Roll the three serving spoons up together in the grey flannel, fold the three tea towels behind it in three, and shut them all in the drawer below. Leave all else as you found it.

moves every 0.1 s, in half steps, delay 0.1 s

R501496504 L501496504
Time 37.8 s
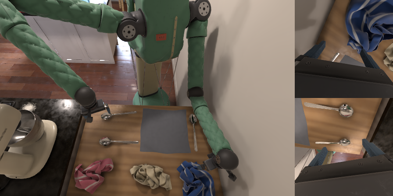C559 R434687329500600500406500465110e360556401 L593719267500600500406500465110e595708386

R501492504 L500492502
R500482502e496502489 L500482502e498476490
R502468502e495488487 L500466502e499460492
R503454504e495476487 L501452504e499448492
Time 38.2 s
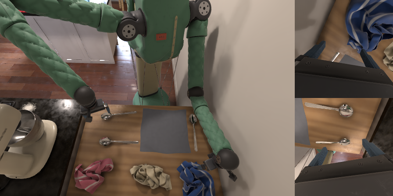C559 R433685329500600500406500465110e360555401 L593716267500600500406500465110e595707386

R501444506e497468493 L501444504e498444490
R501444504e497468493 L503444504e498444488
R501452504e496474489 L503452504e498448490
R500456502e495476487 L500458502e496448491
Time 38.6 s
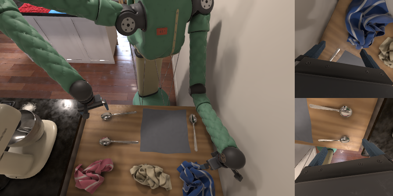C559 R434674330500600500406500465110e360545402 L594706268500600500406500465110e595698386

R500456502e495476487 L500458502e496448491
R500456502e495476487 L500456502e499448492
R501454504e495472487 L501452504e499446492
R501452504e495472487 L501450504e498446490
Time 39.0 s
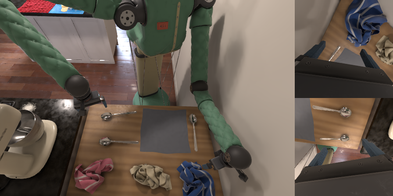C559 R433664329500600500406500465110e360534402 L593696267500600500406500465110e595687386

R503454504e495474487 L503454504e498448490
R503456504e495476487 L503456504e498448490
R501460504e495480485 L500462502e497450493
R500472502e494488481 L500472502e497454494
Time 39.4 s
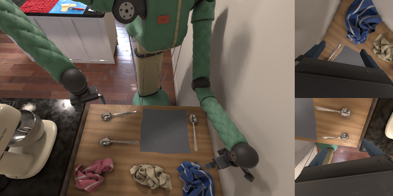C559 R434657330500600500406500465110e360528402 L594688267500600500406500465110e595680386

hold
hold
R501496504
hold
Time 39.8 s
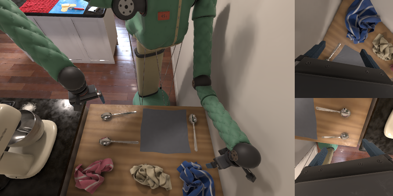C559 R433655329500600500406500465110e360524400 L593687267500600500406500465110e595676386

hold
B500499499
B498496490
B495489475
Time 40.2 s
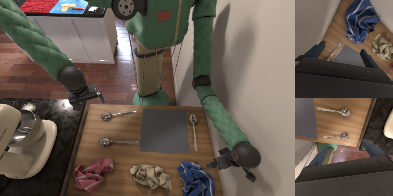C559 R432654330500600500406500466110e358524403 L591686267500600500406500466110e593676385

B492483459
B489477445
R493498505 B486473435
B485471431
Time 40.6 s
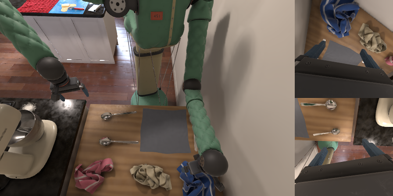C559 R405655344500600500402500478110e345523421 L555686261500600500402500478110e576676380

B485471432
B486473436
B489477446
B492483460
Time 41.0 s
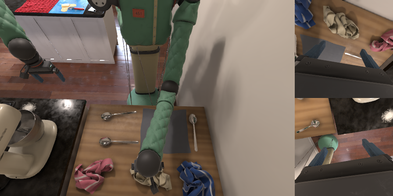C559 R368655371501600500400501497110e324523458 L499686261501600500400501497110e543676374

B495491477
hold
hold
hold
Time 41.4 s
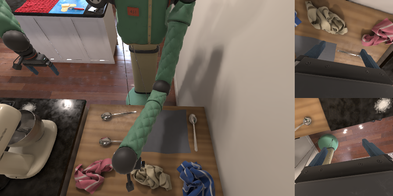C559 R359654380500600500400500503110e317524473 L484686263500600500400500502110e530676373

hold
hold
hold
hold
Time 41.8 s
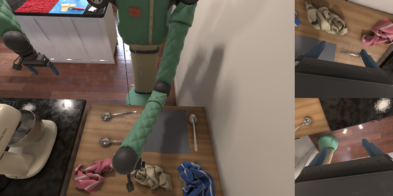C559 R359654380500600500400500503110e317524474 L484686263500600500400500502110e529676373

hold
hold
hold
L530504519498500500460e553508492
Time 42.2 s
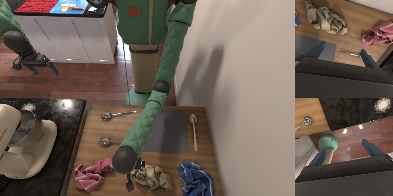C559 R359654380500600500400500503110e317524474 L484686263500600500400500502110e530676373

L554510537496500501460e609522496
L576518547496500501460e627528505
L578518548496500501460e608526514
L578520548496500501467e597526520
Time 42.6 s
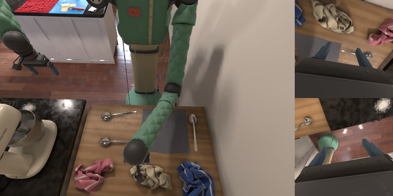C559 R359654380500600500400500503110e317524474 L495689270500600497400500502067e548681374

L576520549e583528529
L576520549498500500500
L576522549496500501500
L576520547496500501500
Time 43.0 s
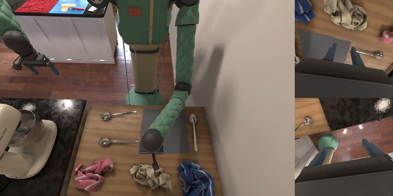C559 R359654380500600500400500503110e317524474 L511693280500600494400500502045e567689382

L578518546496500501500
L578518548496500501500
L578520548496500501500
L576520547
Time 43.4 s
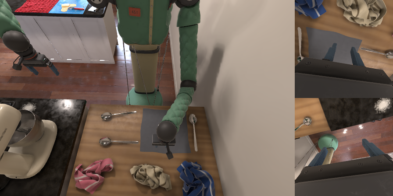C559 R359654380500600500400500503110e317524474 L526698289500600491400500502045e580696394

L576520547498500500500
L574518547496500499500
L576518547496500499500
L574518547496500501500
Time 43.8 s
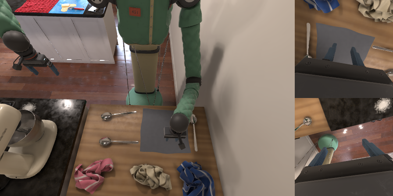C559 R359654380500600500400500503110e317524474 L544703300500599488400500503045e596701409

L576520547496500501500
L578520548496500501500
L578518546496498501500
L578520548496500499500
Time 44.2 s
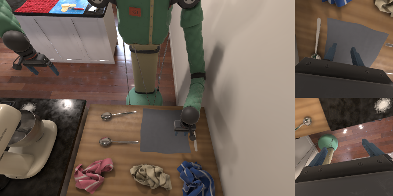C559 R358654380500600500400500503110e317524474 L555706307499599485400499503045e605703420

L502494500498500502500
hold
L502498502500500500500
hold
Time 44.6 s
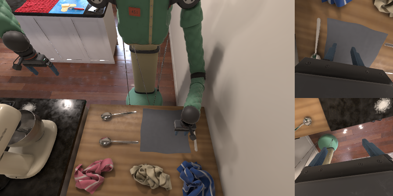C559 R359655380500600500400500503110e317524473 L556706307498599485400499503045e606703421

hold
hold
L506498501 B500499499
L510496500 B500497499
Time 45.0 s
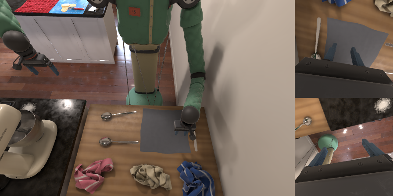C559 R359654380500600500400500503110e317524473 L556706307499599485400499503045e606703421

L514496499 B500494500
L516496499 B500493500
L516498501 B500491500
L521498502 B500490500
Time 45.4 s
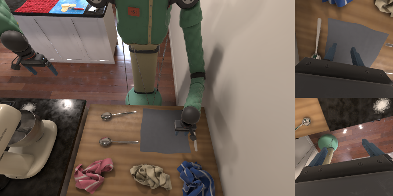C559 R356654380500600500400500503110e314525474 L556706307499599485400499503045e604702421

L525496503 B500488500
L527496503 B500487500
L531498500 B500486500
L535498500 B500485500
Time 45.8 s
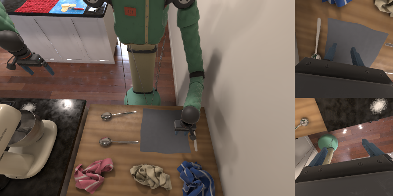C559 R351654381500600500400500503110e310524474 L556706307499599485400499503045e603702422

L535498502 B500484500
L535500502 B500483500
L535498502 B500483500
L537498501 B500483500
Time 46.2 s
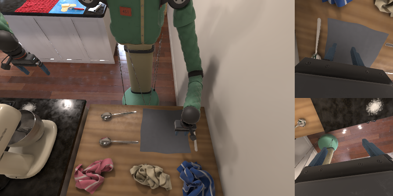C559 R345654381500600500400500503110e304525474 L556706307499599485400499503045e600701424

L539498501 B500483500
L537498501 B500483500
L535496502 B500483500
L533498502 B500484500
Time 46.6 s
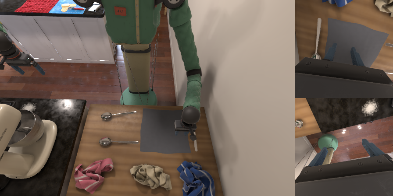C559 R337654381500600500400500503110e295525474 L556706307499599485400499503045e596699426

L533498502 B500485500
L529498501 B500487500
L527498501 B500488500
L525498501 B500489500
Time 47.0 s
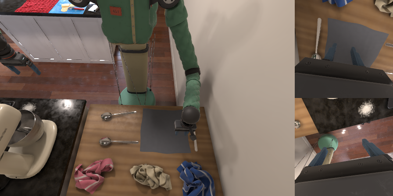C559 R332655381500600500400500503110e290525474 L556706307499599485400499503045e594698427

L521498502 B500490500
L519498503 B500492500
L514498501 B500494500
L511498502 B500496500
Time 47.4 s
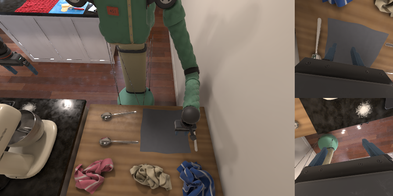C559 R328655381500600500400500503110e286525474 L556706307499599485400499503045e592697428

B500498500
hold
hold
hold
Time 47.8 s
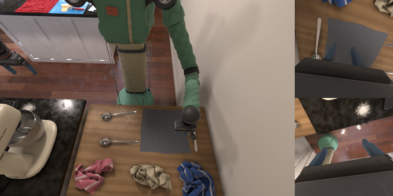C559 R327654381500600500400500503110e285525474 L556706307499599485400499503045e591697428

L509500502
L526506507498500500500e489508508
L554514514e480520526
L582526525496500503500e476528543
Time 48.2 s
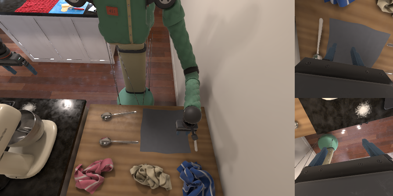C559 R327655381500600500400500503110e285525474 L560707308499599484400499503045e591698430

L605534537496500501500e476530555
L615540548e473528560
L610542553e474524556
L592536548499498496500e480520544
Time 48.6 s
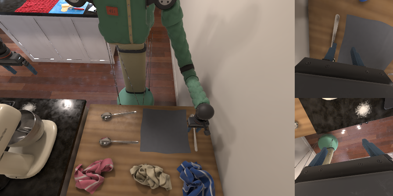C559 R327654381500600500400500503110e285524475 L581715316498598483400498503045e586704442

L562524537e485514529
L532510520e494506509
Le497500496
hold
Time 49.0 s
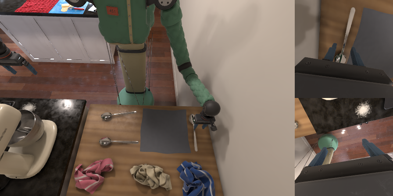C559 R327654381500600500400500503110e285525474 L592719322499598482400500502045e583707450

hold
hold
hold
L503498504
L503496504
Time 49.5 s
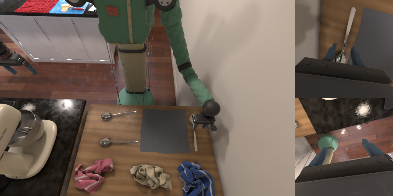C559 R327654381500600500400500503110e285525474 L592719322500598482400500502045e583707450

L503496504
hold
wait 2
R503498504
R503500504500502500500
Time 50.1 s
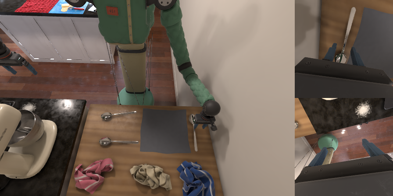C559 R327654381500600500400500503110e285525474 L592719322500598482400500502045e584707450

R503502504500506498500e489522498
R505506505500508498500e486530501
R505508505500510498500e482536501
R505512505501510496500e482540499
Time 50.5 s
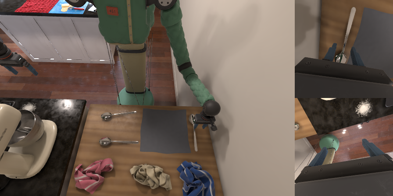C559 R328656381502600500400502508110e283528476 L592719322500598482400500502045e584707450

R507516505501512496500e480548500
R509520506501516496500e478554504
R513520504501518496500e476560504
R515524503501518494500e476566502
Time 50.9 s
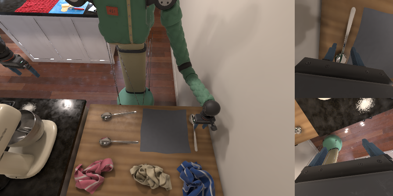C559 R329661382505600501402505519110e280537477 L592719322500598482400500502045e584707450

R519528503501520494500e476572500
R521530502501522494500e477576498
R526532499503522493500e475584499
R530534496505522493500e476588492
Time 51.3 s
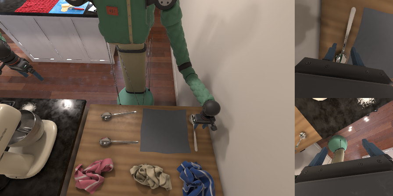C559 R333668382510599501406510534110e276550478 L592719322500598482400500502045e584707450

R536536495505524493500e481594483
R541536492505524493500e481594485
R547538491505524493500e484598481
R553536488505522493500e489598472
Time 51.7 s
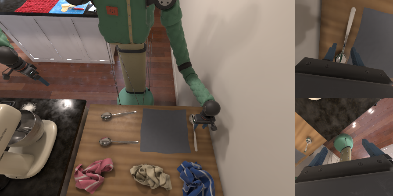C559 R341676380516599502414513550110e272568476 L592719322500598482400500502045e584707450

R558536485507522493500e491596463
R564536484507522493500e494596456
R568536481507522495500
R573530478507522495500
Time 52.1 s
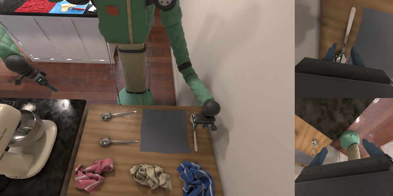C559 R352683376521598504423514562110e271581471 L592719322500598482400500502045e584707450

R575526476507520497500e507592442
R579524475508518499500e513588430
R585522474508518499500e518582421
R587520474508516499500e521574419
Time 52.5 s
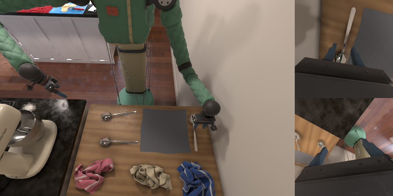C559 R368690371524597507433512574110e272600459 L592719322500598482400500502045e584707450

R585514474508516500500e527568416
R585510476507516503500e532564413
R587508476505514503500e534556410
R585504476505512505500e538550407
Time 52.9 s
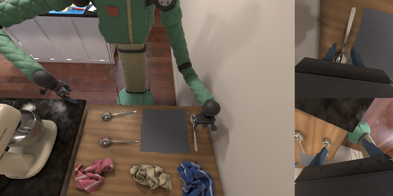C559 R385693365524596510442507582110e277614443 L592719322500598483400500502045e584707451

R587500477505512505500e543544404
R583498478503512507500e543536406
R579496479501512508500e547528406
R576494482500510510500e548522408
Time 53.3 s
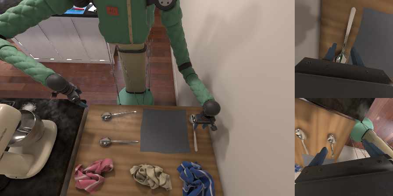C559 R402694360521597511450501586110e285622424 L592719322500598483400500502045e584707451

R570490483500510510500e549516413
R568490485500510510500e551510413
R564490486498510509500e550504419
R559488489496508509500e547500426
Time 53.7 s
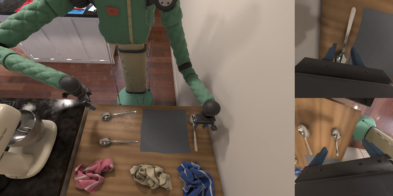C559 R417693355514599509456498590110e295625406 L592719322500598483400500502045e584707451

R553488490496508509500e548496430
R547490491496508509500e547494434
R543488492496506509500e545490439
R537488493496506509500e543490445
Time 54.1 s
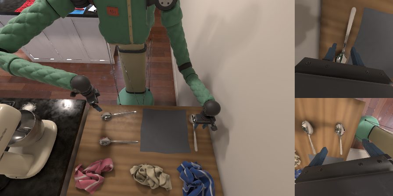C559 R428691353508599506462498592110e304624392 L592719322500598482400500502045e584707451

R535488493495506507500e540492452
R529490494495506507500e535490457
R526492497497504505500e532490464
R520492498497504505500e527490469
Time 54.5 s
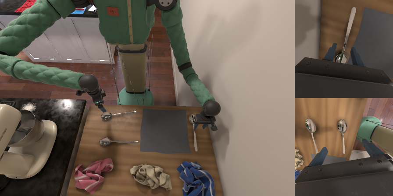C559 R436689351503600502466499594110e313621381 L592719322500598482400500502045e584707451

R516492499497502505500e522496476
R510494498496502503500e519494480
R508494499498502502500
hold
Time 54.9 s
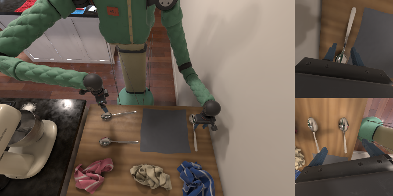C559 R438688350500600500468500595110e316619377 L593719322499598482400500502045e584707451

hold
hold
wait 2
R499496504
R497496505
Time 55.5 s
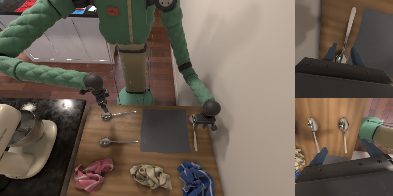C559 R439688350500600500468499595110e317619377 L593719322500598482400500502045e584707451

hold
hold
hold
L472504522500500500540
L444510539498500500540
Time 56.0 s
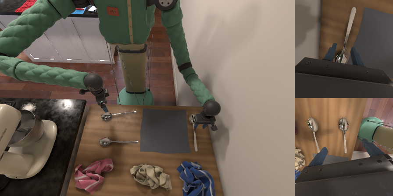C559 R438688350500600500468500595110e316619377 L593719322499598482400500502045e584707451

L430512548498500498540
L432510549498500498540
L432512547496500501540
L433512545496500501524
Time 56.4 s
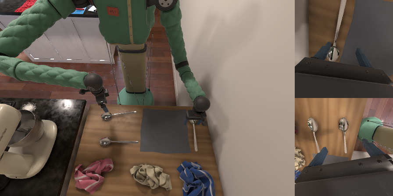C559 R438688351500600500468500595110e316619377 L578722332500598481400500502096e576711463

R500498502 L433512545
L432512547498502500500
L434514547e459512540
L432514549498500500500e457512541
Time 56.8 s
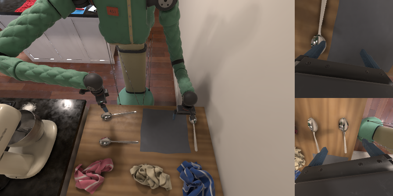C559 R438688350500600500468499595110e316619377 L566725340500598479400500502110e571713471

L434512547
L434512547496500501500
L439514542
L446518539498500500500
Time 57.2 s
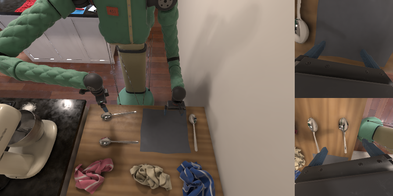C559 R438688351500600500468500595110e316619377 L551728350500597477400500502110e563715482

L457522532
L470526524
L483528515
L490526510
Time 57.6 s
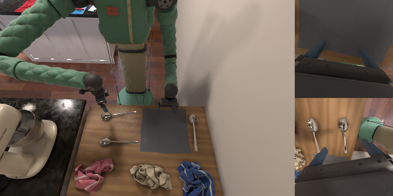C559 R438688351500600500468500595110e316619377 L542733356500597476400501502110e558715490

L495524507
L497520507
L499516504
L500514502
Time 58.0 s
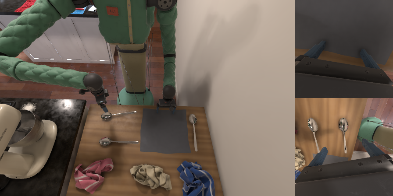C559 R438688350500600500468500595110e316619377 L540738358500597476400500502110e557715492

L502508502
hold
hold
hold
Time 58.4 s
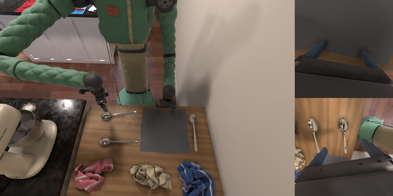C559 R438688351500600500468500595110e316619377 L540739358499597476400500502110e557715493

L502504510
L504504520
L503504526
L503504526
L503504526500500500500
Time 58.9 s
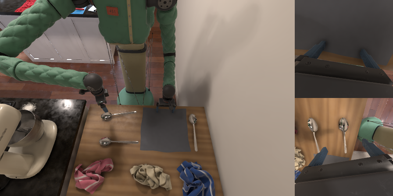C559 R438688350500600500468500595110e316619377 L540739361499597476400500502110e557714497

L502504524
L503504526
L502504524
L503504516
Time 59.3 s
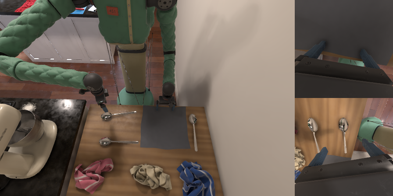C559 R438688351500600500468500595110e316619377 L540739365499597476400500502110e557713501

hold
hold
L503492504
L506478501
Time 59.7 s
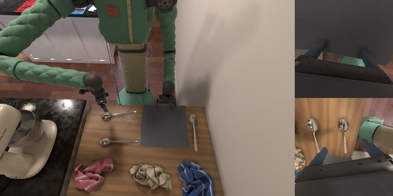C559 R438688350500600500468500595110e316619377 L540739367499597476400500502110e557713503

L513470493
L520470488
L534474477502500500500
L549480466504500499500
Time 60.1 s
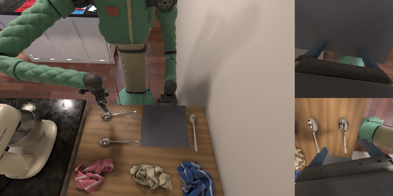C559 R438688351500600500468500595110e316619377 L544733364500597477400500502110e560713498

L563484456506500501500
L570484452506500501500e529504427
L574484448506500499500
L572484450504500499500
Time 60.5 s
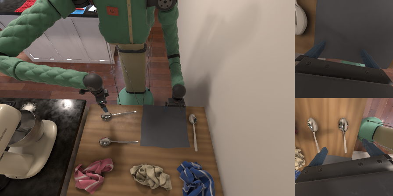C559 R438688350500600501468499595110e316619377 L558731354500598481400500502110e567714485

L570484452504500499500
L570484450506500499500
L568486451506500499500
L564488451506500501500
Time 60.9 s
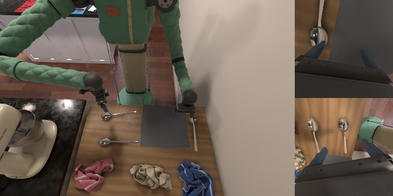C559 R438688351500600500468500595110e316619377 L571728344500599484400500503110e573712475

L555496457506500501500
L549500458508500499500
L542504462508500499500
L538506462508500499500
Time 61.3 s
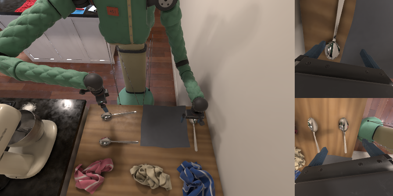C559 R438688350500600500468499595110e316619377 L584729333500600491400500503110e581709460

L536508465510500498500
L535506467508500500500
L521502480504500501500
L507500495
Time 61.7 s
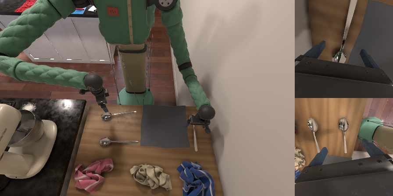C559 R438688350500600501468499595110e316619377 L591731327499600497400499503110e584707451

L498496502500500498500
hold
R498502502498500500460 L498496502500500500460
R505528503498504500460 L498502500500500500460
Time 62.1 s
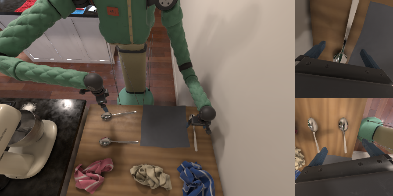C559 R438688351500600500468500595110e316619377 L590731327500600497400500503110e584707451

R509554504500508500460 L498506500502500500460
R511568506500510500460 L498506502502500500460
R513568506500510498460 L500504502502500500460
R513568506500508498474 L499506504502500500500
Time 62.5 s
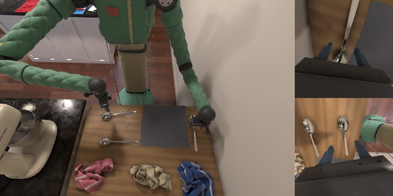C559 R441699351500600500473500596056e319625377 L590732327500600498400500503059e584707451

R511566506498508500500 L499506504502500500500
R511562506498510500500e520532498 L499506504502500500500
R511560506500510500500 L498506502502500500500
R509550504500506498500 L498506502
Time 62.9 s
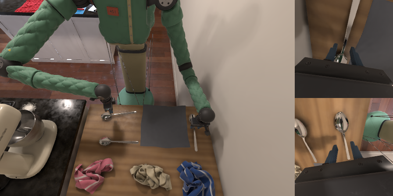C559 R443714352500600500480500598040e322633377 L590734327500600500400500503040e584707451

R505542505 L498506502
R503534504498502500500 L498506502
R502528502 L498506500
R503528504 L498508502
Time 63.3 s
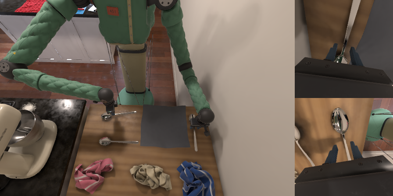C559 R445723352500600500482500598040e325639378 L590736327500600500400500503040e584707451

R503526504 L498508502
R503528504500502498500 L498508502
R502524502 L498506502e490504488
R500516502
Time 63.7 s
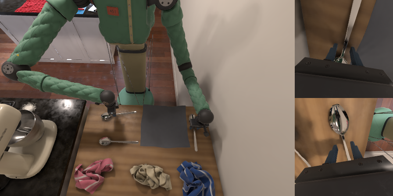C559 R446729352500600500483500599040e326641379 L590738327500600500400500503040e584707451

R498504502
hold
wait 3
L496496501
hold
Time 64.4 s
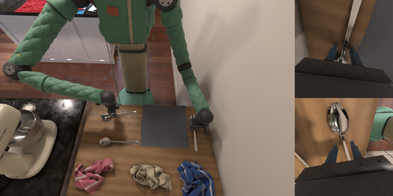C559 R446730352501600499483501599040e327643379 L590739327500600500400500503040e583707451

L496496501
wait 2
L498496502
L498496502500500500460
hold
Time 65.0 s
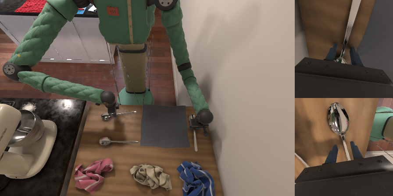C559 R446730352501600499483501599040e327643379 L590739327500600500400500503040e582707451

hold
hold
hold
hold
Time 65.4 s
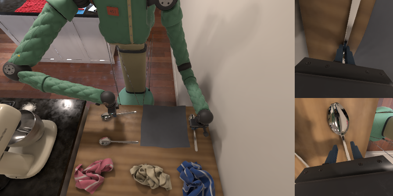C559 R446730352501600499483501599040e327643379 L590739327500600500400500503008e582707451

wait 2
R498500502 L494480501496492501500
R498502502 L492466500492484501500
R496504503 L490462500490480500500
R496504503 L488464500492480500500
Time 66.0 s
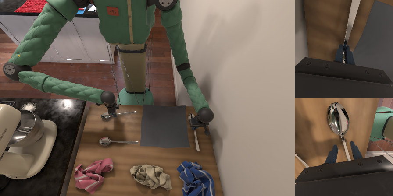C559 R446731352501600499483501599040e327643379 L589734326500600495400499494008e579709452

L484472501494474501500
R498500500 L478482500497466505500
R498500500 L474490501499462504500
R498502502 L472492501499462504500
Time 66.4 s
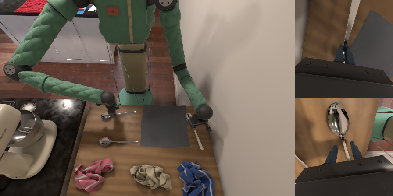C559 R445732352501600499483501599040e327643379 L585730326499600492404497471008e571712451

L472494503498462502500
R498500502 L472496503498464502500
R500500502 L474496503499464504500
L472496501499462504500
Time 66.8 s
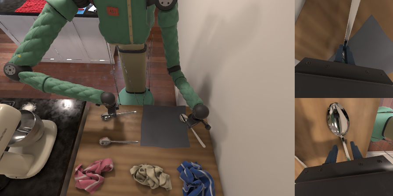C559 R445733352501600499483501599040e327644379 L579730326498600491416494446008e559715450

R500500502 L472494501499464504500
L474494501499464504500
R498500502 L474494501498464502500
R500500502 L472496501498462502500
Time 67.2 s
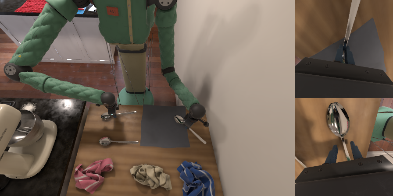C559 R445733352501600499483501599040e327644379 L574729326498599490431491428008e550717448

R500502502 L474496503499462504500
L476496502497464505500
R500500502 L474494503497464505500
R500500502 L474496503499464504500
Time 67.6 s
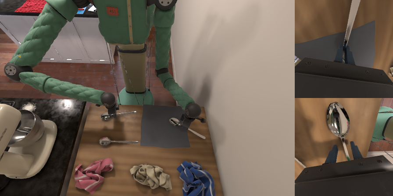C559 R445734352501600499483501599040e327644380 L569729326498599487453488412008e537718447

L474496501499462504500
R500500502 L474496501499462504500
R500500502 L476494500498464502500
R501500504 L476494502498464502500
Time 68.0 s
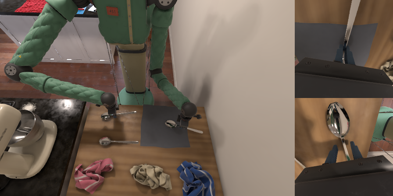C559 R445734352501600499483501599040e327644380 L563729326499599486479486403008e523718445

R503500504 L474496503499462504500
R502500502 L474498503499462504500e464496491
R502500502 L476498502499464504500e492500500
R502500502 L478500502501464504500e504500501
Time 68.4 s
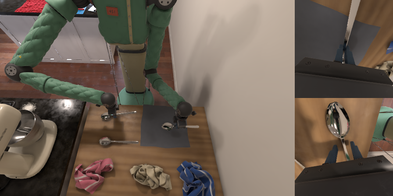C559 R445735352501600499483501599040e327645380 L557728326500599485507485401008e512717444

R503500504 L478498502501464506500e504500499
R502502502 L476500502501464506500e502500500
L476500502501464506500e502500500
R500500502 L476498502501464506500e502500498
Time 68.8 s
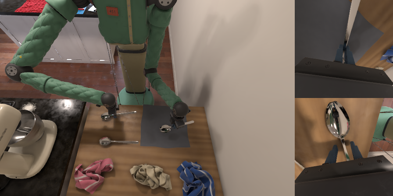C559 R445736352501600499483501599040e328645380 L552729326501599486533486407008e512717446

R500500502 L476498502501464506500e502500498
R502500502 L474500503501464506500e502500498
R502500502 L476500502501466504500e502500498
L478500504501466504500e502500498
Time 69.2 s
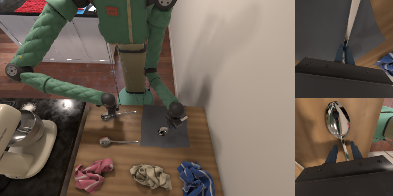C559 R445736352501600499483501599040e328645380 L547729326501599487557489419008e512718447

R502500502 L476500502501464506500e503500495
R502500502 L476500502501464506500e503500495
R503502504 L476500502501464506500e501500496
L476498502501464506500e501500496
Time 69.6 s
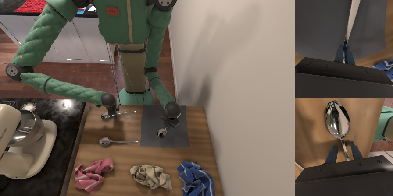C559 R445737352501600499483501599040e328645380 L541730327501599488576492436008e512718449

R500500502 L476498502501464506500e501500494
R500500502 L476500502501464504500e501500494
R502500502 L476500502501464504500e501500494
R502500502 L476500502501464506500e499498494
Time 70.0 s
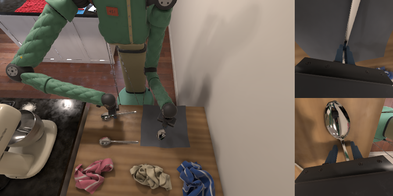C559 R445737352501600499483501599040e328646380 L536730327501599489591495459008e512718449

R502500502 L478500502501464506500e484496491
R502500502 L482502501501466504500e482496491
R500500502 L486506503502476502500e496498491
R500500502 L493510503504486501500e510500488
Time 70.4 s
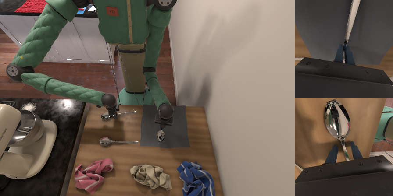C559 R445738352501600499483501599040e328646380 L531731327500600490598498483008e509718450

L495514505506490501500e506500487
R505500503 L497514505506490501500e499498484
L496514503506490501500e503496483
R500500502 L496516503508490500500e511498484
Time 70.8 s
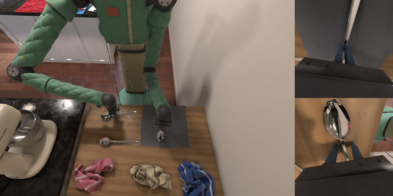C559 R445738352501600499483501599040e328646380 L530734327500600495600499491008e510718449

L499516504508490500500e507498482
R502500502 L499512504506492501500
L498506502
L500500502500498500500
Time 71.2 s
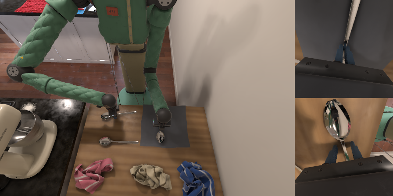C559 R445739352501600499483501599040e328647380 L529738327500600500600500497008e510718448

hold
hold
hold
L502498502
R504496501 L504500501
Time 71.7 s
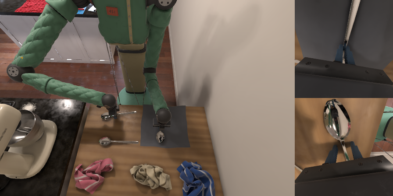C559 R445739352501600499483501599040e328647380 L529738328500600500600500498008e510718448

hold
R504498501 L504498501
hold
hold
R502496502500500502460 L503498504500500500532
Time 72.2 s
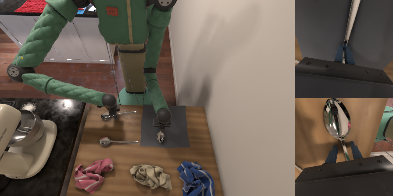C559 R446739352501600499483501599040e329647380 L529738327500600500600500498008e511718448

hold
hold
R501498504
hold
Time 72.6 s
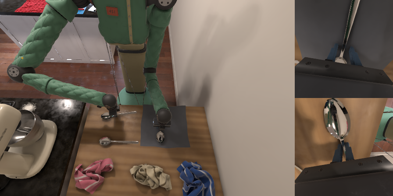C559 R446739352500600500483500599008e329647380 L530738328500600500600500498040e511718448

hold
R502498502
hold
hold
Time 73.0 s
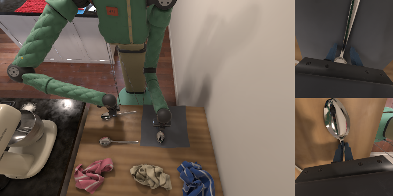C559 R446739352500600500483500599008e329647380 L530738328501600500600499498040e511718448

L502486500496500501500
L504472499492500501500
L506466501490500502500
L509468502490500500500
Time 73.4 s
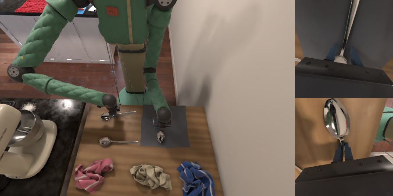C559 R446739352500600500483500599008e329647380 L530736327500600497600500498040e510718448

L514468501486502501500e513502504
L520468500484504499500e514502508
L527468501482504499500e495500507
L527470501482504499500e489500508
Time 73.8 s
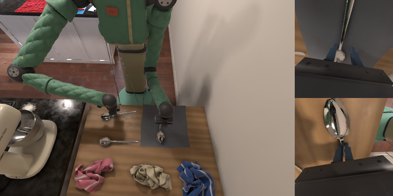C559 R446739352500600500483500599008e329647380 L533728327500599486600499496040e511718452

L517482503488504500500
L509492502
hold
hold
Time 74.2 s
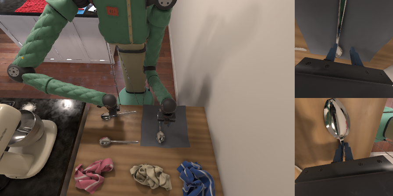C559 R446739352500600500483500599008e329647380 L535725327500598479600499494040e510718453

hold
hold
L505498503500504500500
L507498505500508498500
L511498504499512496500e509500496
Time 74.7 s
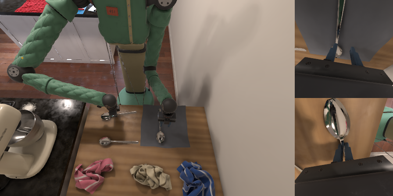C559 R446739352500600500483500599008e329647379 L536725327500598479600499492040e511718453

L513500506497518496500e509502496
L516500507497522496500e516502499
L520502508499526494500e525504501
L522500510499530492500e527502501
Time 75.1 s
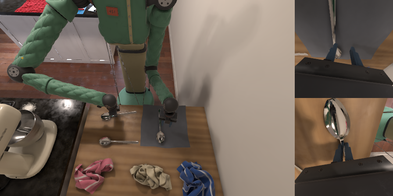C559 R446739352500600500483500599008e329647380 L539726328500598478597495476040e515719455

L525502512499534492500e529504505
L527500511498538490500e532502506
L529500511498542488500e536502507
L531500513496546489500e538502509
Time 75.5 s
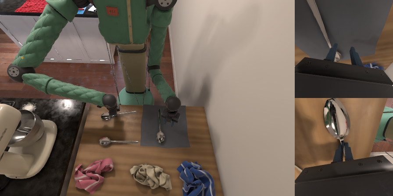C559 R446739352500600500483500599008e329647380 L544726330501597477588488454040e519720458

L531500514498548488500e541502511
L533498514497550486500e545502510
L533496514497554486500e547500512
L536496516497556484500e547500513
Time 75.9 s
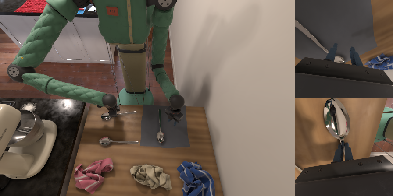C559 R446739352500600500483500599008e329647380 L550726333502597475565480426040e528720462

L534496516497558484500e547498513
L534496518497560484500e549498513
L534494516497562482500e551496513
L534494516499562482500e551494513
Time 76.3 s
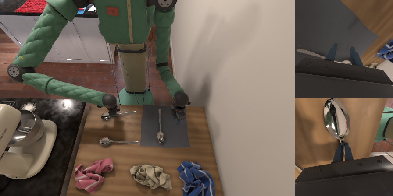C559 R446739352500600500483500599008e329647380 L557726336502596472525472407040e538720467

L532494516499562482500e551494513
L532492516499562482500e549492513
L528492517499560482500e549492513
L528490517498562480500e550490515
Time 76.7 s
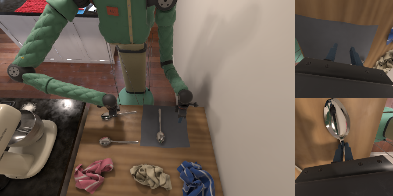C559 R446739352500600500483500599008e329647380 L564725339502595470472472408040e551718473

L525490516499560482500e547490513
L525488516499560482500e549490511
L521490514499556482500e545490512
L519490515497554482500e543490510
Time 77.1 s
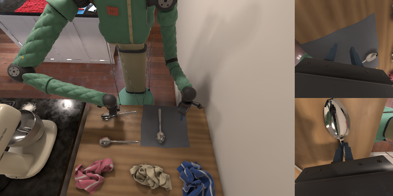C559 R446739352500600500483500599008e329647380 L569723342501595469437476426040e559716476

L519488513499554484500e540488509
L517490515499552484500e540488507
L515488514499546484500e536488506
L512490512499544486500e534488506
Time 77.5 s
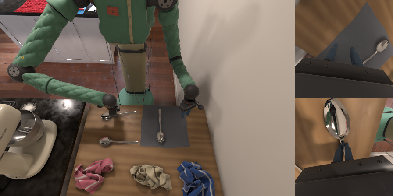C559 R446739352500600500483500599008e329647380 L573722344501594467411485456040e568714480

L512488510498540488500e531488502
L510490510498536488500e529490503
L508492511500532490500e525492501
L507492507500528490500e522492498
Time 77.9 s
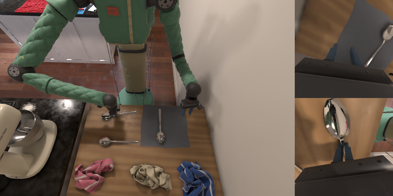C559 R446739352500600500483500599008e329647379 L575720346500594466402494483040e575711484

L505492507499524492500e516494497
L503494506499520494500e514496497
L503494506499514496500
L501494504499508496500
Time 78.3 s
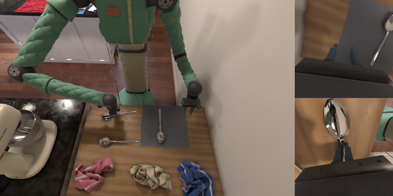C559 R446739352500600500483500599008e329647379 L576719347499594466400499499040e578710485

L499496504500504498500
L498498502
hold
hold
hold
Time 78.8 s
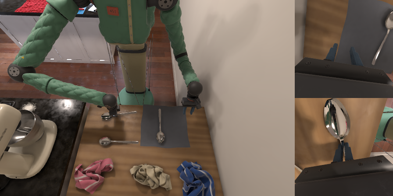C559 R446739352500600500483500599008e329647379 L576719347499594466400500502040e580709485

hold
L496496503
hold
L496496503
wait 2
R500482502
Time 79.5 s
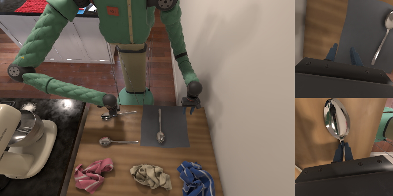C559 R446739352500600500483500599008e329647379 L576719347499594466400500502040e580709485

R502466502
R508460499
R513464495500498500500
R527470491500486500500e525484471
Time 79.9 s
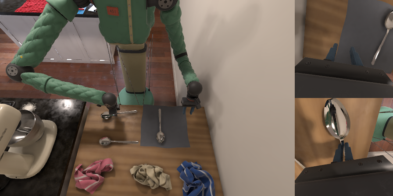C559 R447734352500600500483500599008e329645379 L576719347499594466400500502040e580709486

R540476486500472500500e537482460
R550484483500464500500
R555488479500462500500
R557488479500462500500
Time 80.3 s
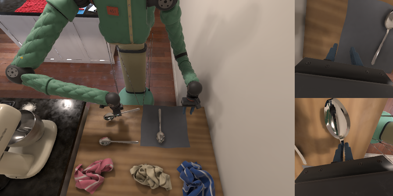C559 R455729349500600500467500594008e335642372 L576719347499594466400500502040e580709485

R559486479500462500500
R557488479498464500500
R561490480498464498500
R566492482500466500500
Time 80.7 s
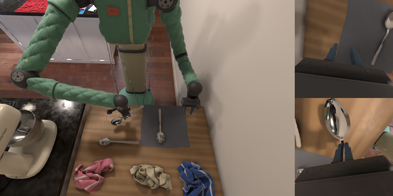C559 R467727344500600500442500582008e347640363 L576719347499594466400500502040e580709486

R570496481500466500500
R576498482500468500500
R576500482500468500500
R576498482498468500500
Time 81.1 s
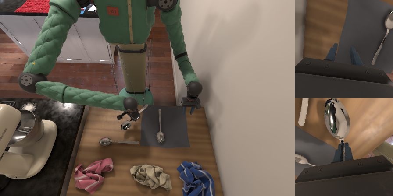C559 R482727339500600500424500565008e362639356 L576719347499594466400500502040e580709486

R576498484498468498500
R578498483500468498500
R576500484500468500500
R576500482500468500500
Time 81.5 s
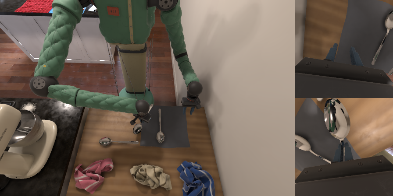C559 R499728335500600500411500545008e379638351 L576719347499594466400500502040e580709486

R578500481498466500500
R578498481498466498500
R578498483500468498500
R576498484500468500500
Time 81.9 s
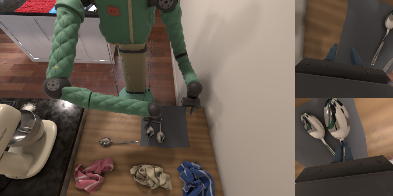C559 R516728331500600500403500522008e396637347 L576719347499594466400500502040e580709486

R570498485498470500500
R545498492498480498500
R516496497
hold
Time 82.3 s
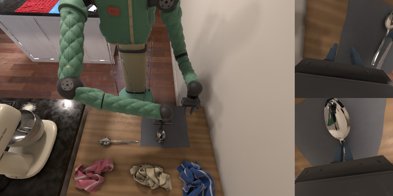C559 R530729328500600500400500502008e410636347 L576719347499594466400500502040e580709486

hold
hold
hold
R498498502
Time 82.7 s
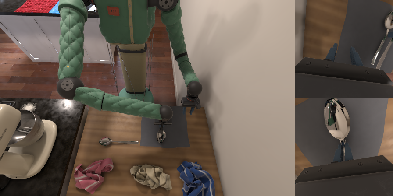C559 R530729328501600499400501502008e410636347 L576719347499594466400500502040e580709486

R496498503
hold
hold
hold
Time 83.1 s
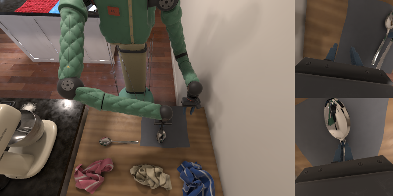C559 R530729328500600499400500502008e410636347 L576719347499594466400500502040e580709486

R496506501
R494514501
R494520503
R496518503
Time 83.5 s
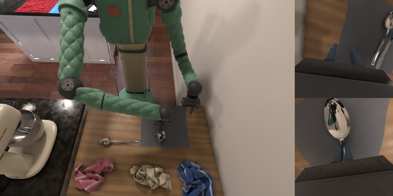C559 R529731327501600499400501502008e410637347 L576719347499594466400500502040e580709486

R496516501
R496512501
R498510502
R498510502
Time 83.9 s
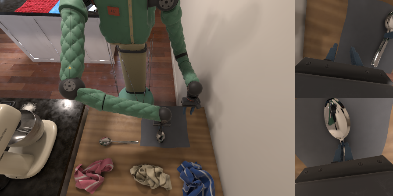C559 R529735327501600499400501502008e411639348 L576719347499594466400500502040e580709486

hold
hold
hold
R496502503
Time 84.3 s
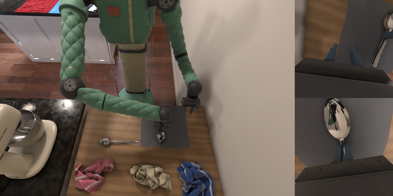C559 R529735327501600499400501502008e411639348 L576719347499594466400500502040e580709486

R494496503
R494496503500500502500
hold
hold
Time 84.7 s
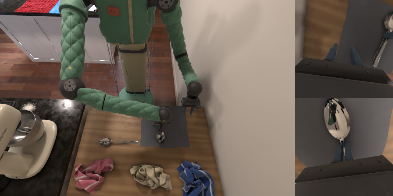C559 R529735327500600499400500502008e411639348 L576719347499594466400500502040e580709485

R498496502500500500528
hold
hold
hold
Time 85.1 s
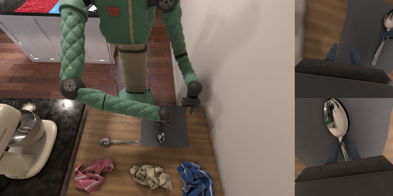C559 R529735327500600500400500502036e411639348 L576719347499594466400500502040e580709486

hold
hold
R496480503
R494464503
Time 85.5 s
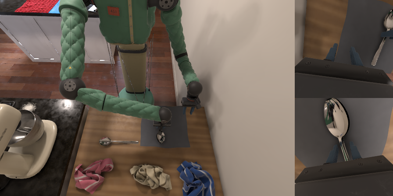C559 R529735327500600500400500502036e411639348 L576719347499594466400500502040e580709486

R488458500
R479464496500502500500
R464470491500516500500
R450478485500532500500
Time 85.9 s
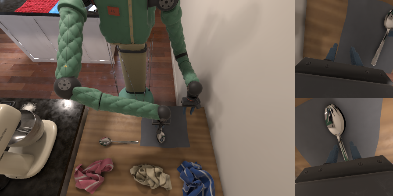C559 R526727327500600499400500504036e407635346 L576719347499594466400500502040e580709486

R437486481500538500500
R431490478500540500500
R427492479500540500500
R427492477500540500500
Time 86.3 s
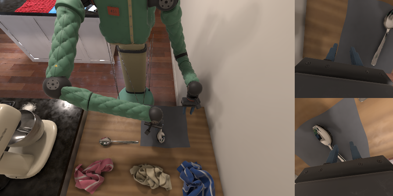C559 R513725322500600499405500531036e396634346 L576719347499594466400500502040e580709486

R427492477500540500500
R427492477500538500500
R425492478500540500500
R427490479500540500500
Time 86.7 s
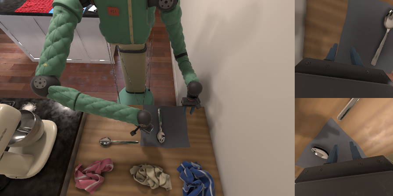C559 R498724317500600499418500557036e382634348 L576719347499594466400500502040e580709486

R428492477500540500500
R429496479500540500500
R431502480500538500500
R434504482500536500500
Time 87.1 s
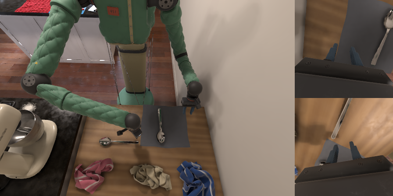C559 R483723312500600500438500578036e369634351 L576719347499594466400500502040e580709486

R434508482500538500500
R435510482500538500500
R440510483500536498500
R435510482500536500500
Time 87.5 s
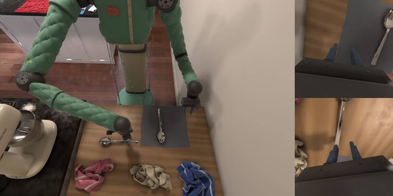C559 R468726307500600500464500593036e357636357 L576719347499594466400500502040e580709486

R438512483500536500500
R438512483500536500500
R438510483500538500500
R442508484498534500500
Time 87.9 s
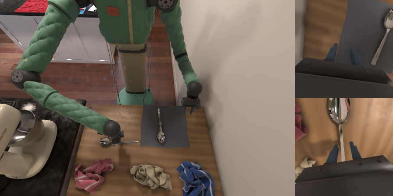C559 R457728304500600500487500599036e351637360 L576719347499594466400500502040e580709486

R462506491498522500500
hold
hold
hold
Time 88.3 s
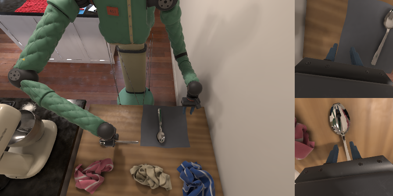C559 R451730302500600499500501600036e346638363 L576719347499594466400500502040e580709486

R498514502500500500500
R497532505500502500500
R495540505
R496534503
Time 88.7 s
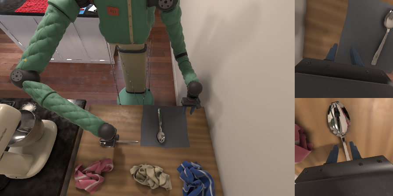C559 R450735302500600500501500600036e347640364 L576719347499594466400500502040e580709486

R496520503
hold
R498496502
hold
R498498502500500500464
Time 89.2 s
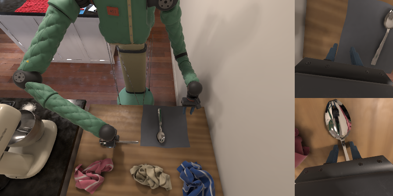C559 R450738302500600499501501600036e348642364 L576719347499594466400500502040e580709486

hold
hold
R498496502
hold
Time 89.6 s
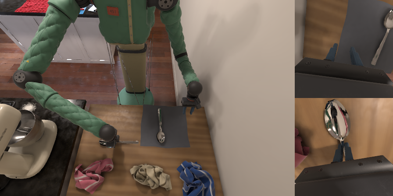C559 R450738302500600500501500600008e348642364 L576719347499594466400500502040e580709486

hold
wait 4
R498478502
R500462502
R507458505
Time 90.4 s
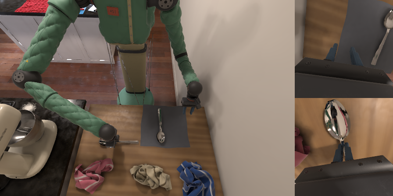C559 R450734302500600499501501600008e347640364 L576719347499594466400500502040e580709486

R516464509500498500500
R529470511500486500500
R539476513500472500500
R550484517500464500500
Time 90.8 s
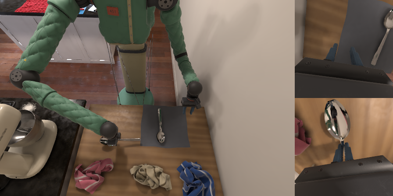C559 R455729304500600499495501600008e348638362 L576719347499594466400500502040e580709486

R557486520500462500500
R559488521500462500500
R557488520500462500500
R559488521500462500500
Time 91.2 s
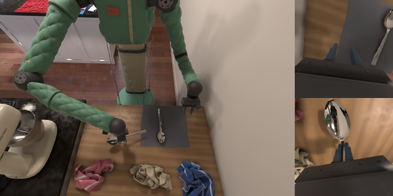C559 R467727307500600499467501595008e355637358 L576719347499594466400500502040e580709486

R559488520500462500500
R561488521500462500500
R563490523500462500500
R563494523500462500500
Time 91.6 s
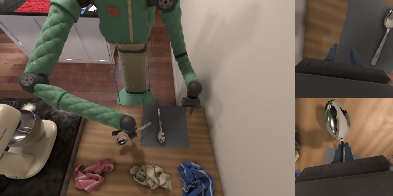C559 R480725311500600500442500582008e365636354 L576719347499594466400500502040e580709486

R568496524500462498500
R570498526500462498500
R570500526500462500500
R570500527500460500500
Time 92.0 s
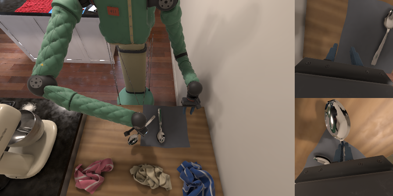C559 R495726316501600500422501562008e376635350 L576719347499594466400500502040e580709486

R570500527498460500500
R570500527498460500500
R572500527500460500500
R574500527500460500500
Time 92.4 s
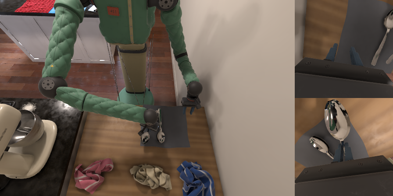C559 R510727321500600499407500537008e390635347 L576719347499594466400500502040e580709486

R570500526500462500500
R566500524500460500500
R553502521500464500500
R537506515500478498500
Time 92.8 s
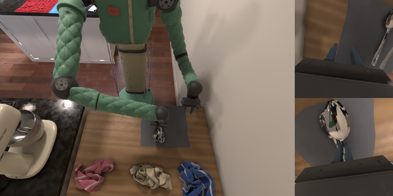C559 R525728326500600500400500509008e405634346 L576719347499594466400500502040e580709486

R522510510
R509512506
R501514504
R496516503
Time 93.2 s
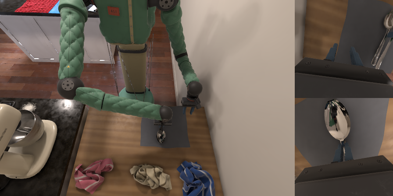C559 R530730327500600500400500502008e410636347 L576719347499594466400500502040e580709486

R496514503
R498508502
hold
hold
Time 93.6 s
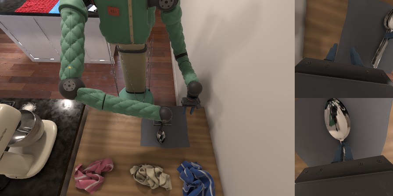C559 R529734327500600500400500503008e411637347 L576719347499594466400500502040e580709486

hold
R498500500
R498504500
R498502502
hold
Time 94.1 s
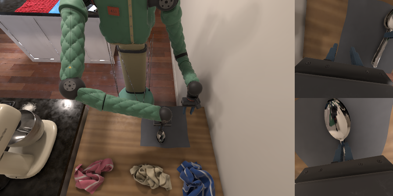C559 R530734327500600500400500503008e411638347 L576719347499594466400500502040e580709486

hold
R498500502500500500532
hold
hold
hold
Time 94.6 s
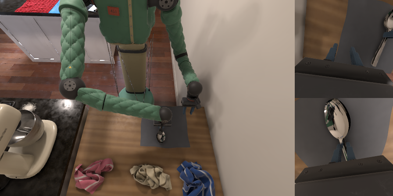C559 R530734327500600499400500503038e411638348 L576719347499594466400500502040e580709486

hold
hold
hold
hold
R496480503 L487498508e490506492
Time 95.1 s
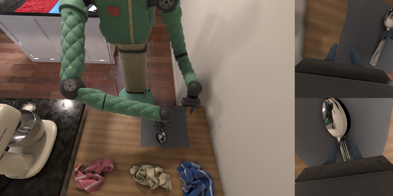C559 R530734327500600500400500503040e411638348 L576719347499594466400500502040e580709486

R494464503 L478500512
R489458498 L466500516
R482464491 L461500518
R472472483 L449502520
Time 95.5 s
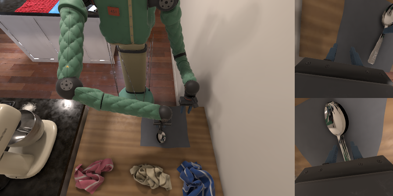C559 R528728327500600499400501503040e409635346 L571719350499594466400500502040e577710487

R462480472 L437500522
R455490466 L426500526
R448494461 L420502527
R446496459 L418502528
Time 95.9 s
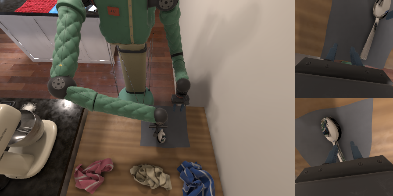C559 R520725320501600500400501503040e403632345 L558720354499594466400500502040e572711491

R445496455 L416502528
R450498461 L417504526e452512505
R452500462 L415508526
R462506471 L417512524504502499500
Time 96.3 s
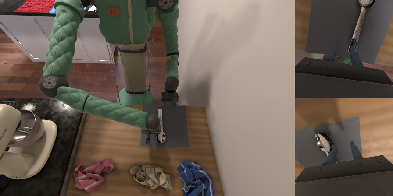C559 R508725310501600500400501502040e393630345 L538722360499594466400500502040e560714496

R471510477 L419518521506502501500
R479516484 L420524517506500501500
R483518483 L418526517506500501500
R483518485 L418526517508500500500
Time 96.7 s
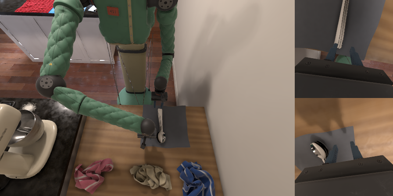C559 R504728306500600500400500503040e391630345 L523726363499595469400500502040e554715496

R483516487 L418526517508500500500
R483518487 L418528517508500499500
R486516488 L426524516506500499500
R491508494 L451514511
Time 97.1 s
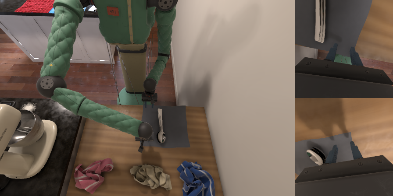C559 R501733303500600500400500503040e391632346 L507732366500597475400501502040e544717496

R496500499 L483502505
hold
hold
L500498502
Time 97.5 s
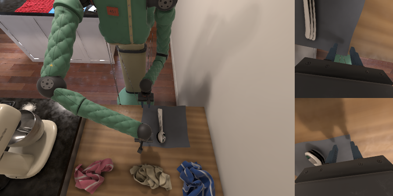C559 R500734302500600500400500503040e391633346 L503733367500597476400500502040e540717496

hold
R496502501 L498502502
R496510501 L500510502
R498516502 L502516502
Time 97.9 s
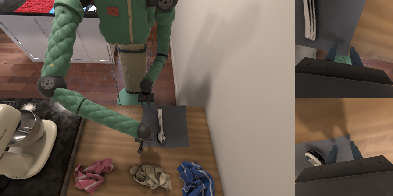C559 R500734302500600500400500503040e391633346 L503734367500597476400500502040e540717496

R499516504 L502516500
R498514502 L502514500
R498512502 L500512502
R498510502 L499512504
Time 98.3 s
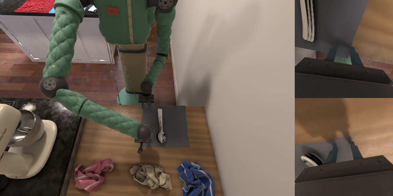C559 R500738302500600500400500503040e392635347 L504738367500597476400500502040e541717497

R498508502 L498510502
R498506502 L498506502
hold
hold
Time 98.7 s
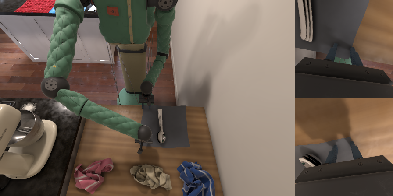C559 R500740302500600499400500503040e392636347 L504739367500597476400500502040e541717497

hold
R502502502500500500490 L502502502502500500490
R505502503500500500490 L506502501500500500490
R509502502500500500490 L510502500500500500490
R509502502500500500490 L511502502500500500490
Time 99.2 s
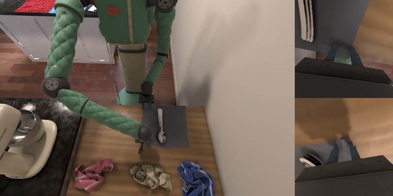C559 R501740302500600499400500502030e393636347 L504739367499597476400500502032e542717497

R509502502500500500490 L509502502500500500490
R509502502500500498490 L509502502500500500490
R509502502500500498490 L509502502500500500490
R509502502500500500490 L508502500500500500490
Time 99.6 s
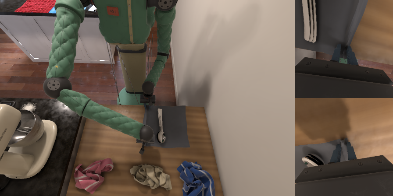C559 R503740302500600499400500502012e395636347 L507739367499597476400500502011e543716498

R505502503500500500495 L504502501500500500495
R501502504500500500495 L502502502502500498495
hold
L498502502500500500500
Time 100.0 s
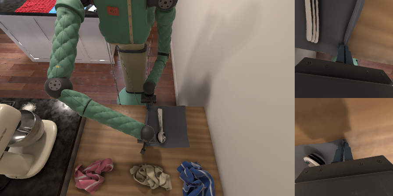C559 R504740302500600500400500502007e396636347 L507739367500597476400500502002e544716497

hold
hold
hold
R500492502 L500496502
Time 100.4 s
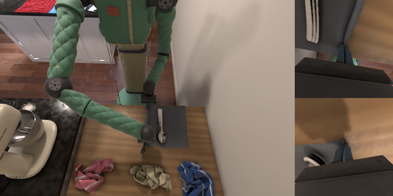C559 R504740302500600500400500502007e396636347 L507739367499597476400500502002e544716498

R503484504 L502488502
R505476503 L504480501
R505472503 L504476501
R504470501 L505476503
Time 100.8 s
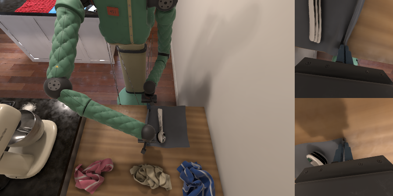C559 R505736302500600500400500502007e396635346 L509737367499597476400500502002e544717497

R507470503 L507476503500502502500
R511470502500500502500 L509474502501502504500
R513470502 L511472502499502506500
R513472502500500502500 L513474502
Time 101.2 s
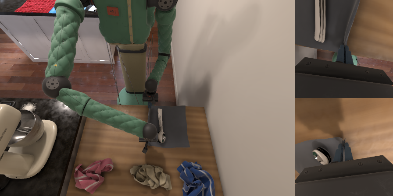C559 R507731302499600500400499502007e397632346 L510732367497597476400498503002e545717496

R513474502498500502500 L514476501501500504500
R516474501499500504500 L514476501501502508500
R518474501501500504500 L516476501500502510500
R521476502501500504500 L518478501500502510500
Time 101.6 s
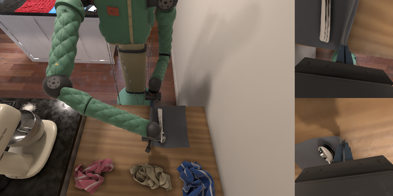C559 R510726302497600499400497502007e400629344 L514727367492597476400493504002e546717496

R521476502499500506500 L521480502500502510500
R521478502499500506500 L521482502500504510500
R523480502 L521484502500504510500
R523484502501500504500 L521488502500502512500
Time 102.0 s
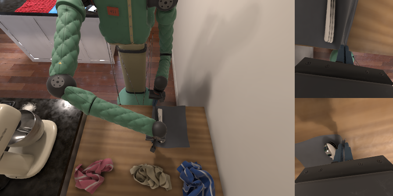C559 R515722302493600500400493502007e406627343 L518724367484596477401485506002e548716496

R523486502499500506500 L523490502500502512500
R525488503 L524492500500504512500
R525490501499500504500 L525494501500504512500
R527492501501500504500 L523496502500502512500
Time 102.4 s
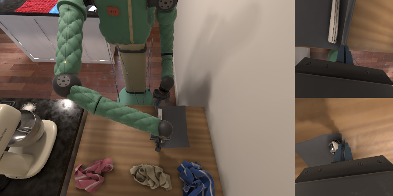C559 R521720301489599500401489502007e414625343 L524722366474594477404475509002e551716497

R527494503501500506500 L523498502500502512500
R523498502 L525500501500502512500e504500491
R523500502499500504500 L525504501500504510500e503500493
R520502500499500504500 L522506500500504510500e507500493
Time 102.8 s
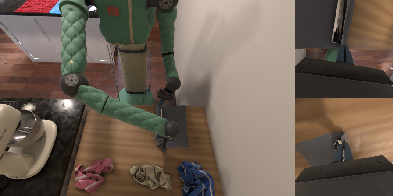C559 R526720301486599500401486503007e421625343 L529723366466591478406467510002e552715497

R523502502499500504500 L522508500500502512500
R521506502499500506500 L523510502500502512500
R521506502 L523512502500502512500
R519508503499500504500 L523514502500504512500
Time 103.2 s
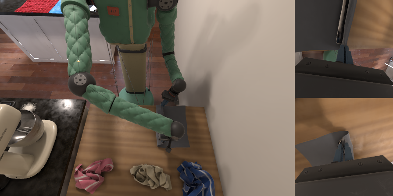C559 R531722301482598500402482502007e429626345 L534725366458588479409459512002e553715498

R516510501499500504500 L521516502500504510500
R516514501501500504500 L521518502500502510500
R516514501501500504500 L518520501500502510500
R517514503499500504500 L518522501500502510500
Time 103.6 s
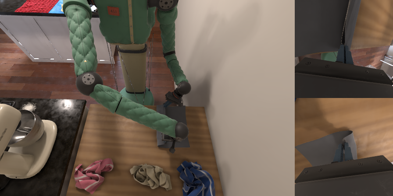C559 R536725301479598500402479503007e436627347 L539729366450584480413452514002e555714499

R515512503 L519520503500502510500
R509506502 L511512504
hold
R498496502500500500500
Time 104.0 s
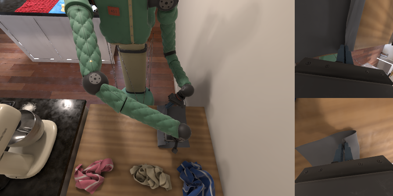C559 R538728301477597500403477503007e442629349 L543733366445581481416447515002e556714500

hold
hold
hold
hold
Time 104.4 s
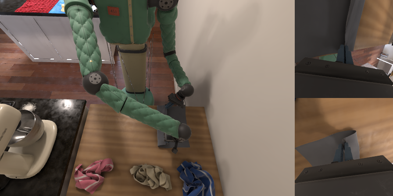C559 R538727301477597500403477503007e442629349 L542733366445582481416447515002e556714500

hold
R496496503500500500533 L498496502500500500538
hold
hold
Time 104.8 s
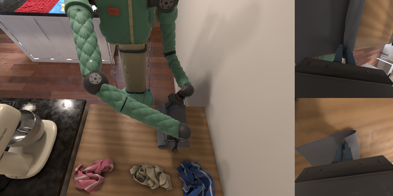C559 R538728301477597500403477503007e442629349 L542733366445581481416447515021e556714500

hold
hold
hold
hold
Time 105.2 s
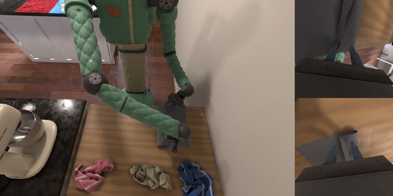C559 R538727301477597500403477503040e442629349 L542733366445581481416447515040e556714500

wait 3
R513494502500500498500 L513496502
R525492501499500494500 L525492501e513502483
R529490503500500492500 L531488500e515502483
R523488502500500490500 L527486503
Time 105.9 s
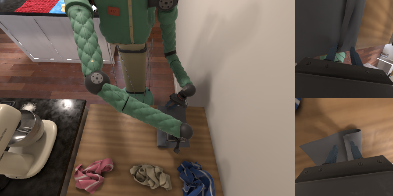C559 R542727301479598500402479503040e444629350 L546732366445581481416447515040e557714499

R518482501500500488500 L523482504497500494500
R513478502499500486500 L520480507494498489500
R509474502499500484500 L518476507493496487500
R509472502499500482500 L516476509494496489500
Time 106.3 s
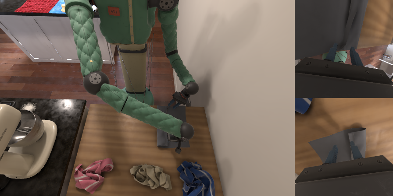C559 R546724301488599500401488503040e442629349 L551729367449583478414452515040e560713500

R509472502499500484500 L516474509494496489500
R506474501499500486500 L516476507494498489500
R505482503500500490500 L511484504495498493500
L505492503
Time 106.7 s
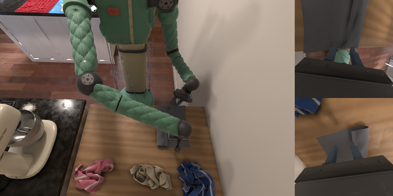C559 R548719301499600499400499502040e436628347 L555724368457586474410459515040e563711503

hold
R498496502
L494498501498500498520
L486494499488496490500
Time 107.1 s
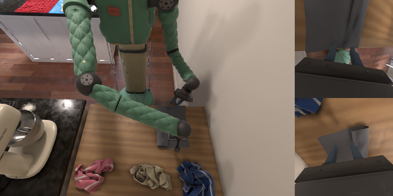C559 R548719301500600500400500503040e435628347 L555724368457586473410460515040e563711504

L477492496477490484500e455502529
L473490495470486481500e438502538
L471488495468486482500
L470488493468486480500
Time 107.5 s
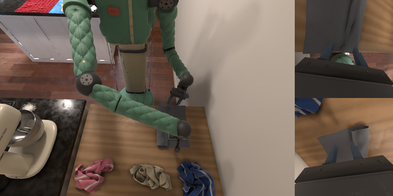C559 R548719301500600500400500503040e435628347 L551723367469584456405472514060e555711510

L472488493470486479500
L472488493468486480500
L473486495468486482500
L473488495468486482500
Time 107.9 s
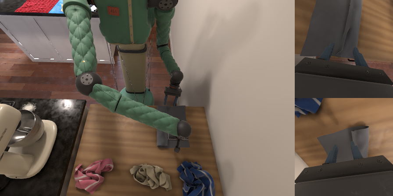C559 R548719301500600500400500503040e435628347 L545721365488574434401491508060e536709524

L475488495468486482500
L477492494467492488500
L476492492465496496500
L480496493464500501500
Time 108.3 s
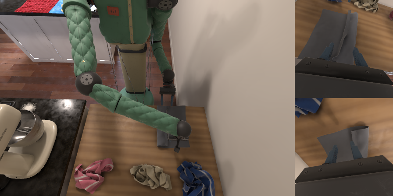C559 R548718301500600500400500503040e435628347 L540719363498559420400500503060e524706530

L482496493464500501500
L483496495462500501500
L481496495462500501500
L481496495462500501500
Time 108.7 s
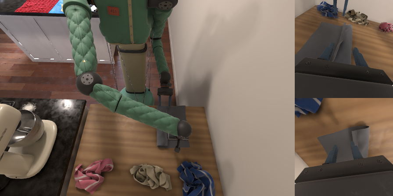C559 R548719301500600500400500503040e436628347 L537719361498536407400500502060e524702538

L480494493462500501500
L483496497464500501500
L486496499467500498500
L490498500477502484500
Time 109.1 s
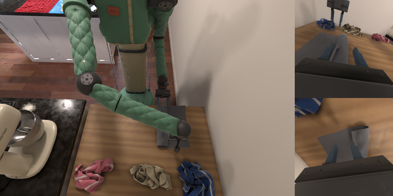C559 R548719301500600500400500503040e435628347 L533718360498508400400501502060e534700541

L492498500490502469500
L494498499497502462500
L494498501499502462500
L496500501499502462500
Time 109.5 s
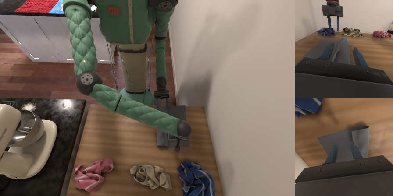C559 R548719301500600500400500503040e435628347 L532719359498503400403525503060e536700540

L498500500499502462500
L498500500499502462500
L498500500499502460500
L496500501499500462500
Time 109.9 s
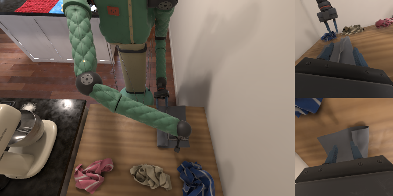C559 R548719301500600500400500503040e435628347 L532719359497503400412548504060e536700540

L496498501499500462500
L496498501499502462500
L498500500499502462500
L498500500499500462500
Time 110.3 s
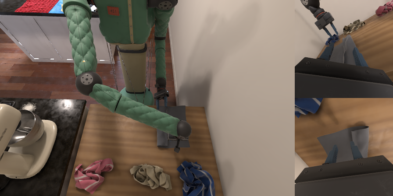C559 R548719301500600500400500503040e435628347 L532719359497503400430571504060e535701539

L498498500499500462500
L496498501499502462500
L496500501499502462500
L496500501499502462500
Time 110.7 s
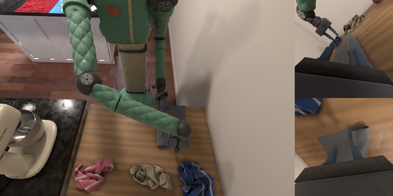C559 R548719301500600500400500503040e435628347 L532720359497503400453588504060e534701539

L498498500499500462500
L498498500499500462500
L496500501499502462500
L496500501499502462500
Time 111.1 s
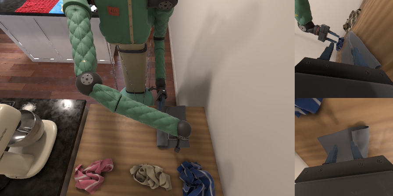C559 R548719301500600500400500503040e435628347 L531720358498504400479598504060e533701539

L498500500499502462500
L498498500499502462500
L498498500499502460500
L498500500499500462500
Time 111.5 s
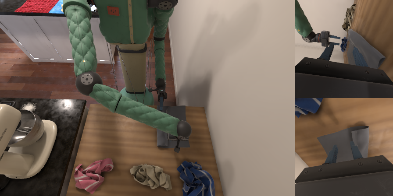C559 R548719301500600500400500503040e435628347 L531721358497504400508600503060e533701538

L498500500499500462500
L498500500499502462500
L498500502499502462500
L498502502499502462500
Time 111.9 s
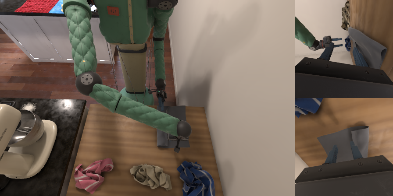C559 R548719301500600500400500503040e435628347 L531721358497504400535593502060e532702538

L498502500499500462500
L498500500499500462500
L498500500499502462500
L498500502499502460500
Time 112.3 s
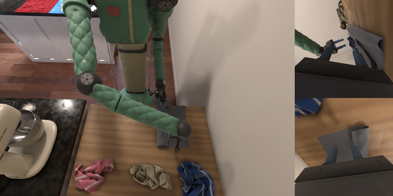C559 R548719301500600500400500503040e435628347 L531722357498504400563578501060e530702538

L498500500499502462500
L498502500499502462500
L498502500499502462500
L498502502499500462500
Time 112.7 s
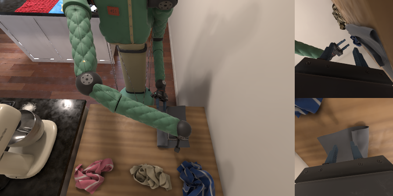C559 R548719301500600500400500503040e435628347 L531723357497504400580559500060e528702537

L498500502499500462500
L496500501499502462500e506506491
L498500500499502460500
L500500500499502462500
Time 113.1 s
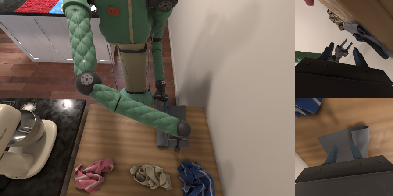C559 R548719301500600500400500503040e435628347 L531724357497504400594534499060e525702537

L498500500499502462500
L498500502499502462500
L498500502499500464500
L498500502500500478500
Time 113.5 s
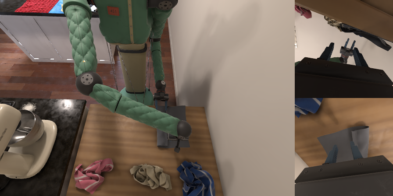C559 R548719301500600500400500503040e435628347 L531724357497504400600507498060e522702536

L496498501
hold
hold
hold
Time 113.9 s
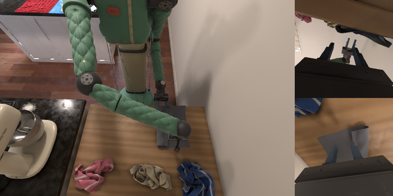C559 R548719301500600500400500503040e435628347 L531724356498504400600500498060e521703536

Le519504492
Le531504494
Le537504493
Le535506493
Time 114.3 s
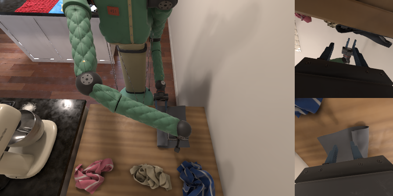C559 R548719301500600500400500503040e435628347 L531724356498504400600500498060e523702536

Le531506492
Le527504493
L498506502e515504491
L496518501e495508487
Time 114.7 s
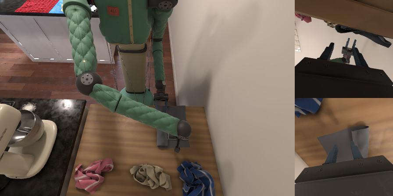C559 R548719301500600500400500503040e435628347 L531725357498504400600500498060e527702536

L496526501e485510485
L496530499e481510483
L498528500e483508483
L498524500e485508483
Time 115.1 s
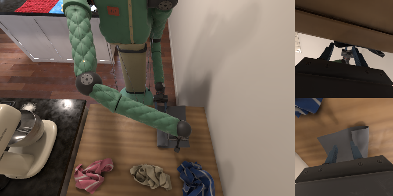C559 R548719301500600500400500503040e435628347 L531731356498504400600500498060e523703535

L498520500e491508483
L498518500e499508484
L498512500e504506487
L498508500e504506487
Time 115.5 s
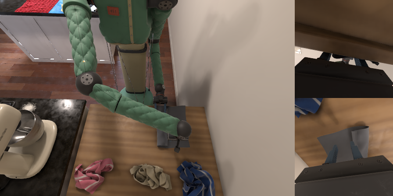C559 R548719301500600500400500503040e436628347 L531736356498504400600500498060e520704533

L498508502e504506489
L498508502e506506491
L498504502e508506490
Le508506490
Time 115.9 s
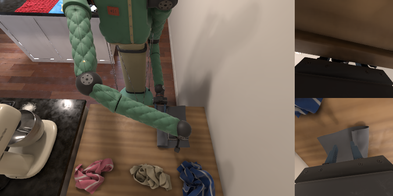C559 R548719301500600500400500503040e435628347 L531737356498504400600500498060e519704533

hold
hold
L498498502500500500460
L498498502500500500460
L498498502500500500460
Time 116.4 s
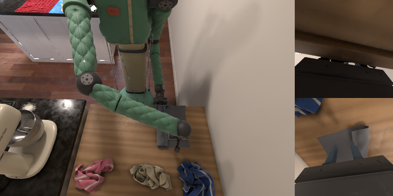C559 R548719301500600500400500503040e435628347 L531737356498504400600500498045e519704533

L498498500500500500490
L498500502500500500490
L498500502500500500490
L498498502500500500490
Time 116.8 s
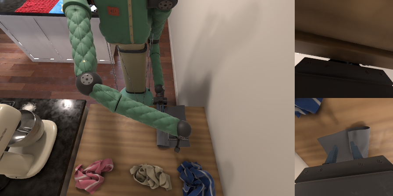C559 R548719301500600500400500503040e436628347 L531737356498504400600500498019e519704533

L498500502500500500492
L498498502500500500495
L498498502500500500495
L498498502500500500495
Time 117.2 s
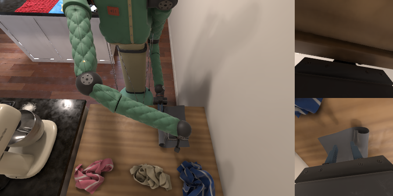C559 R548719301500600500400500503040e436628347 L531737356498504400600500498009e519704533

L498498502500500500495
L498498502500500500495
L498498500500500500495
hold
L498498502
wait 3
L500496502501502516500
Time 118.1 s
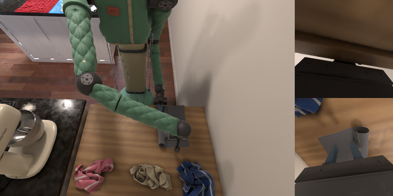C559 R548719301500600500400500503040e436628347 L531737356498504400600500498009e519704533

L505494503502502530500
L507492503503502538500
L507492503505502538500
L507492503505504538500
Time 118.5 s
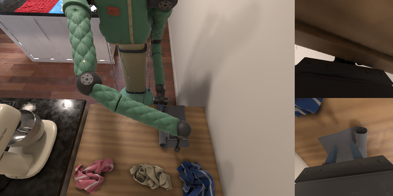C559 R548719301500600500400500503040e436628347 L532737356496504400598518497009e526704533

L507490505505504538500
L505490503505502538500
L505492503505502538500
L505492503503502538500
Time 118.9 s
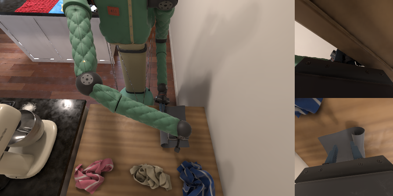C559 R548719301500600500400500503040e435628347 L534736356493507401590544496009e538703534

L505492503503502538500
L505492503503500538500
L505494503503500538500
L504494501503500538500
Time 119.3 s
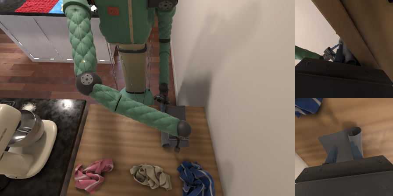C559 R548719301500600500400500503040e435628347 L535735356490507401574567498009e546702534

L506494501503500538500
L506496501503500536500
L505496503503500538500
L505496503501500538500
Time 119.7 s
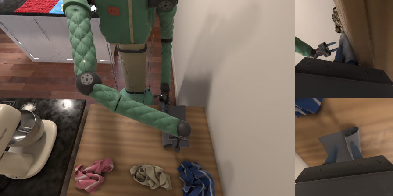C559 R548719301500600500400500503040e435628347 L537734356488507401553585500009e551702534

L504496501501500536500
L504496501501500536500
L502496502501500536500e524500487
L502496502501498538500
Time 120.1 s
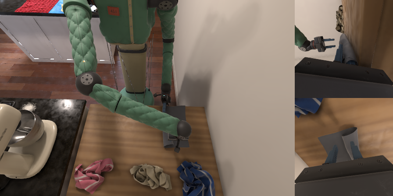C559 R548719301500600500400500503040e435628347 L538734356487505401527596501009e555701533

L504496501499498539500
L504496501499500537500
L504496501499500537500
L504494501499500537500
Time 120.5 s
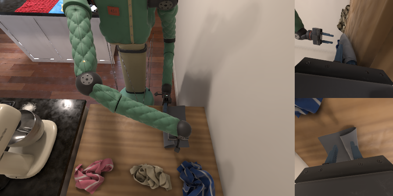C559 R548719301500600500400500503040e435628347 L539734356487502401496600502009e558701532

L503494504499498537500
L503492504497498539500e516502489
L504492501497498539500
L506494501497500537500
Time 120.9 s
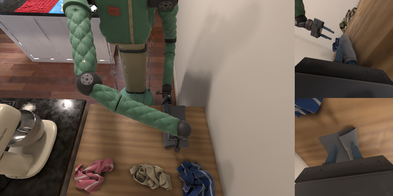C559 R548719301500600500400500503040e435628347 L540734356488498401472596502009e560700532

L504494501496500533500
L502496502498500521500
hold
L498498502500500502500
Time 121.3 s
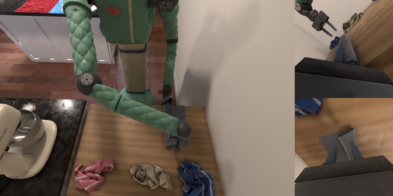C559 R548719301500600500400500503040e435628347 L542733356489494401450587500009e563700531

hold
hold
hold
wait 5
L500496502501500516500
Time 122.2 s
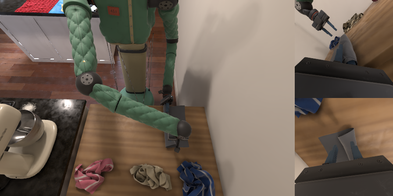C559 R548719301500600500400500503040e435628347 L542733356489494401450587500009e563700531

L502496502500498531500
L504496501499500539500
L504498501499500539500
L507500503499500539500
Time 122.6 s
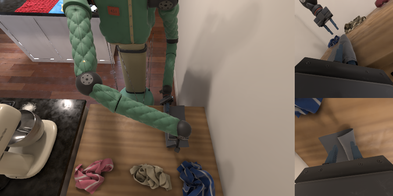C559 R548719301500600500400500503040e435628347 L543733356491491401435576499009e564700530

L507500503499502539500
L506502501499502539500
L507502503497502539500
L507502503497502539500
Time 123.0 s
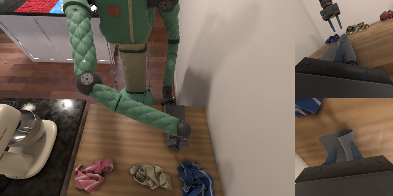C559 R548719301500600500400500503040e435628347 L544733356494487401417555498009e567700529

L506502501497502537500
L506502501499502537500e529500480
L506500501499502537500
R498496502 L506498501499502537500
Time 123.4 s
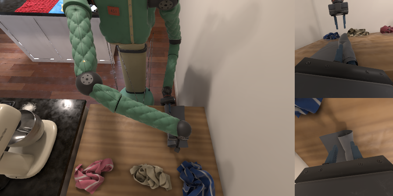C559 R548719301500600500400500503040e435628347 L546733356497484401405530498009e571700527

L507496503499502537500
L507494503499502537500
L505494503499504539500
L506496501499504537500
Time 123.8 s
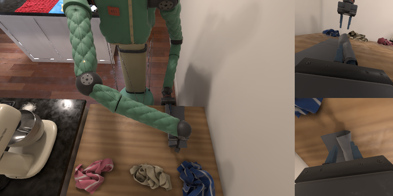C559 R548719301500600500400500503040e435628347 L548734356501484401400503499009e573699526

L506498501499502539500
L506498501501502536500
L506498501501502536500
L509496502501502538500
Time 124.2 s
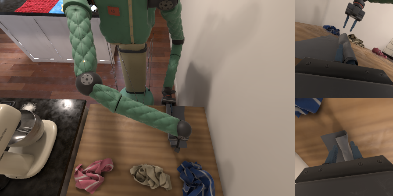C559 R548719301500600500400500503040e435628347 L550734356504485401404472501009e576698526

L509496502501502538500
L506496501503502538500
L506496501503502538500
L505496503503502538500e509498494
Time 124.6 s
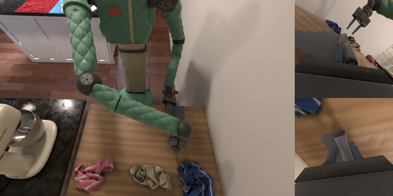C559 R548719301500600500400500503040e435628347 L552733356506488401414449501008e577698526

L505496503503500538500
L504496501503500536500
L504496501503500536500e507500495
L505496503503502538500
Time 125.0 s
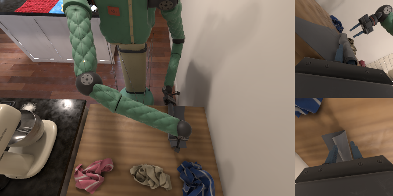C559 R548719301500600500400500503040e435628347 L553733356509492401431428499008e577697527

L505498503503502538500
L504498501503500538500
L504498501503500536500
L502498502503500536500
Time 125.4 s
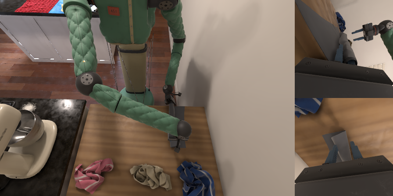C559 R548719301500600500400500503040e435628347 L555733356510498401457410497008e578696528

L504500501501500538500
L504500501501498538500
L504500501501498536500
L503498504501500538500
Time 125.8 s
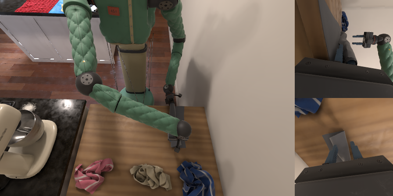C559 R548719301500600500400500503040e435628347 L556734356511502401483402496008e578696528

L503498504501500538500
L502498502501500536500
L502496502501498536500
L502496502501500538500e509500492
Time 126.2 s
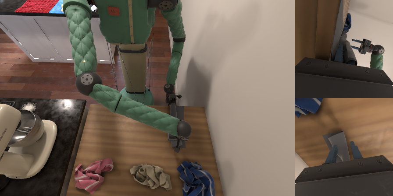C559 R548719301500600500400500503040e435628347 L557734356511506401507400495008e579695529

L500496502499500539500
L502496502497500537500
L504496501497498537500
L504494501497498537500
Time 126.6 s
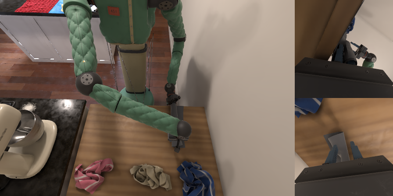C559 R548719301500600500400500503040e435628347 L558734356509509401538408495008e580695529

L502494502494498536500
L500494502494500523500
hold
L498494502498500500500
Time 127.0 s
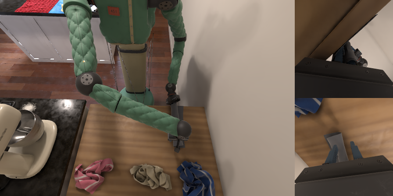C559 R548719301500600500400500503040e435628347 L559734356508510401556417496008e581694529

hold
hold
hold
L498496500
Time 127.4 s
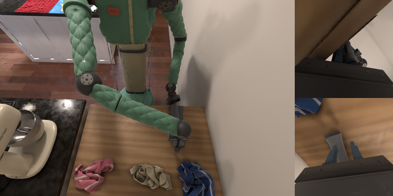C559 R548719301500600500400500503040e435628347 L559734356508510401556417496008e581694529

hold
hold
L498494500
hold
hold
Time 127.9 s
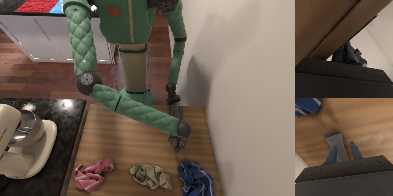C559 R548719301500600500400500503040e435628347 L559734356508510401556417496008e581694529

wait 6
R498494502e511514506
Re509518502 Le507516493
Re508518500 L498492500e507524495
Re507518497 L498492500e507528497
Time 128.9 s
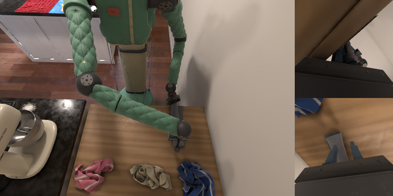C559 R548719301500600500400500503040e434629347 L559734356508510401556417496008e581695529

Re506520497 Le509532496
Re506524497 Le515534495
Re506522497 L498494502496500501500e521530492
Re506520497 Le521528490
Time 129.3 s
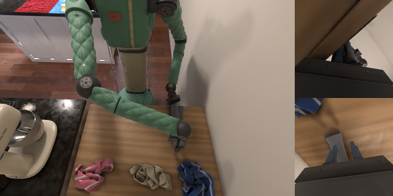C559 R548718301500600500400500503040e433633345 L559734356508510401556417496008e584701530

R496498503e508518499 Le517524491
Re510516500 L496494501496500499500e510520490
L496494501e502514491
Le497510493
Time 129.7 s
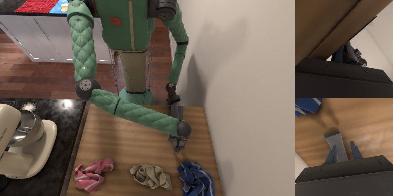C559 R548719301500600500400500503040e432635344 L559734356508510401556417496008e589704529

Le493508493
Le491508494
Le491508494
Le493508493
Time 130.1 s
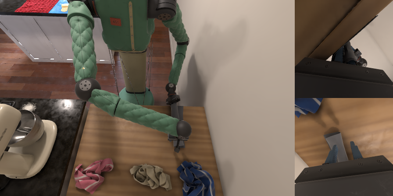C559 R548719301500600500400500503040e432636344 L559734356508510401556417497008e589705529

Le493508493
Le493508493
L498496502
hold
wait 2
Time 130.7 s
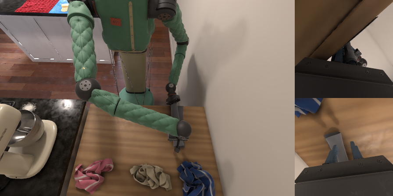C559 R548719301500600500400500503040e432636344 L559735356508509401556417497008e589705530

L500494502497500515500
L504492501493498530500
L504494501493498536500
L502494502494500536500e462518505
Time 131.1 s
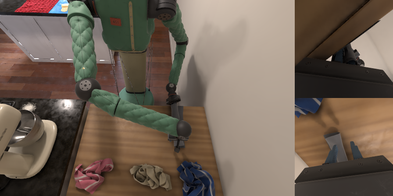C559 R548719301500600500400500503040e432636344 L559734356507509401564424498008e586705531

L502496502494500536500e462516503
L504496501495500538500e450520505
L504498501495500538500e436524506
L504498501494500536500e432526505
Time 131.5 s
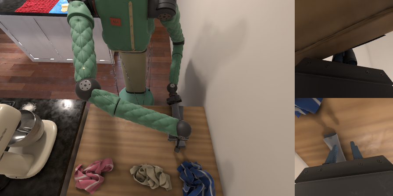C559 R548719301500600500400500503040e432636344 L560734356505508400582443500008e578708533

L502498502496502535500e433526502
L502498502497502537500e447522498
L504498501499502537500e473514495
L504496501501502536500
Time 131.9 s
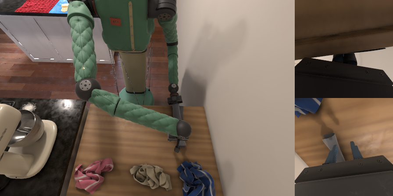C559 R548719301500600500400500503040e432636344 L561735356502507400595467500008e564712536

L504496501501502536500
L504496501501502536500
L502498502499504537500
L503498504500502535500
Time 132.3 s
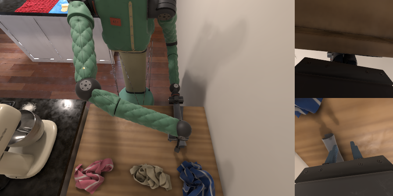C559 R548719301500600500400500503040e432636344 L563734355499507400600493499008e564712536

L501496504500502520500
hold
hold
L498498500500500500500
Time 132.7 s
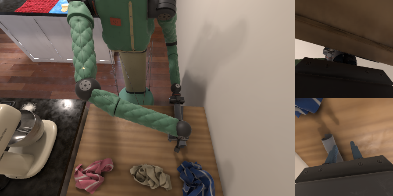C559 R548719301500600500400500503040e432636344 L564734355497507400600510497008e563712536

hold
hold
L496496503
hold
hold
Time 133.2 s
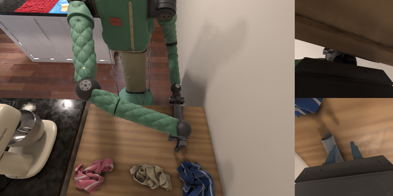C559 R548719301500600500400500503040e432636344 L563734355497507400600510498008e563712536

L497496505
hold
hold
L498498502
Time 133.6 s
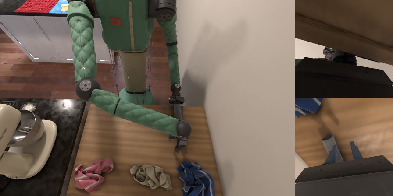C559 R548719301500600500400500503040e432636344 L563734356497507400600509498008e564712536

hold
L498498502500500508500
L500496502500502522500
L502498502500502533500
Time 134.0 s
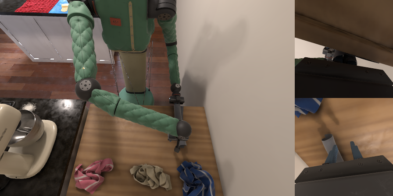C559 R548719301500600500400500503040e432636344 L563735356497507400599514498008e563712536

L504498501501502536500
L505496503501502538500
L505494503503502536500
L504494501503502536500
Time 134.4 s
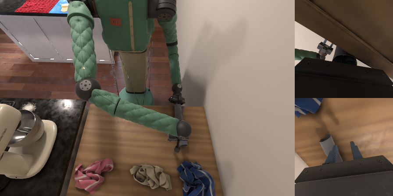C559 R548719301500600500400500503040e432636344 L565734356494506400592539497008e564712536

L502494502503502536500
L502494502505502536500
L503494504505502538500
L505494503503502536500
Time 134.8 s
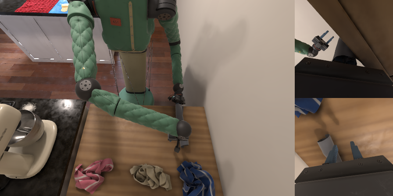C559 R548719301500600500400500503040e432636344 L566734356491507401576565498008e573709535

L505494503503502536500
L502494502505500536500
L502496502505500536500
L504496501503500536500
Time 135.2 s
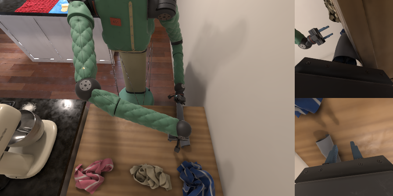C559 R548719301500600500400500503040e432636344 L567733356489507401559581499008e576708535

L504496501503500536500e500504490
L504496501503500536500
L503496504501500536500
L505498503500500535500
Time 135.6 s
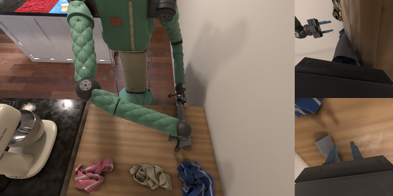C559 R548719301500600500400500503040e432636344 L568733356488505401532595501008e575708535

L504498501501500536500
L504496501501500536500
L504496501498498535500
L502496502499498529500
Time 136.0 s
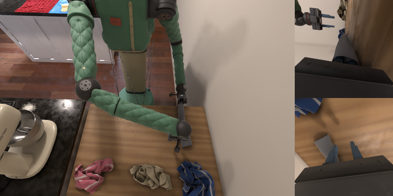C559 R548719301500600500400500503040e432636344 L570733356487503401510600502008e574709535

L500494502499500514500
hold
L498496502
hold
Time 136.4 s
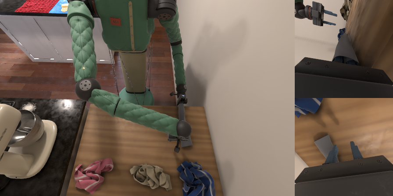C559 R548719301500600500400500503040e432636344 L570733356487502401500600502008e574709535

R512498508499500496476
R536502516499498492500
R555506522500498488500
R560506525500500488500
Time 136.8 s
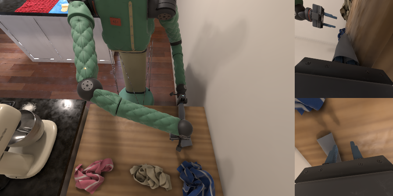C559 R553719303504600499400504502040e433636345 L570733356487502401500600502008e574709535

R560506525500500488500
R553506521500500488500
R546510520500500488500
R534514518
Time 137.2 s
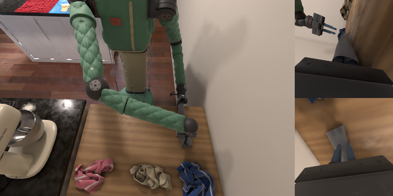C559 R565722307512599500401512502016e441640347 L570733356487502401500600502008e574709535

R528516517
R521516512
R512518510
R507516507
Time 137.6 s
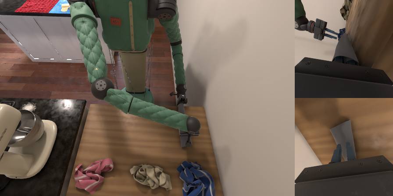C559 R571726309514599500401514502016e446643350 L570733356487502401500600502008e574709535

R503514506
R498512502
R496512503
R498510502
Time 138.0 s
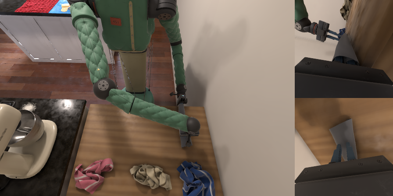C559 R572730310514599500401514502016e448645351 L570733356487502401500600502008e574709535

R498506502
hold
hold
hold
R498502502
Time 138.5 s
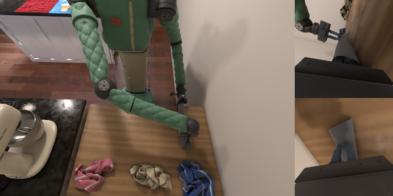C559 R572731310514599500401514502016e448646352 L570733356487502401500600502008e574709535

R498506502
R498508502
R498510502
hold
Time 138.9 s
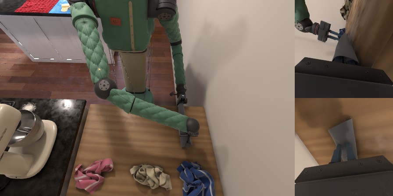C559 R572731310514599499401514502016e449646352 L570733356487502401500600502008e574709534

R498510502
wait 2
L498494502498500500510
L498494502498500500506
hold
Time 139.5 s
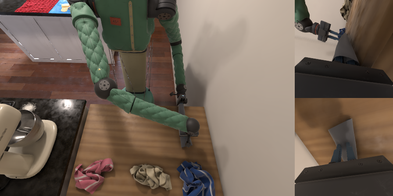C559 R572731310514599500401514502016e449646352 L570733356488502401500600502015e573709534

R498506502
hold
hold
L500496510
L499496518
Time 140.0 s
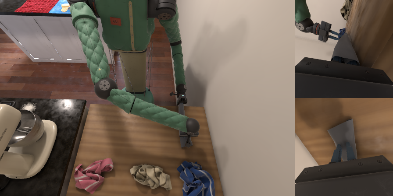C559 R572732310514599500401514502016e449646352 L570733356487502401500600502014e573709534

L500496524
L500496524
L500496524
L500496524
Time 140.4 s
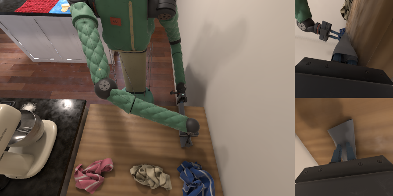C559 R572732310514599500401514502016e449646352 L571733359487502401500600502015e571708538

L502498524e492496514
L502498524e490496514
L500498524e492496514
L500496524e494494513
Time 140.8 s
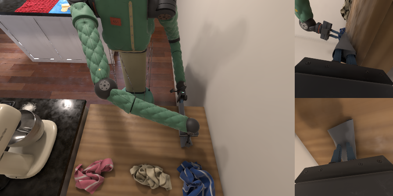C559 R572732310514599500401514502016e449646352 L571733364487501401500600501015e568706543

L502498524e494494513
L502498524e494492513
L500498524e494494511
L500498524e494494511
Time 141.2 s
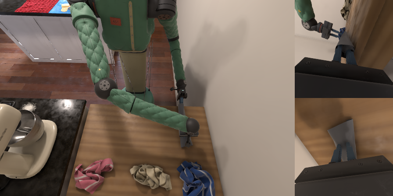C559 R572732310514599500401514502016e449646352 L572734369487501401500600501014e567704546

L500500522e494494511
L502498522e494492511
L502498524e494492511
L500498524e496492513
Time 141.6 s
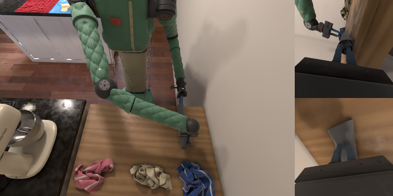C559 R572732310514599500401514502016e449646352 L572734373487501401500600501014e564702549

L500498524e496494511
L500498522e496494511
L501498514e499498504
Le502500498
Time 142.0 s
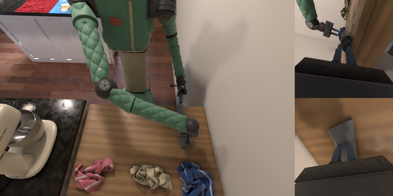C559 R572732310514599500401514502016e449646352 L573734378487501401500600501014e562700553

hold
hold
hold
hold
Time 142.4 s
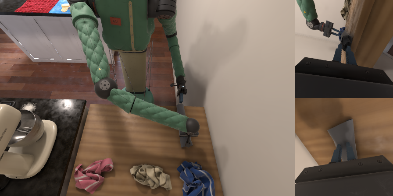C559 R572732310514599500401514502016e449646352 L573734378487501401500600501014e562700554

hold
L500498500
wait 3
R498500502 L498492502
R498488502e512494508 L498480502e505486495
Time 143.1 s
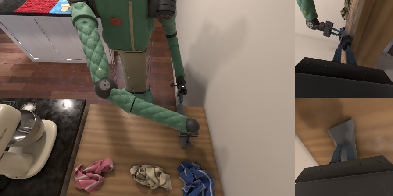C559 R572732310514599500401514502016e449646352 L573734378487501401500600501014e562700553

R498470502e512476508 L498462502e505468495
R496448503e509458504 L496448503e507456495
R497442505e509454502 L496444503e511456496
R496446503e511458504 L496448503e511458494
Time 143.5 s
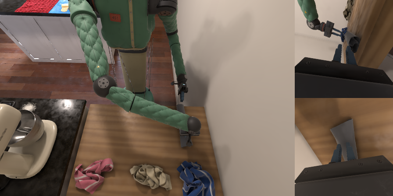C559 R572725310514599500401514502016e449641352 L573726378487501401500600501014e562694554

R498454502e516462507 L498456502e509460492
R498464502e518466509 L498466502e502464489
Re518480511 L498482502e500480490
L498494502e502496491
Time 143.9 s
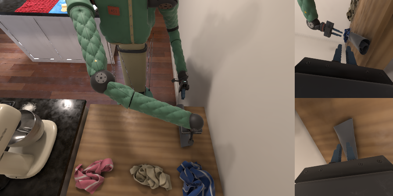C559 R572717310514599500401514502016e449631353 L573718378487501401500600501014e562684554

Le507504493
hold
hold
R494492499500508500528 L498494500499500484526
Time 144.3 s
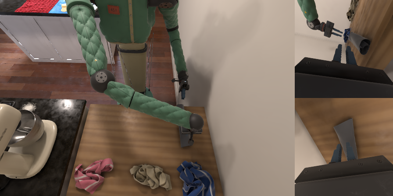C559 R572717310514599500401514502016e449631353 L573718378487501401500600501014e562684554

R489492494500516500500 L496492501496500468500
R486492492500520500500 L496490501495500460500
R486492492500520500500 L496490501495500460500
R489492494500518500500 L496490499495502460500
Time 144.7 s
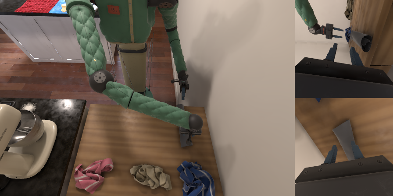C559 R570716309514599498402514513044e448631352 L573717378488502401521598499040e559685554

R489492494500518500500 L496492499495502462500
R489492494498520500500 L496492499495500460500
R488492492498520498500 L496490501495500460500
R489492494500520498500 L496488501495500460500
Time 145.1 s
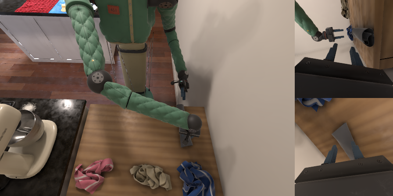C559 R569715307513599496405514526044e446630351 L572716377487502401548588495040e555686553

R486492492500520500500 L496490501495500462500
R489492494500518500500 L494490499495500462500
R488494492500520500500 L496490501495502462500
R489494494500520500500 L496492501495502462500
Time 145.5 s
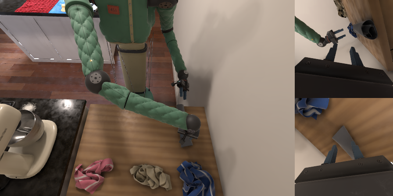C559 R566715305513599494409514540044e444630350 L572714377488501401570571492040e550688552

R487492494500520500500 L496492501495500460500
R487492494500518500500 L496490499495500460500
R486492492500518500500 L496490499495500462500
R489492494500520500500 L496490501495500462500
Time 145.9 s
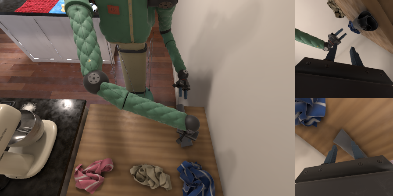C559 R564714303512599492417514554044e442629350 L571713376487502401589545489040e545690551

R489492494500520500500 L496490501495500460500
R489494494500520500500 L496490501495502462500
R486494492500520500500 L496492501495502462500
R488494492500518500500 L496492499495500462500
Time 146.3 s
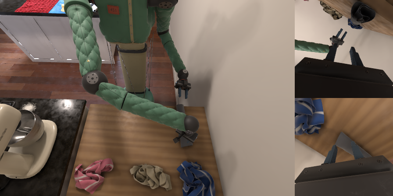C559 R562713301511599491424514564044e441629349 L571711376487502401597521488040e540691550

R488494492500518500500 L496490499495500460500
R489494494500520498500 L496490499495500462500
R490496492499520496500 L496490499495500462500
R492498491499520494500 L496490499495500460500
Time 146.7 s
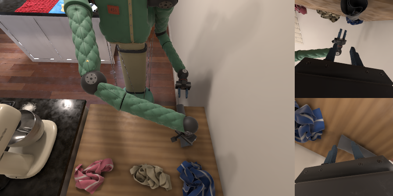C559 R560713299510599490434514574044e440629349 L571710375488502401599493488040e535693549

R492498491501520494500 L496492499495502460500
R492498491501518496500 L496492499495502462500
R492498491501518496500 L497490496495500462500
R493498493501520496500 L497490496495500462500
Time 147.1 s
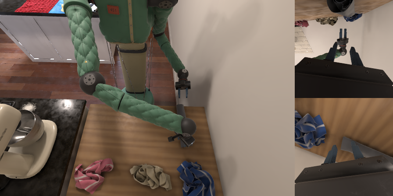C559 R559713296512599489446516583044e438630349 L570709375487502401593465488040e531695547

R490498492501520496500 L496490499495500460500
R490498492499520496500 L496490499495500462500
R490498492499518496500e503516507 L496490499495502462500
R492498491501518496500e503516507 L496492499495502462500
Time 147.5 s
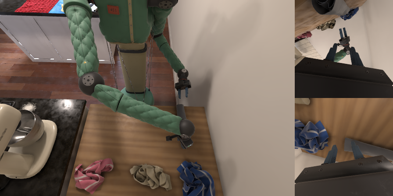C559 R557713294513598487461517590044e436632349 L570707374487502401577437489040e526696544

R492500491501520494500 L496492499495500462500
R492498491499520494500 L495490497495500462500
R492498491499518496500 L495490497495500462500
R492498491501520496500 L496492499495500460500
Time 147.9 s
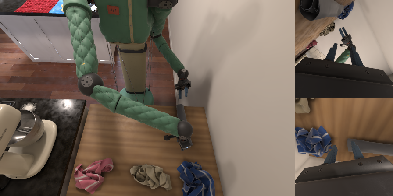C559 R556714292515598486474518595044e434634349 L569706373487502401557418492040e523698542

R492498491501520496500 L496492499495500460500
R490498492501518496500 L498490498495502462500
R492498491499518496500 L496490499495502464500
R495498495499512496500 L496494501498500478500
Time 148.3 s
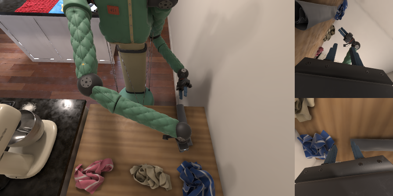C559 R555714289516598485487517598044e434634349 L569705372487501401535406494040e522698541

hold
L498496502500500498500
hold
hold
R496496499500508498500 L496496501497500484500
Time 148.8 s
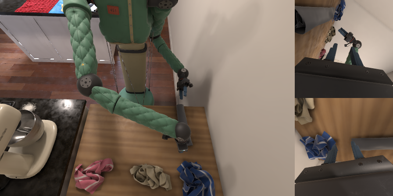C559 R555715289516597484490518598044e433635349 L569704372487502401528404495040e521699541

R493498493502516498500 L496492499496500468500
R490500492501520496500 L495490497495500462500
R492500491501520496500 L495492495495502462500
R492500491501516494500 L495494495497502462500
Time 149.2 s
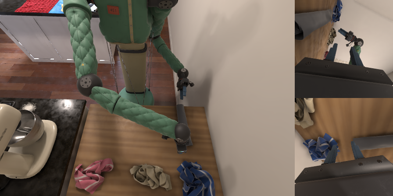C559 R554715287517597483500517599044e433636350 L568703371488502401510401497040e520699540

R494500491500514492500 L497494493500502459500
R494502491499514492500 L497496493503504461500
R496500491499514492500 L497496493503504461500
R496500489500514492500 L499498492501504461500
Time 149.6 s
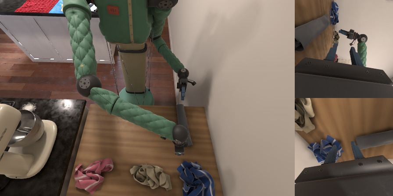C559 R553716285519596482512516598044e431637350 L568703369486505401482402497040e523700539

R496502489500514492500 L498498490501504461500e524506487
R496502491500514492500 L496498491503504461500
R496502491500514492500 L496496491503504461500
R494502489500514492500 L497496493501502461500
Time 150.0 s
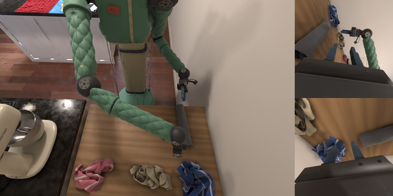C559 R553717282523595480523515596044e430639351 L568703367486510402455411497040e528700539

R496502491500514492500 L499496492501502461500
R496502491499514494500 L497496493503504461500
R496502491499514494500 L497496493503504461500e517510483
R496500489500514492500 L499498492501504461500e511512482
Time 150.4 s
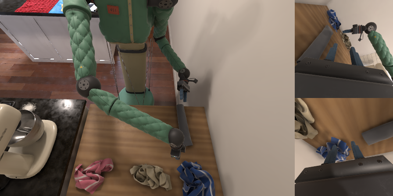C559 R552718280525594478533513593044e429641352 L567703365487516402431427497040e533700538

R494500489500514492500 L498498490501504463500e510510480
R494502489500514492500 L498496490503504461500e513510481
R496502491500514492500 L499496492503502461500
R494502491500514492500 L499496492503502461500
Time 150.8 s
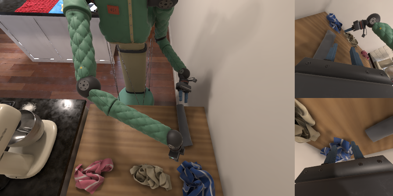C559 R552719277528593475543511589044e428643352 L567703362490520403414449499040e536701536

R494500489499514492500 L497496493501504461500
R494502489499514492500 L497496493501504461500
R496502491500514492500 L500496490503504461500
R496502491500514492500 L501496486503502461500
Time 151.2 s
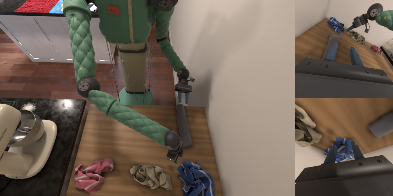C559 R551720274531591472553508584044e427645353 L567703360494524403403476500040e538701535

R496502489500514492500 L504498479504504465500e499520462
R496504491499512494500 L509506472516504477500e488532437
R499504494499510496500 L515510463531502490500e485544407
R501506496499508496500 L522514455538498497500
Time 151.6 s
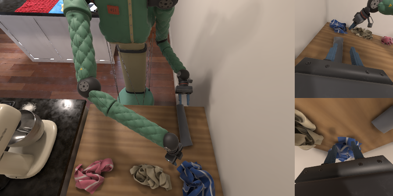C559 R550722271533589469562504578044e428647354 L569704354497533406400500503040e536707524

R501506496499508494500 L526514452538498499500
R499506496499508494500 L525514450538500499500
R499504496499508496500 L525514450538500499500
R501504496499508496500 L528514452539500501500
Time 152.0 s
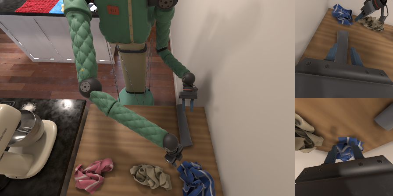C559 R551724270534588468566502575044e428648355 L574707345498555416400501503040e540713507

R501504496499508494500 L526512452539498501500
R499504496499508494500 L526512452540500499500
R500504498499508496500 L522510457536500497500e555502384
L515502473524500498500
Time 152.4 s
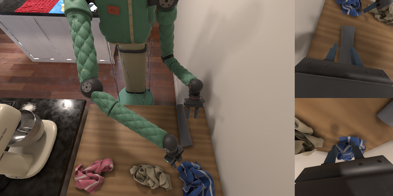C559 R552726268535587465570500571044e429649356 L580711334498576435400500502040e552716485

R498496502 L503498493
hold
R497494505
hold
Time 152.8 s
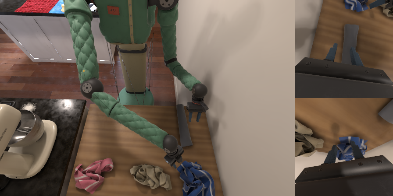C559 R552726268535587464572500569044e429650356 L582711331499582443400501502040e557716476

hold
hold
R500498502
hold
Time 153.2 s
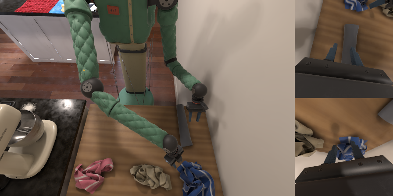C559 R552727268535587464572500570044e430650356 L582712330499582443400501502040e557716476

hold
hold
R507508495500502500492
R515520485502504502500
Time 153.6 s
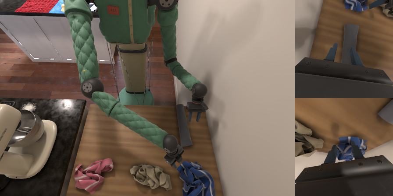C559 R552727268535587464572500569044e430650356 L582712331499582443400501502040e557716476

R521526484503506504500
R519524484503506504500
R516524487
R508520488
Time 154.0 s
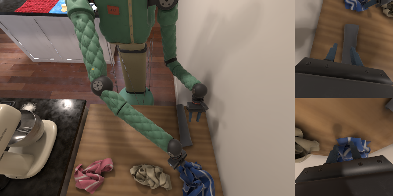C559 R557733263532588465574500567036e442649359 L582712330499582443400501502040e557716476

R505518493
R503514495
R502512498
R500508502
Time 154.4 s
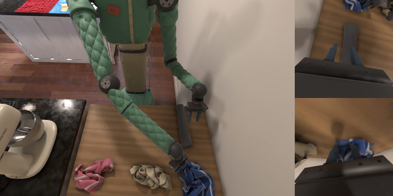C559 R558738261532588465575500567036e452648362 L582712331499582443400501502040e557716476

R499502504
hold
hold
R495502505500500500490
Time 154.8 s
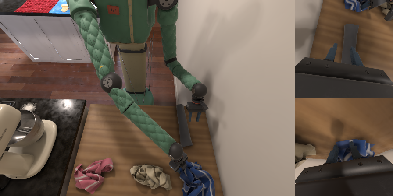C559 R559739261532588465574500567036e454648363 L582712331499582443400501502040e557716476

R495502505500500500490
R497502505500500500490
R495502505500500502490
R495502505500500502490
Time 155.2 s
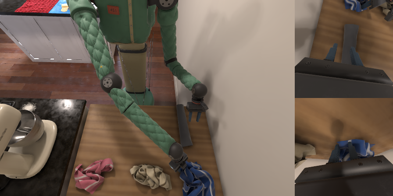C559 R559739261532588465574500567023e454648363 L582712331499582443400501502040e557716476

R495502505500500500490
R495502505500500500492
R495502505500500500493
hold
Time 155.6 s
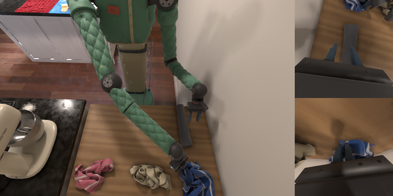C559 R559739261532588465574500567004e454648363 L582712331499582443400501502040e557716476

hold
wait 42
R490496510500502502500 L499498484502500502500
R483492517500504502500 L502500465506500501500
R481486520500504500495 L501502453508500499500
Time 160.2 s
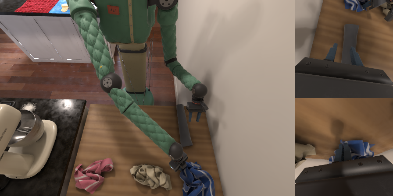C559 R559739261531588465575500567003e453648363 L582712329499582443400500502040e557716474

R482482522 L502502455508500499500
R478480524500502500500 L502500457508500500500
R475478527500504500500 L504500457508500500500
R467478531502512502500 L503502453510500500500
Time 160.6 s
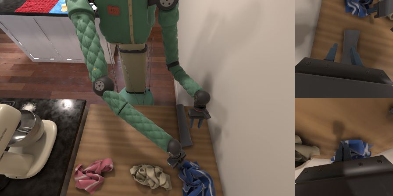C559 R555737265530588464576500565002e442651360 L583713319499586449400500502040e560715462

R464478533504522501500 L505504448514500499500
R458478534507526503500 L506504444516500499500e513482408
R454478537507526503500 L505506442516500499500e509480409
R452480536507524503500 L504506444514500499500
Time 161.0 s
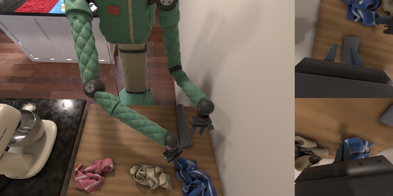C559 R548733272525589463584500554002e430652358 L584715308499590457400500502040e564712447

R450482536507524503500 L503504449514500499500
R453486533507524503500 L501504453514500499500
R455490529507524503500 L502504455514500497500
R456494525507524503500 L502504455512500498500
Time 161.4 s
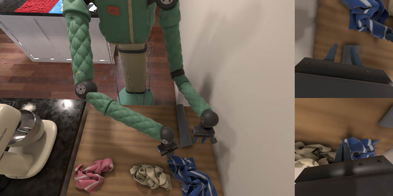C559 R538729278516591463592499539002e419654357 L585717296499595467400500502040e566708432

R456496525507524503500 L500504457512500500500
R456500525507524503500 L499506460512500500500
R459498522505522503500 L499504462512500500500
R474496513502514502500 L500500478
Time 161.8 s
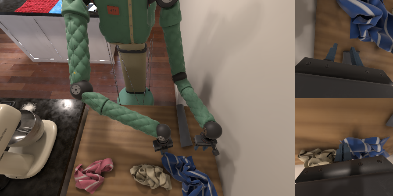C559 R529729283508593465598499522002e412656358 L586719286500597477400500503040e567703419

R489496506 L499496494
hold
hold
L498496502
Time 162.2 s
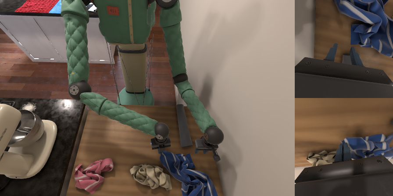C559 R526729285506594466599500516002e410657358 L586719283500598480400500502040e567701415

hold
R496496501
hold
hold
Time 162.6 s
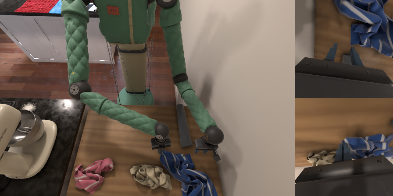C559 R526729285505594466599500516002e410657358 L586719283500598479400500503040e567701415

hold
L484514501500488500486
L471532497500478500500
L460542495500474500500
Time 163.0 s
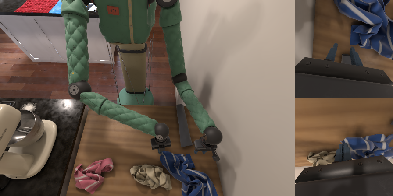C559 R526729285505594466599500516002e410657358 L584722283500598480400500497028e566702415

L462538495500474498500
L465538496500476498500
R498496502 L471536497500476500500
L479532498
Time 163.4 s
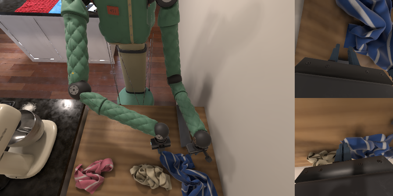C559 R526729285506594466599500516002e410657358 L577731282505598480402501479026e557704415

L487528494498494500500
L493526495
L493522497
L496518499
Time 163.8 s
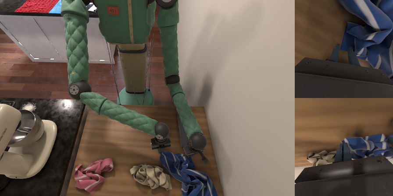C559 R526729285506594466599500516002e410657358 L575737280505598480403500474026e553705415

L496514501
L498504500
hold
hold
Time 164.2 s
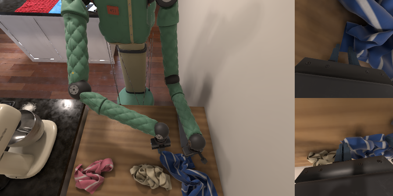C559 R526729285506594466599500516002e410657358 L574739280505598480403500474026e552705415

L498504502500500498474
hold
hold
L500504502
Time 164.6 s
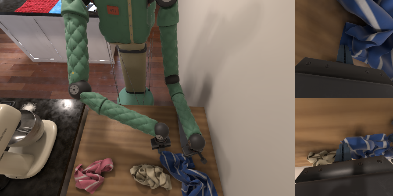C559 R526729285506594466599500516002e410657358 L574739280505598480403500474000e552705415

L500504502
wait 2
L500482502
L500464502
L500466500500500500500
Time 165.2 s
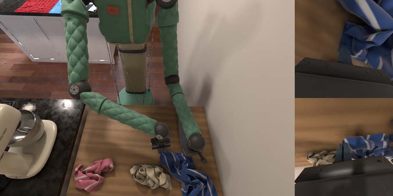C559 R526729285506594466599500516002e410657358 L574739280506598480403500474000e552705415

hold
L497494505
hold
hold
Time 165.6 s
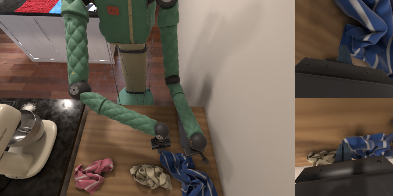C559 R526729285506594466599500516002e410657358 L575735280506598480403500474000e553705415

hold
L498496500500500500540
hold
L498496502
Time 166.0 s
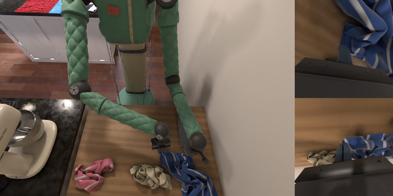C559 R526729284506594466599500516002e410657358 L574735280505598480403500474015e553705414

hold
hold
hold
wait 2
L490500502498504511500
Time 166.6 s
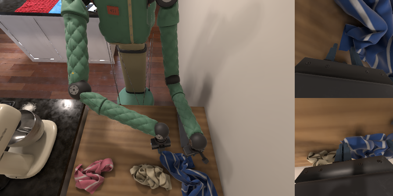C559 R526729285506594466599500516002e410657358 L574735280505598480403500474040e553705415

L482504503494508522500
L478508504493512528500
L480508504493510526500
L486508503495506515500
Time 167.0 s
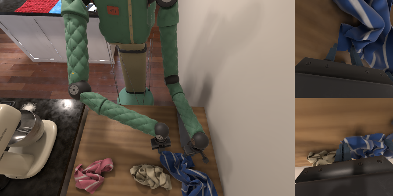C559 R526729285506594466599500516002e410657358 L572736280492597477403487480040e552706416

L493512503
hold
hold
L496502501
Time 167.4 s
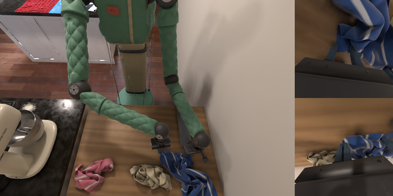C559 R526729285506594466599500516002e410657358 L570738280485596475404480482040e551706416

hold
R496498503500502500500
R488500502500504500500 L496502503500500502500
R480500502500504500500
R476502502500506500500
R476502504500506500500
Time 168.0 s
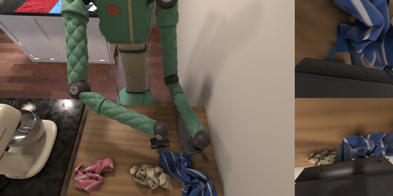C559 R523730285505594466599500513002e408657359 L570738280485596476404480482040e551706416

R479502506500506500500
R476502504500506500500
R476504504500506500500
R478502504500506500500
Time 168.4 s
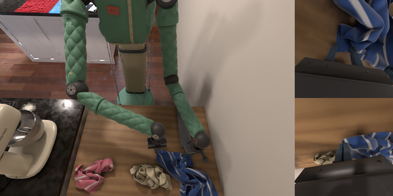C559 R519731285503594466600500510002e405658359 L570738280485596476404480482040e551706416

R486500503
hold
hold
hold
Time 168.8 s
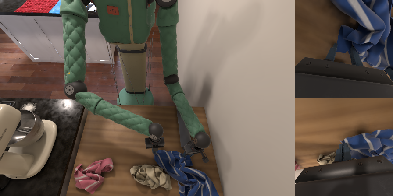C559 R517732285502594466600500507002e403659360 L570738280485596476404480482040e551706416

hold
L498500502502500498500
L502496502504502487500
L507490503505502475500e507492484
L511484504506502466500
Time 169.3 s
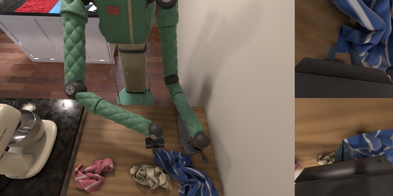C559 R517732285502594466600500507002e403659360 L570738280488597477403484483040e551706416

L513482504504502469500
L518486509502502479500
L521494512500500492500
L523498514
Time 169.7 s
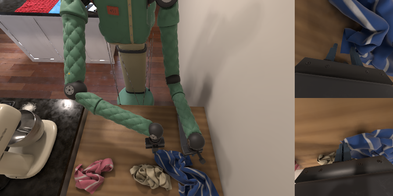C559 R517732285502594466600500507002e403659360 L574736281508598480401505484040e555705417

L521502512
L512512508
L503522504
L498516502
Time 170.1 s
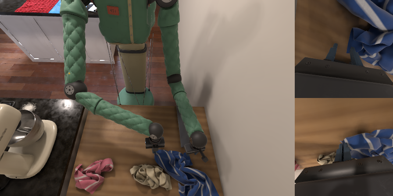C559 R517732285502594466600500507002e403659360 L578738283508598480401505484040e557706418

hold
hold
hold
L507504503
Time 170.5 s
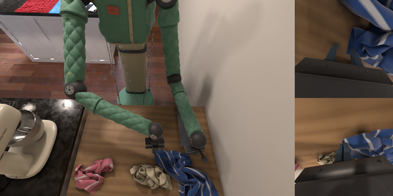C559 R516732285502594466600500507002e403659360 L578739283508598480401505484040e557706418

L517504503
L525504501502500498500
L525504503
L523504504
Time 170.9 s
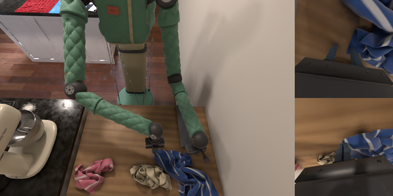C559 R517732285502594466600500507002e403659360 L581739283508598480401505484040e558705418

L525504503
L527504501
L525504501
L525504501
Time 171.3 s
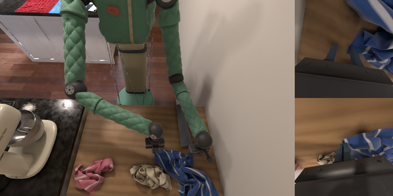C559 R517732285502594466600500507002e403659360 L587739283508598480401504484040e561704417

L523504502
L515504503
hold
hold
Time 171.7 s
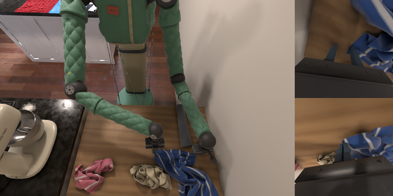C559 R517732285502594466600500507002e403659360 L590739282508598480401504484040e563703417

hold
L499502504
L499490504
L496480503500502498500
L480478500500508502500
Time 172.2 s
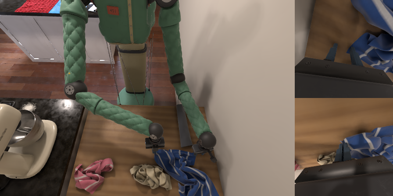C559 R517732285502594466600500507002e403659360 L590738283508598480401505484040e563704417

L459486498499516504500
L447492498499520506500
L449498499499520506500
L467504500
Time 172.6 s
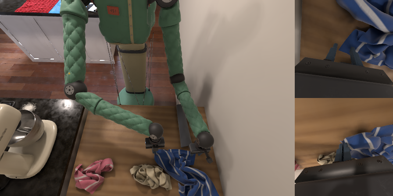C559 R517731285502594466600500507002e403659360 L583737282503598480400502495040e562704417

L486512501
L498514500
L498512502
L498506502
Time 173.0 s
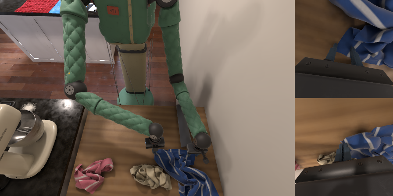C559 R517732285502594466600500507002e403659360 L580739281501598479400500498040e561704418

hold
hold
hold
L496504503500502500490
L496504503500502500490
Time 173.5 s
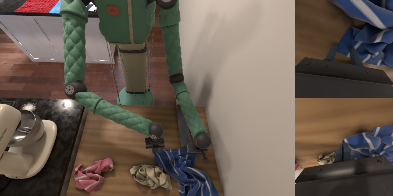C559 R517732285502594466600500507002e403659360 L580739282501598479400500498040e561704417

L499504504500500500490
L499504504500500500490
L499504504502500500490
L498504502502500498490
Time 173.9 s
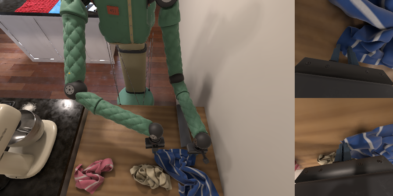C559 R517732285502594466600500507002e403659360 L580739282500598479400500499021e561704418

L498504502500500498490
L498504502500500500494
L498504502500500500494
hold
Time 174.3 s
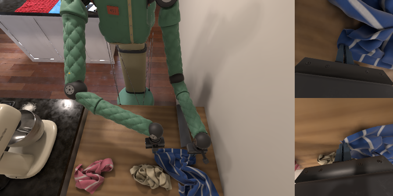C559 R517732285502594466600500507002e403659360 L580739282501598480400500499004e561704417

hold
hold
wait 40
R498488500500504500500 L499484504498500500500
R498480498500508500500 L497466505498502500500
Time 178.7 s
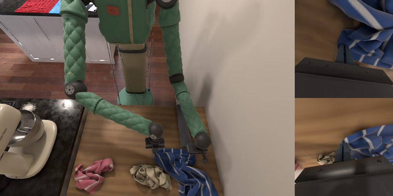C559 R517732285502594466600500507002e403659360 L580739282501598480400500499004e561704417

R497476496500508500500 L497452505496504501495
R498474498500508500500 L495446505
R498470498500508500500 L495444507496502499500
R496462499500508500500 L495440505496502499500
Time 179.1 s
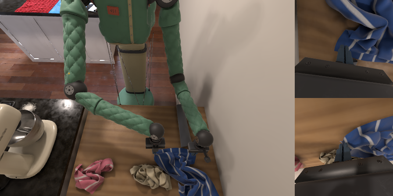C559 R517728284500594466600500502002e403658359 L579732282500597478400500501000e562704418

R496460499498504498500 L496448503494502499500
L498468500
R498490502 L498490502
hold
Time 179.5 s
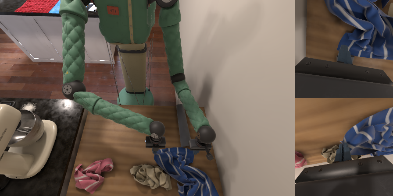C559 R516721284500594465600500498002e402656358 L579722282500597474400501502000e563704418

R498496502 L498496502
hold
hold
hold
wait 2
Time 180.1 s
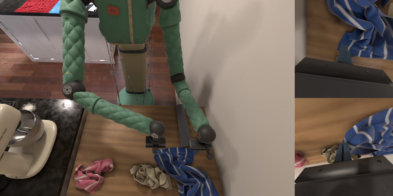C559 R516721284500594465600500498002e402656358 L579722282500597474400501502000e563704418

R505506503 L495512505504500499540
R509514506 L490526510510500500540
R514518508 L488532512512500500540
R513516506500502500500 L488530510512500500540
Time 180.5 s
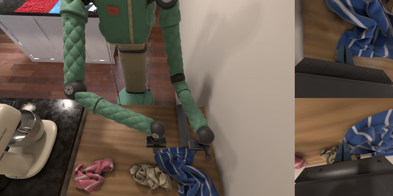C559 R518724284500594465600500498002e404656358 L578726283500598479400500502015e563704418

R513516506 L488530510512500500522
R514516508 L490528510513500502500
R512516508 L493526507508500500500
R514516508 L495524505
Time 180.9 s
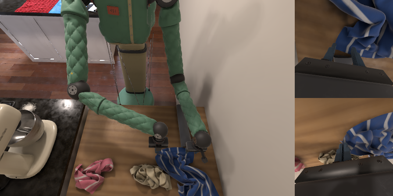C559 R521728285499594465600500498002e409658359 L576734285499599488400500502047e562703416

R514514508 L495522505
R514512510 L496518503
R509510506 L498516502
R507510503 L498514502
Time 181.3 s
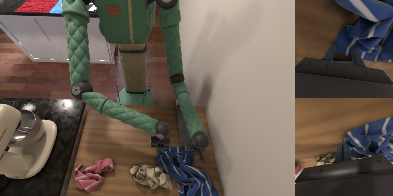C559 R524731286499594465600500498002e411659360 L576738285500599488400500502047e562704417

R504504501 L496508503
hold
hold
R498498502502500500500
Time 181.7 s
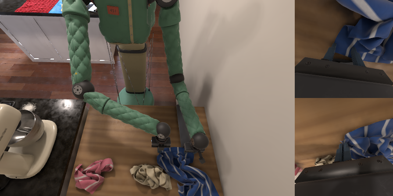C559 R525733286499594465600500498002e413660360 L576740285500599488400500502047e561704417

L498502502
R498496502
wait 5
R498496502 L498502502500500500490
L498502502500500500490
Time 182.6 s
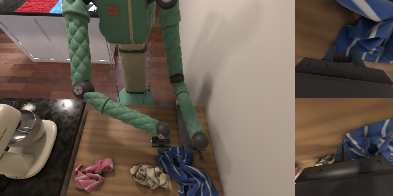C559 R525733286499594466600500498002e413660360 L576740285500599488400500502047e561704417

L498502502500500500490
R498496502 L496502503500500500490
L496502503500500500490
L496502503500500500490
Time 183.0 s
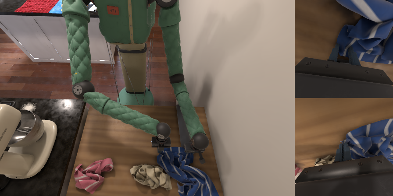C559 R525733286499594466600500498002e413660360 L576740285500599488400500502028e561704417

L498502502500500500490
L498502502500500500490
L498502502500500500491
L498502502500500500495
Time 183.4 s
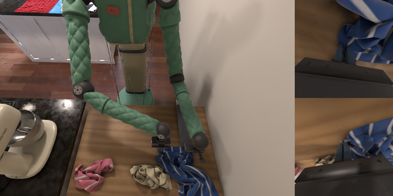C559 R525733286500594466600500498002e413660360 L576740285500599488400500502009e561704417

L498502502500500500495
hold
hold
hold
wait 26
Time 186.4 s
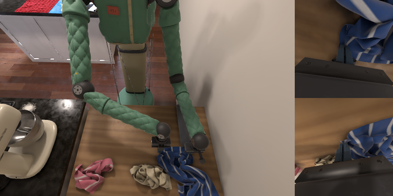C559 R525733286499594466600500498002e413660360 L576740285500599488400500502003e561704417

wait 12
R496484501 L496482503498500500500
R496474501 L496460501496500499500
R494468501 L498444498494500499500
R493468503 L498442498494500501500
R492462501 L498440500494500501500
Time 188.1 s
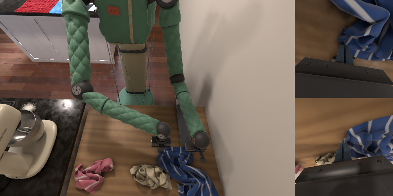C559 R525728286500594466600500498002e411658359 L576732285500599485400500502002e562704417

R492456501 L496436499494500499500
R494444499496500501500 L495432497488500500500
R493434495494500501500 L497424494484500501500
R493422495492500500500 L497420496480500500500
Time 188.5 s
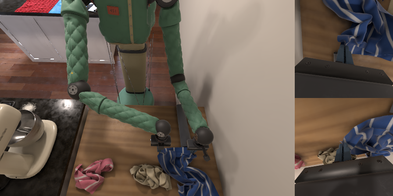C559 R524718285499593464600500498002e408654356 L575719284499598478400500502002e563703417

R491418498492500500500 L495416497480500500500e494498491
R491414498492502501500 L493416497480500500500
R491416496494502501500 L493414495480500500500
R493416495494500499500 L495416495478500500500
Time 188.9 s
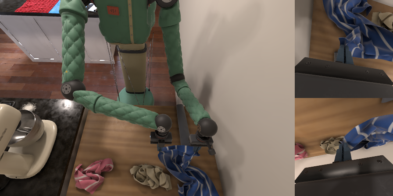C559 R522701284499591459600500497002e404647353 L574702283499593464400500502002e562704417

R493416495492500500500 L495416495478500502500
R491416498492500501500 L493416497480500502500
R489412498492500501500 L493412497480500500500
R486416501492500500500 L492414500482500499500
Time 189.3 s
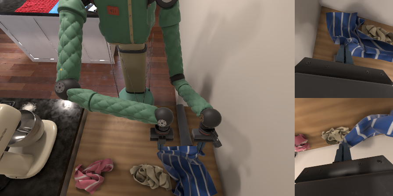C559 R521686283499589455600500498002e402642350 L574687282499588452400500502002e562703416

R484414501492500500500 L488414502482500499500e491492475
R485416505492500500500 L484416503484500501500e489490474
R485414505492500500500 L484416503484500501500e491488473
R482418503492502501500 L487416505484500501500e497486472
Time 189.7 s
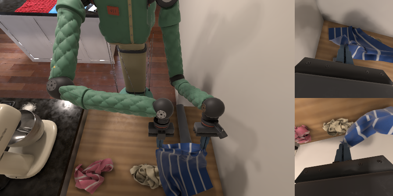C559 R518667283500586449600499498002e397633346 L571667281499580440400500502002e561702412

R484416503492502501500 L487414505484500499500e496488470
R485416505492500501500 L487416505484500499500
R485414505492500500500 L485414505484500501500
R485416505492500500500e486436482 L485416505484500501500
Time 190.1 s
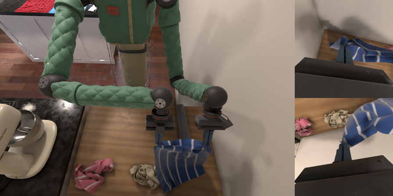C559 R516652283499583445600500498002e395627344 L569652282499573432400500502002e560700409

R483418505492500500500e484424481 L485416505484500501500
R483416505492500500500e491438485 L485416505484500499500
R483416505492500501500e494456491 L485414505484500499500
R485416505492500501500e499460492 L485416505486500501500
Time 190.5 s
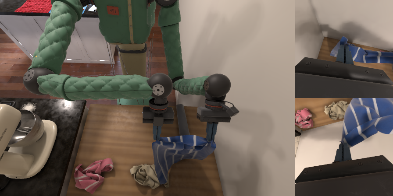C559 R512635284499580439600499498002e391613341 L566635282498565424400500502002e560697403

R485418505492502500500e494446491 L487418505486500501500
R489450504e493456493 L491448504490500500500
R494480503 L494478503
hold
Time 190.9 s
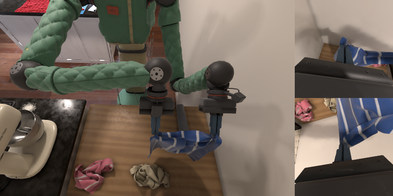C559 R510620284499576436600500497002e389603339 L564620283498558418400500502002e559693397

hold
R496498503
hold
R495498505 L497496505
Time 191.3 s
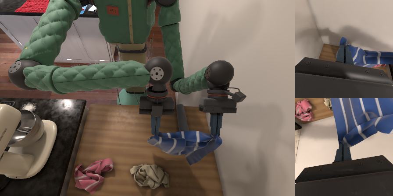C559 R510620284499577436600500497002e389602339 L564620283498557418400500502002e559693397

R495498505
L497496505
hold
hold
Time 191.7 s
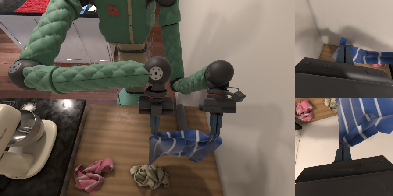C559 R510620284499577436600500497002e388602339 L564620283498557418400500502002e559694397

hold
hold
hold
hold
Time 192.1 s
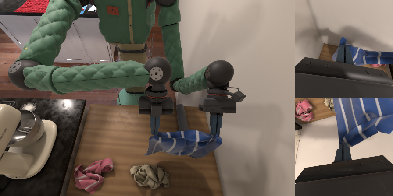C559 R510620284499577436600500497002e388602339 L564620283498557418400500502002e559694397

hold
hold
hold
hold
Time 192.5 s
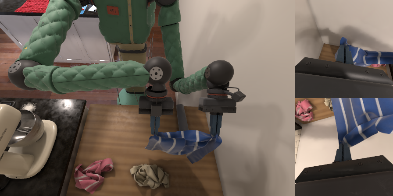C559 R510620284499577436600500497002e388602339 L564620283498557418400500502002e559694397

hold
R477500498 L479500498502500500500
R458506492502500500500 L462506491
R447508488 L453508488502500500500
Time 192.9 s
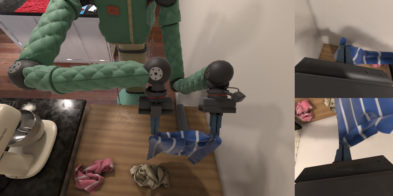C559 R508621284498577436600500497002e387603339 L563621283498558418400500502002e558693396

R447508488502500500500 L453508488504500499500
R451508491502500500500 L455506490
R453510490502500502500 L460508491504500499500
R458512496502500502500 L462512495
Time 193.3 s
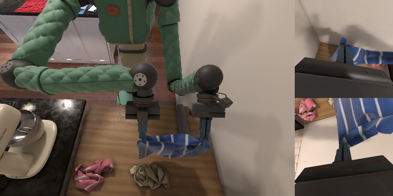C559 R498623281499578437600499497002e378604341 L554623279499560420400500502002e554694395

R462516501502500500500 L467514500504500501500
R472524511504500499500 L475522509504500501500
R481532518506500499500 L483530517506500501500
R491536526506500501500 L493538528506500499500e490518524
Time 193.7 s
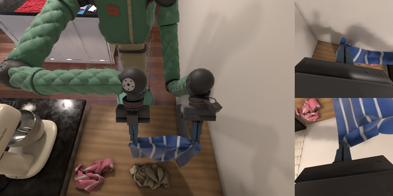C559 R491627280499579439600500498002e371607343 L547627279498562422400500502002e551695396

R498540531506500501500 L498540533506500499500
R500540535506500499500 L498540533506500501500
R500542535506500499500 L498540533506500501500
R498542533506500499500 L498542533508500499500
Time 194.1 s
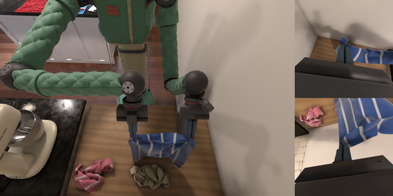C559 R490636286499582442600500498002e369612345 L547636284498566425400500502002e550700403

R496544533506500501500 L498542533508500499500
R496542535506500501500 L498542533506500499500
R498540535 L498540535506500501500
R499538537506502499500 L499538539506500501500
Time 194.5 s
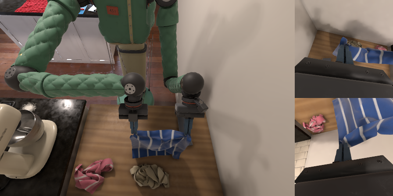C559 R490647293499584446600500498002e368620347 L547647292499570428400500502002e550705414

R499534539 L498534541506500499500
R500534543506500499500 L498534541506500499500
R498534543 L500532541
R498532543504500501500 L500530543504500499500
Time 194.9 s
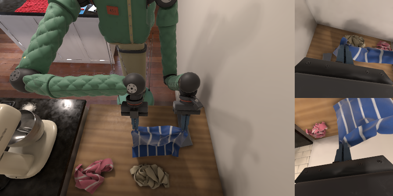C559 R490654300499586449600500498002e368624349 L547654299499572431400500502002e550708421

R498532543506500501500e499518506 L498532543506500499500
R500532543 L498534543506500501500
R500532543504500499500 L500532541504500501500
R500534543506500499500 L500532543504500499500
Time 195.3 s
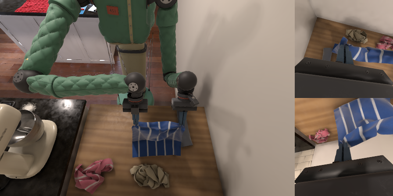C559 R490661309499588452600500498002e367628350 L547661307499575434400500502002e551712431

R498534543506500499500 L500532543506500499500
R498532543504500501500 L498532543e491510540
R500530543504500501500 L498532543504500499500
R500534543506500499500 L498534543506500499500
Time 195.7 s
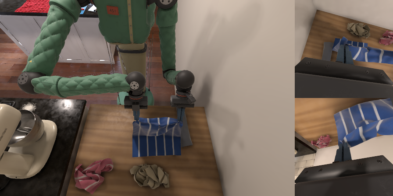C559 R490669317499589455600500498002e366633352 L547669316499577436400500502002e550714441

R499530539 L499528539
R499518527502500500500 L499518525
R498506513 L498506511
hold
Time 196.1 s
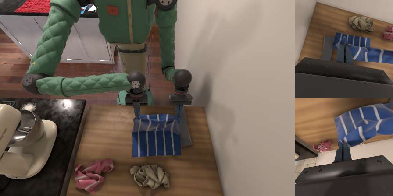C559 R491675325499590457600500498002e366638355 L547675323499578438400500502002e550716452

hold
hold
hold
R498496502
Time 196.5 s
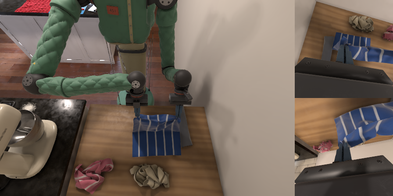C559 R491676325499591458600500498002e366638355 L547675323499579438400500502002e550716451

R500496502
R500496502
hold
hold
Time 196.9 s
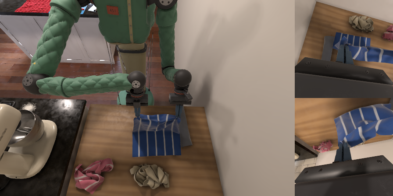C559 R491675325499591458600500498002e367638355 L547675323499579438400500502002e550716452

hold
hold
hold
hold
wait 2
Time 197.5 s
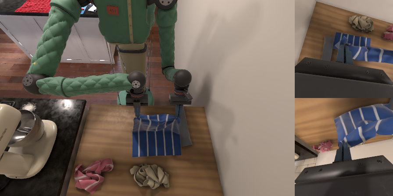C559 R491675325499591458600500498002e367638355 L547675323499579438400500502002e550716451

hold
hold
hold
hold
hold
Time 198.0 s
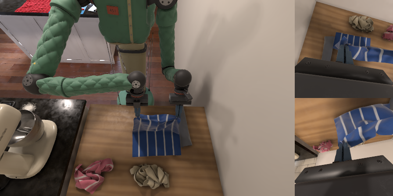C559 R491675325499591458600500498002e367638355 L547675323499579438400500502002e550716451

R496480501498502500500 L496478501498500500500
R494462499496502501500 L494462499496500501500
R491452498496500501500 L493452497494500501500
R491454498496500499500 L493454497492500500500
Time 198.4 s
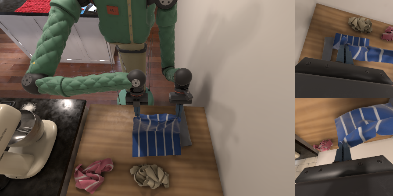C559 R490671324499590456600500497002e367635353 L547671323498577437400500502002e550716448

R491452498494500499500e494472491 L493452497492500500500
R494454499e493450483 L494454499494500499500
R493456497496500501500e494436479 L494454499494500501500
R493454497496500501500e493446483 L493454497492500501500
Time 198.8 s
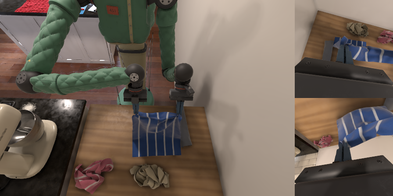C559 R489663323499588453600500498002e366630351 L546663322499575433400500502002e550715444

R491454498494500501500e494468491 L493456497492500500500
R492452500494500499500e497476494 L493454497494500499500
R492454500e495476495 L494452499494500499500
R491454498496500501500 L494452499494500501500
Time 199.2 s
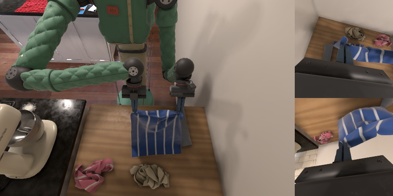C559 R488654322499587450600500498002e364620349 L545654321498571430400500502002e550713438

R493454495494500501500 L493452497494500501500
R495456497e494456491 L493454495496500499500
R493454497496500499500e492436489 L493454497496500499500
R493452497494500499500e492442491 L493454497496500501500
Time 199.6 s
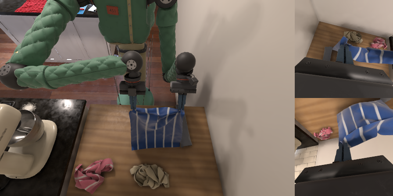C559 R487645321499585447600500498002e364613347 L544644320498568427400500502002e550711430

R494454499e495464495 L493454497494500501500
R494454499496502501500 L493452497494500499500
R493454497494502501500 L493452497496500499500
R493456497 L494456499496500501500
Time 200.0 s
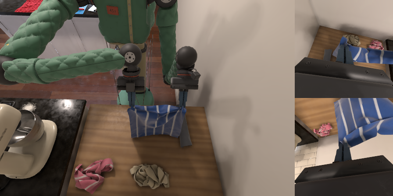C559 R486634320499583444600500497002e363602345 L543634318498565424400500502002e550707419

R496472499498500500500 L496472501
hold
hold
L498496502
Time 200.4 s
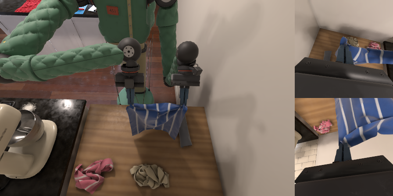C559 R486630319498582443600500497002e363600345 L543630318498565424400500502002e550706416

hold
hold
hold
hold
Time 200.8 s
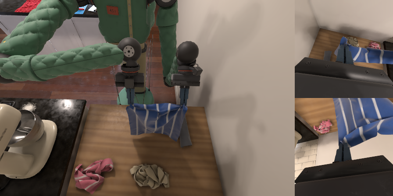C559 R486630319498582443600500497002e363600345 L543630318498564424400500502002e550706416

hold
R497506496 L497506496
R496516491 L498516490502500500500
R496522489 L497522486
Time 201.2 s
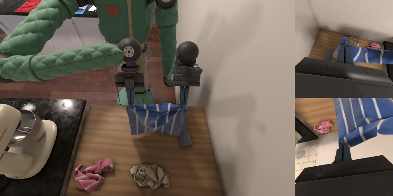C559 R486630319498582443600500497002e363600345 L543630317498565424400500502002e550706417

R498522488502500498500 L497520486502500500500
R499522486 L497522486504500499500
R497522482502500500500 L497522484504500499500e490502500
R496524480 L496524480504500499500
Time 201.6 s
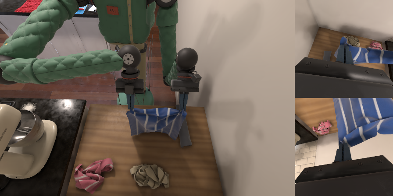C559 R486636315499583444600500497002e362603346 L543636314498566425400500502002e550707419

R498528476502500500500 L498526476506500499500
R497528474504500499500 L497526474506500499500
R497530472 L497528472506500501500
R497530472502500500500 L497530472506500501500
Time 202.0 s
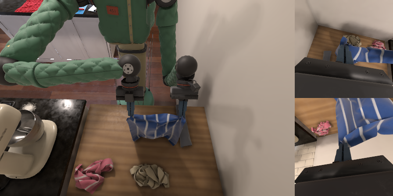C559 R485643309499584446600500498002e361607347 L543643308498570428400500502002e549707419

R497528472502500500500 L497530472506500499500
R499528472504500499500 L496530470508500499500
R498530470504500499500 L497528472508500500500
R498532470504500499500 L498530470506500501500
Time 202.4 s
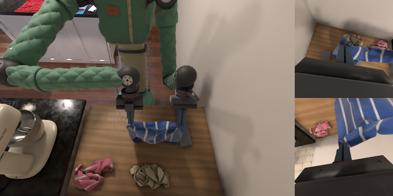C559 R485650302499585448600500498002e362610347 L542650301498574432400500502002e549707417

R497530472e504510501 L499530472506500499500
R497528472502500500500 L497528472506500499500
R497528472502500500500 L497528472506500499500
R499530472504500499500 L497528472506500501500
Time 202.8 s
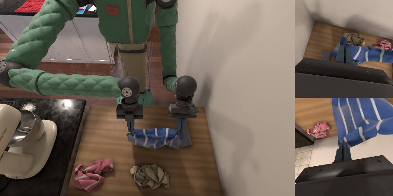C559 R485656296499586450600500498002e362612347 L542656295498576436400500502002e549706416

R499528472 L499528472506500501500
R496530470504500499500 L498528470508500499500
R497528472 L497528472508500499500
R497516484 L497514484
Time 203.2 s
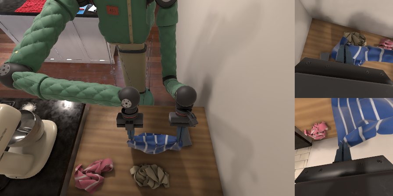C559 R485663290499588452600500498002e364615347 L542663288499580440400500502002e548705414

R498504498500500500500
hold
hold
hold
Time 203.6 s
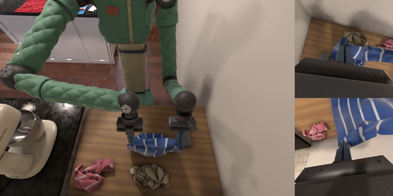C559 R485666287499588453600500498002e364616348 L542665286499581441400500502002e548705412

R498496500
L498498500
hold
hold
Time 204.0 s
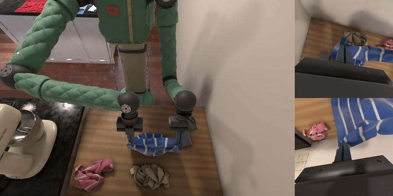C559 R485665287499588453600500498002e364616348 L542665286499581441400500502002e548705412

hold
hold
hold
R498480511498500500500 L498480511496500501500
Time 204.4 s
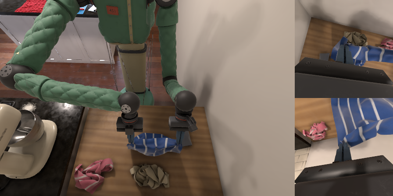C559 R485665287499588453600500498002e364616348 L542665286499581441400500502002e548705412

R497464519496500501500 L497464519494500501500
R499454525496500499500 L499454525492500500500
R499456525496502499500 L499454525494500499500
R499454525496500501500 L499454525494500499500
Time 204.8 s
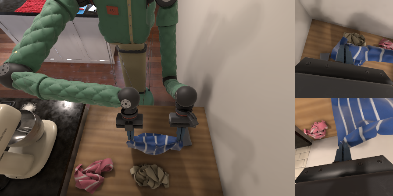C559 R485659291499587451600499498002e363613347 L542659289498578438400500502002e549705413

R500456522494500501500 L500456522492500500500
R500456522 L500454520492500500500
R500456520496500501500e501482496 L500456520494500501500
R497454519496500501500e499478496 L497452519494500501500
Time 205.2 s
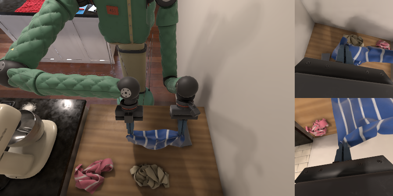C559 R485650295499585448600500498002e362609347 L542650294498575434400500503002e549704411

R497452517496500501500e499478496 L497452517492500500500e492494481
R499452516496500499500e501480496 L497452517492500500500
R499452516 L499454514494500499500
R497452515496502501500 L499452514494500499500
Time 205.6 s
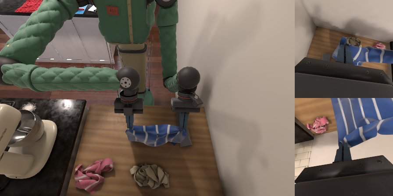C559 R485642298499584445600500498002e362605346 L542642296498572431400500502002e548703409

R499452514 L499452514492500501500
R499454514496500501500 L499452514492500501500
R499456514 L498454513492500500500
R498472511 L498470509
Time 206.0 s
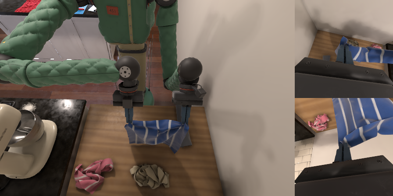C559 R485632300499583444600500498002e362600345 L542632299498568427400500503002e549701405

R499486506
R498496502
hold
hold
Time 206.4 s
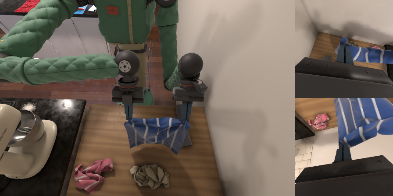C559 R485629301499582443600500498002e362598345 L542629300498567426400500502002e549700404

R497498505498500500500 L499496504
hold
hold
R498496502 L499496504
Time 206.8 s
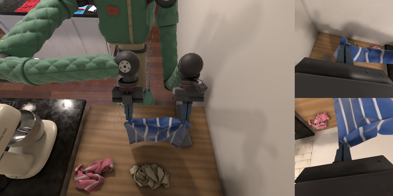C559 R485629301499582443600500498002e362598345 L542629300498567426400500503002e549700404

hold
hold
hold
hold
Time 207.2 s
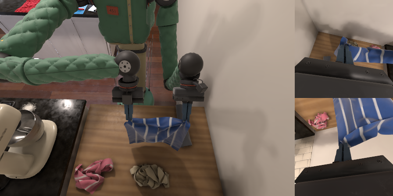C559 R485629301499582443600500498002e362598345 L543629300498567426400500503002e549700404

hold
hold
hold
hold
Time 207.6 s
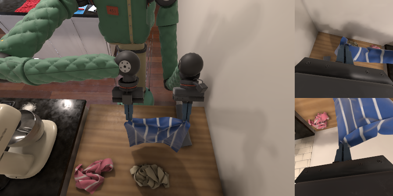C559 R485629301499582443600500498002e362598345 L543629300498567426400500503002e549700404

hold
hold
R498506513502500500500 L498504513502500500500
R498512523504500499500 L498512523
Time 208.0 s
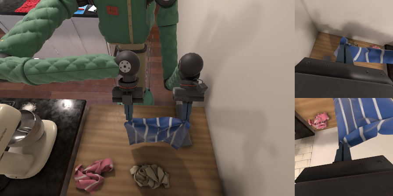C559 R485629301499582443600500498002e362598345 L543629300498567426400500503002e549700404

R499516527504500499500 L499516527502500500500
R499516527504502499500 L499516527504500501500
R499518529506502499500 L499518527
R499520529506500499500 L497520529502500500500
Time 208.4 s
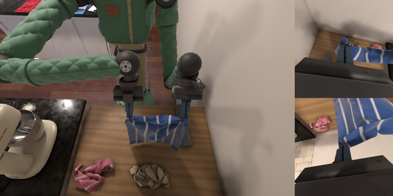C559 R485633305499583445600500498002e362601345 L543633304498569427400500503002e550703409

R498524533506500499500 L498524533504500499500
R498526535506500501500 L498526535506500499500
R499528537506500501500 L499528537506500499500
R499530539506500501500 L499530539506500499500
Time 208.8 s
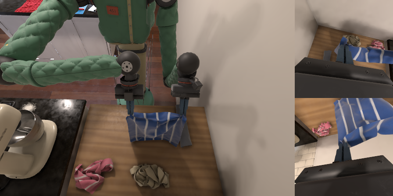C559 R486638312499586449600500498002e362605346 L543638310498571429400500503002e550706415

R497532539506500499500e495518505 L499530539506500501500
R499532539508500499500e497518505 L499530539508500500500
R499530539508500500500e499524504 L497530539
R500530541508500500500 L499530539506498499500
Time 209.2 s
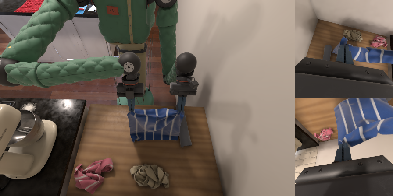C559 R486645319499588453600500498002e361608347 L543645318498574433400500503002e550709424

R499530539506500501500 L499530539508498499500
R499530539506500499500 L499528539506500501500
R499530539506500499500 L499530539506500501500
R497530539506500499500 L499530539506500499500
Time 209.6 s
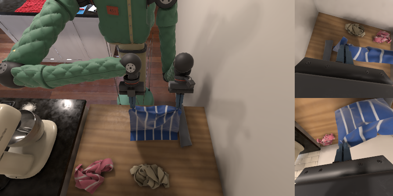C559 R486652327499590457600500498002e362614348 L543652326499577436400500502002e550712433

R499530539506500501500 L497530539506500499500
R500532541508500500500 L497532539506500499500e492508542
R500530541508500500500 L499530539506500501500
R499530539506502499500 L499530539506500501500
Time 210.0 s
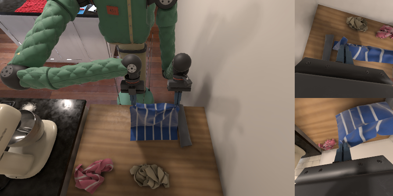C559 R486659335499592462600500498002e362619349 L543659334499579439400500502002e550715444

R499530537506502499500 L499530539506500499500
R499532539506500499500 L499530539508500499500
R500532541508500500500 L499530539508500499500
R499528537506500501500 L499528537506500501500
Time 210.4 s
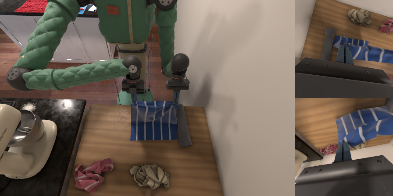C559 R486666342500594466600500498002e362625351 L543666341499582443400500502002e549716454

R499516525504500499500 L499516525
hold
hold
hold
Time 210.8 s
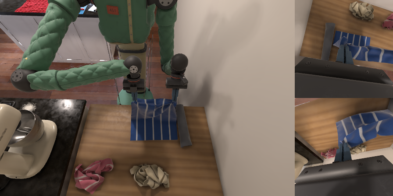C559 R486670347500595469600500498002e363628352 L543670346498584446400500502002e549717461

hold
hold
hold
hold
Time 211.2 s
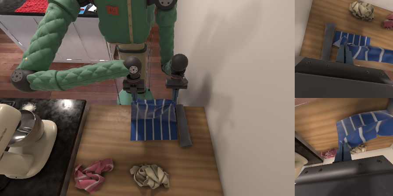C559 R486670347500595469600500498002e363628352 L543670346499584446400500502002e549717461

hold
hold
hold
hold
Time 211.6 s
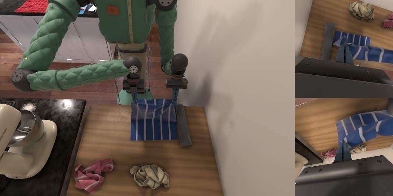C559 R486670347500595469600500498002e363628352 L544670346499584446400500502002e549717461

R498498502
hold
hold
hold
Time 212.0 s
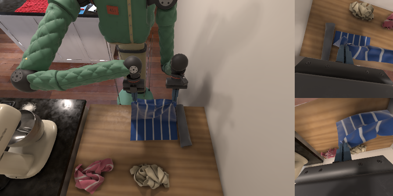C559 R486670347500595469600500498002e363628352 L544670346499584446400500502002e549717461

hold
hold
R499504494 L497508496
R497510486502500500500 L498518490502500500500
R497514482504500499500 L498522488504500499500
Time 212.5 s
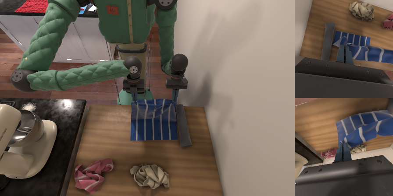C559 R486671346500595469600500498002e362629352 L543672345499584446400500502002e549717461

R496512480 L498520488
R498514480502500500500 L497520486502500500500
R498516480502500500500 L497522484504500499500
R498520478504500499500e496502503 L499524482506500499500
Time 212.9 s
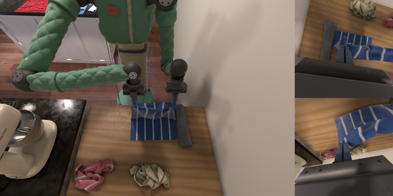C559 R486675341500596472600499498002e362630353 L543677342499585448400500502002e549717461

R497522474504500501500 L498524478506500499500
R497524472504500499500 L497526474506500501500
R497528472504500499500 L497526474506500501500
R496528470504500499500 L497528474506500499500
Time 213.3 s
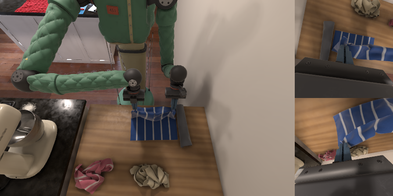C559 R486679336500597474600500498002e361630353 L543682337499587451400500502002e549717459

R499526472504500499500 L497526472506500499500
R497526472504500499500 L499526472506500501500
R497526472 L499526472506500501500
R496526470502502500500 L497526474506500499500
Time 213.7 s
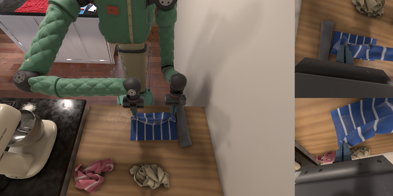C559 R486686330500597478600500498002e361632354 L543688331499590456400500502002e549717455

R498526470504502501500 L497526474506500499500
R499526472504500499500 L499526472506500499500
R499526472504500499500 L499528472506500501500
R497526472504500499500 L497526472506500501500
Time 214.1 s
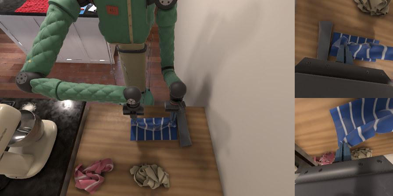C559 R486692323500598480600500497002e362634355 L543695325499592460400500502002e549716450

R498526470504500499500 L497526472506500499500
R498526470504500499500 L497526472506500499500
R496526470 L497526474506500499500
R497526472502500500500 L497526474506500501500
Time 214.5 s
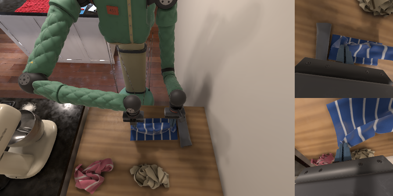C559 R486699315500599484600500498002e364637355 L543702317499594465400500502002e548715444

R497526472504500499500 L499526474506500501500e491494463
R498526470504500499500 L499526472508500499500e491492461
R498528470504500499500 L499526472508500499500
R498530470506500499500 L496526470508500500500
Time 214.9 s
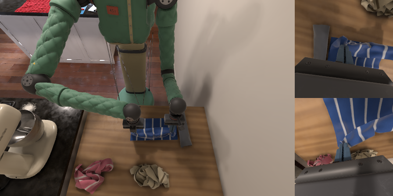C559 R486705308500599487600500498002e367638355 L543708311500596471400500502002e547714439

R497528472506500501500 L497526472508500500500
R498528470504500501500 L497528472508500499500
R498528470504500499500 L499526472508500499500
R496528470504500499500 L499526472508500500500
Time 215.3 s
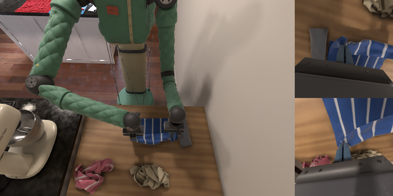C559 R486712302500600491600500498002e370640355 L542715304500597477400500502002e547712432

R496528468504500499500 L498526470508500500500
R498528470504500499500 L496526470508500500500
R498528470504502499500 L497526472508500499500
R496528470504502499500 L498526470508500499500
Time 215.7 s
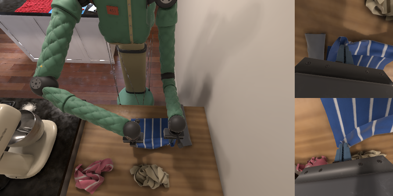C559 R485719295500600495600500498002e375642354 L542721298499599483400499502002e546710425

R496528470506500499500 L499526472508500499500
R497528472 L497524474508500500500
R497526474504500499500 L498524476508500500500
R498524476504500501500 L498522478508500500500
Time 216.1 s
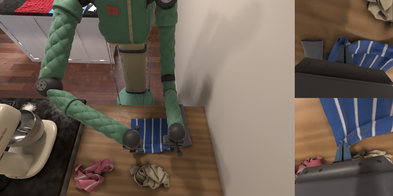C559 R485725289501600499600499498002e379644354 L542727292500599489400500502002e546708420

R500520478506500501500 L496518480508500499500
R498520480506500499500 L497516484510500498500
R497520482504500499500 L497514484510500500500
R497520482504500499500 L499514486508500500500
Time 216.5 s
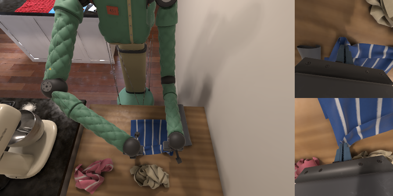C559 R485731283500600503600500498002e384645354 L542732287500600496400500502002e545706414

R497520482506500501500 L497514486508500499500
R499520482506500501500 L497514486508500499500
R499518486504500499500 L498512488508500500500
R499510492 L499506492
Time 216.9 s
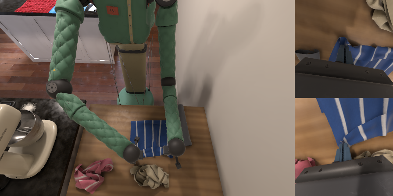C559 R485736279500600508600500498002e390647353 L542736284500600503400500502002e545703408

R498502498 L498500498502500500500
hold
hold
L498496502
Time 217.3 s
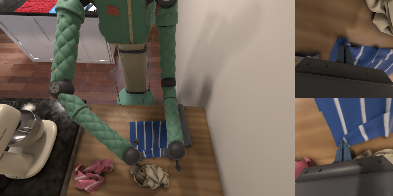C559 R485737278501600508600499498002e392647353 L542737283500600505400500502002e544702406

hold
L500498498
R500498500
hold
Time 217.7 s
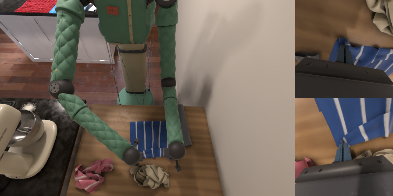C559 R485737278501600508600500498002e392647353 L542737282500600505400500502002e544702406

R498496502
hold
hold
hold
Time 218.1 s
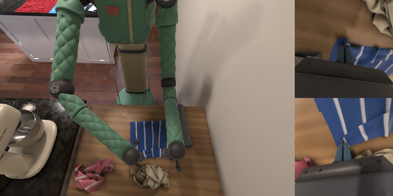C559 R485737277501600508600499498002e392647353 L542737282500600505400500502002e544702405

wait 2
R499482514498500500500 L500486512494500499500
R497468529494500501500 L502474522490500500500
R496460535492502500500 L504468530488500500500
R496462535492502500500 L504464530488500500500
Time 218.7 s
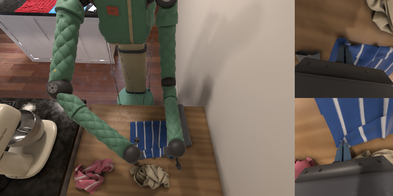C559 R485735280500600506600500498002e389646353 L543735284500600502400500502002e545703409

R498460533494500499500 L504468530488500500500
R498462533494500501500 L504466530488500500500
R499460537492500501500 L502466534488500500500
R498458541492500500500 L501462536488500500500
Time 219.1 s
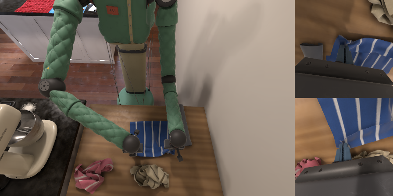C559 R485727287500600500600500498002e381644354 L544729290500600492400500502002e546707417

R498454545494500499500 L500458541488500500500
R496454545494500501500 L500456543488500500500
R498456545494500501500e481484497 L500458545488500500500
R498456545494500499500 L500458545488500500500
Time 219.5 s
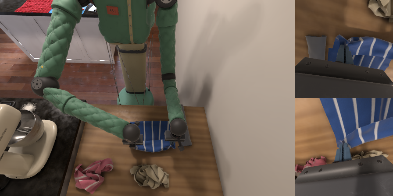C559 R485717297500600494600500498002e372641354 L544719299500598482400500502002e548711429

R498456545494500499500 L500458543488500500500
R498456545492500500500 L500458541488500500500
R496456545492500501500 L500456543488500500500
R498456545494500501500 L500456543488500500500
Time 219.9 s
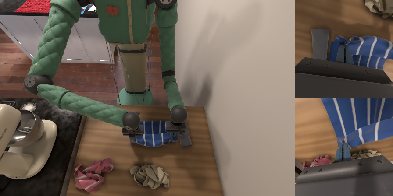C559 R485708306500599488600499498002e366638355 L545711308499596473400500502002e549714438

R500456545494500501500 L500458545490500500500
R498458545494500501500 L502458542492500500500e494506522
R498458545494500499500 L500458543492500500500e493504520
R498456545 L498456541490500500500
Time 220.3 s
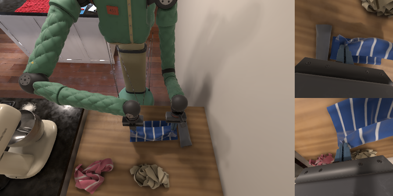C559 R485701314500599484600500498002e364636355 L545703316499594466400500502002e549715444

R499456547496502501500 L500458543490500500500
R499458547494502501500 L500458543492500500500
R498460545494500501500 L500458543492500500500
R498460545496500501500 L500458543490500502500
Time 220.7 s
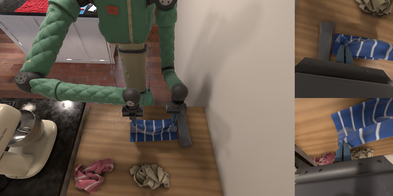C559 R485692323500598480600500497002e361634355 L545695325499592460400500502002e549716451

R498460545494500499500 L500460543490500502500
R498462545494500499500 L500462541492500500500
R498468543496500501500 L499468539494500499500
R500472541 L499472539
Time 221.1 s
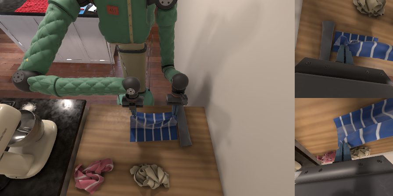C559 R485684332500597476600499498002e360632355 L545687333499589454400500502002e550717457

R501478538498500500500e503492495 L499478537496500501500
R501480536496500501500 L500480535
R498484535496500501500 L500486533496500501500
R497490529 L499490529
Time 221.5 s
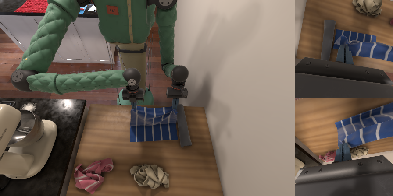C559 R485680340500596474600500498002e360630354 L546682340498587451400500502002e550717463

R499498516 L497498517
R498508502 L498506500
R498518488 L498516488502500500500
R498524476502500500500 L498524478506500499500
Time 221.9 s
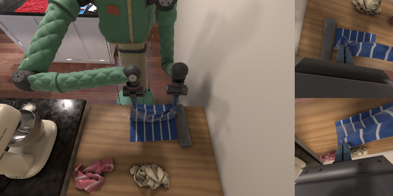C559 R485679344499596473600500498002e361631354 L546682344498587450400499502002e550717466

R498528470504500499500 L499528472508500499500
R498530468504500499500 L498530470506500499500
R498532468504500499500 L496530470506500499500
R496530468504500499500 L496530470506500499500
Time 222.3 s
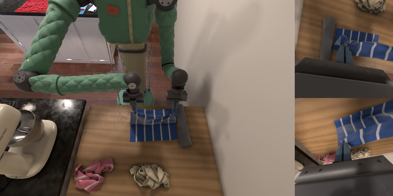C559 R485687336500597476600500498002e360634355 L546690337499589455400500502002e550717462

R496530468504500499500 L498530470506500501500
R498530466504500499500 L498530468506500501500
R498532468504500499500 L496528468506500499500
R498532466504500499500 L496530468508500499500
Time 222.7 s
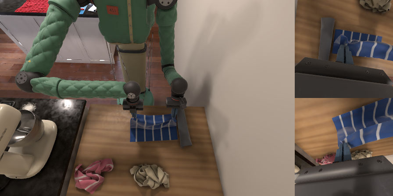C559 R485694329500598479600500498002e361636356 L545697330499591459400500502002e550716456

R498530468504500499500 L498530470508500500500
R498530468504502499500e510504498 L498530470506500501500
R498532466504502499500 L498530468506500499500
R498530466504500499500 L498528468506500499500
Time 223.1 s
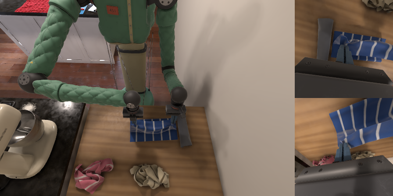C559 R485700322500598482600500498002e362637356 L545703324499593464400500502002e550716452

R498530468504500499500 L498528470506500499500e489496461
R498530470504500499500 L496528470506500501500e489496461
R498530470506500499500 L496528470508500500500e494494456
R496530468506500501500 L498528470510500498500
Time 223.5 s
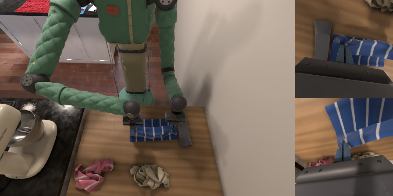C559 R485708315500599486600500498002e364639356 L545710316499595469400500502002e548715446

R496530466506500501500 L498528470510500498500
R498528468506500499500 L498526470510500500500
R498528470504500499500 L497526472510500500500
R498528470504500499500 L496526470508500500500
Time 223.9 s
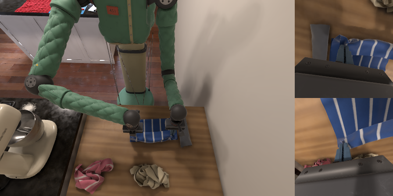C559 R484715308500600491600500498002e367641356 L545717309499597476400500502002e548714439

R498530468506500499500 L496528470508500500500
R496530468506500499500 L498528470510500500500
R496530468506500501500 L498528470510500498500
R498528470506500501500 L496526470510500498500
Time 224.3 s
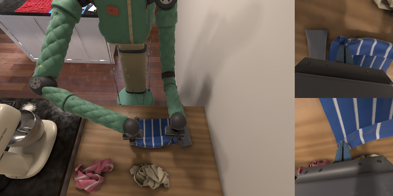C559 R484722300500600496600500498002e373643355 L545724302499599484400500502002e548712429

R498526470506500499500 L497524472510500500500
R497526472504500499500 L497522474510500500500
R497524474504500499500 L498520478508500499500
R498520478504500499500 L498516480508500499500
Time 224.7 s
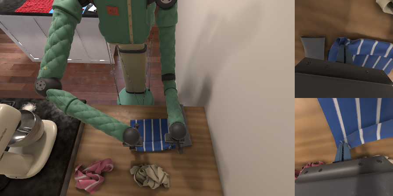C559 R484728294500600500600500498002e376645355 L545729296499600491400500502002e547710423

R497516482506502499500 L499514484508500500500
R499516484506502501500 L497512484510500500500
R499518482504500501500 L497512484510500500500
R497518482504500499500 L497512484508500499500
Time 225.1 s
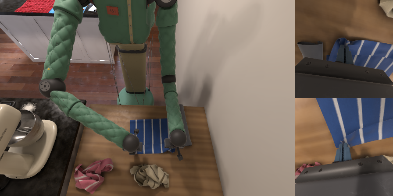C559 R484733289500600504600500497002e381646355 L545733292500600498400500502002e547707417

R497516484506500499500 L499512486508500499500
R497514486506500499500 L498510488508500500500
R499508492 L499506492
L498500498502500500500
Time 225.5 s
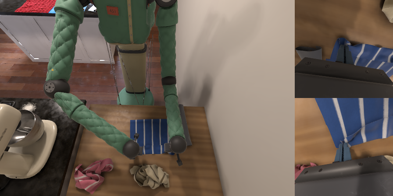C559 R484737285501600509600500498002e386648354 L544737288500600505400499502002e546704411

L498496502
hold
hold
hold
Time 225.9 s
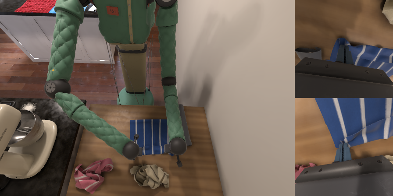C559 R484737284501600509600499498002e386648354 L544737288500600505400500503002e546704410

R498498500500500500540 L498496502500500500540
R498496500500500500540 L498496502500500500540
R498496502500500500540 L498496502500500500540
R499496504500500500531 L498496502500500500528
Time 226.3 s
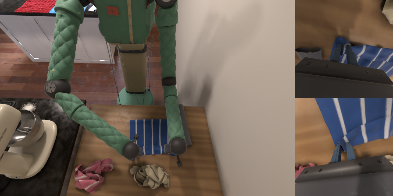C559 R484737284501600509600500498028e387648354 L544737288500600506400500503030e546704410

hold
hold
hold
hold
hold
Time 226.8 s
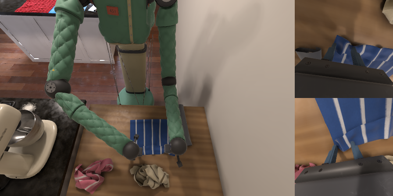C559 R484737284501600509600500498046e386648354 L544737288500600506400500503047e546704410

hold
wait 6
R498484498494500501500 L500486502496500499500
R496474499490500500500 L504474501494500499500
R494470503488500500500 L507468505492500500500
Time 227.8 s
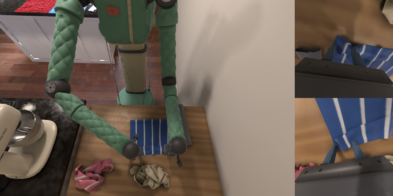C559 R484737284500600508600500498048e386647354 L545737288500600505400500503047e546704411

R494474511488500500500 L507472513492498501500
R499480525 L507482527494498501500
R501488538498498500500 L509490539494498503500
R503496550500496500500 L509496549494498503500
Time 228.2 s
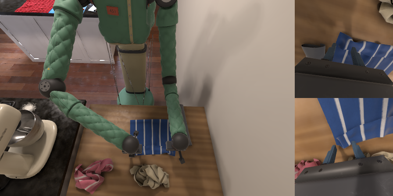C559 R483732286500600500600500498048e380645354 L547732290499600499400499502047e548706415

R504500556 L510498555496496503500
R502504557500498500500 L511502557496496503500
R500506555500496500500 L508506553496498503500
R501510551 L507512550
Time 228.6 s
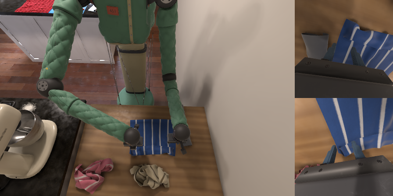C559 R484732297500600499600500500048e376647356 L549732301497600496400497499047e549710426

R501514540 L506514542
R500510524 L502510524500500500500
hold
L498498502
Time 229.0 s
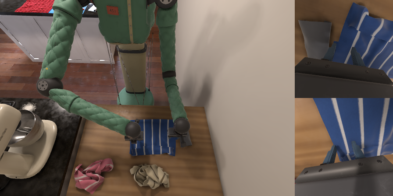C559 R485735305500600499600500501048e374649358 L551735309496600495400496499047e550713434

hold
R498498502
R498504502 L496502503
R496510503 L497510505
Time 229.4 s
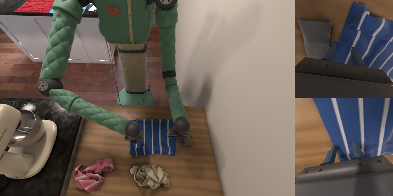C559 R485735305500600500600500501048e374649358 L551735309496600495400496499047e550713435

R496514501 L497514505
R496514501 L496512503
R498514502 L496512503
R498512502 L496512503
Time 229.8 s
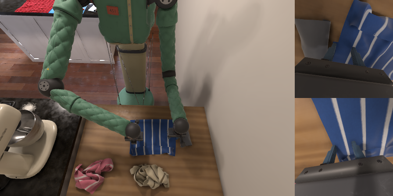C559 R484739305500600500600500501048e375651359 L550738309496600495400496499047e549713436

R498508502 L498506502
L498500502
hold
hold
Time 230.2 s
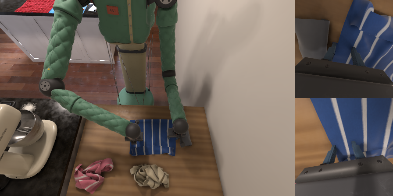C559 R485740305500600500600500501048e375651359 L550740310497600495400497499047e549713436

R505504503500500500490 L490500502500500500490
R513504502500500500490 L484500501500500500490
R517504503500500498490 L480500502500500502490
R517504503500500498490 L480500502498498502490
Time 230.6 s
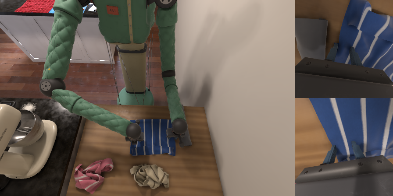C559 R486740305500600500600500502047e377651359 L549740310497600495400497499037e549713436

R515504503500500500490 L480500502498498500490
R515504503500500500490 L482500501500500500490
R509504504500500500490 L488500500500500500490
R505504503500502498490 L494500501500500500491
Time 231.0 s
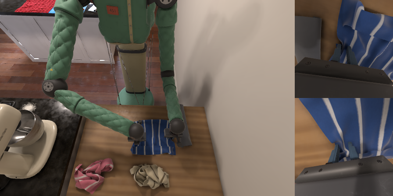C559 R489740305500600500600500502028e380652358 L545740310497600495400497499018e547714436

R501504504500502498490 L496500503500500500493
R499504504500500500491
R499504504500500500495
hold
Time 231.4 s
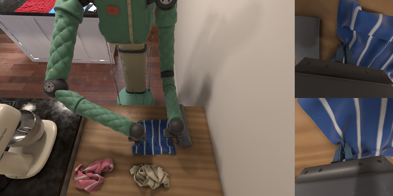C559 R490740305500600500600500501009e380652358 L544740309497600495400497499006e546714436

hold
hold
R491504504500500500540
R484504503500498500540
R478504502500500500540
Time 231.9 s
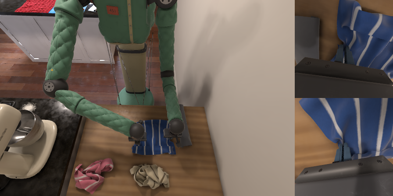C559 R490740305500600500600500501003e380652358 L545740309497600495400497499006e546714436

R478504502500500500524
R478504502
R478504502
R484504503
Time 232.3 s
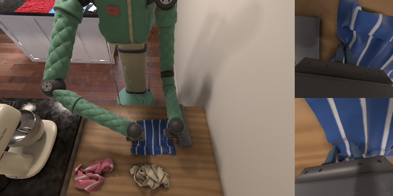C559 R486740305500600500600500501047e376651359 L545740309497600495400497499006e546714436

hold
hold
R493494507
R492484510
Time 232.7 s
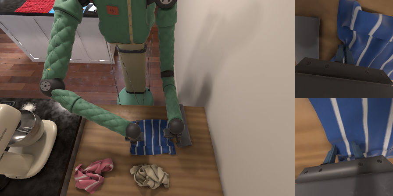C559 R485740305500600500600500501047e375651359 L545740309497600495400497499006e546714436

R492474512
R494472511
R496480509 L498500502500500500495
hold
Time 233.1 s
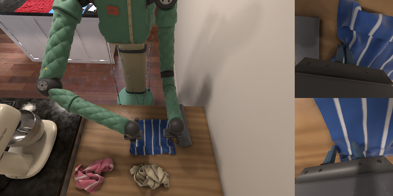C559 R484735307500600500600500501048e373650359 L544740309497600495400497499006e546714436

hold
R498498500
hold
hold
hold
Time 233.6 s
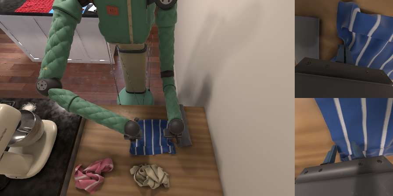C559 R484735307500600500600500501048e372650359 L544740309497600495400497499002e546714436

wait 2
R494506499500500492503
R489514498500500488500
R487512498
R496502501499500496500
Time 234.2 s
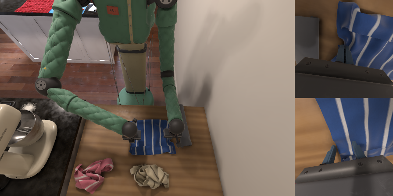C559 R482737306505600500600495501051e370651360 L544740309497600495400496499002e546714436

hold
hold
hold
hold
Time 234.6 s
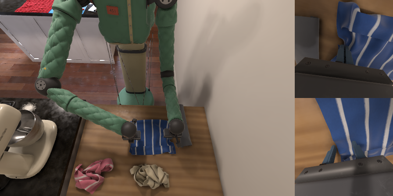C559 R482737306506600500600494501051e369652361 L544740309497600495400497499002e546714436

R498504500
R496510501
R496514503
R498512502
hold
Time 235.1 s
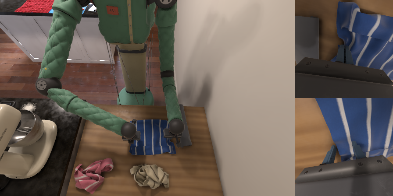C559 R482740306506600500600494501051e370652361 L544740309497600495400497499002e546714436

hold
R505504503500500498460
R509504502500500498460
R513504504500500498460
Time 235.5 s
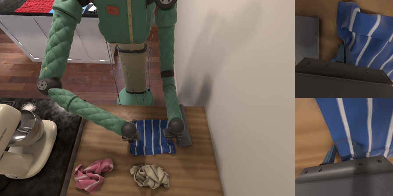C559 R482740306505600500600495501051e370653361 L544740310497600495400497499002e546714436

R517504503500500498490 L500500502
R513504504500500498490e519500494
R511504504500500498490e519500494
R513504504500500498490e520506498
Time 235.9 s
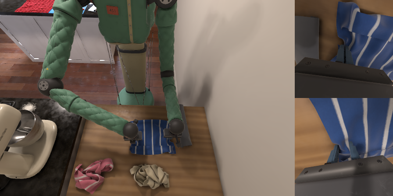C559 R484740306505600500600495501032e372652361 L544740309497600495400496499002e546713436

R509504502500500500494
R511504502500500500491
R511504502500500500490
R507504503500500500491
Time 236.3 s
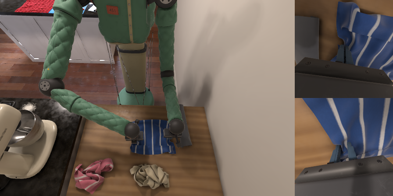C559 R487740306506600500600494501018e374652360 L544740309497600495400496499002e546713436

R503504504500500500495
R501504504
hold
hold
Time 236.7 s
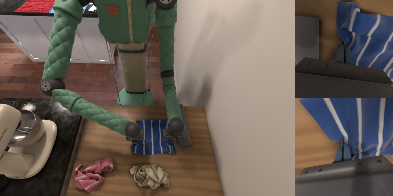C559 R488740306506600500600494501003e375652360 L544740310497600495400496499002e546713436

hold
R501492504500500502500 L500488502500500498500
R501480504498502502500 L501476504499502496500
R503468504498502502500 L501468504499502494500e499496484
R501464504500502502500 L499466504499502496500
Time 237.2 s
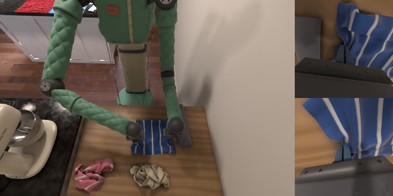C559 R488738306505600500600495500003e375652359 L545737310498600495400498500002e547713436

R499464506500502498500 L497462505495502497500
R500464508501502494500 L499462504494502499500
R500462508500502492500 L499462506492500500500
R499460506500502490500 L499462504492500500500
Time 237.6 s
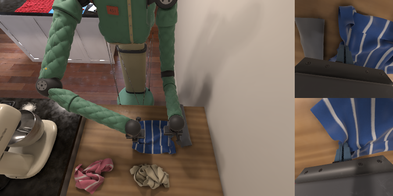C559 R489729307508600500600492499003e372649359 L545729310500600491400500501002e547713436

R501462506500500490500 L497462505492502500500
R501462506500500490500 L497462507492502500500
R501462506500502490500 L497462507492500500500
R500466508500502492500 L497466507492500501500
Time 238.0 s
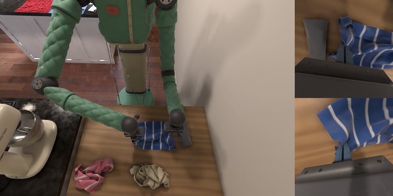C559 R489722308515599500599485498003e367648360 L544722311500599485400500502002e548714437

R499478506 L499476504
R498490502500500498500 L498490502
R498496502 L498496500500500498500
hold
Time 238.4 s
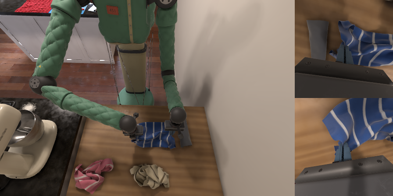C559 R489719308517598500598483498003e366647360 L544719311499598483400499502002e548714438

hold
hold
hold
hold
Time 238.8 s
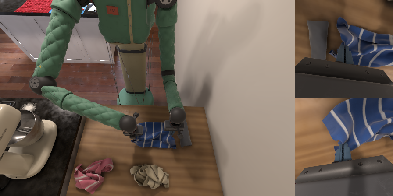C559 R489719308517598500598483498003e365648360 L544719311500598483400500502002e548714438

hold
hold
hold
hold
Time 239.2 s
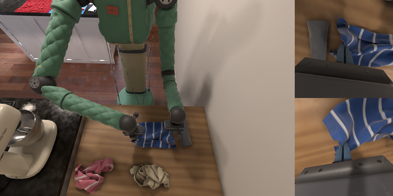C559 R489719308517598500598483498003e365648360 L544719311500598483400500502002e548714438

R497480505499500506500 L498480502496500501500
R494462509500500512500 L497462505492500500500
R492450510501500516500 L495452505490500500500
R492454512501500516500 L495454505490500500500
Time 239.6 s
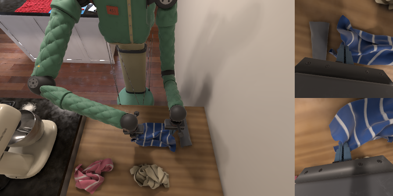C559 R488714309512599500599488498003e366645358 L544714311500598479400500502002e548714438

R492452510499500516500 L494454503490500500500
R492452510501500514500 L494452501490500500500
R491450508500500510500 L494450501490500500500
R491448506 L492448501490500500500
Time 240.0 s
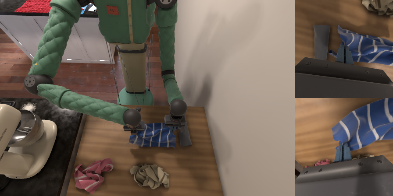C559 R487705311501600500600499498003e368639355 L543705312499596472400500502002e548714438

R489446506 L490446500490500500500
R489446506 L490444500490500500500
R489446508 L492444500488500500500
R491448506 L492448500488500500500
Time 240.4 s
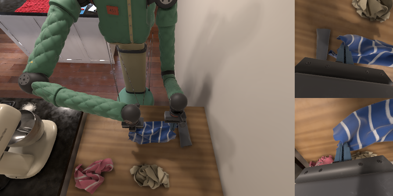C559 R485695312500600499600500498003e366634353 L542694311499594465400500502002e548713436

R494468503 L494466499
R496488503
hold
hold
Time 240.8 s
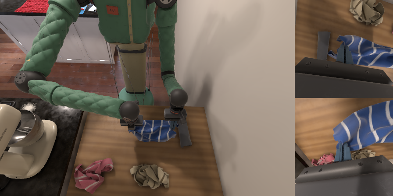C559 R485689312500600500600500498003e365631352 L541689311499592461400500502002e547713434

hold
hold
hold
hold
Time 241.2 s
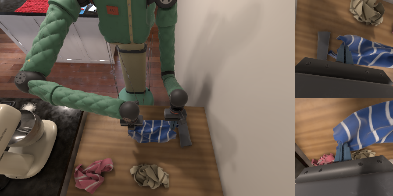C559 R485689312500600500600500498003e365631352 L541689311499592461400500502002e547713434

R498496502
hold
hold
hold
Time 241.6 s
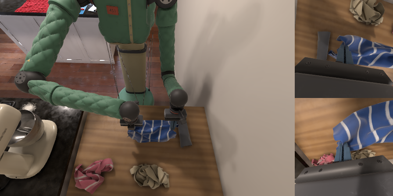C559 R485689312500600500600500498003e365631352 L541689311499592461400500502002e547713434

R497502507486500501500 L500500508492500500500
R498506513470500502500 L500502512482500501500
R499506516462500501500e488496502 L501504516478500500500e490514547
R501502516460500501500 L499502516478500500500
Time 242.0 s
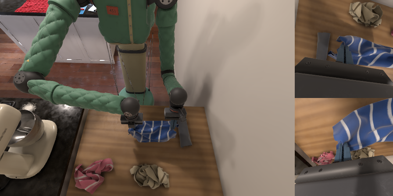C559 R485691313500599486600500498003e363631353 L541690312499589454400500502002e547714439

R498504513462500501500 L499504514478500500500
R500506512464500501500 L500506512480500500500
R500506512464500501500 L500506512480500500500
R501504514462500501500 L500506512478500500500
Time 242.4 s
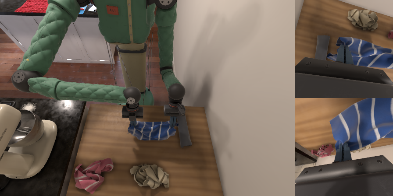C559 R485692316499590456600500498003e361631354 L541691315499580440400500502002e546717454

R499504514462500501500 L501506514478500500500
R499506518464500501500 L501504518480500500500
R500508522471500499500e505512503 L500510520486500501500
R500514524482500499500 L500516522490500500500
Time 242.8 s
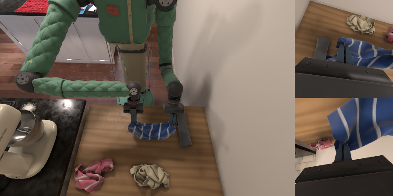C559 R485694319499577437600500498003e361634355 L542693318498571430400500502002e545718464

R500518524486500501500 L500518524492500500500
R501520526488500500500e511500496 L501518526494500499500
R501520528488500500500e519474482 L499520529494500501500
R501518528488500500500e534442465 L501520528494500501500
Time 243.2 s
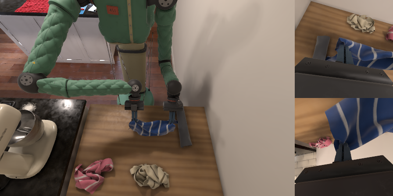C559 R485698324499569428600499498003e364634354 L542698323498567426400500502002e544718477

R501518528490500502500e548420454 L501520528494500499500
R501516526490500502500e557416455 L501518526494500499500
R499516525e543446471 L501514526
R497514527e528476487 L499514529
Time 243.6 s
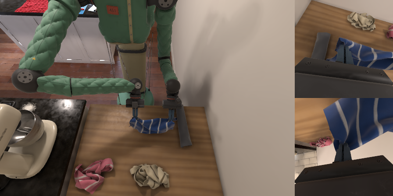C559 R486702329499564423600500498003e372621347 L542702328498564424400500502002e544717485

R497512529e517490493 L497510527
R497510527e517494495 L497510527
R497510527e515496495 L499510527
R499510527e518500497 L499510527
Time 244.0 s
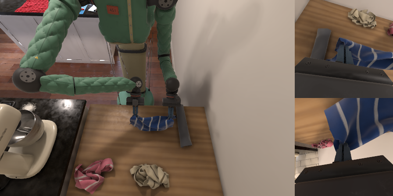C559 R486705334499564423600500498003e377618344 L542705333498564423400500502002e543716492

R501510526e518500497 L499510527
R501510526e516500497 L500510524
R499506516e510500498 L499506518
Re502500500
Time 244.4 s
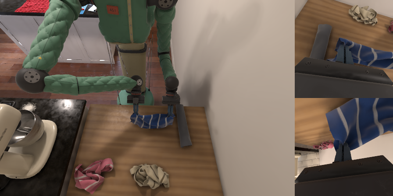C559 R486708339498564423600500498003e381617343 L543708338498564423400500502002e543715500

R496498503
hold
hold
hold
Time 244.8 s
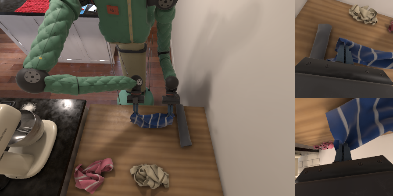C559 R486708339498564424600500498003e381617343 L543708338498564423400500502002e543715500

hold
R499496504
hold
hold
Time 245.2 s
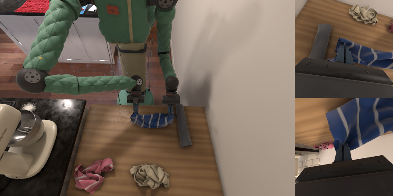C559 R486708340498564424600500498003e381617343 L543708338498564423400500502002e543715500

R498498502
hold
hold
R498494500 L498494500
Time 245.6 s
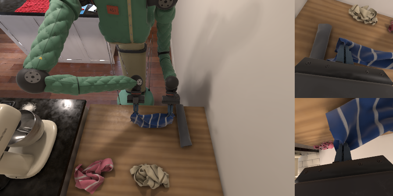C559 R486708340498564424600500498003e381618343 L543708338498564423400500502002e543715500

R498480490504500499500 L498482488
R498466478510500498500e479466496 L500466478
R496458470512500500500e475456495 L498458470
R494458469512500500500e475458497 L498458470
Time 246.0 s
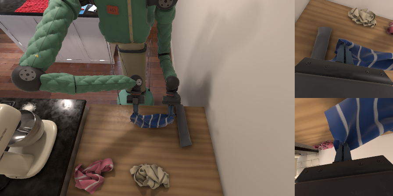C559 R486703336499568427600500498003e378612343 L543703334498564423400500502002e544716493

R496462468512500500500e475464499 L498460468
R498466468512500500500e480470500 L498466468
R496474466e484472499 L498474466
R497482460 L499482462
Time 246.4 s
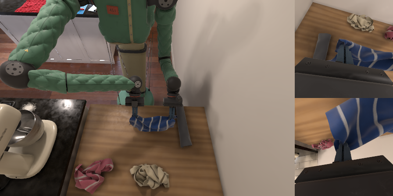C559 R486697329499574433600500498003e375606342 L543697328498564423400500502002e544717485

R498490456 L498490458
R498496456 L498494456
R496498456e496494501 L495496454
R496498456e496488499 L496496456
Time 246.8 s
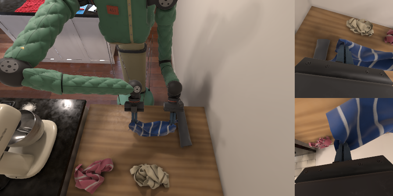C559 R485696320498574433600500498003e373603342 L543695318498564424400500502002e545718474

R495496454 L496496456
R497496460 L497496460
R497494474 L497496474
hold
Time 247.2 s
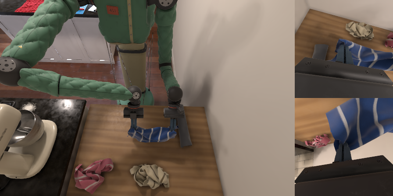C559 R485696310499574433600500498003e372601342 L542695309498564423400500502002e544718464

hold
hold
hold
hold
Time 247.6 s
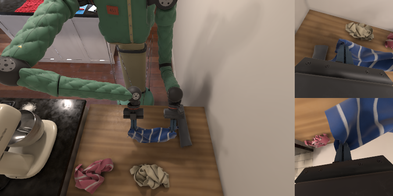C559 R485695310499574433600500498003e372601342 L542695308498564423400500502002e544718463

R498498500
R498498500
L498496502
hold
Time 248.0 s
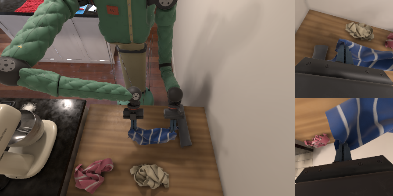C559 R485696310499574433600500498003e372601342 L542695308498564423400500502002e544718463

hold
hold
hold
hold
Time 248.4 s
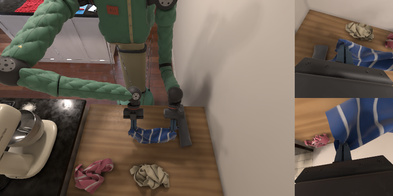C559 R485695310499574433600500498003e372601342 L542695308498564423400500502002e544718463

hold
hold
hold
hold
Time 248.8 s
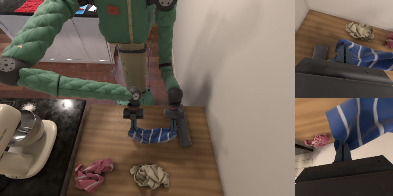C559 R485695310499574433600500498003e372601342 L542695308498564423400500502002e544718463

R498508511 L498506511
R497518519 L499518518
R498524523e506518501 L500522522
R498522523 L498520523
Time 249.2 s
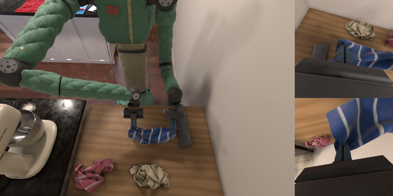C559 R485698312499574433600500498003e372603342 L542698310498564423400500502002e544718466

R499522525 L499520525
R499520527 L499520525
R499514529502500500500 L499516529e490502520
R500512533 L498512533502500500500e490502522
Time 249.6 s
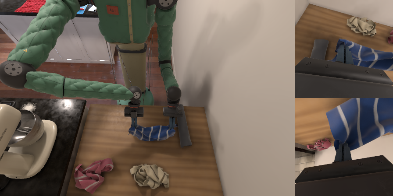C559 R485703317499574433600500498003e373608343 L543703316498564423400500502002e543718474

R498510535502500500500 L498508535e496500523
R499508539 L499508537502500500500e500498524
R499506539502500500500 L499506537
R501506538e506510501 L499506539502500500500
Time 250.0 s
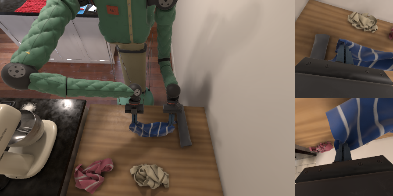C559 R485706324499575434600500498003e374610343 L543705322498565424400500502002e543718480

R499506537502500500500e506510501 L499506539
R498506535502500502500e506512501 L499508537502500500500
R499510537e504514501 L499510537
R499510537502500500500e505516503 L499508537502500500500
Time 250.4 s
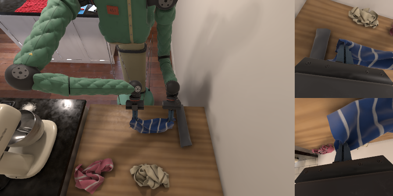C559 R486708332499576435600500498003e375613343 L543708331498566425400500502002e543717490

R499512537502502500500e503520504 L499510537502500500500
R498512535504502499500e503518504 L498512535502500500500
R498514535504500499500e503516504 L498514535502500500500
R498514535504500501500e503516504 L500514535
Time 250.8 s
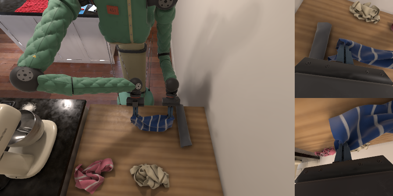C559 R486710338499577437600500497003e376616344 L543710337498567426400500502002e543715496

R499516537504500501500e505518503 L500514535502500500500
R501516536504500499500e505518503 L498514535
R500516535504500499500 L498516535502500500500
R498514535 L498516535
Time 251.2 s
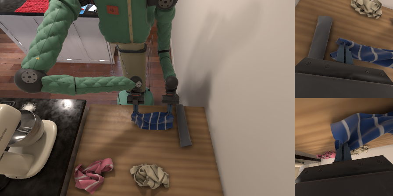C559 R486714345499579439600500498003e377619345 L543714344498568427400500502002e543714504

R498516535504500499500 L498516535502500500500
R498518533504500499500 L498518533
R499520529504500501500 L499520529502500500500
R499522527e507516503 L499520527
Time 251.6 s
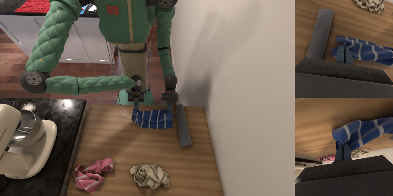C559 R486718352499581441600500497003e378624346 L543718350498569428400500502002e543711512

R499524527504500499500e505518505 L499522525
R498522523504500499500e501516506 L498524523502500500500
R498522521504500499500e503516506 L498524523
R498524523 L498524523
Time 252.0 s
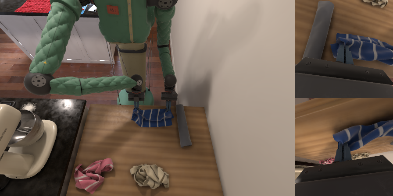C559 R486724357499583444600500498003e380629347 L543724356498570429400500503002e542708519

R498526523504500499500 L498524523
R498522521 L500522522
R498512513 L499512514
hold
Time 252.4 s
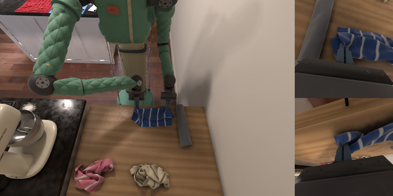C559 R486729361499584445600499498003e380632348 L544729359498570429400500502002e542707523

R498498502 L498498502502500500500
hold
hold
hold
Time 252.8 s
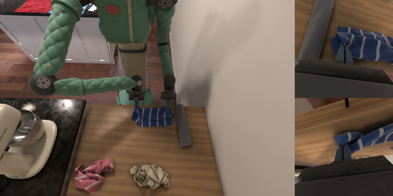C559 R486729361499584445600499498003e380633349 L543729360498571430400500503002e542707524

R499506516 L501504516
R500514531 L502512530
R500518541e511520506 L503516538
R499514539 L503514538
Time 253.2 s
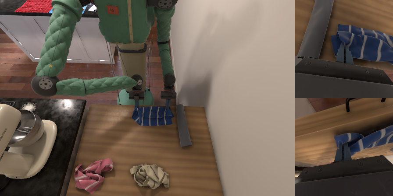C559 R486732365499584445600500497003e381635349 L544731363498571430400500502002e542705527

R499512537 L503514538
R498512535 L503512536
R498510535 L502508534
R498508535e511514504 L502506534
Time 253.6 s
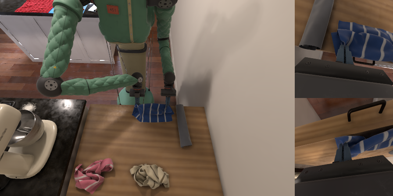C559 R486735372499584445600500498003e383640351 L545734371498571429400500502002e543701535

R499506537 L503508536
R500506535 L502506534
R500504522 L500502522
hold
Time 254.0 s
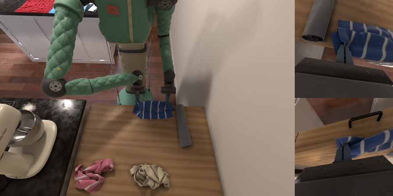C559 R487737379499584445600499498003e385644352 L546736377498571429400500503002e543697542

hold
hold
hold
L498498502
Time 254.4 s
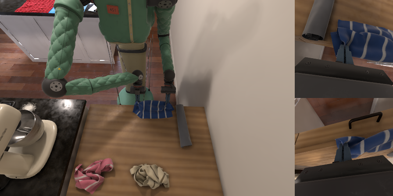C559 R487737379499584445600500498003e386644353 L546736378498571430400500503002e543696543

hold
hold
R498470490 L498470490496500501500
R498444478e486458482 L498444476492500500500
R496430470e486446478 L496430470492500500500
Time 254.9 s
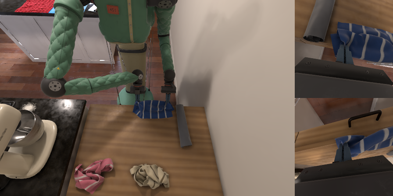C559 R487733377499584445600499498003e385643352 L546733376498570428400500503002e543697542

R498432470e484450481 L496430470492500500500
R498434470e483454483 L498434470492500500500
R498436468e483452485 L498436468492500500500
R497442462496500501500e485454486 L497440460490500502500
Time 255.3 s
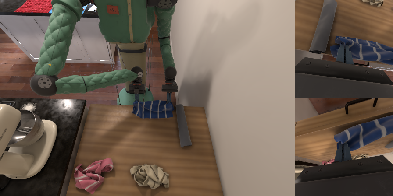C559 R487719371499584445600499498003e382633348 L545719369498565424400500503002e544700537

R497446454494500501500e487454486 L495444454490498502500
R499452449492500501500e485456486 L496450448490500500500
R498452443490500500500e484456489 L498454445489500498500
R498454445490500500500e486456490 L498456445490500500500
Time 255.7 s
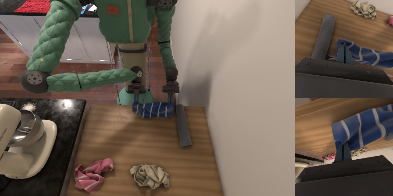C559 R486707359499581441600500498003e379621345 L545707357498559420400500502002e545706524

R496456446490500500500e486456490 L496454446490500500500
R496454446490500500500e486458492 L496452446490500500500
R498454445492500500500e487460494 L496454446490500500500
R498458445492500500500e489460494 L496458446490500500500
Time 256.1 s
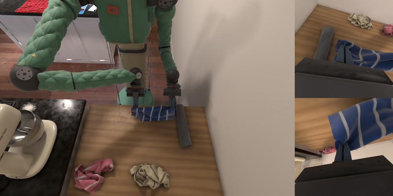C559 R486700348499577436600500498003e377614343 L545699347498554416400500502002e545710514

R497466442490500502500 L498464443490500500500
R497476440490500502500 L497474440490500500500
R496482436492500500500 L496482436492500500500
R496492434492500500500e490484500 L496492436492500500500e488516427
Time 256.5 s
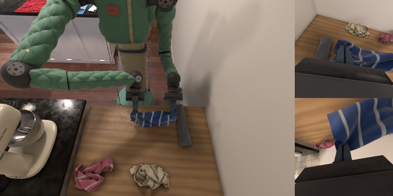C559 R486694335498573432600500498003e375607342 L544693334498548413400500502002e545714501

R496496434492500500500e496484499 L496496434492500500500e487512429
R498498433492500500500e498488498 L496498434492500500500e491510430
R496498434492500500500e498494500 L498498433492500500500
R495500432492500500500e500496500 L497500431492500500500
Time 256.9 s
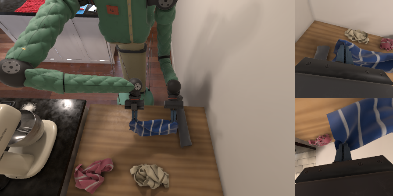C559 R486694320498569428600500498003e374604342 L544693319498544410400500502002e543717488

R497498431492500500500e502496500 L497498431492500500500
R498498433492500500500e504498499 L498498433492500501500
R496498434490500500500e504494497 L498498433492500501500
R496498434490500500500 L496498434492500500500
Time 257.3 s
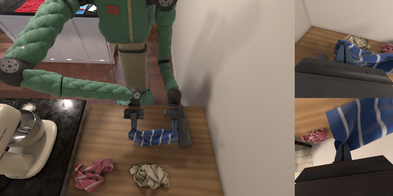C559 R485694305498565424600500497003e374603342 L544694304497538408400500503002e543718475

R496496438492500500500 L496496438492500500500
R497496460 L497494460
R496498489498500500500
hold
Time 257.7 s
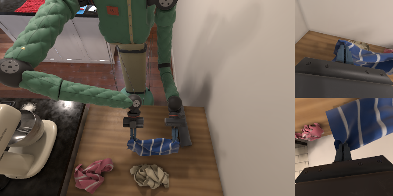C559 R485695294498562421600500497003e374602342 L544694293497535406400500503002e542718464

hold
hold
hold
R498498500
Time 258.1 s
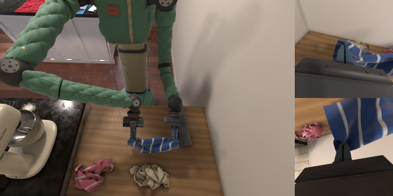C559 R485694295498561421600500497003e374602342 L544694293497535406400500503002e542718464

hold
hold
hold
hold
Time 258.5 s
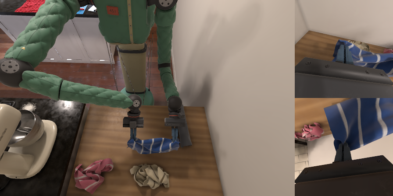C559 R485694294498561421600500497003e374602342 L544694293497535406400500503002e542718464

hold
hold
hold
hold
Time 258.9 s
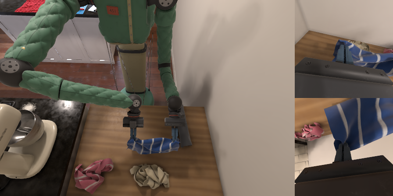C559 R485694295498561421600500497003e374602342 L544694293497535406400500503002e542718464

hold
hold
hold
hold
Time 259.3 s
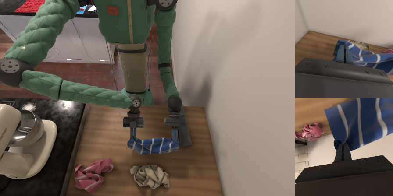C559 R485694295498561421600500497003e374602342 L544694293497535406400500503002e542718464

hold
hold
hold
hold
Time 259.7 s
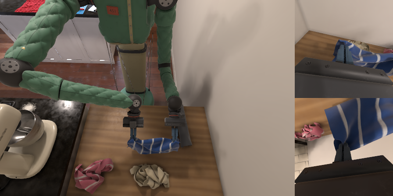C559 R485694295498561421600500497003e374602342 L544694293497535406400500503002e542718464

hold
hold
hold
hold
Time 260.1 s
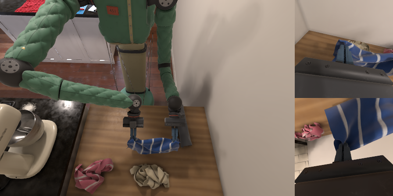C559 R485694295498561421600500497003e374602342 L544694293497535406400500503002e542718464

hold
R499514504 L499516504
R499534506e511526502 L499534506
R497544507e513528502 L499542506
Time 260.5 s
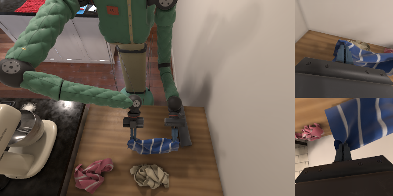C559 R485697295498562421600500497003e375603342 L544697294498535406400500503002e542718464

R497542507 L499540506
R498538509 L498540511
R496536513 L499536514
R496532521 L498530521
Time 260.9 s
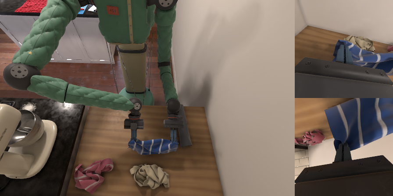C559 R485706296498561421600500497003e377609342 L544706295497535406400500503002e542718469

R499524529e509520502 L499524527
R500520535e511518502 L500520533
R501518538e512510500 L501518536
R499518539e518502497 L499516539
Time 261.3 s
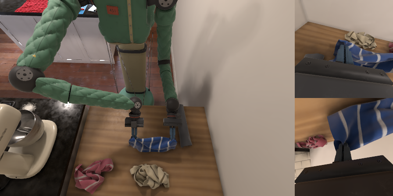C559 R485712303498561421600500497003e378614343 L544712301497535406400500503002e543718477

R498514541e521492494 L500514541
R498510545e521492494 L500510545
R499510549e521492494 L499510549
R500508553e523494494 L498508553
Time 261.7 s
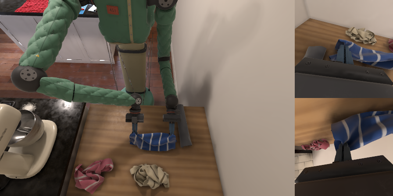C559 R485715310498561421600500497003e381612342 L544715309498535406400500503002e543717484

R498506555e521492494 L498506555
R498506553e522498496 L500506555
R500506555e524498496 L500506555
R500508555e522500496 L500506553
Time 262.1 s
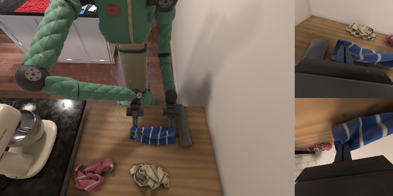C559 R485717321498561421600500498003e386611341 L545717320498535406400500503002e543715496

R498506553e524502498 L500506553
R497506551e522502498 L499506551
R499508551e524504498 L499508551
R499508549e522506498 L499506549
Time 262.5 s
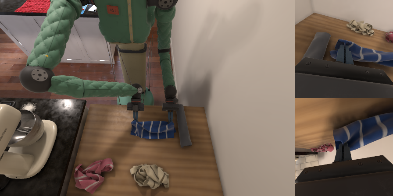C559 R485719332498561421600500498003e391611340 L545719331497535406400500503002e544712507

R499508549e522510500 L499506551
R499506551e522508500 L499506549
R499506551e524508500 L499508549
R499508549e522510500 L499508549
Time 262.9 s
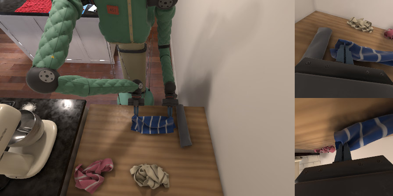C559 R486721344498561421600500498003e397613340 L545721342497535406400500503002e544708520

R500508545e518512501 L500506545
R499502529e512504500 L499502529
hold
hold
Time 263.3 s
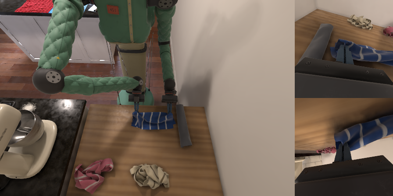C559 R486722350498561421600500497003e401615340 L545722348497535406400500503002e544705526

hold
R498498502
hold
hold
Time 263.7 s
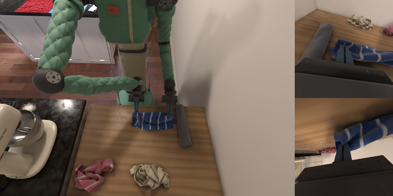C559 R486723349498561421600500497003e401615340 L545722348497535406400500503002e544705526

hold
hold
R498502513500500500540 L498500513498500500540
R498504523500500500540e508506500 L499504525500500500540
R498504533504500499540e506506501 L500504533504500499540
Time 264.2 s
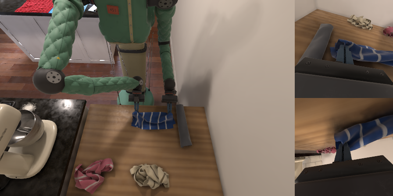C559 R486723350498561421600500497003e401615341 L545722349497534406400500503002e544705527

R499500537508500500540e500504500 L501500536508500499526
R497494539510500500540e494504501 L501494538510500500500
R495488540512500500540e488498500 L501490540512498500500
R495482538514500499540e484492499 L501480538514500499500
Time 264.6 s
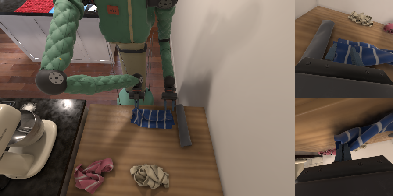C559 R486723357498565424600500498003e402617341 L546723356498539408400500503044e545702533

R494476536516500499539e481486497 L502474534516500499500
R494464532518500499500e471476495 L506464531520500498500
R491456528520500500500e466466494 L507456527524500500500
R490448524524500500500e460458495 L508446523528500499500
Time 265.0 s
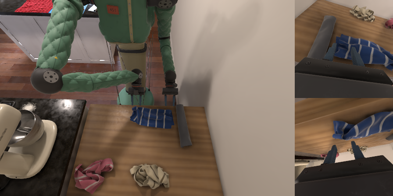C559 R485717365499575434600500498046e396612340 L547717364498552414400500502045e546700537

R490448520522500500500e460456495 L508448519528500499500
R492464512514500499500 L503464514
L499484506506500501500
R498498502
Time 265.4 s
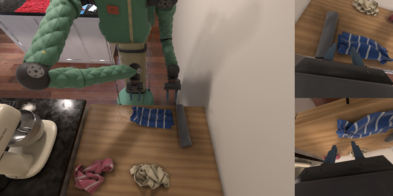C559 R484709368499583444600500498046e391606339 L548709367498564423400500502045e549701533

hold
R498500500502500500500 L498498498502500500500
R493504487512500500500 L496500476512500500500
R489508474522500500500 L492504455524500500500
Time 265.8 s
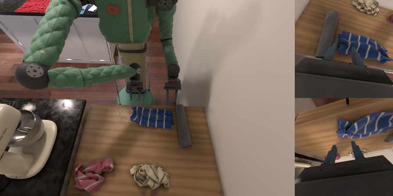C559 R484709368499583444600500498046e390606339 L548709367498565424400500502045e550702532

R485510464528500499500 L489504441530500498500
R485510464530500498500e446474506 L491506439532500498500
R485512466532500498500e456474506 L491508443532500498500
R491512471530500498500 L490510447533500500500
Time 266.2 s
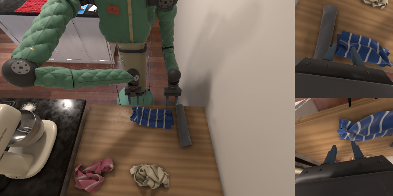C559 R481712361499592461600500497046e380602341 L547711355499578438400500502045e553711508

R491518473528500499500 L488518447533500500500
R489522476524500498500 L486524448530500498500
R489528474524500498500 L484530448528500499500
R489530476524500500500 L484532448528500499500
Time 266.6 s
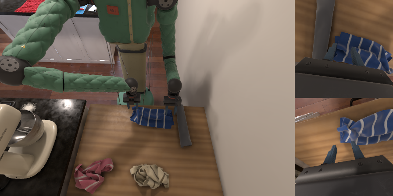C559 R479716355500598481600500497046e373600342 L545715343499590457400500502045e555716483

R489532476524500500500e493510503 L484534448529500501500
R490530478522500498500 L485532452526500499500
R493518487 L491518471516500499500
R498504498504500499500 L496504491
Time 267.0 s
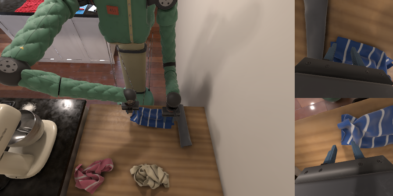C559 R478723349500600498600500497046e371602343 L542723332500597477400500502045e554716462

hold
R499494504
hold
hold
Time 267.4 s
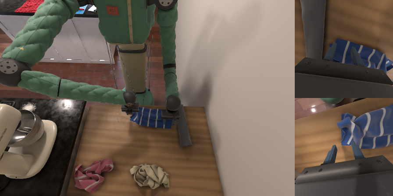C559 R477724349501600500600499497046e370603343 L542724331500598479400500502045e553716460

R498500498
L498500498
hold
hold
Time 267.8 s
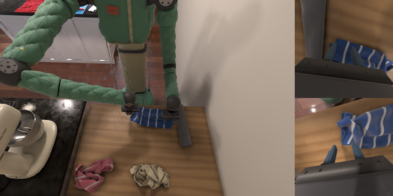C559 R477724348501600500600499497046e370603343 L542724330500598479400500502045e553716460

L499496504
hold
R496502503500508500484 L498500502500500500492
R494510503500522500500 L498510500
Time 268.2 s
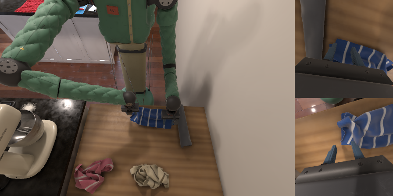C559 R477724348501600500600499497046e370603343 L542724331500598479400500502045e553716460

R495516505500534500500 L498516498
R495516507500538500500e495530507 L498518498
R495516505500538500500e495528507 L498516498
R495516505500538500500e493528507 L498516498
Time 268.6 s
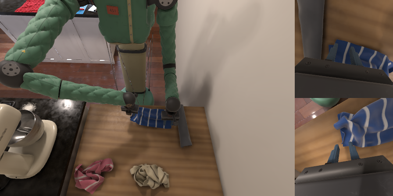C559 R477727349500600500597500476030e369608344 L542728330500598479400500502037e553716460

R495516507500538500500 L498516498
R495516505500538500500 L498518498
R494518503500530500500 L500520500
R496520503500518500500 L498522500
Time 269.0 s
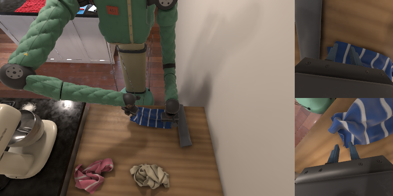C559 R476731349500600500587500450030e367614346 L541732329500598479400500502037e553717461

R498520502500510500500 L498522502
R499520504500508500500 L498520502
R498520502 L500520502
R498518502e508510500 L498518502
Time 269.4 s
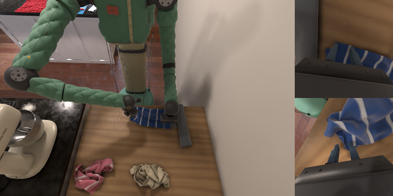C559 R476737350500600500581500441030e367620348 L541738329500598479400500502037e553717463

R498512502 L498512502
hold
R498500502
hold
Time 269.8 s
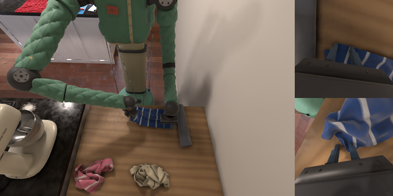C559 R476739350500600500581500441030e368620348 L541739329500598479400500502037e552717463

hold
hold
hold
R499498504
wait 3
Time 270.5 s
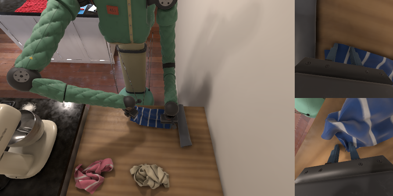C559 R476739350500600500581500441030e367620348 L541739329500598479400500502037e552717463

R500496502500502500470 L492504501500500500490
L488504502500500500490
R502496500 L484504503502500500490
L484504503502500500490
L484504503500500500490
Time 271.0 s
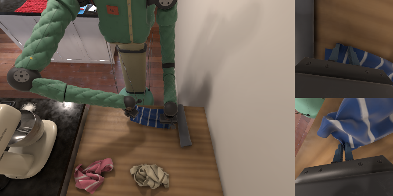C559 R476739350500600500580500440002e368620347 L539739329499598479400500502024e551717462

R500496502 L486504503500500500491
L489504504500500500491
hold
L496504503500500500495
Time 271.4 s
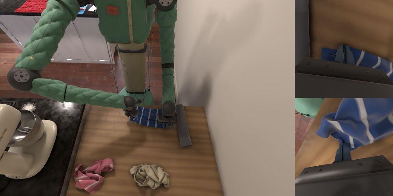C559 R476739349500600500580500440002e368620347 L537739329499598479400500502007e550717463

hold
hold
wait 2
R500484500500490500500 L500490510498500500500
R500472498500480500500 L501476518496500501500
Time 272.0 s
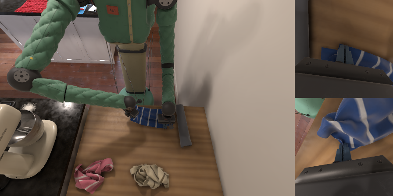C559 R476739349500600500580500441002e368620347 L537739329500598479400500502002e550717463

R500464498500476500500 L502464522494500499500e498500511
R500464498500476500500 L502462522494502499500e498500509
R501464496500476500500 L502460524494502499500
R503466495500476500500 L502462524492500500500
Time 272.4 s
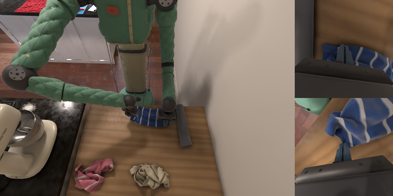C559 R477733349500600500589500454002e368614346 L537734333499597476400500502002e550717467

R503466495500476500500e506468491 L502462524492500500500
R503466495500476500500e506466491 L502462524490500500500
R503466493500476500500 L503462526490500502500
R503470495500478500500 L500464524492500501500
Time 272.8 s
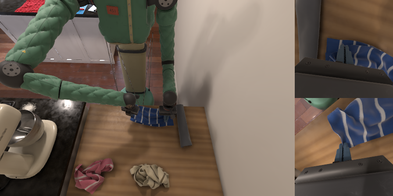C559 R477726347500600500595500470002e369607344 L538726337499595470400500502002e551717472

R501480496500486500500 L501478516494500499500
R500490500500494500500 L500492508498500498500
hold
R498498502 L498496500
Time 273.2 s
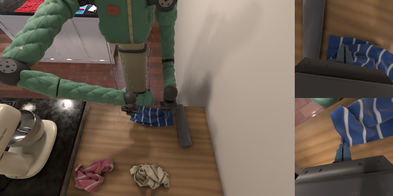C559 R478722346500600500598500480002e369604343 L539722341499594466400500502002e552717477

hold
hold
L499496504
hold
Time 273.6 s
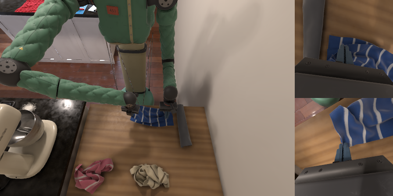C559 R478722346500600500598500480002e370604343 L539722341499594466400500502002e552717476

hold
L498496502
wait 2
R500482510496492499500 L503480514494500499500
R501466518492486500500 L507464527486500501500
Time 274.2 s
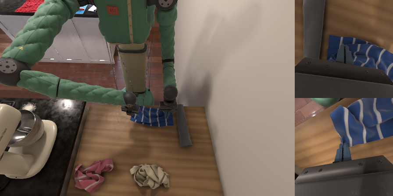C559 R478722346500600500598500480002e369604343 L539721341499594466400500502002e552717477

R502456524492484501500 L509458535484500501500
R502456524492484501500e509468494 L507460535484500501500
R504458522492484501500e511468494 L506458533484500499500
R504458522492486501500e509468494 L508458531484500499500
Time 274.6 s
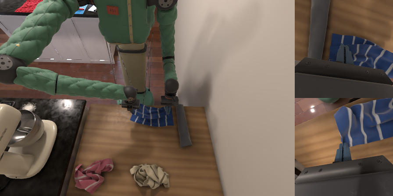C559 R479714350500600495600500491002e370598342 L541714347499590456400500502002e553715486

R503460526494490501500e507476497 L508458531484500501500
R503458526492496500500e504476497 L508458529484500501500
R503458528492500500500 L506460529484500499500
R504460530492500500500 L506460531484500499500
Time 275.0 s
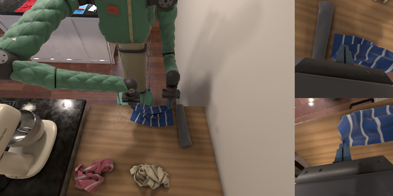C559 R480706355500599489600500498002e371591341 L543705353498584446400500502002e554713496

R503460528492500501500 L508458529484500501500
R501462528494500501500 L507460527486500501500
R501474518496500501500 L503474518490500500500
R499490506
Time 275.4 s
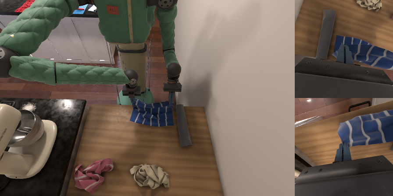C559 R481698360499599483600500498002e373588341 L544697359498578437400500502002e555711506

hold
hold
hold
hold
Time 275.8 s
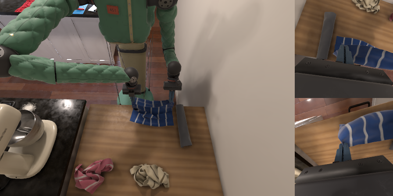C559 R481697361499599483600500497002e373587341 L545696359499576436400500502002e555711508

R499496506e502498500
Re502496500
hold
hold
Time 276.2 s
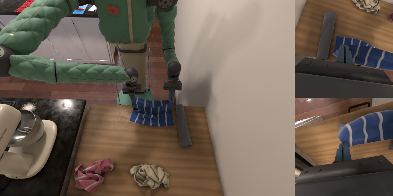C559 R481697361499599483600500498002e374587341 L545696359499576436400500502002e555710508

hold
hold
R499470482494500499500 L499470482498500500500
R499442462486500499500 L501442461494500499500
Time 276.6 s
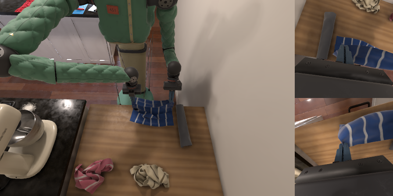C559 R481697361499598483600500497002e373587341 L545696359498577436400500502002e555710508

R499428449484500499500e493440503 L503426449492500500500
R499432451484500501500e496440503 L501430451492500500500
R499430449484500501500e495444505 L501430451492500500500
R499430451484500501500e489450506 L501430451492500500500
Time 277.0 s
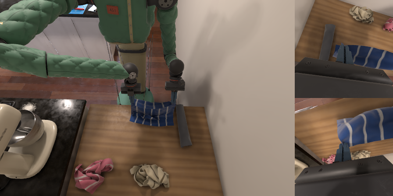C559 R481682350500596471600500498002e372576341 L545682348499573432400500502002e557714492

R497434452486500501500e491454508 L499432451492500500500
R499436451488500500500e489456508 L499434451492500500500
R499438451490500500500e487460508 L499438451492500501500
R499438451490500500500e485462509 L501438449492500501500
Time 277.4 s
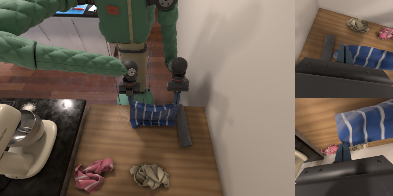C559 R482669339499593463600500497002e370565343 L546669338499569428400500502002e559715472

R499436449490498500500e490462510 L501436451494500499500
R499440451490500500500e492464510 L499438453494500499500
R499436449490500500500 L499434451492500500500
R497438452490500500500 L501438449492500500500
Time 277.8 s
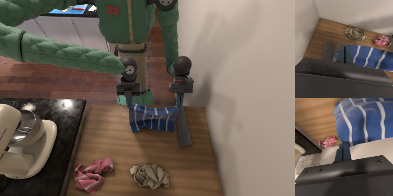C559 R482657328499590456600500497002e368556345 L546656327498566424400500502002e560714454

R497436450490500500500 L501438449492500500500
R498440447490500500500e496470509 L499440449494500501500
R498442445488500500500 L498440445494500501500
R499444443488500500500 L499442441
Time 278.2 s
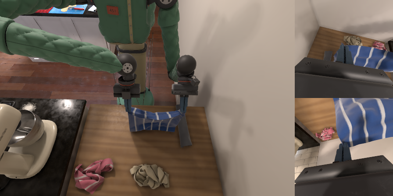C559 R482644317499587450600500497002e366549347 L546644315498562421400500502002e561711436

R499446441488500500500 L499446441496500499500
R499446439488498500500e501482506 L497444440496502499500
R498444437486498501500e503480506 L496444438494500499500
R498444437486500501500e505484503 L498444437
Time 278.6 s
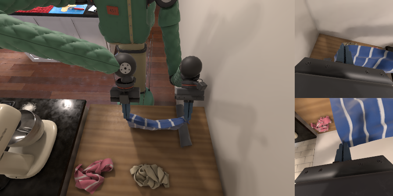C559 R482632302499581442600500498002e366542350 L547632300498559420400500502002e562703414

R497446440488500500500e504490501 L499444439496500501500
R498448443488500500500e504492501 L498448443496502501500
R498466466492500500500e504500499 L498466466
R498486490 L498484490
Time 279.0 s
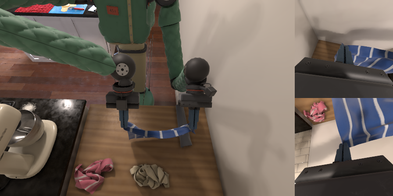C559 R482623290498577436600500498002e366539351 L547623289498558418400500503002e561697403

hold
hold
hold
hold
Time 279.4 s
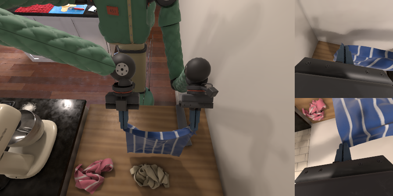C559 R482623290498576436600500498002e366538351 L547623288498557418400500503002e561696401

R496500501 L496498501
L494498501
hold
R498496502
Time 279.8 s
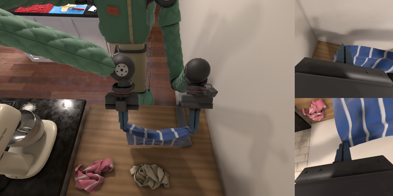C559 R482623290498577436600500498002e366538351 L546623288498557418400500503002e561696401

hold
hold
hold
hold
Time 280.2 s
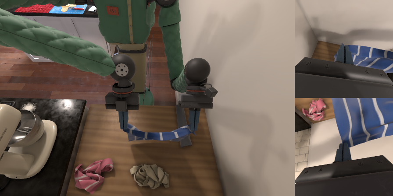C559 R482623290498576436600500498002e366538351 L546623288498557418400500503002e561696401

hold
hold
hold
hold
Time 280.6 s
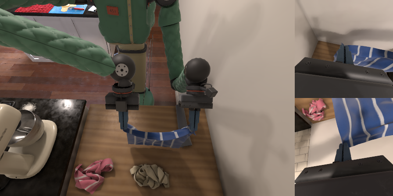C559 R482623290498577436600500498002e366538351 L546623288498557418400500503002e561696401

hold
hold
hold
hold
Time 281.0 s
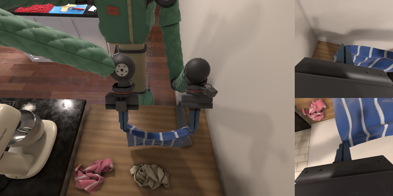C559 R482623290498576436600500498002e366538351 L546623288498557418400500503002e561696401

hold
hold
hold
hold
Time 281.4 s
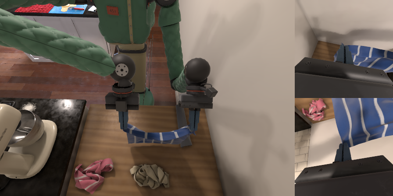C559 R482623290498577436600500498002e366538351 L546623288498557418400500503002e561696401

hold
hold
hold
hold
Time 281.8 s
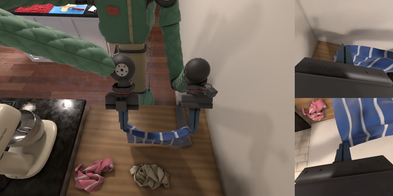C559 R482623290498576436600500498002e366538351 L546623288498557418400500503002e561696401

hold
hold
hold
hold
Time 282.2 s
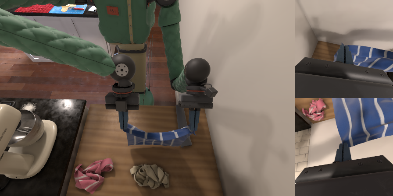C559 R482623290498577436600500498002e366538351 L546623288498557418400500503002e561696401

hold
hold
hold
hold
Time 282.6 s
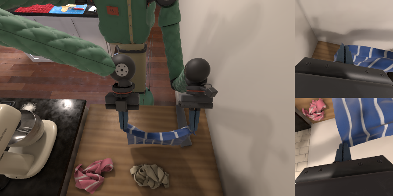C559 R482623290498577436600500498002e366538351 L546623288498557418400500503002e561696401

hold
hold
hold
hold
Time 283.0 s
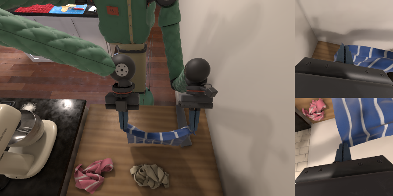C559 R482623290498577436600500498002e366538351 L546623288498557418400500503002e561696401

hold
hold
hold
hold
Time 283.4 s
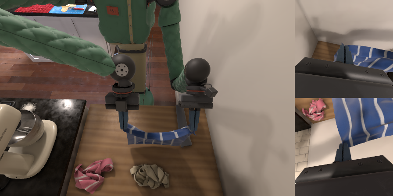C559 R482623290498577436600500498002e366538351 L546623288498557418400500503002e561696401

hold
R496498499486500501500 L497498496486500499500
R495500493472500501500 L496498491471500499500
R496502491465500500500 L496500491464500501500
R496500491465500500500e516516489 L496498491462500501500
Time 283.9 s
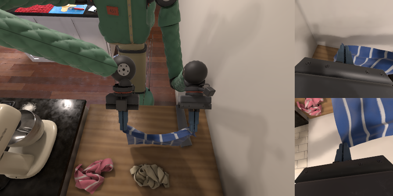C559 R481624288498568427600500498002e367539350 L546623286498547412400500503002e560699406

R494500491465500500500e516516489 L496500491464500501500
R494498491465500500500e516522487 L496500491464500501500
R494500491464500501500e522524486 L494502491464500501500
R494498491464500501500 L494500491464500501500
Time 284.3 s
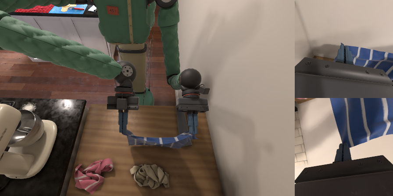C559 R481624286498548412600500497002e370541349 L546624284497522403400500503002e557706418

R497498493464498501500 L497498493464500501500
R495498493467500500500 L497498494465500500500
R496498499480500500500 L498498498478500500500
hold
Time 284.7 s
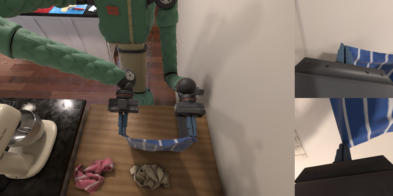C559 R480624284498526403600500497002e373545347 L545624282497499400400500503002e552710428

hold
hold
hold
R498496502
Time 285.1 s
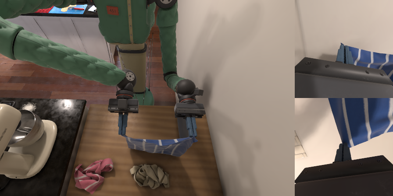C559 R480624284498524403600500498002e374546346 L546624282497497400400500503002e552711430

hold
R498496502
L496496503
hold
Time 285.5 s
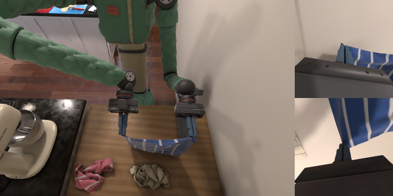C559 R480624284498524403600500498002e374546346 L546624282497497400400500503002e552711430

hold
hold
hold
hold
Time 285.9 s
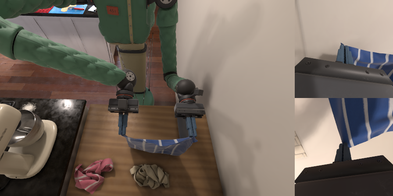C559 R480624284498524403600500498002e374546346 L546624282497497400400500503002e552711430

hold
hold
hold
hold
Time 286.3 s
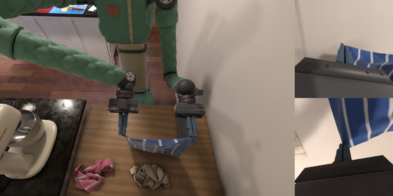C559 R480624284498524403600500498002e374546346 L546624282497497400400500503002e552711430

hold
R498498488e507504497 L497498486
R497500472 L497500472
R498502468 L496502468
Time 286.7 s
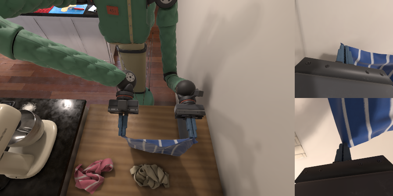C559 R480624281498524403600500498002e374545346 L545624279497497400400500503002e551710428

R495506474 L497506474
R496510489 L498508488
R496514503 L496514503
R499516516e509520492 L497516517
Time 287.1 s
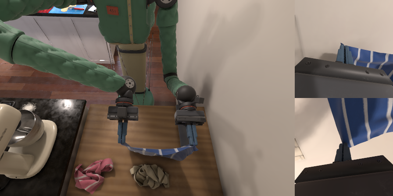C559 R480627277498524403600500498002e374547346 L545627275497497400400500503002e551710426

R499516525e511516494 L499514527
R498512533e507514495 L500512533
R499510539e503514495 L499510537
R498506543502500500500e506510497 L498504543
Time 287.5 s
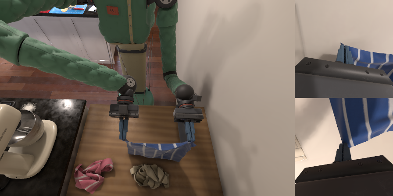C559 R480630282498524403600500498002e375549345 L546630280497497400400500503002e551712432

R499506547 L497504547502500500500
R499502549502500500500 L497502549
R499502549502500500500 L499502549502500500500
R497502549502500500500e506506497 L499502549502500500500
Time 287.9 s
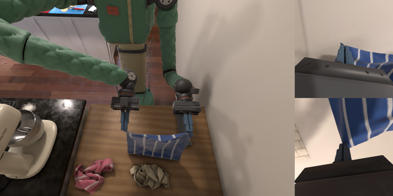C559 R481632291498526403600500498002e376550345 L546632290497498400400500503002e551714440

R499504549502500500500e507504497 L499504549
R499504549e507506497 L499502549502500500500
R499504547502500500500 L498502545
R498500531 L497500529
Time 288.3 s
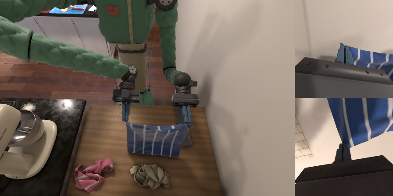C559 R481633301498527404600500498002e377550344 L546633300498500400400500502002e552715449

L496498513
hold
R498498500
hold
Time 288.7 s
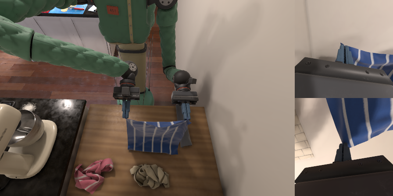C559 R481633304498527404600499498002e377550344 L546633302498500400400500502002e552716452

hold
hold
L499494504
hold
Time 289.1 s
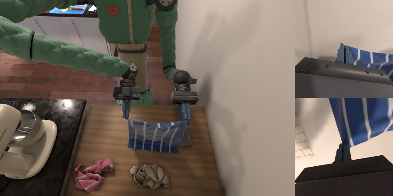C559 R481633304498527404600500498002e377550344 L546633302498500400400500502002e552716453

L498496502
hold
hold
hold
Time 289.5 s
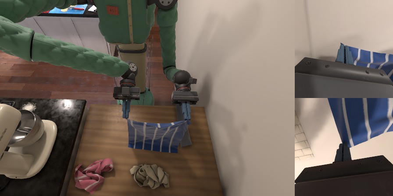C559 R481633304498527404600499498002e377550344 L546633302498500400400500502002e553716452

hold
hold
hold
hold
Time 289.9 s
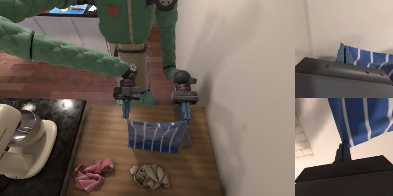C559 R481633304498527404600500498002e377550344 L546633302498500400400500502002e553716452

hold
hold
R499522525506500501500 L499520525504500499500
R499546547512500500500e506532491 L499544547508500500500
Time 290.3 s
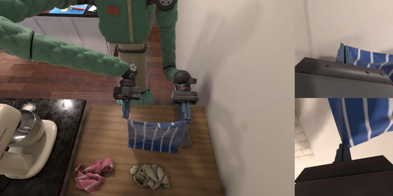C559 R481634304498528404600500498002e377550344 L546633302498500400400500502002e553716452

R499556559514500499500e508538488 L499556559510500500500
R501552559514500499500e508540490 L499554559510500500500e489504571
R501556557516500499500e506544491 L499556557510500498500e491502571
R499558557516500499500e504546491 L498558555508500499500e495500572
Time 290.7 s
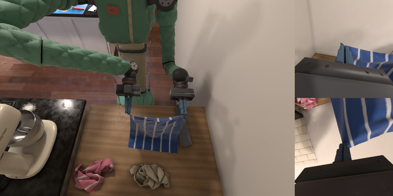C559 R481646315498538407600500498002e379557342 L546646314498507400400500502002e552717468

R498556555516500499500e504544491 L498556555508500500500e499496571
R498556555516500501500e507546493 L498556555510500500500e499494571
R499558557516500501500e507546493 L499556557510500500500e501490571
R501556557514500499500e507546493 L500556555510500500500e501488569
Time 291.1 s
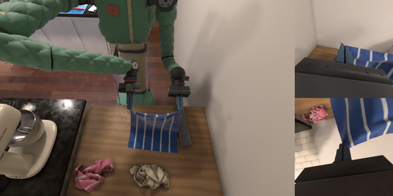C559 R481658327498548412600500497002e381566340 L546658325498514401400500502002e551716486

R500554553514500499500e507548495 L500554553510500500500
R500556553514500499500e507548495 L498556553512500498500
R499558551514500499500e505548495 L497558551512500498500
R499556551514500499500e506550497 L497556551512500500500
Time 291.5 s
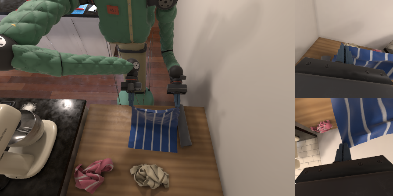C559 R482671338498557418600500497002e383576339 L547670336498522402400500502002e551713502

R499556551514500499500 L499556551512500500500
R499558551514498499500e504550499 L499556551512500500500
R499556551514498499500e506548501 L499554549512500500500
R499556551514500499500e506548501 L499554551512500500500
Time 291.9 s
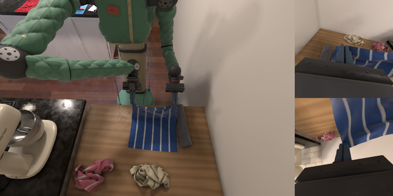C559 R482683348499565424600500498002e385587338 L547683347498530405400500502002e551709517

R497554551514500499500e509550504 L499554551512500500500
R499554551514500499500e505548503 L499556551512500500500
R499556551514500499500e507550505 L497558551514500499500
R499556551512500500500e509550504 L497556549514500499500
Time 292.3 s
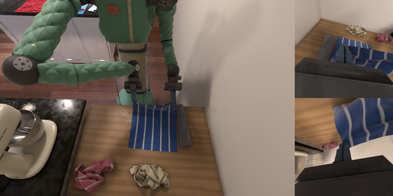C559 R482695359499573431600500498002e388597339 L547695357498539408400500502002e550702530

R499554549512500500500e505552507 L499554549512500500500
R499552547512500500500e503548507 L501550547510502500500
R498532531510500500500 L500532531
R498508513504498499500 L498510513504500499500
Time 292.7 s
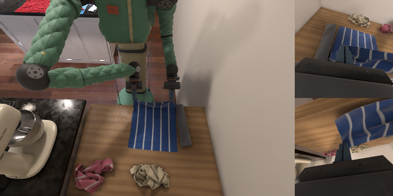C559 R482707368498579438600500497002e390609340 L547707367497546411400500503002e551696541

hold
hold
R498498502
hold
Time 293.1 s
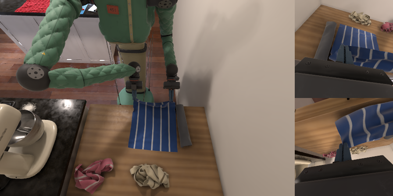C559 R482707369499579439600500498002e389609340 L547707367498547412400500502002e550696541

hold
R500498502 L498498500
hold
hold
hold
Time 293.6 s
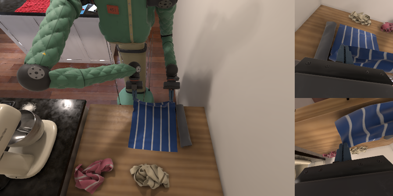C559 R483708369499579439600500498002e390610340 L547707367498547412400500502002e550696541

hold
R497506486506502499500 L499506482510500500500
R496516470512502500500 L499514460520502498500
R497520462516502499500e468486502 L499518449526502499500
R497520460516500499500 L499520449528502499500
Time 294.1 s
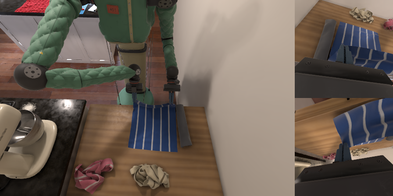C559 R482710364498582443600500497002e387609341 L547709361498555417400500503002e552700534

R497520464516500499500 L499520453528502499500
R497522464516502499500 L500522455528502499500
R498524466516502499500 L498524458526502499500
R498528468518500499500e482498503 L499528460524502500500
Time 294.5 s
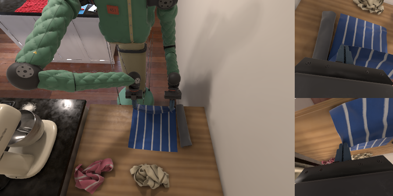C559 R483716355498589455600500495002e380608341 L548716350497572431400500504002e558709509

R496534468518500499500e484500503 L499532460524502498500
R496536466518502499500e487508505 L499534462524502498500
R496536468520502498500e485510505 L499536464524502500500
R499534472518500499500e491510504 L498534468524500500500
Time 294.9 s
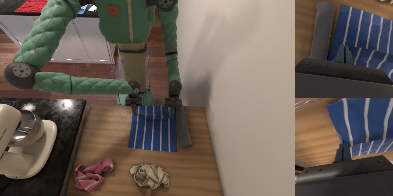C559 R482723348498594466600500495002e378608342 L548722342497582443400500505002e560712496

R498532476514500499500e496512503 L499530472520502498500
R498530480512502498500e498512502 L498528476514502497500
R499528484510502498500e503518504 L500528480512502500500
R499526484508502499500e503518504 L499526482512502500500
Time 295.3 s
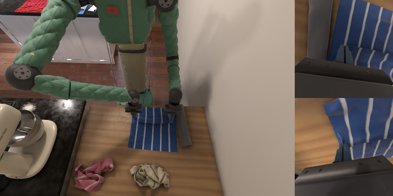C559 R482730343499597476600500493002e377611343 L548730335497589454400500506002e562714484

R497528484508502499500 L499528484512502500500
R497526486510500498500 L497526484512502498500
R499514492 L499514492508500499500
L498502498
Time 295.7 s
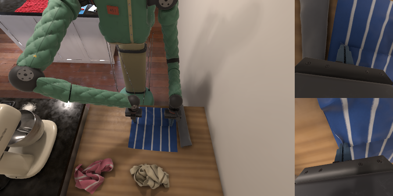C559 R482736340499598483600500493002e377614343 L548736332497592462400500508002e562714476

hold
hold
hold
R498498500
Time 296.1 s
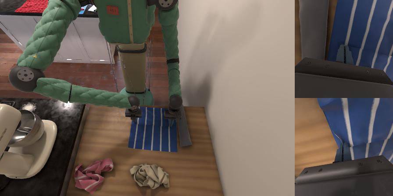C559 R482736340499598482600499493002e377614343 L548736332497593463400500507002e562715475

R498498498
R498498498
hold
hold
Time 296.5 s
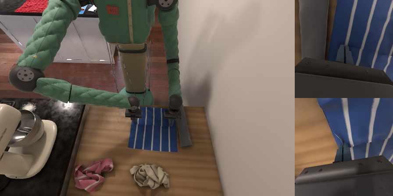C559 R482737339499598483600499493002e377614343 L548736332497593463400500507002e562715475

hold
R496498503500502500538 L498496502500500500538
hold
R498498502500500500500
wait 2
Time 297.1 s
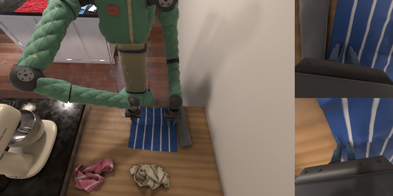C559 R482737339499598483600500492038e377614344 L548736332497593463400500507040e562715475

hold
R496496503 L500498502
L504498501
R494490501 L507490503
R496480503 L507478503
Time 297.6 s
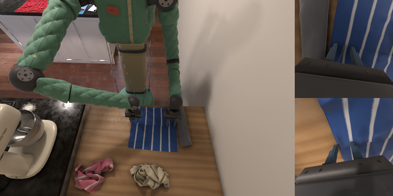C559 R482737339499598483600500492040e376614344 L549736332497593463400500507040e563714475

R496478503 L502476502
hold
hold
R498498502
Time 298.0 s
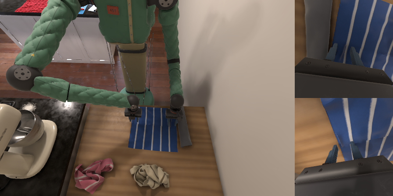C559 R481734339499598483600499492040e375613343 L549733332497593463400500507040e563714474

hold
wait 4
R499478492504500499500e503482495 L498478490504500499500
R498462480508500500500 L500462478508500499500
R498456468508500500500 L500456467508500499500
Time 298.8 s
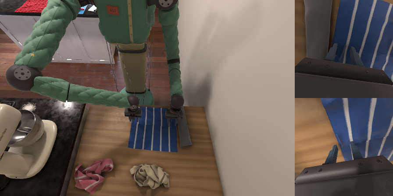C559 R481732339499599484600500492040e375611343 L549732331497593464400500507040e563714472

R498464466510500498500 L500464465510500500500
R498472458516500497500 L500470457512500500500
R499482449520500498500 L499480449514500499500
R498490443522500500500 L498490443516500499500
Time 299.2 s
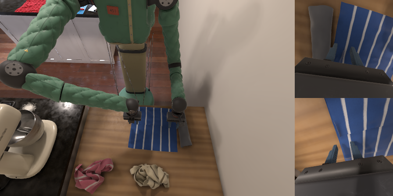C559 R481725329500600494600500492040e373606343 L550725321498596472400500507040e564713453

R499494441524500498500 L499494439518500499500e489484396
R498496437524500498500 L500494437518500497500e486480395
R496498438524500498500 L498496437516500497500
R497502442524500498500 L499500441516500499500
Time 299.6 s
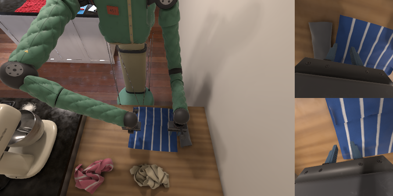C559 R481724318501600509600500492040e375607343 L550724310499599483400500507040e563711439

R498506445522500498500 L499506443516500499500
R499516449520500498500 L499516449516500499500
R496526456518500499500 L498526456518500499500
R497534460518500499500 L496536458518500499500
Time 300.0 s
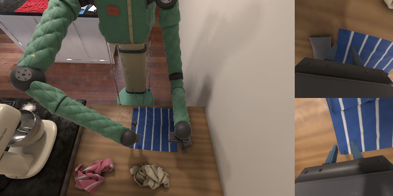C559 R481727305502597526600500492040e380614343 L550727297499600495400500507040e561706422

R498536466516500499500 L497536464516500499500
R498524480510500498500 L498524478510502498500
hold
L497494505500500500500
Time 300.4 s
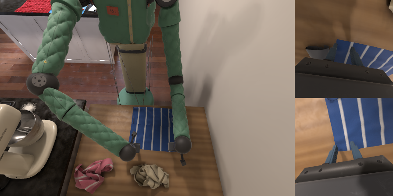C559 R481734298503593537600500492040e388623344 L550734289500600507400500508040e559702411

hold
hold
L498498500
R500500498 L498500498
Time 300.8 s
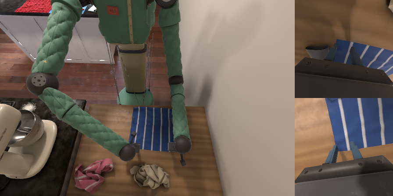C559 R481733298503593537600499492040e387623344 L550734290500600507400500508040e559702411

L498500498
hold
hold
hold
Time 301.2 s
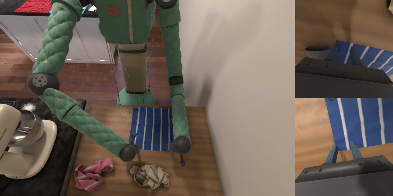C559 R481734297503593537600500492040e388623344 L550734289500600507400500508040e559702411

R496504503 L496504503
R496514501 L496514503
R496520503 L496520503
R496518503 L496518501
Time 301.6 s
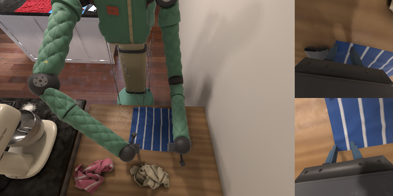C559 R481735297503593537600499492040e388624344 L549736289500600507400500508040e559702411

R496516501500500500500 L496516501
R498512500 L496512503
R498506502
hold
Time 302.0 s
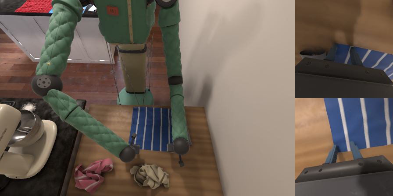C559 R481739297503593537600500492040e390626345 L549740289500600507400500508040e558702411

hold
hold
R505506503500500500490 L492504501500500500490
R511506502500500500490 L486502503500500500490
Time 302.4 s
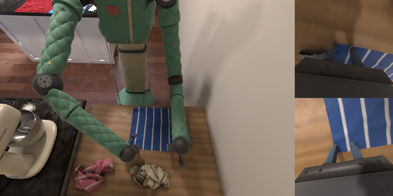C559 R481739297503593537600500492040e390626345 L549740289500600507400500508040e558702411

R515506503500500500490 L482502503500500500490
R515506503500500500490 L484502503500500500490
R515506503500500498490 L484502503500500500490
R513506504500500498490 L485502505500500500490
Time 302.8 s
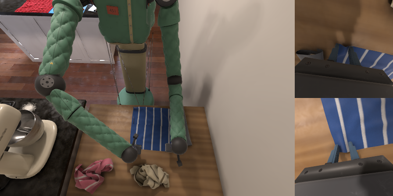C559 R483739297503593538600500492024e393627344 L546740289500600507400500507030e557702411

R507506505500500500490 L487502505500500500490
R503506506500500500493 L493502503502500500490
R499506506500500498495 L496502503502500500490
R499506506 L498502502500500500495
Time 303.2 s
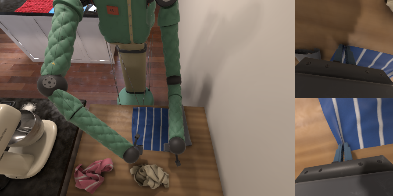C559 R485739296503593538600500492006e395627344 L544740290500600507400500507010e556703411

hold
hold
hold
hold
R499488514492500501500 L500482512494500499500
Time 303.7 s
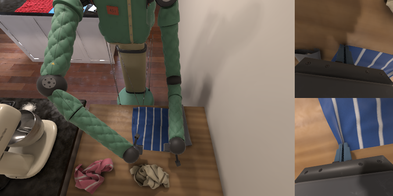C559 R485739296503593537600499492003e395627344 L544740290500600506400500507003e556703411

R500468520484500503500 L500462520486500501500
R502450524480500502500e475454488 L500448522480500502500
R500444524480500500500e479452488 L500444524480500502500
R501448526482500499500 L501446526480500502500
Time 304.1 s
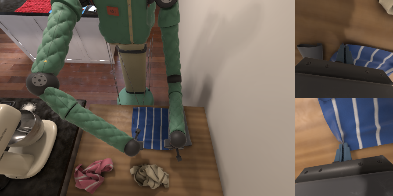C559 R486731301502597525600500492003e387617342 L545731293499600494400500507003e558706420

R500452524482500501500 L499452529482500501500
R502458530480500502500 L500458531482500501500
R502460534480500502500 L503460536480500502500
R501462540480500502500 L502462542480500502500
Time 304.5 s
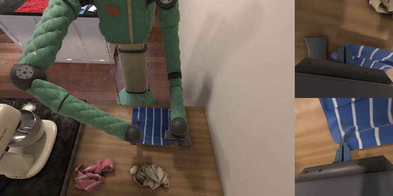C559 R486723306501599513600500492003e383609341 L545723299498598482400500507003e560708427

R502464544480500502500 L500462545480500500500
R502462544478500502500 L501462547480500500500
R502464544480500502500 L501464547480500502500
R502466544480500502500 L503468548480500502500
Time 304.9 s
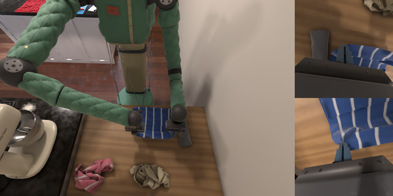C559 R487716314500600497600500492003e380600340 L545716308498595468400500507003e562711440

R501470547480500502500 L503472550480500502500
R501478549478500502500e511478496 L503478550480500502500
R502484553474500501500 L502484555478500502500
R504488554472498501500 L502490557476500500500e492506587
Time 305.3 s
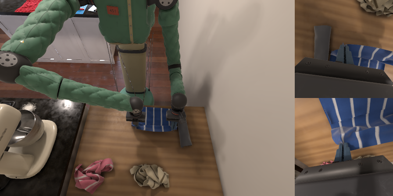C559 R488711324499598481600500492003e380593339 L546710318496589454400500507003e564714456

R503494558474500503500 L503494558476500500500
R502498557474500503500 L501498557476500500500
R502504555474500503500e532520496 L502504555476500502500
R501512551474500503500e540526497 L501512551476500502500
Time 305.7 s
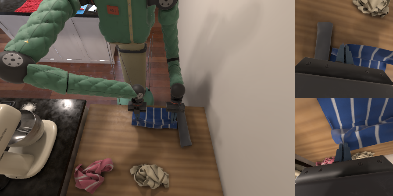C559 R489710335497593462600500492003e384593339 L547710330496579439400500507003e562714477

R503518546476500502500e538530497 L501518549476498502500
R503524546476500500500e540536499 L501524547476498500500
R503528546476500500500 L501528547476498500500
R500530545476500502500 L500530545476498500500
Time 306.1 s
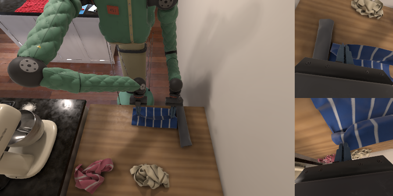C559 R490714345497584446600499493003e392598338 L548714340495568426400500507003e559712499

R500530541476500502500 L501530540476498502500
R501530538480500502500 L501530536476500502500
R503532536482500501500e548544507 L500532535478500500500
R502532530482500501500 L502532532480500500500
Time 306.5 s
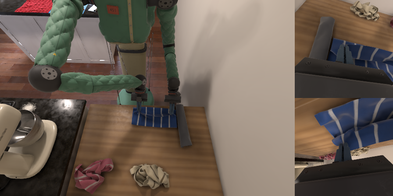C559 R491722354495574433600500492003e404611339 L548722349495553415400500506003e555706521

R500534531484500501500 L502534530480500500500
R499534529484500501500 L501532528478500502500
R499530527486500501500 L499530527480500502500
R499518518490500502500 L500518520488500500500
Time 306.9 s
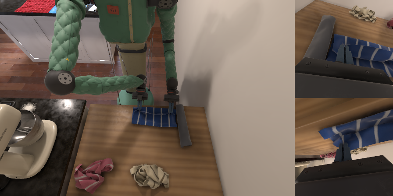C559 R491729359495566425600500493003e410618341 L549729354495541409400500506003e554702529

hold
hold
hold
hold
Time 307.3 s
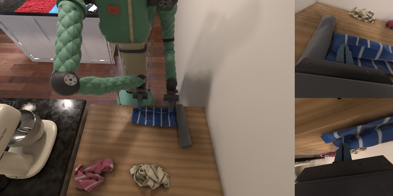C559 R491731360494564424600500493003e413622342 L549730355495538408400500506003e554700532

hold
R497496505
L499496504
hold
L496496503
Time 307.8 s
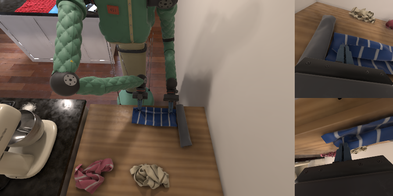C559 R491730361494564424600500493003e412622342 L549730356495538408400500506003e554700532

hold
hold
hold
R498498502
R499500504498500498500 L501498504498500500500
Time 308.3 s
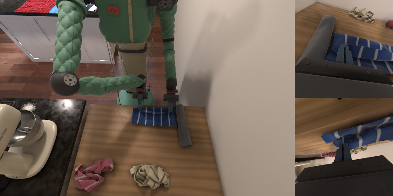C559 R491731361494564424600500493003e412622342 L549730356495538408400500506003e554700533

R497504507496500499500 L501504508494500499500
R494508509494500501500e515508503 L500508510490500500500
R494510511492500501500 L500510512490500500500
R498506511494500499500 L500506510492500501500
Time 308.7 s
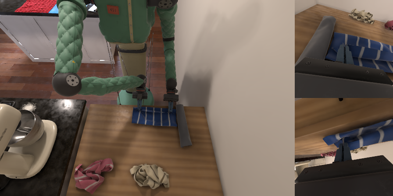C559 R490732362494562422600500493003e414623343 L549732357495533406400500506003e555699534

R497502507 L499502506
hold
hold
hold
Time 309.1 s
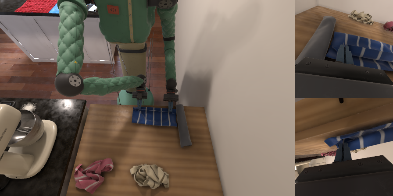C559 R490733362494560420600500492003e415625343 L550733358494531405400500506003e556699535

hold
R499500504500500500537 L499500504500500500537
R497500507 L501500506
R496500511 L502500510
R493498516 L503496516
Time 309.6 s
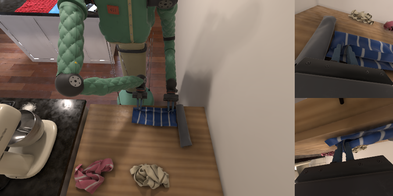C559 R490733363494560420600500492022e415626344 L550733358494531405400499506030e556698535

R494492523504500499500 L502490524506500499500
R496484531508500500500 L502484532510500498500
R494480536512500500500 L503480536514500497500
R494478534512500498500e487486494 L502478534514500499500
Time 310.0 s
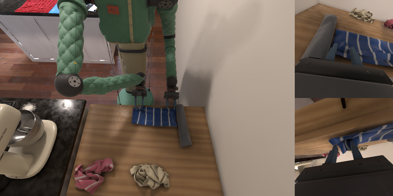C559 R489732368494563423600500492040e414626344 L551732363495536407400500506040e556696539

R495464519516498499500 L502462522516498499500
R497450507520496500500 L500448512520498498500
R495442497522496498500 L497442505522496500500
R493440497522496498500e454436484 L497440505522496500500
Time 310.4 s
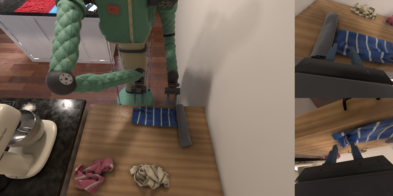C559 R489724371496573432600500494040e409620342 L551723367496548412400500505040e556694542

R494440499522496498500e455436486 L499440506522496498500
R496444501520496498500e457444490 L499442506520498498500
R496462501514496499500 L499462504514498499500
hold
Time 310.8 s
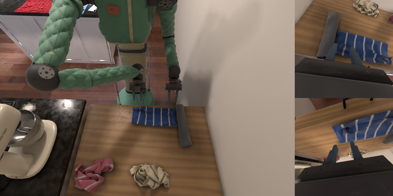C559 R488712371499583444600500498040e399606339 L551712368498561421400500502040e555698536

hold
L498496502
L498496500502500500500
R502502498510500500500 L496502491512500500500
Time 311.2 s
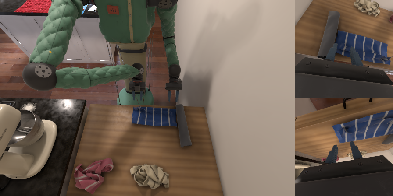C559 R488712371499583444600500498040e398606339 L551712368498562421400500502040e555698536

R502506491520500500500 L496508480524500500500
R504508487526500499500 L496510476532500498500e522538410
R502508487526500499500 L496510478533500500500e521536406
R504506491526500497500 L496510478533500500500e525534404
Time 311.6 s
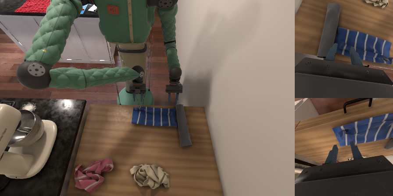C559 R489714368499591459600500498040e392604339 L551714363499576435400500502040e559705521

R504506491526500499500 L498508480533502500500e526532398
R504506491526500499500 L499510482532502498500e522528398
R504510491526500499500 L497514482532500498500e518522401
R500516492528500499500 L495520483533500500500
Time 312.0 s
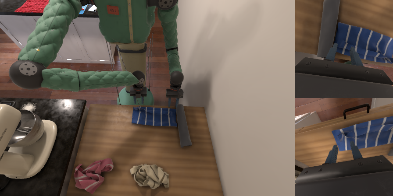C559 R490716366499597475600500498040e388604339 L551717359499588452400500503040e562709507

R502520491530500498500 L495526485533500500500
R503524493532500498500e485514505 L495532487535500500500
R503526493532500498500e487516505 L496534489532500498500
R502526491532500498500 L498534488532500498500
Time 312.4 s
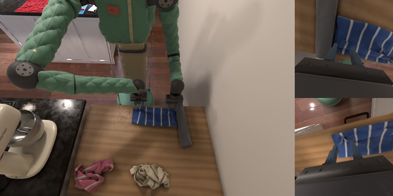C559 R491721364500600500600500498040e383606340 L550724355499597477400500502040e565713486

R501524494530500498500 L498534490530500498500
R499514496518500499500 L497518493518500501500
L498504500508500500500
R499496504500500500500
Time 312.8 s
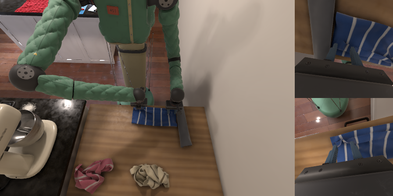C559 R491725362501599514600499498040e382610341 L550729353499600491400500502040e565713478

R499496504 L499496504
L496500503
R499510504 L496510501
R497518507 L498522500
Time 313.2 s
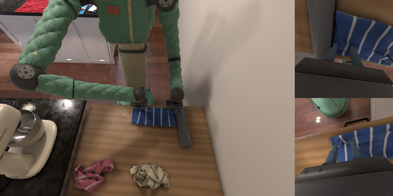C559 R491725363501599514600499498040e382610341 L550729354500600492400500502040e565713478

R496524509 L498526502
R498522511 L497526505502500500500
R498522513e511516502 L497526505
R498520511 L499524504
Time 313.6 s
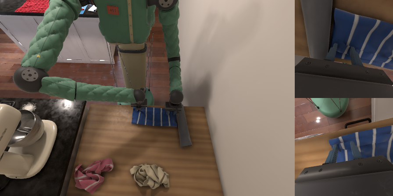C559 R491731364501599514600500498040e382613342 L550736354500600493400500502040e565713479

R497512507500500500500 L499512504
L498502502
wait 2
R498498500500500500460 L498498502500500500490
L498498502500500500490
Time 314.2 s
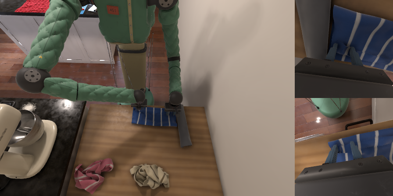C559 R491733365501599514600500498040e383615342 L550738354500600493400500502040e564713480

L498496502500500500490
L498496500500500500490
L498496500500500500490
L498498502500500500490
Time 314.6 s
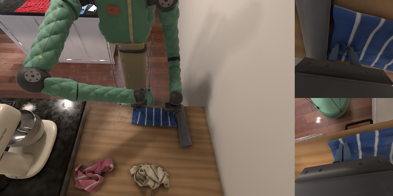C559 R491733365500599514600500498002e384615342 L550738354499600493400500502024e564713480

L498498502500500500490
L498498502500500500493
L498496502500500500495
hold
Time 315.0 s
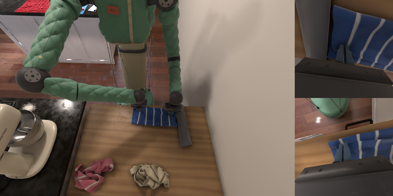C559 R491733365501599514600500498002e383615342 L550738354499600493400500502004e564713480

hold
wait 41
R498496502492500500500 L498492502486500499500
R498498502482500499500 L498488502471500499500
R499496504478500500500 L499484506465500500500
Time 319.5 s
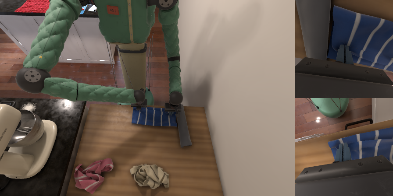C559 R491733365501599512600500498002e384615342 L550738354500599490400500502002e564713482

R499496504478500502500 L499482506465500500500
R498498502480500502500 L497484505465500500500
R498500502480500500500 L497486505465500500500
R498500500480500500500e516498497 L499488506465500500500
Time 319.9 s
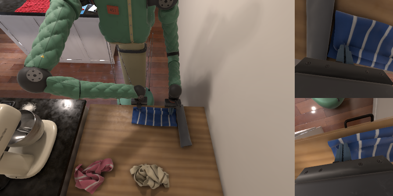C559 R491733365500600497600500498002e386614342 L550735355499594466400500502002e563711496

R498498502480500500500 L499488506464500501500
R499496504480500500500 L500490508464500501500
R497498505480500502500 L500490510464500501500
R496498503480500502500 L498490511464500501500
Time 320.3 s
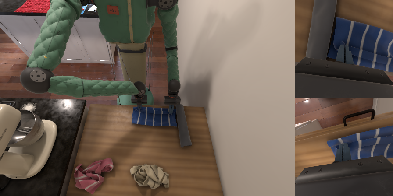C559 R491733365500598482600499498002e389614341 L550733356499582443400500502002e560708511

R498498502478500500500e522504498 L498490509464500501500
R498498502478500500500 L498490509464500501500
R498498502480500500500 L500492510464500501500
R496500503480500502500 L500494510465500500500
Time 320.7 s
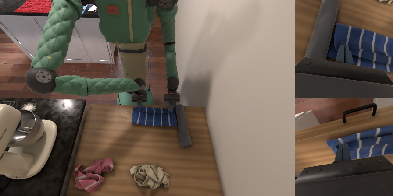C559 R491733365500594466600500498002e394616341 L550732357498563422400500502002e555702528

R497502505480500502500 L500496510467500500500
R499502504480500502500 L500498510469500500500
R497502505482500499500 L500498512470500502500
R497502505482500499500e525510501 L498498511468500502500
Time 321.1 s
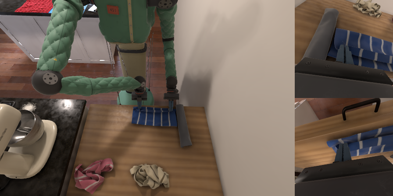C559 R491734366499589454600500498002e397619342 L550731359498546411400500503002e554700534

R498500502480500500500 L498500513469500500500
R498500502480500502500 L498498511469500500500
R497502505480500502500 L500500512469500500500
R499502504480500500500 L498502513468500502500
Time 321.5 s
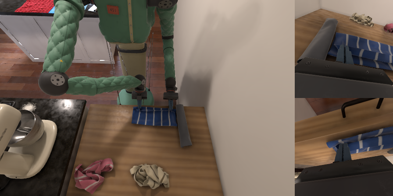C559 R491735366499582443600500498002e402622342 L550732361498525403400500503002e553697539

R497502505478500500500 L498502513468500502500
R497502505478500500500 L498504513467500500500
R497502507478500500500e536518507 L500504512467498500500
R497502507478500500500 L500506512467500500500
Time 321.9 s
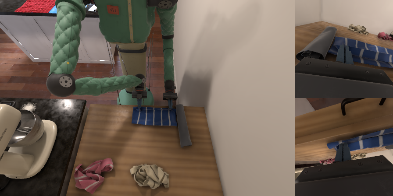C559 R491735366499572431600500498002e407626343 L550733363497503400400500503002e553697540

R497502505478502502500e554504504 L500504512470500502500
R499500504486502501500 L500502510482500499500
hold
R496498503500500500500 L496496503498500500500
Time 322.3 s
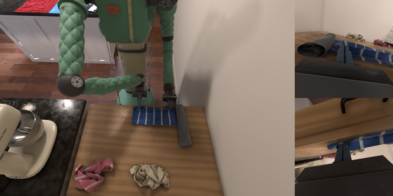C559 R491736367498562421600500498002e416628344 L551734365498483401400500502002e552698537

hold
L498498500500500500500
hold
hold
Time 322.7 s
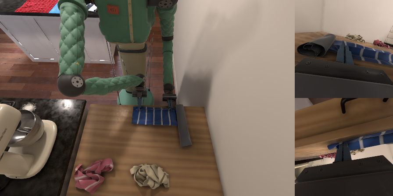C559 R490736367498562421600500498002e416628344 L551734365498482402400500502002e552698537

hold
R500498502 L500498502
Re508494499
hold
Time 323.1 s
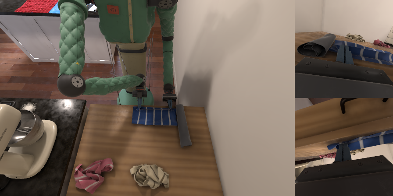C559 R491736367498562421600500498002e416628344 L551734365498483402400500502002e553698537

hold
hold
R498498511498500500500 L500500508498500500500
R495498517 L501504516494500499500
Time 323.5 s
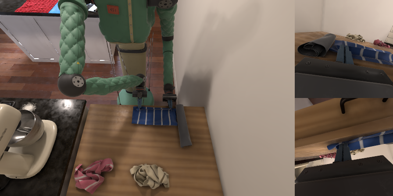C559 R491736367498561421600500498002e417627344 L551734365498482402400500502002e553698537

R496498521498500500500e515504503 L501506518492500500500
R495498519498500500500e519502503 L501504518492500500500
R497500519496500501500e519504503 L501504516492500500500
R497502519e515506503 L501506516494500499500
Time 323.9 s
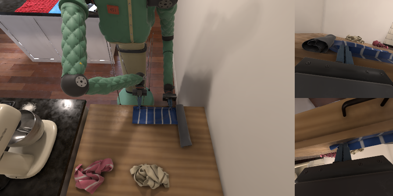C559 R490737371498560420600500498002e420628345 L552736369498477403400500503002e553698538

R497502517e515506505 L501506514494500501500
R497502515498500500500e513506504 L501506514494500501500
R496500511e509504502 L500504510
Re502502502
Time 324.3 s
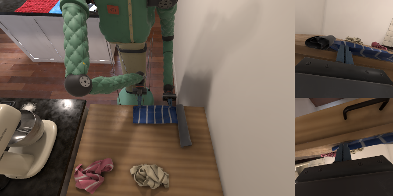C559 R490738374499559419600500498002e423630346 L552737371497472404400500503003e553698538

hold
hold
R498498500500502500534 L499500506502498500533
R498498502 L499498506504498499500
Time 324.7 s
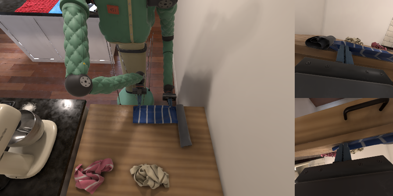C559 R490738374498559419600500498002e423630346 L552737371498472404400500503003e553698537

R499498504502500500500 L499496506506500499500
R498496509504500499500 L500494508508500499500
R498490513506500499500 L499490516510500500500
R500486520510500500500 L499488525512500500500
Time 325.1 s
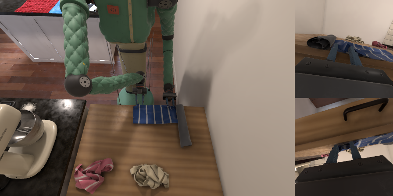C559 R490737375498561420600500497036e422630346 L552736372498476403400500502036e553697540

R498482523512500500500 L497486527514500499500
R498480521512500500500e488482492 L499484527516500499500
R496470509514500499500e481468487 L499472514522500500500
R495460497518500499500e464452480 L498460502528500499500
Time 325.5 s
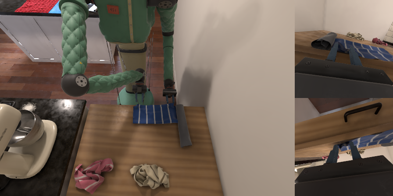C559 R490734379498567426600500498036e420628345 L552734377498488401400500502036e553692547

R494456489522500498500 L499454494530500498500
R492454489522500500500 L497454494533500500500
R492454489520500500500 L497452496533500500500
R494454491520500500500e457446486 L498452500532500498500
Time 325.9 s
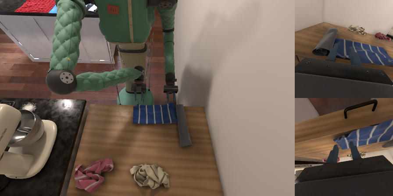C559 R489725377498578437600500497036e411618341 L552725376498511401400500502036e554687552

R494452491522500498500e453444488 L500452500534500498500
R494456491520500498500e453448490 L500456498531500500500
R495470495512500500500e471470495 L500470500520500500500
L498488500
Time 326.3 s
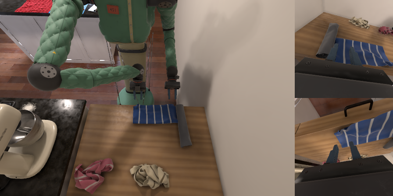C559 R488716375499586449600499498036e402607339 L552716375498533406400500502036e554686553

hold
hold
R498498502
hold
L494496503
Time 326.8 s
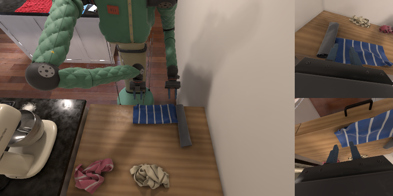C559 R488715375499586450600500497036e401606339 L552715375498534406400500502036e555687553

R496500501
L496498503
R496498503
hold
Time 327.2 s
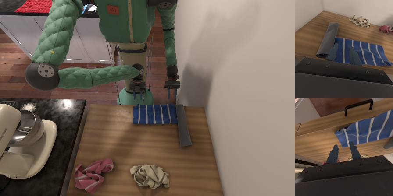C559 R488716374499586450600500497036e401606339 L552715375498534406400500502036e554687553

hold
R496486466508500500509 L494484469512500500509
R495474428516500499500e444444496 L492472434524500500500
R491468406518500499500e436430498 L488466415530500498500e503580377
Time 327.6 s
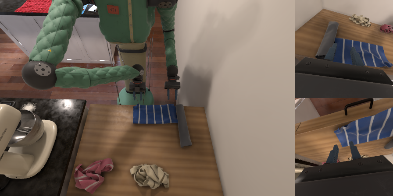C559 R487714370498588453600500497036e399605338 L551714371498539408400500502045e554689550

R494468412518500499500e445440500 L488468417530500498500
R494466412518500499500e452446503 L491466418530500498500
R494466416518500499500e458450504 L491468422530500498500
R492468416518500499500e462456505 L491468420531500500500
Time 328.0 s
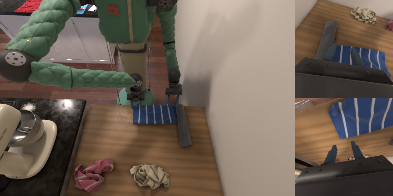C559 R486708351499594465600500497045e387591338 L549708353498558419400500502045e556704524

R494472414516500499500e468464504 L488472417531500500500
R493484408512500500500e478478502 L485484411528500499500
R492492404 L484490403526500499500
R491496400504500499500 L483496397524500500500
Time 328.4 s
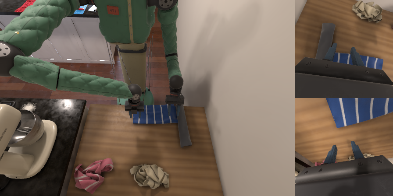C559 R485704329499597475600500497045e380583339 L547704332498575434400500502045e560714482

R492502402e498504498 L483502399524500500500
R492504402502500500500e507504497 L481502400524500500500
R492504402502500500500e510514498 L483502399524500500500
R492502402502500500500e510520498 L483502397524500500500
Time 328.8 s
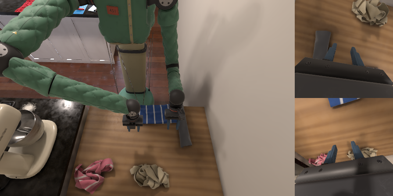C559 R484705310499597478600500497045e380583339 L544705312499585447400500502045e560715458

R492502402502500500500e518522497 L481502398522500498500
R492504406502500500500e524530496 L482502402522500498500
R494502403502500500500e524532498 L482500402522500500500
R494502401502500500500e530538496 L483498397524500500500e471446359
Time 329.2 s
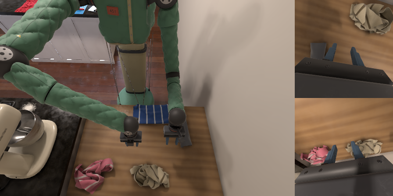C559 R483707288499598480600500497045e382586339 L541707290499592462400500502045e556710429

R492502402502500500500e534540498 L481500400524500500500
R492506402502500500500e544550496 L481502400522500500500
R493498410502500498500e546548495 L485498407520500500500
R496500446e536540497 L489496441
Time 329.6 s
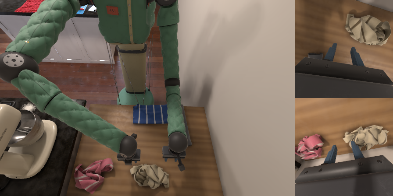C559 R482708267500598482600500498045e387591338 L537708268499598479400500502045e551699402

R495498485 L495494483504500499500
hold
hold
hold
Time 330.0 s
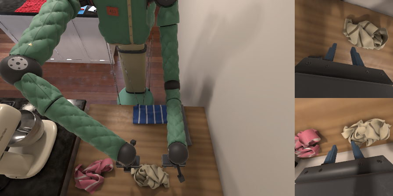C559 R481708262500598483600499498045e389593338 L536708263500599483400500502045e549694393

R498498500
R500500498 L500500498
R500498498 L500500498
hold
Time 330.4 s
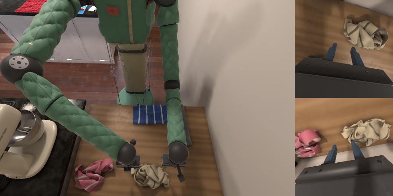C559 R482708262500598483600499497045e390594338 L537708263500599483400500502045e549694393

hold
hold
R511502502502484502481 L504496501
R522510498507470503500 L512496498
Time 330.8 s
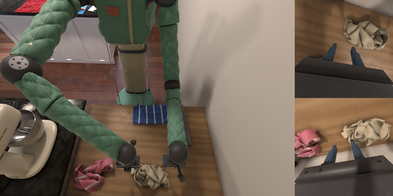C559 R482708262500599483600500502045e391594338 L537708263500598483400500502045e549694393

R530514496507466503500 L516496497
R528514497507464503500 L516498497
R526514497507464503500 L512498498
R526512497507464503500 L512496498
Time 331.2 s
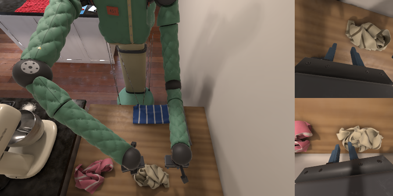C559 R488712261502599488597501524026e396599338 L540708262499599483400500502045e550693393

R524512500507464503500 L512494500
R526510499507464503500 L512494500
R524510498507466503500 L512496498
R528512499507464503500 L514496497
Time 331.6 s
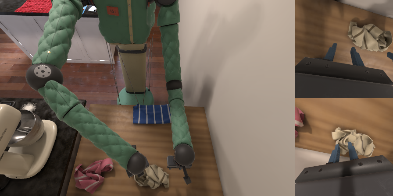C559 R494715259502600494587501549026e403604338 L543708261499599483400500502045e552692392

R526512497507466503500 L516496497
R524510498507468503500 L514496497
R512506500504480501500 L508496500
hold
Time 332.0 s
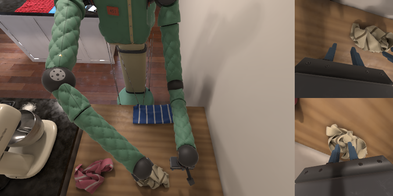C559 R500718259500600500573499569026e415611340 L547708260499599483400500502045e554691391

hold
hold
R498496502
hold
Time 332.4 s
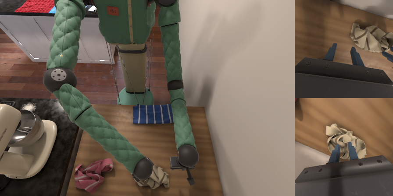C559 R499718258501600500573499569026e414611340 L547708260500598483400500502045e554691392

R501496504
L499494504
R499494504
hold
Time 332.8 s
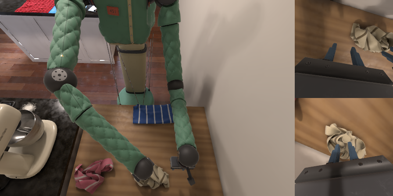C559 R500718259500600500573500569026e415611340 L547708261499599483400500502045e554691392

hold
hold
R496496501504490491493
R496498501509480482500
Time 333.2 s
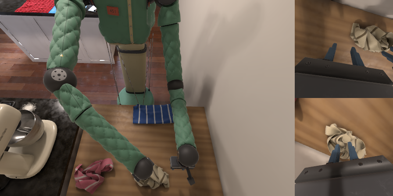C559 R500718259503600501571497571026e414611340 L547708261499598483400500502045e554692392

R492500501512476477500
R497500505512474475500
R496498503512474475500
R494500503512476475500
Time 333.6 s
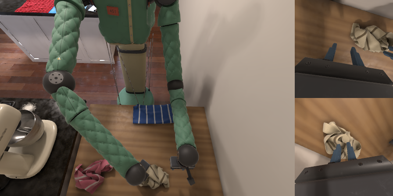C559 R499718258516598510557482580019e410616341 L547708261500599483400500502045e554692392

R495498505512476477500
R495498507512476477500
R495496505512476477500
R493496505512476477500
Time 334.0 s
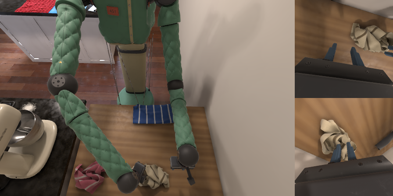C559 R499719258530593523538466586019e410623342 L547708261499598483400500502045e554692392

R493496507512476477500
R496498511512478477500
R498502513508486486500
R501506514503494495500
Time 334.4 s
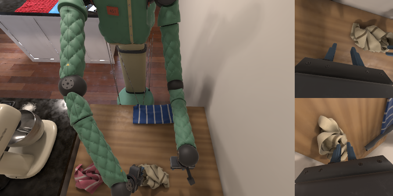C559 R498719259539584537517454587019e417629345 L547708261500599483400500502045e554692392

R501508516
R501510516
R503510516498500500500
R505510517
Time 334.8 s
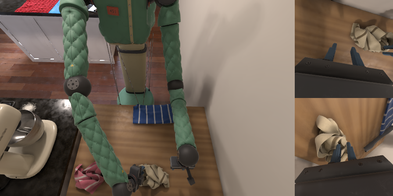C559 R500723260539584538515454587019e422631346 L547708261500599483400500502045e554692392

R503510518
R503510518
hold
hold
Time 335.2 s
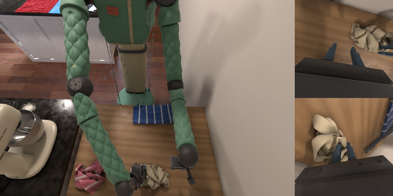C559 R501726262539584538515454587019e424633347 L547708261499599483400500502045e554692392

hold
R494494511
hold
hold
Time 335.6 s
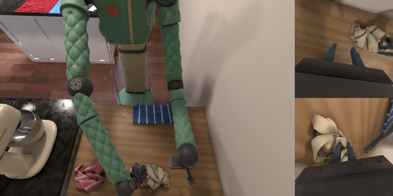C559 R501726262539584538515454587019e423633347 L547708261500599483400500502045e554692392

R497484505495508505517
R494476501490518510500
R491472498486522513500
R494472499486522513500
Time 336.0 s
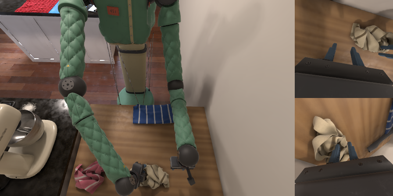C559 R501724261538587531525459588035e415631346 L547708261499599483400500502045e554692392

R496474501488520512500
R496478499488522512500
R500484500488524510500
R500488500488526510500
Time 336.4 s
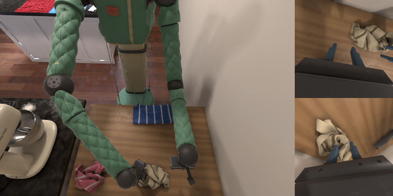C559 R500720261533593517542470586036e405625343 L547708261500598483400500502045e554692392

R498490500489528508500e507484495
R498494500489528508500
R498494498489528508500
R502496502489528508500
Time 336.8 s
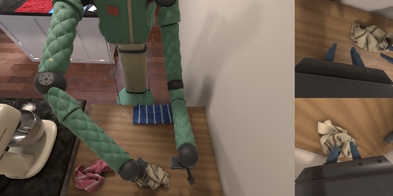C559 R500719260528596501562481576036e399617341 L547708261500599483400500502045e554691392

R500494500487528508500
R500494502488528510500
R500492500490528510500
R500492502489528508500
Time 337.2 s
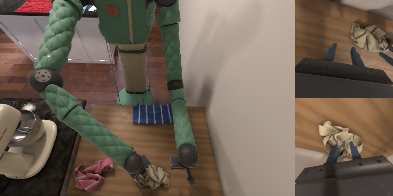C559 R501719259521597490576490564036e400612340 L547708261500599483400500502045e554691392

R498496500489528508500
R498500500489526508500
R498504500493516505500
R500508502496506503500
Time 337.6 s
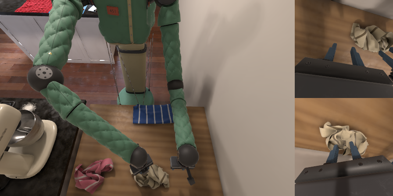C559 R501719259513597479587499549036e403606339 L547708261499599483400500502045e554691392

R500514502
R500516502
R498516500
R498516502
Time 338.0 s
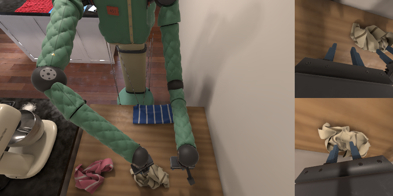C559 R501723259512597479588500548036e405608339 L547708261500599483400500502045e554691392

R499510504
hold
L498496502
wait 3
R496494503
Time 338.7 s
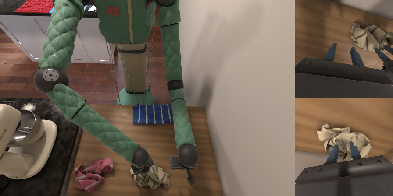C559 R502725259512597479588500548036e406610339 L547708261500599483400500502045e554691392

hold
hold
hold
R497500505500500500464
R497502507
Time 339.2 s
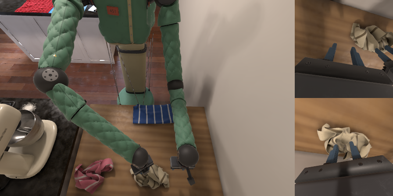C559 R501725259512597479588500548036e406610339 L547708261500599483400500502045e554691392

R497502507
hold
hold
hold
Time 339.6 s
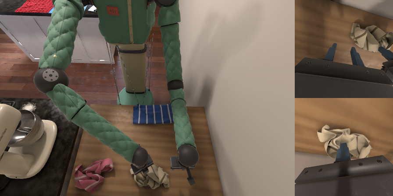C559 R501726259512597479588500548000e406610339 L547708261500599483400500502045e554691392

hold
R495480507499492504530
R494466513500482508500
R495460515498478511500
R495468517498478511500
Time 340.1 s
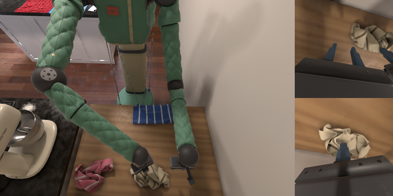C559 R501723260510597479585503553000e405607339 L547708261499599483400500502045e554691392

R495478515490476512500
R495488515484474513500e518482499
R495496517479472516500e524484498
R497498515479474516500e524492500
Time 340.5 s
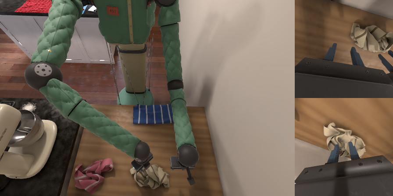C559 R500718263505596472571516568030e405598337 L547708261500599483400500502045e554691392

R495504517480474514500
R495502517480472514500e512512500
R495504519479472516500e501524504
R497502517479472516500e503526504
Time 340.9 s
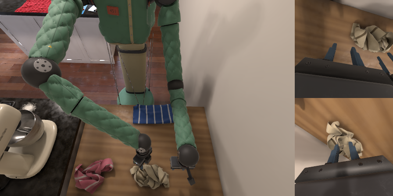C559 R499720266502592460557532576030e406596337 L547708261499598483400500502045e554692392

R497502515478474514500e501528504
R497504517478474514500e495534505
R497502519478474514500e500530502
R497500517478472514500e510516500
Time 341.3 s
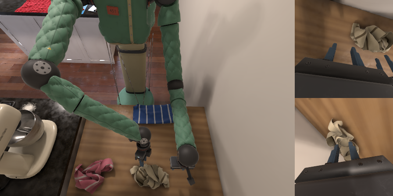C559 R499721269501585447536549579030e403599338 L547708261499599483400500502045e554691392

R499502518478472514500e514504501
R499500516478472514500
R499502518478474514500
R497502519478474514500
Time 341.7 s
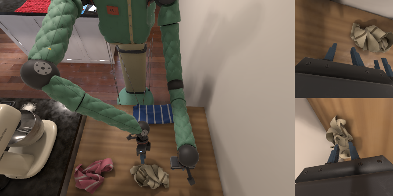C559 R499722272505576435514564575030e404598337 L547708261499598483400500502045e554691392

R497502519479472516500
R497502517480474514500e502522502
R498500513487484508500e498526502
hold
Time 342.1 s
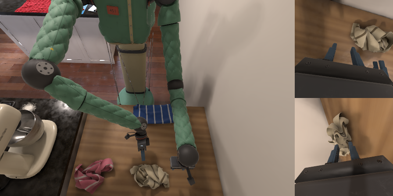C559 R499722275511565425493576565030e404599337 L547708261499598483400500502045e554691392

hold
hold
hold
hold
R501496486498494500500
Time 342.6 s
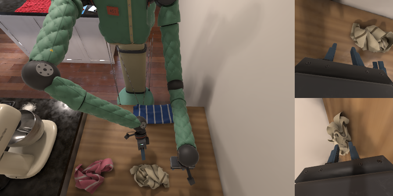C559 R499723276512564424490577564030e403600338 L547708261499599483400500502045e554692392

R502498469498488498500e491530504
R503498461498484498500e481544506
R501500461496484499500e485538507
R502498469496486499500e501524504
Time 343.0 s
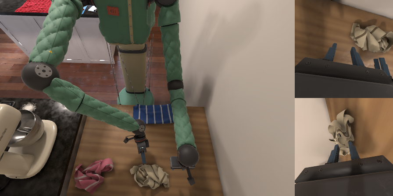C559 R500723270517563425486577562030e400603338 L547708261499599483400500502045e554692391

R509500482498488498500e540486497
R507500484500490498500e606426490
R506492477498494500500e599436494
R503492471498498502500e535498502
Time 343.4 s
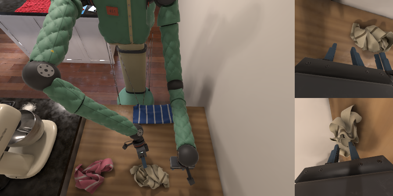C559 R502723264526561425481579558030e412593337 L547708261500598483400500502045e554691392

R498502476e498542502
R498500476e497540505
R500500480e503536506
R505498483e511538504
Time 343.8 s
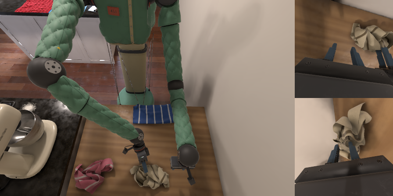C559 R503724258525562425480579558030e410597337 L546708261500599483400500502045e554691391

R506498491
hold
hold
hold
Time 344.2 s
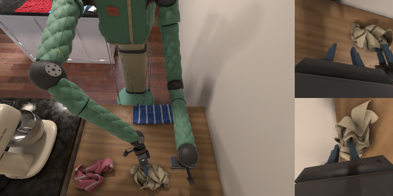C559 R504724256525562425480579558030e410599338 L547708261499599483400500502045e554692392

hold
hold
R496498501
R496498501
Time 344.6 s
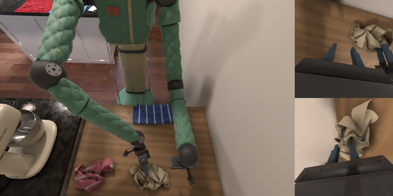C559 R504724256525561425480579558030e410599338 L547708261500599483400500502045e554692392

R496498503
hold
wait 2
R498500500e503524506
R496502499e499538504
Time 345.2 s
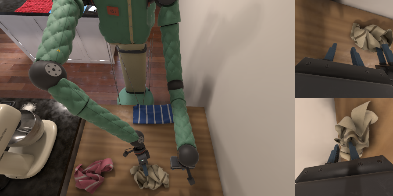C559 R503724255525561425480579558030e409600338 L547708261499599483400500502045e554692392

R495504497e495538507
R495502497e497534507
R496500499
hold
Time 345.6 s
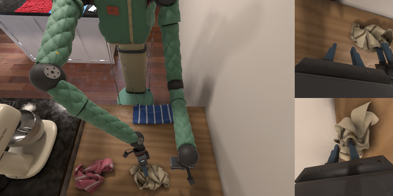C559 R503725254525562425480579558030e406604338 L547708261500598483400500502045e554691392

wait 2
R498496502
R498496502
R500496502
hold
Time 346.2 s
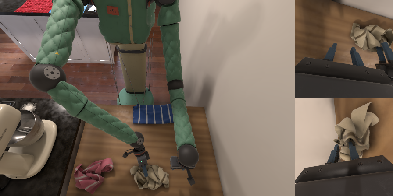C559 R503725254525561425480579558030e406604338 L547708261499599483400500502045e554691392

hold
hold
R497500505500500500470e505528503
R495504507e495534507
R496508509e501534506
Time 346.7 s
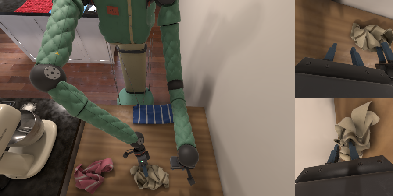C559 R503725254525561425480579558030e406605338 L547708261499598483400500502045e554691392

R497506507e511520506
R498510509e535498502
R497504507e554482496
R499500504e546490497
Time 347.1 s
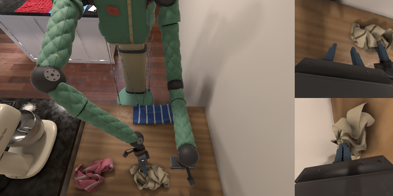C559 R503728255525562425480579558002e406606339 L547708261500598483400500502045e554691392

Re525502501
hold
hold
hold
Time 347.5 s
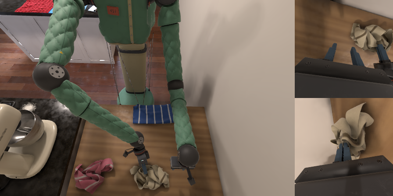C559 R503728256525562425480579558002e410603338 L547708261499598483400500502045e554691392

hold
hold
hold
hold
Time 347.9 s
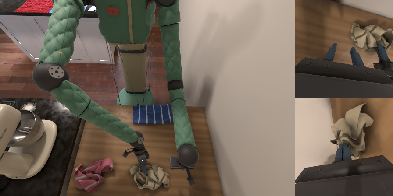C559 R503728256525562425480579558002e410603338 L547708261500599483400500502045e554691392

R496486509504500501500e498506502
R493474516509502502500e482500501
R491466518511504502500e480498500
R491466518511504502500e480502500
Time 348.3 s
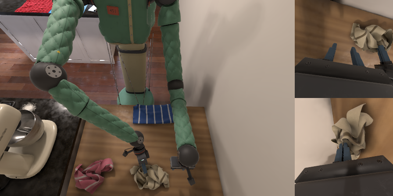C559 R502725257524565428480576562002e406601338 L547708261499599483400500502045e554691392

R491464518511502502500e480500500
R490466520511504504500e476502502
R487466527513504504500e478504500
R483464530515506503500e476498500
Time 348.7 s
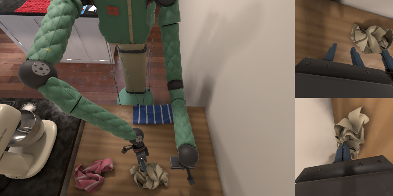C559 R501719261520571432480571568002e398598338 L547708261500599483400500502045e554691392

R480462532515506503500e480482500
R480460534517506503500
R479464539517506503500
R479462539517506505500
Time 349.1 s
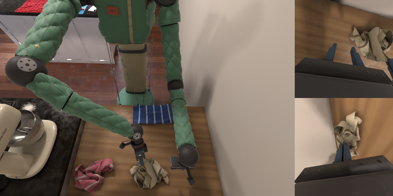C559 R497712267517577439481563575002e393593338 L547708261500599483400500502045e554691392

R478462537517506505500
R480460534515506503500
R478462537515508503500
R478464537517508505500
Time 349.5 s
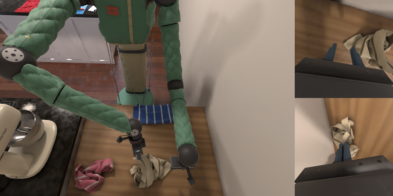C559 R493705274512584447483554582002e390584338 L547708261499599483400500502045e554691392

R478462537517506505500e500470500
R480464534515506503500e496472501 Le497492486
R486474523
R494492511504502501500
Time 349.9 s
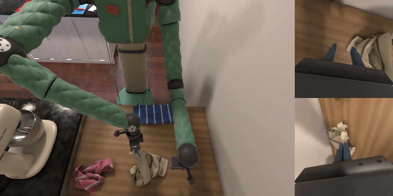C559 R490697281507590456486544589002e387575338 L547707260499598483400500502045e554690392

hold
R498498502
hold
hold
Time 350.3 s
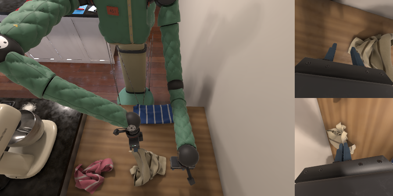C559 R489697282506591458487542590002e386574338 L547708261499599483400500502045e554691392

hold
L488508525498500500500
L480522544496500501500
L478532555494500499500
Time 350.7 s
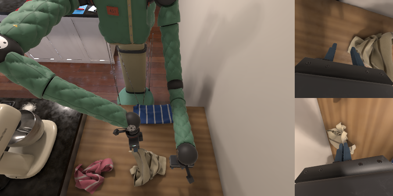C559 R489697282506591458487542590002e386574338 L545711265499598482400500502045e554695396

L479528553
L477530553496500501500
L475530551496500501500
L475532551496500499500
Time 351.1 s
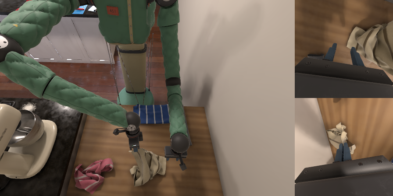C559 R489696282506591458487543589002e386574338 L540717276499598478400500502045e553702409

L479526549496500499500
L486516533
hold
hold
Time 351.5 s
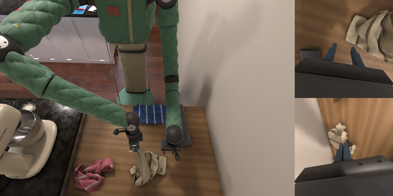C559 R489696282506590458487543589002e386574338 L538721282500597476400500502045e552706416

hold
L487514498508508500491
L477532494516516499500
L470540491522518498500
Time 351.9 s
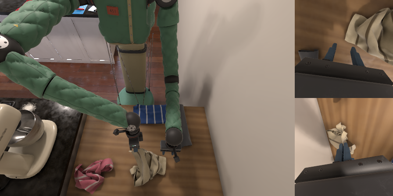C559 R489697282506591458487543590002e387574338 L536724282499598480400500506045e552705415

L470540493522518496500
L472538493522518496500
L477536494522516498500
L483518497
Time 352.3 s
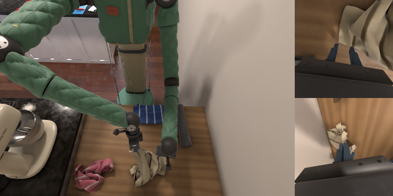C559 R489697282506591458487542590002e387574338 L530734279500600498402500520036e550701405

L492504501504504499500
hold
hold
hold
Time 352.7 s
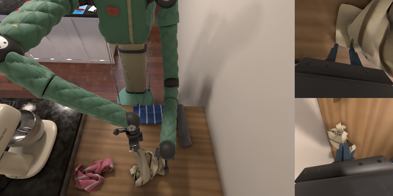C559 R489696282506590458487543589002e387574338 L530735279500600500402500521036e550700404

hold
L496498499
hold
L496496501
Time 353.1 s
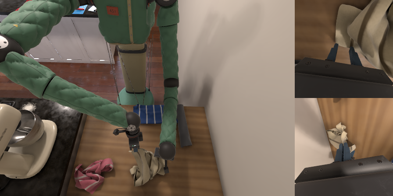C559 R489697282506591458487543590002e386574338 L529735279500600500402500521036e550700403

hold
hold
L498508502
L498522502
L498526502
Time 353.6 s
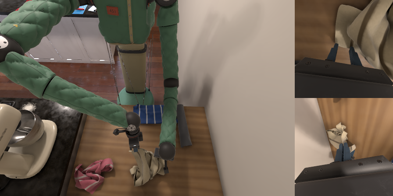C559 R489696282506590458487543589002e386574338 L529737279500600500402500521036e549700403

L498518502
L498508502
hold
hold
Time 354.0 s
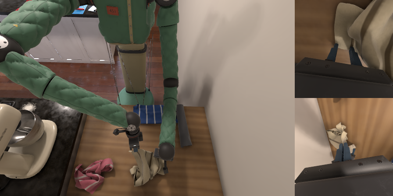C559 R489696282506590458487543589002e387574338 L529740279500600500402500521036e549700404

hold
L494504503502500500464
L491504504
L489504506500500500500
L489504506
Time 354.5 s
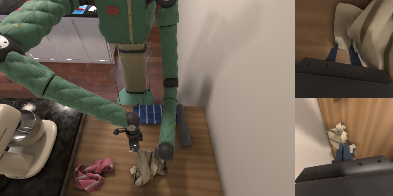C559 R489697282506591458487543590002e387574338 L529740279500600500402500521032e549700403

L489504506
L489504506
hold
hold
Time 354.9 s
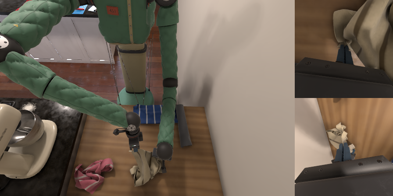C559 R489697282506591458487543590002e387574338 L527740279500600499402500521001e548701404

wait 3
R498496502 L499490504498498500500
R498494502 L503476504494496501500
R498492502 L505466503492494501500
R497490505 L507462503492494501500
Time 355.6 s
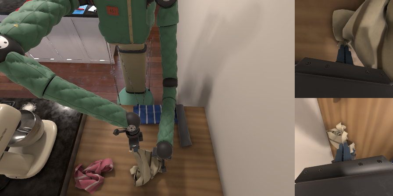C559 R489696282506591458487542590002e386574338 L527737279499600497402500520001e548702406

R497490505 L505460503492496501500
R498488502 L507454503492496501500
R498486500502502500500 L511446502490494502500
R496482501502504500500 L514438499488492500500
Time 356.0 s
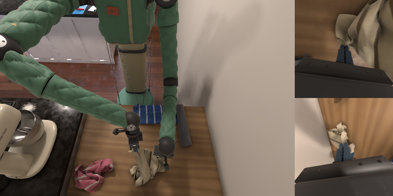C559 R489695282506591458487543590002e386573339 L528730280499600492401500517001e549702407

R496478501504504499500 L514432499486492501500
R496476501504504501500 L514428499486492501500
R496476499502504502500 L516426499486492501500
R496476499502506500500 L518424499486492501500
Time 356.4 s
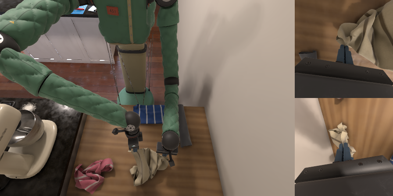C559 R489691281505591460489540591002e385571339 L532717279498598482401500511001e551702408

R496476499502506500500 L518424499484492501500
R496476499504504499500 L518426499484492503500
R495472497504504501500 L518426497486492503500
R495468495502506502500 L515426495486494501500
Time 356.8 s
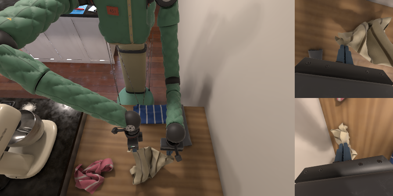C559 R488687281504592461492539592002e385569339 L536702279499596472400500505001e553702409

R497460493502506500500e506488501 L511424494486496499500
R496454491502504500500 L509426492486498501500e497486472
R493446487502504500500 L508426488488500500500e494482469
R493444487502506500500 L506424487486500501500e498480466
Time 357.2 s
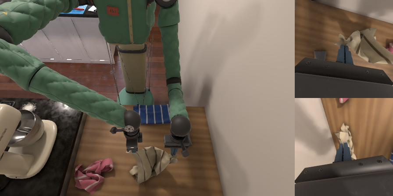C559 R488678278502593463495537593002e384562340 L539685276499592461400500502001e554700405

R493444485502506500500 L505426485486500501500
R495442485502504500500 L505426485486500501500
R495442485502504500500 L506426487488498500500
R493444487502506500500 L506426487486498499500
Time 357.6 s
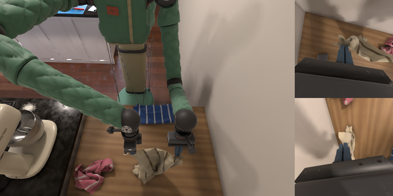C559 R487668275501593464499536593002e383558341 L540672273498588453400500503001e555697401

R493440485502506500500 L505426485486500499500
R495440485502504500500 L503426483486500501500
R497438482 L503426481488500500500
R497438482e514488499 L501432482488500500500
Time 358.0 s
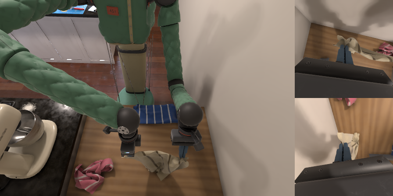C559 R486656271500594466502534594002e382553342 L542657269499583445400500502001e556693395

R496432480 L498430480488500500500
R496432480 L498432480490500500500
R494432479 L498430480490500500500
R496434478 L498432480490500500500
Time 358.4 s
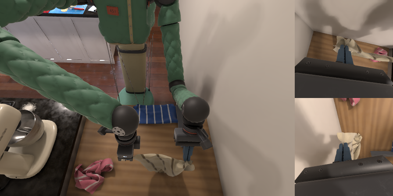C559 R486643266500594466502534594002e381547344 L542643265499579439400500502001e556688388

R496434480 L498432480488500500500
R496432480 L498432478488500500500
R496432480 L498434480490500500500
R496436480 L497436482490500500500
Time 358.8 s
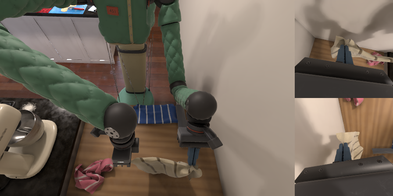C559 R486630261500594466502534594002e381543345 L543630260498574433400500502001e556682381

R496460491 L498458490
hold
L496494503498500500500
L496496503
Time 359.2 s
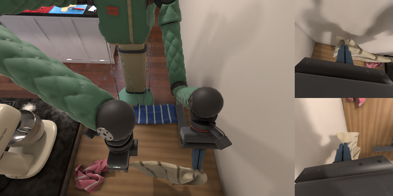C559 R485621258500594466502534594002e382540346 L543622257498571430400500502001e556678377

hold
hold
hold
L497496505
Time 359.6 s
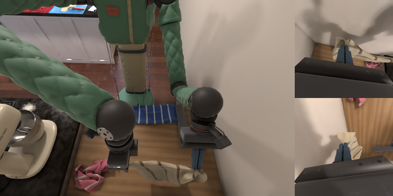C559 R485622258500594466502534594002e382540346 L542622257498570429400500502001e556678377

hold
L497494505
hold
hold
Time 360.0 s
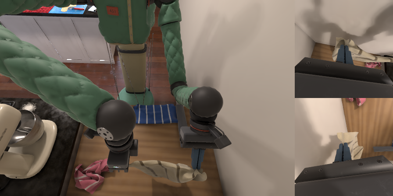C559 R485622258500594466502534594002e382540346 L542621257498571429400500502001e556679377

hold
hold
hold
hold
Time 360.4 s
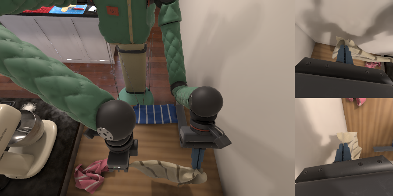C559 R485622258500594466502534594002e382540346 L542621257498571429400500502001e556678377

hold
hold
hold
hold
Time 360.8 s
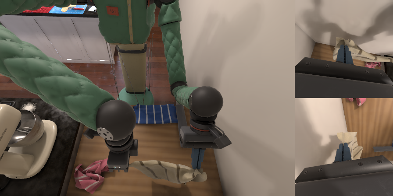C559 R485622258500594466502534594002e382540346 L542621257498571429400500502001e556678377

hold
hold
hold
hold
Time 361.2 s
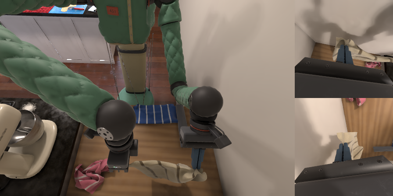C559 R485622258500594466502534594002e382540346 L542621257498571429400500502001e556678377

hold
hold
hold
hold
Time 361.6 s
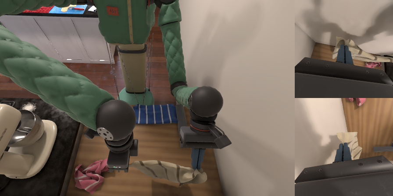C559 R485622258500594466502534594002e382540346 L542621257498571429400500502001e556678377

hold
hold
hold
hold
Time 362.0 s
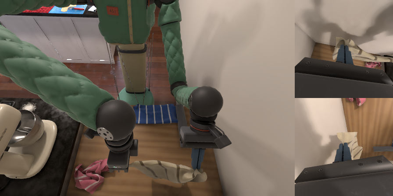C559 R485622258500594466502534594002e382540346 L542621257498571429400500502001e556678377

hold
hold
hold
hold
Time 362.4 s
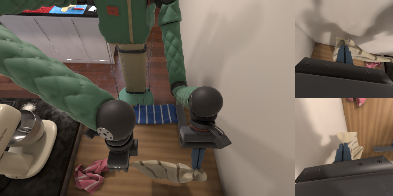C559 R485622258500594466502534594002e382540346 L542621257498571429400500502001e556678377

hold
hold
hold
hold
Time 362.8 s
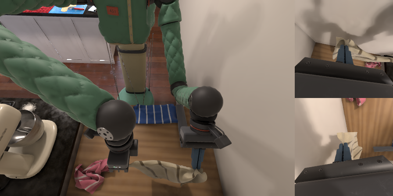C559 R485622258500594466502534594002e382540346 L542621257498571429400500502001e556678377

hold
hold
hold
hold
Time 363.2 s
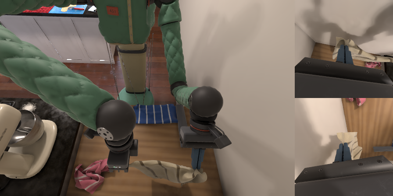C559 R485622258500594466502534594002e382540346 L542621257498571429400500502001e556678377

hold
hold
hold
hold
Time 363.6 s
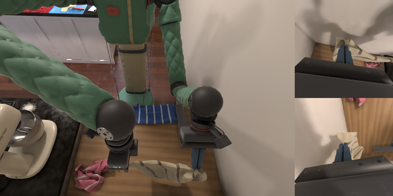C559 R485622258500594466502534594002e382540346 L542621257498571429400500502001e556678377

R498496500e521512492 L498516502504500499500
R498496498e521512492 L496538501510500498500
Re519518490 L496548499512500500500
R496498501 L496544499510498500500
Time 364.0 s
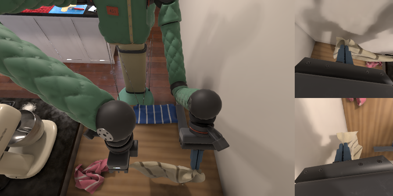C559 R485621258500594466502534594002e382539346 L542626257498573432400500503001e556679378

R496498499 L496544499510498500500
R496496499 L496540499510500500500
L496524501
L498508502502500500500
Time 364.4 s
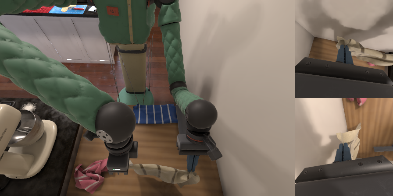C559 R485622257500594466502534594002e382539346 L542636256498578438400500502001e555681379

hold
hold
hold
hold
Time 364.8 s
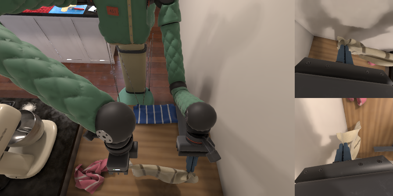C559 R485622257500594466502534594002e382539346 L542637256498579438400500502001e555682380

L496496503
hold
hold
hold
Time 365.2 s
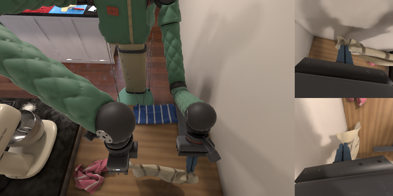C559 R485622257500594466502534594002e382539346 L542637256499579438400500502001e555682380

R498510509498502500500 L498510509
R499524514496502501500 L499522514
R500530520494500501500 L497528519
R498524523 L498522523
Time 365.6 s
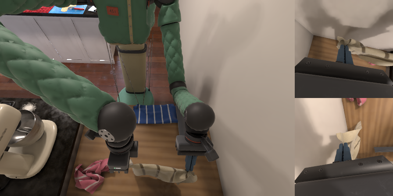C559 R485625259499593464502536593002e382540346 L542641257499579438400500502001e555685383

R498518531494500499500 L498520531498500500500
R497514539494500499500 L499512537496500501500
R498508545494500499500 L498510545496500499500
R499506547494500499500 L499506549496500499500
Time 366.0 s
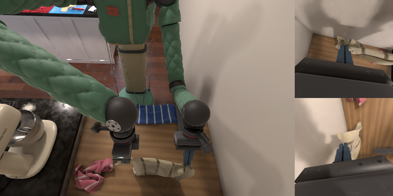C559 R485630265499592460502540592002e380539347 L542645264498577437400500502001e556690390

R499504551494500499500 L499506549496500501500e496522533
R499506551492500501500 L499506549496500501500e494522534
R499510549494500501500 L499510547496500499500
R499518549494500499500 L499516549496500499500
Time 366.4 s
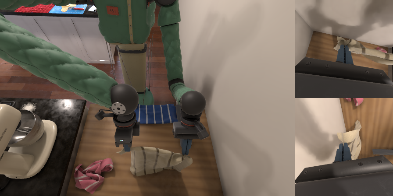C559 R486631274499590456502544590002e378536348 L542647273498576435400500502001e556694397

R497528551 L499526549498500500500
R497536551500502500500e509516492 L499536551502498500500
R499544551 L499546551504498499500
R500550553502500500500 L500550553504500499500
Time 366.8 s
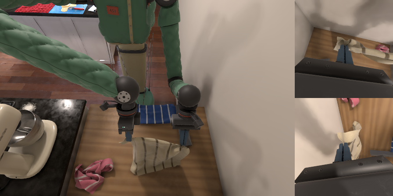C559 R486637284499588453502547588002e377536349 L543653283499575434400500502001e557700408

R500554553 L499552551504500501500
R498552553502500500500 L498552553506500501500
R498554555e510534486 L498552553
R500550553502500500500e514530487 L499550551504500499500
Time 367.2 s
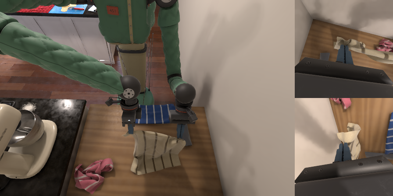C559 R486650296499589454502546589002e378541346 L543666295498577437400500502001e558708425

R500552553e516532487 L499552551504500499500
R500554553504500499500 L500554553504500499500
R500554553 L500552553504500499500
R497552551 L497552551504500499500
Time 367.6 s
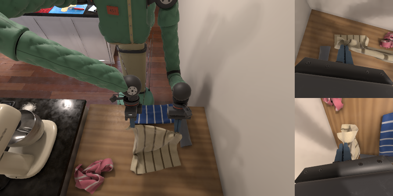C559 R487662306499590456502544590002e380547344 L543677305498579439400500502001e559712439

R497552551502500500500 L497552551506500499500
R498552553e516542487 L498554553
R500554553e518542486 L500552553504500501500
R501550551502500500500e520540488 L499548551504500501500
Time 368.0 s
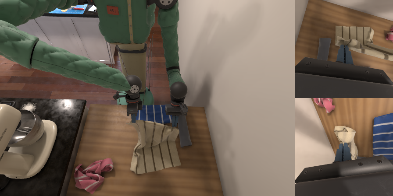C559 R487673317500590457502543590002e383554342 L543689316499581441400500502001e559714454

R498530533 L500530533
hold
hold
hold
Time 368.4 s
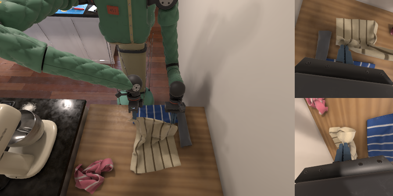C559 R487679322499591458502542591002e384557341 L543695321498582443400500503001e559715460

R498498502
hold
hold
R499498504
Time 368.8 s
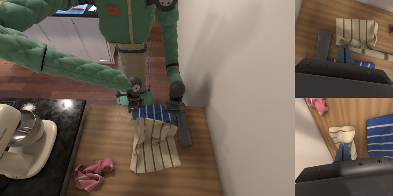C559 R487679322500591458502542591002e384557341 L543695321498582443400500503001e559715460

R499498504
hold
hold
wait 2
R492496524 L493498507
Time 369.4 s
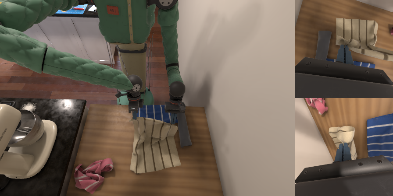C559 R487679322500591458502542591002e384557341 L543695321498582443400500503001e559715460

R488496545 L488498510
R486496554 L484496513
R484498554e498504500 L484494511
R483498552e498502500 L486496511
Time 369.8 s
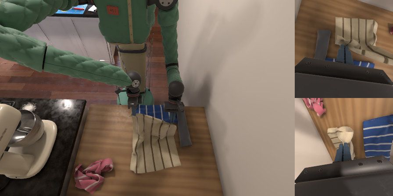C559 R485679329500591458502542591002e383557341 L542695322498582443400500503001e558715461

R485498552e500504500 L486498511
R486498554 L486498511
R487498549 L486498511
R490498532
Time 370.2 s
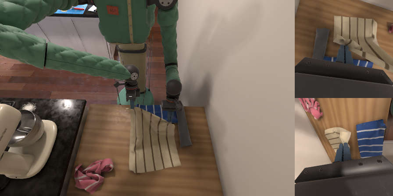C559 R482679340500591458502542591002e382557341 L539695324498582443400500503001e557716462

hold
L498496502
hold
hold
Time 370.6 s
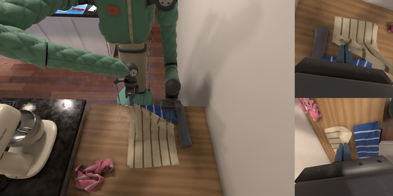C559 R481679344500591458502542591002e382558341 L538695325498582443400500503001e557716462

hold
hold
hold
hold
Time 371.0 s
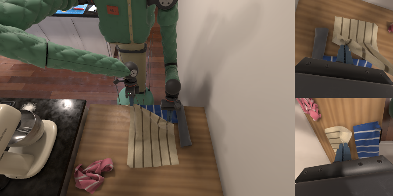C559 R482679344500591458502542591002e382558341 L538695325498582443400500503001e557716463

hold
R498516480504500501500 L499512496502498500500
R498536458508500500500 L502524491506498499500
R498546445510500500500e491532496 L502530489508500499500
R498546445510500498500e499530496 L502530489508500499500
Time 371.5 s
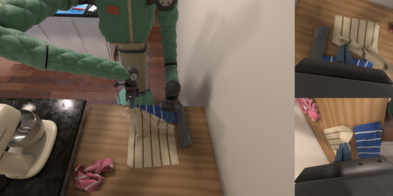C559 R482683339499592461502539592002e381560341 L538697324499583444400500502001e556716462

R498544447510500498500 L502530487508500500500
R499544449512500500500 L503530483508500500500
R501546449516500499500 L504530477510500500500
R501548449518500499500 L502532469514500499500
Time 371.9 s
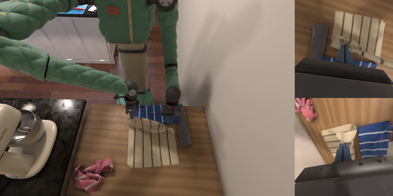C559 R482695326499595470502530595002e381568340 L539706320499587450400500502001e557715457

R501550449520500498500 L503534463516500499500
R501548449520500498500 L502534459516500499500
R501550449522500498500e513554495 L502536459516500499500
R501548451520500498500 L502534459516500499500e487490433
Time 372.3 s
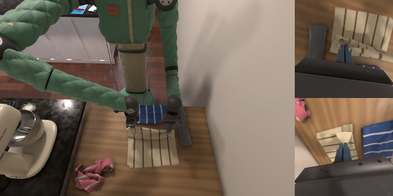C559 R482705316499598483502517598002e382576339 L540713312499591460400500502001e557714449

R501548451520500500500 L502532459516500499500
R499540453518500499500 L501526461514500499500
R497534474512500500500 L500522480510500500500
R497508493504500499500
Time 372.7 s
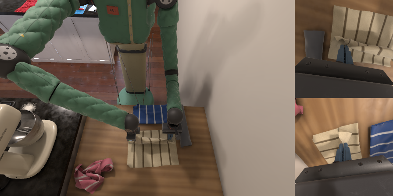C559 R483715305500600498502502600002e385586338 L541721303499596471400500503001e555712438

hold
hold
L498496502
hold
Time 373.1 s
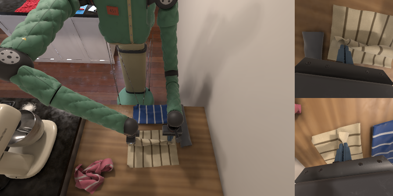C559 R483717304500600500502500600002e385588338 L541721302499596472400500503001e555712436

R500500498 L500500498
L500500498
R498498500
hold
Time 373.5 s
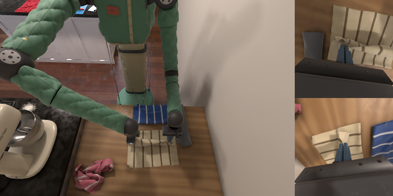C559 R483717303500600500502500600002e385588338 L541722302499596472400500503001e555712436

hold
hold
R498496502500500500538 L498496502500500500538
hold
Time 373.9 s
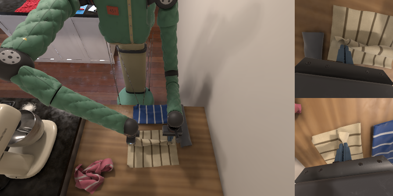C559 R483717303500600500502500600002e385588338 L541722302499596472400500503001e555712436

hold
hold
hold
hold
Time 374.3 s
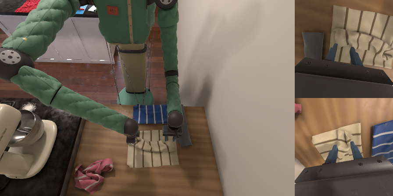C559 R483717303500600500502500600040e385588338 L541722302499596472400500503039e555712436

hold
R496494503 L498494500
R498486500500506500500 L502486498502500500500
R499474496500514500500 L508474490506500499500
R499466492500522500500 L514466485508500499500
R496464489500524500500 L515462485510500500500
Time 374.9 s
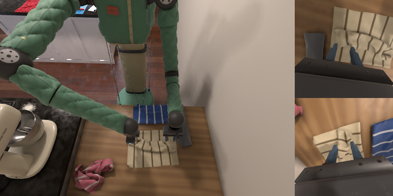C559 R483715303500600500507500600040e385587338 L542719301499597474400500503039e555711433

R497472493500518500500 L512470488508500500500
R498484498500510500500 L505482495
hold
hold
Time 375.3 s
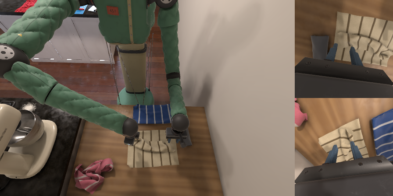C559 R483710301500600500520500598040e384584338 L545714298499598479400500503039e557709426

R496496503
hold
hold
R496496503
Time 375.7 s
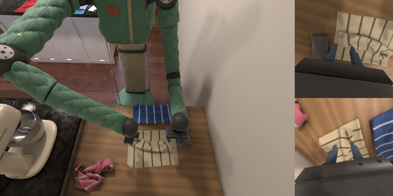C559 R482709301500600500520500598040e384584339 L545714298499598479400500503039e557709426

L499496504
hold
hold
hold
R499502492500514502500 L499500492502498500500
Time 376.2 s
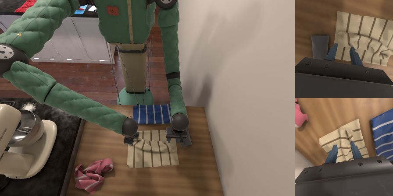C559 R482709301500600500520500598040e383584339 L545714298499598479400500503039e557709426

R496506480503528504500 L501502482504498499500
R497508472505536505500 L504502477504498499500
R495508472505536505500 L504502477504498499500
R497506474505534505500 L504502479504498501500
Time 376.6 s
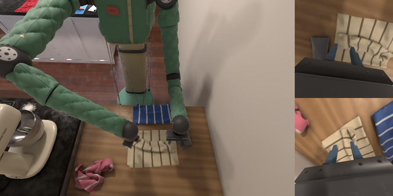C559 R482711297498600503536498593040e386586338 L546715295500598482400500501039e556708423

R496506476505534505500 L503500481504498501500
R496506476503536506500 L502500479504496499500
R496506476503536506500 L502500479504496499500
R497506474505534505500 L504502479504498499500
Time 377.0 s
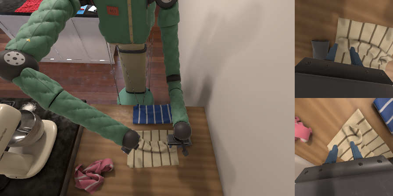C559 R481713291495600507559497581040e389589338 L547716290500599485400500499039e556705417

R497506474505536505500 L504502479504498499500
R497508474503534507500 L504502479504498499500
R497508474503536507500 L504502479504498501500
R498506476505534505500 L504500479504498501500
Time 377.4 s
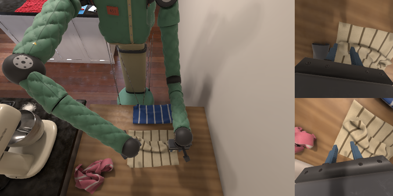C559 R481715285493599512578497563040e394593338 L548718285500599488400500497039e555703412

R495506474505536505500 L502502479504498499500
R496510476503536506500 L502506479504498499500
R498516476503534506500 L502510479504498499500
R499524474507530503500 L502520479506498499500
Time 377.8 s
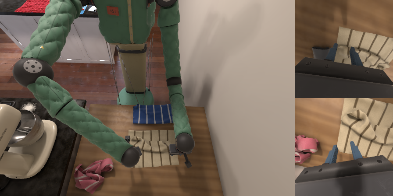C559 R481717279493598518592499540040e398598338 L549719280500600492400500496039e555701406

R497530474511526502500 L502528477506500501500
R497540474513526502500 L502536477508500500500
R500542476511526502500 L500540480508500500500
R498546476511526504500 L500542480508500500500
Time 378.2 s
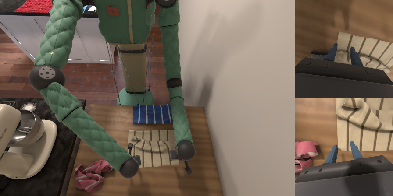C559 R481724273496596526598499521040e406608339 L550725275500600497400500495039e554698401

R496538478511522502500 L499538482506500499500
R496522489506514501500 L498520490
L497502496500500500500
L498494502
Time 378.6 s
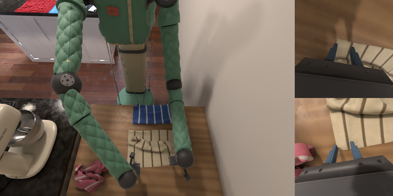C559 R481733268499594535600499505040e416620342 L550734271500600502400500495039e552695397

hold
R499496504
hold
L500498500
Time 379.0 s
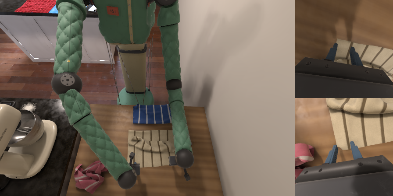C559 R481733268499594534600500505040e416620342 L550733271500600502400500495039e552695396

hold
hold
L498494502
hold
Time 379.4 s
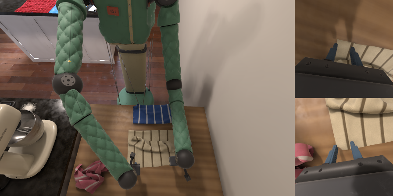C559 R481733268499594534600500505040e416620342 L550734270500600502400500495039e553695396

hold
R499506506 L496508503
R502516510 L494518503
R504522511 L494522503
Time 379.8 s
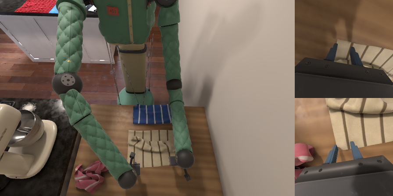C559 R481733268499594534600500505040e416621342 L550734270500600502400500495039e552695396

R502520510 L494518501
R500516508 L494516501
R497512507 L496514503
R497506507 L498506502
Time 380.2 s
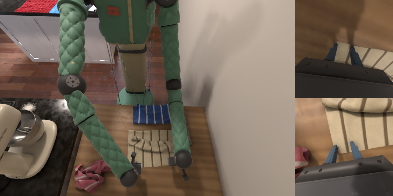C559 R482739269499594534600500505040e419624343 L549739270500600502400500495039e552696397

hold
hold
R505504505500500500490 L492502501500500500490
R511504506500500500490 L486502501500500500490
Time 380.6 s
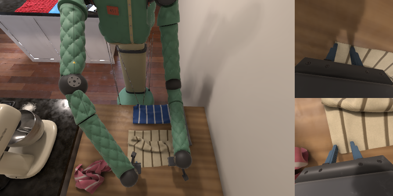C559 R482739269498594534600500505040e420625344 L549740270500600501400500495039e552695397

R516502507500500500490 L482502501500500500490
R514502508500500500490 L482502501502500500490
R514502508500500498490 L482502503502500500490
R512502510500500498490 L482502503500500500490
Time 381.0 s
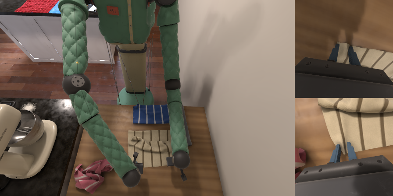C559 R485739269498594534600501505020e424626345 L546740270500600502400500495021e550695396

R508502509500500498490 L488502502500500500490
R503502507500500500495 L493502503500500500490
R500502508502500500495 L496502503500500500490
R500502508 L499502504500500500495
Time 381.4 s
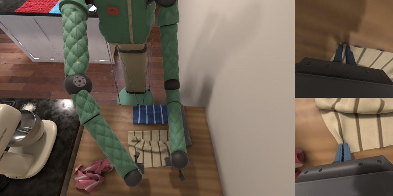C559 R487739269498594534600500504003e425626345 L544740270500600501400500495009e549696396

L499502504500500500495
hold
hold
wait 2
R499480506490500500500 L500476510496500499500
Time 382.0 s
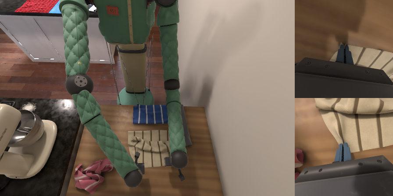C559 R487739269498594535600500504003e426627345 L544740270500600501400500495003e549696397

R499454506482500499500e457446479 L501450516487502498500
R497432507475502499500 L499428518482502499500
R498418511473502497500 L498418521480502500500
R496412513471502497500 L498412521480502500500
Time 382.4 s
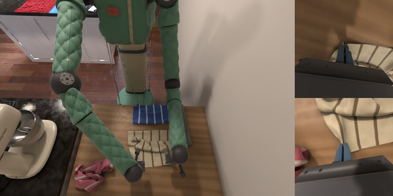C559 R487732270498597524600501504003e414614340 L545732272500600494400500496003e551699402

R497414515473504499500 L497416519478502500500
R499416516473504499500 L499418514475504499500
R499418518475502499500 L500420512475504499500
R500416520475502499500 L500416510474502501500
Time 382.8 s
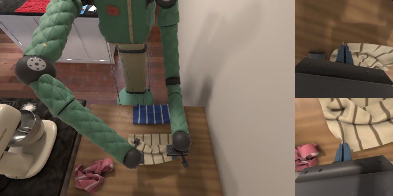C559 R487713273500600501600500502003e399586337 L544712276500597475400500499003e554702410

R498418521474504501500e472448501 L498418513474502501500
R498414523474504501500 L499418514473502499500e502504510
R496414523473502499500 L499414514473504499500
R495414519473502499500 L496416513474504501500
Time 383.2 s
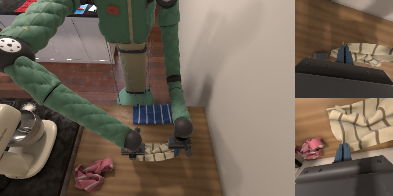C559 R487698277500599485600500499003e393574337 L545697278500591459400500500003e555703414

R497414515474502501500e487454507 L500414508476502500500
R500418508476502500500e477476506 L498418502476502500500
R498420498478502500500 L497418494473502499500
R496418491478502500500 L495418487473500499500
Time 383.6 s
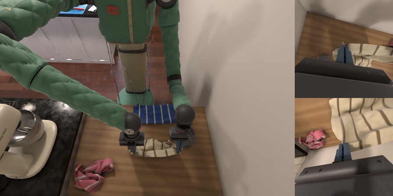C559 R487681279499594466600500498003e388560340 L545680280499582443400500502003e557704416

R497416484480500500500 L496418480474500501500
R497416482480500500500 L498416478474500501500
R497416482480500502500e504462509 L498416478474500501500
R497418484480500502500e508460511 L496414480474500501500
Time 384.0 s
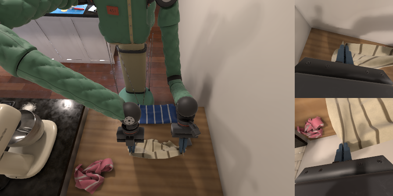C559 R486662275499587450600499498003e385547343 L544662275498568427400500502003e557703412

R497416482478500500500e506460511 L496414480474500501500
R496418480478500500500e502468510 L498416476474500501500
R495422474480500500500e503476507 L497424472474500501500
R495428464480500500500e507484505 L495428462473500499500
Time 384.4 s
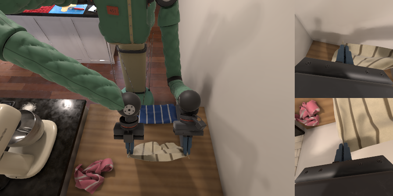C559 R486647272499579439600500498003e385539346 L544647270498556417400500502003e556701409

R495440452480500502500e512494500 L495438452478500500500
R495448442480500502500e516502497 L495446442480500500500
R496456436480500500500e517508495 L496454434480500500500
R495458432480500500500 L495458430480500500500
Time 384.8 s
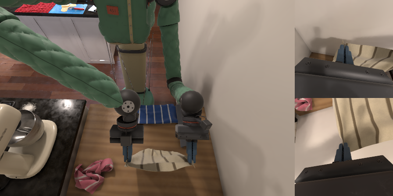C559 R486634262498570429600500498003e386534348 L544634260498541409400500502003e554698402

R495456430480500500500 L495456430480500500500
R493456432480500500500e522522488 L494456434480500500500
R493456432480500500500e526520489 L494456434480500500500
R496462444484500501500 L494462446482500501500
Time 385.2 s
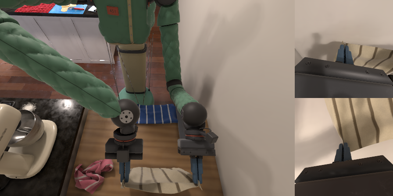C559 R485626246498559419600500498003e388534347 L544626244498528404400500502003e552693393

R497480472 L497480472
R497492496496500499500
hold
hold
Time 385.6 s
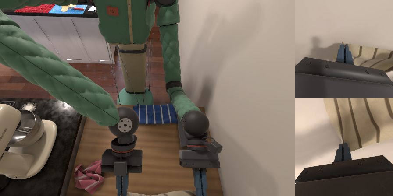C559 R485622238498553415600500498003e389535347 L543622237498521402400500502003e550690388

L497496505
hold
L494498503
hold
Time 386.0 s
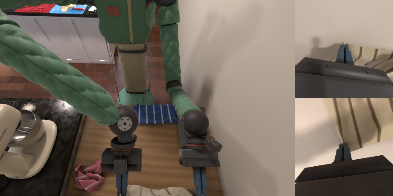C559 R485622239498553415600500498003e389535347 L543621237498521402400500502003e550690389

hold
hold
hold
hold
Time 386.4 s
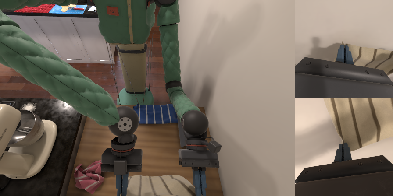C559 R485622238498553415600500498003e389535347 L543622237498521402400500502003e550690389

hold
hold
hold
hold
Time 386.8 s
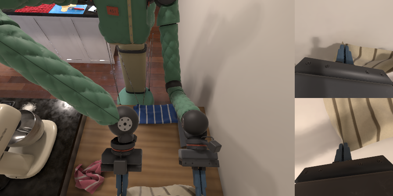C559 R485622238498553415600500498003e389535347 L543622237498521402400500502003e550690389

hold
hold
hold
R497502494490500500500 L497502496490500500500
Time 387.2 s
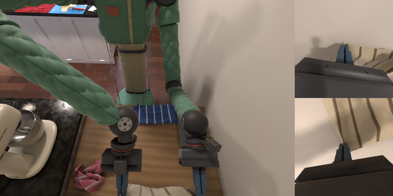C559 R485622238498553415600500498003e389535347 L543622237498521402400500502003e550690389

R497510486480500502500 L498508488480500500500
R497516484476500500500 L497514484476500500500
R498514488478500500500e521544482 L498512488478500500500
R497518496482500499500e519542484 L497516496484500499500
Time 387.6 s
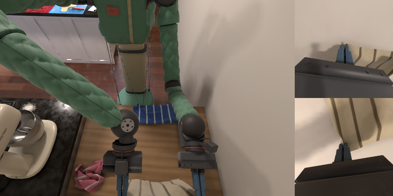C559 R485624236498543410600500498003e390539345 L543624235498510401400500502003e549693392

R499516504486500501500e517542485 L497520505490500500500
R496518513488500500500e512538488 L496518513492500501500
R496516521490500500500 L496514521494500501500
R496514535 L498514533
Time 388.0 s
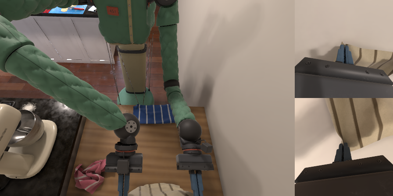C559 R485628235498533406600500498003e392543343 L543628234498501400400500502003e548696396

R498510543 L498508543
R499506551e503512495 L500506553
R499506557e504506497 L499504557
R499504559e502506498 L499504559
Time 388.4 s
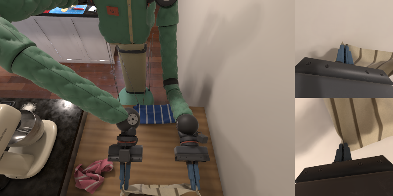C559 R485631245498531405600500498003e390543344 L543631244498500400400500502003e548702406

R499506561e502508498 L499504559
R501508557e503514495 L501508557
R499516557e503514495 L499516557
R499528557506500499500e503520493 L499526557504500499500
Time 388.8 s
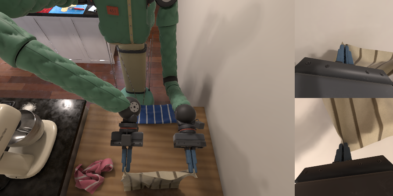C559 R485633256498531405600500498003e389542344 L543633255498500400400499502003e549705414

R499540557512500500500e503522493 L498538555508500499500
R498548555514502499500e502528491 L498548555510500498500
R500554555516500499500e502534489 L498552555512500500500
R500554555516500499500e502534489 L500554555512500500500
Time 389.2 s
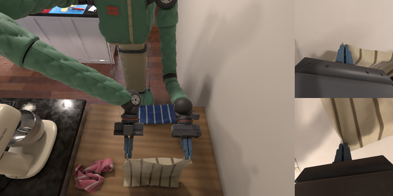C559 R485641267498537407600500498003e388545344 L543641266498505400400500502003e550710425

R498556555516500499500e506530491 L498554555512500500500
R498556555514500499500e506534491 L498556555512500500500
R499554557514500501500e502540489 L498554555510500500500
R499556557516500501500e506538491 L500556555510500500500
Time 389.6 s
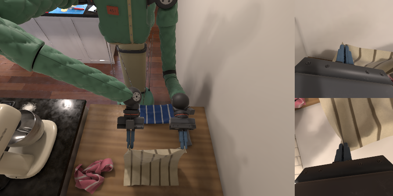C559 R486654279498547412600499498003e389549342 L543653278498514401400500502003e551713439

R501558557516500499500e506538491 L500556555512500500500
R501560557516500499500e508542490 L501562557514500499500
R501560557516500499500e506540491 L498560555514500499500
R499564557516500499500e506544491 L498562555516500499500
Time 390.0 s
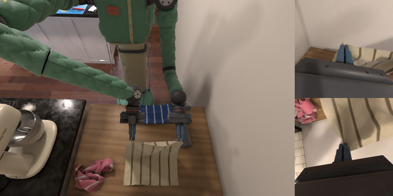C559 R486666290498557418600500498003e389556341 L544666289498522403400500502003e552716453

R498562555516500499500e504546491 L498562555516500499500
R499564557516500499500e502548491 L499562557516500499500
R499564557516500499500e507550493 L499564557516500499500
R499566559516500501500e507550493 L499566557516500499500
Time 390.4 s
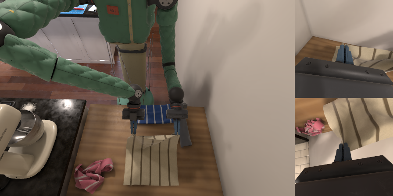C559 R487680301499566425600499498003e390564339 L544680300498533406400500502003e552716466

R501562557516500501500e511548494 L499564557516500499500
R499564559516500499500e505552495 L499564559516500501500
R498562555516500499500e507552497 L499562557516500501500
R499566557516500499500e507554497 L499562557516502499500
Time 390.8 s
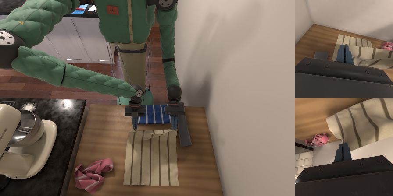C559 R487694313499574433600500498003e391573338 L544694312498544410400500502003e553716479

R500558553516500499500e506544497 L500558553514502499500
R498536535 L500536535510500500500e495498519
Le491508498
hold
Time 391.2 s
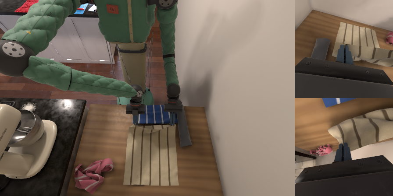C559 R487706323499581441600500498003e392581337 L545706322498553415400500502003e553714490

L498494498
hold
hold
R499496504
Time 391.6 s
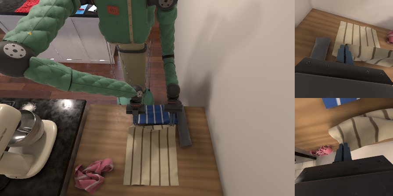C559 R487706323499581441600500498003e392582337 L544706322498553415400500502003e553715489

R501496504
hold
hold
hold
R497498519502500500500 L497498519502500500500
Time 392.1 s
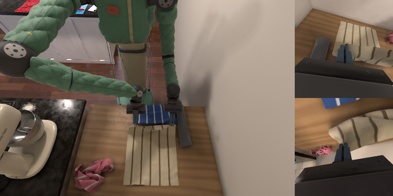C559 R487706323499581441600500498003e393582337 L545706322498553415400500502003e553715489

R496498535504500499500e500502500 L496498535504500499500
R496498543504500499500 L496498543504500499500
R497498539504500501500 L497498539504500499500
R497502527 L499500525
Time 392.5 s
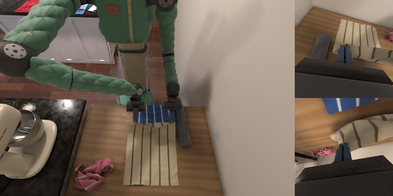C559 R487706329499582443600499498003e393582337 L544706327498555416400500502003e553713494

hold
L498498500
R498498500
hold
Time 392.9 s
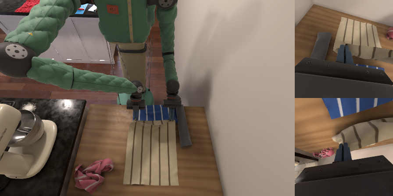C559 R487707332499583444600500498003e393583337 L544707330498556417400500502003e553713496

hold
hold
hold
hold
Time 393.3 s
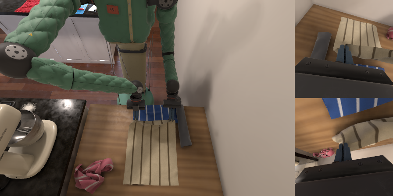C559 R487707332499583444600500498003e393583337 L544706330498556417400500502003e553713497

hold
R497496515502500500500 L497496515
R497496527e502502500 L497496529502500500500
R496496535502500500500e504502499 L497494537504500499500e503502516
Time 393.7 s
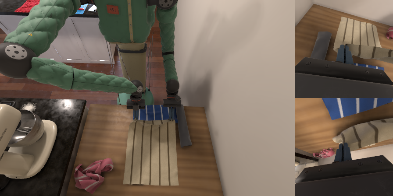C559 R487707334499583445600500498003e393583337 L544706333498556417400500502003e553712499

R498496535502500500500e504504499 L498494535
R498496535504500499500e502506500 L498496533504500499500
R498494531 L497496529
R497498519502500500500 L497498519
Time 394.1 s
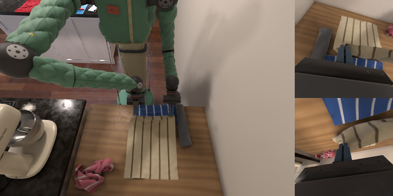C559 R487706340499584446600500498003e393583337 L544706339498558419400500502003e553712503

R498498509
L498496502
hold
hold
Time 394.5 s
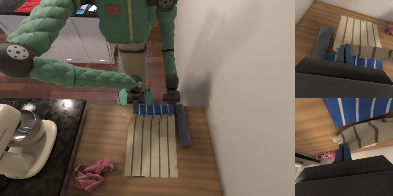C559 R487706342499585447600500498003e393584337 L544706340498559419400500502003e553712505

hold
L498496502
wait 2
R496504478508500500500 L498502476508500500500
R495510454516500499500e478492502 L497508450516500501500
R494512438518500499500e476490502 L496512438520500500500e510520390
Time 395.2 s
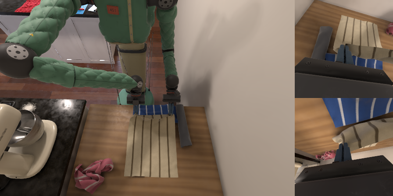C559 R487707339499587450600500498003e391583337 L544706337498561421400500502003e554713497

R495512442518500499500e482494501 L497514440520500498500e509518395
R496514448520500500500 L498514445518500499500e507518397
R499508451518500499500e474520503 L499510449518500501500e504508402
R497510454518500499500e465548507 L497512454518500501500
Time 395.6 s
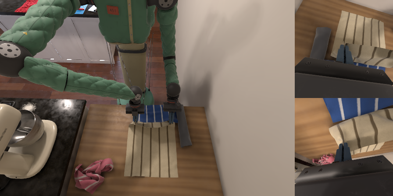C559 R486710327499592461600500498003e388582338 L544710325499571429400500502002e555716482

R493514454518500499500 L497512452520500498500e502500404
R496518456518500499500 L495516454520500498500
R498524456520500498500 L497522454520500500500
R500520455518500499500 L500520455520500500500
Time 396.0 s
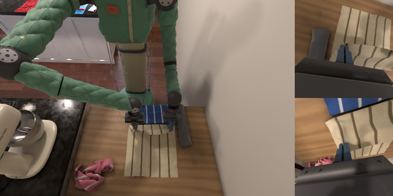C559 R486714318499597474600500498003e383589339 L543714315499580440400500502002e556716465

R497530460518500501500e514530499 L500528459522500500500
R495534464518500499500 L497532464520500500500
R496534466518500499500 L495532464520500498500
R494534469518500499500 L496532466522500498500
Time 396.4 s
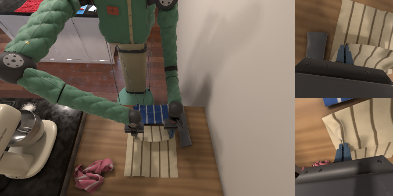C559 R486720308500599488600500498003e384594339 L544720305499588453400499502002e555715450

R496530470518500499500 L496530468522500500500
R497532474516500499500 L497530474518500501500
R500530478514500499500 L498530478514500499500
R499526482510500500500 L499526482512500500500
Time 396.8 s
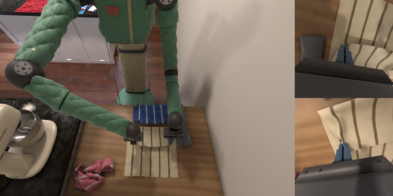C559 R485728301501600502600499498003e386603339 L543728298499594467400500502002e554713437

R497526484510500500500 L499524484512500500500
R497524484512500500500 L499524484512500500500
R497522486512500500500 L497522486512500500500
R499514492 L496512491
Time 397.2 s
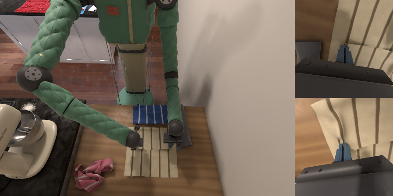C559 R485734297501599511600500498003e390611340 L543734294499597476400500502002e554711431

L498502498
hold
hold
hold
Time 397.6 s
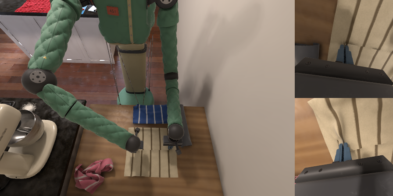C559 R485736296501599514600500498003e391613341 L543736293499598479400500502002e553710428

hold
hold
R493498503 L494498503
R487498507 L491498508
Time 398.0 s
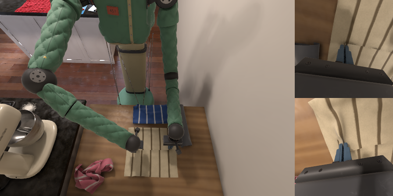C559 R485736296500599514600500498003e391613341 L543736293499598479400500502002e553710428

R487498507
hold
hold
hold
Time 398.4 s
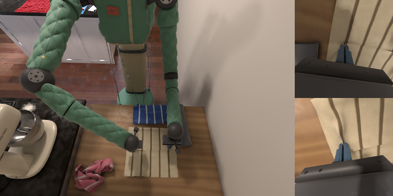C559 R484737296501599513600500498003e390613341 L542736293499598479400500502002e553711429

R500498502500500500533 L498498500500500500533
hold
hold
hold
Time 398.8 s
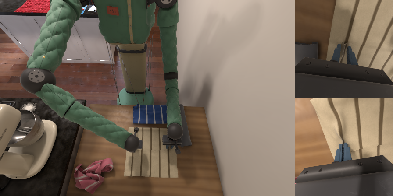C559 R484737296500599514600500498007e390613341 L542737293499598479400499502030e553710429

hold
hold
R496496503 L501496504
R493496503 L505496503
R490490502 L507488503
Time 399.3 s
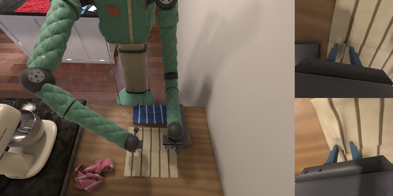C559 R484737296500599514600500498036e389613341 L543736293499598479400499502035e553710429

R490476502 L504476501
R492472501 L502474502
L500482502
hold
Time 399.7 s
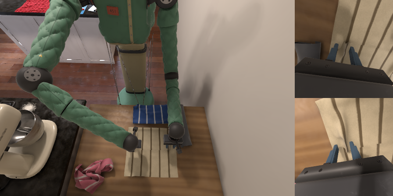C559 R482733296501599513600500498036e387611341 L544733293499598479400499502035e554710428

hold
hold
hold
R496482491498488500494 L502482489502514498494
R494466477496474499500 L504466477502526498500
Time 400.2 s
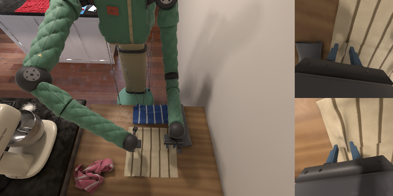C559 R482733296500599514600500498036e387611341 L544733293499598479400499502035e554710428

R492458467494468499500 L506458468502532500500
R492462469494468499500e513484495 L503462471504532501500
R492464469494468499500 L505464471504532499500
R492466467493468497500 L502466469504532499500
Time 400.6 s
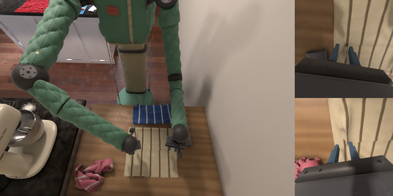C559 R481727290498599510598500518030e388606340 L545726287496598482403500522029e560706420

R491476471493468497500 L505476471504532497500
R491484471496468499500 L503482473503534495500
R490490469498466498500 L503490473503534493500
R491494471498466498500 L503494473503532493500
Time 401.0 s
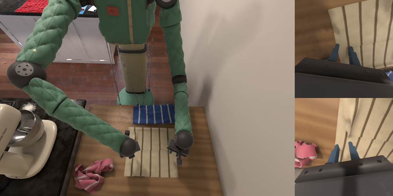C559 R480722283498600506591500541030e387603339 L546722281494599486411501545029e566700411

R491496471498466498500 L503496471503534495500
R492498471498466498500 L505496471503534495500
R491498471498466498500 L505494473503534493500
R491498471497466496500 L503494473503534493500
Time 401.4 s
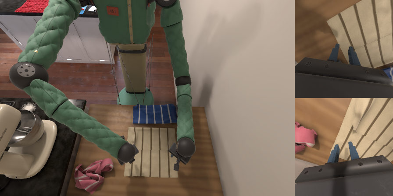C559 R478722277498600504578499562030e389604339 L547722274495599490425503566029e571694403

R491496471497466496500 L503496473503534493500
R491496471498466498500 L503496471503534495500
R492494469496466499500 L503496471503534495500
R492496471496468499500 L503496473503532493500
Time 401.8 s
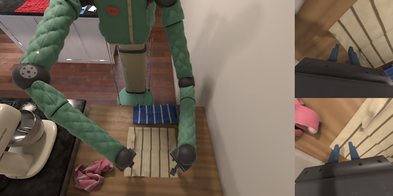C559 R477722270499600502560499580030e389606339 L548722268497600493444504583029e574687395

R493500473498468498500 L503498473503532493500
R493506473500466498500 L505504473503534495500
R493516473502466498500 L503512473506534497500
R494524477502468498500 L501522475508532499500
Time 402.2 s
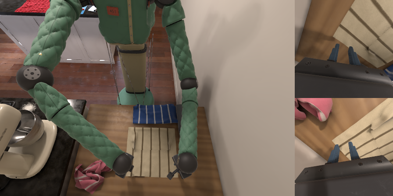C559 R475723263500600501539499592030e392608340 L550722261500600496466503594029e575681388

R494528477504470497500 L500528478508530500500
R494532477504468499500 L500532478506530501500
R494538479504468499500 L500536478507532503500
R494534479504470499500 L502532477509530502500
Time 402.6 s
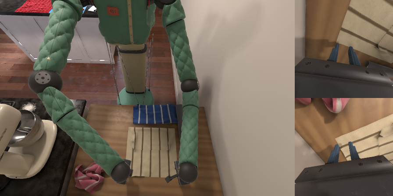C559 R475729257501600504516496599030e398616341 L550729256500600502488498599029e573676381

R496518489502482500500 L500518488504518501500
hold
L499494504
hold
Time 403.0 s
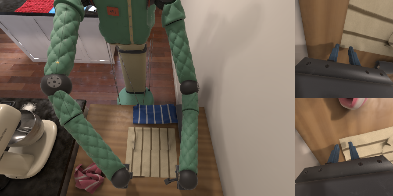C559 R474735254500600506502494600030e403621342 L551735252500600506502494600029e571672376

hold
hold
L498498500
L498498500
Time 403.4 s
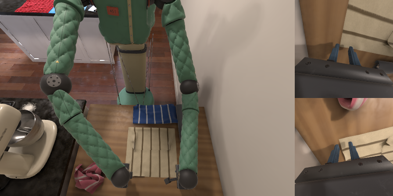C559 R474734254500600506502494600030e404621342 L550734252500600506502494600029e571672376

R498496502
hold
hold
R495504505 L497504505498500498500
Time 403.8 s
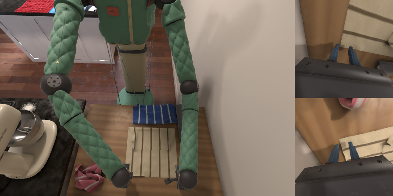C559 R474734254500600506502494600030e404621342 L550734252500600506502494600029e571672376

R495514505498500498500 L497514507
R495520505496500499500 L498520509496500501500
R494516501494500501500 L497518507496500501500
R494514503 L497516507
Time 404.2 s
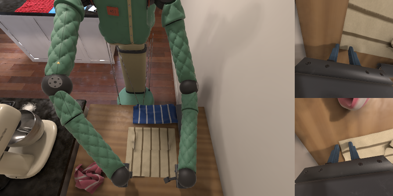C559 R473738254501600504502496600030e403623342 L550738253500600504502496600029e571673377

R497512505 L497512505
R497506505 L499506504
hold
hold
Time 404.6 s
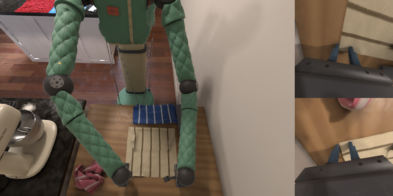C559 R473740254500600503502497600030e404624343 L550740253500600503502497600030e570674378

hold
R498504509500500500470 L499502506500500500490
R498504513 L498502513500500500490
R497504515 L499502516502500500490
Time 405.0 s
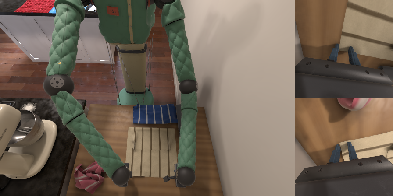C559 R473740255500600503502497600013e404625343 L550740254500600502502498600024e570674378

R497504515 L499502514502500500490
R497504517 L499502514502500500490
R497504517 L499502516500500500490
R496504513 L498502513500500500491
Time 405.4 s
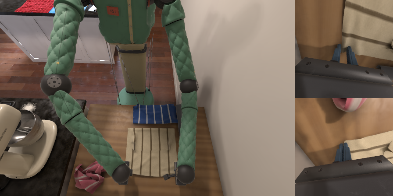C559 R473740257500600503502497600002e402624343 L550740256500600503502497600010e572676380

L499502506500500500495
L499502504502500500495
hold
hold
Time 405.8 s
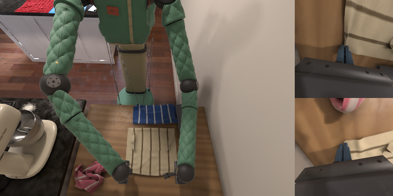C559 R473740258500600503502497600002e401623343 L550740257500600503502497600003e572676381

hold
hold
Le469500486
L498502502e451508489
Le439514489
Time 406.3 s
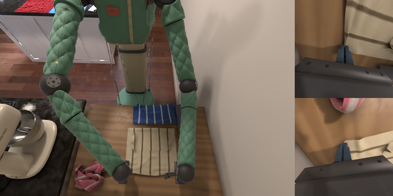C559 R473740258500600503502497600002e401623343 L550740257499600503502497600003e571677381

L496502503500500498500e437514489
Le437512489
Le437508487
L499502504e450502485
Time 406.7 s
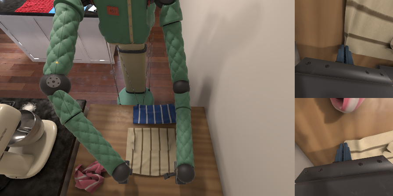C559 R473740258500600503502497600002e401623343 L550740257500600503502497600003e561682382

Le470494483
hold
L499502504
hold
hold
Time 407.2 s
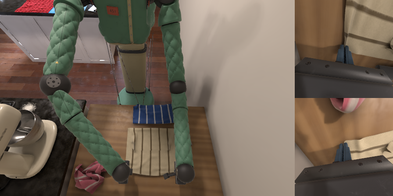C559 R473740258500600503502497600002e401623343 L550740257500600503502497600003e556684383

R498486513498500500500 L498484513496500501500
R498468521494500499500 L497466519494500499500
R498452521492500500500e482468493 L500452522492500500500
R498448523492500500500 L498446521492500500500
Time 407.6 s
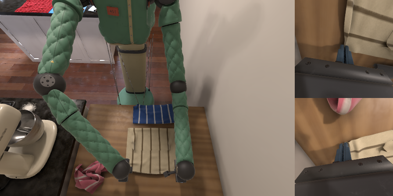C559 R473736260500600500502500600002e397620342 L550736259500600500502500600003e557686386

R500448524492500500500 L499452525492500501500
R499452529492500500500 L499452527492500501500
R500454531490500500500 L502456530490500500500
R501456536486500501500 L500454535486500499500
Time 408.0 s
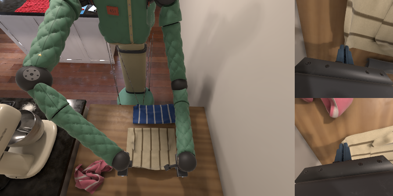C559 R474726265500600494502506600002e389609340 L550726264500600494502506600003e561690392

R498458543484500501500 L500458543484500501500
R501454549482500501500 L501456547482500501500e508526543
R499456551482500501500 L501458549482500501500
R501464551484500499500 L499464547484500499500
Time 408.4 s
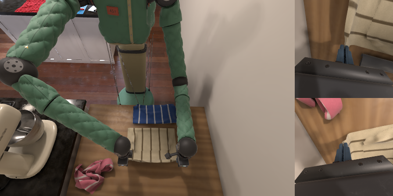C559 R474717275499598480502520598002e380596340 L551717273499598480502520598003e565698406

R499472551484500499500 L499472549484500499500
R499482551482500499500 L501482549482500501500
R500488555482500501500e496488501 L502488553482500501500
R500492555482500501500e500494500 L500492553480500500500e504526564
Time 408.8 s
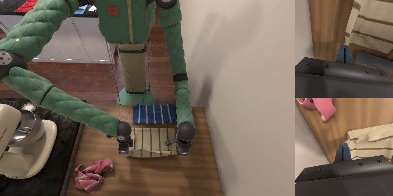C559 R474713284500595469502531595002e376591340 L551713282499595469502531595003e568701416

R500494555480500500500e500502500 L500496553480500500500e502526565
R498502555482500499500 L500502553482500501500e502524565
R498508555482500501500 L500506553482500501500e503518571
R500516553480500502500 L499514551482500499500e501518573
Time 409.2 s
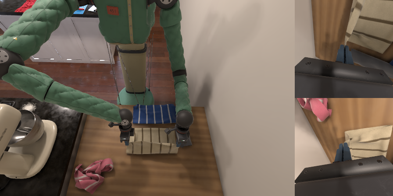C559 R475712295500590456502544590002e374589341 L552712293499590456502544590003e570707433

R502522553480500500500 L501520549480500500500
R499524551480500500500 L501524549480500500500
R497526549480502502500 L501526547480500500500
R499526547482500501500 L500528545482500499500
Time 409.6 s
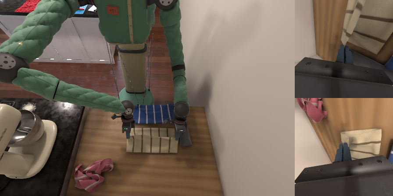C559 R475718307499582442502558582002e375598341 L552718304499582442502558582003e571711456

R500528543484500499500e516542501 L499528539484500501500e487508561
R499530539486500499500 L499530537488500500500
R500532535488500500500 L498530533488500500500
R502532530490500500500 L500530531488500500500
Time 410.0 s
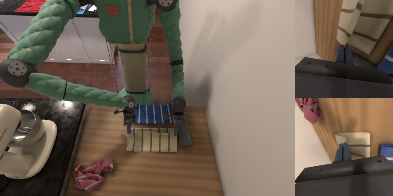C559 R475724314499576435502565576002e376604341 L552724311499576435502565576003e570712467

R500530531488500500500 L499530527488500500500
R499528527488500500500 L499528525490500500500
R499526525492500501500 L498526523492500500500
R500522520496500501500e515524503 L500522520e489502518
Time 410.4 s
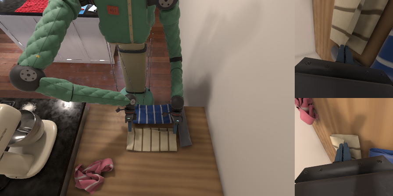C559 R476731320499571429502571571002e379612343 L552731316498571430502570571003e569712478

R499520518e513520502 L499520516e488502510
R499518514498500498500e511522504 L498518513498500500500
R498510509 L500510508
R497502507498500500500
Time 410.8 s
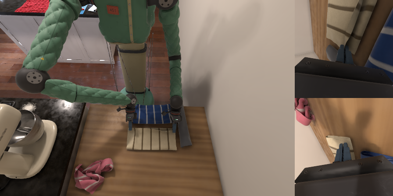C559 R476735323499570428502572570002e381617343 L552735319498570428501572570003e567712483

R499498504
hold
hold
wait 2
R498494500500500500522 L498494502500500500521
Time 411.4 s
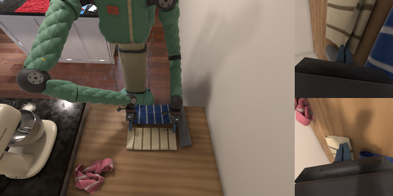C559 R476736323498569428502572569002e382618343 L553736319498570428501572570003e567712484

R498492500 L498490502
R498490500 L498488500
R498490498 L498488498
R498490498 L498492498
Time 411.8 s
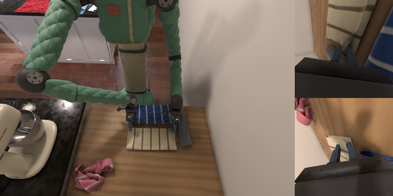C559 R476735323498569428502572569024e381617343 L553734319498570428501572570024e567712483

R498492500 L498492500
R498486513 L498486513
R499480525 L499478525
R500474531 L500474531
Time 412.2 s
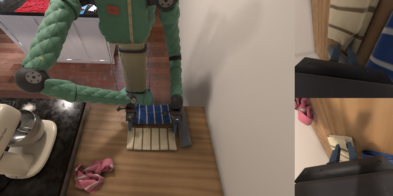C559 R476733323498569428502572569024e381616343 L552733319498570428501572570024e567712484

R500472531 L499472529
R497462519508500499500e491470496 L500462520506500499500e506500489
R498450509516500499500 L498450511514500499500e511502461
R498442500518500501500 L498442502518500499500e518500442
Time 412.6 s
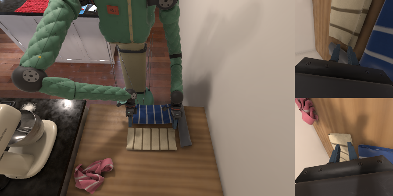C559 R476727329499571429502571571024e379613343 L553727325498571429501571571024e569711487

R498448502518500501500 L498446502518500499500e519500439
R498466502512500500500 L498464502512500500500
R499486504
hold
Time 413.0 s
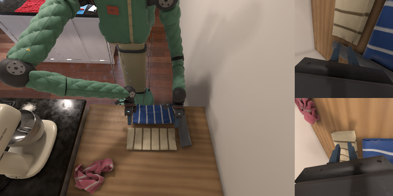C559 R476718328499579438502562579024e376603342 L553718325499578438502562578024e572711479

hold
hold
R498498502
hold
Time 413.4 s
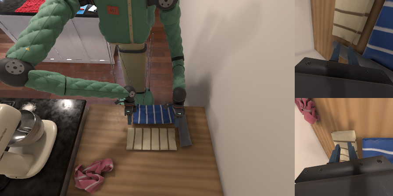C559 R476718329499579439502561579024e375603342 L553717325499579438502562579024e573711479

R498500500
hold
hold
R496496503
hold
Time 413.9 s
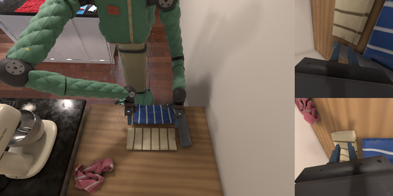C559 R476718329499579439502561579024e375603342 L553717325499579438502562579024e573711479

B500498500
B500491500
B500481500
B500471500
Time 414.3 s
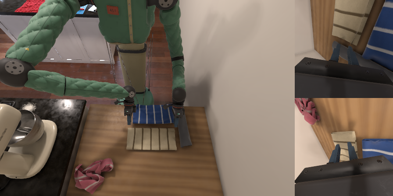C559 R475718329498579439501561579024e374603342 L552718325498579438502562579024e571711479

B500462501
B500454501
L496496503 B500448500
B500441500
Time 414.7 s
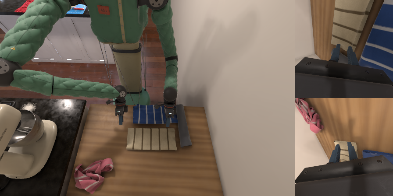C559 R456718329499579438502562579024e352603342 L533717326499579438502562579024e550711479

B500437500
B500435500
B500436500
B500437500
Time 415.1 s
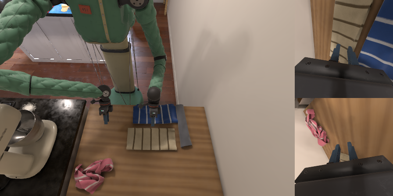C559 R434718330499579439502561579024e333603342 L511717326499579438502562579024e530711480

B500441500
B500444500
B500451501
B500460500
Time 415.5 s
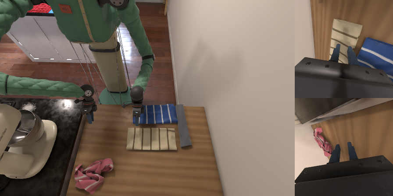C559 R408718330499579439502561579024e309603343 L486717327499579438502562579024e505711481

B500468500
B500479500
B500489500
hold
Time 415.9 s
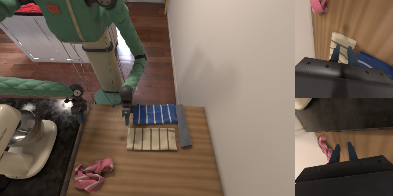C559 R394718330499579439502561579024e294603343 L471717327499579438502562579024e491711481

hold
hold
hold
hold
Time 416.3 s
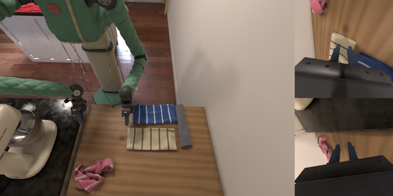C559 R395718330499579439501561579024e294603343 L472718327499579438501562579024e491711481

hold
B499503500
B497511500
B494521500
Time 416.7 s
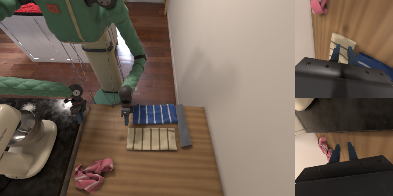C559 R394718330499579439502561579024e294603343 L471717327499579438502562579024e491711481

B491531500
B488540500
B487545500
B486549500
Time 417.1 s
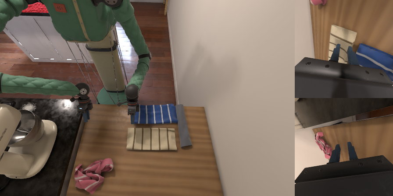C559 R406718334499579439501561579024e307603346 L483717331499579438502562579024e503711485

R498498500 B485549501
B486546501
B488541500
B491533500
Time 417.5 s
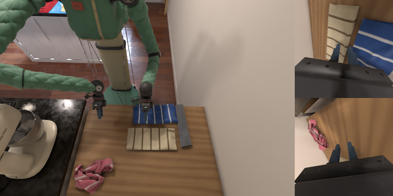C559 R427718339499579438501562579024e327603352 L504718336499579438501562579024e523711490

B493524501
B496512501
hold
hold
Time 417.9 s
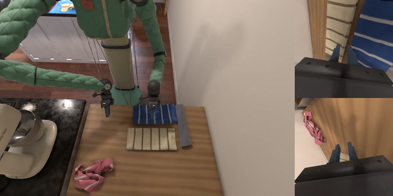C559 R438718342499579438501562579024e336603355 L515718339499579438501562579024e533711492

hold
L505498503
hold
hold
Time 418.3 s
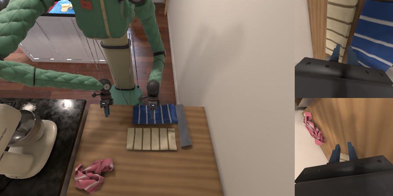C559 R437718342499579439501561579024e337603355 L514717339499579438501562579024e533711493

hold
hold
hold
hold
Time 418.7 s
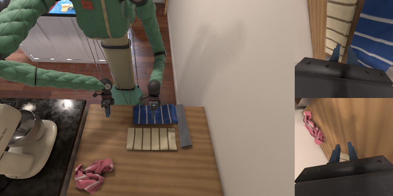C559 R438718342499579439501562579024e337603355 L515718339499579438501562579024e534711493

hold
R501498504502500500500
R502502510506502497500
R501508518509506494500e496510503
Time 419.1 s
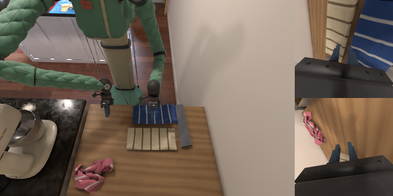C559 R437718342499579439501561579024e337603355 L514717339499579438501562579024e533711493

R500514524515508491500e493510503
R504516532520510488500e489510504
R505518540524512485500e485512505
R511520547529516482500e485518507
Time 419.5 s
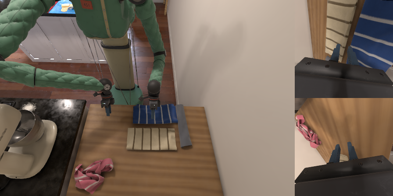C559 R438721347501586449511551586024e334605356 L515717339499579438501562579024e533711493

R514520554534518477500e479522510
R519516559538522475500e476520511
R522510565540524474500e474520511
R530504572545528471500e474524513
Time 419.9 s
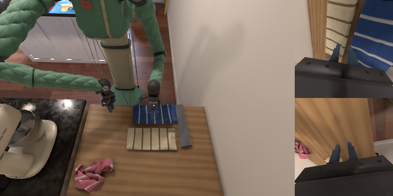C559 R441725357509594468527529592024e331608357 L515718339499579438501562579024e534711493

R536498573547532469500e468530516
R542486570551536466500e469530518
R547476568554540463500e467526518
R552462561556546461500e465524519
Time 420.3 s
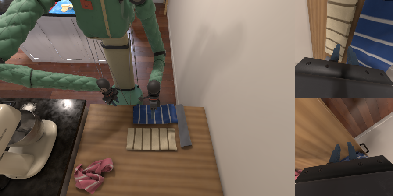C559 R451725373529596501553483583024e323615361 L515717339499579438501562579024e534711493

R556448550558548461500e464532523
R558436540560552460500e460534526
R559424521562556460500e460530526
R553418502562558460500e460530528
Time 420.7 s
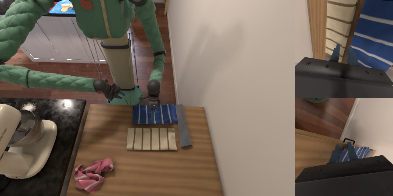C559 R461716382555581520566444550024e317620365 L515717339499579438501562579024e534711493

R548412483563562458500e457532530
R538408462564566460500e456536535
R526408442564566462500e456538537
R510412425564568462500e451540542
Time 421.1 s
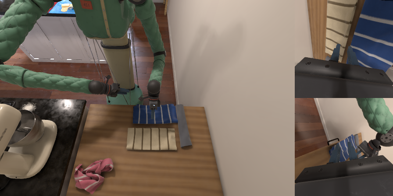C559 R471698378583552520554417490024e309624370 L515718339499579438501562579024e534711493

R496422411562568462500
R479434400560568464500e453556552
R461446391561570466500e454550549
R446458388557570469500e458546549
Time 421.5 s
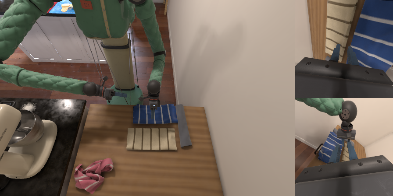C559 R471683360597525492513426435024e300628377 L515717339499579438501562579024e534711493

R431478391556568471500e460542548
R420490397554566474500
R409504403552564476500
R403516415549562479500
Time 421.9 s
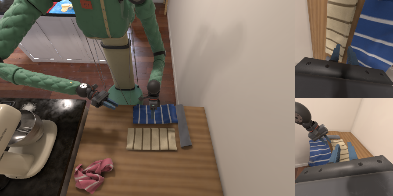C559 R455678334585517450458465416024e289635387 L514717339499579438501562579024e534711493

R398526425547562479500
R399532442543558482500
R400536454540554486500
R402538464539550489500
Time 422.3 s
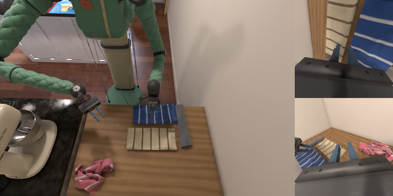C559 R437683320564526428426496433024e284638393 L514717339499579438501562579024e534711493

R408538475535546489500
R414538486531542492500
R423534492529538492500e486502515
R435532498526532495500
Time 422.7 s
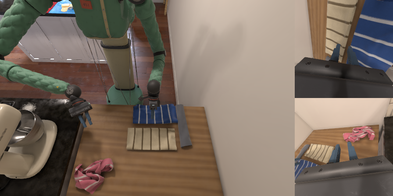C559 R418691314541542419409516462024e279640399 L514717339499579438501562579024e534711493

R445524500520526496500
R454522505516522497500
R465516507514518499500
R477510506510512500500
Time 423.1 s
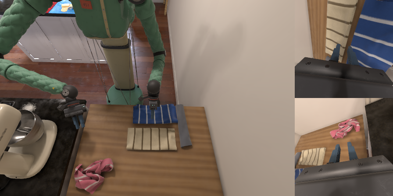C559 R404698314526554420404524486024e276640403 L514717339499579438501562579024e534711493

R487504505
R494500503502502500500
hold
hold
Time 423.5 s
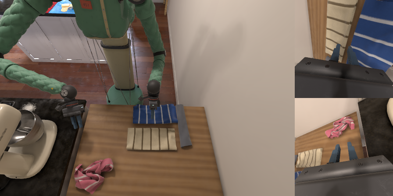C559 R402699314523557421404525491024e275640404 L514717339499579438501562579024e534711493

hold
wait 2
R505496503
hold
hold
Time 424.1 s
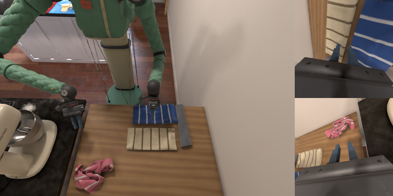C559 R402699314523557421404525490024e276640403 L514717339499579438501562579024e534711493

hold
hold
Re507530513
Re509554529
Re513560534
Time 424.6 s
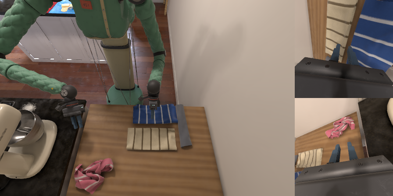C559 R402699314523558421404525491024e276643405 L514718339499579438501562579024e534711493

Re515558536
Re517560536
Re521562537
Re523560536
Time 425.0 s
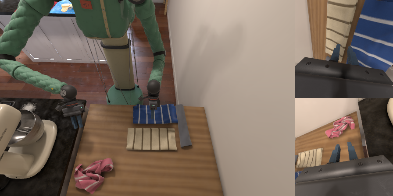C559 R402699314523558422404525490024e278658415 L514717339499579438501562579024e534711493

Re525558536
Re527560538
Re531560537
Re534558538
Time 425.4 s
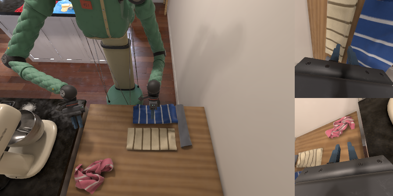C559 R402699314523558422404525490024e283670424 L514717339499579438501562579024e534711493

Re538558538
Re540558539
Re544558539
Re548558540
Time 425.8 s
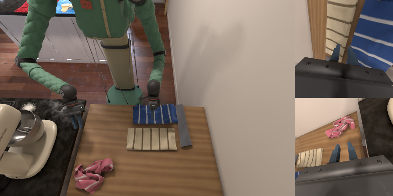C559 R402699314523558422404525490024e288679430 L514717339499579438501562579024e534711493

Re550556537
Re554554539
R500496502498502500500e558552538
Re564552539
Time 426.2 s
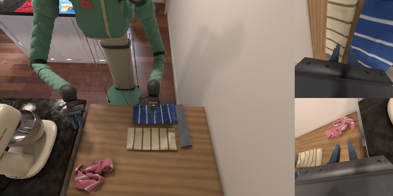C559 R402699314523558422404525490024e297690440 L514717339499579438501562579024e534711492

Re566552538
Re570548538
R500498502e574548537
Re578544536
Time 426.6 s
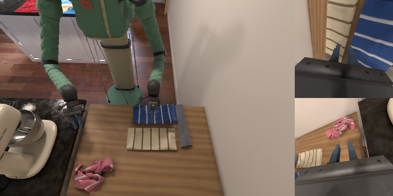C559 R402699314522557421404525491024e310701449 L514717339499579438501562579024e534711492

Re582542535
Re586538535
Re586534533
Re587530528
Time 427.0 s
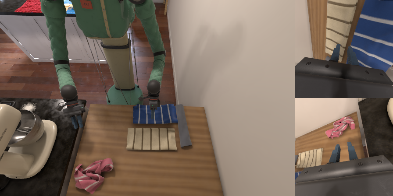C559 R402699314522557421404525491024e326710458 L514717339499579438501562579024e534711492

Re562520517
hold
hold
hold
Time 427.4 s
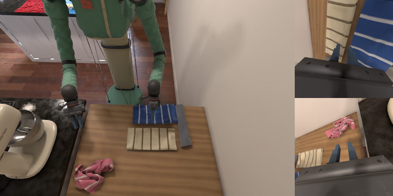C559 R403699314522557421404525491024e338714462 L515718339499579438501562579024e533711492

R497500493506500501512 L476484478503490507512
R497502482511502504500 L455472456507480515500
R495504474513502504500 L442466442509476517500
R496506476513502504500 L442464440511474516500e413518394
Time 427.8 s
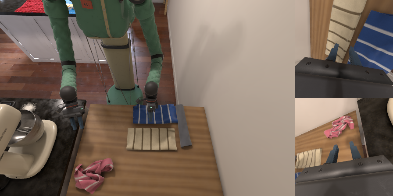C559 R402700312521562424403523493036e338713459 L509714333499580441490559580036e528713485

R496504478513502504500 L442464442512474518500e409512397
R498502480513502506500 L441462446510474519500e414504400
R496500480513502506500 L443464448509476517500e419498403
R498500480513502504500 L445464445509476517500
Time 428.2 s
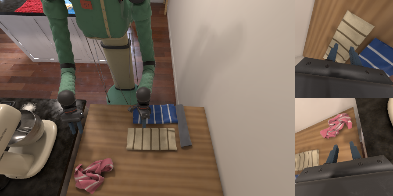C559 R402701306517569430402521496036e340712450 L497708320499585447468550580036e510716465

R498500480513502504500 L445466443510476519500
R498502478513502504500 L445466443510474519500
R498504478513500504500 L445470443509476517500
R498506480513500506500 L442474442509476517500
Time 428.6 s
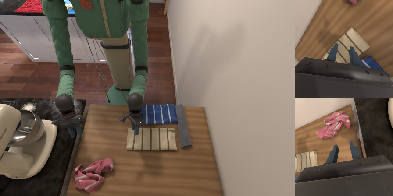C559 R401702301515576437402518499036e343710442 L485701308496588453448539576036e493714447

R497506482511500506500 L443484437507476513500e426472422
R497508482509500506500 L443494435504478511500e430470432
R499510484509500506500 L443502435502480510500e440470438
R501510484509500506500 L442506431500478510500e444466439
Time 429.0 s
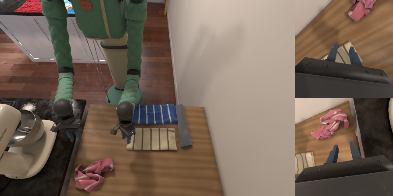C559 R401705296511581443401514501036e344707435 L473699294495590456432529568036e479709432

R501510482509500506500 L444510429502478510500e446464439
R499510482509500506500 L446510431501478508500e448460439
R499512482511500506500 L442510429502478510500
R499512482511500506500 L442510429500478510500
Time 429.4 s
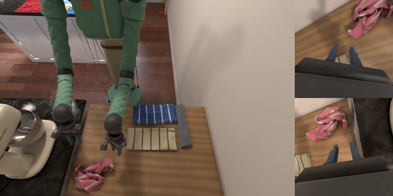C559 R400708292508586449400510502036e345705428 L461702278496590457421523556036e467702421

R499512484509500506500 L444508429500478510500e493458432
R499510482509500506500 L444510429502478510500e501454431
R501510484510500508500 L453510432501478508500
R501510482510500508500 L444508431500480510500e487444429
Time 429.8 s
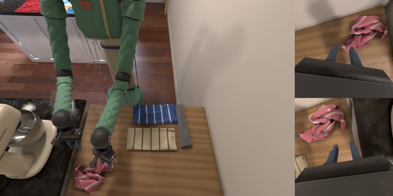C559 R400711287503590457400504502036e348701421 L447705261497591458410516541036e460691406

R499512484509500506500 L444510431500480510500e500442427
R499508486509500504500 L451510436502480510500e495438428
R500502492505500503500 L473504462501488506500
L492498487
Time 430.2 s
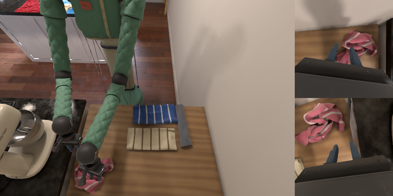C559 R399714284500592462400501502036e349699416 L437708248497591459405510530036e459683396

R503496504
hold
hold
hold
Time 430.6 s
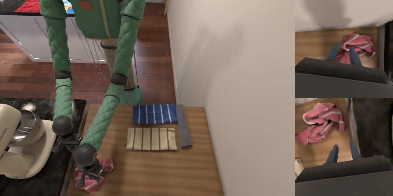C559 R399714284499592462400500502036e349699416 L437707248497591459405510529036e458682395

R502498500 L504500501
R502498498 L508500500
hold
hold
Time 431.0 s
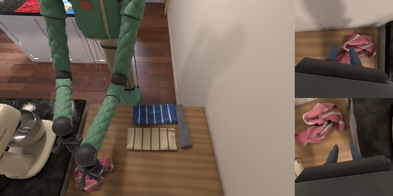C559 R399714283499593462400500502036e349698416 L437708248497591459405510529036e458682395

R503496504
L503496504
R502498502500502500504
R502506489506508499500
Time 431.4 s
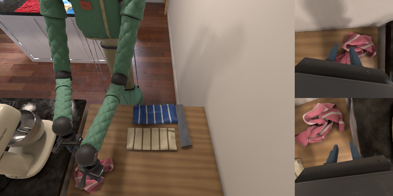C559 R399714284499593462400500502036e349698416 L437708248497591459405510529036e458682395

R503518475514518497500
R504524467518524497500
R504528467520526496500
R502526467520524496500
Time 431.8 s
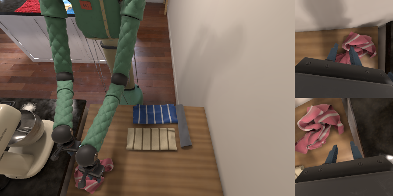C559 R400719278497596472401502516040e355696410 L438708248497591459405510529036e459682394

R504524469520524496500
R503522471518524497500
R503524475516524497500
R502526479512518498500
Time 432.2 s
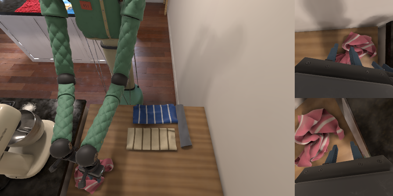C559 R400726270496599488406501535040e366688398 L437708248497591459405510529036e458682395

R503526483
R500528488
R500528492
R502526498
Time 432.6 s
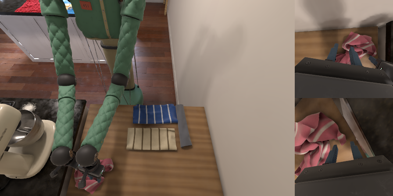C559 R400732267496599491408500538040e368685395 L438708248497591459405510529036e458682395

R502524500
R500524502
R502522502
R502514502
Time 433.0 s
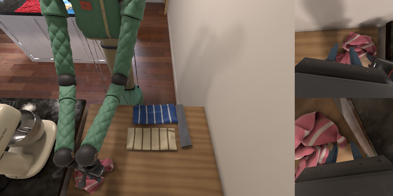C559 R400737266496599490408500538040e369685395 L438708248497591459405510529036e458682395

hold
R500496502
hold
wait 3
R501494504
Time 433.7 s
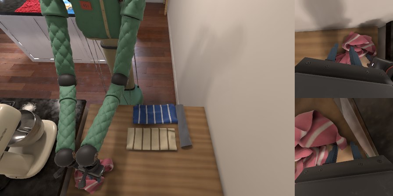C559 R400739266496599490408500538040e369685395 L438708248497591459405510529036e458682395

hold
hold
hold
R500498498500500500460
R499498494
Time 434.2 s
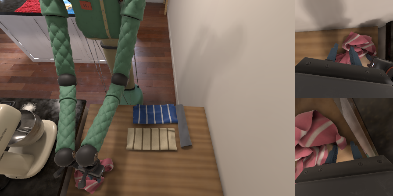C559 R400739267496599490408500538040e369685396 L438708248497591459405510529036e458682395

R499498496
hold
hold
hold
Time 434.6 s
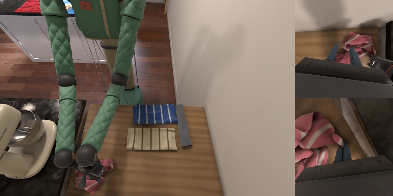C559 R400739266496599490408500538002e369685395 L438708248497591459405510529036e458682395

hold
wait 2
R502486510
R501476518498500502500
R500472522
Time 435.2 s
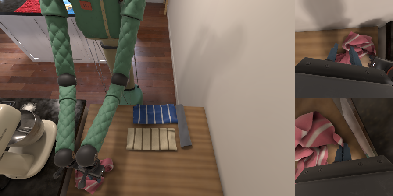C559 R400738267496599490408500538002e369685395 L438708248497591459405510529036e458682395

R500472522498500500500
R502472520496500501500
R500474522
R500474524
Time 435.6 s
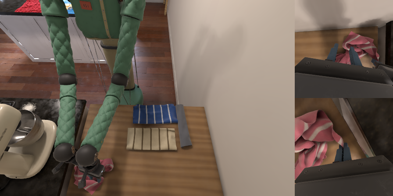C559 R400733271495599488408500538002e367688399 L438708248497591459405510529036e458682395

R501472526498500500500
R504472534496500503500
R505474540496500503500
R508472543496500503500
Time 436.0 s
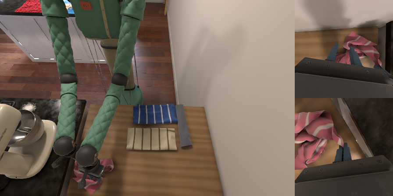C559 R400728277494599486408500538002e365692404 L438708248497591459405510529036e458682395

R507474548496500501500
R507474550496500501500
R508476551496500503500e488514523
R507474550496500503500
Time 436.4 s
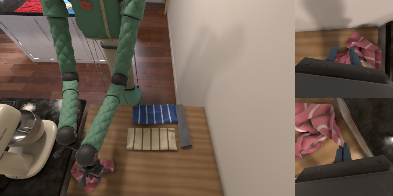C559 R402722288493598482408500538002e363699413 L438708248497591459405510529036e458682395

R507478550496500503500
R510482551496500501500
R511486557494500503500
R509488557494500503500
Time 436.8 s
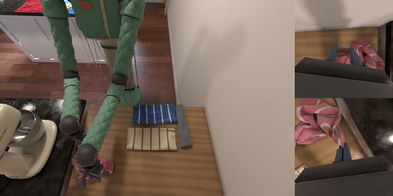C559 R403719297492598479408501538002e361702419 L437708248497591459405510529036e458682395

R509490559494500503500
R509490557496500503500
R509490557496500503500
R511492557496500503500
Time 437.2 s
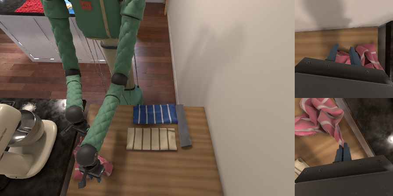C559 R404717309490596476408500538002e359707429 L438708248497591459405510529036e459682395

R511492559494500503500
R511490559494500503500
R510490555496500501500
R506492533
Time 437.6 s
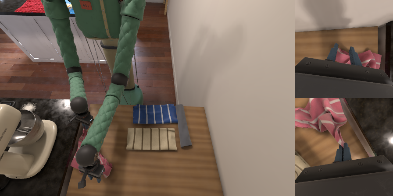C559 R406715321488595472408500538002e358711439 L438708248497591459405510529036e459682394

R503498514498500500500
hold
hold
hold
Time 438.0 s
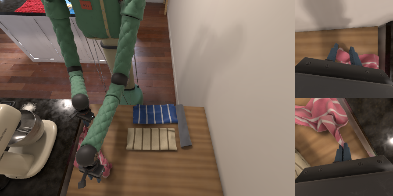C559 R407715324488595471408500538002e357712442 L438708248497591459405510529036e459682394

hold
hold
R503496506 L503494506
R515496514498498502500e499498494 L516490519
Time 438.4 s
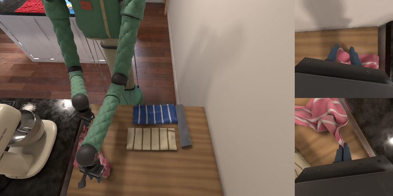C559 R407715324488595471408500538002e357712442 L438708248497591459405510529036e459682394

R527494523496496503500e502500500 L529484535502500502500
R532494531496496503500e505502507 L537480544
R533494533496498501500 L536476542502500502500
R533494533496498501500 L534480542502500502500
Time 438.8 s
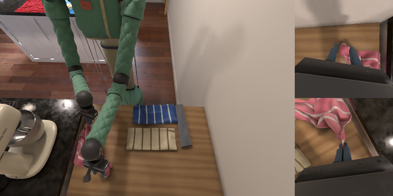C559 R412715328488594469407500536002e357712444 L443705255496591459405509529036e460686399

R532494531496496501500 L534480542504502501500
R528496531494496503500 L532484543504502501500
R527498534494496503500 L530484541504500501500
R521500537494496501500 L524488542505500503500
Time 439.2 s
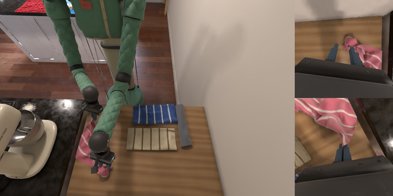C559 R418714336487593465406500534002e359714450 L451701264495592462405507530036e463691405

R518500539494496501500 L520490543503502504500
R514502544494496503500 L516494544503502504500
R513502546493496503500 L514498544505502503500
R508504545492496501500e482504526 L514496542505502503500
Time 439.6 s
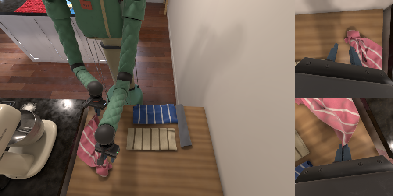C559 R421715343487591461405500531002e358715455 L454700272492593464405504531036e464695409

R508504545494496501500e480504526 L514500542505502503500
R510504545494496503500 L512498543505502503500
R510504545494496503500 L511498539
R505502528 L509498525502500502500
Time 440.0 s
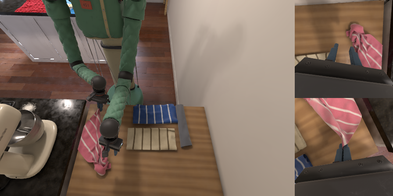C559 R423716352487589456404500529002e354716462 L456700280489594467406501533036e465698415

R502498512498500500500
R502498502 L500496502
hold
hold
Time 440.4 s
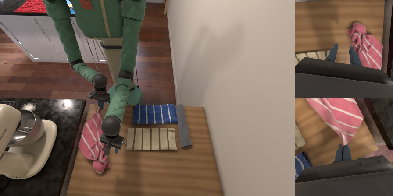C559 R424717354486588455404500529002e353717465 L457701282489594468406500533036e465699416

hold
L499494504
R499498504 L499494504
hold
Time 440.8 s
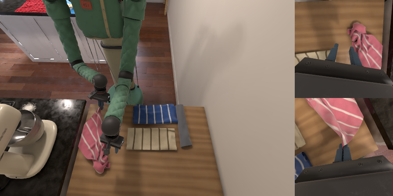C559 R424717355486588455404500529002e353717465 L457700283489594468406500533036e465699416

hold
hold
hold
hold
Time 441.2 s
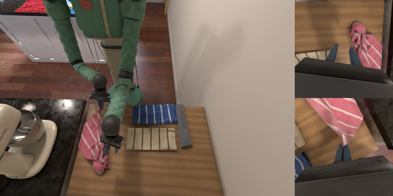C559 R424717354486588455404500529002e353717465 L457700283489594468406500533036e465699416

hold
hold
hold
R503498504500498500500 L524494518
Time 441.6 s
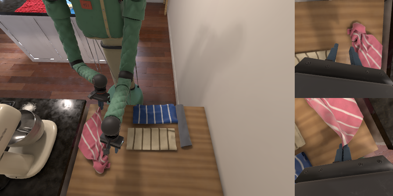C559 R424717355486588455404500529002e353717465 L457700283489594468406500533036e465699416

R507500505 L547492532498502500500
R510500508502496500500 L561494542
R510498508 L561494542498502500500
R507498507502496500500 L560492540498502500500
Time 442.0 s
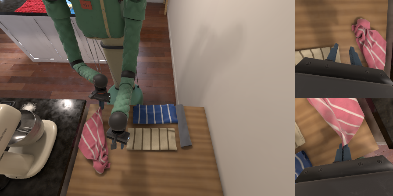C559 R425717355488589456404500527002e353717466 L468699290488594467406500534036e471703422

R507500505 L558492538498502502500e524512518
R507502505502496500500 L556492536498502502500e523512516
R507502507 L558494538e528512519
R510500508502498500500 L558494540498502500500e530512519
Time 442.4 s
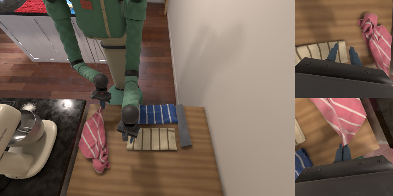C559 R426718356489589456403500524002e354717465 L478698296487593466406500535036e475706426

R514500508502496500500 L554494541
R518504509504494499500 L551500545500502500500
R523504512506492499500 L549498544
R529506513506490499500 L545502546500502500500
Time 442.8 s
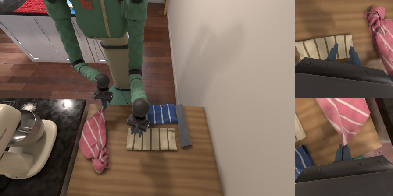C559 R430719358490590458402500521002e355717465 L490698305486593465407500537036e481709432

R533508512506490499500 L543502547
R533508512506490499500 L544504549500502498500
R533506512506490499500 L544504549
R531506513506490499500e514498485 L541504547500502500500
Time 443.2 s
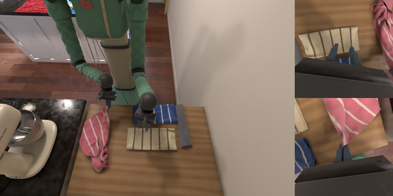C559 R437721360494592462401499515002e358717465 L500699314486593465407500538036e486712440

R533508514506490499500e514498485 L541502547
R533508512508490499500 L541502547
R533506512508490499500 L542502549500502500500e517508527
R535506512506490497500 L542506549e516506530
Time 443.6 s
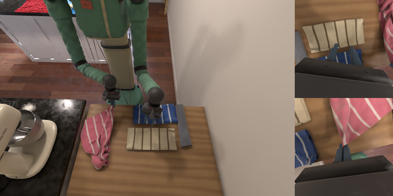C559 R444723362497594466400499507002e361717463 L509700324486593465408500538036e491714447

R539510513506490499500 L540506549
R547514513508486499500 L538510550502500500500
R556518514508482500500 L536512548504500497500
R560520515508482500500 L533514547504500497500
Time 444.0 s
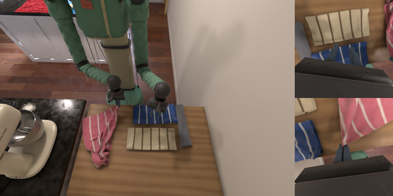C559 R455726365500596472400499497002e367717461 L518703335486593466408500539036e496717458

R564520514510482500500 L532516549
R566520514510480500500 L529516547504500499500
R559518511508482500500 L529516545e510504531
R538510509506488499500 L518510529
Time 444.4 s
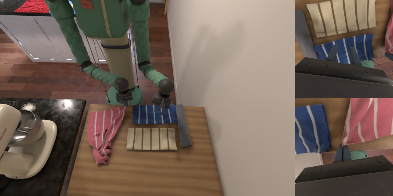C559 R469731367503598478401499484002e375716457 L525707345486594468408500539036e499718466

R513502506
L496494503
hold
hold
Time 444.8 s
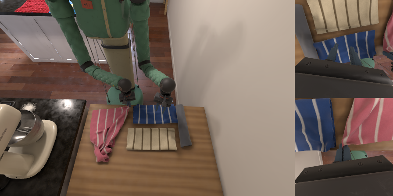C559 R470732368504598480402500482002e376716457 L526708346486594468408500539036e498718468

hold
hold
L498498502
hold
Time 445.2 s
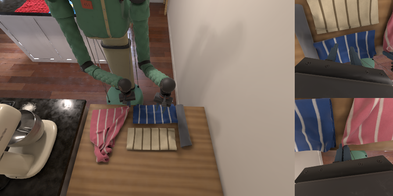C559 R471732368504598480402500482002e376716457 L526708346486594468408500539036e499718468

L496498501
hold
hold
R498512500504504501500
R498526498511508502500
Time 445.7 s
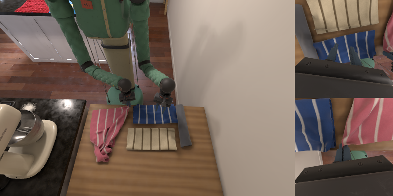C559 R470732368504598480402500482002e377716457 L526708346486594468408500539036e498718468

R500534498514508501500e521496490
R502530498513508502500
R500518500508506500500 L498496502
hold
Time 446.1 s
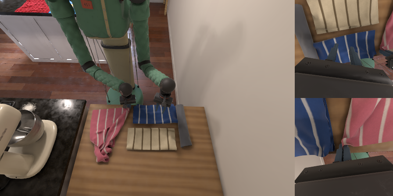C559 R471739367501599488401500488002e380715456 L526708346486594468408500539036e498718468

R496498503
hold
hold
hold
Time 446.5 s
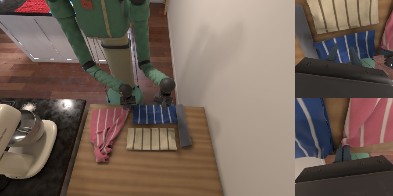C559 R471739367501599489401500489002e380715456 L526708346486594468408500539036e498718468

R498498502500500500520
hold
hold
hold
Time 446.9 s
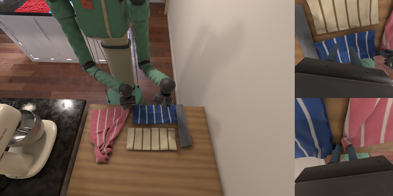C559 R471739367501599489401500489022e380715456 L526708346486594468408500539036e498718468

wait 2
R498480500 L495500505502500498504
R496464501 L493502507
R490456502 L489504508502498500500
R480462502 L484504511502496500500
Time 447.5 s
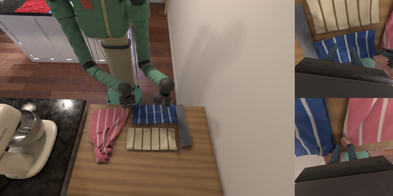C559 R470735367501599489401500489022e381715456 L525709347487594469408500539040e498718468

R467470500 L474506513504494497500
R453476499 L466508516506494497500
R441480499502500502500 L461512518507494497500
R436484498 L457512518508492499500
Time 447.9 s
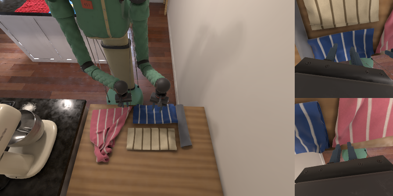C559 R463729366501599489401500489022e377715456 L520711349490595472406500535040e495718471

R430488497 L452514517508492499500
R430490497502500500500 L450514517507492497500e463502507
R430492497502502500500 L444514519507492497500
R428494497502502500500 L441514519508490499500
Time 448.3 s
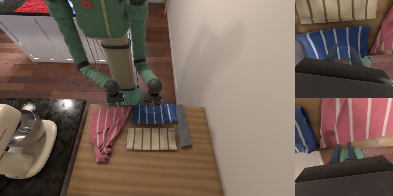C559 R449727365501600491401500488022e369716457 L510714353493597477405500530040e489719474

R426498498502502502500e451498499 L437514520508490499500
R428498495502502502500 L434514518506490499500
R428498493502502502500 L432514519506490499500
R430500495502502500500 L434516518508492499500
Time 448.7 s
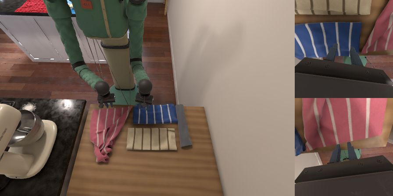C559 R434727364501600493400500490022e358716458 L497718356496598481403500523040e479719478

R430502495502504500500 L434516518508492499500
R432502494504504499500 L434516516508490499500e478498510
R438506495504502501500 L432518519508490499500e496500509
R444508496506500501500 L433520521510490498500e493500505
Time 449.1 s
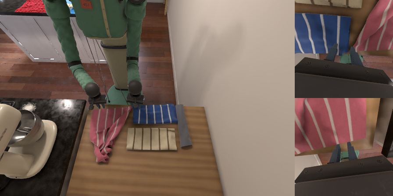C559 R419728363501600495400501492022e350716461 L483722359498599487401500516040e472718481

R446510496507500503500 L431520521512488500500e502500502
R454510494506500501500 L434518516510488500500e502498498
R471506495504500501500 L459512512e497498494
R490500500 L485504507502498502500e495500493
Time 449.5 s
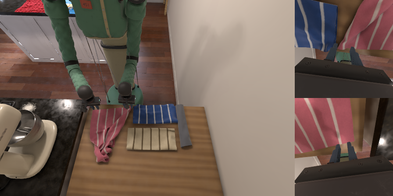C559 R408731361500600499400500492022e343715462 L469726363500600494400500508040e472718484

Le498500490
L502496502500500500500
L502496502
L502498502
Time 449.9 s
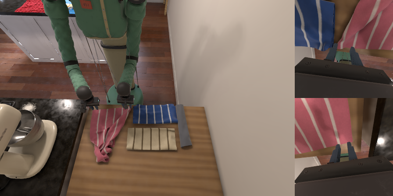C559 R408730361500600500400500492022e343715461 L468726363500600494400500507040e471718484

hold
R502498502 L502500502
L504500501
hold
hold
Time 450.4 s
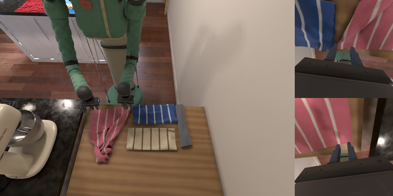C559 R408731361500600500400500492022e343715461 L469727363500600494400500508040e472718484

hold
R500506502500500500518 L503514507504498499486
R498516502 L507530513506498501500
R498522500 L507538517506498501500
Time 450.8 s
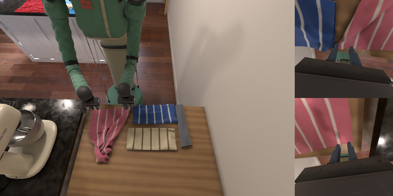C559 R408732361500600500400500492022e343715462 L469729364500600496400500507026e472718484

R498520500 L509536517506498499500
L506524511
R500502502 L503508504502500500500
hold
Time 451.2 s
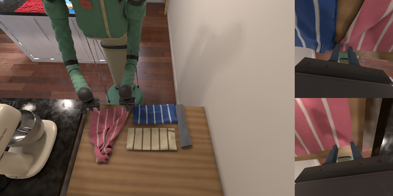C559 R408735361500600500400500492040e342715463 L470735366500600500400500506026e472718487

hold
hold
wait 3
L501496504
hold
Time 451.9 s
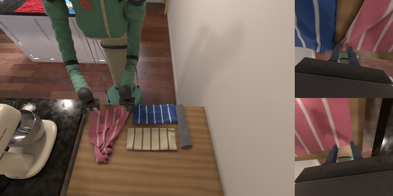C559 R408735361500600500400500492040e342715463 L470735366500600500400500506026e472718487

hold
hold
R500510502 L502510502
R500522502 L502522502
R500524502 L500526502
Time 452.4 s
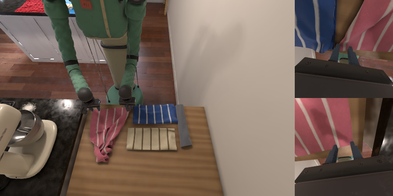C559 R408736361500600500400500492040e342715463 L470736366500600500400500506026e472718487

R500520502 L500520502
L500510502
hold
hold
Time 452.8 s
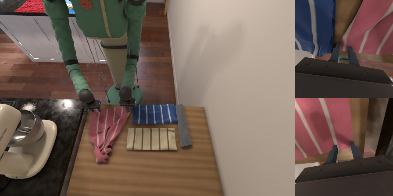C559 R407740361500600500400500492040e342715464 L470740366500600500400500506026e473718488

R509506502500500500460 L498504500500500500474
R515506503 L494504501
R517504505 L490504502
R517504505 L490504502
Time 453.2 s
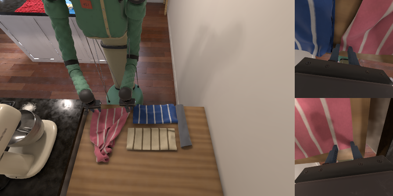C559 R409740361500600500400500492028e343715464 L470740366501600500400501506016e472718488

R517506503 L490504502
R513506504 L491504504
R509504502
R505504503
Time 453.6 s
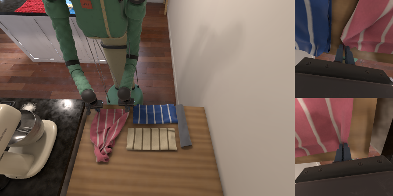C559 R412740361500600500400500492003e345715463 L468740366501600500400501506008e471718488

L498504502500500502500
hold
hold
R501486496494502499500 L498486490494498501500
R500466488488504500500 L498464476488496502500
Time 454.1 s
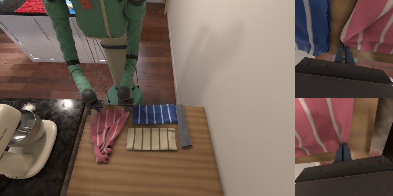C559 R412740361500600500400500492003e345716463 L468740366501600500400501506008e471718488

R499450482486504499500 L498450470486494501500e511500473
R499448482486504499500 L501448471486496501500e518500474
R498446480484504499500 L501448471482498501500e510500478
R500448480482504499500 L501450471480498502500
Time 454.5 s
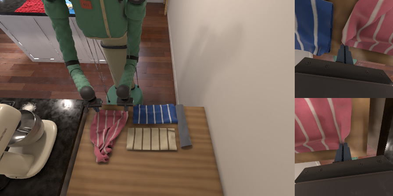C559 R412732358501600491400500495003e344715462 L467732360500600491400500503002e473718485

R500450480482504499500 L499452472482500499500
R500452478480504500500 L498450470482500499500
R500452476480504500500 L498450470480500500500
R500454478482502499500 L499454474482500501500
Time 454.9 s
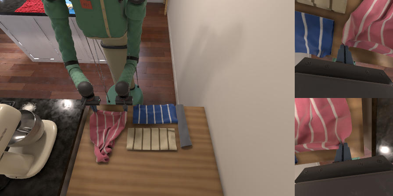C559 R412722353501597477400500498003e343715460 L467721354500597478400500502002e473718482

R500468488488502500500 L501470484488500500500
L501488496
R502496502 L500496502498500500500
L500498502
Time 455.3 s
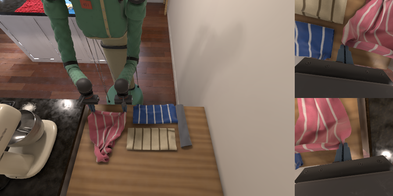C559 R411716350500595469400500499003e342714459 L467715350500595469400500502002e473718480

hold
hold
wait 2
R501474482496502501500 L501474482496500501500
R499452462490504500500 L499452460490500500500
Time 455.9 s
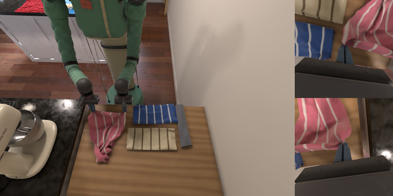C559 R412716350500595469400500499003e343714459 L466715350499595469400500502002e473718480

R497440452488506500500 L498440447488500500500
R497442450488506500500 L498442447488500500500
R497438452488506500500 L499440449488500500500
R497440454488506500500e508484444 L499440451488500500500
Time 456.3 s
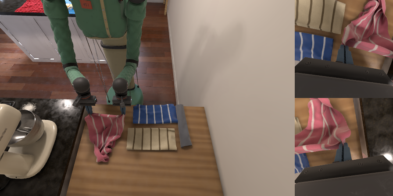C559 R411705340499592462400500503003e345713450 L466705340499593462400500503002e472717469

R500440455488506500500 L499438453488500500500
R499440453488506500500 L499440453488500500500
R499438451488506500500 L499440449488500500500
R497440452488506502500 L499440449488500500500
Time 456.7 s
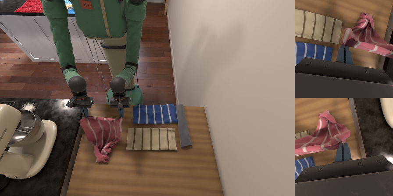C559 R410693330497589454400500507003e347710440 L466693329499589455400500503002e472716458

R499438449490506502500 L498438447490500502500
R499440449492504501500 L499440449492500501500
R499438449492504501500 L498438447492500501500
R497438450492504501500 L498438447492498500500
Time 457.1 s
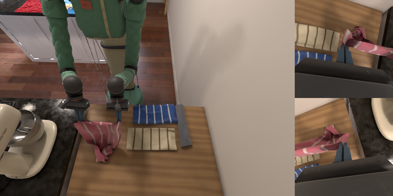C559 R410681319494586449401500511003e350705428 L465680318499586449400500503002e471712444

R499436449494502499500 L499436449492498500500
R498436447494502499500 L499436449494500499500
R498436447492504501500 L498436447494500501500
R499438449492504501500e507462438 L498438447492500501500
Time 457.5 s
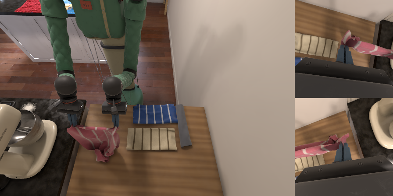C559 R409666306493583444401500513003e354698414 L464666305499583444400500502002e470705426

R499436449492502501500e507460440 L499438449492500500500
R497438450494502501500e512460443 L499438449494500499500
R499436449494504501500e514458444 L499436449494500501500
R499440449494504501500 L499440451492500501500
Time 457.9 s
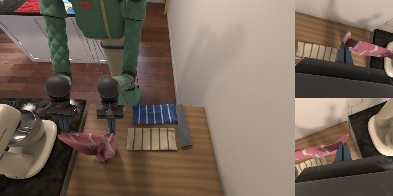C559 R409656296491580441401500515003e355692405 L464655294499581441400500502002e470700416

R499440451494502501500 L499442453
R497440454494500499500 L499440453494500499500
R498442456494500499500 L499442453
R500444455494500501500 L500444455494500501500
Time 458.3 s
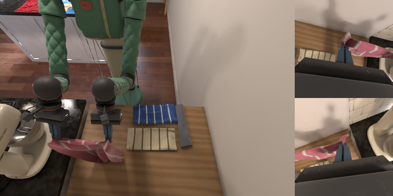C559 R408644285490578439401500516003e357683394 L464644284499578438400500502002e469692404

R500444457 L498444458
R498442458496500501500 L498442458496500501500
R498444458496500501500 L500442455496500499500
R498444456494502501500 L500444455494500499500
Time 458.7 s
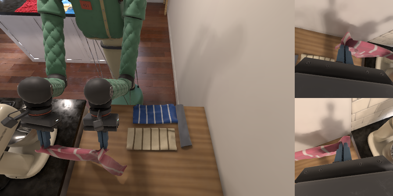C559 R408633275490576436401500516003e359675386 L463633274498577436400500502002e469684394

R500444457 L500444457
R500442457494500501500 L500444457494500501500
R500444459 L499444460494500501500
R499442460494500501500 L499442462494500501500
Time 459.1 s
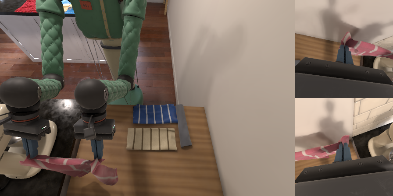C559 R408620264489574434401500516003e362663376 L463620262498574433400500502002e469672382

R499442462494500501500 L499440464494500499500
R498446466494500501500e504452467 L500446465
R498464480e502466477 L500464480496500501500
R499484496e502484489
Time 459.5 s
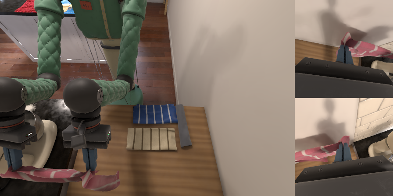C559 R408611256488572432401499516003e363656371 L463611255499572431400500502002e469665376

L499496504
hold
hold
hold
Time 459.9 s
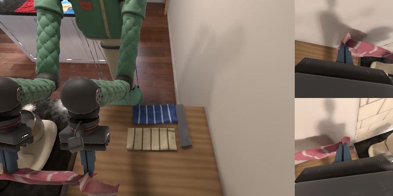C559 R407609255488572431401500516003e363655370 L463609254498572430400500503002e469664376

hold
hold
hold
hold
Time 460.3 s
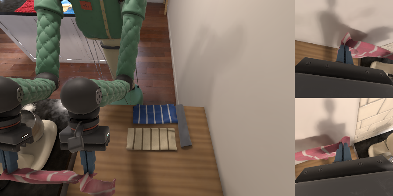C559 R407609255488572431401500516003e363655370 L463609254498572430400500503002e469664376

hold
hold
hold
hold
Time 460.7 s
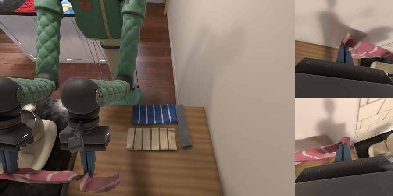C559 R407609255488572431401500516003e363655370 L463609254498572430400500503002e469664376

hold
hold
hold
hold
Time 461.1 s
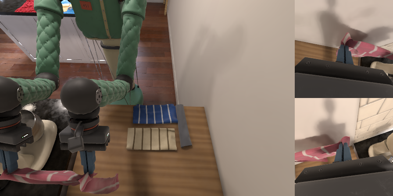C559 R407609255488572431401500516003e363655370 L463609254498572430400500503002e469664376

hold
hold
hold
hold
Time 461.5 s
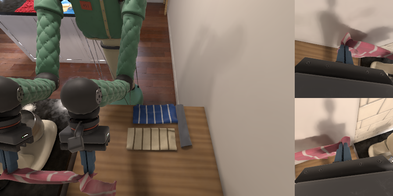C559 R407609255488572431401500516003e363655370 L463609254498572430400500503002e469664376

hold
hold
hold
hold
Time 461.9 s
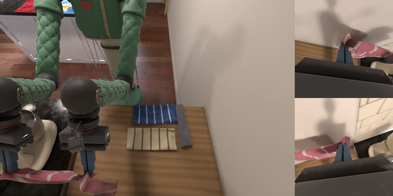C559 R407609255488572431401500516003e363655370 L463609254498572430400500503002e469664376

hold
hold
hold
hold
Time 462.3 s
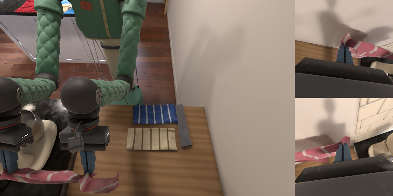C559 R407609255488572431401500516003e363655370 L463609254498572430400500503002e469664376

hold
hold
hold
hold
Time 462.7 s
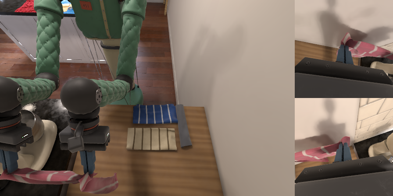C559 R407609255488572431401500516003e363655370 L463609254498572430400500503002e469664376

hold
hold
hold
hold
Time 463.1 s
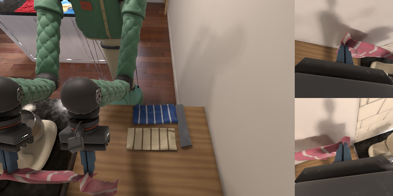C559 R407609255488572431401500516003e363655370 L463609254498572430400500503002e469664376

hold
hold
hold
hold
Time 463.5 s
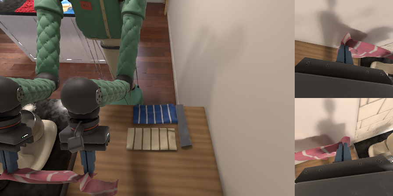C559 R407609255488572431401500516003e363655370 L463609254498572430400500503002e469664376

hold
hold
hold
hold
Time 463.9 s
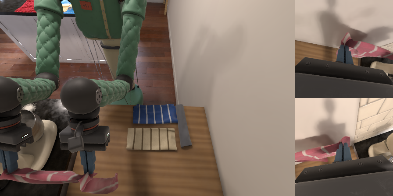C559 R407609255488572431401500516003e363655370 L463609254498572430400500503002e469664376

hold
hold
hold
hold
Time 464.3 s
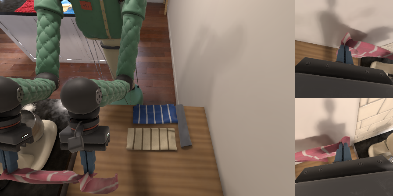C559 R407609255488572431401500516003e363655370 L463609254498572430400500503002e469664376

hold
hold
R494512503502502500500 L496512503502500500500
R491528504 L490528502
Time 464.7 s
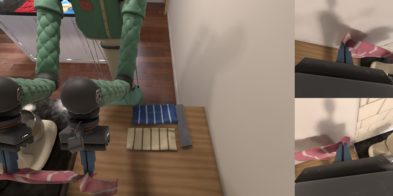C559 R407609255488572431401500516003e363655370 L463609254498572430400500503002e469664376

R488538502502504500500 L488538502504500499500
R488538502504504499500 L489536504
R489534504504504499500 L489532504502500500500
R489532506 L491532506502500500500
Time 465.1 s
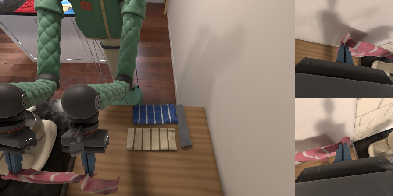C559 R405617255487573433402500518003e362659373 L461616254498573432400500503002e469667378

R491530508 L493530507
R496524509 L496524509
R498520509 L496522509
R498520511 L498520511
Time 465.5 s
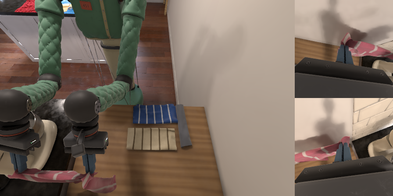C559 R403624256487574434402500519003e360664376 L459624255498574433400500503002e468672382

R497518515 L499518514
R497514519 L497514519
R497512525 L497512527
R498510533502502500500 L498510533
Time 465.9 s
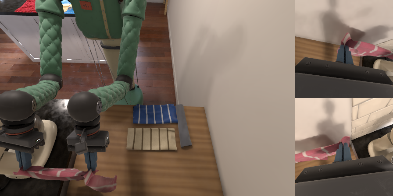C559 R403628258487574434402500519003e359667378 L458628257498574433400500503002e468675385

R500506541 L499506539
R500504545 L500504543
R500504545500500500500 L500504545e491514518
R500502545 L500504545
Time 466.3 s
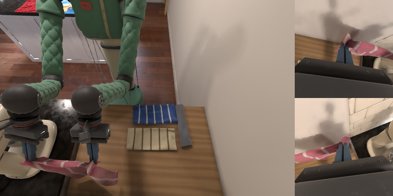C559 R402630266486574435402500520003e358671382 L457630264498574433400500503002e467679390

R498504545e488516514 L500504545
R498506545 L498504545
R500506543 L498508545
R500510543 L500510543502498502500
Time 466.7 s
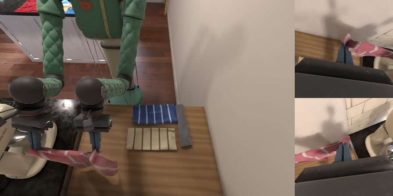C559 R402632275487574434402500520003e355676387 L457632274498574433400500503002e466684395

R500520545502500500500 L502518544
R500526543504500499500 L502526544504500499500
R502532542504500499500 L502532542504500499500
R502534542504500499500 L501534540506500499500
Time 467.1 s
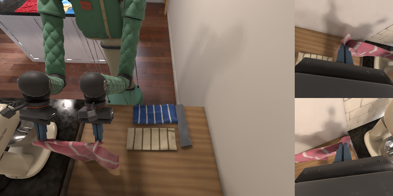C559 R402637284487575435402500519003e354683394 L457637283499575434400500502002e465691403

R502536542506500499500 L500536543506500501500
R500536541506498499500 L500536543504500501500
R501536540504498499500 L501536540504500499500
R502536542504500499500 L501536540506500499500
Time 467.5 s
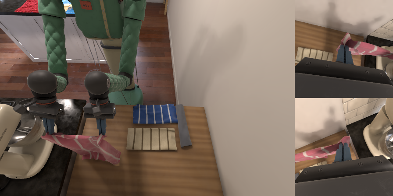C559 R402644292488577438402500519003e353687399 L457644291498577437400500502002e465695409

R502534542506500499500 L502536542
R500536543 L502538542504500501500
R500536543504498501500e486520531 L502538542506500501500
R502538542506498501500e486520533 L502538542
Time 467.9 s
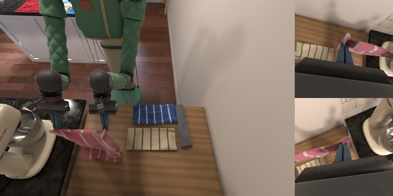C559 R402653301489580440402500518003e350694409 L457653300498580440400500503002e465702420

R501538540506500499500e492520532 L500536543504500499500
R501538540506500499500 L501536540506500499500
R502536542 L501536540e522518532
R502536542504498499500 L502536542504500501500e527518534
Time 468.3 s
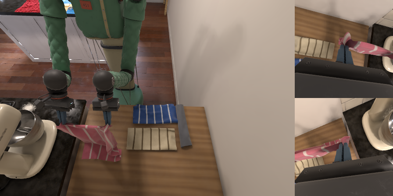C559 R401660309490582443401500517003e349698415 L457660308499582442400500503002e466705427

R502538542506498499500 L504538542506500501500
R502538542508498499500 L502538542506500501500
R501538540 L502538542506500499500
R501538540506500499500 L502540542508498499500
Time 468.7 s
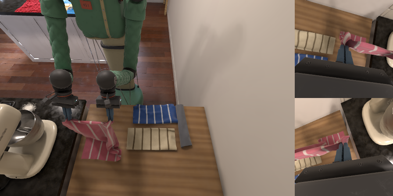C559 R402670318492584447401500515003e347704426 L457670317498584446400500503002e470710439

R502538542508498500500 L501540540508498500500
R501536540508498500500 L501538540506500501500
R501538540506498499500 L501538540506500501500
R501538540506498499500 L501538540506500499500
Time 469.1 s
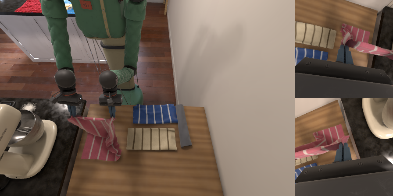C559 R402677325492586450401499514003e345706432 L457677324499586450400500502002e470713446

R502540542506498499500 L502540542506500499500
R502538542506498499500 L504538542506500501500
R502538542506498499500 L504538542508500500500
R501538540506498499500 L501538540506500501500
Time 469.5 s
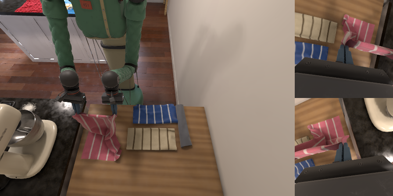C559 R402687335494589454401500513003e343711444 L457687334499589454400500502002e471716459

R501540540506498501500 L501540540506500499500
R501538540506498501500 L502540542506500499500
R504538542508498499500 L502538542506500501500
R504538542508498499500e489506537 L502538542506500501500
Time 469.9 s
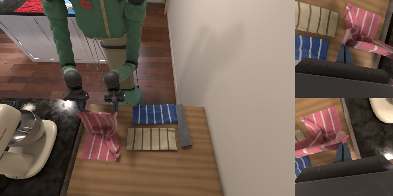C559 R402695342495590458401499511003e342712451 L457695341499591458400500502002e472717467

R502538542506498499500e484504536 L503538540506500501500
R501536538506498499500e488506535 L503536538506500499500
R501524526 L501524526
L502506510502500500500
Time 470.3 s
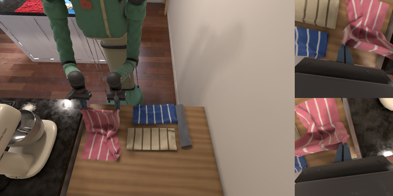C559 R402703350496592462400500510003e339714460 L457703349499592462400500502002e473718477

L502498502
hold
hold
hold
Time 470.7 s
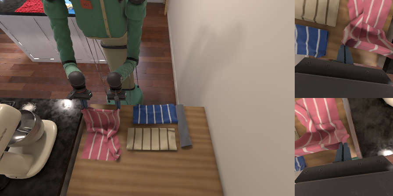C559 R402704351497593463400500510003e339714461 L457704350499593463400500503002e473718478

hold
hold
hold
hold
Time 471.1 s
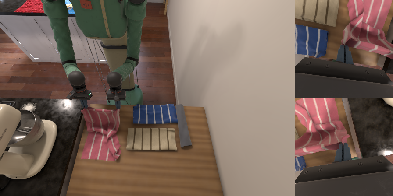C559 R402704351497593463400500510003e339714461 L457704350499593463400500503002e473718478

R503500504 L503502504
R503516516504498501500 L503518516504500501500
R505534528506498501500 L503534528508500500500
R504544534508498499500 L504544534508500500500
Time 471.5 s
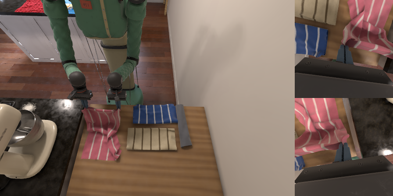C559 R402707353497593465400500509003e339714462 L457707352499594465400500503002e473718479

R505546536510498498500 L505544536508500500500
R505546536510498500500 L505546536510500500500
R504544534510498500500 L504546534510500498500
R504544532510498498500 L506546531510500500500
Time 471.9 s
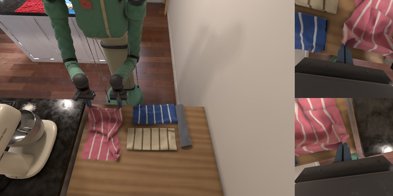C559 R403717360497596471400500508003e338715469 L458717359499596471400500503002e474718487

R504544530510496498500 L506544531510500500500
R505540528508496500500 L503540528508498500500
R505540528510496500500 L503540526508498500500
R504536524510498500500 L504536524510500500500
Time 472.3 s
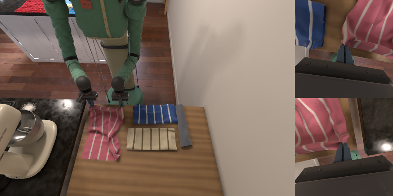C559 R403726366499597477400500505003e337715476 L459726365500597477400500502002e475718493

R502536522510498500500 L504536522510500500500
R504536522508496500500 L504536520510500500500
R504534520508496499500 L504534520508500500500
R503520514506498499500 L503520514504500499500
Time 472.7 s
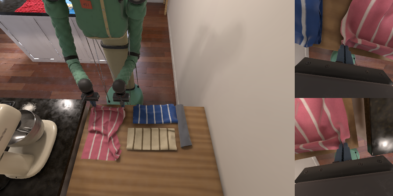C559 R404735370499599484400500503003e337716479 L459734369500599485400500502002e475718496

L501506508502500500500
hold
hold
R496494501500500500534 L506494501500500500534
R490492502 L513492502
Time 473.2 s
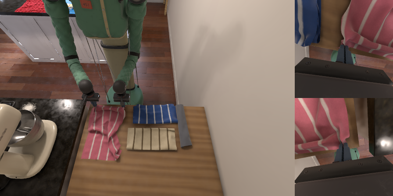C559 R404737371500599486400500502003e337716480 L459736370500599486400500502002e475718498

R488488502 L514488501
R490486502 L513486502
R490484502 L513484502
R492486501 L511486502
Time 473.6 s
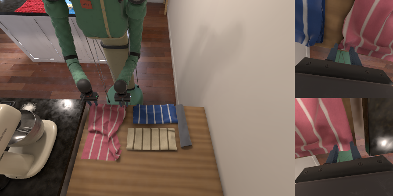C559 R402735371500599486400500502037e336715480 L461735370500599486400500502036e476718497

R496490503 L506490501
hold
hold
hold
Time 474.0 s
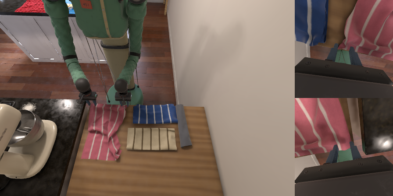C559 R400733371500599486400500502037e335715480 L463733370500599486400500502036e477718496

R502472491494500501504 L500472492496500501504
R503446481492500501500 L501446482492500500500
R503436471490500500500 L501436471490500500500
R501444463492500500500 L502444465492500500500
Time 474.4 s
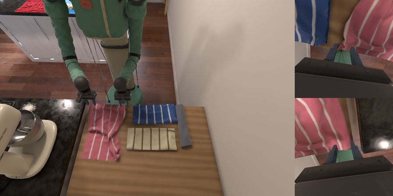C559 R400725368500598482400500502041e336715476 L462724366500598482400500502040e476718492

R503454449e509496437 L501452451494500501500
R506466434500502500500 L499464441
R508476421 L499472429
R506482415500502502500 L500478425
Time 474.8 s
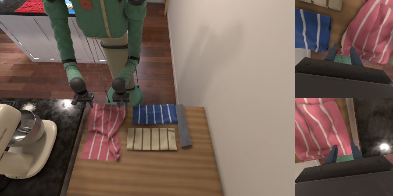C559 R401718354500598480400500503041e339714462 L462717354500598479400500502040e475718478

R506480411500502502500 L502476422
R508480413502502500500 L500476425
R508482415 L498476425
R508482413500502500500 L499478421
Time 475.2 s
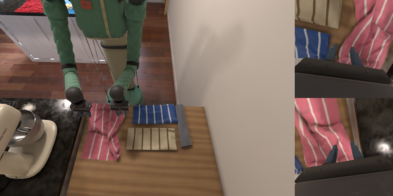C559 R402715337499598482400500504041e343712449 L462713339499598480400500502040e474717465

R506486413500502500500 L499482421
R506490415502502500500 L500486423
R505500418504502499500 L503494428500500500500
R508510421506502499500 L503502430504500499500
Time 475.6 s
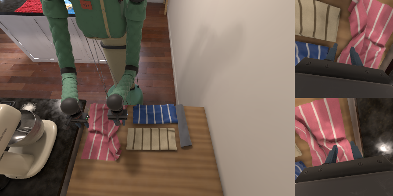C559 R403713319499599483400500506041e349707433 L462710322499598480400500502040e473714448

R508518425508500500500 L503508430504500499500
R507522428508500500500 L504512432504500499500
R507524429508502499500 L506514434504500501500
R507524428508502499500 L506514432504500501500
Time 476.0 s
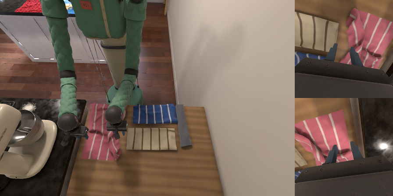C559 R405718302499599490400500507041e355701420 L462713307500599484400500502040e473709434

R507524428508500500500 L504516432504500501500
R506522426508500500500 L504516432504500499500
R506524426508502499500 L504514432504500499500
R506522432508502499500 L504512436504500499500
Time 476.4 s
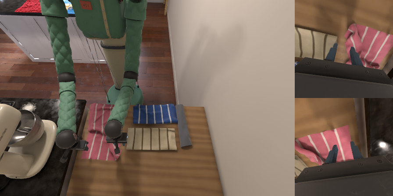C559 R406724286499600497400500507041e361694406 L463717292500599488400500502040e474703421

R503512461 L501506461
R500500488 L500498490500500500500
hold
hold
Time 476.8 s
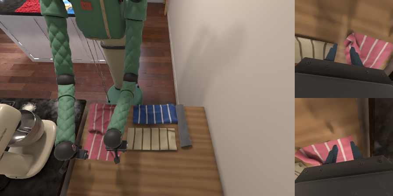C559 R406727278500600500400500508041e365687398 L463719285500599490400500502040e474699413

hold
hold
R500500498 L502502498
R500500498 L500502498
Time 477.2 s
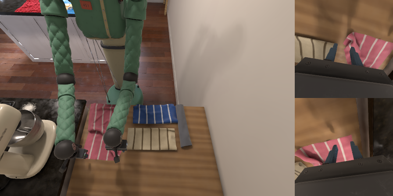C559 R406727278500600500400500508041e365687398 L463719285500599489400500502040e474699413

L500498500
hold
hold
hold
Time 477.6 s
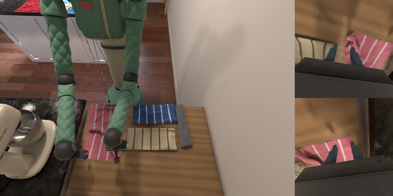C559 R406727278500600500400500508041e365687398 L463719285500599489400500502040e474699413

R500498502 L498500502502486502488
R500502500500498500500 L498504500502470502500
R498504500 L498506500502464502500
R498502502 L498506500502464502500
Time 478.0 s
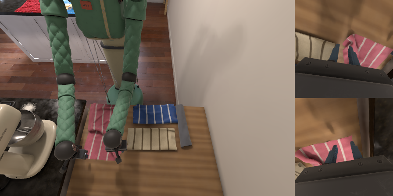C559 R406728278500600500400500507041e365687398 L463721285501600491401499485028e470698413

R498502502 L496506501502464502500
R500502502500498500500 L498504502502464502500
R498502502 L498504502502464502500
R500502502 L498506500502464502500
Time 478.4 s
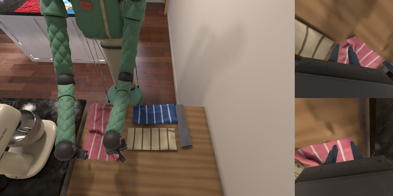C559 R406729278500600500400500506041e364687398 L462722284501600493408498460028e464697412

R498504502500498500500 L498506500502464502500
R500504502 L498506502502464502500e491486483
R498502502 L498504502502464500500e509490482
R500502502 L500506502502464500500
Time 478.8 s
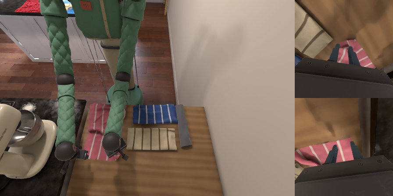C559 R406730278500600500400500505041e364687398 L462724284502600495422499437028e461695412

R500502502500498500500 L500506500500464502500e507490480
R500502502 L498506500501464504500e515490481
R500502502 L500506502502464502500
R500502502498498500500 L498504502502464502500
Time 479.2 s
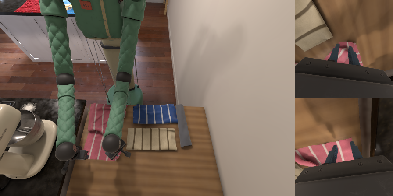C559 R405731278500600500400500504041e364687398 L462726284501600497439498421028e462695411

R498502502 L494506503502464502500e498488480
R498502500500498500500 L496506503502464502500e514492479
R500502502 L498506502502466502500
R500502502 L500504500502466502500
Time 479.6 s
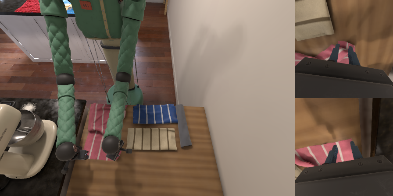C559 R405733277500600500400500503041e364687398 L461728284501600499462500408028e461695410

L500502500500478502500
hold
hold
hold
hold
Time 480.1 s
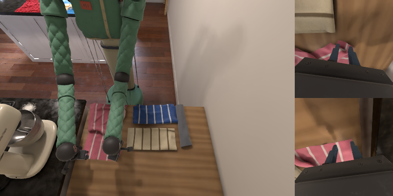C559 R405733278500600500400500503041e364687398 L461729284500600500474500404028e459694410

hold
R503496504 L501496504
R503494504 L501494504
L501494504
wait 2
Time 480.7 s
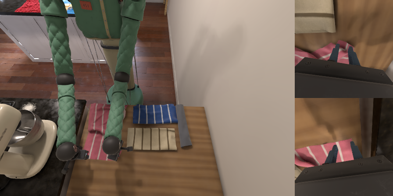C559 R405733278500600500400500503041e364687398 L461728284500600500474500404028e459694410

hold
R500504502 L500510502
R500512502 L500524502
R500516502 L503532504
R500516502 L502532502
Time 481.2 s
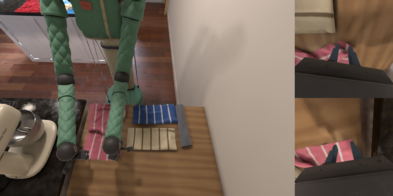C559 R405735278500600500400500503041e364688398 L461732284500600500474500404028e459694411

R500516502 L500528502
R502516502 L501526504
R502514502 L501524504
R501512504 L500518502
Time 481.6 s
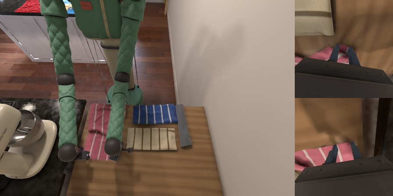C559 R405738277500600500400500503041e365688398 L461738284500600500474500404028e460695411

R500506502 L500508502
hold
hold
R500504502
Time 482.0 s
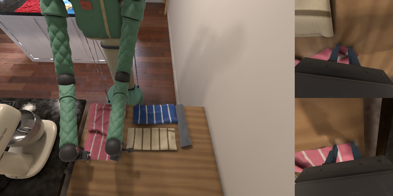C559 R405740278500600500400500503041e365688398 L461740284500600500474500404028e460695411

R500504502500500500490 L500502500500500500490
R507504503500500500490 L500502498500500500490
R513504502500500500490 L499502496500500500490
R517504503500500500490 L499502494500500500490
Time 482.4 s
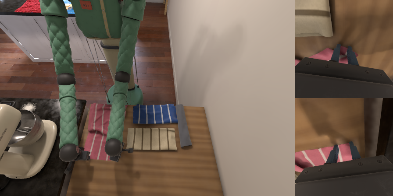C559 R406740278500600500400500503031e365687398 L461740284500600500474500404018e460695411

R517504503500500500490 L499502492500500500491
R517504503500500500490 L499502492500500500491
R517504503498500500490 L499502494500500500495
R511504502498500500493 L499502496500500500495
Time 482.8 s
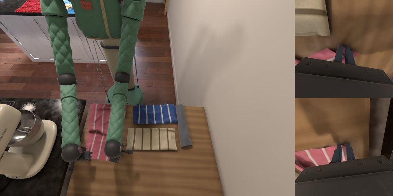C559 R409740277500600500400500503011e367687398 L460740282500600500473500404001e460694409

R505504503500500502495
hold
R500504502500500500500
hold
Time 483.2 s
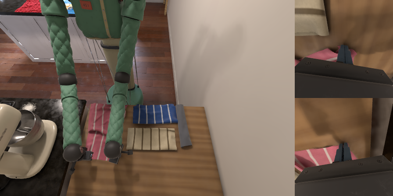C559 R410740277500600500400500503003e368687397 L460740281500600500473500404000e460693408

hold
R501492504498500500500 L502490502498510498500
R501482504496500501500 L502478500497520496500
R501474504494500501500 L504468499499522494500
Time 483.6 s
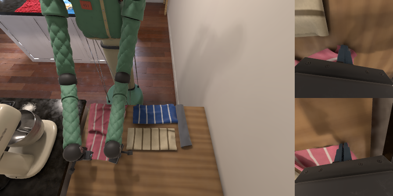C559 R410739277500600499400500503003e368687398 L460739281501600500469500405000e460693408

R501472506494500499500 L506466499499524494500
R500476508494500499500e493492493 L506470501497528496500
R499478506494500501500e494492491 L506476501495532497500e532496486
R501478504494500501500 L506482499495534497500
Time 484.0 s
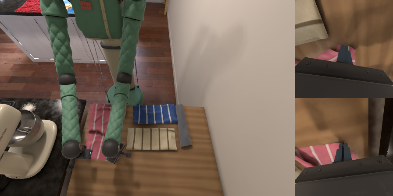C559 R410735278500600495400500503003e366689400 L461733281504600498451500413000e463694408

R501482504496500499500 L508486499495534495500
R501482504496500499500 L508486499497534496500
R501484504494500501500 L508484500497534496500
R501484506494500501500 L508484500495534497500
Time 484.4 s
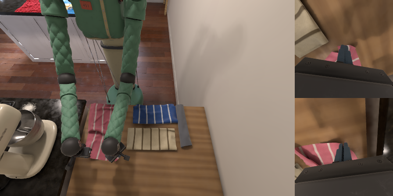C559 R410731279500600491400500503003e364690401 L462731280506600494431500427000e469696409

R499484506494500499500 L504484501495534497500
R499482506494500499500 L509484502495534495500
R499480506494500501500 L506482501495534495500
R501480506492500501500 L507482503495534497500
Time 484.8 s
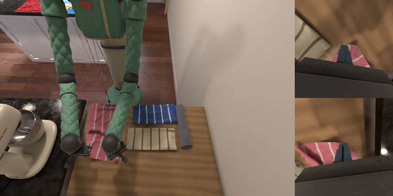C559 R410728279500599487400500503003e363691403 L464728280507599488415500447000e475697410

R501480506492500500500 L509480502491534498500
R501478508490500500500 L509480504489536498500
R501476508490500500500 L507478505491536498500
R500476510490500500500 L507478505492536500500
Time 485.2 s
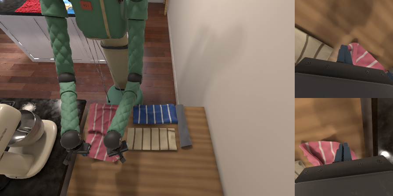C559 R410724281499598479400500503003e361694407 L465723280505598480403500474000e484699413

R500478508492500500500 L507478505492534500500
R500476508490500502500 L507478507489536498500
R499478506492500501500 L505478505491532498500
R499486506494500499500 L505486503494520499500
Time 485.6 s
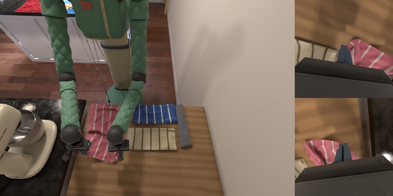C559 R410720282499596474400500503003e359695408 L467720281501596474400500496000e490701415

L500494502498508500500
R500498502500500500500
hold
hold
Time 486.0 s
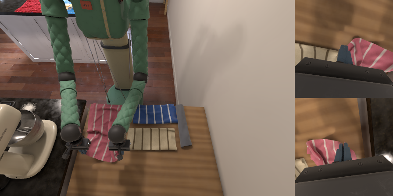C559 R410719282499596472400500503003e358696409 L467719281499596472400500502000e493701416

hold
L496500503502486502540
L492504501507472503500
L488506500507466503500
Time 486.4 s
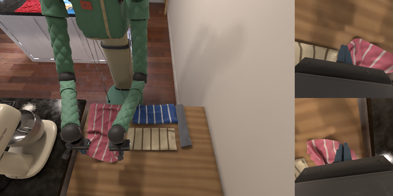C559 R410719282499596472400500503003e359696409 L466720281501597475400499492007e490701415

L488506500507466503500
L490508502507466503500
L488508502509466502500
L491506504509466502500
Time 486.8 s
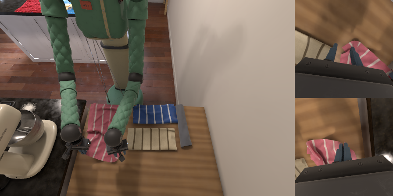C559 R410719282499596472400500503003e359696409 L464722281504598480404498471040e484700414

L490506502507466503500
L490508502507466503500
L490506502509466502500
L488506502509466504500
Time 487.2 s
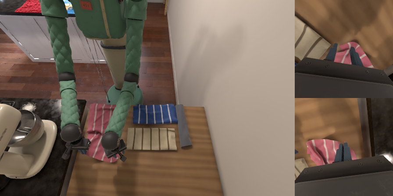C559 R410719282499596472400500503003e359696409 L462724281506599487414498448040e476698411

L488506502507468503500
L490510502507468503500
L492512501507466503500
L490520502507466505500
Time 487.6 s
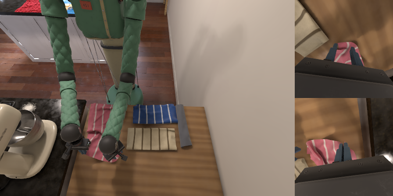C559 R410719282499596472400500503003e359696409 L460727280505600494430499429040e469695409

L492526501505468507500
L492530501505468507500
L494530501503470507500
L496518501503482506500
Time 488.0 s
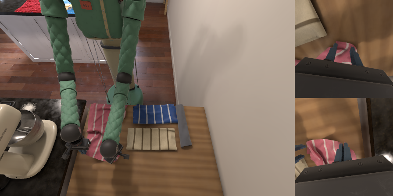C559 R410719282499596472400500503003e359696409 L458733280502600499449500414040e463693407

L498506502500494502500
hold
hold
L502504502
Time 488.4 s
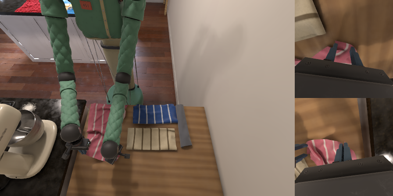C559 R410719282499596472400500503003e359696409 L458735280500600500453500412040e462693407

L502514502
L502518502
L500516502
L500514502
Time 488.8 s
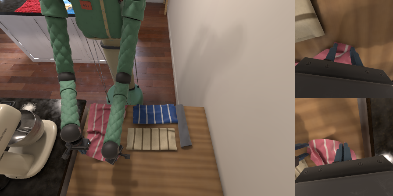C559 R410719282499596472400500503003e359696409 L458738280500600500453500412040e462693407

L501514504
hold
hold
hold
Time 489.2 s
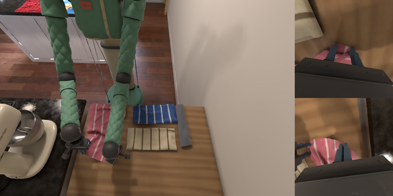C559 R410719282499596472400500503003e359696409 L458740280500600499453499412040e462693408

hold
L500504498500500500490
L497504493500500500490
L494504489502500500490
L494504489502500500490
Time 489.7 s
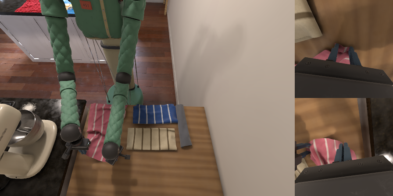C559 R410719282499596472400500503003e359695409 L457740279500600499453499412030e462692407

L493504487500500500490
L494504489500500500490
L495504495500500500490
L498504500500500500495
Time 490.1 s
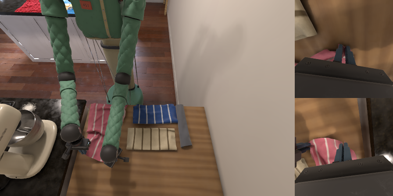C559 R410719282499596472400500503003e359695409 L456740276500600500453500412010e462690403

L500504502498500498495
hold
L501504504500500500500
hold
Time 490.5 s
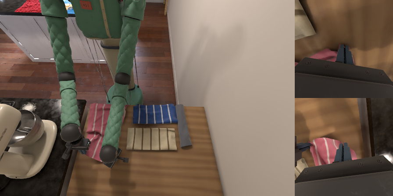C559 R410719282499596472400500503003e359696409 L456740276500600500453500412003e462690403

hold
hold
hold
L503490504500508498500
R500494502 L507478503497514496500
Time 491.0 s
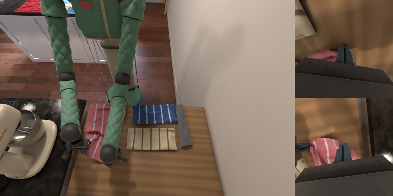C559 R410719282499596472400500503003e359696409 L456740276500600500453500412003e462690403

R501494504 L509468502497518496500
R501492506 L507466505497520496500
R501492506498500500500 L509468506495524495500
R501490506 L514470508493530493500e532504496
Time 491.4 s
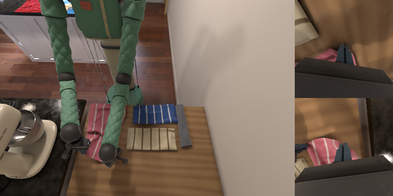C559 R410719282499596472400500503003e358696410 L457735276502600498443500418003e464691404

R501492506498500500500 L514472508493534493500
R501492504498500500500 L516474507493536495500
R501492504498500500500 L514476508493536495500
R501490504496500501500 L514474508493536493500
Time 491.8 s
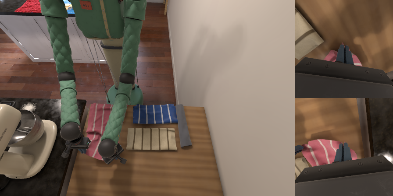C559 R410717283499596471400500503003e358696410 L459729277506599492425499434003e470694407

R501488506 L514472508493536493500
R501488506 L514470512493536493500
R501486506496500499500 L512468512489534496500
R501484506492500500500 L512468512485530497500
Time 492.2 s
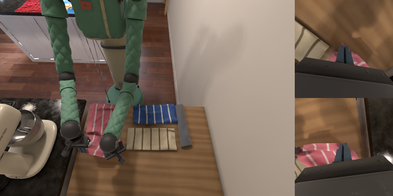C559 R410716284499595469400500503003e358696411 L462724279508599485410500456003e477697410

R500482508492500500500 L511464514483530497500
R500482508494500501500 L510462519485530497500
R500482508494500501500 L507462517485532497500
R501482508492500500500 L509464517483532497500
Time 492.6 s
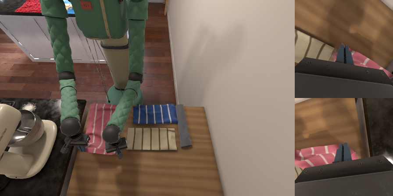C559 R410713285499594465400500503003e356698413 L464717282505596472403499477003e485701416

R500482508492500500500 L509464517483530497500
R499482506494500501500 L509464515485528497500
R499488504496500501500 L504476509491518498500
L503490504496506501500
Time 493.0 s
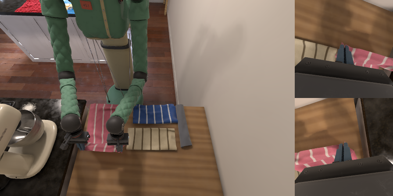C559 R410709286499592460400500502003e355699415 L466710285500592461400500500003e493704422

hold
hold
hold
hold
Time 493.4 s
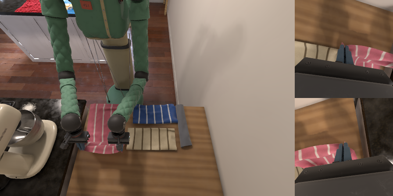C559 R410709286499591459400500502003e355699415 L466709285499591459400500502003e495705422

hold
hold
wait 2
R497468507490502500500 L497470507490500500500
R494440511480504502500 L494442511480500500500
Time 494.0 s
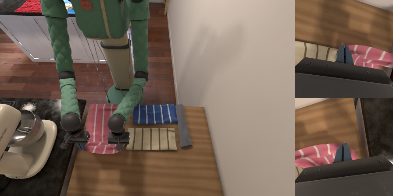C559 R410709286499591459400500502003e355699415 L466709285499591459400500502003e495705422

R491428516474504503500 L493428516476500500500
R491428516474504501500 L493428516474500501500
R490432514476504500500e481500506 L492428514474500501500
R492430512476506502500 L492430514476500500500
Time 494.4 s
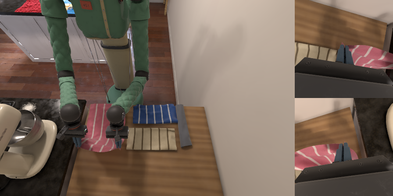C559 R409696289497583445400500505003e351701419 L465696287499584445400500502003e496707427

R492430512474506503500 L492432512476500500500
R494432509474504501500 L494432509476500500500
R491434508476504500500 L495432507476500500500
R493434505478502502500 L493434503476500500500
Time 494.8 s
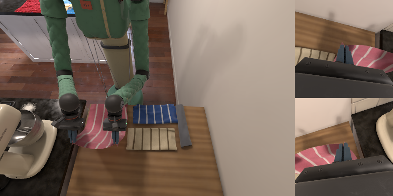C559 R407682290494572431400500509003e348701421 L464682289498573431400500502003e496708430

R493434503478502504500 L492434501476500500500
R492436500478502502500 L494436501478500500500
R494436499478502502500e488492488 L494436499478500500500
R494436499478502502500e485490486 L494436499478500500500
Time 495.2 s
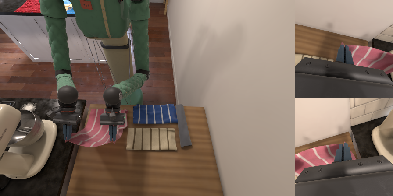C559 R406669291491560420401500511003e346701421 L462669290498560420400500502003e496709431

R494434501476502502500 L492434500478500500500
R494434501476502502500 L492434501478500500500
R494434501478502502500 L494434501478500500500
R494432499478502504500 L494434499478500500500
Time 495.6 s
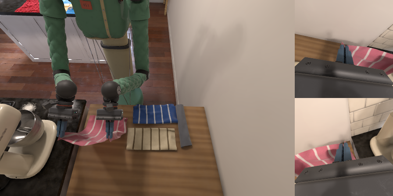C559 R404656290489546412401500512003e343700420 L461656289498547412400500502003e496708430

R493432495476502504500 L493432497476500500500
R495432495476500502500e486486482 L495432495476500500500
R495430495476500502500e486486480 L495430495476500500500
R495430495476500502500e490486481 L495428495476500500500
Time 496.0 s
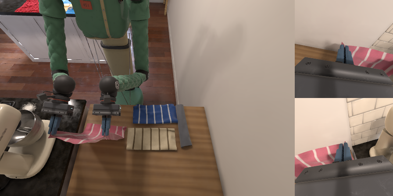C559 R403642289488531406401500513003e341698417 L459642288498531405400500502003e495708429

R495430495476500502500e494488481 L495430495476502500500
R497428494474500503500e492486481 L497430494476500500500
R497428494474500505500 L497428494474500501500
R497434496478500504500 L495432495476500500500e500488478
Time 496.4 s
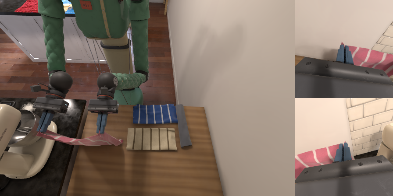C559 R402628287487514402401500513003e339696414 L458628286498515401400500502003e495706425

R498456498486500503500 L498456498e503492481
L500484502494500501500
R500494502498500500500
R501496504
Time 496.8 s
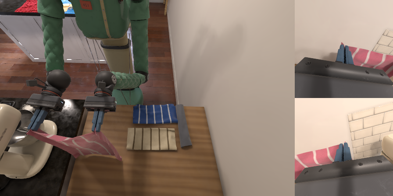C559 R401619286487504401401500513003e339694412 L458619285498504400400500502003e494705423

hold
L500496502
hold
hold
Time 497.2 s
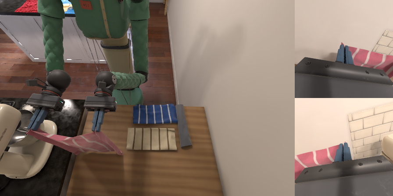C559 R401619286487504401401500513003e338694412 L458619285498503400400500502003e494705423

hold
hold
hold
hold
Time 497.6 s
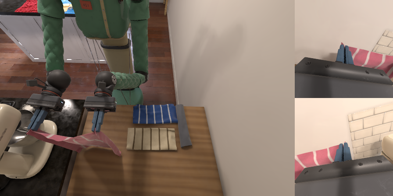C559 R401619286487504401401500513003e338694412 L458619285498503400400500502003e494705423

hold
hold
hold
hold
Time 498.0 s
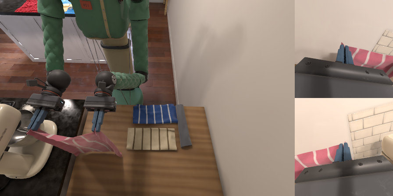C559 R401619286487504401401500513003e338694412 L458619285498503400400500502003e494705423

hold
hold
hold
hold
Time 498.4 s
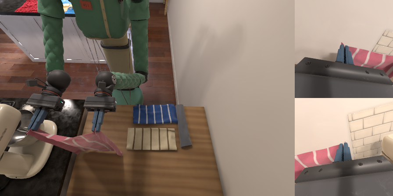C559 R401619286487504401401500513003e339694412 L458619285498503400400500502003e494705423

hold
hold
hold
hold
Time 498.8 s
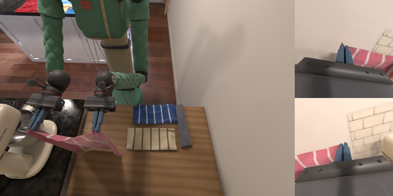C559 R401619286487504401401500513003e339694412 L458619285498503400400500502003e494705423

hold
hold
hold
hold
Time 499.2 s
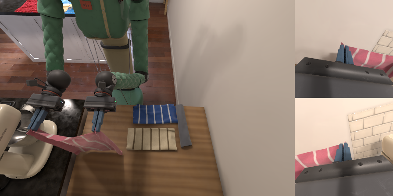C559 R401619286487504401401500513003e339694412 L458619285498503400400500502003e494705423

hold
hold
hold
hold
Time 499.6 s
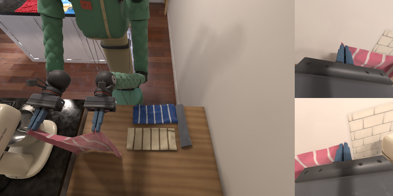C559 R401619286487504401401500513003e339694412 L458619285498503400400500502003e494705423

hold
hold
hold
hold
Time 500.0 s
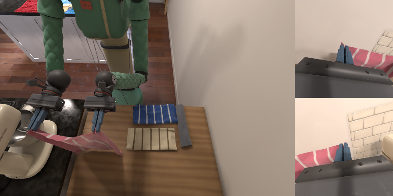C559 R401619286487504401401500513003e339694412 L458619285498503400400500502003e494705423

hold
hold
hold
hold
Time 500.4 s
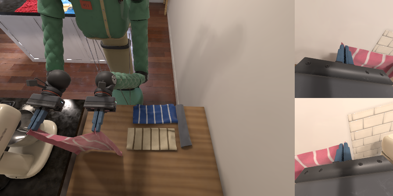C559 R401619286487504401401500513003e339694412 L458619285498503400400500502003e494705423

hold
hold
hold
hold
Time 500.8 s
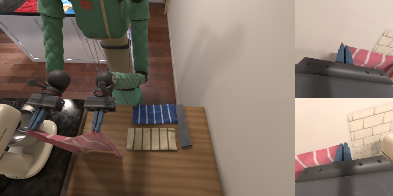C559 R401619286487504401401500513003e339694412 L458619285498503400400500502003e494705423

R500510502498500500500 L502512502
R498524500496500501500 L502526500498500498500
R498532498 L502532500496500499500
R498528500496500501500 L502528500
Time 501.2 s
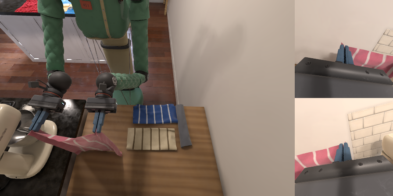C559 R401622286487502401401500513003e338695414 L458622285498503400400500502003e494706425

R501528504 L503526504496500501500
R501526508496500499500 L502526510
R501518518e493508516 L501520518498500500500
R501512526e491506516 L503510526
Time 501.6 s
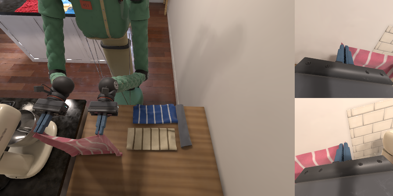C559 R401628286487500401401500513003e338698419 L458628285498500400400500502003e494709431

R500504535 L502506534
R501502540 L501502540
R502502542 L502502542
R501502540 L502502542
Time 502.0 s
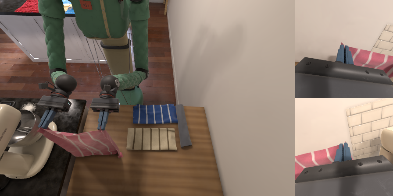C559 R401631293487499401401500513003e336700424 L458631291498500400400500502003e495711437

R501502540 L501502540
R501504540e491508518 L501502540
R502502542 L501502540
R500502541 L501504540
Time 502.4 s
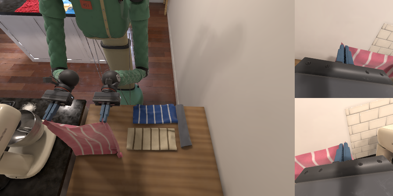C559 R401632302487499401401500513003e334703431 L459632301498500400400500502003e495714446

R502504542 L501506540e509506529
R502510542 L502508542
R504518542502500500500 L502518542
R503524540 L502524542502500500500
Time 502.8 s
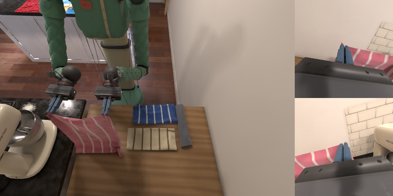C559 R401634311487500401401500513003e334706438 L459634309498500400400500502003e496716454

R501530540502498500500e486510535 L501530540
R502536542e483510540 L502536542502500500500
R500536543502500502500e486510543 L502536542
R501534540502500502500e490508543 L501534540502500500500
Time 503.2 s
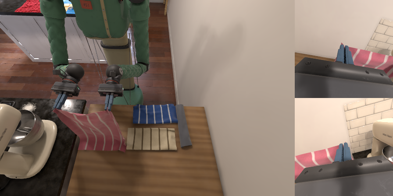C559 R402640318488501401401500512003e331708445 L459640316498501400400500502003e497718463

R501536540e490508545 L501538540
R502538542502498500500e490510547 L502538542502500502500
R504536542e490508545 L502536542502500502500
R502536542502500500500e490506545 L502534542502500500500
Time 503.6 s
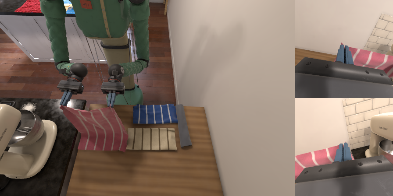C559 R402648326489503401401500511003e329710455 L459648325498503400400500502003e497719476

R501536540502500500500 L501536540502500500500
R501536540502498500500 L501536540502500500500
R501536540504498499500 L502538542502500500500
R502536542 L504536542502500500500
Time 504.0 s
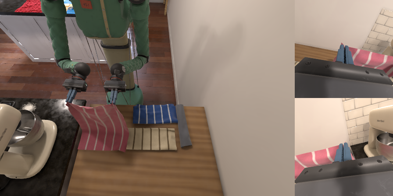C559 R402656335490504401401500510003e326711466 L459656333498505400400500502003e497719490

R504536542502500500500e488502545 L503536540502500502500
R504536542502498500500 L503536540504500501500
R502538542504498499500 L502540542506500499500
R502540542506498501500 L502540542506500499500
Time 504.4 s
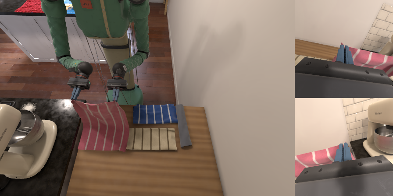C559 R402665343491507401400500509003e324712477 L460664342498507400400500502003e497717503

R502542544508498500500 L502540544506500501500
R502538542508500499500e487496539 L502538544506500501500e506488552
R504538542508500499500 L502540544508500500500
R504540544508498500500 L504542544508500499500
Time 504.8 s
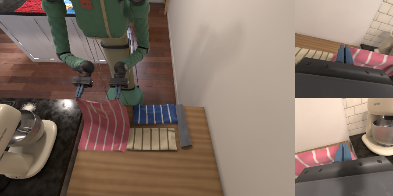C559 R402673352492512401400500508003e321711487 L460673351498511401400500502003e497715516

R504540544506498501500 L504540542508500499500
R502542544508498499500 L502542544508500500500
R502540544508498499500 L502540544508500500500
R502536542506498501500e484490536 L504538542506500501500
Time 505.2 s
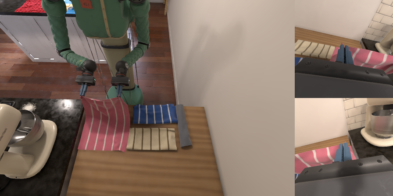C559 R403683361493517402400500507003e319710497 L460682360498518402400500502003e498711528

R503524526 L503522526504500499500
R502508510502500500500
hold
L502500500
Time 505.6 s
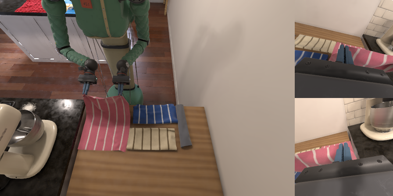C559 R403688367494520402400500506003e317708502 L460688365498521402400500502003e498709535

hold
hold
L501496506
L501498506
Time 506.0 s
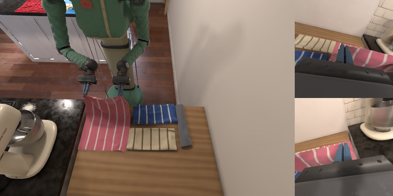C559 R403688366494521402400500506003e317708502 L460688365498521402400500502003e498709535

hold
R502498502
hold
hold
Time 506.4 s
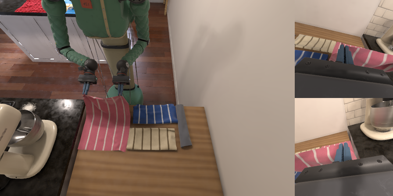C559 R403688366494521402400500506003e317708502 L460688365498521402400500502003e497708535

hold
R503512518502498500500 L503512518502500502500
R504528532506498499500 L506528531506500501500
R503536538506498501500 L505536538506500499500
R505536538506498501500e487490527 L505536536506500499500
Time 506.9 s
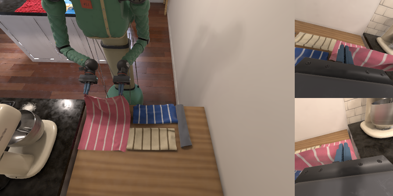C559 R403692370495523403400500505003e316707507 L461692369498524403400500502003e498706541

R505538536508498500500 L505538536506500501500
R504536532508498499500 L504538534508500500500
R504534524508498499500 L503534526508500500500
R505532515508498500500 L503530516508500500500e512494508
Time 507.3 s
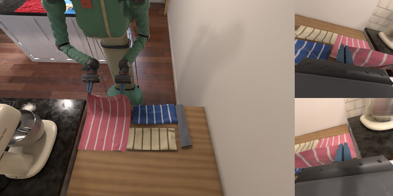C559 R404699377496528404400500504003e314705512 L461699375498528404400500502003e498703547

R504526497514498501500 L503526495514500499500
R502522479522498500500 L504524477522500500500
R503518461526500499500e507514438 L505518460528500499500
R503516451528500499500 L503516453528500499500
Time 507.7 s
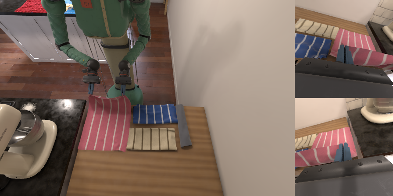C559 R404705376498537407400500502003e314706510 L462705375498537407400500502003e502704543

R503514449528500499500 L503516451528500499500
R501514453528500499500 L501516451529500501500
R502516457526500499500 L500516455527500501500
R500518457524500500500 L500518457524500500500
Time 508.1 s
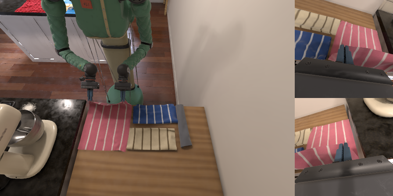C559 R404709365498555417400500503003e317709495 L462709364498556417400500502003e505712524

R500520459524500500500e514506432 L500520459522500500500
R500522459524500500500 L500522457524500500500
R500524457524500500500 L500522459524500500500
R500524459524500500500 L500524459524500500500
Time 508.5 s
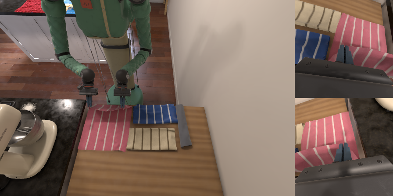C559 R404714356498569428400500503003e321711482 L462714355498569428400500502003e503716507

R501522461524500500500 L501524461524500500500
R502522465524500500500 L501522463524500500500
R500524467520500500500 L502522469522500500500
R501524471518500501500 L501522471518500501500
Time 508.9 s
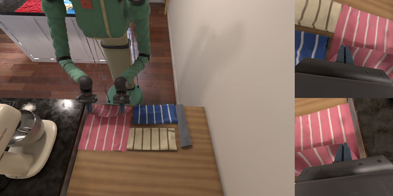C559 R404721346498582443400500503003e327712468 L462721345499582443400500502003e499719488

R500522476518500499500 L500524476518500499500
R500522478518500499500 L500524476518500499500e495500440
R500524478518500501500 L500524476518500499500
R500522478518500501500 L502524477518500501500
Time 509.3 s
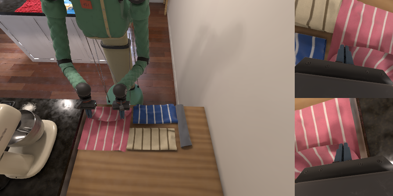C559 R404726341499588452400500503003e330712463 L462726340499588453400500502003e497719480

R500522478518500499500 L500522480518500501500
R500522480518500499500 L501522482518500501500
R499522486518500501500 L499522486518500499500
R500520490518500501500 L500520488518500499500
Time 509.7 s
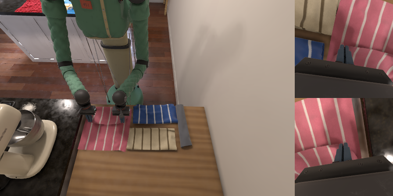C559 R404731336499594465400500503003e334711455 L462731335499594465400500502003e495718470

R500520492518500499500e513494463 L500520492518500501500
R501518494518500499500 L501516494516500501500
L502510498512500500500
hold
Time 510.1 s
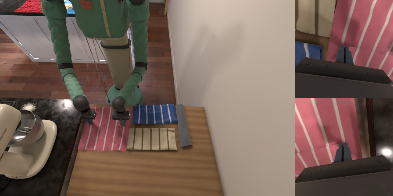C559 R404736333499598479400500503003e337710448 L461736332499598478400500502003e493717461

R501498504
hold
hold
hold
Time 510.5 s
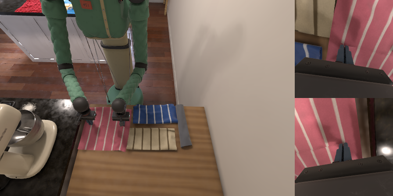C559 R404736334499598479400500503003e337710449 L462736333500598480400500502003e493717461

R502498500 L500498500
R500498498 L500498500
L500498500
hold
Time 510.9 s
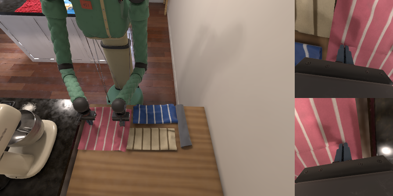C559 R404737333499598479400500503003e337710448 L461736332500598480400500502003e493717461

hold
hold
R500504498506500501500 L502504498504500499500
R501508494510500500500 L503508493510500500500
R500506492508500499500 L503506493
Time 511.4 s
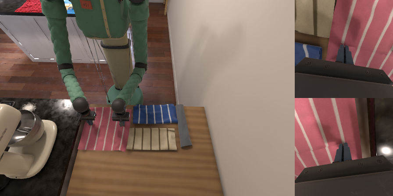C559 R404737333499598482400500503003e338710446 L462737332500598481400500502003e492717459

R500500498504500499500
hold
R501496504
hold
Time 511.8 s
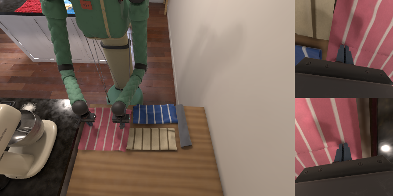C559 R403738332500599484400500503003e338710446 L462738331500599484400500502003e492717458

hold
R494498501500500500537 L506500501500500500537
R488500500 L514500499
R482500501 L518500501
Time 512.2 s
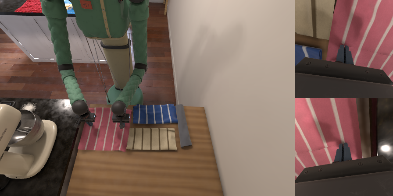C559 R403738332500599484400500503009e338710446 L462738331500599484400500502003e492717458

R482498503 L518498501
R486494503 L515496503
R494492503 L509492502
R498494502
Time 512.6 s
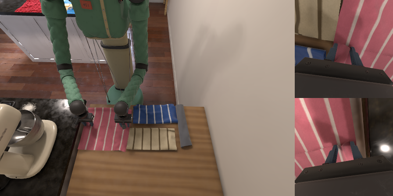C559 R400738332500599484400500503040e336710447 L466738331500599484400500502040e495717458

hold
hold
R500476498500500500490 L502476498502500500490
R499454496 L501456496
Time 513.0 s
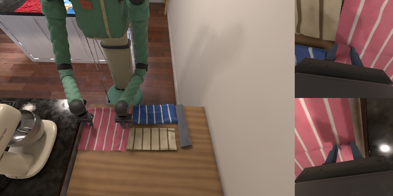C559 R399738332500599484400500503040e336709446 L466738331500599484400500502040e495717457

R499448492502500500500 L500448492502500500500
R498458490504502501500 L502456491502502500500
R499466484504514499500 L503466485504514499500
R500474478504528499500 L502476479504528499500
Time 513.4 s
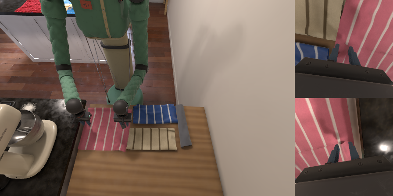C559 R399728330499599486400500504030e338708441 L466728329500599486400500504030e495715451

R501486475504534499500 L501488475504536499500
R501492473504536499500 L503492471506536499500
R499494474504536497500 L501492471506536499500
R497492472504536497500 L501492471504536497500
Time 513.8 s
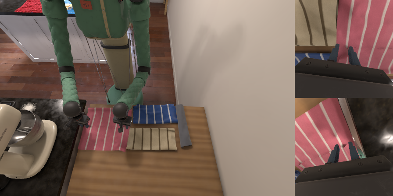C559 R399726325498599489403501525030e344709438 L466726324498599489403501525030e500713444

R497492472504536499500 L501492473504536497500
R499492472504534499500 L499492472504536499500
R499492472504536497500 L500492469504536499500
R499494472504536497500 L501494471504534499500
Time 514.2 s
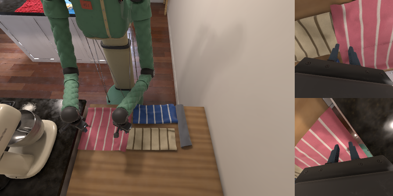C559 R398725318497600494415501552030e356708433 L466725316497600494415501553030e508708432

R498494470504536499500 L503492471504534497500
R499496472504534499500 L499494474504536497500
R497498472504536499500 L499498472504536499500
R497500474502536498500 L499500472502534500500
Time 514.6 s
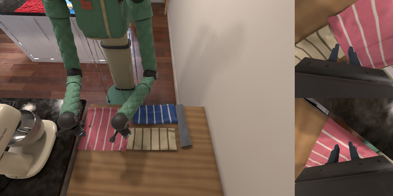C559 R398725312497600497429500571030e363707429 L467725310498600497429501571030e512704426

R495502474500536500500e529486470 L499502472502536500500
R496504476500534500500 L497502474502536500500
R495504474502534500500 L499504474502536500500
R497504474502536498500 L499504474500536500500
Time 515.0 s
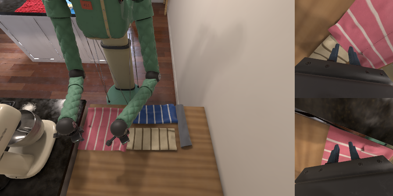C559 R397726305498600500452499588030e371704424 L467726303498600500452499588030e517698416

R497504472500536498500 L499504472500534500500
R497504474500534500500 L497504472502534498500
R495504474502534500500 L499502472502534498500
R495504474502536500500 L499504474502536500500
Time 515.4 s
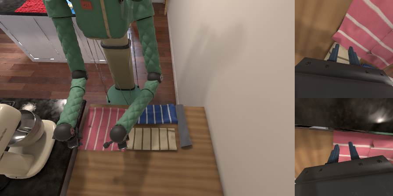C559 R397728300499600501474498597030e376703421 L467728298499600502474498596030e519694411

R495504474502536500500 L499504472502536500500
R498504478500532500500 L498502476500532500500
R499500486500520500500 L497498484500520500500
L497498496500508500500
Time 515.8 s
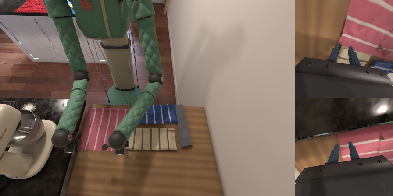C559 R397729293500600503501497600030e383699416 L467729291500600503501497600030e521688403

hold
hold
hold
hold
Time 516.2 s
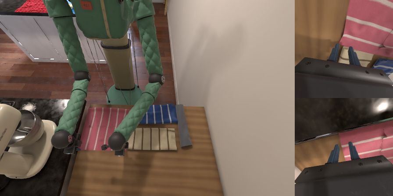C559 R397729293500600503502497600030e383699416 L467729291500600503502497600030e521688403

R496498501
L496496503
hold
R496496503
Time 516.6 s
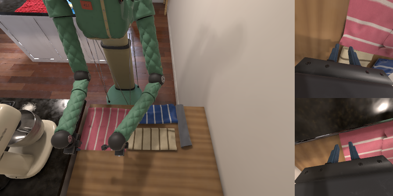C559 R397729293500600503502497600030e383699416 L466729291500600503502497600030e521688403

hold
hold
R496514503 L496514501
R496532501 L494532501
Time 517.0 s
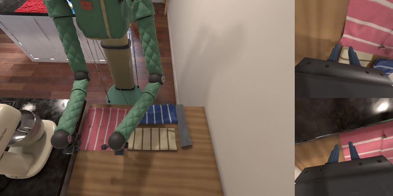C559 R396729293500600503502497600030e383699416 L466729291500600503502497600030e521688403

R494540501 L492538501
R494532499 L494532501
R494526501 L496524501
R496518501 L498520502
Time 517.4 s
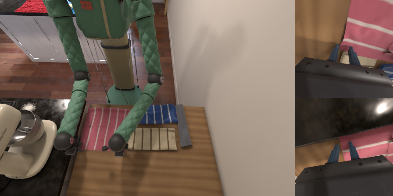C559 R395737293500600504502496600030e383699417 L465737291500600503502497600030e519689404

R498512500 L498512502
R498508502e492492487 L499508504
R498504502 L498504502
hold
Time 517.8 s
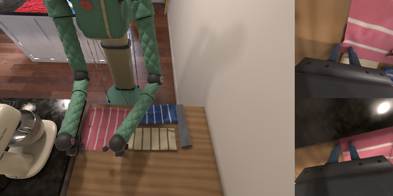C559 R395740293500600503502497600030e382700417 L465740291500600503502497600030e519690404

hold
R497502507500500500470 L499502506500500500490
R498502511 L500502512500500500490
R499502514 L499502514500500500490
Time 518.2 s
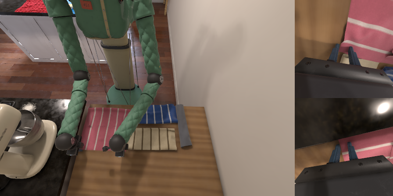C559 R395740293500600504502497600014e382700417 L465740291500600503502497600029e519690404

R499504516 L499502514500500500490
R499508516500500498500 L499502514500500500490e488506502
R499504514 L499502514500500500492
R498504511500500500500
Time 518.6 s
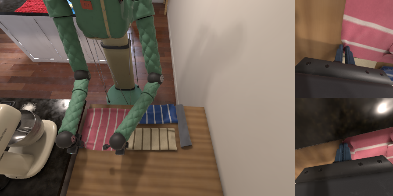C559 R395740295500600503503497600002e382701419 L465740293500600503502497600006e519691406

R499504506 L499502504500500500495
hold
hold
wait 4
R498488511498500500500 L500486510498500498500
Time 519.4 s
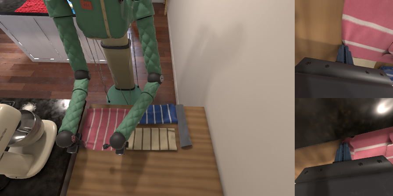C559 R395740296500600503503497600002e382701420 L465740294500600503502497600002e519691407

R499470518494500499500 L501470516494500499500
R500458520492500500500 L500456520492500500500
R500454520492500501500 L500454520492500500500
R500454520492500501500 L499454518492500500500
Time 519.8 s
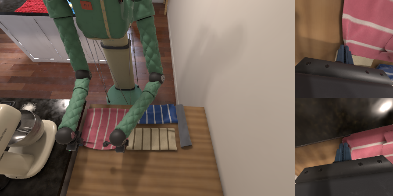C559 R396735298500600499503501600002e382703423 L466735296500600500502500600002e522693410

R499458516494500499500 L501458516494500501500
R498474511496500499500 L500474510496500501500
L499490504
R498500500
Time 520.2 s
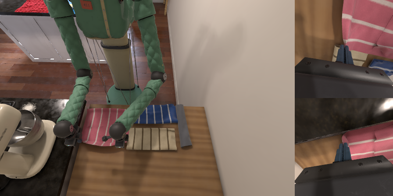C559 R396728301500600495503505600002e383705427 L466728299500600495502505600002e526693412

hold
hold
hold
hold
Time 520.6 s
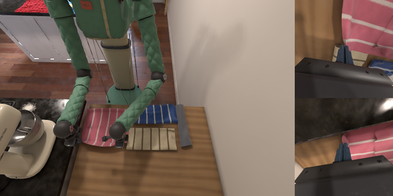C559 R396728301500600495503505600002e383705427 L466728299500600495502505600002e526693412

hold
hold
hold
hold
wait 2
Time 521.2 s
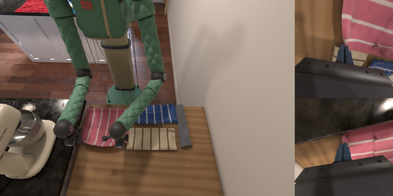C559 R396728301500600495503505600002e383705427 L466728299500600495502505600002e526693412

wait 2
R498486513496500501500 L498484513494500499500
R500474522490500500500 L500474522490500500500
R500468531488498500500 L501468528488500500500
R499468529490498500500e491508518 L501466528490500500500
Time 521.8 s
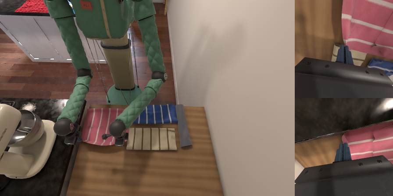C559 R396726303500600491503509600002e383706430 L466726301500600491502509600002e528694415

R499470527490500500500e491508516 L499468529490500500500
R499470525490500500500 L499470527490500500500
R499472529490500500500 L501472526490500500500
R500474531490500500500 L502474530490500500500
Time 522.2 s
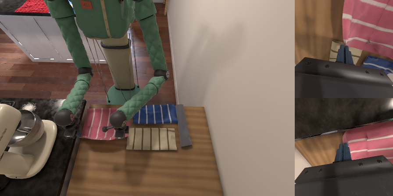C559 R396720309500599484502516599002e381709436 L467719307500599484502516599002e532695420

R500478535488500500500 L500476535488500500500
R501480538486500501500 L501478538488500500500
R500482541486500501500 L501484540488500500500
R500486543488500500500 L500484543486500501500
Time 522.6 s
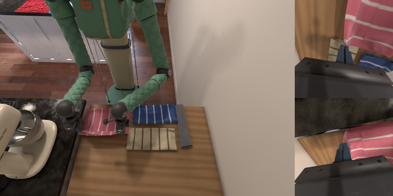C559 R396715316499597475502525597002e381712445 L467715313500597476502524597002e537697426

R500488543488500500500 L498486545486500501500e514512540
R500488543488500500500 L500486543486500501500
R500490543488500500500e488512545 L500490541488500500500
R500492543486500501500 L500492543488500500500
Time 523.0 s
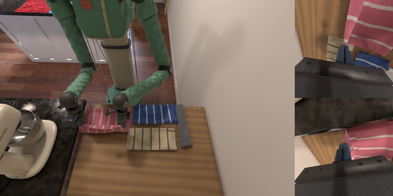C559 R397712324499594466502534594002e381715456 L468712322499594466502534594002e541699436

R500498543486500501500 L500498543488500500500
R498502543488500500500 L502504542488500500500
R498508543488500500500 L500506543488500500500
R500510541488500500500 L500508541487500498500
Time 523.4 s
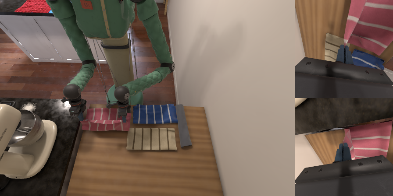C559 R397712334499590457502543590002e378718472 L468712332499590457502543590002e547701448

R500512543488500500500e487504559 L500512543487500498500
R500512543488500500500e484504558 L500512541488500500500
R500514541488500500500e487502559 L500512541488500500500
R499514539487500498500e491500559 L501514538488500500500
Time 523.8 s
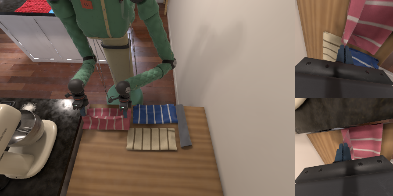C559 R398715343498586449502551586002e376719486 L468715340499586449502551586002e551701458

R501518536487500498500e490498557 L501518536488500500500
R501522536490500500500e488498555 L500522535488500500500
R500524535490500500500 L500524533490500500500
R500526531490500500500 L500524531490500500500
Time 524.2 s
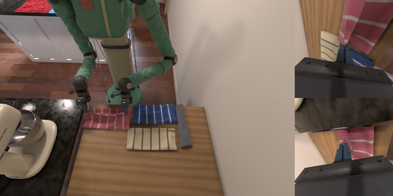C559 R398719349499582443502557582002e374719496 L469719347499582443502557582002e554701467

R500530531490500500500 L500526531490500500500
R499528527490500500500 L499526527490500500500
R499528525492500501500 L499528525492500500500
R498528523494500501500e489494530 L500528520494500499500
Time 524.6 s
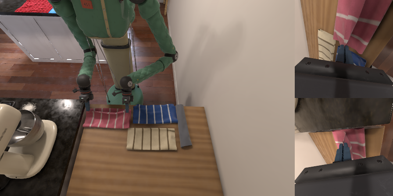C559 R398725355499578437502563578002e372717508 L469725353499578438502562578002e556701476

R498530521494500499500e489494529 L499528518496500501500
R499528516494500499500e493496526 L499528516496500501500
R499528516e494494523 L499530516494500501500
R499526516496500501500e496494521 L499526516494500499500
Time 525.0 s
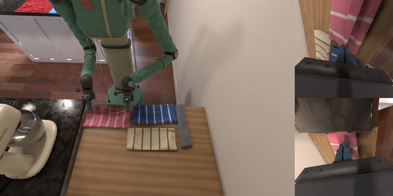C559 R398732359498575434502566575002e370716515 L469731356499576435502565576002e557701482

R498516511 L500514512
R499506506 L499504506
L498498500
hold
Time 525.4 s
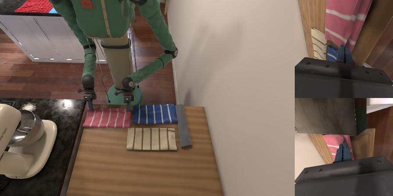C559 R398735361498574433501567574002e369715519 L470735358499574433502567574002e557701486

hold
hold
hold
hold
R498498500498500498522 L498496502500500500522
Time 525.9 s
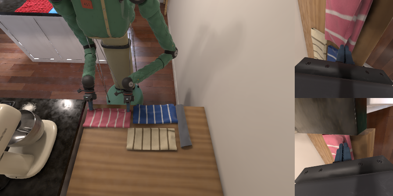C559 R398735361498574433501567574002e369715519 L470735358499574433502567574002e557701486

R498496498 L500494498
R497494496500500500500 L499492496
R497492496 L499492494
R497494496 L497494496
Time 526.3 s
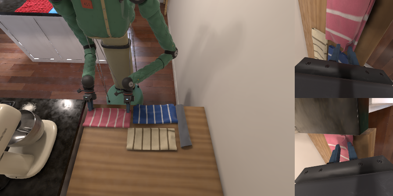C559 R398735360498574433502567574024e369715518 L470735358499574433502567574024e557701485

R498494498 L498494498
hold
hold
hold
R499488514 L499488514
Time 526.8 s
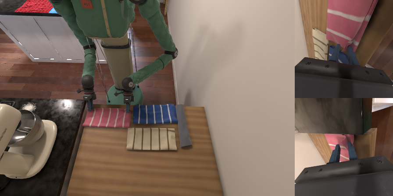C559 R398734360498574433502567574024e369715517 L470734357499574433502567574024e557701484

R499478527 L499478527
R500472535 L498470535
R500470533e497496519 L498470533e506496519
R498468533e497496519 L500466533e506496519
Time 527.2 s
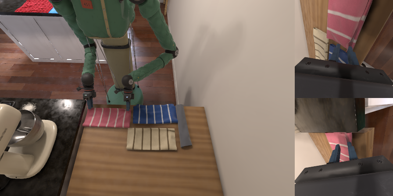C559 R398731364498574433502567574024e370714521 L470731361499574433502567574024e558700487

R498466533e500494520 L498466533
R498462533e504494520 L498462533
R498460533e504494520 L498460533
R498460533e504494520 L500460533
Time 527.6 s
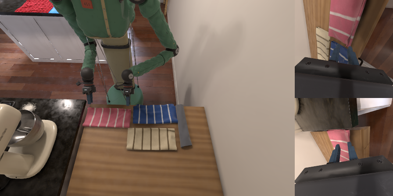C559 R399724371498574433502567574024e369713526 L470724368499574433502567574024e560699491

R500462531e503494518 L500462531
R500476520 L498474521
hold
hold
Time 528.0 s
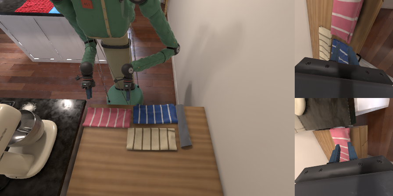C559 R399717377498574433502567574024e369711531 L470717374499574433502567574024e562697494

hold
hold
hold
B497502500
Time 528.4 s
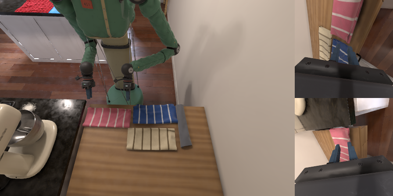C559 R399717376498574433502567574024e370711530 L470717373499574433502567574024e562697494

B490505500
B480510500
B469516500
B459521500
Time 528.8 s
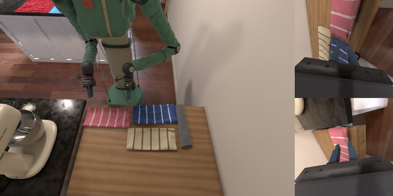C559 R401718380498574433502567574024e372711535 L472717377499575433502567575024e564697498

B452524500
R500496502 B445528500
B441530500
B439531500
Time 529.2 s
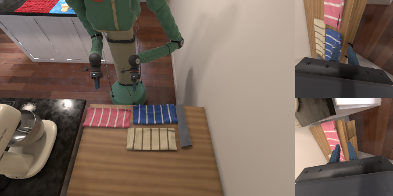C559 R411717401498574433502567574024e382711555 L482717398499574433502567574024e575697518

B442529500
B444528500
B449526501
B455523501
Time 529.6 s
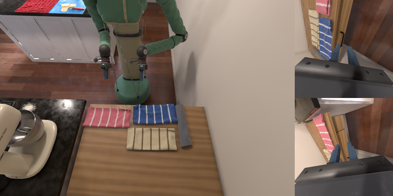C559 R424717425498574433502567574024e395711578 L495717422499574433502567574024e587697541

B466517500
B475512500
B487507500
hold
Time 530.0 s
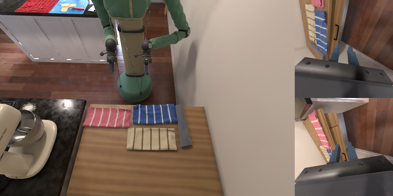C559 R432717440498574433501567574024e402712593 L504716437499574433502567574024e594698556

hold
hold
hold
hold
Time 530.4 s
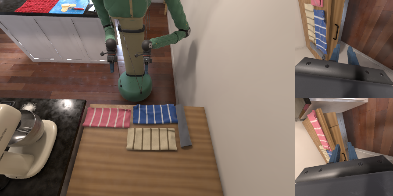C559 R432717439498574433502567574024e403712594 L504717437499574433502567574024e595697557

hold
hold
hold
L499502494500500500512
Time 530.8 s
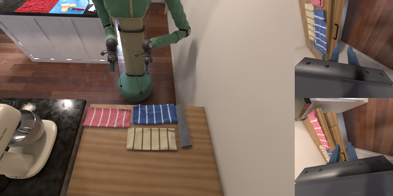C559 R433717441498574433501567574024e403711594 L504717438499574433502567574024e596697558

L503520471496500501500
L508538448490500500500
L512548435488500500500
L513550430488500500500
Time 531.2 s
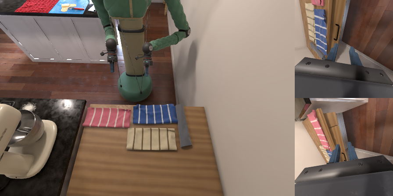C559 R432717440498574433502567574024e403711594 L505721431499572431502569572036e595698556

L513550430488500500500
L513550430488500500500
L513548430488500500500
L511550431488500500500
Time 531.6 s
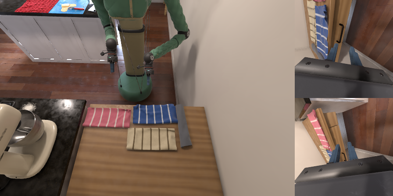C559 R433717440498574433502567574024e403711594 L508734414498565424501576565036e592700549

L510546435488500500500
L509546439488500500500
L506540448492500500500
L502536455494500499500
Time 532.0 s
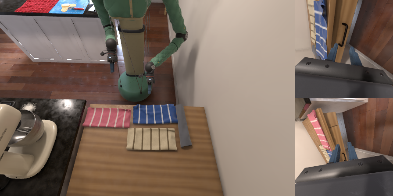C559 R433717440498574433502567574024e403711594 L511743402498560420501580560036e588702546

L499532462494500499500
L498530466
L498528466496500501500
L498528468494500501500
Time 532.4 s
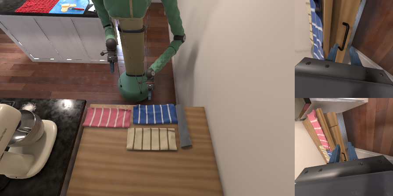C559 R433717440498574433502567574024e403711594 L511752392499556417501583556036e581705540

L498528468494500499500
L498526468496500499500
L498522470
L499520472
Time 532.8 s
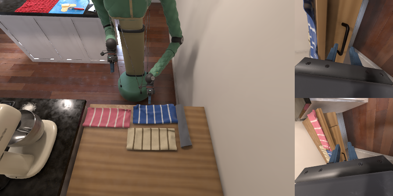C559 R433717440498574433502567574024e403711594 L511758385498553416501585553036e577707537

L497518472
L497516472
L497516472
L497514474
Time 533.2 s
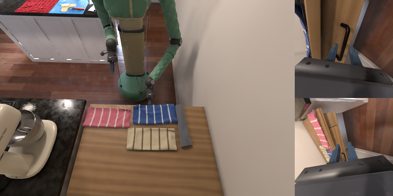C559 R433717440498574433502567574024e403711594 L511762379499553415501585553036e574708532

L499506484
L499500496
hold
hold
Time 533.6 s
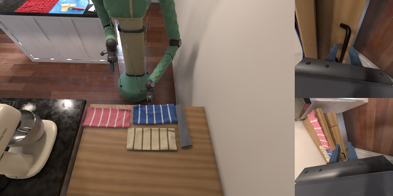C559 R433717440498574433502567574024e403711594 L511765375499553415501585553036e572709529

L498496502500500500464
R498498502
hold
hold
hold
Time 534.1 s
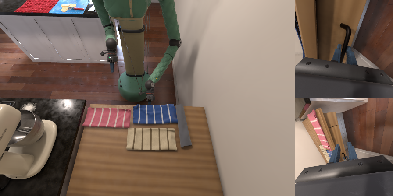C559 R433717440498574433502567574024e403711594 L511764375498553415501585553011e572708528

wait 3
L498498511
L499498518
L499498527
L500498531
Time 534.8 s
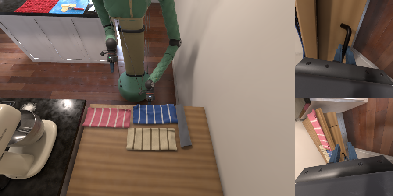C559 R433717440498574433502567574024e403711594 L511764376498553415501585553012e572709530

L499498537
L500498543
L499498551
L500498555
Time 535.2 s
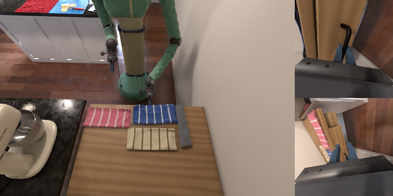C559 R433717440498574433502567574024e403711594 L511764385499553415501585553012e574709539

L501498557
L501498557
L501498557
L501498557
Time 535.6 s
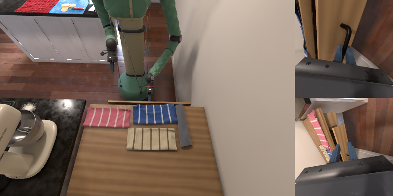C559 R433717440498574433502567574024e403711594 L511764395499553415501585553012e576708546

L500498555
L500498555
L501498557
L501498557
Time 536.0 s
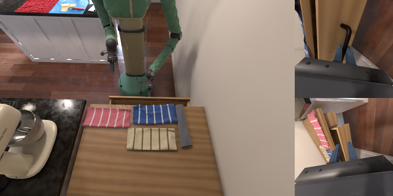C559 R433717440498574433502567574024e403711594 L511764406499553415501585553012e577707557

L501498557
L501498559
L501498557
L500498555
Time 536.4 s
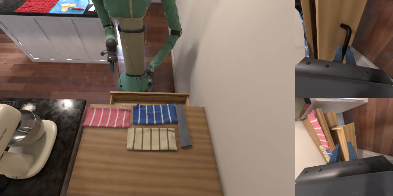C559 R433717440498574433502567574024e403711594 L512764418499553415501585553012e578705567

L500498555
L501498557
L500498553
L501498549
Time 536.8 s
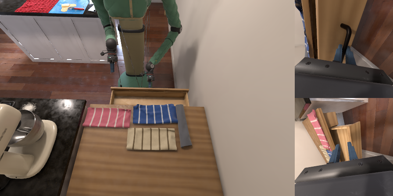C559 R433717440498574433502567574024e403711594 L512764429498553415501585553012e579703578

L501498547
L500498541
L501498536
L500498531
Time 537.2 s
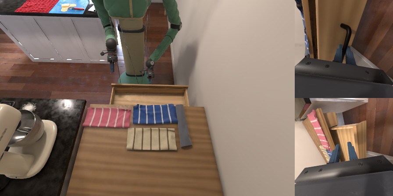C559 R433717440498574433502567574024e403711594 L512764439498553415501585553012e579700586

L500498520
hold
hold
hold
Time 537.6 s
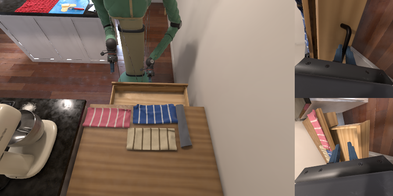C559 R433717440498574433502567574024e403711594 L512764443498553415501585553012e579699590

L499498514500500500505
L499498529
L501498536
L501498536
L501498536
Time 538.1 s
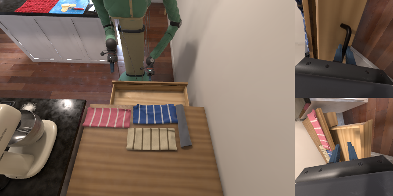C559 R433717440498574433502567574024e403711594 L512764447498553415501585553012e579698594

L501498536
L500498535
L501498536
L501498536
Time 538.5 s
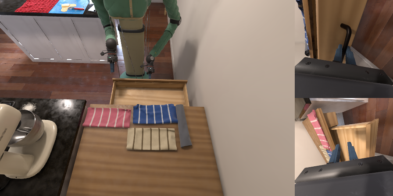C559 R433717440498574433502567574024e404711594 L512764454498553415501585553012e578695600

L501498536500500498500
L500498533
L501498528
L501498526
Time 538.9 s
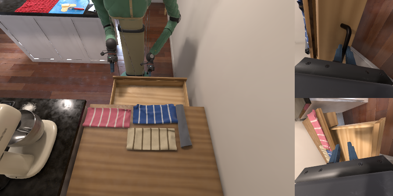C559 R433717440498574433502567574024e404711594 L512764461498553415501585553012e577692607

L501498526
L501498526
L501498526
L501498526
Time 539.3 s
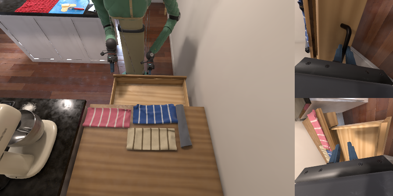C559 R433717440498574433502567574024e404712594 L512764466498553415501585553012e576690611

L501498528
L501498526
L501498526e507486515
L501498526e507486515
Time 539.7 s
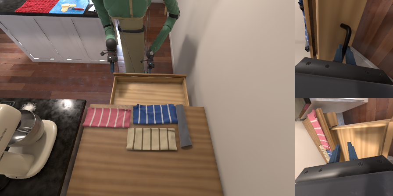C559 R433717440498574433502567574024e404712594 L513764471498553415501585553012e575688616

L500498524e501488516
L501498516e498492513
L500498508e501496506
Le502500500
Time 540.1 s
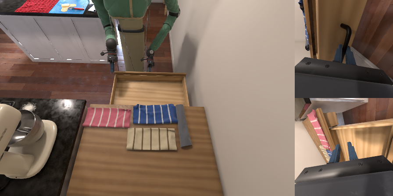C559 R433717440498574433502567574024e404711594 L513764475498553415501585553012e575685619

hold
L500498502502500500524
hold
L501496504500500498500
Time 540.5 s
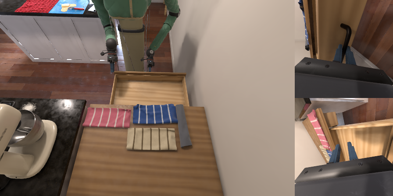C559 R433717440498574433502567574024e404711594 L513764475498553415501585553012e576685618

hold
L497494507
L498490513
L498486521
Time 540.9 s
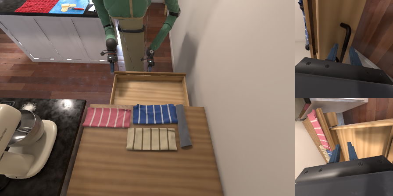C559 R433717440498574433501567574024e403711594 L513764476498553415501585553036e576685619

L499484525
L499482525
L500482524
L500484522
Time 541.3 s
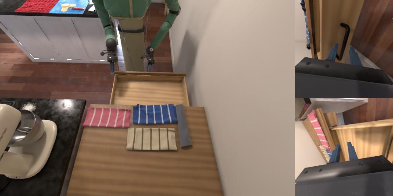C559 R433717440498574433502567574024e403711594 L513761481498553415501585553036e576682623

L499490516
hold
hold
hold
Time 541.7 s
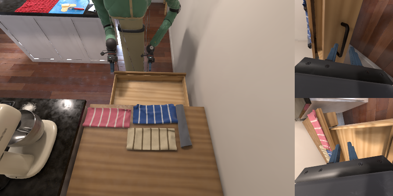C559 R433717441498574433502567574024e403711594 L513759484498553415501585553036e576679626

hold
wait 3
L499474504506500501540
L498450509510500500540
L498440513512500500540
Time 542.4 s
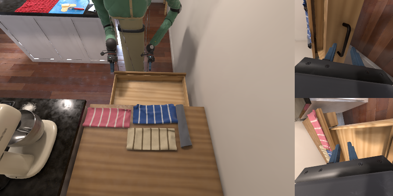C559 R433717441498574433502567574024e403711594 L513754485498556417501583556066e581677625

L498440511512500500534
L503440504514500499500
L506444491512498500500
L515448473513492502500
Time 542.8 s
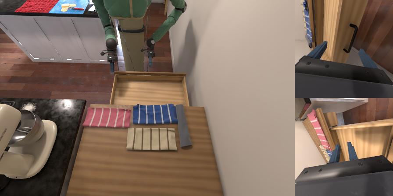C559 R433717441498574433502567574024e403711594 L514742485499564423501577564100e592674620

L522450455514482501500
L531450437514476501500
L533454429514476501500
L537456424513476504500
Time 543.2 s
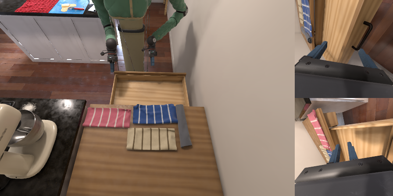C559 R433717440498574433502567574024e403711594 L519734475507570429491571570100e592679613

L537454424513476504500
L537456426514476501500
L535454426514476501500
L535458428514476501500
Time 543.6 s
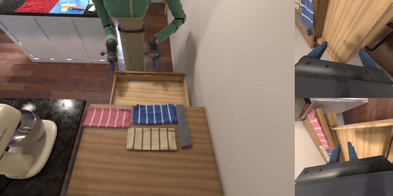C559 R433717440498574433501567574024e403711594 L528724457518578440476562574100e587693594

L537462428513476504500
L536474430510476510500
L536482430507476517500
L538492432506476521500
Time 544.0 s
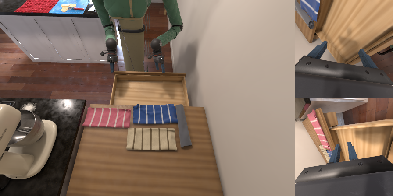C559 R433717440498574433502567574024e403711594 L535719444522584450461555574100e582701581

L538494432506476523500
L536498432506476523500
L537496428506476523500
L536496430506478521500
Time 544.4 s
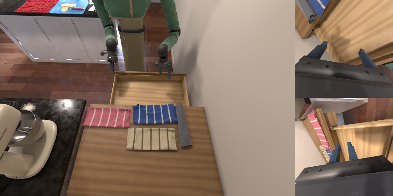C559 R433717440498574433502567574024e403711594 L543719429515589457440543568100e575707567

L538496430506476521500
L536498432506476521500
L536496430506476521500e463516420
L536494430506476521500
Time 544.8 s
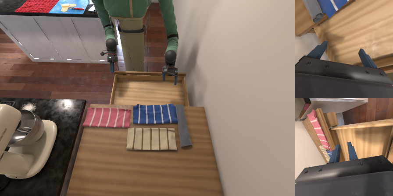C559 R433717440498574433502567574024e403711594 L552719414507593464424529558100e569711552

L536494430506476523500
L538494430506476521500
L538496430506476521500
L535496428506476521500
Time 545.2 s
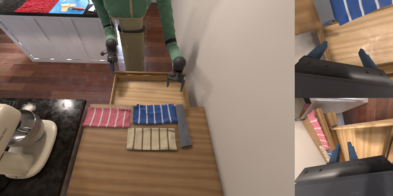C559 R433717440498574433502567574024e403711594 L560718398497595469411512544100e562713535

L533496435506478519500
L519494462502486512500
hold
L499494504
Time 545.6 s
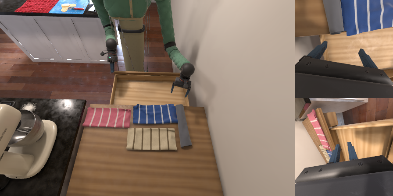C559 R433717440498574433501567574024e403711595 L565718387490595471406500533100e559711520

hold
hold
L498498500
L501498484502496500496
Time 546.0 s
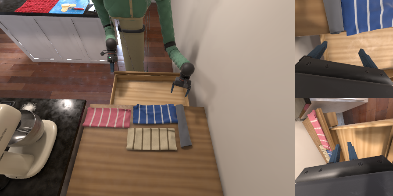C559 R433717440498574433502567574024e403711595 L565718387490595471406500533100e559711520

L504494457506492499500e489490443
L508492435508488499500
L509490429510486498496
L507490431510486498500
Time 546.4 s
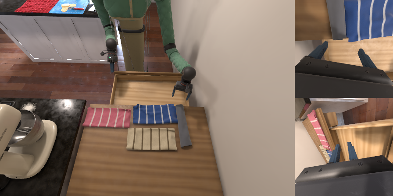C559 R433717440498574433502567574024e403711594 L567718377492596475404499527092e557710511

L507490431507486497500
L508490433507486497500
L509488431509484496500
L508492433510486498500
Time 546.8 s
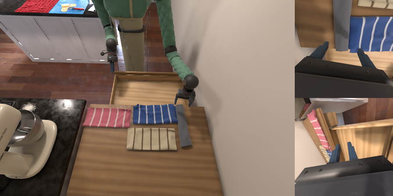C559 R433717440498574433502567574024e403711595 L569717362496598481401499517092e557704494

L506494432508486499500
L505498430508486499500
L503504430510488498500
L502508435512490498500
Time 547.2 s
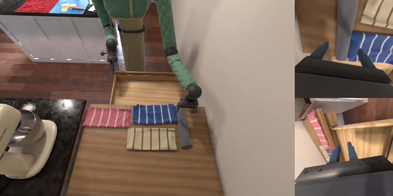C559 R433717440498574433502567574024e403711595 L571717347498599488400499506092e555695477

L500512435512490498500
L500512433512490498500
L500514433512492500500
L499510449508494500500
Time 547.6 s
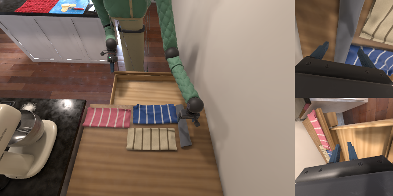C559 R433717440498574433502567574024e403711595 L571721331500600499400500499092e552680456

L498502476
hold
hold
hold
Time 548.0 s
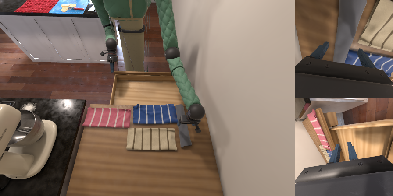C559 R433717440498574433502567574024e403711595 L571722328500600500400500497092e552677452

hold
hold
hold
L498494502
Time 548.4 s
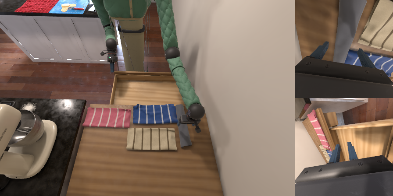C559 R433717440498574433502567574024e403711595 L571722328500600500400500497092e552677452

hold
hold
hold
L496512503500500500496
L496530503
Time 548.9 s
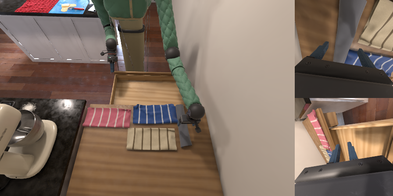C559 R433717440498574433502567574024e403711595 L571722328500600500400500497092e552677453

L496540503
L498536502500500498496
L496536503
L496532503
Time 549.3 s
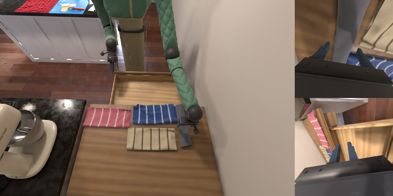C559 R433717440498574433502567574024e403711595 L571730328500600500400500497084e551677453

L496528503
L498524502
L498522502
L498518502500500500497
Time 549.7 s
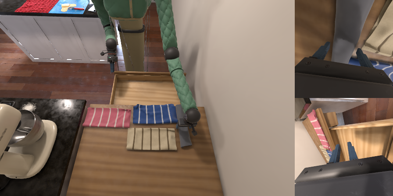C559 R433717440498574433502567574024e403711595 L571737328500600500400500497084e551677453

L498508502
hold
hold
L496496503
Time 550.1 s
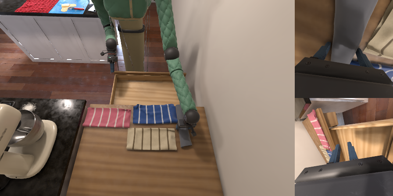C559 R433717440498574433502567574024e403711595 L571740328500600500400500497081e550677453

hold
L498496502
hold
hold
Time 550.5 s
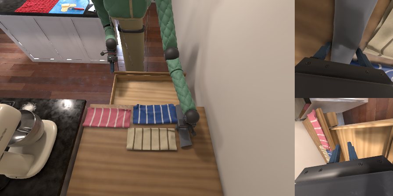C559 R433717440498574433502567574024e403711595 L571740328500600500400500497081e550677453

hold
hold
hold
L499494504
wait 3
L496496503500500500495
hold
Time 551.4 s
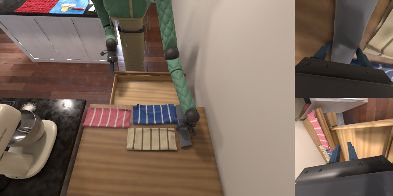C559 R433717440498574433502567574024e403711595 L571740328500600500400500497081e550677453

hold
L498496502498500500495
hold
L498496502500500500495
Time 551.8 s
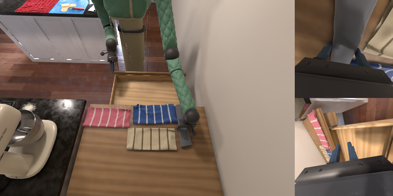C559 R433717440498574433502567574024e403711595 L571740328500600500400500497071e550677453

L498494502
L498494502500500500495
hold
L498496502500500500495
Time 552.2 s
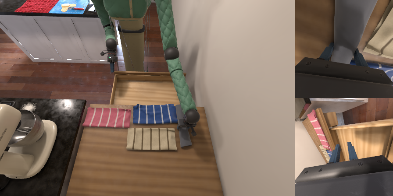C559 R433717440498574433502567574024e403711595 L571740328500600500400500497061e550677453

hold
L498496502500500500495
hold
L498496502500500498495
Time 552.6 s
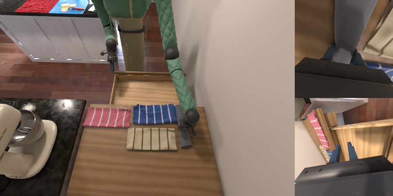C559 R433717440498574433502567574024e403711595 L571740328500600500400500497051e550677453

hold
L498496502500500500495
hold
L498494502500500500495
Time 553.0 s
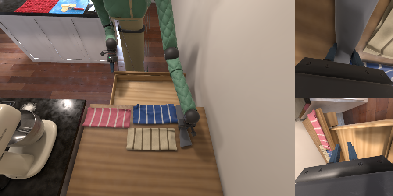C559 R433717440498574433502567574024e403711595 L571740328500600500400500497041e550677453

hold
L499496504500500500495
hold
L498496502500500500495
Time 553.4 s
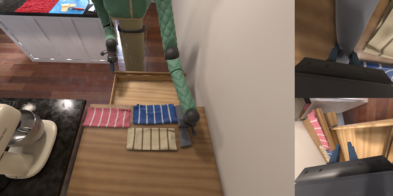C559 R433717440498574433502567574024e403711595 L571740328500600501400500497032e551677453

hold
L496496503498500500495
hold
L496496503500500500495
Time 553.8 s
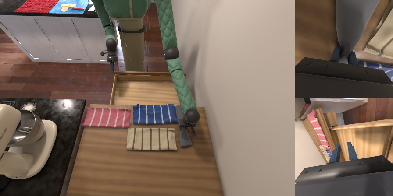C559 R433717440498574433502567574024e403711595 L571740328500600500400500497022e551677453

L498496502
L498496502500500500495
L498496502
L498498502500500500495
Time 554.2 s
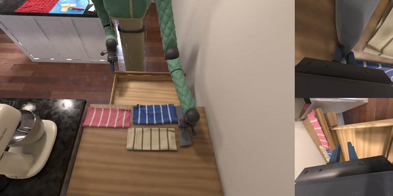C559 R433717440498574433502567574024e403711595 L571740328500600500400500497015e551677453

hold
hold
hold
L498496502500500498496
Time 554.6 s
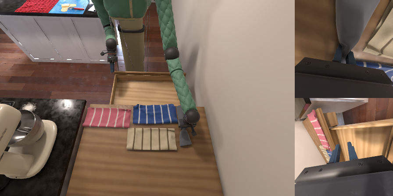C559 R433717440498574433502567574024e403711595 L571740328500600500400500497013e550677453

hold
L496498503500500500500
hold
R503496493502494500500 L498496502
R512494475508482500500 L498494502
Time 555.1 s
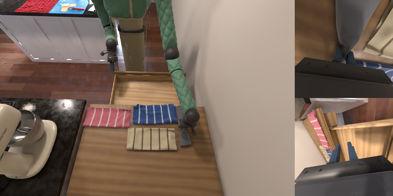C559 R433717440498574433502567574024e403711595 L571740328500600500400500497013e550677453

R519492462513472502500 L498492502
R521492457515470503500 L496490503
R521492459515470503500e466524393 L498488502
R521490461514470501500e468518392 L498488502
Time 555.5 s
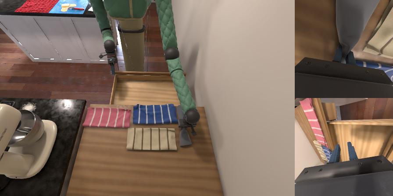C559 R436716433508579439488561578024e397715580 L571739328500600500400500497013e550677453

R522490463514470501500e472514393 L499486504
R520492466514470501500e476510397 L499486504
R519494470511470506500 L499488504
R517496472504468511500 L498488502
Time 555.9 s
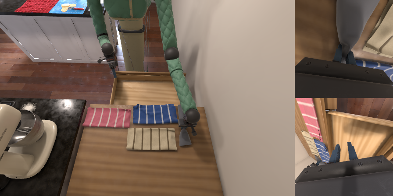C559 R441715425518585451470552580024e391718561 L571738328500600500400500497013e551678453

R516498477499468516500 L496488503
R514500479499468516500 L497486505
R515500481497468517500 L499486504
R515502481497470517500 L499488504
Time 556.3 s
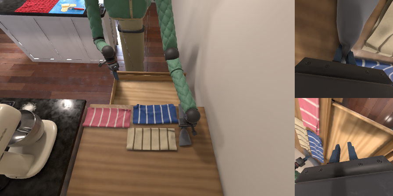C559 R445715419519588457447546571024e383718547 L571737328500600500400500497013e551678454

R515502481497468519500 L498488502
R515500481497468519500 L498488502
R515500481497468519500e466486429 L498486502
R513500481497468517500 L499488504
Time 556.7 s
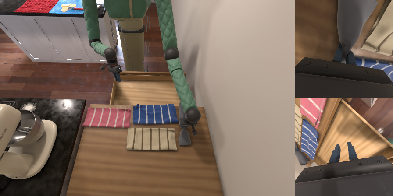C559 R449716414516590459424538553024e375716532 L571735328500600500400500497013e551678454

R513500481499468516500 L499488504
R515500481499468516500 L499488504
R515500481497468519500 L499488504
R513502481497468519500 L497490505
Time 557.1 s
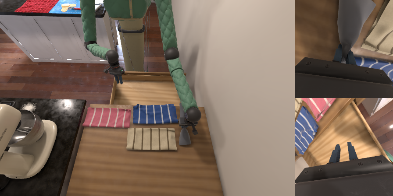C559 R452716410514591461411529536024e371713523 L571734328500600500400500497013e551678454

R515500481497470517500 L496488503
R514500479497468517500 L496486503
R514500479497468517500 L498486502
R512500479497468519500 L499488504
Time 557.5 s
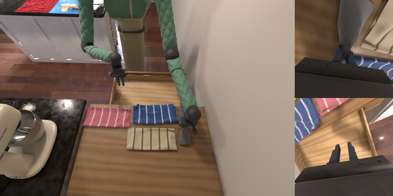C559 R455717405510592462402517514024e367710512 L571733328500600500400500497013e551679454

R515500481499468518500 L499488504
R515500481499468518500 L499488504
R510500486498476513500 L498490502
R503498493
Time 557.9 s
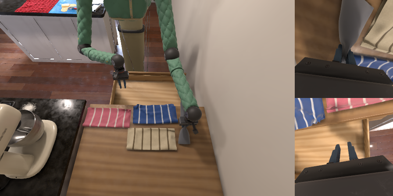C559 R459718400506593463401502488024e364704499 L571731329500600500400500497013e551679455

hold
R499498504500500500500
hold
hold
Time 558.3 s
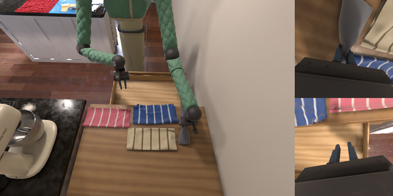C559 R459718400506593463401500485024e364704499 L571731329500600500400500497013e551679455

hold
hold
hold
R498496502 L498504502
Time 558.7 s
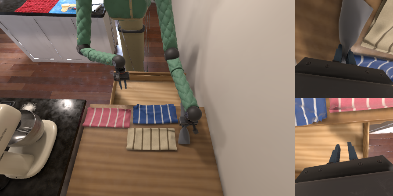C559 R459718400506593463401500485024e364704499 L571731329500600500400500497013e551679455

L498516502
L498522500
L498522498
L498522500
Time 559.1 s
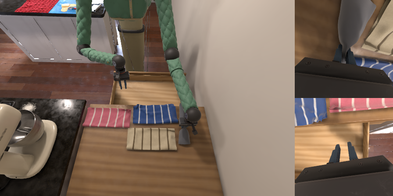C559 R459718400506593463401500485024e364704499 L571736328500600500400500497012e551678454

L498520500
L498510502
hold
L497500505500500500505
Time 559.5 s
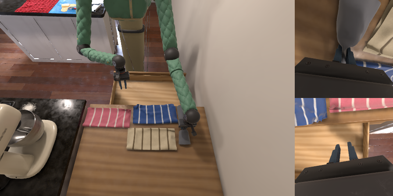C559 R459718400506593463401500485024e364704499 L571739328500600500400500497012e551678454

hold
hold
hold
hold
L498498502500500500540
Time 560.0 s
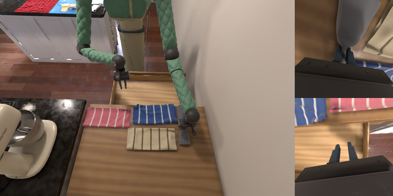C559 R459718400506593463401500485024e364704498 L571739328500600500400500497012e551678454

L498500502500500500540
L498500502500500500540
L498496502500500498537
hold
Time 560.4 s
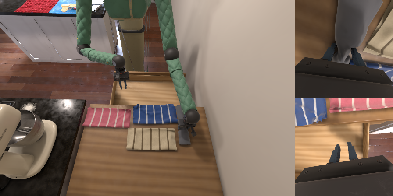C559 R459718400506593463401500485024e364704498 L571740328500600500400500497052e551678453

hold
hold
hold
hold
hold
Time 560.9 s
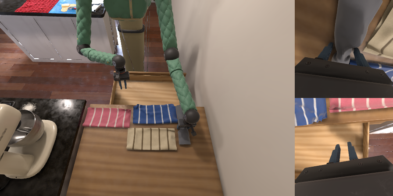C559 R459718400506593463401500485024e364704499 L571740328500600500400500497066e551678454

L498494500
L499494492
L497494484500504500500
L496496480500506500500
L496496480500508500500
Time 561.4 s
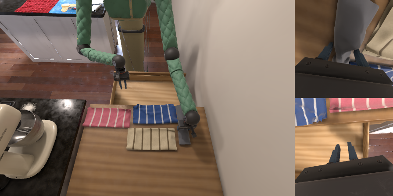C559 R459718400506593463401500485024e364704499 L571740325500600500400500499066e551676451

L497496486
L499494494498502500500
L498498502
L499496504
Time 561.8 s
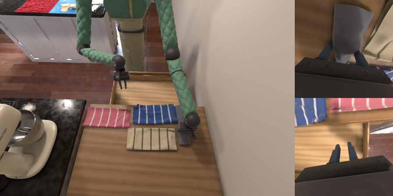C559 R459718400506593463401500485024e364704499 L571740322500600500400500502066e550672448

hold
hold
L499496504500500500490
L498496509500498500490
L498496513500496500490
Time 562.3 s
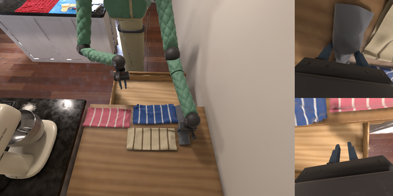C559 R459718400506593463401500485024e364704499 L571740322500600500400500502065e550673448

L498496511500498500490
L499494504500500500490
L498494502500500500490
L498494502500500500490
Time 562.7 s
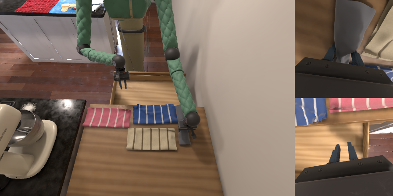C559 R459718400506593463401500485024e364704499 L571740324500600500400500501046e551674449

L496496503500500500490
L498496502500500498490
L498496502500500498490
L498496502500500500490
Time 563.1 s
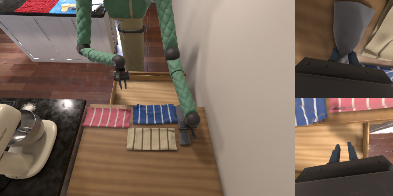C559 R459718400506593463401500485024e364704499 L571740324500600500400500500027e550674449

L496496503500500500490
L497496505500500500490
L497496505500500500493
L499496504500500500493
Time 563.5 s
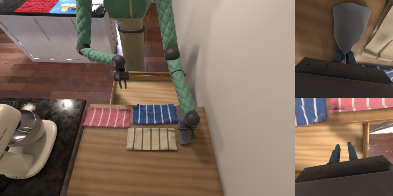C559 R459718400506593463401500485024e364704499 L571740324500600500400500501013e550674449

L498496502500500500493
hold
hold
L499490504
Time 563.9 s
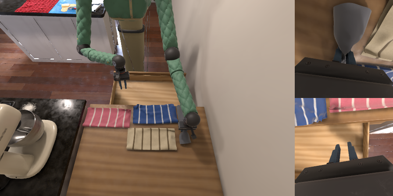C559 R459718400506593463401500485024e364704499 L571740324500600500400500501013e550674449

L498482502
L498476502
L498474502
L499472504
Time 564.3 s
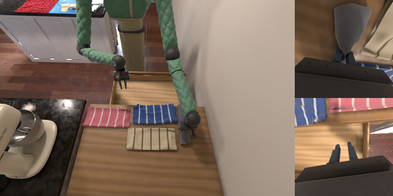C559 R459718400506593463401500485024e364704499 L571738323500600500400500501012e551674449

L498472502
L496472503
L496472503
L498480502500500500495
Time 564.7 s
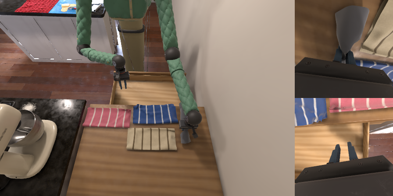C559 R459718400506593463401500485024e364704499 L571733324500600500400500501011e551674450

L498488502500500500495
L498492502500500500495
hold
hold
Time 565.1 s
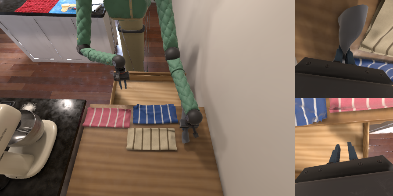C559 R459718400506593463401500485024e364704499 L571731324500600501400500500009e551674450

hold
hold
hold
hold
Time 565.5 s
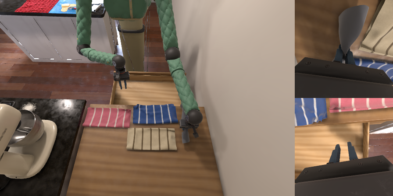C559 R459718400506593463401500485024e364704499 L571731324500600501400500500009e551674450

hold
hold
hold
hold
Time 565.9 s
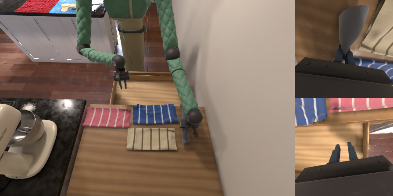C559 R459718400506593463401500485024e364704499 L571731324500600501400500500009e551674450

hold
hold
L498486513
L500478522
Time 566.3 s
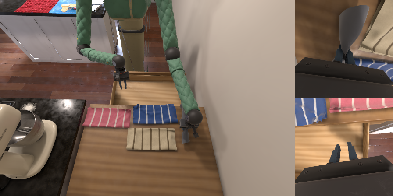C559 R459718400506593463401500485024e364704499 L571731324500600501400500500009e551674450

L501474526498498500500
L501474528
L500476531500498500500
L500478535
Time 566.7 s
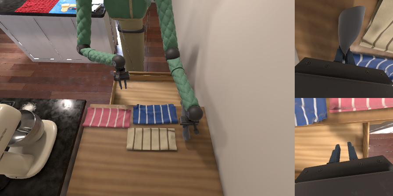C559 R459718400506593463401500485024e364704499 L571728328500600500400500500009e552679454

L502484542500498500500e495516517
L503488550500498500500e497524527
L503494558
L504496562502498498500
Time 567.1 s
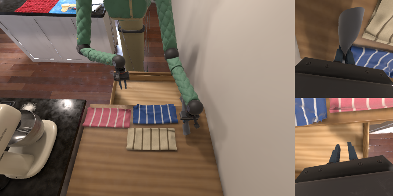C559 R459718400506593463401500485024e364704499 L572725336500600500400499498009e552685462

L504496564
L504496562500498500500
L506496562
L504496562
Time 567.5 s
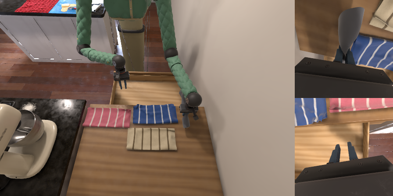C559 R459718400506593463401500485024e364704499 L573725351500600500400500497009e554695476

L504496562
L504498564500498500500
L504496564
L504496564502498500500
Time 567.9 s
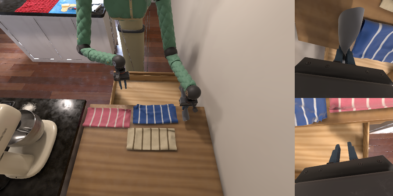C559 R459718400506593463401500485024e364704498 L574725364500600499400500496009e555701487

L504496562502498500500
L504498562
L504498564500498500500
L504496564
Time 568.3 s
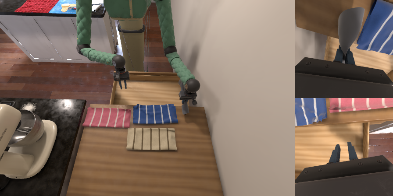C559 R459718400506593463401500485024e364704498 L576725377500600500400500495009e556706499

L504496562
L503496560
L503500560500498500500
L502504557
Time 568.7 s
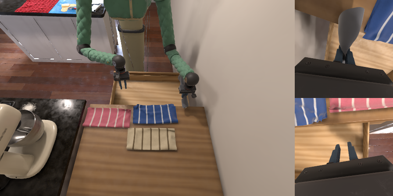C559 R459718400506593463401500485024e364704498 L577726388500600500400500494009e557709507

L504510552e493512536
L502514544
L501520538
L502524534
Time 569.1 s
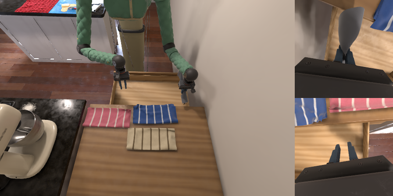C559 R459718400506593463401500485024e364704498 L578728399500600500400500494009e556712517

L504526530
L503530526
L502532520
L501536514
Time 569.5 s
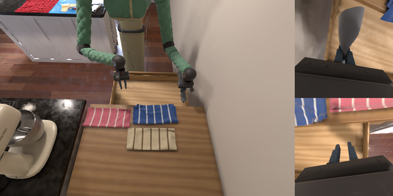C559 R459718400506593463401500485024e364704498 L578735405500600500400500494009e556713525

L500536508
L499538504
L499540504
L499540504
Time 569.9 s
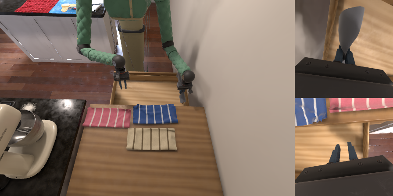C559 R459718400506593463401500485024e364704498 L579744406500600500400500494009e555714528

L498538502
L498538502
L498538502
L500538502
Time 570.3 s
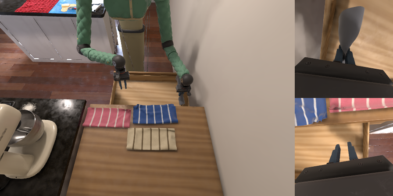C559 R459718400506593463401500485024e364704498 L579753407500600500400500494009e554714530

L500522502
hold
hold
hold
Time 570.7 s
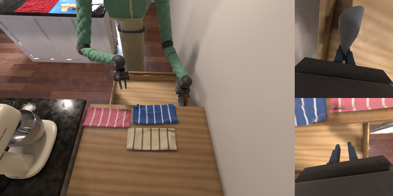C559 R459718400506593463401500485024e364704498 L579759407500600500400500494009e554715530

hold
hold
L498502502
L496510501
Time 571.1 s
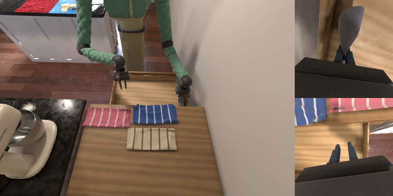C559 R459718400506593463401500485024e364704498 L579759407500600500400500494009e554715530

L496516501
L496516503
L496514503
L496512503
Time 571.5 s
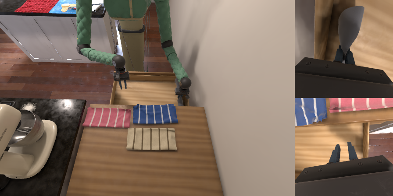C559 R459718400506593463401500485024e364704498 L579763407500600500400500494009e553715531

L494510501
L492512501
L490512502
L488510502
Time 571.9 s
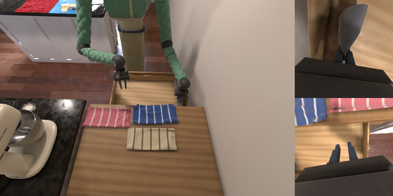C559 R459718400506593463401500485024e364704498 L578766407500600500400500494009e553715531

L488510502
L488510502
L488510502
L490508502
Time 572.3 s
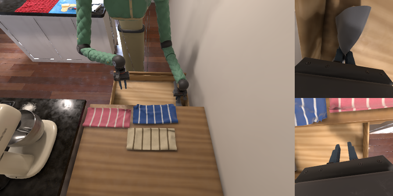C559 R459718400506593463401500485024e365704498 L576769407500600500400500494009e551715531

L493506503
hold
hold
hold
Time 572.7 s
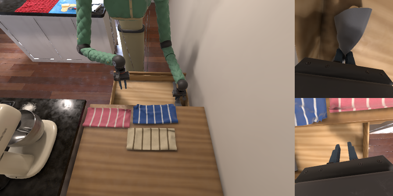C559 R459718400506593463401500485024e365704498 L575770407500600500400500494009e551715531

L498502502500500500513
hold
hold
hold
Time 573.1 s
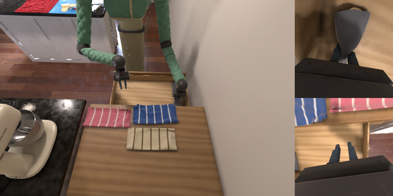C559 R459718400506593463401500485024e365704498 L575771407501600500400501494022e551715531

L498494502
hold
hold
hold
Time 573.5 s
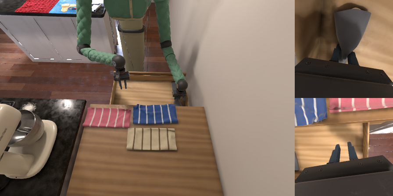C559 R459718400506593463401500485024e364704498 L575771407500600500400500494022e551715531

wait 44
L498498502500500500540
hold
hold
hold
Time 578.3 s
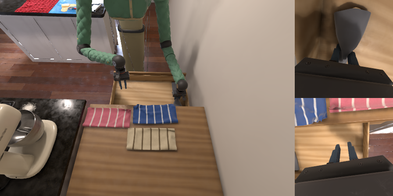C559 R459718400506593463401500485024e365704498 L575771407500600500400500494022e551715531

hold
hold
hold
hold
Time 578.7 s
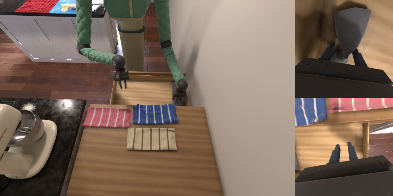C559 R459718400506593463401500485024e365704498 L575771407500600500400500494062e551715531

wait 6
L498498500
hold
hold
L498478502
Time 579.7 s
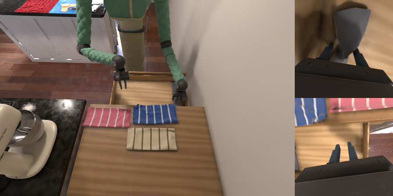C559 R459718400506593463401500485024e365704498 L575771407500600500400500494062e551715531

L498460502
L500452500
L500454500
L498454502
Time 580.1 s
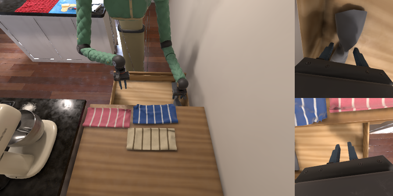C559 R459718400506593463401500485024e365704498 L575764407500600500400500494062e551715531

L498452502e497498484
L498452502
L498452500
L498454500
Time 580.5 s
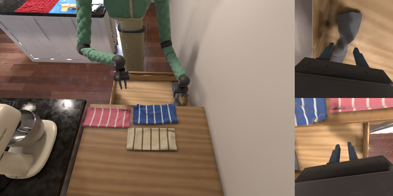C559 R459718400506593463401500485024e364704498 L575756407500600500400500494062e551715531

L498456502
L498470502
hold
L498496500
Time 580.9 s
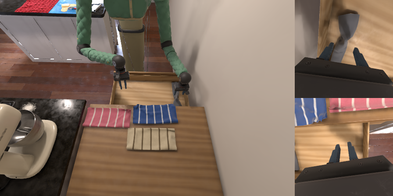C559 R459718400506593463401500485024e364704498 L575748407500600500400500494062e552715530

hold
R500498500500500500520 L498492500500500500482
R506498491502500500500 L493474497
R515500481506502501500 L488454490498500500500
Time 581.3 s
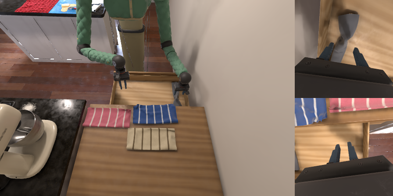C559 R459718399506593463401500485024e365704498 L575748407500600500400500494062e552715529

R520500474508502500500 L488444488496502501500
R521502472508504500500 L487444486
R521502472506504501500 L485444483496502499500
R523502469508504500500e539488456 L481448475
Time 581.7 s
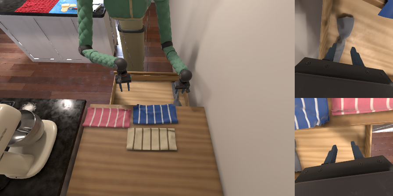C559 R463719394505595468401501487044e371703493 L573738404500600498400500495044e552714526

R528502464510504500500 L477456464
R531506458513504502500 L474464450498502500500
R536508453513504502500 L472470438496502501500
R538508452513504502500 L472478436496502501500
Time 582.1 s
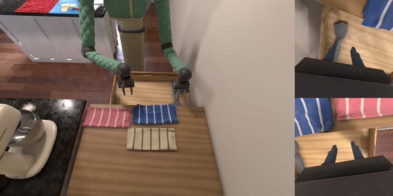C559 R470720386503597475400500490044e380701484 L568729396500600496400500496044e551713517

R538508454514504501500 L469480435496502499500
R536506453514504501500 L469482435
R532510455514504499500 L470488440
R531510458512506500500 L471496444502500500500
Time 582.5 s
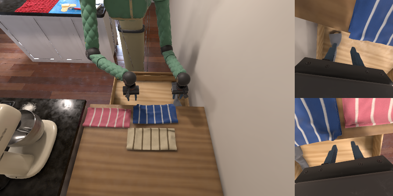C559 R479723374501599487400500493044e396695472 L562725380501600494400500497044e548709502

R529512462512506500500 L470504447504500501500
R528512466512504500500 L474504450
R516506479 L484502470
L492498491500500500500
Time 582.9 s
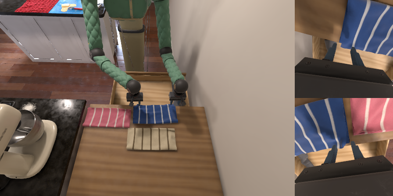C559 R485727366500600497400500497044e406690465 L557727369500600497400500497044e546706492

R498494502500500500500
hold
R498496502
R496502503500500500503 L500500500
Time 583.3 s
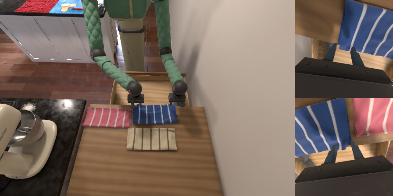C559 R485727366500600497400500497044e406690465 L556727369500600497400500497044e546706492

R494514501501500496500 L500512500503500504500
R490526502502500491500 L500526502503500507500
R486532503504500489500 L501532504504500509500
R487530505504500489500 L499530504504500511500
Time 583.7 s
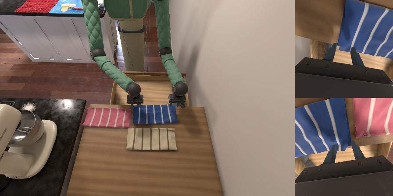C559 R485730365503600498400503497047e405691466 L556730368497600498400497497044e545706492

R491518504503500493500 L499516504
hold
hold
hold
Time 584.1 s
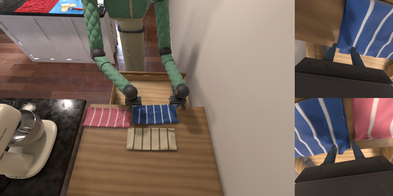C559 R483735366508600500400508497047e404693468 L557734369492600500400492497044e545706492

hold
R498504502 L498506500
R498512502 L498514500
R498518502 L498516502
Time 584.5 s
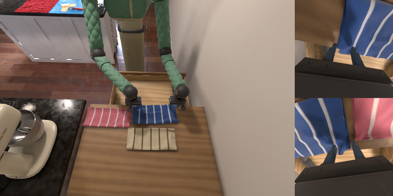C559 R483736366508600500400508497047e404693468 L557736368492600500400492497044e545706492

R498516502 L498514502
R498514502 L498514502
R498512502 L498512502
R498508502 L498506502
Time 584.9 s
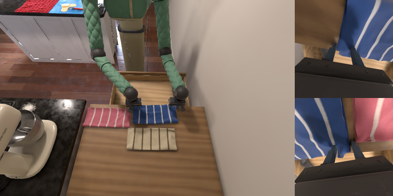C559 R483740366508600500400508497047e405693469 L557740369492600500400492497044e545706493

hold
hold
R505504503500500500460 L490502502500500500490e487496486
R513502502500500498460 L484502501500500502490
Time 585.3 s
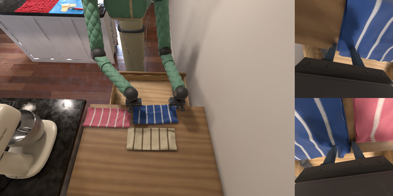C559 R483740366507600500400507497047e405693469 L557740369493600500400493497044e545706493

R519502503500500498460 L478502500500500502490
R523502504 L478502500500500502490
R521502504500500498490 L476502502500500502490
R513502502500500500495 L478500502500502502490
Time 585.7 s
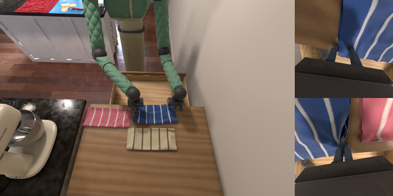C559 R488740366508600500400508497014e408692468 L553740368493600500400493496028e542706493

R507502503500500500493 L482500501500502502490
R500502502500500500493 L490500502500500502490
R496502503500500500495 L496500503498500502490
L498500502498500500492
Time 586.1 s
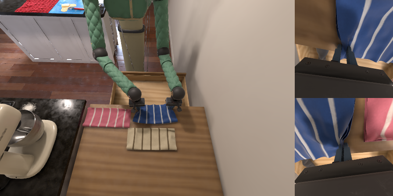C559 R489740366508600500400508497004e409692468 L551740368492600500400492497016e541707493

L500500502500500500492
L500500502500500500494
L500500502500500500494
L498500502500500500494
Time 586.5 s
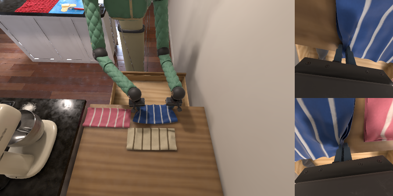C559 R489740366508600500400508497004e409692468 L551740368492600500400492497012e541707493

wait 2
R494500503 L500500502500500498500
R496490501500500502500 L500490500
R496478499 L500478498501500496500
R497468496501500504500 L499468496
R497466496499502504500 L499464494499500496500
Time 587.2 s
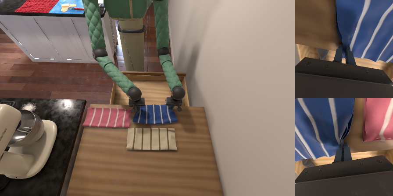C559 R488737365507600500400507497004e409691467 L551738368494600500400494497011e541706492

R499464494497502505500 L499462492497500494500
R497466494495502505500e502482477 L499464492495500495500
R497466493495500505500 L498466490493502495500
R496466491494500503500 L498466488493502495500
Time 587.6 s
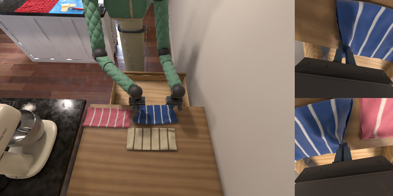C559 R489732364504600498400504498004e409690465 L551732366496600498400496497011e542705490

R498464490493502503500 L500464488493502495500
R497468493493502505500 L500466488495500495500
R497480496 L499478494497500496500
hold
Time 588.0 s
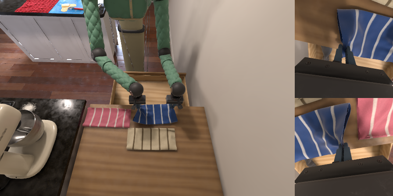C559 R488725362500600493400500498004e408688462 L551724363500600494400500499011e543704488

L496496503
hold
hold
L498498502
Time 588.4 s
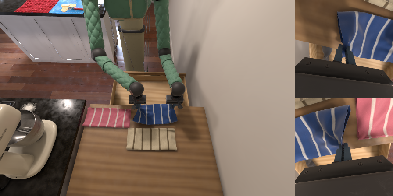C559 R488724361500600493400500498004e408688462 L551724363500600494400500499011e543704488

R496496503
L498498502
hold
R498496502
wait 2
R498476498496500499500 L497478496496500499500
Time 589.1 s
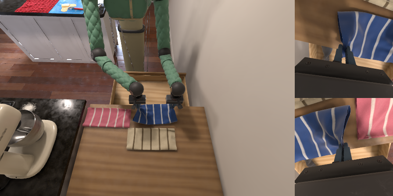C559 R488724361500600493400500498004e408688462 L551724363500600494400500499011e543704488

R495458497494500499500 L496458491494500499500
R495448495494502499500 L495446487494500499500
R495450495494502501500 L495448487494500501500
R495450497494500501500 L496452491492500500500
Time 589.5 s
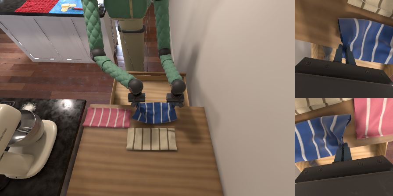C559 R488717360501599490400501499004e407687462 L551717360500599490400500499011e543703486

R494454503494500499500 L495454497494500499500
R492460514 L493460507
R490468522498502500500 L491466518498502500500
R489472529 L489472529
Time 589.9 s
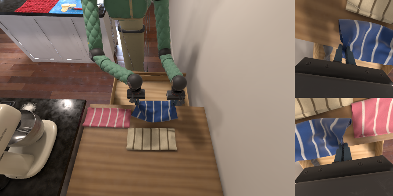C559 R487708361501599486400501499004e405687461 L550709360500599487400500499011e543702485

R488476533500504500500 L488474533500504500500
R486480533 L488478533
R486486535500504500500 L488484535500502500500
R489494537502502502500 L487494537502502500500
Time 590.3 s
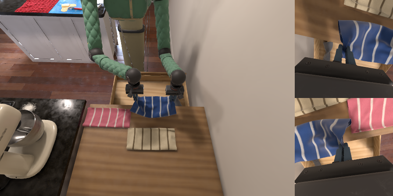C559 R484704369500599486400501502004e402690465 L548704367500599486400500502011e543705489

R489500539 L487500539
R489506539502500500500e486508513 L489506539502500500500
R487512541502500500500 L487512541502500500500
R485514541504500499500 L487514541504500499500
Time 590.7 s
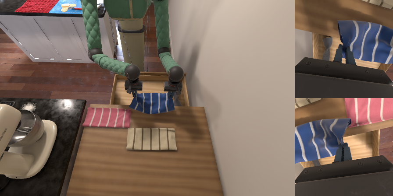C559 R482705377500599487400500502004e399693469 L545706375500599487400500502011e542708496

R485514539 L487514539
R487518537 L489516537
R490520532502500502500 L488520533502500500500
R491530528 L489528529504500499500
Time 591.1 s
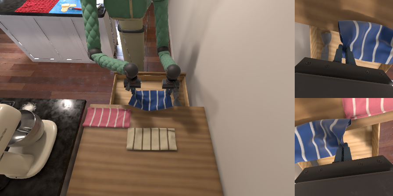C559 R480709383500599489400500502004e396696474 L543709382500599489400500502011e541710501

R492536520504500499500 L492536520
R492542514 L492544514502500502500
R494546511502500500500 L494546511502500502500e488506510
R494548511 L494546511502500500500
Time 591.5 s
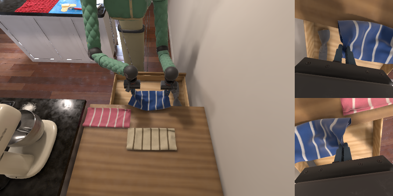C559 R479717387500600491400500502004e395699478 L542718385499600491400500502011e540712507

R494546509502500500500 L492546510
R494548511 L494546509502500500500
R494544511502500500500 L494542509502500500500
R495526507 L497526507
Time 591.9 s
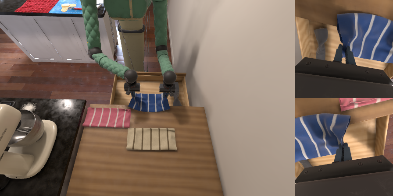C559 R478728389500600493400500502004e394701482 L541728387500600493400500502011e539713511

hold
hold
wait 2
R498498502
hold
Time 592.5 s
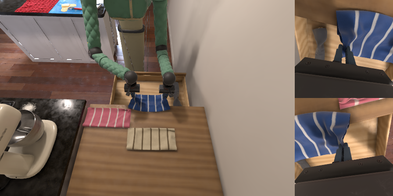C559 R477730389500600493400500502004e393702484 L541731387500600493400500502011e538714512

L498494500
hold
hold
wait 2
R499500518502500500500 L497502519
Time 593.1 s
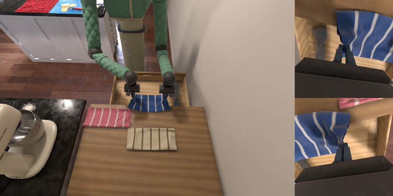C559 R477731389500600493400500502004e393702484 L541730387500600493400500502011e538714512

R498506535 L498506535502500500500
R498510543 L498508545
R498510543502502500500 L500506543504500499500
R500508541 L500510541
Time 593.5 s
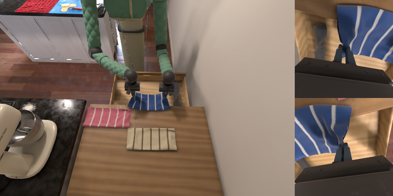C559 R478732395500600494400501502004e392705489 L541732394500600494400500502011e539715519

R499512539504500501500 L500512541
R498512535e494504511 L499514537502500500500
R498514531502500500500e494504509 L498514531504500499500
R499522525502500500500 L498520523
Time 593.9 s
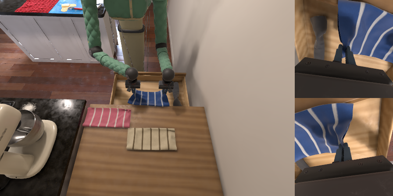C559 R478735402500600496400500502004e391706492 L541735401500600495400500502011e539716525

R499528516504500499500 L499526514504500499500
R500532508 L500532508
R498536502504500499500 L499536504502500500500
R500536502 L498536502502500500500
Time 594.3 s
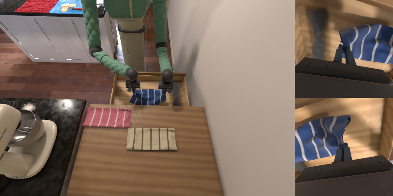C559 R478741406500600498400500502004e390708495 L541741404500600498400500502011e539717528

R498534502502500500500 L498532502
R498520502 L498518502502500500500
L498506502
R498496502
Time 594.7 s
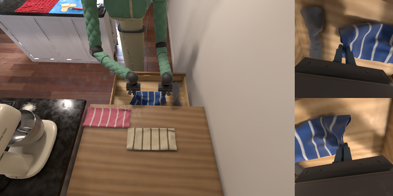C559 R478748406500600500400500502004e391708496 L541748404500600500400500503011e539717528

L498496502
hold
hold
hold
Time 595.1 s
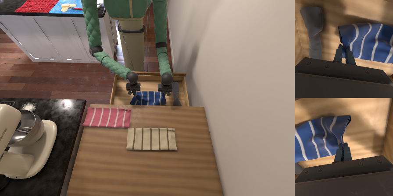C559 R478748406500600500400500502004e391708496 L541748404500600500400500503011e539717528

hold
hold
hold
hold
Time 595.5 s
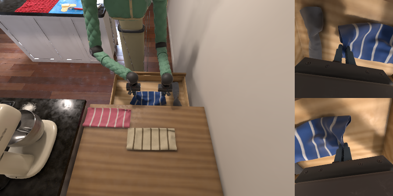C559 R478748406500600500400500502004e391708496 L541748404500600500400500503011e539717528

hold
hold
hold
hold
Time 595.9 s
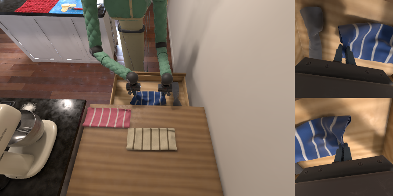C559 R478748406500600500400500502004e391708496 L541748404500600500400500503011e539717528

hold
R499494492 L499494492
R497490482 L499490482
R498488476 L498486478
R498488476 L498486476
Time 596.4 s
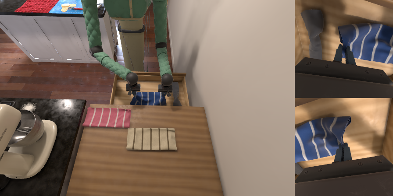C559 R478747403500600500400500502004e391708495 L541747402500600500400500503011e539717526

R498488476 L498488476
R498490478 L498490476
R497492474 L497492474
R497494472 L499494472
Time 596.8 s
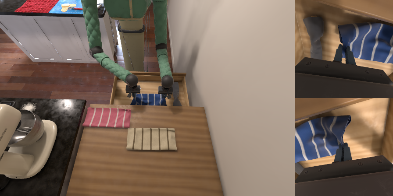C559 R478746398500600500400500502004e393706491 L541745396500600500400500503011e539716521

R497498474 L498500476
R499502482 L499502482
R499508494 L497506493
R499512506 L499512506
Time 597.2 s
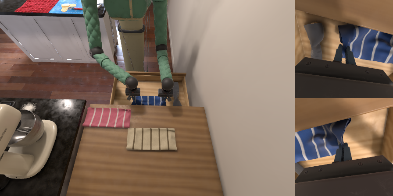C559 R478746393500600500400500502004e394704488 L541746391500600500400500502011e539715516

R499518516 L497516517
R498520523 L498520523
R499522525 L499522525
R499524525 L500524524
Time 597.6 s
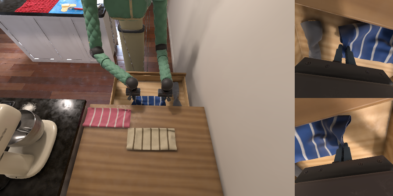C559 R478751396500600500400500502004e394706491 L541751395500600500400500503011e539716520

R499526525 L500526524
R499526525 L499526525
R499528525 L499526525
R498524523 L499524525e490504514
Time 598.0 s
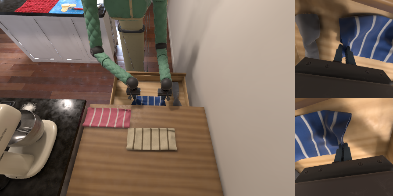C559 R478757401500600500400500502004e393708494 L541757399500600500400500503011e539716524

R498524523 L500522520
R498524521 L500524520
R499524518e498500502 L501522518
R499520514 L499520516
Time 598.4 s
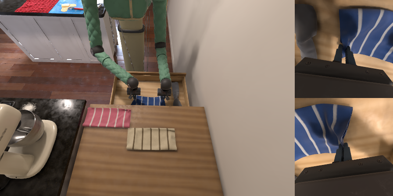C559 R478763405500600500400500502004e392709499 L541763404500600500400500503011e537717530

R497520515 L499520516
R497522517 L499522516
R499520516 L499520516
R499520514 L499520514
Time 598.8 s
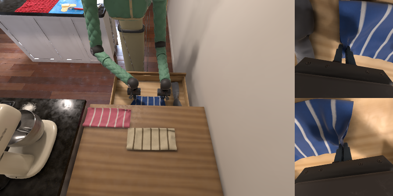C559 R478767408500600500400500502004e391710500 L541767406500600500400500503011e537718532

R498518513 L500518512
R498516511 L500514510
R500514508 L499512506
R499512506 L499512506
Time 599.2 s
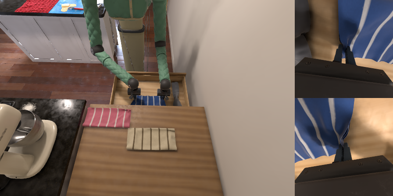C559 R478772410500600500400500502004e391711503 L541772409500600500400500502011e537718535

R499506504
hold
hold
L498498502
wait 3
L498500502
hold
hold
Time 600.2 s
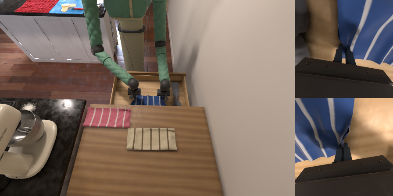C559 R478773410500600500400500502004e392711503 L541773409500600500400500502011e537718535

R494498501 L504498501
R490498500 L508498500
R486498501 L510498500
R488498500 L510498500
R488498500 L510498500
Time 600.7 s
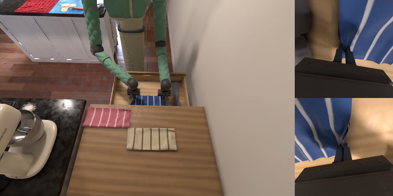C559 R476773410501600500400501502004e390711503 L543773409500600500400500503011e538718535

R488498500 L508498500
L504498501
hold
hold
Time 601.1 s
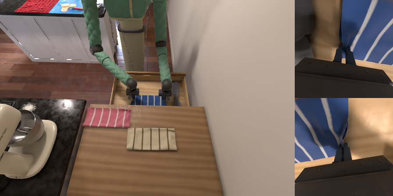C559 R475773410501600500400501502004e389711504 L544773409500600500400500503011e539718535

R488500502500500502537 L508498500500498498533
R482500501 L514498499
R474498501 L518498501
R468498502 L521498502500500498500
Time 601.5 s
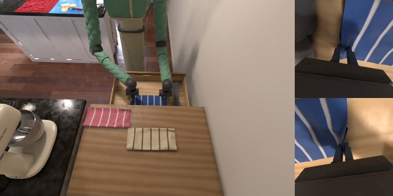C559 R473773410501600500400501502019e389711504 L546773408500600500400500502030e539718535

R472496503 L511498502
R472496503 L506496501
R472496501 L504494501
R470496502 L502490502
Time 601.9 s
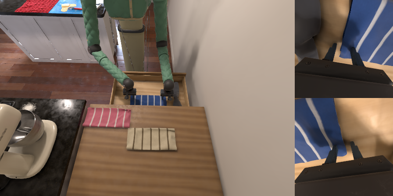C559 R466773410500600500400500502041e383711505 L549773408500600500400500502044e541717535

R470496504 L500486502
R472494503 L500480502
R476484502 L498472502
R480474502 L498466500
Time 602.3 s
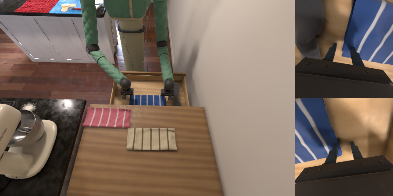C559 R461772410500600500400500502041e380711507 L549770409500600500400500502044e542717535

R488480500 L498474500
hold
hold
hold
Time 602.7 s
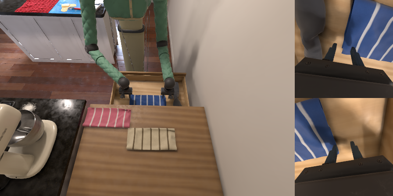C559 R460769410500600500400500502041e378710507 L549767408500600500400500502044e542717535

R498496502
hold
R496482501500500500504 L496482501
R494456499498500500500 L492460500498500500500
R489436498e483492487 L489442498496500501500
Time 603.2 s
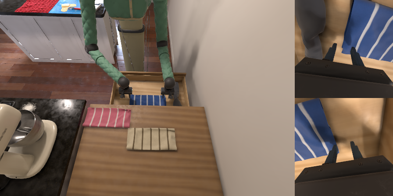C559 R459767410500600500400500502041e378710507 L549765408500600500400500502044e542717535

R488432500496500499500e483492485 L488440500
R486432499e485492486 L486440499496500499500
R483436497498500500500e489492486 L481442495
R478436490496500501500e485490483 L474440491496502501500
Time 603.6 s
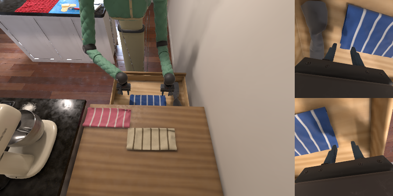C559 R456751409500600497400500502045e373709505 L546751407500600497400500502044e541717534

R471440485494500501500 L463442485494504501500
R463444478494500499500 L452446481494504501500
R457446476494500499500 L445446476494504501500
R455448476494500499500 L442446474494504499500
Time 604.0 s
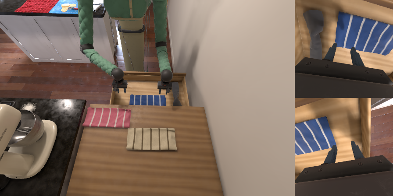C559 R450741406500600493400500502045e369707503 L538741404499600493400500504044e539717531

R455448476492500501500 L442446474492506500500
R454450472492500501500 L440450475492506501500
R454454472494500499500 L442456472492504501500
R451460468496500499500 L437460467
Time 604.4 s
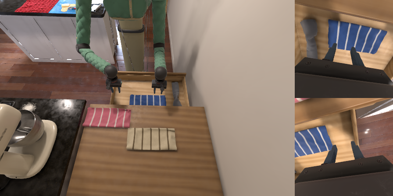C559 R441731400500599488400500502045e362704501 L526731398499599488400500508044e534717525

R448468463 L434468464498502500500
R448478459500500502500 L429478460
R443486458 L429486458502500500500e452488442
R445488457502500500500 L429486456502500500500e450484438
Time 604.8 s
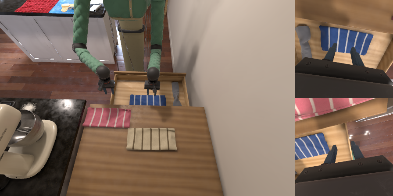C559 R430726391500599487400500502045e357701497 L512726390499599487400500509044e527716516

R447488457 L429486456
R445486455502500500500 L429486456502500500500
R445486457 L429488458
R445488455 L429490456
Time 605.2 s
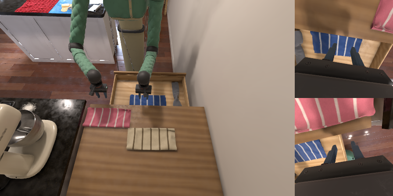C559 R417723381500599489400501502045e351696492 L495723379499599489400500509044e515711502

R447492455502502502500 L431492456
R448496453 L432494454502498502500
R450500450504500501500 L430500452506494501500
R448506451506500499500 L432506450506492501500
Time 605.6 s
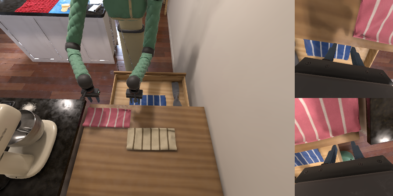C559 R407723372500600490400500503045e349693487 L481723370499600491400500508044e508708495

R447508447506500499500 L429510448506492499500
R460508459506500501500 L444508460504492499500
R482500481 L472500481
hold
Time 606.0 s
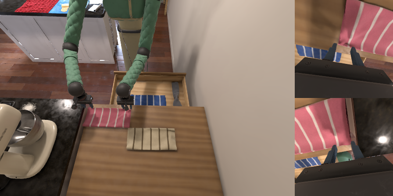C559 R397726361500600496400500502045e348688480 L468725360501600495400501502044e497700483

R503494506498500500500
R503494504
hold
hold
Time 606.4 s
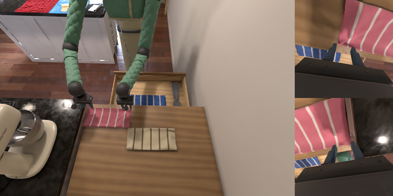C559 R397725362500600495400500502045e348688481 L468725360500600494400500502044e498701483

R504500497 L504500497
R506498499
hold
hold
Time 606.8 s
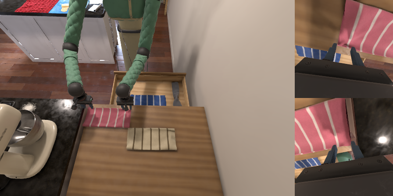C559 R397725361500600495400500503045e348688480 L468725360500600495400500502044e498701483

L503496504
hold
L504512499503500504500
L503528493506500509500
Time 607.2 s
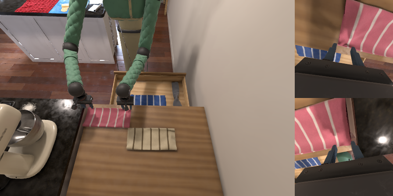C559 R397725362500600495400500502045e348688480 L469726360499600495400499502044e498700483

L504538491508500511500
L504536491506500511500
L503526495503500507500
hold
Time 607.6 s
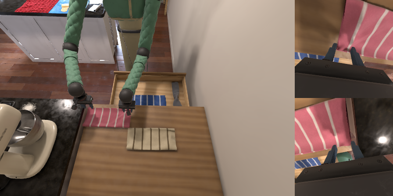C559 R397725361500600495400500502045e348688480 L469734357493600500400493502044e498700481

hold
L503496504
hold
hold
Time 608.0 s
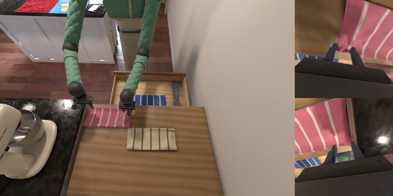C559 R397725362500600495400500502045e348688480 L469734358492600500400492502044e498700481

hold
hold
L503496504
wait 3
L502506502
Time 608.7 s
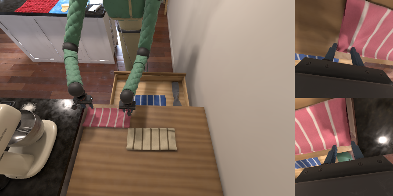C559 R397725361500600495400500502045e348688480 L469734358492600500400492502044e498700481

L502516502
L502520502
R502496502 L502518502
L502516502
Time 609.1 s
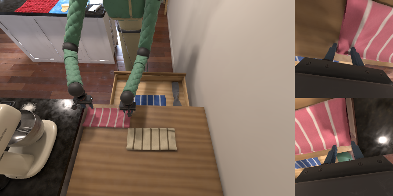C559 R397725361500600495400500502045e348688480 L469738358492600500400492502044e498700481

L503514504
L501508504
hold
hold
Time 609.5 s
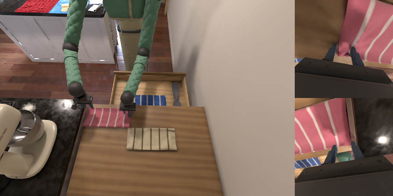C559 R397725361500600495400500502045e348688480 L469740358493600500400493502044e498700482

L496504503502500502460
L490504502500500502460
L484504503500500502460
L480504504
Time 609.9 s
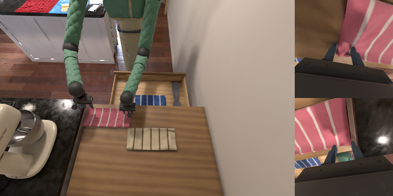C559 R398725361500600495400500502045e348688480 L469740358493600500400493502045e498700481

L480502504
L480502504
L491502504500502502490
L501504504500500500494
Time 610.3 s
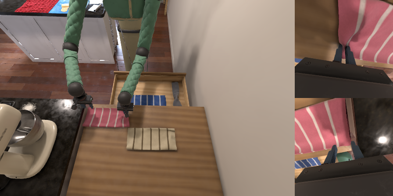C559 R397725361500600495400501503045e348688480 L464740358492600500400492502016e496699481

L503504504500500500492
L503504504500500500492
L505504503500500500494
L503504504502500500494
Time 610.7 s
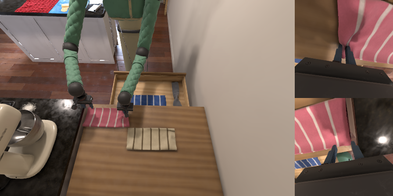C559 R397725361500600495400500503045e348688480 L464740358492600500400492502011e496699481

L503504504502500498494
hold
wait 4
L507502503
L509498502
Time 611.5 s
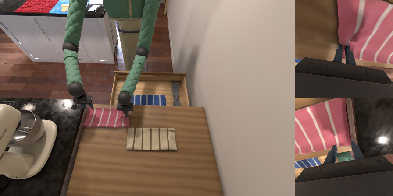C559 R397725361500600495400500502045e348688480 L464740358492600500400492502011e496699481

L511496502
L513496502
L517496503500500498500
L519496503
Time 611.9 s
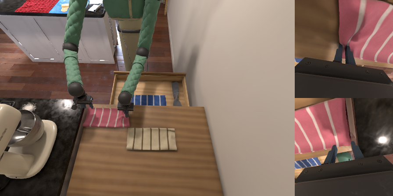C559 R397725361500600495400500502045e348688480 L466739358492600500400492502010e496699481

L523496502500500498500
L525498501
L525498501
L525498501500500498500
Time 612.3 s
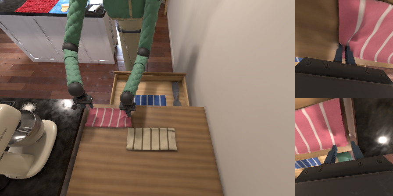C559 R397725361500600495400500502045e348688480 L470739358494600500400494502010e499700481

L525498501
L523498502
hold
L507498503
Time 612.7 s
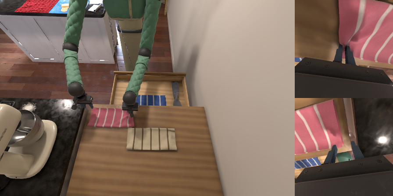C559 R397725361500600495400500502045e348688480 L475739357494600500400494502010e501701482

hold
hold
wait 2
R516514499503500495500
R528530495504500491500
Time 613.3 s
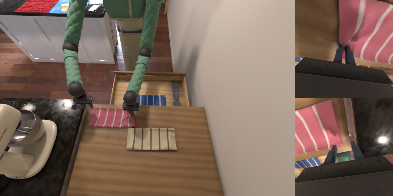C559 R398725361501600495400501502045e349688480 L475739358494600500400494502010e501701482

R533538494506500491500
R531536494506500491500
R522522496
hold
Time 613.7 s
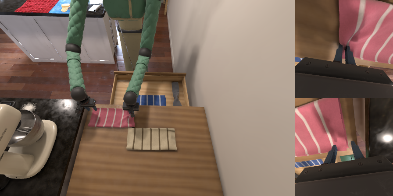C559 R403733360507600500400507503045e354689478 L475739358494600500400494502010e501701482

hold
hold
hold
hold
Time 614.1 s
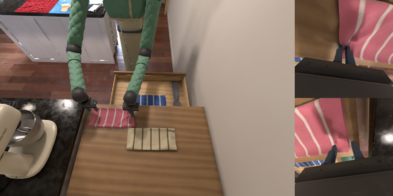C559 R404734360508600500400508503045e355690478 L475739358494600500400494502010e501701482

R502506502
R502516502
R503520504
R502516502
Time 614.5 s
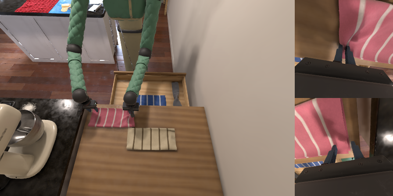C559 R404737359508600500400508503045e355690478 L475739358494600500400494502010e501701482

R502516502
R500514502
R500508502500500500500
hold
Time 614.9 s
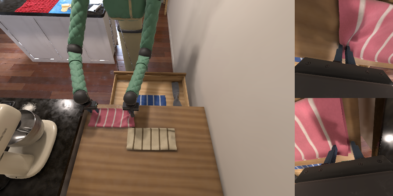C559 R404740359508600500400508503044e356691479 L475739358494600500400494502010e501701482

hold
R507504503500500498460 L502498500
R513504502500500498460
R519504503500500498460
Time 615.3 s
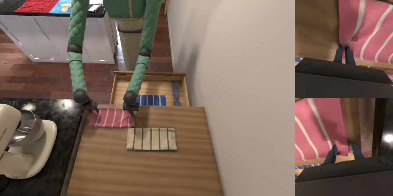C559 R404740359508600500400508503033e356690479 L475739357494600500400494502010e501701482

R523504502500500498490
R515506503500500500495
R515506503
hold
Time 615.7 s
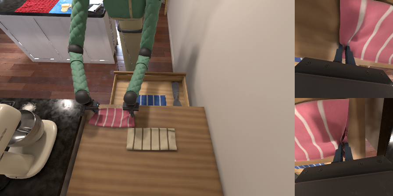C559 R408740359508600500400508503003e358691478 L475739357494600500400494502010e501701481

hold
hold
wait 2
R504494501500500502500e501490484 L502488502500500498500
R504482501501500504500e501488482 L502480500
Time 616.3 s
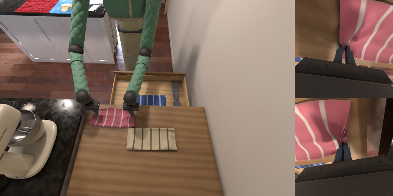C559 R408739359508600500400508503003e359691478 L475739358495600500400495502010e501701481

R502472500 L504474499502500498500
R500466500499500504500 L504472501502500498500
R500464500497500505500 L504468501497500496500
R500464498495500505500 L504466499493500497500
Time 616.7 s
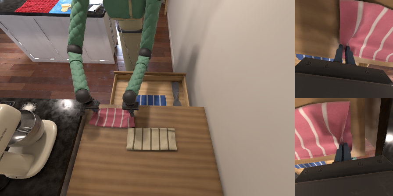C559 R409735359506600499400506503003e357690476 L475734357497600500400497502010e501700480

R499464496495500505500 L504466497493498497500
R499464496493500505500 L504466497493498497500
R501466496493500505500 L503466495493500497500
R501468496495500505500 L506470497493500497500
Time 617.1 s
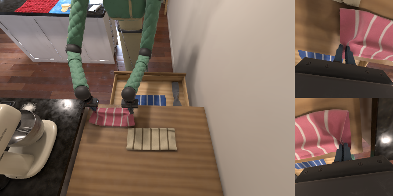C559 R408728358502600495400503502003e356688476 L476727356499600495400499502010e502700480

R502476498497500505500 L504478499
hold
hold
L502498502
hold
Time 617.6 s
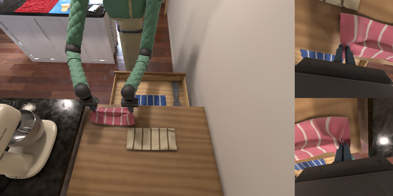C559 R408724357500600493400500502003e355687475 L476724355500600493400500502010e502700480

hold
hold
R503496504
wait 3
Le515492483
Le544492475
Le567490467
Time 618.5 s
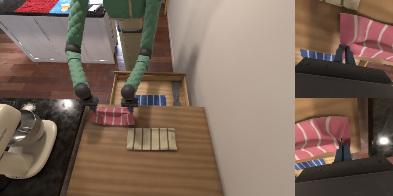C559 R408724357500600493400500502003e355687475 L476724356500600493400500502010e506700479

L504496501500500500500e577486463
Le576482461
Le574478462
Le570476462
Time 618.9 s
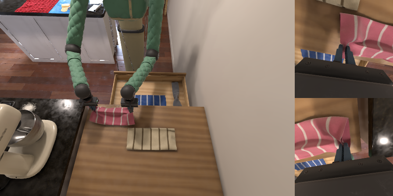C559 R408724357500600493400500502003e355687475 L476724356501600493400501502010e522698474

Le570470460
Le566468459
Le563462458
Le559460458
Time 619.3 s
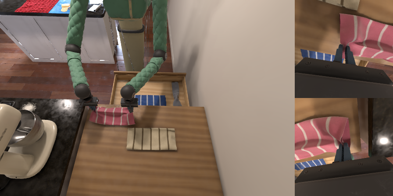C559 R408724357500600493400500502003e355687475 L476724356501600493400501502010e534695470

Le557456457
Le555456457
Le552450454
Le548448454
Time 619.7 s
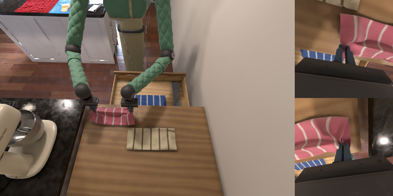C559 R408724357500600493400500502003e355688475 L476725356501600493400501502010e551685461

Le542446455
Le541444456
Le536440455
Le532438455
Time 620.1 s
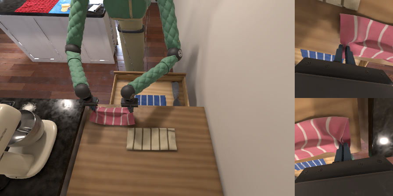C559 R408724357500600493400500502003e355688475 L476725356500600493400500502010e559677456

R501494504 L502494502e525442459
R501482506 L505482505e517460472
R504470509498500500500 L508468509498500500500e512478486
R506460511496500501500 L508460511
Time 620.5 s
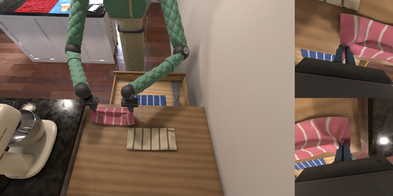C559 R408722358500600493400500502003e354687475 L477723356500600493400500502010e568666449

R504460511 L508460511498500500500
R504460511498500500500 L510460510498500500500
R504462511498500500500 L510462510498500498500
R508466513498500500500 L510464512498500498500
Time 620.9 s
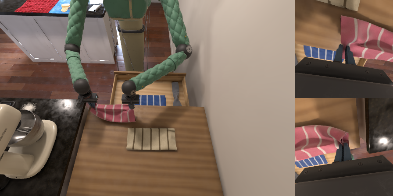C559 R409716359500600491400500502003e353687475 L478716358500600491400500502010e571664449

R511468516498500500500 L515468517498500500500
R521474525 L525472526498500500500
R529478533 L533478533
R536482538 L536484538
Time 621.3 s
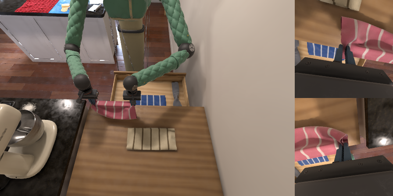C559 R412710363500599490400500502003e353687476 L482710361500599490400500502010e576663451

R538486542 L538488542
R538490542 L539490544
R538490542 L540490541
R541492543 L541492543e541492523
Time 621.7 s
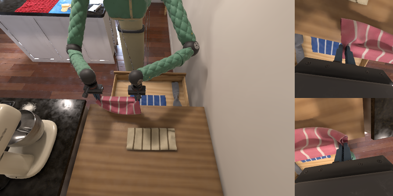C559 R421707372500599490400500502003e356691480 L490707370500599489400500502010e588663458

R541494545 L541494545
R541500545 L543498545
R543504547 L545504544502500500500
R548508548502500500500 L548510548
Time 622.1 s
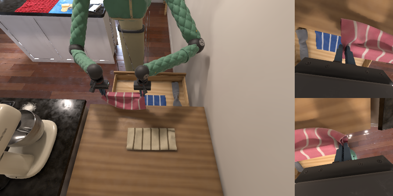C559 R428706379500599490400500502003e358694482 L498706378500599489400500502010e596662464

R547512546 L546512548502500500500
R548514548 L548514548
R543514547502500500500 L545514546502500500500
R498498502500500500500 L498496502500500500500 B500500500
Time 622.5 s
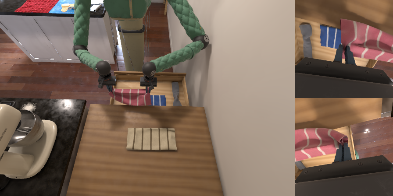C559 R439709389500600491400500502003e363698486 L507709387500600490400500503010e605661473

R485490485
hold
hold
hold
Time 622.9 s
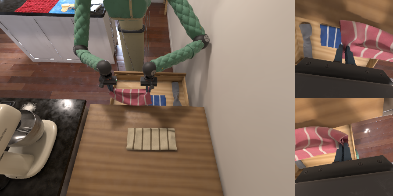C559 R439709389500600491400501502003e363698486 L507709387499600491400500503010e605661473

hold
hold
hold
hold
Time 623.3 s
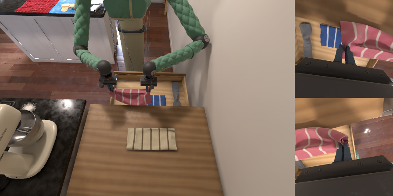C559 R439709389500600491400500502003e363698486 L507709387499600491400500503010e605661473

hold
Le487510496
Le475534509
Le461556520
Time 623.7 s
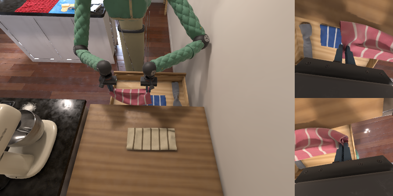C559 R439709389500600491400500502003e363698486 L507709387499600491400500503010e605662473

Le454564525
Le448564526
Le444564525
Le442562525
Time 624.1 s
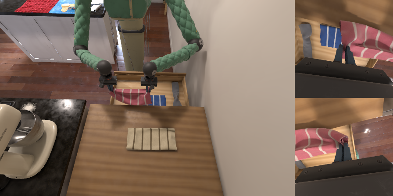C559 R439709389500600491400500502003e363698486 L507709387499600491400499503010e595677481

Le439560524
L498498500e435556522
Le433554523
Le431552521
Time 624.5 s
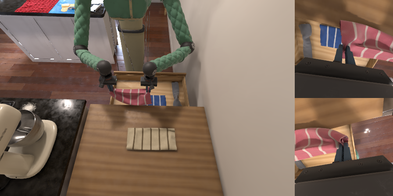C559 R439709389500600491400500502003e363698486 L507709387499600491400499503010e587687486

Le447536512
hold
hold
L500496502
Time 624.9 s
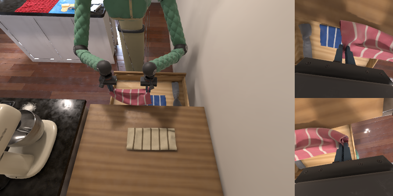C559 R439709389500600491400500502003e363698486 L507709387499600491400500503010e577694490

hold
hold
hold
R497504507492500500500 L499504506492500500500
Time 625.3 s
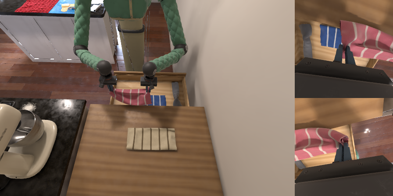C559 R439709389500600491400500502003e363698486 L507709387499600491400500503010e577694490

R496512511482500501500 L500512512484500499500
R497518515478500502500 L501518518480500500500
R496514513480500502500 L501514516480500500500
R498508509488500500500 L502508510486500501500
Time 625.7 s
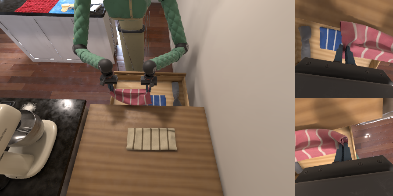C559 R438712391499598479400500502003e360699491 L508712389499598480400500503010e580695496

L500502502
hold
hold
hold
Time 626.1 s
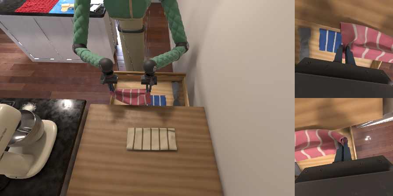C559 R438713391499597476400500502003e358700494 L508713390499597476400500503010e582696499

hold
R497496505 L497496507
R494496503 L495496507
R494498503 L495496505
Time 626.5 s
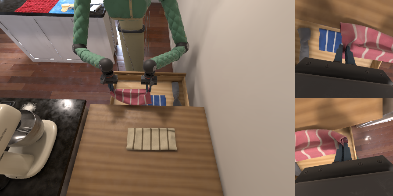C559 R438713392499597476400500502003e358700494 L507713390499597475400500503010e582696500

hold
hold
hold
hold
L498496502e479508498
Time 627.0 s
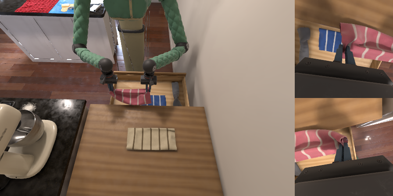C559 R438713392499597476400500502003e358700494 L507713390499597476400500503010e582696499

Le455526508
L498496502500498498500e436536516
Le428538518
Le426536518
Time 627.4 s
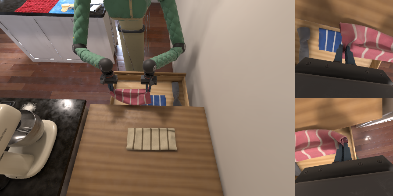C559 R438713392499597476400500502003e358700494 L507713390499597476400500502010e575701503

Le424534518
Le422532517
Le421528515
Le421524513
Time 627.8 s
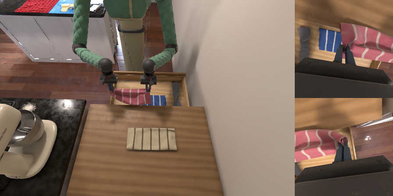C559 R438713392500597476400500502003e358700494 L507713390499597476400500502010e560708508

Le419520511
Le420518509
Le440512505
L500498502
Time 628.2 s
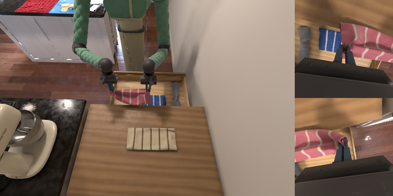C559 R438713392500597476400500502003e358700494 L507713390499597476400500502010e540714513

hold
hold
hold
hold
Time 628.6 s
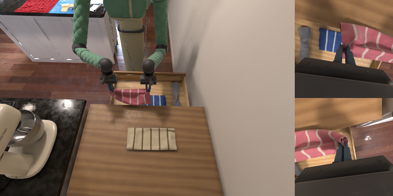C559 R438713392500597476400500502003e358700494 L507713390500597476400500502010e540714513

hold
hold
R511504514 L513506514
R523514526 L525514526
R531518535 L533520535
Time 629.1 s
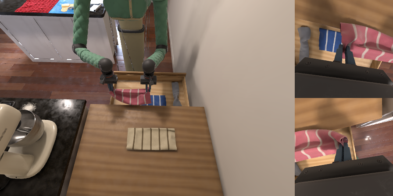C559 R438714392500597476400500502003e358700494 L508714391500597476400500502010e541714514

R531518535 L535520534502500502500
R531518533 L535518532
R530518531502500502500 L532518531
R528518531 L530520531
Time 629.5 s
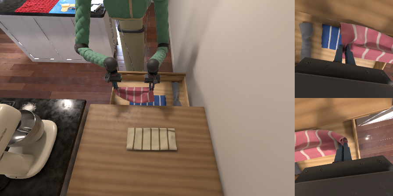C559 R445718399500597476400500502003e361703498 L514718398499597476400499502010e545715522

R526518532 L530520531
R527520534 L531518533502500500500
R527518534500500500500 L529518533
R525520538502500500500 L527520536
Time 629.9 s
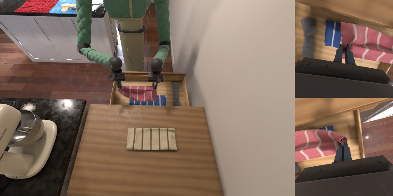C559 R451723405499597477400500502003e364705502 L521723404499597477400499502010e549716531

R524520540 L525522538502500498500
R524522540502500500500 L526522540
R522522539502500500500 L526522540502500500500
R522524541504500501500e509508515 L526522542504500499500
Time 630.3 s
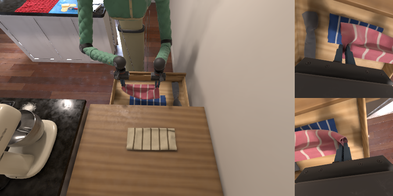C559 R457728414500598478400500502003e368709508 L527728412499598478400500502010e554715542

R522524543 L524522542
R520524541 L522524541502500500500
R518524539502500500500 L520524539502500500500
R513524538504500499500 L515524538504500499500
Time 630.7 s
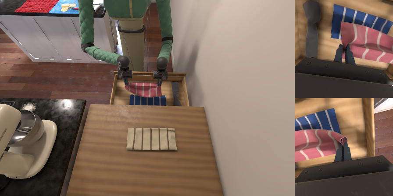C559 R462733421499598480400500502003e369710512 L532733420499598480400499503010e557715549

R511524535506500501500 L511524537506500499500
R506526533508500500500 L508526533508500499500
R504524530508500500500 L506524529508500499500
R502514520 L502514520
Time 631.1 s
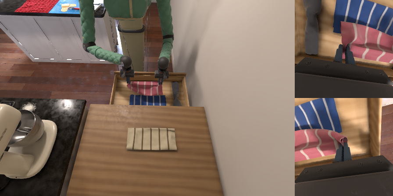C559 R465739429499599484400500502003e371712516 L535739427499599484400499503010e559714556

hold
hold
hold
hold
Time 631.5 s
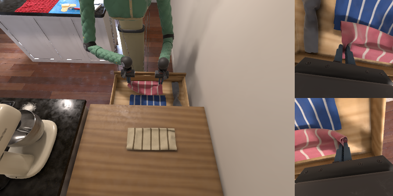C559 R465741431499599486400500502003e371712518 L535741429499599486400499503010e559714558

hold
hold
hold
hold
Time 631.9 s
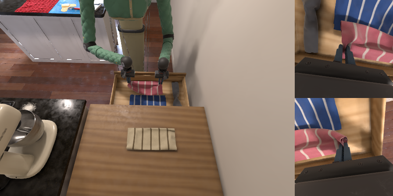C559 R465741431499599486400500502003e371712518 L535741429499599486400499503010e559714558

hold
hold
hold
hold
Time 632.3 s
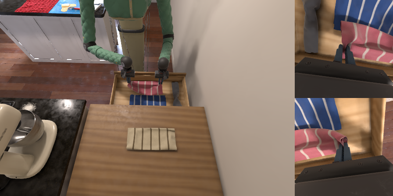C559 R465741431499599486400500502003e371712518 L535741429499599486400499503010e559714558

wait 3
R495500487 L500500488
R497502472 L499502474
R497502464 L499502464
R497502464 L500502465
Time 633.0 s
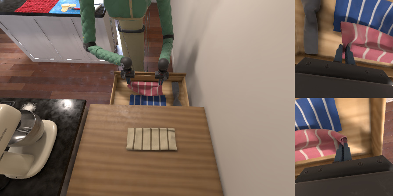C559 R465741429499599486400500502003e372712516 L535742427499599486400499503010e559714555

R496502468 L498502470
R496504476 L498504476
R497508482 L499506482
R498514488 L500512490
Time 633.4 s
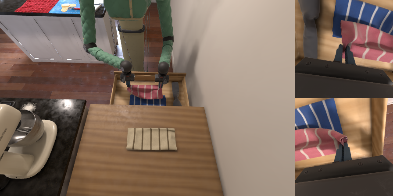C559 R465743421499599486400500502003e373711512 L535743419499599486400499503010e558715548

R499516494e498496490 L499516496
R498518498 L500518498
R496518501 L500518500
R497518505 L499518504
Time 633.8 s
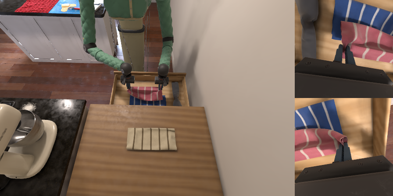C559 R465746419499599486400500502003e373711511 L535747418499599486400499503010e557715548

R498516511 L500516512
R499516516502500500500 L499516518502500500500
R498514521 L500514522
R498514523 L500512522502500498500
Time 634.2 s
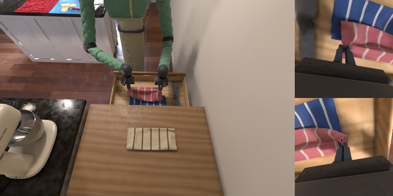C559 R465750421500599487400500502003e373711513 L535751419499599487400499503010e557715550

R499514525502500500500 L500512524502500498500
R497512525 L499512527504500499500
R497512525502500502500 L499514527e492502514
R499514527502500502500 L500514524502498500500
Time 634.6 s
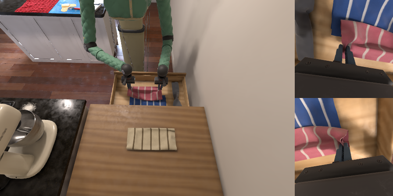C559 R465754426500599488400500502003e372712517 L535754424499599488400500503010e558714554

R499516527 L501514526502498500500
R497516529504500499500 L499514529504500499500
R498516531 L500516531
R498516531504500501500 L500516531504500499500
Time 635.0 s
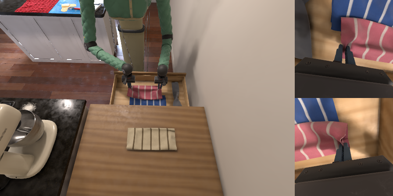C559 R465758432500600491400500502003e371713522 L535758430499600491400499502010e557714560

R498518531504500501500 L500516533504500499500
R500518533 L500516531504500499500
R500516531504500499500 L501516528504500497500
R497516529 L501516528504500499500
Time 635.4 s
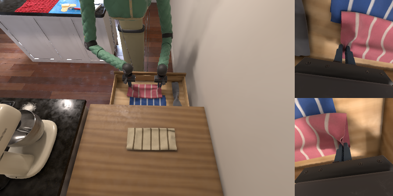C559 R465762437500600493400500502003e371714525 L535762436499600493400499502010e557714564

R497516527504500501500 L499516529504500499500
R499516527 L499516527
R498514523504500499500 L500514524504500499500
R498514523504500499500 L500512522504500499500
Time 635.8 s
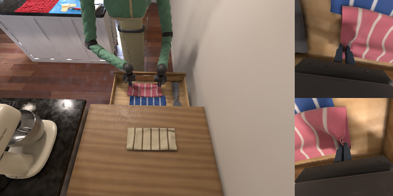C559 R465765443500600495400500502003e371714528 L535766441499600496400500502010e557713568

R498512521e497500505 L500512522504500499500
R498512521502500502500e496500503 L500512522
R496514521504502501500 L500512520504500499500
R498514521 L500512520
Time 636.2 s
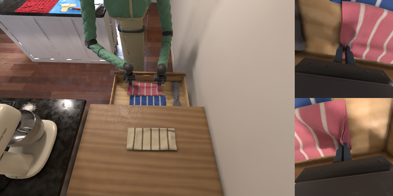C559 R465769447500600498400500502003e370714531 L535769446499600498400499502010e557712571

R499510516502500500500 L501510516
R497508515 L501508514
R496508513 L500506512
R498508511 L500506510
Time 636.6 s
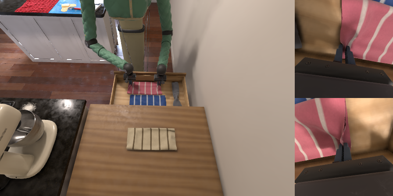C559 R465772451500600500400500502003e370715533 L536772449499600500400499502010e558712574

R497506507 L501504506
L501500504
hold
hold
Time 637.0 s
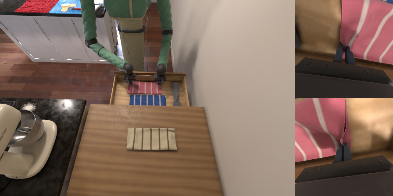C559 R465773452500600500400500502003e370715534 L536773450499600500400499502010e558712575

R490498502500500502537 L506498501502500498534
R484498503 L512498500
R476498502 L516498499
R476496502 L514498499
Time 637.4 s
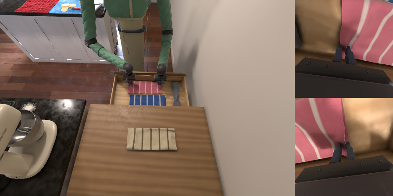C559 R464773452500600500400500502027e369715534 L537773450500600500400500502024e558712574

R474496503 L513496502
R474496503 L509494502
R472494501 L504492501
R472494501 L502490502
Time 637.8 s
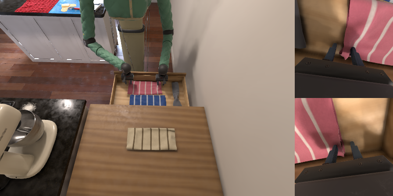C559 R459772452499600500400499502040e365714535 L540773450500600500400500502044e560711574

R472496503 L500486500
R474494503 L498480500
R478484500 L498470500
R484476499 L498466500
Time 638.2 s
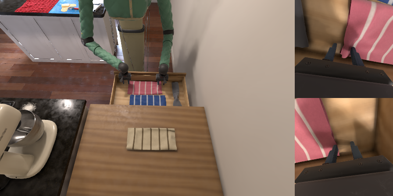C559 R453771452500600500400500502040e360712537 L540770450500600500400500502044e561711574

R490480500 L498476500
hold
L498496502
hold
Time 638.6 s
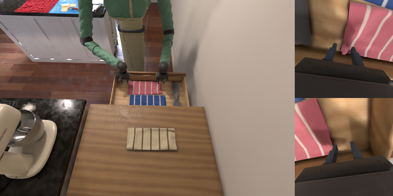C559 R451769452499600500400499502040e359712537 L540766450500600500400500502044e561711574

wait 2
R498498500 L500498500
L500500500
R500500500
R500498500
hold
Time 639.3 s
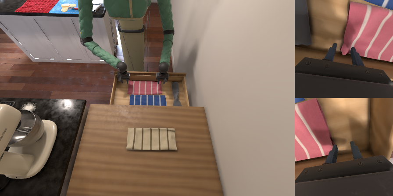C559 R451769452499600500400499502040e359712537 L540766450500600500400500502044e561711574

hold
R501466494494500499504 L499470492494500501500
R503434485487500498500e491494483 L499442484488500500500
R505420475486500499500 L501430475484500501500
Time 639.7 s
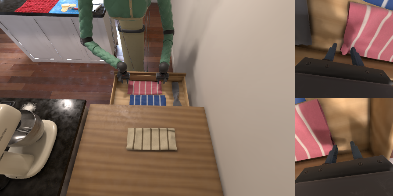C559 R452767451500600498400500502041e358712537 L540765449500600499400500502044e561711574

R506428468486500501500 L502436469486500501500
R508436458488500500500 L504442455488500500500
R510444445492500500500 L504448444492500500500
R512452433494500501500 L506456436494500499500
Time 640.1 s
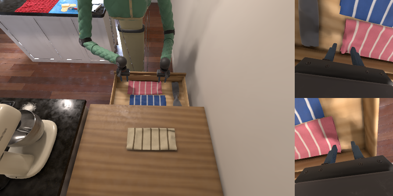C559 R453750443500599487400500502044e359711529 L541750440499599488400500503044e563711568

R513456428494500501500 L507458429492500500500
R513458428492500500500 L505458428492500500500
R513456428492500500500 L505456428492500501500e492508426
R511458429492500500500 L505456430492500501500
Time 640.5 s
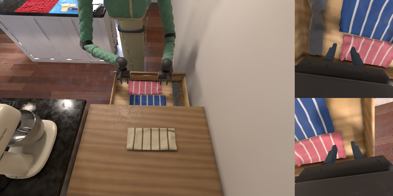C559 R456742429500599484400500502044e363711520 L542743427499599484400500502044e563712558

R513456426492500500500e524488432 L505456428492500500500
R513458426492500500500e524486432 L504456426492500500500
R513458426492500501500e526484434 L504458426492500500500
R513460426492500500500e529484438 L506460426492500500500
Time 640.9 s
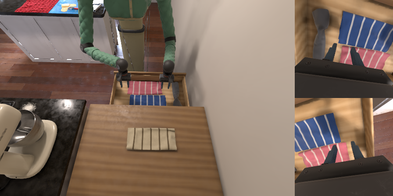C559 R459733411499597478400500502044e369708504 L544733409499597478400499503044e562713540

R514464424494500499500e529482438 L506462424494500499500
R514470424 L506470424498500500500
R514476422502500500500 L506476422502500500500
R516484424504500499500 L506484422504500499500
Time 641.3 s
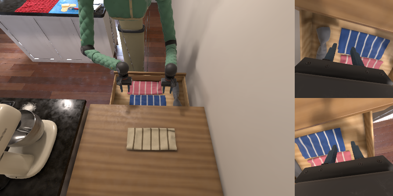C559 R463727395499597475400500502044e376704492 L545727393499597475400499503044e562711524

R515486420504500499500 L505486420504500499500
R517488419504500499500 L505488420504500499500
R515488418506500499500 L507486419504500499500
R516488422506500499500 L506486422506500501500
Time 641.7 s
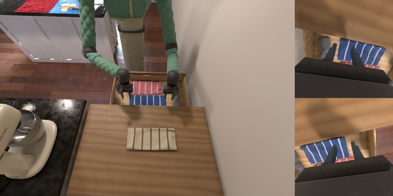C559 R467725377499598479400500502044e385699479 L547725375499598479400500503044e561707505

R515486420504500499500 L505486420506500501500
R515486420504500501500 L505486420504500499500
R515488420504500501500e548450428 L506488422504500499500
R515488420504500499500e548444428 L505488420504500499500
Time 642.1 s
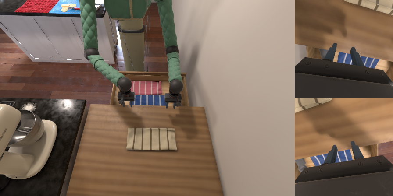C559 R470723362499599483400500502044e392693469 L549724360499599483400499503044e560702492

R515492420504500499500e552442431 L505490420504500499500
R512496421506500499500 L503494420506500499500
R514498422506500499500 L503498420506500499500
R512500422506500499500 L501500420506500499500
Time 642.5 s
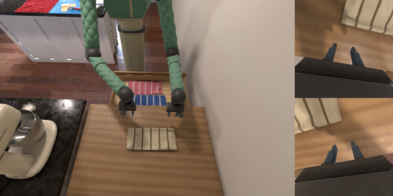C559 R473723344499599487400500502044e401682455 L550723342499599488400500503044e557693474

R510504423506500499500 L502504424506500499500
R510506423506500499500 L502504422506500501500
R509504429506500499500 L502504426506500501500
R504500458 L500500455504500499500
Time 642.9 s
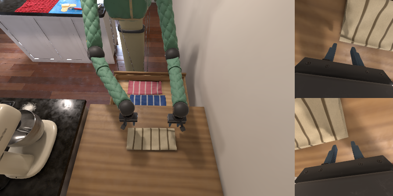C559 R476724327500600493400500502044e414667443 L551725325499600493400499503044e553680456

R500496490500500500500
hold
hold
L498494502
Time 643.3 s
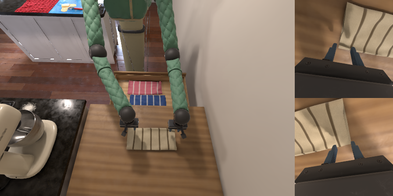C559 R477725321500600495400500502044e419661439 L551726319499600495400499503044e551675450

R498498500
hold
L498498498
hold
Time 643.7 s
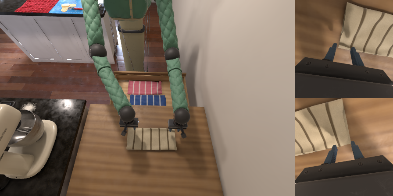C559 R477725321500600495400500502044e419660438 L551725319499600495400499503044e551674450

hold
hold
R497494505
R495504505502500498503 L498506502500500502503
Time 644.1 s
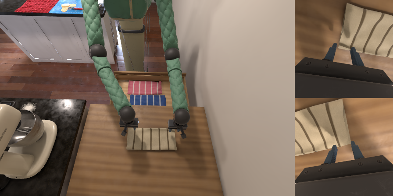C559 R477725321500600495400500502044e419660439 L551725319499600495400499503044e551674450

R491522506505500493500 L496522503503500506500
R489536508506500491500 L494534501506500509500
R490540510506500489500 L492538501508500511500
R491528508504500491500 L493528503506500509500
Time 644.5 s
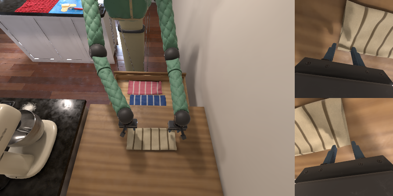C559 R476730322504600497400504502047e419661439 L551730318496600497400496503047e550673448

R493512507 L495512505503500504500
hold
hold
L498494502
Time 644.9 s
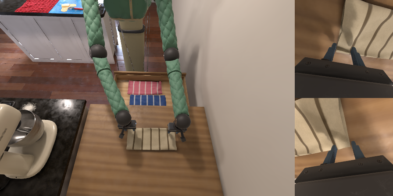C559 R475734323507600500400507502047e419662440 L550735319492600500400492502047e549672447

R496500503 L498500500
R496510503 L498510500
R496516503 L498516502
R499516504 L499518504
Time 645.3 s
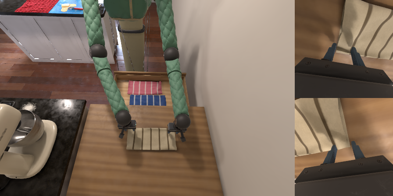C559 R475736323507600500400507502047e420661439 L550736318492600500400492502047e548671446

R499514504 L499516504
R497514507 L499514504
R497508507 L499508504
hold
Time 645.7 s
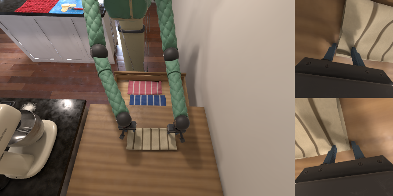C559 R475740322507600500400507502047e421661439 L550740318492600500400492502047e548671446

hold
R503500506502500498460 L493506503500500502460
R509500504502500498460 L487506505500500502460
R515500505500500498460 L480504504500500502460
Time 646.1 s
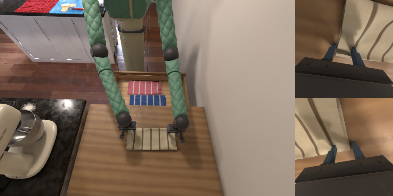C559 R475740323507600500400507502033e423659438 L550740318492600500400492502029e547670446

R515500505500500500490 L480504504
R507502507500500500495 L485506507
R509502506 L483506507
hold
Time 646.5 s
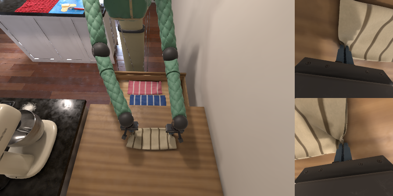C559 R478740322507600500400508502004e425657438 L547740318492600500400492503003e546671445

hold
hold
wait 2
R497490507500500502500 L497494505500500498500
R497478507 L497482505
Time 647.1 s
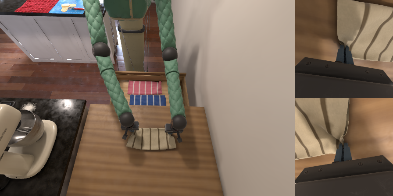C559 R479739322508600500400508502004e426657438 L546740318492600500400492503003e546671446

R495466505500500502500 L499472504499500496500
R493462505498500502500 L501462504499500496500
R493462505497500505500 L499462504497500496500
R494466503497500505500 L501464504497500496500
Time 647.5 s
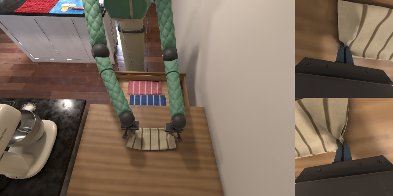C559 R479735322506600500400506502004e424659438 L546736318494600500400494503003e546673447

R496466501497500505500 L500468502495500495500
R496470501495500505500 L502470498495498495500
R496470501495500505500 L502472500495498495500
R496470501495500505500e509472482 L500470500495500495500
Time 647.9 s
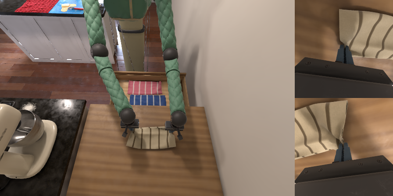C559 R478729322502600497400502502004e422660439 L546729318497600497400497502003e547674448

R496478503e513470481 L498480502
hold
R497496505
hold
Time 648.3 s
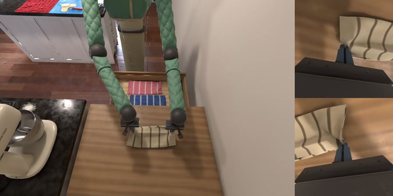C559 R478725322499600494400500502004e419660438 L547726318499600495400500503003e548674449

hold
hold
L499494504
hold
hold
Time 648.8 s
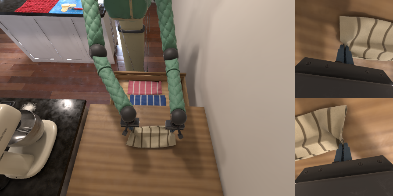C559 R478725322499600494400500502004e419660438 L547726318499600495400500503003e548675449

hold
R496482509498500500500 L500482508498500500500
R495468515496500499500 L501468514496500499500
R493464518494500499500 L501462518494500499500
R495462517494500499500 L499462518494500499500
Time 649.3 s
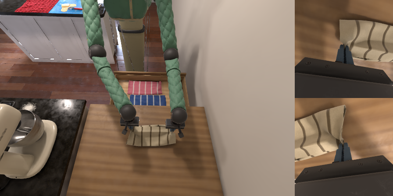C559 R478722323500600492400500502004e415664441 L547722319500600492400500503003e550677452

R493466518494500501500 L501464516494500501500
R493466518494500501500 L501464516494500501500
R494468522494500501500 L502470520494498499500
R493472526494500501500 L501472526494498499500
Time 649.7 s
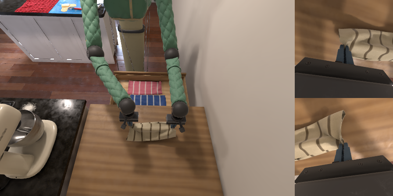C559 R477716326500599488400500502004e412667443 L547716322499599489400499503003e552680455

R493478538494500499500 L501476536496500499500
R495482548 L499482547496500499500
R494490556496502501500 L498488555494500499500
R493492558494502501500 L499492559494500499500
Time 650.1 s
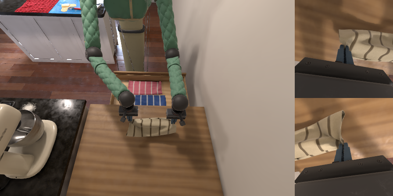C559 R477711333500599484400501502004e406674448 L547711329499599485400499503003e554685462

R493496562494500501500 L500494563496500499500
R493494562494500501500 L499494561496500499500
R493494560e478524524 L499496561496498499500
R493496560496502501500e478522524 L499494561496498499500
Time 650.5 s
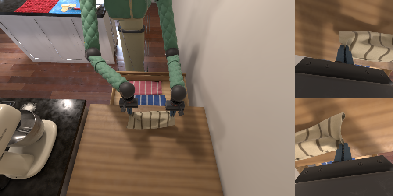C559 R476710347500598479400500502004e399684457 L547710343499598480400499503003e557695477

R493496560496502501500 L497494562494500499500
R495496562494500501500 L497494560494500499500
R494498564494500501500 L497498562496500499500
R493500562 L499500561496500499500
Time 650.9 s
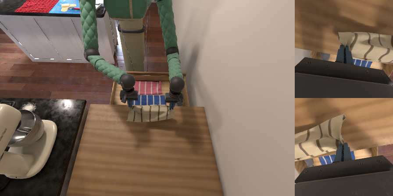C559 R476709358500597476400500502004e394688463 L546710354499597476400499503003e559699486

R493506562498502500500 L500504563
R494510564 L498510564
R492514565 L498514564502498500500
R494516564502500502500 L498516564
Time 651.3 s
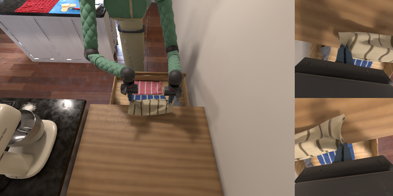C559 R475711371500596474400500502004e390694471 L546711367499597474400500503003e561704498

R493518562 L498516564
R493520562e484518532 L498518564
R494518564 L498518565502500500500
R494518564 L498518564e499514549
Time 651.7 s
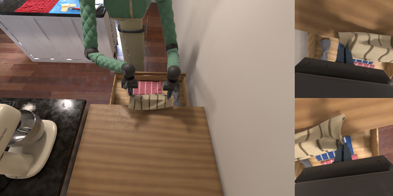C559 R475715384500597475400500502004e386699480 L545715379499597475400499502003e562708510

R493520560 L499520559e496512545
R494522554502500500500 L498522555502500498500
R494526544504500499500 L498524545504500497500
R494530534506502501500 L498528535506500499500
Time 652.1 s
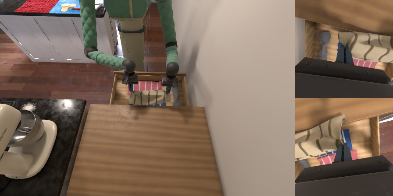C559 R474719397500597475400500501004e382704490 L545720393499597476400499503003e563711524

R495532525508502500500 L499532525508500499500
R496534521508500500500 L500534520508498499500
R495534517506500501500 L499534516506498499500
R495534515506500501500 L499534514506500499500
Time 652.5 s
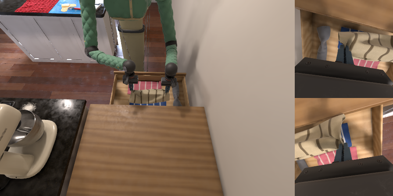C559 R474726401500598480400500502004e383706493 L545726397499598480400499503003e563712527

R496534511506502501500 L500532510506500499500
R495532505506502501500 L501532506508500499500
R496532501506500501500 L500532502508500499500
R495530497506500501500 L500530498506500499500
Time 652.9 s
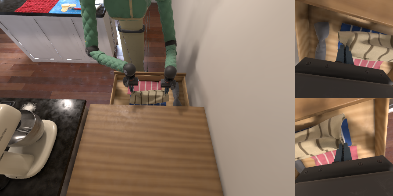C559 R474734403500599485400500502004e383707495 L544734399499599485400499503003e562712528

R495518497 L502518498
R496506501502500500500
R496498503
hold
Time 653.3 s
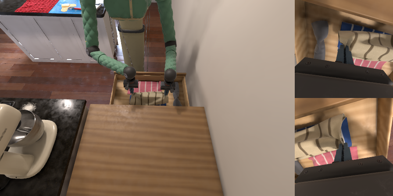C559 R474737403500599487400500502004e384707495 L544737398498599487400499503003e562712527

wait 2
L500498502
hold
R495500495 L499500496502498498500
R493502483502502502500 L497502486504498497500
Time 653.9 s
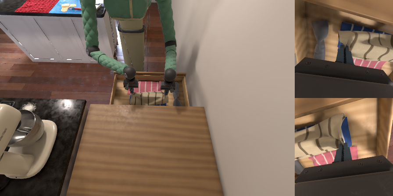C559 R474737403500599488400500501004e384707495 L544737398499599487400499503003e562712527

R491504475 L498506476504500499500
R492506471502502500500 L497506472
R493506473504500499500e507488472 L497506474502500498500
R492506477 L496506478504500497500
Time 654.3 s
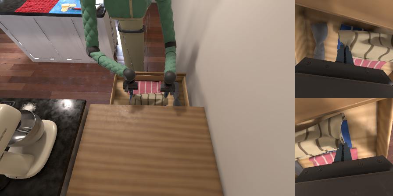C559 R473739397500599489400500502004e385706491 L544739393499599490400499503003e560711521

R493508483502500502500 L497508482
R494512491 L498510490502500500500
R496514499502502500500 L500514498
R497518505502502500500 L501516504502498498500
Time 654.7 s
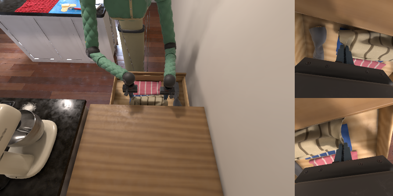C559 R472741394500600491400500502004e386705489 L543741390499600492400499503003e560711518

R498520511502500502500 L502518510
R497522515502500502500 L501520514504500499500
R495522519 L499522518
R496522521502500500500 L500524522
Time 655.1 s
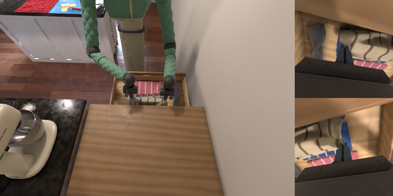C559 R473745396500600493400500502004e386706491 L543746391499600493400499502003e559711519

R496524521504500499500 L500524524502500498500
R496524523 L502524522504500497500
R498526523502502502500 L500524522
R498526521502502502500 L500524522504498499500
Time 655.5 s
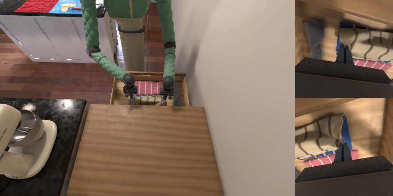C559 R472751401501600495400501502004e386707495 L543752396499600496400499503003e559712524

R496526521504500501500 L500526524
R496526521 L500526522504500499500
R496526521502500502500 L500526520
R496526521502502502500 L502526520
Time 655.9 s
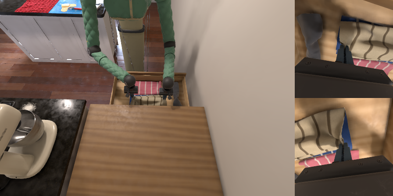C559 R473756404500600497400500502004e386708498 L543757400499600498400499502003e559713527

R495526519502502500500 L502526520502500498500
R497526519 L502526520
R497526517502500500500 L501526518
R495526517502500502500 L501526516502498500500
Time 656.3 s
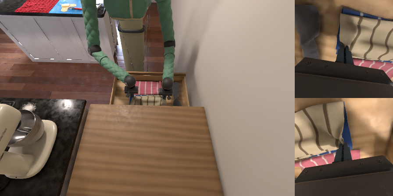C559 R473762408500600499400500502004e386710501 L543762404499600499400499503003e559713530

R495524515 L501522514
R496522511 L502520512
R496518509 L502518510
R495516507e501498496 L501516508
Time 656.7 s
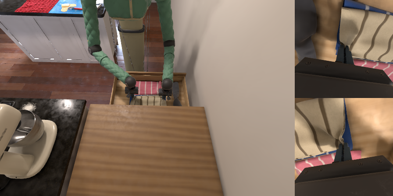C559 R473768410500600500400500502004e386711503 L544768406499600500400499502003e559714532

R495510505e500496492 L501510506
R494504503 L501504504500500498500
hold
L502498502
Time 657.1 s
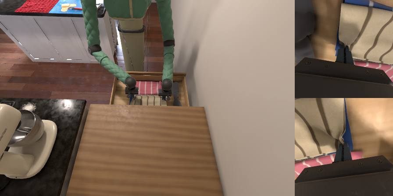C559 R472770411500600500400500502004e385710503 L544770407499600500400499502003e559714533

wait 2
R496500503 L501498504
R495500507 L501498508
R496500509 L502498510
R494498509 L504498509
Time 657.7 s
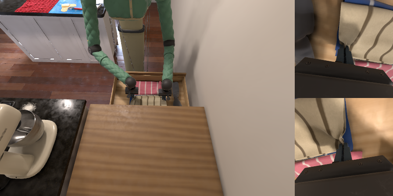C559 R472770412500600500400500502004e385711504 L544771408499600500400499502003e559714534

R495498507
R495500505 L501498504
hold
hold
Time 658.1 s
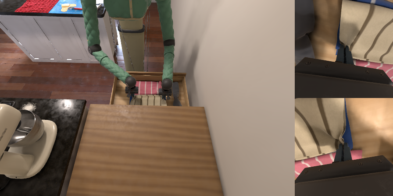C559 R473770413500600499400500502004e385711505 L544771409499600500400499502003e559714535

hold
R494498501500502500534 L502498502500500498535
R490498502 L507498503
R486498503 L511498502
R482496501 L514496501
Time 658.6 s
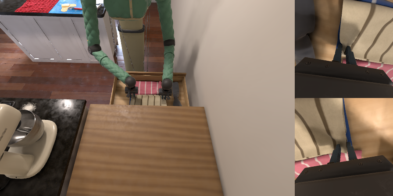C559 R472771413500600500400500502032e384711505 L545771409499600500400499503025e559714535

R476496502 L518494501
R474496503 L521494502
R476496502 L519496503
R474494501 L521494502
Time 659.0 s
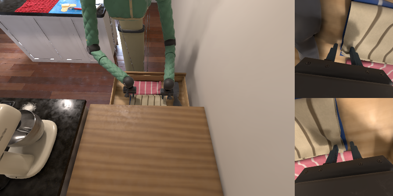C559 R468770413500600500400500502038e381711506 L548770409499600500400499502038e561713535

R472494501 L520494500
R472496501 L518494501
R474494503 L516492501
R478484502 L513482502
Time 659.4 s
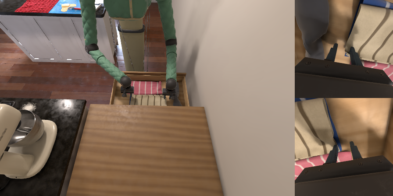C559 R462770413500600500400500502038e377711507 L553770409500600500400500502038e564712535

R482474501 L509474502
R490478502 L504480501
hold
R498498502
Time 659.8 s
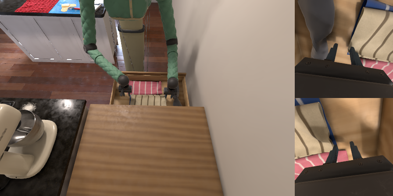C559 R459766413500600499400500502038e374710508 L555767409500600500400500502038e565712535

hold
R498494502 L498492502
R497476505496500501500 L499474506496500501500e496502501
R496456509492500501500 L500454508492500500500
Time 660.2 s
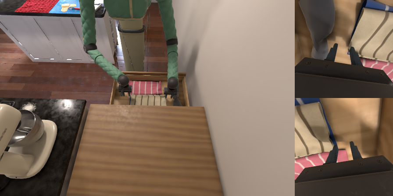C559 R459766414500600499400500503038e374710508 L555766409500600499400500502038e565712535

R494444511490500500500 L498442511492500500500
R494442511490500500500 L498440511492500500500
R490444512492500500500e479494498 L496444513490500500500
R489446516490500500500 L497448515490500500500
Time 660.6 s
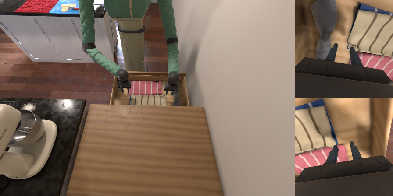C559 R458755415500600492400500503038e371710510 L555755411500600493400500502038e566712539

R486448523486500501500 L494450522488504500500
R482448532484500501500 L491450526484510503500
R476448535482500501500 L488454535484512503500
R475450539482500499500 L489454537484512501500
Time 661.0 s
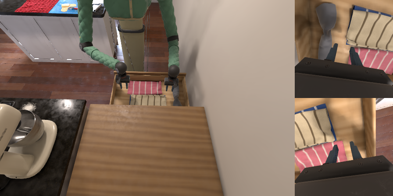C559 R455744420499598482400500502038e364709514 L554745415498599483400499507038e569711547

R475454541482500499500 L489456537484512501500
R475452539482500499500 L489458537482512501500
R475452539480500502500 L487458537482512503500
R476454537482500501500 L486460533484510503500
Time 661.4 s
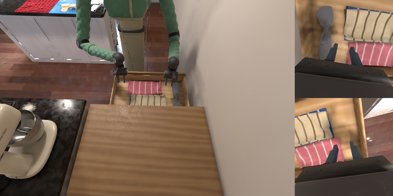C559 R449733430499594467400500502038e353708524 L551735424494595470401499517038e573708562

R486470525490500500500 L492472522490506502500
hold
R498498500
hold
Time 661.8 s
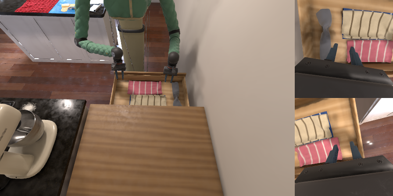C559 R447729433499593463400500502038e350707527 L551732426493594466402499519038e574707566

hold
hold
hold
R497498505
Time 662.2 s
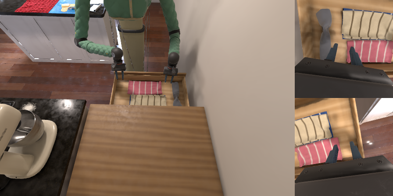C559 R447729433499593463400500502038e350707527 L551732426493594466402499519038e574707567

hold
R498498502
hold
hold
L480496532494498499462e480502534
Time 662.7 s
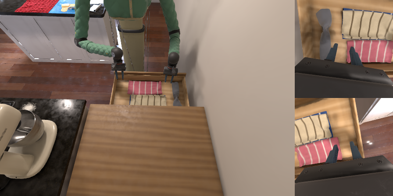C559 R447729433499593463400500502038e350707527 L551732426493594466402499519038e574707566

L463494564488494500500e464500578
R497496505498500500500 L452492582486494503500e456494600
R497496505 L456490578486494503500
L456494578486492503500
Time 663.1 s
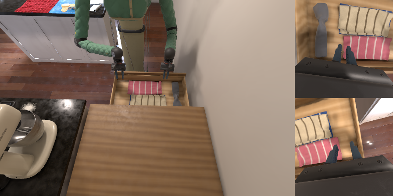C559 R447729433499593462400500502038e350707527 L544731439493591459401499516004e568707580

L457496575486492501500
L457496573484492501500
L456498569484494503500
L458504567486494503500
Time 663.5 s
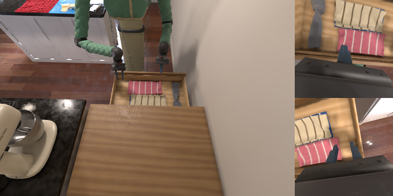C559 R447729433499593462400500502038e350707527 L535730454495586449401500510000e558702602

L459510563486494501500
L460516558486496501500
L461518554486496501500
L463518554484496501500
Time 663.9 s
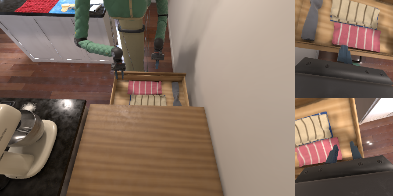C559 R447729433499593462400500502038e350707527 L526733467496581441400500507000e547694622

L465518551484494501500
L466522547486494501500
L467524541486496501500
L475530531488498500500
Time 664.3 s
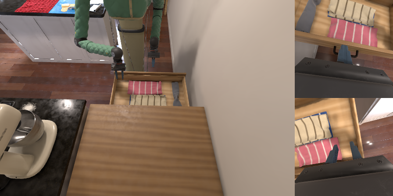C559 R447729433499593462400500502038e350707527 L518738478498573431400500503000e532682639

L482538522490500500500
L488544510490500500500
L491546506490500502500
L492544501490500502500
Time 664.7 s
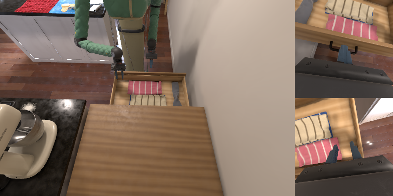C559 R447729433499593462400500502038e350707527 L515748480498567426400500502000e527680642

L491536498492500500500
L494528491494500499500
L497520486
L499516482
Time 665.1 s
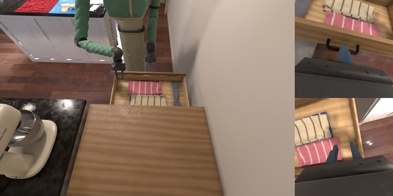C559 R447729433499593462400500502038e350707527 L513754478498564423400500503000e524682640

L500510478
L500508478
L500506480
L500502488
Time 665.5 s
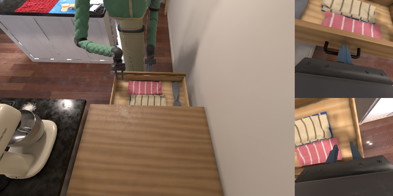C559 R447729433499593462400500502038e350707527 L513757474498564423400500503000e524685637

L501500496
hold
hold
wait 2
L502498502
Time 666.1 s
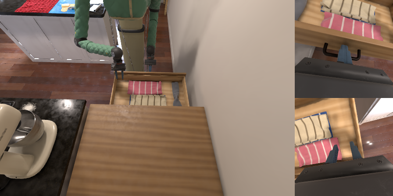C559 R447729433499593462400500502038e350707527 L513757473498564423400500503000e524686635

L504500501
hold
hold
hold
L499498494
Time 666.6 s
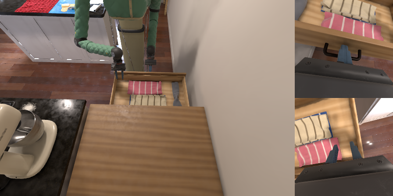C559 R447729433499593462400500502038e350707527 L513757473498564423400500503000e524686635

L500498488
L501498484
L501498484
L500498480
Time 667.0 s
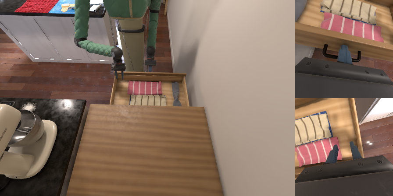C559 R447729433499593462400500502038e350707527 L513757470498564424400500503000e525688633

L501498475
L500498467
L500498459
L499498451
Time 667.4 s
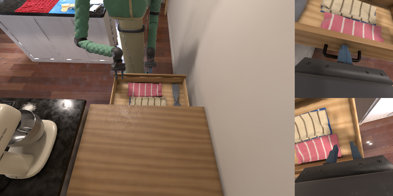C559 R447729433499593462400500502038e350707527 L513757465498565424400500502000e525691629

L499498449
L501498449
L501496449
L501496449
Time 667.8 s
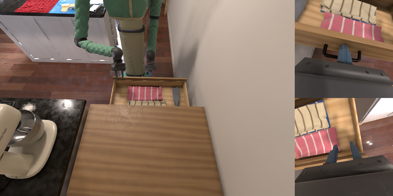C559 R447729433499593462400500502038e350707527 L513757453498565424400500502000e525699618

L498496447
L498498447
L500498447
L501498451
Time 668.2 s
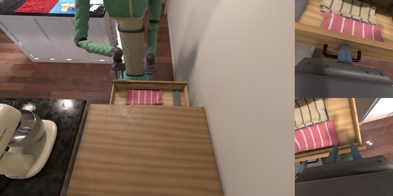C559 R447729433499593462400500502038e350707527 L513757443498564424400500502000e525703610

L501496449
L499496449
L500496447
L499496449
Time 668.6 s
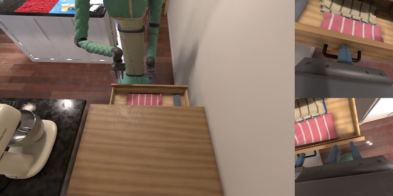C559 R447729433499593462400500502038e350707527 L512757432498565424400500502000e525708600

L501498449
L499498449
L501498449
L499498449
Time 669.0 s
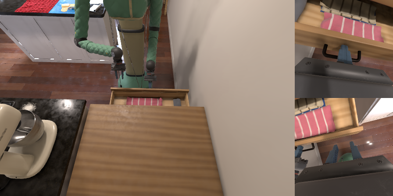C559 R447729433499593462400500502038e350707527 L512757420498564424400500502000e524713587

L499496449
L499496451
L499496451
L501496449
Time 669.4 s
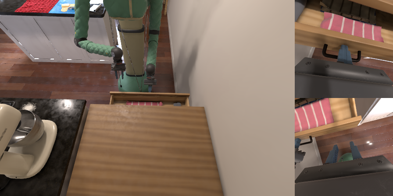C559 R447729433499593462400500502038e350707527 L512757409498564424400500502000e524716577

L501498449
L501498449
L499498449
L499498449
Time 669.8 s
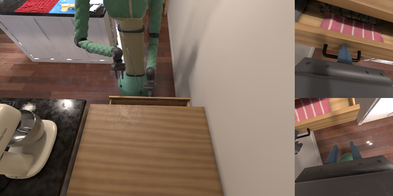C559 R447729433499593462400500502038e350707527 L512757400498564424400500503000e524717569

L499496451
L501496449
L499496451
L499496451
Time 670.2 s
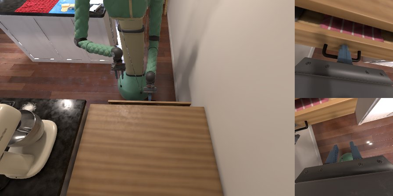C559 R447729433499593462400500502038e350707527 L511757389498565424400500502000e524719558

L500496457
L501496463
L500496469
L501498473
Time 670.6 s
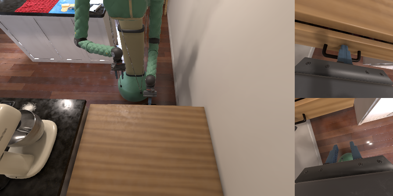C559 R447729433499593462400500502038e350707527 L511757380498565424400500503000e523719549

L500498476
L500498478
L501498482
L501496484
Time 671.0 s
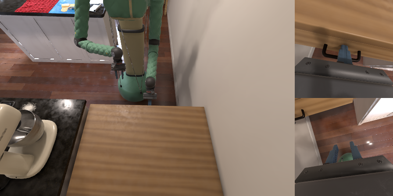C559 R447729433499593462400500502038e350707527 L511757375498564424400500502000e523719543

L501496486
L500496488
L500498490
L500498492
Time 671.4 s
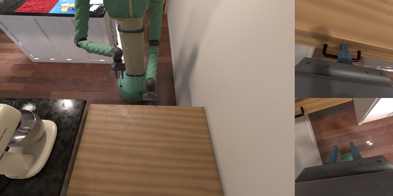C559 R447729433499593462400500502038e350707527 L511757372498564424400500502000e523719540

L500498492
hold
hold
hold
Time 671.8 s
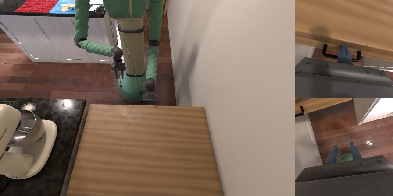C559 R447729433499593462400500502038e350707527 L511757371498565424400500502000e523719539

L502492510
L500486524
L501484538
L502482542
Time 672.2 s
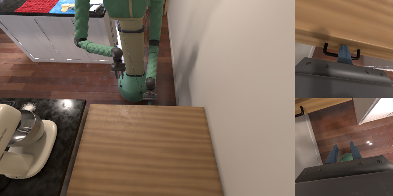C559 R447729433499593462400500502038e350707527 L511756374498564424400500503000e523719541

L504482542
L503484538
L500490524
hold
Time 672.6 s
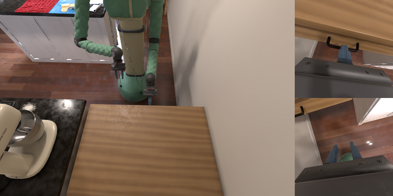C559 R447729433499593462400500502038e350707527 L511753382498564423400500503000e524719549

L500498500
hold
hold
hold
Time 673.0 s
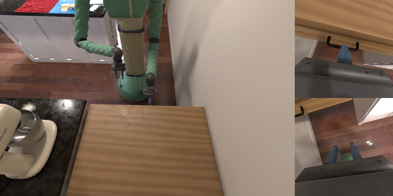C559 R447729433499593462400500502038e350707527 L511753382498564423400500503000e524719550

L503496504
hold
L500496502
hold
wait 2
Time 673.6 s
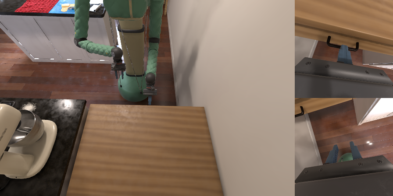C559 R447729433499593462400500502038e350707527 L511752382498564423400500503000e524719550

L505484526504500501540
L505470550508500500540
L508462562508500500540
L506464562508500500540
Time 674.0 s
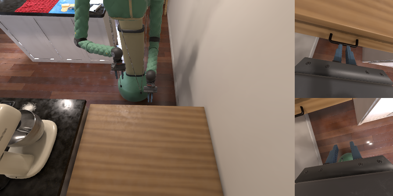C559 R447729433499593462400500502038e350707527 L512749389498567426400500503023e524719554

L508464562510500500526
L507466560510500500500
L508464562512500500500
L508464566514500499500
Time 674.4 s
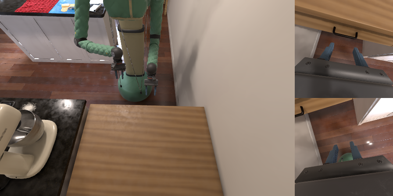C559 R447729433499593462400500502038e350707527 L513742402498572431400499502060e526718563

L509462568516500499500
L509462570516500499500
L509462568516500499500
L508466564516500499500
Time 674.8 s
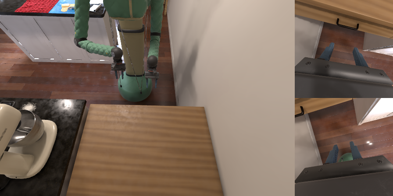C559 R447729433499593462400500502038e350707527 L515733418499580440400500502060e528717573

L505478540510500500500
hold
L500498502
hold
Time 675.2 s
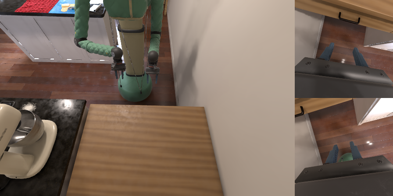C559 R447729433499593462400500502038e350707527 L516730422499583444400500502060e528716575

L500498502
hold
hold
hold
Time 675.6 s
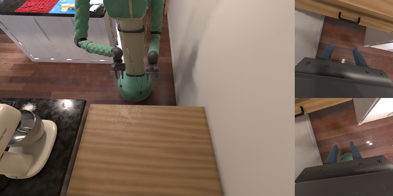C559 R447729433499593462400500502038e350707527 L516730422499583444400500502060e528716575

hold
hold
hold
hold
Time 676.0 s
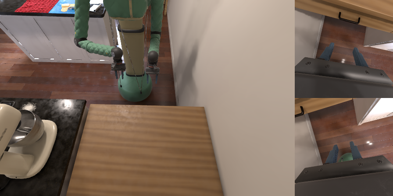C559 R447729433499593462400500502038e350707527 L516730422499583444400500502060e528716575

done
